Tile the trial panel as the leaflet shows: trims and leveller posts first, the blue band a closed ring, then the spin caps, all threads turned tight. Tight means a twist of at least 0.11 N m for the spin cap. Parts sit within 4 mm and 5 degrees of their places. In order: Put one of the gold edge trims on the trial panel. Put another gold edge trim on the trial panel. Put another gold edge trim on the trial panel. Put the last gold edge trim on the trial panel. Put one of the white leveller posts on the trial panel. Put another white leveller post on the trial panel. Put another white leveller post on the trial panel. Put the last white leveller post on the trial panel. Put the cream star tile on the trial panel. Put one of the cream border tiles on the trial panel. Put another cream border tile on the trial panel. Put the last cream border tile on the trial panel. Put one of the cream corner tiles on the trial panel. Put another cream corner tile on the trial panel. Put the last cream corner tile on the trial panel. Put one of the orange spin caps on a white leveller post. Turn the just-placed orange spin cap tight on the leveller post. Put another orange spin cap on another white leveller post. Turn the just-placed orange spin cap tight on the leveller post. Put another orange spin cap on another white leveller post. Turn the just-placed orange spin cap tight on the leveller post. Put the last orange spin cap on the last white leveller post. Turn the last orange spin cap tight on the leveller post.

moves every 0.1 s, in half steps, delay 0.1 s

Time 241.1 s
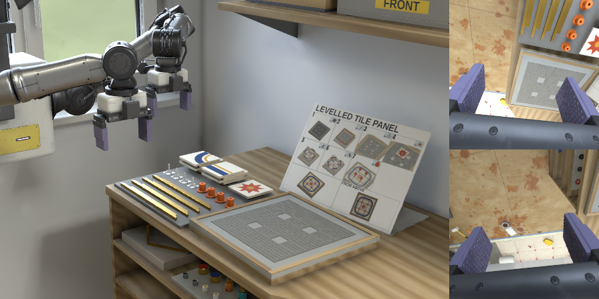C519 R445611586500600500579500561094e366585582 L462616669500600500579500561094e461570751

hold
R500506500 L500506500
R500518500e500518500 L500520500e500518500
R500536500e500536500 L500536500e500536500
R500550500e501548498 L500548500e500548500
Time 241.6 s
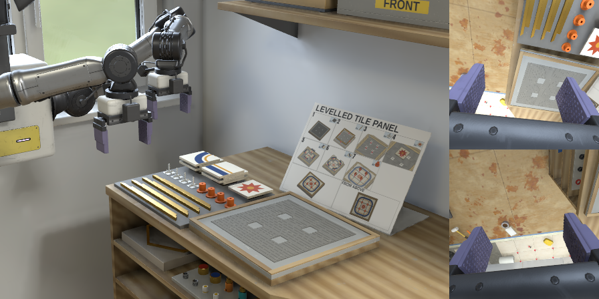C519 R445614586500600500579500561094e366586582 L463619669500600500579500561094e461572751

R500554500e499548496 L500552500e502548501
R500548500e499546497 L500548500e502544501
R500540500e500540500 L500540500e500540500
R500528500e501534504 L500528500e497536501
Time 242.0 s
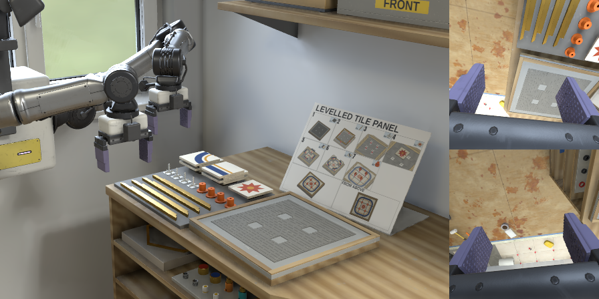C519 R445624586500600500579500561094e366597582 L463630669500600500579500561094e461581751

Re501520504 Le496522501
L500502500
hold
hold
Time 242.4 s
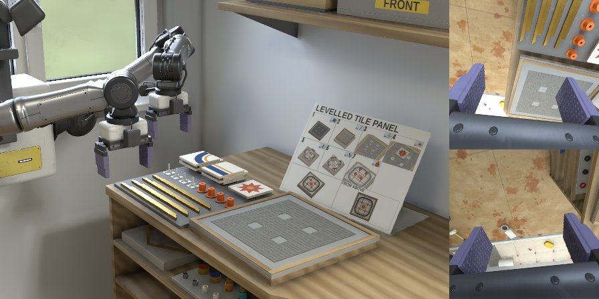C519 R445626586500600500579500561094e366601582 L463632669500600500579500561094e461586751

hold
hold
L503500499498500499500
L508500496494498498500
L513500492490496499500
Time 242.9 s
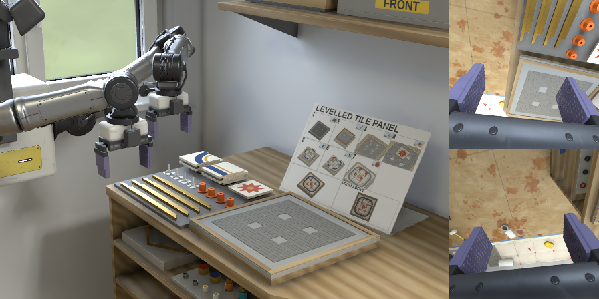C519 R445627586500600500579500561094e366601582 L463632669500600500579500561094e461586751

L521500488484496497500e500514513
L531500485479494495500e498516516
L538498482473492493500e501524522
L546496478468492493500e502532524
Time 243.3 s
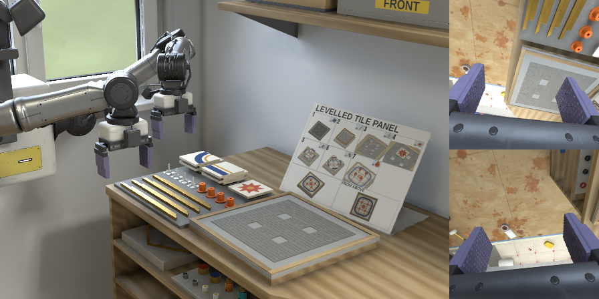C519 R445627586500600500579500561094e366601582 L468632667503599487577506564094e461591755

L554494474463490491500e504540525
L562490473459490490500e503544527
L568486471456490487500e505550527
L574484471452490485500e506556525
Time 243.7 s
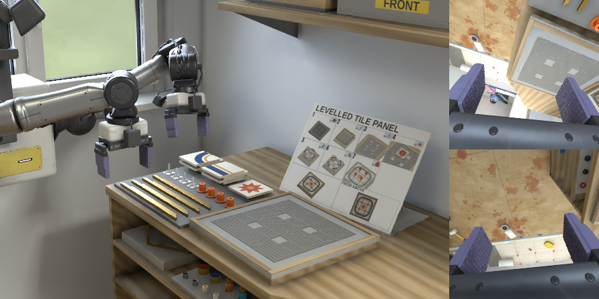C519 R445627586500600500579500561094e366601582 L478631662510593464573518566094e462597759

L576480470449490482500e509564522
L581476469445490481500e510570519
L582472467444492478500e513576511
L580468465443494476500e516580502
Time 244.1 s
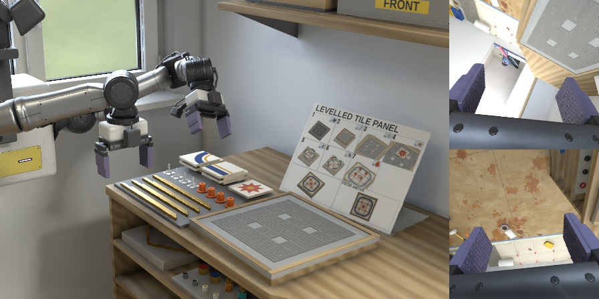C519 R445627586500600500579500561094e366601582 L496626655524569432572535560094e464613764

L577464463442494473500
L573460462443496469500e518580485
Re500504500 L567460460444498466500e522580474
L558460457444500459500e523578466
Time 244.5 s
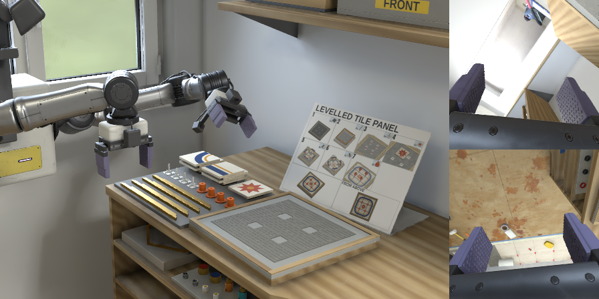C519 R445627586500600500579500561094e366601582 L510619648535535413577542549094e467626762

L543456450447504452500e525572454
L530464445455506446500e526562444
L512468441464508441500e527552435
L495476437471508439500
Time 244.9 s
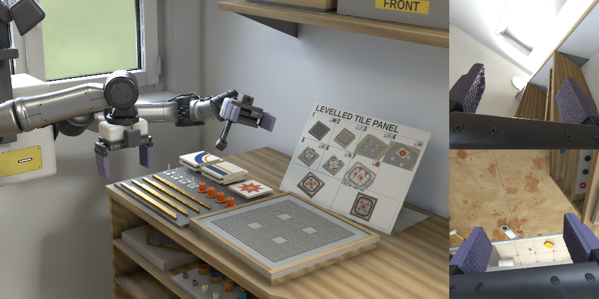C519 R445627586500600500579500561094e366601582 L520611636536485408591526531094e474643749

L478484431478510437500e523536430
L463494425485514435500e523520430
L446502419492518432500e522512427
L432514417497522431500e518514426
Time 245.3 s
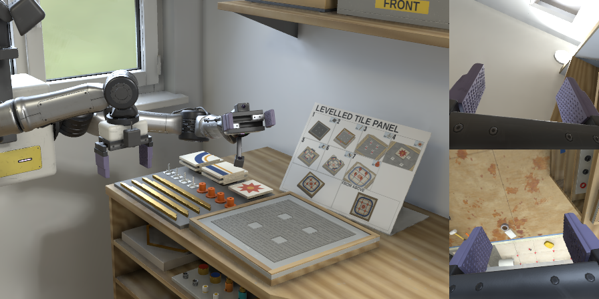C519 R445627585500600500579500561094e366602582 L514608622514459410597485521094e478648734

L420524414500526428500
L411536416504528427500
L406546418509532427500
L404558424515534429500
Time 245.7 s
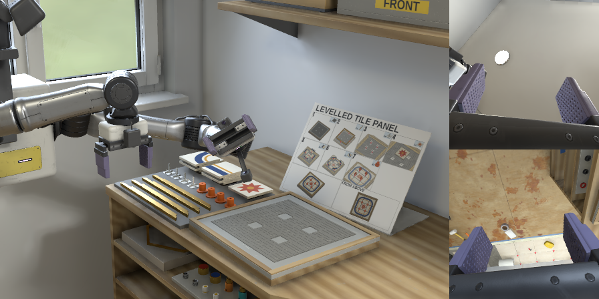C519 R445627586500600500579500561094e366601582 L497613604475463411579438504094e481647718

L409570432519536428500
L417578441521536429500
L430584452525536428500e501472430
L445586464529534430500
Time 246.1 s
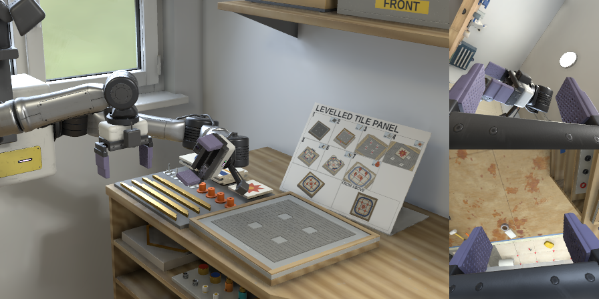C519 R445627586500600500579500561094e366601582 L480626592444491418542411482094e482643707

L463586474532532433500
L478582484536530434500
L496574492537528437500
L512564502536524439500
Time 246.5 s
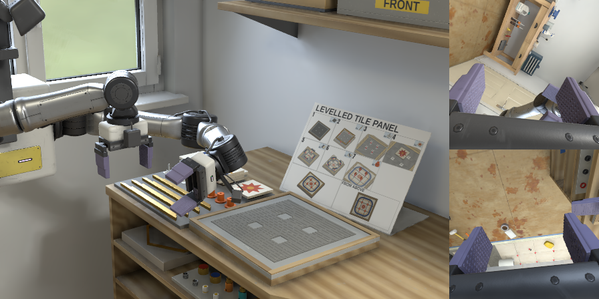C519 R445627586500600500579500561094e366601582 L471646585434545440482413455094e481633691

L525552509536520441500
L533540514536516445500
L541528517535512449500
L545516518534510453500
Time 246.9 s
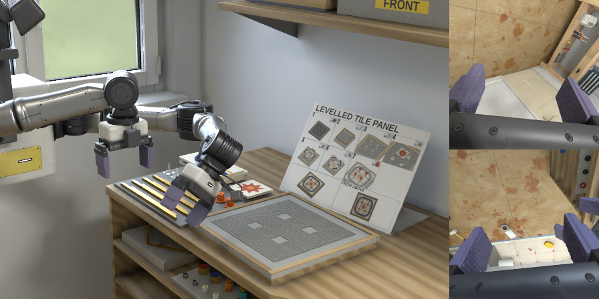C519 R445627586500600500579500561094e366601582 L477656587454581464444442441094e479624682

L546506519532508456500
L545496518529504461500
L540492518525502464500
L536488519521502469500
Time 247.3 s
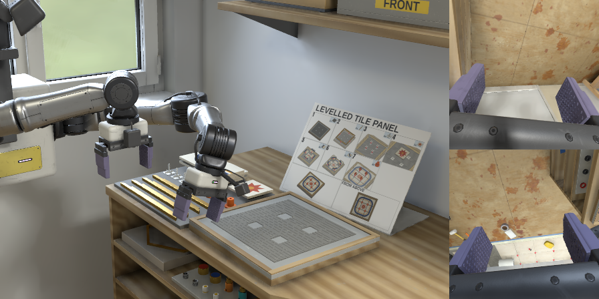C519 R445627586500600500579500561094e366601582 L485658591477596483429472436094e477618678

L531488515519500475500
L526486511515500482500e492490487
L518490509511500487500
L511494506508500490500
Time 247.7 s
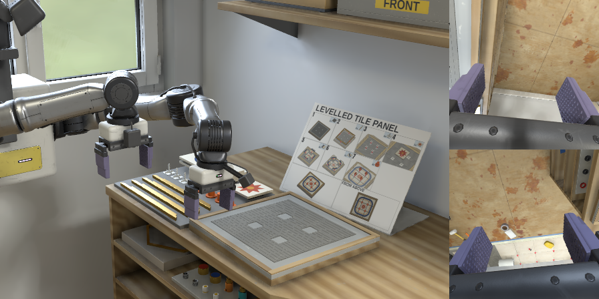C519 R445627585500600500579500561094e366602582 L492655594496600498425496434094e474613674

L505496504
L502498501
hold
hold
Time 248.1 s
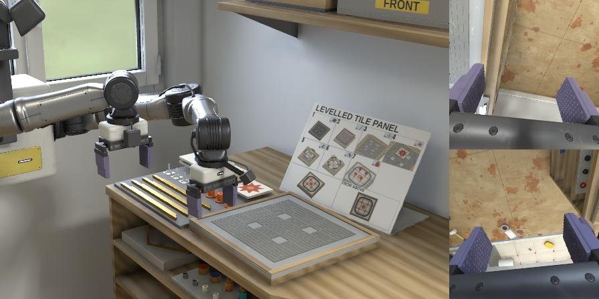C519 R445627586500600500579500561094e366601582 L494654595500600500425500434094e474612674

hold
B500500502
B500501508
B500502517
B500502527
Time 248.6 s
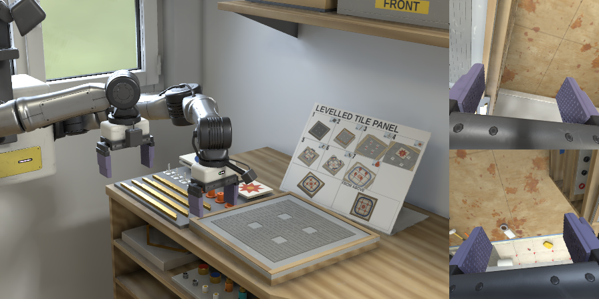C519 R447627588500600500578500563094e369601583 L495654598500600500427500432094e474612677

B500503536
B500504544
B501505551
B501505559
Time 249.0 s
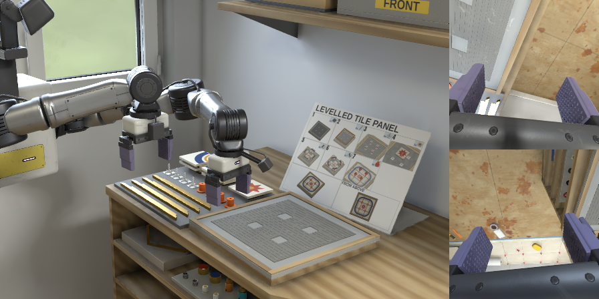C519 R458627601500600500571500570094e378602587 L504654616500600500434500425094e475612689

R500500500 B501506566
B501507572
B502507576
B502507580
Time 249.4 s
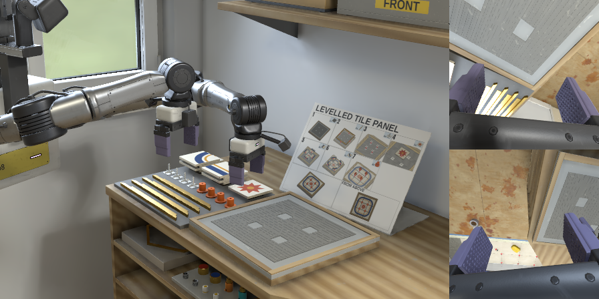C519 R475627631500600500553500585094e402602601 L518654657500600500453500412094e472612724

B503508582
B504508584
B504508585
B504507586
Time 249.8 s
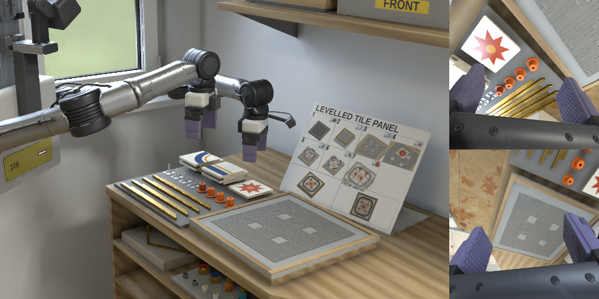C519 R486627663500600500534500594094e418602615 L522654697500600500472500404094e465612749

B505507584
B505506582
B505506577
B504505573
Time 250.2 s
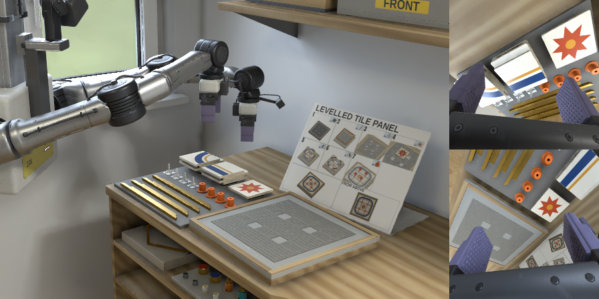C519 R490627705500600500508500600094e440601644 L516654747500600500499500400094e444612785

B505504568
B505503563
B504503556
B503503548
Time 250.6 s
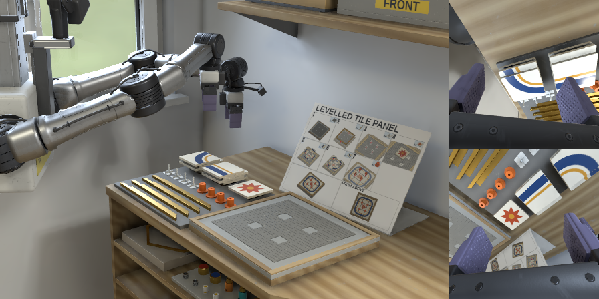C519 R487627732500600500489500599094e448601663 L504654778500600500518500402094e426612803

B503502539
B502501531
B502501522
B501501513
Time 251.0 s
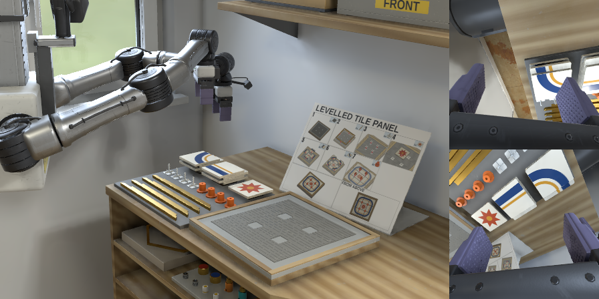C519 R483627745500600500480500598094e451602672 L497654793500600500526500404094e418612810

hold
hold
hold
hold
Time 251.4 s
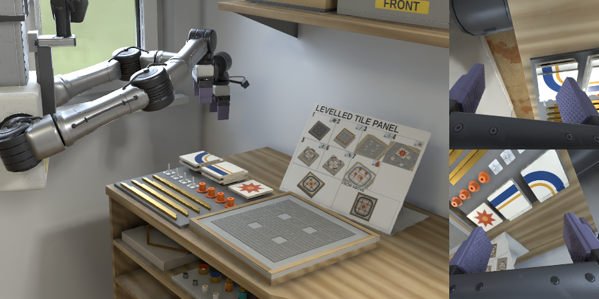C519 R483627747500600500479500598094e451602675 L495654795500600500528500404094e415612812

hold
R493514485500514500460
R487534466500530500460
R479566446500546500460
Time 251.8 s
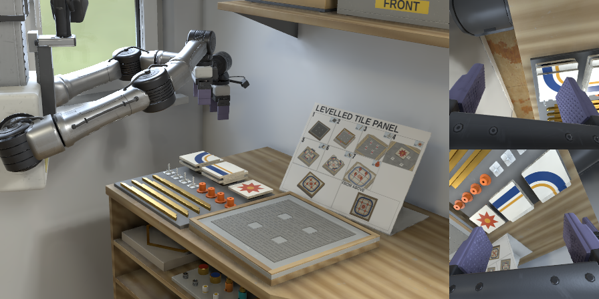C519 R482629746500600500486500599094e452602673 L495654795500600500528500404094e415612812

R472594435500558500500
R468612427499564502460
R469616425499568502460
R469618425499568502460
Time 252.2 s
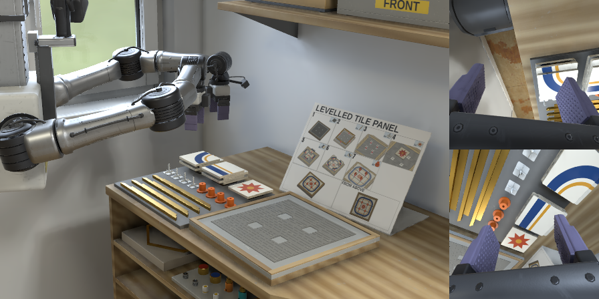C519 R476648732501600500527500596068e461610655 L495654795500600500528500404094e415612812

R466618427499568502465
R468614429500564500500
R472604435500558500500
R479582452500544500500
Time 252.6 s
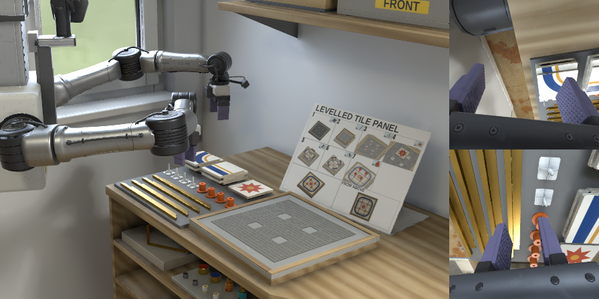C519 R469673717501600500568500573032e464621637 L495654795500600500528500404094e415612812

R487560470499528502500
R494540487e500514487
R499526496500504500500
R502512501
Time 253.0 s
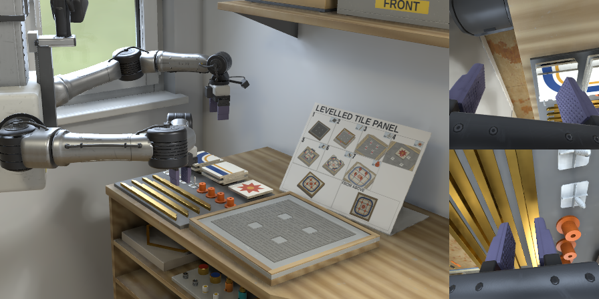C519 R467685711500600500580500560028e465628631 L495654795500600500528500404094e415612812

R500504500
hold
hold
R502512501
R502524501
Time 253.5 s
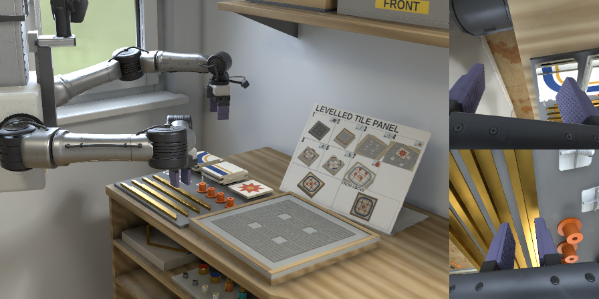C519 R467686711500600500580500560028e465629631 L495654795500600500528500404094e415612812

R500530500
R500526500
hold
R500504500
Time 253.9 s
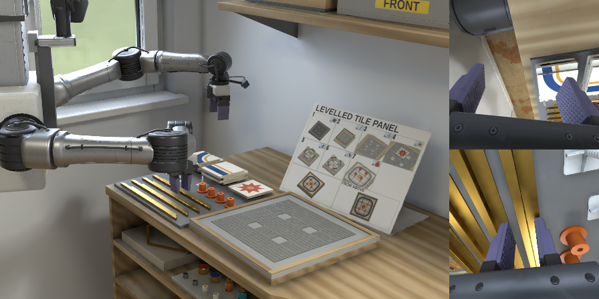C519 R467691711500600500580500560028e465631631 L495654795500600500528500404094e415612812

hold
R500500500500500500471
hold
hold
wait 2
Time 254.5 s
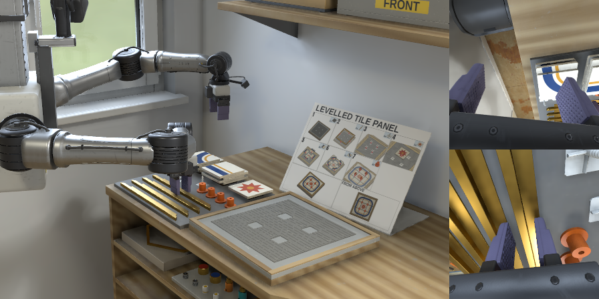C519 R467691712500600500580500560021e465631631 L495654795500600500528500404094e415612812

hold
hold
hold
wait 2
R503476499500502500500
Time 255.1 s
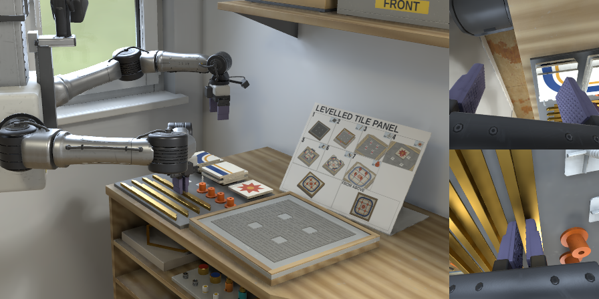C519 R467691712500600500580500560009e465631631 L495654795500600500528500404094e415612812

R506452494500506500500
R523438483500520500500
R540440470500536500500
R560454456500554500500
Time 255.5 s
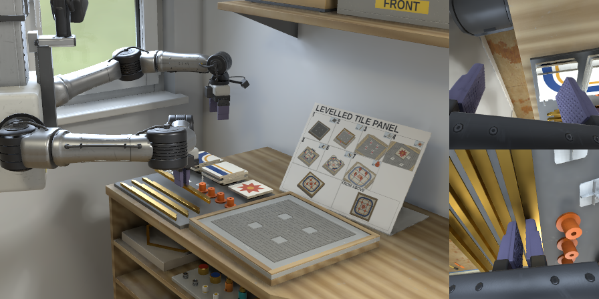C519 R469683710500600500584500555009e465627629 L495654795500600500528500404094e415612812

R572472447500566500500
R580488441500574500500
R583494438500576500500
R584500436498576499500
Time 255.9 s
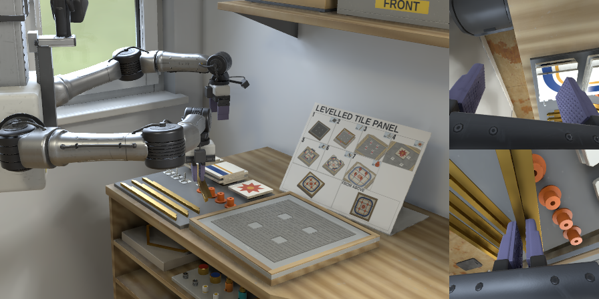C519 R483676699500600500599500512009e463624620 L495654795500600500528500404094e415612812

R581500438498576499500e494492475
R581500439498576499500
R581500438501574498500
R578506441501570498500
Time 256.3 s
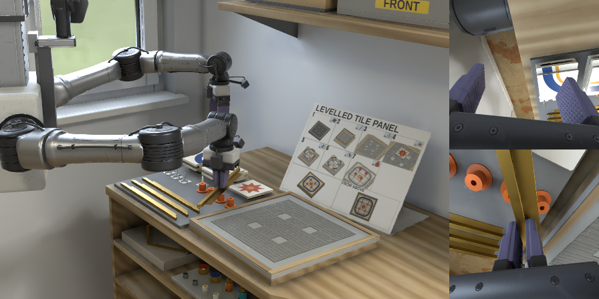C519 R500676686499600499591501458009e462624615 L495654795500600500528500404094e415613812

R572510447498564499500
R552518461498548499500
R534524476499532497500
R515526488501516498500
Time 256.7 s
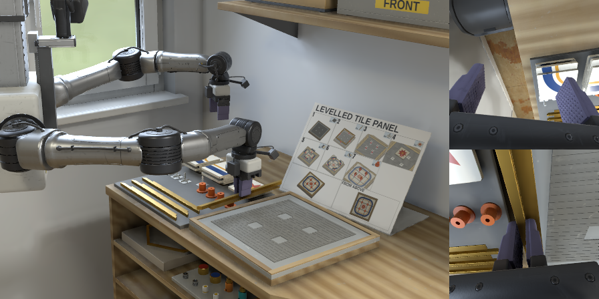C519 R515679674499600500561500420009e462626613 L495654795500600500528500404094e415613812

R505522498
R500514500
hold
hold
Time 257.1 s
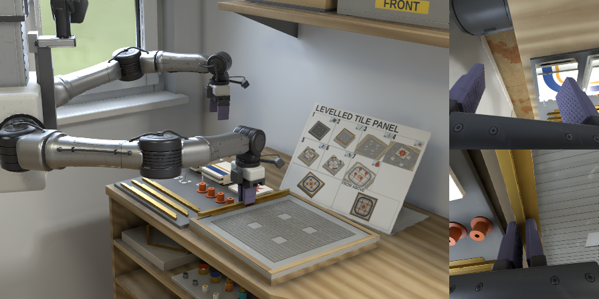C519 R516683673500600500557500418009e462628613 L495654795500600500528500404094e415613812

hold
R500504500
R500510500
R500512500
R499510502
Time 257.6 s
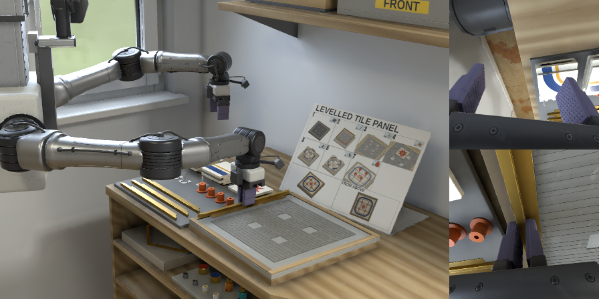C519 R516684673500600500557500418009e462628613 L495654795500600500528500404094e415613812

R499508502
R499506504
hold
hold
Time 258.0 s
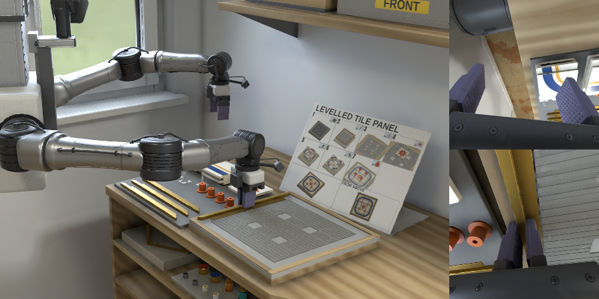C519 R516686674500600500557500418009e462629613 L495654795500600500528500404094e415613812

hold
R497502501500500500519
hold
hold
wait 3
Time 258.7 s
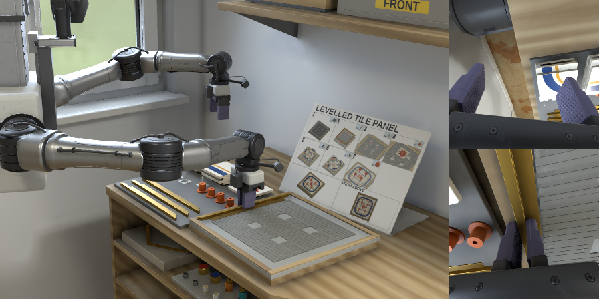C519 R516686674500600500557500418020e462629613 L495654795500600500528500404094e415613812

hold
hold
hold
hold
R495478502500496500500
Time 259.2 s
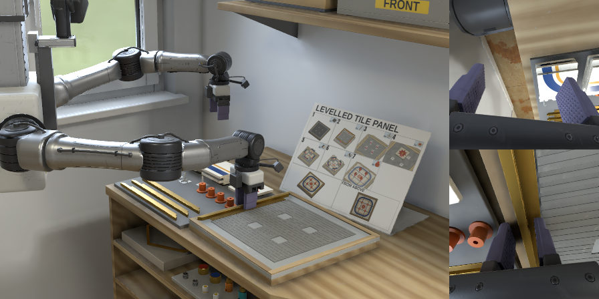C519 R516686674500600500557500418028e462629613 L495654795500600500528500404094e415613812

R487458508500488500500
R465452520500472500500
R443464531499454502500
R421478542499438502500
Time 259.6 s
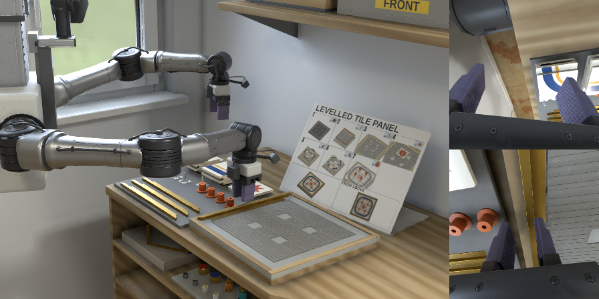C519 R511679677500600500568500427028e462625612 L495654795500600500528500404094e415613812

R413488548500428500500
R408496550500426500500
R408500550500426500500e502490511
R407502552501424503500
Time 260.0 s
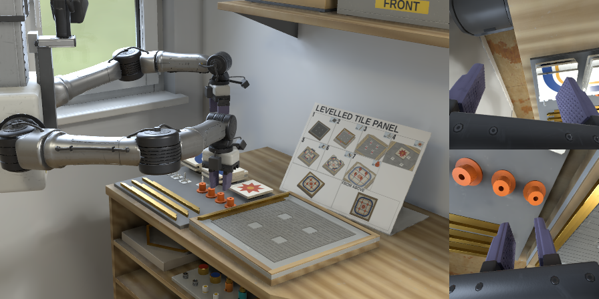C519 R493676687501600499595499469028e462623612 L495654795500600500528500404094e415612812

R407502552501424503500
R405502551499424502500
R408504550500426500500
R414510546500432500500
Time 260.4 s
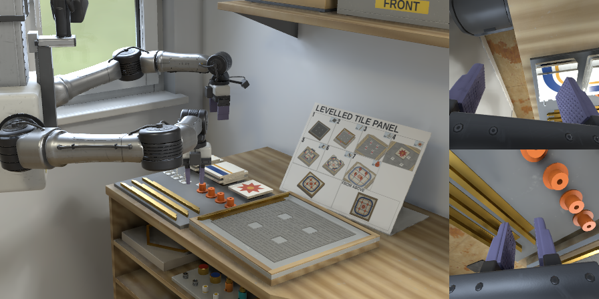C519 R474677698501600499597500524028e463623618 L495654795500600500528500404094e415612812

R424518541501440503500
R448528528501458503500
R471536515500476500500
R487532506500490500500
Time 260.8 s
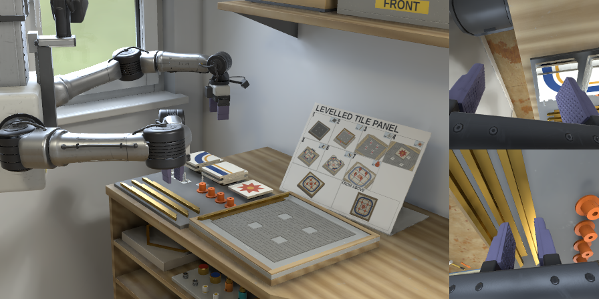C519 R460681705500600500582500558028e464627624 L495654795500600500528500404094e415612812

R497524503
R500512500
hold
hold
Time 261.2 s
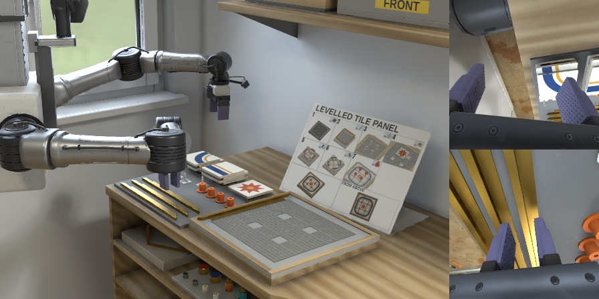C519 R459685706500600500580500560028e464629625 L495654795500600500528500404094e415612812

hold
R502514501
R502526501
R499530502
R499524502e501506504
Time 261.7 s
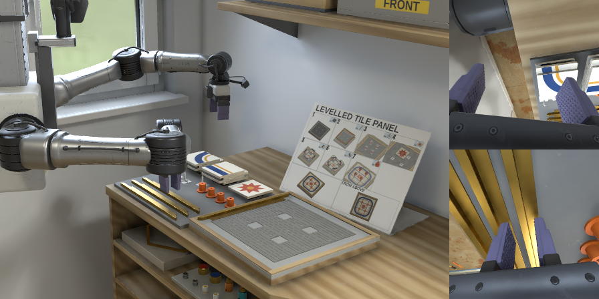C519 R459688706500600500580500560028e464630625 L495654795500600500528500404094e415612812

R500516500
hold
hold
R500500500500500500472
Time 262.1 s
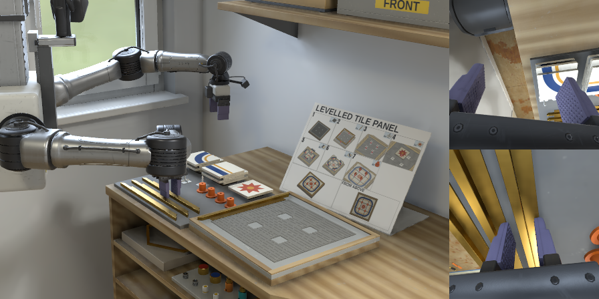C519 R459692706500600500580500560028e464631625 L495654795500600500528500404094e415612812

hold
hold
hold
hold
hold
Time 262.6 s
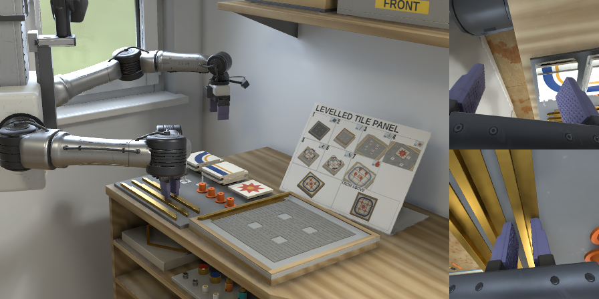C519 R459692706500600500580500560015e464631625 L495654795500600500528500404094e415612812

hold
hold
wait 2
R503474497
R507448487
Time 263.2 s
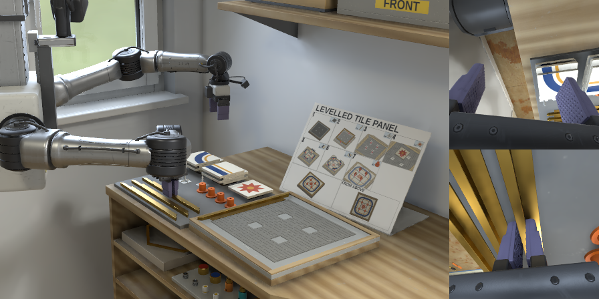C519 R459692706500600500580500560009e464631625 L495654795500600500528500404094e415612812

R520436467
R533444442
R547458415500502500500
R559474393
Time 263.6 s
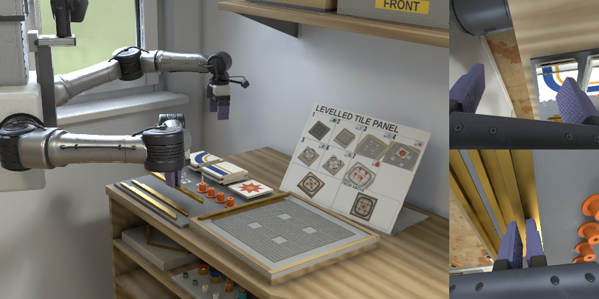C519 R464679697500600500580500560009e462624613 L495654795500600500528500404094e415612812

R566488379
R569496376497502501500e461498401
R569500378e457498406
R568500380e455500416
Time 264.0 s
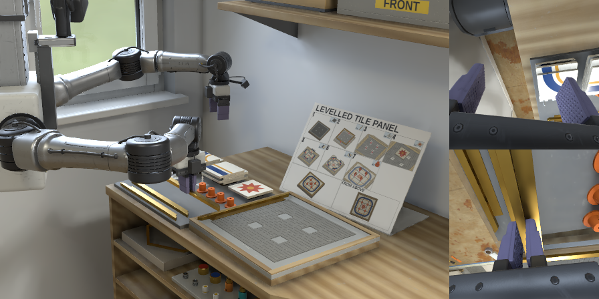C519 R478677672500600500581500559009e454624592 L495654795500600500528500404094e415612812

R567500377501502498500
R567500377
R569498378
R568500380498502499500
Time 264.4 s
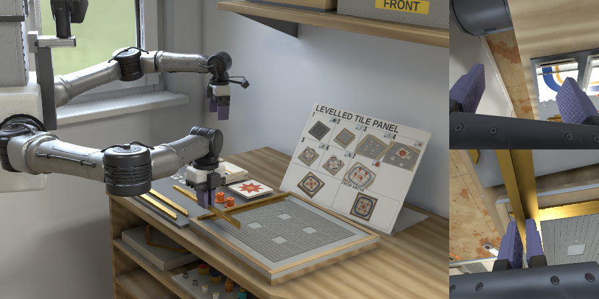C519 R491677646500600500581500558009e444626577 L495654795500600500528500404094e415612812

R564504385
R559510393e479502476
R546518419
R531524449
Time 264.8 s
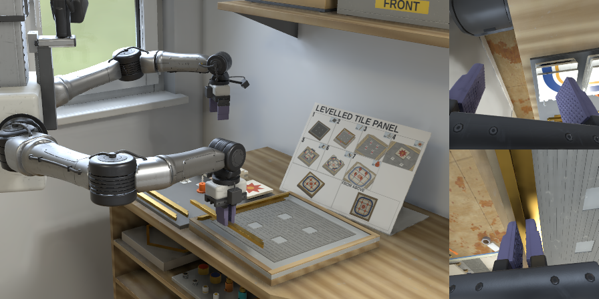C519 R504678622500600500582500557009e440627572 L495654795500600500528500404094e415612812

R514528477
R504522495
R499512502
R499504502
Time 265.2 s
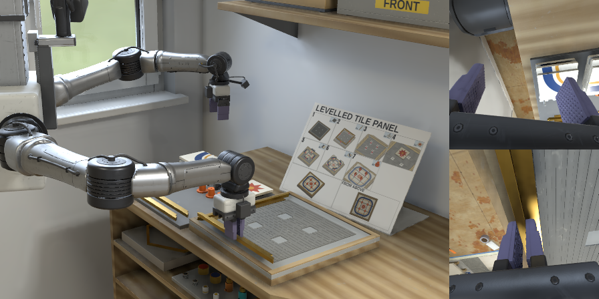C519 R507683618500600500582500557009e440629572 L495654795500600500528500404094e415612812

hold
hold
R501506503500502500500
R501512503
R500514500
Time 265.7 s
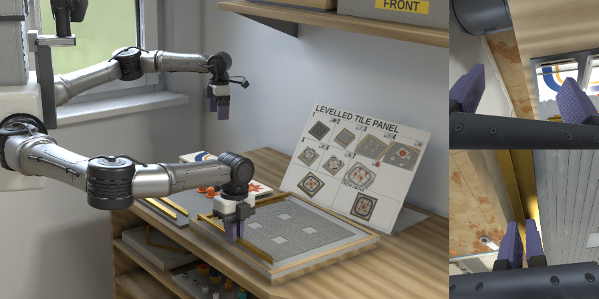C519 R507684618500600500582500557009e440629572 L495654795500600500528500404094e415612812

R500510500
R499508497
R497506497
R497506497
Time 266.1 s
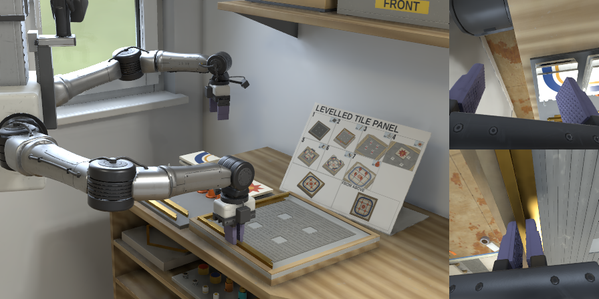C519 R507686618501600500582499557009e440630572 L495654795500600500528500404094e415612812

hold
hold
R498504499497500501519
hold
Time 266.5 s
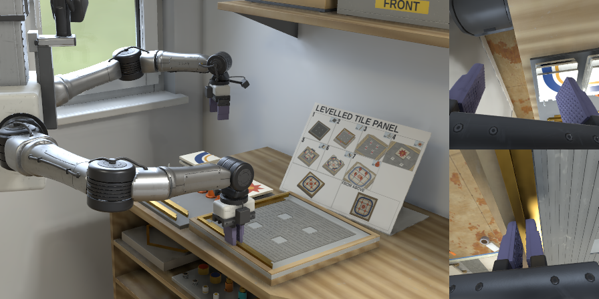C519 R507686618501600500582499557009e440630572 L495654795500600500528500404094e415612812

hold
hold
hold
hold
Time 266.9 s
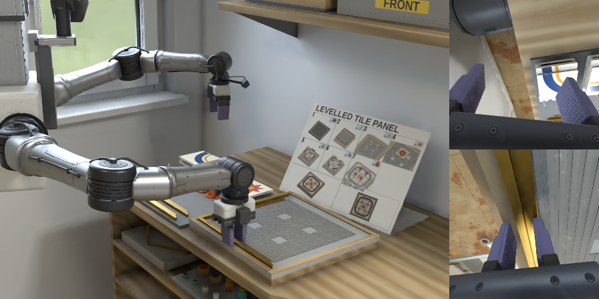C519 R507686618500600500583500557028e440630572 L495654795500600500528500404094e415612812

hold
hold
R493482508500508500500 L499480497
R485464518500520500500 L499464496
R474460537501542498500 L503462491500502500500
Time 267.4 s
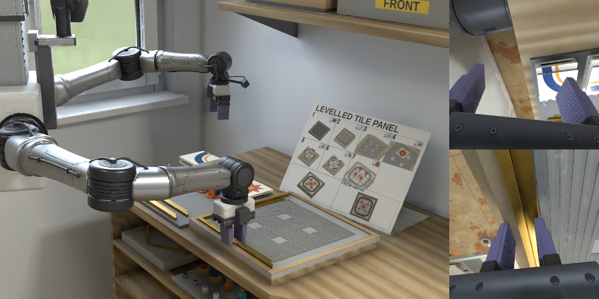C519 R506685619500600500584501555028e440630572 L495653795500600500528500404094e415612812

R464474555500560500500 L505478487
R453488568500574500500e507488509 L504490482500504500500
R451496574500580500500e511488512 L504496482
R450498576500582500500 L507498481500504500500
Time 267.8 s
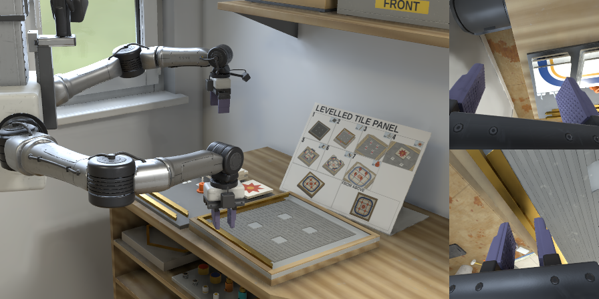C519 R499679629500600500598500518028e440627573 L496647792500600500526500403094e416609809

R448500575500582500500 L507500481
R448500575500584500500 L507502481500504500500
R448500575502584501500 L505500480
R450500576502582501500e524492534 L504500482500504500500
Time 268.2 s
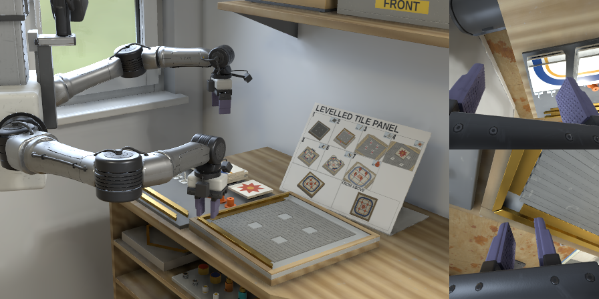C519 R487679647500600499588499453028e445626578 L497647788500600500523500403094e418609807

R448500575500582500500 L504500482
R448500575500584500500 L504500482500502500500
R449498573500584500500 L507498481500504500500
R449500573502584501500 L507500481
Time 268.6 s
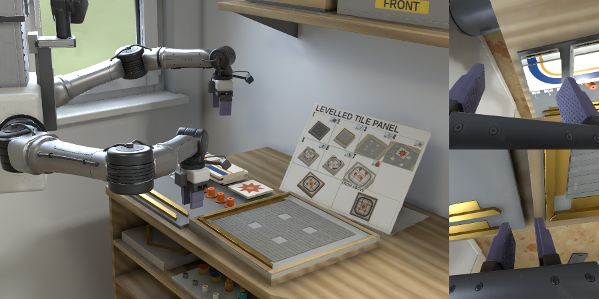C519 R477679661500600500553499415028e449625585 L498647785500600500522500402094e419609805

R449500573500582500500e531492557 L505500480500504500500
R448502575500582500500e531492562 L504500482
R449500578500582500500e530492566 L506500483
R448502575502584501500e527496569 L507502481500504500500
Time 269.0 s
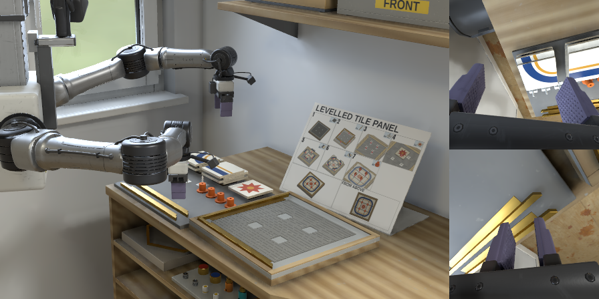C519 R467679676500600499497499400028e456624596 L499647781500600500519500402094e421609803

R449500573500584500500 L505502480
R449504571500580500500 L504504482
R455510567500572500500 L505510485500502500500
R466518549502556501500 L504520489
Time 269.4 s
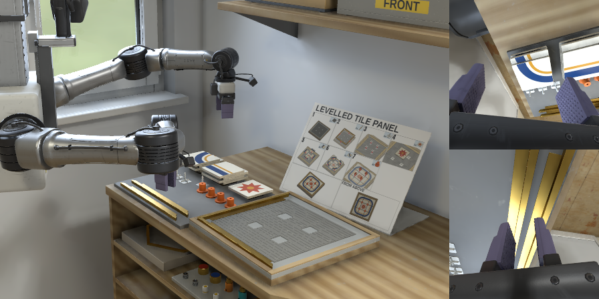C519 R456680692500600500441500419028e461623611 L500647777499600500517500402094e423609801

R478524533502538501500 L503528492498502499500
R488526515500520500500 L499528496
R496522505 L499522497
R500512500 L500512500
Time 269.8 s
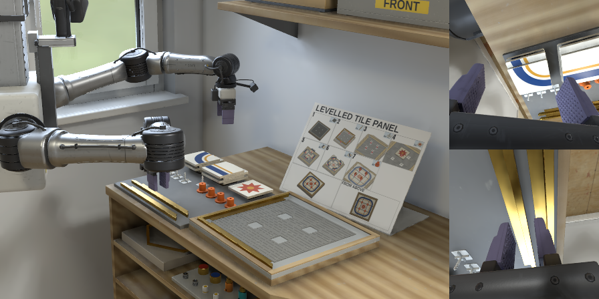C519 R451685700500600500420500440028e464626620 L500653775500600499516500401094e423612801

hold
hold
R500500500 L500500500
R500502500
R502512501
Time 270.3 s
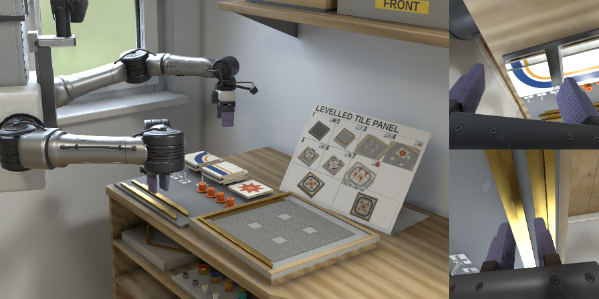C519 R451686700500600500420500440028e464627620 L501654775500600499516499401094e423612801

R501524503
R501528503
R501524503
R500514500
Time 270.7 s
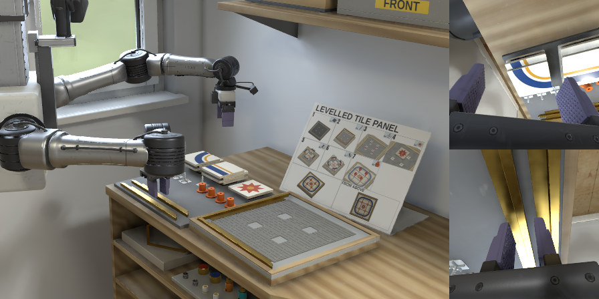C519 R451690700500600500420500440028e464629621 L501654775500600499516500401094e423612801

hold
hold
R500500500500500500472
hold
hold
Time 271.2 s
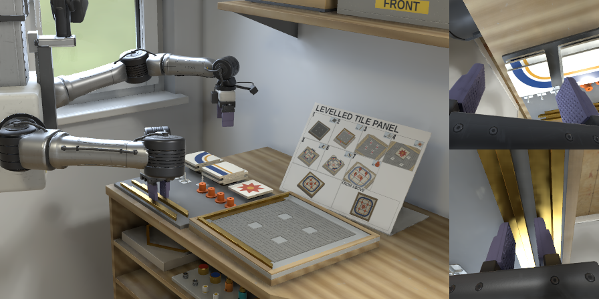C519 R451691700500600500420500440028e464630621 L501654775500600499516499401094e423612801

hold
hold
hold
hold
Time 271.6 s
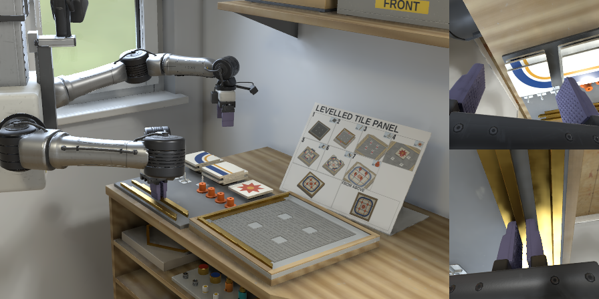C519 R451691700500600500420500440009e464630621 L501654775500600499516499401094e423612801

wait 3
R503476499e499476496
R504448495
R510428482500496500500
R516424467500492500500
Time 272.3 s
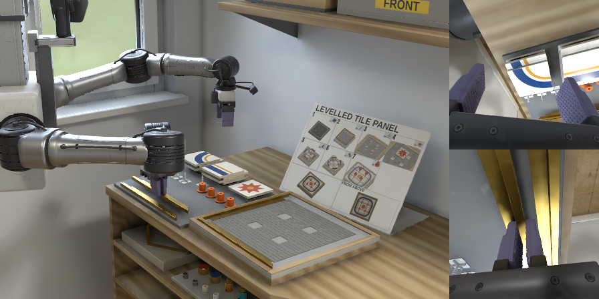C519 R452685699500600500420500440009e463624619 L501654775500600499516499401094e423612801

R526430444500486500500
R537444420500480500500
R549466398499474502500
R556484384498470499500
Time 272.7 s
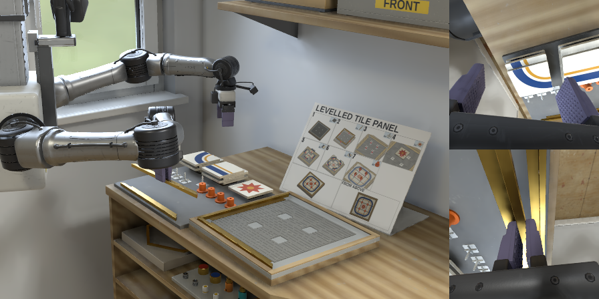C519 R458671686500600501428501431009e458619601 L501654775500600499516499401094e423612801

R560496377498468499500
R559500375500468500500e441508396
R558500376500468500500
R560500377500468500500
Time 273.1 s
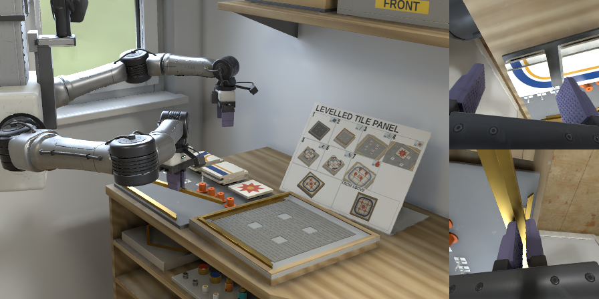C519 R468670664500600500443500418009e449621584 L501654775500600499516499401094e423612801

R560500377498468499500
R560500377498468499500
R560500379498468499500
R560500377498468499500e455504459
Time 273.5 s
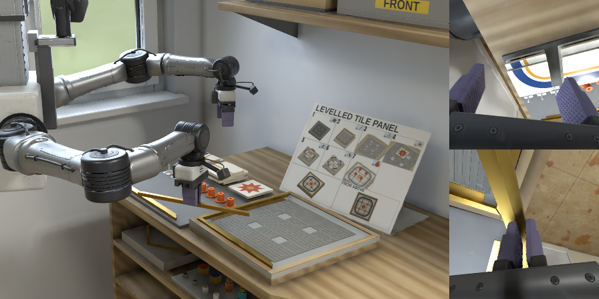C519 R482670634500600500466500406009e434625567 L501654775500600499516499401094e423612801

R560500377501468498500e463502468
R560498377501468498500e469504474
R560500377499468497500e477506481
R560500377498466499500e490502492
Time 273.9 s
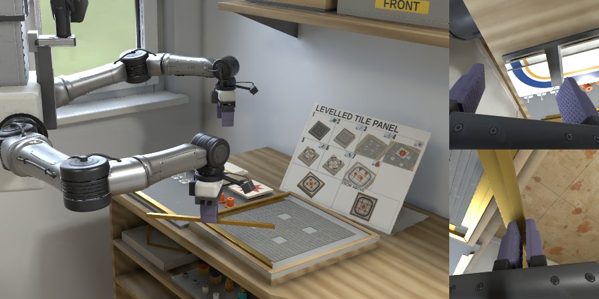C519 R494670608500600501489501401009e427626561 L501654775500600499516499401094e423612801

R562500378498466499500
R562498378499468497500
R562498378499468497500
R562502380498468499500
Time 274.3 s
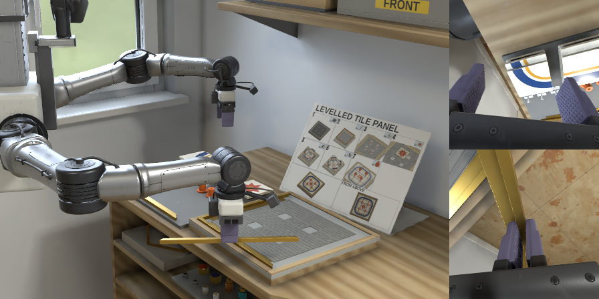C519 R505670585500600500510500400009e427626561 L501654775500600499516499401094e423612801

R560506385498470499500
R553510398499472497500
R540518423498478499500
R527522452498486499500
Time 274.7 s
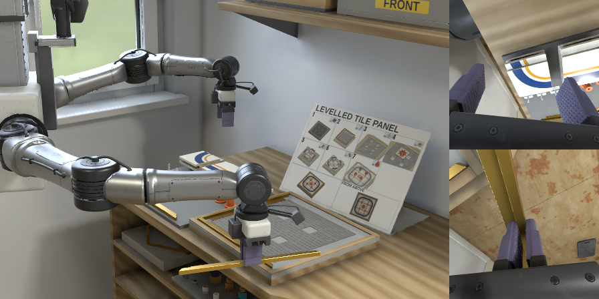C519 R517672559500600501533501406009e437627569 L501654775500600499516500401094e423612801

R516516480
hold
hold
hold
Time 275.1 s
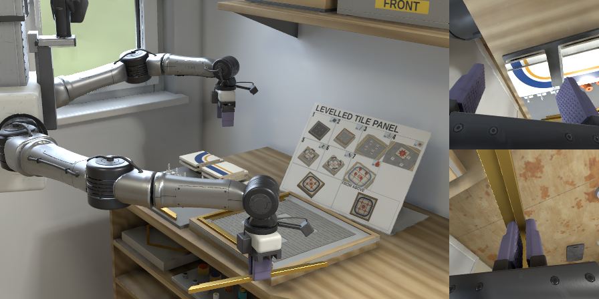C519 R519674554500600500537500407009e439628572 L501654775500600499516500401094e423612801

hold
hold
B503501505
B510504518
B520509537
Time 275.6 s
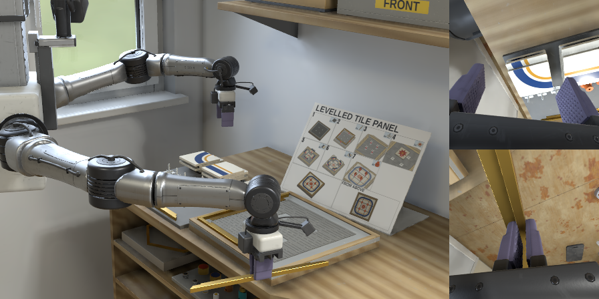C519 R523674558500600500539500408009e443628574 L500654778500600499518499402094e423612804

B529513553
B534514560
B533511557
B526508545
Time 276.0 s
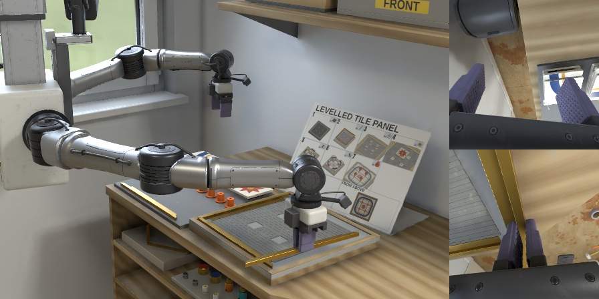C519 R554674597500600500553500415009e472628599 L496653811500600500534500406094e415612822

B515504527
hold
hold
hold
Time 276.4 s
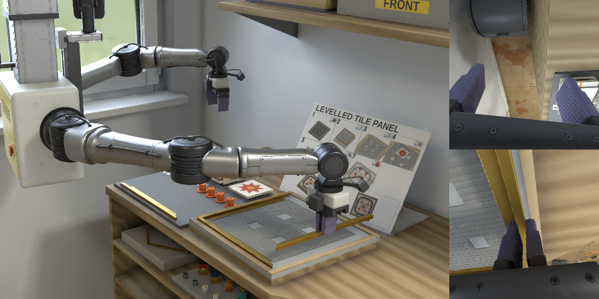C519 R562674608500600500557500418009e480628607 L493654819500600499538499407094e412612827

hold
hold
hold
hold
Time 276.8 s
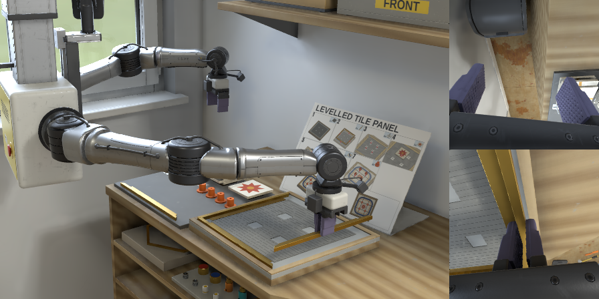C519 R562674608500600500557500418009e480628607 L493654819500600499538499407094e412612827

hold
hold
R500514500
R500526500
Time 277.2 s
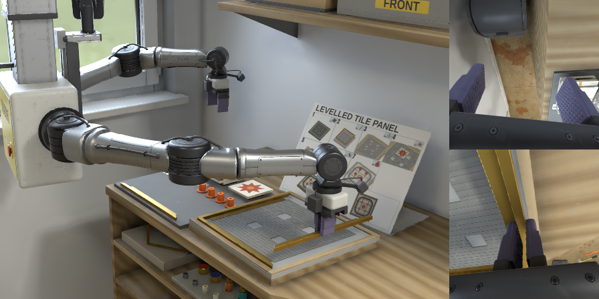C519 R562675608501600500557500418009e480628607 L493654819500600499538500407094e412612827

R500532500
R500528500
R500526500
R500520500
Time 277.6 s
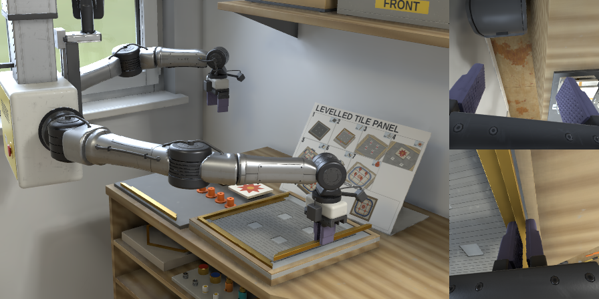C519 R562681608500600500557500418009e480631607 L493654819500600499538500407094e412612827

R500512500
hold
hold
hold
R500504500
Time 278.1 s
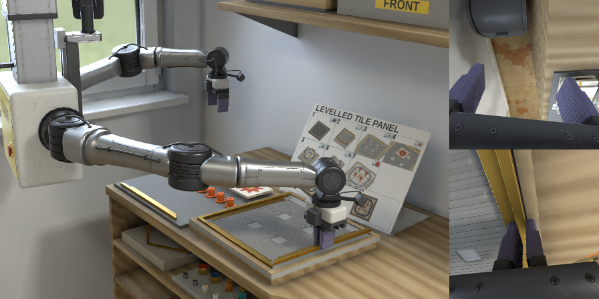C519 R562683608500600500557500418009e480632607 L493654819500600499538499407094e412612827

R502510501
R502512501
R502510501
R503508499
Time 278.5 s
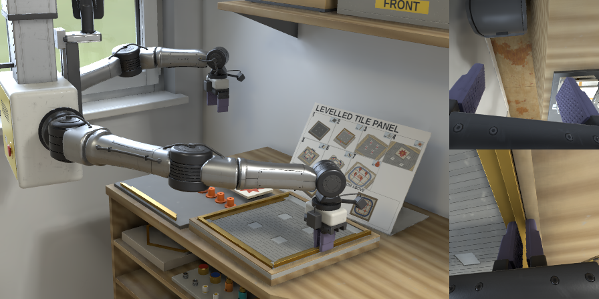C519 R562685608500600500557500418009e480633608 L493654819500600499538500407094e412612827

R503506497
R501504496
hold
hold
R501502496500500500519
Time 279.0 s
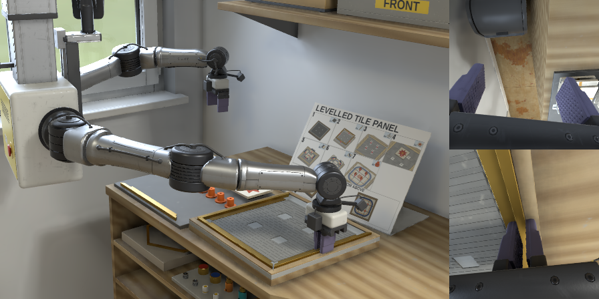C519 R562686608500600501557500418009e481633608 L493654819500600499538500407094e412612827

hold
hold
hold
hold
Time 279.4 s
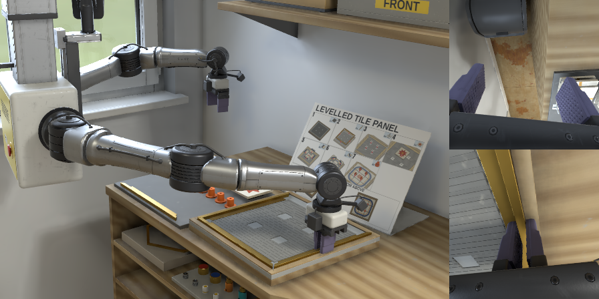C519 R562686608500600501557501418014e481633609 L493654819500600499538500407094e412612827

hold
hold
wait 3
R497474503
R490448511500496500500
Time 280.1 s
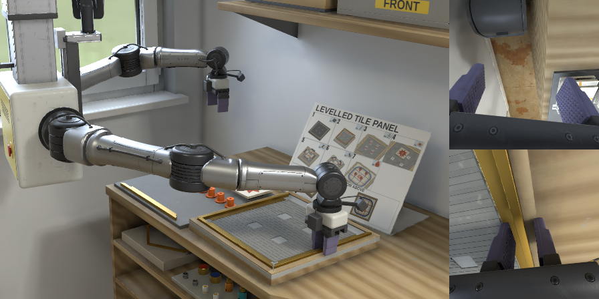C519 R562686608500600500557500418028e481634608 L493654819500600499538499407094e412612827

R473434529500486500500
R451440548500476500500
R428460572500468500500
R414478588500460500500
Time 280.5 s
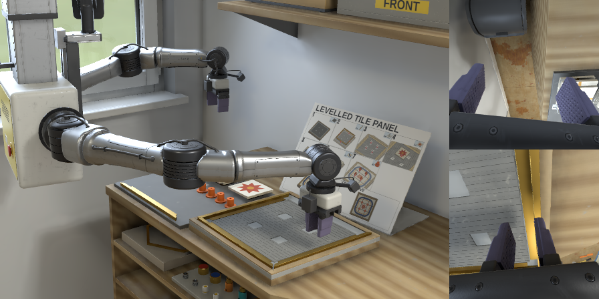C519 R555673615501600500566500425028e473628597 L493654819500600499538499407094e412612827

R403490600502454501500
R399496605501452503500
R397500606501452503500e483498481
R396502608501452503500e494494494
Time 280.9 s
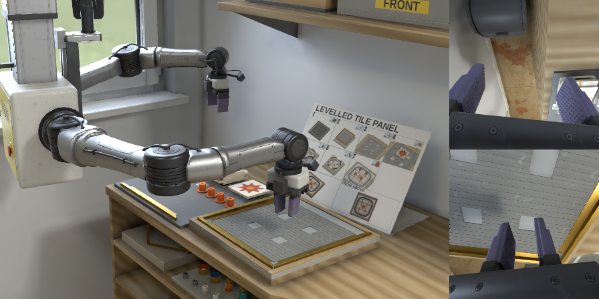C519 R535671636501600500587499450028e467628590 L493654819500600499538499407094e412612827

R397500606501452503500
R397500606501452503500
R399502606499452502500
R398502608499452502500
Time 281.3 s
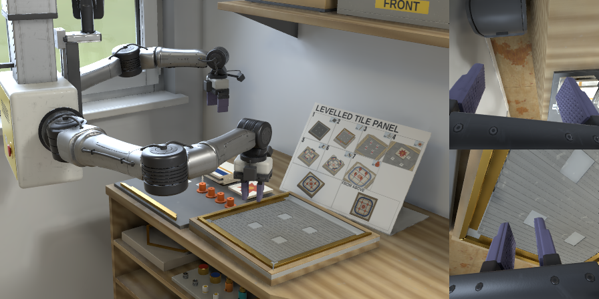C519 R514671658501600500598499483028e469627591 L493654819500600499538499407094e412612827

R398500608501452503500e535488544
R397500606501452503500
R397500606502450501500
R396502608502450501500
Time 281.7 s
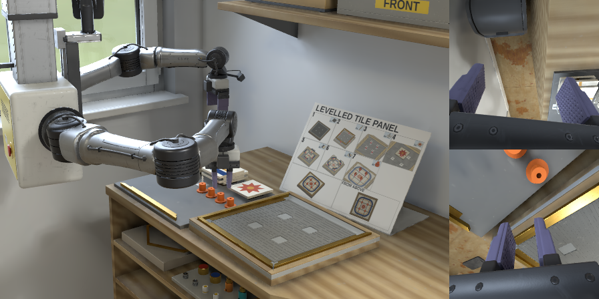C519 R493671680501600499599500517028e477626602 L493654819500600499538500407094e412612827

R396502608501452503500e553488602
R396502608499452502500
R401504605499454502500
R407510596501456503500
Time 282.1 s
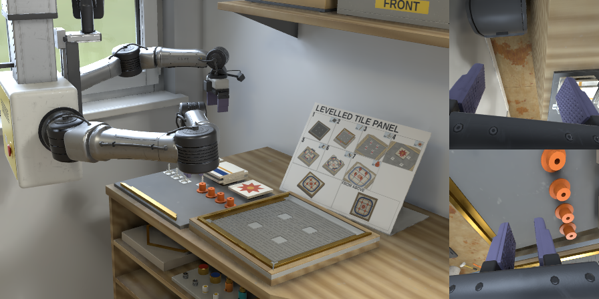C519 R472672702501600499587500550028e488624625 L493654819500600499538500407094e412612827

R427518574501466503500
R450522550502478501500e513504570
R476518526500488500500
hold
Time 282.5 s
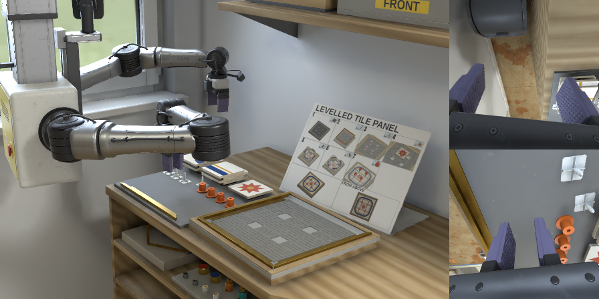C519 R460675715500600500575500566028e491624640 L493654819500600499538500407094e412613827

R499500502
hold
B499500499
B491499493
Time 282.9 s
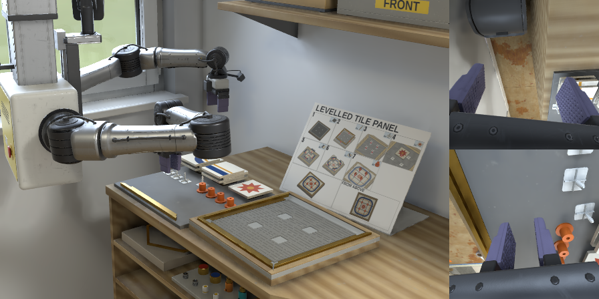C519 R459676716500600500574500568028e491624642 L493654819500600499538499407094e412613827

B477495482
B463491471
B457490467
B462491470
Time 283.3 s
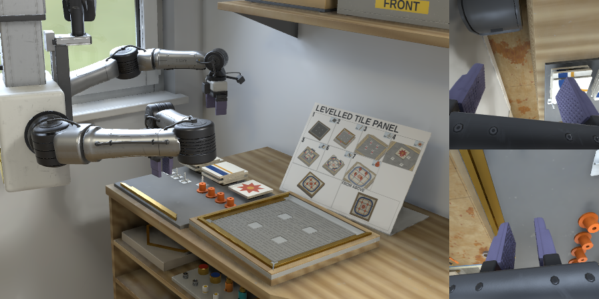C519 R451676704500600500577500563028e482624631 L492654804500600499532499405094e411613819

B476493481
hold
hold
hold
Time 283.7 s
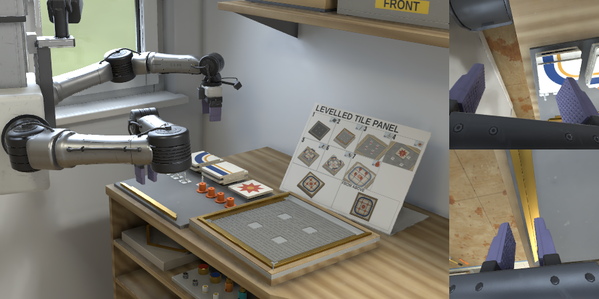C519 R444676694500600500580500560028e468624617 L489654792500600500528500404094e409613809

hold
hold
hold
hold
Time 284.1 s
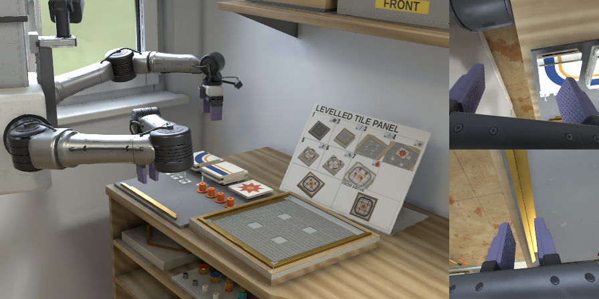C519 R444676695500600500580500560028e469624617 L489654793500600499528499404094e409613809

hold
hold
R499516497
R497530497
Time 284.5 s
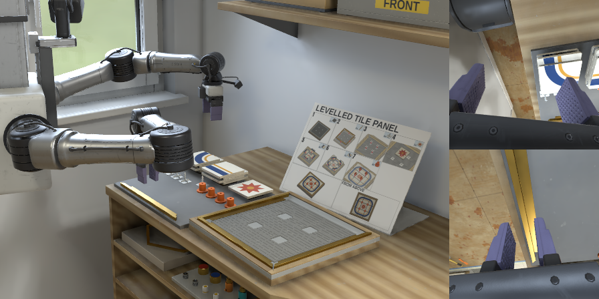C519 R444676695500600500580500560028e469624617 L489654793500600499528499404094e409613809

R495536496
R497534497
R499530497
R501522498
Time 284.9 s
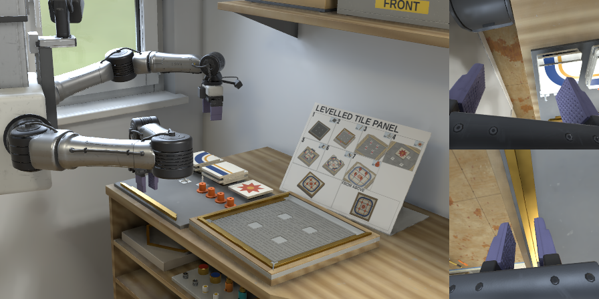C519 R443684694500600500580500560028e469630617 L489654793500600499528499404094e409613809

R500512500
hold
R500500500
hold
R500502500
R500512500
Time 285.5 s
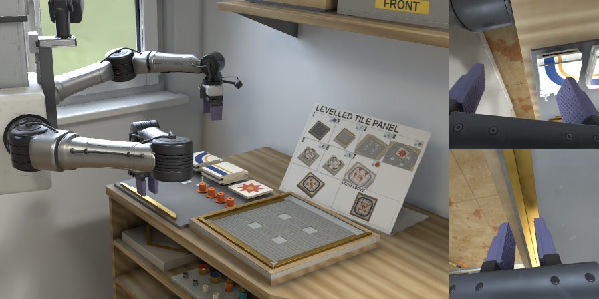C519 R444685694500600500580500560028e469631617 L489654793500600499528499404094e409613809

R499524502
R500528500
R500526500
R500516500
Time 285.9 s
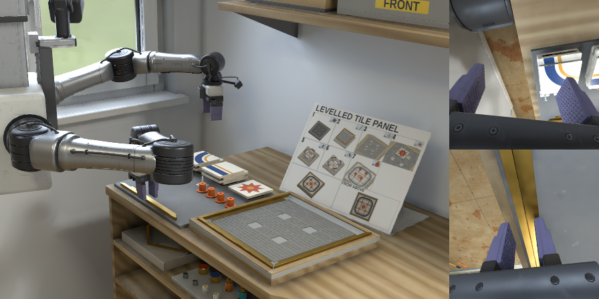C519 R444690694500600500580500560028e469634617 L489654793500600499528500404094e409613809

hold
hold
R500500500500500500472
hold
hold
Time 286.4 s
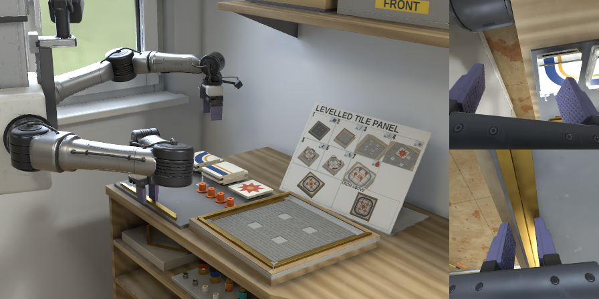C519 R444691694500600500580500560028e469635617 L489654793500600499528499404094e409613809

hold
hold
hold
hold
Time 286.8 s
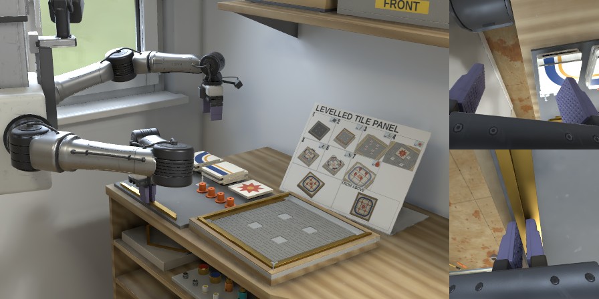C519 R444691694500600500580500560009e469635617 L489654793500600499528499404094e409613809

hold
R503474499
R505448498500504500500
R515426493500512500500e495448483
R526422486500522500500
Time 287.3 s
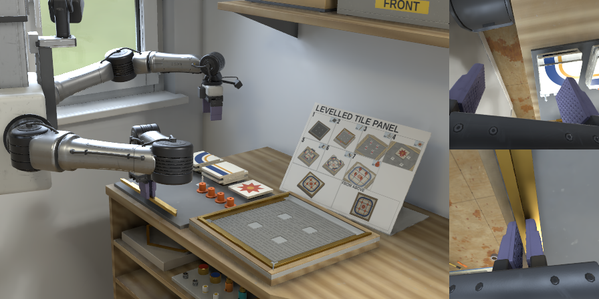C519 R444685694500600500582500558009e469629616 L489654793500600499528499404094e409613809

R547428474500540500500
R565444461500558500500
R581466452500570500500
R588486448498576499500
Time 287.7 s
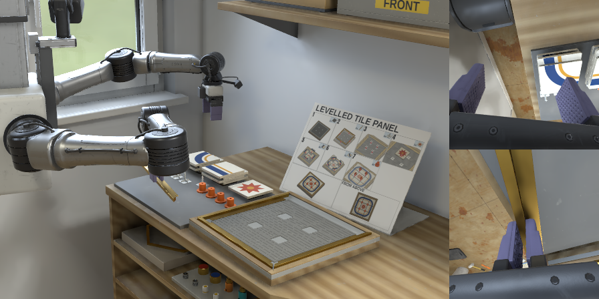C519 R455671687500600500596500528009e465623605 L489654793500600499528499404094e409613809

R590496449498578499500
R590498449501578498500e479500457
R591500447501578498500e481498464
R591500447499578497500e483496469
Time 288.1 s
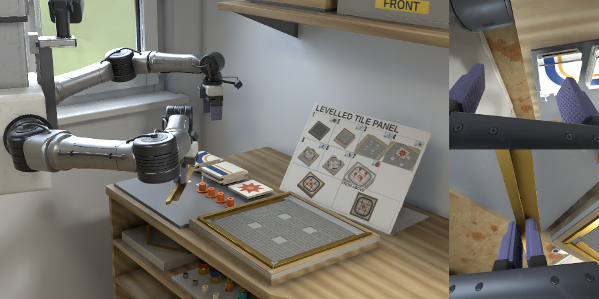C519 R474670676500600500596500472009e460623595 L489654793500600499528499404094e409613809

R590500449498578499500
R590500449500578500500
R591500447501578498500
R591500447499580497500
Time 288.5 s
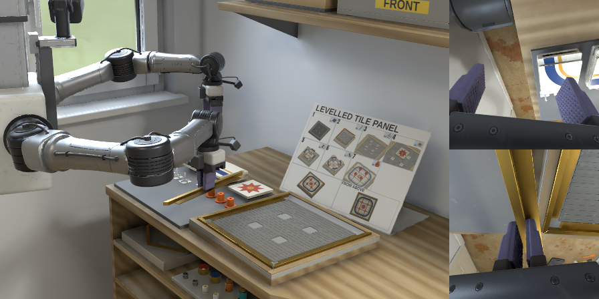C519 R490670666499600500571500429009e458623592 L489654793500600499528500404094e409613809

R590500449498580499500
R590500449498578499500
R590500449499578497500
R590500449501578498500e510498519
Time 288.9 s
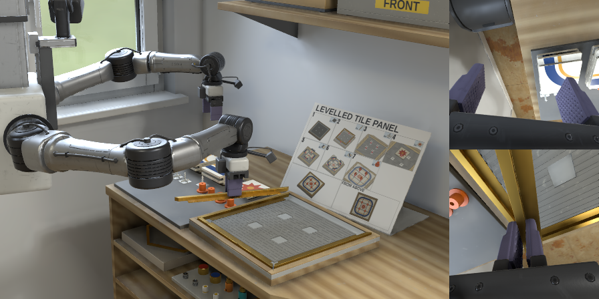C519 R511670654499600500514500401009e459625592 L489654793500600499528500404094e409613809

R592500450501578498500e515492529
R592498450499578497500e519498536
R591500452498578499500e523504548
R589502451498578499500e524506557
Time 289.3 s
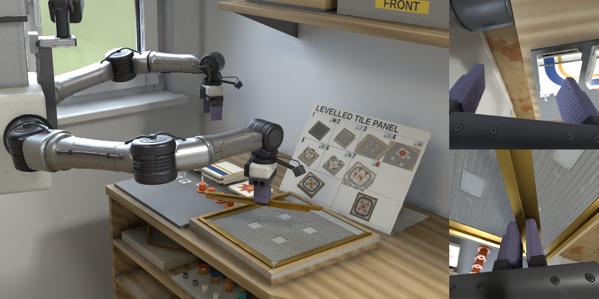C519 R530670642499600500458500409009e462624599 L489654793500600499528500404094e409613809

R584506453499574497500e529504568
R579508458499566497500
R560516468499550497500
R541522480498534499500
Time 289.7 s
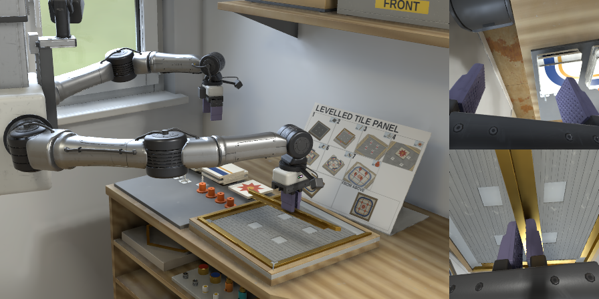C519 R547671632499600501419500442009e468626614 L489654793500600499528500404094e409613809

R522518493498518499500
R508508501
hold
hold
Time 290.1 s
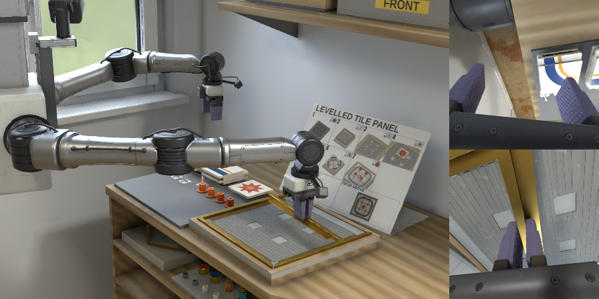C519 R551674630500600500412500452009e470628620 L489654793500600499528500404094e409613809

hold
hold
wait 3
B504501503
B515505511
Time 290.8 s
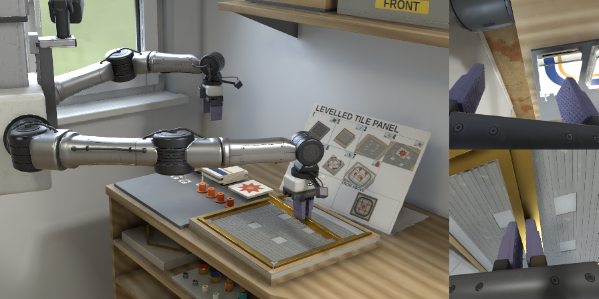C519 R551674631500600500412500452009e470628620 L489654793500600499528499404094e409613809

R503500503 B529510522
B540513529
B542512530
B534509524
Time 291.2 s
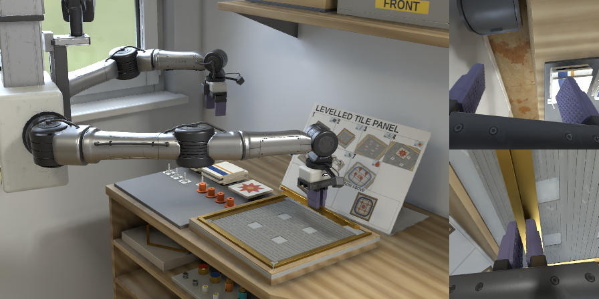C519 R567674656500600500416500445009e487628640 L494653813500600500535500406094e412613823

B518504513
hold
R494502492
hold
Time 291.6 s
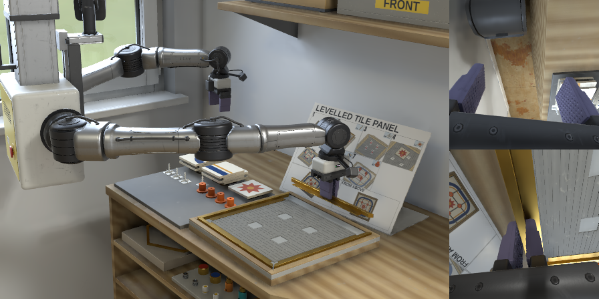C519 R572674663500600500418500443009e493628646 L495654818500600499537499407094e414613827

hold
hold
hold
hold
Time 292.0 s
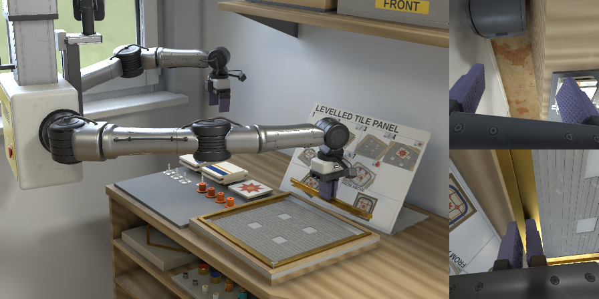C519 R572674663500600500418500443009e492628645 L494654818500600499537499407094e413613827

hold
R501514503
R501528504
R499534504
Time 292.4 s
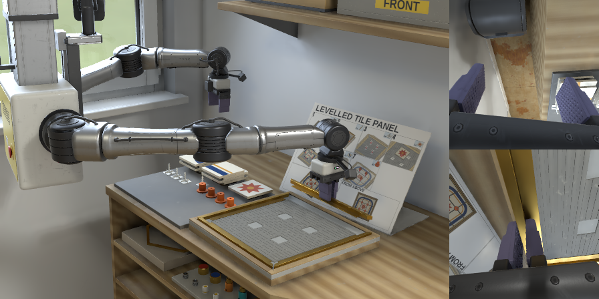C519 R572677663500600500418500443009e492630645 L495654818500600499537499407094e413613827

R501530504
R502526501
R500522500
R500512500
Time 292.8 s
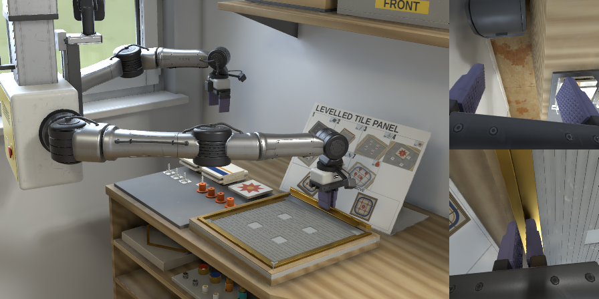C519 R572683664500600500418500443009e492633646 L494654818500600499537500407094e413613827

hold
hold
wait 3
R499498497
hold
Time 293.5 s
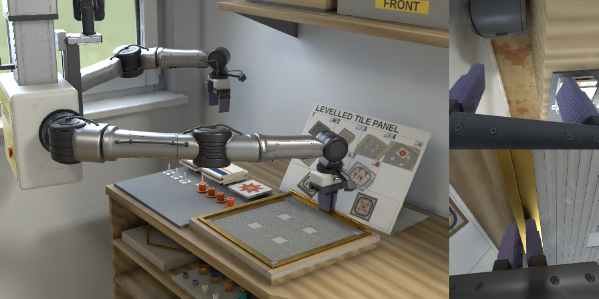C519 R572683664500600500418500443009e492633645 L494654818500600499537499407094e413613827

hold
hold
R499506502500498500500
R499514502
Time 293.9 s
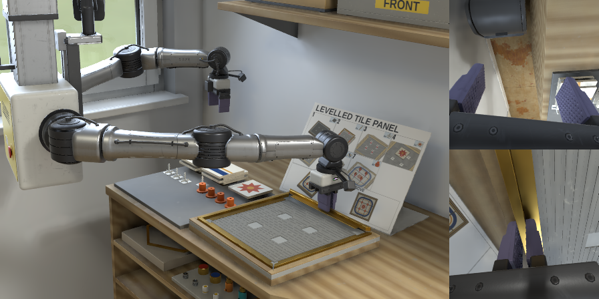C519 R572683663500600500418500443009e492633645 L494654818500600499537499407094e413613827

R499516502
R499512502
R502508501
R504506501
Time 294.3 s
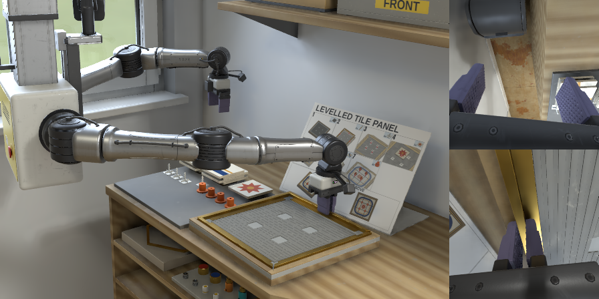C519 R571686664499600500418500443009e492634646 L495654818500600499537499407094e413613827

hold
R501504503
hold
hold
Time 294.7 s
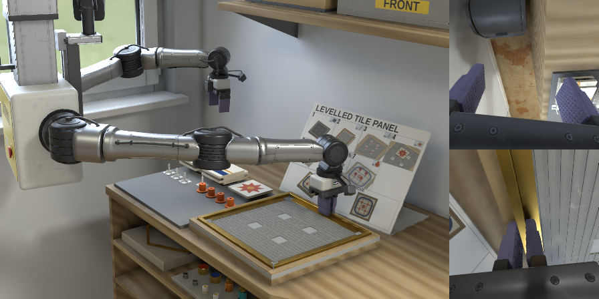C519 R572686664500600500418500443009e492635647 L495654818500600499537499407094e413613827

R499502502500500500519
hold
hold
hold
hold
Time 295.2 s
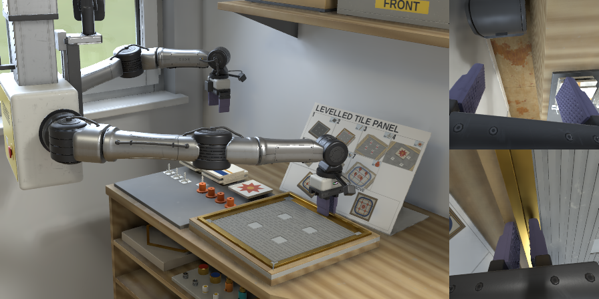C519 R572686664500600500418500443024e492635646 L494654818500600499537499407094e413613827

R502502501
hold
hold
hold
R494480504500496500500
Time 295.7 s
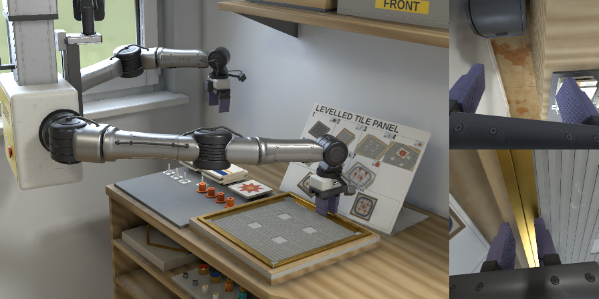C519 R572686664500600500418500443028e492635647 L494654818500600499537499407094e413613827

R485458512500492500500
R466448524500484500500
R444456538500474500511
R417472554500464500500
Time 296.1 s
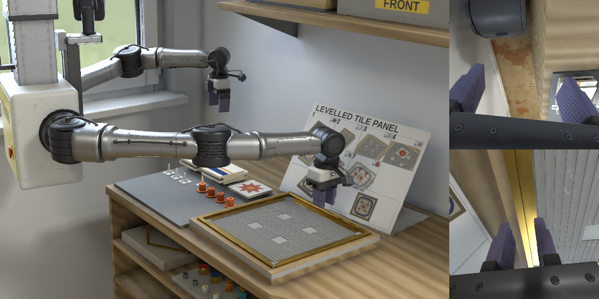C519 R569679667500600500421500438028e491630640 L495654818500600499537499407094e413613827

R400484567499456502500
R389494573501450503500
R388498577501448503500
R387500575501448503500
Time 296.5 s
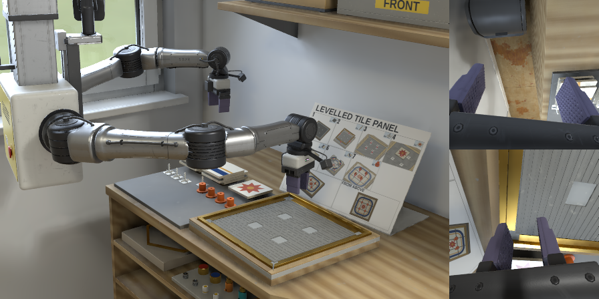C519 R549675680500600499443500418038e488626626 L494654818500600499537499407094e413613827

R389500575501448503500
R389500575501450503500e502492507
R388500577500450500500e505490517
R387500579500448500500e508490531
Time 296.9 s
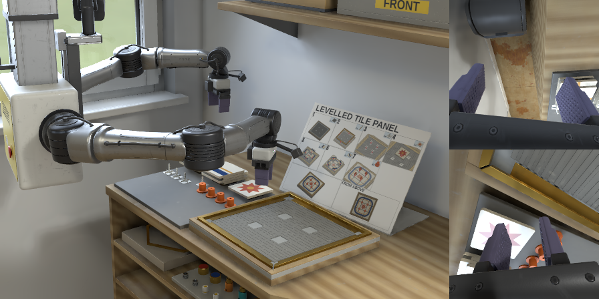C519 R526675695500600499477499403039e487625624 L494654818500600499537499407094e413613827

R388502577501448503500
R388502577501450503500
R391500576501450503500
R396504573499452502500
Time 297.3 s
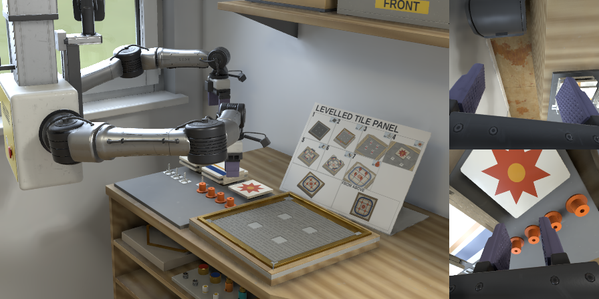C519 R500675713500600500518500402039e490624634 L494654818500600499537499407094e413613827

R402510567499454502500
R425518550500466500500
R453524532502478501500
R478524515
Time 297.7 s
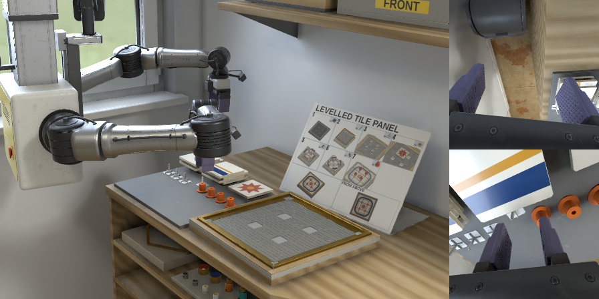C519 R484677725500600499543499410039e492625644 L494654818500600499537500407094e413613827

R492522506
R497514501500500500500
R500506500
hold
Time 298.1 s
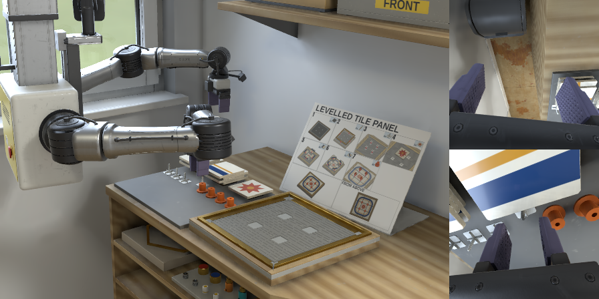C519 R481682727500600500547500412039e492627647 L494654818500600499537500407094e413613827

hold
R501516498 Le499492502
R501530498
R501538498
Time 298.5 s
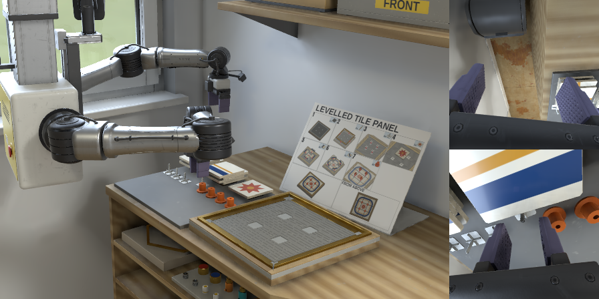C519 R481685727500600500547500412039e492628647 L495653818500600499537499407094e413612827

R500534500
R500518500
hold
R502500501
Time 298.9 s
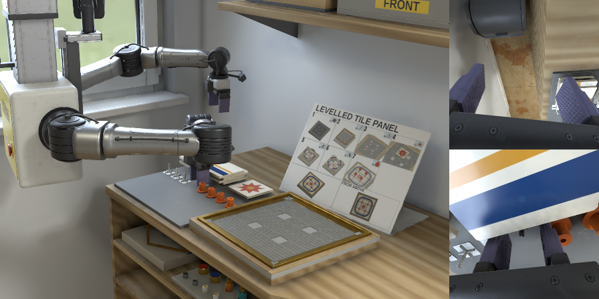C519 R481689727500600500547500412039e492631647 L494654818500600499537500407094e413612827

R500500500500500500461
hold
R500500500
hold
hold
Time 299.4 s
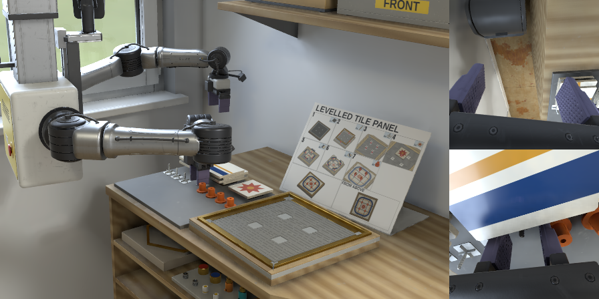C519 R481689727500600500547500412028e492631647 L495654818500600499537499407094e413612827

hold
hold
hold
hold
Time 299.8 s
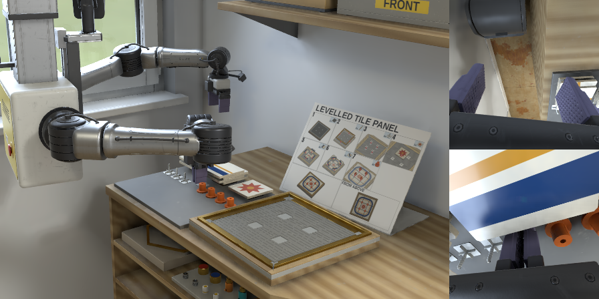C519 R481689727500600500547500412005e492631647 L495654818500600499537499407094e413612827

hold
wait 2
R496498501
R491498501
hold
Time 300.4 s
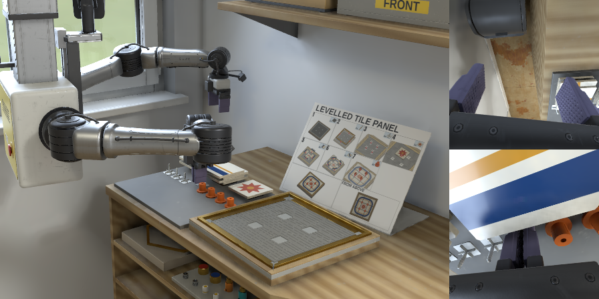C519 R480689727500600500547500412004e492631647 L495654818500600499537499407094e413612827

hold
hold
R500474500
R500448500
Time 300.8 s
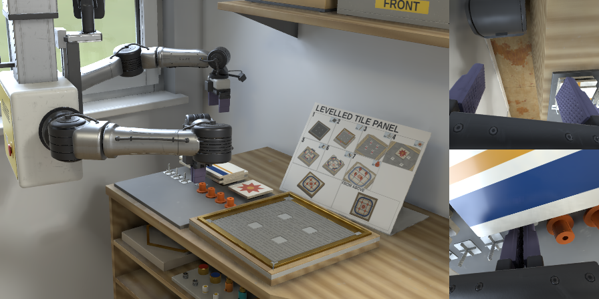C519 R480687727500600500547500412004e492630647 L494654818500600499537500407094e413612827

R503424497
R507418492
R525430471
R548452447499502502500e490472444
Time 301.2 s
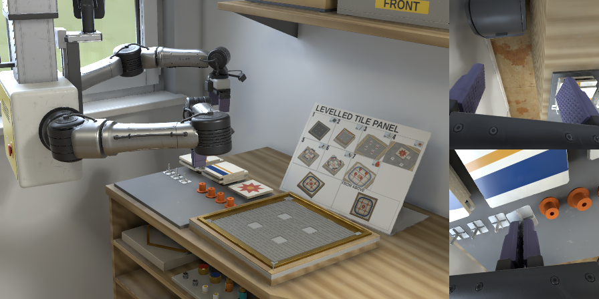C519 R481673726500600500547500412004e492624646 L495654818500600499537499407094e413612827

R570472421499506502500
R582484406500506500500
R588494400500508500500
R591498398498508499500
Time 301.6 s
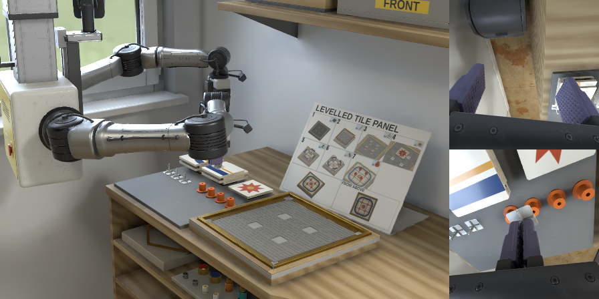C519 R498667706499600500543501410004e487621625 L494654818500600499537499407094e413612827

R594502397498506499500
R592500397499506497500e473506433
R592500397501506498500e472500441
R591500398500506500500
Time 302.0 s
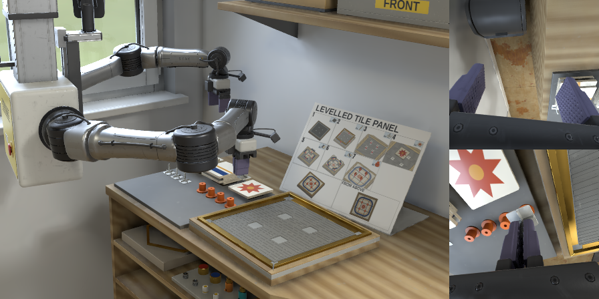C519 R514667687500600500539500408004e483623614 L494654818500600499537499407094e413612827

R591504398500506500500
R588508402498506499500
R577526413498506499500
R563540431499506497500
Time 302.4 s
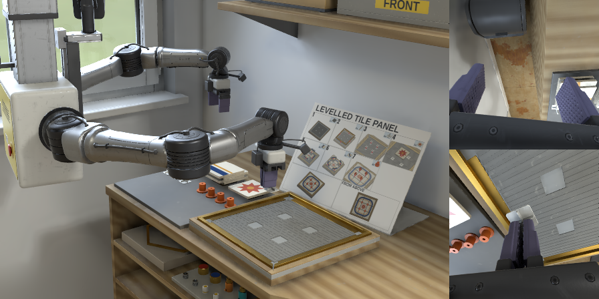C519 R533669666499600500535500406004e479624606 L495654818500600499537499407094e413612827

R539548456
R517548481
R506540496500500500500
R502526501
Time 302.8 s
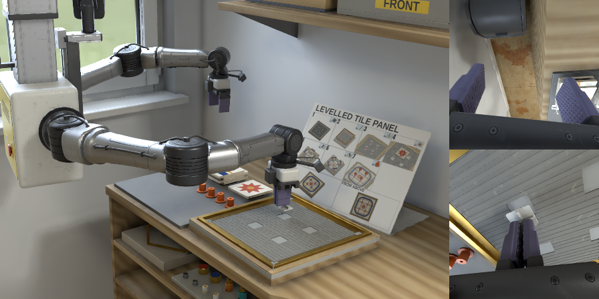C519 R540679658500600499533500406004e478629605 L494654818500600499537500407094e413612827

R501514503
hold
hold
hold
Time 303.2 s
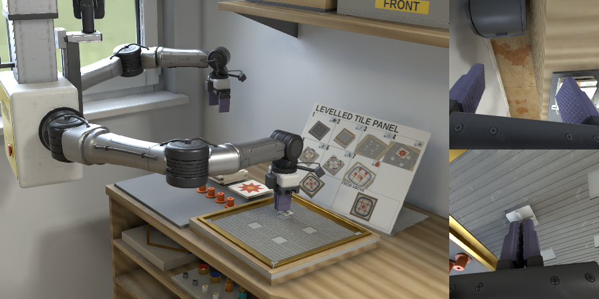C519 R540681658500600500533500406004e479629605 L495654818500600499537500407094e413612827

R497504501
R497510503
R497512503
R499510502
R500508500
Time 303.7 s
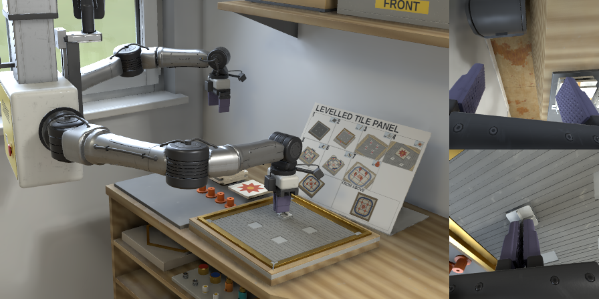C519 R540683658500600500533500406004e479630605 L494654818500600499537500407094e413612827

R500508500
R500506500
hold
hold
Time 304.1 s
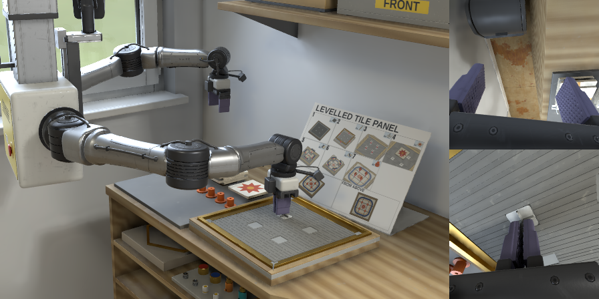C519 R540684658500600500533500406004e479630605 L495654818500600499537499407094e413612827

R500502500500500500535
hold
hold
hold
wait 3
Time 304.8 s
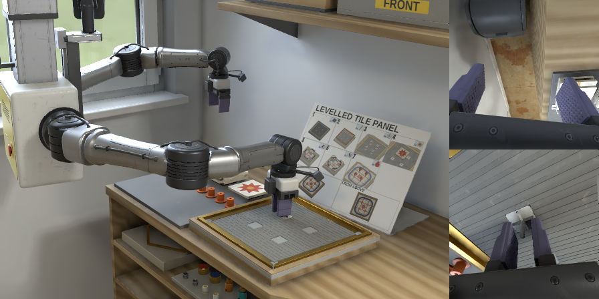C519 R540684658500600500533500406030e479630605 L494654818500600499537499407094e413612827

hold
hold
hold
R494474506
R486450516500502500500e500478500
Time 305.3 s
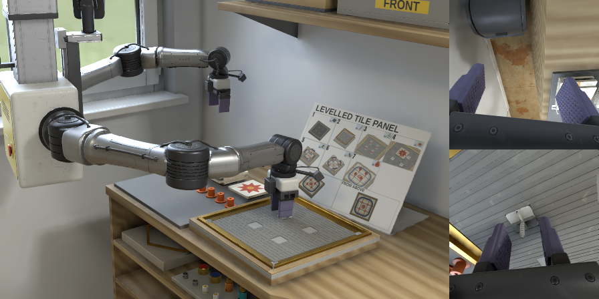C519 R540684658500600500533500406039e479630605 L495654818500600499537499407094e413612827

R465444539500504500500e501474503
R444454563500506500500e504476508
R421474587500506500500
R406486598500508500500
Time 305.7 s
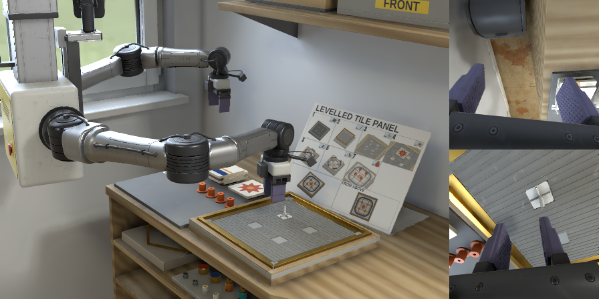C519 R533674666500600500531500405039e479626605 L495654818500600499537499407094e413612827

R401496605500508500500
R401500605500508500500
R401500607501510503500e527490556
R398500608501510503500e530486572
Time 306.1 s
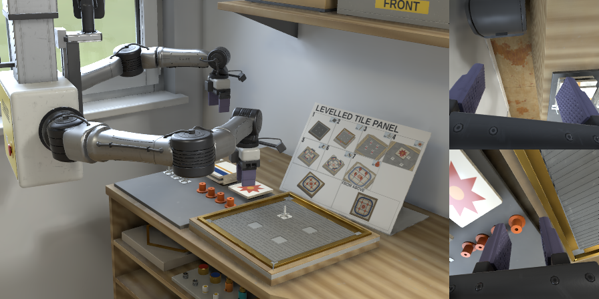C519 R513672687501600499526499403039e482625612 L495654818500600499537499407094e413612827

R400500609500508500500
R401502607500508500500
R401502607502510501500
R401502605501510503500
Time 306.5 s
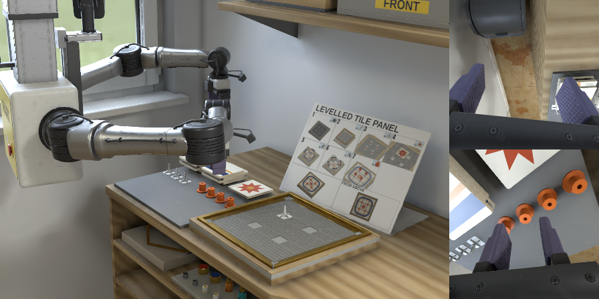C519 R493672710501600499519499402039e489623629 L494654818500600499537500407094e413612827

R406508598499508502500e514496615
R416516589500506500500e508494605
R441530564
R466538535502502501500
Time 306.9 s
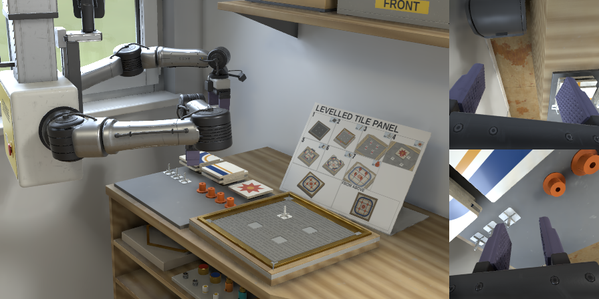C519 R472675732500600499513499401039e492622655 L495654818500600499537500407094e413612827

R486534514
R497524503500502500500
R500512500
hold
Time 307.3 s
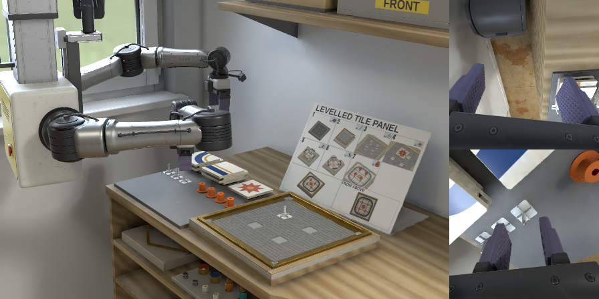C519 R469681735500600499512499401039e492625658 L494654818500600499537500407094e413612827

hold
R500516500
R500532500
R500540500
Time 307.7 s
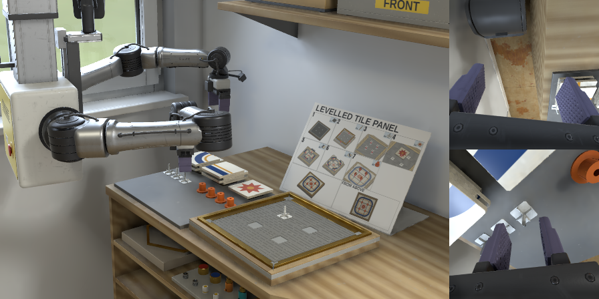C519 R469682735500600499511499401039e492626658 L495654818500600499537499407094e413612827

R500534500
R500520500
hold
R500500500
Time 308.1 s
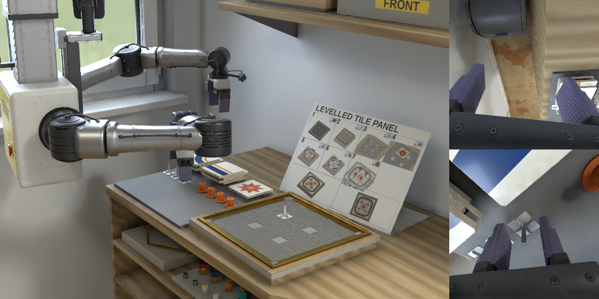C519 R469689735500600499511499401039e492630659 L494654818500600499537500407094e413612827

R500500500500500500461
hold
hold
hold
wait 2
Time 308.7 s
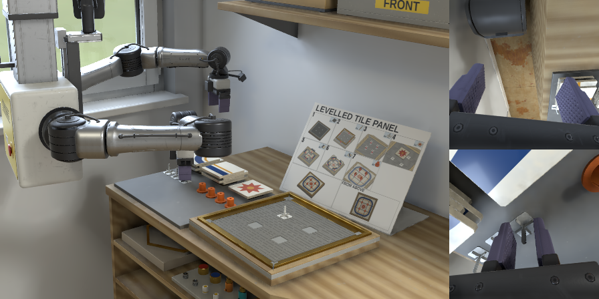C519 R469689735500600499511499401017e492630659 L495654818500600499537499407094e413612827

hold
hold
hold
hold
R503474497
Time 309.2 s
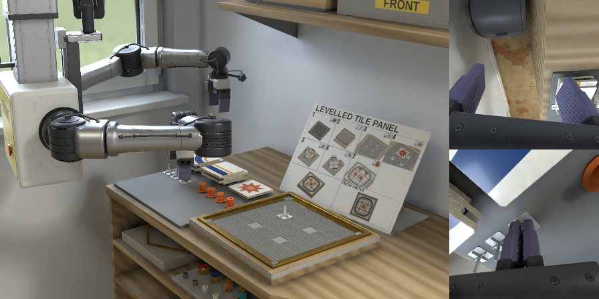C519 R469689735500600499511499401004e492630659 L495654818500600499537499407094e413612827

R510448489
R530436470
R548442449
R568460427
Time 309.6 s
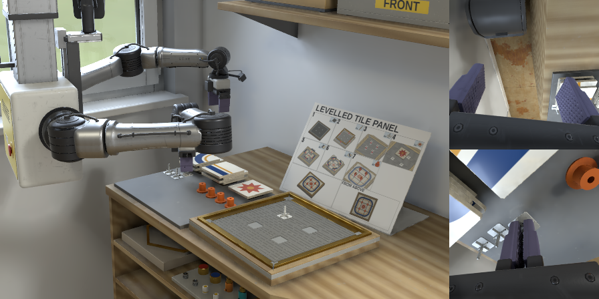C519 R471681733500600500511500401004e492626654 L494654818500600499537500407094e413612827

R586476407e488486390
R594490397500502500500
R596496396
R596500396
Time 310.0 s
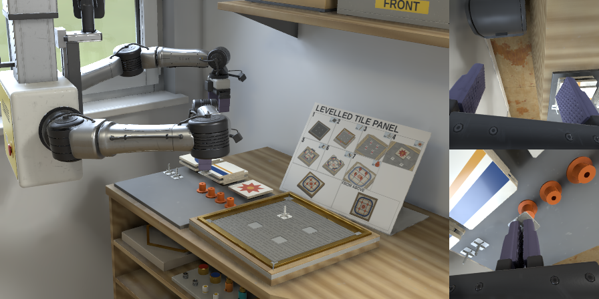C519 R488674715500600500511500401004e490623633 L495654818500600499537499407094e413612827

R596500396
R597500394
R597500394500502500500e469502432
R596500396e474498448
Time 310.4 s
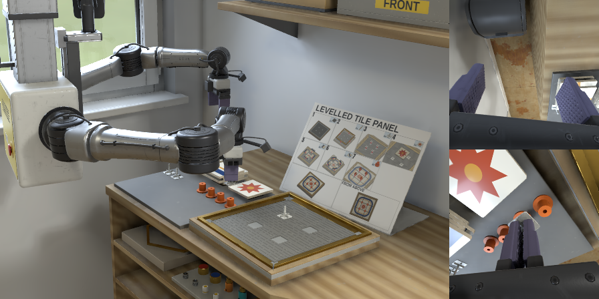C519 R508674692500600500511500401004e484625614 L494654818500600499537499407094e413612827

R598500397
R598500397
R596500396
R596500396498502499500
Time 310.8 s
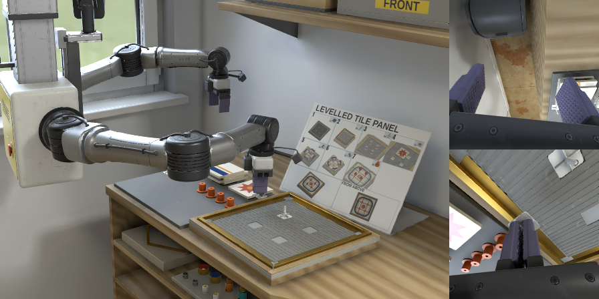C519 R530674667499600500510500400004e478626604 L494654818500600499537499407094e413612827

R598502397
R594506402
R585510409e512502521
R564518433499502497500e515500524
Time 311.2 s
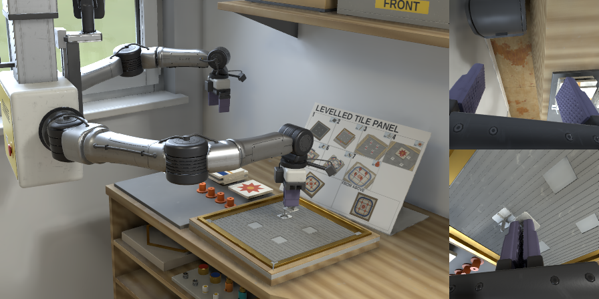C519 R550675646499600500509500400004e479627606 L495654818500600499537499407094e413612827

R542524458
R521526482
R508522496
R501514503
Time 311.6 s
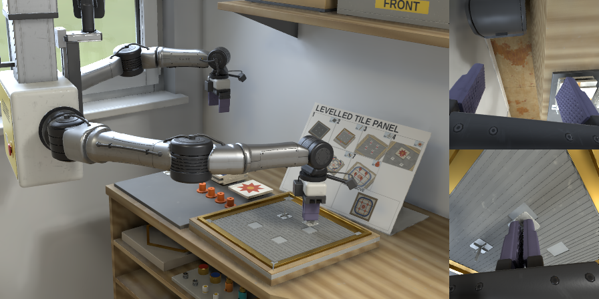C519 R557679637499600500508500400004e481628609 L494654818500600499537500407094e413612827

hold
hold
hold
R499506502
R497510503
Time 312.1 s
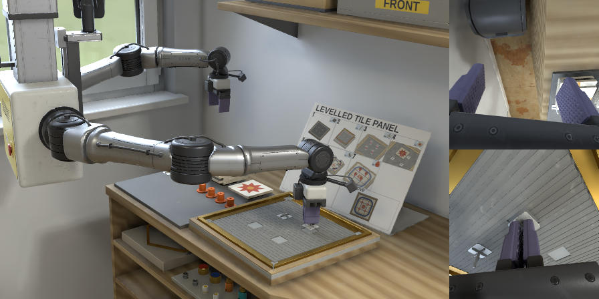C519 R557681638500600500508500400004e481629609 L495654818500600499537499407094e413612827

R497512503
R500510500
R501510498
R500508500
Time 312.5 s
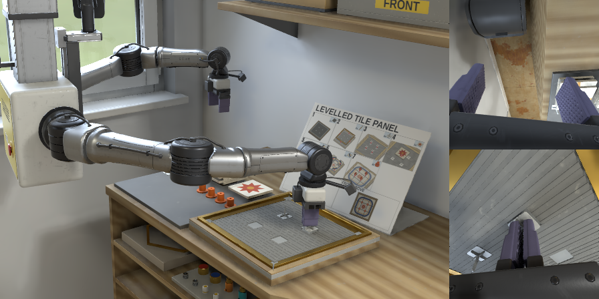C519 R557683638500600500508500400004e481630609 L494654818500600499537499407094e413612827

hold
hold
R500502500500500500535
hold
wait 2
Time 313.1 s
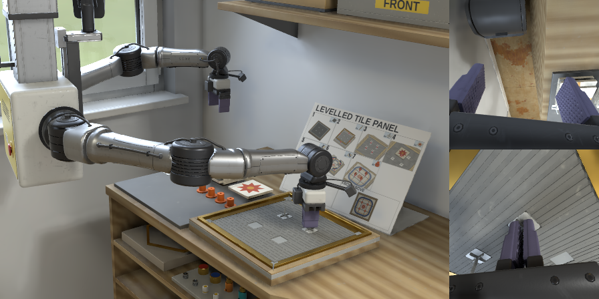C519 R557684638500600500508500400004e481630609 L495654818500600499537499407094e413612827

hold
hold
hold
hold
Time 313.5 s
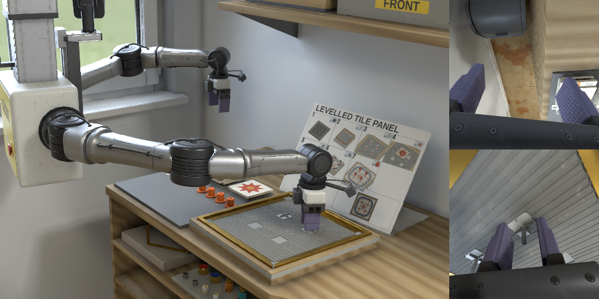C519 R557684638500600500508500400039e481630609 L495654818500600499537499407094e413612827

hold
hold
R493478508500498500500
R483458519500496500500
R464454542500494500500
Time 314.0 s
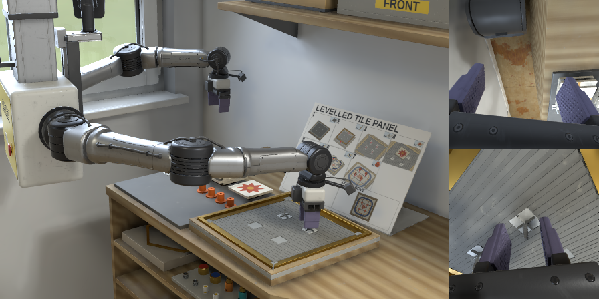C519 R556681639500600500509500400039e481630609 L494654818500600499537500407094e413612827

R443466565500490500500
R423480585500488500500
R414490593502486501500
R410498600501484503500
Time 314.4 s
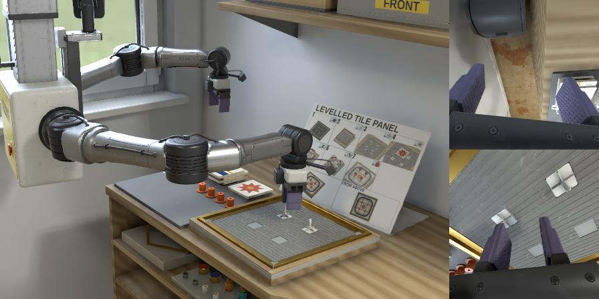C519 R541675656501600500518499402039e478627604 L494654818500600499537499407094e413612827

R407500601499484502500e504492508
R406502603499486502500e510490519
R409500602502486501500
R408500603502484501500
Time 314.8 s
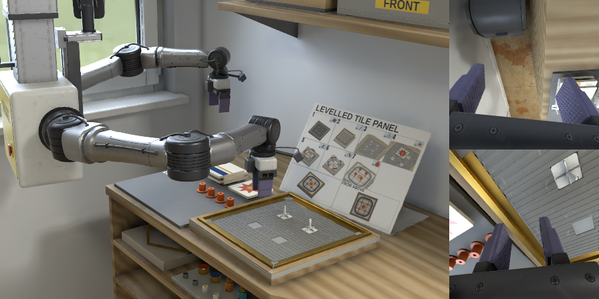C519 R522675677501600499528499404039e480625607 L495654818500600499537499407094e413612827

R407502601501484503500
R407502601499484502500
R409502602499486502500e529492568
R408500603502486501500e529486580
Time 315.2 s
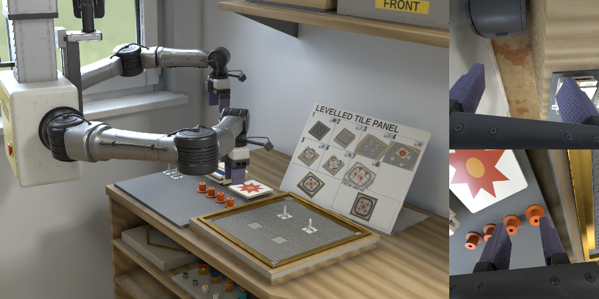C519 R506675695500600499538499407039e484625615 L494654818500600499537500407094e413612827

R408500603502484501500
R407500601500484500500
R408502599499484502500
R410502600501484503500
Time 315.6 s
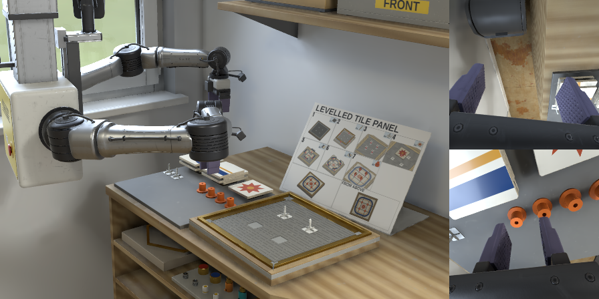C519 R484675720500600499549499413039e491623639 L495654818500600499537500407094e413612827

R410502600502486501500
R414504595500486500500e502494615
R421510587500488500500
R441518564502490501500
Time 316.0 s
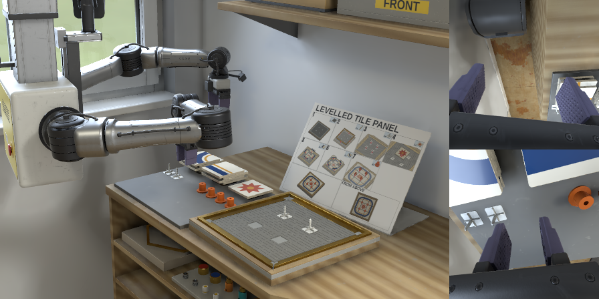C519 R466676740500600499557499418039e492623663 L495654818500600499537500407094e413612827

R463524538502494501500
R484526516
R496522505
hold
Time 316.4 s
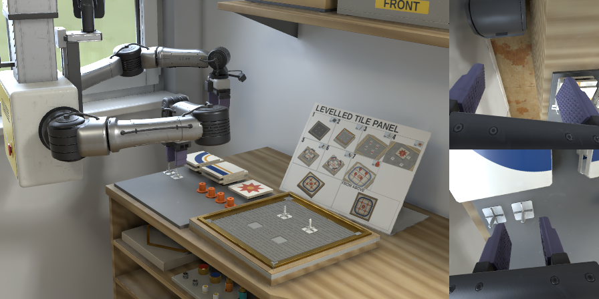C519 R461681745500600500560500420039e491626669 L494654818500600499537500407094e413612827

hold
R500500500
hold
R500504500
R500516500
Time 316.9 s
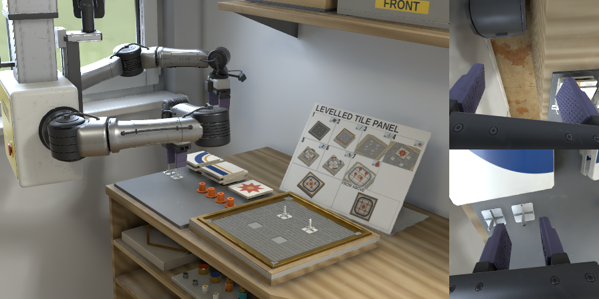C519 R461682745500600500560500420039e491626669 L495654818500600499537499407094e413612827

R501530503
R499536502
R500534500
R500522500
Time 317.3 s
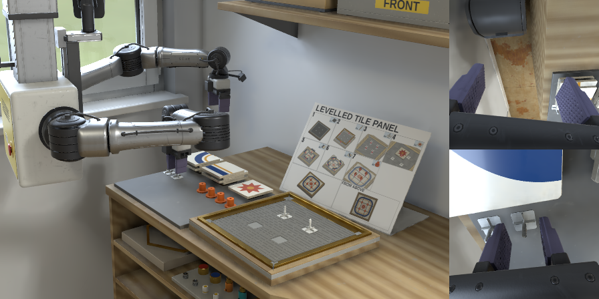C519 R462688745500600500560500420039e491630670 L494654818500600499537500407094e413612827

hold
hold
R500500500500500500461
hold
hold
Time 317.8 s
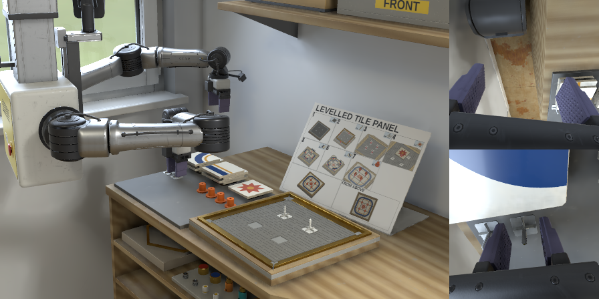C519 R462689745500600500560500420039e491631670 L495654818500600499537499407094e413612827

hold
hold
hold
hold
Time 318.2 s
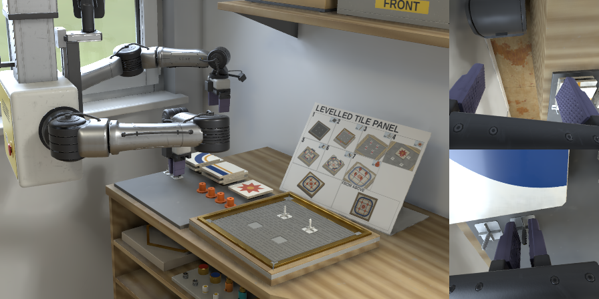C519 R462689745500600500560500420005e491631670 L495654818500600499537499407094e413612827

hold
hold
hold
R502474494
R507448487
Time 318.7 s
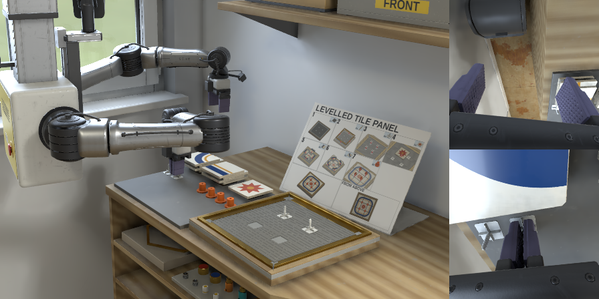C519 R462688745500600500560500420004e491630669 L494654818500600499537500407094e413612827

R522434467
R538442441
R553458410e504474398
R564478391e498480372
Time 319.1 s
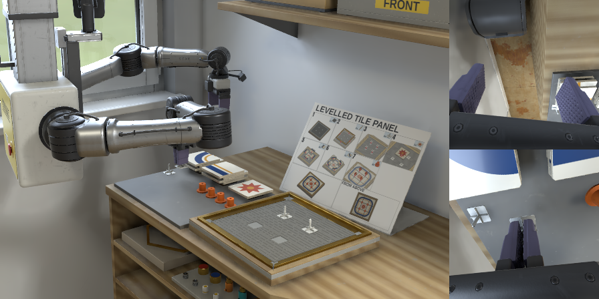C519 R467677736500600500560500420004e492625661 L495654818500600499537499407094e413612827

R572490381
R575498378497502501500
R575498378
R575500378
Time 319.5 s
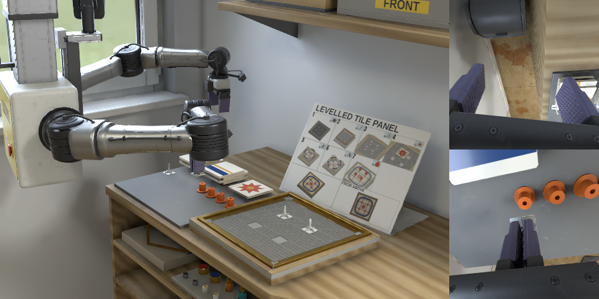C519 R484675708499600500559500419004e488623627 L494654818500600499537499407094e413612827

R575500378500502500500
R575500378e448504388
R574500380
R574500380
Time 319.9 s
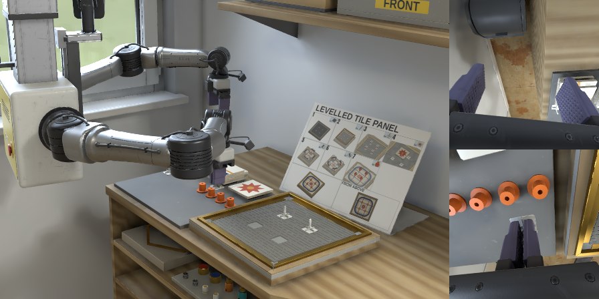C519 R499674682499600500558501419004e477625603 L495654818500600499537499407094e413612827

R573502377498502499500
R573502377
R573504384
R567508394
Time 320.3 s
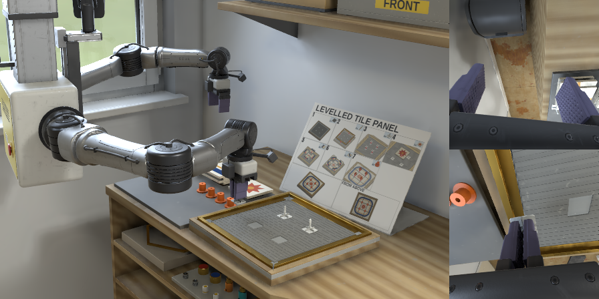C519 R514675657499600500558500418004e467628590 L494654818500600499537499407094e413612827

R549518420
R531526449
R514526477
R506522494501502498500
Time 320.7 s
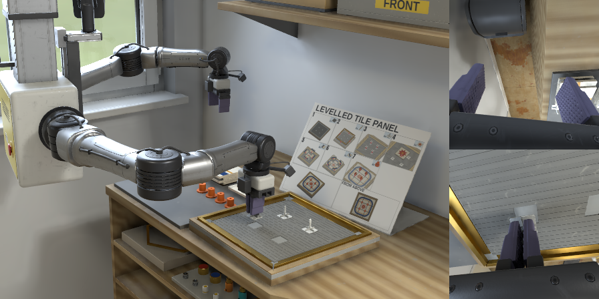C519 R521679644499600500558500418004e464629587 L494654818500600499537499407094e413612827

hold
R499504502
hold
hold
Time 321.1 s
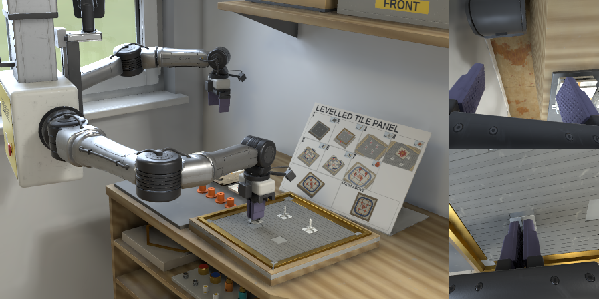C519 R521681644500600500557500418004e464630586 L495654818500600499537499407094e413612827

R500506500
R499514502e501496503 Le500502500
R497514501
R500510500
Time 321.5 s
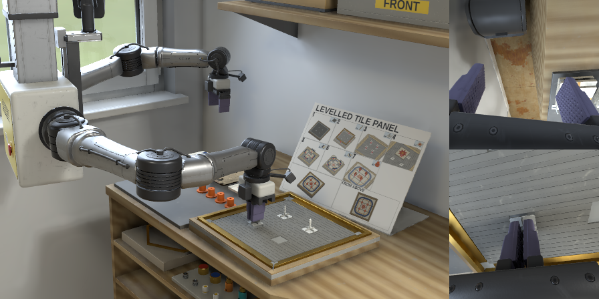C519 R521683644500600500557500418004e464629587 L494654818500600499537499407094e413612827

R500508500
R500508500
hold
hold
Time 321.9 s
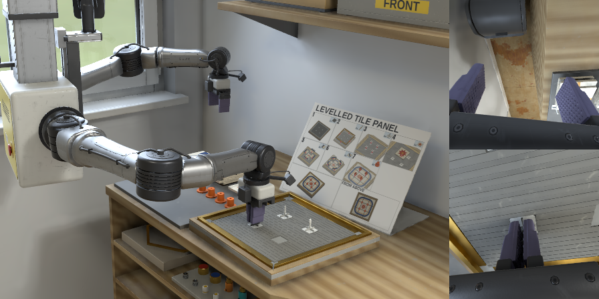C519 R521684644500600500557500418004e464630587 L495654818500600499537499407094e413612827

R500502500500500500535
hold
hold
hold
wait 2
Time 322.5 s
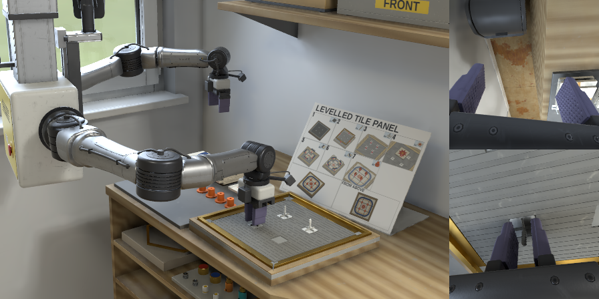C519 R521684644500600500557500418025e464630587 L494654818500600499537500407094e413612827

hold
hold
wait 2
R495478509
R486458523
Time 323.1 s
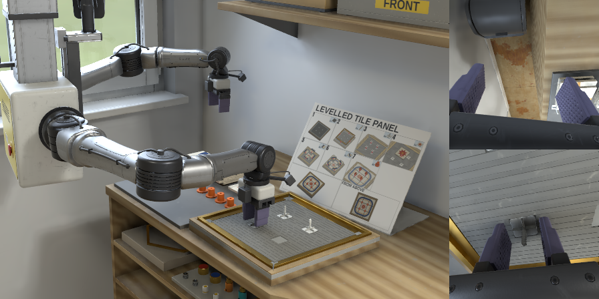C519 R521684644500600500557500418039e464630587 L495654818500600499537499407094e413612827

R471454547
R456466571
R443478596500498500500
R434490608e539486546
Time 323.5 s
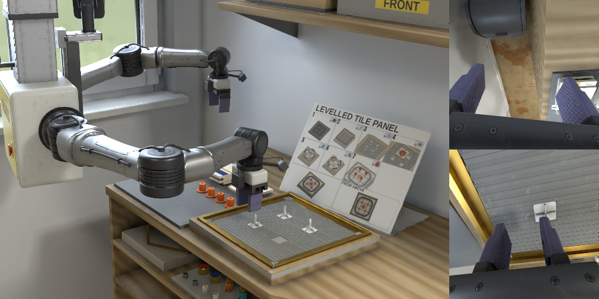C519 R514676656500600500557500418039e468628591 L494654818500600499537499407094e413612827

R430498615
R428500614
R427502616499498502500
R428500614e553488591
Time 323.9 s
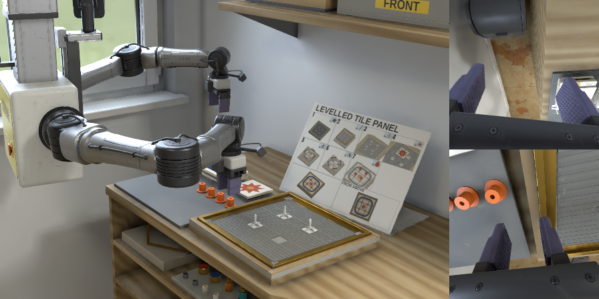C519 R502675677501600500558500418039e475626600 L495654818500600499537500407094e413612827

R430500615e550486598
R430500615e546490603
R427500616502498501500e541492618
R427500616
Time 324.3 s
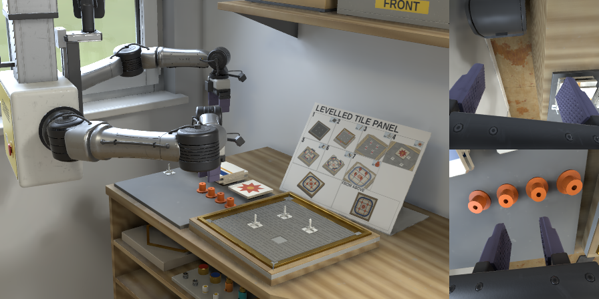C519 R487675701500600499558499419039e486624620 L495654818500600499537500407094e413612827

R430500615
R430500613
R430500615500498500500
R428502613e497494635
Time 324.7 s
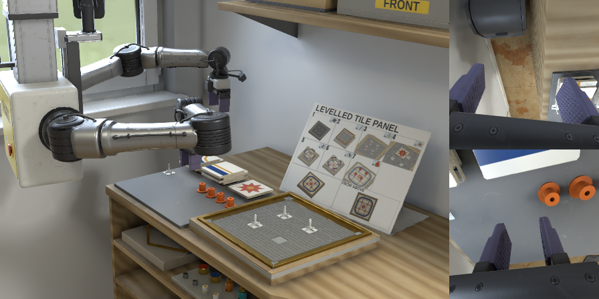C519 R472675726500600500559500419039e492623647 L495654818500600499537500407094e413612827

R432506610e489498628
R440510598e480500616
R455520573e484512581
R471524545e489518549
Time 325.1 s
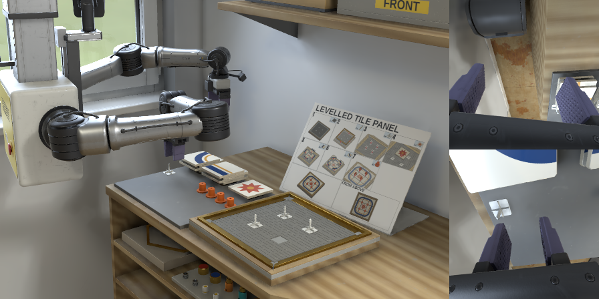C519 R457677751500600499560499420039e489623678 L495654818500600499537500407094e413612827

R489524519e494512523
R498522506e497510508
R500512500
hold
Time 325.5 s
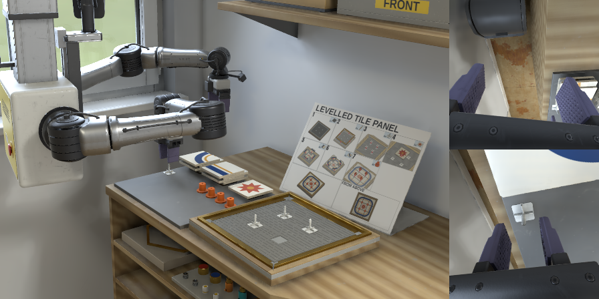C519 R455681755500600499559499420039e488625681 L494654818500600499537500407094e413612827

hold
hold
R501518498
R500534500
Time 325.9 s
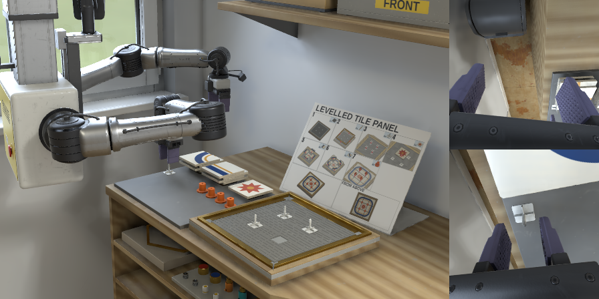C519 R454682755500600500559500420039e488626681 L495654818500600499537499407094e413613827

R498538499
R498532499
R500520500
hold
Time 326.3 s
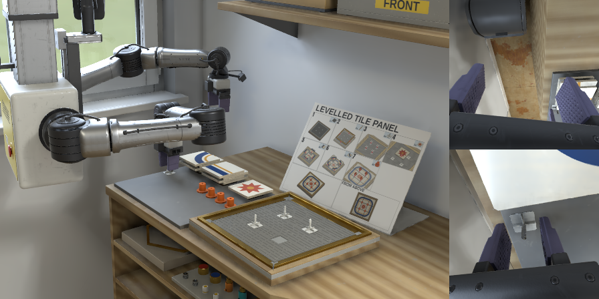C519 R454689754500600499559500420039e488630682 L494654818500600499537500407094e413613827

hold
R500500500500498500460
hold
R500500500500500500500
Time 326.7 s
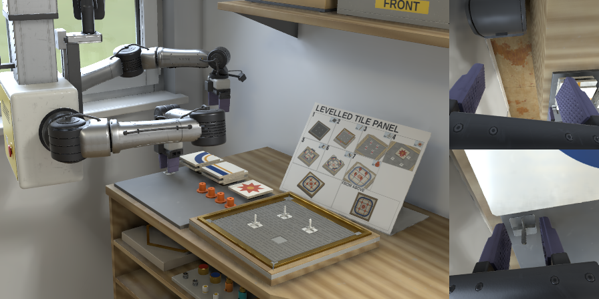C519 R454689755500600500560500420039e488630682 L495654818500600499537499407094e413613827

hold
hold
hold
hold
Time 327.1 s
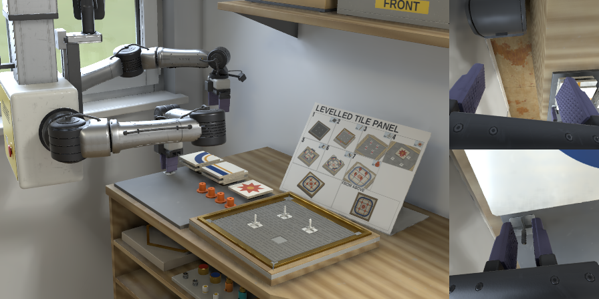C519 R454689755500600500560500420014e488630682 L495654818500600499537499407094e413613827

hold
hold
hold
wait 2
R501476496
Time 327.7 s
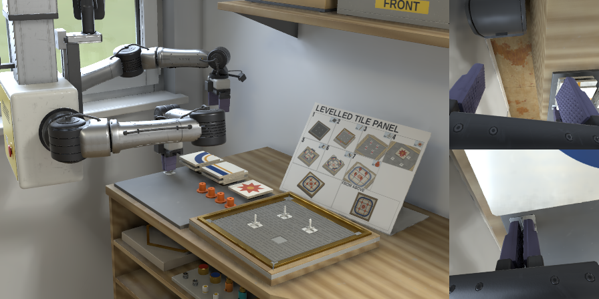C519 R454689755500600500560500420004e488630682 L495654818500600499537499407094e413613827

R506450489
R521438469
R536442447
R552458419
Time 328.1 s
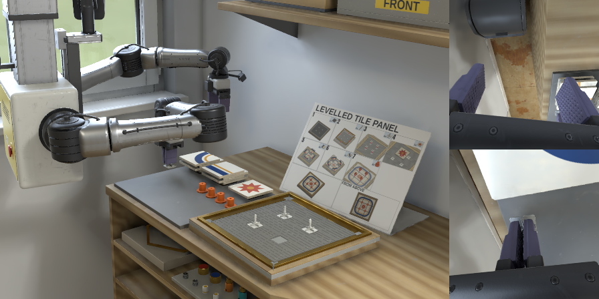C519 R456681752500600500560500420004e489626678 L494654818500600499537500407094e413613827

R563474399
R572488387499502502500
R572496386e500494362
R573500384
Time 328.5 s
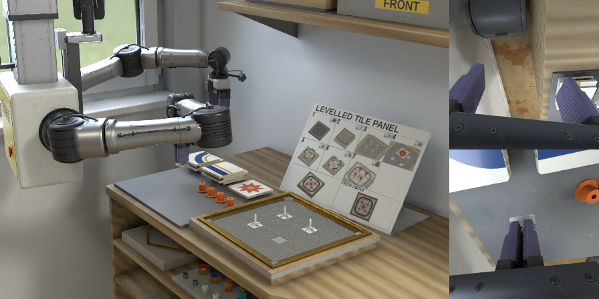C519 R468675732500600500559500420004e492623654 L495654818500600499537499407094e413613827

R573500384
R574502382
R573500384498502499500
R575500384
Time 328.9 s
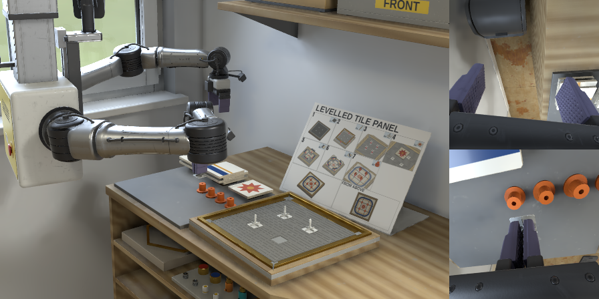C519 R485675704499600500559501419004e486624620 L494654818500600499537499407094e413612827

R575498384e452506396
R575500384e450502408
R574500386e450504419
R572500386e453510430
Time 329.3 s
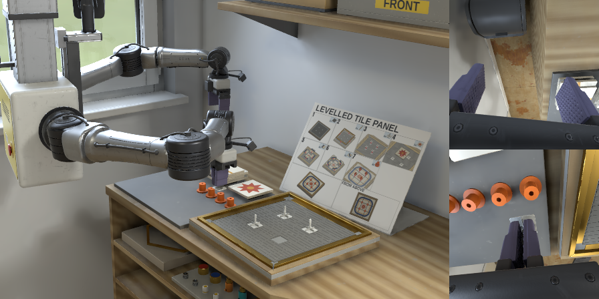C519 R501675680499600500559500419004e475625600 L495654818500600499537499407094e413612827

R575500384500502500500e454508439
R575502384e460506452
R575500384e463504460
R573498384
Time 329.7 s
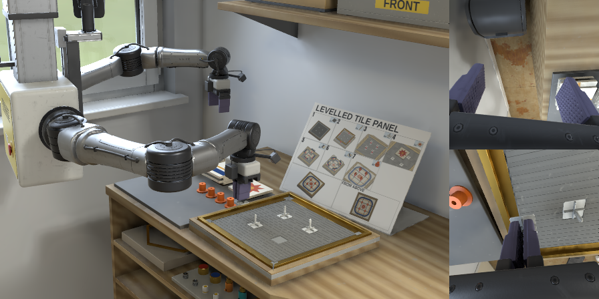C519 R514675658499600500558501419004e468627591 L494654818500600499537499407094e413612827

R575500384499502497500
R571504389
R565510400
R547518427
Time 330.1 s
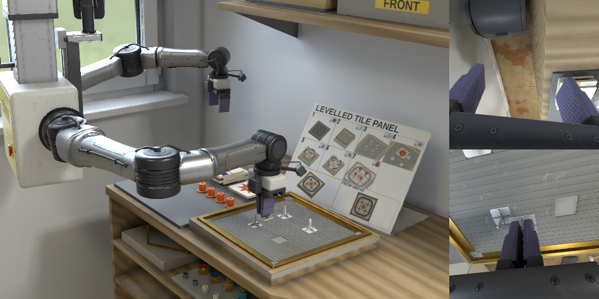C519 R530675631499600500557500418004e463628586 L495654818500600499537499407094e413612827

R531524456
R516526480
R506522496
hold
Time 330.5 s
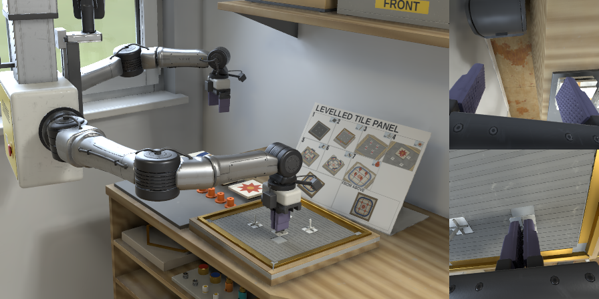C519 R536679623500600500557500418004e463629586 L494654818500600499537499407094e413612827

R499504502
hold
hold
R499508502
R499514502
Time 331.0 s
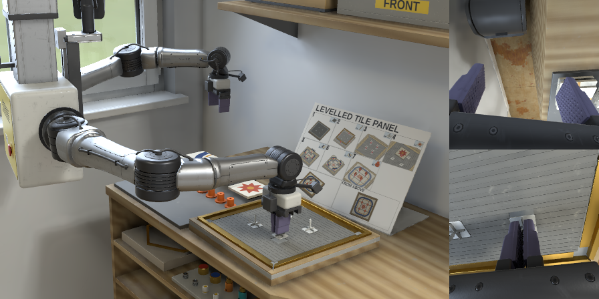C519 R536681623500600500557500418004e463630586 L495654818500600499537499407094e413612827

R499514502
R499510502
R500508500
R500508500
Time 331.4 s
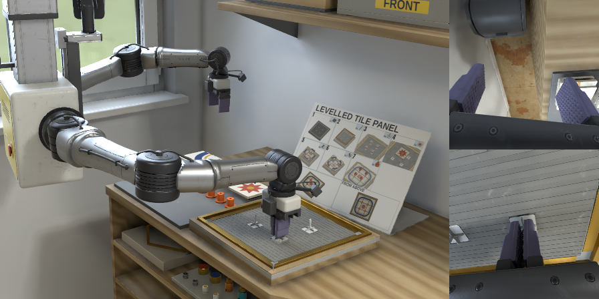C519 R536684623500600500557500418004e463630586 L495654818500600499537499407094e413612827

hold
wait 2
R500502500500500500535
hold
hold
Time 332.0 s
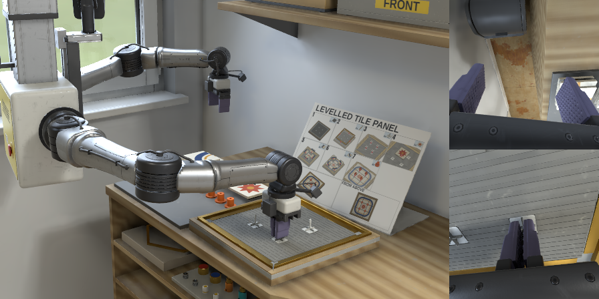C519 R536684623500600500557500418004e463630586 L495654818500600499537499407094e413612827

hold
hold
R500500500
hold
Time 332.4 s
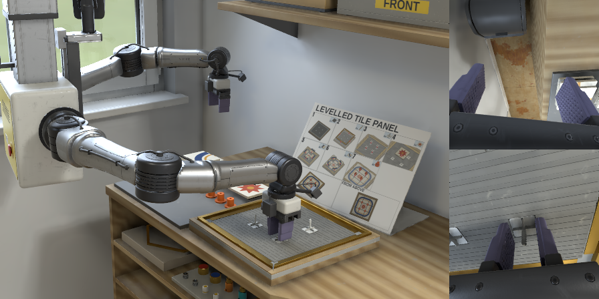C519 R536684623500600500557500418035e463631586 L494654818500600499537499407094e413612827

hold
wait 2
R500474500 L500474500
R494450504500502500500 L508452496501502498500
R471452517501514498500 L537460479503512492500
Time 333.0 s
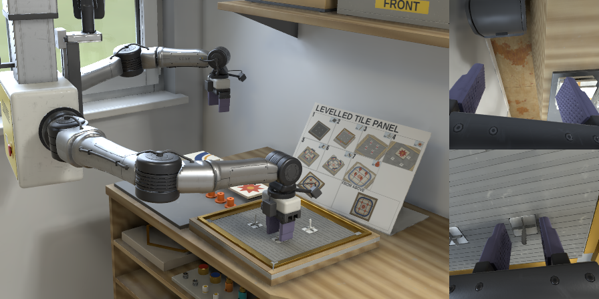C519 R536681623500600500557500418039e463630586 L494651818500600499537499407094e414610826

R443472531501526496474 L568490456505522485460
R421490544502536494500 L592516433507530479460
R414498559505542493500 L603528420507536473460
R415502572505546493500 L605532408504540470500
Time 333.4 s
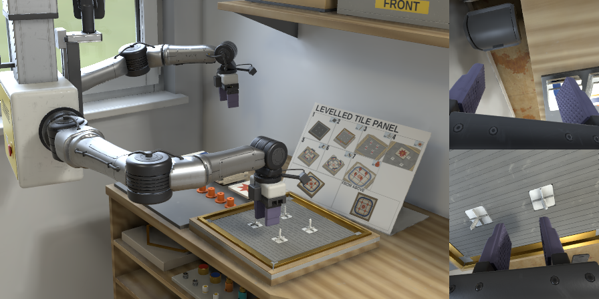C519 R523676631504600500540499408039e456630580 L509649808511599502521499402094e425612813

R421504578502548494500e492496497 L601536400503540467500
R430506585503550492500e510492508 L594536391501542466460
R438506591503550492500 L584538381497544465460
R448506594501552492500 L572540375496544464460
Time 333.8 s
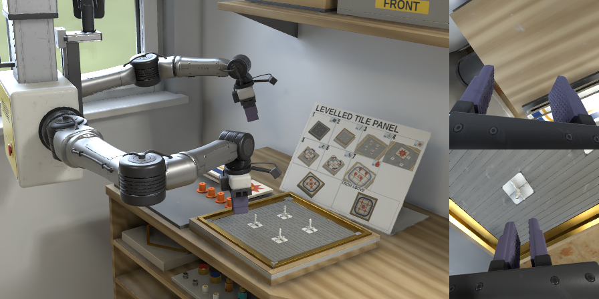C519 R508676647510600500506499400013e458629581 L529656786533594496491499400063e434619799

R459506598499554491500 L560540371494544464460
R474504603499554491500 L548538364489546464463
R487504604499556491500e576484591 L535538360485548465500
R502504603497558490500e577486601 L518540358482550466500
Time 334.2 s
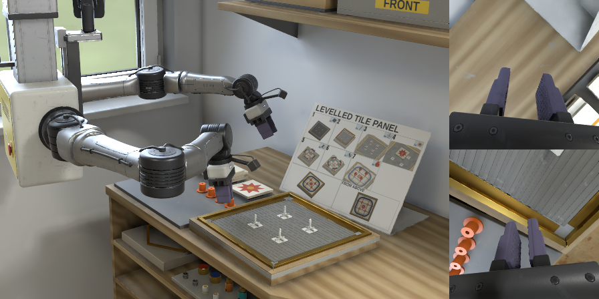C519 R501677665515599495472499404013e468628591 L540663762549585480463499407032e438626792

R513506602496558492500e573492613 L503542359480550467500
R525508598496558492500e563496611 L487540362477550469500
R536510585494554492500e551500609 L476542377476546472500
R533512563496542494500e534502584 L474538406479536480500
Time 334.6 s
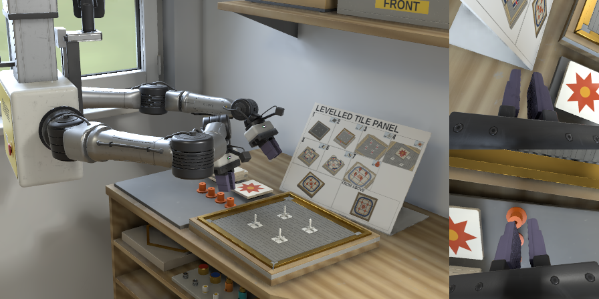C519 R505679689517597484432500427013e485626618 L540673730554566447430500429013e439644785

R524516540497528497500 L481532440484524486500
R513518517498514499500 L487528470
R505516504 L493520489497504497500
R502512501 L498510499
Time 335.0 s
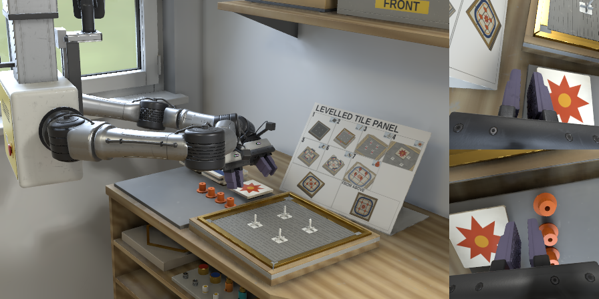C519 R509682696515597479420499440013e488627626 L536679719550556434420500440013e438652783

hold
R500500500
hold
L500502500
R500508500 L502512501
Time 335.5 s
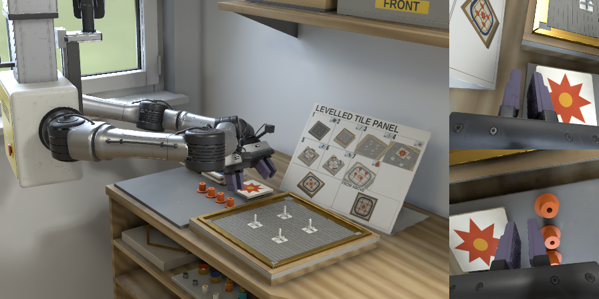C519 R509683696515597479420499440013e488628626 L536680719550556434420500440013e438652783

R498518499 L502522501
R498520499 L500522500
R500514500 L500514500
R505506504 L497508497
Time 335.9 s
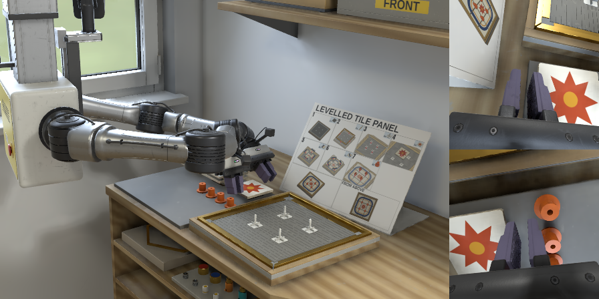C519 R509686696515597479420499440013e488629626 L536683719550556434420500440013e438654782

R508502507 L492502493
R510500508 L489500494
R508500507 L492500497
L494502494
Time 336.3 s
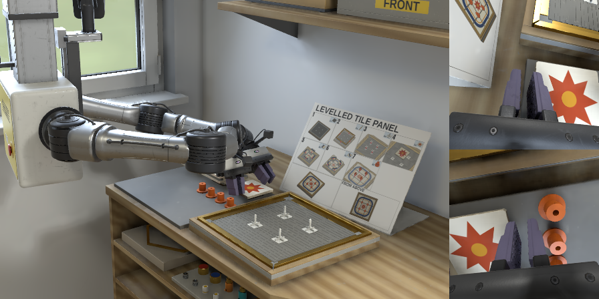C519 R510687697515597479420499440013e489630627 L535684718550556434420500440012e438654783

L494502492499502502500
hold
hold
R503478503 L496478494
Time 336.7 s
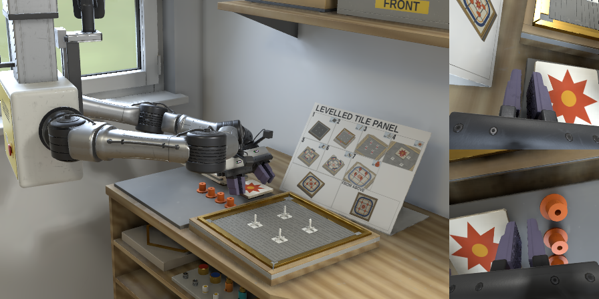C519 R510687697514597478420498440012e489630628 L535684719551556434420501439012e438654783

R505454504 L496454494499500502500
R515430505501496496500 L503430499499496502500
R527424507503490497500 L511426506499490502500
R552440514503476499500 L524440521497478501500
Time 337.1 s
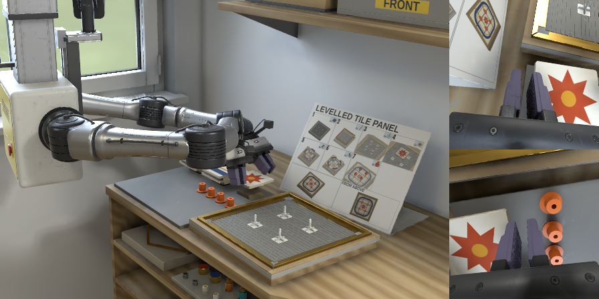C519 R512677697515596479422499438012e489626628 L536674720552556436422501437012e438650785

R574464520503464499500 L536464536497466501500
R567492520501468498500e504492518 L533496533497470501500
R546510514501478496500e504498514 L521514518497480501500
R523514508 L508516503499490502500
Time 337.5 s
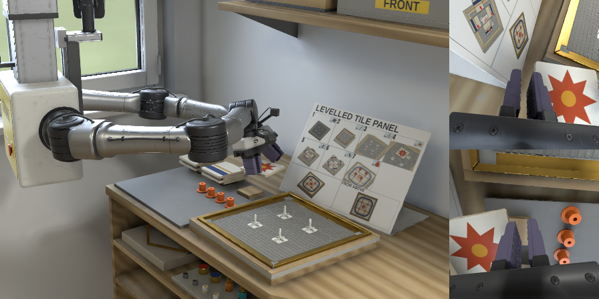C519 R524672700519597483437499422012e489623631 L543670727565556448437500422012e439642786

R509506505503496499500 L499506496
hold
hold
hold
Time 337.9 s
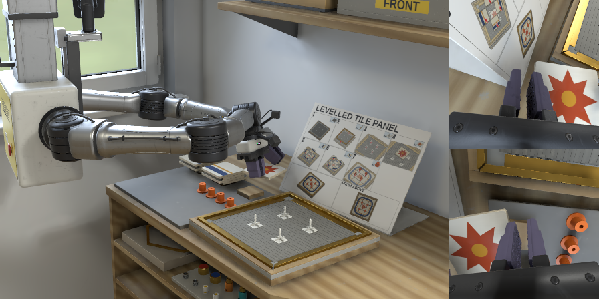C519 R525673700519597483439499421012e489623631 L544671728566556450439501421012e439642785

B501500495
B503501483
B507502468
B510502454
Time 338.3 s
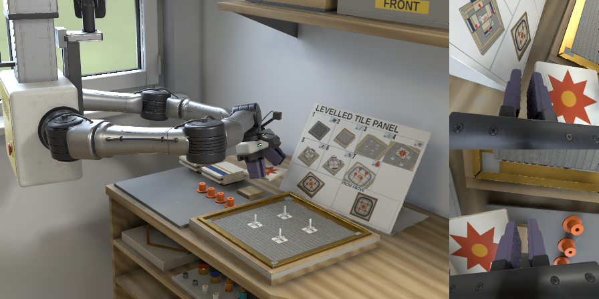C519 R525674696519597483436499423012e488623629 L545671723564556448436501423012e441642784

B513503442
B514505433
B516506426
B516506424
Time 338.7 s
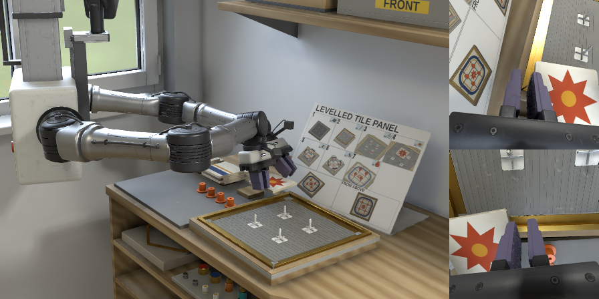C519 R526674668515597479422499437012e475623609 L550671690552556436422501437012e462642770

B515507426
B513508431
B511507439
B509506450
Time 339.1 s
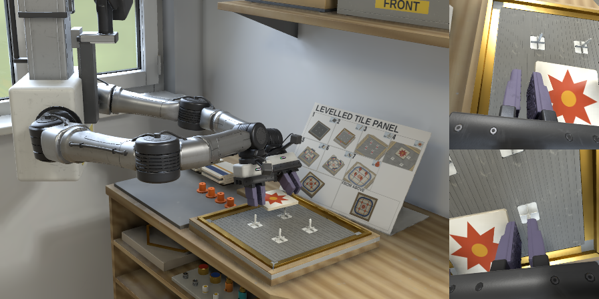C519 R521673644511597477412499453012e462623597 L549671661540556428412501452012e475642758

B507505463
B504503478
hold
hold
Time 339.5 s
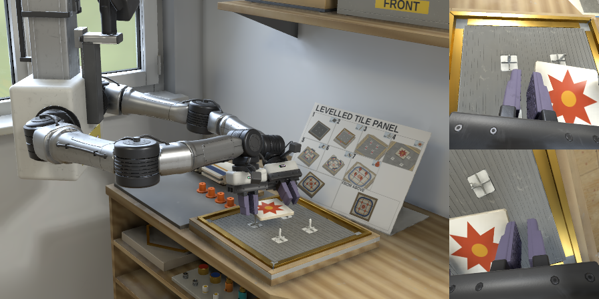C519 R516673632509597476408499461012e451623589 L546671647533556424408501461012e483642748

hold
hold
hold
R530492494501488498500 L510494497497488501500
R556490486501476496500 L526492499497476501500
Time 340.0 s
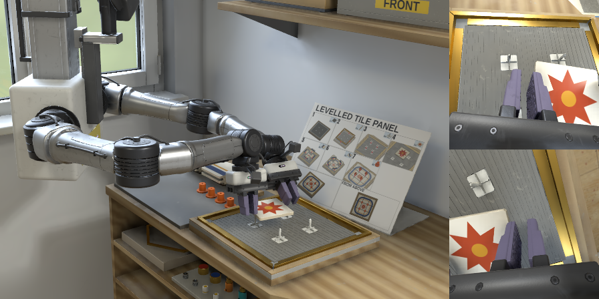C519 R517673632509597476408499460012e452623590 L546671647533556424408501460012e483641748

R567494483501472496500 L535496497497472501500
R558504485501474496500 L529504495499476502500
R536510494501482498500 L513510494499486502500
R516512502 L498512493
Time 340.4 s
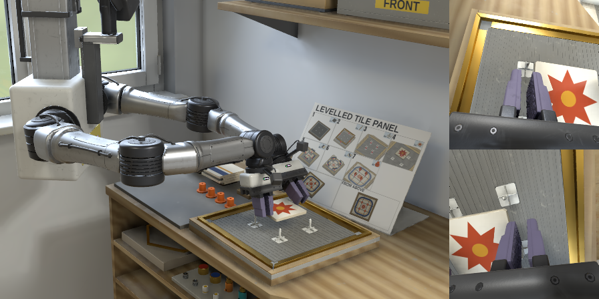C519 R528674628513597478417499444012e455625593 L554671648547556432418501443012e482639744

R507506505501498496500 L493510491
L493504491
hold
hold
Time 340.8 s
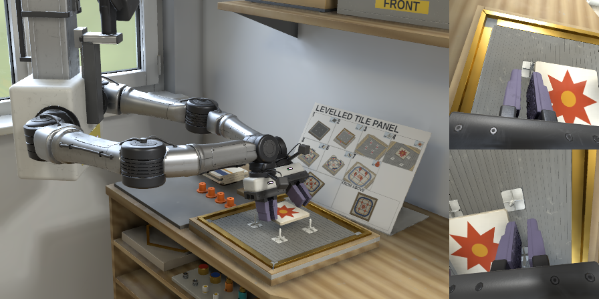C519 R529675628514597478418499442012e455625593 L554673648548556432418501442012e482640744

R504498506
R502502505501502498500 L489504490
R501506503 L489510488
R501516503 L489520488
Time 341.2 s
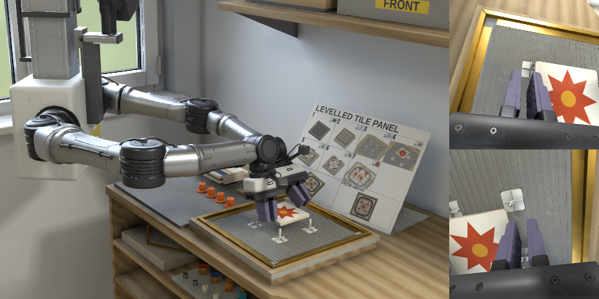C519 R529676628514597478418498443012e455625593 L554673648548556433418501442011e482640744

R502524505 L489528490
R502530505 L490532492
R504530506 L492532493
R505522504 L493522491
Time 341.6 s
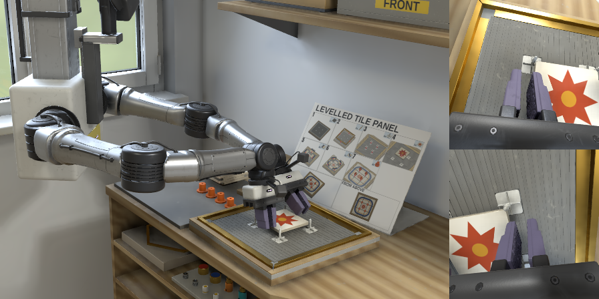C519 R528682628513597478418498443012e455628593 L554680648548556433418501442012e481644743

R505512504 L493514491
R504504506
L491502490
hold
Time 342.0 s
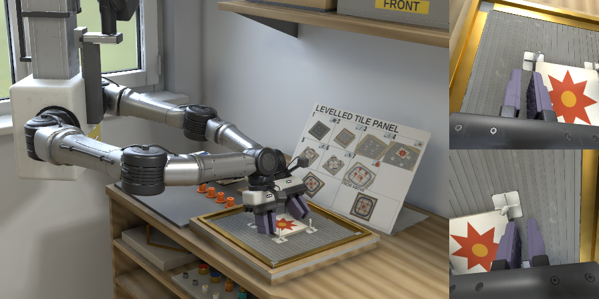C519 R528684628514597478418498443012e455629593 L554682648548556432418501442012e481645742

hold
R503498503 L494498492
R501498503 L496500494
R498496499 L498500495
R496496499 L501500498
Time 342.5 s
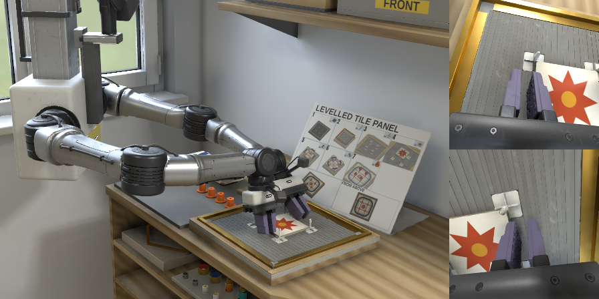C519 R528684628514597478418499443013e454629592 L554682648548556432418501443012e481645742

L501498498499502502500
hold
hold
L500500500
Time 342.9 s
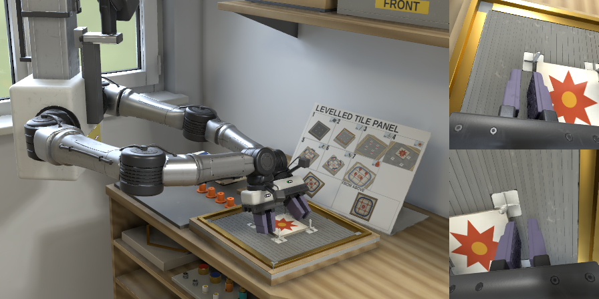C519 R528684628515597478418500443013e454629592 L554682648547556432418500443013e480646741

R498500499
R497500497 L502500501
R495500496 L504500501
L503500503
hold
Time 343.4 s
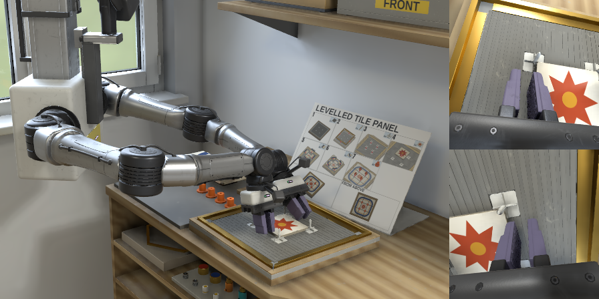C519 R527684627515597478418500443013e453629591 L555682648547556432418500443013e480646741

hold
hold
R499476502 L499474504500498500500
R499452508502496501500 L493450513502494501500
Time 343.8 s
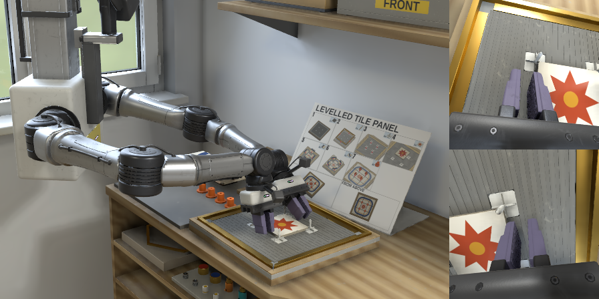C519 R527684627514597478418500443013e453629591 L555682648547556432418500443013e481645742

R495444526502486501500 L485444537504486501500e522460565
R490454541504476501486 L474456561505478504487e521468590
R483468566505464504500 L457468591506466506500e519480608
R481480583506456506500 L443480613509454510500e513482615
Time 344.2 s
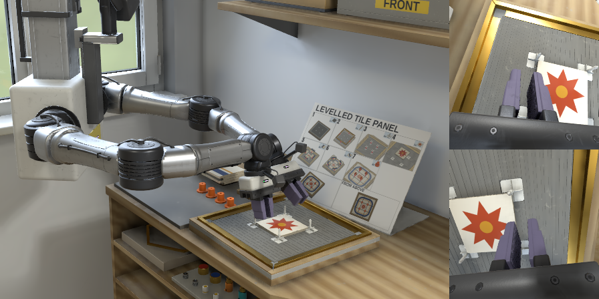C519 R526674632516597481423500436013e453625591 L552672655552558437423500436013e484639753

R481492595504450508500e524492530 L436490626509448512500e505484612
R479500601506446508500e527494533 L433498629508446513500e501484600
R478500605506446508500 L429504630507446515500
R478502605504446508500 L427504629507444517500
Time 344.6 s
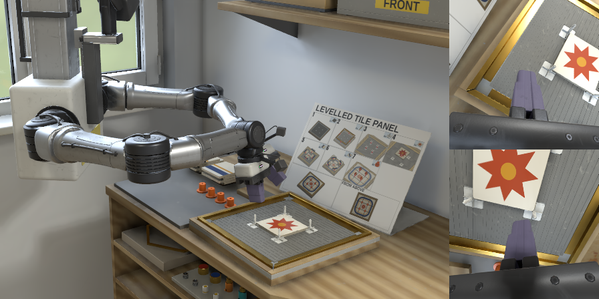C519 R521671653516598492455500411000e459623599 L537669684567566465454499411000e486635781

R480502610504446508500 L423502628507444517500
R480502616503444510500 L421502627505444517500e485490571
R479500620500444511500 L419504626502442518500
R478502624499442510500 L417504626502440520500
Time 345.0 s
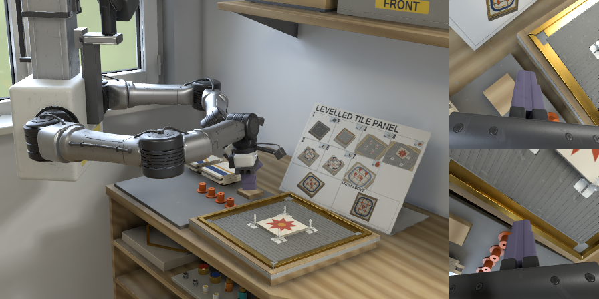C519 R517672677512599499493500400000e467624612 L522669710567574494492499400000e483633796

R476502627499442508500e539496594 L416504625500440519500e477498564
R475502631499442508500 L414506622500440519500
R475504631499442510500 L417508615498442518500
R476510623497446509500 L422512606496444518500
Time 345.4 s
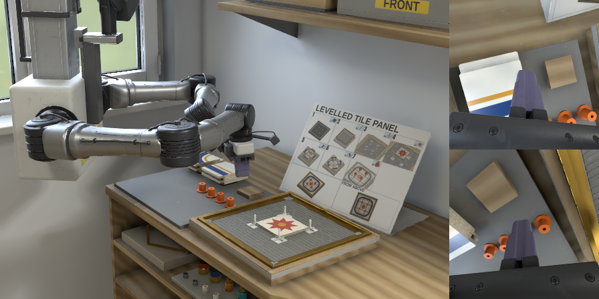C519 R513672704505600501535500406000e475624633 L504670736554582519534499406000e477635811

R481516595498458506500 L438518580495456513500
R486524563499472504500e504508544 L459526551497470509500e480404531
R494526530499486502500e506514532 L479528524498484506500e491372507
R500520511 L495520515
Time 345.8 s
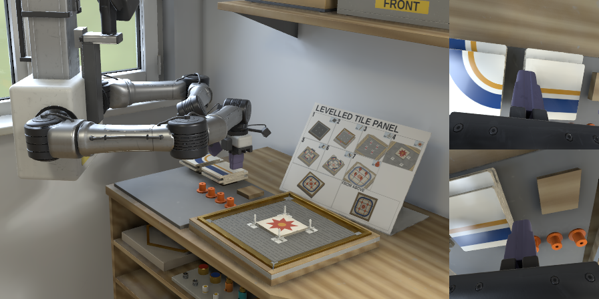C519 R509676722500600500559500419000e477627647 L493673750542586529558499419000e473623818

R499514502 L496516505
hold
hold
hold
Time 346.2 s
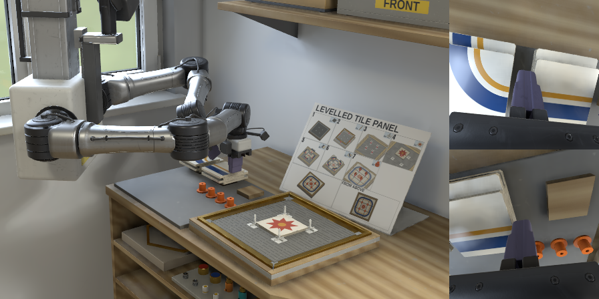C519 R509678722500600500560500420000e477628647 L493676751541586530560499420000e473621818

R499510502 L500510500
R499520502 L499520497499500502500
R500520500 L499520497
R500514500 L501514498
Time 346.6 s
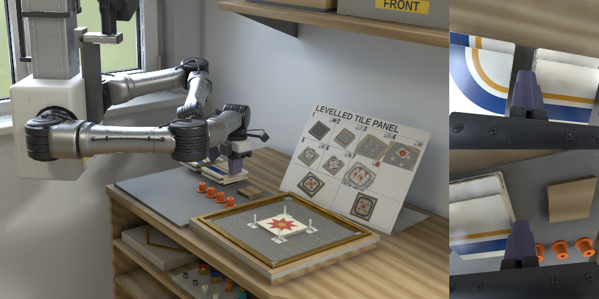C519 R509681723500600500560500420000e477630648 L493679751540587530560500420000e473623818

R498506506 L506506496
R492502510 L507502492
R492500510 L507500492
R495500507 L505500493
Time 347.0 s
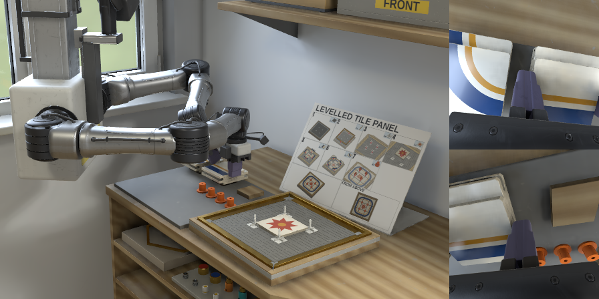C519 R508682724500600500560500420000e477630648 L494680750540587530560500420000e474624816

R495500507500500500500 L505500493
hold
hold
hold
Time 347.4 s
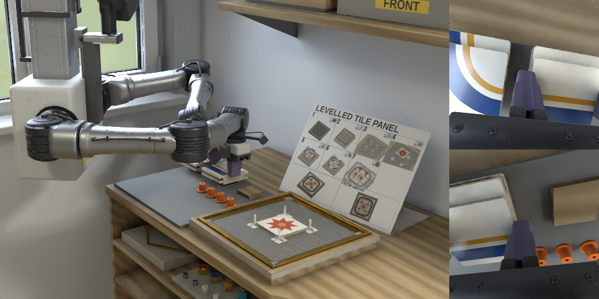C519 R508682724500600499559499419000e477630649 L494680750539587530560501420000e474624816

R496476499502504501500 L508476490499504497500
R496454486502510501500 L514454479499512497500
R500444458502526501500 L532444456498528499500
R502456429501542503500 L548454430498542499500e515468465
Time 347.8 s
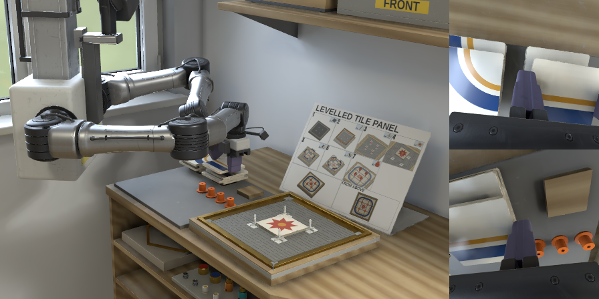C519 R508676721501600499555499416000e477627647 L495674748541587529555501417000e474621815

R502470405502556501500 L562468407496556499500e520478456
R501484394502562501500 L568484392496564499500e523490447
R502492397502564501500 L570492387496566499500e525500441
R503496401502564501500 L568496384497566497500e525504437
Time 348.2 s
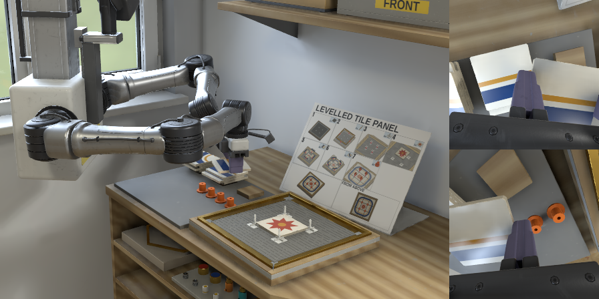C519 R509671700501600499517499402000e474623629 L508669730548587510518502402000e478617807

R504496406502564501500 L567496382497566497500
R504500410502562501500 L562498380496564499500
R506498417502560501500 L557496380496562499500
R506498422502560501500 L555496380496562499500
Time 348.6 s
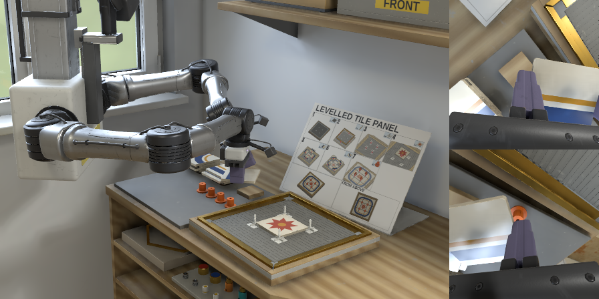C519 R510671678500600499467499405000e466623609 L523669704547587486469501405000e484620790

R510498425502558501500 L551498378496562499500
R511500426503558499500 L548500377496560501500
R514504431503556499500 L543504379496558501500
R514508437501552498500 L536508386496554499500
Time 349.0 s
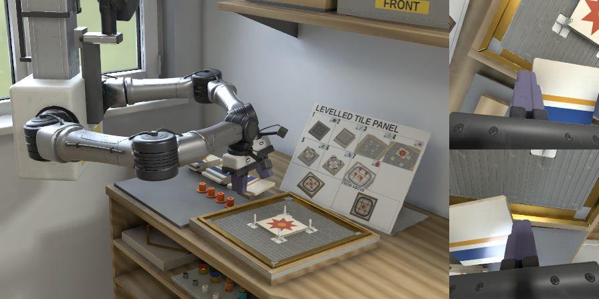C519 R511672662500600500432500426000e459624599 L534669680536587468433501426000e486625771

R512516453500542500500 L525516411496542499500
R511520470501528498500 L513520439496528499500
R508520488503514499500 L503522467497514501500
R507514498 L497516484497506501500
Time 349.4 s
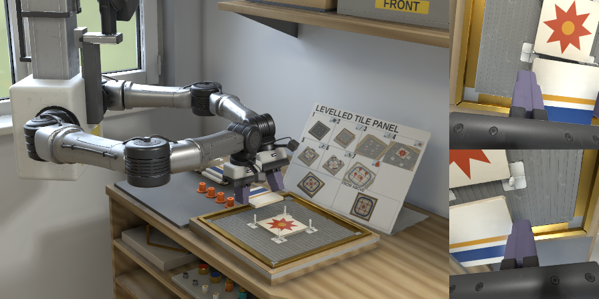C519 R512676654499600499418499443000e457626595 L538673668529587460418501442000e485630758

R506506502
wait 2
R506498502
L494500494
R504504501501504498500 L493504491497502501500
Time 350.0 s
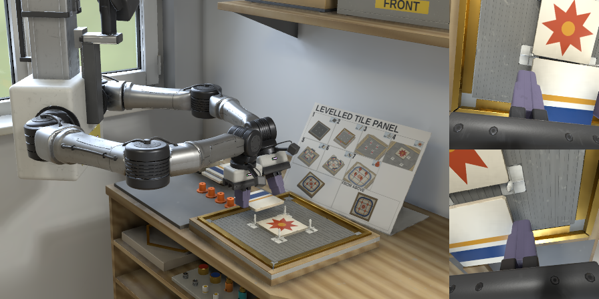C519 R512677654499600500418499443000e457626595 L539674668529587460418501443000e485631758

R504510501 L493510489497504501500
R504518501 L493518489499504502500
R504524501 L492526493
R504528501 L492532493
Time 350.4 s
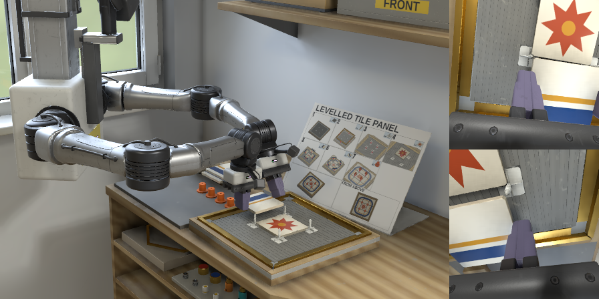C519 R512679654499600499417499444000e457628595 L539677667529587459417501444000e485633757

R503530503e500508500 L491532495
R505522504 L494524494
R506512502 L494514494
R506504502 L494508494
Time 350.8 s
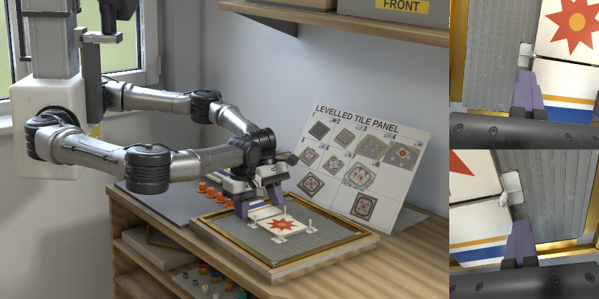C519 R512686654499600500417499444000e457630595 L539683667529587459417501444000e485636756

hold
hold
hold
R502500501501502498500 L495500496
R499500497 L498500499
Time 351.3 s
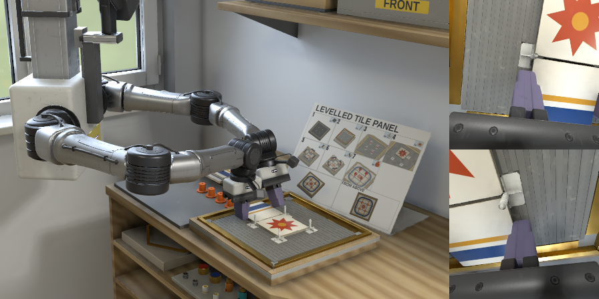C519 R512686654499600500417499444000e457630595 L539683667529587459417501444000e485636756

R495500496 L502500501
R493500495501500498500 L503500503
L503500503
hold
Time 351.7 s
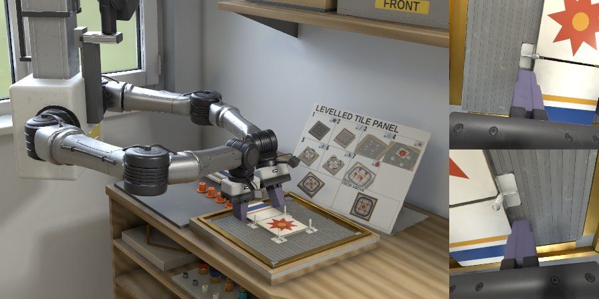C519 R511686653500600500417500445000e456630594 L539683667528587459417500444000e485636756

L502500501
hold
R500496500 L500496500
R499478504 L499478504
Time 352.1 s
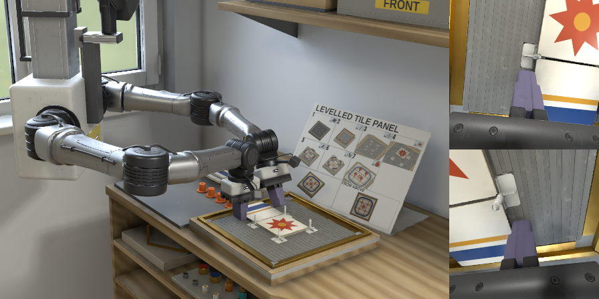C519 R511686653500600500417500445000e456630594 L539683667528587459417500444000e485637756

R496456511 L498456512
R491448533496500499500 L491448537504500501500
R484454558493498495513 L485454567505498504513
R475468589493498495500 L476470598506498506500
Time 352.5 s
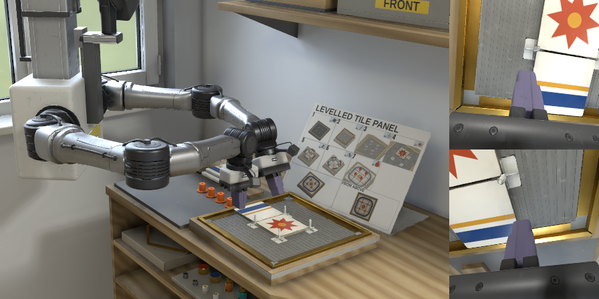C519 R509676659502600498417500444000e458625597 L538674674527588460417500444000e486631765

R469480606491498495500 L469484616510498508500e498474608
R466490615489498494500 L466498626512498508500e489476615
R466496615490498492500e545480588 L465502630510498508500
R463502616490498492500 L464506632510498508500
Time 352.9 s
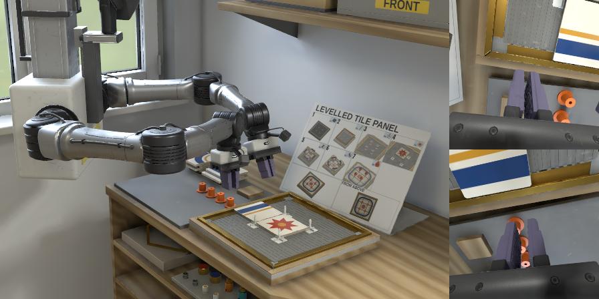C519 R503674682506599491418500443013e467622612 L531672700524591467418500442013e485626788

R465496617490496492500 L465502630510498508500
R466500615489496494500 L467504630511498510500
R466500613492498493500 L467506628511498510500
R468504609492498493500 L468510622510498508500
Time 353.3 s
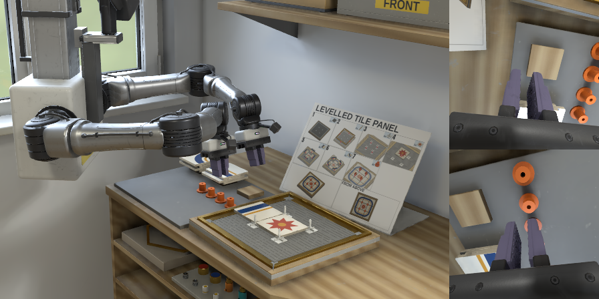C519 R496673707512598484419500441013e475619635 L525672726519595474419500441013e477625811

R472508598491498495500 L470516610508498507500
R479518571493498495500 L477522583506498506500e466498556
R485524543 L486526552505500504500e477502534
R493524519 L495522521
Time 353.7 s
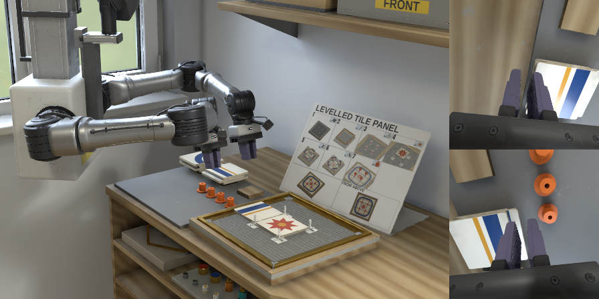C519 R491676722515597479420500441013e477619650 L520676744516596478420500440013e471625822

R498518506 L498520506
L500512500
R501504498
hold
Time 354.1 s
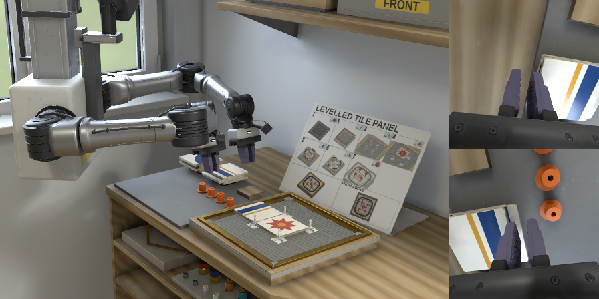C519 R491679723515597479420500441013e477622653 L520679745516596479420500440013e469627824

hold
R499508502 L498508499
R499516502 L497516497
R499518502 L496518499
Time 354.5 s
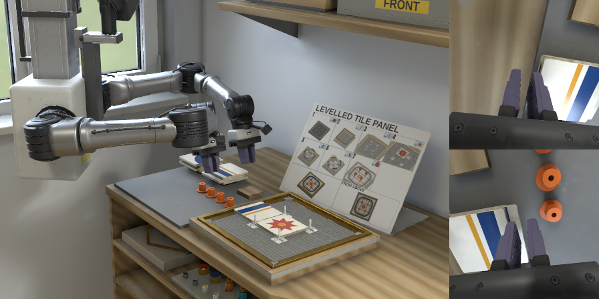C519 R491681724515597479420500441013e477623653 L519681745515596479420500440013e470627824

R502514501 L498514499
R505508504 L497508497
R508502507 L494502494
R510500508 L492500493
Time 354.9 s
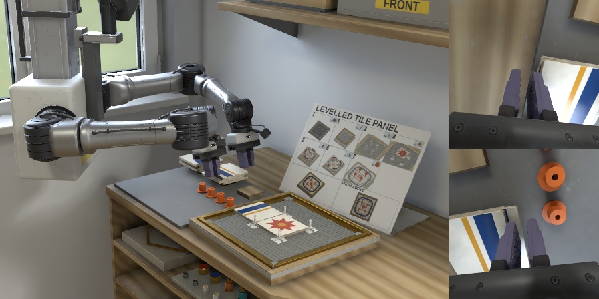C519 R492683724515597479419500441013e477624654 L518683744516596479420500440013e470628824

R507500505 L491500495
R507500505
R505500504501500498500 L494500494499500502500
hold
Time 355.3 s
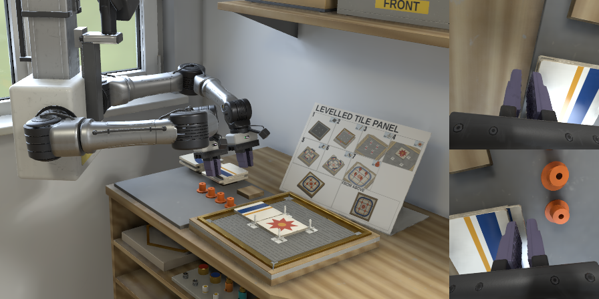C519 R492683725515597479420499440011e477624654 L518683744516596479420501440011e470628824

hold
hold
R509472499501500498500 L497472490
R517446489501498498500 L502446482499498502500
R535434466501494496500 L520436462499492502500
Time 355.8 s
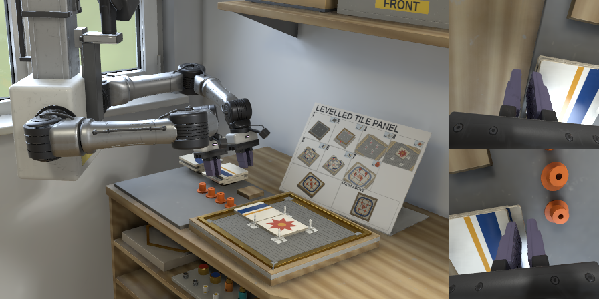C519 R492679724515597478420499440011e477621653 L518679744516597480420501440011e470626823

R555444441503490497500 L535446442499488504500
R571460419503486499500 L549462422497484503500
R579476407503482499500 L557478412497482501500
R583490402501482498500 L560492407497482501500e542488398
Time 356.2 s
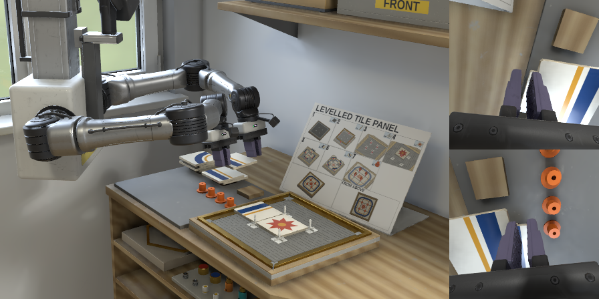C519 R501670713516597480425499434011e476617643 L526670735517597481425501434011e476622813

R586496401501482496500e484498426 L561496405497482501500e540496391
R585498403503480497500e483500433 L561498405497480501500e534500387
R585496403503480499500 L559500404497480501500
R585502405503482499500 L559504404498482499500
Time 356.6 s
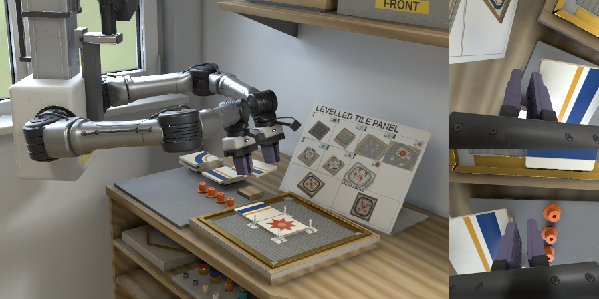C519 R520669689519597483436499423011e472617625 L541669714520597484436500423011e485622785

R579508409503482497500 L555508409498482499500
R561516430501486496500 L542516428498486499500
R541522455501490498500 L527522448497490501500
R523516483 L512516472
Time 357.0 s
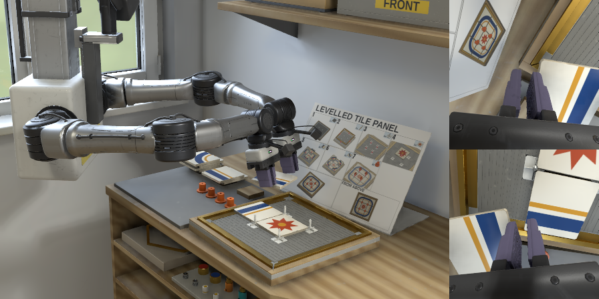C519 R533671673521597485444499417012e470620619 L551671700522597486444501417012e486624767

L501506485
L496500492498500499500
L496500492
hold
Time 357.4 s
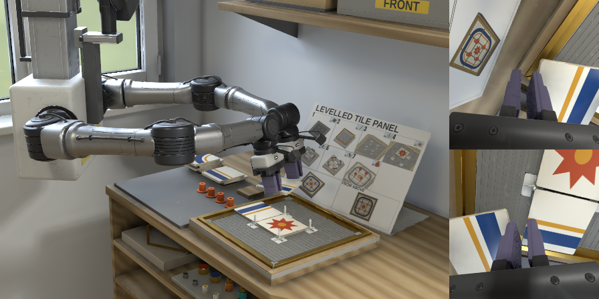C519 R535673670521597485446498416012e470621618 L553673698522597487446501416012e486626762

R502498505 B500500495
B500500481
B500500464
B500500449
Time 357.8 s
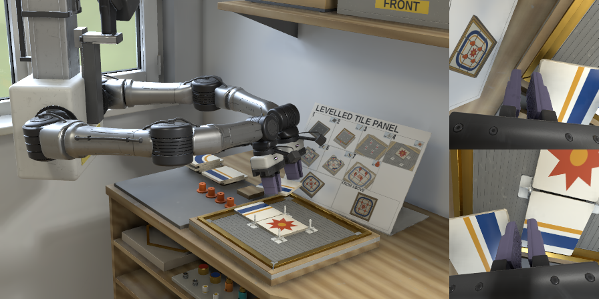C519 R534674665520597484443499418012e465621613 L552673692522597486443501418012e488626757

B500500437
L494498492 B500500430
B500500429
B500500433
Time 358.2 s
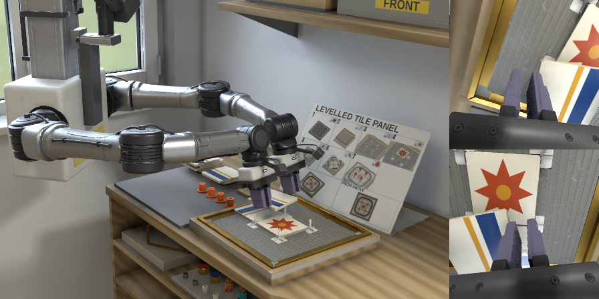C519 R522674636517597481429499430012e444621598 L545673660519597482429501429012e495626735

B500500440
B500500452
B500500468
B500500486
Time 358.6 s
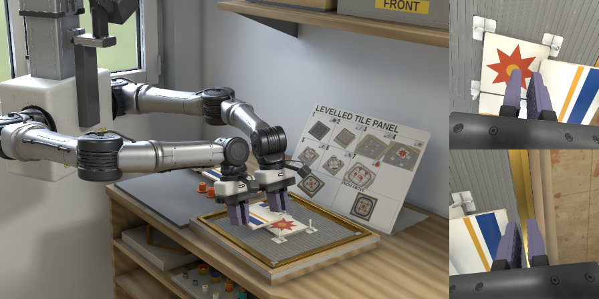C519 R508674614514597478418499442012e427621590 L534673633515597480419501442012e496626718

hold
hold
R509498512 L497498501 B500500499
R512500515501498498500 L497500503
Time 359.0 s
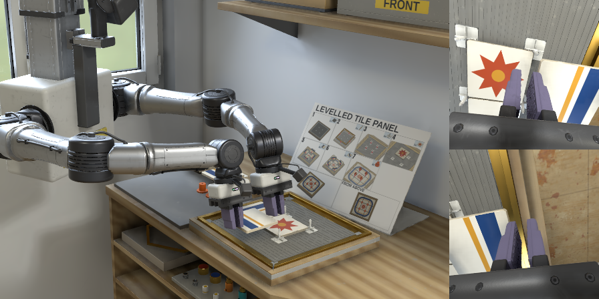C519 R507674613514597478418499443012e426621590 L534673632515597480418501443012e497626717

R512504515 L497506501
R509508512 L496510499
hold
R504500506 L492502493
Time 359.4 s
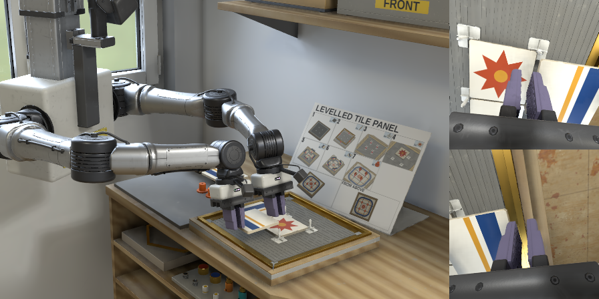C519 R507675614513597478418498443012e427622591 L534675633515597479418501443012e497626718

hold
hold
R502502505503500497500 L490504492
R501506504503502497500 L489512490
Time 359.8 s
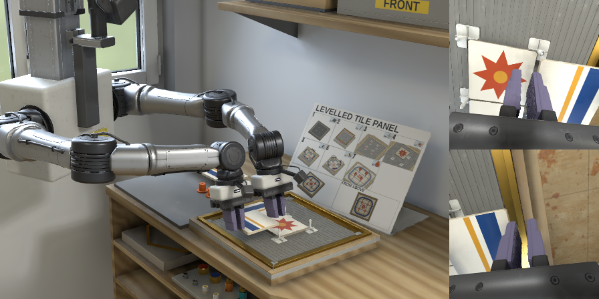C519 R507676614514597478418499443011e427622591 L534675633516597479418501443011e497627718

R501516504 L489520490
R502524505 L490526492
R504528506 L492528493
R506524506 L492526493
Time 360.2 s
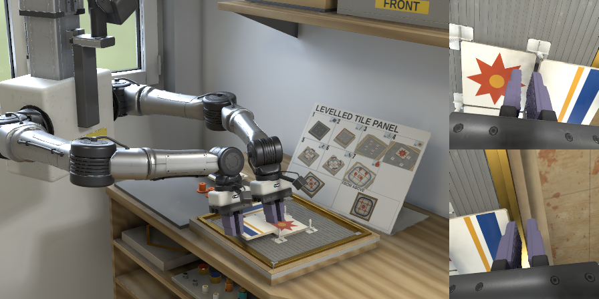C519 R507680613513597478417499444011e427625590 L534680632515597480418501443011e497629718

R506516506 L492518493
R504510506 L492512493
R504504506 L492506493
hold
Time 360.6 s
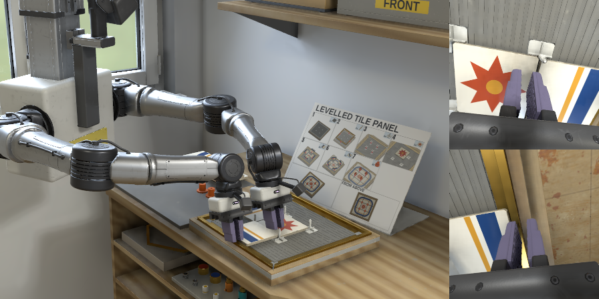C519 R507683613514597478417499444011e427626590 L534683632516597479418501443011e497631717

hold
hold
R502498505 L495500496
R499498502 L498500499
R496498499 L500500500
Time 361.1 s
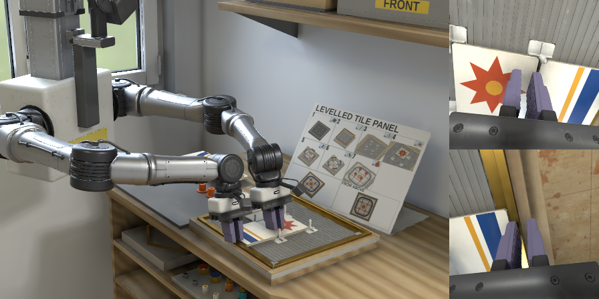C519 R507683613514597478417499444012e427626590 L534684632515597479418501443012e497631717

R494498498 L504498501499502502500
hold
hold
hold
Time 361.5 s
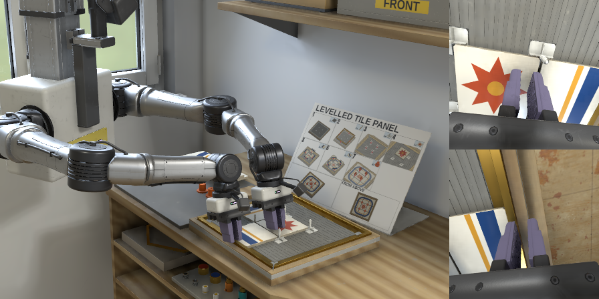C519 R506683613515597479417500444013e426626589 L534683632514597479417500444013e497631717

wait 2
R492486516502504501500 L495486515502502501500
R481472536503508503500 L487470531503508503500
R465464570507516505500 L476464557507516505500
R453470598511522506500 L467470575511522506500
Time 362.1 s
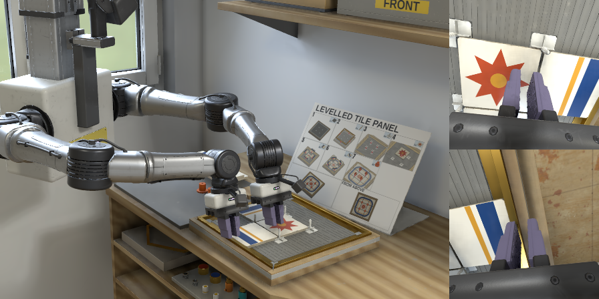C519 R504680616513597479416500446013e426625589 L533680635513597480416500446013e499629721

R446476610513524507500 L461476586513524507500
R447482609513524507500 L461480586513524507500
R457492585511518506500 L468490567511518506500
R470502560507512505500e514498515 L478502545509512505500
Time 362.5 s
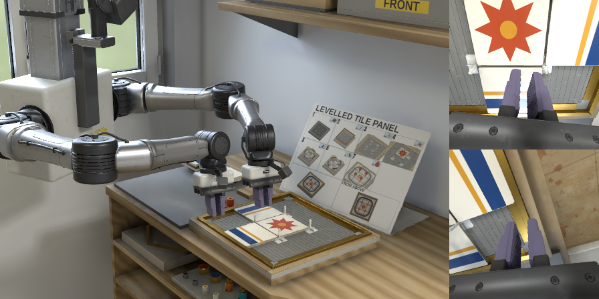C519 R493674640506599486408501462013e429622593 L525675654506599486408500462013e505624741

R484504528505508504500e507496509 L488504521
hold
R500500500 L500500500500502500500
hold
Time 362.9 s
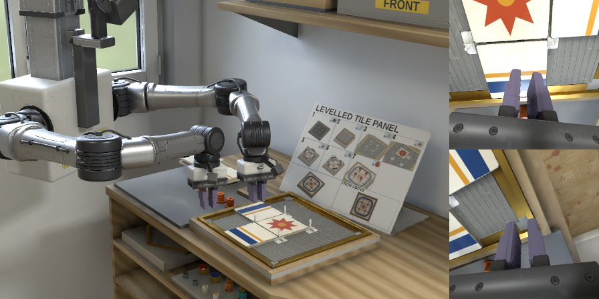C519 R490675646504599489406500466013e430622594 L523675658504599489406500465013e506624743

hold
hold
hold
B500500504
B500500514
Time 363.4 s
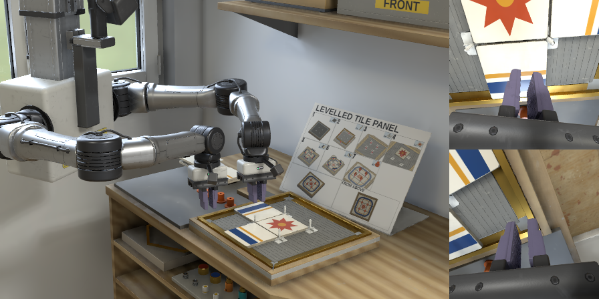C519 R490675646504599489406500466013e430622594 L523675658504599489406500466013e505624744

B500500529
B500500544
B500500556
B500500566
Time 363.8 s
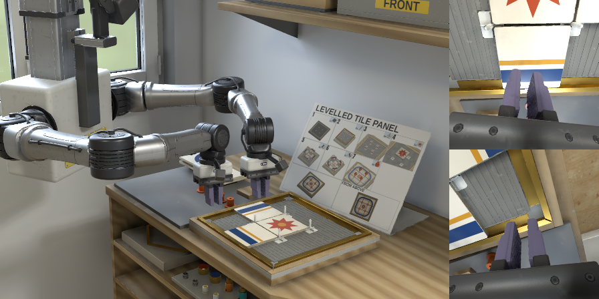C519 R496675657505599490410500457013e444622601 L527675672505599489410500457013e501624758

R500500500 B500500572
B500500575
B500500574
L500500500 B500500570
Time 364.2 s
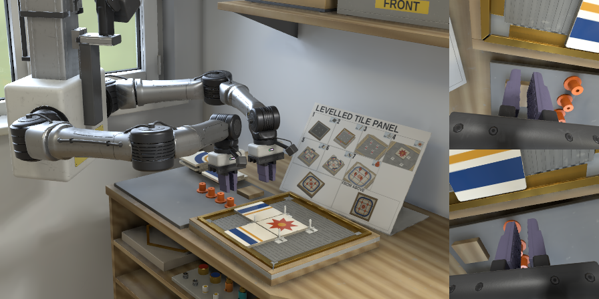C519 R505675683507599491421500439013e466622618 L533675704507599490421500439013e489624783

B500500562
B500500551
B500500538
B500500524
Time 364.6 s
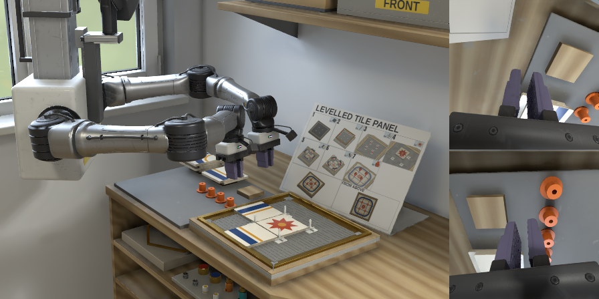C519 R508675705508599492432500427013e480622632 L532675731509599492432500427013e476624800

hold
hold
hold
hold
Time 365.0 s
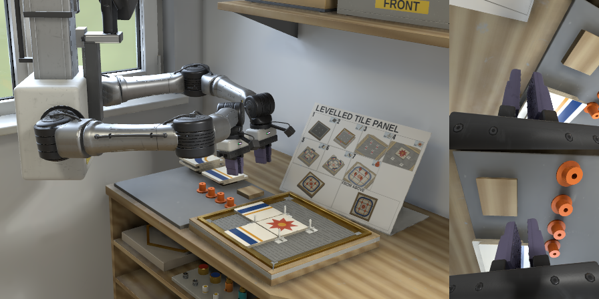C519 R509675708508599492434500425013e481622634 L531675735509599492434500425013e475624801

hold
R486494510502504501500 L489494507501504503500
R467490522503508503500 L475490517503508503500
R441498541506514506500 L458498530504514506500
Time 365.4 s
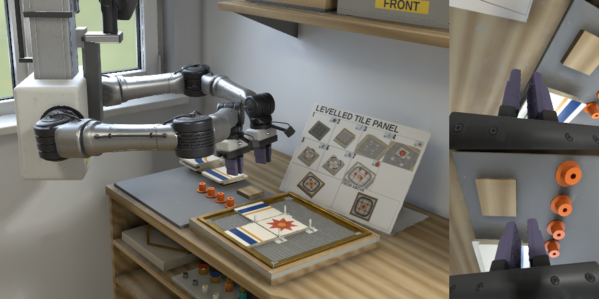C519 R508675709508599493433500426013e481622634 L531675735508599492433500425013e475624802

R424512554507518509500 L444512538508518507500
R419522556507520509500 L439520540510520508500
R422524553508520507500 L442522537508520507500
R443522541507516505500 L456524529506516506500
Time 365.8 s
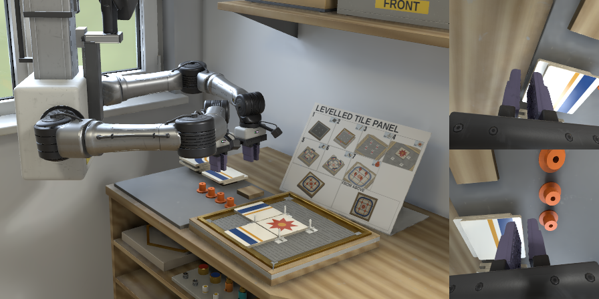C519 R494676719503600497425500434013e482624639 L520676742504600497425501434013e472623810

R463522527505510504500 L470524519504510506500
R483522513 L487522508
R495518502 L497518503
R500512500 L500510500
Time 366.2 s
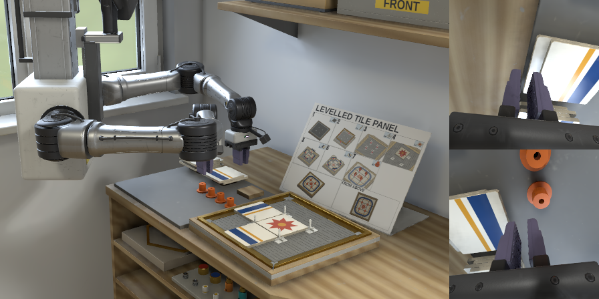C519 R485681725500600500420500440013e483627644 L513681747500600500420500440013e469625815

hold
hold
hold
R501508498 L501510498
R503516499 L501518496
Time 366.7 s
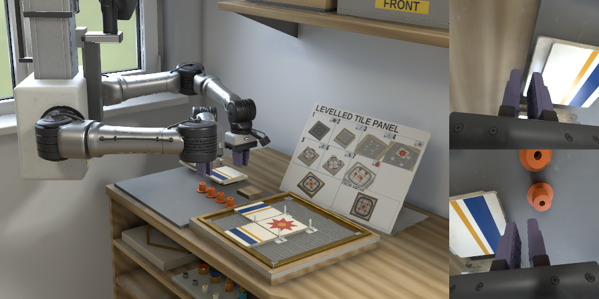C519 R485682725500600500420500440013e483628644 L513682747500600500420500440013e469626815

R501518498 L499520496
R502512501 L499512497
R505506504 L495506496
R508502507 L491502495
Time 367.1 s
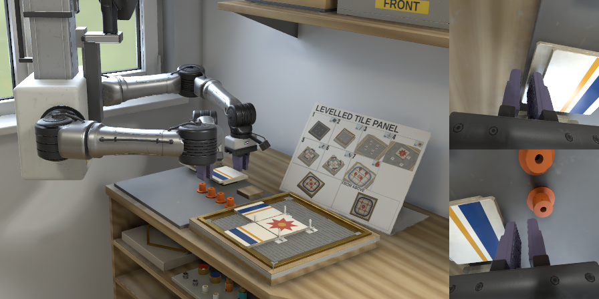C519 R485686725500600500420500440013e483630644 L513686746500600500420500440013e470628814

R508500507 L492500493
R507500505 L493500495
R507500505
hold
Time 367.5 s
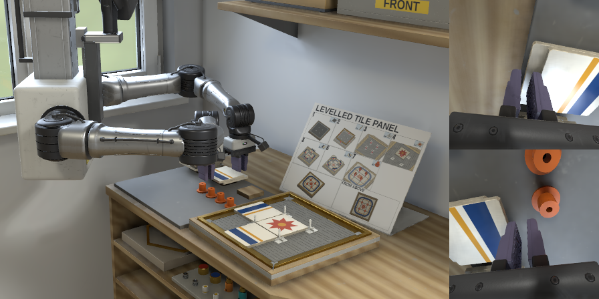C519 R486686726499600500420499440011e483630645 L512686745500600500420500440012e470628814

hold
hold
R510480495501492498500 L496480494499494502500
R520462486501482498500 L496462492499484502500
R536458470501466498500 L500458487497466501500
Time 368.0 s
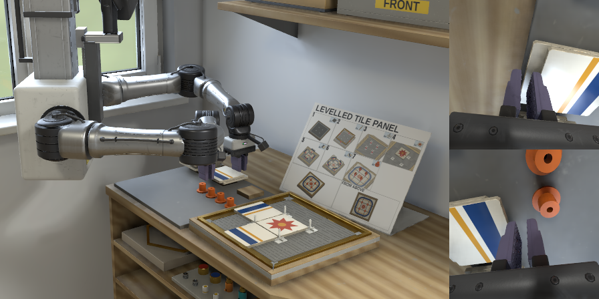C519 R487684725499600499422499437012e483628643 L512684746501600501422501437012e470626814

R551470457503450499500 L502472484497450501500
R560482449503440499500 L497484478497440501500e505482487
R565490449503434499500 L497492473497436501500e509488480
R568494452503432499500 L496496469497434501500e509494480
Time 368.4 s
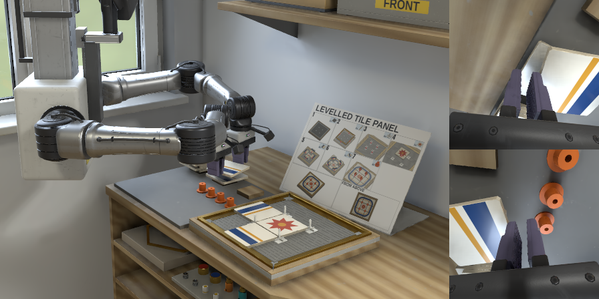C519 R497679715499600499450499414011e481627634 L513679743501600501450501413011e471622812

R568496456503432499500 L495498466497434501500
R568498463503432499500 L494500462498434499500
R569498467503432499500 L496498458498432499500
R567498473504432499500 L498496453496432499500
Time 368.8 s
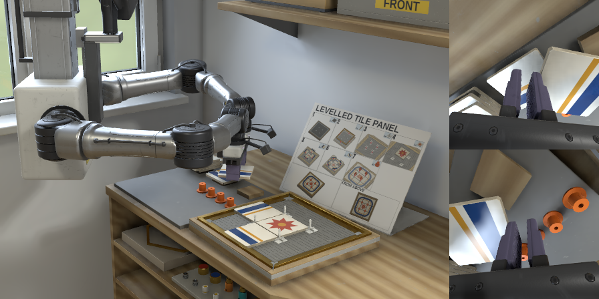C519 R511678705500600499496499400011e480627630 L512679738500600501496501400011e473622807

R566500476504432501500 L497498448496434499500
R560504481502434501500 L498502446498436499500
R556510486502438501500 L500508445498438499500
R541518493502450501500 L503514455496452499500
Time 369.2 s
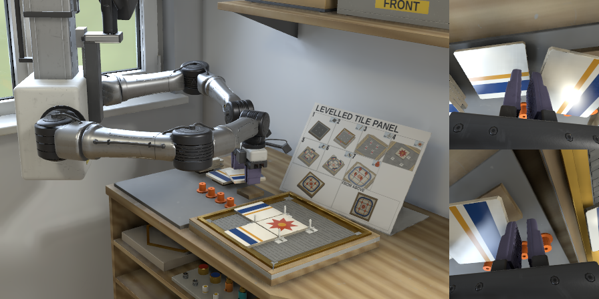C519 R523679699500600499537499407011e480628630 L511679730499600501537501407011e475622802

R525524500502466501500 L503520467496468499500
R509522505502482501500 L504520482499482497500
R500516506 L504516489
R495508507
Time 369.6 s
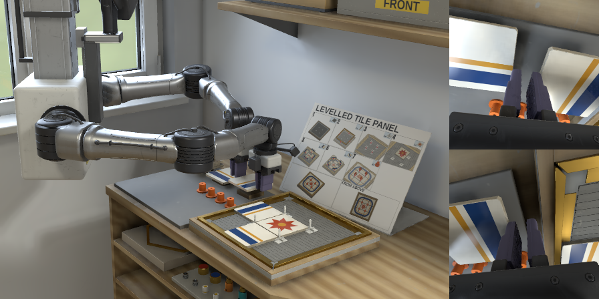C519 R530683697500600499559499419011e481631632 L511683724499600501559502420011e477624796

R494504506
hold
hold
R494506511502494501500 L503504497496496499500
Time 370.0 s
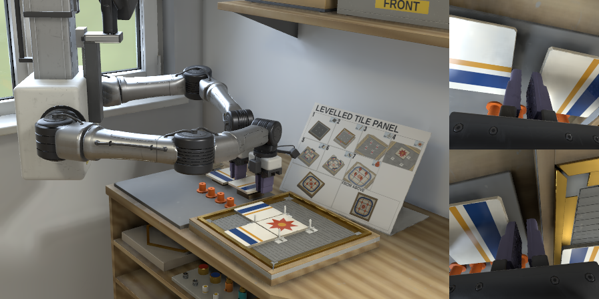C519 R530684697501600499559499419011e481632632 L511684723499600501559501420011e477625796

R496514511502492501500 L501510496496494499500
R494516511 L501512496
R495512509503496503500 L504510495499498497500
hold
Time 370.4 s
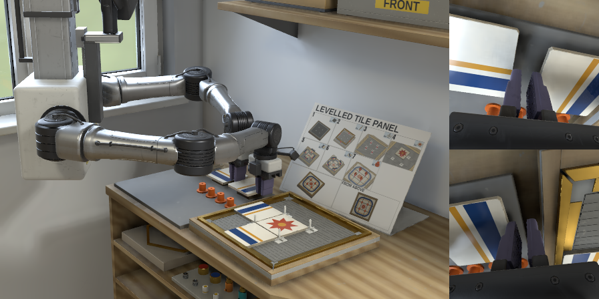C519 R530686697501600499561499421011e481633633 L511686724499600501561501421011e477626796

hold
hold
R496500505 L503498499
R497500501 L499498502
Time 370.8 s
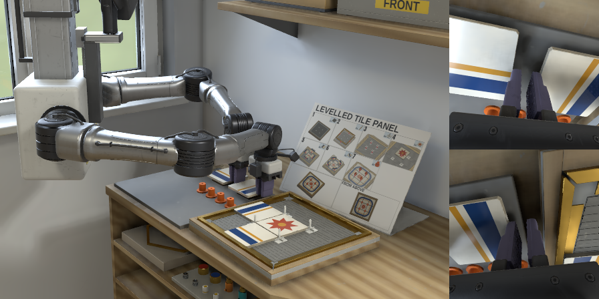C519 R530687697500600499561499421011e481633633 L511687724499600501561501421011e477626796

R500500500 L499496504
R501498496 L498496506
R503498497
hold
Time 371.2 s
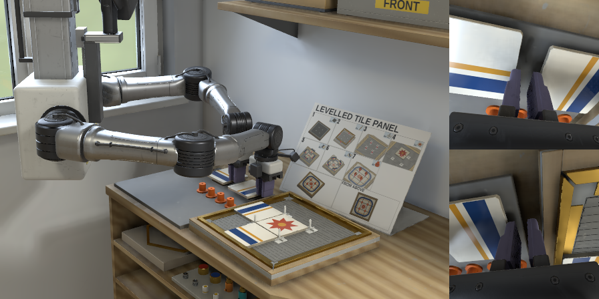C519 R531687697500600500562500421013e481633633 L510687725500600500561500421013e476626798

hold
hold
R495484509501506498500 L500486513501504496500e497482508
R489470519502512494500 L500470530505512491500
R481462542506524489500 L503462558512524483500
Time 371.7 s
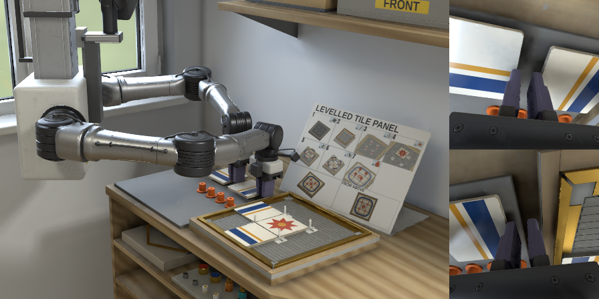C519 R530685698501600500560500420013e481631633 L510685726502600501560499420013e475623800

R470466561509536486500 L504466584518536474500
R459464581510546482500 L507466606519546464500
R455468590510550478500 L508466615517550459500
R458472589508550477500e507468551 L508470609514548460500
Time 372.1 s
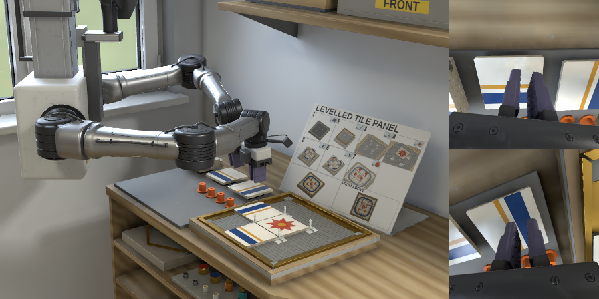C519 R524677712513599505536500407013e482628637 L511677744524597508535499406013e467616817

R459478581505544480500e507472558 L510476593509544463500e434490591
R468488561503534486500 L508488567506534470500e446498570
R479496541501524490500 L506496544503522480500e459502551
R491502518500512494500 L503502522501510490500
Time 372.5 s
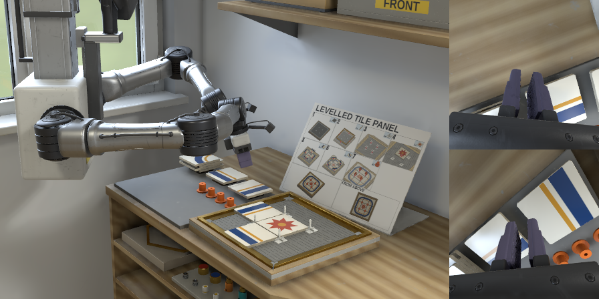C519 R516674727527596502508500400013e483624648 L513673762549587504507500400013e456615833

hold
hold
R500500500
B500500499
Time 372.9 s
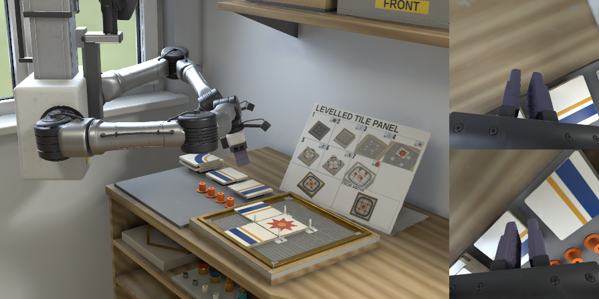C519 R515674728529596501504500400013e483624648 L514673764551586502504500400013e455615834

B500500492
B500500478
B500500462
B500500448
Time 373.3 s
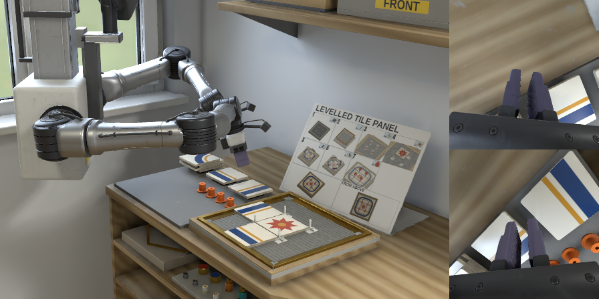C519 R516674723528596500501500400013e479624643 L516673758551586501501500400013e462615829

B500500437
B500500430
B500500426
B500500427
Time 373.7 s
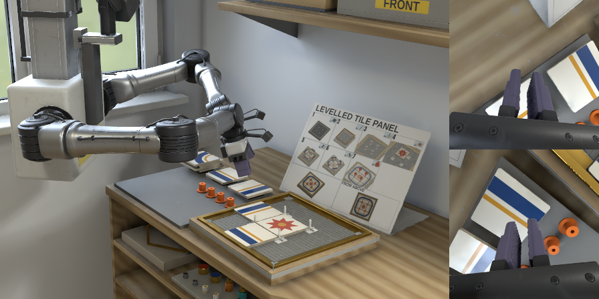C519 R515674697528596495482500402013e464624624 L522673732550586491482500402013e483615811

B500500432
B500500440
B500500452
B500500467
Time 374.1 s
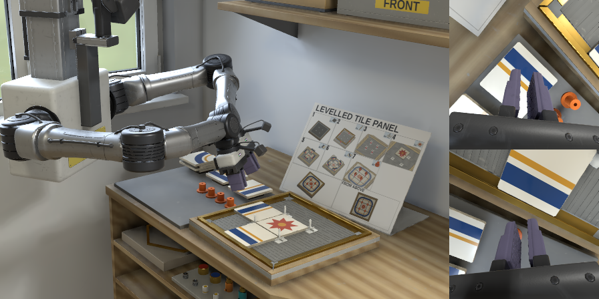C519 R510674673527596490465500406013e450624613 L523673707548586483466500406013e496615794

B500500483
hold
hold
hold
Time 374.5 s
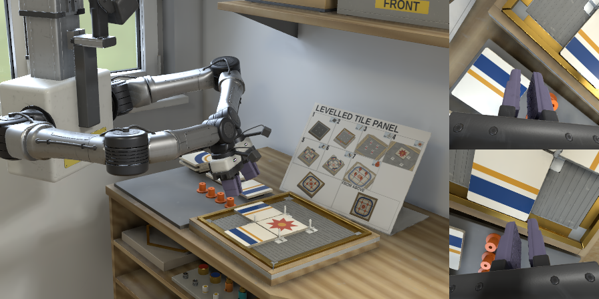C519 R508674665526596489459500409013e443624608 L522673698547586479460500409013e501615787

hold
R499500502500502500500 L501500503500502500500
R500494519499510496500 L510494514496510492500
R500492542496520492500 L521490531493520485500
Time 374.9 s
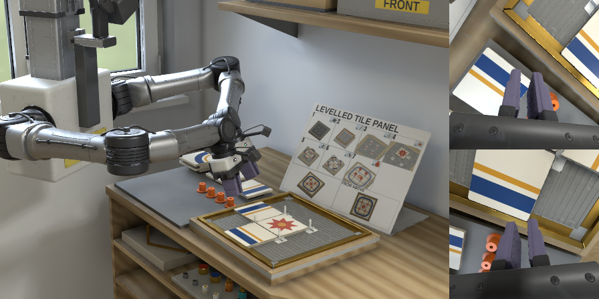C519 R508674666526596488458500409013e444623609 L522673698547586479459500409013e500615789

R501500575492534487500 L536498555486532474500
R502514596487544483500 L545510571480544467500
R500524608485548482500 L547520576473550467500e435548630
R500526602486546485500 L541522570473548469500e434542608
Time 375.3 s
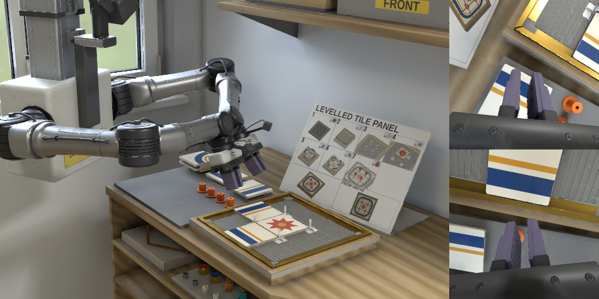C519 R508675682531592474436500423013e452623628 L530674710554572456437500422013e491623811

R501526577488536487500 L530522553476536477500
R500524549491524490500 L518522534484524486500
R501520522495512496500 L510520514492512493500
R502518507 L505520504
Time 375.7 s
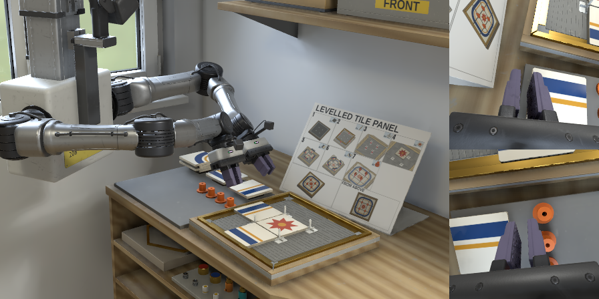C519 R508679696530587461421500439013e455625643 L535678719550557436421500438013e484628822

R501512498 L501512498
L499504497500500500500
hold
hold
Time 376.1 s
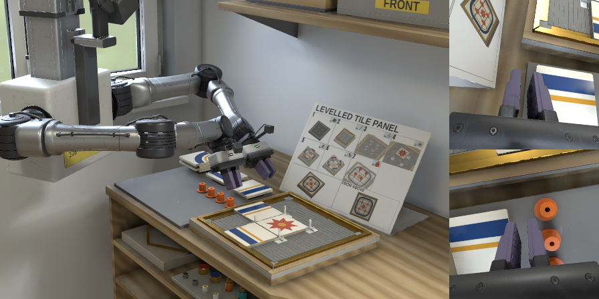C519 R508682696530587460420500440013e456627645 L536680719550556434420500440013e484629822

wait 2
R499510502 L502510501
R501518503 L502520501
R499520502 L500522500
R502514501 L500516500
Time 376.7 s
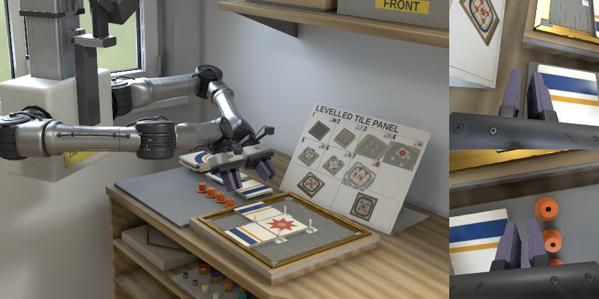C519 R509684697530587460420500440013e456629645 L536683719550556434420500440013e484631822

R505508504 L497508497
R508502507 L492502493
R508500507 L490500492
R506500506 L493500495
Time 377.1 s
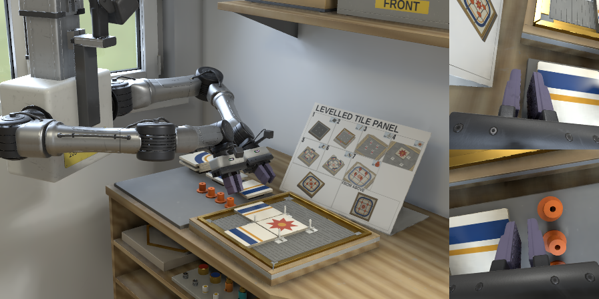C519 R510686697530587460420499440012e456629647 L535684718550556434420501440012e484632821

L493500495
R505500504
hold
hold
R504474501 L494476492
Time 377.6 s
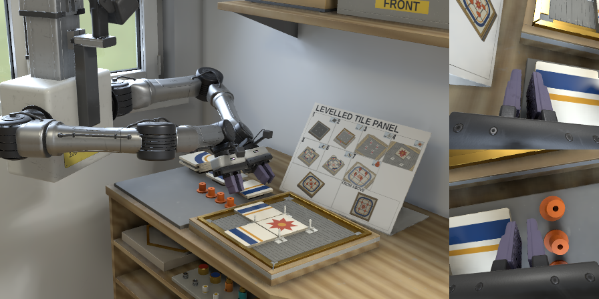C519 R510686698529587459420499440011e456630647 L535684719551556435421501439012e484632821

R508450496 L496450486
R516432478 L504432470497504501500
R522430457 L512432447e526452463
R532442428503502497500 L522444419e545454433
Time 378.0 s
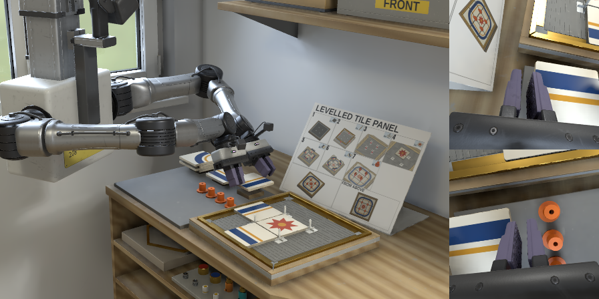C519 R511678696529587459420498440011e456625645 L536676717551556435420501439011e485629821

R539458408 L530458398
R545476395 L534478385
R544490393 L536492381
R545496391501502498500 L536498381499504502500e548490383
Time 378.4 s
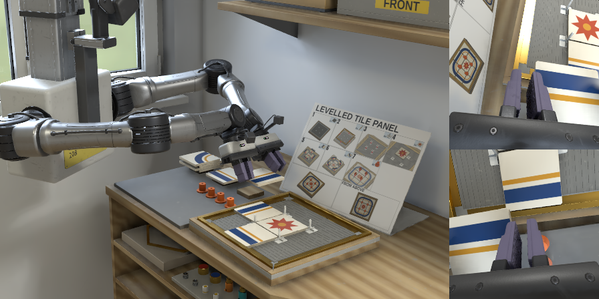C519 R518669677529587459419499441011e453620633 L543668698550556434420501440011e495622804

R545498391 L536496381e539490384
R547498390 L537496382e531494384
R547500391 L536500381497502501500e523494375
R545498391 L536500381
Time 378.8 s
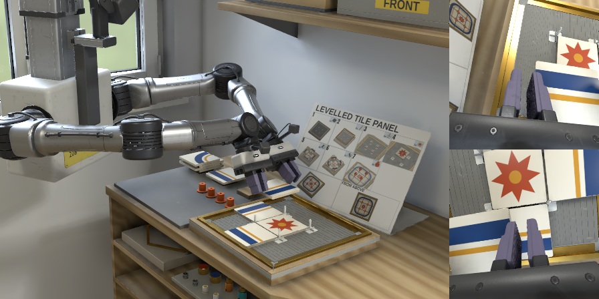C519 R527669651528587459419499442012e449621620 L553667672549556434419501441012e504620774

R545498391 L536498379
R545496391501502496500 L536496381497504501500
R546498393 L536498381
R545504395 L537502384
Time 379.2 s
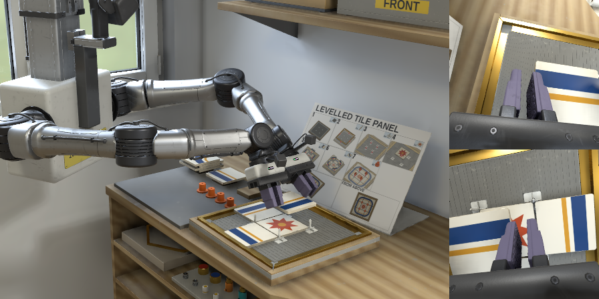C519 R536669628528587459418499443012e447623616 L561668649548556433419501442012e504621747

R541508402 L535506389
R532516427501500498500 L524516413
R523520453 L512524443
R513522481 L504524470
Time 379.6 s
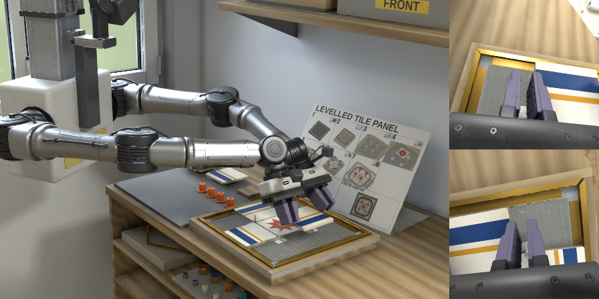C519 R542671609527587458418499443012e449628619 L568670629548556433418501442012e497632724

R507514498 L498516487
R504506506 L496506492
R504502506
hold
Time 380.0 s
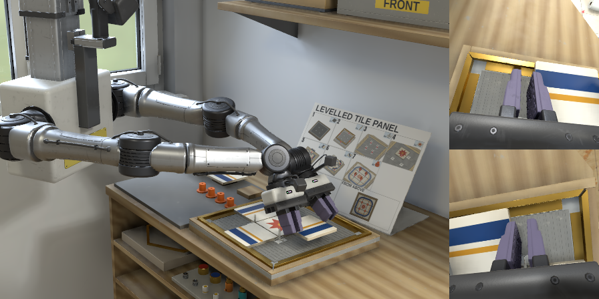C519 R543674607528587458418499443012e449629619 L569673628549556433419501442012e496635722

hold
R502504505503502499500 L492502493499504502500
R501510504 L493508491
R501520504 L493518491
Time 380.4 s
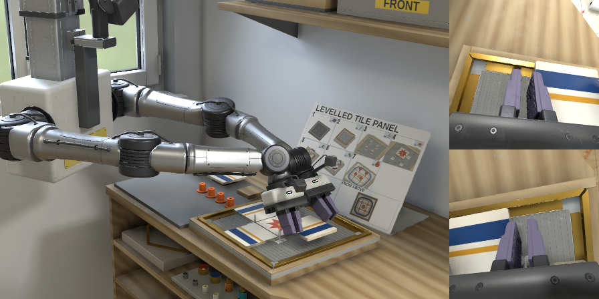C519 R543675607527587458417499444012e449630619 L569673627548556433418501443012e496636722

R502526505 L492526493
R504530506 L494530494
R504528508 L496530494
R504522506 L494522494
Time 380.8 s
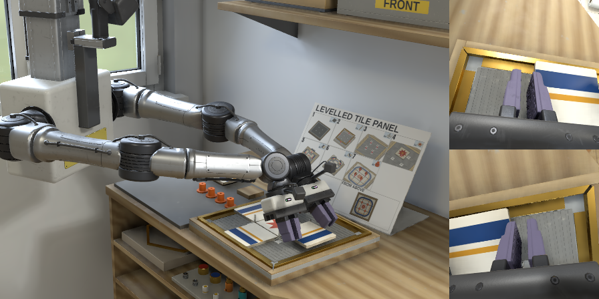C519 R543680607527587458417499444012e449632619 L569678627548556433418501443012e496638721

R502512505 L494514494
R504504506
hold
hold
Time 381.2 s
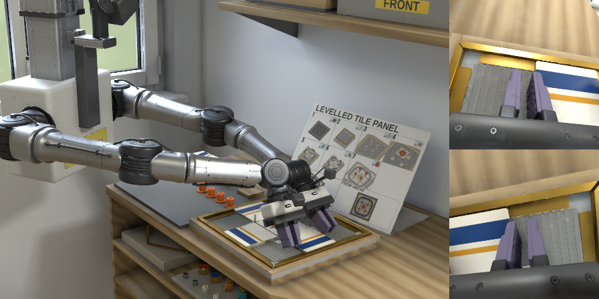C519 R543683607527587458417499444012e449634619 L569682627548556432418501443012e495641720

R501500503 L497500497
R497500501 L501500498
R496500501501500498500 L502500501
R494500498 L503498503
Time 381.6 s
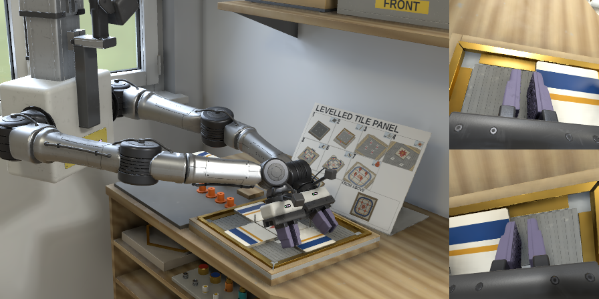C519 R542683607528587459417500444013e448634618 L569682627547556432418500443013e494642719

R495500496 L505498504
hold
hold
hold
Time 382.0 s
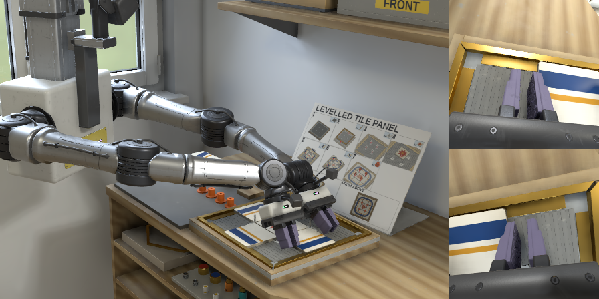C519 R541683606528587459417500444013e448634617 L570682627547556432418500443013e494642719

hold
L500500500
R499486502 L499486502
R498460506 L498460506502502501500
R488440521504502501500 L491442520506502502500
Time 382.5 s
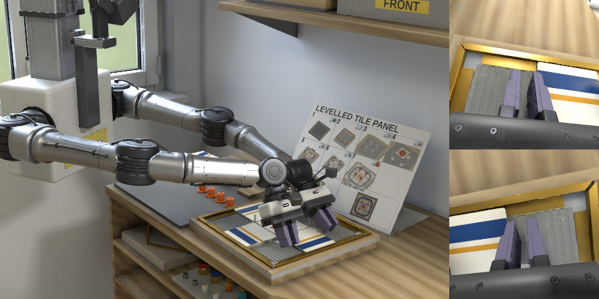C519 R541680607528587459417500444013e448632616 L569678628546557432417500444013e496639721

R473438546507504505500 L478440543513504507500
R456452578510504508500 L460456573519504513500
R437474605514506509500 L444476599525506519500e530420608
R427490623518508510500 L434492615531508521500
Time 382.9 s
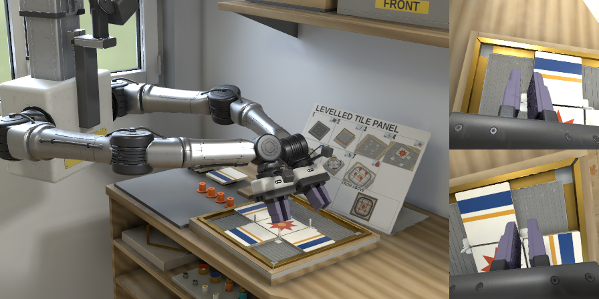C519 R535670618524589463416500446013e446625612 L564669638542565437416501445013e501628733

R423498628519508513500 L430500620534508523500
R426504626519508513500e506494508 L433508618535508521500
R429510623517508512500 L435512613533508520500
R440516604516506510500 L446518593528508518500
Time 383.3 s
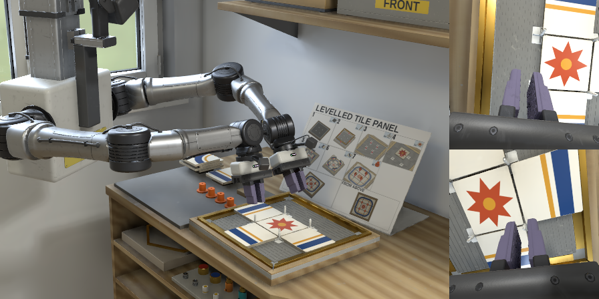C519 R518670647515595474413501451013e445622611 L548669666527585455413501451013e504613760

R457526574512504508500 L462526567519506513500
R475522540 L478524537512502508500
R490514516 L490514516
R499504504
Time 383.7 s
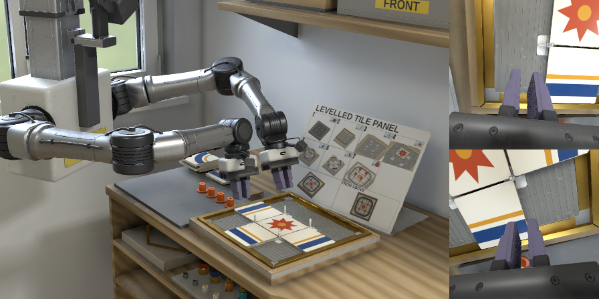C519 R512674658511597479412500453013e446625613 L543673675520590462412500453013e504612766

hold
R499500502
hold
B500500501
B500500511
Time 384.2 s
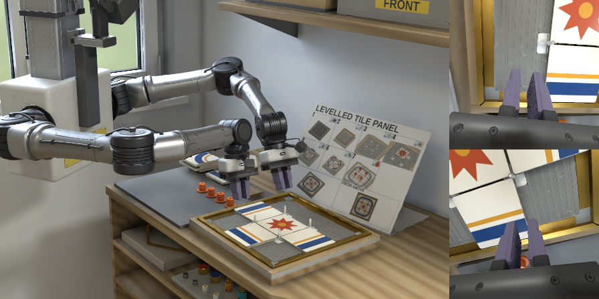C519 R512674658511597479412500453013e446625613 L543674675520591463412500453013e504612766

B500500527
B500500545
B500500557
B500500562
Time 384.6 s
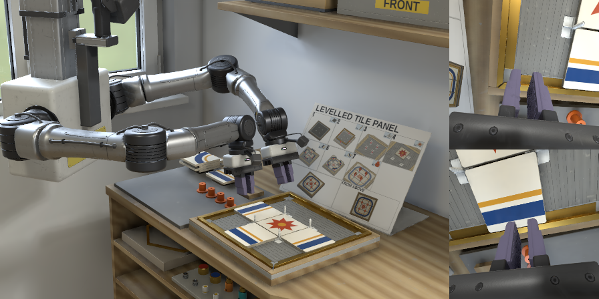C519 R517674674513597481418500443013e457625622 L546674694524591465418500443013e497612780

B500500558
B500500546
B500500529
hold
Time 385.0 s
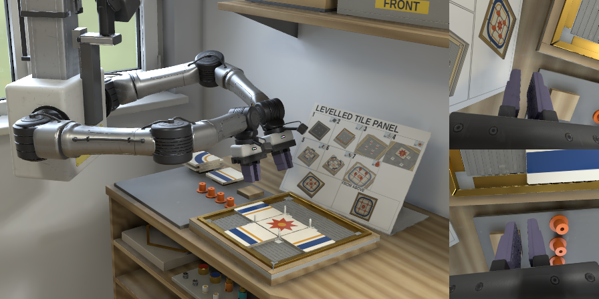C519 R521674693516597482426500433013e467625632 L547673717529591469426500433013e488612794

hold
hold
hold
hold
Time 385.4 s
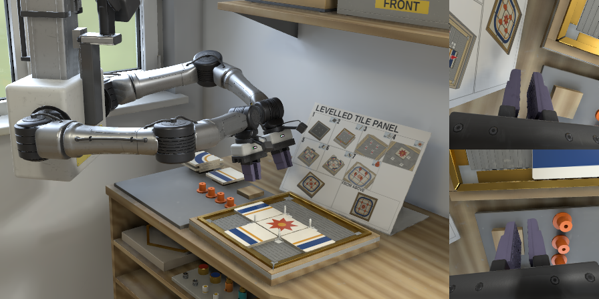C519 R521674693516597482426500432013e469625633 L547674718529591469427500432013e486612796

R484496516501502503500 L486496514505502504500
R465492532505502504500 L468494529509504510500
R441500558508504507500 L447500553514504514500
R425512573511506510500 L433512570521506518500
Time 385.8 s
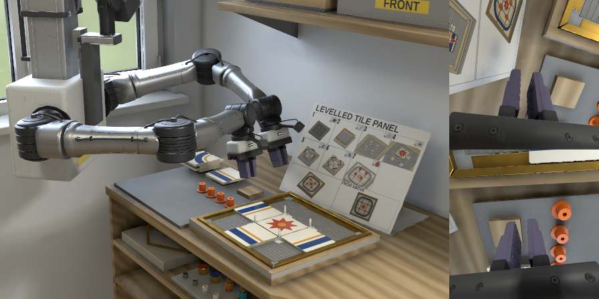C519 R517673698514598485426500433013e469625634 L543673722524593472425500433013e485611798

R412522586512508513500 L421522580524508521500
R411526590515508512500 L416526581526508524500
R414528586515508512500 L421526578526506522500e477490541
R421526578513506511500 L429526570523506519500e479490535
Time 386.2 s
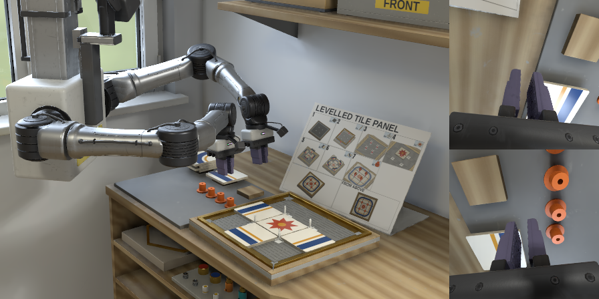C519 R499678716506600494422500437013e470629640 L527677738510599488422500437013e480609809

R441524558509504510500 L445524555518506515500e484496526
R461522537507504505500 L464524536513504511500e493504514
R481522517 L483522517e499506504
R494518504 L494520504
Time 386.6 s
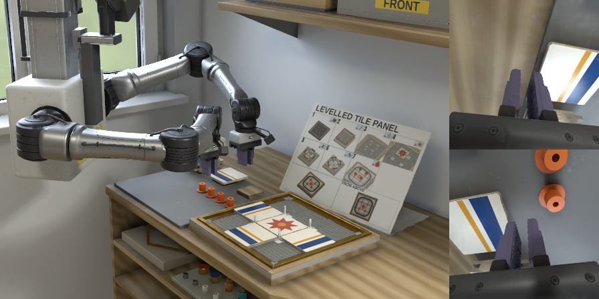C519 R488683727501600500420501440013e471636647 L517683749500600500420500440013e477609815

R500512500 L500512500
hold
hold
hold
R502508501 L500510500
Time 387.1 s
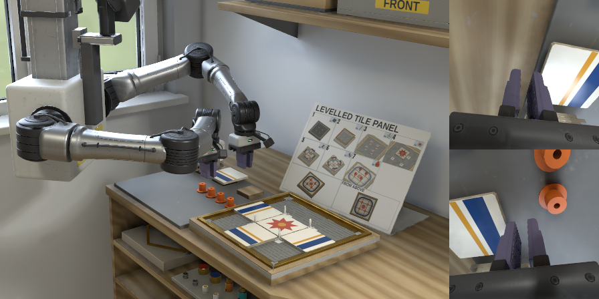C519 R488685727501600500420500440013e471637647 L517684749500600500420500440013e477609815

R504516501 L500520500
R502518501499500502500 L500522500
R502514501 L498514499
R505508504 L495506496
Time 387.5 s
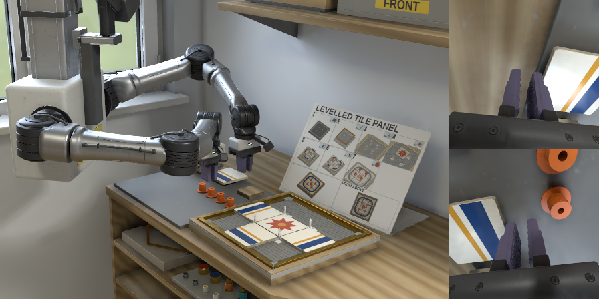C519 R488688727500600500420500440013e471638648 L517688749500600500420500440013e478611814

R508502507 L492502493
R510500508 L492500493
R509500505 L493500495
L493500495
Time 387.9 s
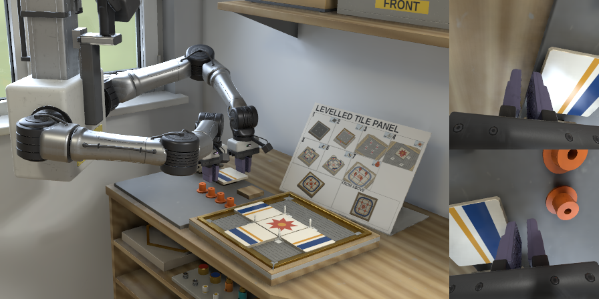C519 R489688728499600499420499440011e471639649 L516688748501600500420501440011e478611814

hold
hold
R510478497501494498500 L494478494499496502500
R517456489501486498500 L494456492499486502500
R532450471503468497500 L496450486497468501500
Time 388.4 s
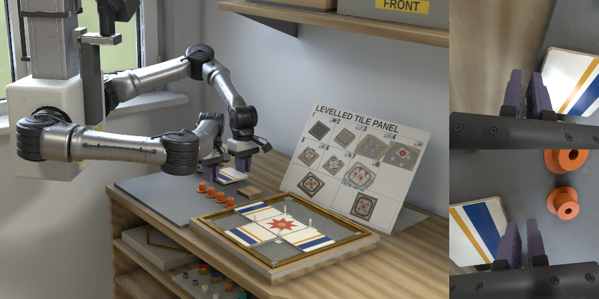C519 R490686728499600499422498438011e471636649 L515686748501600501422501438011e478609814

R546460455503450497500 L496462482497450503500
R555474445503438499500 L494478475497440503500e504478482
R562486445503434499500 L493488472497436501500
R564494451503432499500 L490494467498434499500
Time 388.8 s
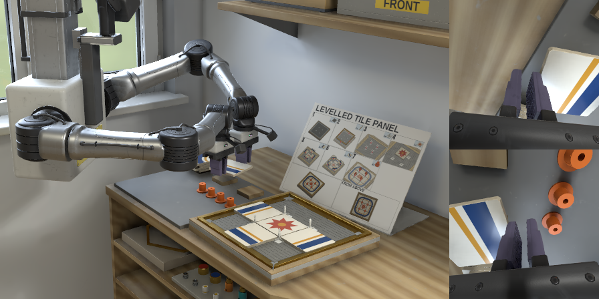C519 R499679717499600499449498414011e470632640 L515679745500600501449501414011e478605811

R565496453503432499500 L490496463497432501500
R563496459502432501500 L489498458497432501500
R564498463503432499500 L489498454498432499500e511484462
R564498469504432499500 L491498448496432499500e511478457
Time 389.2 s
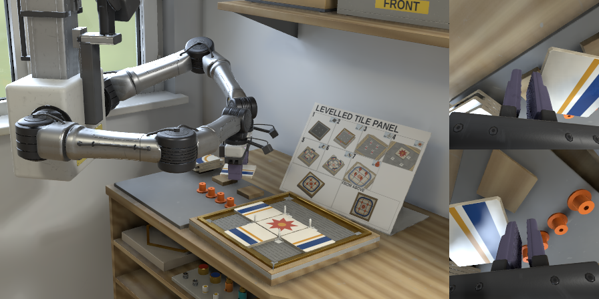C519 R510678707500600498489498401011e470632637 L514679740500600501490501401011e479603807

R562500473504432501500 L492498444496432499500e514486454
R559502478502432501500 L495500441496434499500e515488452
R553508483502436501500 L497506442496438499500
R539516491502450501500 L500514451496452499500
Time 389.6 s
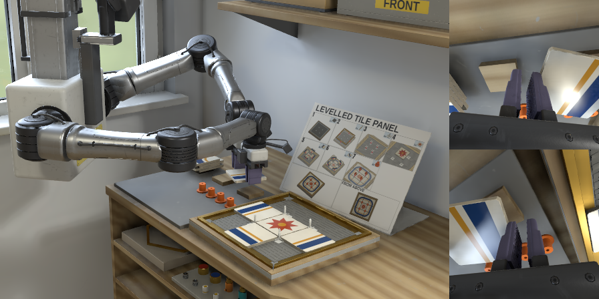C519 R525679699500600499542499409011e470632640 L512680729499600501542501409011e483600796

R524524498502466501500 L502522465499468497500
R509524505502482501500 L503520480499482497500
R500518506502492501500 L504514489
hold
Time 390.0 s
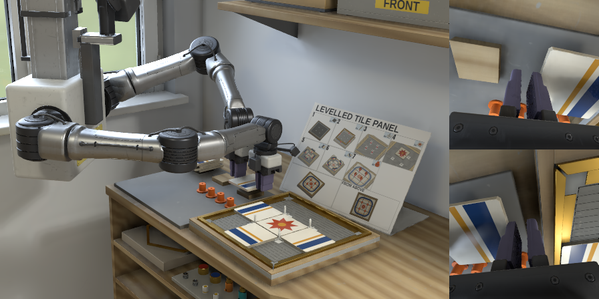C519 R530683697501600499559499419011e471634642 L511684724499600501560502420011e485601791

R495502509 L506500496
hold
hold
R495510509502496501500 L504506495
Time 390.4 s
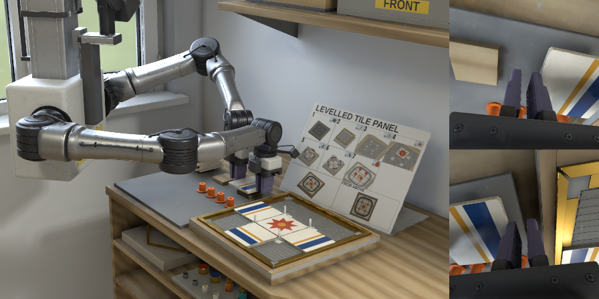C519 R530684697501600499559498420011e471635642 L511685724499600501560502420011e485601791

R495520509 L505514493496496499500
R495520509 L503516492
R495512509 L504510495e504514501
R495506509 L506504496499500497500e503512503
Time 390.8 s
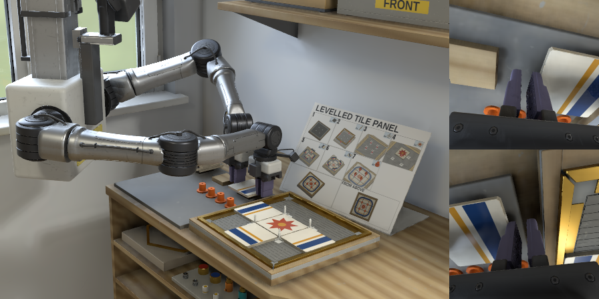C519 R530687697501600498560498420011e470636642 L511688723499600501561501421011e485603791

hold
R495500507503498503500
hold
hold
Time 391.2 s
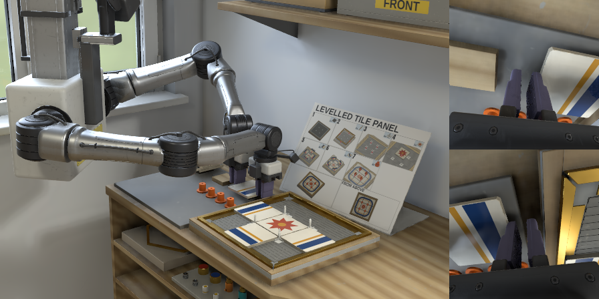C519 R530688697501600499560499420012e470637642 L511688724499600501561501421012e486604791

R496500505 L503496499
R499500502 L500496500
R500500500 L499498504
R503498497 L498498506
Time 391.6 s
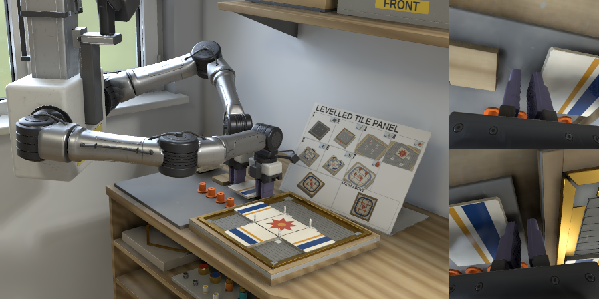C519 R531688697500600499561499421013e470637642 L510688724500600500561501421013e485604792

hold
hold
hold
R497480501501504496500 L502480507501504498500
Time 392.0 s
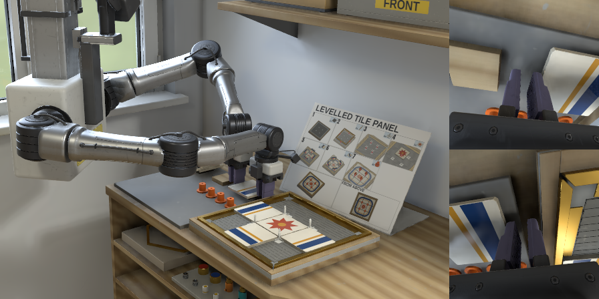C519 R531688697500600500561500421013e470637642 L510688724500600500561500421013e485604792

R494462506505512493500 L505462517504512495500
R486456516509530486500 L515456535509530486500
R478464526512546479500 L524464553512546477500e480490546
R469468534513556470500 L529468563513556470500e476500562
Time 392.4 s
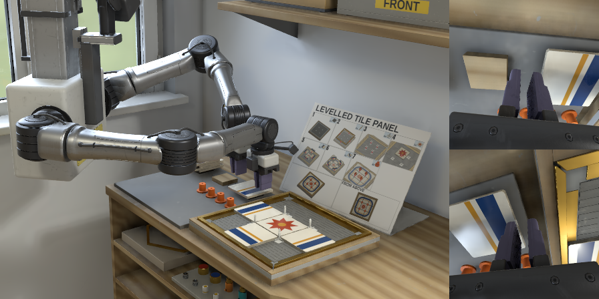C519 R528680700510599504544499410013e470633636 L513680731510599504544499410013e482600799

R466470537511560468500 L532468564511560468500e470498568
R466470537509558467500 L536470555509558467500e470512572
R470476536506554470500 L533476545506552470500e471520570
R477488530504542478500 L525488532502540477500e475516553
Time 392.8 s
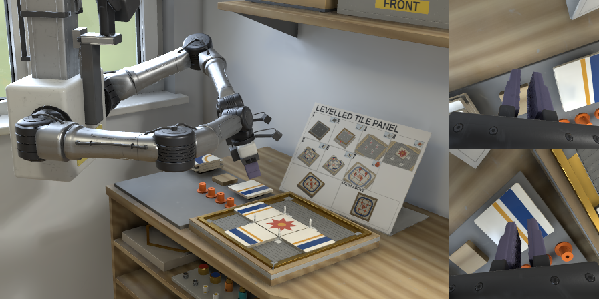C519 R522674706532595502509499400013e469630633 L519674742532595503509500400013e477601810

R484498520501528485500 L516498521500528483500
R493502508498514493500 L507504509499514491500
R497500503499504497500
L502500501500500500500
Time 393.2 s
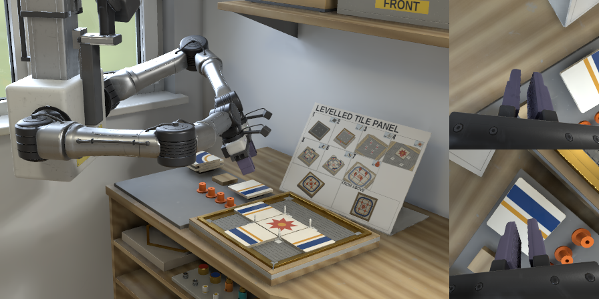C519 R519674710541591496491500400013e470628637 L522674746541591496491500400013e473604818

hold
L500500500
B500500499
B500500489
B500500472
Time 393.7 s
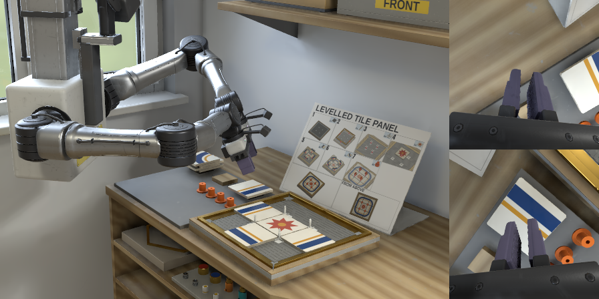C519 R519674710541591496491500400013e470628636 L522674746541591496491500400013e473603818

B500500454
B500500444
B500500443
B500500451
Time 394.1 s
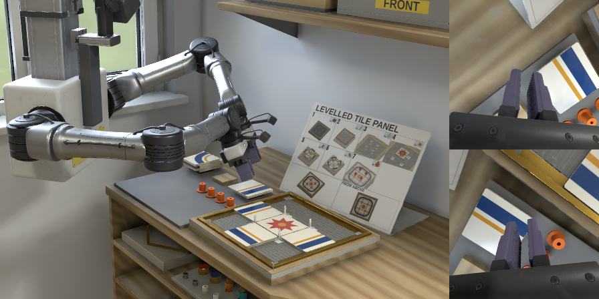C519 R518674691540591491478500403013e457628623 L526674725540591491478500403013e489603802

B500500466
hold
hold
hold
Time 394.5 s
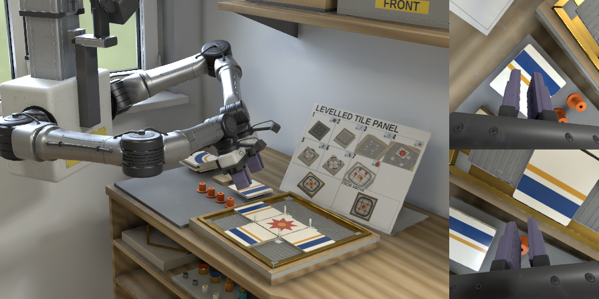C519 R515674679539591487470500405013e451628618 L526674713539591488470500405013e494603795

hold
hold
R495494509498512493500 L507494505498512495500
R490492522496524488500 L518492510496524488500
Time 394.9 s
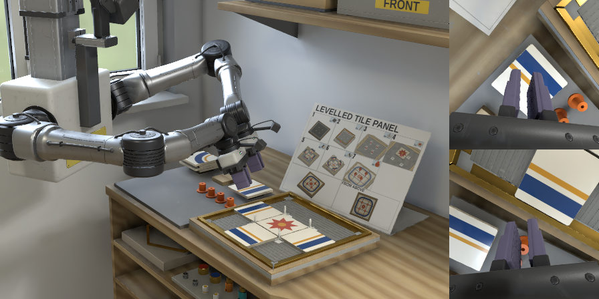C519 R515674680539591487470500405013e451628619 L526674714539591488470500405013e494603795

R482502538490540480500 L528500516490540480500e485532554
R477514547486552474500 L536514519486554474500e480558574
R474520556482558472500 L534522518482558472500
R476520557479556476500 L531522515480556474500
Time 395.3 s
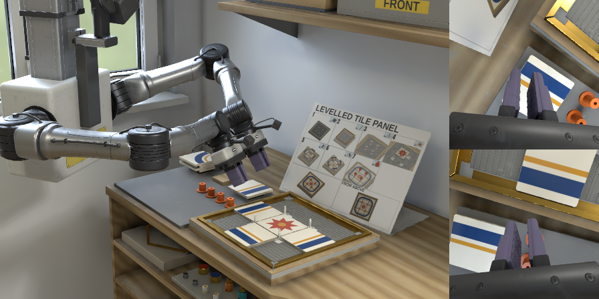C519 R511675688546582467442500419013e456628633 L532675717545583467441500419013e490613809

R482520545481546481500 L522520510481544481500
R487522530488530487500e509506571 L514522507486530486500
R493522513494516494500e503496539 L506522500492516493500
R499518504e502492520 L503520499
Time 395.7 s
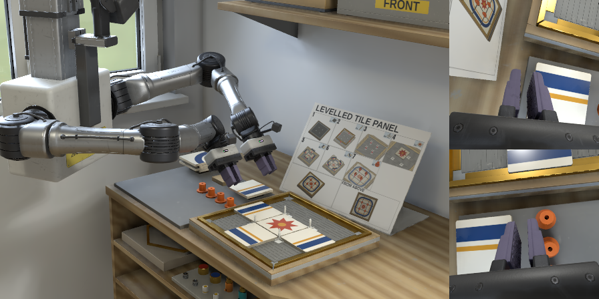C519 R508679696543573446422500438013e458630647 L536678719543573447422500438013e487618815

L501510498
hold
R500500500
hold
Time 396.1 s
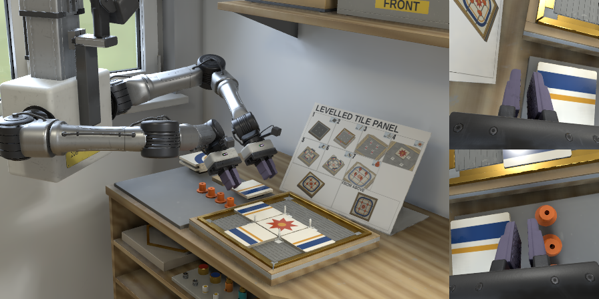C519 R508681697542572445420500440013e458629649 L536681719542572445420500440013e487619815

R500502500 L500502500
R501510503 L502512501
R501520503 L502520501
R501520503 L500520500
R501514503 L499514497500502500500
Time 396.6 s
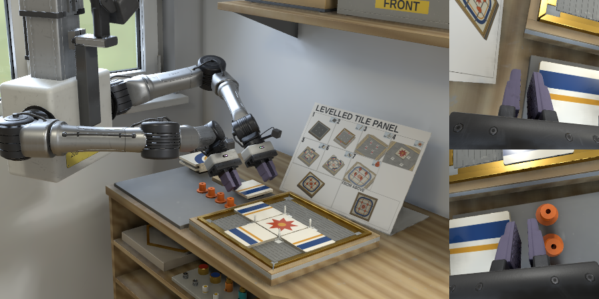C519 R508684697542572445420500440013e458631650 L537684719542572445420500439013e488621814

R505506504 L495508496
R509502505 L491502495
R508500507 L491498495
R506500506 L493500495
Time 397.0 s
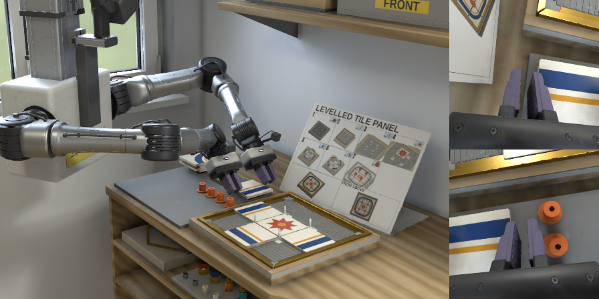C519 R509685698542572445420500440013e458631651 L536685718542572444420500440013e488622814

R507500505500500500500 L494500494
R505500504
hold
hold
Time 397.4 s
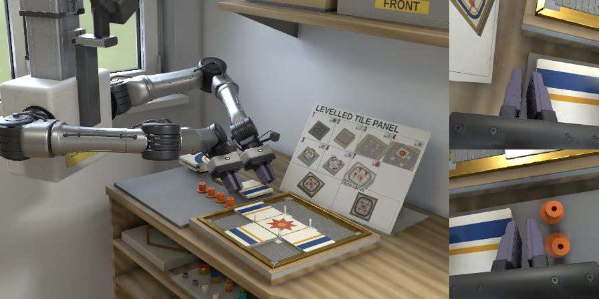C519 R510685698541572444420499440011e459631652 L536685718543572445420501440011e488622814

R506478502 L494476494e499480497
R508452496503496499500 L495450490499498502500e496466499
R516432480503490499500 L499432478497492501500
R522430461501484498500 L503432463497486503500
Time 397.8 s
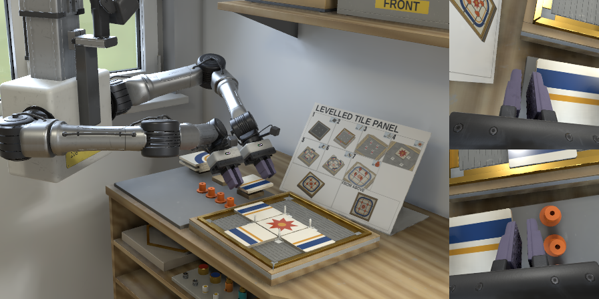C519 R511677696542572445422499438011e458627649 L536677717544572447422501437011e488617814

R531440437501476498500 L503442444497476503500
R539456418503468497500 L506456430497468501500
R547472404503462497500 L507476420497464501500e541482413
R550486401503458499500 L507486415497462501500e542484400
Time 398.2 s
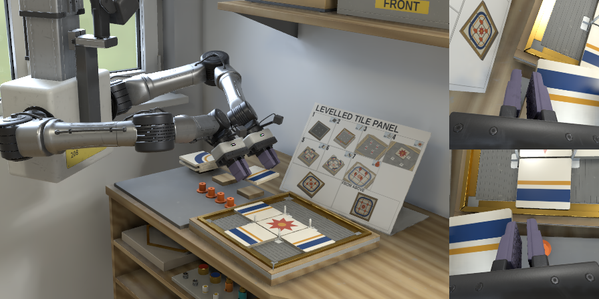C519 R516668682551572453433499425011e456620636 L538668707553572455435501424011e492614806

R552494402503458499500 L505494413497460501500e539488389
R552498402503458499500 L504498410497460501500e534494380
R551496403503456499500 L505498406497460501500e528496374
R553496404503456499500 L504498406497460501500e519498367
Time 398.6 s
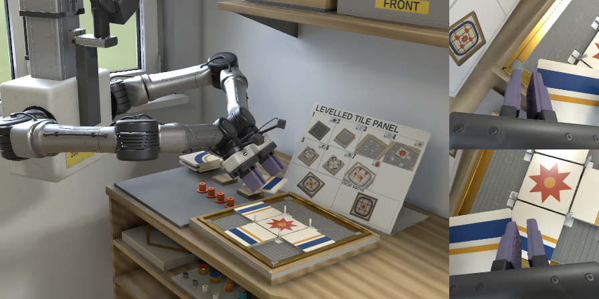C519 R526668661562572469458498409011e449618615 L540668690563572472459501409011e499612784

R552496406503456497500 L504496404498458499500
R552498408503456497500 L503498401498458499500
R554498407503454499500 L502498397498458499500
R553498409504454499500e474512465 L503498395498458499500
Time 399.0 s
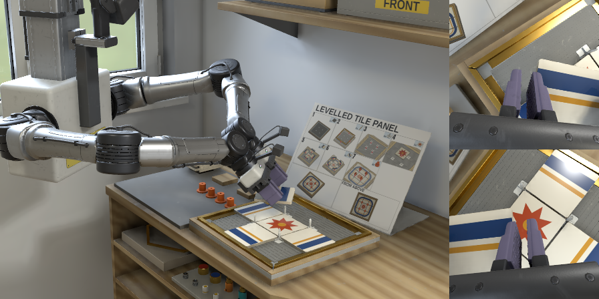C519 R538668637569572492491498400012e438622597 L542668669569572495492501400012e501613750

R551498416504456499500e486518480 L502496397496460499500
R546496423503458497500 L500496403496462499500
R542500436503462499500 L500500411498464499500
R536502445503468499500 L500504417498470499500
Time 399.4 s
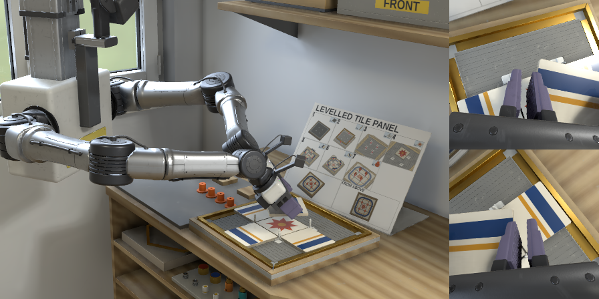C519 R547668620568572510516499401012e437625595 L542668653568572513517501401012e496617729

R534504451503470499500 L502506422496472499500
R529510459503472499500 L501508432496476499500
R523518472503478499500 L498516444496482499500
R514520486504486499500 L499518461496488499500
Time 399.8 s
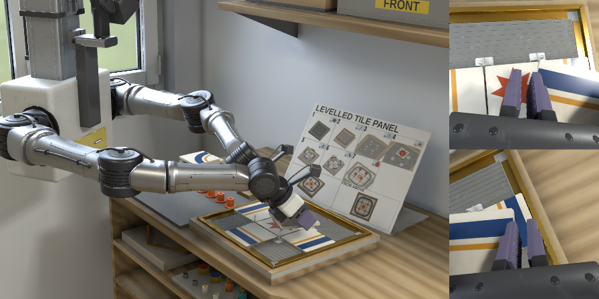C519 R554670607565572524537498407011e442635602 L543670638564572527537501407011e479628699

R506514500504492499500 L499510478
hold
R502500511502498501500
R500498513
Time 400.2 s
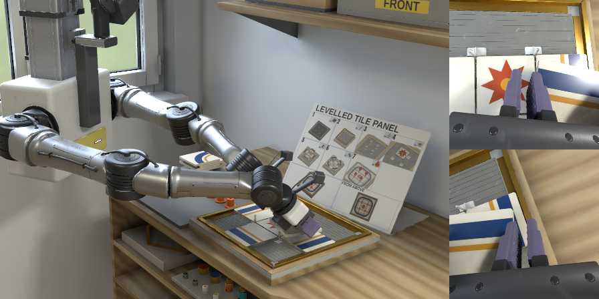C519 R554671606564572526539499408011e444636605 L542672636563572529540501408011e473631694

hold
hold
B500500501
B500500511
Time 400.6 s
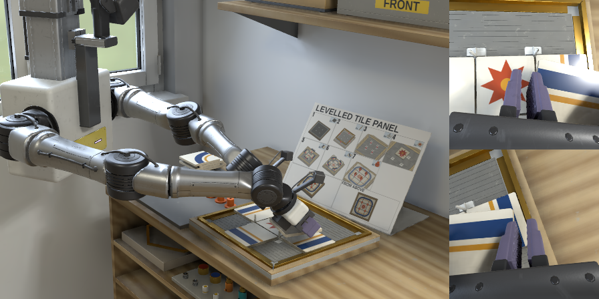C519 R554671606564572526539498408011e444636604 L542672636563572528540501408011e473631694

B500500529
B500500546
B500500556
B500500555
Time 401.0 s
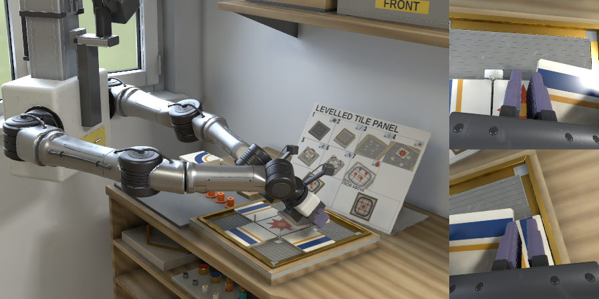C519 R564671623562572532548498412011e451636610 L549672652560572534548501413011e474631701

B500500546
B500500528
hold
hold
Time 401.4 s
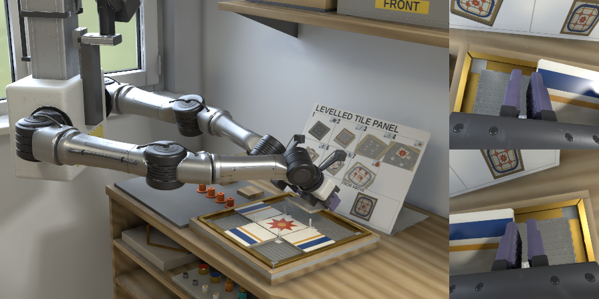C519 R573671645557572539557498418011e464636620 L555672673556572541558501419011e475631714

hold
hold
hold
hold
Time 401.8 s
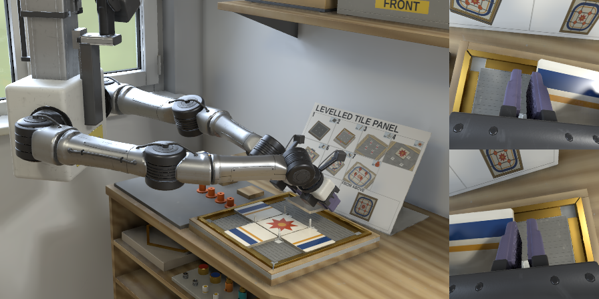C519 R572671644558572539557498418011e464636620 L555672671556572541558501418011e475631714

hold
R495502513 L500500494
R492504516 L498502495
R493508514 L499506496
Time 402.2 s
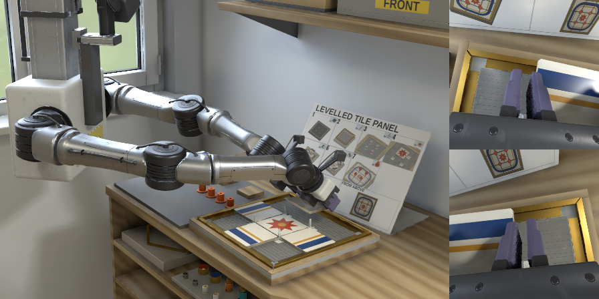C519 R572672644558572539557498418011e464636619 L554672672556572541558501418011e476631715

R495510513 L502508494
R497508514 L503506492
hold
hold
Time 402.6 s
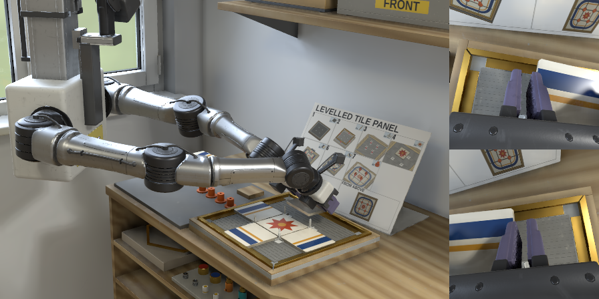C519 R572673645558572538557498418011e464637619 L554674672556572541558501419011e476632715

hold
R498498512504496501500 L501498490499504497500
L500498487499508497500
R500500511503496503500 L501496485496510499500
R500500513503496503500 L502496488496508499500
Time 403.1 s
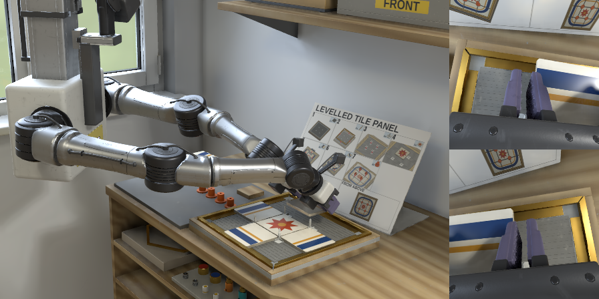C519 R572673644557572539558498418011e464637620 L554674671557572540556502417011e476632715

hold
hold
L503496492497502497500
hold
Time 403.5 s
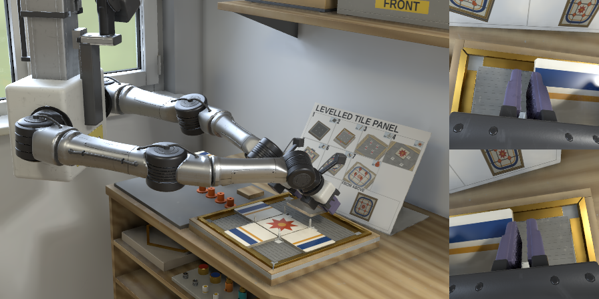C519 R572673644557572540558498419011e465637621 L554674670558572538554502416011e477631717

hold
hold
R495504513 L502502494496502499500
R495510513 L504508495496504499500
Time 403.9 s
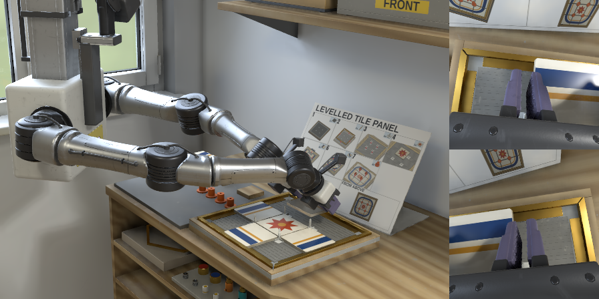C519 R572674644557572540558498419011e465638621 L554674671558572538553501415011e477631717

R497520514 L504518495
R497528514 L502524494
R495532513 L502528494
R495530513 L503528492
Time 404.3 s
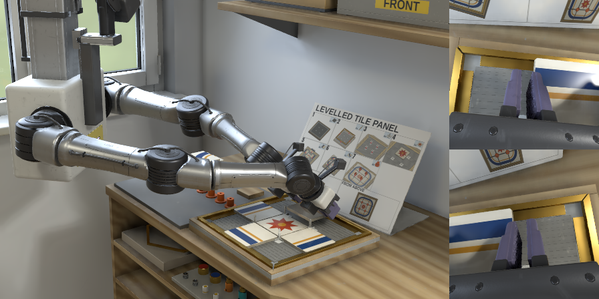C519 R572679644557572540559499419011e465640622 L554679671558572537552501415011e478633718

R497522514 L503524492
R497514514 L503514492
hold
R497502514
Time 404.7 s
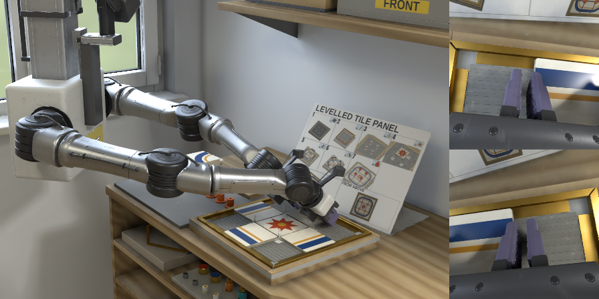C519 R572682644557572540558498419011e465642623 L554683671558572537552501415011e477636717

hold
hold
R499500510 L499498496
R500500506 L498498499
R501500503 L497498503
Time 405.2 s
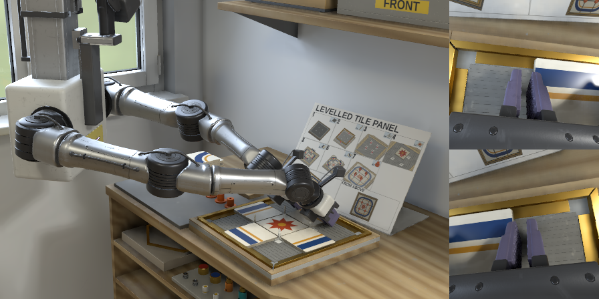C519 R573682644557572540559499419012e465642624 L554683671558572537552501415012e477636717

R502500501502500501500 L496498505
R503500499 L499498504
hold
hold
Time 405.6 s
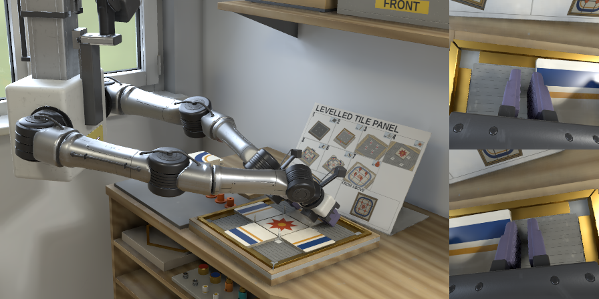C519 R573682644556572541559500419013e466642626 L553683672559572536552500415013e479634721

hold
R497476501500502500500 L499476504
R491452507499504502500 L494452511499504502500
R478440520495510507500 L488444528498510506500
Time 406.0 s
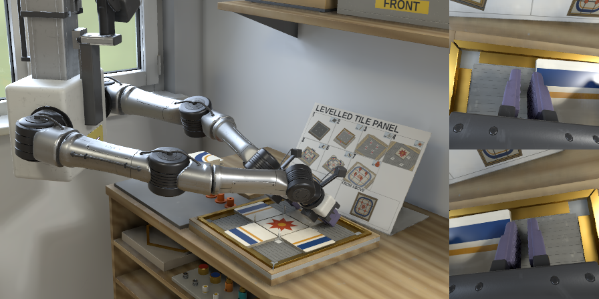C519 R573679645557572540558500419013e465640622 L553679672559572536552500414013e481630724

R460448537491518514500 L477452547494518511500
R435468553489526519500 L462466571492524516500
R417484566489532524500 L452482589493532521500
R406496575488538528500 L444494599491536525500
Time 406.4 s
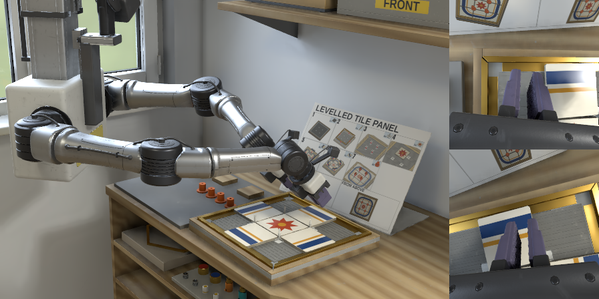C519 R563670653554580527546500411013e461627612 L547670683558578524539500408013e490619751

R399500583489542532500 L442502605493538527500
R395504588491542533500 L442504605494538530500
R394504590492540533500 L441506602496540528500
R394502590494540534500e512460549 L441504600498540529500
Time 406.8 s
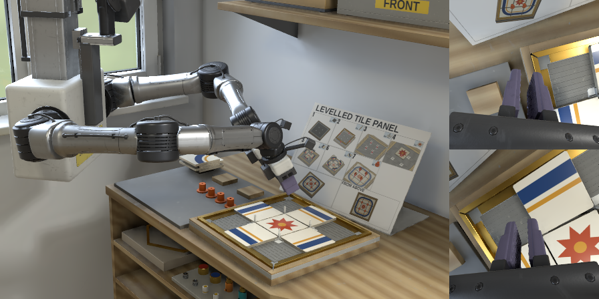C519 R542670670540591507518500402013e461615616 L535670704546589506512500401013e491617783

R395502592498540535500e514466556 L442504598501538528500
R396502595501540534500 L445504597501538528500
R396502597503540535500 L444504593503538529500e461498599
R396498601505540534500 L444504593505538527500e458498589
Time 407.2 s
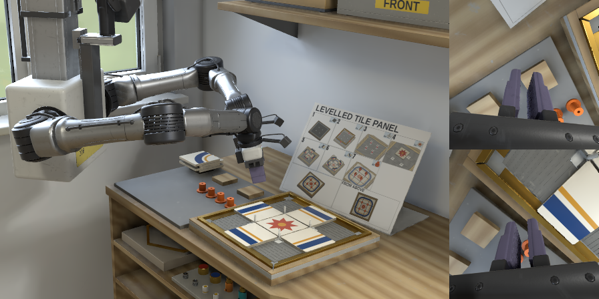C519 R520671689519598498489500401013e464610627 L524671725529596495484500401013e484617806

R398500602508538532500 L445502591508538526500
R398500604510538533500 L443504590510536527500
R399500605510538531500 L444502586510536525500
R401498605513538530500 L445502584511536523500
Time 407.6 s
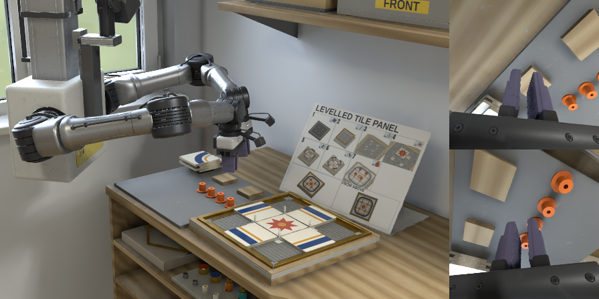C519 R499671710496600502461500408013e467610638 L512671743510599496459500409013e475618822

R402498610515538529500 L444502586513538524500
R404498608518538528500 L445502584515536522500
R406500611519538526500 L445502583516536521500
R411502607520536522500 L447506579516536521500
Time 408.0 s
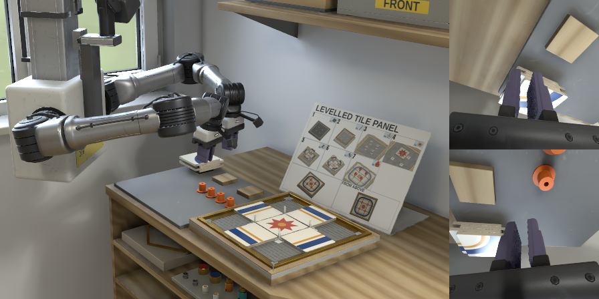C519 R480671732480597516437500422013e469614648 L501671761495600505437501422013e466620833

R417504604521534520500 L448510575517534519500e465504534
R435512583519528517500 L458516559514526514500e472504526
R456518559513520511500 L471522539510518508500e481506517
R479522531509510505500 L484526520506510506500
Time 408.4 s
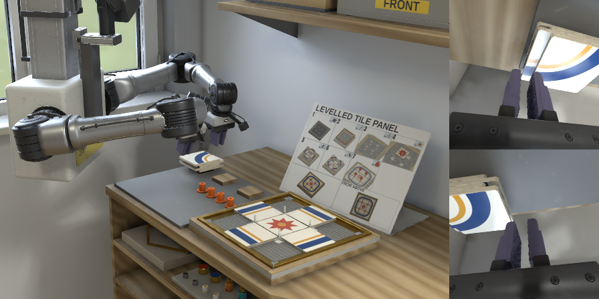C519 R464673752473590533422500438013e470617657 L492673775487598517422500438013e460621839

R491520514 L495522509
R499516502 L499514502
L500506500
hold
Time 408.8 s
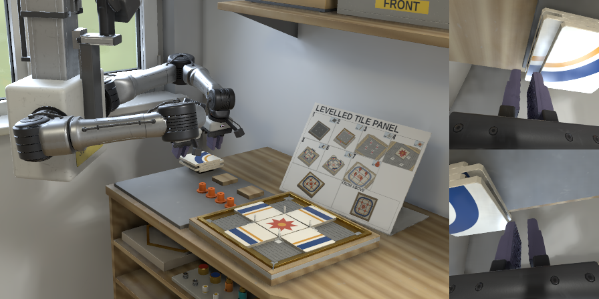C519 R462676754473589536420500440013e470620657 L491677777485597519420500440013e460622840

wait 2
R502500501 L500502500
R501508503 L501508498
R501514504 L503516499
R501516503 L502516501
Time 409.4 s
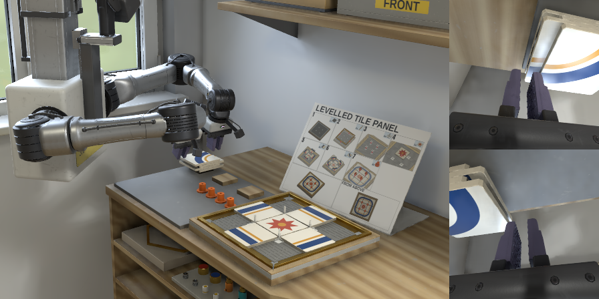C519 R463677755473589536420500440013e470621658 L491678776485597519420500440013e460623839

R502512501500502500500 L500512500
R505508504 L495508496
R508504507 L492504493
R510500508 L492500493
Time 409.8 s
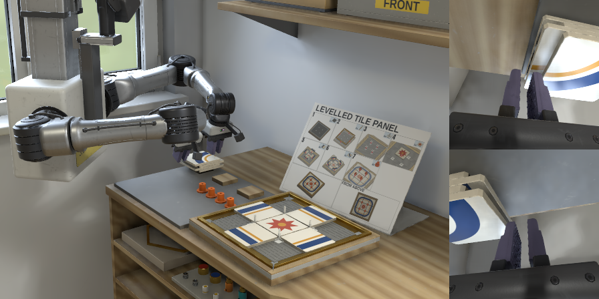C519 R463680755473589537420500441013e470622659 L490681776485597519420500440013e461624839

R509500505 L493498495
R507500505 L493500495
hold
hold
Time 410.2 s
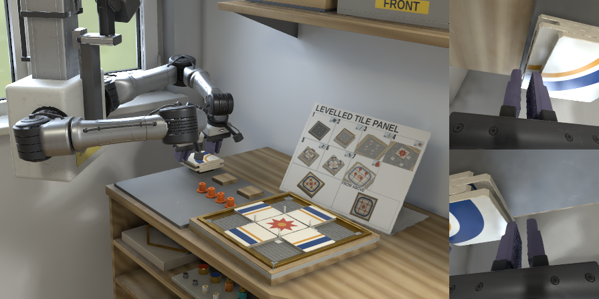C519 R464680756472589536420499440011e470622659 L490681776486597520420501440011e461624839

R508476496 L496476488
R510452482 L499454474
R519444454 L507446445
R524454426 L514456418e555468439
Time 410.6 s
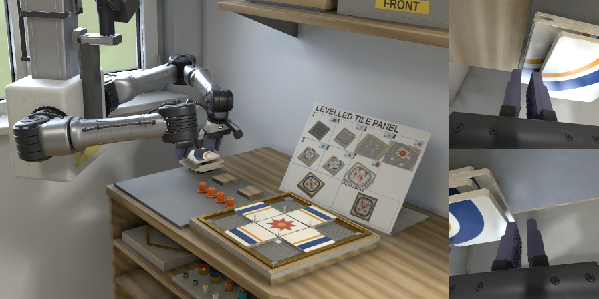C519 R464675754472589536420499441011e470619657 L490676774486597520420501440011e462622838

R529470400 L519472392499504502500e569466418
R531482388 L519484380
R531492384 L521494376
R532494384501502498500 L521498374
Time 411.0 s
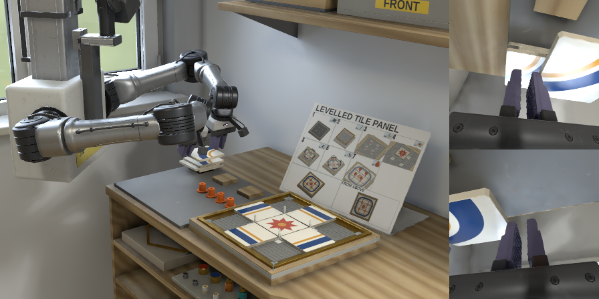C519 R469669732472589536420499441011e467616633 L495670751487597521420502440011e478615817

R533498382 L521500374
R531498382 L521498374
R531498384 L519500375497504501500
R531498384503500499500 L519500375e531496382
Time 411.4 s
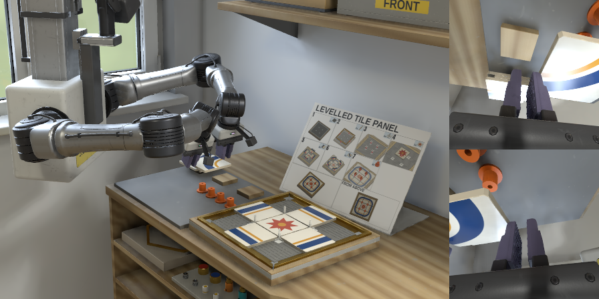C519 R473669710473589536419499441011e462617616 L500670730486597521420502440011e486615799

R531498382 L521500374
R531498382 L522498372
R531498384 L519500373
R531498384501502496500 L519500373497504503500
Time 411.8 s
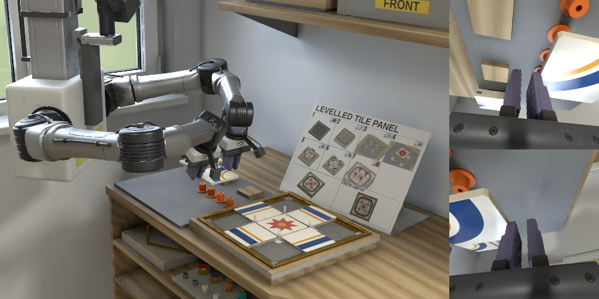C519 R479669682472589536419498442011e449620594 L505670702487597521419502441011e491616768

R531498384 L519500373
R531498384 L519500373
R530502385503500499500 L519504375
R527508393e456506461 L519510381
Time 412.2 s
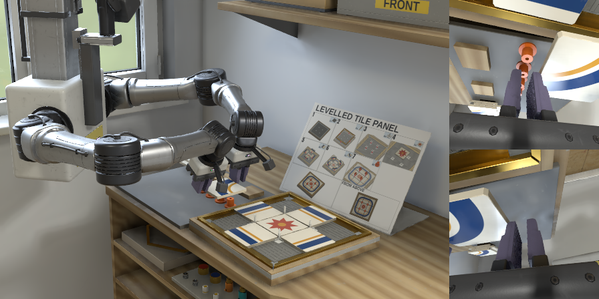C519 R484669658473589536418499443011e438622583 L511670677486597521419501442011e487619740

R521516416 L512518407496504499500
R517522447 L505524438
R510520478 L499522468
R508516496 L496516486
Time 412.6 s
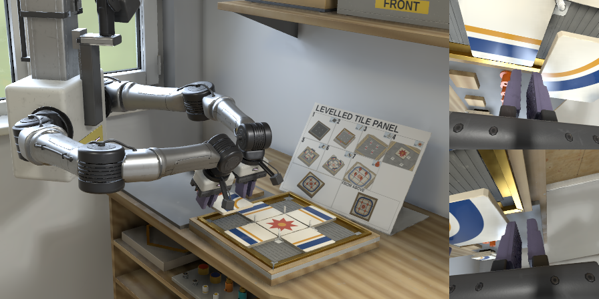C519 R487672643473589537418498443012e433623579 L514673662487597521418501442012e481624724

R506506502501500496500 L494508492
hold
hold
hold
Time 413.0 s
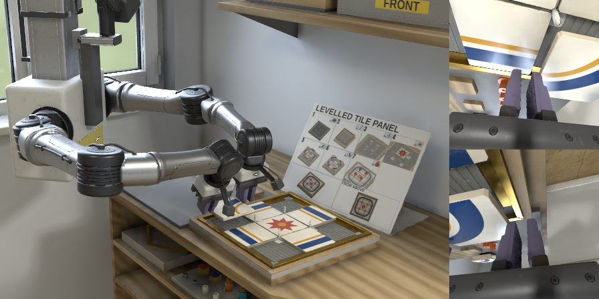C519 R487674642473589536418499443011e433624579 L514675661487597520418501443011e480625723

R505502504 L494504494
R505508504501502498500 L494512494
R503516503 L494520494499502504500
R503524503 L494526494
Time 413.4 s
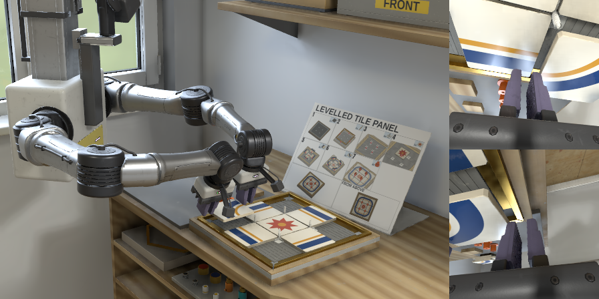C519 R487676642473589536417498444012e433625579 L514678661487597520418501443012e480626722

R503526503 L494528494
R505524504 L493526495
R505516504 L493518495
R505510504 L494512494
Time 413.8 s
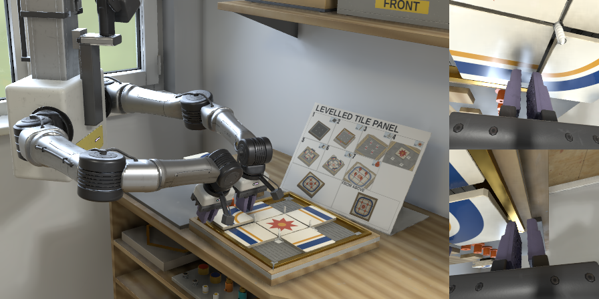C519 R487681642473589536417498444012e433628579 L514683661487597520418501443012e480629722

R505504504 L494506494
hold
hold
R501498503 L495500496
R498498499 L499500497
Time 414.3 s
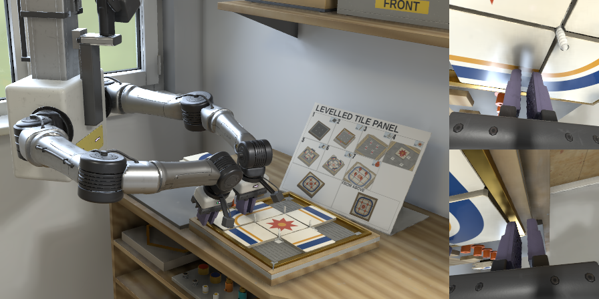C519 R487682642473589536417498444012e433628579 L514684661487597520418501443012e480630722

R495498496 L502500501
R495498496 L504498501
hold
R498500499 L502500501
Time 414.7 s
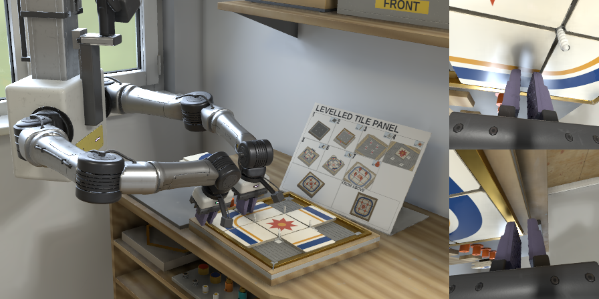C519 R487682641474589537417499444013e432628578 L514684661486597520418500443013e480630722

hold
hold
R499474502501496498500 L498474506499498497500
R501452509499492497500 L497450516495494496500
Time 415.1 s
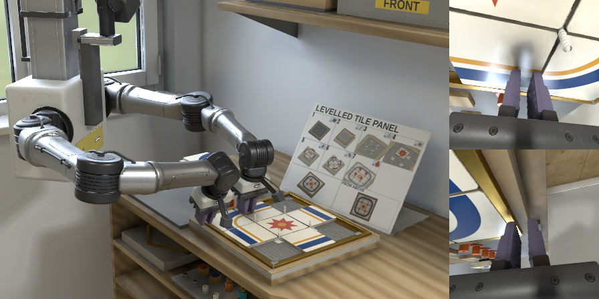C519 R486680641474589537418500443013e432627578 L514682661487597520418500443013e481629723

R503448520495484496500 L494444536487484489500
R503458533492476493500 L490456554482474485500
R504470544491468490500 L483468572478466479500
R507482551488460487500 L478480581475460474500
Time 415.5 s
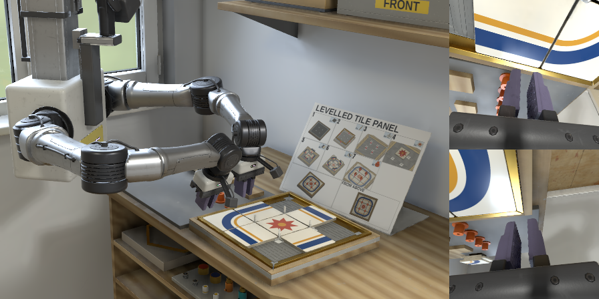C519 R487671647474592528428501430013e437622582 L512672671495600506428501430013e489620746

R510494556488456487500 L474488591475458470500
R512500568487450483500e552478557 L472492605475452464500e501456649
R515502577488446479500e555478566 L466494615473444457500e487456644
R520504588490442475500 L460494619477442452500
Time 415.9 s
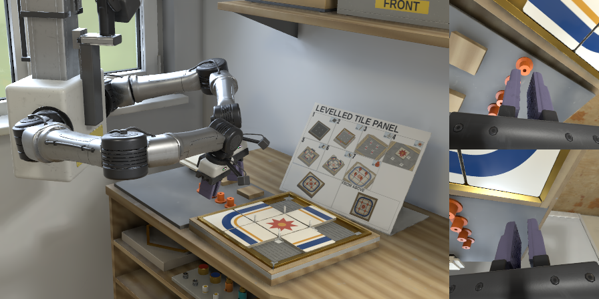C519 R489670659477597512453500412013e445619590 L508670689518598492452502412013e491613769

R522504593492440476500 L458496619482442449500
R522506593496442475500 L460498613489442447500
R523510591498446476500 L463502606495444449500
R518520574500458481500 L471508581498456459500
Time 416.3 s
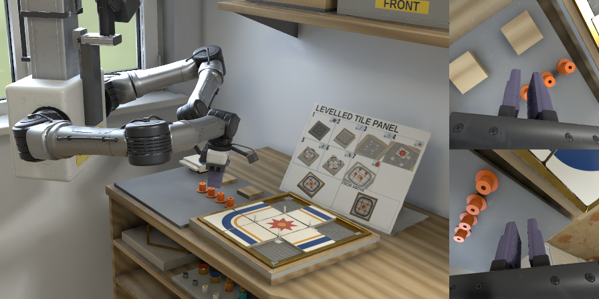C519 R495672680494600500498500400013e458617609 L498670716560580498497500400013e486607793

R512526551500472487500 L481518555501470473500
R506520525500486494500 L490516528503484486500
R504508508501494498500 L497508509
R502500501 Le500494494
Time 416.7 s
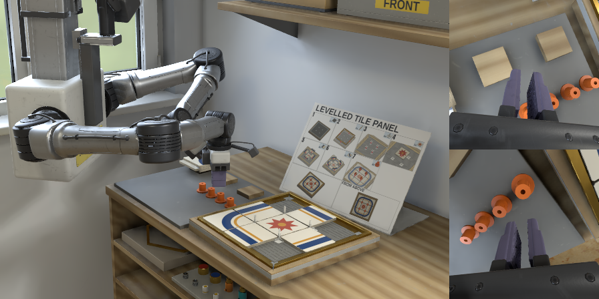C519 R496676687500600499512499401013e461619615 L496672724569572507511499401013e487610793

hold
hold
hold
B500500506
B500500518
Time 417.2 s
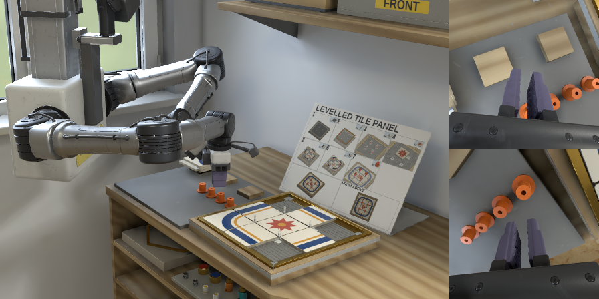C519 R496676687500600500512500401013e462619615 L496672724569572508511500401013e486609793

B500500533
B500500547
B500500559
B500500568
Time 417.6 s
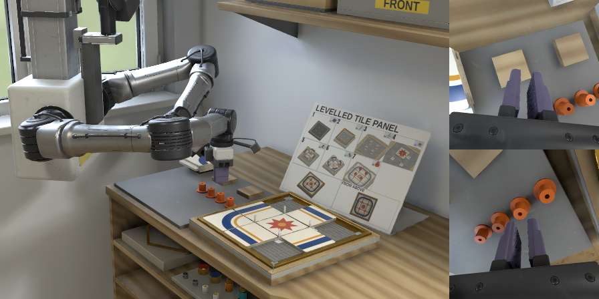C519 R499676700500600500522500403013e473619626 L494672736568572515522500402013e476609806

B500500574
B500500576
B500500575
B500500569
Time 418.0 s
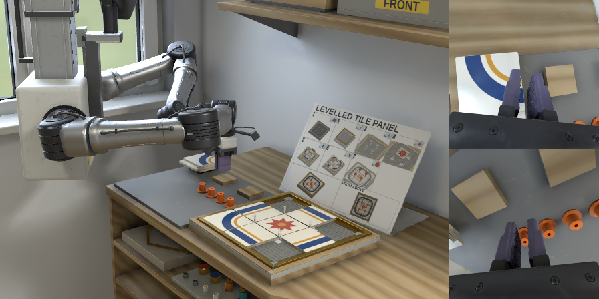C519 R499676723500600500540500408013e486619643 L488672758564572527539500408013e459609821

B500500561
B500500551
B500500538
B500500523
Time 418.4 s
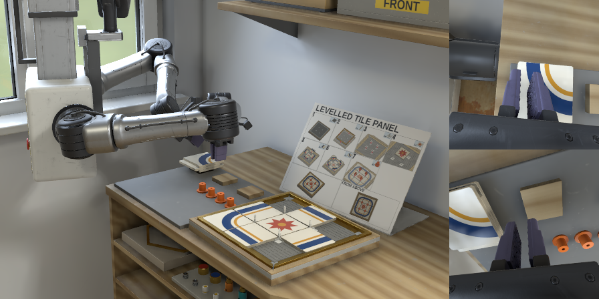C519 R494676747500600500557500418013e499619667 L477672778557572539557500418013e435609835

hold
hold
hold
hold
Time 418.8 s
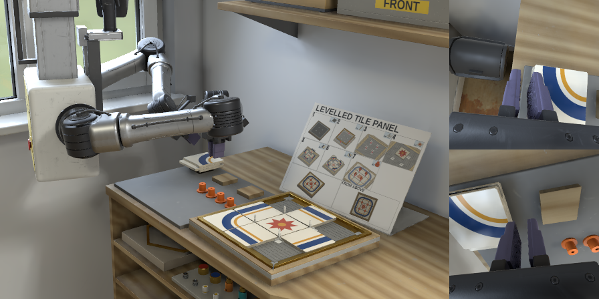C519 R494676749500600500559500420013e499619669 L475672781556572541559500419013e433609836

hold
R499510502 L499510502
R496522505 L497522501
R496526505500498500500 L497526501
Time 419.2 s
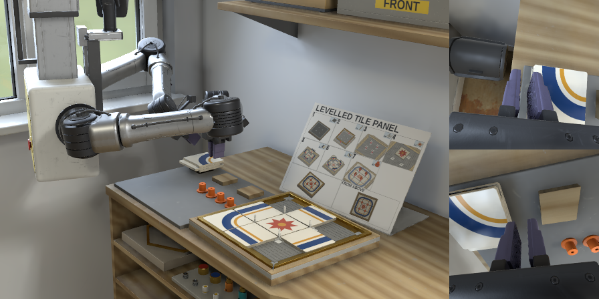C519 R494677750500600500559500420013e499620669 L475674781556572541559500419013e434610836

R497520501 L499520502
R500510500 L502510501
L500504500
R500500500
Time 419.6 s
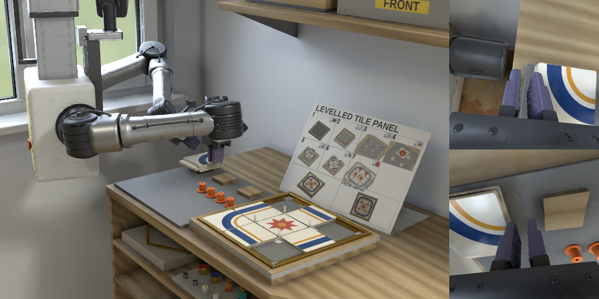C519 R493680750500600500560500420013e499622670 L475677781556572541559500419013e434612836

hold
R500502500 L500502500500498500500
R499508502 L498510499
R499516502 L499516497
R500516500 L499518497
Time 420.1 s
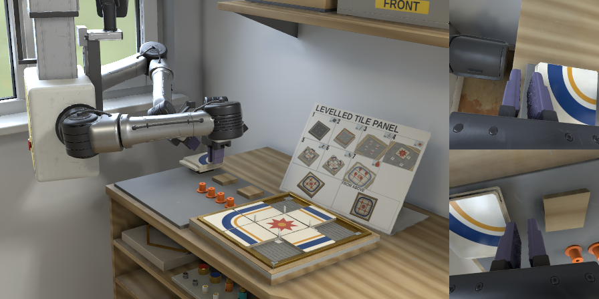C519 R493681750500600500560500420013e499622670 L475678781556572541560500420013e435614836

R500514500 L501514498
R498508506 L503508497
R494504511 L507502492
R492500510 L507500492
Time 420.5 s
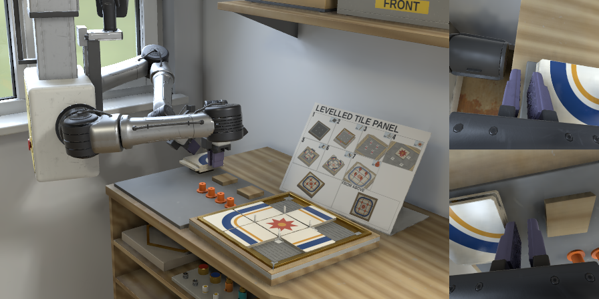C519 R493684751500600500560500420013e499624671 L475681780556572541559500420013e436615835

R494498506 L505500493
L505500493
hold
hold
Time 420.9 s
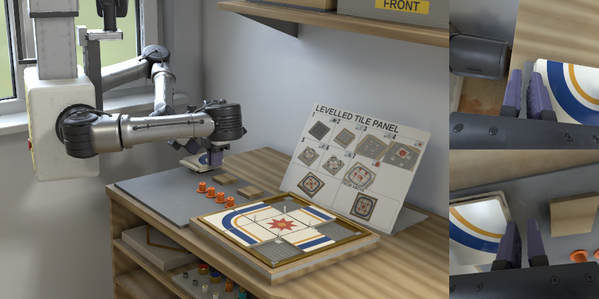C519 R492684752500600499560499420011e499623672 L475681780555572542560501420011e437615834

R506484494502508501500 L523484489498510499500e499480496
R521470482502520501500 L549470481498522499500e498470495
R542464466502534501500 L583464468497534497500e498470493
R556468454502544501500 L608468459497546497500e505482487
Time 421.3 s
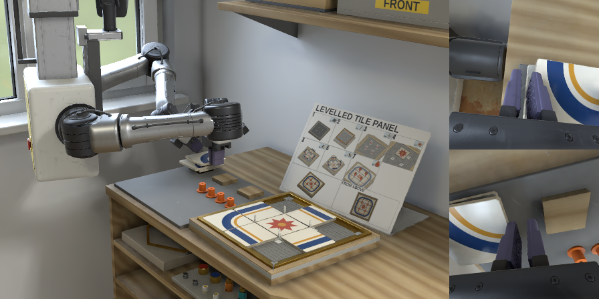C519 R496680748501600499552499414011e500621667 L481677778558572537552502415011e437611833

R561474447502550501500 L619472451497552497500e510488482
R563476448502550501500 L623474446497554497500e516490480
R563480452502550501500 L621478445499554497500e523498472
R560482457502548501500 L615480445499552497500e526500469
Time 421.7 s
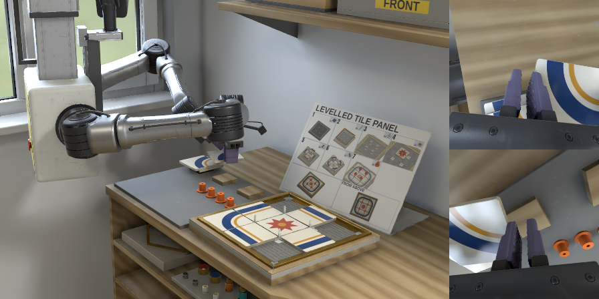C519 R507676738500600499523499403011e499619658 L502673770567572517524501403011e438609831

R547492468502540501500 L591490452496542499500e525506471
R533500480502528501500 L565498461496530499500e521510476
R517502493502514501500 L532500475496518499500e510508489
Le503504497
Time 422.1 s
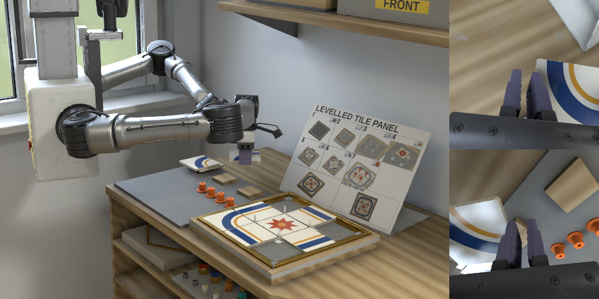C519 R517674730500600499495499400011e499618651 L522671762569573498496501400011e443610824

hold
hold
hold
B500500493
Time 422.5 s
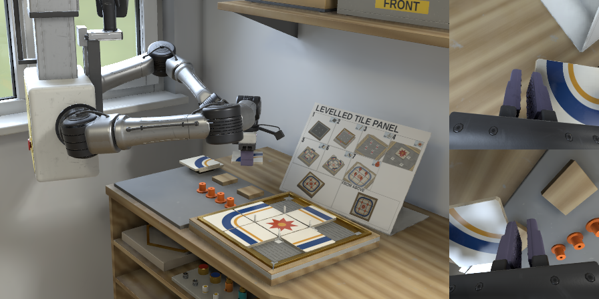C519 R518675729500600498493498400011e499619651 L523671762569572496493501400011e444610824

B500500479
B500500461
B500500446
B500500436
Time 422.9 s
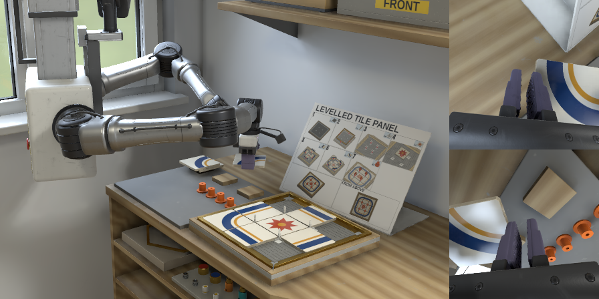C519 R519675719500600498486498401011e495619645 L527671751569572491485501401011e450610820

B500500434
B500500439
B500500449
B500500465
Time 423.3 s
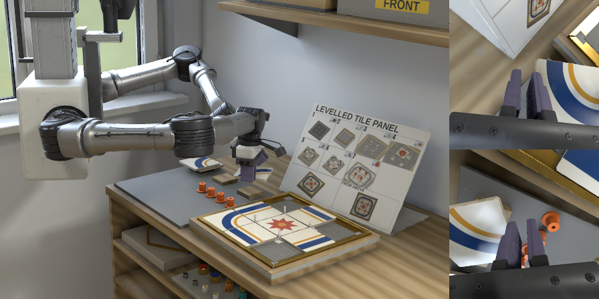C519 R517675690499600498466498406011e477619620 L531671720565572477466501406011e472610802

B500500483
hold
hold
hold
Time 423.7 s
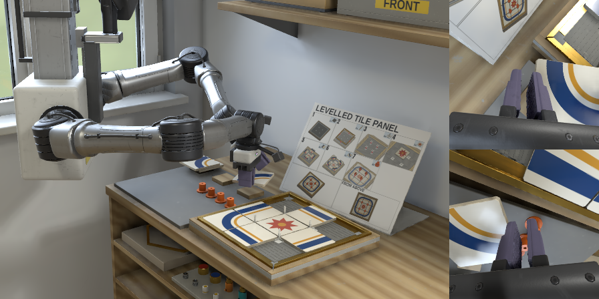C519 R516675686499600499464498407011e475619618 L531671716565572475463501407011e474610799

hold
R510488497503508499500 L511490476496510499500
R518482485503518499500 L527482459496518499500
R530482470503530499500 L548482436497530501500
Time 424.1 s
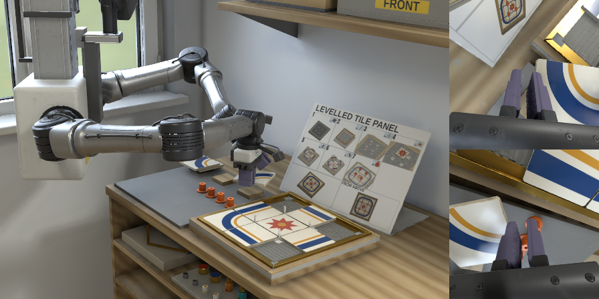C519 R517674685499600498460498408011e475618617 L533670714564572473460501408011e474610798

R539488461503538499500 L560490421497538501500
R542492458503540497500 L564496414497542501500
R542496460503540497500 L565498413496544501500
R544500460503540499500 L563500412496544501500
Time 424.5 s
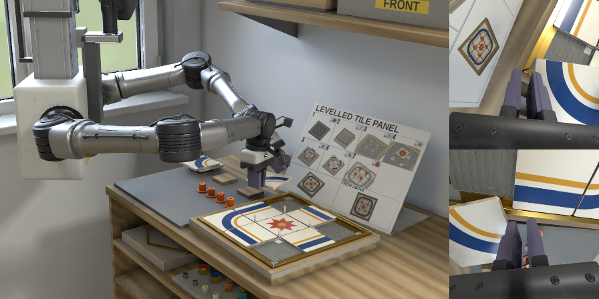C519 R525672675499600499435499424011e473618614 L548669698553572456435501424011e478615783

R546502461501540498500 L560504413497542501500
R538506469501534496500 L546508425497534501500
R528510480501526496500 L529512442496526501500
R518514491 L510516465
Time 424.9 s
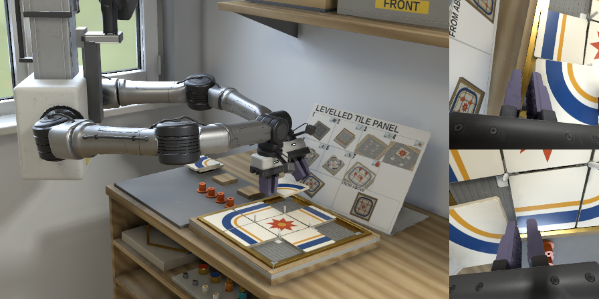C519 R532674667499600499419498441011e473620613 L559670685541572445419501441011e480629765

R510512501503506499500 L500516483497506501500
R507506505 L493510489
hold
hold
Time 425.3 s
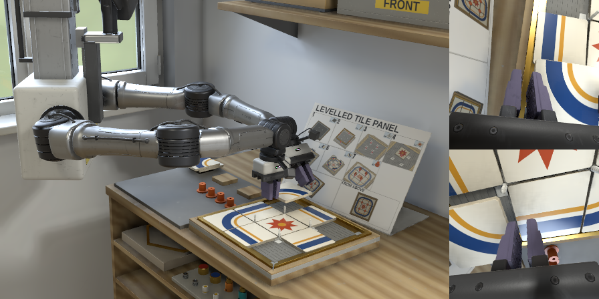C519 R532676667498600499418498443011e473621613 L560673684541572444418501443011e480632763

hold
R506498506501504496500 L491506488497504501500
R504504506 L491514488497506501500
R504514506503504497500 L491524488497506503500
R505524504 L491528488
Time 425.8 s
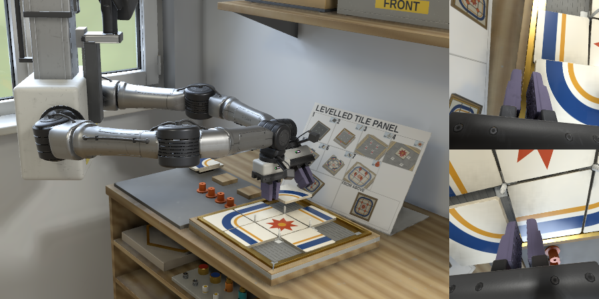C519 R532677667498600499417498444011e473621613 L561675683540572443417502444011e480633763

R507528505 L491528490
R507524505 L491526490
R507516505 L491520490
R507510505 L491514490
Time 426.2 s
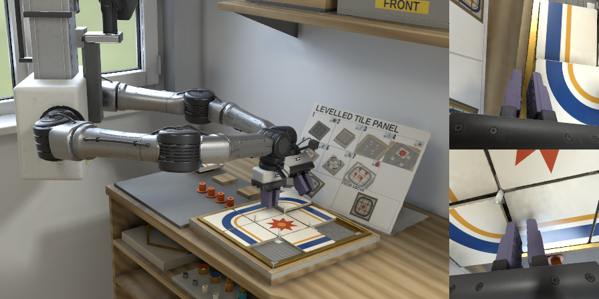C519 R532684667498600499417498445011e473624613 L561681683540572442417501444011e480637761

hold
hold
hold
R502496501 L494500492
R498496499 L498500495
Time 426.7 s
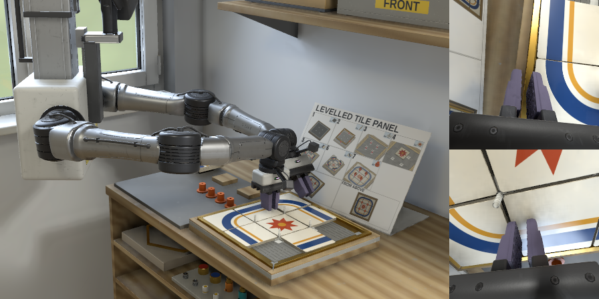C519 R532685667498600499417498445011e473625613 L561681683540572442417501445011e480638761

R497496497 L501500498
R497496497 L504500501
R497498497
hold
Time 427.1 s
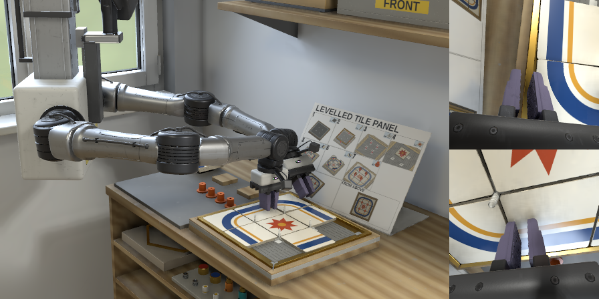C519 R531684667500600500417500445013e473625612 L561682683538572442416500445013e480638760

hold
hold
R492480510 L492480512504500501500
R480460527 L480462527507500505500
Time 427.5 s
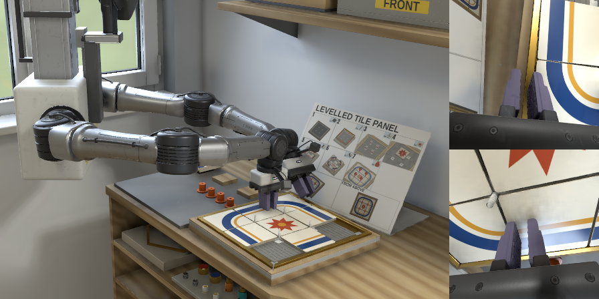C519 R530683667500600500417500445013e472624611 L560681684538572442416500445013e480637762

R460458554 L461460556513500507500
R439474578500498500500e506472519 L441478583517498512500
R421488597 L422492606520498516500
R415494608500498500500 L413500615522498516500
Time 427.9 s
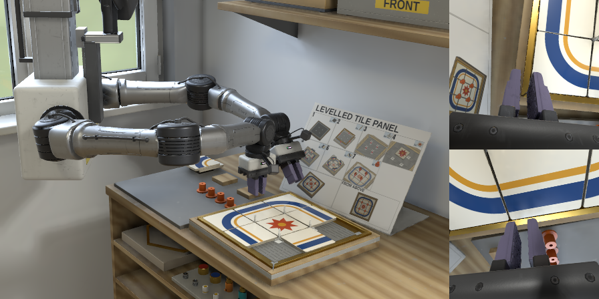C519 R521677679500600500417500444013e473620613 L552675696534579449417500444013e480628776

R412498611500498500500 L409504619524498517500e471440613
R412500611499496502500 L409504619525498519500
R412500611 L409504620525498519500
R412500611 L409504620525498519500
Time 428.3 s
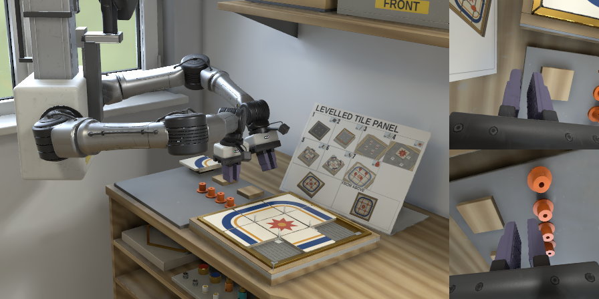C519 R501676705500600499418500443013e478617628 L531675724524591466418500443013e473614804

R412500611500498500500 L409504620525498519500
R413500609 L409504619525498519500e449466579
R413500609502498501500 L409504619525498519500
R413500609502498501500e503492611 L410504617525498519500
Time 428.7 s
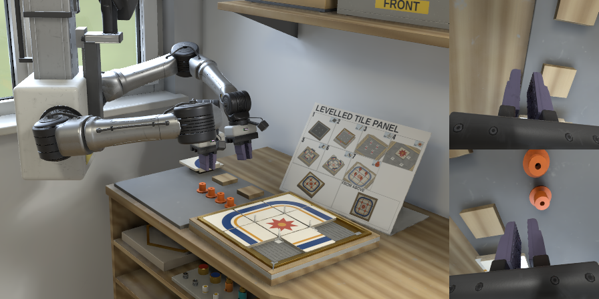C519 R483676729500600500419500442013e482616649 L512676749513598483419500441013e463608822

R417504604500496500500 L413508614523498519500
R422508595 L420512606522498516500
R441518572 L438520580517500512500
R463524546 L459524549511500510500
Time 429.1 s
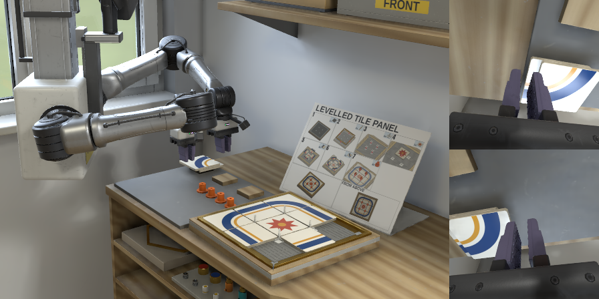C519 R467678749500600499420500440013e481616670 L496678770503600497420501440013e451607835

R485524518 L482524521
R498520506 L497520508
R502512501 L501514503
L500506500
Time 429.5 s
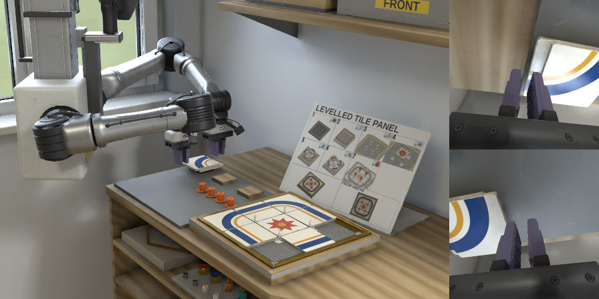C519 R465682751500600500420500440013e481618673 L494682773500600500420500440013e451609837

hold
hold
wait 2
R500510500 L498510499e501496498
R500518500 L497518497
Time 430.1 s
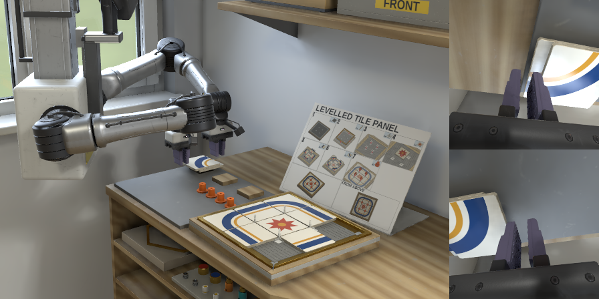C519 R465683751500600500420500440013e481618673 L494683773500600500420500440013e451609837

R500518500 L497518497
R502512501 L498514499
R505508504 L496508499
R508504507 L491502495
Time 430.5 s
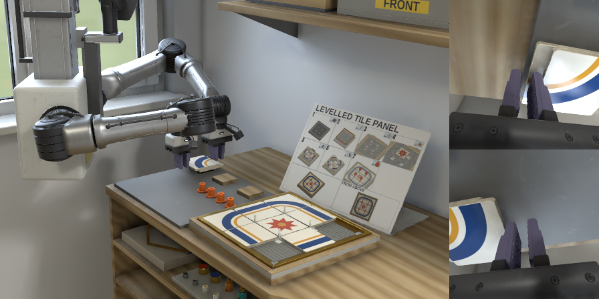C519 R466686751500600500420500440013e481621674 L493686773500600500420500440013e452609836

R508500507 L490500492
R507500505 L494500494
R507500505
hold
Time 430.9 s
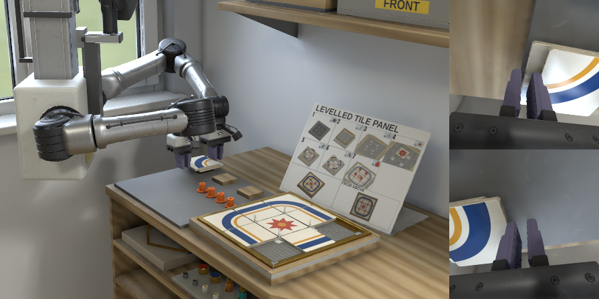C519 R466686752500600499420499440011e481621674 L492686772501600500420501440011e452609836

hold
R515480493503492499500 L499480491499492502500
R527462478503482499500 L504462482499482502500
R551458452503468499500 L515460469497468501500
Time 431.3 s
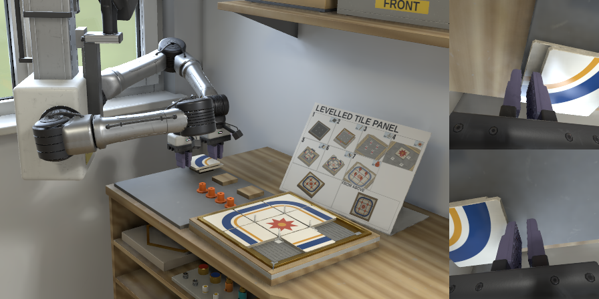C519 R467684751499600499422499437011e481621673 L493684771501600501422501437011e452609836

R569470431503454499500 L522472457497454501500
R582482419503444499500 L526484445497444501500e533480454
R589490415503438499500 L526492439497438501500
R595494417503436499500 L525496435498436499500
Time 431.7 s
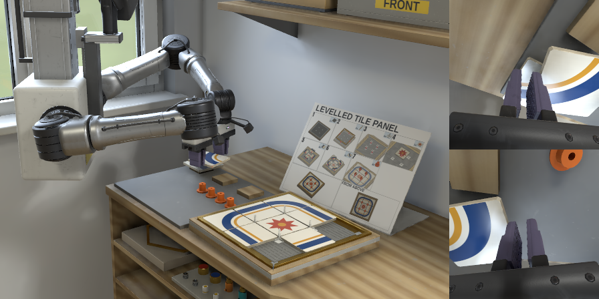C519 R481679736499600499448499415011e482618658 L498679763500600501448501415011e456605829

R596496421503434499500 L524498432498436499500
R597498424503434499500 L524498426496434499500
R598498426503434499500 L526498420496434499500
R599498429502432501500 L529496413496432499500e539490420
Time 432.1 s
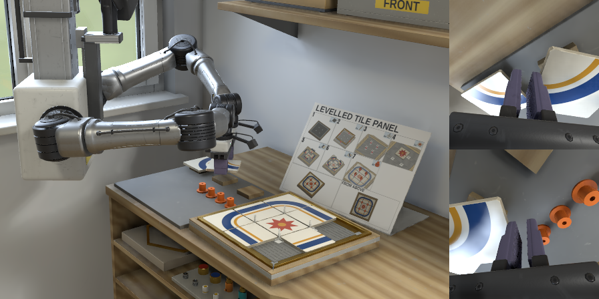C519 R503679716500600499498499400011e481621639 L504679749500600502498502400011e466602814

R601498432502430501500 L529498406496430499500e537488413
R599502437504428501500 L530500402496430499500e534494408
R590508445504432501500 L530506404496434499500
R568518458502446501500 L526514420497448497500
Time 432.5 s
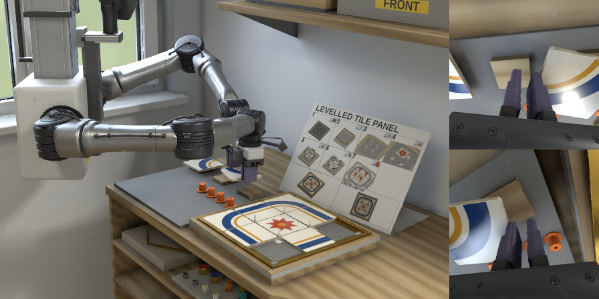C519 R521679703500600499540499408011e480623633 L508679733499600501540501409011e471601800

R545524475503462499500 L520522443497464497500
R520522492502480501500 L513520469499480497500
R503516503 L509514486
R495508507 L508506496
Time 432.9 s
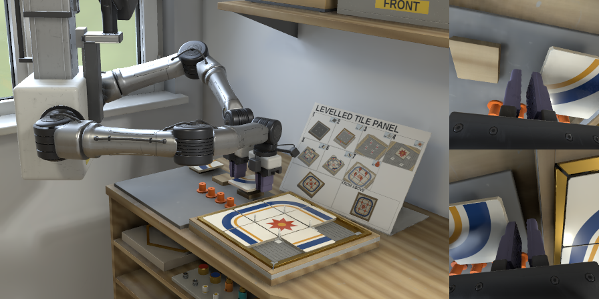C519 R530684697500600499559499419011e481627633 L511684723499600501560502420011e475604788

hold
L506496496
hold
R495502507502496501500 L506498494
R497510509502494501500 L504506495497494497500
R497520509502490501500 L502514494496492499500
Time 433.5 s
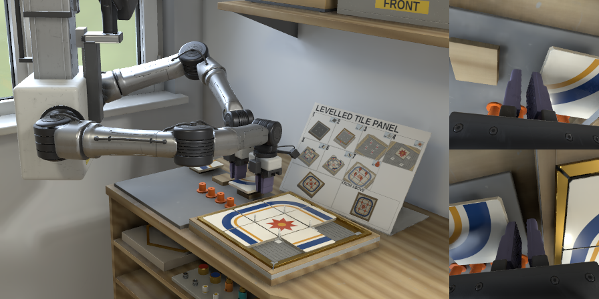C519 R530684697501600499559499419011e481627633 L511685724499600501559502420011e475604788

R495520509 L502514494
R494514506 L504510495499496497500
R494506506 L506504496
L506500496
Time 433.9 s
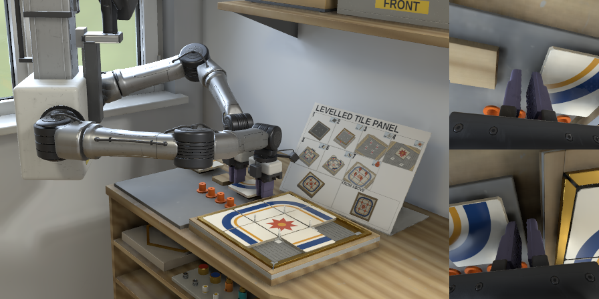C519 R531688697501600499562499421011e481630634 L510688723499600501562501422011e476606788

hold
hold
R497500503 L504496499
R499500502 L502496501
R501500498501498503500 L499498504
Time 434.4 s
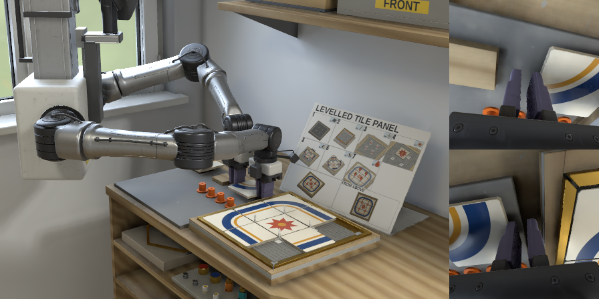C519 R531688697501600500562499422012e481630634 L510688724500600501562501422012e476606788

R501500496 L498498506
hold
hold
R501498498
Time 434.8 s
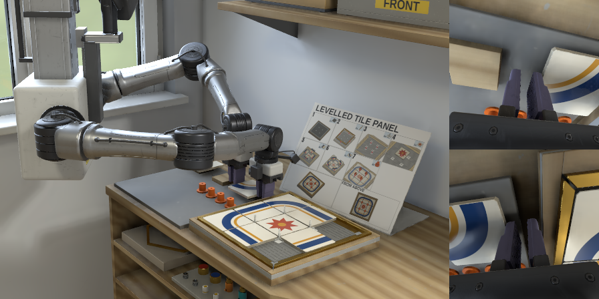C519 R531688697500600500563500422013e481630633 L510688724500600500563500422013e475605789

hold
hold
hold
R498480506500504500500 L499480508501504498500
R493462513501510498500 L502462520505510493500
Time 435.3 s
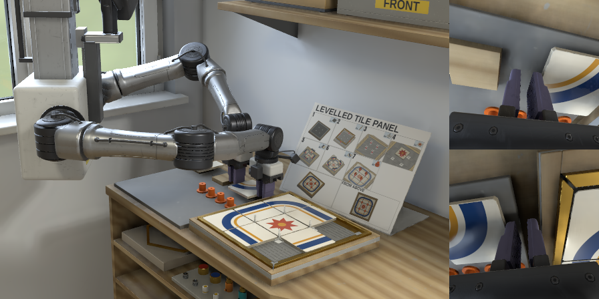C519 R531688697500600500562500422013e481629633 L510687724500600500562500422013e475604790

R484454533504526495500 L509454548512526483500
R474462548505540493500 L515462573518540474500
R465468562505550491500 L517466591519550464500
R461472569504556489500e504468531 L519468596517556459500e457472587
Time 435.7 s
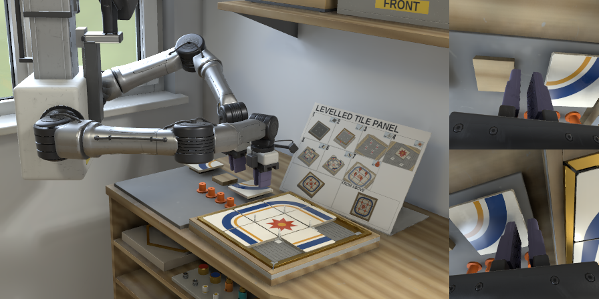C519 R528680702503600502548500412013e481625635 L512680733512599506548500412013e471598795

R461472569504554489500 L520470588512554460500e457504604
R465478562501550490500 L518476576509548463500e458526606
R474490548501538492500 L514488556506536470500
R482500534502526494500 L511498536503526480500
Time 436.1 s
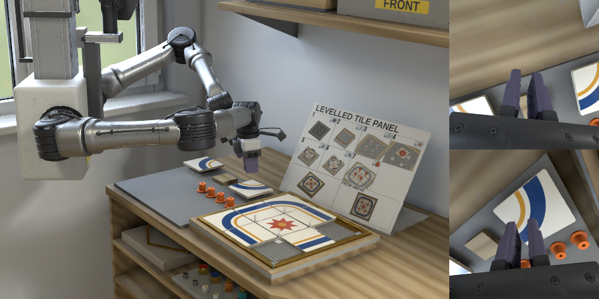C519 R520674716512599501512500401013e482619642 L516673751542591505512500401013e463597815

R490502516501514498500 L507502515500514489500
L502502505499504496500
hold
L500500500
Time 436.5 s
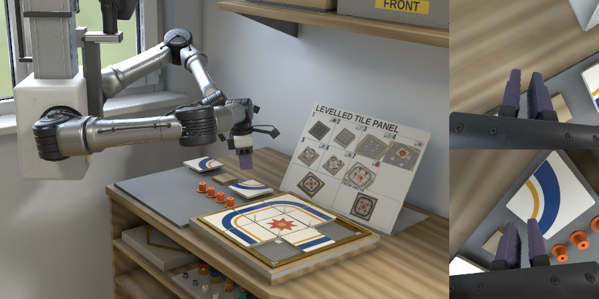C519 R518674721514599500500500400013e482618645 L517673756551586500499500400013e459599822

hold
hold
B500500496
B500500484
B500500467
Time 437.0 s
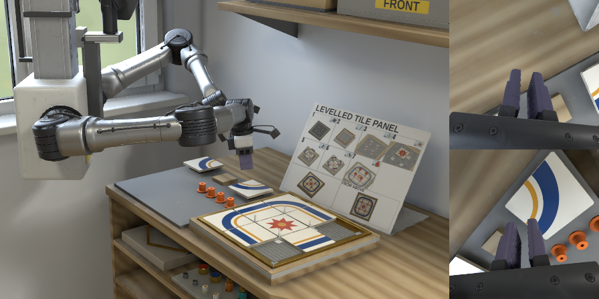C519 R518674719514599500498500400013e481618644 L518673754551586499498500400013e461599821

B500500451
B500500439
B500500432
B500500430
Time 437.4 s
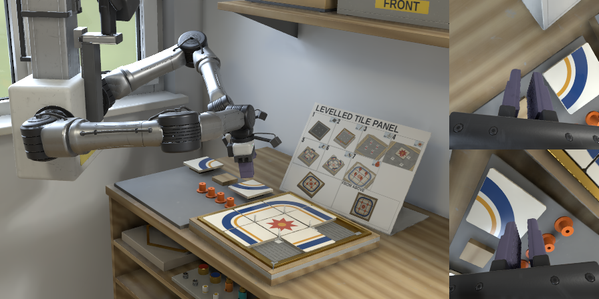C519 R517674699514599498484500401013e472618632 L522673734551586492484500401013e473599810

B500500434
B500500443
B500500456
B500500473
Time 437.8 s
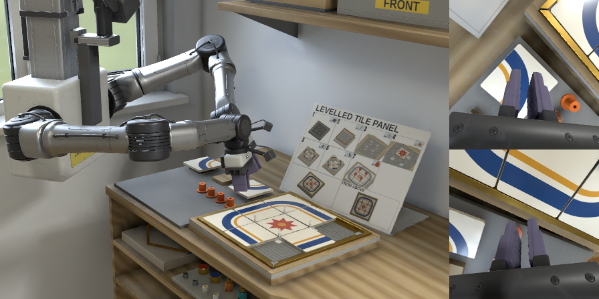C519 R512674672513599495465500406013e452618614 L524673705548586482466500406013e492599787

hold
hold
hold
hold
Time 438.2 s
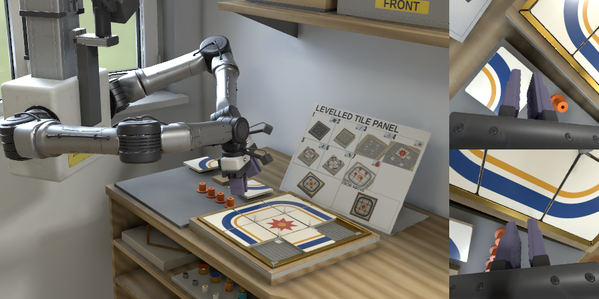C519 R511674670513599495464500407013e451618612 L523673703548586482464500407013e493599785

R501500498
hold
hold
R498494516499510497500 L509494512496510492500e498516531
R496490535498522495500 L519490524493522485500e493534561
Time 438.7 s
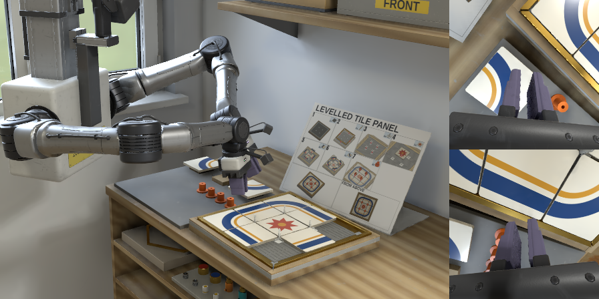C519 R511674670513599495464500407013e451618612 L523673703548586481464500407013e493599785

R493500561496536492500 L533498544486536474500e483550596
R491516580494548492500 L541510553480548467500e472570615
R490526588494552492500 L541520557476552466500e462584620
R491528586494550492500 L536524553475550470500e458588608
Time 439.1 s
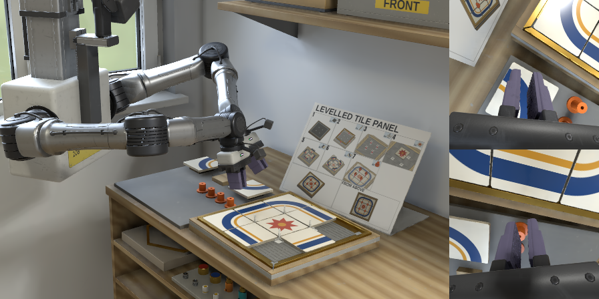C519 R510675681516598488442500418013e454617622 L530673710554575461443499418013e490608803

R494528566494540494500 L528524540479540476500e465574577
R497526544495526496500 L519524526483528483500
R499524521498514499500 L509522512490514492500
R500518506 L503518503
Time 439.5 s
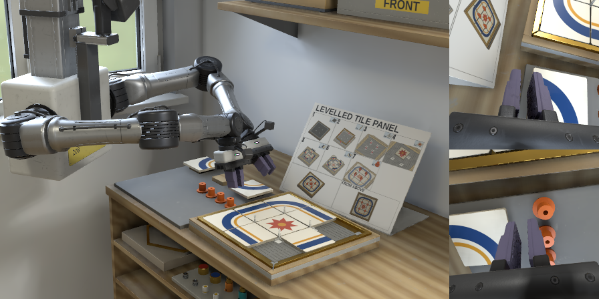C519 R509681696515597480421500439013e459619638 L536678719550557435421500439013e483624820

R501512498500500500500 L500510500
hold
L500500500
hold
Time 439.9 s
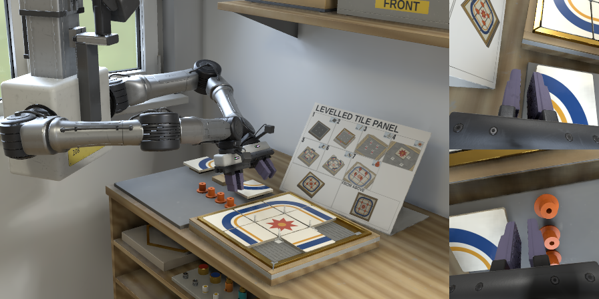C519 R509683696515597479420500440013e459620638 L536680719550556434420500439013e483625820

R500500500 L500502500500502500500
R499508502 L500508500
R499514504 L503516499
R499516504 L501518498e499526502
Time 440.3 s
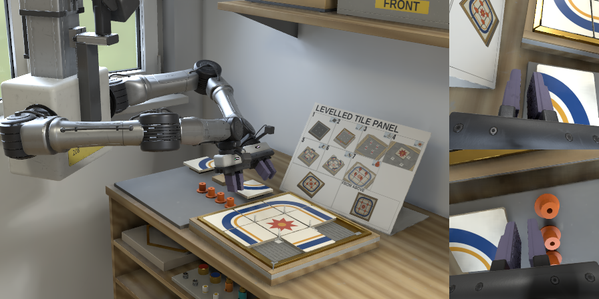C519 R509684696515597479420500440013e459621638 L536681719550556434420500440013e483625820

R501512503 L498514499
R503508503 L494510498
R508500507 L494500494
R511500506 L492500493
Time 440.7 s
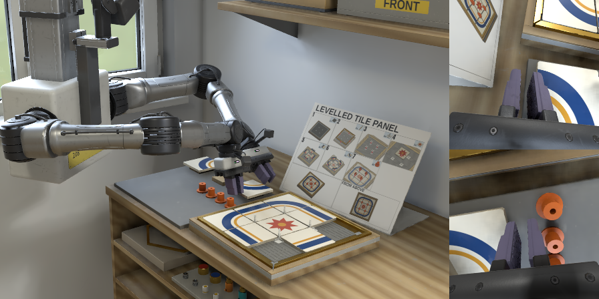C519 R509686697515597479420500440013e460623639 L536684719550556434420500440013e483629820

R507500505 L491500495
R505500504
R505500504501502498500
hold
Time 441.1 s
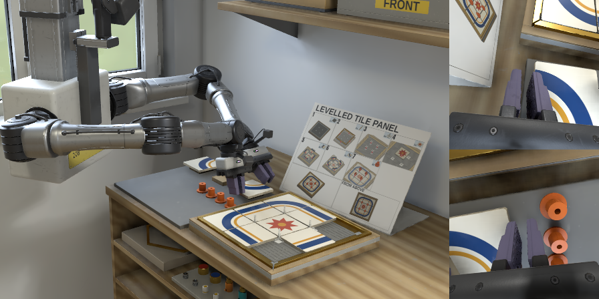C519 R510686697514597479420499440011e460624641 L535684718551556434420501439012e483630820

hold
R504476501 L494476492
R506452496 L495452485
R508432477 L499432468
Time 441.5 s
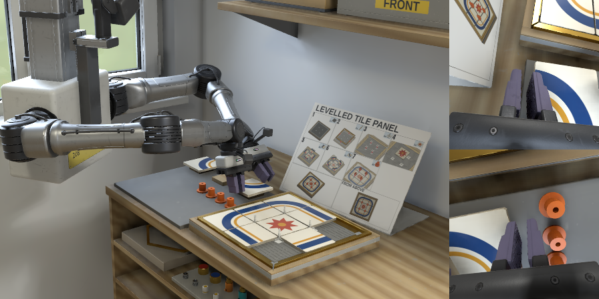C519 R510684697514597479420499440011e460623640 L535681718551556435420501439011e483629820

R512432455 L500434447e521456465
R515442429 L504444417e536460439
R516458406 L507460396497504501500e545474420
R517476391 L506476381e550486401
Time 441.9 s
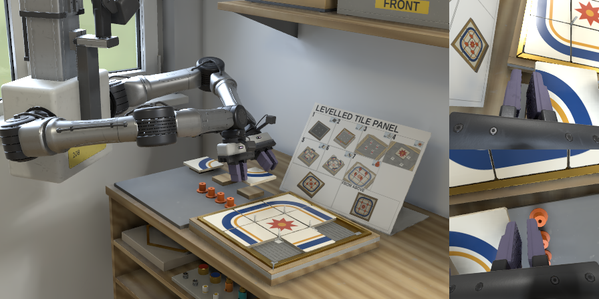C519 R512671683515597478420499440012e456614629 L537668704550556434420501440012e489620809

R517488387503502499500 L507490377e547498398
R517496387 L508496376e542502392
R518496388 L507498377e535504389
R519498386501502498500 L507498377497504501500e527502387
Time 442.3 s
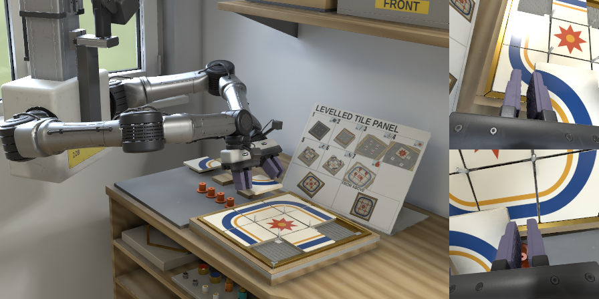C519 R515669659514597479419499441012e450614613 L540667680550556434420501440012e498620787

R517498385 L506500375e520502384
R517498385 L506496375e513500379
R517498385501502496500 L506498375e505500379
R517498385 L508498376
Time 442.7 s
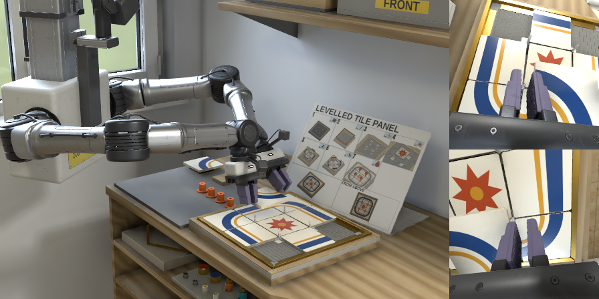C519 R517670638514597478419498441012e444615604 L542667658549556433419501441012e500620769

R518498388 L507500377499504502500
R519498386 L505498377
R517500385501502498500 L505498377e470510369
R516504389 L505504379497502501500
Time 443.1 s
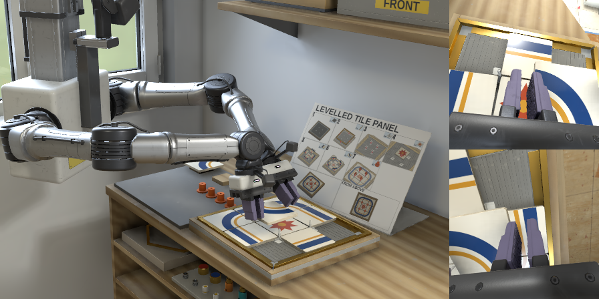C519 R520669614514597478419499442012e438617595 L545667634549556433419501442012e498621744

R515510397 L506508386
R513516422 L502518411
R509522450 L498522440
R507520479 L496522469
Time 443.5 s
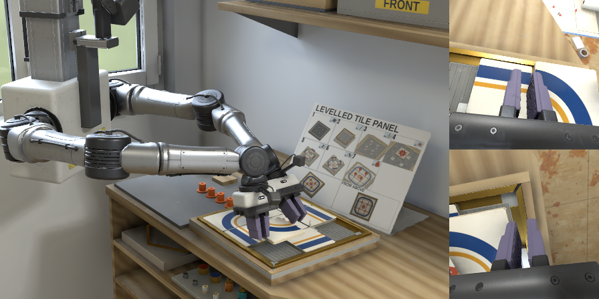C519 R522673593514597478418499443012e435621590 L547670614548556433419501442012e488630716

R506514496 L495514485
R505506504 L494506492
hold
hold
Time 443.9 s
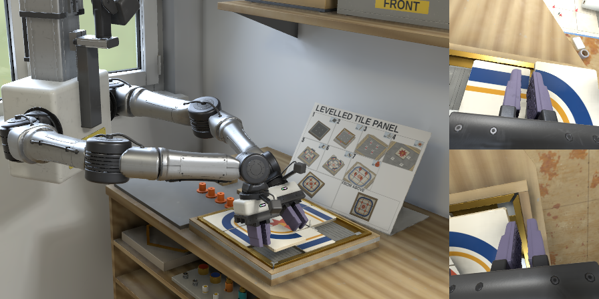C519 R522675592514597478418499443012e435622590 L548673613549556433419501442012e486633714

hold
R502504505503504499500 L492504493497506501500
R501510504 L491510490
R501520504501504498500 L492520493499504502500
R501526504 L492526493
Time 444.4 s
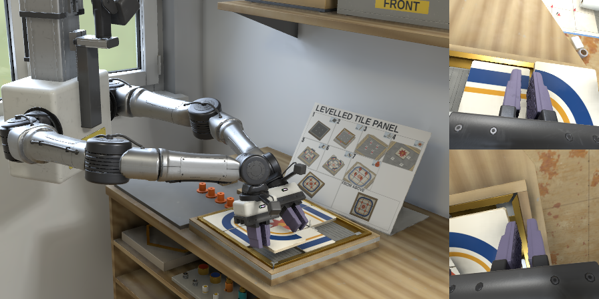C519 R522677592513597478417499444012e435623590 L548674612547556432417501444012e486635714

R502528505 L492528493
R504524506 L492524493
R505518504 L492520493
R505512504 L492514493
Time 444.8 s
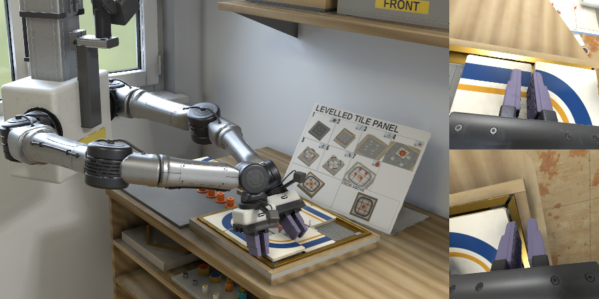C519 R521682592513597478417499445012e435625590 L548679612547556432417501444012e486637713

hold
hold
hold
R501500503 L495500496
R497500501 L499500497
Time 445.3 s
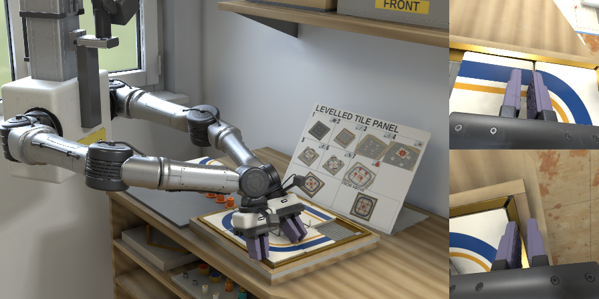C519 R521683592513597477417498445012e435626590 L548681612547556432417501444012e485639713

R494500498 L502500501
R493500495 L503500503
hold
hold
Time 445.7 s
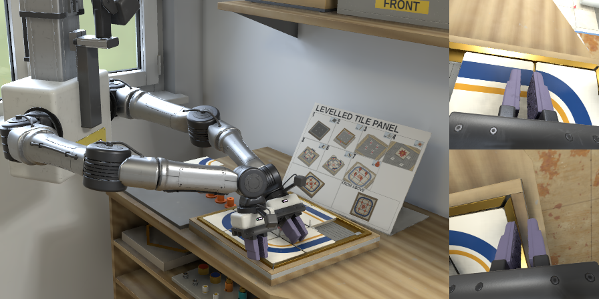C519 R520683592514597478417499445013e434626589 L548681612546556431417500444013e485639713

hold
R499474502500496500500 L499474504500498500500
R501448503499490497500 L496450511502492501500
R508442507496480494500 L491442525503480503500
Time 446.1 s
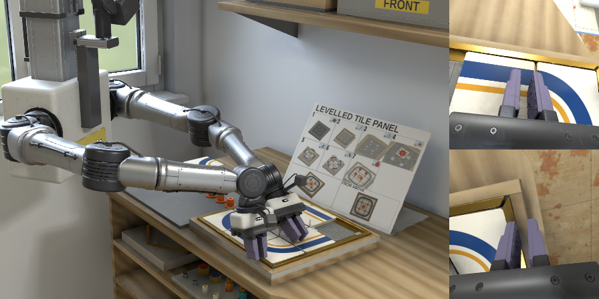C519 R520680592515596478418500443013e433624588 L548678613547556432418500443013e487634715

R511454510494470494500e491470495 L486456540504468506500e519436536
R510466519492460493500 L478466551506460506500e517442536
R516474527488444487500 L468478567507444509500
R525484536487430483500 L459486581507430511500
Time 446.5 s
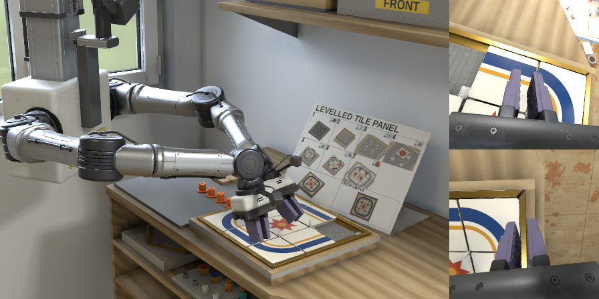C519 R522671595525594478434500425013e431619587 L544669622560560447434500425013e491621722

R528492546490422480500 L449496586506422513500
R530498553493422476500 L445502583507420515500
R532500560496422475500 L442504575505418517500
R531498564499422474500 L437504569502418518500e486484480
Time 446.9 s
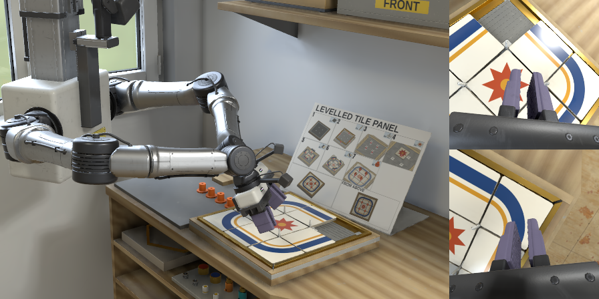C519 R529669605548587492484500401013e429622584 L534668639572568487483499401013e490615723

R529498574503420473500 L437504565500420517500e486488478
R527498580507420475500 L436504560498420516500e487490483
R524498587510422478500 L435506553496420518500e491500484
R519496590514422479500 L437504548494420517500e496508488
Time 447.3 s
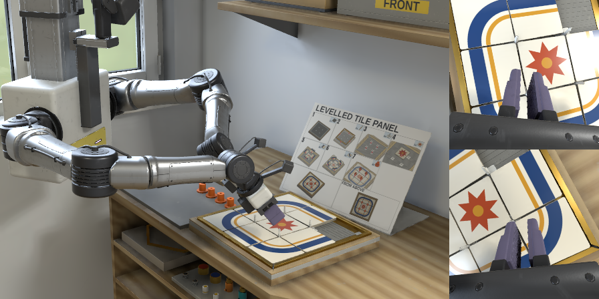C519 R535669620558577525540500408013e431631585 L521668653561576525539499408013e488613720

R515496595517422481500 L439504540490420516500e497504490
R510498597519422481500 L442504533489420513500e489480490
R503502599521424484500 L448508528490422511500e486472491
R498508590519430488500 L455512520488430509500e491478495
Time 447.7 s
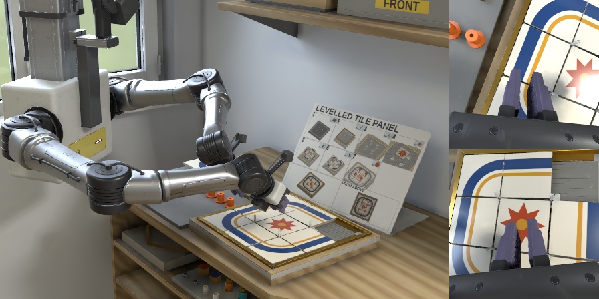C519 R538668638546566559579501438013e437640592 L511669660536582544578499438013e487611719

R496518571515448493500 L467522514491448507500e496490499
R497522545510466495500 L480524508494466504500
R497516520503484497500 L489518502497482503500
hold
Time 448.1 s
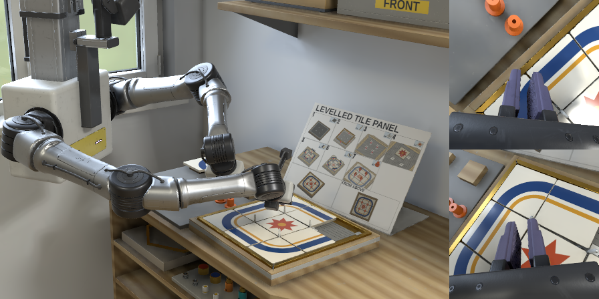C519 R537671653522556580596500473013e446648605 L504672664515586549596499472013e486609718

hold
R501500498500500500500
hold
hold
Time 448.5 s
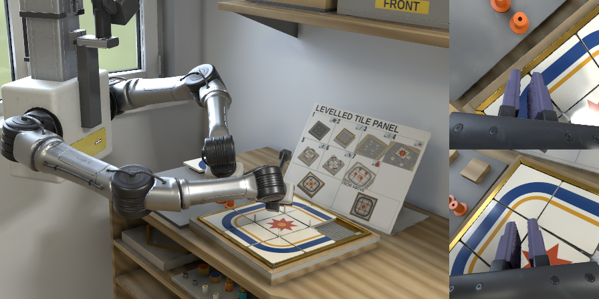C519 R537672653521556580597500475013e446648606 L503673664512586549597500475013e486609719

hold
hold
hold
R502500501
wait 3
B500500501
B499499506
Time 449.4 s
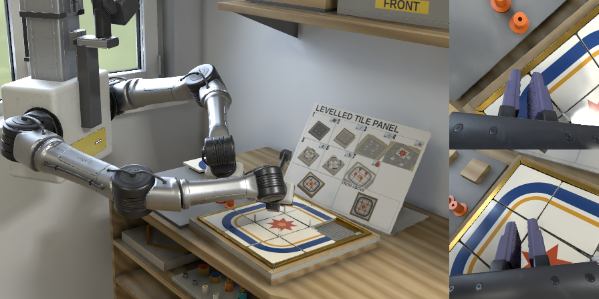C519 R537672653521556580597500475013e447648607 L503673664512586549597500475013e486609719

B498497515
B496494526
R500500500 B495492537
L500500500 B493490547
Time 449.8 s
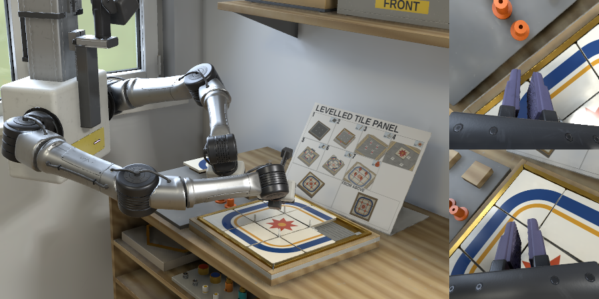C519 R539672661516556581598500480013e452648610 L504673669510586549598500480013e483609725

B491488555
B489487563
B487486569
B486485575
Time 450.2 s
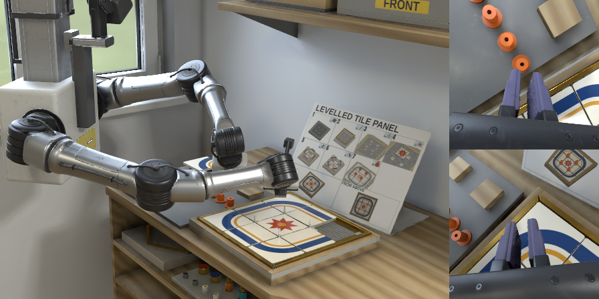C519 R540672684503556583600500497013e463648621 L504673687502587550600500497013e474609739

B484484580
B482485582
B481487583
B481488583
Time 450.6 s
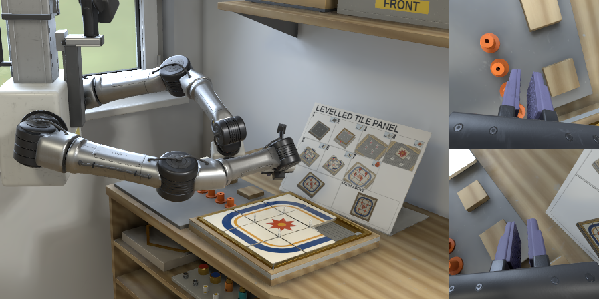C519 R533672718483556581598500520013e473648640 L498673713490587549598500520013e456609757

B480488582
B480490579
B481493574
B483494569
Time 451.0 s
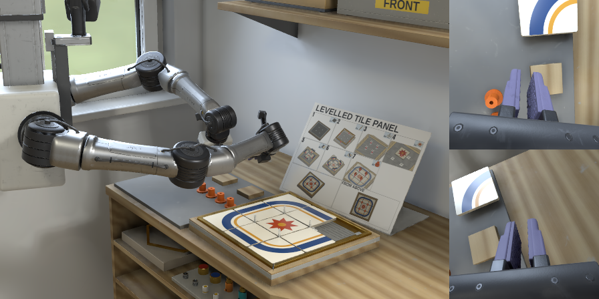C519 R520672748467556576592500540013e477648656 L486673735480587546592500540013e439609768

R502498501500500500500 B484495562
B486497554
B488498545
B491499536
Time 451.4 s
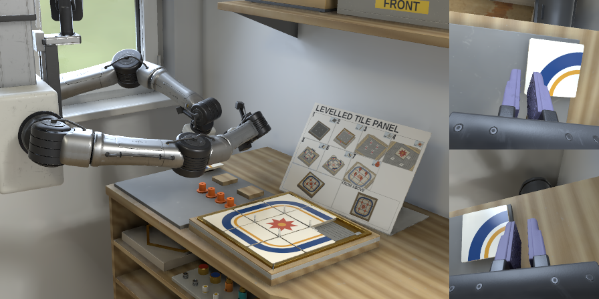C519 R500672775452556568582500558013e476648678 L470673756471587541582500558013e415609779

B494499526
B497499515
R501500498
hold
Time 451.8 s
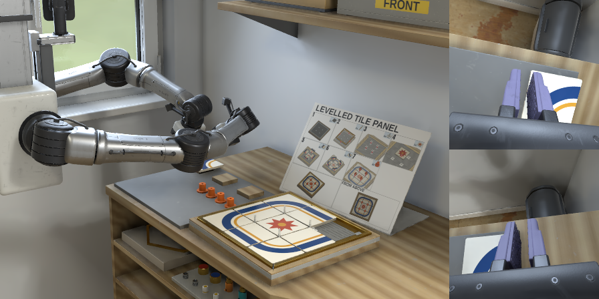C519 R493672783448556564578500563013e475648683 L464673762468586539578500563013e409609781

hold
hold
R505512487500502500500 L506512489500502500500
R511526474500504500500 L509526480500504500500
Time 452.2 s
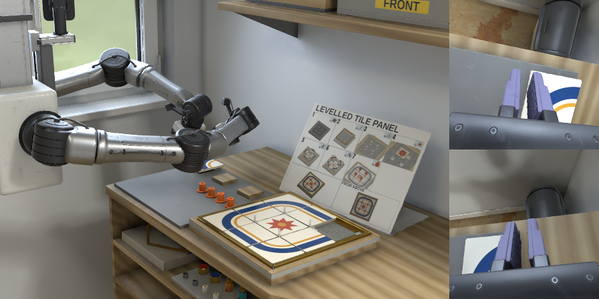C519 R493672783448556565578500563013e476648682 L464673762468586539578500563013e410610780

R514534467500506500500 L511534474500506500500
R512532472 L510532478500506500500
R507526486500502500500 L506528489
R503520497 L501520496
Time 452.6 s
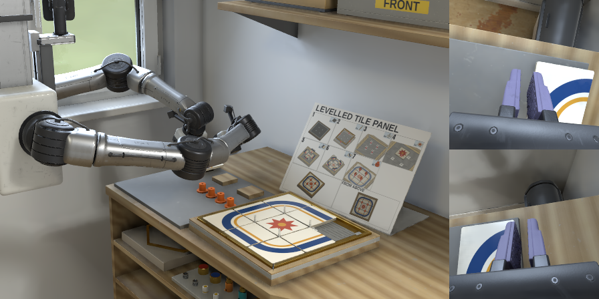C519 R495678777450556566580500560013e477652676 L466679758470586540580500560013e412614777

R499512502 L500512500
hold
hold
hold
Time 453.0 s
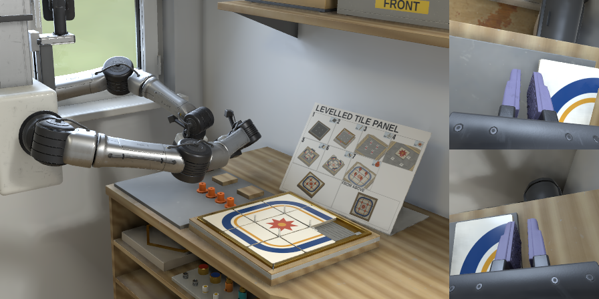C519 R495680777450556566580500560013e477653676 L466682757470586540580500560013e413615777

R500510500 L500510500
R502518501 L498518499
R502520501 L498520499
R500514500 L500514500
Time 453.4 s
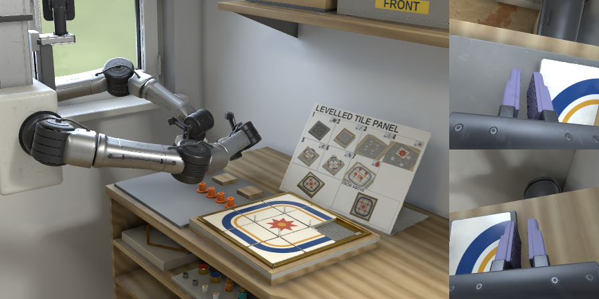C519 R495683777450556566580500560013e476654676 L466684757470586540580500560013e413617777

R495508496 L505508504
R492502493 L509502505
R492500493 L508500507
R493500495 L507500505
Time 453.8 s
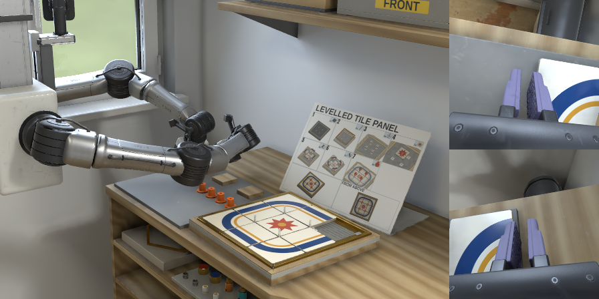C519 R494684776451556567580500560012e477655675 L467686758470586540580500560012e413618776

L506500506
hold
hold
R494476498499500502500 L504476508
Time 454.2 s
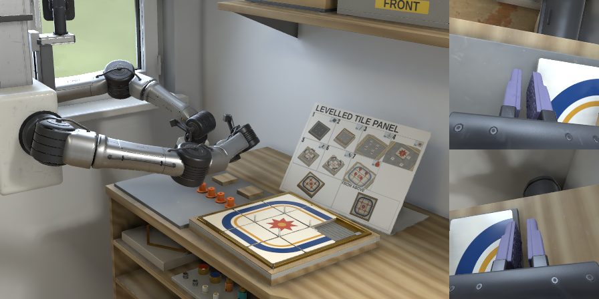C519 R494684776451556567580499560011e477655674 L467686758469586540580501560011e413618776

R496452499499504502500 L504452512501504498500
R504430506499514502500 L507430528501514496500
R510430514497526501500 L507426547501526496500
R515440522499542502500 L506436572501544496500
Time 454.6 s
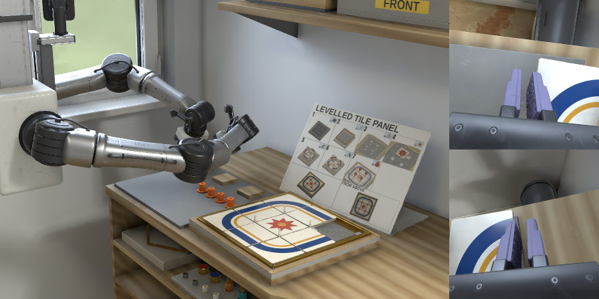C519 R496674777457556571585499553011e478652672 L467676761472587542584501554011e412613778

R518460528499556504500 L508454592501558498500
R517478529499564504500 L512474604503564499500
R515490531499564502500e510440491 L517488603501564496500
R510496527501556503500e505424498 L519496591501558496500
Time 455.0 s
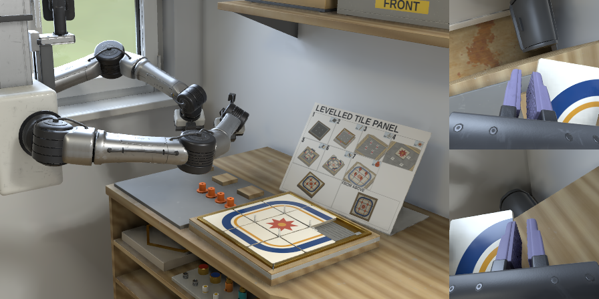C519 R501667783493556582600499509011e481640667 L469669782493587549599502511011e402604793

R503498520501548503500e500424511 L520496575501550496500
R500500517499542502500e496442518 L522496565501546496500
R498504518499542502500e495486521 L522500563501546496500
R495506521499544502500e494516528 L524504566501548498500
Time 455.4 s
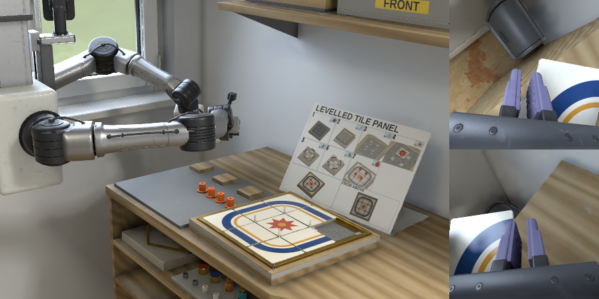C519 R504667786517556581598499480012e481630669 L472668795509587549598501480012e396603800

R494508523501544503500 L523508561499546497500
R495512520503536503500 L523514548499538497500
R495518515502526501500 L518518534499526496500
R493512508502514501500 L512512515499514496500
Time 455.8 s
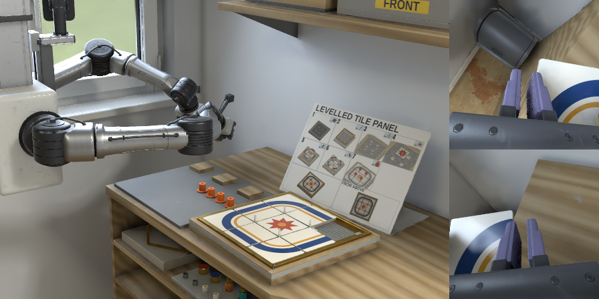C519 R504669790539556573588500453012e480634674 L476671807522587545588502453012e391606808

hold
hold
hold
B501500497
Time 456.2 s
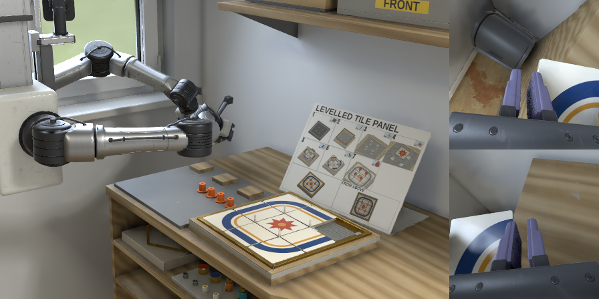C519 R504671790543556571586499449012e479636676 L476672808524587544587501450012e390608810

B502501490
B505501480
R496498505 B507500470
B509500461
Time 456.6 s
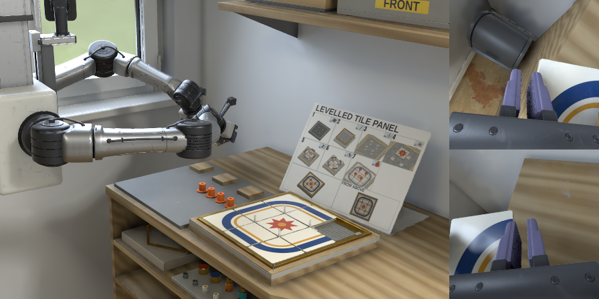C519 R508671785545556570584500446012e479636673 L481672804526587543585501447012e394608809

B511502452
B513503444
B515503437
B517503432
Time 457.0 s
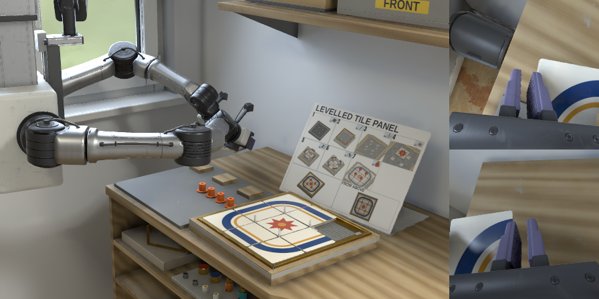C519 R526671761556555561574500432012e479636654 L503672784533587538574501433012e419608803

B518505426
B519507422
B520508418
B520509417
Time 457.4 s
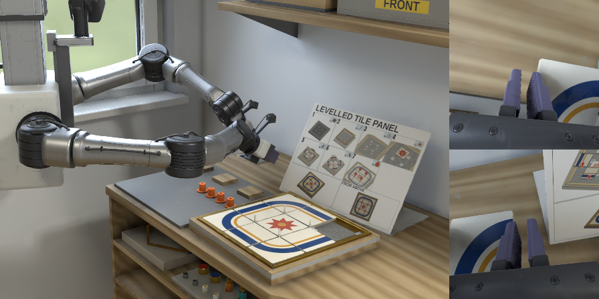C519 R541671730567555549559500419012e475636638 L523672758539587531560501420012e441608795

B519510416
B518511416
B517512417
L500498494 B516513419
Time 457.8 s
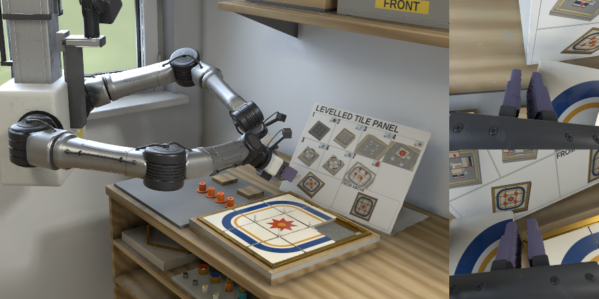C519 R551671686578555529535500406012e460636612 L541672717546587519536501407012e475608772

B514513424
B512513429
B510512434
B509511440
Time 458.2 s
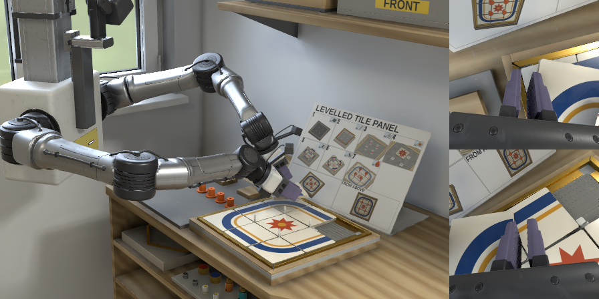C519 R549671652582555512515500401012e444636600 L546672685549587509516501401012e492608753

B507510448
B505509457
B503505466
B502502475
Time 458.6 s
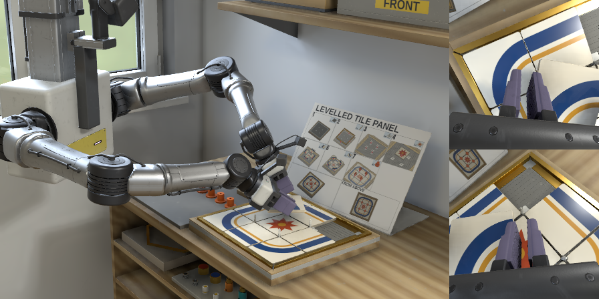C519 R543671633583555501501500400012e433636594 L544673666550587502502501400012e500608740

B500500485
hold
hold
hold
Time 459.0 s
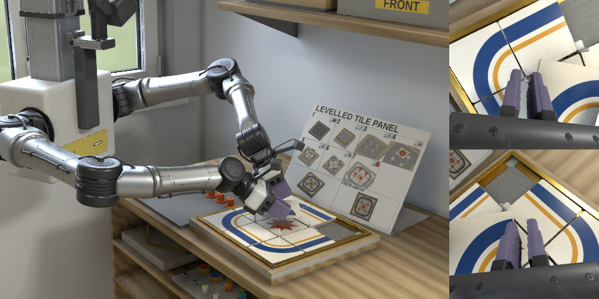C519 R540671628583556499499500400012e429636593 L542673661550587501500501400012e501608737

hold
hold
hold
hold
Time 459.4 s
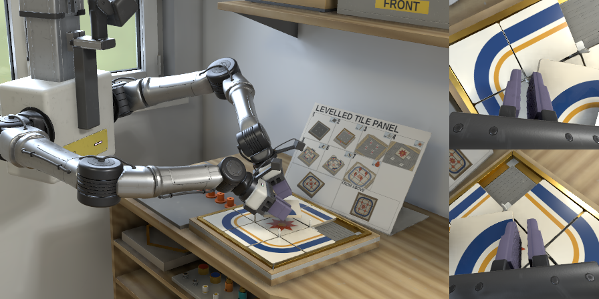C519 R541671628583556499499500400012e430636593 L543673661550587501500501400012e501608737

R502496507502500501500 L502496494498502499500
R505488515502512501500 L515488493498514499500
R514480522502526501500 L536480494497528501500
R521482531502542501500 L563482497497546501500
R525490536503556499500 L580490494496560501500
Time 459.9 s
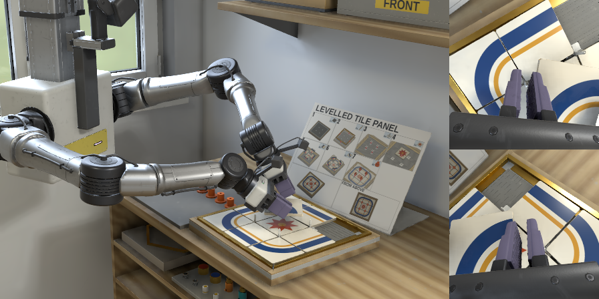C519 R542669629582556491489499401011e432636595 L546671661550587496490501400011e502608738

R527498543503564499500 L586496492496568501500
R526500547503564499500 L580498490496568499500
R528500548503560499500 L575500486496564499500
R528502548503558499500e553494639 L568502482496560501500
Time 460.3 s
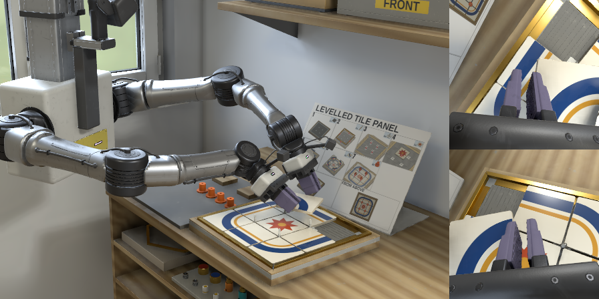C519 R547668635568556453443499418011e447637619 L566670662542587474444502417011e505619742

R525506545501550498500e543486642 L553508481496552501500
R520508539501538498500 L538514484496542501500
R513510528501522496500 L518516485496526501500
R507514517 L501516485
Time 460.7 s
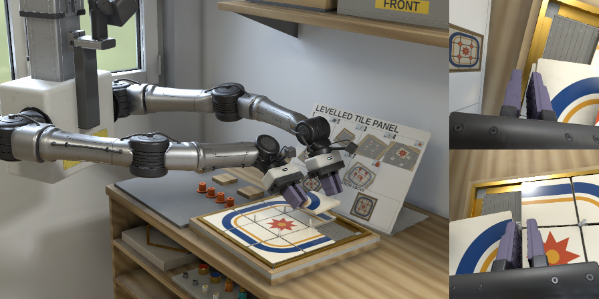C519 R552671641549556433420499440011e453637644 L578672660531587461420501440011e503629732

R503508510501502498500 L492510487497504501500
hold
L493500489497502503500
hold
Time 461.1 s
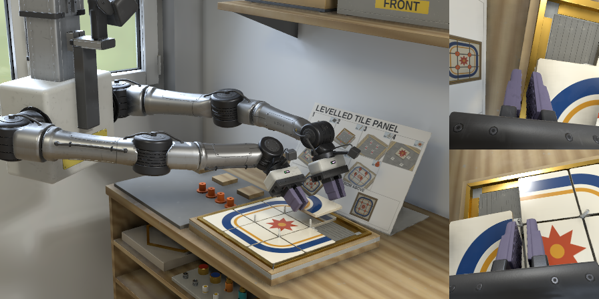C519 R551672642547556432418499443011e454638646 L578674660530587460419502442011e503630732

hold
hold
R504502508503500497500 L490504486497504501500
R502508507503502497500 L491510484497506501500
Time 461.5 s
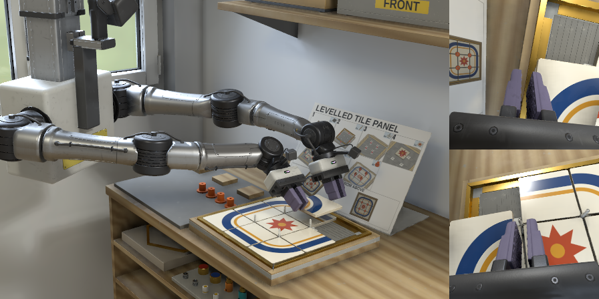C519 R551672642547556432418499443011e454638646 L579674660530586460418501442011e503630732

R501514509 L490516486
R503520510501500498500 L489520488
R506522508 L491522488499502504500
R506520508 L491522488
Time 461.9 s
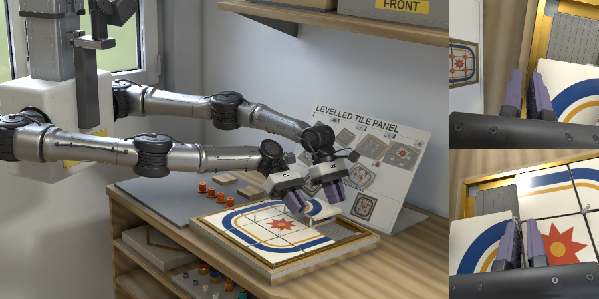C519 R551675642545556431417499445011e454640647 L578677659530586459417502444011e502632731

R504516508 L489518488
R504512508 L491512490
L491506490
hold
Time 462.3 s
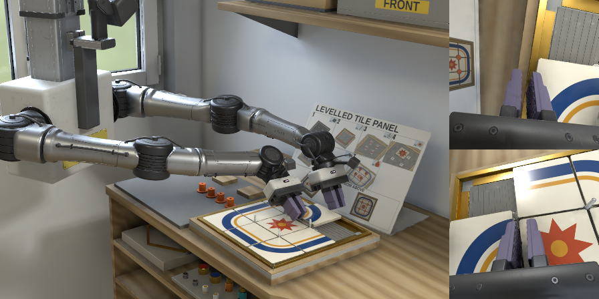C519 R551679642545556431417499445011e453642648 L578681659529587459417501444011e502634730

R506498508
hold
L493500491
R502498507 L494500492
R499498504 L498498495
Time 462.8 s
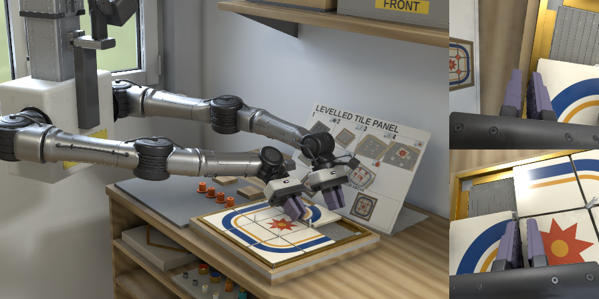C519 R551680642545556431417499445011e454642648 L578681659529587459417501444011e502634730

R496498501 L499498497
R496498499 L503500499
L502500501
R499498497
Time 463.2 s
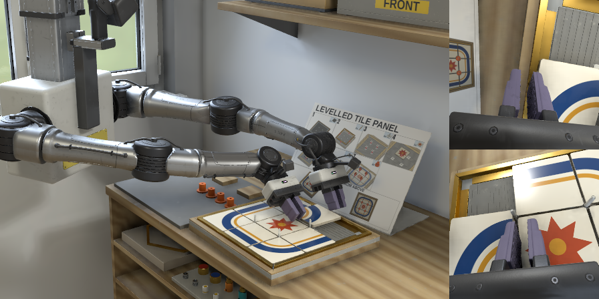C519 R550680642546556431417500444013e453642645 L579681659528587459417500444013e501635728

hold
hold
R498500499 L502500501
R496500499 L504500501
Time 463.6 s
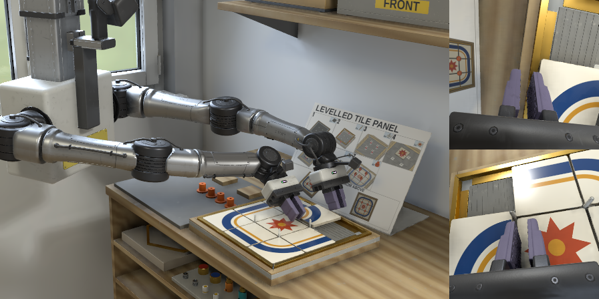C519 R550679642546556431417500444013e453642644 L579681659528587458417500444013e501635728

L504500501
hold
hold
hold
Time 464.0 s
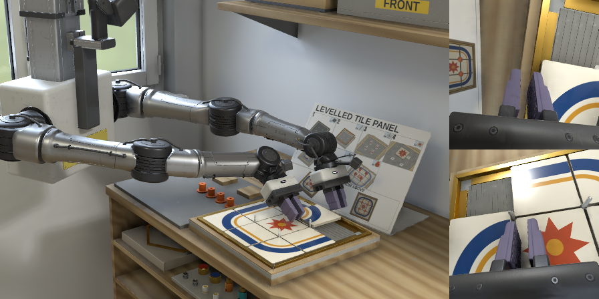C519 R549679642546556431417500444013e453641643 L580681659528587458417500444013e501635727

hold
R496478494502498501500 L494478498500502500500
R490456486505494504500 L486456493502504501500
R477452462511484510500 L464448477507510505500
R459464441519474517500 L436460458512516508500
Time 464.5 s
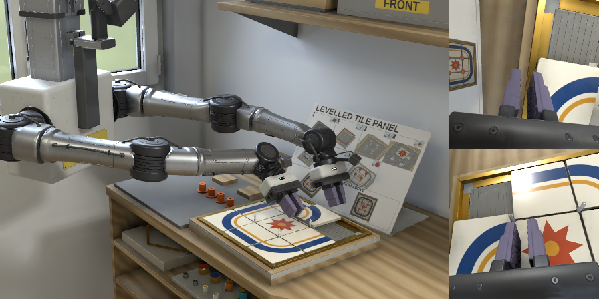C519 R548675641547558433418500442013e452638638 L578677659527587458416500445013e502632729

R438480417526466524500 L408476442516520510500
R426492404530458530500 L391490436519524511500
R421502400530454536500 L385496434522528510500
R420506397527454539500 L384500432524528511500
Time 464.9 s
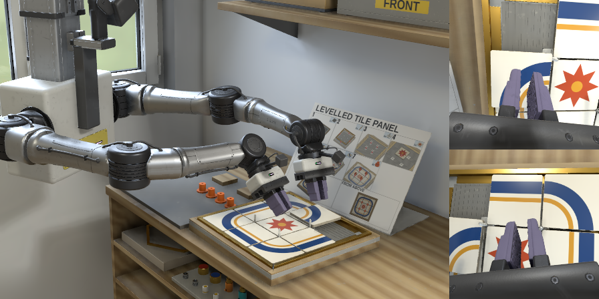C519 R535670623549577460437500422013e437633602 L558671647515593467408500460013e500625726

R418506397524454540500 L386500432525528509500
R416506396521454541500 L386502432523528508500
R414506395518454545500 L385502434523528506500
R416506396514454545500 L387502435524528504500
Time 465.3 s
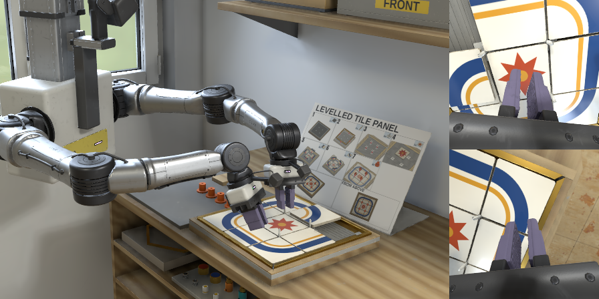C519 R520670604536592485462499407013e425633588 L537671635505598479403500477013e496623717

R419508399511456542500 L395504437524526504500
R426512408506460538500 L405510443522524504500
R444520431502470530500 L428518458516518502500
R464522458500482519500 L456522474508510501500
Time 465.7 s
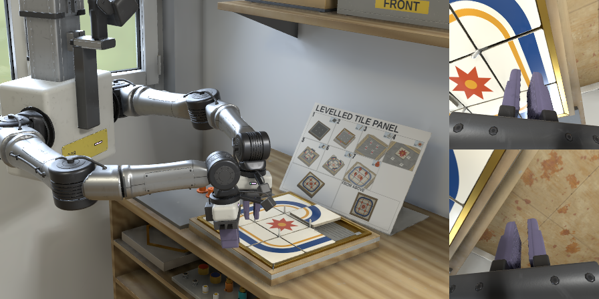C519 R503672584509600499493500400013e417633581 L515672622500600495400500495013e485623700

R483516481500492511500 L482516491504504499500
L494508498
hold
R500500500498500499500
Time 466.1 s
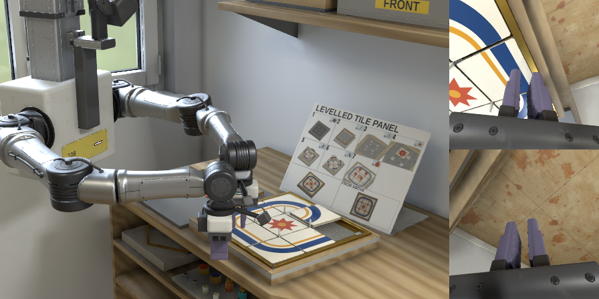C519 R498675578499600501502501400013e416633581 L509675619500600500400500500013e480625695

hold
hold
B500500501
B500500507
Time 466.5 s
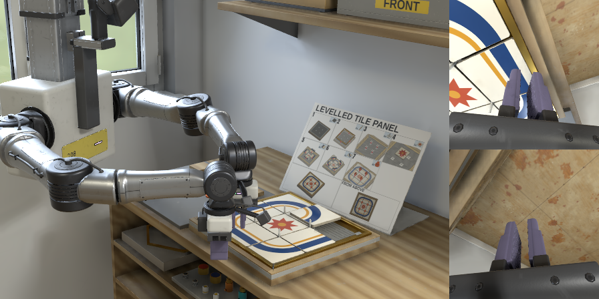C519 R498675578500600500502500400013e416633581 L509675619500600500400500500013e481625696

B500500519
B500500534
B500500547
B500500558
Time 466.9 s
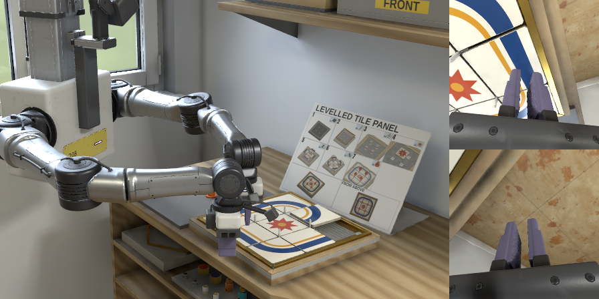C519 R506675586500600500508500400013e428633585 L515675628500600500400500494013e482625705

B500500566
B500500573
B500500577
B500500578
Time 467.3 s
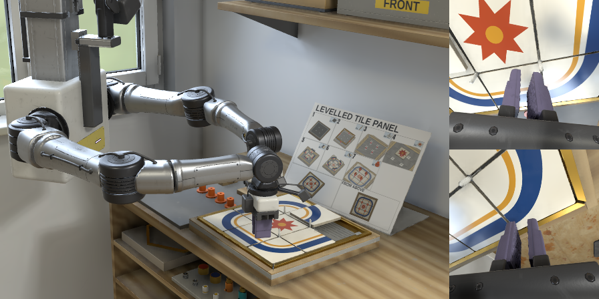C519 R529675614500600500528500404013e453633598 L529675656500600499403500474013e481625726

B500500576
B500500572
B500500564
B500500554
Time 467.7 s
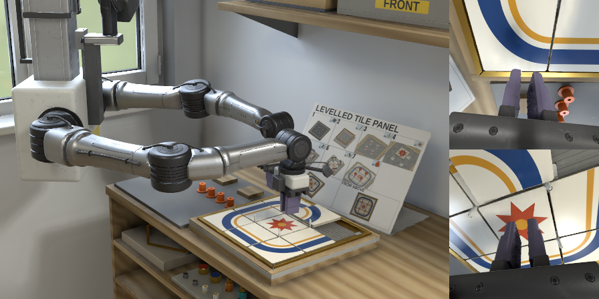C519 R547675649500600500548500412013e476633616 L538675691500600500411500454013e476625748

B500500543
B500500530
R501500498 B500500516
hold
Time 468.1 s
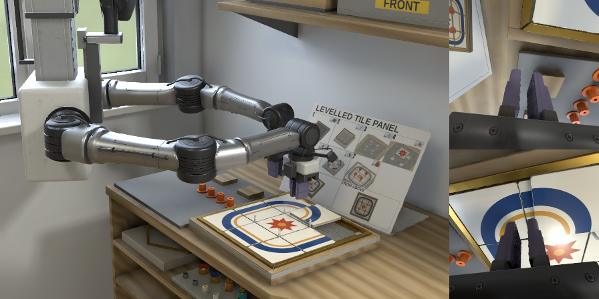C519 R553675668500600500557500418013e484633625 L539675708500600500417500444013e473625756

hold
hold
hold
L500498500
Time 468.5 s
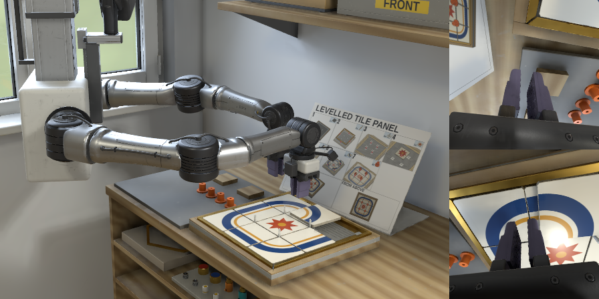C519 R553675669500600500558500418013e484633625 L539675709500600500417500444013e473625756

R499506497 L499486497
R496514494 L499472496
R496518494500502500500 L500466494
R497518497 L500472494
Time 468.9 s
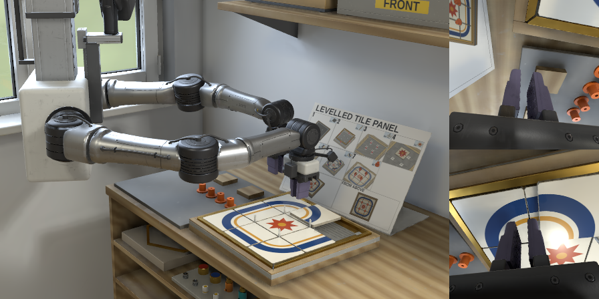C519 R553677668500600500558500418013e484634624 L539672709500600500417500444013e472623755

R498516499 L501488496500502500500
R498514499 L500504500
hold
R500504500 L500504500
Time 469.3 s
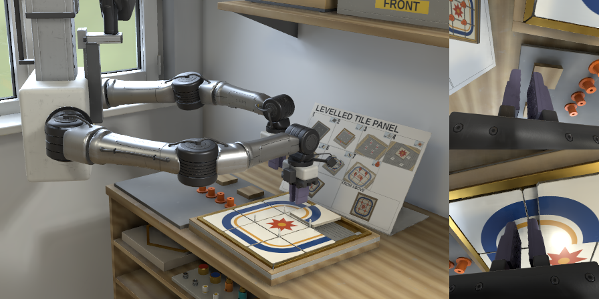C519 R552680668500600500557500418013e484636624 L539670708500600500417500445013e472623755

hold
hold
R500508500
R500516500
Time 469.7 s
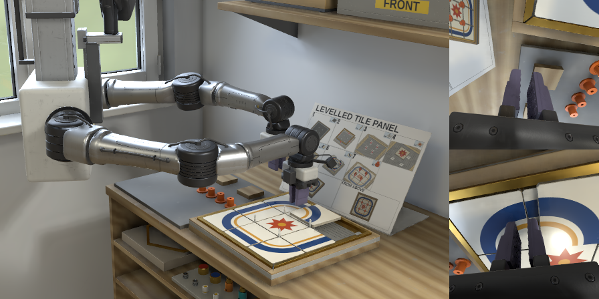C519 R552681668500600500557500418013e484636624 L539670708500600500417500445013e472623755

R502518501
R502514501
R503506497
R505502491
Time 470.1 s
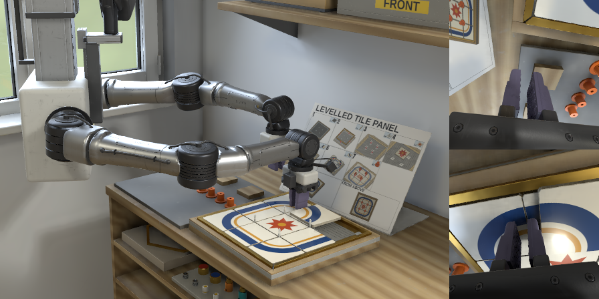C519 R553684668500600500557500418013e484637624 L539670708500600500417500445013e472623755

R509500486
R513500481
R516498478
R517498476
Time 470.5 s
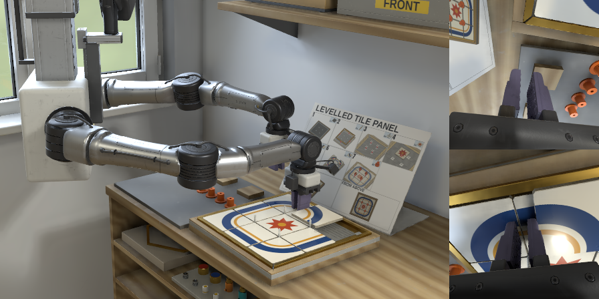C519 R555684665500600500557500418013e484637625 L539670708500600500417500445013e472623755

R516500478
R516500478
R516500478
R515500476
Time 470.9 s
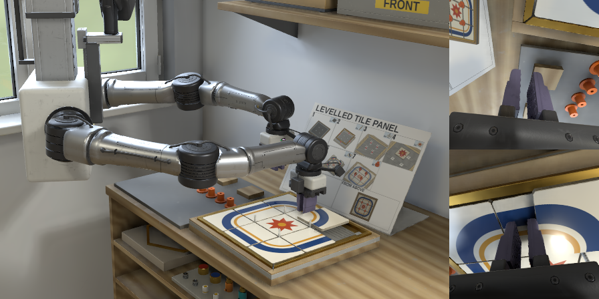C519 R558684661500600500557500418013e484637625 L539670708500600500417500445013e472623755

R515500476
R517500476
R516500478
R516500478
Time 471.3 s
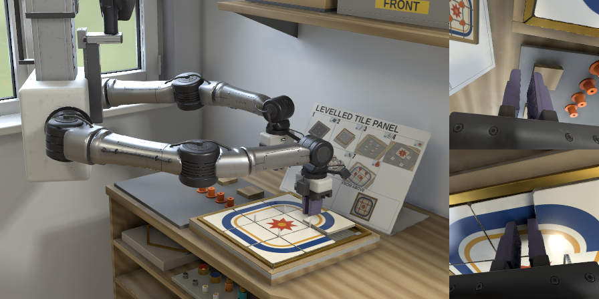C519 R561684655500600500557500418013e485637627 L539670708500600500417500445013e472623755

R516500478
R516500480
R512500485
R508500490
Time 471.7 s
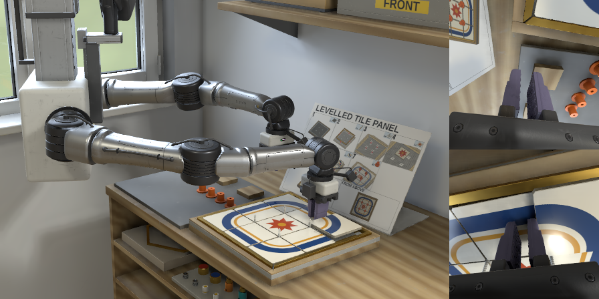C519 R564684651500600500557500418013e486637630 L539670708500600500417500445013e472623755

R505500491
R505500491
R505500491
R505500493
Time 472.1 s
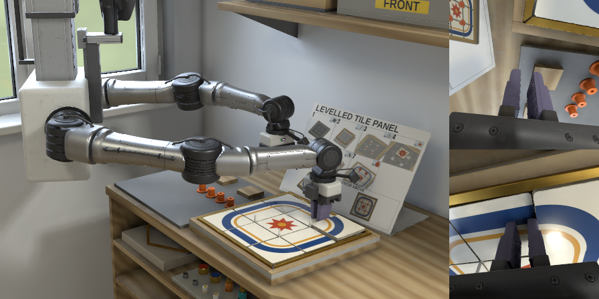C519 R566684649500600500557500418013e486636631 L539670708500600500417500445013e472623755

R504500495
hold
R499496502
R496492505
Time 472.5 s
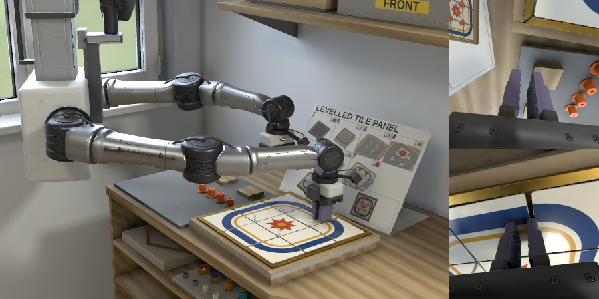C519 R566684648500600500557500418013e486636632 L539670708500600500417500445013e472623755

hold
hold
hold
hold
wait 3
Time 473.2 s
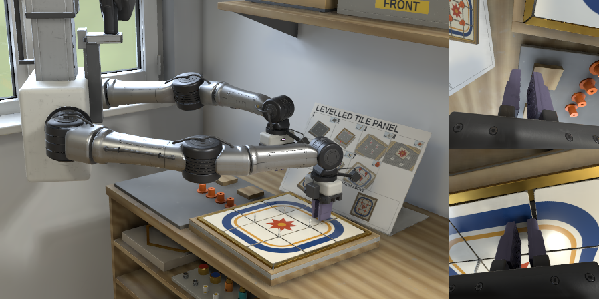C519 R566683649500600500557500418013e486636631 L539670708500600500417500445013e472623755

R497492501500498500526 L499474504500498500500
R493484502500496500500 L495444507500496500500
R485478507500490500500 L492422516500492500500
R472476518500480500500 L483420530500486500500
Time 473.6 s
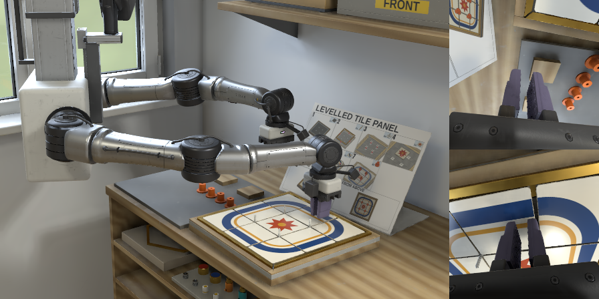C519 R564680649500600500560500420018e485635628 L539660709501600500419500442013e472617757

R450478533500462500500 L467426556500472500500
R426482546502444501500 L452440583500460500500
R405490558502430501500 L440464604499450502500
R395498565499420502500 L432484616499444502500
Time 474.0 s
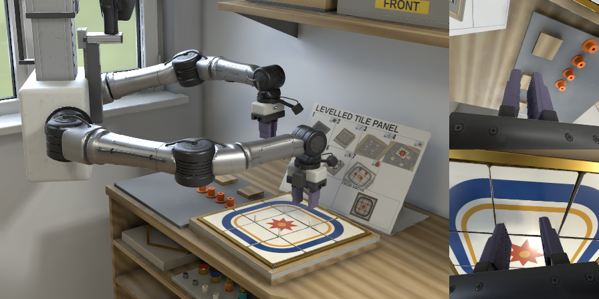C519 R550676658501600500585499447039e480634616 L530648725501600500436501423013e470605781

R389502567499418502500 L428498621499440502500
R389502569501416503500 L427500623499440502500e447472638
R388500566501416503500 L427502623499440502500
R389502567501416503500 L430502621501440503500
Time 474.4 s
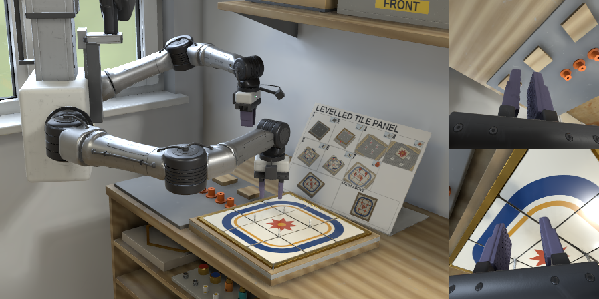C519 R528676673501600500600499504039e477635609 L515647750501600500474500403013e460600811

R393506564499418502500 L431506618501442503500
R402512561499426502500 L437512607499448502500
R424518547501444503500e506504513 L452520583499460502500
R451526531501462503500 L469526553499474502500
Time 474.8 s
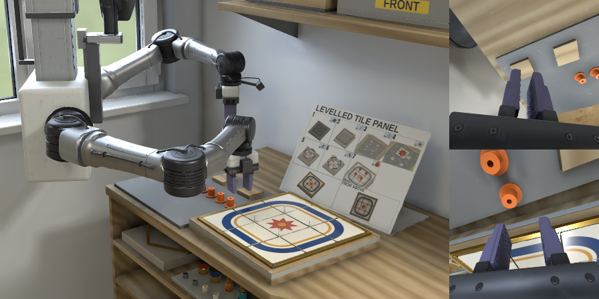C519 R509678684501600500587499550039e477636609 L503649770501600500507500400013e449599828

R478526514499480502500 L487528525500486500500
R494524504 L495526509
L499512502
R500504500
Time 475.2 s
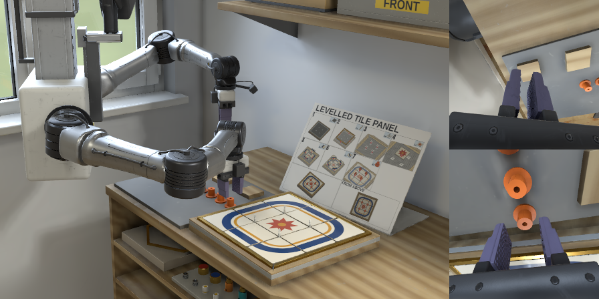C519 R505683687500600500580500560039e477637610 L500654775501600500516500401013e444601835

hold
hold
R500516500
R502532501
R499538502
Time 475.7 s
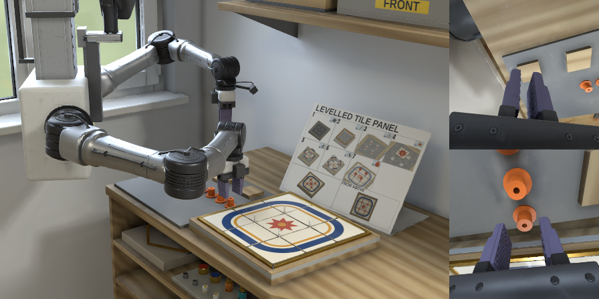C519 R505685687500600499580501560039e477639610 L501654775501600500516500401013e445602835

R499534502
R500520500
hold
hold
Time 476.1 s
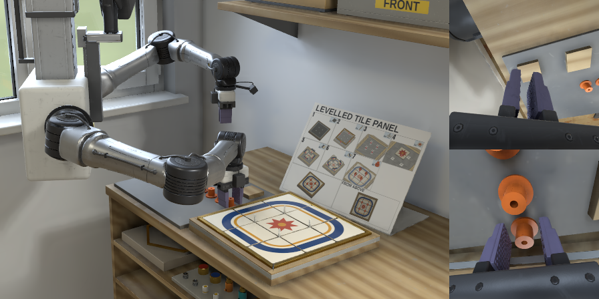C519 R505691687500600499580500560039e477642610 L501654775501600500516500401013e445602835

R500500500500500500461
hold
hold
hold
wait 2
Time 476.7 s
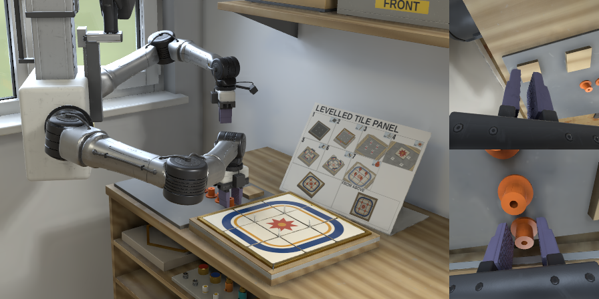C519 R505691687500600500580500560024e477642610 L501654775501600500516500401013e445602835

hold
hold
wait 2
R502474501
R503448497500496500500
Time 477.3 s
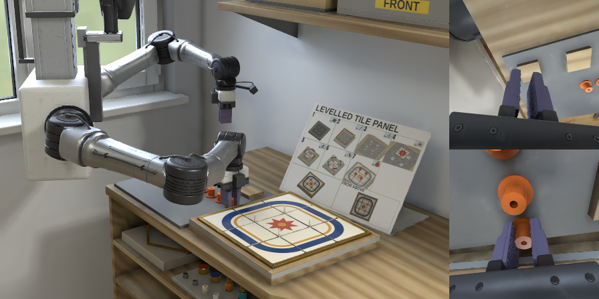C519 R505690687500600499580501560019e477641610 L501654775501600500516500401013e445602835

R512424491501490498500
R521420484500480500500
R540426470500462500500
R560440457500444500500
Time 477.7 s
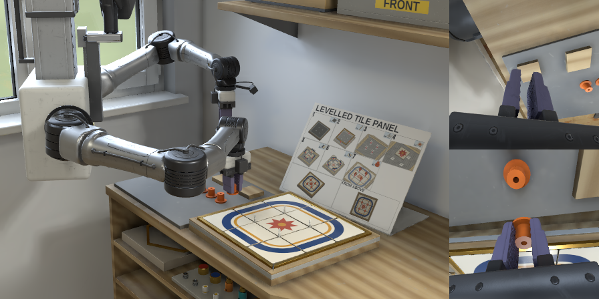C519 R508675685500600500573500568019e477633609 L501654775501600500516500401013e445602835

R574464446500432500500
R580486441500424500500
R583498440498420499500
R583502440499420497500
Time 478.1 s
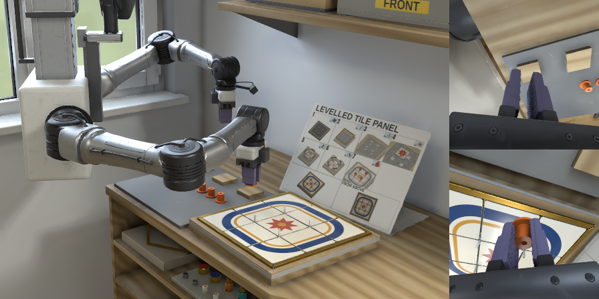C519 R523668673500600500531500595019e476631607 L501654775501600500516500401013e445602835

R580506441499424497500
R572512445501430498500
R554520460501446498500
R536526475499464497500
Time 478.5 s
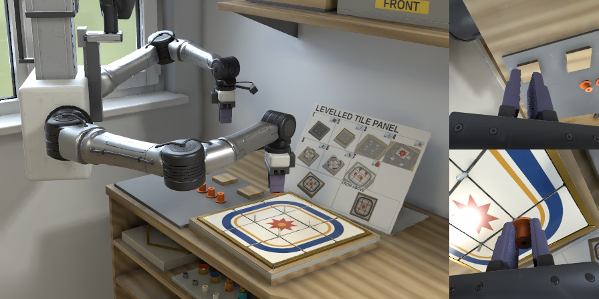C519 R538669662500600501484499599019e476631608 L501654775501600500516500401013e445602835

R517528489498482499500
R506524496
R500514500
hold
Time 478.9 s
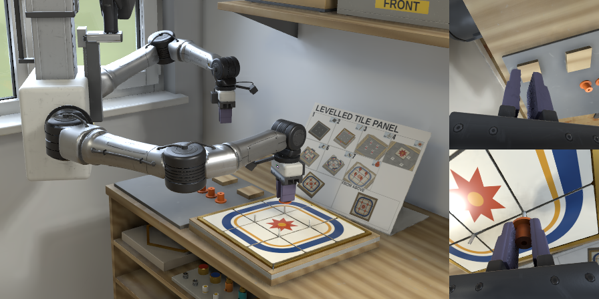C519 R542675659501600500468500595019e477634609 L501654775501600500516500401013e445602835

hold
hold
R500506500
R502510501
R501514503
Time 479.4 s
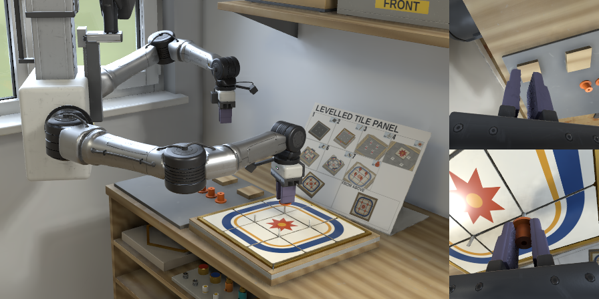C519 R542676659501600500468500595019e477634610 L501654775501600500516500401013e445602835

R499516502
R500516500
R500512500
R500508500
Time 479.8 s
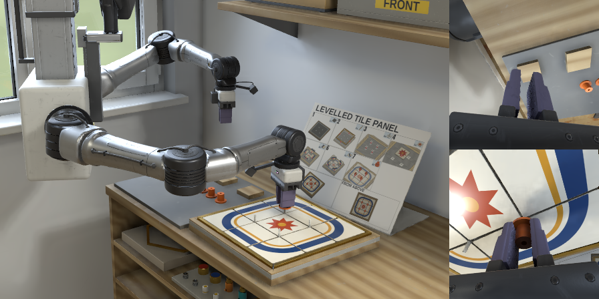C519 R542679659501600500468500595019e477636610 L501654775501600500516500401013e445602835

R500506500
hold
hold
R500502500500546500500
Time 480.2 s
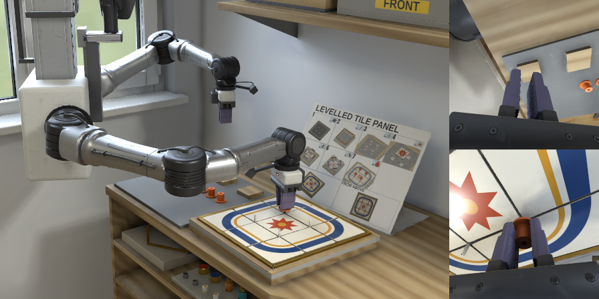C519 R542679659501600500468500595019e477636610 L501654775501600500516500401013e445602835

R500502500500592500500
R500504500500614500500e502494501
R501504498500616500500
R501502498501616498500
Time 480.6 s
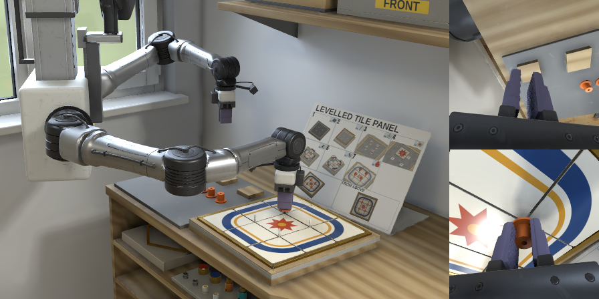C519 R542680659500600500540500592019e477635610 L501654775501600500516500401013e444602835

R501502498498616499500
R499504497498616499500
R498504499500616500500
R498502499500616500500
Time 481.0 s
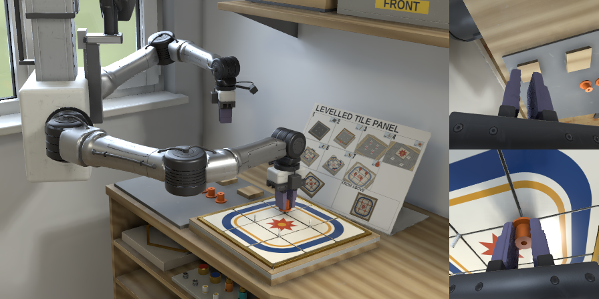C519 R542680659500600499595500532019e477636610 L501654775501600500516500401013e444602834

R498502499500616500500
R498504499500616500500
R498502499500616500500
R498502499500616500500
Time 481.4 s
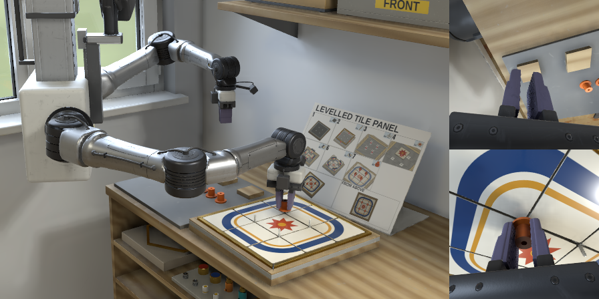C519 R542680659500600500587500451019e477637610 L501654775501600500516500401013e444602834

R498502499500616500500
R497502501499616502500
R497502501499616502500
R499502502500616500500
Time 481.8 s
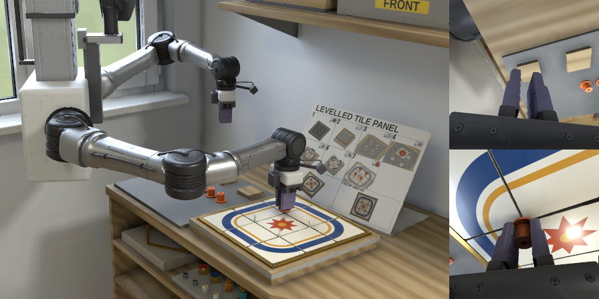C519 R542680659499600500521500402019e477638610 L501654775501600500516500401013e444602834

R499502502500616500500
R499502502500614500500
R499502502499614502500e498498499
R499502502500616500500
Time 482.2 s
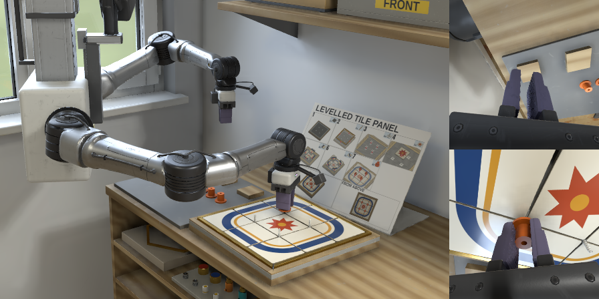C519 R542680659500600500443500418019e477639610 L501654775501600500516500401013e444602834

R499502502500618500500
R499502502500616500500
R499502502502616501500
R499502502502614501500
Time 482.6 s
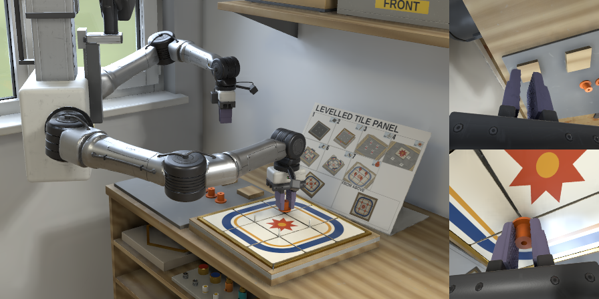C519 R542680659500600500401500489019e477639610 L501654775501600500516500401013e444602834

R502502501502606501500
R501502503500570500500
R499502502
hold
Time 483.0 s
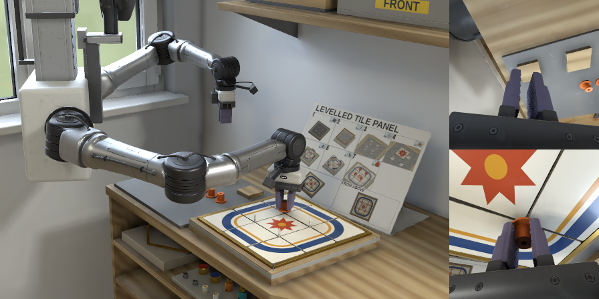C519 R542680659501600500408500539019e477640610 L501654775501600500516500401013e444602834

hold
R499502502502500501510
R499502502502500501508
hold
R500502500500500500500
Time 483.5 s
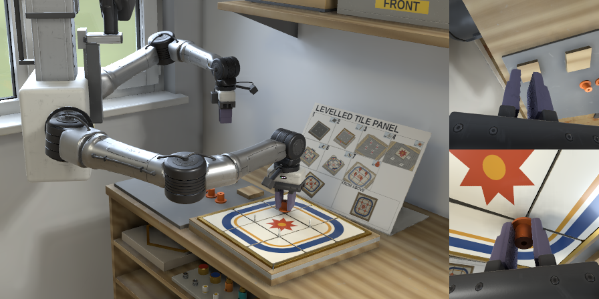C519 R542681659500600501408500539029e477640610 L501654775501600500516500401013e444602834

hold
hold
R500498500500476500500
R500498500500430500500
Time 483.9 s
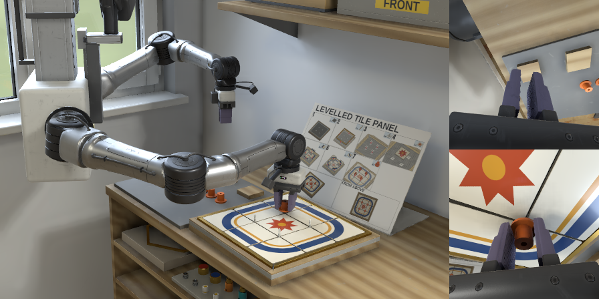C519 R542680659500600501407500538027e477640610 L501654775501600500516500401013e444602834

R500500500500398500500
R500500500500386500500
R500500500500384500500
R500500500500384500500e502488501
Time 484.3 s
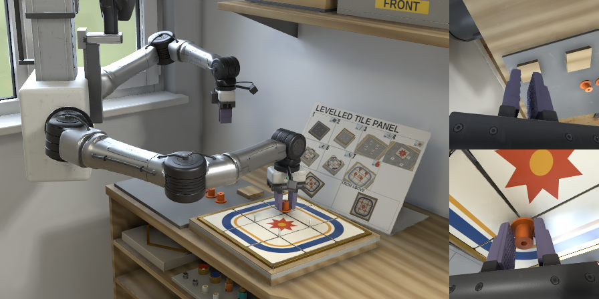C519 R542680659500600501405500467027e477640610 L501654775501600500516500401013e444602834

R500500500500384500500
R500500500500384500500
R500500500500384500500
R500500500500384500500
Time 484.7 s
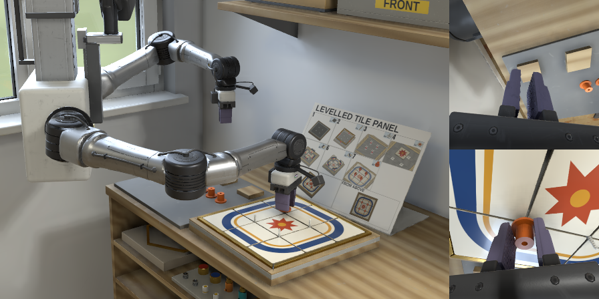C519 R542680659499600500471500404027e477638610 L501654775501600500516500401013e444602834

R501498498500384500500
R501500498500384500500
R500500500500384500500
R498500499500384500500
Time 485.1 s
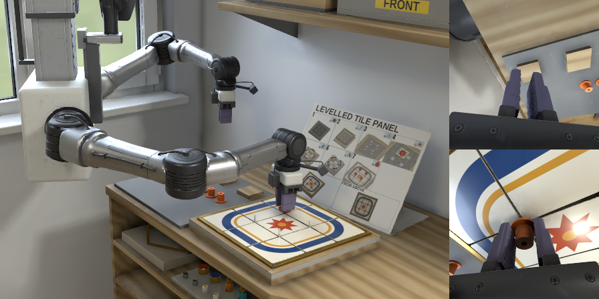C519 R542680659499600500543500410027e477638610 L501654775501600500516500401013e444602834

R498500499500386500500
R500500500500386500500
R500500500500384500500
R500500500500384500500
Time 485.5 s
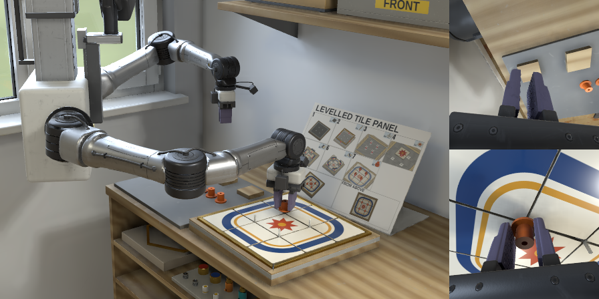C519 R542680659500600499598500481027e477637610 L501654775501600500516500401013e444602834

R500500500500384500500
R500500500500384500500
R500500500500384500500
R500500500500384500500e499490497
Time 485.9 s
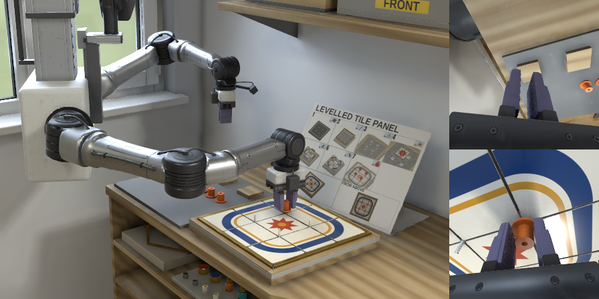C519 R542680659501600499586500552027e477637610 L501654775501600500516500401013e444602834

R500498500499384502500
R501498498499384502500
R500500500500386500500
R500500500500384500500
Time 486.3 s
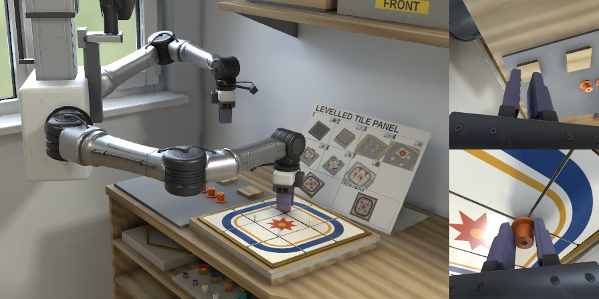C519 R542680659501600500519500598027e477636610 L501654775501600500516500401013e444602835

R500500500500408500473
R500500500500454500500
hold
hold
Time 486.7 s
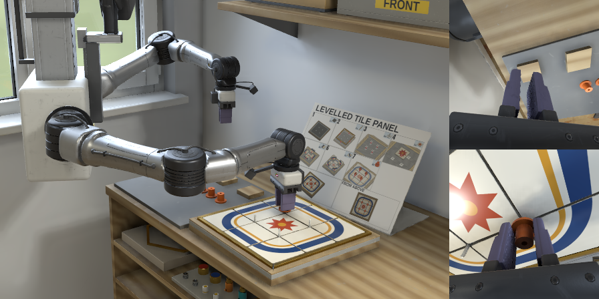C519 R542680659501600500468500595020e477636609 L501654775501600500516500401013e444602835

hold
hold
R500500500500524500500
R500500500500570500500
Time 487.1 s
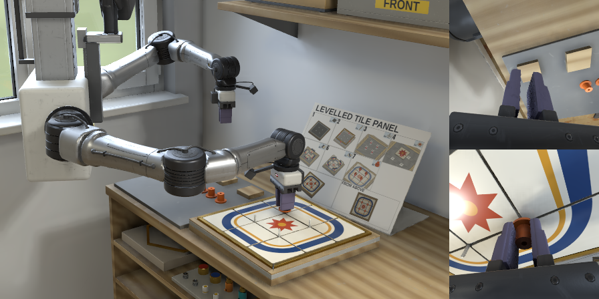C519 R542680659501600500474500596019e477636609 L501654775501600500516500401013e444602835

R500500500500604500500
R500500500500614500500
R500500500500614500500
R500500500500614500500
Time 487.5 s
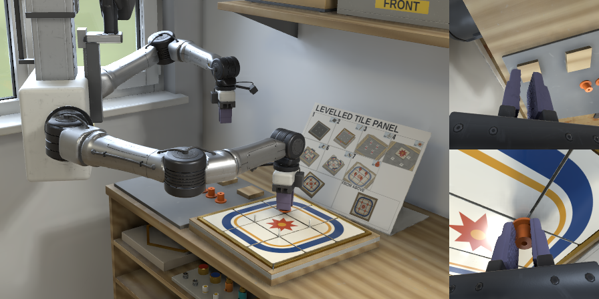C519 R542680659501600500549500587019e477636610 L501654775501600500516500401013e444602835

R500500500500616500500
R500500500500616500500e500494500
R500502500500616500500
R501500498500616500500
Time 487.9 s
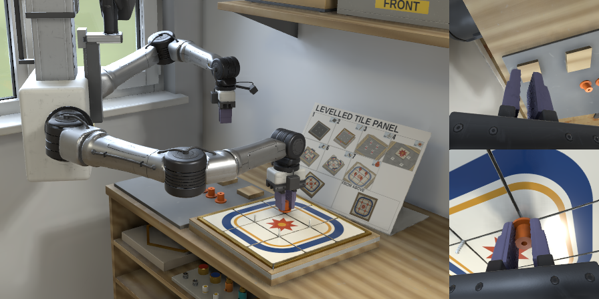C519 R542680659500600499598500522019e477636610 L501654775501600500516500401013e444602835

R500500500500616500500 L500500500
R500500500500616500500
R498500499500616500500
R498500499500616500500
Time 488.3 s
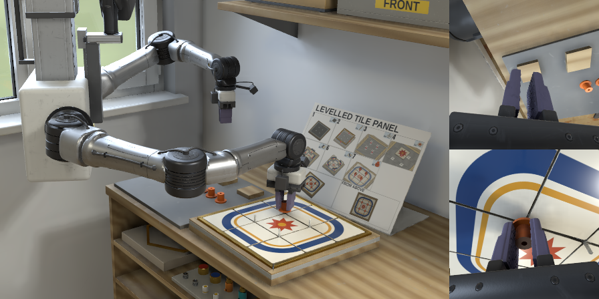C519 R542680659500600500581500442019e477637610 L501654775501600500516500401013e444602834

R498500499500616500500
R500500500499614502500
R500500500499616502500
R498500499500616500500
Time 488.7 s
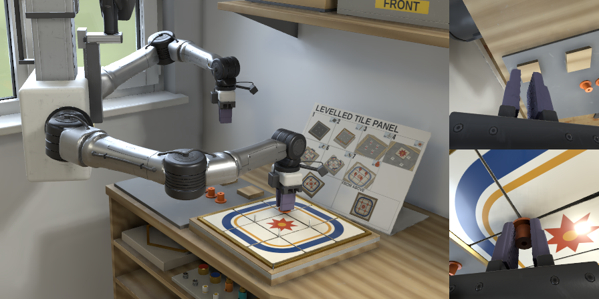C519 R542680659499600500512500401019e477638610 L501654775501600500516500401013e444602834

R498500499500616500500
R500500500500616500500
R499500502499616502500e498500499
R499500502500616500500
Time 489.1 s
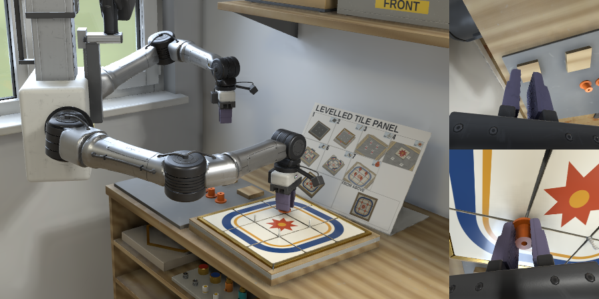C519 R542681659500600500434500425019e477639610 L501654775501600500516500401013e444602834

R499500502500616500500
R499500502500614500500
R499500502500616500500
R499500502502616501500
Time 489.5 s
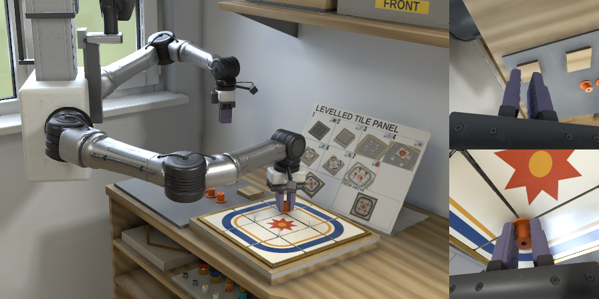C519 R542681659500600500401500488019e477639610 L501654775501600500516500401013e444602834

R500500500502590501500
R500500500500546500500
hold
hold
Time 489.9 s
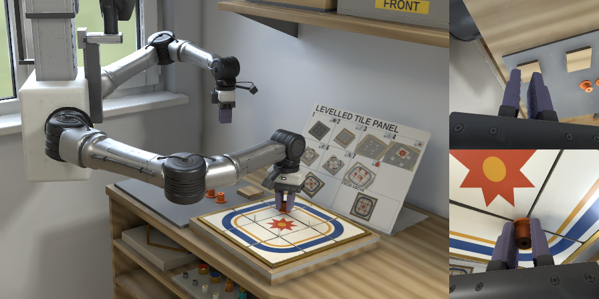C519 R542681659500600500408500539019e477640610 L501654775501600500516500401013e444602834

hold
R499500502502500501510
R499500502502500501508
R500500500500500500500
hold
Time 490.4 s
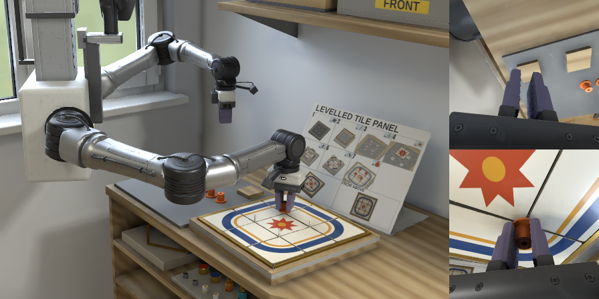C519 R542681659500600501408500539024e477640610 L501654775501600500516500401013e444602834

hold
hold
R500500500500476500500
R500500500500430500500e502492501
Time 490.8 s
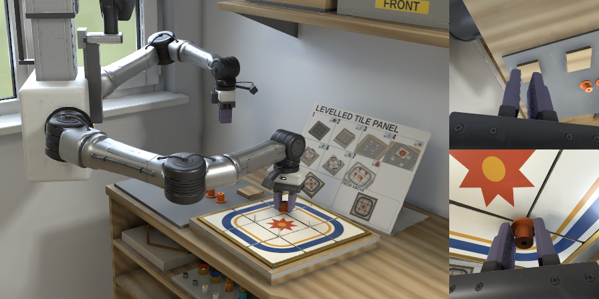C519 R542681659500600500407500538027e477640610 L501654775501600500516500401013e444602834

R500500500500398500500
R500498500500386500500
R500500500500384500500
R500500500500384500500
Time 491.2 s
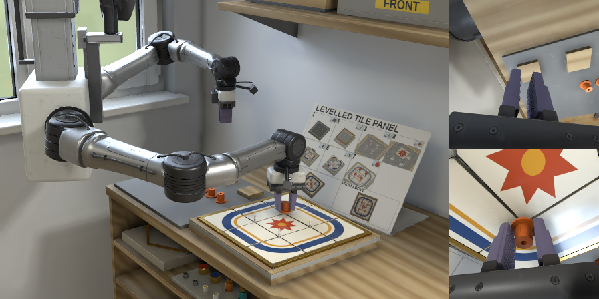C519 R542681659500600501405500467027e477639610 L501654775501600500516500401013e444602834

R500500500500384500500
R500500500500384500500
R500500500500384500500
R500500500500384500500
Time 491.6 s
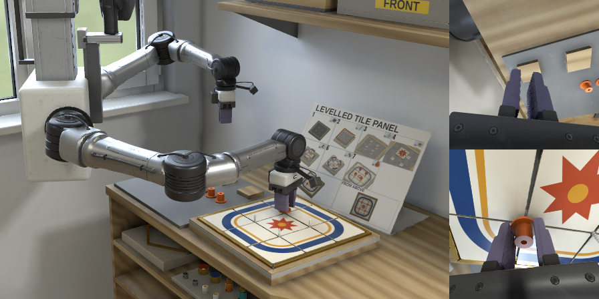C519 R542681659500600500461500408027e477639610 L501654775501600500516500401013e444602834

R500500500500384500500
R500500500500384500500
R500500500500386500500
R500498500500384500500e502490501
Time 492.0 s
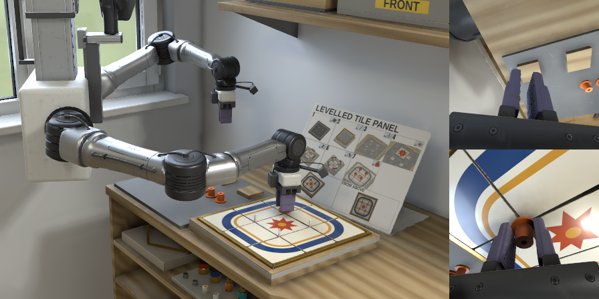C519 R542681659500600500543500410027e477638610 L501654775501600500516500401013e444602834

R500498500500384500500
R501500498500384500500
R500502500500384500500
R500500500500384500500
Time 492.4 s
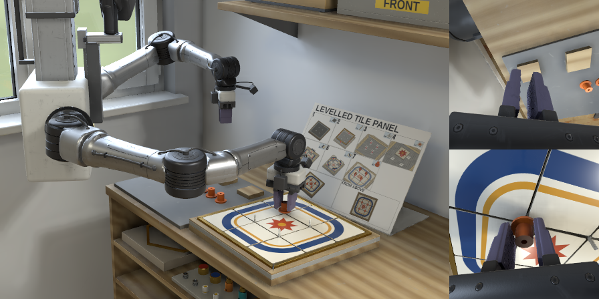C519 R542681659500600499592500461027e477637610 L501654775501600500516500401013e444602834

R500498500500384500500
R500498500500386500500
R500500500500386500500
R500500500500384500500
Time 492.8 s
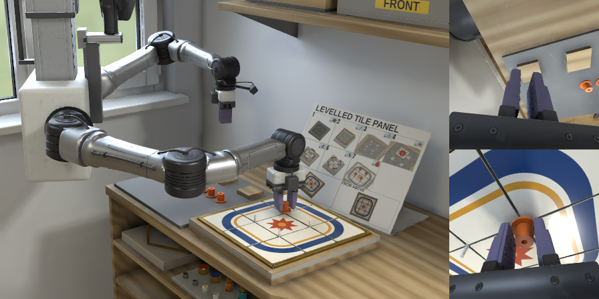C519 R542680659501600499586500551027e477637610 L501654775501600500516500401013e444602834

R500500500500384500500
R500500500500384500500
R500500500500384500500
R500500500500384500500
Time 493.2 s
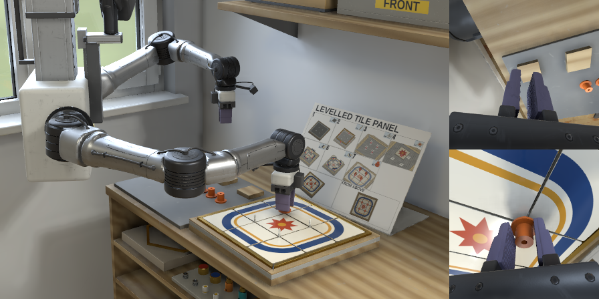C519 R542681659501600500519500598027e477637609 L501654775501600500516500401013e444602834

R500500500500410500473
R500500500500454500500
hold
hold
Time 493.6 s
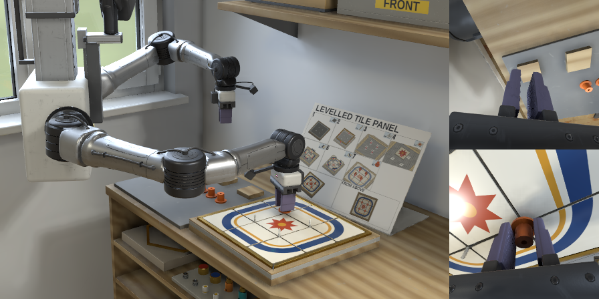C519 R542680659501600501468500595021e477637609 L501654775501600500516500401013e444602834

hold
hold
R500500500500526500500e502490501
R500500500500570500500
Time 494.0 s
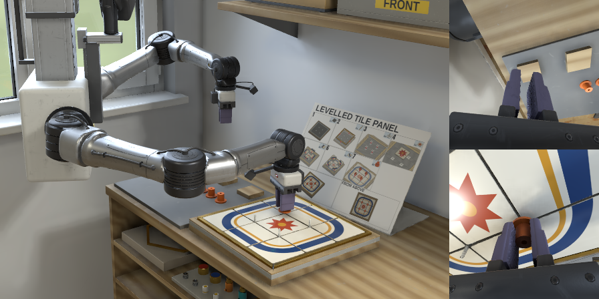C519 R542680659501600501468500595019e477636609 L501654775501600500516500401013e444602834

R500500500500602500500
R500500500500614500500
R500500500500616500500
R500500500500614500500
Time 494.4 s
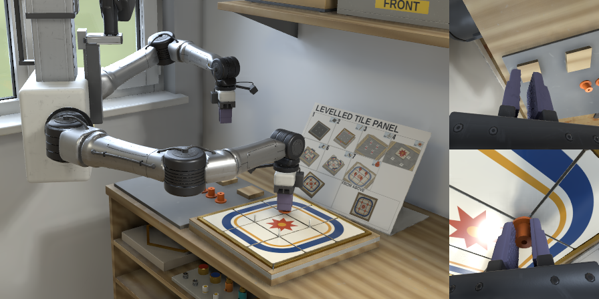C519 R542681659501600500540500592018e477636609 L501654775501600500516500401013e444602834

R500500500500616500500
R500500500500616500500
R500500500500616500500
R500500500500616500500
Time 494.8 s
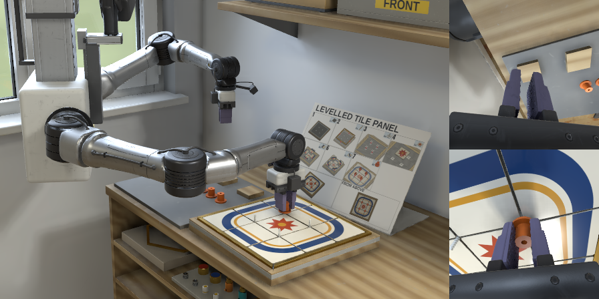C519 R542681659501600499595500532018e477637610 L501654775501600500516500401013e444602834

R500500500500616500500
R500500500500616500500
R498500499500616500500
R498500499500616500500
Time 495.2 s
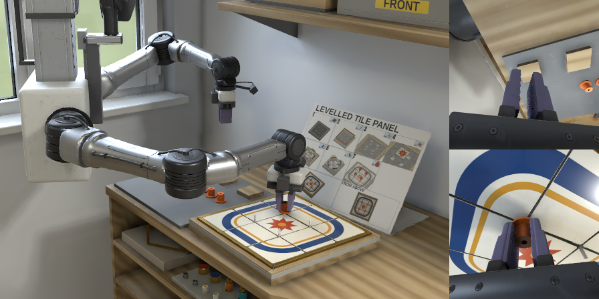C519 R542681659500600499587500451018e477638610 L501654775501600500516500401013e444602834

R498500499500616500500
R500500500500614500500e500494500
R500500500500616500500
R500500500500616500500
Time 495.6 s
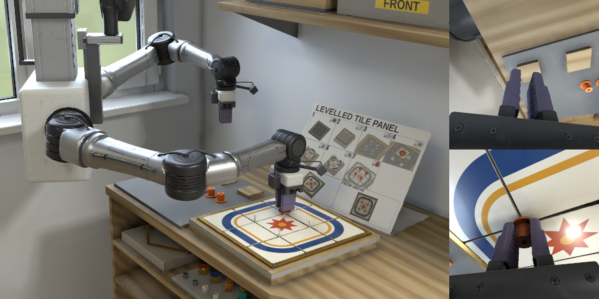C519 R542681659500600500522500403018e477637610 L501654775501600500516500401013e444602834

R500500500500616500500
R500500500500616500500
R499500502500616500500
R499500502500616500500
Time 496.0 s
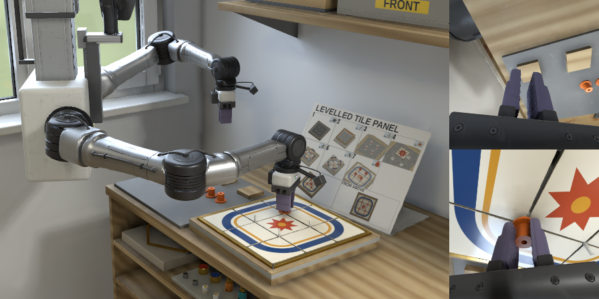C519 R542681659500600500451500413018e477638610 L501654775501600500516500401013e444602834

R499500502500616500500
R500500500500616500500
R500500500500616500500
R500500500500616500500
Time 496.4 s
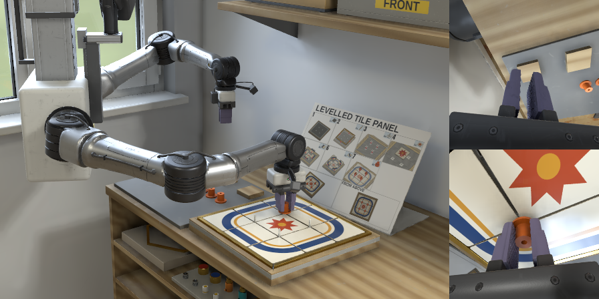C519 R542681659500600500401500489018e477640610 L501654775501600500516500401013e444602834

R500500500500590500500
R500498500500546500500
hold
hold
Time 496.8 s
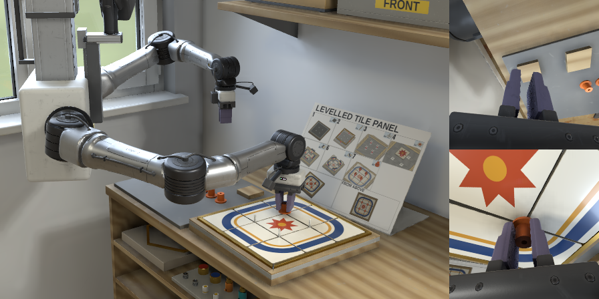C519 R542681659500600500408500539018e477640610 L501654775501600500516500401013e444602834

hold
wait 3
R500496500
hold
hold
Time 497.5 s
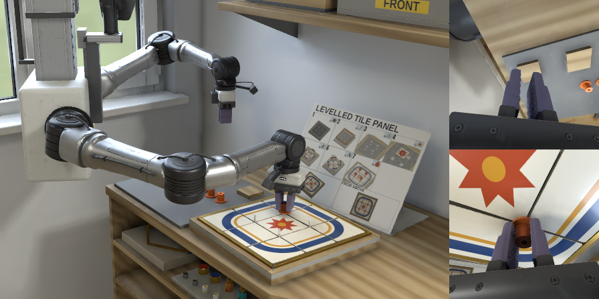C519 R542681659500600500408500539018e477640610 L501654775501600500516500401013e444602834

hold
R500498500500500500510
R500498500500500500509
hold
hold
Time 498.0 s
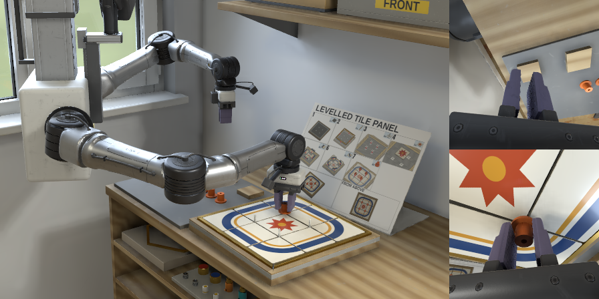C519 R542681659500600500408500539028e477640610 L501654775501600500516500401013e444602834

R500500500500476500500
R500500500500432500500
R500500500500398500500
R500502500500386500500
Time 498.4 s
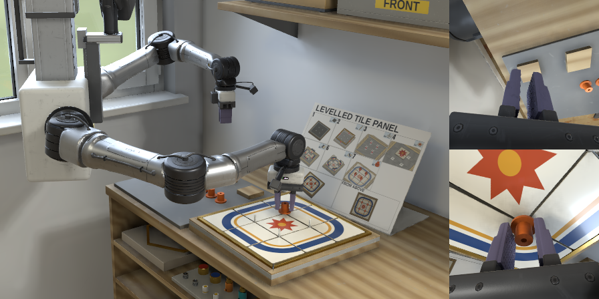C519 R542681659500600500400500508028e477640610 L501654775501600500516500401013e444602835

R500502500500384500500e502492501
R500500500500384500500
R500498500500384500500
R498500499499384502500
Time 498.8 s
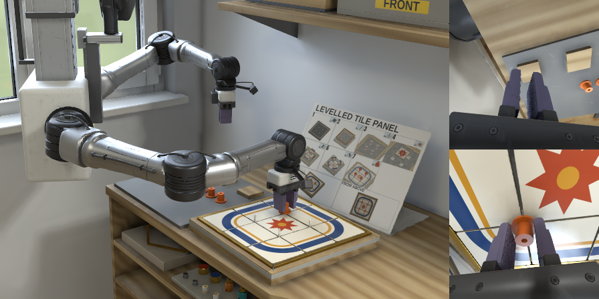C519 R542681659500600501427500432028e477639610 L501654775501600500516500401013e444602834

R500500500499384502500
R500500500500384500500
R500500500500384500500
R500500500500384500500
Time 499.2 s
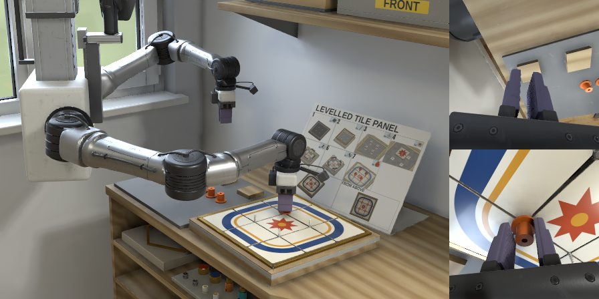C519 R542681659499600499513500401028e477638610 L501654775501600500516500401013e444602834

R500500500500386500500
R500500500500386500500
R500500500500384500500
R500500500502384501500
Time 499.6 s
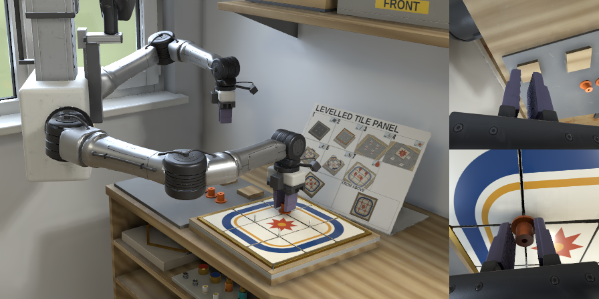C519 R542681659500600499582499443028e477638610 L501654775501600500516500401013e444602834

R500500500500384500500
R501500498500384500500e499492497
R500500500500384500500
R500500500500384500500
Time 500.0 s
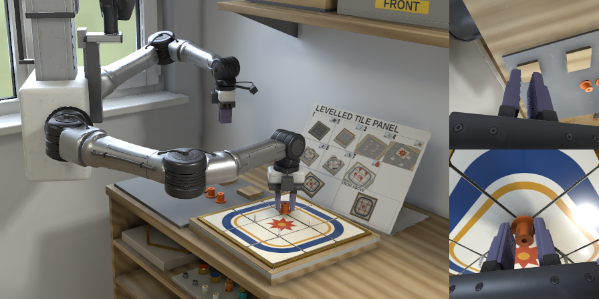C519 R542681659500600499599500512028e477637610 L501654775501600500516500401013e444602835

R500500500500384500500
R500500500500384500500
R500500500500386500500
R500500500500386500500
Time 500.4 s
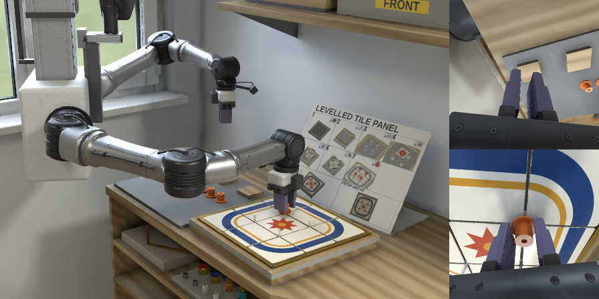C519 R542681659501600500549499587028e477637609 L501654775501600500516500401013e444602835

R500500500500384500500
R500500500500384500500
R500500500498410499472
R500500500498454499500
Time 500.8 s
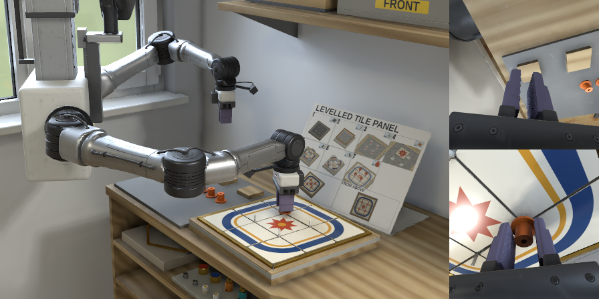C519 R542681659501600500474500596027e477636609 L501654775501600500516500401013e444602835

hold
hold
hold
hold
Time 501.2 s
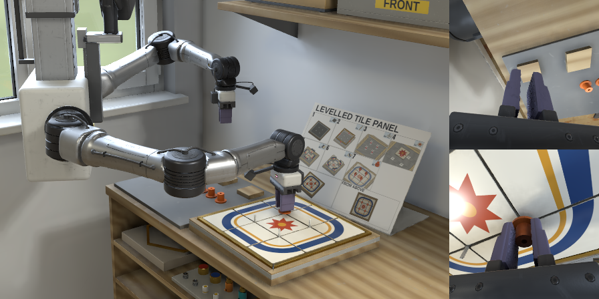C519 R542681659501600500468500595019e477636609 L501654775501600500516500401013e444602835

hold
hold
R500500500500524500500
R500500500500568500500
R502500501500602500500e501498503
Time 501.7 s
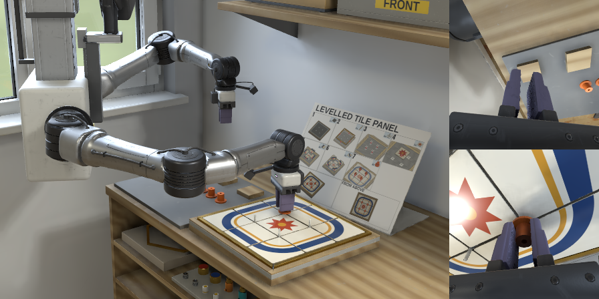C519 R542681659501600500489500599019e477637609 L501654775501600500516500401013e444602835

R502500501502614501500
R500500500500616500500
R500500500500616500500
R500500500500616500500
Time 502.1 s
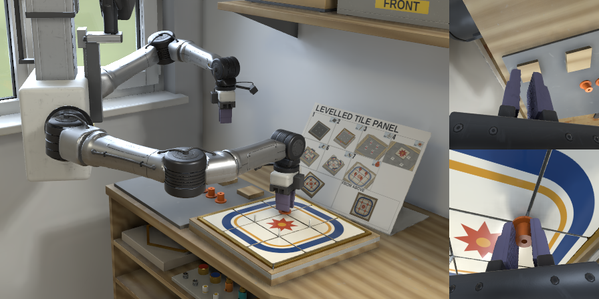C519 R542681659501600499558500581019e477637610 L501654775501600500516500401013e444602835

R500500500500616500500
R500500500500616500500e500498500
R500500500500616500500
R498500499500616500500
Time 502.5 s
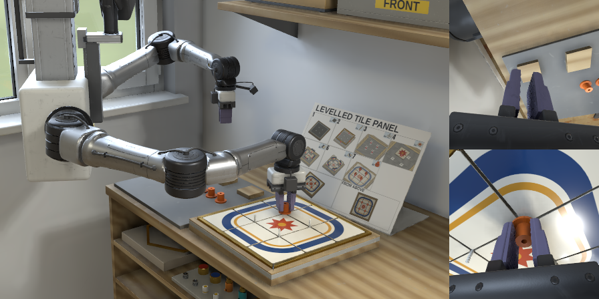C519 R542681659500600499600500501019e477637610 L501654775501600500516500401013e444602835

R498500499500616500500
R498500499500616500500
R500500500500616500500
R500500500500616500500
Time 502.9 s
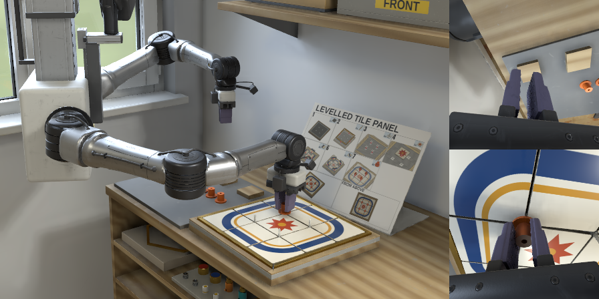C519 R542681659500600500568500426019e477638610 L501654775501600500516500401013e444602834

R498500499500616500500
R498500499500616500500
R498500499499616502500e500496500
R500500500499614502500
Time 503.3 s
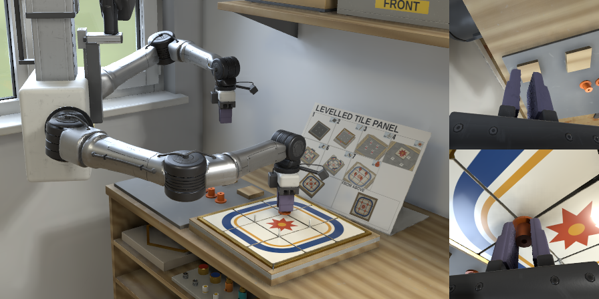C519 R542681659500600500501500400019e477639610 L501654775501600500516500401013e444602834

R500500500500616500500
R499500502500616500500
R499500502500616500500
R499500502500616500500
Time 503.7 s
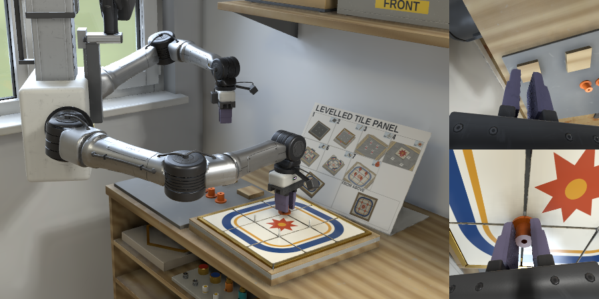C519 R542681659500600500420500441019e477639610 L501654775501600500516500401013e444602834

R500500500500616500500
R500500500500616500500
R500500500500616500500
R499500502500590500500
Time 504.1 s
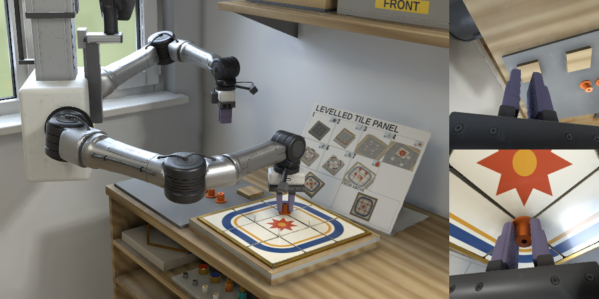C519 R542682659500600500402500520019e477640610 L501654775501600500516500401013e444602834

R499498502500546500500
hold
hold
hold
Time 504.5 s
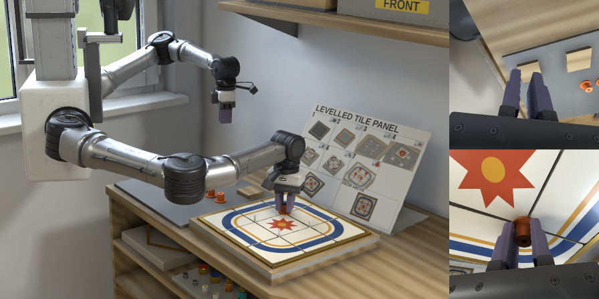C519 R542682659501600500408500539019e477641610 L501654775501600500516500401013e444602834

R500498500502500501510
R500498500502500501508
hold
hold
hold
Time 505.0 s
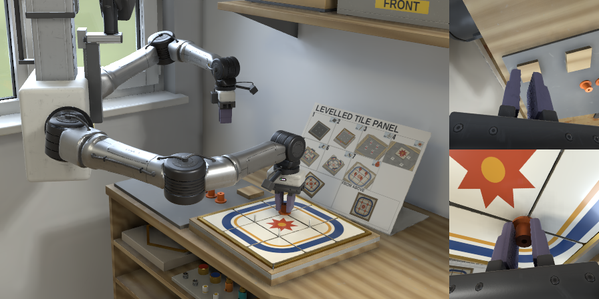C519 R542681659500600501408500539022e477641610 L501654775501600500516500401013e444602834

R500500500
R500502500500476500500
R500502500500430500500
R500500500500396500500
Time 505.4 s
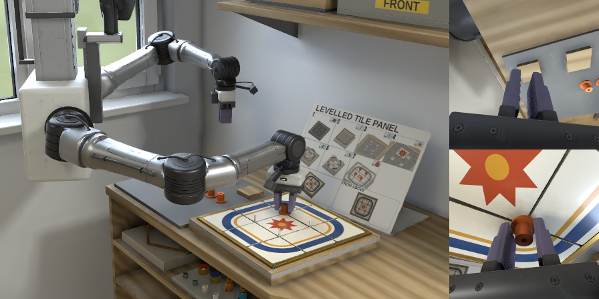C519 R542682659500600501402500518027e477641610 L501654775501600500516500401013e444602834

R500500500500386500500e502490501
R500500500500386500500
R500500500500384500500
R500500500500384500500
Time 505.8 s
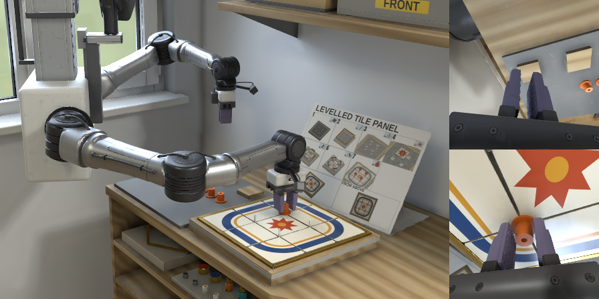C519 R542681659499600501420500440027e477639610 L501654775501600500516500401013e444602834

R500500500500384500500
R500500500500384500500
R500500500500384500500
R500500500500384500500
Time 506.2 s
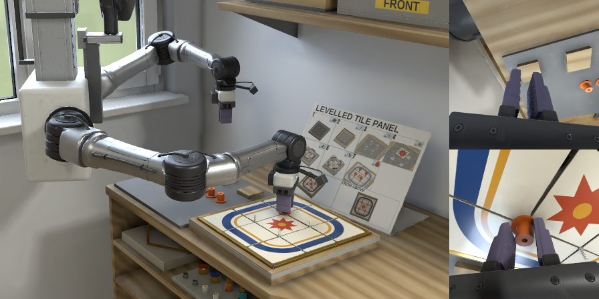C519 R542681659499600500481500402027e477639610 L501654775501600500516500401013e444602834

R500500500500384500500
R500500500500384500500
R500500500500384500500
R501500498500384500500
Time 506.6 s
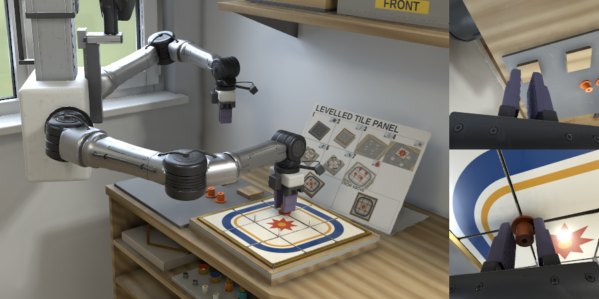C519 R542682659499600499560500420027e477638610 L501654775501600500516500401013e444602834

R501500498500384500500
R500500500500386500500e499492497
R500502500500386500500
R500502500500384500500
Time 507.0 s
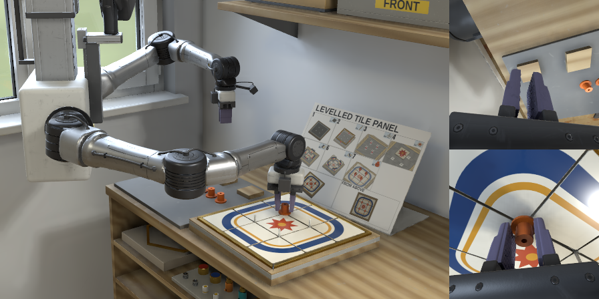C519 R542682659501600499600499501027e477637610 L501654775501600500516500401013e444602834

R500500500499384502500
R500500500499384502500
R500500500500384500500
R500500500500384500500
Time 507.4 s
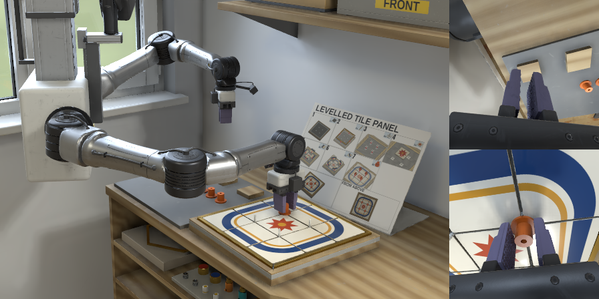C519 R542682659501600499566500575027e477637610 L501654775501600500516500401013e444602834

R500500500500384500500
R500500500500386500500
R500500500500386500500
R500500500500408500473
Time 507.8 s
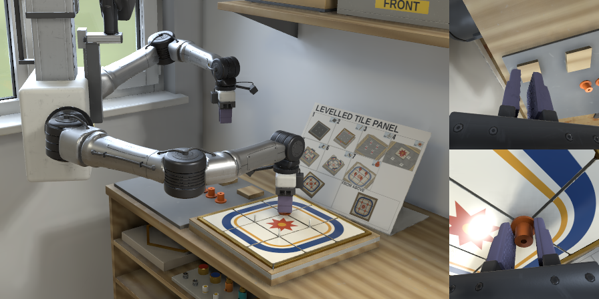C519 R542682659501600500488500599027e477637609 L501654775501600500516500401013e444602834

R500500500500454500500
R500500500500488500500
hold
hold
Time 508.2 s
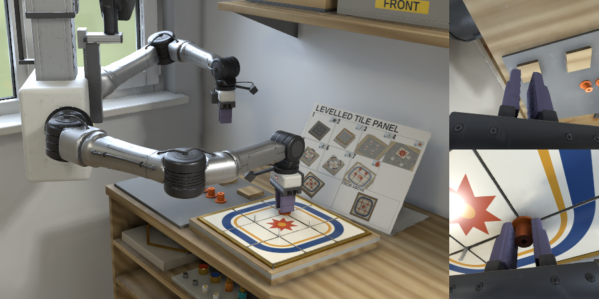C519 R542682659501600500468500595020e477637609 L501654775501600500516500401013e444602834

hold
R500500500500524500500
R500500500500568500500e500496500
R500500500500602500500
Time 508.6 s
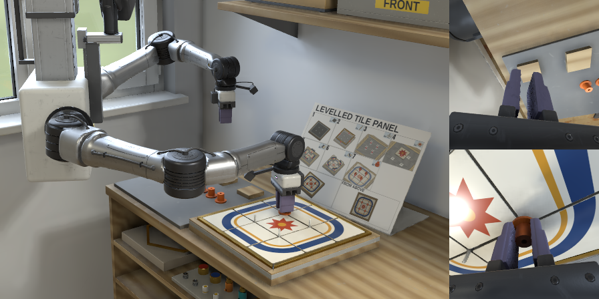C519 R542682659501600500480500598019e477637609 L501654775501600500516500401013e444602834

R500500500500614500500
R500500500500616500500
R500500500500616500500
R500500500500616500500
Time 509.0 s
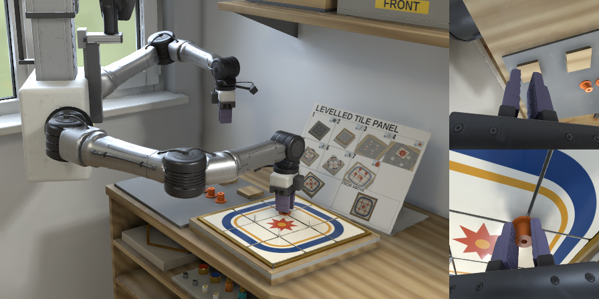C519 R542682659501600499558500582019e477637610 L501654775501600500516500401013e444602834

R500500500500616500500
R500500500500616500500
R500500500500616500500e500494500
R500500500500616500500
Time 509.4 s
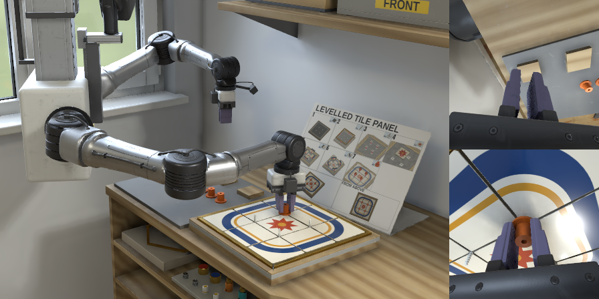C519 R542682659500600499600500501019e477637610 L501654775501600500516500401013e444602834

R498498499500616500500
R498498499500616500500
R500500500500616500500
R500500500500616500500
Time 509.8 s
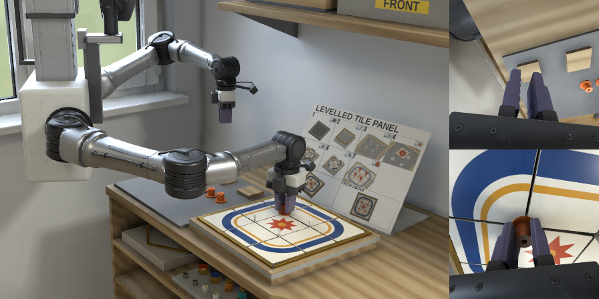C519 R542682659499600499568500426019e477638610 L501654775501600500516500401013e444602834

R500498500500616500500
R500498500500616500500
R500498500500616500500
R500498500500616500500
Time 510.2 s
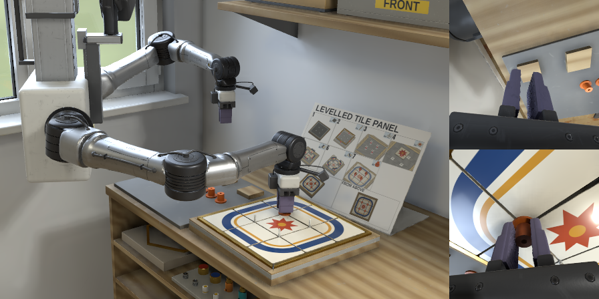C519 R542682659499600500501500400019e477638610 L501654775501600500516500401013e444602834

R500498500500616500500
R499498502500618500500
R500500500500618500500
R500500500500616500500
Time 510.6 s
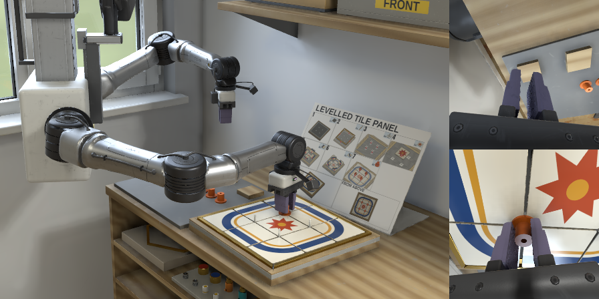C519 R542682659500600501427500432019e477640610 L501654775501600500516500401013e444602834

R500500500500618500500
R500500500500620500500e497498497
R501500498500618500500
R499500497500592500500
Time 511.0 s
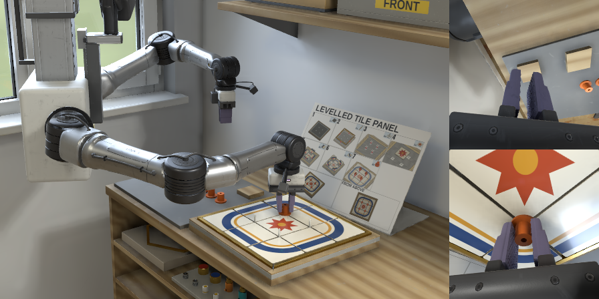C519 R542682659501600501402500519019e477640610 L501654775501600500516500401013e444602834

R498500499500548500500
hold
hold
hold
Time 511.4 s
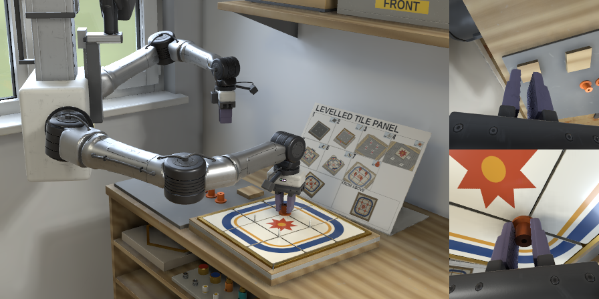C519 R542682659501600501408500539019e477640610 L501654775501600500516500401013e444602835

R499500502500500500520
hold
hold
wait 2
R501500498
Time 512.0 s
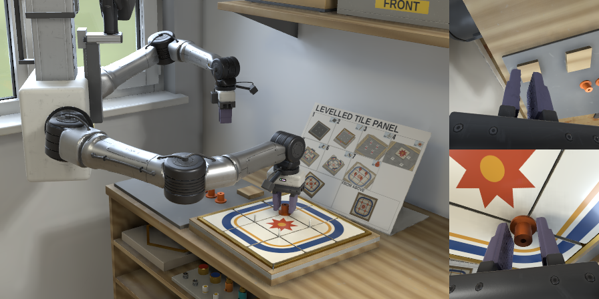C519 R542682659501600501408500539037e477640610 L501654775501600500516500401013e444602834

hold
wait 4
R500502500
hold
hold
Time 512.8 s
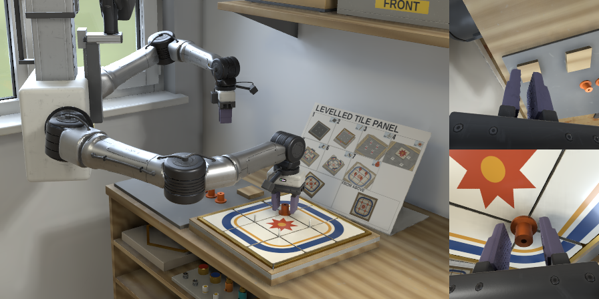C519 R542682659501600501408500539039e477640610 L501654775501600500516500401013e444602834

hold
R494478504500490500500
R490456509500478500500
R485454514500460500500
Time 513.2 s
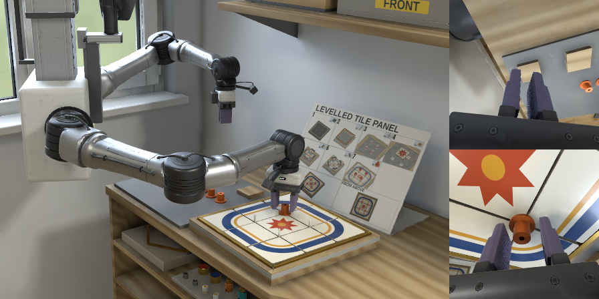C519 R541678660501600501405501532039e477638609 L501654775501600500516500401013e444602834

R476470519499444502500
R468484525499430502500
R465492528500422500500
R465496528500418500500
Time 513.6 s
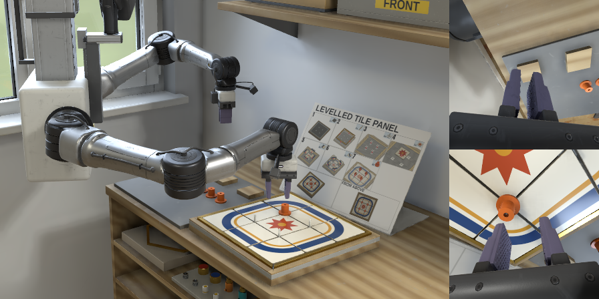C519 R535673665500600501401500485039e476637609 L501654775501600500516500401013e444602834

R465498528500418500500
R466500530500418500500
R464502530500418500500
R464502530499418502500
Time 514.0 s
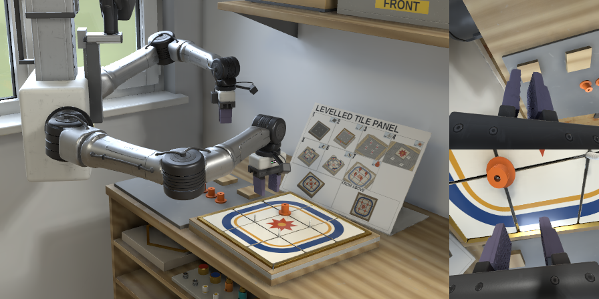C519 R529673670500600500422500437039e476637608 L501654775501600500516500401013e444602835

R465500528499418502500
R466500530500416500500e501496503
R466500530500416500500e504492506
R464500530500418500500 Le499496497
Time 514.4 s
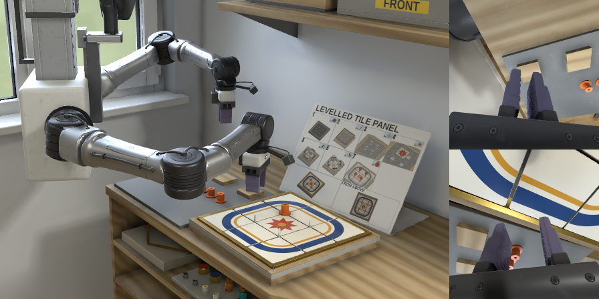C519 R522673676500600500472500404039e476637609 L501654775501600500516500401013e444602835

R465500528500418500500
R465498528502418501500
R467502529501418503500
R464500530500418500500
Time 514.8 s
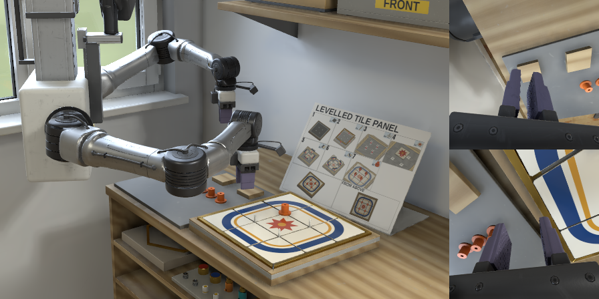C519 R513673683500600500538500407039e477636610 L501654775501600500516500401013e444601834

R464500530500418500500
R464500530500418500500
R467500529500418500500
R467502529500416500500
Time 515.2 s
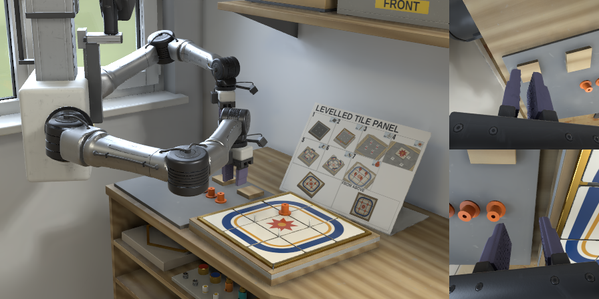C519 R507673689500600500579500439039e478636612 L501654775501600500516500401013e444601834

R465504528500418500500
R467510527500424500500
R470518524499432502500
R479530518499450502500
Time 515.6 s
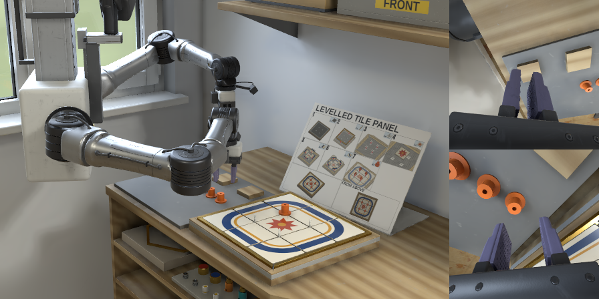C519 R499676695500600499600500497039e480638616 L501654775501600500516500401013e444601834

R487538512502470501500
R494534504502486501500
R498526499500496500500
hold
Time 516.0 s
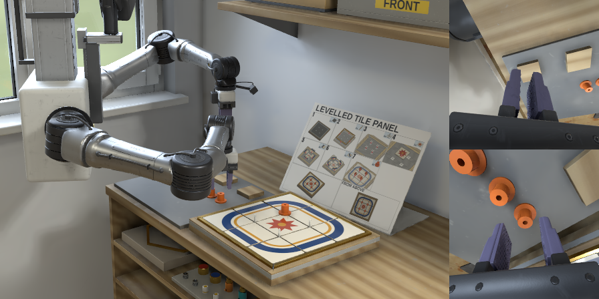C519 R497682697500600500599500512039e480641617 L501654775501600500516500401013e444601834

R500504500
hold
R500500500
R500502500
R502516501
R502530501
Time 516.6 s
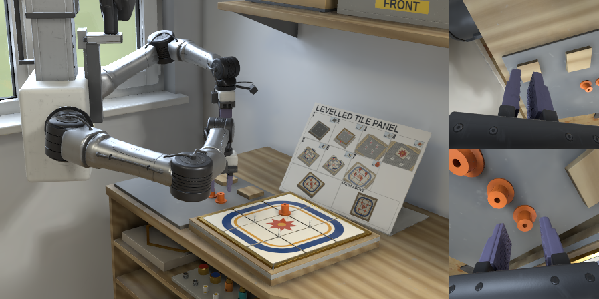C519 R498683696500600500599500512039e480642617 L501654775501600500516500401013e444601834

R502536501
R500532500
R500520500
hold
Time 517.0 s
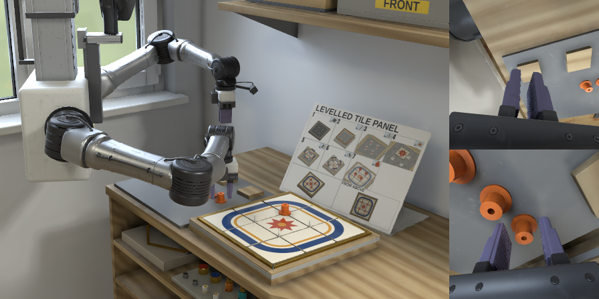C519 R498690697500600500599500511039e480646617 L501654775501600500516500401013e444601834

hold
R500500500500500500461
hold
hold
hold
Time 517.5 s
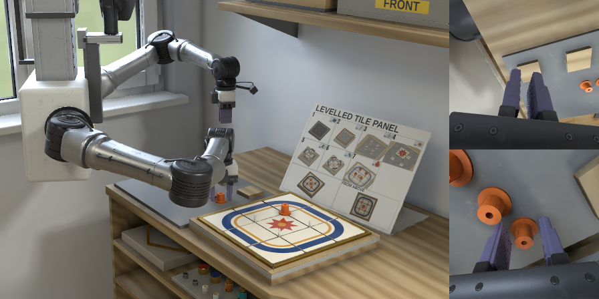C519 R498691697500600500599500511031e480646617 L501654775501600500516500401013e444601834

hold
hold
hold
hold
R503476499
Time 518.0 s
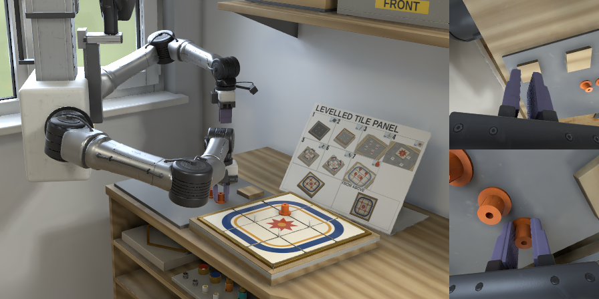C519 R498691697500600500599500511020e480646617 L501654775501600500516500401013e444601834

R503452497500498500500
R512430489500492500500e501456490
R522424480500486500500
R538428465500474500500
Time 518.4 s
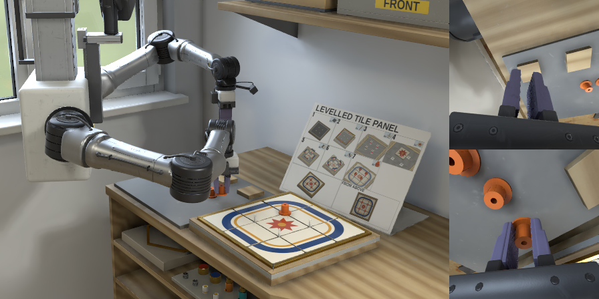C519 R499680695500600500599500515020e480638615 L501654775501600500516500401013e444601834

R552440448500462500500
R572460428500450500500
R585478415498442499500
R594492408498436499500
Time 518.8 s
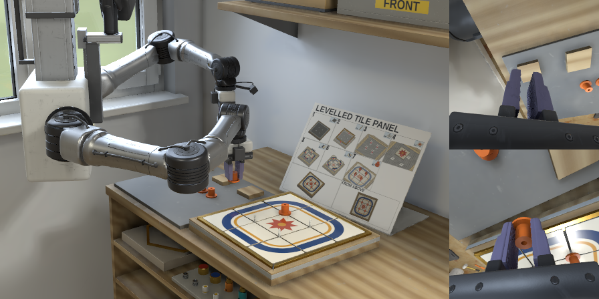C519 R509669685500600500592499539020e478634611 L501654775501600500516500401013e444601834

R594496408500434500500
R597500407500434500500
R597500407499434497500
R596500409499434497500
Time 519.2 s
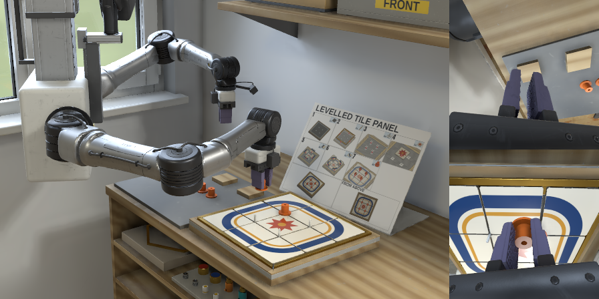C519 R531668663499600500560500580020e475633605 L501654775501600500516500401013e444601834

R593502410499434497500
R589506415499436497500
R580512422499444497500
R560520443498458499500
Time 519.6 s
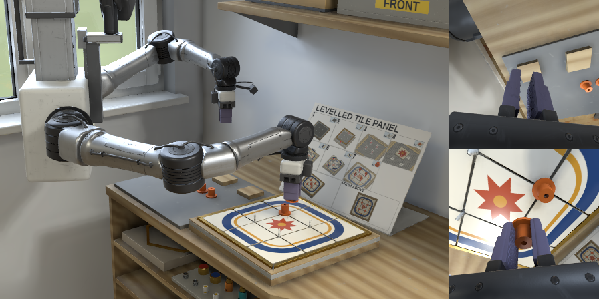C519 R550669644500600501518499598020e477632610 L501654775501600500516500401013e444601834

R538526465498474499500
R518526485498486499500
R506524496
R502514501
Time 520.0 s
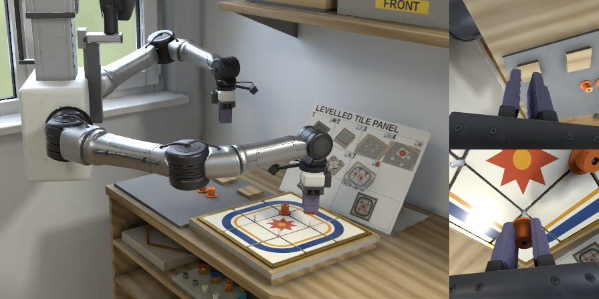C519 R557673637500600500502500600020e479633613 L501654775501600500516500401013e444601834

hold
hold
hold
R499506502
R501512504
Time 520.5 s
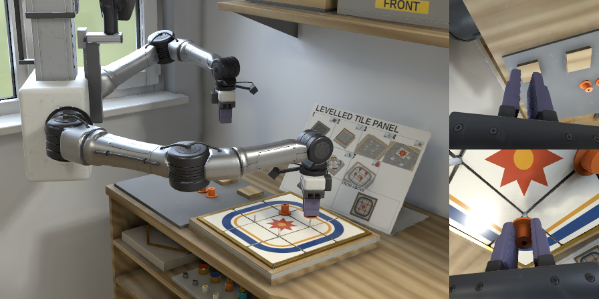C519 R557675638500600500501500600020e479634613 L501654775501600500516500401013e444601834

R499516502
R500516500
R500514500
R500512500
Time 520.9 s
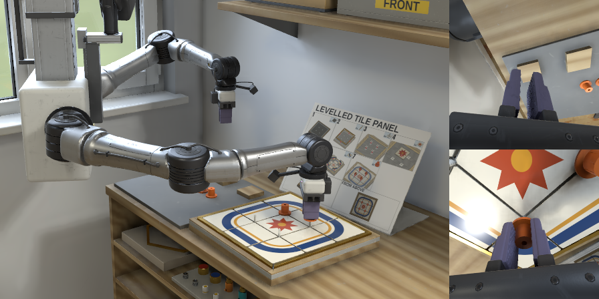C519 R557678638500600500501500600020e479636613 L501654775501600500516500401013e444601834

R500508500
R500506500
hold
hold
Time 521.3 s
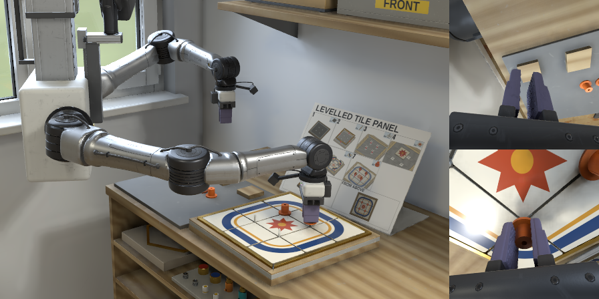C519 R557679638500600500501500600020e479636613 L501654775501600500516500401013e444601834

R500502500501546498500
R500502500501594498500
R500502500500614500500
R500502500500616500500
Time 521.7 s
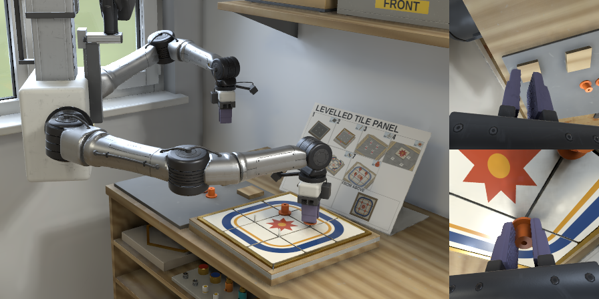C519 R557679638501600500543500590020e479636613 L501654775501600500516500401013e444601834

R500502500500616500500
R500502500500616500500
R500502500500616500500
R498502499500616500500
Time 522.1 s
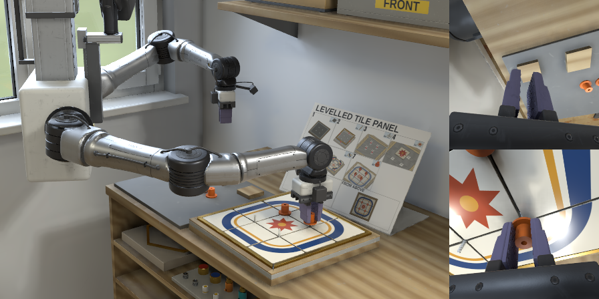C519 R557679638500600499598500519020e479637614 L501654775501600500516500401013e444601834

R498502499500616500500
R498502499500616500500
R498502499500616500500
R498502499500614500500
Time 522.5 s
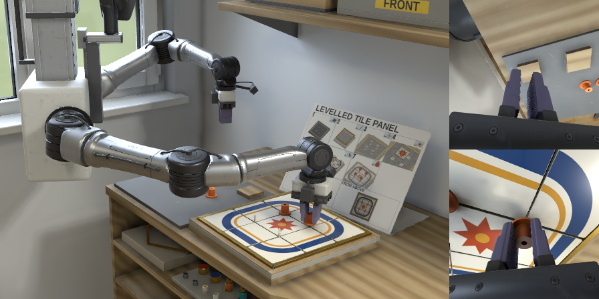C519 R557680638500600500580500440020e479638613 L501654775501600500516500401013e444601834

R498502499500616500500
R497502501500616500500e499496497
R497502501500616500500
R497502501499616502500
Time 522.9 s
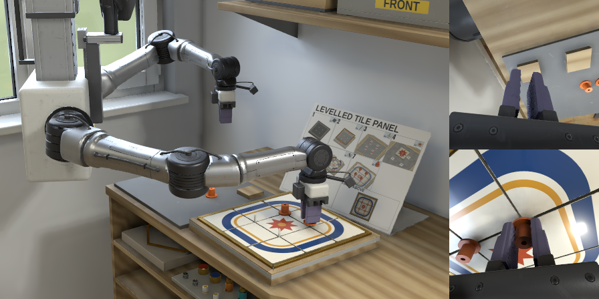C519 R557680638501600500519500402020e479638613 L501654775501600500516500401013e444601834

R497502501501616503500
R497502501502616501500
R497502501500616500500
R499502502499616502500
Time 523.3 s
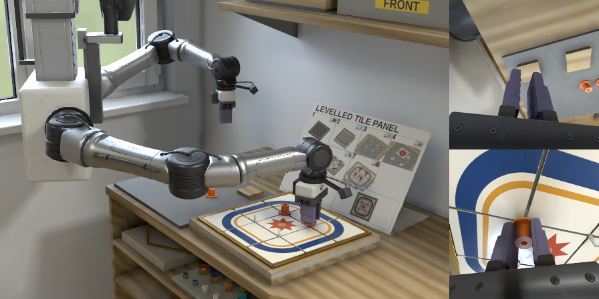C519 R557680638501600500432501427020e479639613 L501654775501600500516500401013e444601834

R499502502499616502500
R499502502500616500500
R499502502500616500500
R499502502502616501500
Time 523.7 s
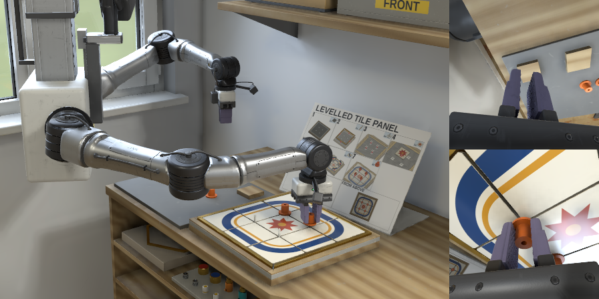C519 R557680638500600500400500491020e479639613 L501654775501600500516500401013e444601834

R499502502502616501500
R499502502500608500500
R499502502500568500500
R499502502500526500500
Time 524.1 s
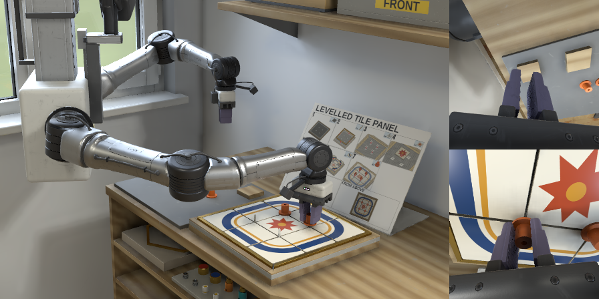C519 R557680638500600500425500566020e479640614 L501654775501600500516500401013e444601834

hold
hold
R499502502502500501510
R499502502502500501507
hold
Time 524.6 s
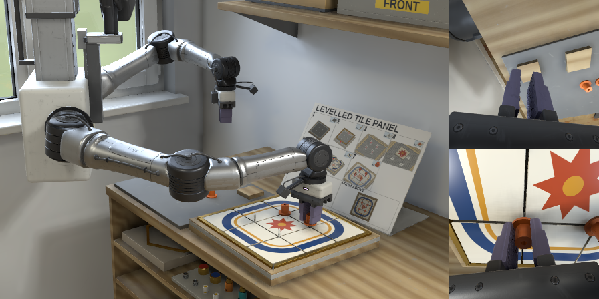C519 R557680638500600500427500568020e479640614 L501654775501600500516500401013e444601834

hold
hold
hold
R501498498500492500500
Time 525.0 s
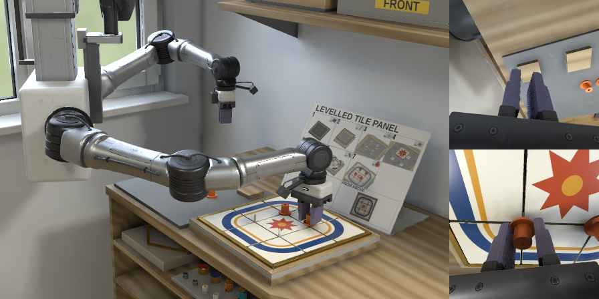C519 R557680638500600500426500568027e479640614 L501654775501600500516500401013e444601834

R501498498500454500500
R500500500500412500500
R500500500501390498500
R500500500501384498500
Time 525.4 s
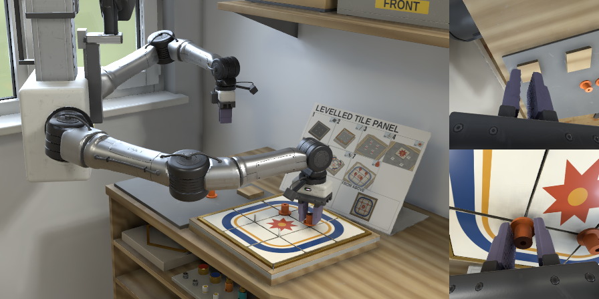C519 R557680638500600500409500541027e479640614 L501654775501600500516500401013e444601834

R500498500500384500500
R500500500500384500500
R500500500500384500500
R500500500500384500500
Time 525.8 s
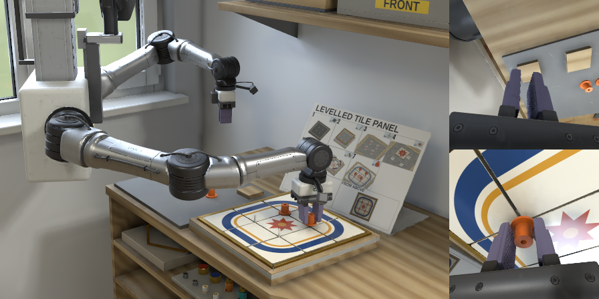C519 R557680638500600501408500460027e479639614 L501654775501600500516500401013e444601834

R500500500500384500500
R500500500500384500500
R500500500500384500500
R500498500500384500500
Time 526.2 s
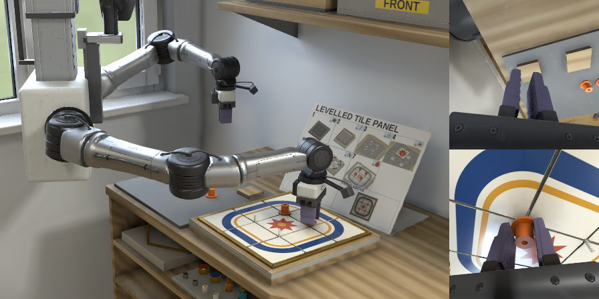C519 R557680638499600500478500402027e479638614 L501654775501600500516500401013e444601834

R500498500500384500500
R500500500501386498500
R500500500500384500500
R500500500500384500500
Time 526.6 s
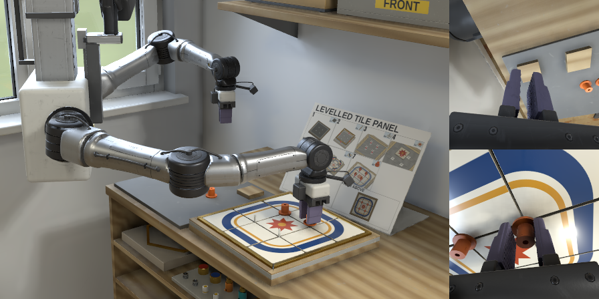C519 R557680638500600500549500413027e479638613 L501654775501600500516500401013e444601834

R500500500500384500500
R500500500500386500500
R500500500500384500500
R500500500500384500500
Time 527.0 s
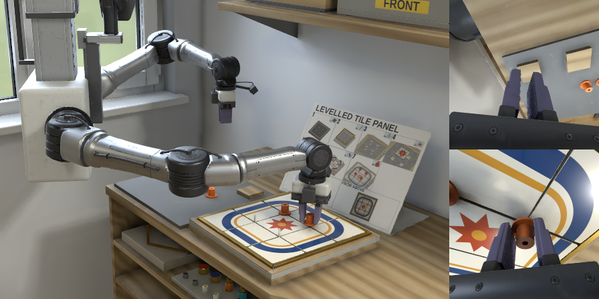C519 R557680638500600499598500478027e479637613 L501654775501600500516500401013e444601834

R500500500500384500500
R500500500500384500500
R500500500500384500500
R500500500500386500500
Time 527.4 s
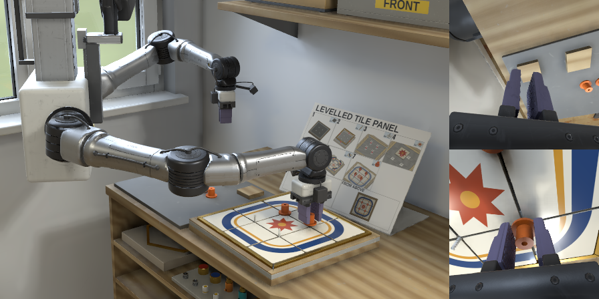C519 R557680638501600500575499566027e479637613 L501654775501600500516500401013e444601834

R500500500500386500500
R500498500500392500500
R500498500500430500500
hold
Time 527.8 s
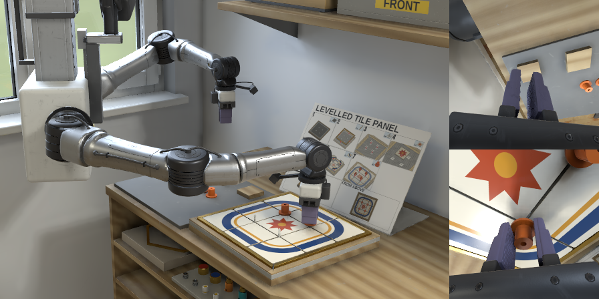C519 R557680638501600500506499600027e479636613 L501654775501600500516500401013e444601834

hold
R500500500500500500473
hold
hold
hold
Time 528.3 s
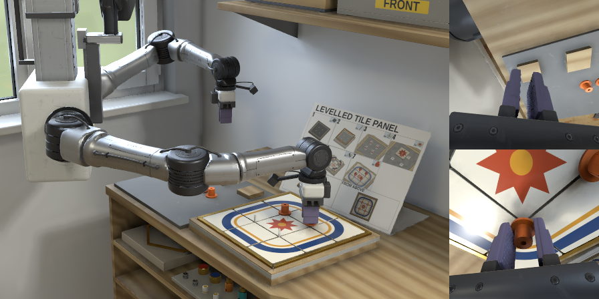C519 R557680638501600500501500600024e479636613 L501654775501600500516500401013e444601834

hold
hold
R499500502500508500500
R500500500500546500500
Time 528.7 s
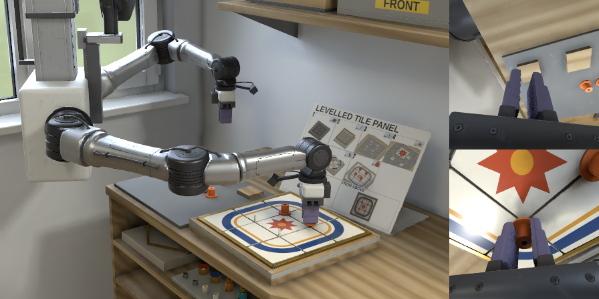C519 R557680638501600500502500600019e479636613 L501654775501600500516500401013e444601834

R502502501500588500500
R502502501500610500500
R500500500500616500500
R500500500500616500500
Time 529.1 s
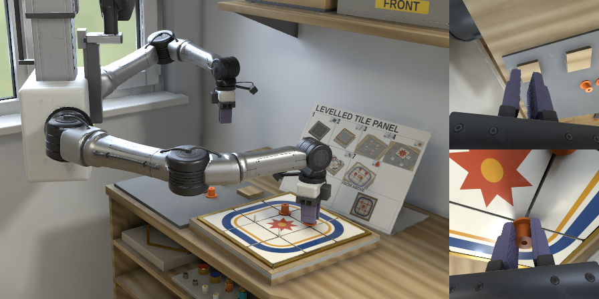C519 R557680638500600500560500580019e479637613 L501654775501600500516500401013e444601834

R500502500500616500500
R500502500500616500500
R500502500500616500500
R498500499500616500500
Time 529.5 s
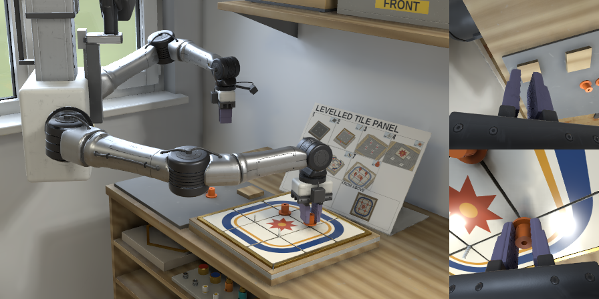C519 R557680638500600500598500519019e479637613 L501654775501600500516500401013e444601834

R498500499500616500500
R498502499500616500500
R497502501500614500500
R497502501500614500500
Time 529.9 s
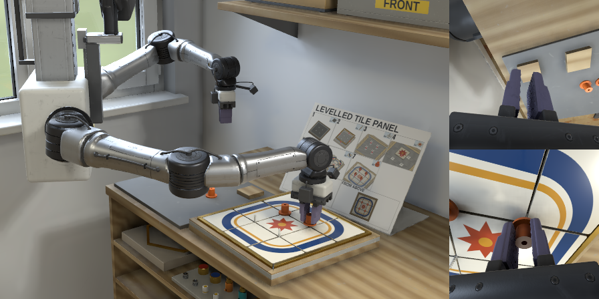C519 R557680638500600500573500432019e479638613 L501654775501600500516500401013e444601834

R497500501500616500500e502498501
R497500501501616503500
R497500501501616503500
R499500502502616501500
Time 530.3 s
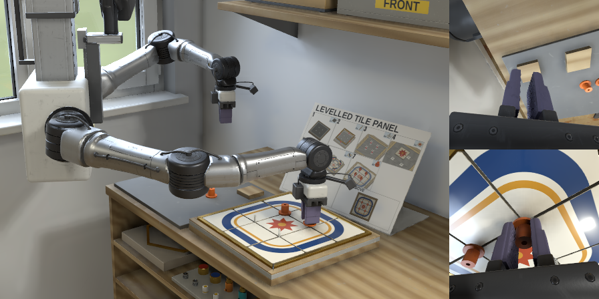C519 R557680638500600500498500400019e479638614 L501654775501600500516500401013e444601834

R499500502500616500500
R499500502500616500500
R499500504500616500500
R499500504502616501500
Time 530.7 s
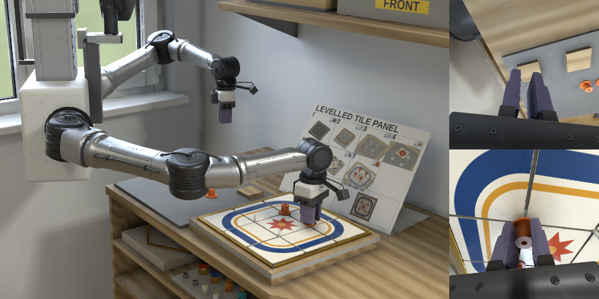C519 R557680638500600500424500434019e479639614 L501654775501600500516500401013e444601834

R499500502502614501500
R499500502500614500500
R499500502500616500500
R499500502500616500500
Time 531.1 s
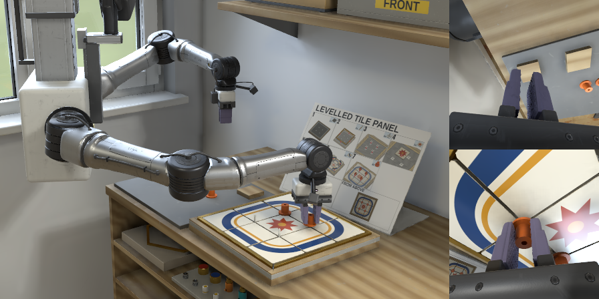C519 R557680638500600500400500501019e479640614 L501654775501600500516500401013e444601834

R499500502502608501500
R499500502500570500500
R499500502500528500500
hold
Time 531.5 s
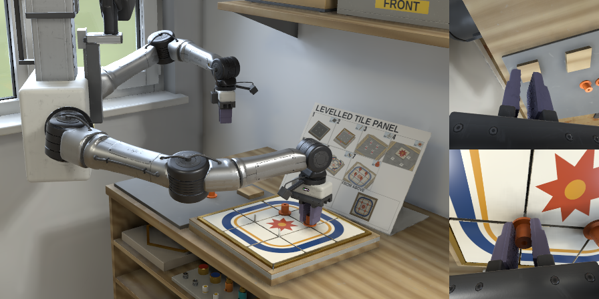C519 R557680638501600500425500566019e479641614 L501654775501600500516500401013e444601834

hold
R499500502502500501510
R499500502502500501508
hold
hold
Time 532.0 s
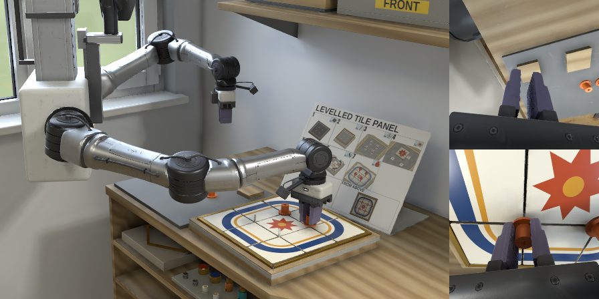C519 R557680638500600501427500568025e479641614 L501654775501600500516500401013e444601834

R500500500500492500500
R501500498500452500500
R500500500500410500500
R500500500500390500500
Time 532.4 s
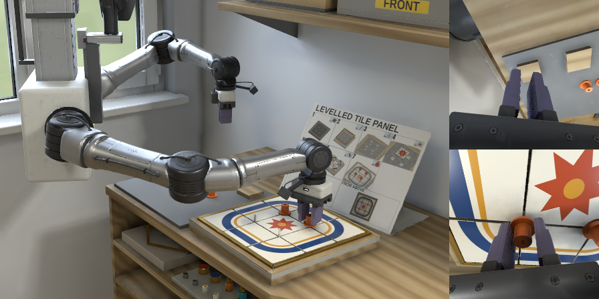C519 R557681638500600501413500550027e479641614 L501654775501600500516500401013e444601834

R500500500500386500500
R500500500500384500500
R500500500500384500500
R500500500500384500500
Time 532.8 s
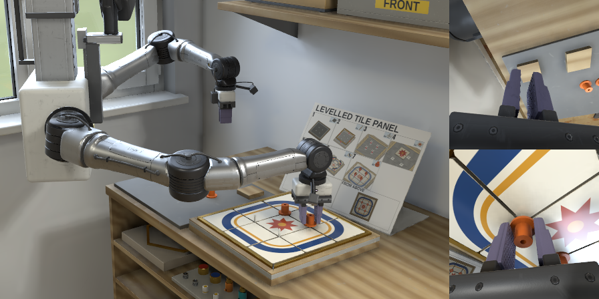C519 R557681638500600501402500480027e479640614 L501654775501600500516500401013e444601834

R500500500500384500500
R500500500500384500500
R500500500501384498500
R500500500501384498500
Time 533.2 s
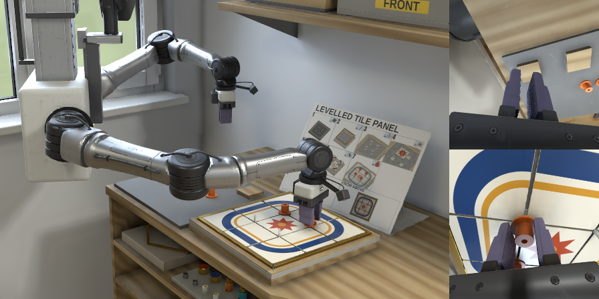C519 R557681638499600500450500414027e479639614 L501654775501600500516500401013e444601834

R501500498500384500500
R500500500500386500500
R500500500500386500500
R500500500500384500500
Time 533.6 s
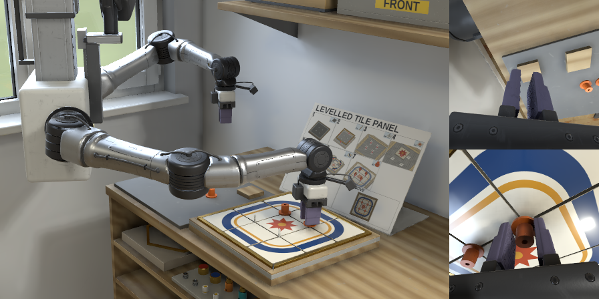C519 R557681638500600500540500408027e479638613 L501654775501600500516500401013e444601834

R500498500500384500500
R500498500500384500500
R500500500500384500500
R500502500500384500500
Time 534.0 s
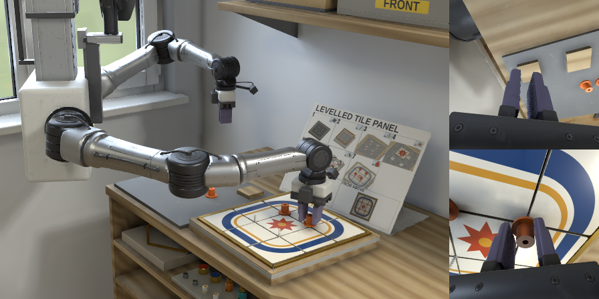C519 R557680638500600500595500468027e479638613 L501654775501600500516500401013e444601834

R500500500500384500500
R500500500500384500500
R500500500500384500500
R500500500500384500500
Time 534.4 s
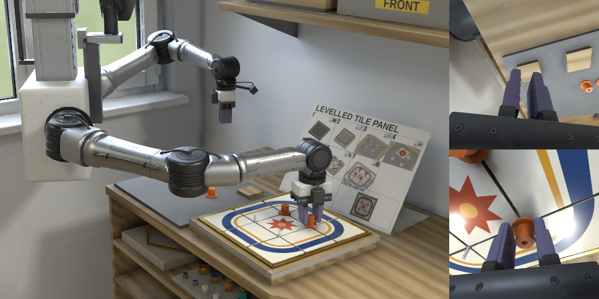C519 R557680638500600500592500540027e479637613 L501654775501600500516500401013e444601834

R500500500500384500500
R500500500500384500500
R500500500500392500500
R500500500500432500500
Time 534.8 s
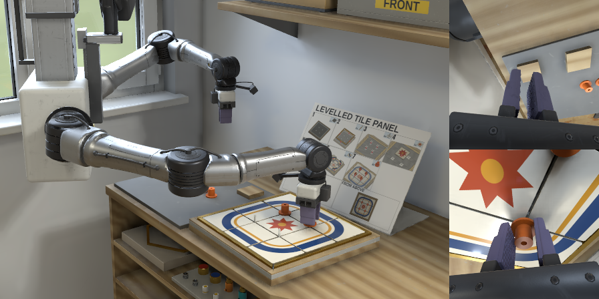C519 R557681638501600500531500595027e479637613 L501654775501600500516500401013e444601834

R500500500500474500500
hold
R500500500500500500473
hold
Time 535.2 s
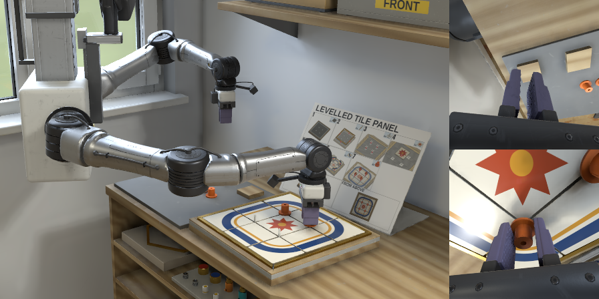C519 R557681638501600500501500600027e479637613 L501654775501600500516500401013e444601834

hold
hold
hold
hold
R502500501500508500500
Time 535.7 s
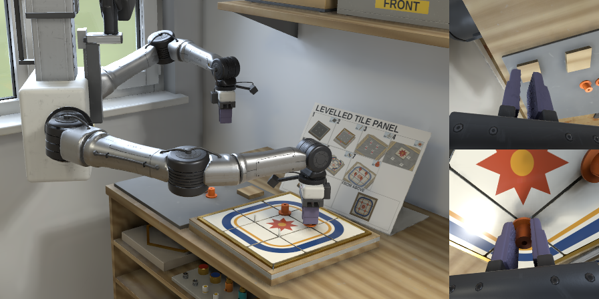C519 R557681638501600500501500600019e479637613 L501654775501600500516500401013e444601834

R502500501500546500500
R499500502500590500500
R499500502500612500500
R500500500500616500500
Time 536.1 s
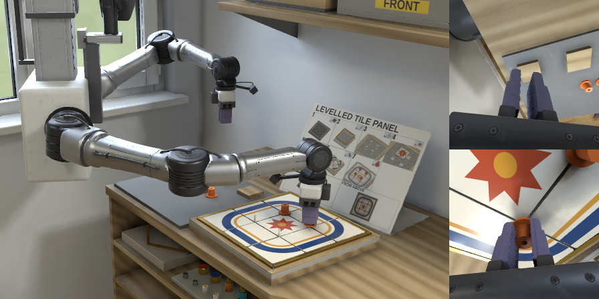C519 R557681638501600500543500590019e479637613 L501654775501600500516500401013e444601834

R500500500500616500500
R500500500500616500500
R500500500500614500500
R500500500500614500500e498494499
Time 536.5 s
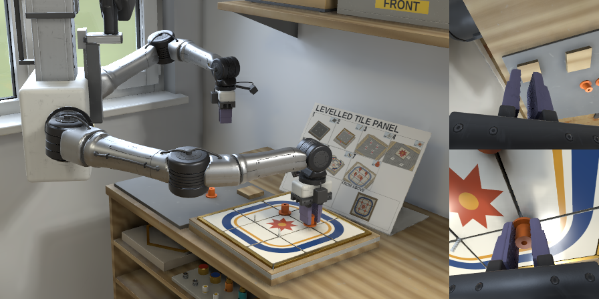C519 R557681638500600500596500529019e479638613 L501654775501600500516500401013e444601834

R498500499500616500500
R498500499500616500500
R498500499500616500500
R499500502500616500500
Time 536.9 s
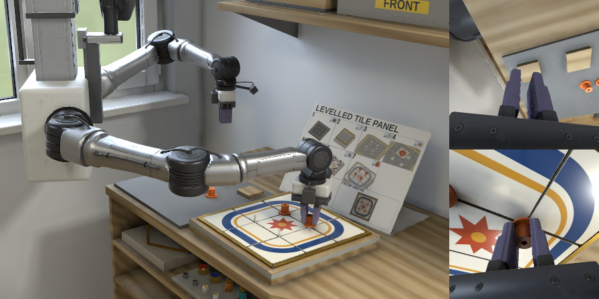C519 R557681638500600500586500448019e479637613 L501654775501600500516500401013e444601834

R497500501500616500500
R497500501502616501500
R497500501502616501500
R497500501501614503500
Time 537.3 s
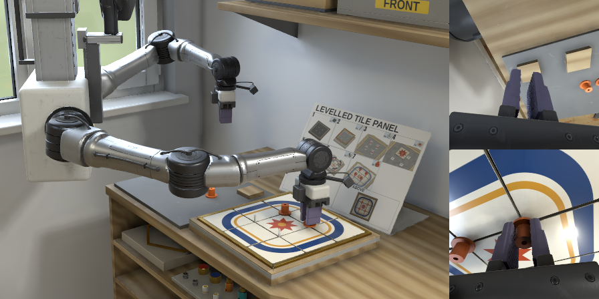C519 R557681638501600500519500402019e479638613 L501654775501600500516500401013e444601834

R499500502499616502500
R499500504499616502500
R499500504500616500500
R499500504502616501500
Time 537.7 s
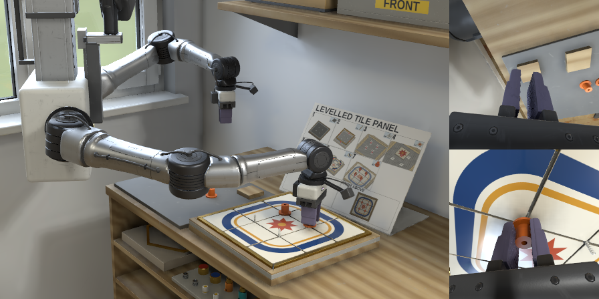C519 R557681638500600500440500420019e479639614 L501654775501600500516500401013e444601834

R499500504502616501500
R499500504502616501500
R499500504500616500500
R499500504500616500500
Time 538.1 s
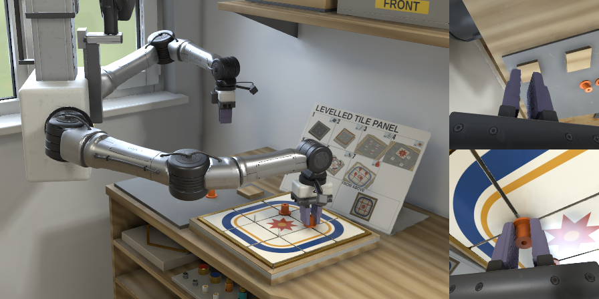C519 R557681638500600500400500492019e479640614 L501654775501600500516500401013e444601834

R499500504502614501500
R501500504503606499500
R501500503501568498500
R499500502500528500500
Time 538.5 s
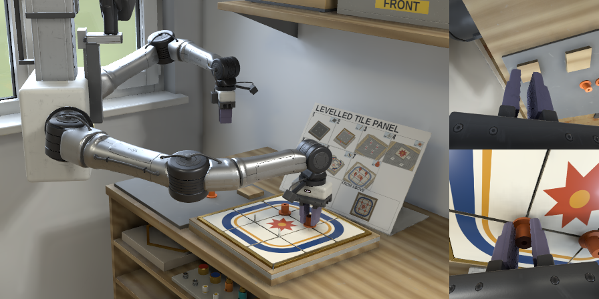C519 R557681638501600500423500564019e479641614 L501654775501600500516500401013e444601834

hold
hold
R499500502502500501510
R499500502502500501509
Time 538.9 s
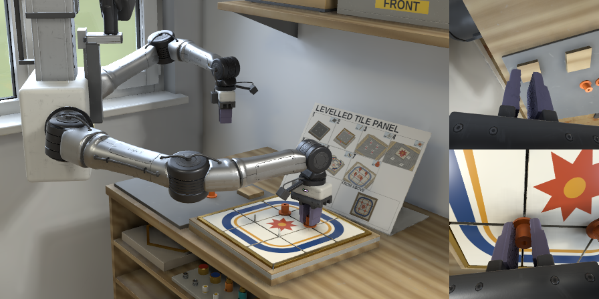C519 R557681638501600500427500568019e479641614 L501654775501600500516500401013e444601834

hold
hold
R500500500500492500500
R500500500500454500500
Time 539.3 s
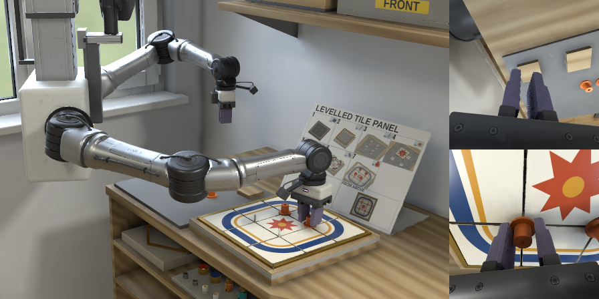C519 R557681638500600501425500566028e479641614 L501654775501600500516500401013e444601834

R500500500500412500500
R500500500500390500500
R500498500500384500500
R500498500500384500500
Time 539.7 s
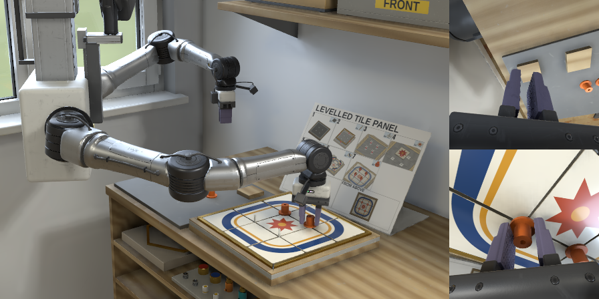C519 R557681638500600501400500501028e479640614 L501654775501600500516500401013e444601834

R501500498500384500500
R501500498500384500500
R500500500501384498500
R500500500501384498500
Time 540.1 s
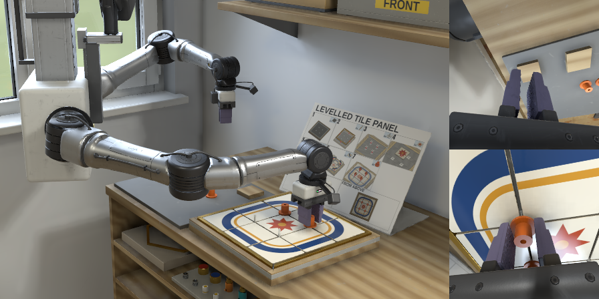C519 R557681638500600500433500426028e479639614 L501654775501600500516500401013e444601834

R500500500500384500500
R500500500500384500500
R500500500500384500500
R500500500500384500500
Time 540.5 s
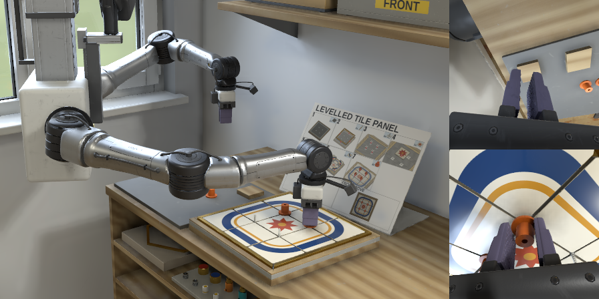C519 R557681638500600500510500400028e479639613 L501654775501600500516500401013e444601834

R500500500500384500500
R500500500500384500500
R500500500500384500500
R500500500500384500500
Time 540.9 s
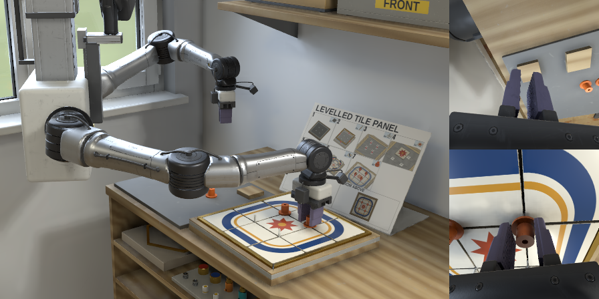C519 R557681638500600500581500441028e479638613 L501654775501600500516500401013e444601834

R500500500500386500500
R500500500500386500500
R500500500500384500500
R500500500500384500500
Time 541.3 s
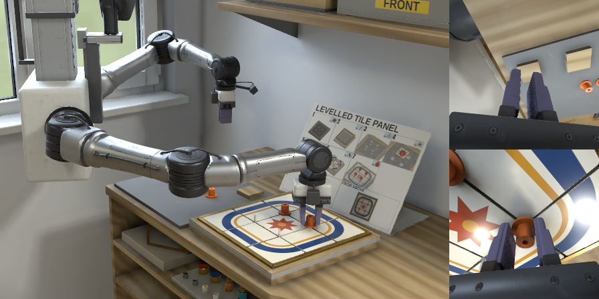C519 R557681638500600500600500509028e479638613 L501654775501600500516500401013e444601834

R500500500500384500500
R500500500500384500500
R500500500500384500500
R500500500500384500500
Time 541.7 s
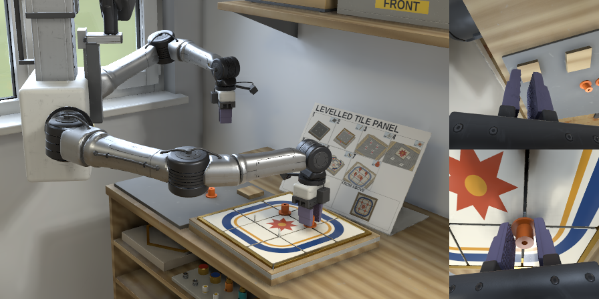C519 R557681638501600500551500586028e479637613 L501654775501600500516500401013e444601834

R500500500500392500500
R500500500500430500500
hold
R500500500500496500500
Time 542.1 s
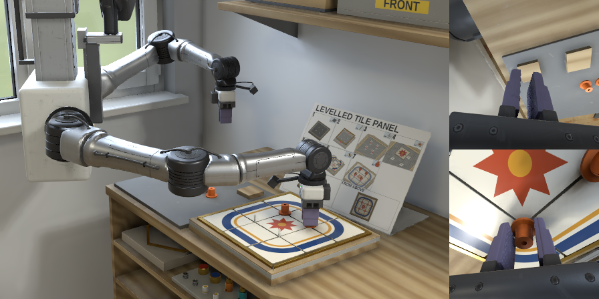C519 R557681638501600500501500600028e479637613 L501654775501600500516500401013e444601834

R500500500500500500472
hold
hold
hold
hold
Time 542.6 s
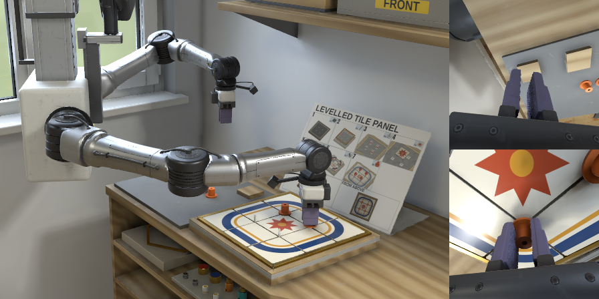C519 R557681638501600500501500600019e479637613 L501654775501600500516500401013e444601834

hold
R500500500500508500500
R500500500500546500500
R500500500500588500500
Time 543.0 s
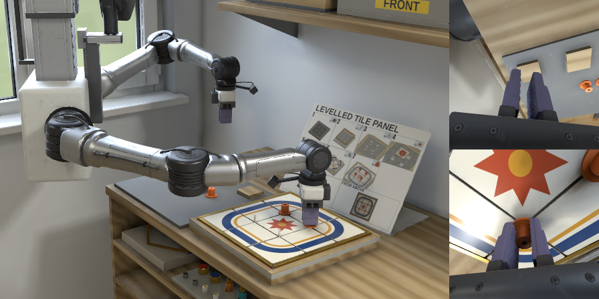C519 R557681638501600500514500599018e479637613 L501654775501600500516500401013e444601834

R500500500500612500500
R500500500500616500500
R500500500500616500500
R500500500500616500500
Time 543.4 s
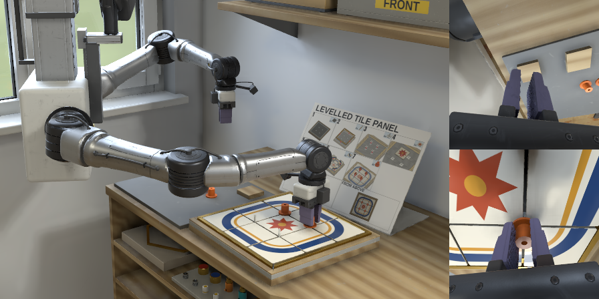C519 R557681638501600500582500557018e479638613 L501654775501600500516500401013e444601834

R500500500500616500500
R500500500500616500500
R500500500500614500500
R498500499500616500500
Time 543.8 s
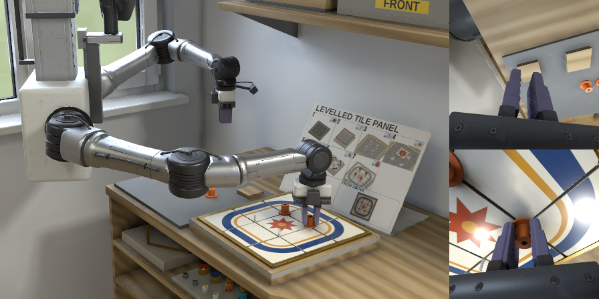C519 R557681638500600500597500478018e479638614 L501654775501600500516500401013e444601834

R498500499500616500500
R498500499500616500500e502498501
R497500501500616500500
R497500501500616500500
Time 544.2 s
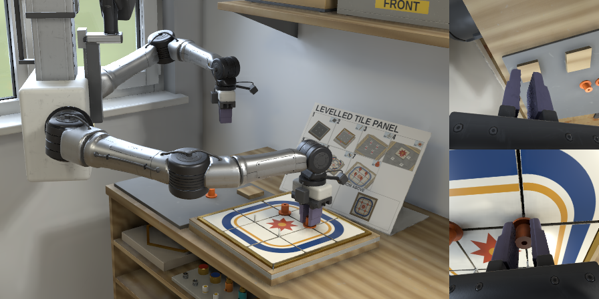C519 R557682638500600499548499412018e479638613 L501654775501600500516500401013e444601834

R497500501502616501500
R497500501502616501500
R497500501501616503500
R499500504501616503500
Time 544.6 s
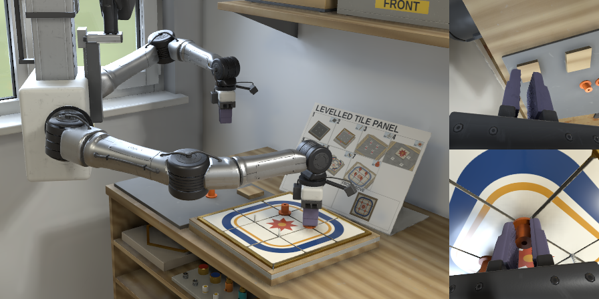C519 R557682638501600500477500403018e479639613 L501654775501600500516500401013e444601834

R499500504500616500500
R499500504500614500500
R499500504502614501500
R499500504502616501500
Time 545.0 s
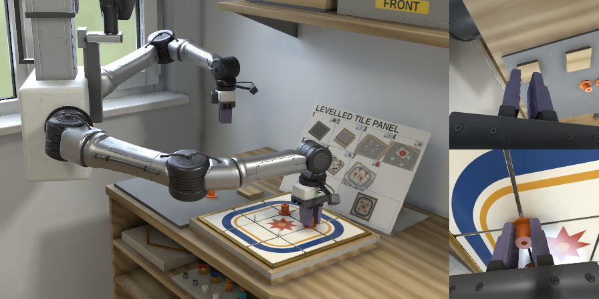C519 R557682638500600500408500461018e479640614 L501654775501600500516500401013e444601834

R499500504502616501500
R499500504502616501500
R501500504500616500500
R501500504500608500500
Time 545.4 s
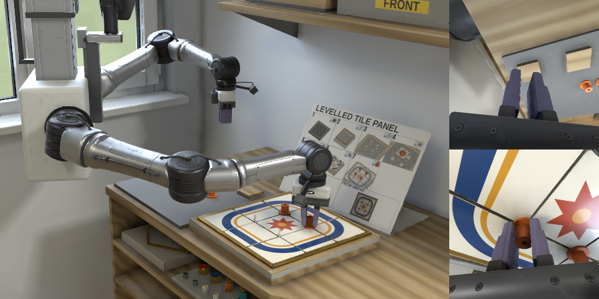C519 R557682638500600500405500532018e479641614 L501654775501600500516500401013e444601834

R501498504500570500500e498496499
R499498502
hold
R499498502503500499500
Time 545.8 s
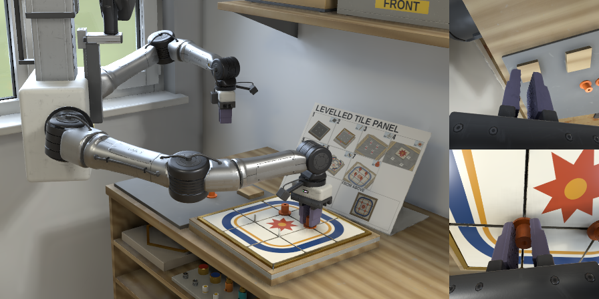C519 R557682638500600500426500568018e479641614 L501654775501600500516500401013e444601834

hold
hold
R501498503500498500510
R501498503500498500509
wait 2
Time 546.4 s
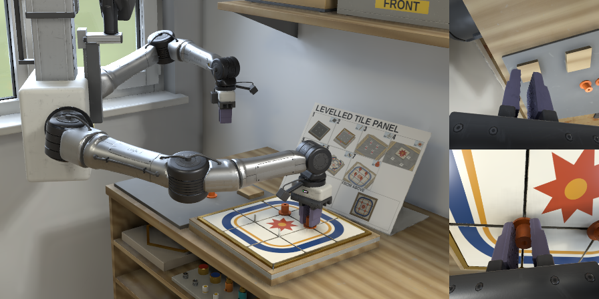C519 R557682638501600500426501568018e479641614 L501654775501600500516500401013e444601834

R499500502
hold
R499502497499494502500
R501500498499454502500
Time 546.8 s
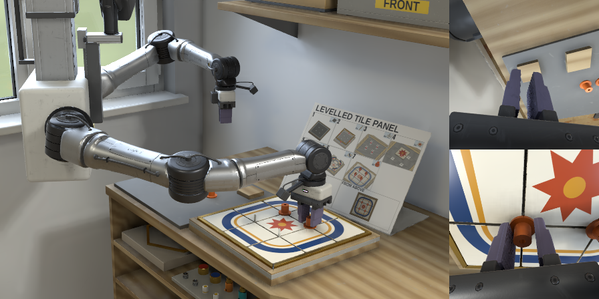C519 R557682638501600500426500567027e479641614 L501654775501600500516500401013e444601834

R500500500500412500500
R500500500500390500500
R500500500500384500500
R500498500500384500500
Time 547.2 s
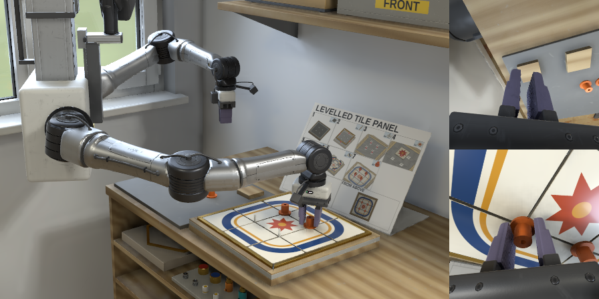C519 R557682638500600500401500511027e479640614 L501654775501600500516500401013e444601834

R500500500500384500500
R500500500500384500500
R500500500500384500500
R500500500500384500500
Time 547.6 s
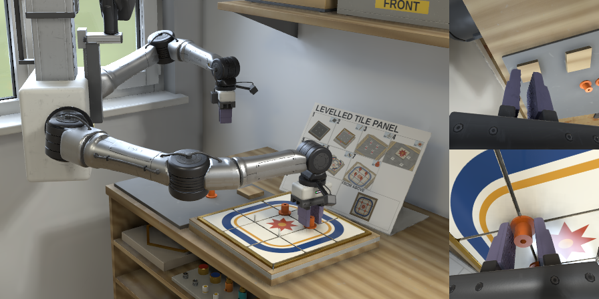C519 R557682638500600500419500442027e479640614 L501654775501600500516500401013e444601834

R500500500500384500500
R500500500500384500500
R500500500500384500500
R500500500500384500500
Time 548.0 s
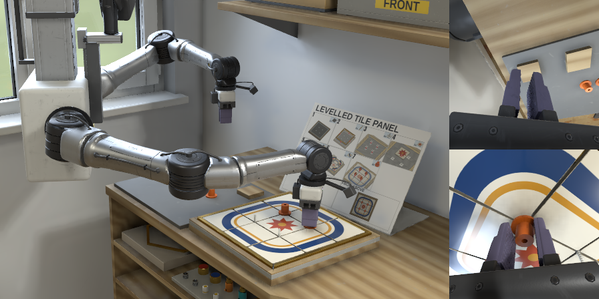C519 R557682638500600500489500401027e479639614 L501654775501600500516500401013e444601834

R500500500500384500500
R500500500500384500500
R500500500500384500500
R500498500500384500500
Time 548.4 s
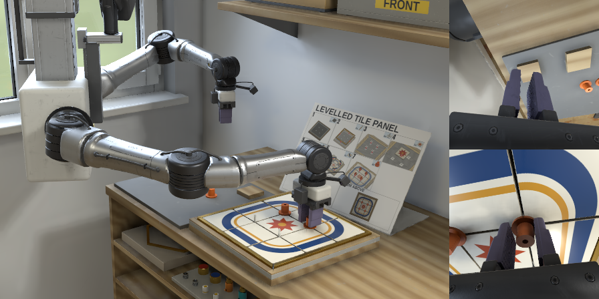C519 R557682638500600500574500433027e479638613 L501654775501600500516500401013e444601834

R500498500500386500500
R500500500500386500500
R500502500500384500500
R500500500500384500500
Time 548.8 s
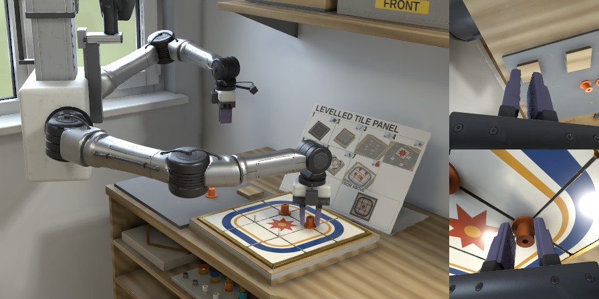C519 R557682638501600500600499509027e479638613 L501654775501600500516500401013e444601834

R500500500500384500500
R500500500500384500500
R500500500499384502500
R500500500500384500500
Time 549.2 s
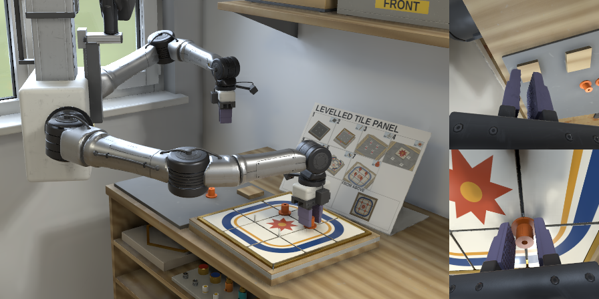C519 R557682638501600500560499580027e479637613 L501654775501600500516500401013e444601834

R500500500500392500500
R501500498500430500500
R500500500
hold
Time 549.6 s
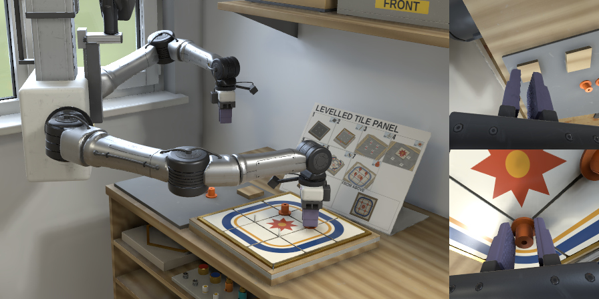C519 R557682638500600500503500600027e479637613 L501654775501600500516500401013e444601834

R500500500500500500472
hold
hold
hold
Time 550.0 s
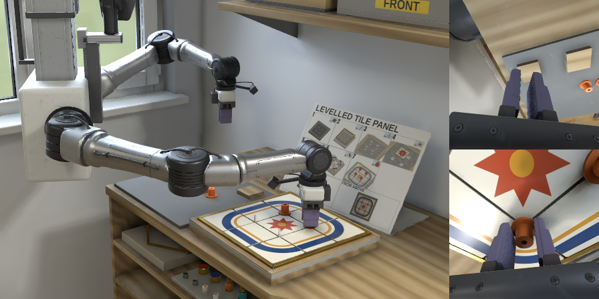C519 R557682638500600500501500600020e479637613 L501654775501600500516500401013e444601834

hold
hold
R500500500500508500500
R500500500500546500500
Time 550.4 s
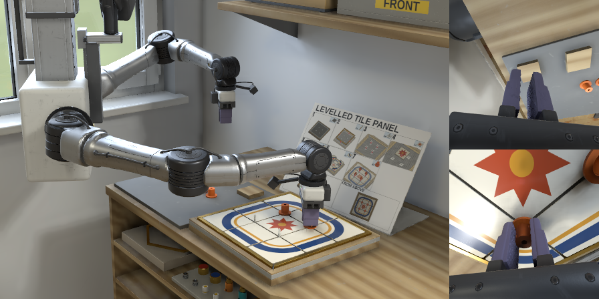C519 R557682638501600500501500600018e479637613 L501654775501600500516500401013e444601834

R500500500500590500500
R499500502500612500500
R500500500500614500500
R500500500500616500500
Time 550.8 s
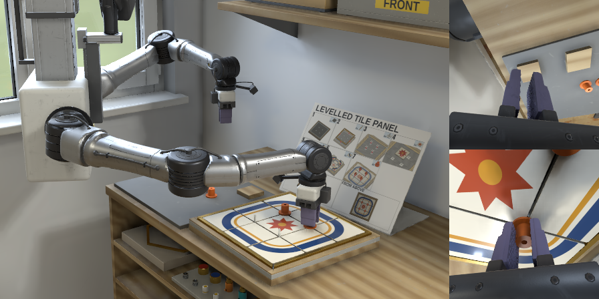C519 R557682638501600500552500585018e479637613 L501654775501600500516500401013e444601834

R500500500500616500500
R500500500500616500500
R500500500500616500500
R500500500500616500500
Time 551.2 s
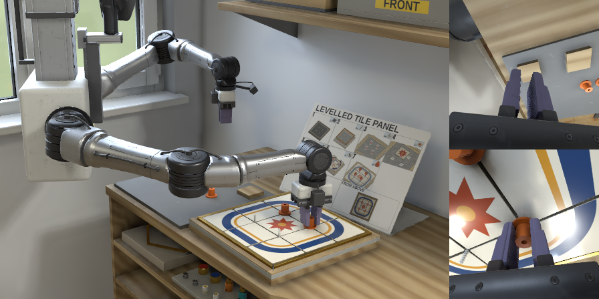C519 R557682638500600500598500519018e479638613 L501654775501600500516500401013e444601834

R498500499500616500500
R498500499500616500500
R498500499500616500500
R499500502500616500500
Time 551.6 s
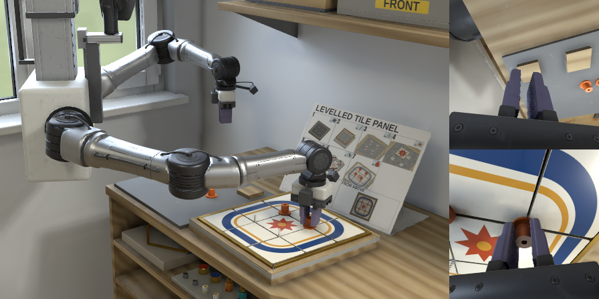C519 R557682638500600500573500432018e479639613 L501654775501600500516500401013e444601834

R499500502500614500500
R497498501502616501500e501494498
R497498501502616501500
R499498502500616500500
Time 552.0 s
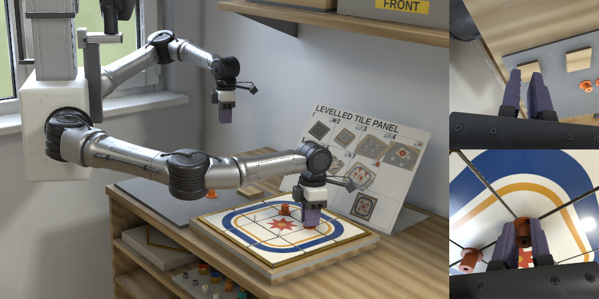C519 R557682638500600500498500400018e479639613 L501654775501600500516500401013e444601834

R499498502500616500500
R499498504502616501500
R499498504500616500500
R499498504500618500500
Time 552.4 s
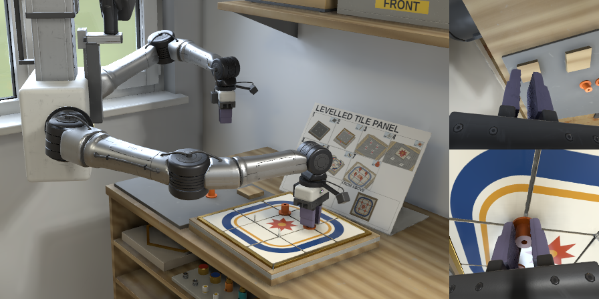C519 R557682638500600500425500433019e479639614 L501654775501600500516500401013e444601834

R501498503500620500500
R503500499500618500500
R501500498500618500500
R500500500500618500500
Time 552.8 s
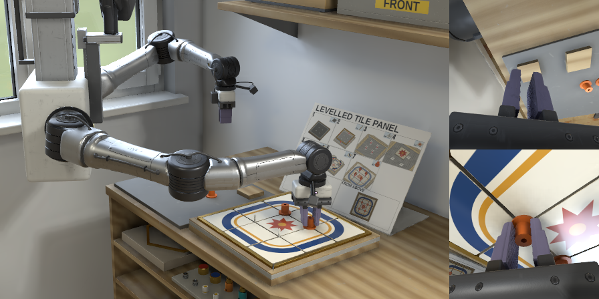C519 R557682638500600500401500511020e479640614 L501654775501600500516500401013e444601834

R500500500500610500500
R500500500500572500500
hold
hold
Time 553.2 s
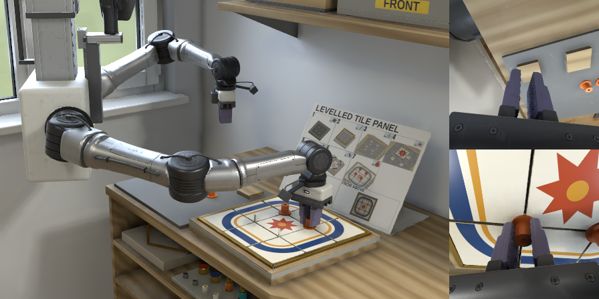C519 R557682638500600500425500566019e479641614 L501654775501600500516500401013e444601834

hold
R499500502500500500521
hold
hold
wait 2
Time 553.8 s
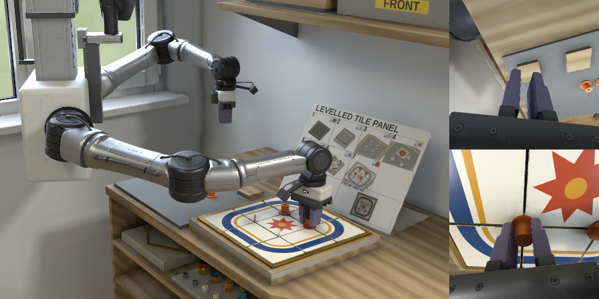C519 R557682638500600500426500567030e479641614 L501654775501600500516500401013e444601834

hold
hold
hold
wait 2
R497474501500496500500
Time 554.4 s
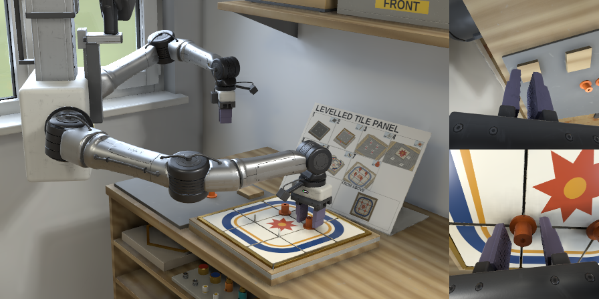C519 R557682638500600500426500568039e479641614 L501654775501600500516500401013e444601834

R492450506500488500500
R484442516500472500500
R474452527500454500500
R463466538500438500500
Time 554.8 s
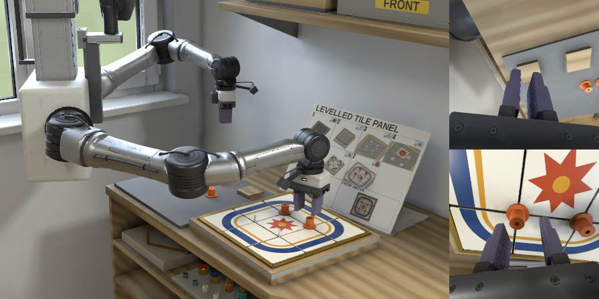C519 R554672641501600500415500552039e478637611 L501654775501600500516500401013e444601834

R458478542500428500500
R454488545499422502500
R454494547499420502500
R454498547499420502500
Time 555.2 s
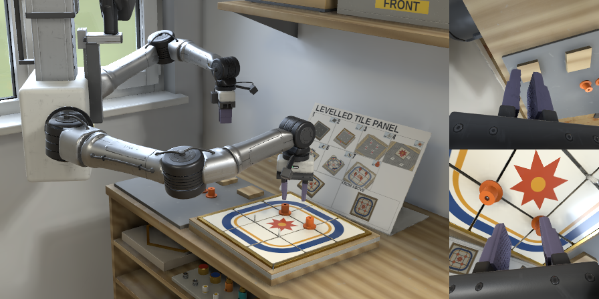C519 R546668650501600500400501507039e476636609 L501654775501600500516500401013e444601834

R452500547502420501500
R452500547502420501500
R454500547500420500500
R454500547500420500500
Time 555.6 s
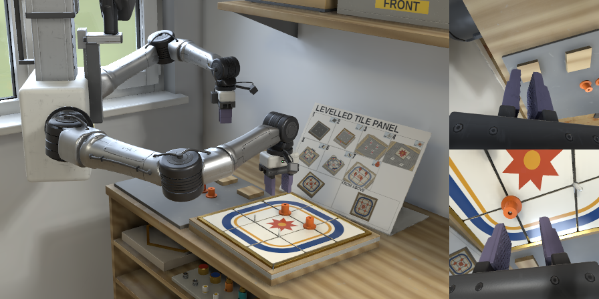C519 R536668659500600500413501450039e475637607 L501654775501600500516500401013e444601834

R454500547499418502500
R454500547499420502500
R454500547500420500500
R454500547502420501500
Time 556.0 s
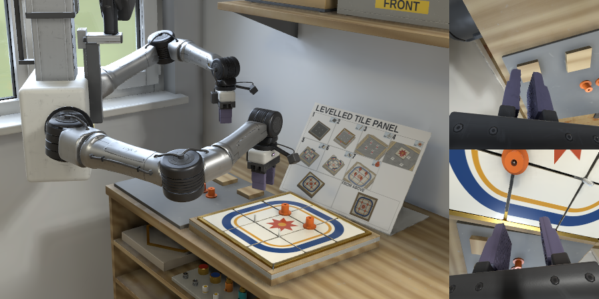C519 R525669671500600500462500407039e476638607 L501654775501600500516500401013e444601834

R454500547502420501500
R453500549500418500500e507494511
R453500549500418500500
R454498547500420500500
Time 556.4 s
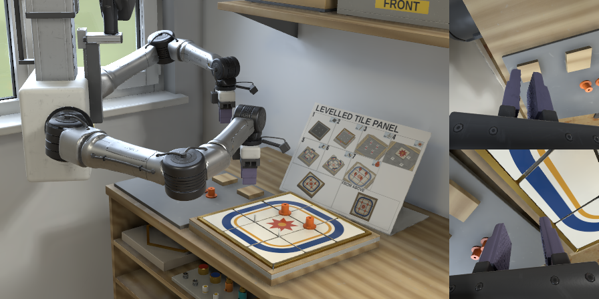C519 R516669680501600500513500401039e477638609 L501654775501600500516500401013e444601834

R452500545499420502500
R452500547499420502500
R454500547500420500500
R454502547502420501500
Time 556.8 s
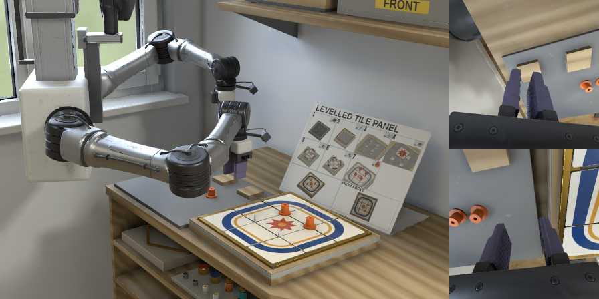C519 R505668691500600500571499430039e480638615 L501654775501600500516500401013e444601834

R454504547502420501500
R454508547500420500500
R454514545500422500500
R458526540500430500500
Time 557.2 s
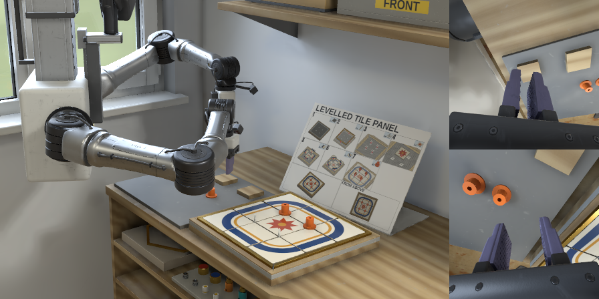C519 R496670701500600500598500480039e483639622 L501654775501600500516500401013e444601834

R466538535500442500500
R477548522499462502500
R490550511500480500500
R497540503
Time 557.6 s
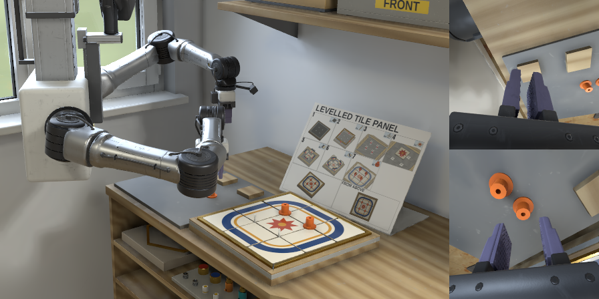C519 R491679706500600500599500511039e483644625 L501654775501600500516500401013e444601834

R500526500
R500512500
hold
hold
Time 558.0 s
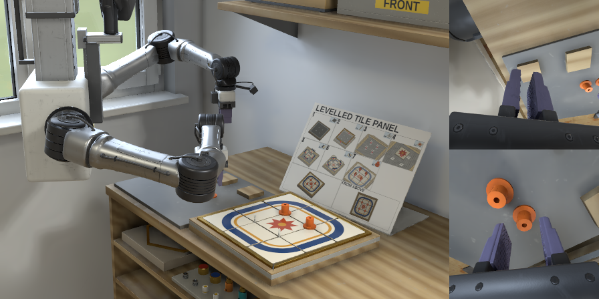C519 R490683706501600500599499511039e483646625 L501654775501600500516500401013e444601834

R500500500
R500504500
R500516500
R502530501
R502536501
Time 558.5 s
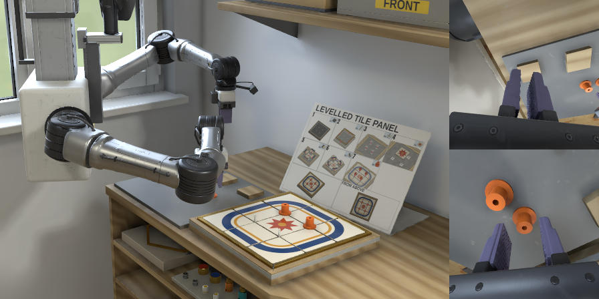C519 R491686706501600500599499511039e483648625 L501654775501600500516500401013e444601834

R500532500
R500520500
hold
hold
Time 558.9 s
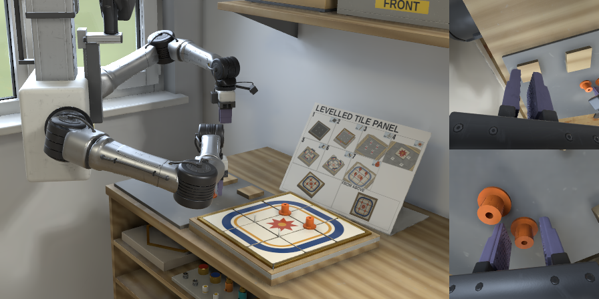C519 R491691706501600500599499511039e482650625 L501654775501600500516500401013e444601834

R500500500500500500460
hold
hold
hold
hold
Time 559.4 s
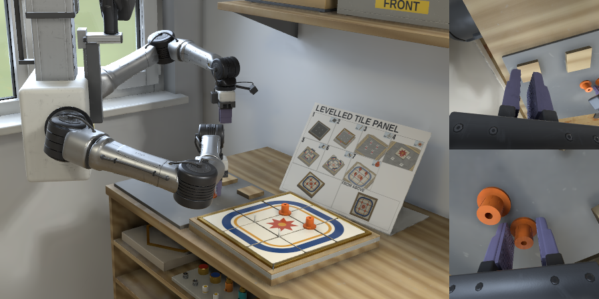C519 R491691706501600500599499511027e482650625 L501654775501600500516500401013e444601834

hold
hold
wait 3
R507484486500488500500
R515470469500474500500
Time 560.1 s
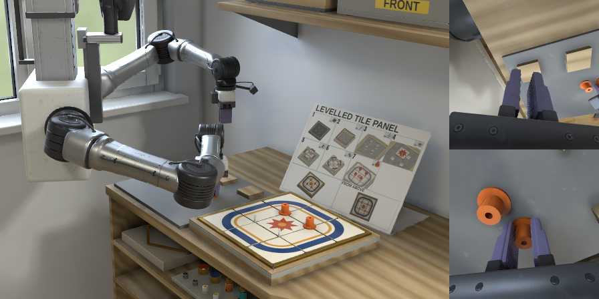C519 R491691706501600500599499511020e482650625 L501654775501600500516500401013e444601834

R527464448500454500500
R535470430499440502500
R542474417499428502500
R544476412500424500500
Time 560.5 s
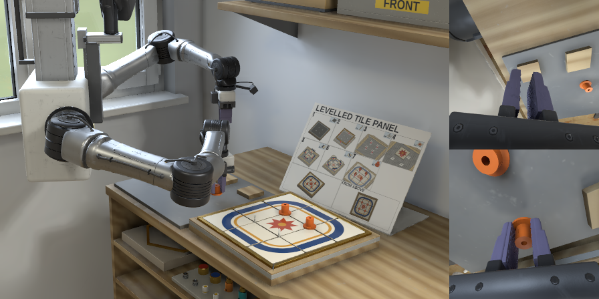C519 R496684696500600500592500540020e480645616 L501654775501600500516500401013e444601834

R545476410500420500500
R545476408498420499500
R547476408498420499500e466472446
R546476410500420500500
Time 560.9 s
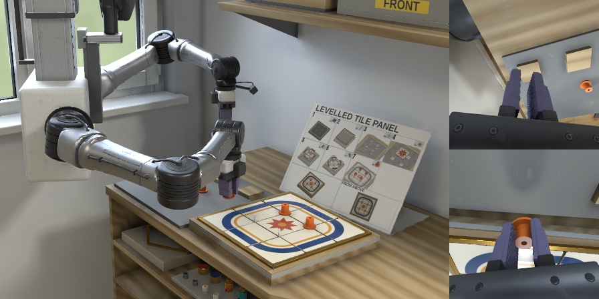C519 R506679675500600500550500587020e470639600 L501654775501600500516500401013e444601834

R545476410500420500500
R545478410500420500500
R543480415501424498500
R540484423499430497500
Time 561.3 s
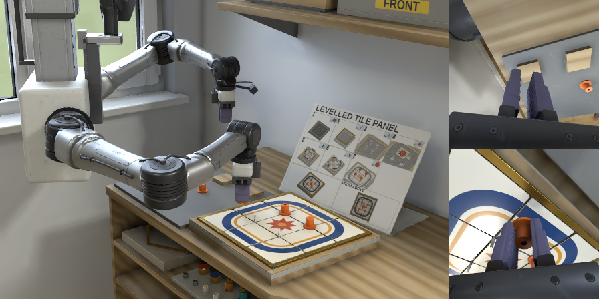C519 R514674658500600500502500600020e465637593 L501654775501600500516500401013e444602834

R530494439498446499500
R521502459498462499500
R509512480500480500500
R503518492
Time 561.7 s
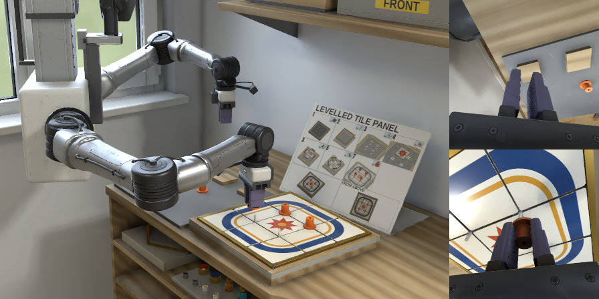C519 R521672645501600500462500593020e461636589 L501654775501600500516500401013e444602834

R500514500
hold
hold
hold
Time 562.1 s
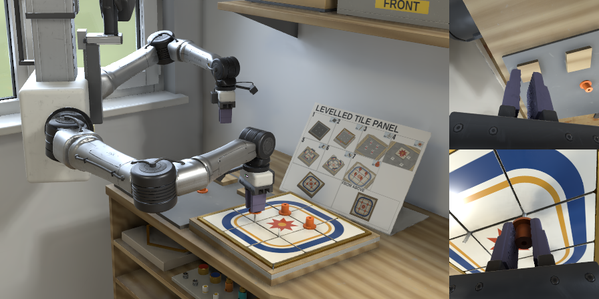C519 R521675644501600500460500592020e461637589 L501654775501600500516500401013e444602834

R500504500
R500510500
R500514500
R500516500
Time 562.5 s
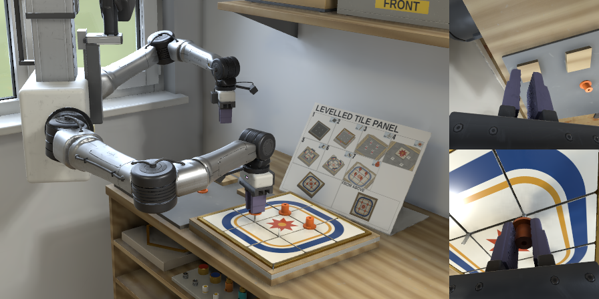C519 R521676644501600500460500592020e461637589 L501654775501600500516500401013e444602834

R500514500
R500512500
R500510500
hold
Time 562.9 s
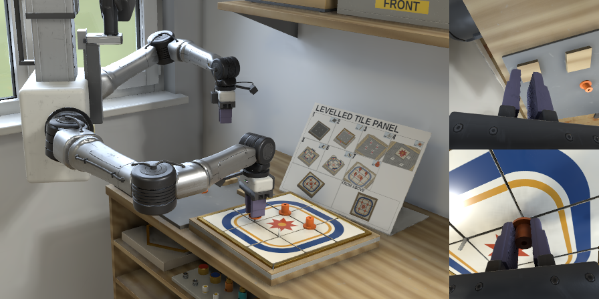C519 R521679644501600500460500592020e461638589 L501654775501600500516500401013e444602834

R500502500
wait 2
R500502500500546500500
R500502500500592500500e500496500
R500502500500614500500
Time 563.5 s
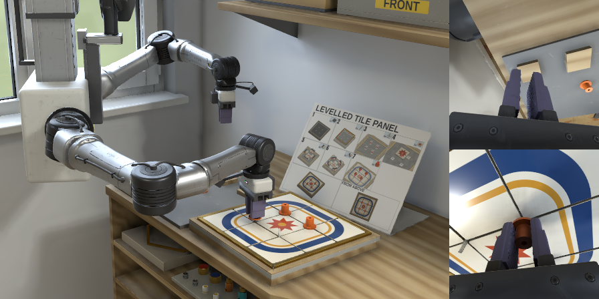C519 R521679644501600500480500598020e461638589 L501654775501600500516500401013e444601834

R500502500500616500500
R500502500500616500500
R500502500500616500500
R500502500500616500500
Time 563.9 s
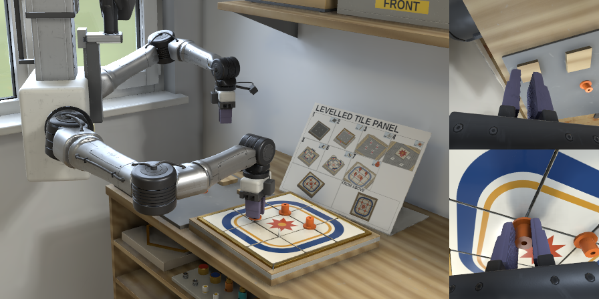C519 R521680644500600500559500580020e461639589 L501654775501600500516500401013e444601834

R500502500500616500500
R500502500500616500500e500500500
R500502500498614499500
R500502500498614499500
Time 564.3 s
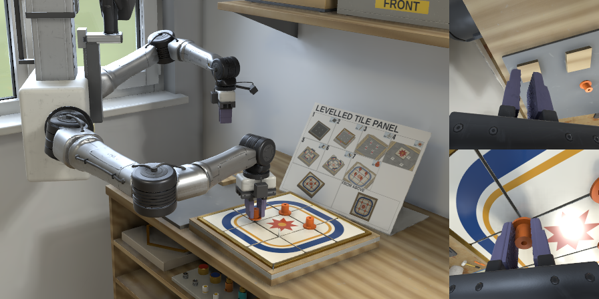C519 R521680644500600500600500510020e461639589 L501654775501600500516500401013e444601834

R500502500500616500500
R500502500500616500500
R500502500500616500500e500500500
R500502500500616500500
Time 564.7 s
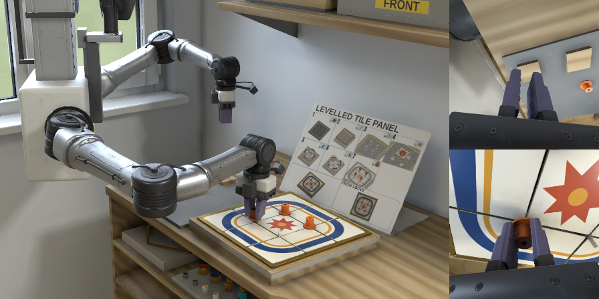C519 R521680644500600500574500433020e461640590 L501654775501600500516500401013e444601834

R500502500500616500500
R500502500500616500500
R500502500498616499500
R499502502500616500500e502496501
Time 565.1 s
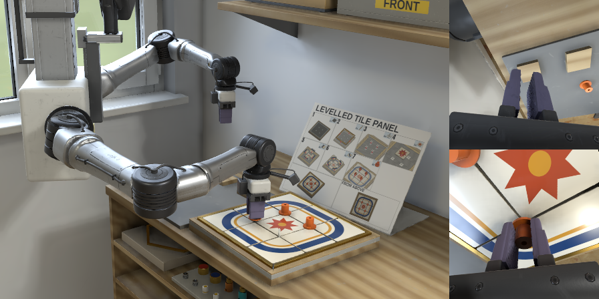C519 R521680644500600500500500400020e461641589 L501654775501600500516500401013e444601834

R499502502500616500500
R500502500500616500500
R500502500500616500500
R500502500500616500500
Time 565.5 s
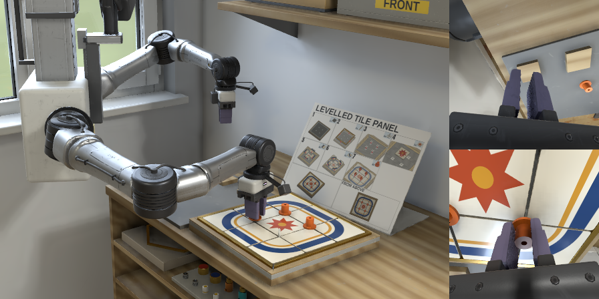C519 R521680644500600500425500433020e461641589 L501654775501600500516500401013e444601834

R499502502500616500500
R499502502500616500500
R500502500500608500500
R500502500502568501500
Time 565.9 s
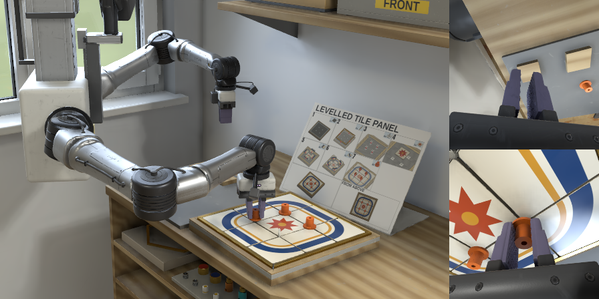C519 R521680644500600500401500511020e461642589 L501654775501600500516500401013e444601834

R500502500502526501500
hold
hold
R499500502500500500510
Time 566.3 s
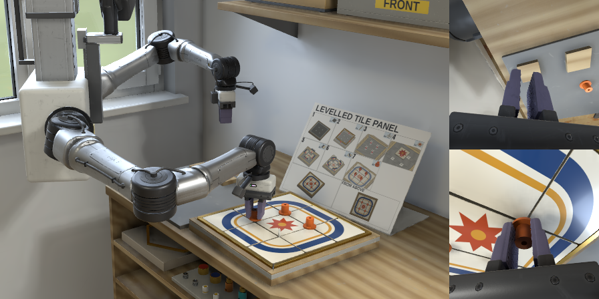C519 R521680644500600501405500531020e461642589 L501654775501600500516500401013e444601834

R499500502500500500507
hold
hold
R500500500500492500500
R501500498500452500500e499490497
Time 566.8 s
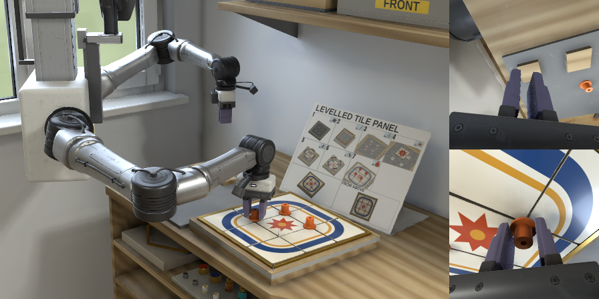C519 R521680644500600501405500531027e461642589 L501654775501600500516500401013e444601834

R500500500500410500500
R500500500500390500500
R500500500500386500500
R500500500500384500500
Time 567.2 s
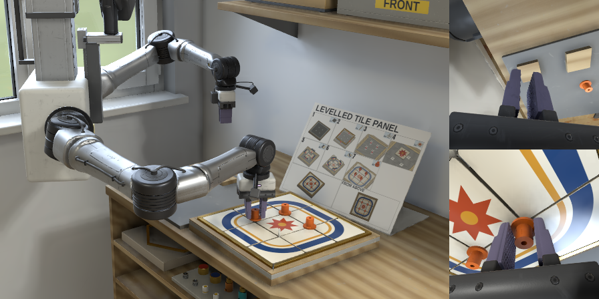C519 R521680644500600500405500469027e461641589 L501654775501600500516500401013e444601834

R500500500500384500500
R500500500500384500500
R500500500500384500500
R500500500500384500500e502492501
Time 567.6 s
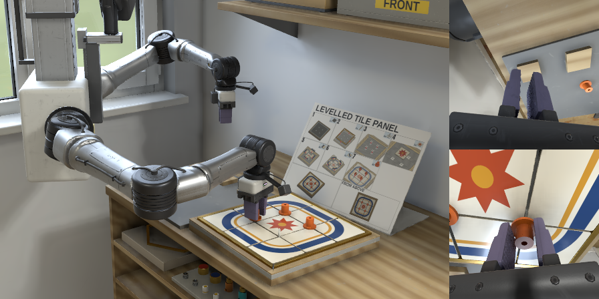C519 R521680644500600500460500408027e461641590 L501654775501600500516500401013e444601834

R500500500500384500500
R501498498500384500500
R501500498500386500500
R500500500500386500500
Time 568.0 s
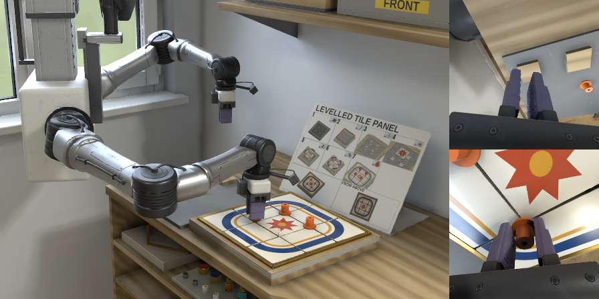C519 R521680644500600500532500405027e461640590 L501654775501600500516500401013e444601834

R500500500500384500500
R500500500500384500500
R500500500500384500500e499490497
R500500500500384500500
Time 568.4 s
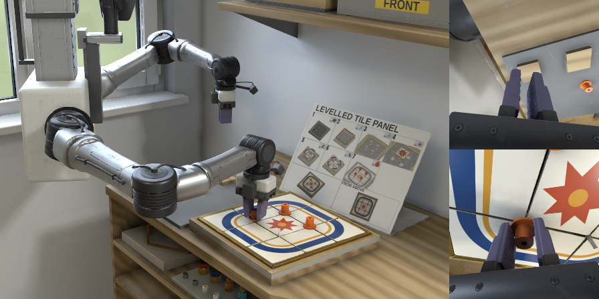C519 R521680644500600499592500460027e461640589 L501654775501600500516500401013e444601834

R500498500500384500500
R500500500500384500500
R500500500500384500500
R500500500500386500500
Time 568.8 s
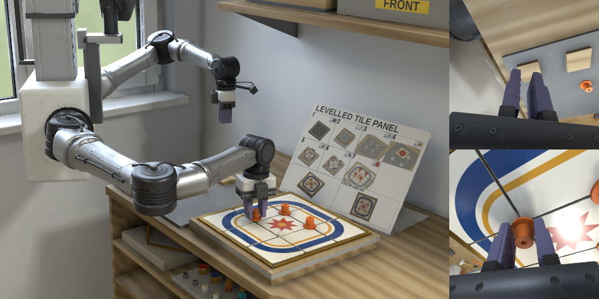C519 R521680644501600500591499541027e461639589 L501654775501600500516500401013e444601834

R500500500500386500500
R500500500500384500500
R500500500499384502500e502490501
R500500500500384500500
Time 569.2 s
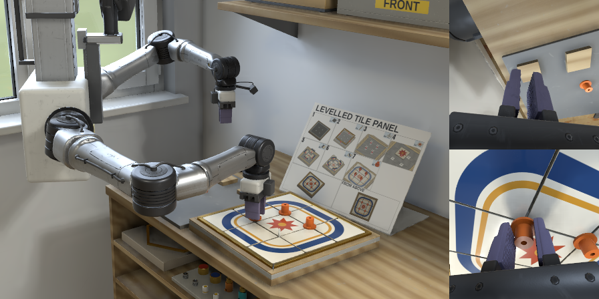C519 R521680644501600500520499598027e461638589 L501654775501600500516500401013e444601834

R500498500500392500500
R500500500500430500500
hold
R500500500500496500500
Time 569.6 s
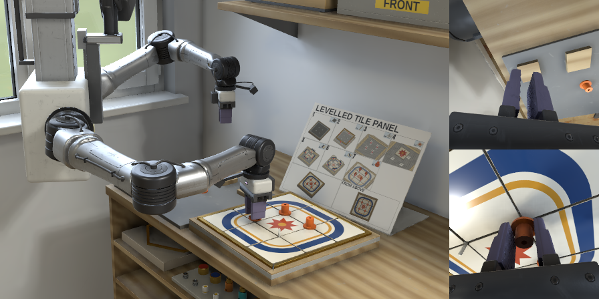C519 R521680644501600501460500592027e461638589 L501654775501600500516500401013e444601834

R500500500500500500473
hold
hold
hold
hold
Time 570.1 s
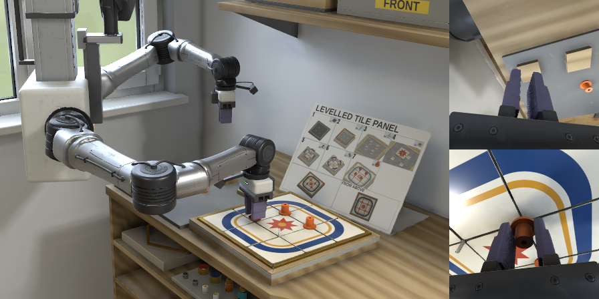C519 R521680644501600501459500591022e461638589 L501654775501600500516500401013e444601834

hold
R500500500500508500500
R500500500500546500500
R500500500500588500500
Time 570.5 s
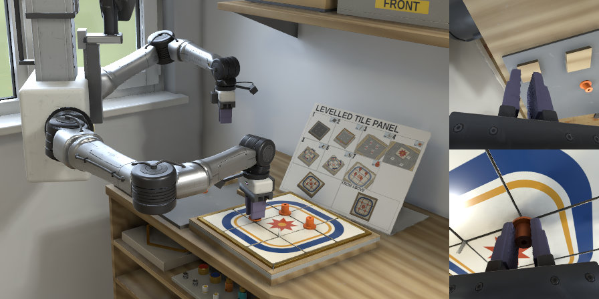C519 R521680644501600500472500596020e461638589 L501654775501600500516500401013e444601834

R500500500500612500500
R500500500500616500500
R500500500500616500500
R500500500500614500500e500498500
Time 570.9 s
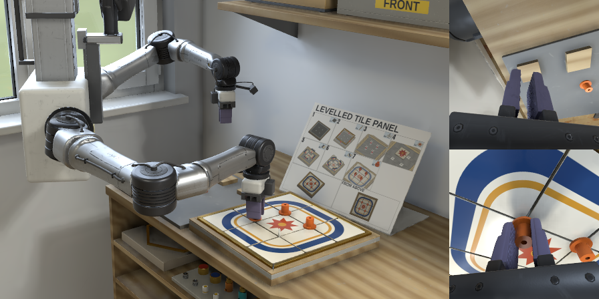C519 R521680644501600500541500591020e461639589 L501654775501600500516500401013e444601834

R500500500500616500500
R500500500500616500500
R500500500500616500500
R499500502500616500500
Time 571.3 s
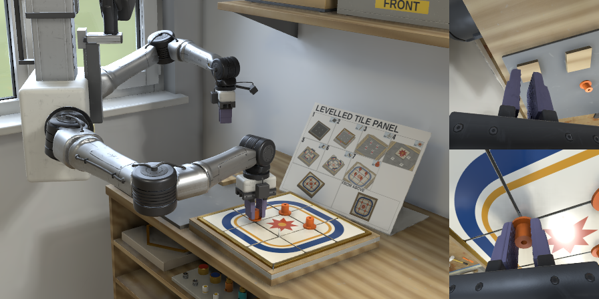C519 R521680644500600499598500520020e461639589 L501654775501600500516500401013e444601834

R499500502500616500500
R499500502500616500500e500498500
R500500500501616498500
R500500500501616498500
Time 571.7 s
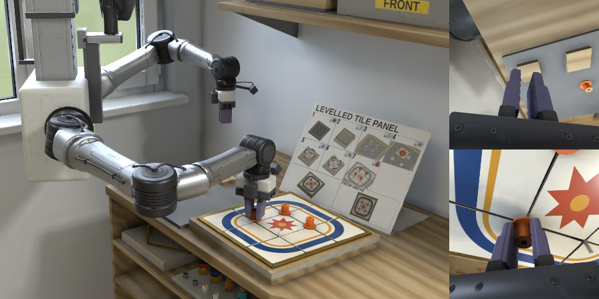C519 R521680644500600499581500441020e461640589 L501654775501600500516500401013e444601834

R500500500500616500500
R500500500500616500500
R500500500500616500500
R500500500500616500500e500500500
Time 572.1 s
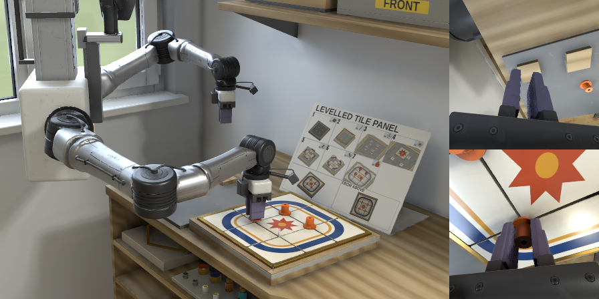C519 R521680644500600500510500400020e461641589 L501654775501600500516500401013e444601834

R502500501500616500500
R502500501500616500500
R500500500501616498500
R500500500501616498500
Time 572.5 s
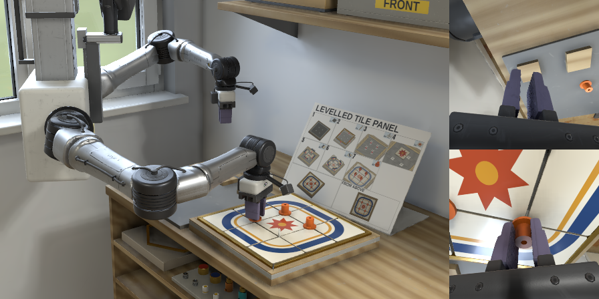C519 R521681644500600500432500426020e461642589 L501654775501600500516500401013e444601834

R500500500500614500500e500500500
R502500501500616500500
R502500501500616500500
R500500500500608500500
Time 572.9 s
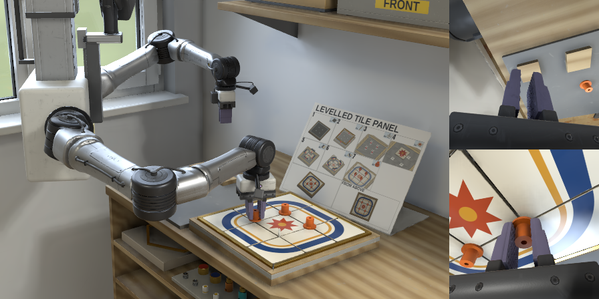C519 R521681644500600501400500500020e461642589 L501654775501600500516500401013e444601834

R500500500500570500500
hold
R500500500500504500500
hold
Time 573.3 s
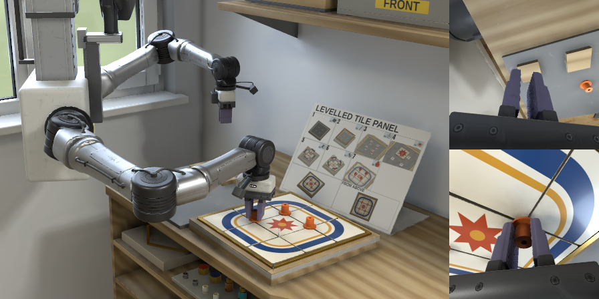C519 R521681644501600500405500531020e461643589 L501654775501600500516500401013e444601834

R500500500500500500510
R500500500500500500508
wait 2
R500500500500492500500
R500500500500454500500
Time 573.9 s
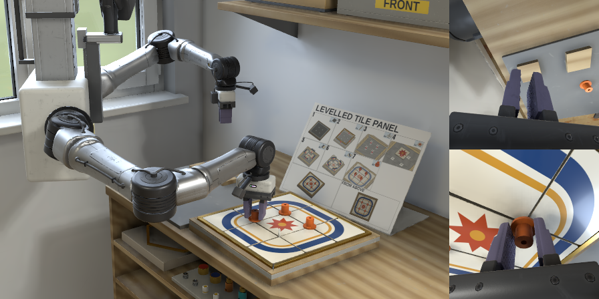C519 R521681644501600500405500531028e461643589 L501654775501600500516500401013e444601834

R500500500500412500500e499492497
R500500500500390500500
R500498500500384500500
R500500500500384500500
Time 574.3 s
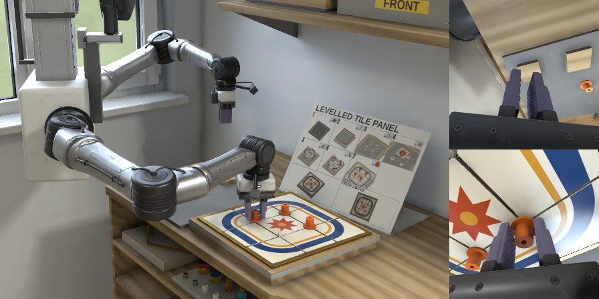C519 R521681644500600501402501479028e461642589 L501654775501600500516500401013e444601834

R500500500500384500500
R500500500500384500500
R500500500500384500500e502492501
R500500500500384500500
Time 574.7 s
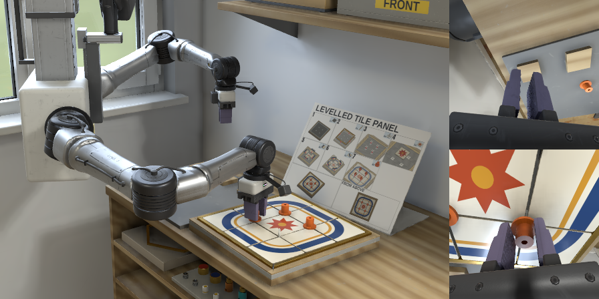C519 R521681644500600500460500408028e461641589 L501654775501600500516500401013e444601834

R501500498500384500500
R500500500500386500500
R500500500500384500500
R500500500500384500500
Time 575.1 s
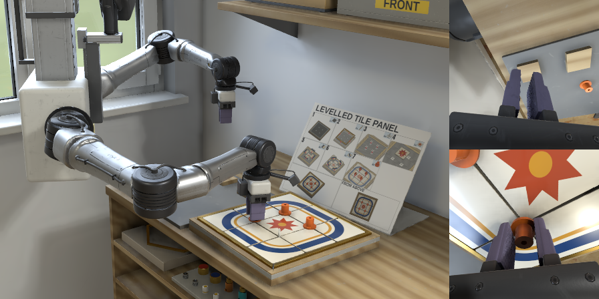C519 R521681644500600500541500409028e461641590 L501654775501600500516500401013e444601834

R500500500500384500500
R500500500500386500500e499490497
R500500500500384500500
R501500498500384500500
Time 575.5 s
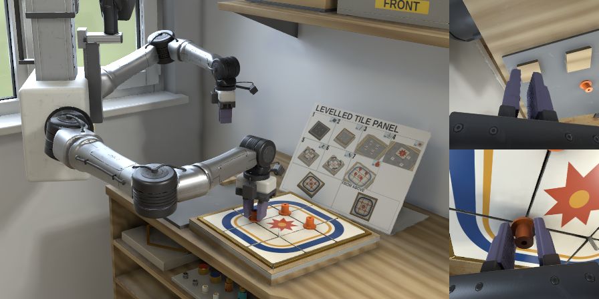C519 R521681644500600499595500469028e461639589 L501654775501600500516500401013e444601834

R500500500500384500500
R500500500500386500500
R500500500500384500500
R500500500500384500500
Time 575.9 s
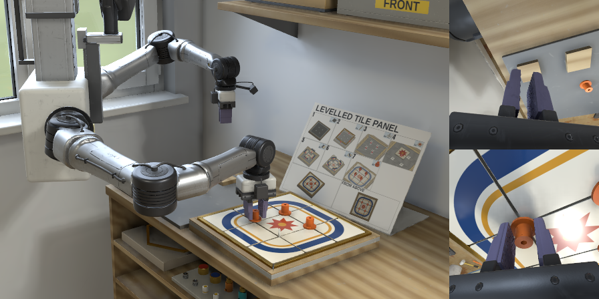C519 R521681644500600499591500541028e461639589 L501654775501600500516500401013e444601834

R500500500500384500500
R500500500500384500500e497494497
R500500500500384500500
R500500500500384500500
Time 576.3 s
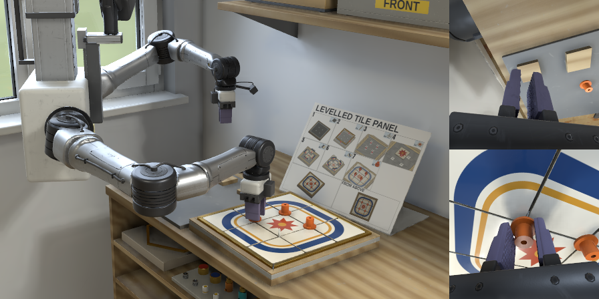C519 R521681644501600500530500595028e461639589 L501654775501600500516500401013e444601834

R500500500500392500500
R500500500500432500500
R500500500500474500500
hold
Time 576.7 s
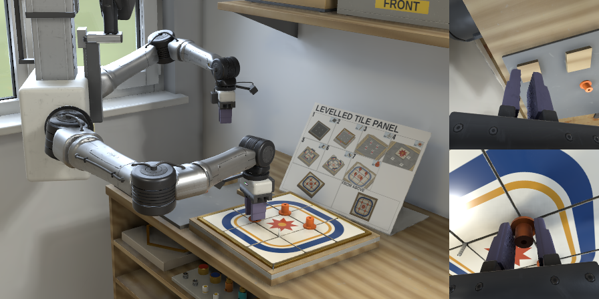C519 R521681644501600500460500592028e461639589 L501654775501600500516500401013e444601834

R500500500500500500472
hold
hold
hold
hold
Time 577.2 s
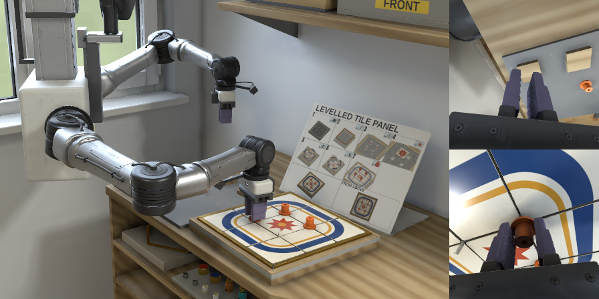C519 R521681644501600500459500591024e461639589 L501654775501600500516500401013e444601834

hold
R500500500500508500500
R500500500500546500500
R500500500500588500500
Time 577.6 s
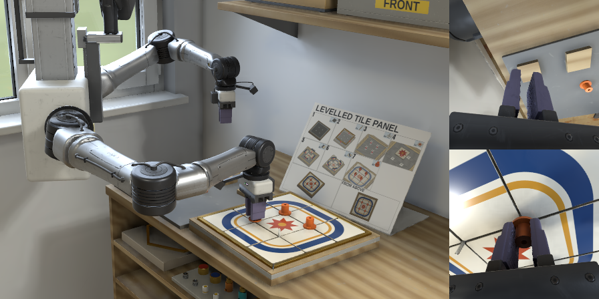C519 R521681644501600500461500592019e461639589 L501654775501600500516500401013e444601834

R500500500500610500500e502494501
R500500500500616500500
R500500500500616500500
R500500500500616500500
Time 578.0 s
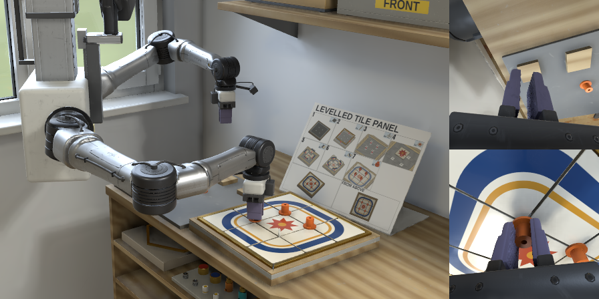C519 R521681644501600500531500595019e461638589 L501654775501600500516500401013e444601834

R500500500500616500500
R500500500500616500500
R499500502500616500500
R499500502501616498500
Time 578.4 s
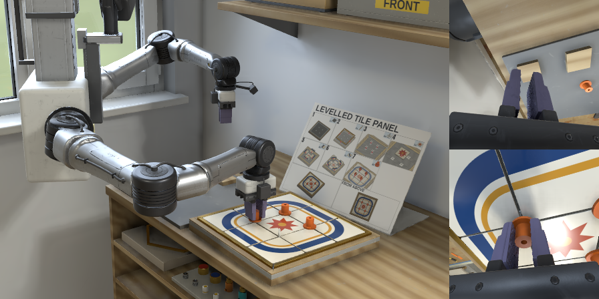C519 R521681644500600499592500540019e461639589 L501654775501600500516500401013e444601834

R499500502501616498500
R500500500502616501500e500498500
R500500500502616501500
R500500500500616500500
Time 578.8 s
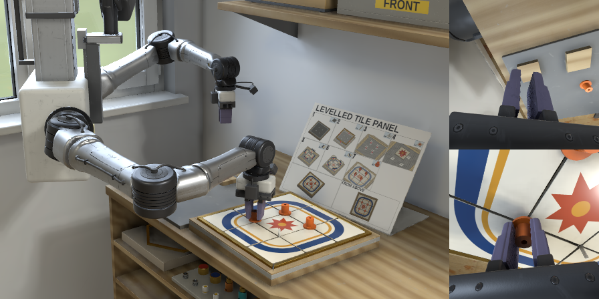C519 R521681644500600499591500459019e461640589 L501654775501600500516500401013e444601834

R500500500500616500500
R502500501500616500500
R502500501500614500500
R500500500500616500500e500500500
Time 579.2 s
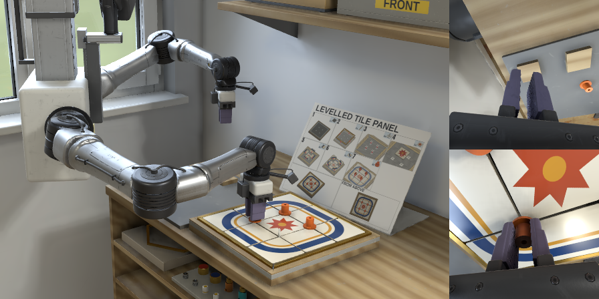C519 R521681644499600500520500402019e461641590 L501654775501600500516500401013e444601834

R500500500500616500500
R500500500500616500500
R500500500498616499500
R500500500498616499500
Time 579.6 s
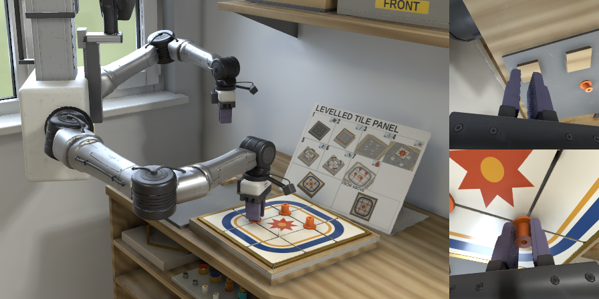C519 R521681644500600501441500419019e461642589 L501654775501600500516500401013e444601834

R500500500500616500500e500500500
R500500500500616500500
R500500500500614500500
R500500500500608500500
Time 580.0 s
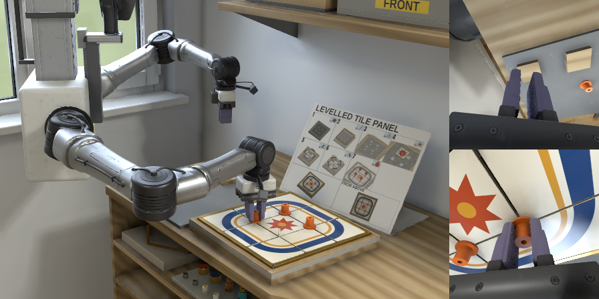C519 R521681644500600501402500480019e461642589 L501654775501600500516500401013e444601834

R500500500500570500500
hold
hold
hold
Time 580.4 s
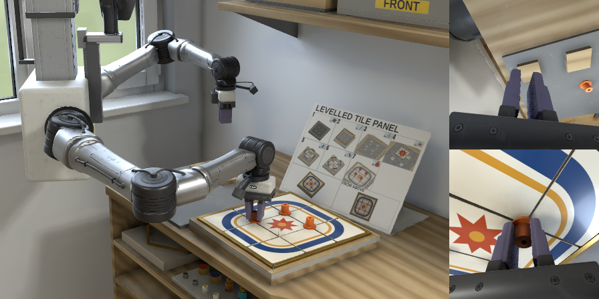C519 R521681644501600500405500531019e461643589 L501654775501600500516500401013e444601834

R500500500500500500510
R500500500500500500508
hold
hold
R500500500500476500500
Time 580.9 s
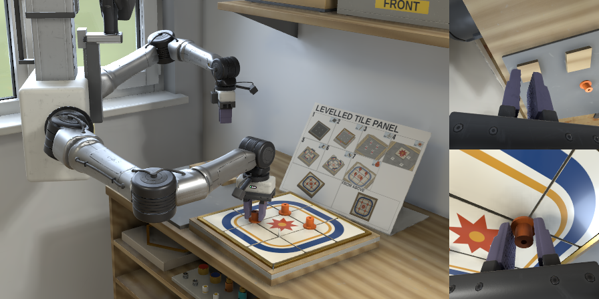C519 R521681644501600500405500531027e461643589 L501654775501600500516500401013e444601834

R500500500500432500500e499492497
R500500500500398500500
R500498500500386500500
R500500500500384500500
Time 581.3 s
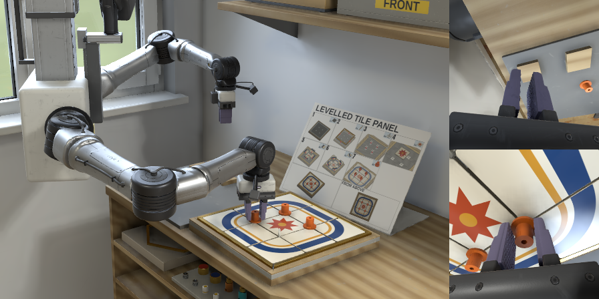C519 R521681644500600501405500469027e461642589 L501654775501600500516500401013e444601834

R500500500500382500500
R500500500500384500500
R500500500500384500500
R500500500500384500500e502492501
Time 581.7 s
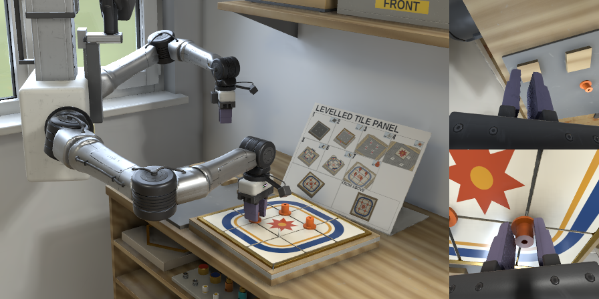C519 R521681644500600501460500408027e461642589 L501654775501600500516500401013e444601834

R500500500500384500500
R501500498500384500500
R500500500500386500500
R500500500500384500500
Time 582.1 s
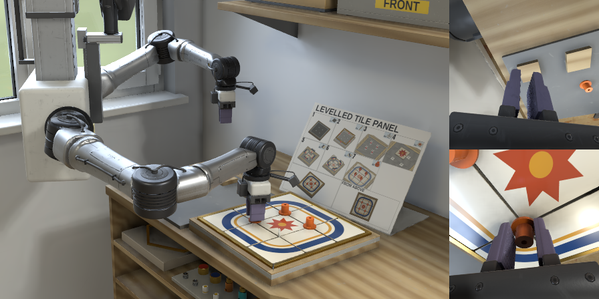C519 R521681644499600500532500405027e461641589 L501654775501600500516500401013e444601834

R500500500500384500500
R500500500500384500500
R500500500500386500500e499490497
R500500500500386500500
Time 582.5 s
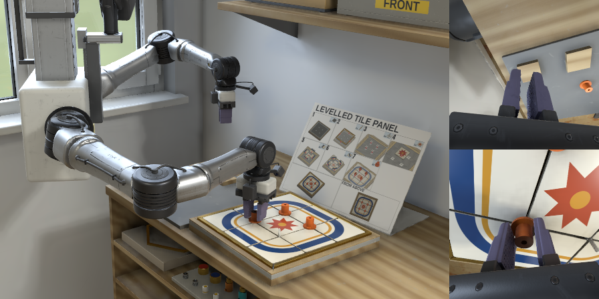C519 R521681644500600499595500469027e461640589 L501654775501600500516500401013e444601834

R500500500500384500500
R500500500500384500500
R500500500500384500500
R500500500500384500500
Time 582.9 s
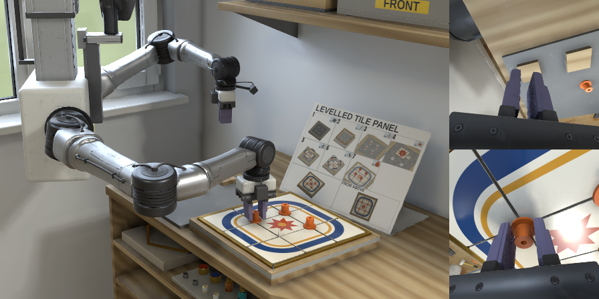C519 R521681644500600499591500541027e461639589 L501654775501600500516500401013e444601834

R500500500500384500500
R500500500500384500500
R500500500500384500500e499490497
R500500500500386500500
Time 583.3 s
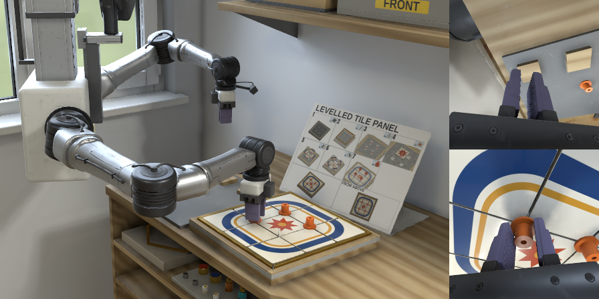C519 R521681644501600500520500598027e461639589 L501654775501600500516500401013e444601834

R500498500500384500500
R500500500500408500500
R500500500500454500500
R500500500500488500500
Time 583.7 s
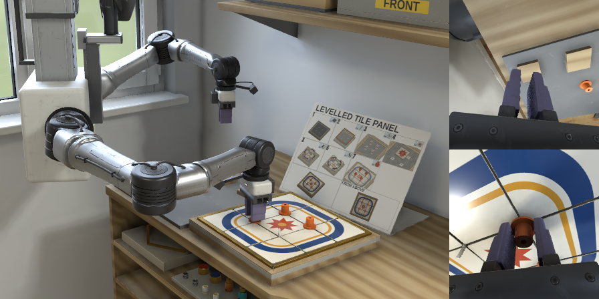C519 R521681644501600500461500592027e461638589 L501654775501600500516500401013e444601834

hold
R500500500500500500473
hold
hold
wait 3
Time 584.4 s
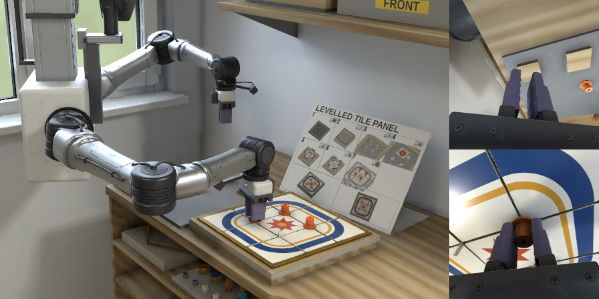C519 R521681644501600500459500591019e461638589 L501654775501600500516500401013e444601834

hold
hold
R500500500500526500500
R500500500500570500500
R500500500500602500500
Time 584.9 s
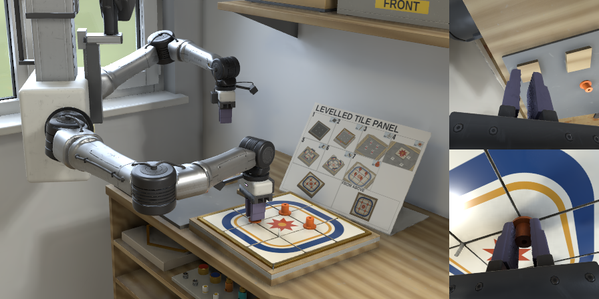C519 R521681644501600500465500594018e461638589 L501654775501600500516500401013e444601834

R500500500500614500500
R500500500500616500500
R500500500500616500500e500498500
R500500500500616500500
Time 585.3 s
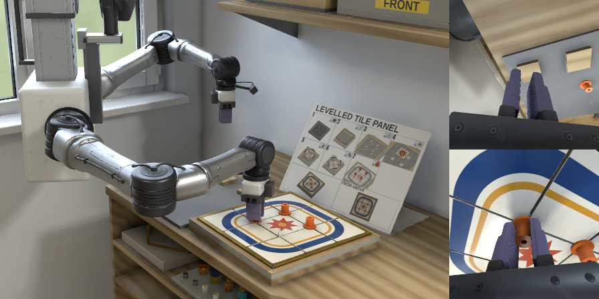C519 R521681644501600500541500591018e461639589 L501654775501600500516500401013e444601834

R500500500502616501500
R500500500502616501500
R500500500500616500500
R499500502500616500500
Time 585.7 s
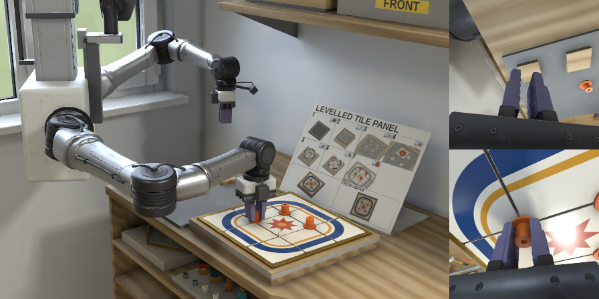C519 R521681644500600500595500530018e461640589 L501654775501600500516500401013e444601834

R499500502500616500500e500498500
R500500500500614500500
R500500500500616500500
R500500500500616500500
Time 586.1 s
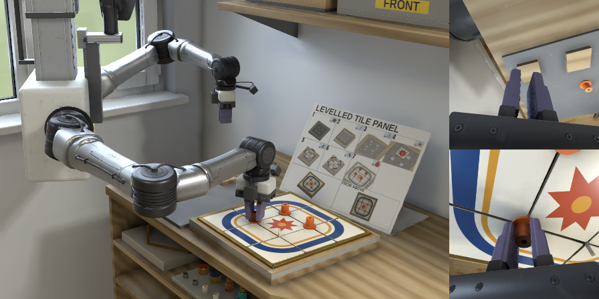C519 R521682644500600500586500450018e461640589 L501654775501600500516500401013e444601834

R499500502500616500500
R500500500500616500500
R500500500500616500500e500500500
R500500500500616500500
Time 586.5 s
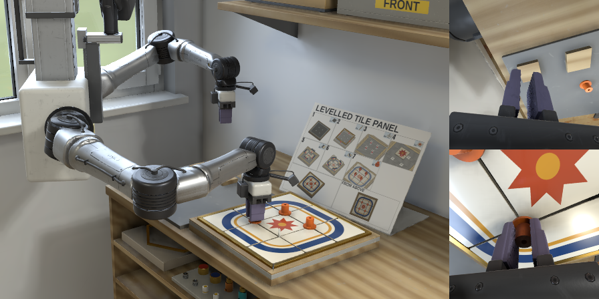C519 R521682644500600500520500402018e461641589 L501654775501600500516500401013e444601834

R500500500500616500500
R500500500500614500500
R500500500500614500500
R500500500500616500500e500500500
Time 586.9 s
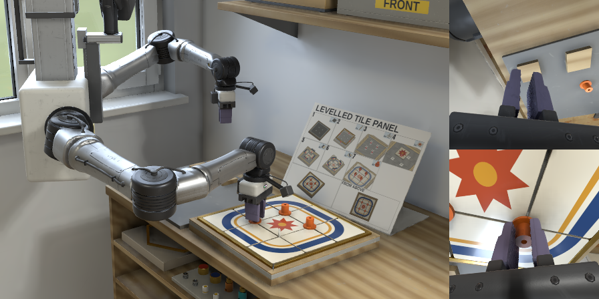C519 R521682644500600501433500426018e461642589 L501654775501600500516500401013e444601834

R500500500500616500500
R500500500500616500500
R500500500500616500500
R500500500500590500500
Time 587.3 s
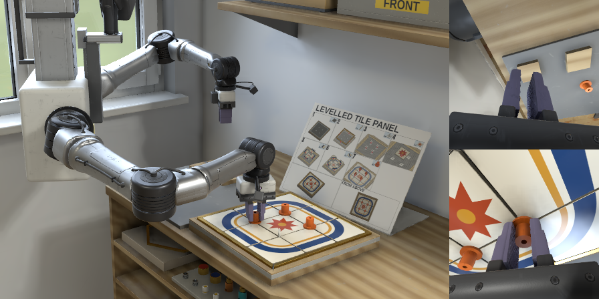C519 R521682644501600501400501500018e460643589 L501654775501600500516500401013e444601834

R500500500500546500500
hold
hold
hold
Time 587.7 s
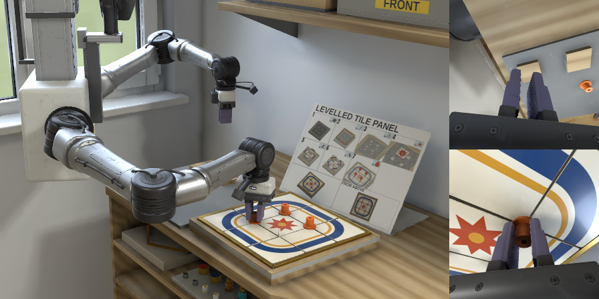C519 R521682644501600501405501531018e460643589 L501654775501600500516500401013e444601834

R500500500500500500510
R500500500500500500509
hold
hold
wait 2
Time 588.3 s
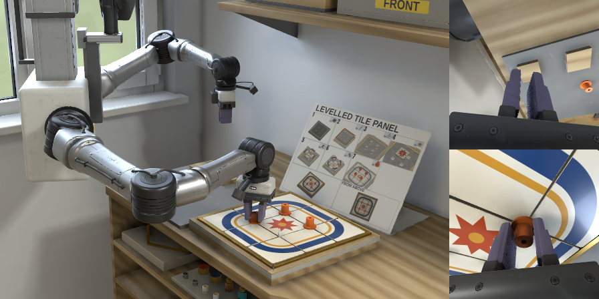C519 R521682644501600501405501531027e460643589 L501654775501600500516500401013e444601834

R500500500500476500500
R500500500500430500500e502494501
R500500500500398500500
R500500500500386500500
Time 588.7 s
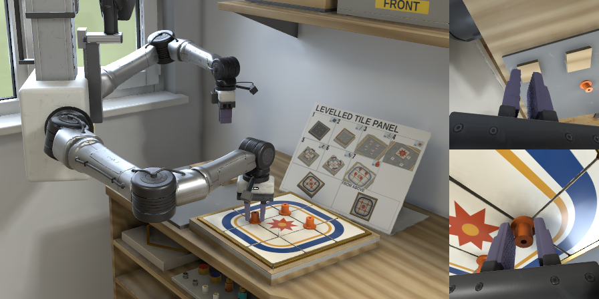C519 R521682644500600501401500489027e461642589 L501654775501600500516500401013e444601834

R500498500500384500500
R500498500500384500500
R500500500498384499500e502492501
R500500500498384499500
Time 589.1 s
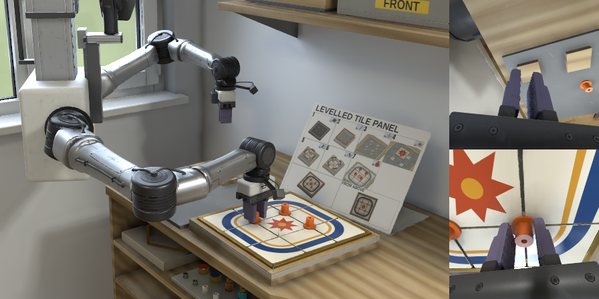C519 R521682644500600500442500419027e461642589 L501654775501600500516500401013e444601834

R500500500500386500500
R500500500500386500500
R500500500500384500500
R500500500500384500500
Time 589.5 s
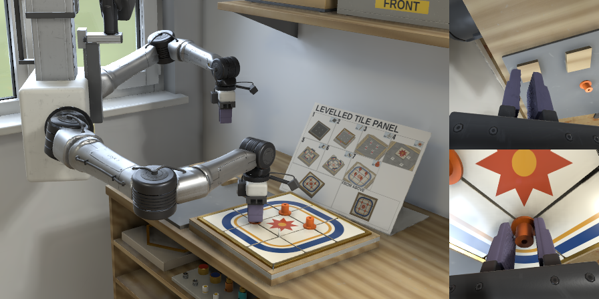C519 R521682644500600500521500402027e461641589 L501654775501600500516500401013e444601834

R500500500500384500500
R500500500500384500500e499490497
R500500500500384500500
R500500500500384500500
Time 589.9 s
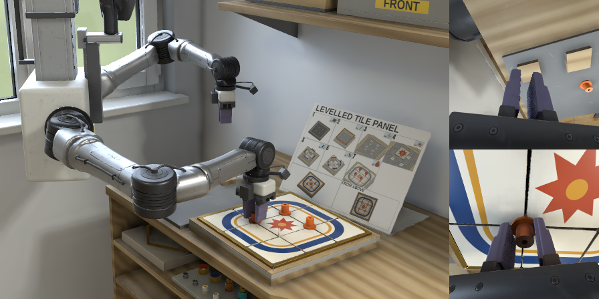C519 R521682644500600500587499450027e461640589 L501654775501600500516500401013e444601834

R500500500500384500500
R500500500500384500500
R501500498500384500500
R500500500500386500500
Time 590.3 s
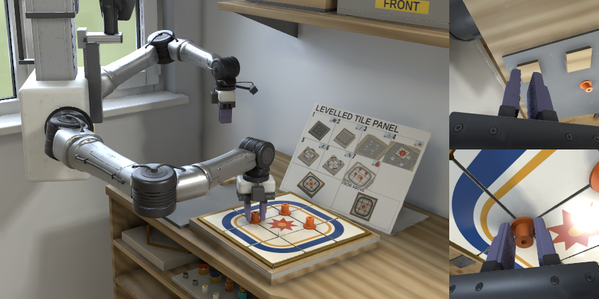C519 R521682644501600500595499532027e461640589 L501654775501600500516500401013e444601834

R500500500500386500500
R500500500500384500500e502492501
R500500500498384499500
R500500500498384499500
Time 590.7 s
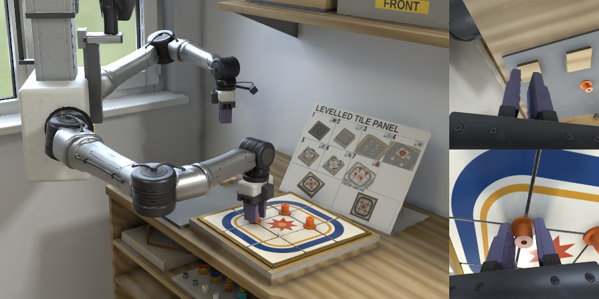C519 R521682644501600500540500591027e461639589 L501654775501600500516500401013e444601834

R500500500500384500500
R500500500499384502500
R500500500500410500500
R500500500500454500500
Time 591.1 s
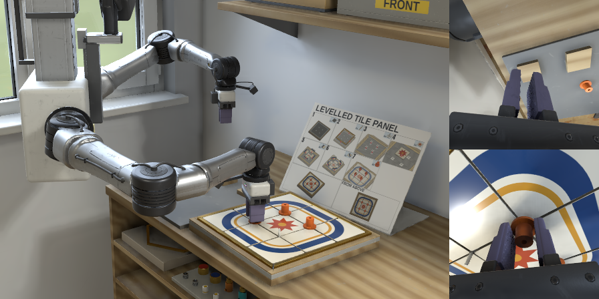C519 R521682644501600500465500594027e461639589 L501654775501600500516500401013e444601834

hold
hold
R502500501500500500472
hold
R500500500
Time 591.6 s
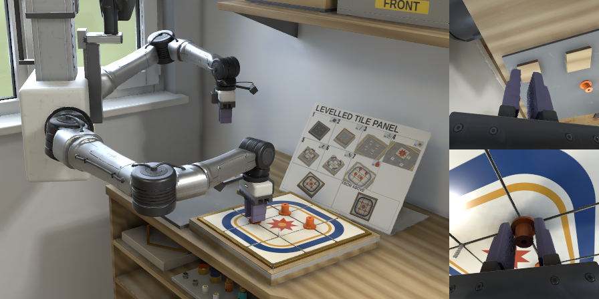C519 R521682644501600500459500591027e461639589 L501654775501600500516500401013e444601834

hold
hold
hold
hold
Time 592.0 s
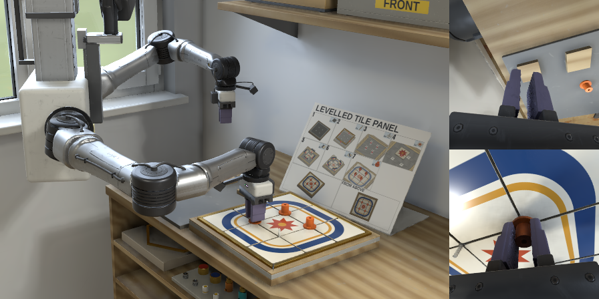C519 R521682644501600500459500591019e461639589 L501654775501600500516500401013e444601834

hold
R500500500500526500500
R500500500500570500500
R500500500500602500500e500498500
R500500500500612500500
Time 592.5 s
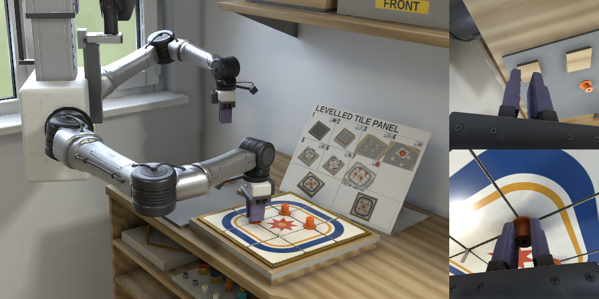C519 R521682644501600500491500600018e461639589 L501654775501600500516500401013e444601834

R500500500500616500500
R500500500500616500500
R500500500500616500500
R500500500500616500500e500498500
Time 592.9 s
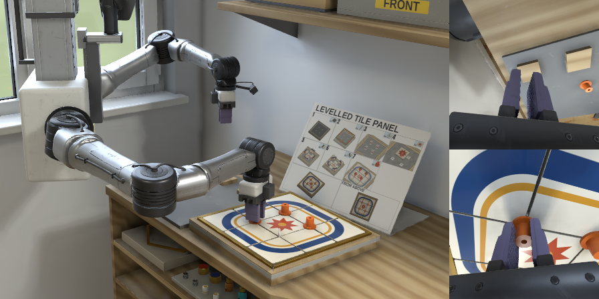C519 R521682644501600500567500574018e461640589 L501654775501600500516500401013e444601834

R500500500500616500500
R500500500500616500500
R500500500500616500500
R499500502500616500500
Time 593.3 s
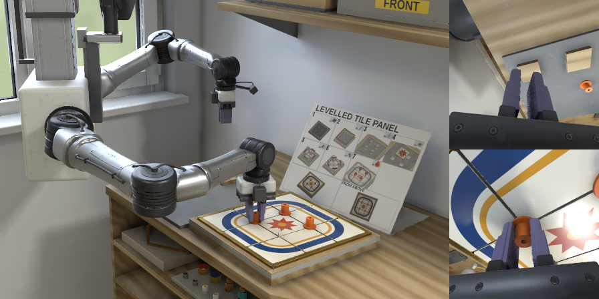C519 R521682644500600499600500510018e461640589 L501654775501600500516500401013e444601834

R499498502500614500500
R500498500500616500500e502494501
R500498500501616498500
R500498500501616498500
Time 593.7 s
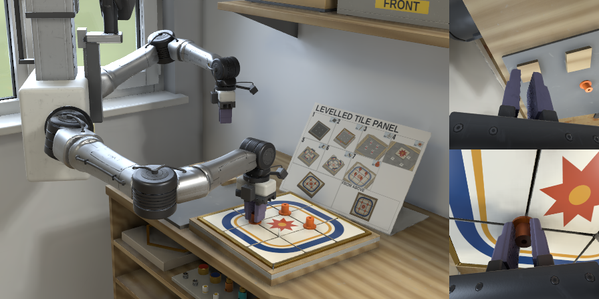C519 R521682644500600499574500433018e461640589 L501654775501600500516500401013e444601834

R500498500500616500500
R500498500500616500500
R502498501500616500500
R502498501500616500500
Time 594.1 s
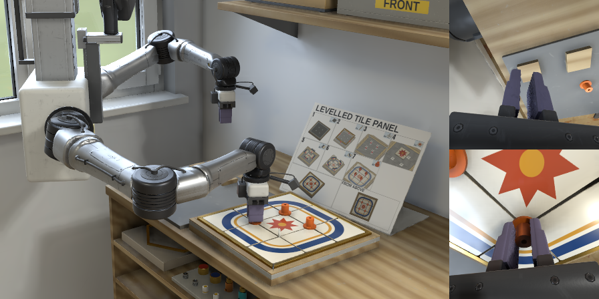C519 R521682644500600500499500400018e461641589 L501654775501600500516500401013e444601834

R500498500500618500500
R500498500500618500500e497498497
R500498500500618500500
R500500500500618500500
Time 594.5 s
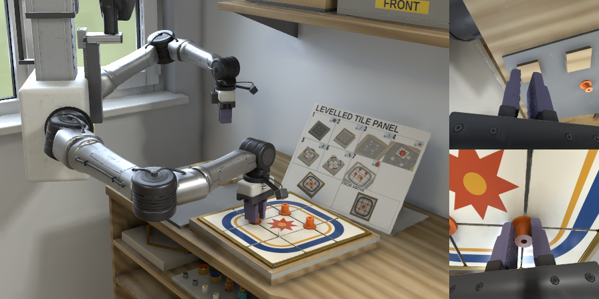C519 R521682644500600500420500440020e461642589 L501654775501600500516500401013e444601834

R500500500500618500500
R500500500500618500500
R500500500500594500500
R500500500500550500500
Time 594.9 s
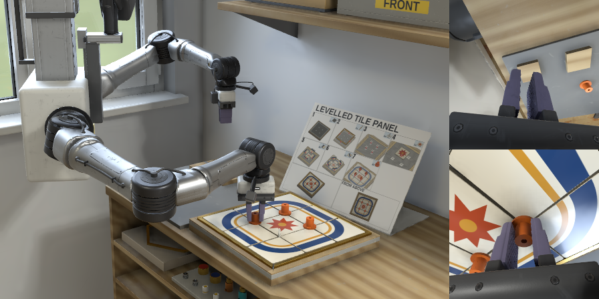C519 R521682644500600501402500519020e461643589 L501654775501600500516500401013e444601834

hold
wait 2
R500500500500500500521
hold
hold
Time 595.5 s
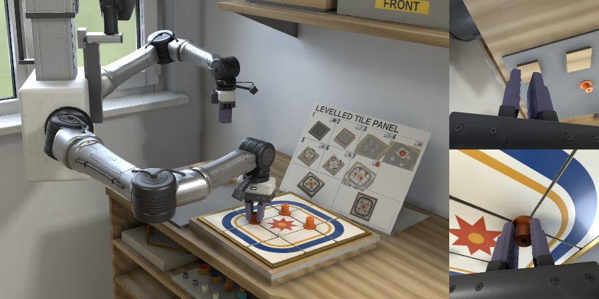C519 R521682644500600501405500531019e461643589 L501654775501600500516500401013e444601834

hold
hold
hold
hold
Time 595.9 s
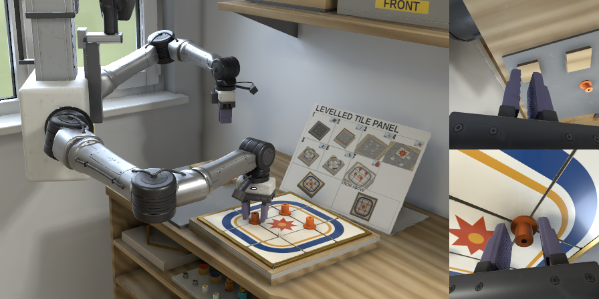C519 R521682644500600501405500531040e461643589 L501654775501600500516500401013e444601834

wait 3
R496476505500490500500
R490454516500480500500
R484454533500460500500
R474470548500442500500e513484511
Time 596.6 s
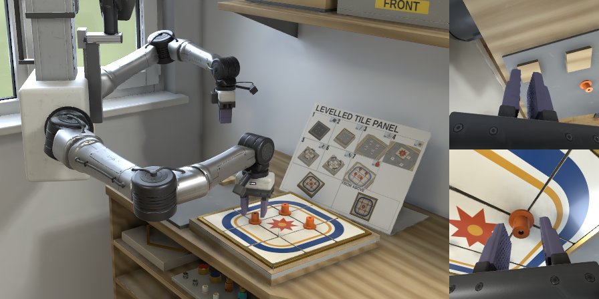C519 R520676646501600501402500521040e462641590 L501654775501600500516500401013e444601834

R468484561500428500500
R465492564500422500500
R464498566500418500500
R464500566500418500500
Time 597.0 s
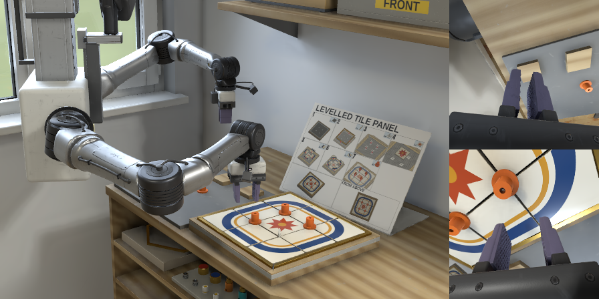C519 R513673659500600501405501469040e466640594 L501654775501600500516500401013e444601834

R463502568500418500500
R463500568500418500500
R464500566500418500500
R464500566500418500500
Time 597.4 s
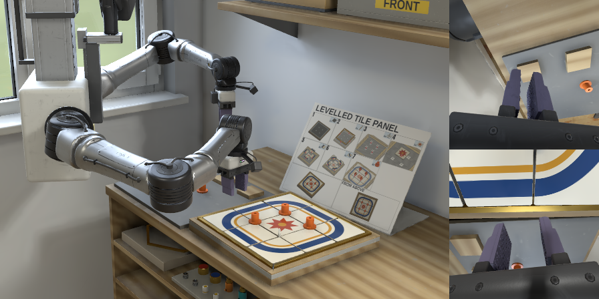C519 R507673671500600500433501425040e470641599 L501654775501600500516500401013e444601834

R463500568500418500500e529498544
R465500568500418500500e530496549
R466500566500418500500e529498550
R464500566500418500500e527500550
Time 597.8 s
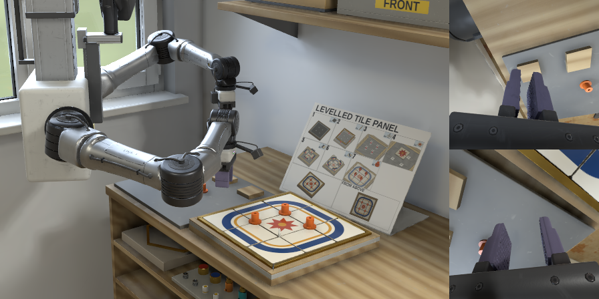C519 R498673687500600500494500400040e477641611 L501654775501600500516500401013e444601834

R462500565500418500500
R464500566500418500500
R466502566500418500500
R464502566500420500500
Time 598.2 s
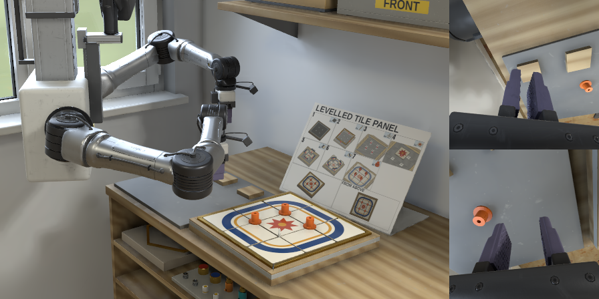C519 R491673701501600500552500414040e483641623 L501654775501600500516500401013e444601834

R465508562500424500500
R469518557500430500500
R479532541500450500500
R488540523502472501500
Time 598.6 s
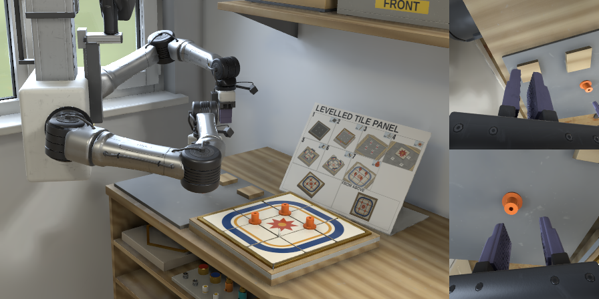C519 R484676714501600500588499453040e486643634 L501654775501600500516500401013e444601834

R495536507502488501500
R497526501
R500514500500500500500
hold
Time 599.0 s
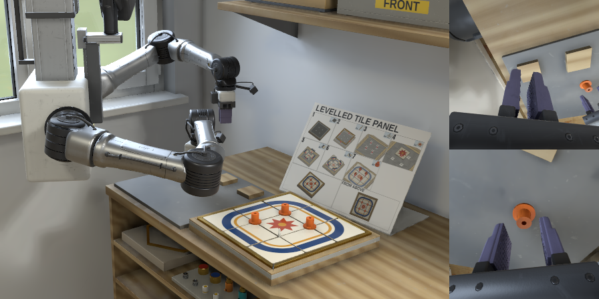C519 R483682716501600500592500460040e486646634 L501654775501600500516500401013e444601834

hold
hold
R502516501
R502532501
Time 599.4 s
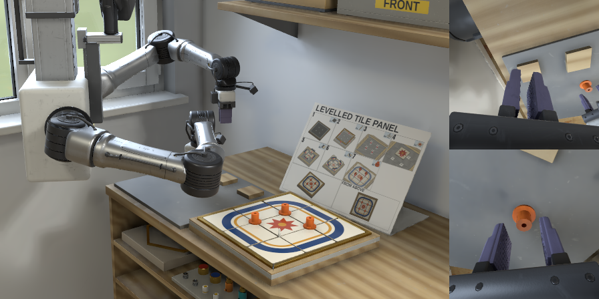C519 R484684716501600500592500460040e486647634 L501654775501600500516500401013e444601834

R500538500
R500530500
R500520500
hold
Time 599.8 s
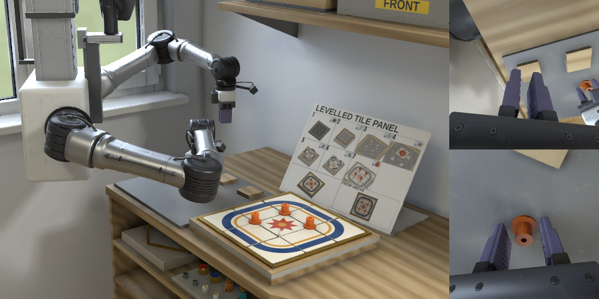C519 R484691716500600500592500460040e485651634 L501654775501600500516500401013e444601834

hold
R500498500500500500460
hold
hold
hold
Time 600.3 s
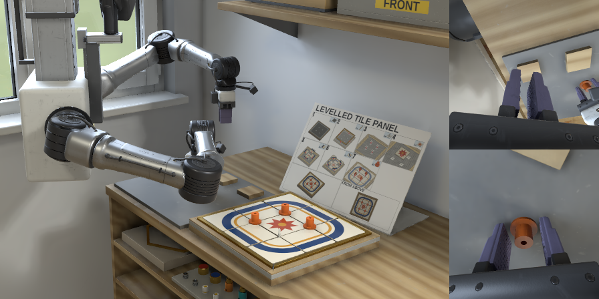C519 R484691716500600500592500460038e485651634 L501654775501600500516500401013e444601834

hold
hold
hold
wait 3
R501474498
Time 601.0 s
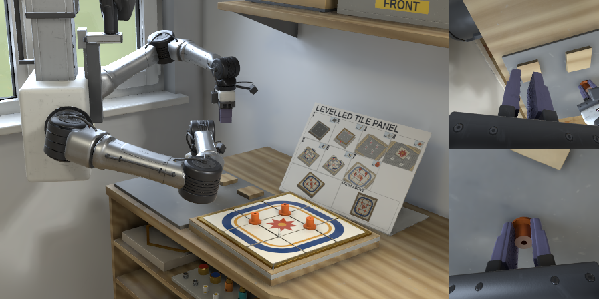C519 R484690716500600500592500460020e485651634 L501654775501600500516500401013e444601834

R504446495500496500500
R512426485500490500500
R519422471500480500500
R530428445500466500500
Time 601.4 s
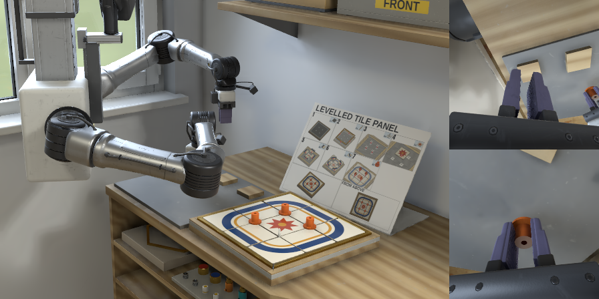C519 R485679714501600500594500465020e486643632 L501654775501600500516500401013e444601834

R543440420498450499500
R557464397497436501500
R566484385499426502500
R570496380500422500500
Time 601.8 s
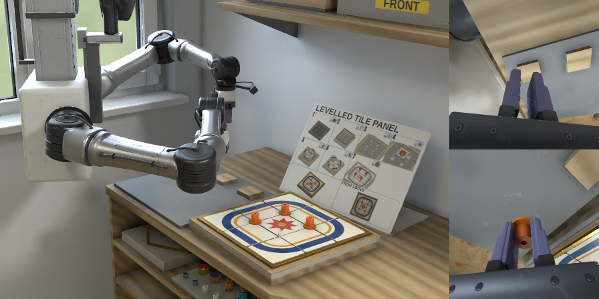C519 R493669699501600500600499496020e482638619 L501654775501600500516500401013e444601834

R570498379500420500500
R571500377498420499500
R571500377498420499500e455490435
R570500379501420498500e458486445
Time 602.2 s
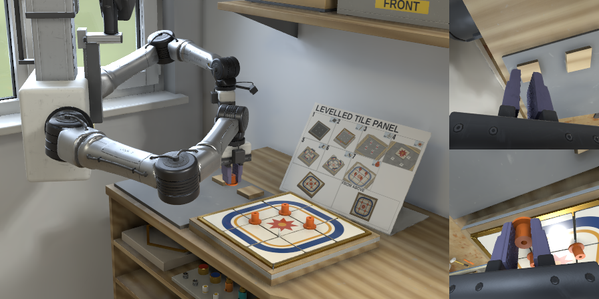C519 R509668670500600500582500557020e469637598 L501654775501600500516500401013e444601834

R570500379500420500500
R570500379498420499500
R570502380499420497500
R569506382499422497500
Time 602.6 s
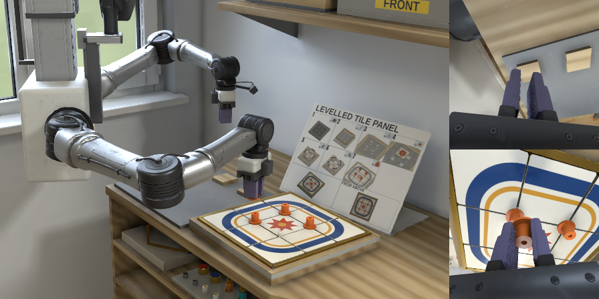C519 R523668644500600500539500592020e463635590 L501654775501600500516500401013e444601834

R563512393498430499500
R547520421498446499500
R530526451498464499500
R514526477498482499500
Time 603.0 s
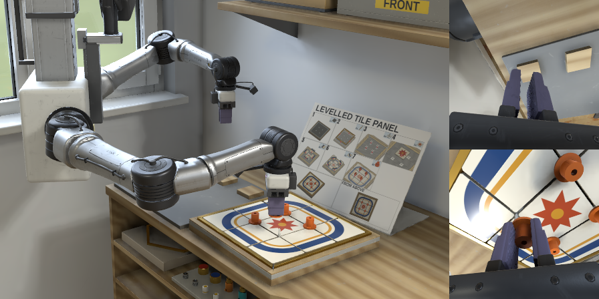C519 R535671624500600500495500600020e461636589 L501654775501600500516500401013e444601834

R506522494
R501512503
hold
hold
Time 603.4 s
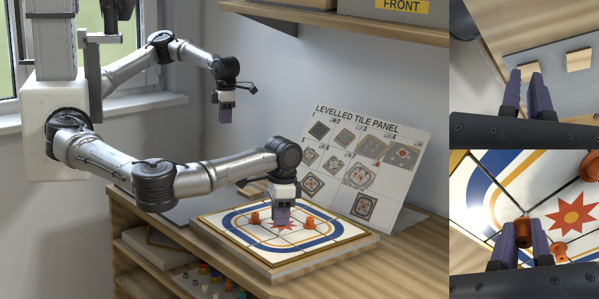C519 R536674623500600500490500600020e462637590 L501654775501600500516500401013e444601834

R500500500
R500502500
R502508501
R501512503
R501516503
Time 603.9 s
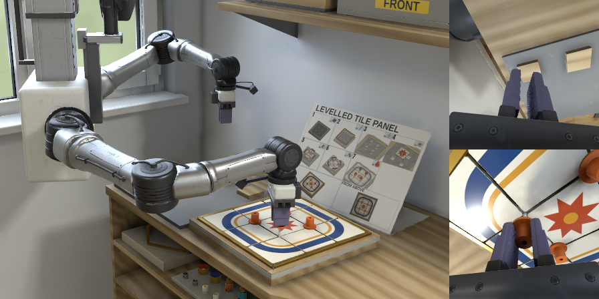C519 R536675623500600500490500600020e462637590 L501654775501600500516500401013e444601834

R500516500
R500514500
R500510500
R500508500
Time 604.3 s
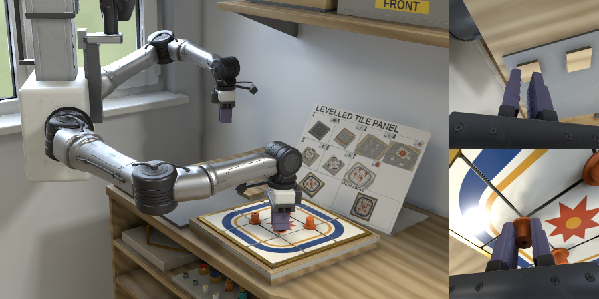C519 R536678623500600500490500600020e462639590 L501654775501600500516500401013e444601834

R500506500
hold
hold
R501504498500546500500
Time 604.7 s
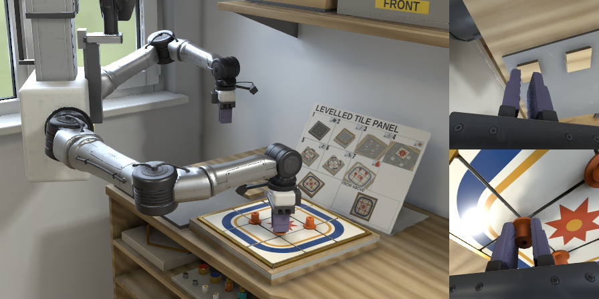C519 R536679623500600500490500600020e461639590 L501654775501600500516500401013e444601834

R501504498500594500500
R501504498500616500500
R501504498501616498500
R501504498501616498500e497498497
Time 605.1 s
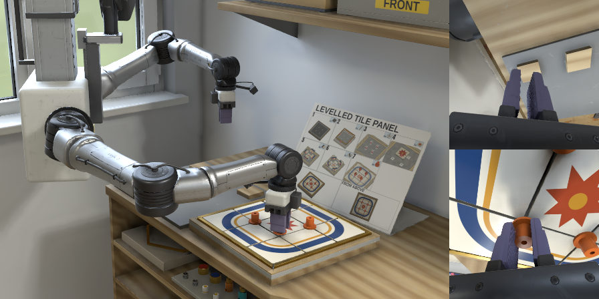C519 R536679623500600500559500581020e461640590 L501654775501600500516500401013e444601834

R501504498500618500500
R501504498500618500500
R501504498498618499500
R501502498498618499500
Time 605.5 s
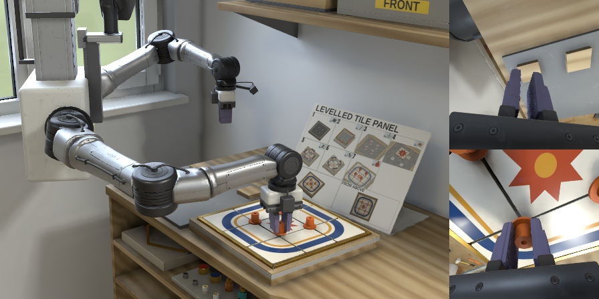C519 R536680623500600501599500510020e461640590 L501654775501600500516500401013e444601834

R501502498500618500500
R501504498500618500500
R499504497500616500500
R498502499498616499500
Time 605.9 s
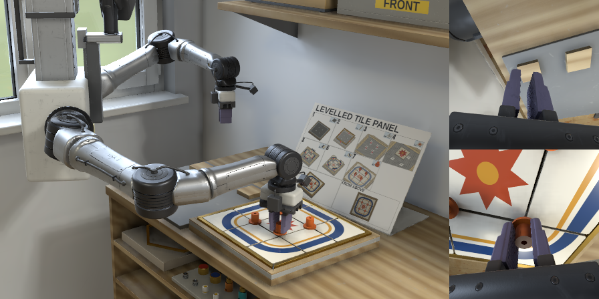C519 R536680623500600501574500433020e461641590 L501654775501600500516500401013e444601834

R498502499498616499500
R500504500500616500500e502498501
R500504500500616500500
R500502500500616500500
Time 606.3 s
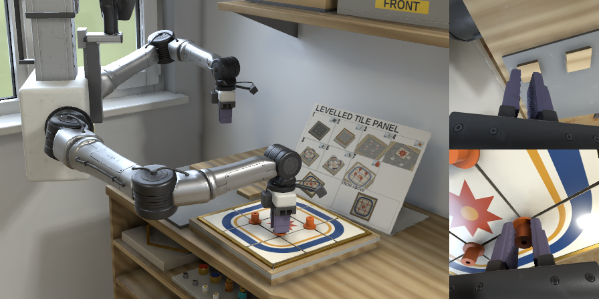C519 R536680623501600500499500400020e461641590 L501654775501600500516500401013e444601834

R498502499500616500500
R500502500500616500500
R500502500500616500500
R500502500500616500500
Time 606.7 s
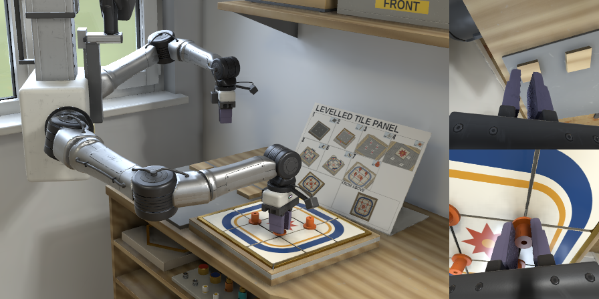C519 R536680623501600500425501434020e461642590 L501654775501600500516500401013e444601834

R500502500500616500500
R500502500500616500500
R500502500502616501500
R500502500502616501500
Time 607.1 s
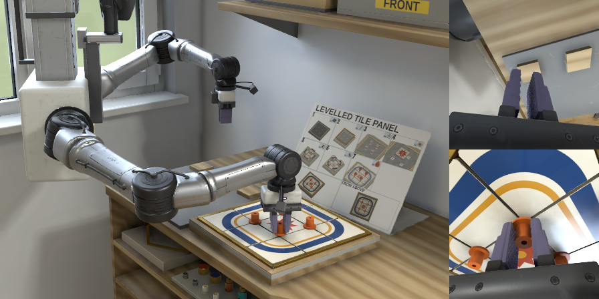C519 R536680623501600500401501511020e461644590 L501654775501600500516500401013e444601834

R500502500500608500500e502498501
R500502500500570500500
hold
R500502500500504500500
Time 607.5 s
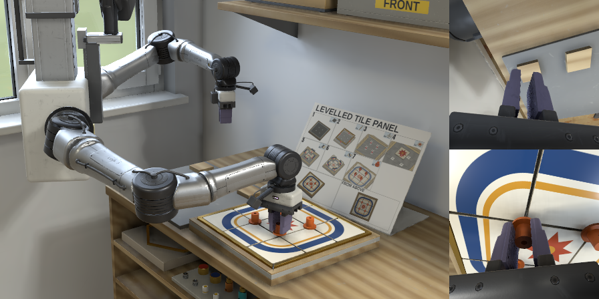C519 R536680623501600500419500559020e461643590 L501654775501600500516500401013e444601834

hold
R500502500500500500510
R500502500500500500507
hold
hold
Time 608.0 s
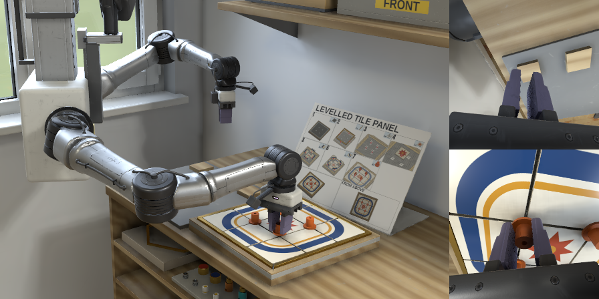C519 R536680623500600500419500559027e461643590 L501654775501600500516500401013e444601834

R500500500500492500500
R500500500500454500500
R500500500500410500500
R500498500500388500500
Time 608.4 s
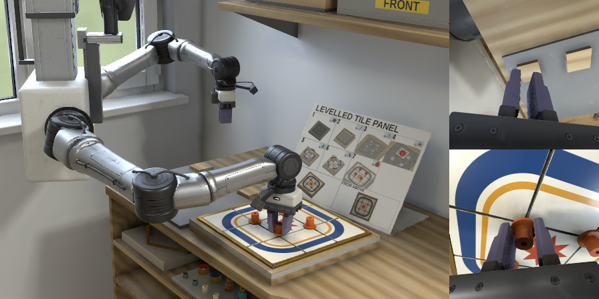C519 R536680623500600500408500540027e461643590 L501654775501600500516500401013e444601834

R500498500500386500500
R500500500500384500500
R500500500500384500500
R500500500500384500500
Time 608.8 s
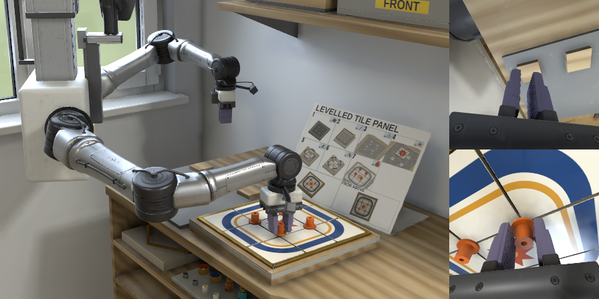C519 R536680623500600500409500459027e461643590 L501654775501600500516500401013e444601834

R500500500500384500500
R500500500500384500500
R500500500500384500500
R500500500501384498500
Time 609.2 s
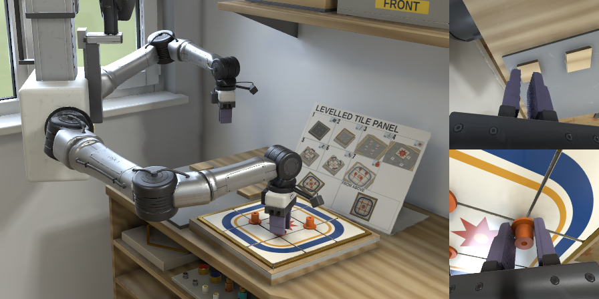C519 R536680623500600500480500402027e461642590 L501654775501600500516500401013e444601834

R500500500501386498500e501492498
R500500500500384500500
R500500500500384500500
R500500500500384500500
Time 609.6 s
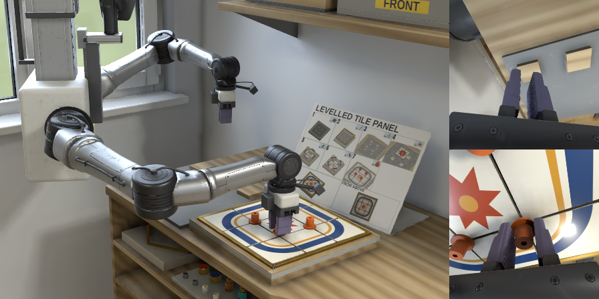C519 R536680623500600500550500414027e461641590 L501654775501600500516500401013e444601834

R500500500500384500500
R500500500500386500500
R500500500500386500500
R500500500500384500500
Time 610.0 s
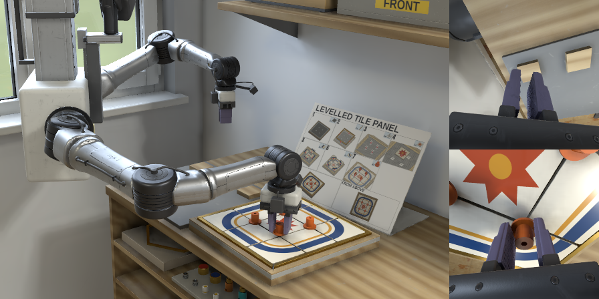C519 R536680623500600500599500489027e461641590 L501654775501600500516500401013e444601834

R500500500500384500500
R500500500500384500500
R500500500500384500500e499488497
R500500500500384500500
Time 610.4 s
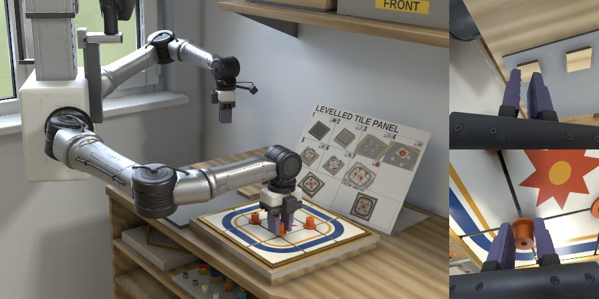C519 R536680623500600500574500567027e461640590 L501654775501600500516500401013e444601834

R500498500500384500500
R500500500500384500500
R502500501500392500500
R500500500500432500500
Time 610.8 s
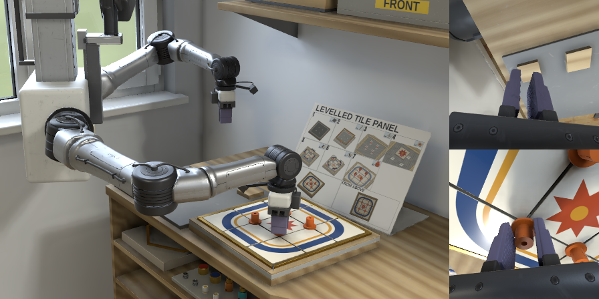C519 R536680623500600500502500600027e461639590 L501654775501600500516500401013e444602834

R500500500500474500500
hold
R500500500500500500473
hold
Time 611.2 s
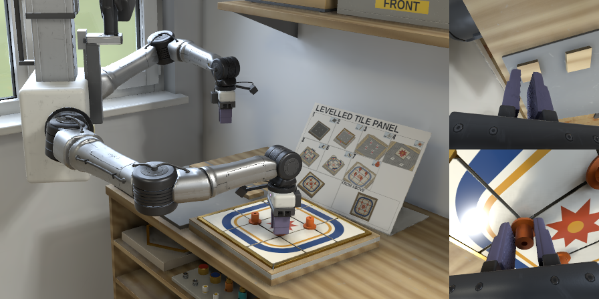C519 R536680623500600500490500600027e461639590 L501654775501600500516500401013e444602834

hold
hold
hold
hold
R500500500500508500500
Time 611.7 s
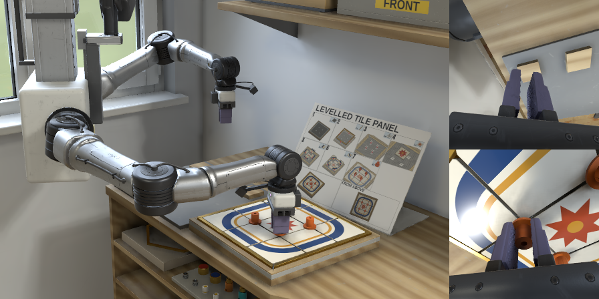C519 R536680623500600500490500600020e461639590 L501654775501600500516500401013e444602834

R500500500500546500500
R500500500500588500500
R500502500500610500500
R500502500500616500500
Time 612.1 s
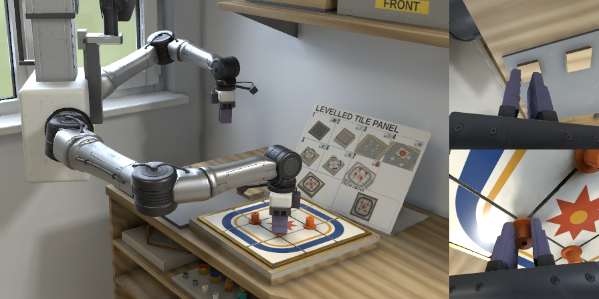C519 R536680623500600500532500595020e461640590 L501654775501600500516500401013e444602834

R500500500500616500500
R500500500500616500500
R500500500500616500500
R500500500500616500500
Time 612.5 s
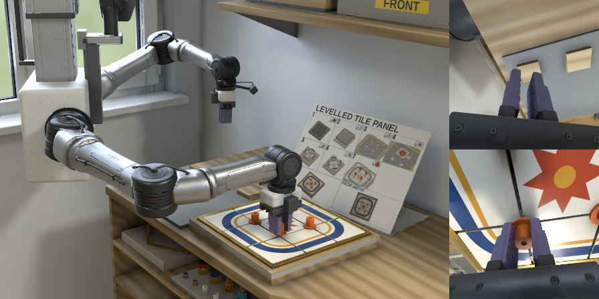C519 R536680623500600500592500540020e461641590 L501654775501600500516500401013e444602834

R500500500500616500500e500496500
R500502500500616500500
R500500500500616500500
R500500500500616500500
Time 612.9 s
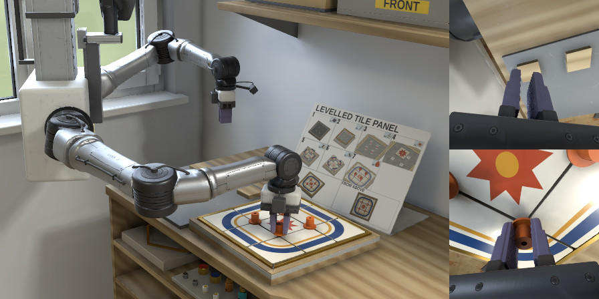C519 R536680623500600500595500468020e461640590 L501654775501600500516500401013e444601834

R500500500500616500500
R500500500500616500500
R500500500500614500500
R500500500500616500500
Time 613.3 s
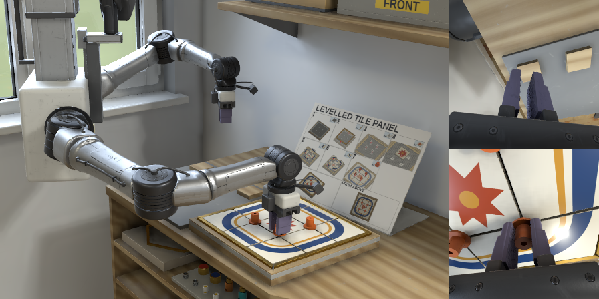C519 R536681623500600500530500405020e461642590 L501654775501600500516500401013e444601834

R500500500500616500500
R500500500500616500500
R500500500500616500500e502498501
R500500500500616500500
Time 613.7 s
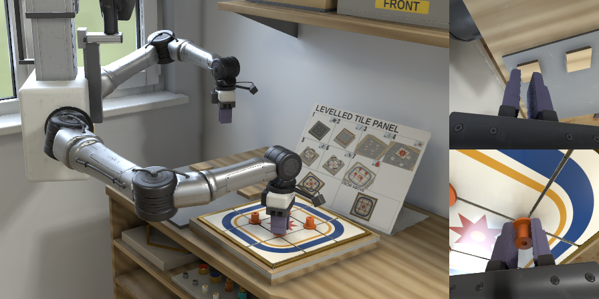C519 R536681623500600500449500414020e461642590 L501654775501600500516500401013e444601834

R500500500500616500500
R500500500500616500500
R500500500500616500500
R500500500500616500500
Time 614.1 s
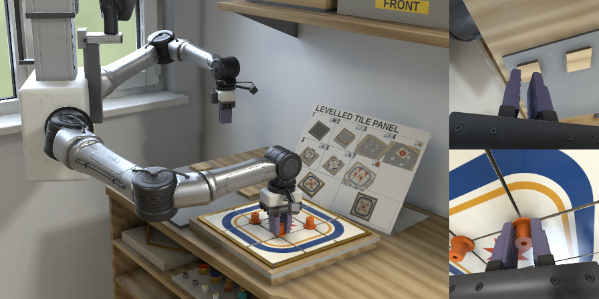C519 R536681623500600500405500470020e461643590 L501654775501600500516500401013e444601834

R500500500500616500500
R500500500500608500500
R500500500500570500500
hold
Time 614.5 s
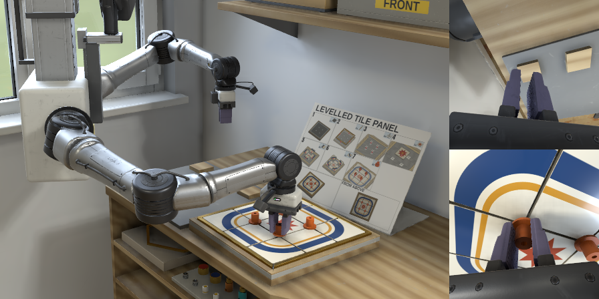C519 R536681623500600500413500549020e461644590 L501654775501600500516500401013e444601834

R500500500500504500500
hold
R500500500500500500510
R500500500500500500507
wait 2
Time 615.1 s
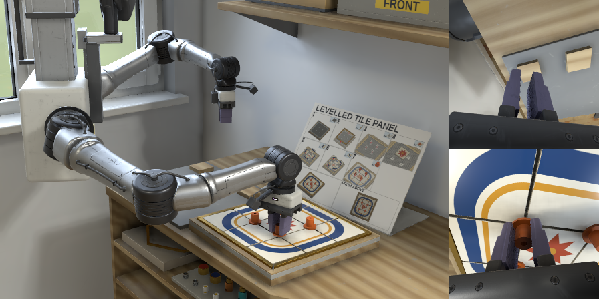C519 R536681623500600500419500559020e461644590 L501654775501600500516500401013e444601834

R500500500500492500500
R500500500500454500500
R500500500500412500500
R500500500500390500500
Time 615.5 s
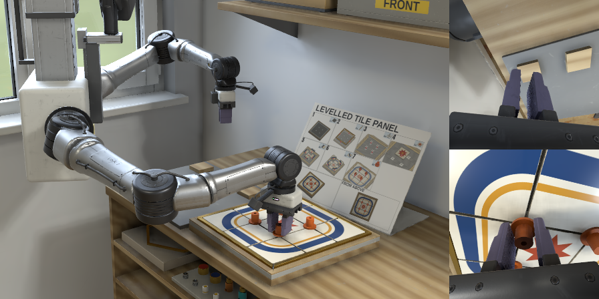C519 R536681623500600500408500540027e461644590 L501654775501600500516500401013e444601834

R500500500500384500500e501488498
R500498500500384500500
R501498498500384500500
R500500500500384500500
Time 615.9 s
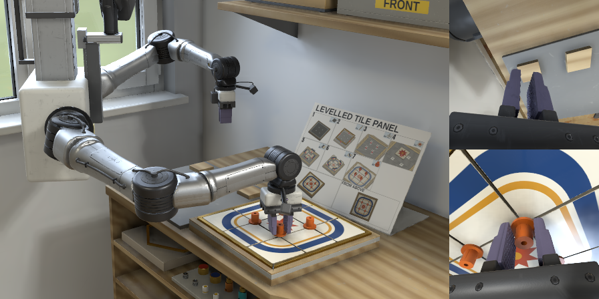C519 R536681623500600500405500469027e461642590 L501654775501600500516500401013e444601834

R500500500500384500500
R500500500500384500500
R500500500500384500500
R500500500500384500500
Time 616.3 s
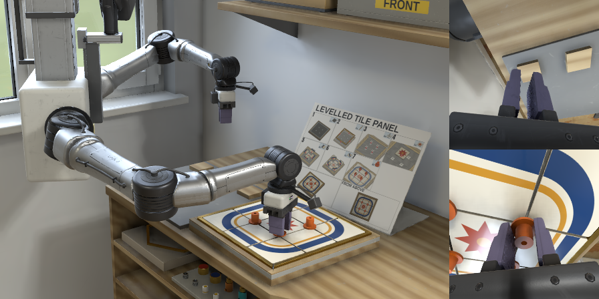C519 R536681623500600500469500405027e461642590 L501654775501600500516500401013e444601834

R500500500500384500500
R500500500500384500500
R500500500500384500500
R500500500500384500500
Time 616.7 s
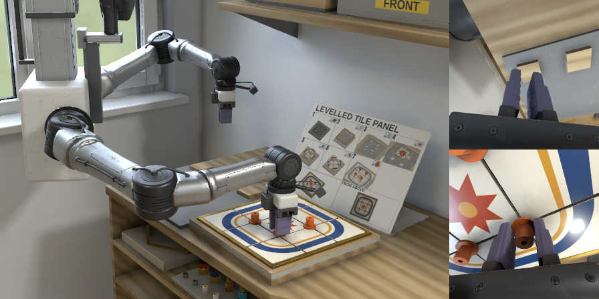C519 R536681623500600500550500414027e461641590 L501654775501600500516500401013e444601834

R500500500500386500500
R500500500500386500500
R500498500500384500500e499488497
R500498500500384500500
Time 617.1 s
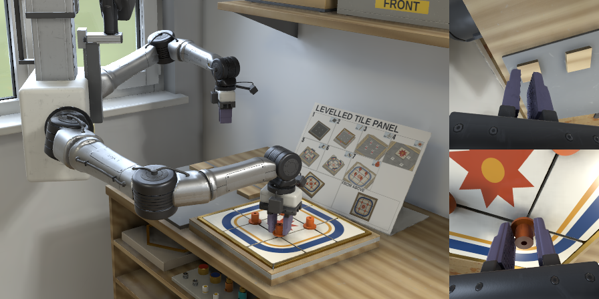C519 R536681623500600500598500479027e461640590 L501654775501600500516500401013e444601834

R500498500500384500500
R500500500500384500500
R500500500500384500500
R500500500500384500500
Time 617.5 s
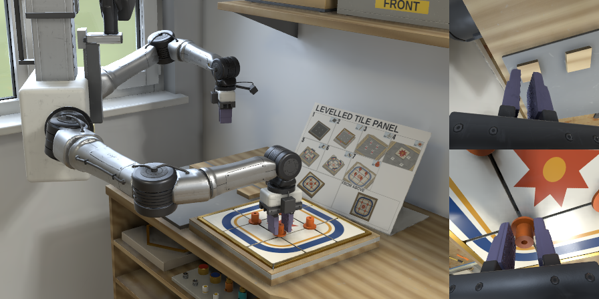C519 R536681623500600500581499559027e461640589 L501654775501600500516500401013e444601834

R500500500500384500500
R500500500500384500500
R500500500500392500500
R500500500500432500500
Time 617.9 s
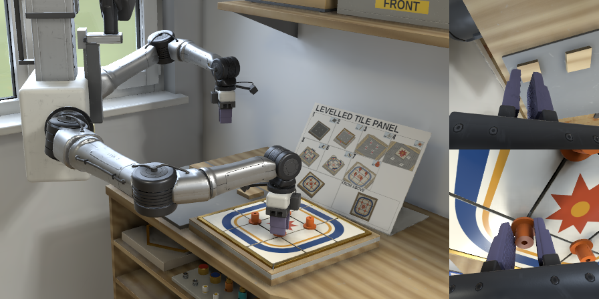C519 R536681623500600500521500598027e461639589 L501654775501600500516500401013e444601834

R502500501500474500500
hold
R500500500500500500473
hold
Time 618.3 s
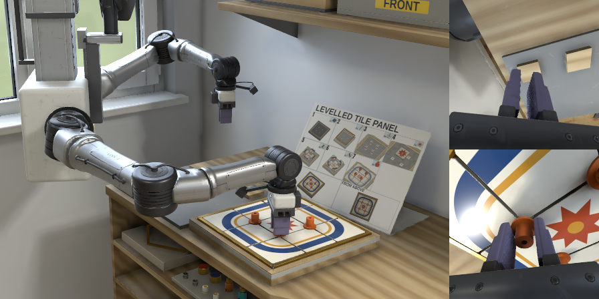C519 R536681623500600500490500599027e461639590 L501654775501600500516500401013e444601834

hold
hold
R500500500500508500500
R500500500500546500500
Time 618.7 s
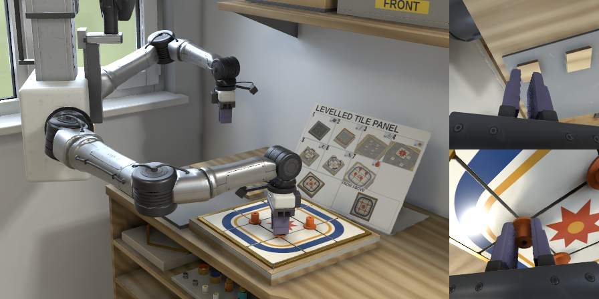C519 R536681623500600500491500600020e461639590 L501654775501600500516500401013e444601834

R500500500500588500500
R500500500500610500500
R500500500500616500500
R500500500500616500500e502496501
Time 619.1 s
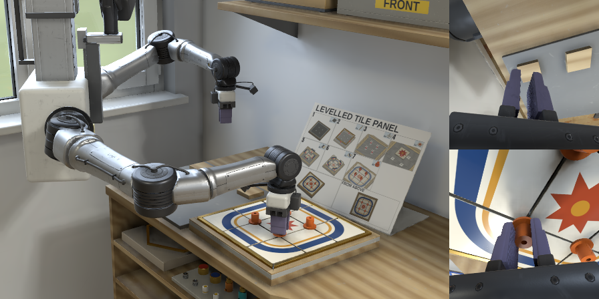C519 R536681623501600500541500591020e461640590 L501654775501600500516500401013e444601834

R500500500500616500500
R500500500500616500500
R500500500500616500500
R500500500500616500500
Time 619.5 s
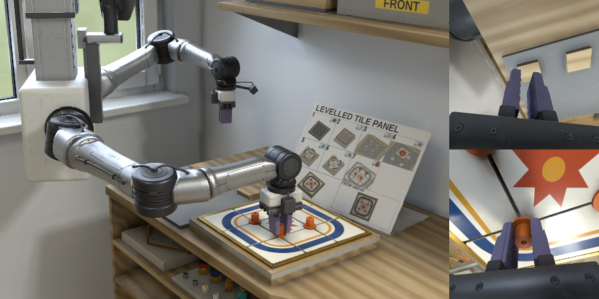C519 R536681623500600500598500520020e461640590 L501654775501600500516500401013e444601834

R500500500500616500500
R500500500500616500500
R500500500500616500500
R500500500501616498500
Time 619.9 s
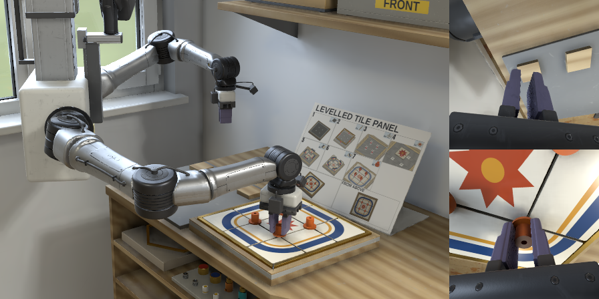C519 R536681623500600500586500449020e461641590 L501654775501600500516500401013e444601834

R500500500501616498500e497498497
R500500500500616500500
R500500500500616500500
R500500500500616500500
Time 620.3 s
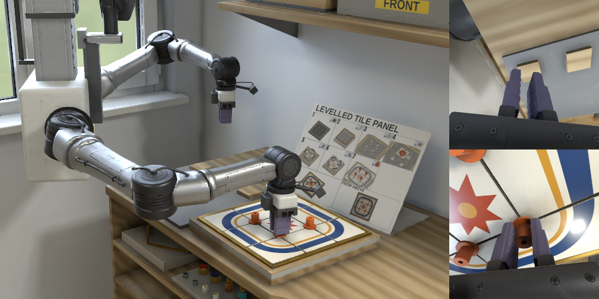C519 R536681623501600500520500402020e461641590 L501654775501600500516500401013e444601834

R500500500500616500500
R500500500500616500500
R500500500500616500500
R500500500500614500500
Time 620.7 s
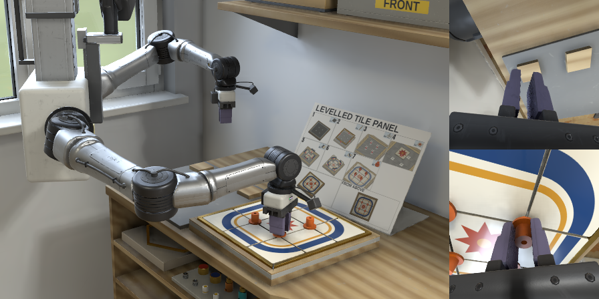C519 R536681623501600500432500426020e461643590 L501654775501600500516500401013e444601834

R500500500500616500500
R500500500500616500500
R500500500500616500500e500498500
R500500500500616500500
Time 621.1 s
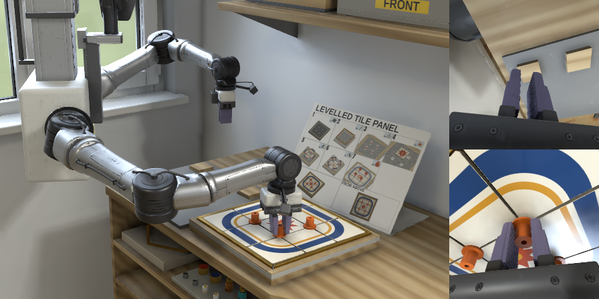C519 R536681623500600500400500501020e461644590 L501654775501600500516500401013e444601834

R500500500500608500500
R500500500502570501500
hold
R500500500500504500500
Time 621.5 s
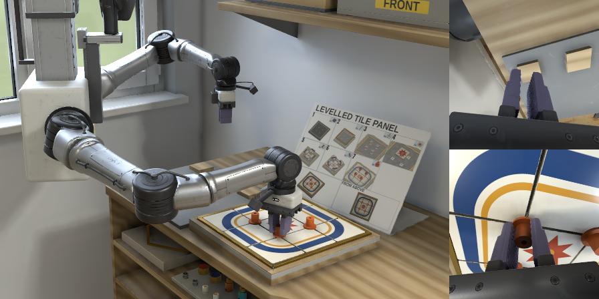C519 R536681623500600500418500557020e461644590 L501654775501600500516500401013e444601834

hold
R500500500500500500510
R500500500500500500507
hold
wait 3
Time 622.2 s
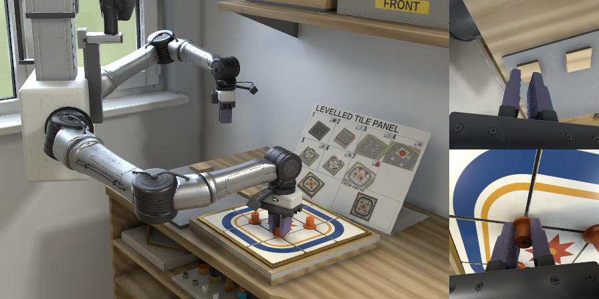C519 R536681623500600500419500559027e461644590 L501654775501600500516500401013e444601834

R500500500500492500500
R500500500500454500500
R500500500500412500500
R500500500500388500500
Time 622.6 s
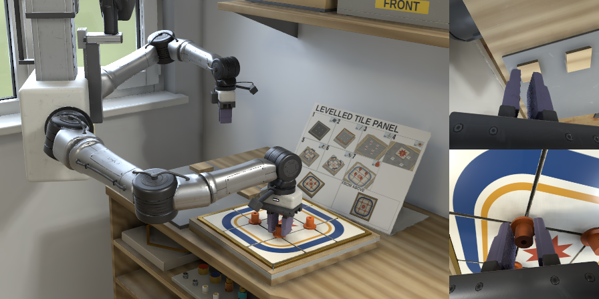C519 R536681623500600500408500540027e461644590 L501654775501600500516500401013e444601834

R500498500500384500500
R500498500500384500500
R500500500500386500500
R500502500500386500500
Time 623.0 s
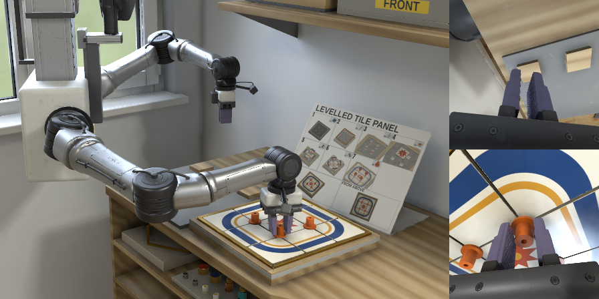C519 R536681623500600500405500469027e461643590 L501654775501600500516500401013e444601834

R500500500500384500500
R500500500500384500500
R500500500500384500500e499490497
R500500500500384500500
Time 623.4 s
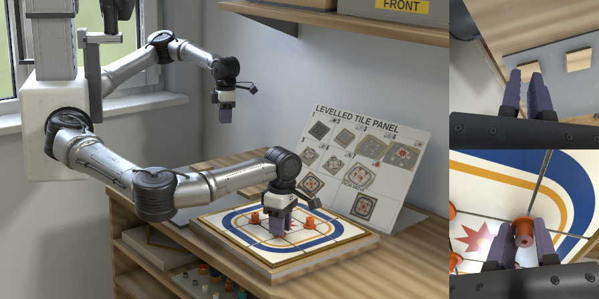C519 R536681623500600500469500405027e461642590 L501654775501600500516500401013e444601834

R501498498501384498500
R500500500500384500500
R500500500500384500500
R500500500500384500500
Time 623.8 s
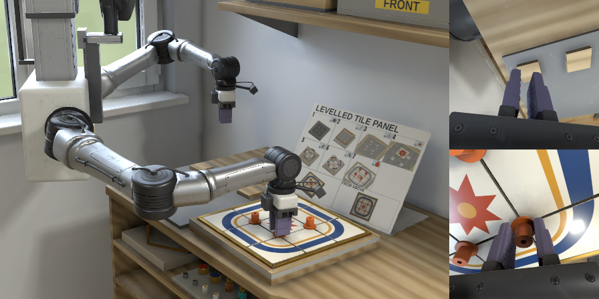C519 R536681623501600500541500409027e461641590 L501654775501600500516500401013e444601834

R500500500500386500500
R500500500500386500500
R500500500500384500500
R500500500500384500500
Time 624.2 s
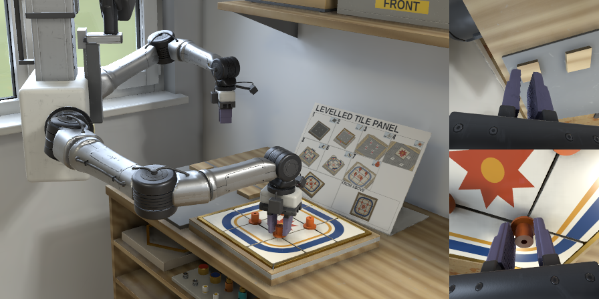C519 R536681623500600500595500469027e461641590 L501654775501600500516500401013e444601834

R500500500500384500500
R500500500500384500500
R500500500500384500500e502492501
R500500500500384500500
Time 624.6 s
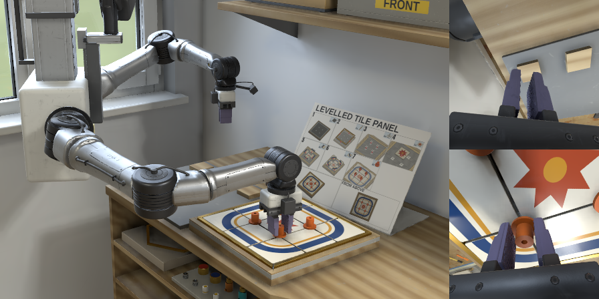C519 R536681623500600500581500559027e461640590 L501654775501600500516500401013e444601834

R502500501500384500500
R500502500500386500500
R500500500500392500500
R500500500498432499500
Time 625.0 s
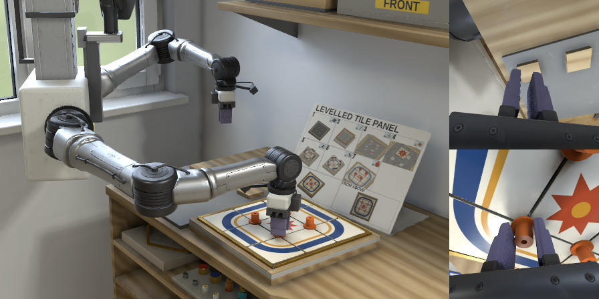C519 R536681623500600501521499598027e461640590 L501654775501600500516500401013e444601834

R500500500498474499500
R500500500500496500500
R500500500500500500473
hold
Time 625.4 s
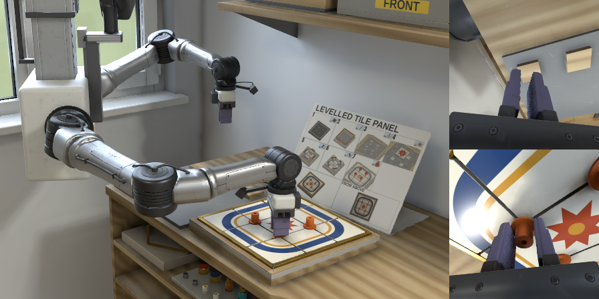C519 R536681623500600500490500600027e461640590 L501654775501600500516500401013e444601834

hold
hold
hold
hold
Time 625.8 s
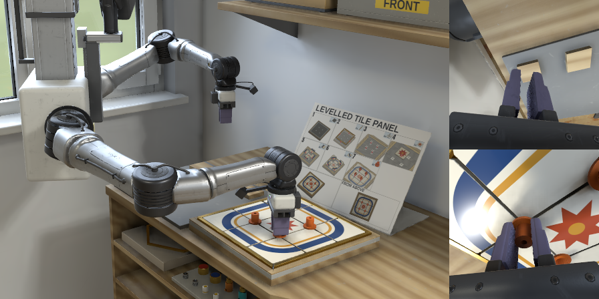C519 R536681623500600500490500600020e461640590 L501654775501600500516500401013e444601834

R500500500500508500500
R500500500502546501500
R500500500502588501500
R500500500500610500500
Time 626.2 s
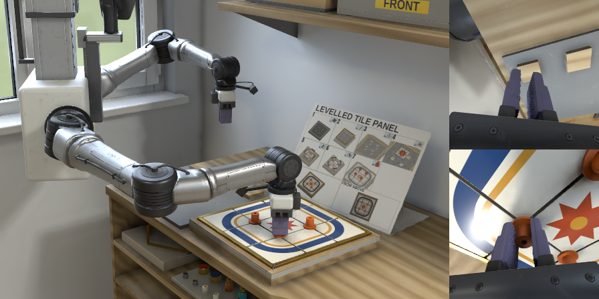C519 R536681623500600500512500599020e461640590 L501654775501600500516500401013e444601834

R500500500500616500500
R500500500500616500500e499494497
R500500500500616500500
R500500500500616500500
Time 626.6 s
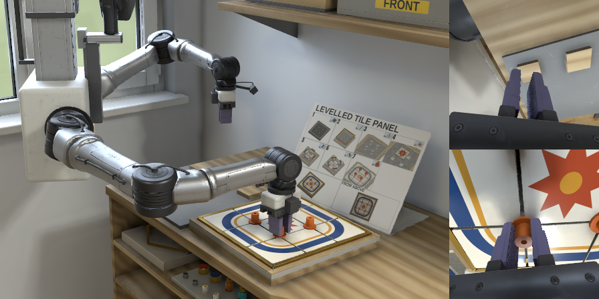C519 R536682623500600500581500558020e461640590 L501654775501600500516500401013e444601834

R500500500500616500500
R500500500500616500500
R500500500500616500500
R500500500501616498500
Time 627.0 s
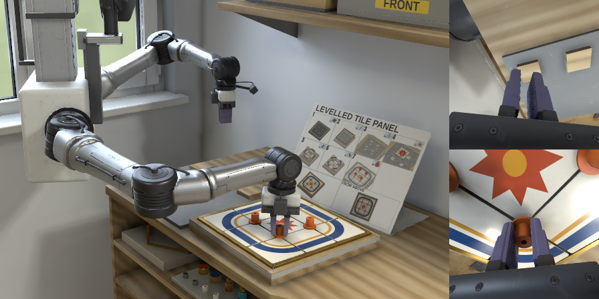C519 R536682623500600500595500468020e461641590 L501654775501600500516500401013e444602834

R500500500501616498500
R500500500500616500500
R502500501500616500500
R502500501500616500500
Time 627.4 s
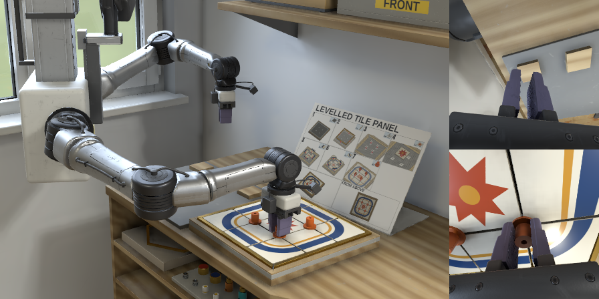C519 R536682623500600500549500413020e461641590 L501654775501600500516500401013e444602834

R500500500500616500500
R500500500500616500500
R500500500500616500500
R500500500500616500500e500498500
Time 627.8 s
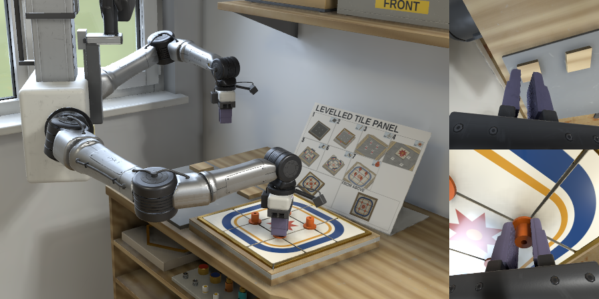C519 R536682623500600500468500405020e461643590 L501654775501600500516500401013e444602834

R500500500500616500500
R500500500500616500500
R500500500500614500500
R500500500500616500500
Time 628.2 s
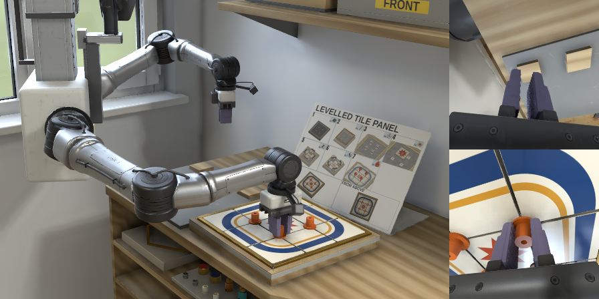C519 R536682623500600500405500470020e461643590 L501654775501600500516500401013e444601834

R500500500500616500500
R500500500500616500500
R500500500500608500500
R500500500500570500500
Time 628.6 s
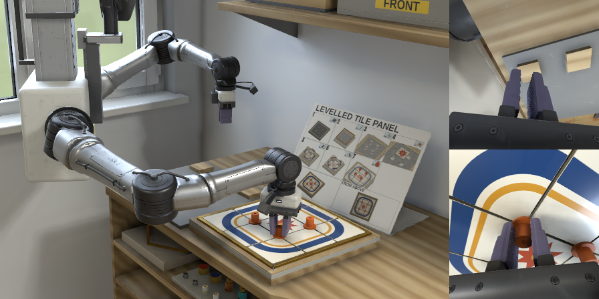C519 R536682623501600500409501541020e461644590 L501654775501600500516500401013e444601834

hold
R500498500500504500500
hold
R500498500500500500510
R500498500500500500508
hold
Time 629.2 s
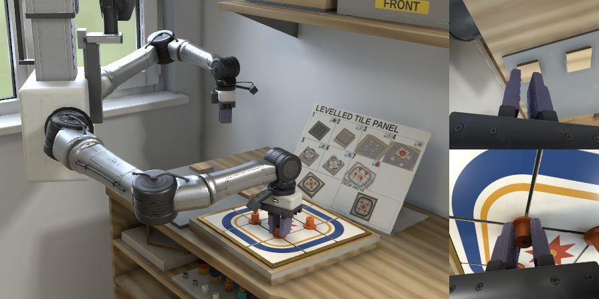C519 R536682623501600500419500559020e461645590 L501654775501600500516500401013e444601834

hold
hold
hold
R500502500500492500500
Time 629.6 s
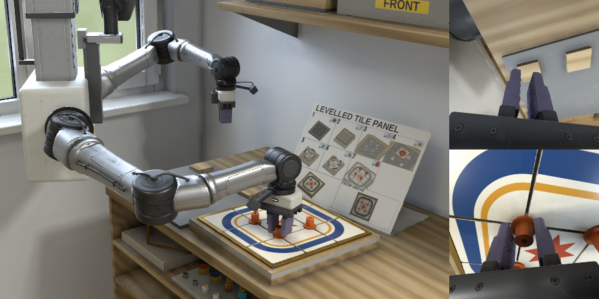C519 R536682623501600500419501559028e461645590 L501654775501600500516500401013e444601834

R500502500500454500500
R500500500500412500500
R500500500500390500500e501488498
R501500498500384500500
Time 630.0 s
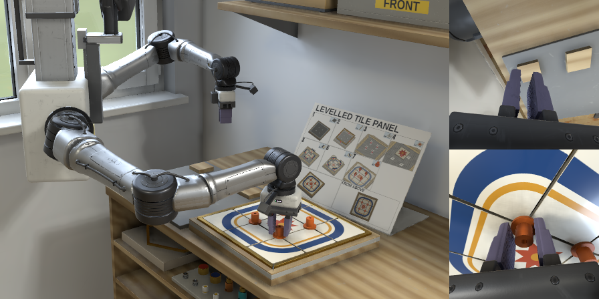C519 R536682623501600500402501521028e461644590 L501654775501600500516500401013e444601834

R501500498500384500500
R500500500500384500500
R499500502500384500500
R500500500500384500500
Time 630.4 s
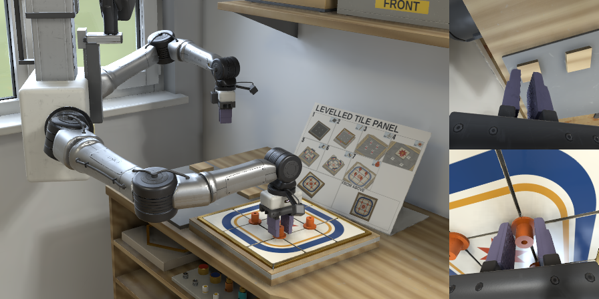C519 R536682623500600500426500433028e461643590 L501654775501600500516500401013e444601834

R500500500500384500500
R500500500500386500500
R500500500500384500500
R500500500501384498500
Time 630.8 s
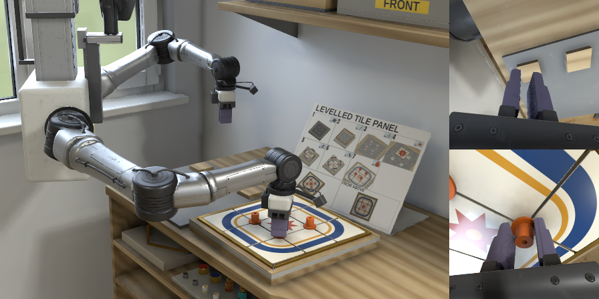C519 R536682623500600500500500400028e461642590 L501654775501600500516500401013e444601834

R500500500501384498500
R500500500500384500500
R500500500500386500500
R500498500500386500500e499488497
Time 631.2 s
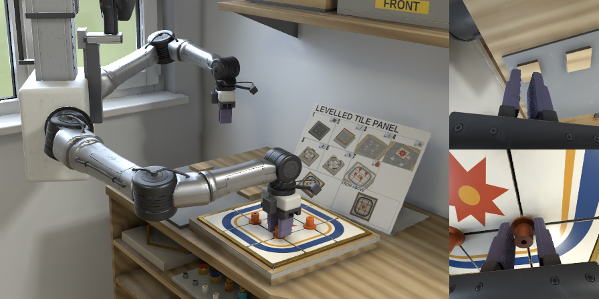C519 R536682623500600500567500426028e461642590 L501654775501600500516500401013e444601834

R500500500500384500500
R500500500500384500500
R500500500500384500500
R500500500500384500500
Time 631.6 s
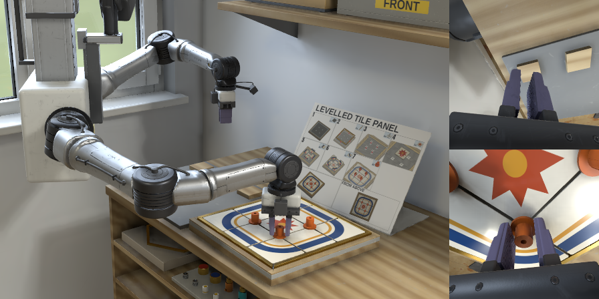C519 R536682623500600500599500510028e461640590 L501654775501600500516500401013e444601834

R500500500500384500500
R500500500500384500500
R500500500500384500500
R500500500500384500500
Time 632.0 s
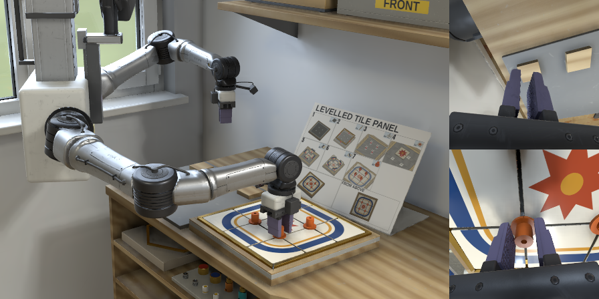C519 R536682623500600500559500581028e461640590 L501654775501600500516500401013e444601834

R500500500500384500500
R500500500500392500500
R500500500500432500500
R500500500500474500500
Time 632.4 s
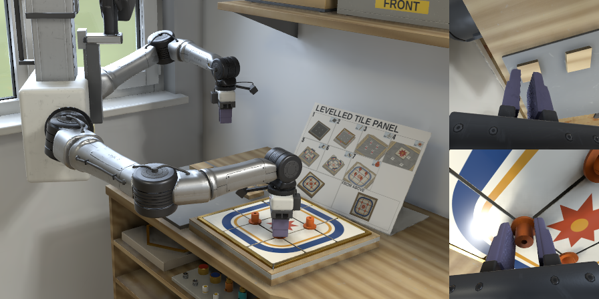C519 R536682623500600500495500600028e461640590 L501654775501600500516500401013e444601834

hold
R500500500500500500472
hold
hold
hold
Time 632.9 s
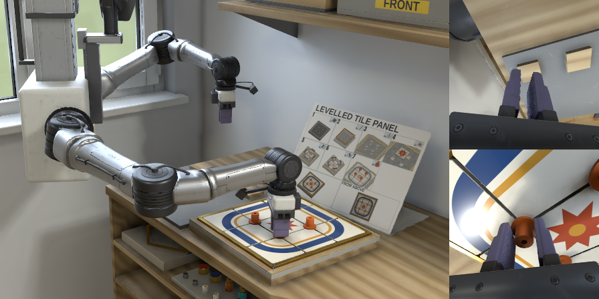C519 R536682623500600500490500600028e461640590 L501654775501600500516500401013e444601834

hold
hold
R500500500500508500500
R500500500500546500500
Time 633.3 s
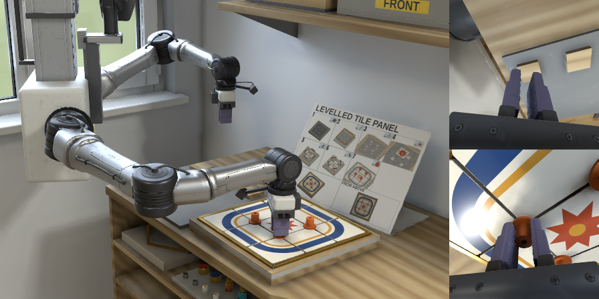C519 R536682623500600500491500600019e461640590 L501654775501600500516500401013e444601834

R500500500500588500500e500498500
R500500500500610500500
R500500500500616500500
R500500500500616500500
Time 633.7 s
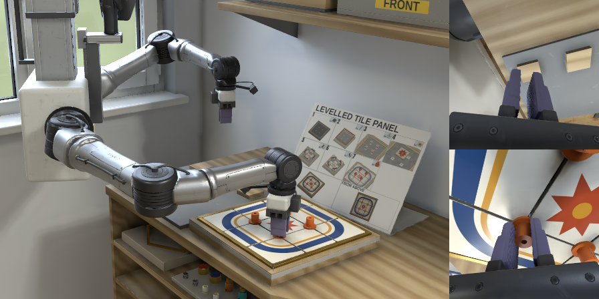C519 R536682623500600500551500586019e461640590 L501654775501600500516500401013e444601834

R500500500500616500500
R500500500500616500500
R500500500500616500500
R500500500500616500500e497494497
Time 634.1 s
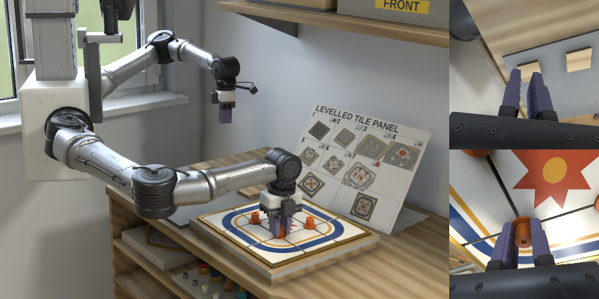C519 R536682623500600500598500520019e461641590 L501654775501600500516500401013e444601834

R500498500500616500500
R500498500500616500500
R500498500500616500500
R500498500500616500500
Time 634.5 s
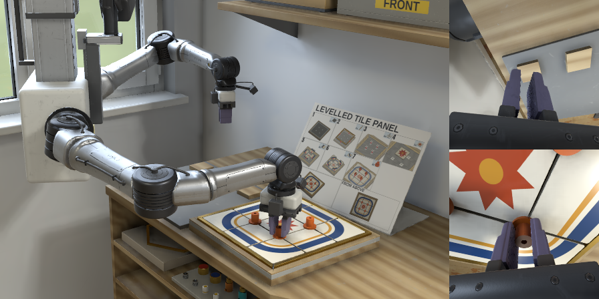C519 R536682623500600500586500449019e461641590 L501654775501600500516500401013e444602834

R500498500500614500500
R500498500500616500500
R500498500500616500500
R500498500500616500500
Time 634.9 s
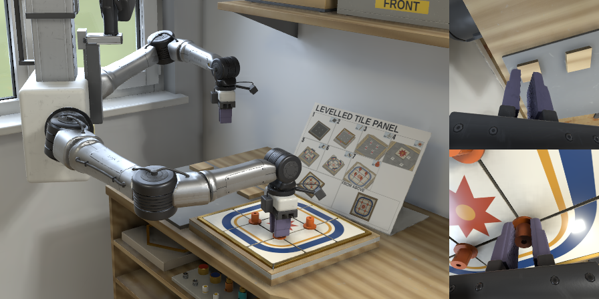C519 R536682623500600500520500402019e461642590 L501654775501600500516500401013e444602834

R500498500500616500500
R500498500500616500500
R500498500500616500500
R500498500500616500500
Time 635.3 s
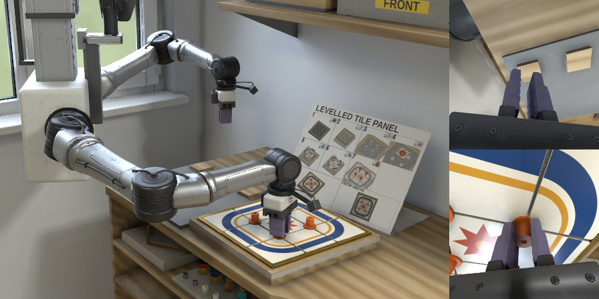C519 R536682623501600500433500426019e461643590 L501654775501600500516500401013e444602834

R500498500500618500500
R503498499500620500500
R501500498500620500500e498498499
R501500498500618500500
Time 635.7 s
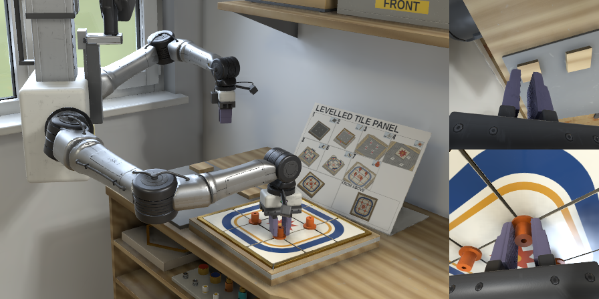C519 R536682623500600500400500500020e461644590 L501654775501600500516500401013e444601834

R500500500500610500500
R500500500500572500500
R500500500500530500500
hold
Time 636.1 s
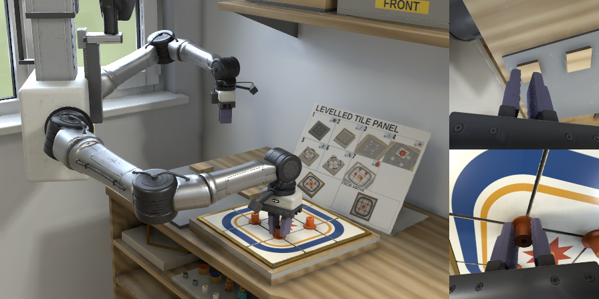C519 R536682623500600500418500557020e461644590 L501654775501600500516500401013e444601834

hold
R500500500500500500520
hold
hold
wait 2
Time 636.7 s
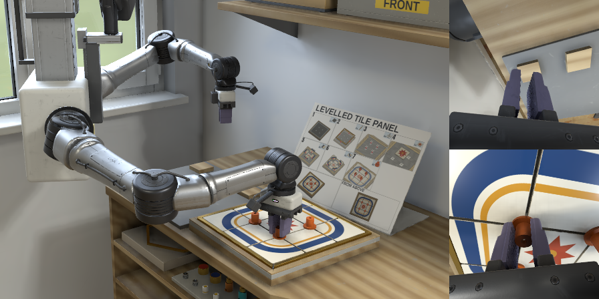C519 R536682623500600500419500559028e461644590 L501654775501600500516500401013e444601834

hold
hold
hold
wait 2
R500474500
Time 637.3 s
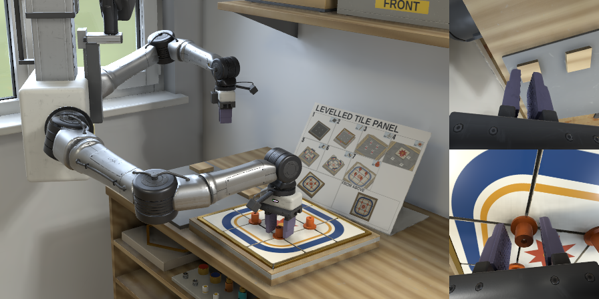C519 R536682623500600500419500559040e461644590 L501654775501600500516500401013e444601834

R498444499
R496420501500494500500
R484414503500484500540 L500500500500500500540
R463418510500462500540 L500500500500500500540
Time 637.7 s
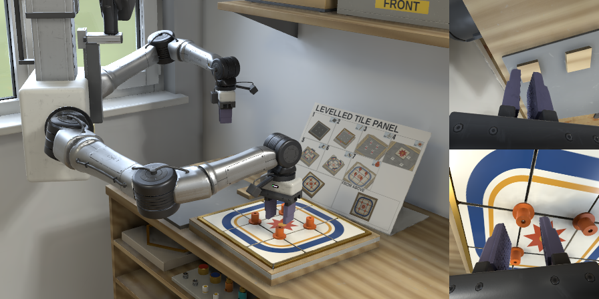C519 R535670623500600500417500556040e462641590 L501654775501600500516500401013e444601834

R442430514500440500540 L500500500500500500540
R431442516500430500540 L500500500499500502540
R431452514500430500540e465468466 L500500500499500502540
R445464512499444502540e474470476 L500500500500500500540
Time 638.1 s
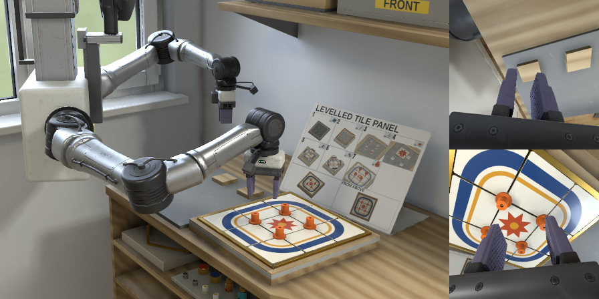C519 R523656626501600500402501518057e458636586 L501654775500600500516500401026e444601834

R461474508501460503533e481482487 L500500500500500500540
R481488506501478503500e492496493 L500500500502500501540
Re496496499 L500500500502500501540
L500500500500500500536
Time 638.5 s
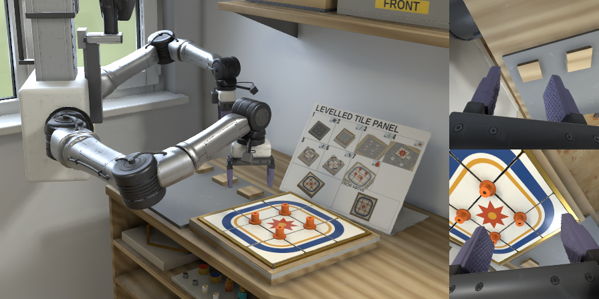C519 R516651628500600500400500493094e453631582 L501654775500600500516500401067e445601834

R500500500
hold
hold
hold
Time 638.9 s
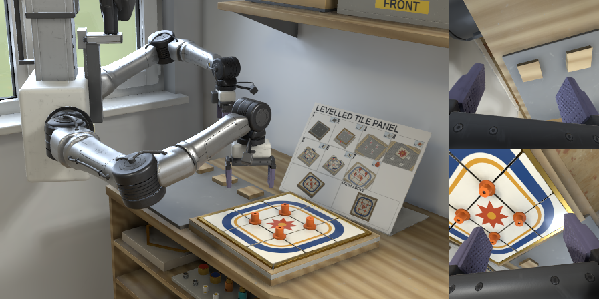C519 R516651628500600500400500493094e453631582 L501654775500600500516500401094e444601834

hold
hold
hold
hold
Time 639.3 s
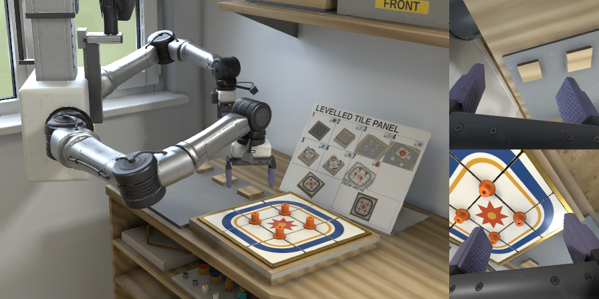C519 R516651628500600500400500493094e453631582 L501654775500600500516500401094e444601834

hold
hold
hold
hold
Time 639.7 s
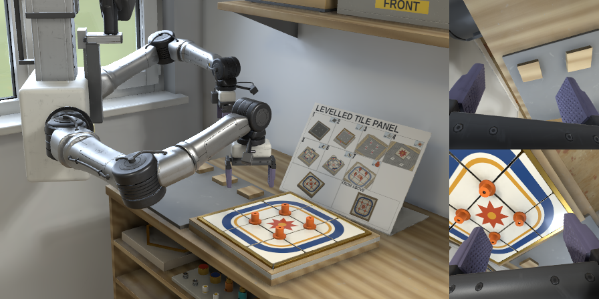C519 R516651628500600500400500493094e453631582 L501654775500600500516500401094e444601834

done
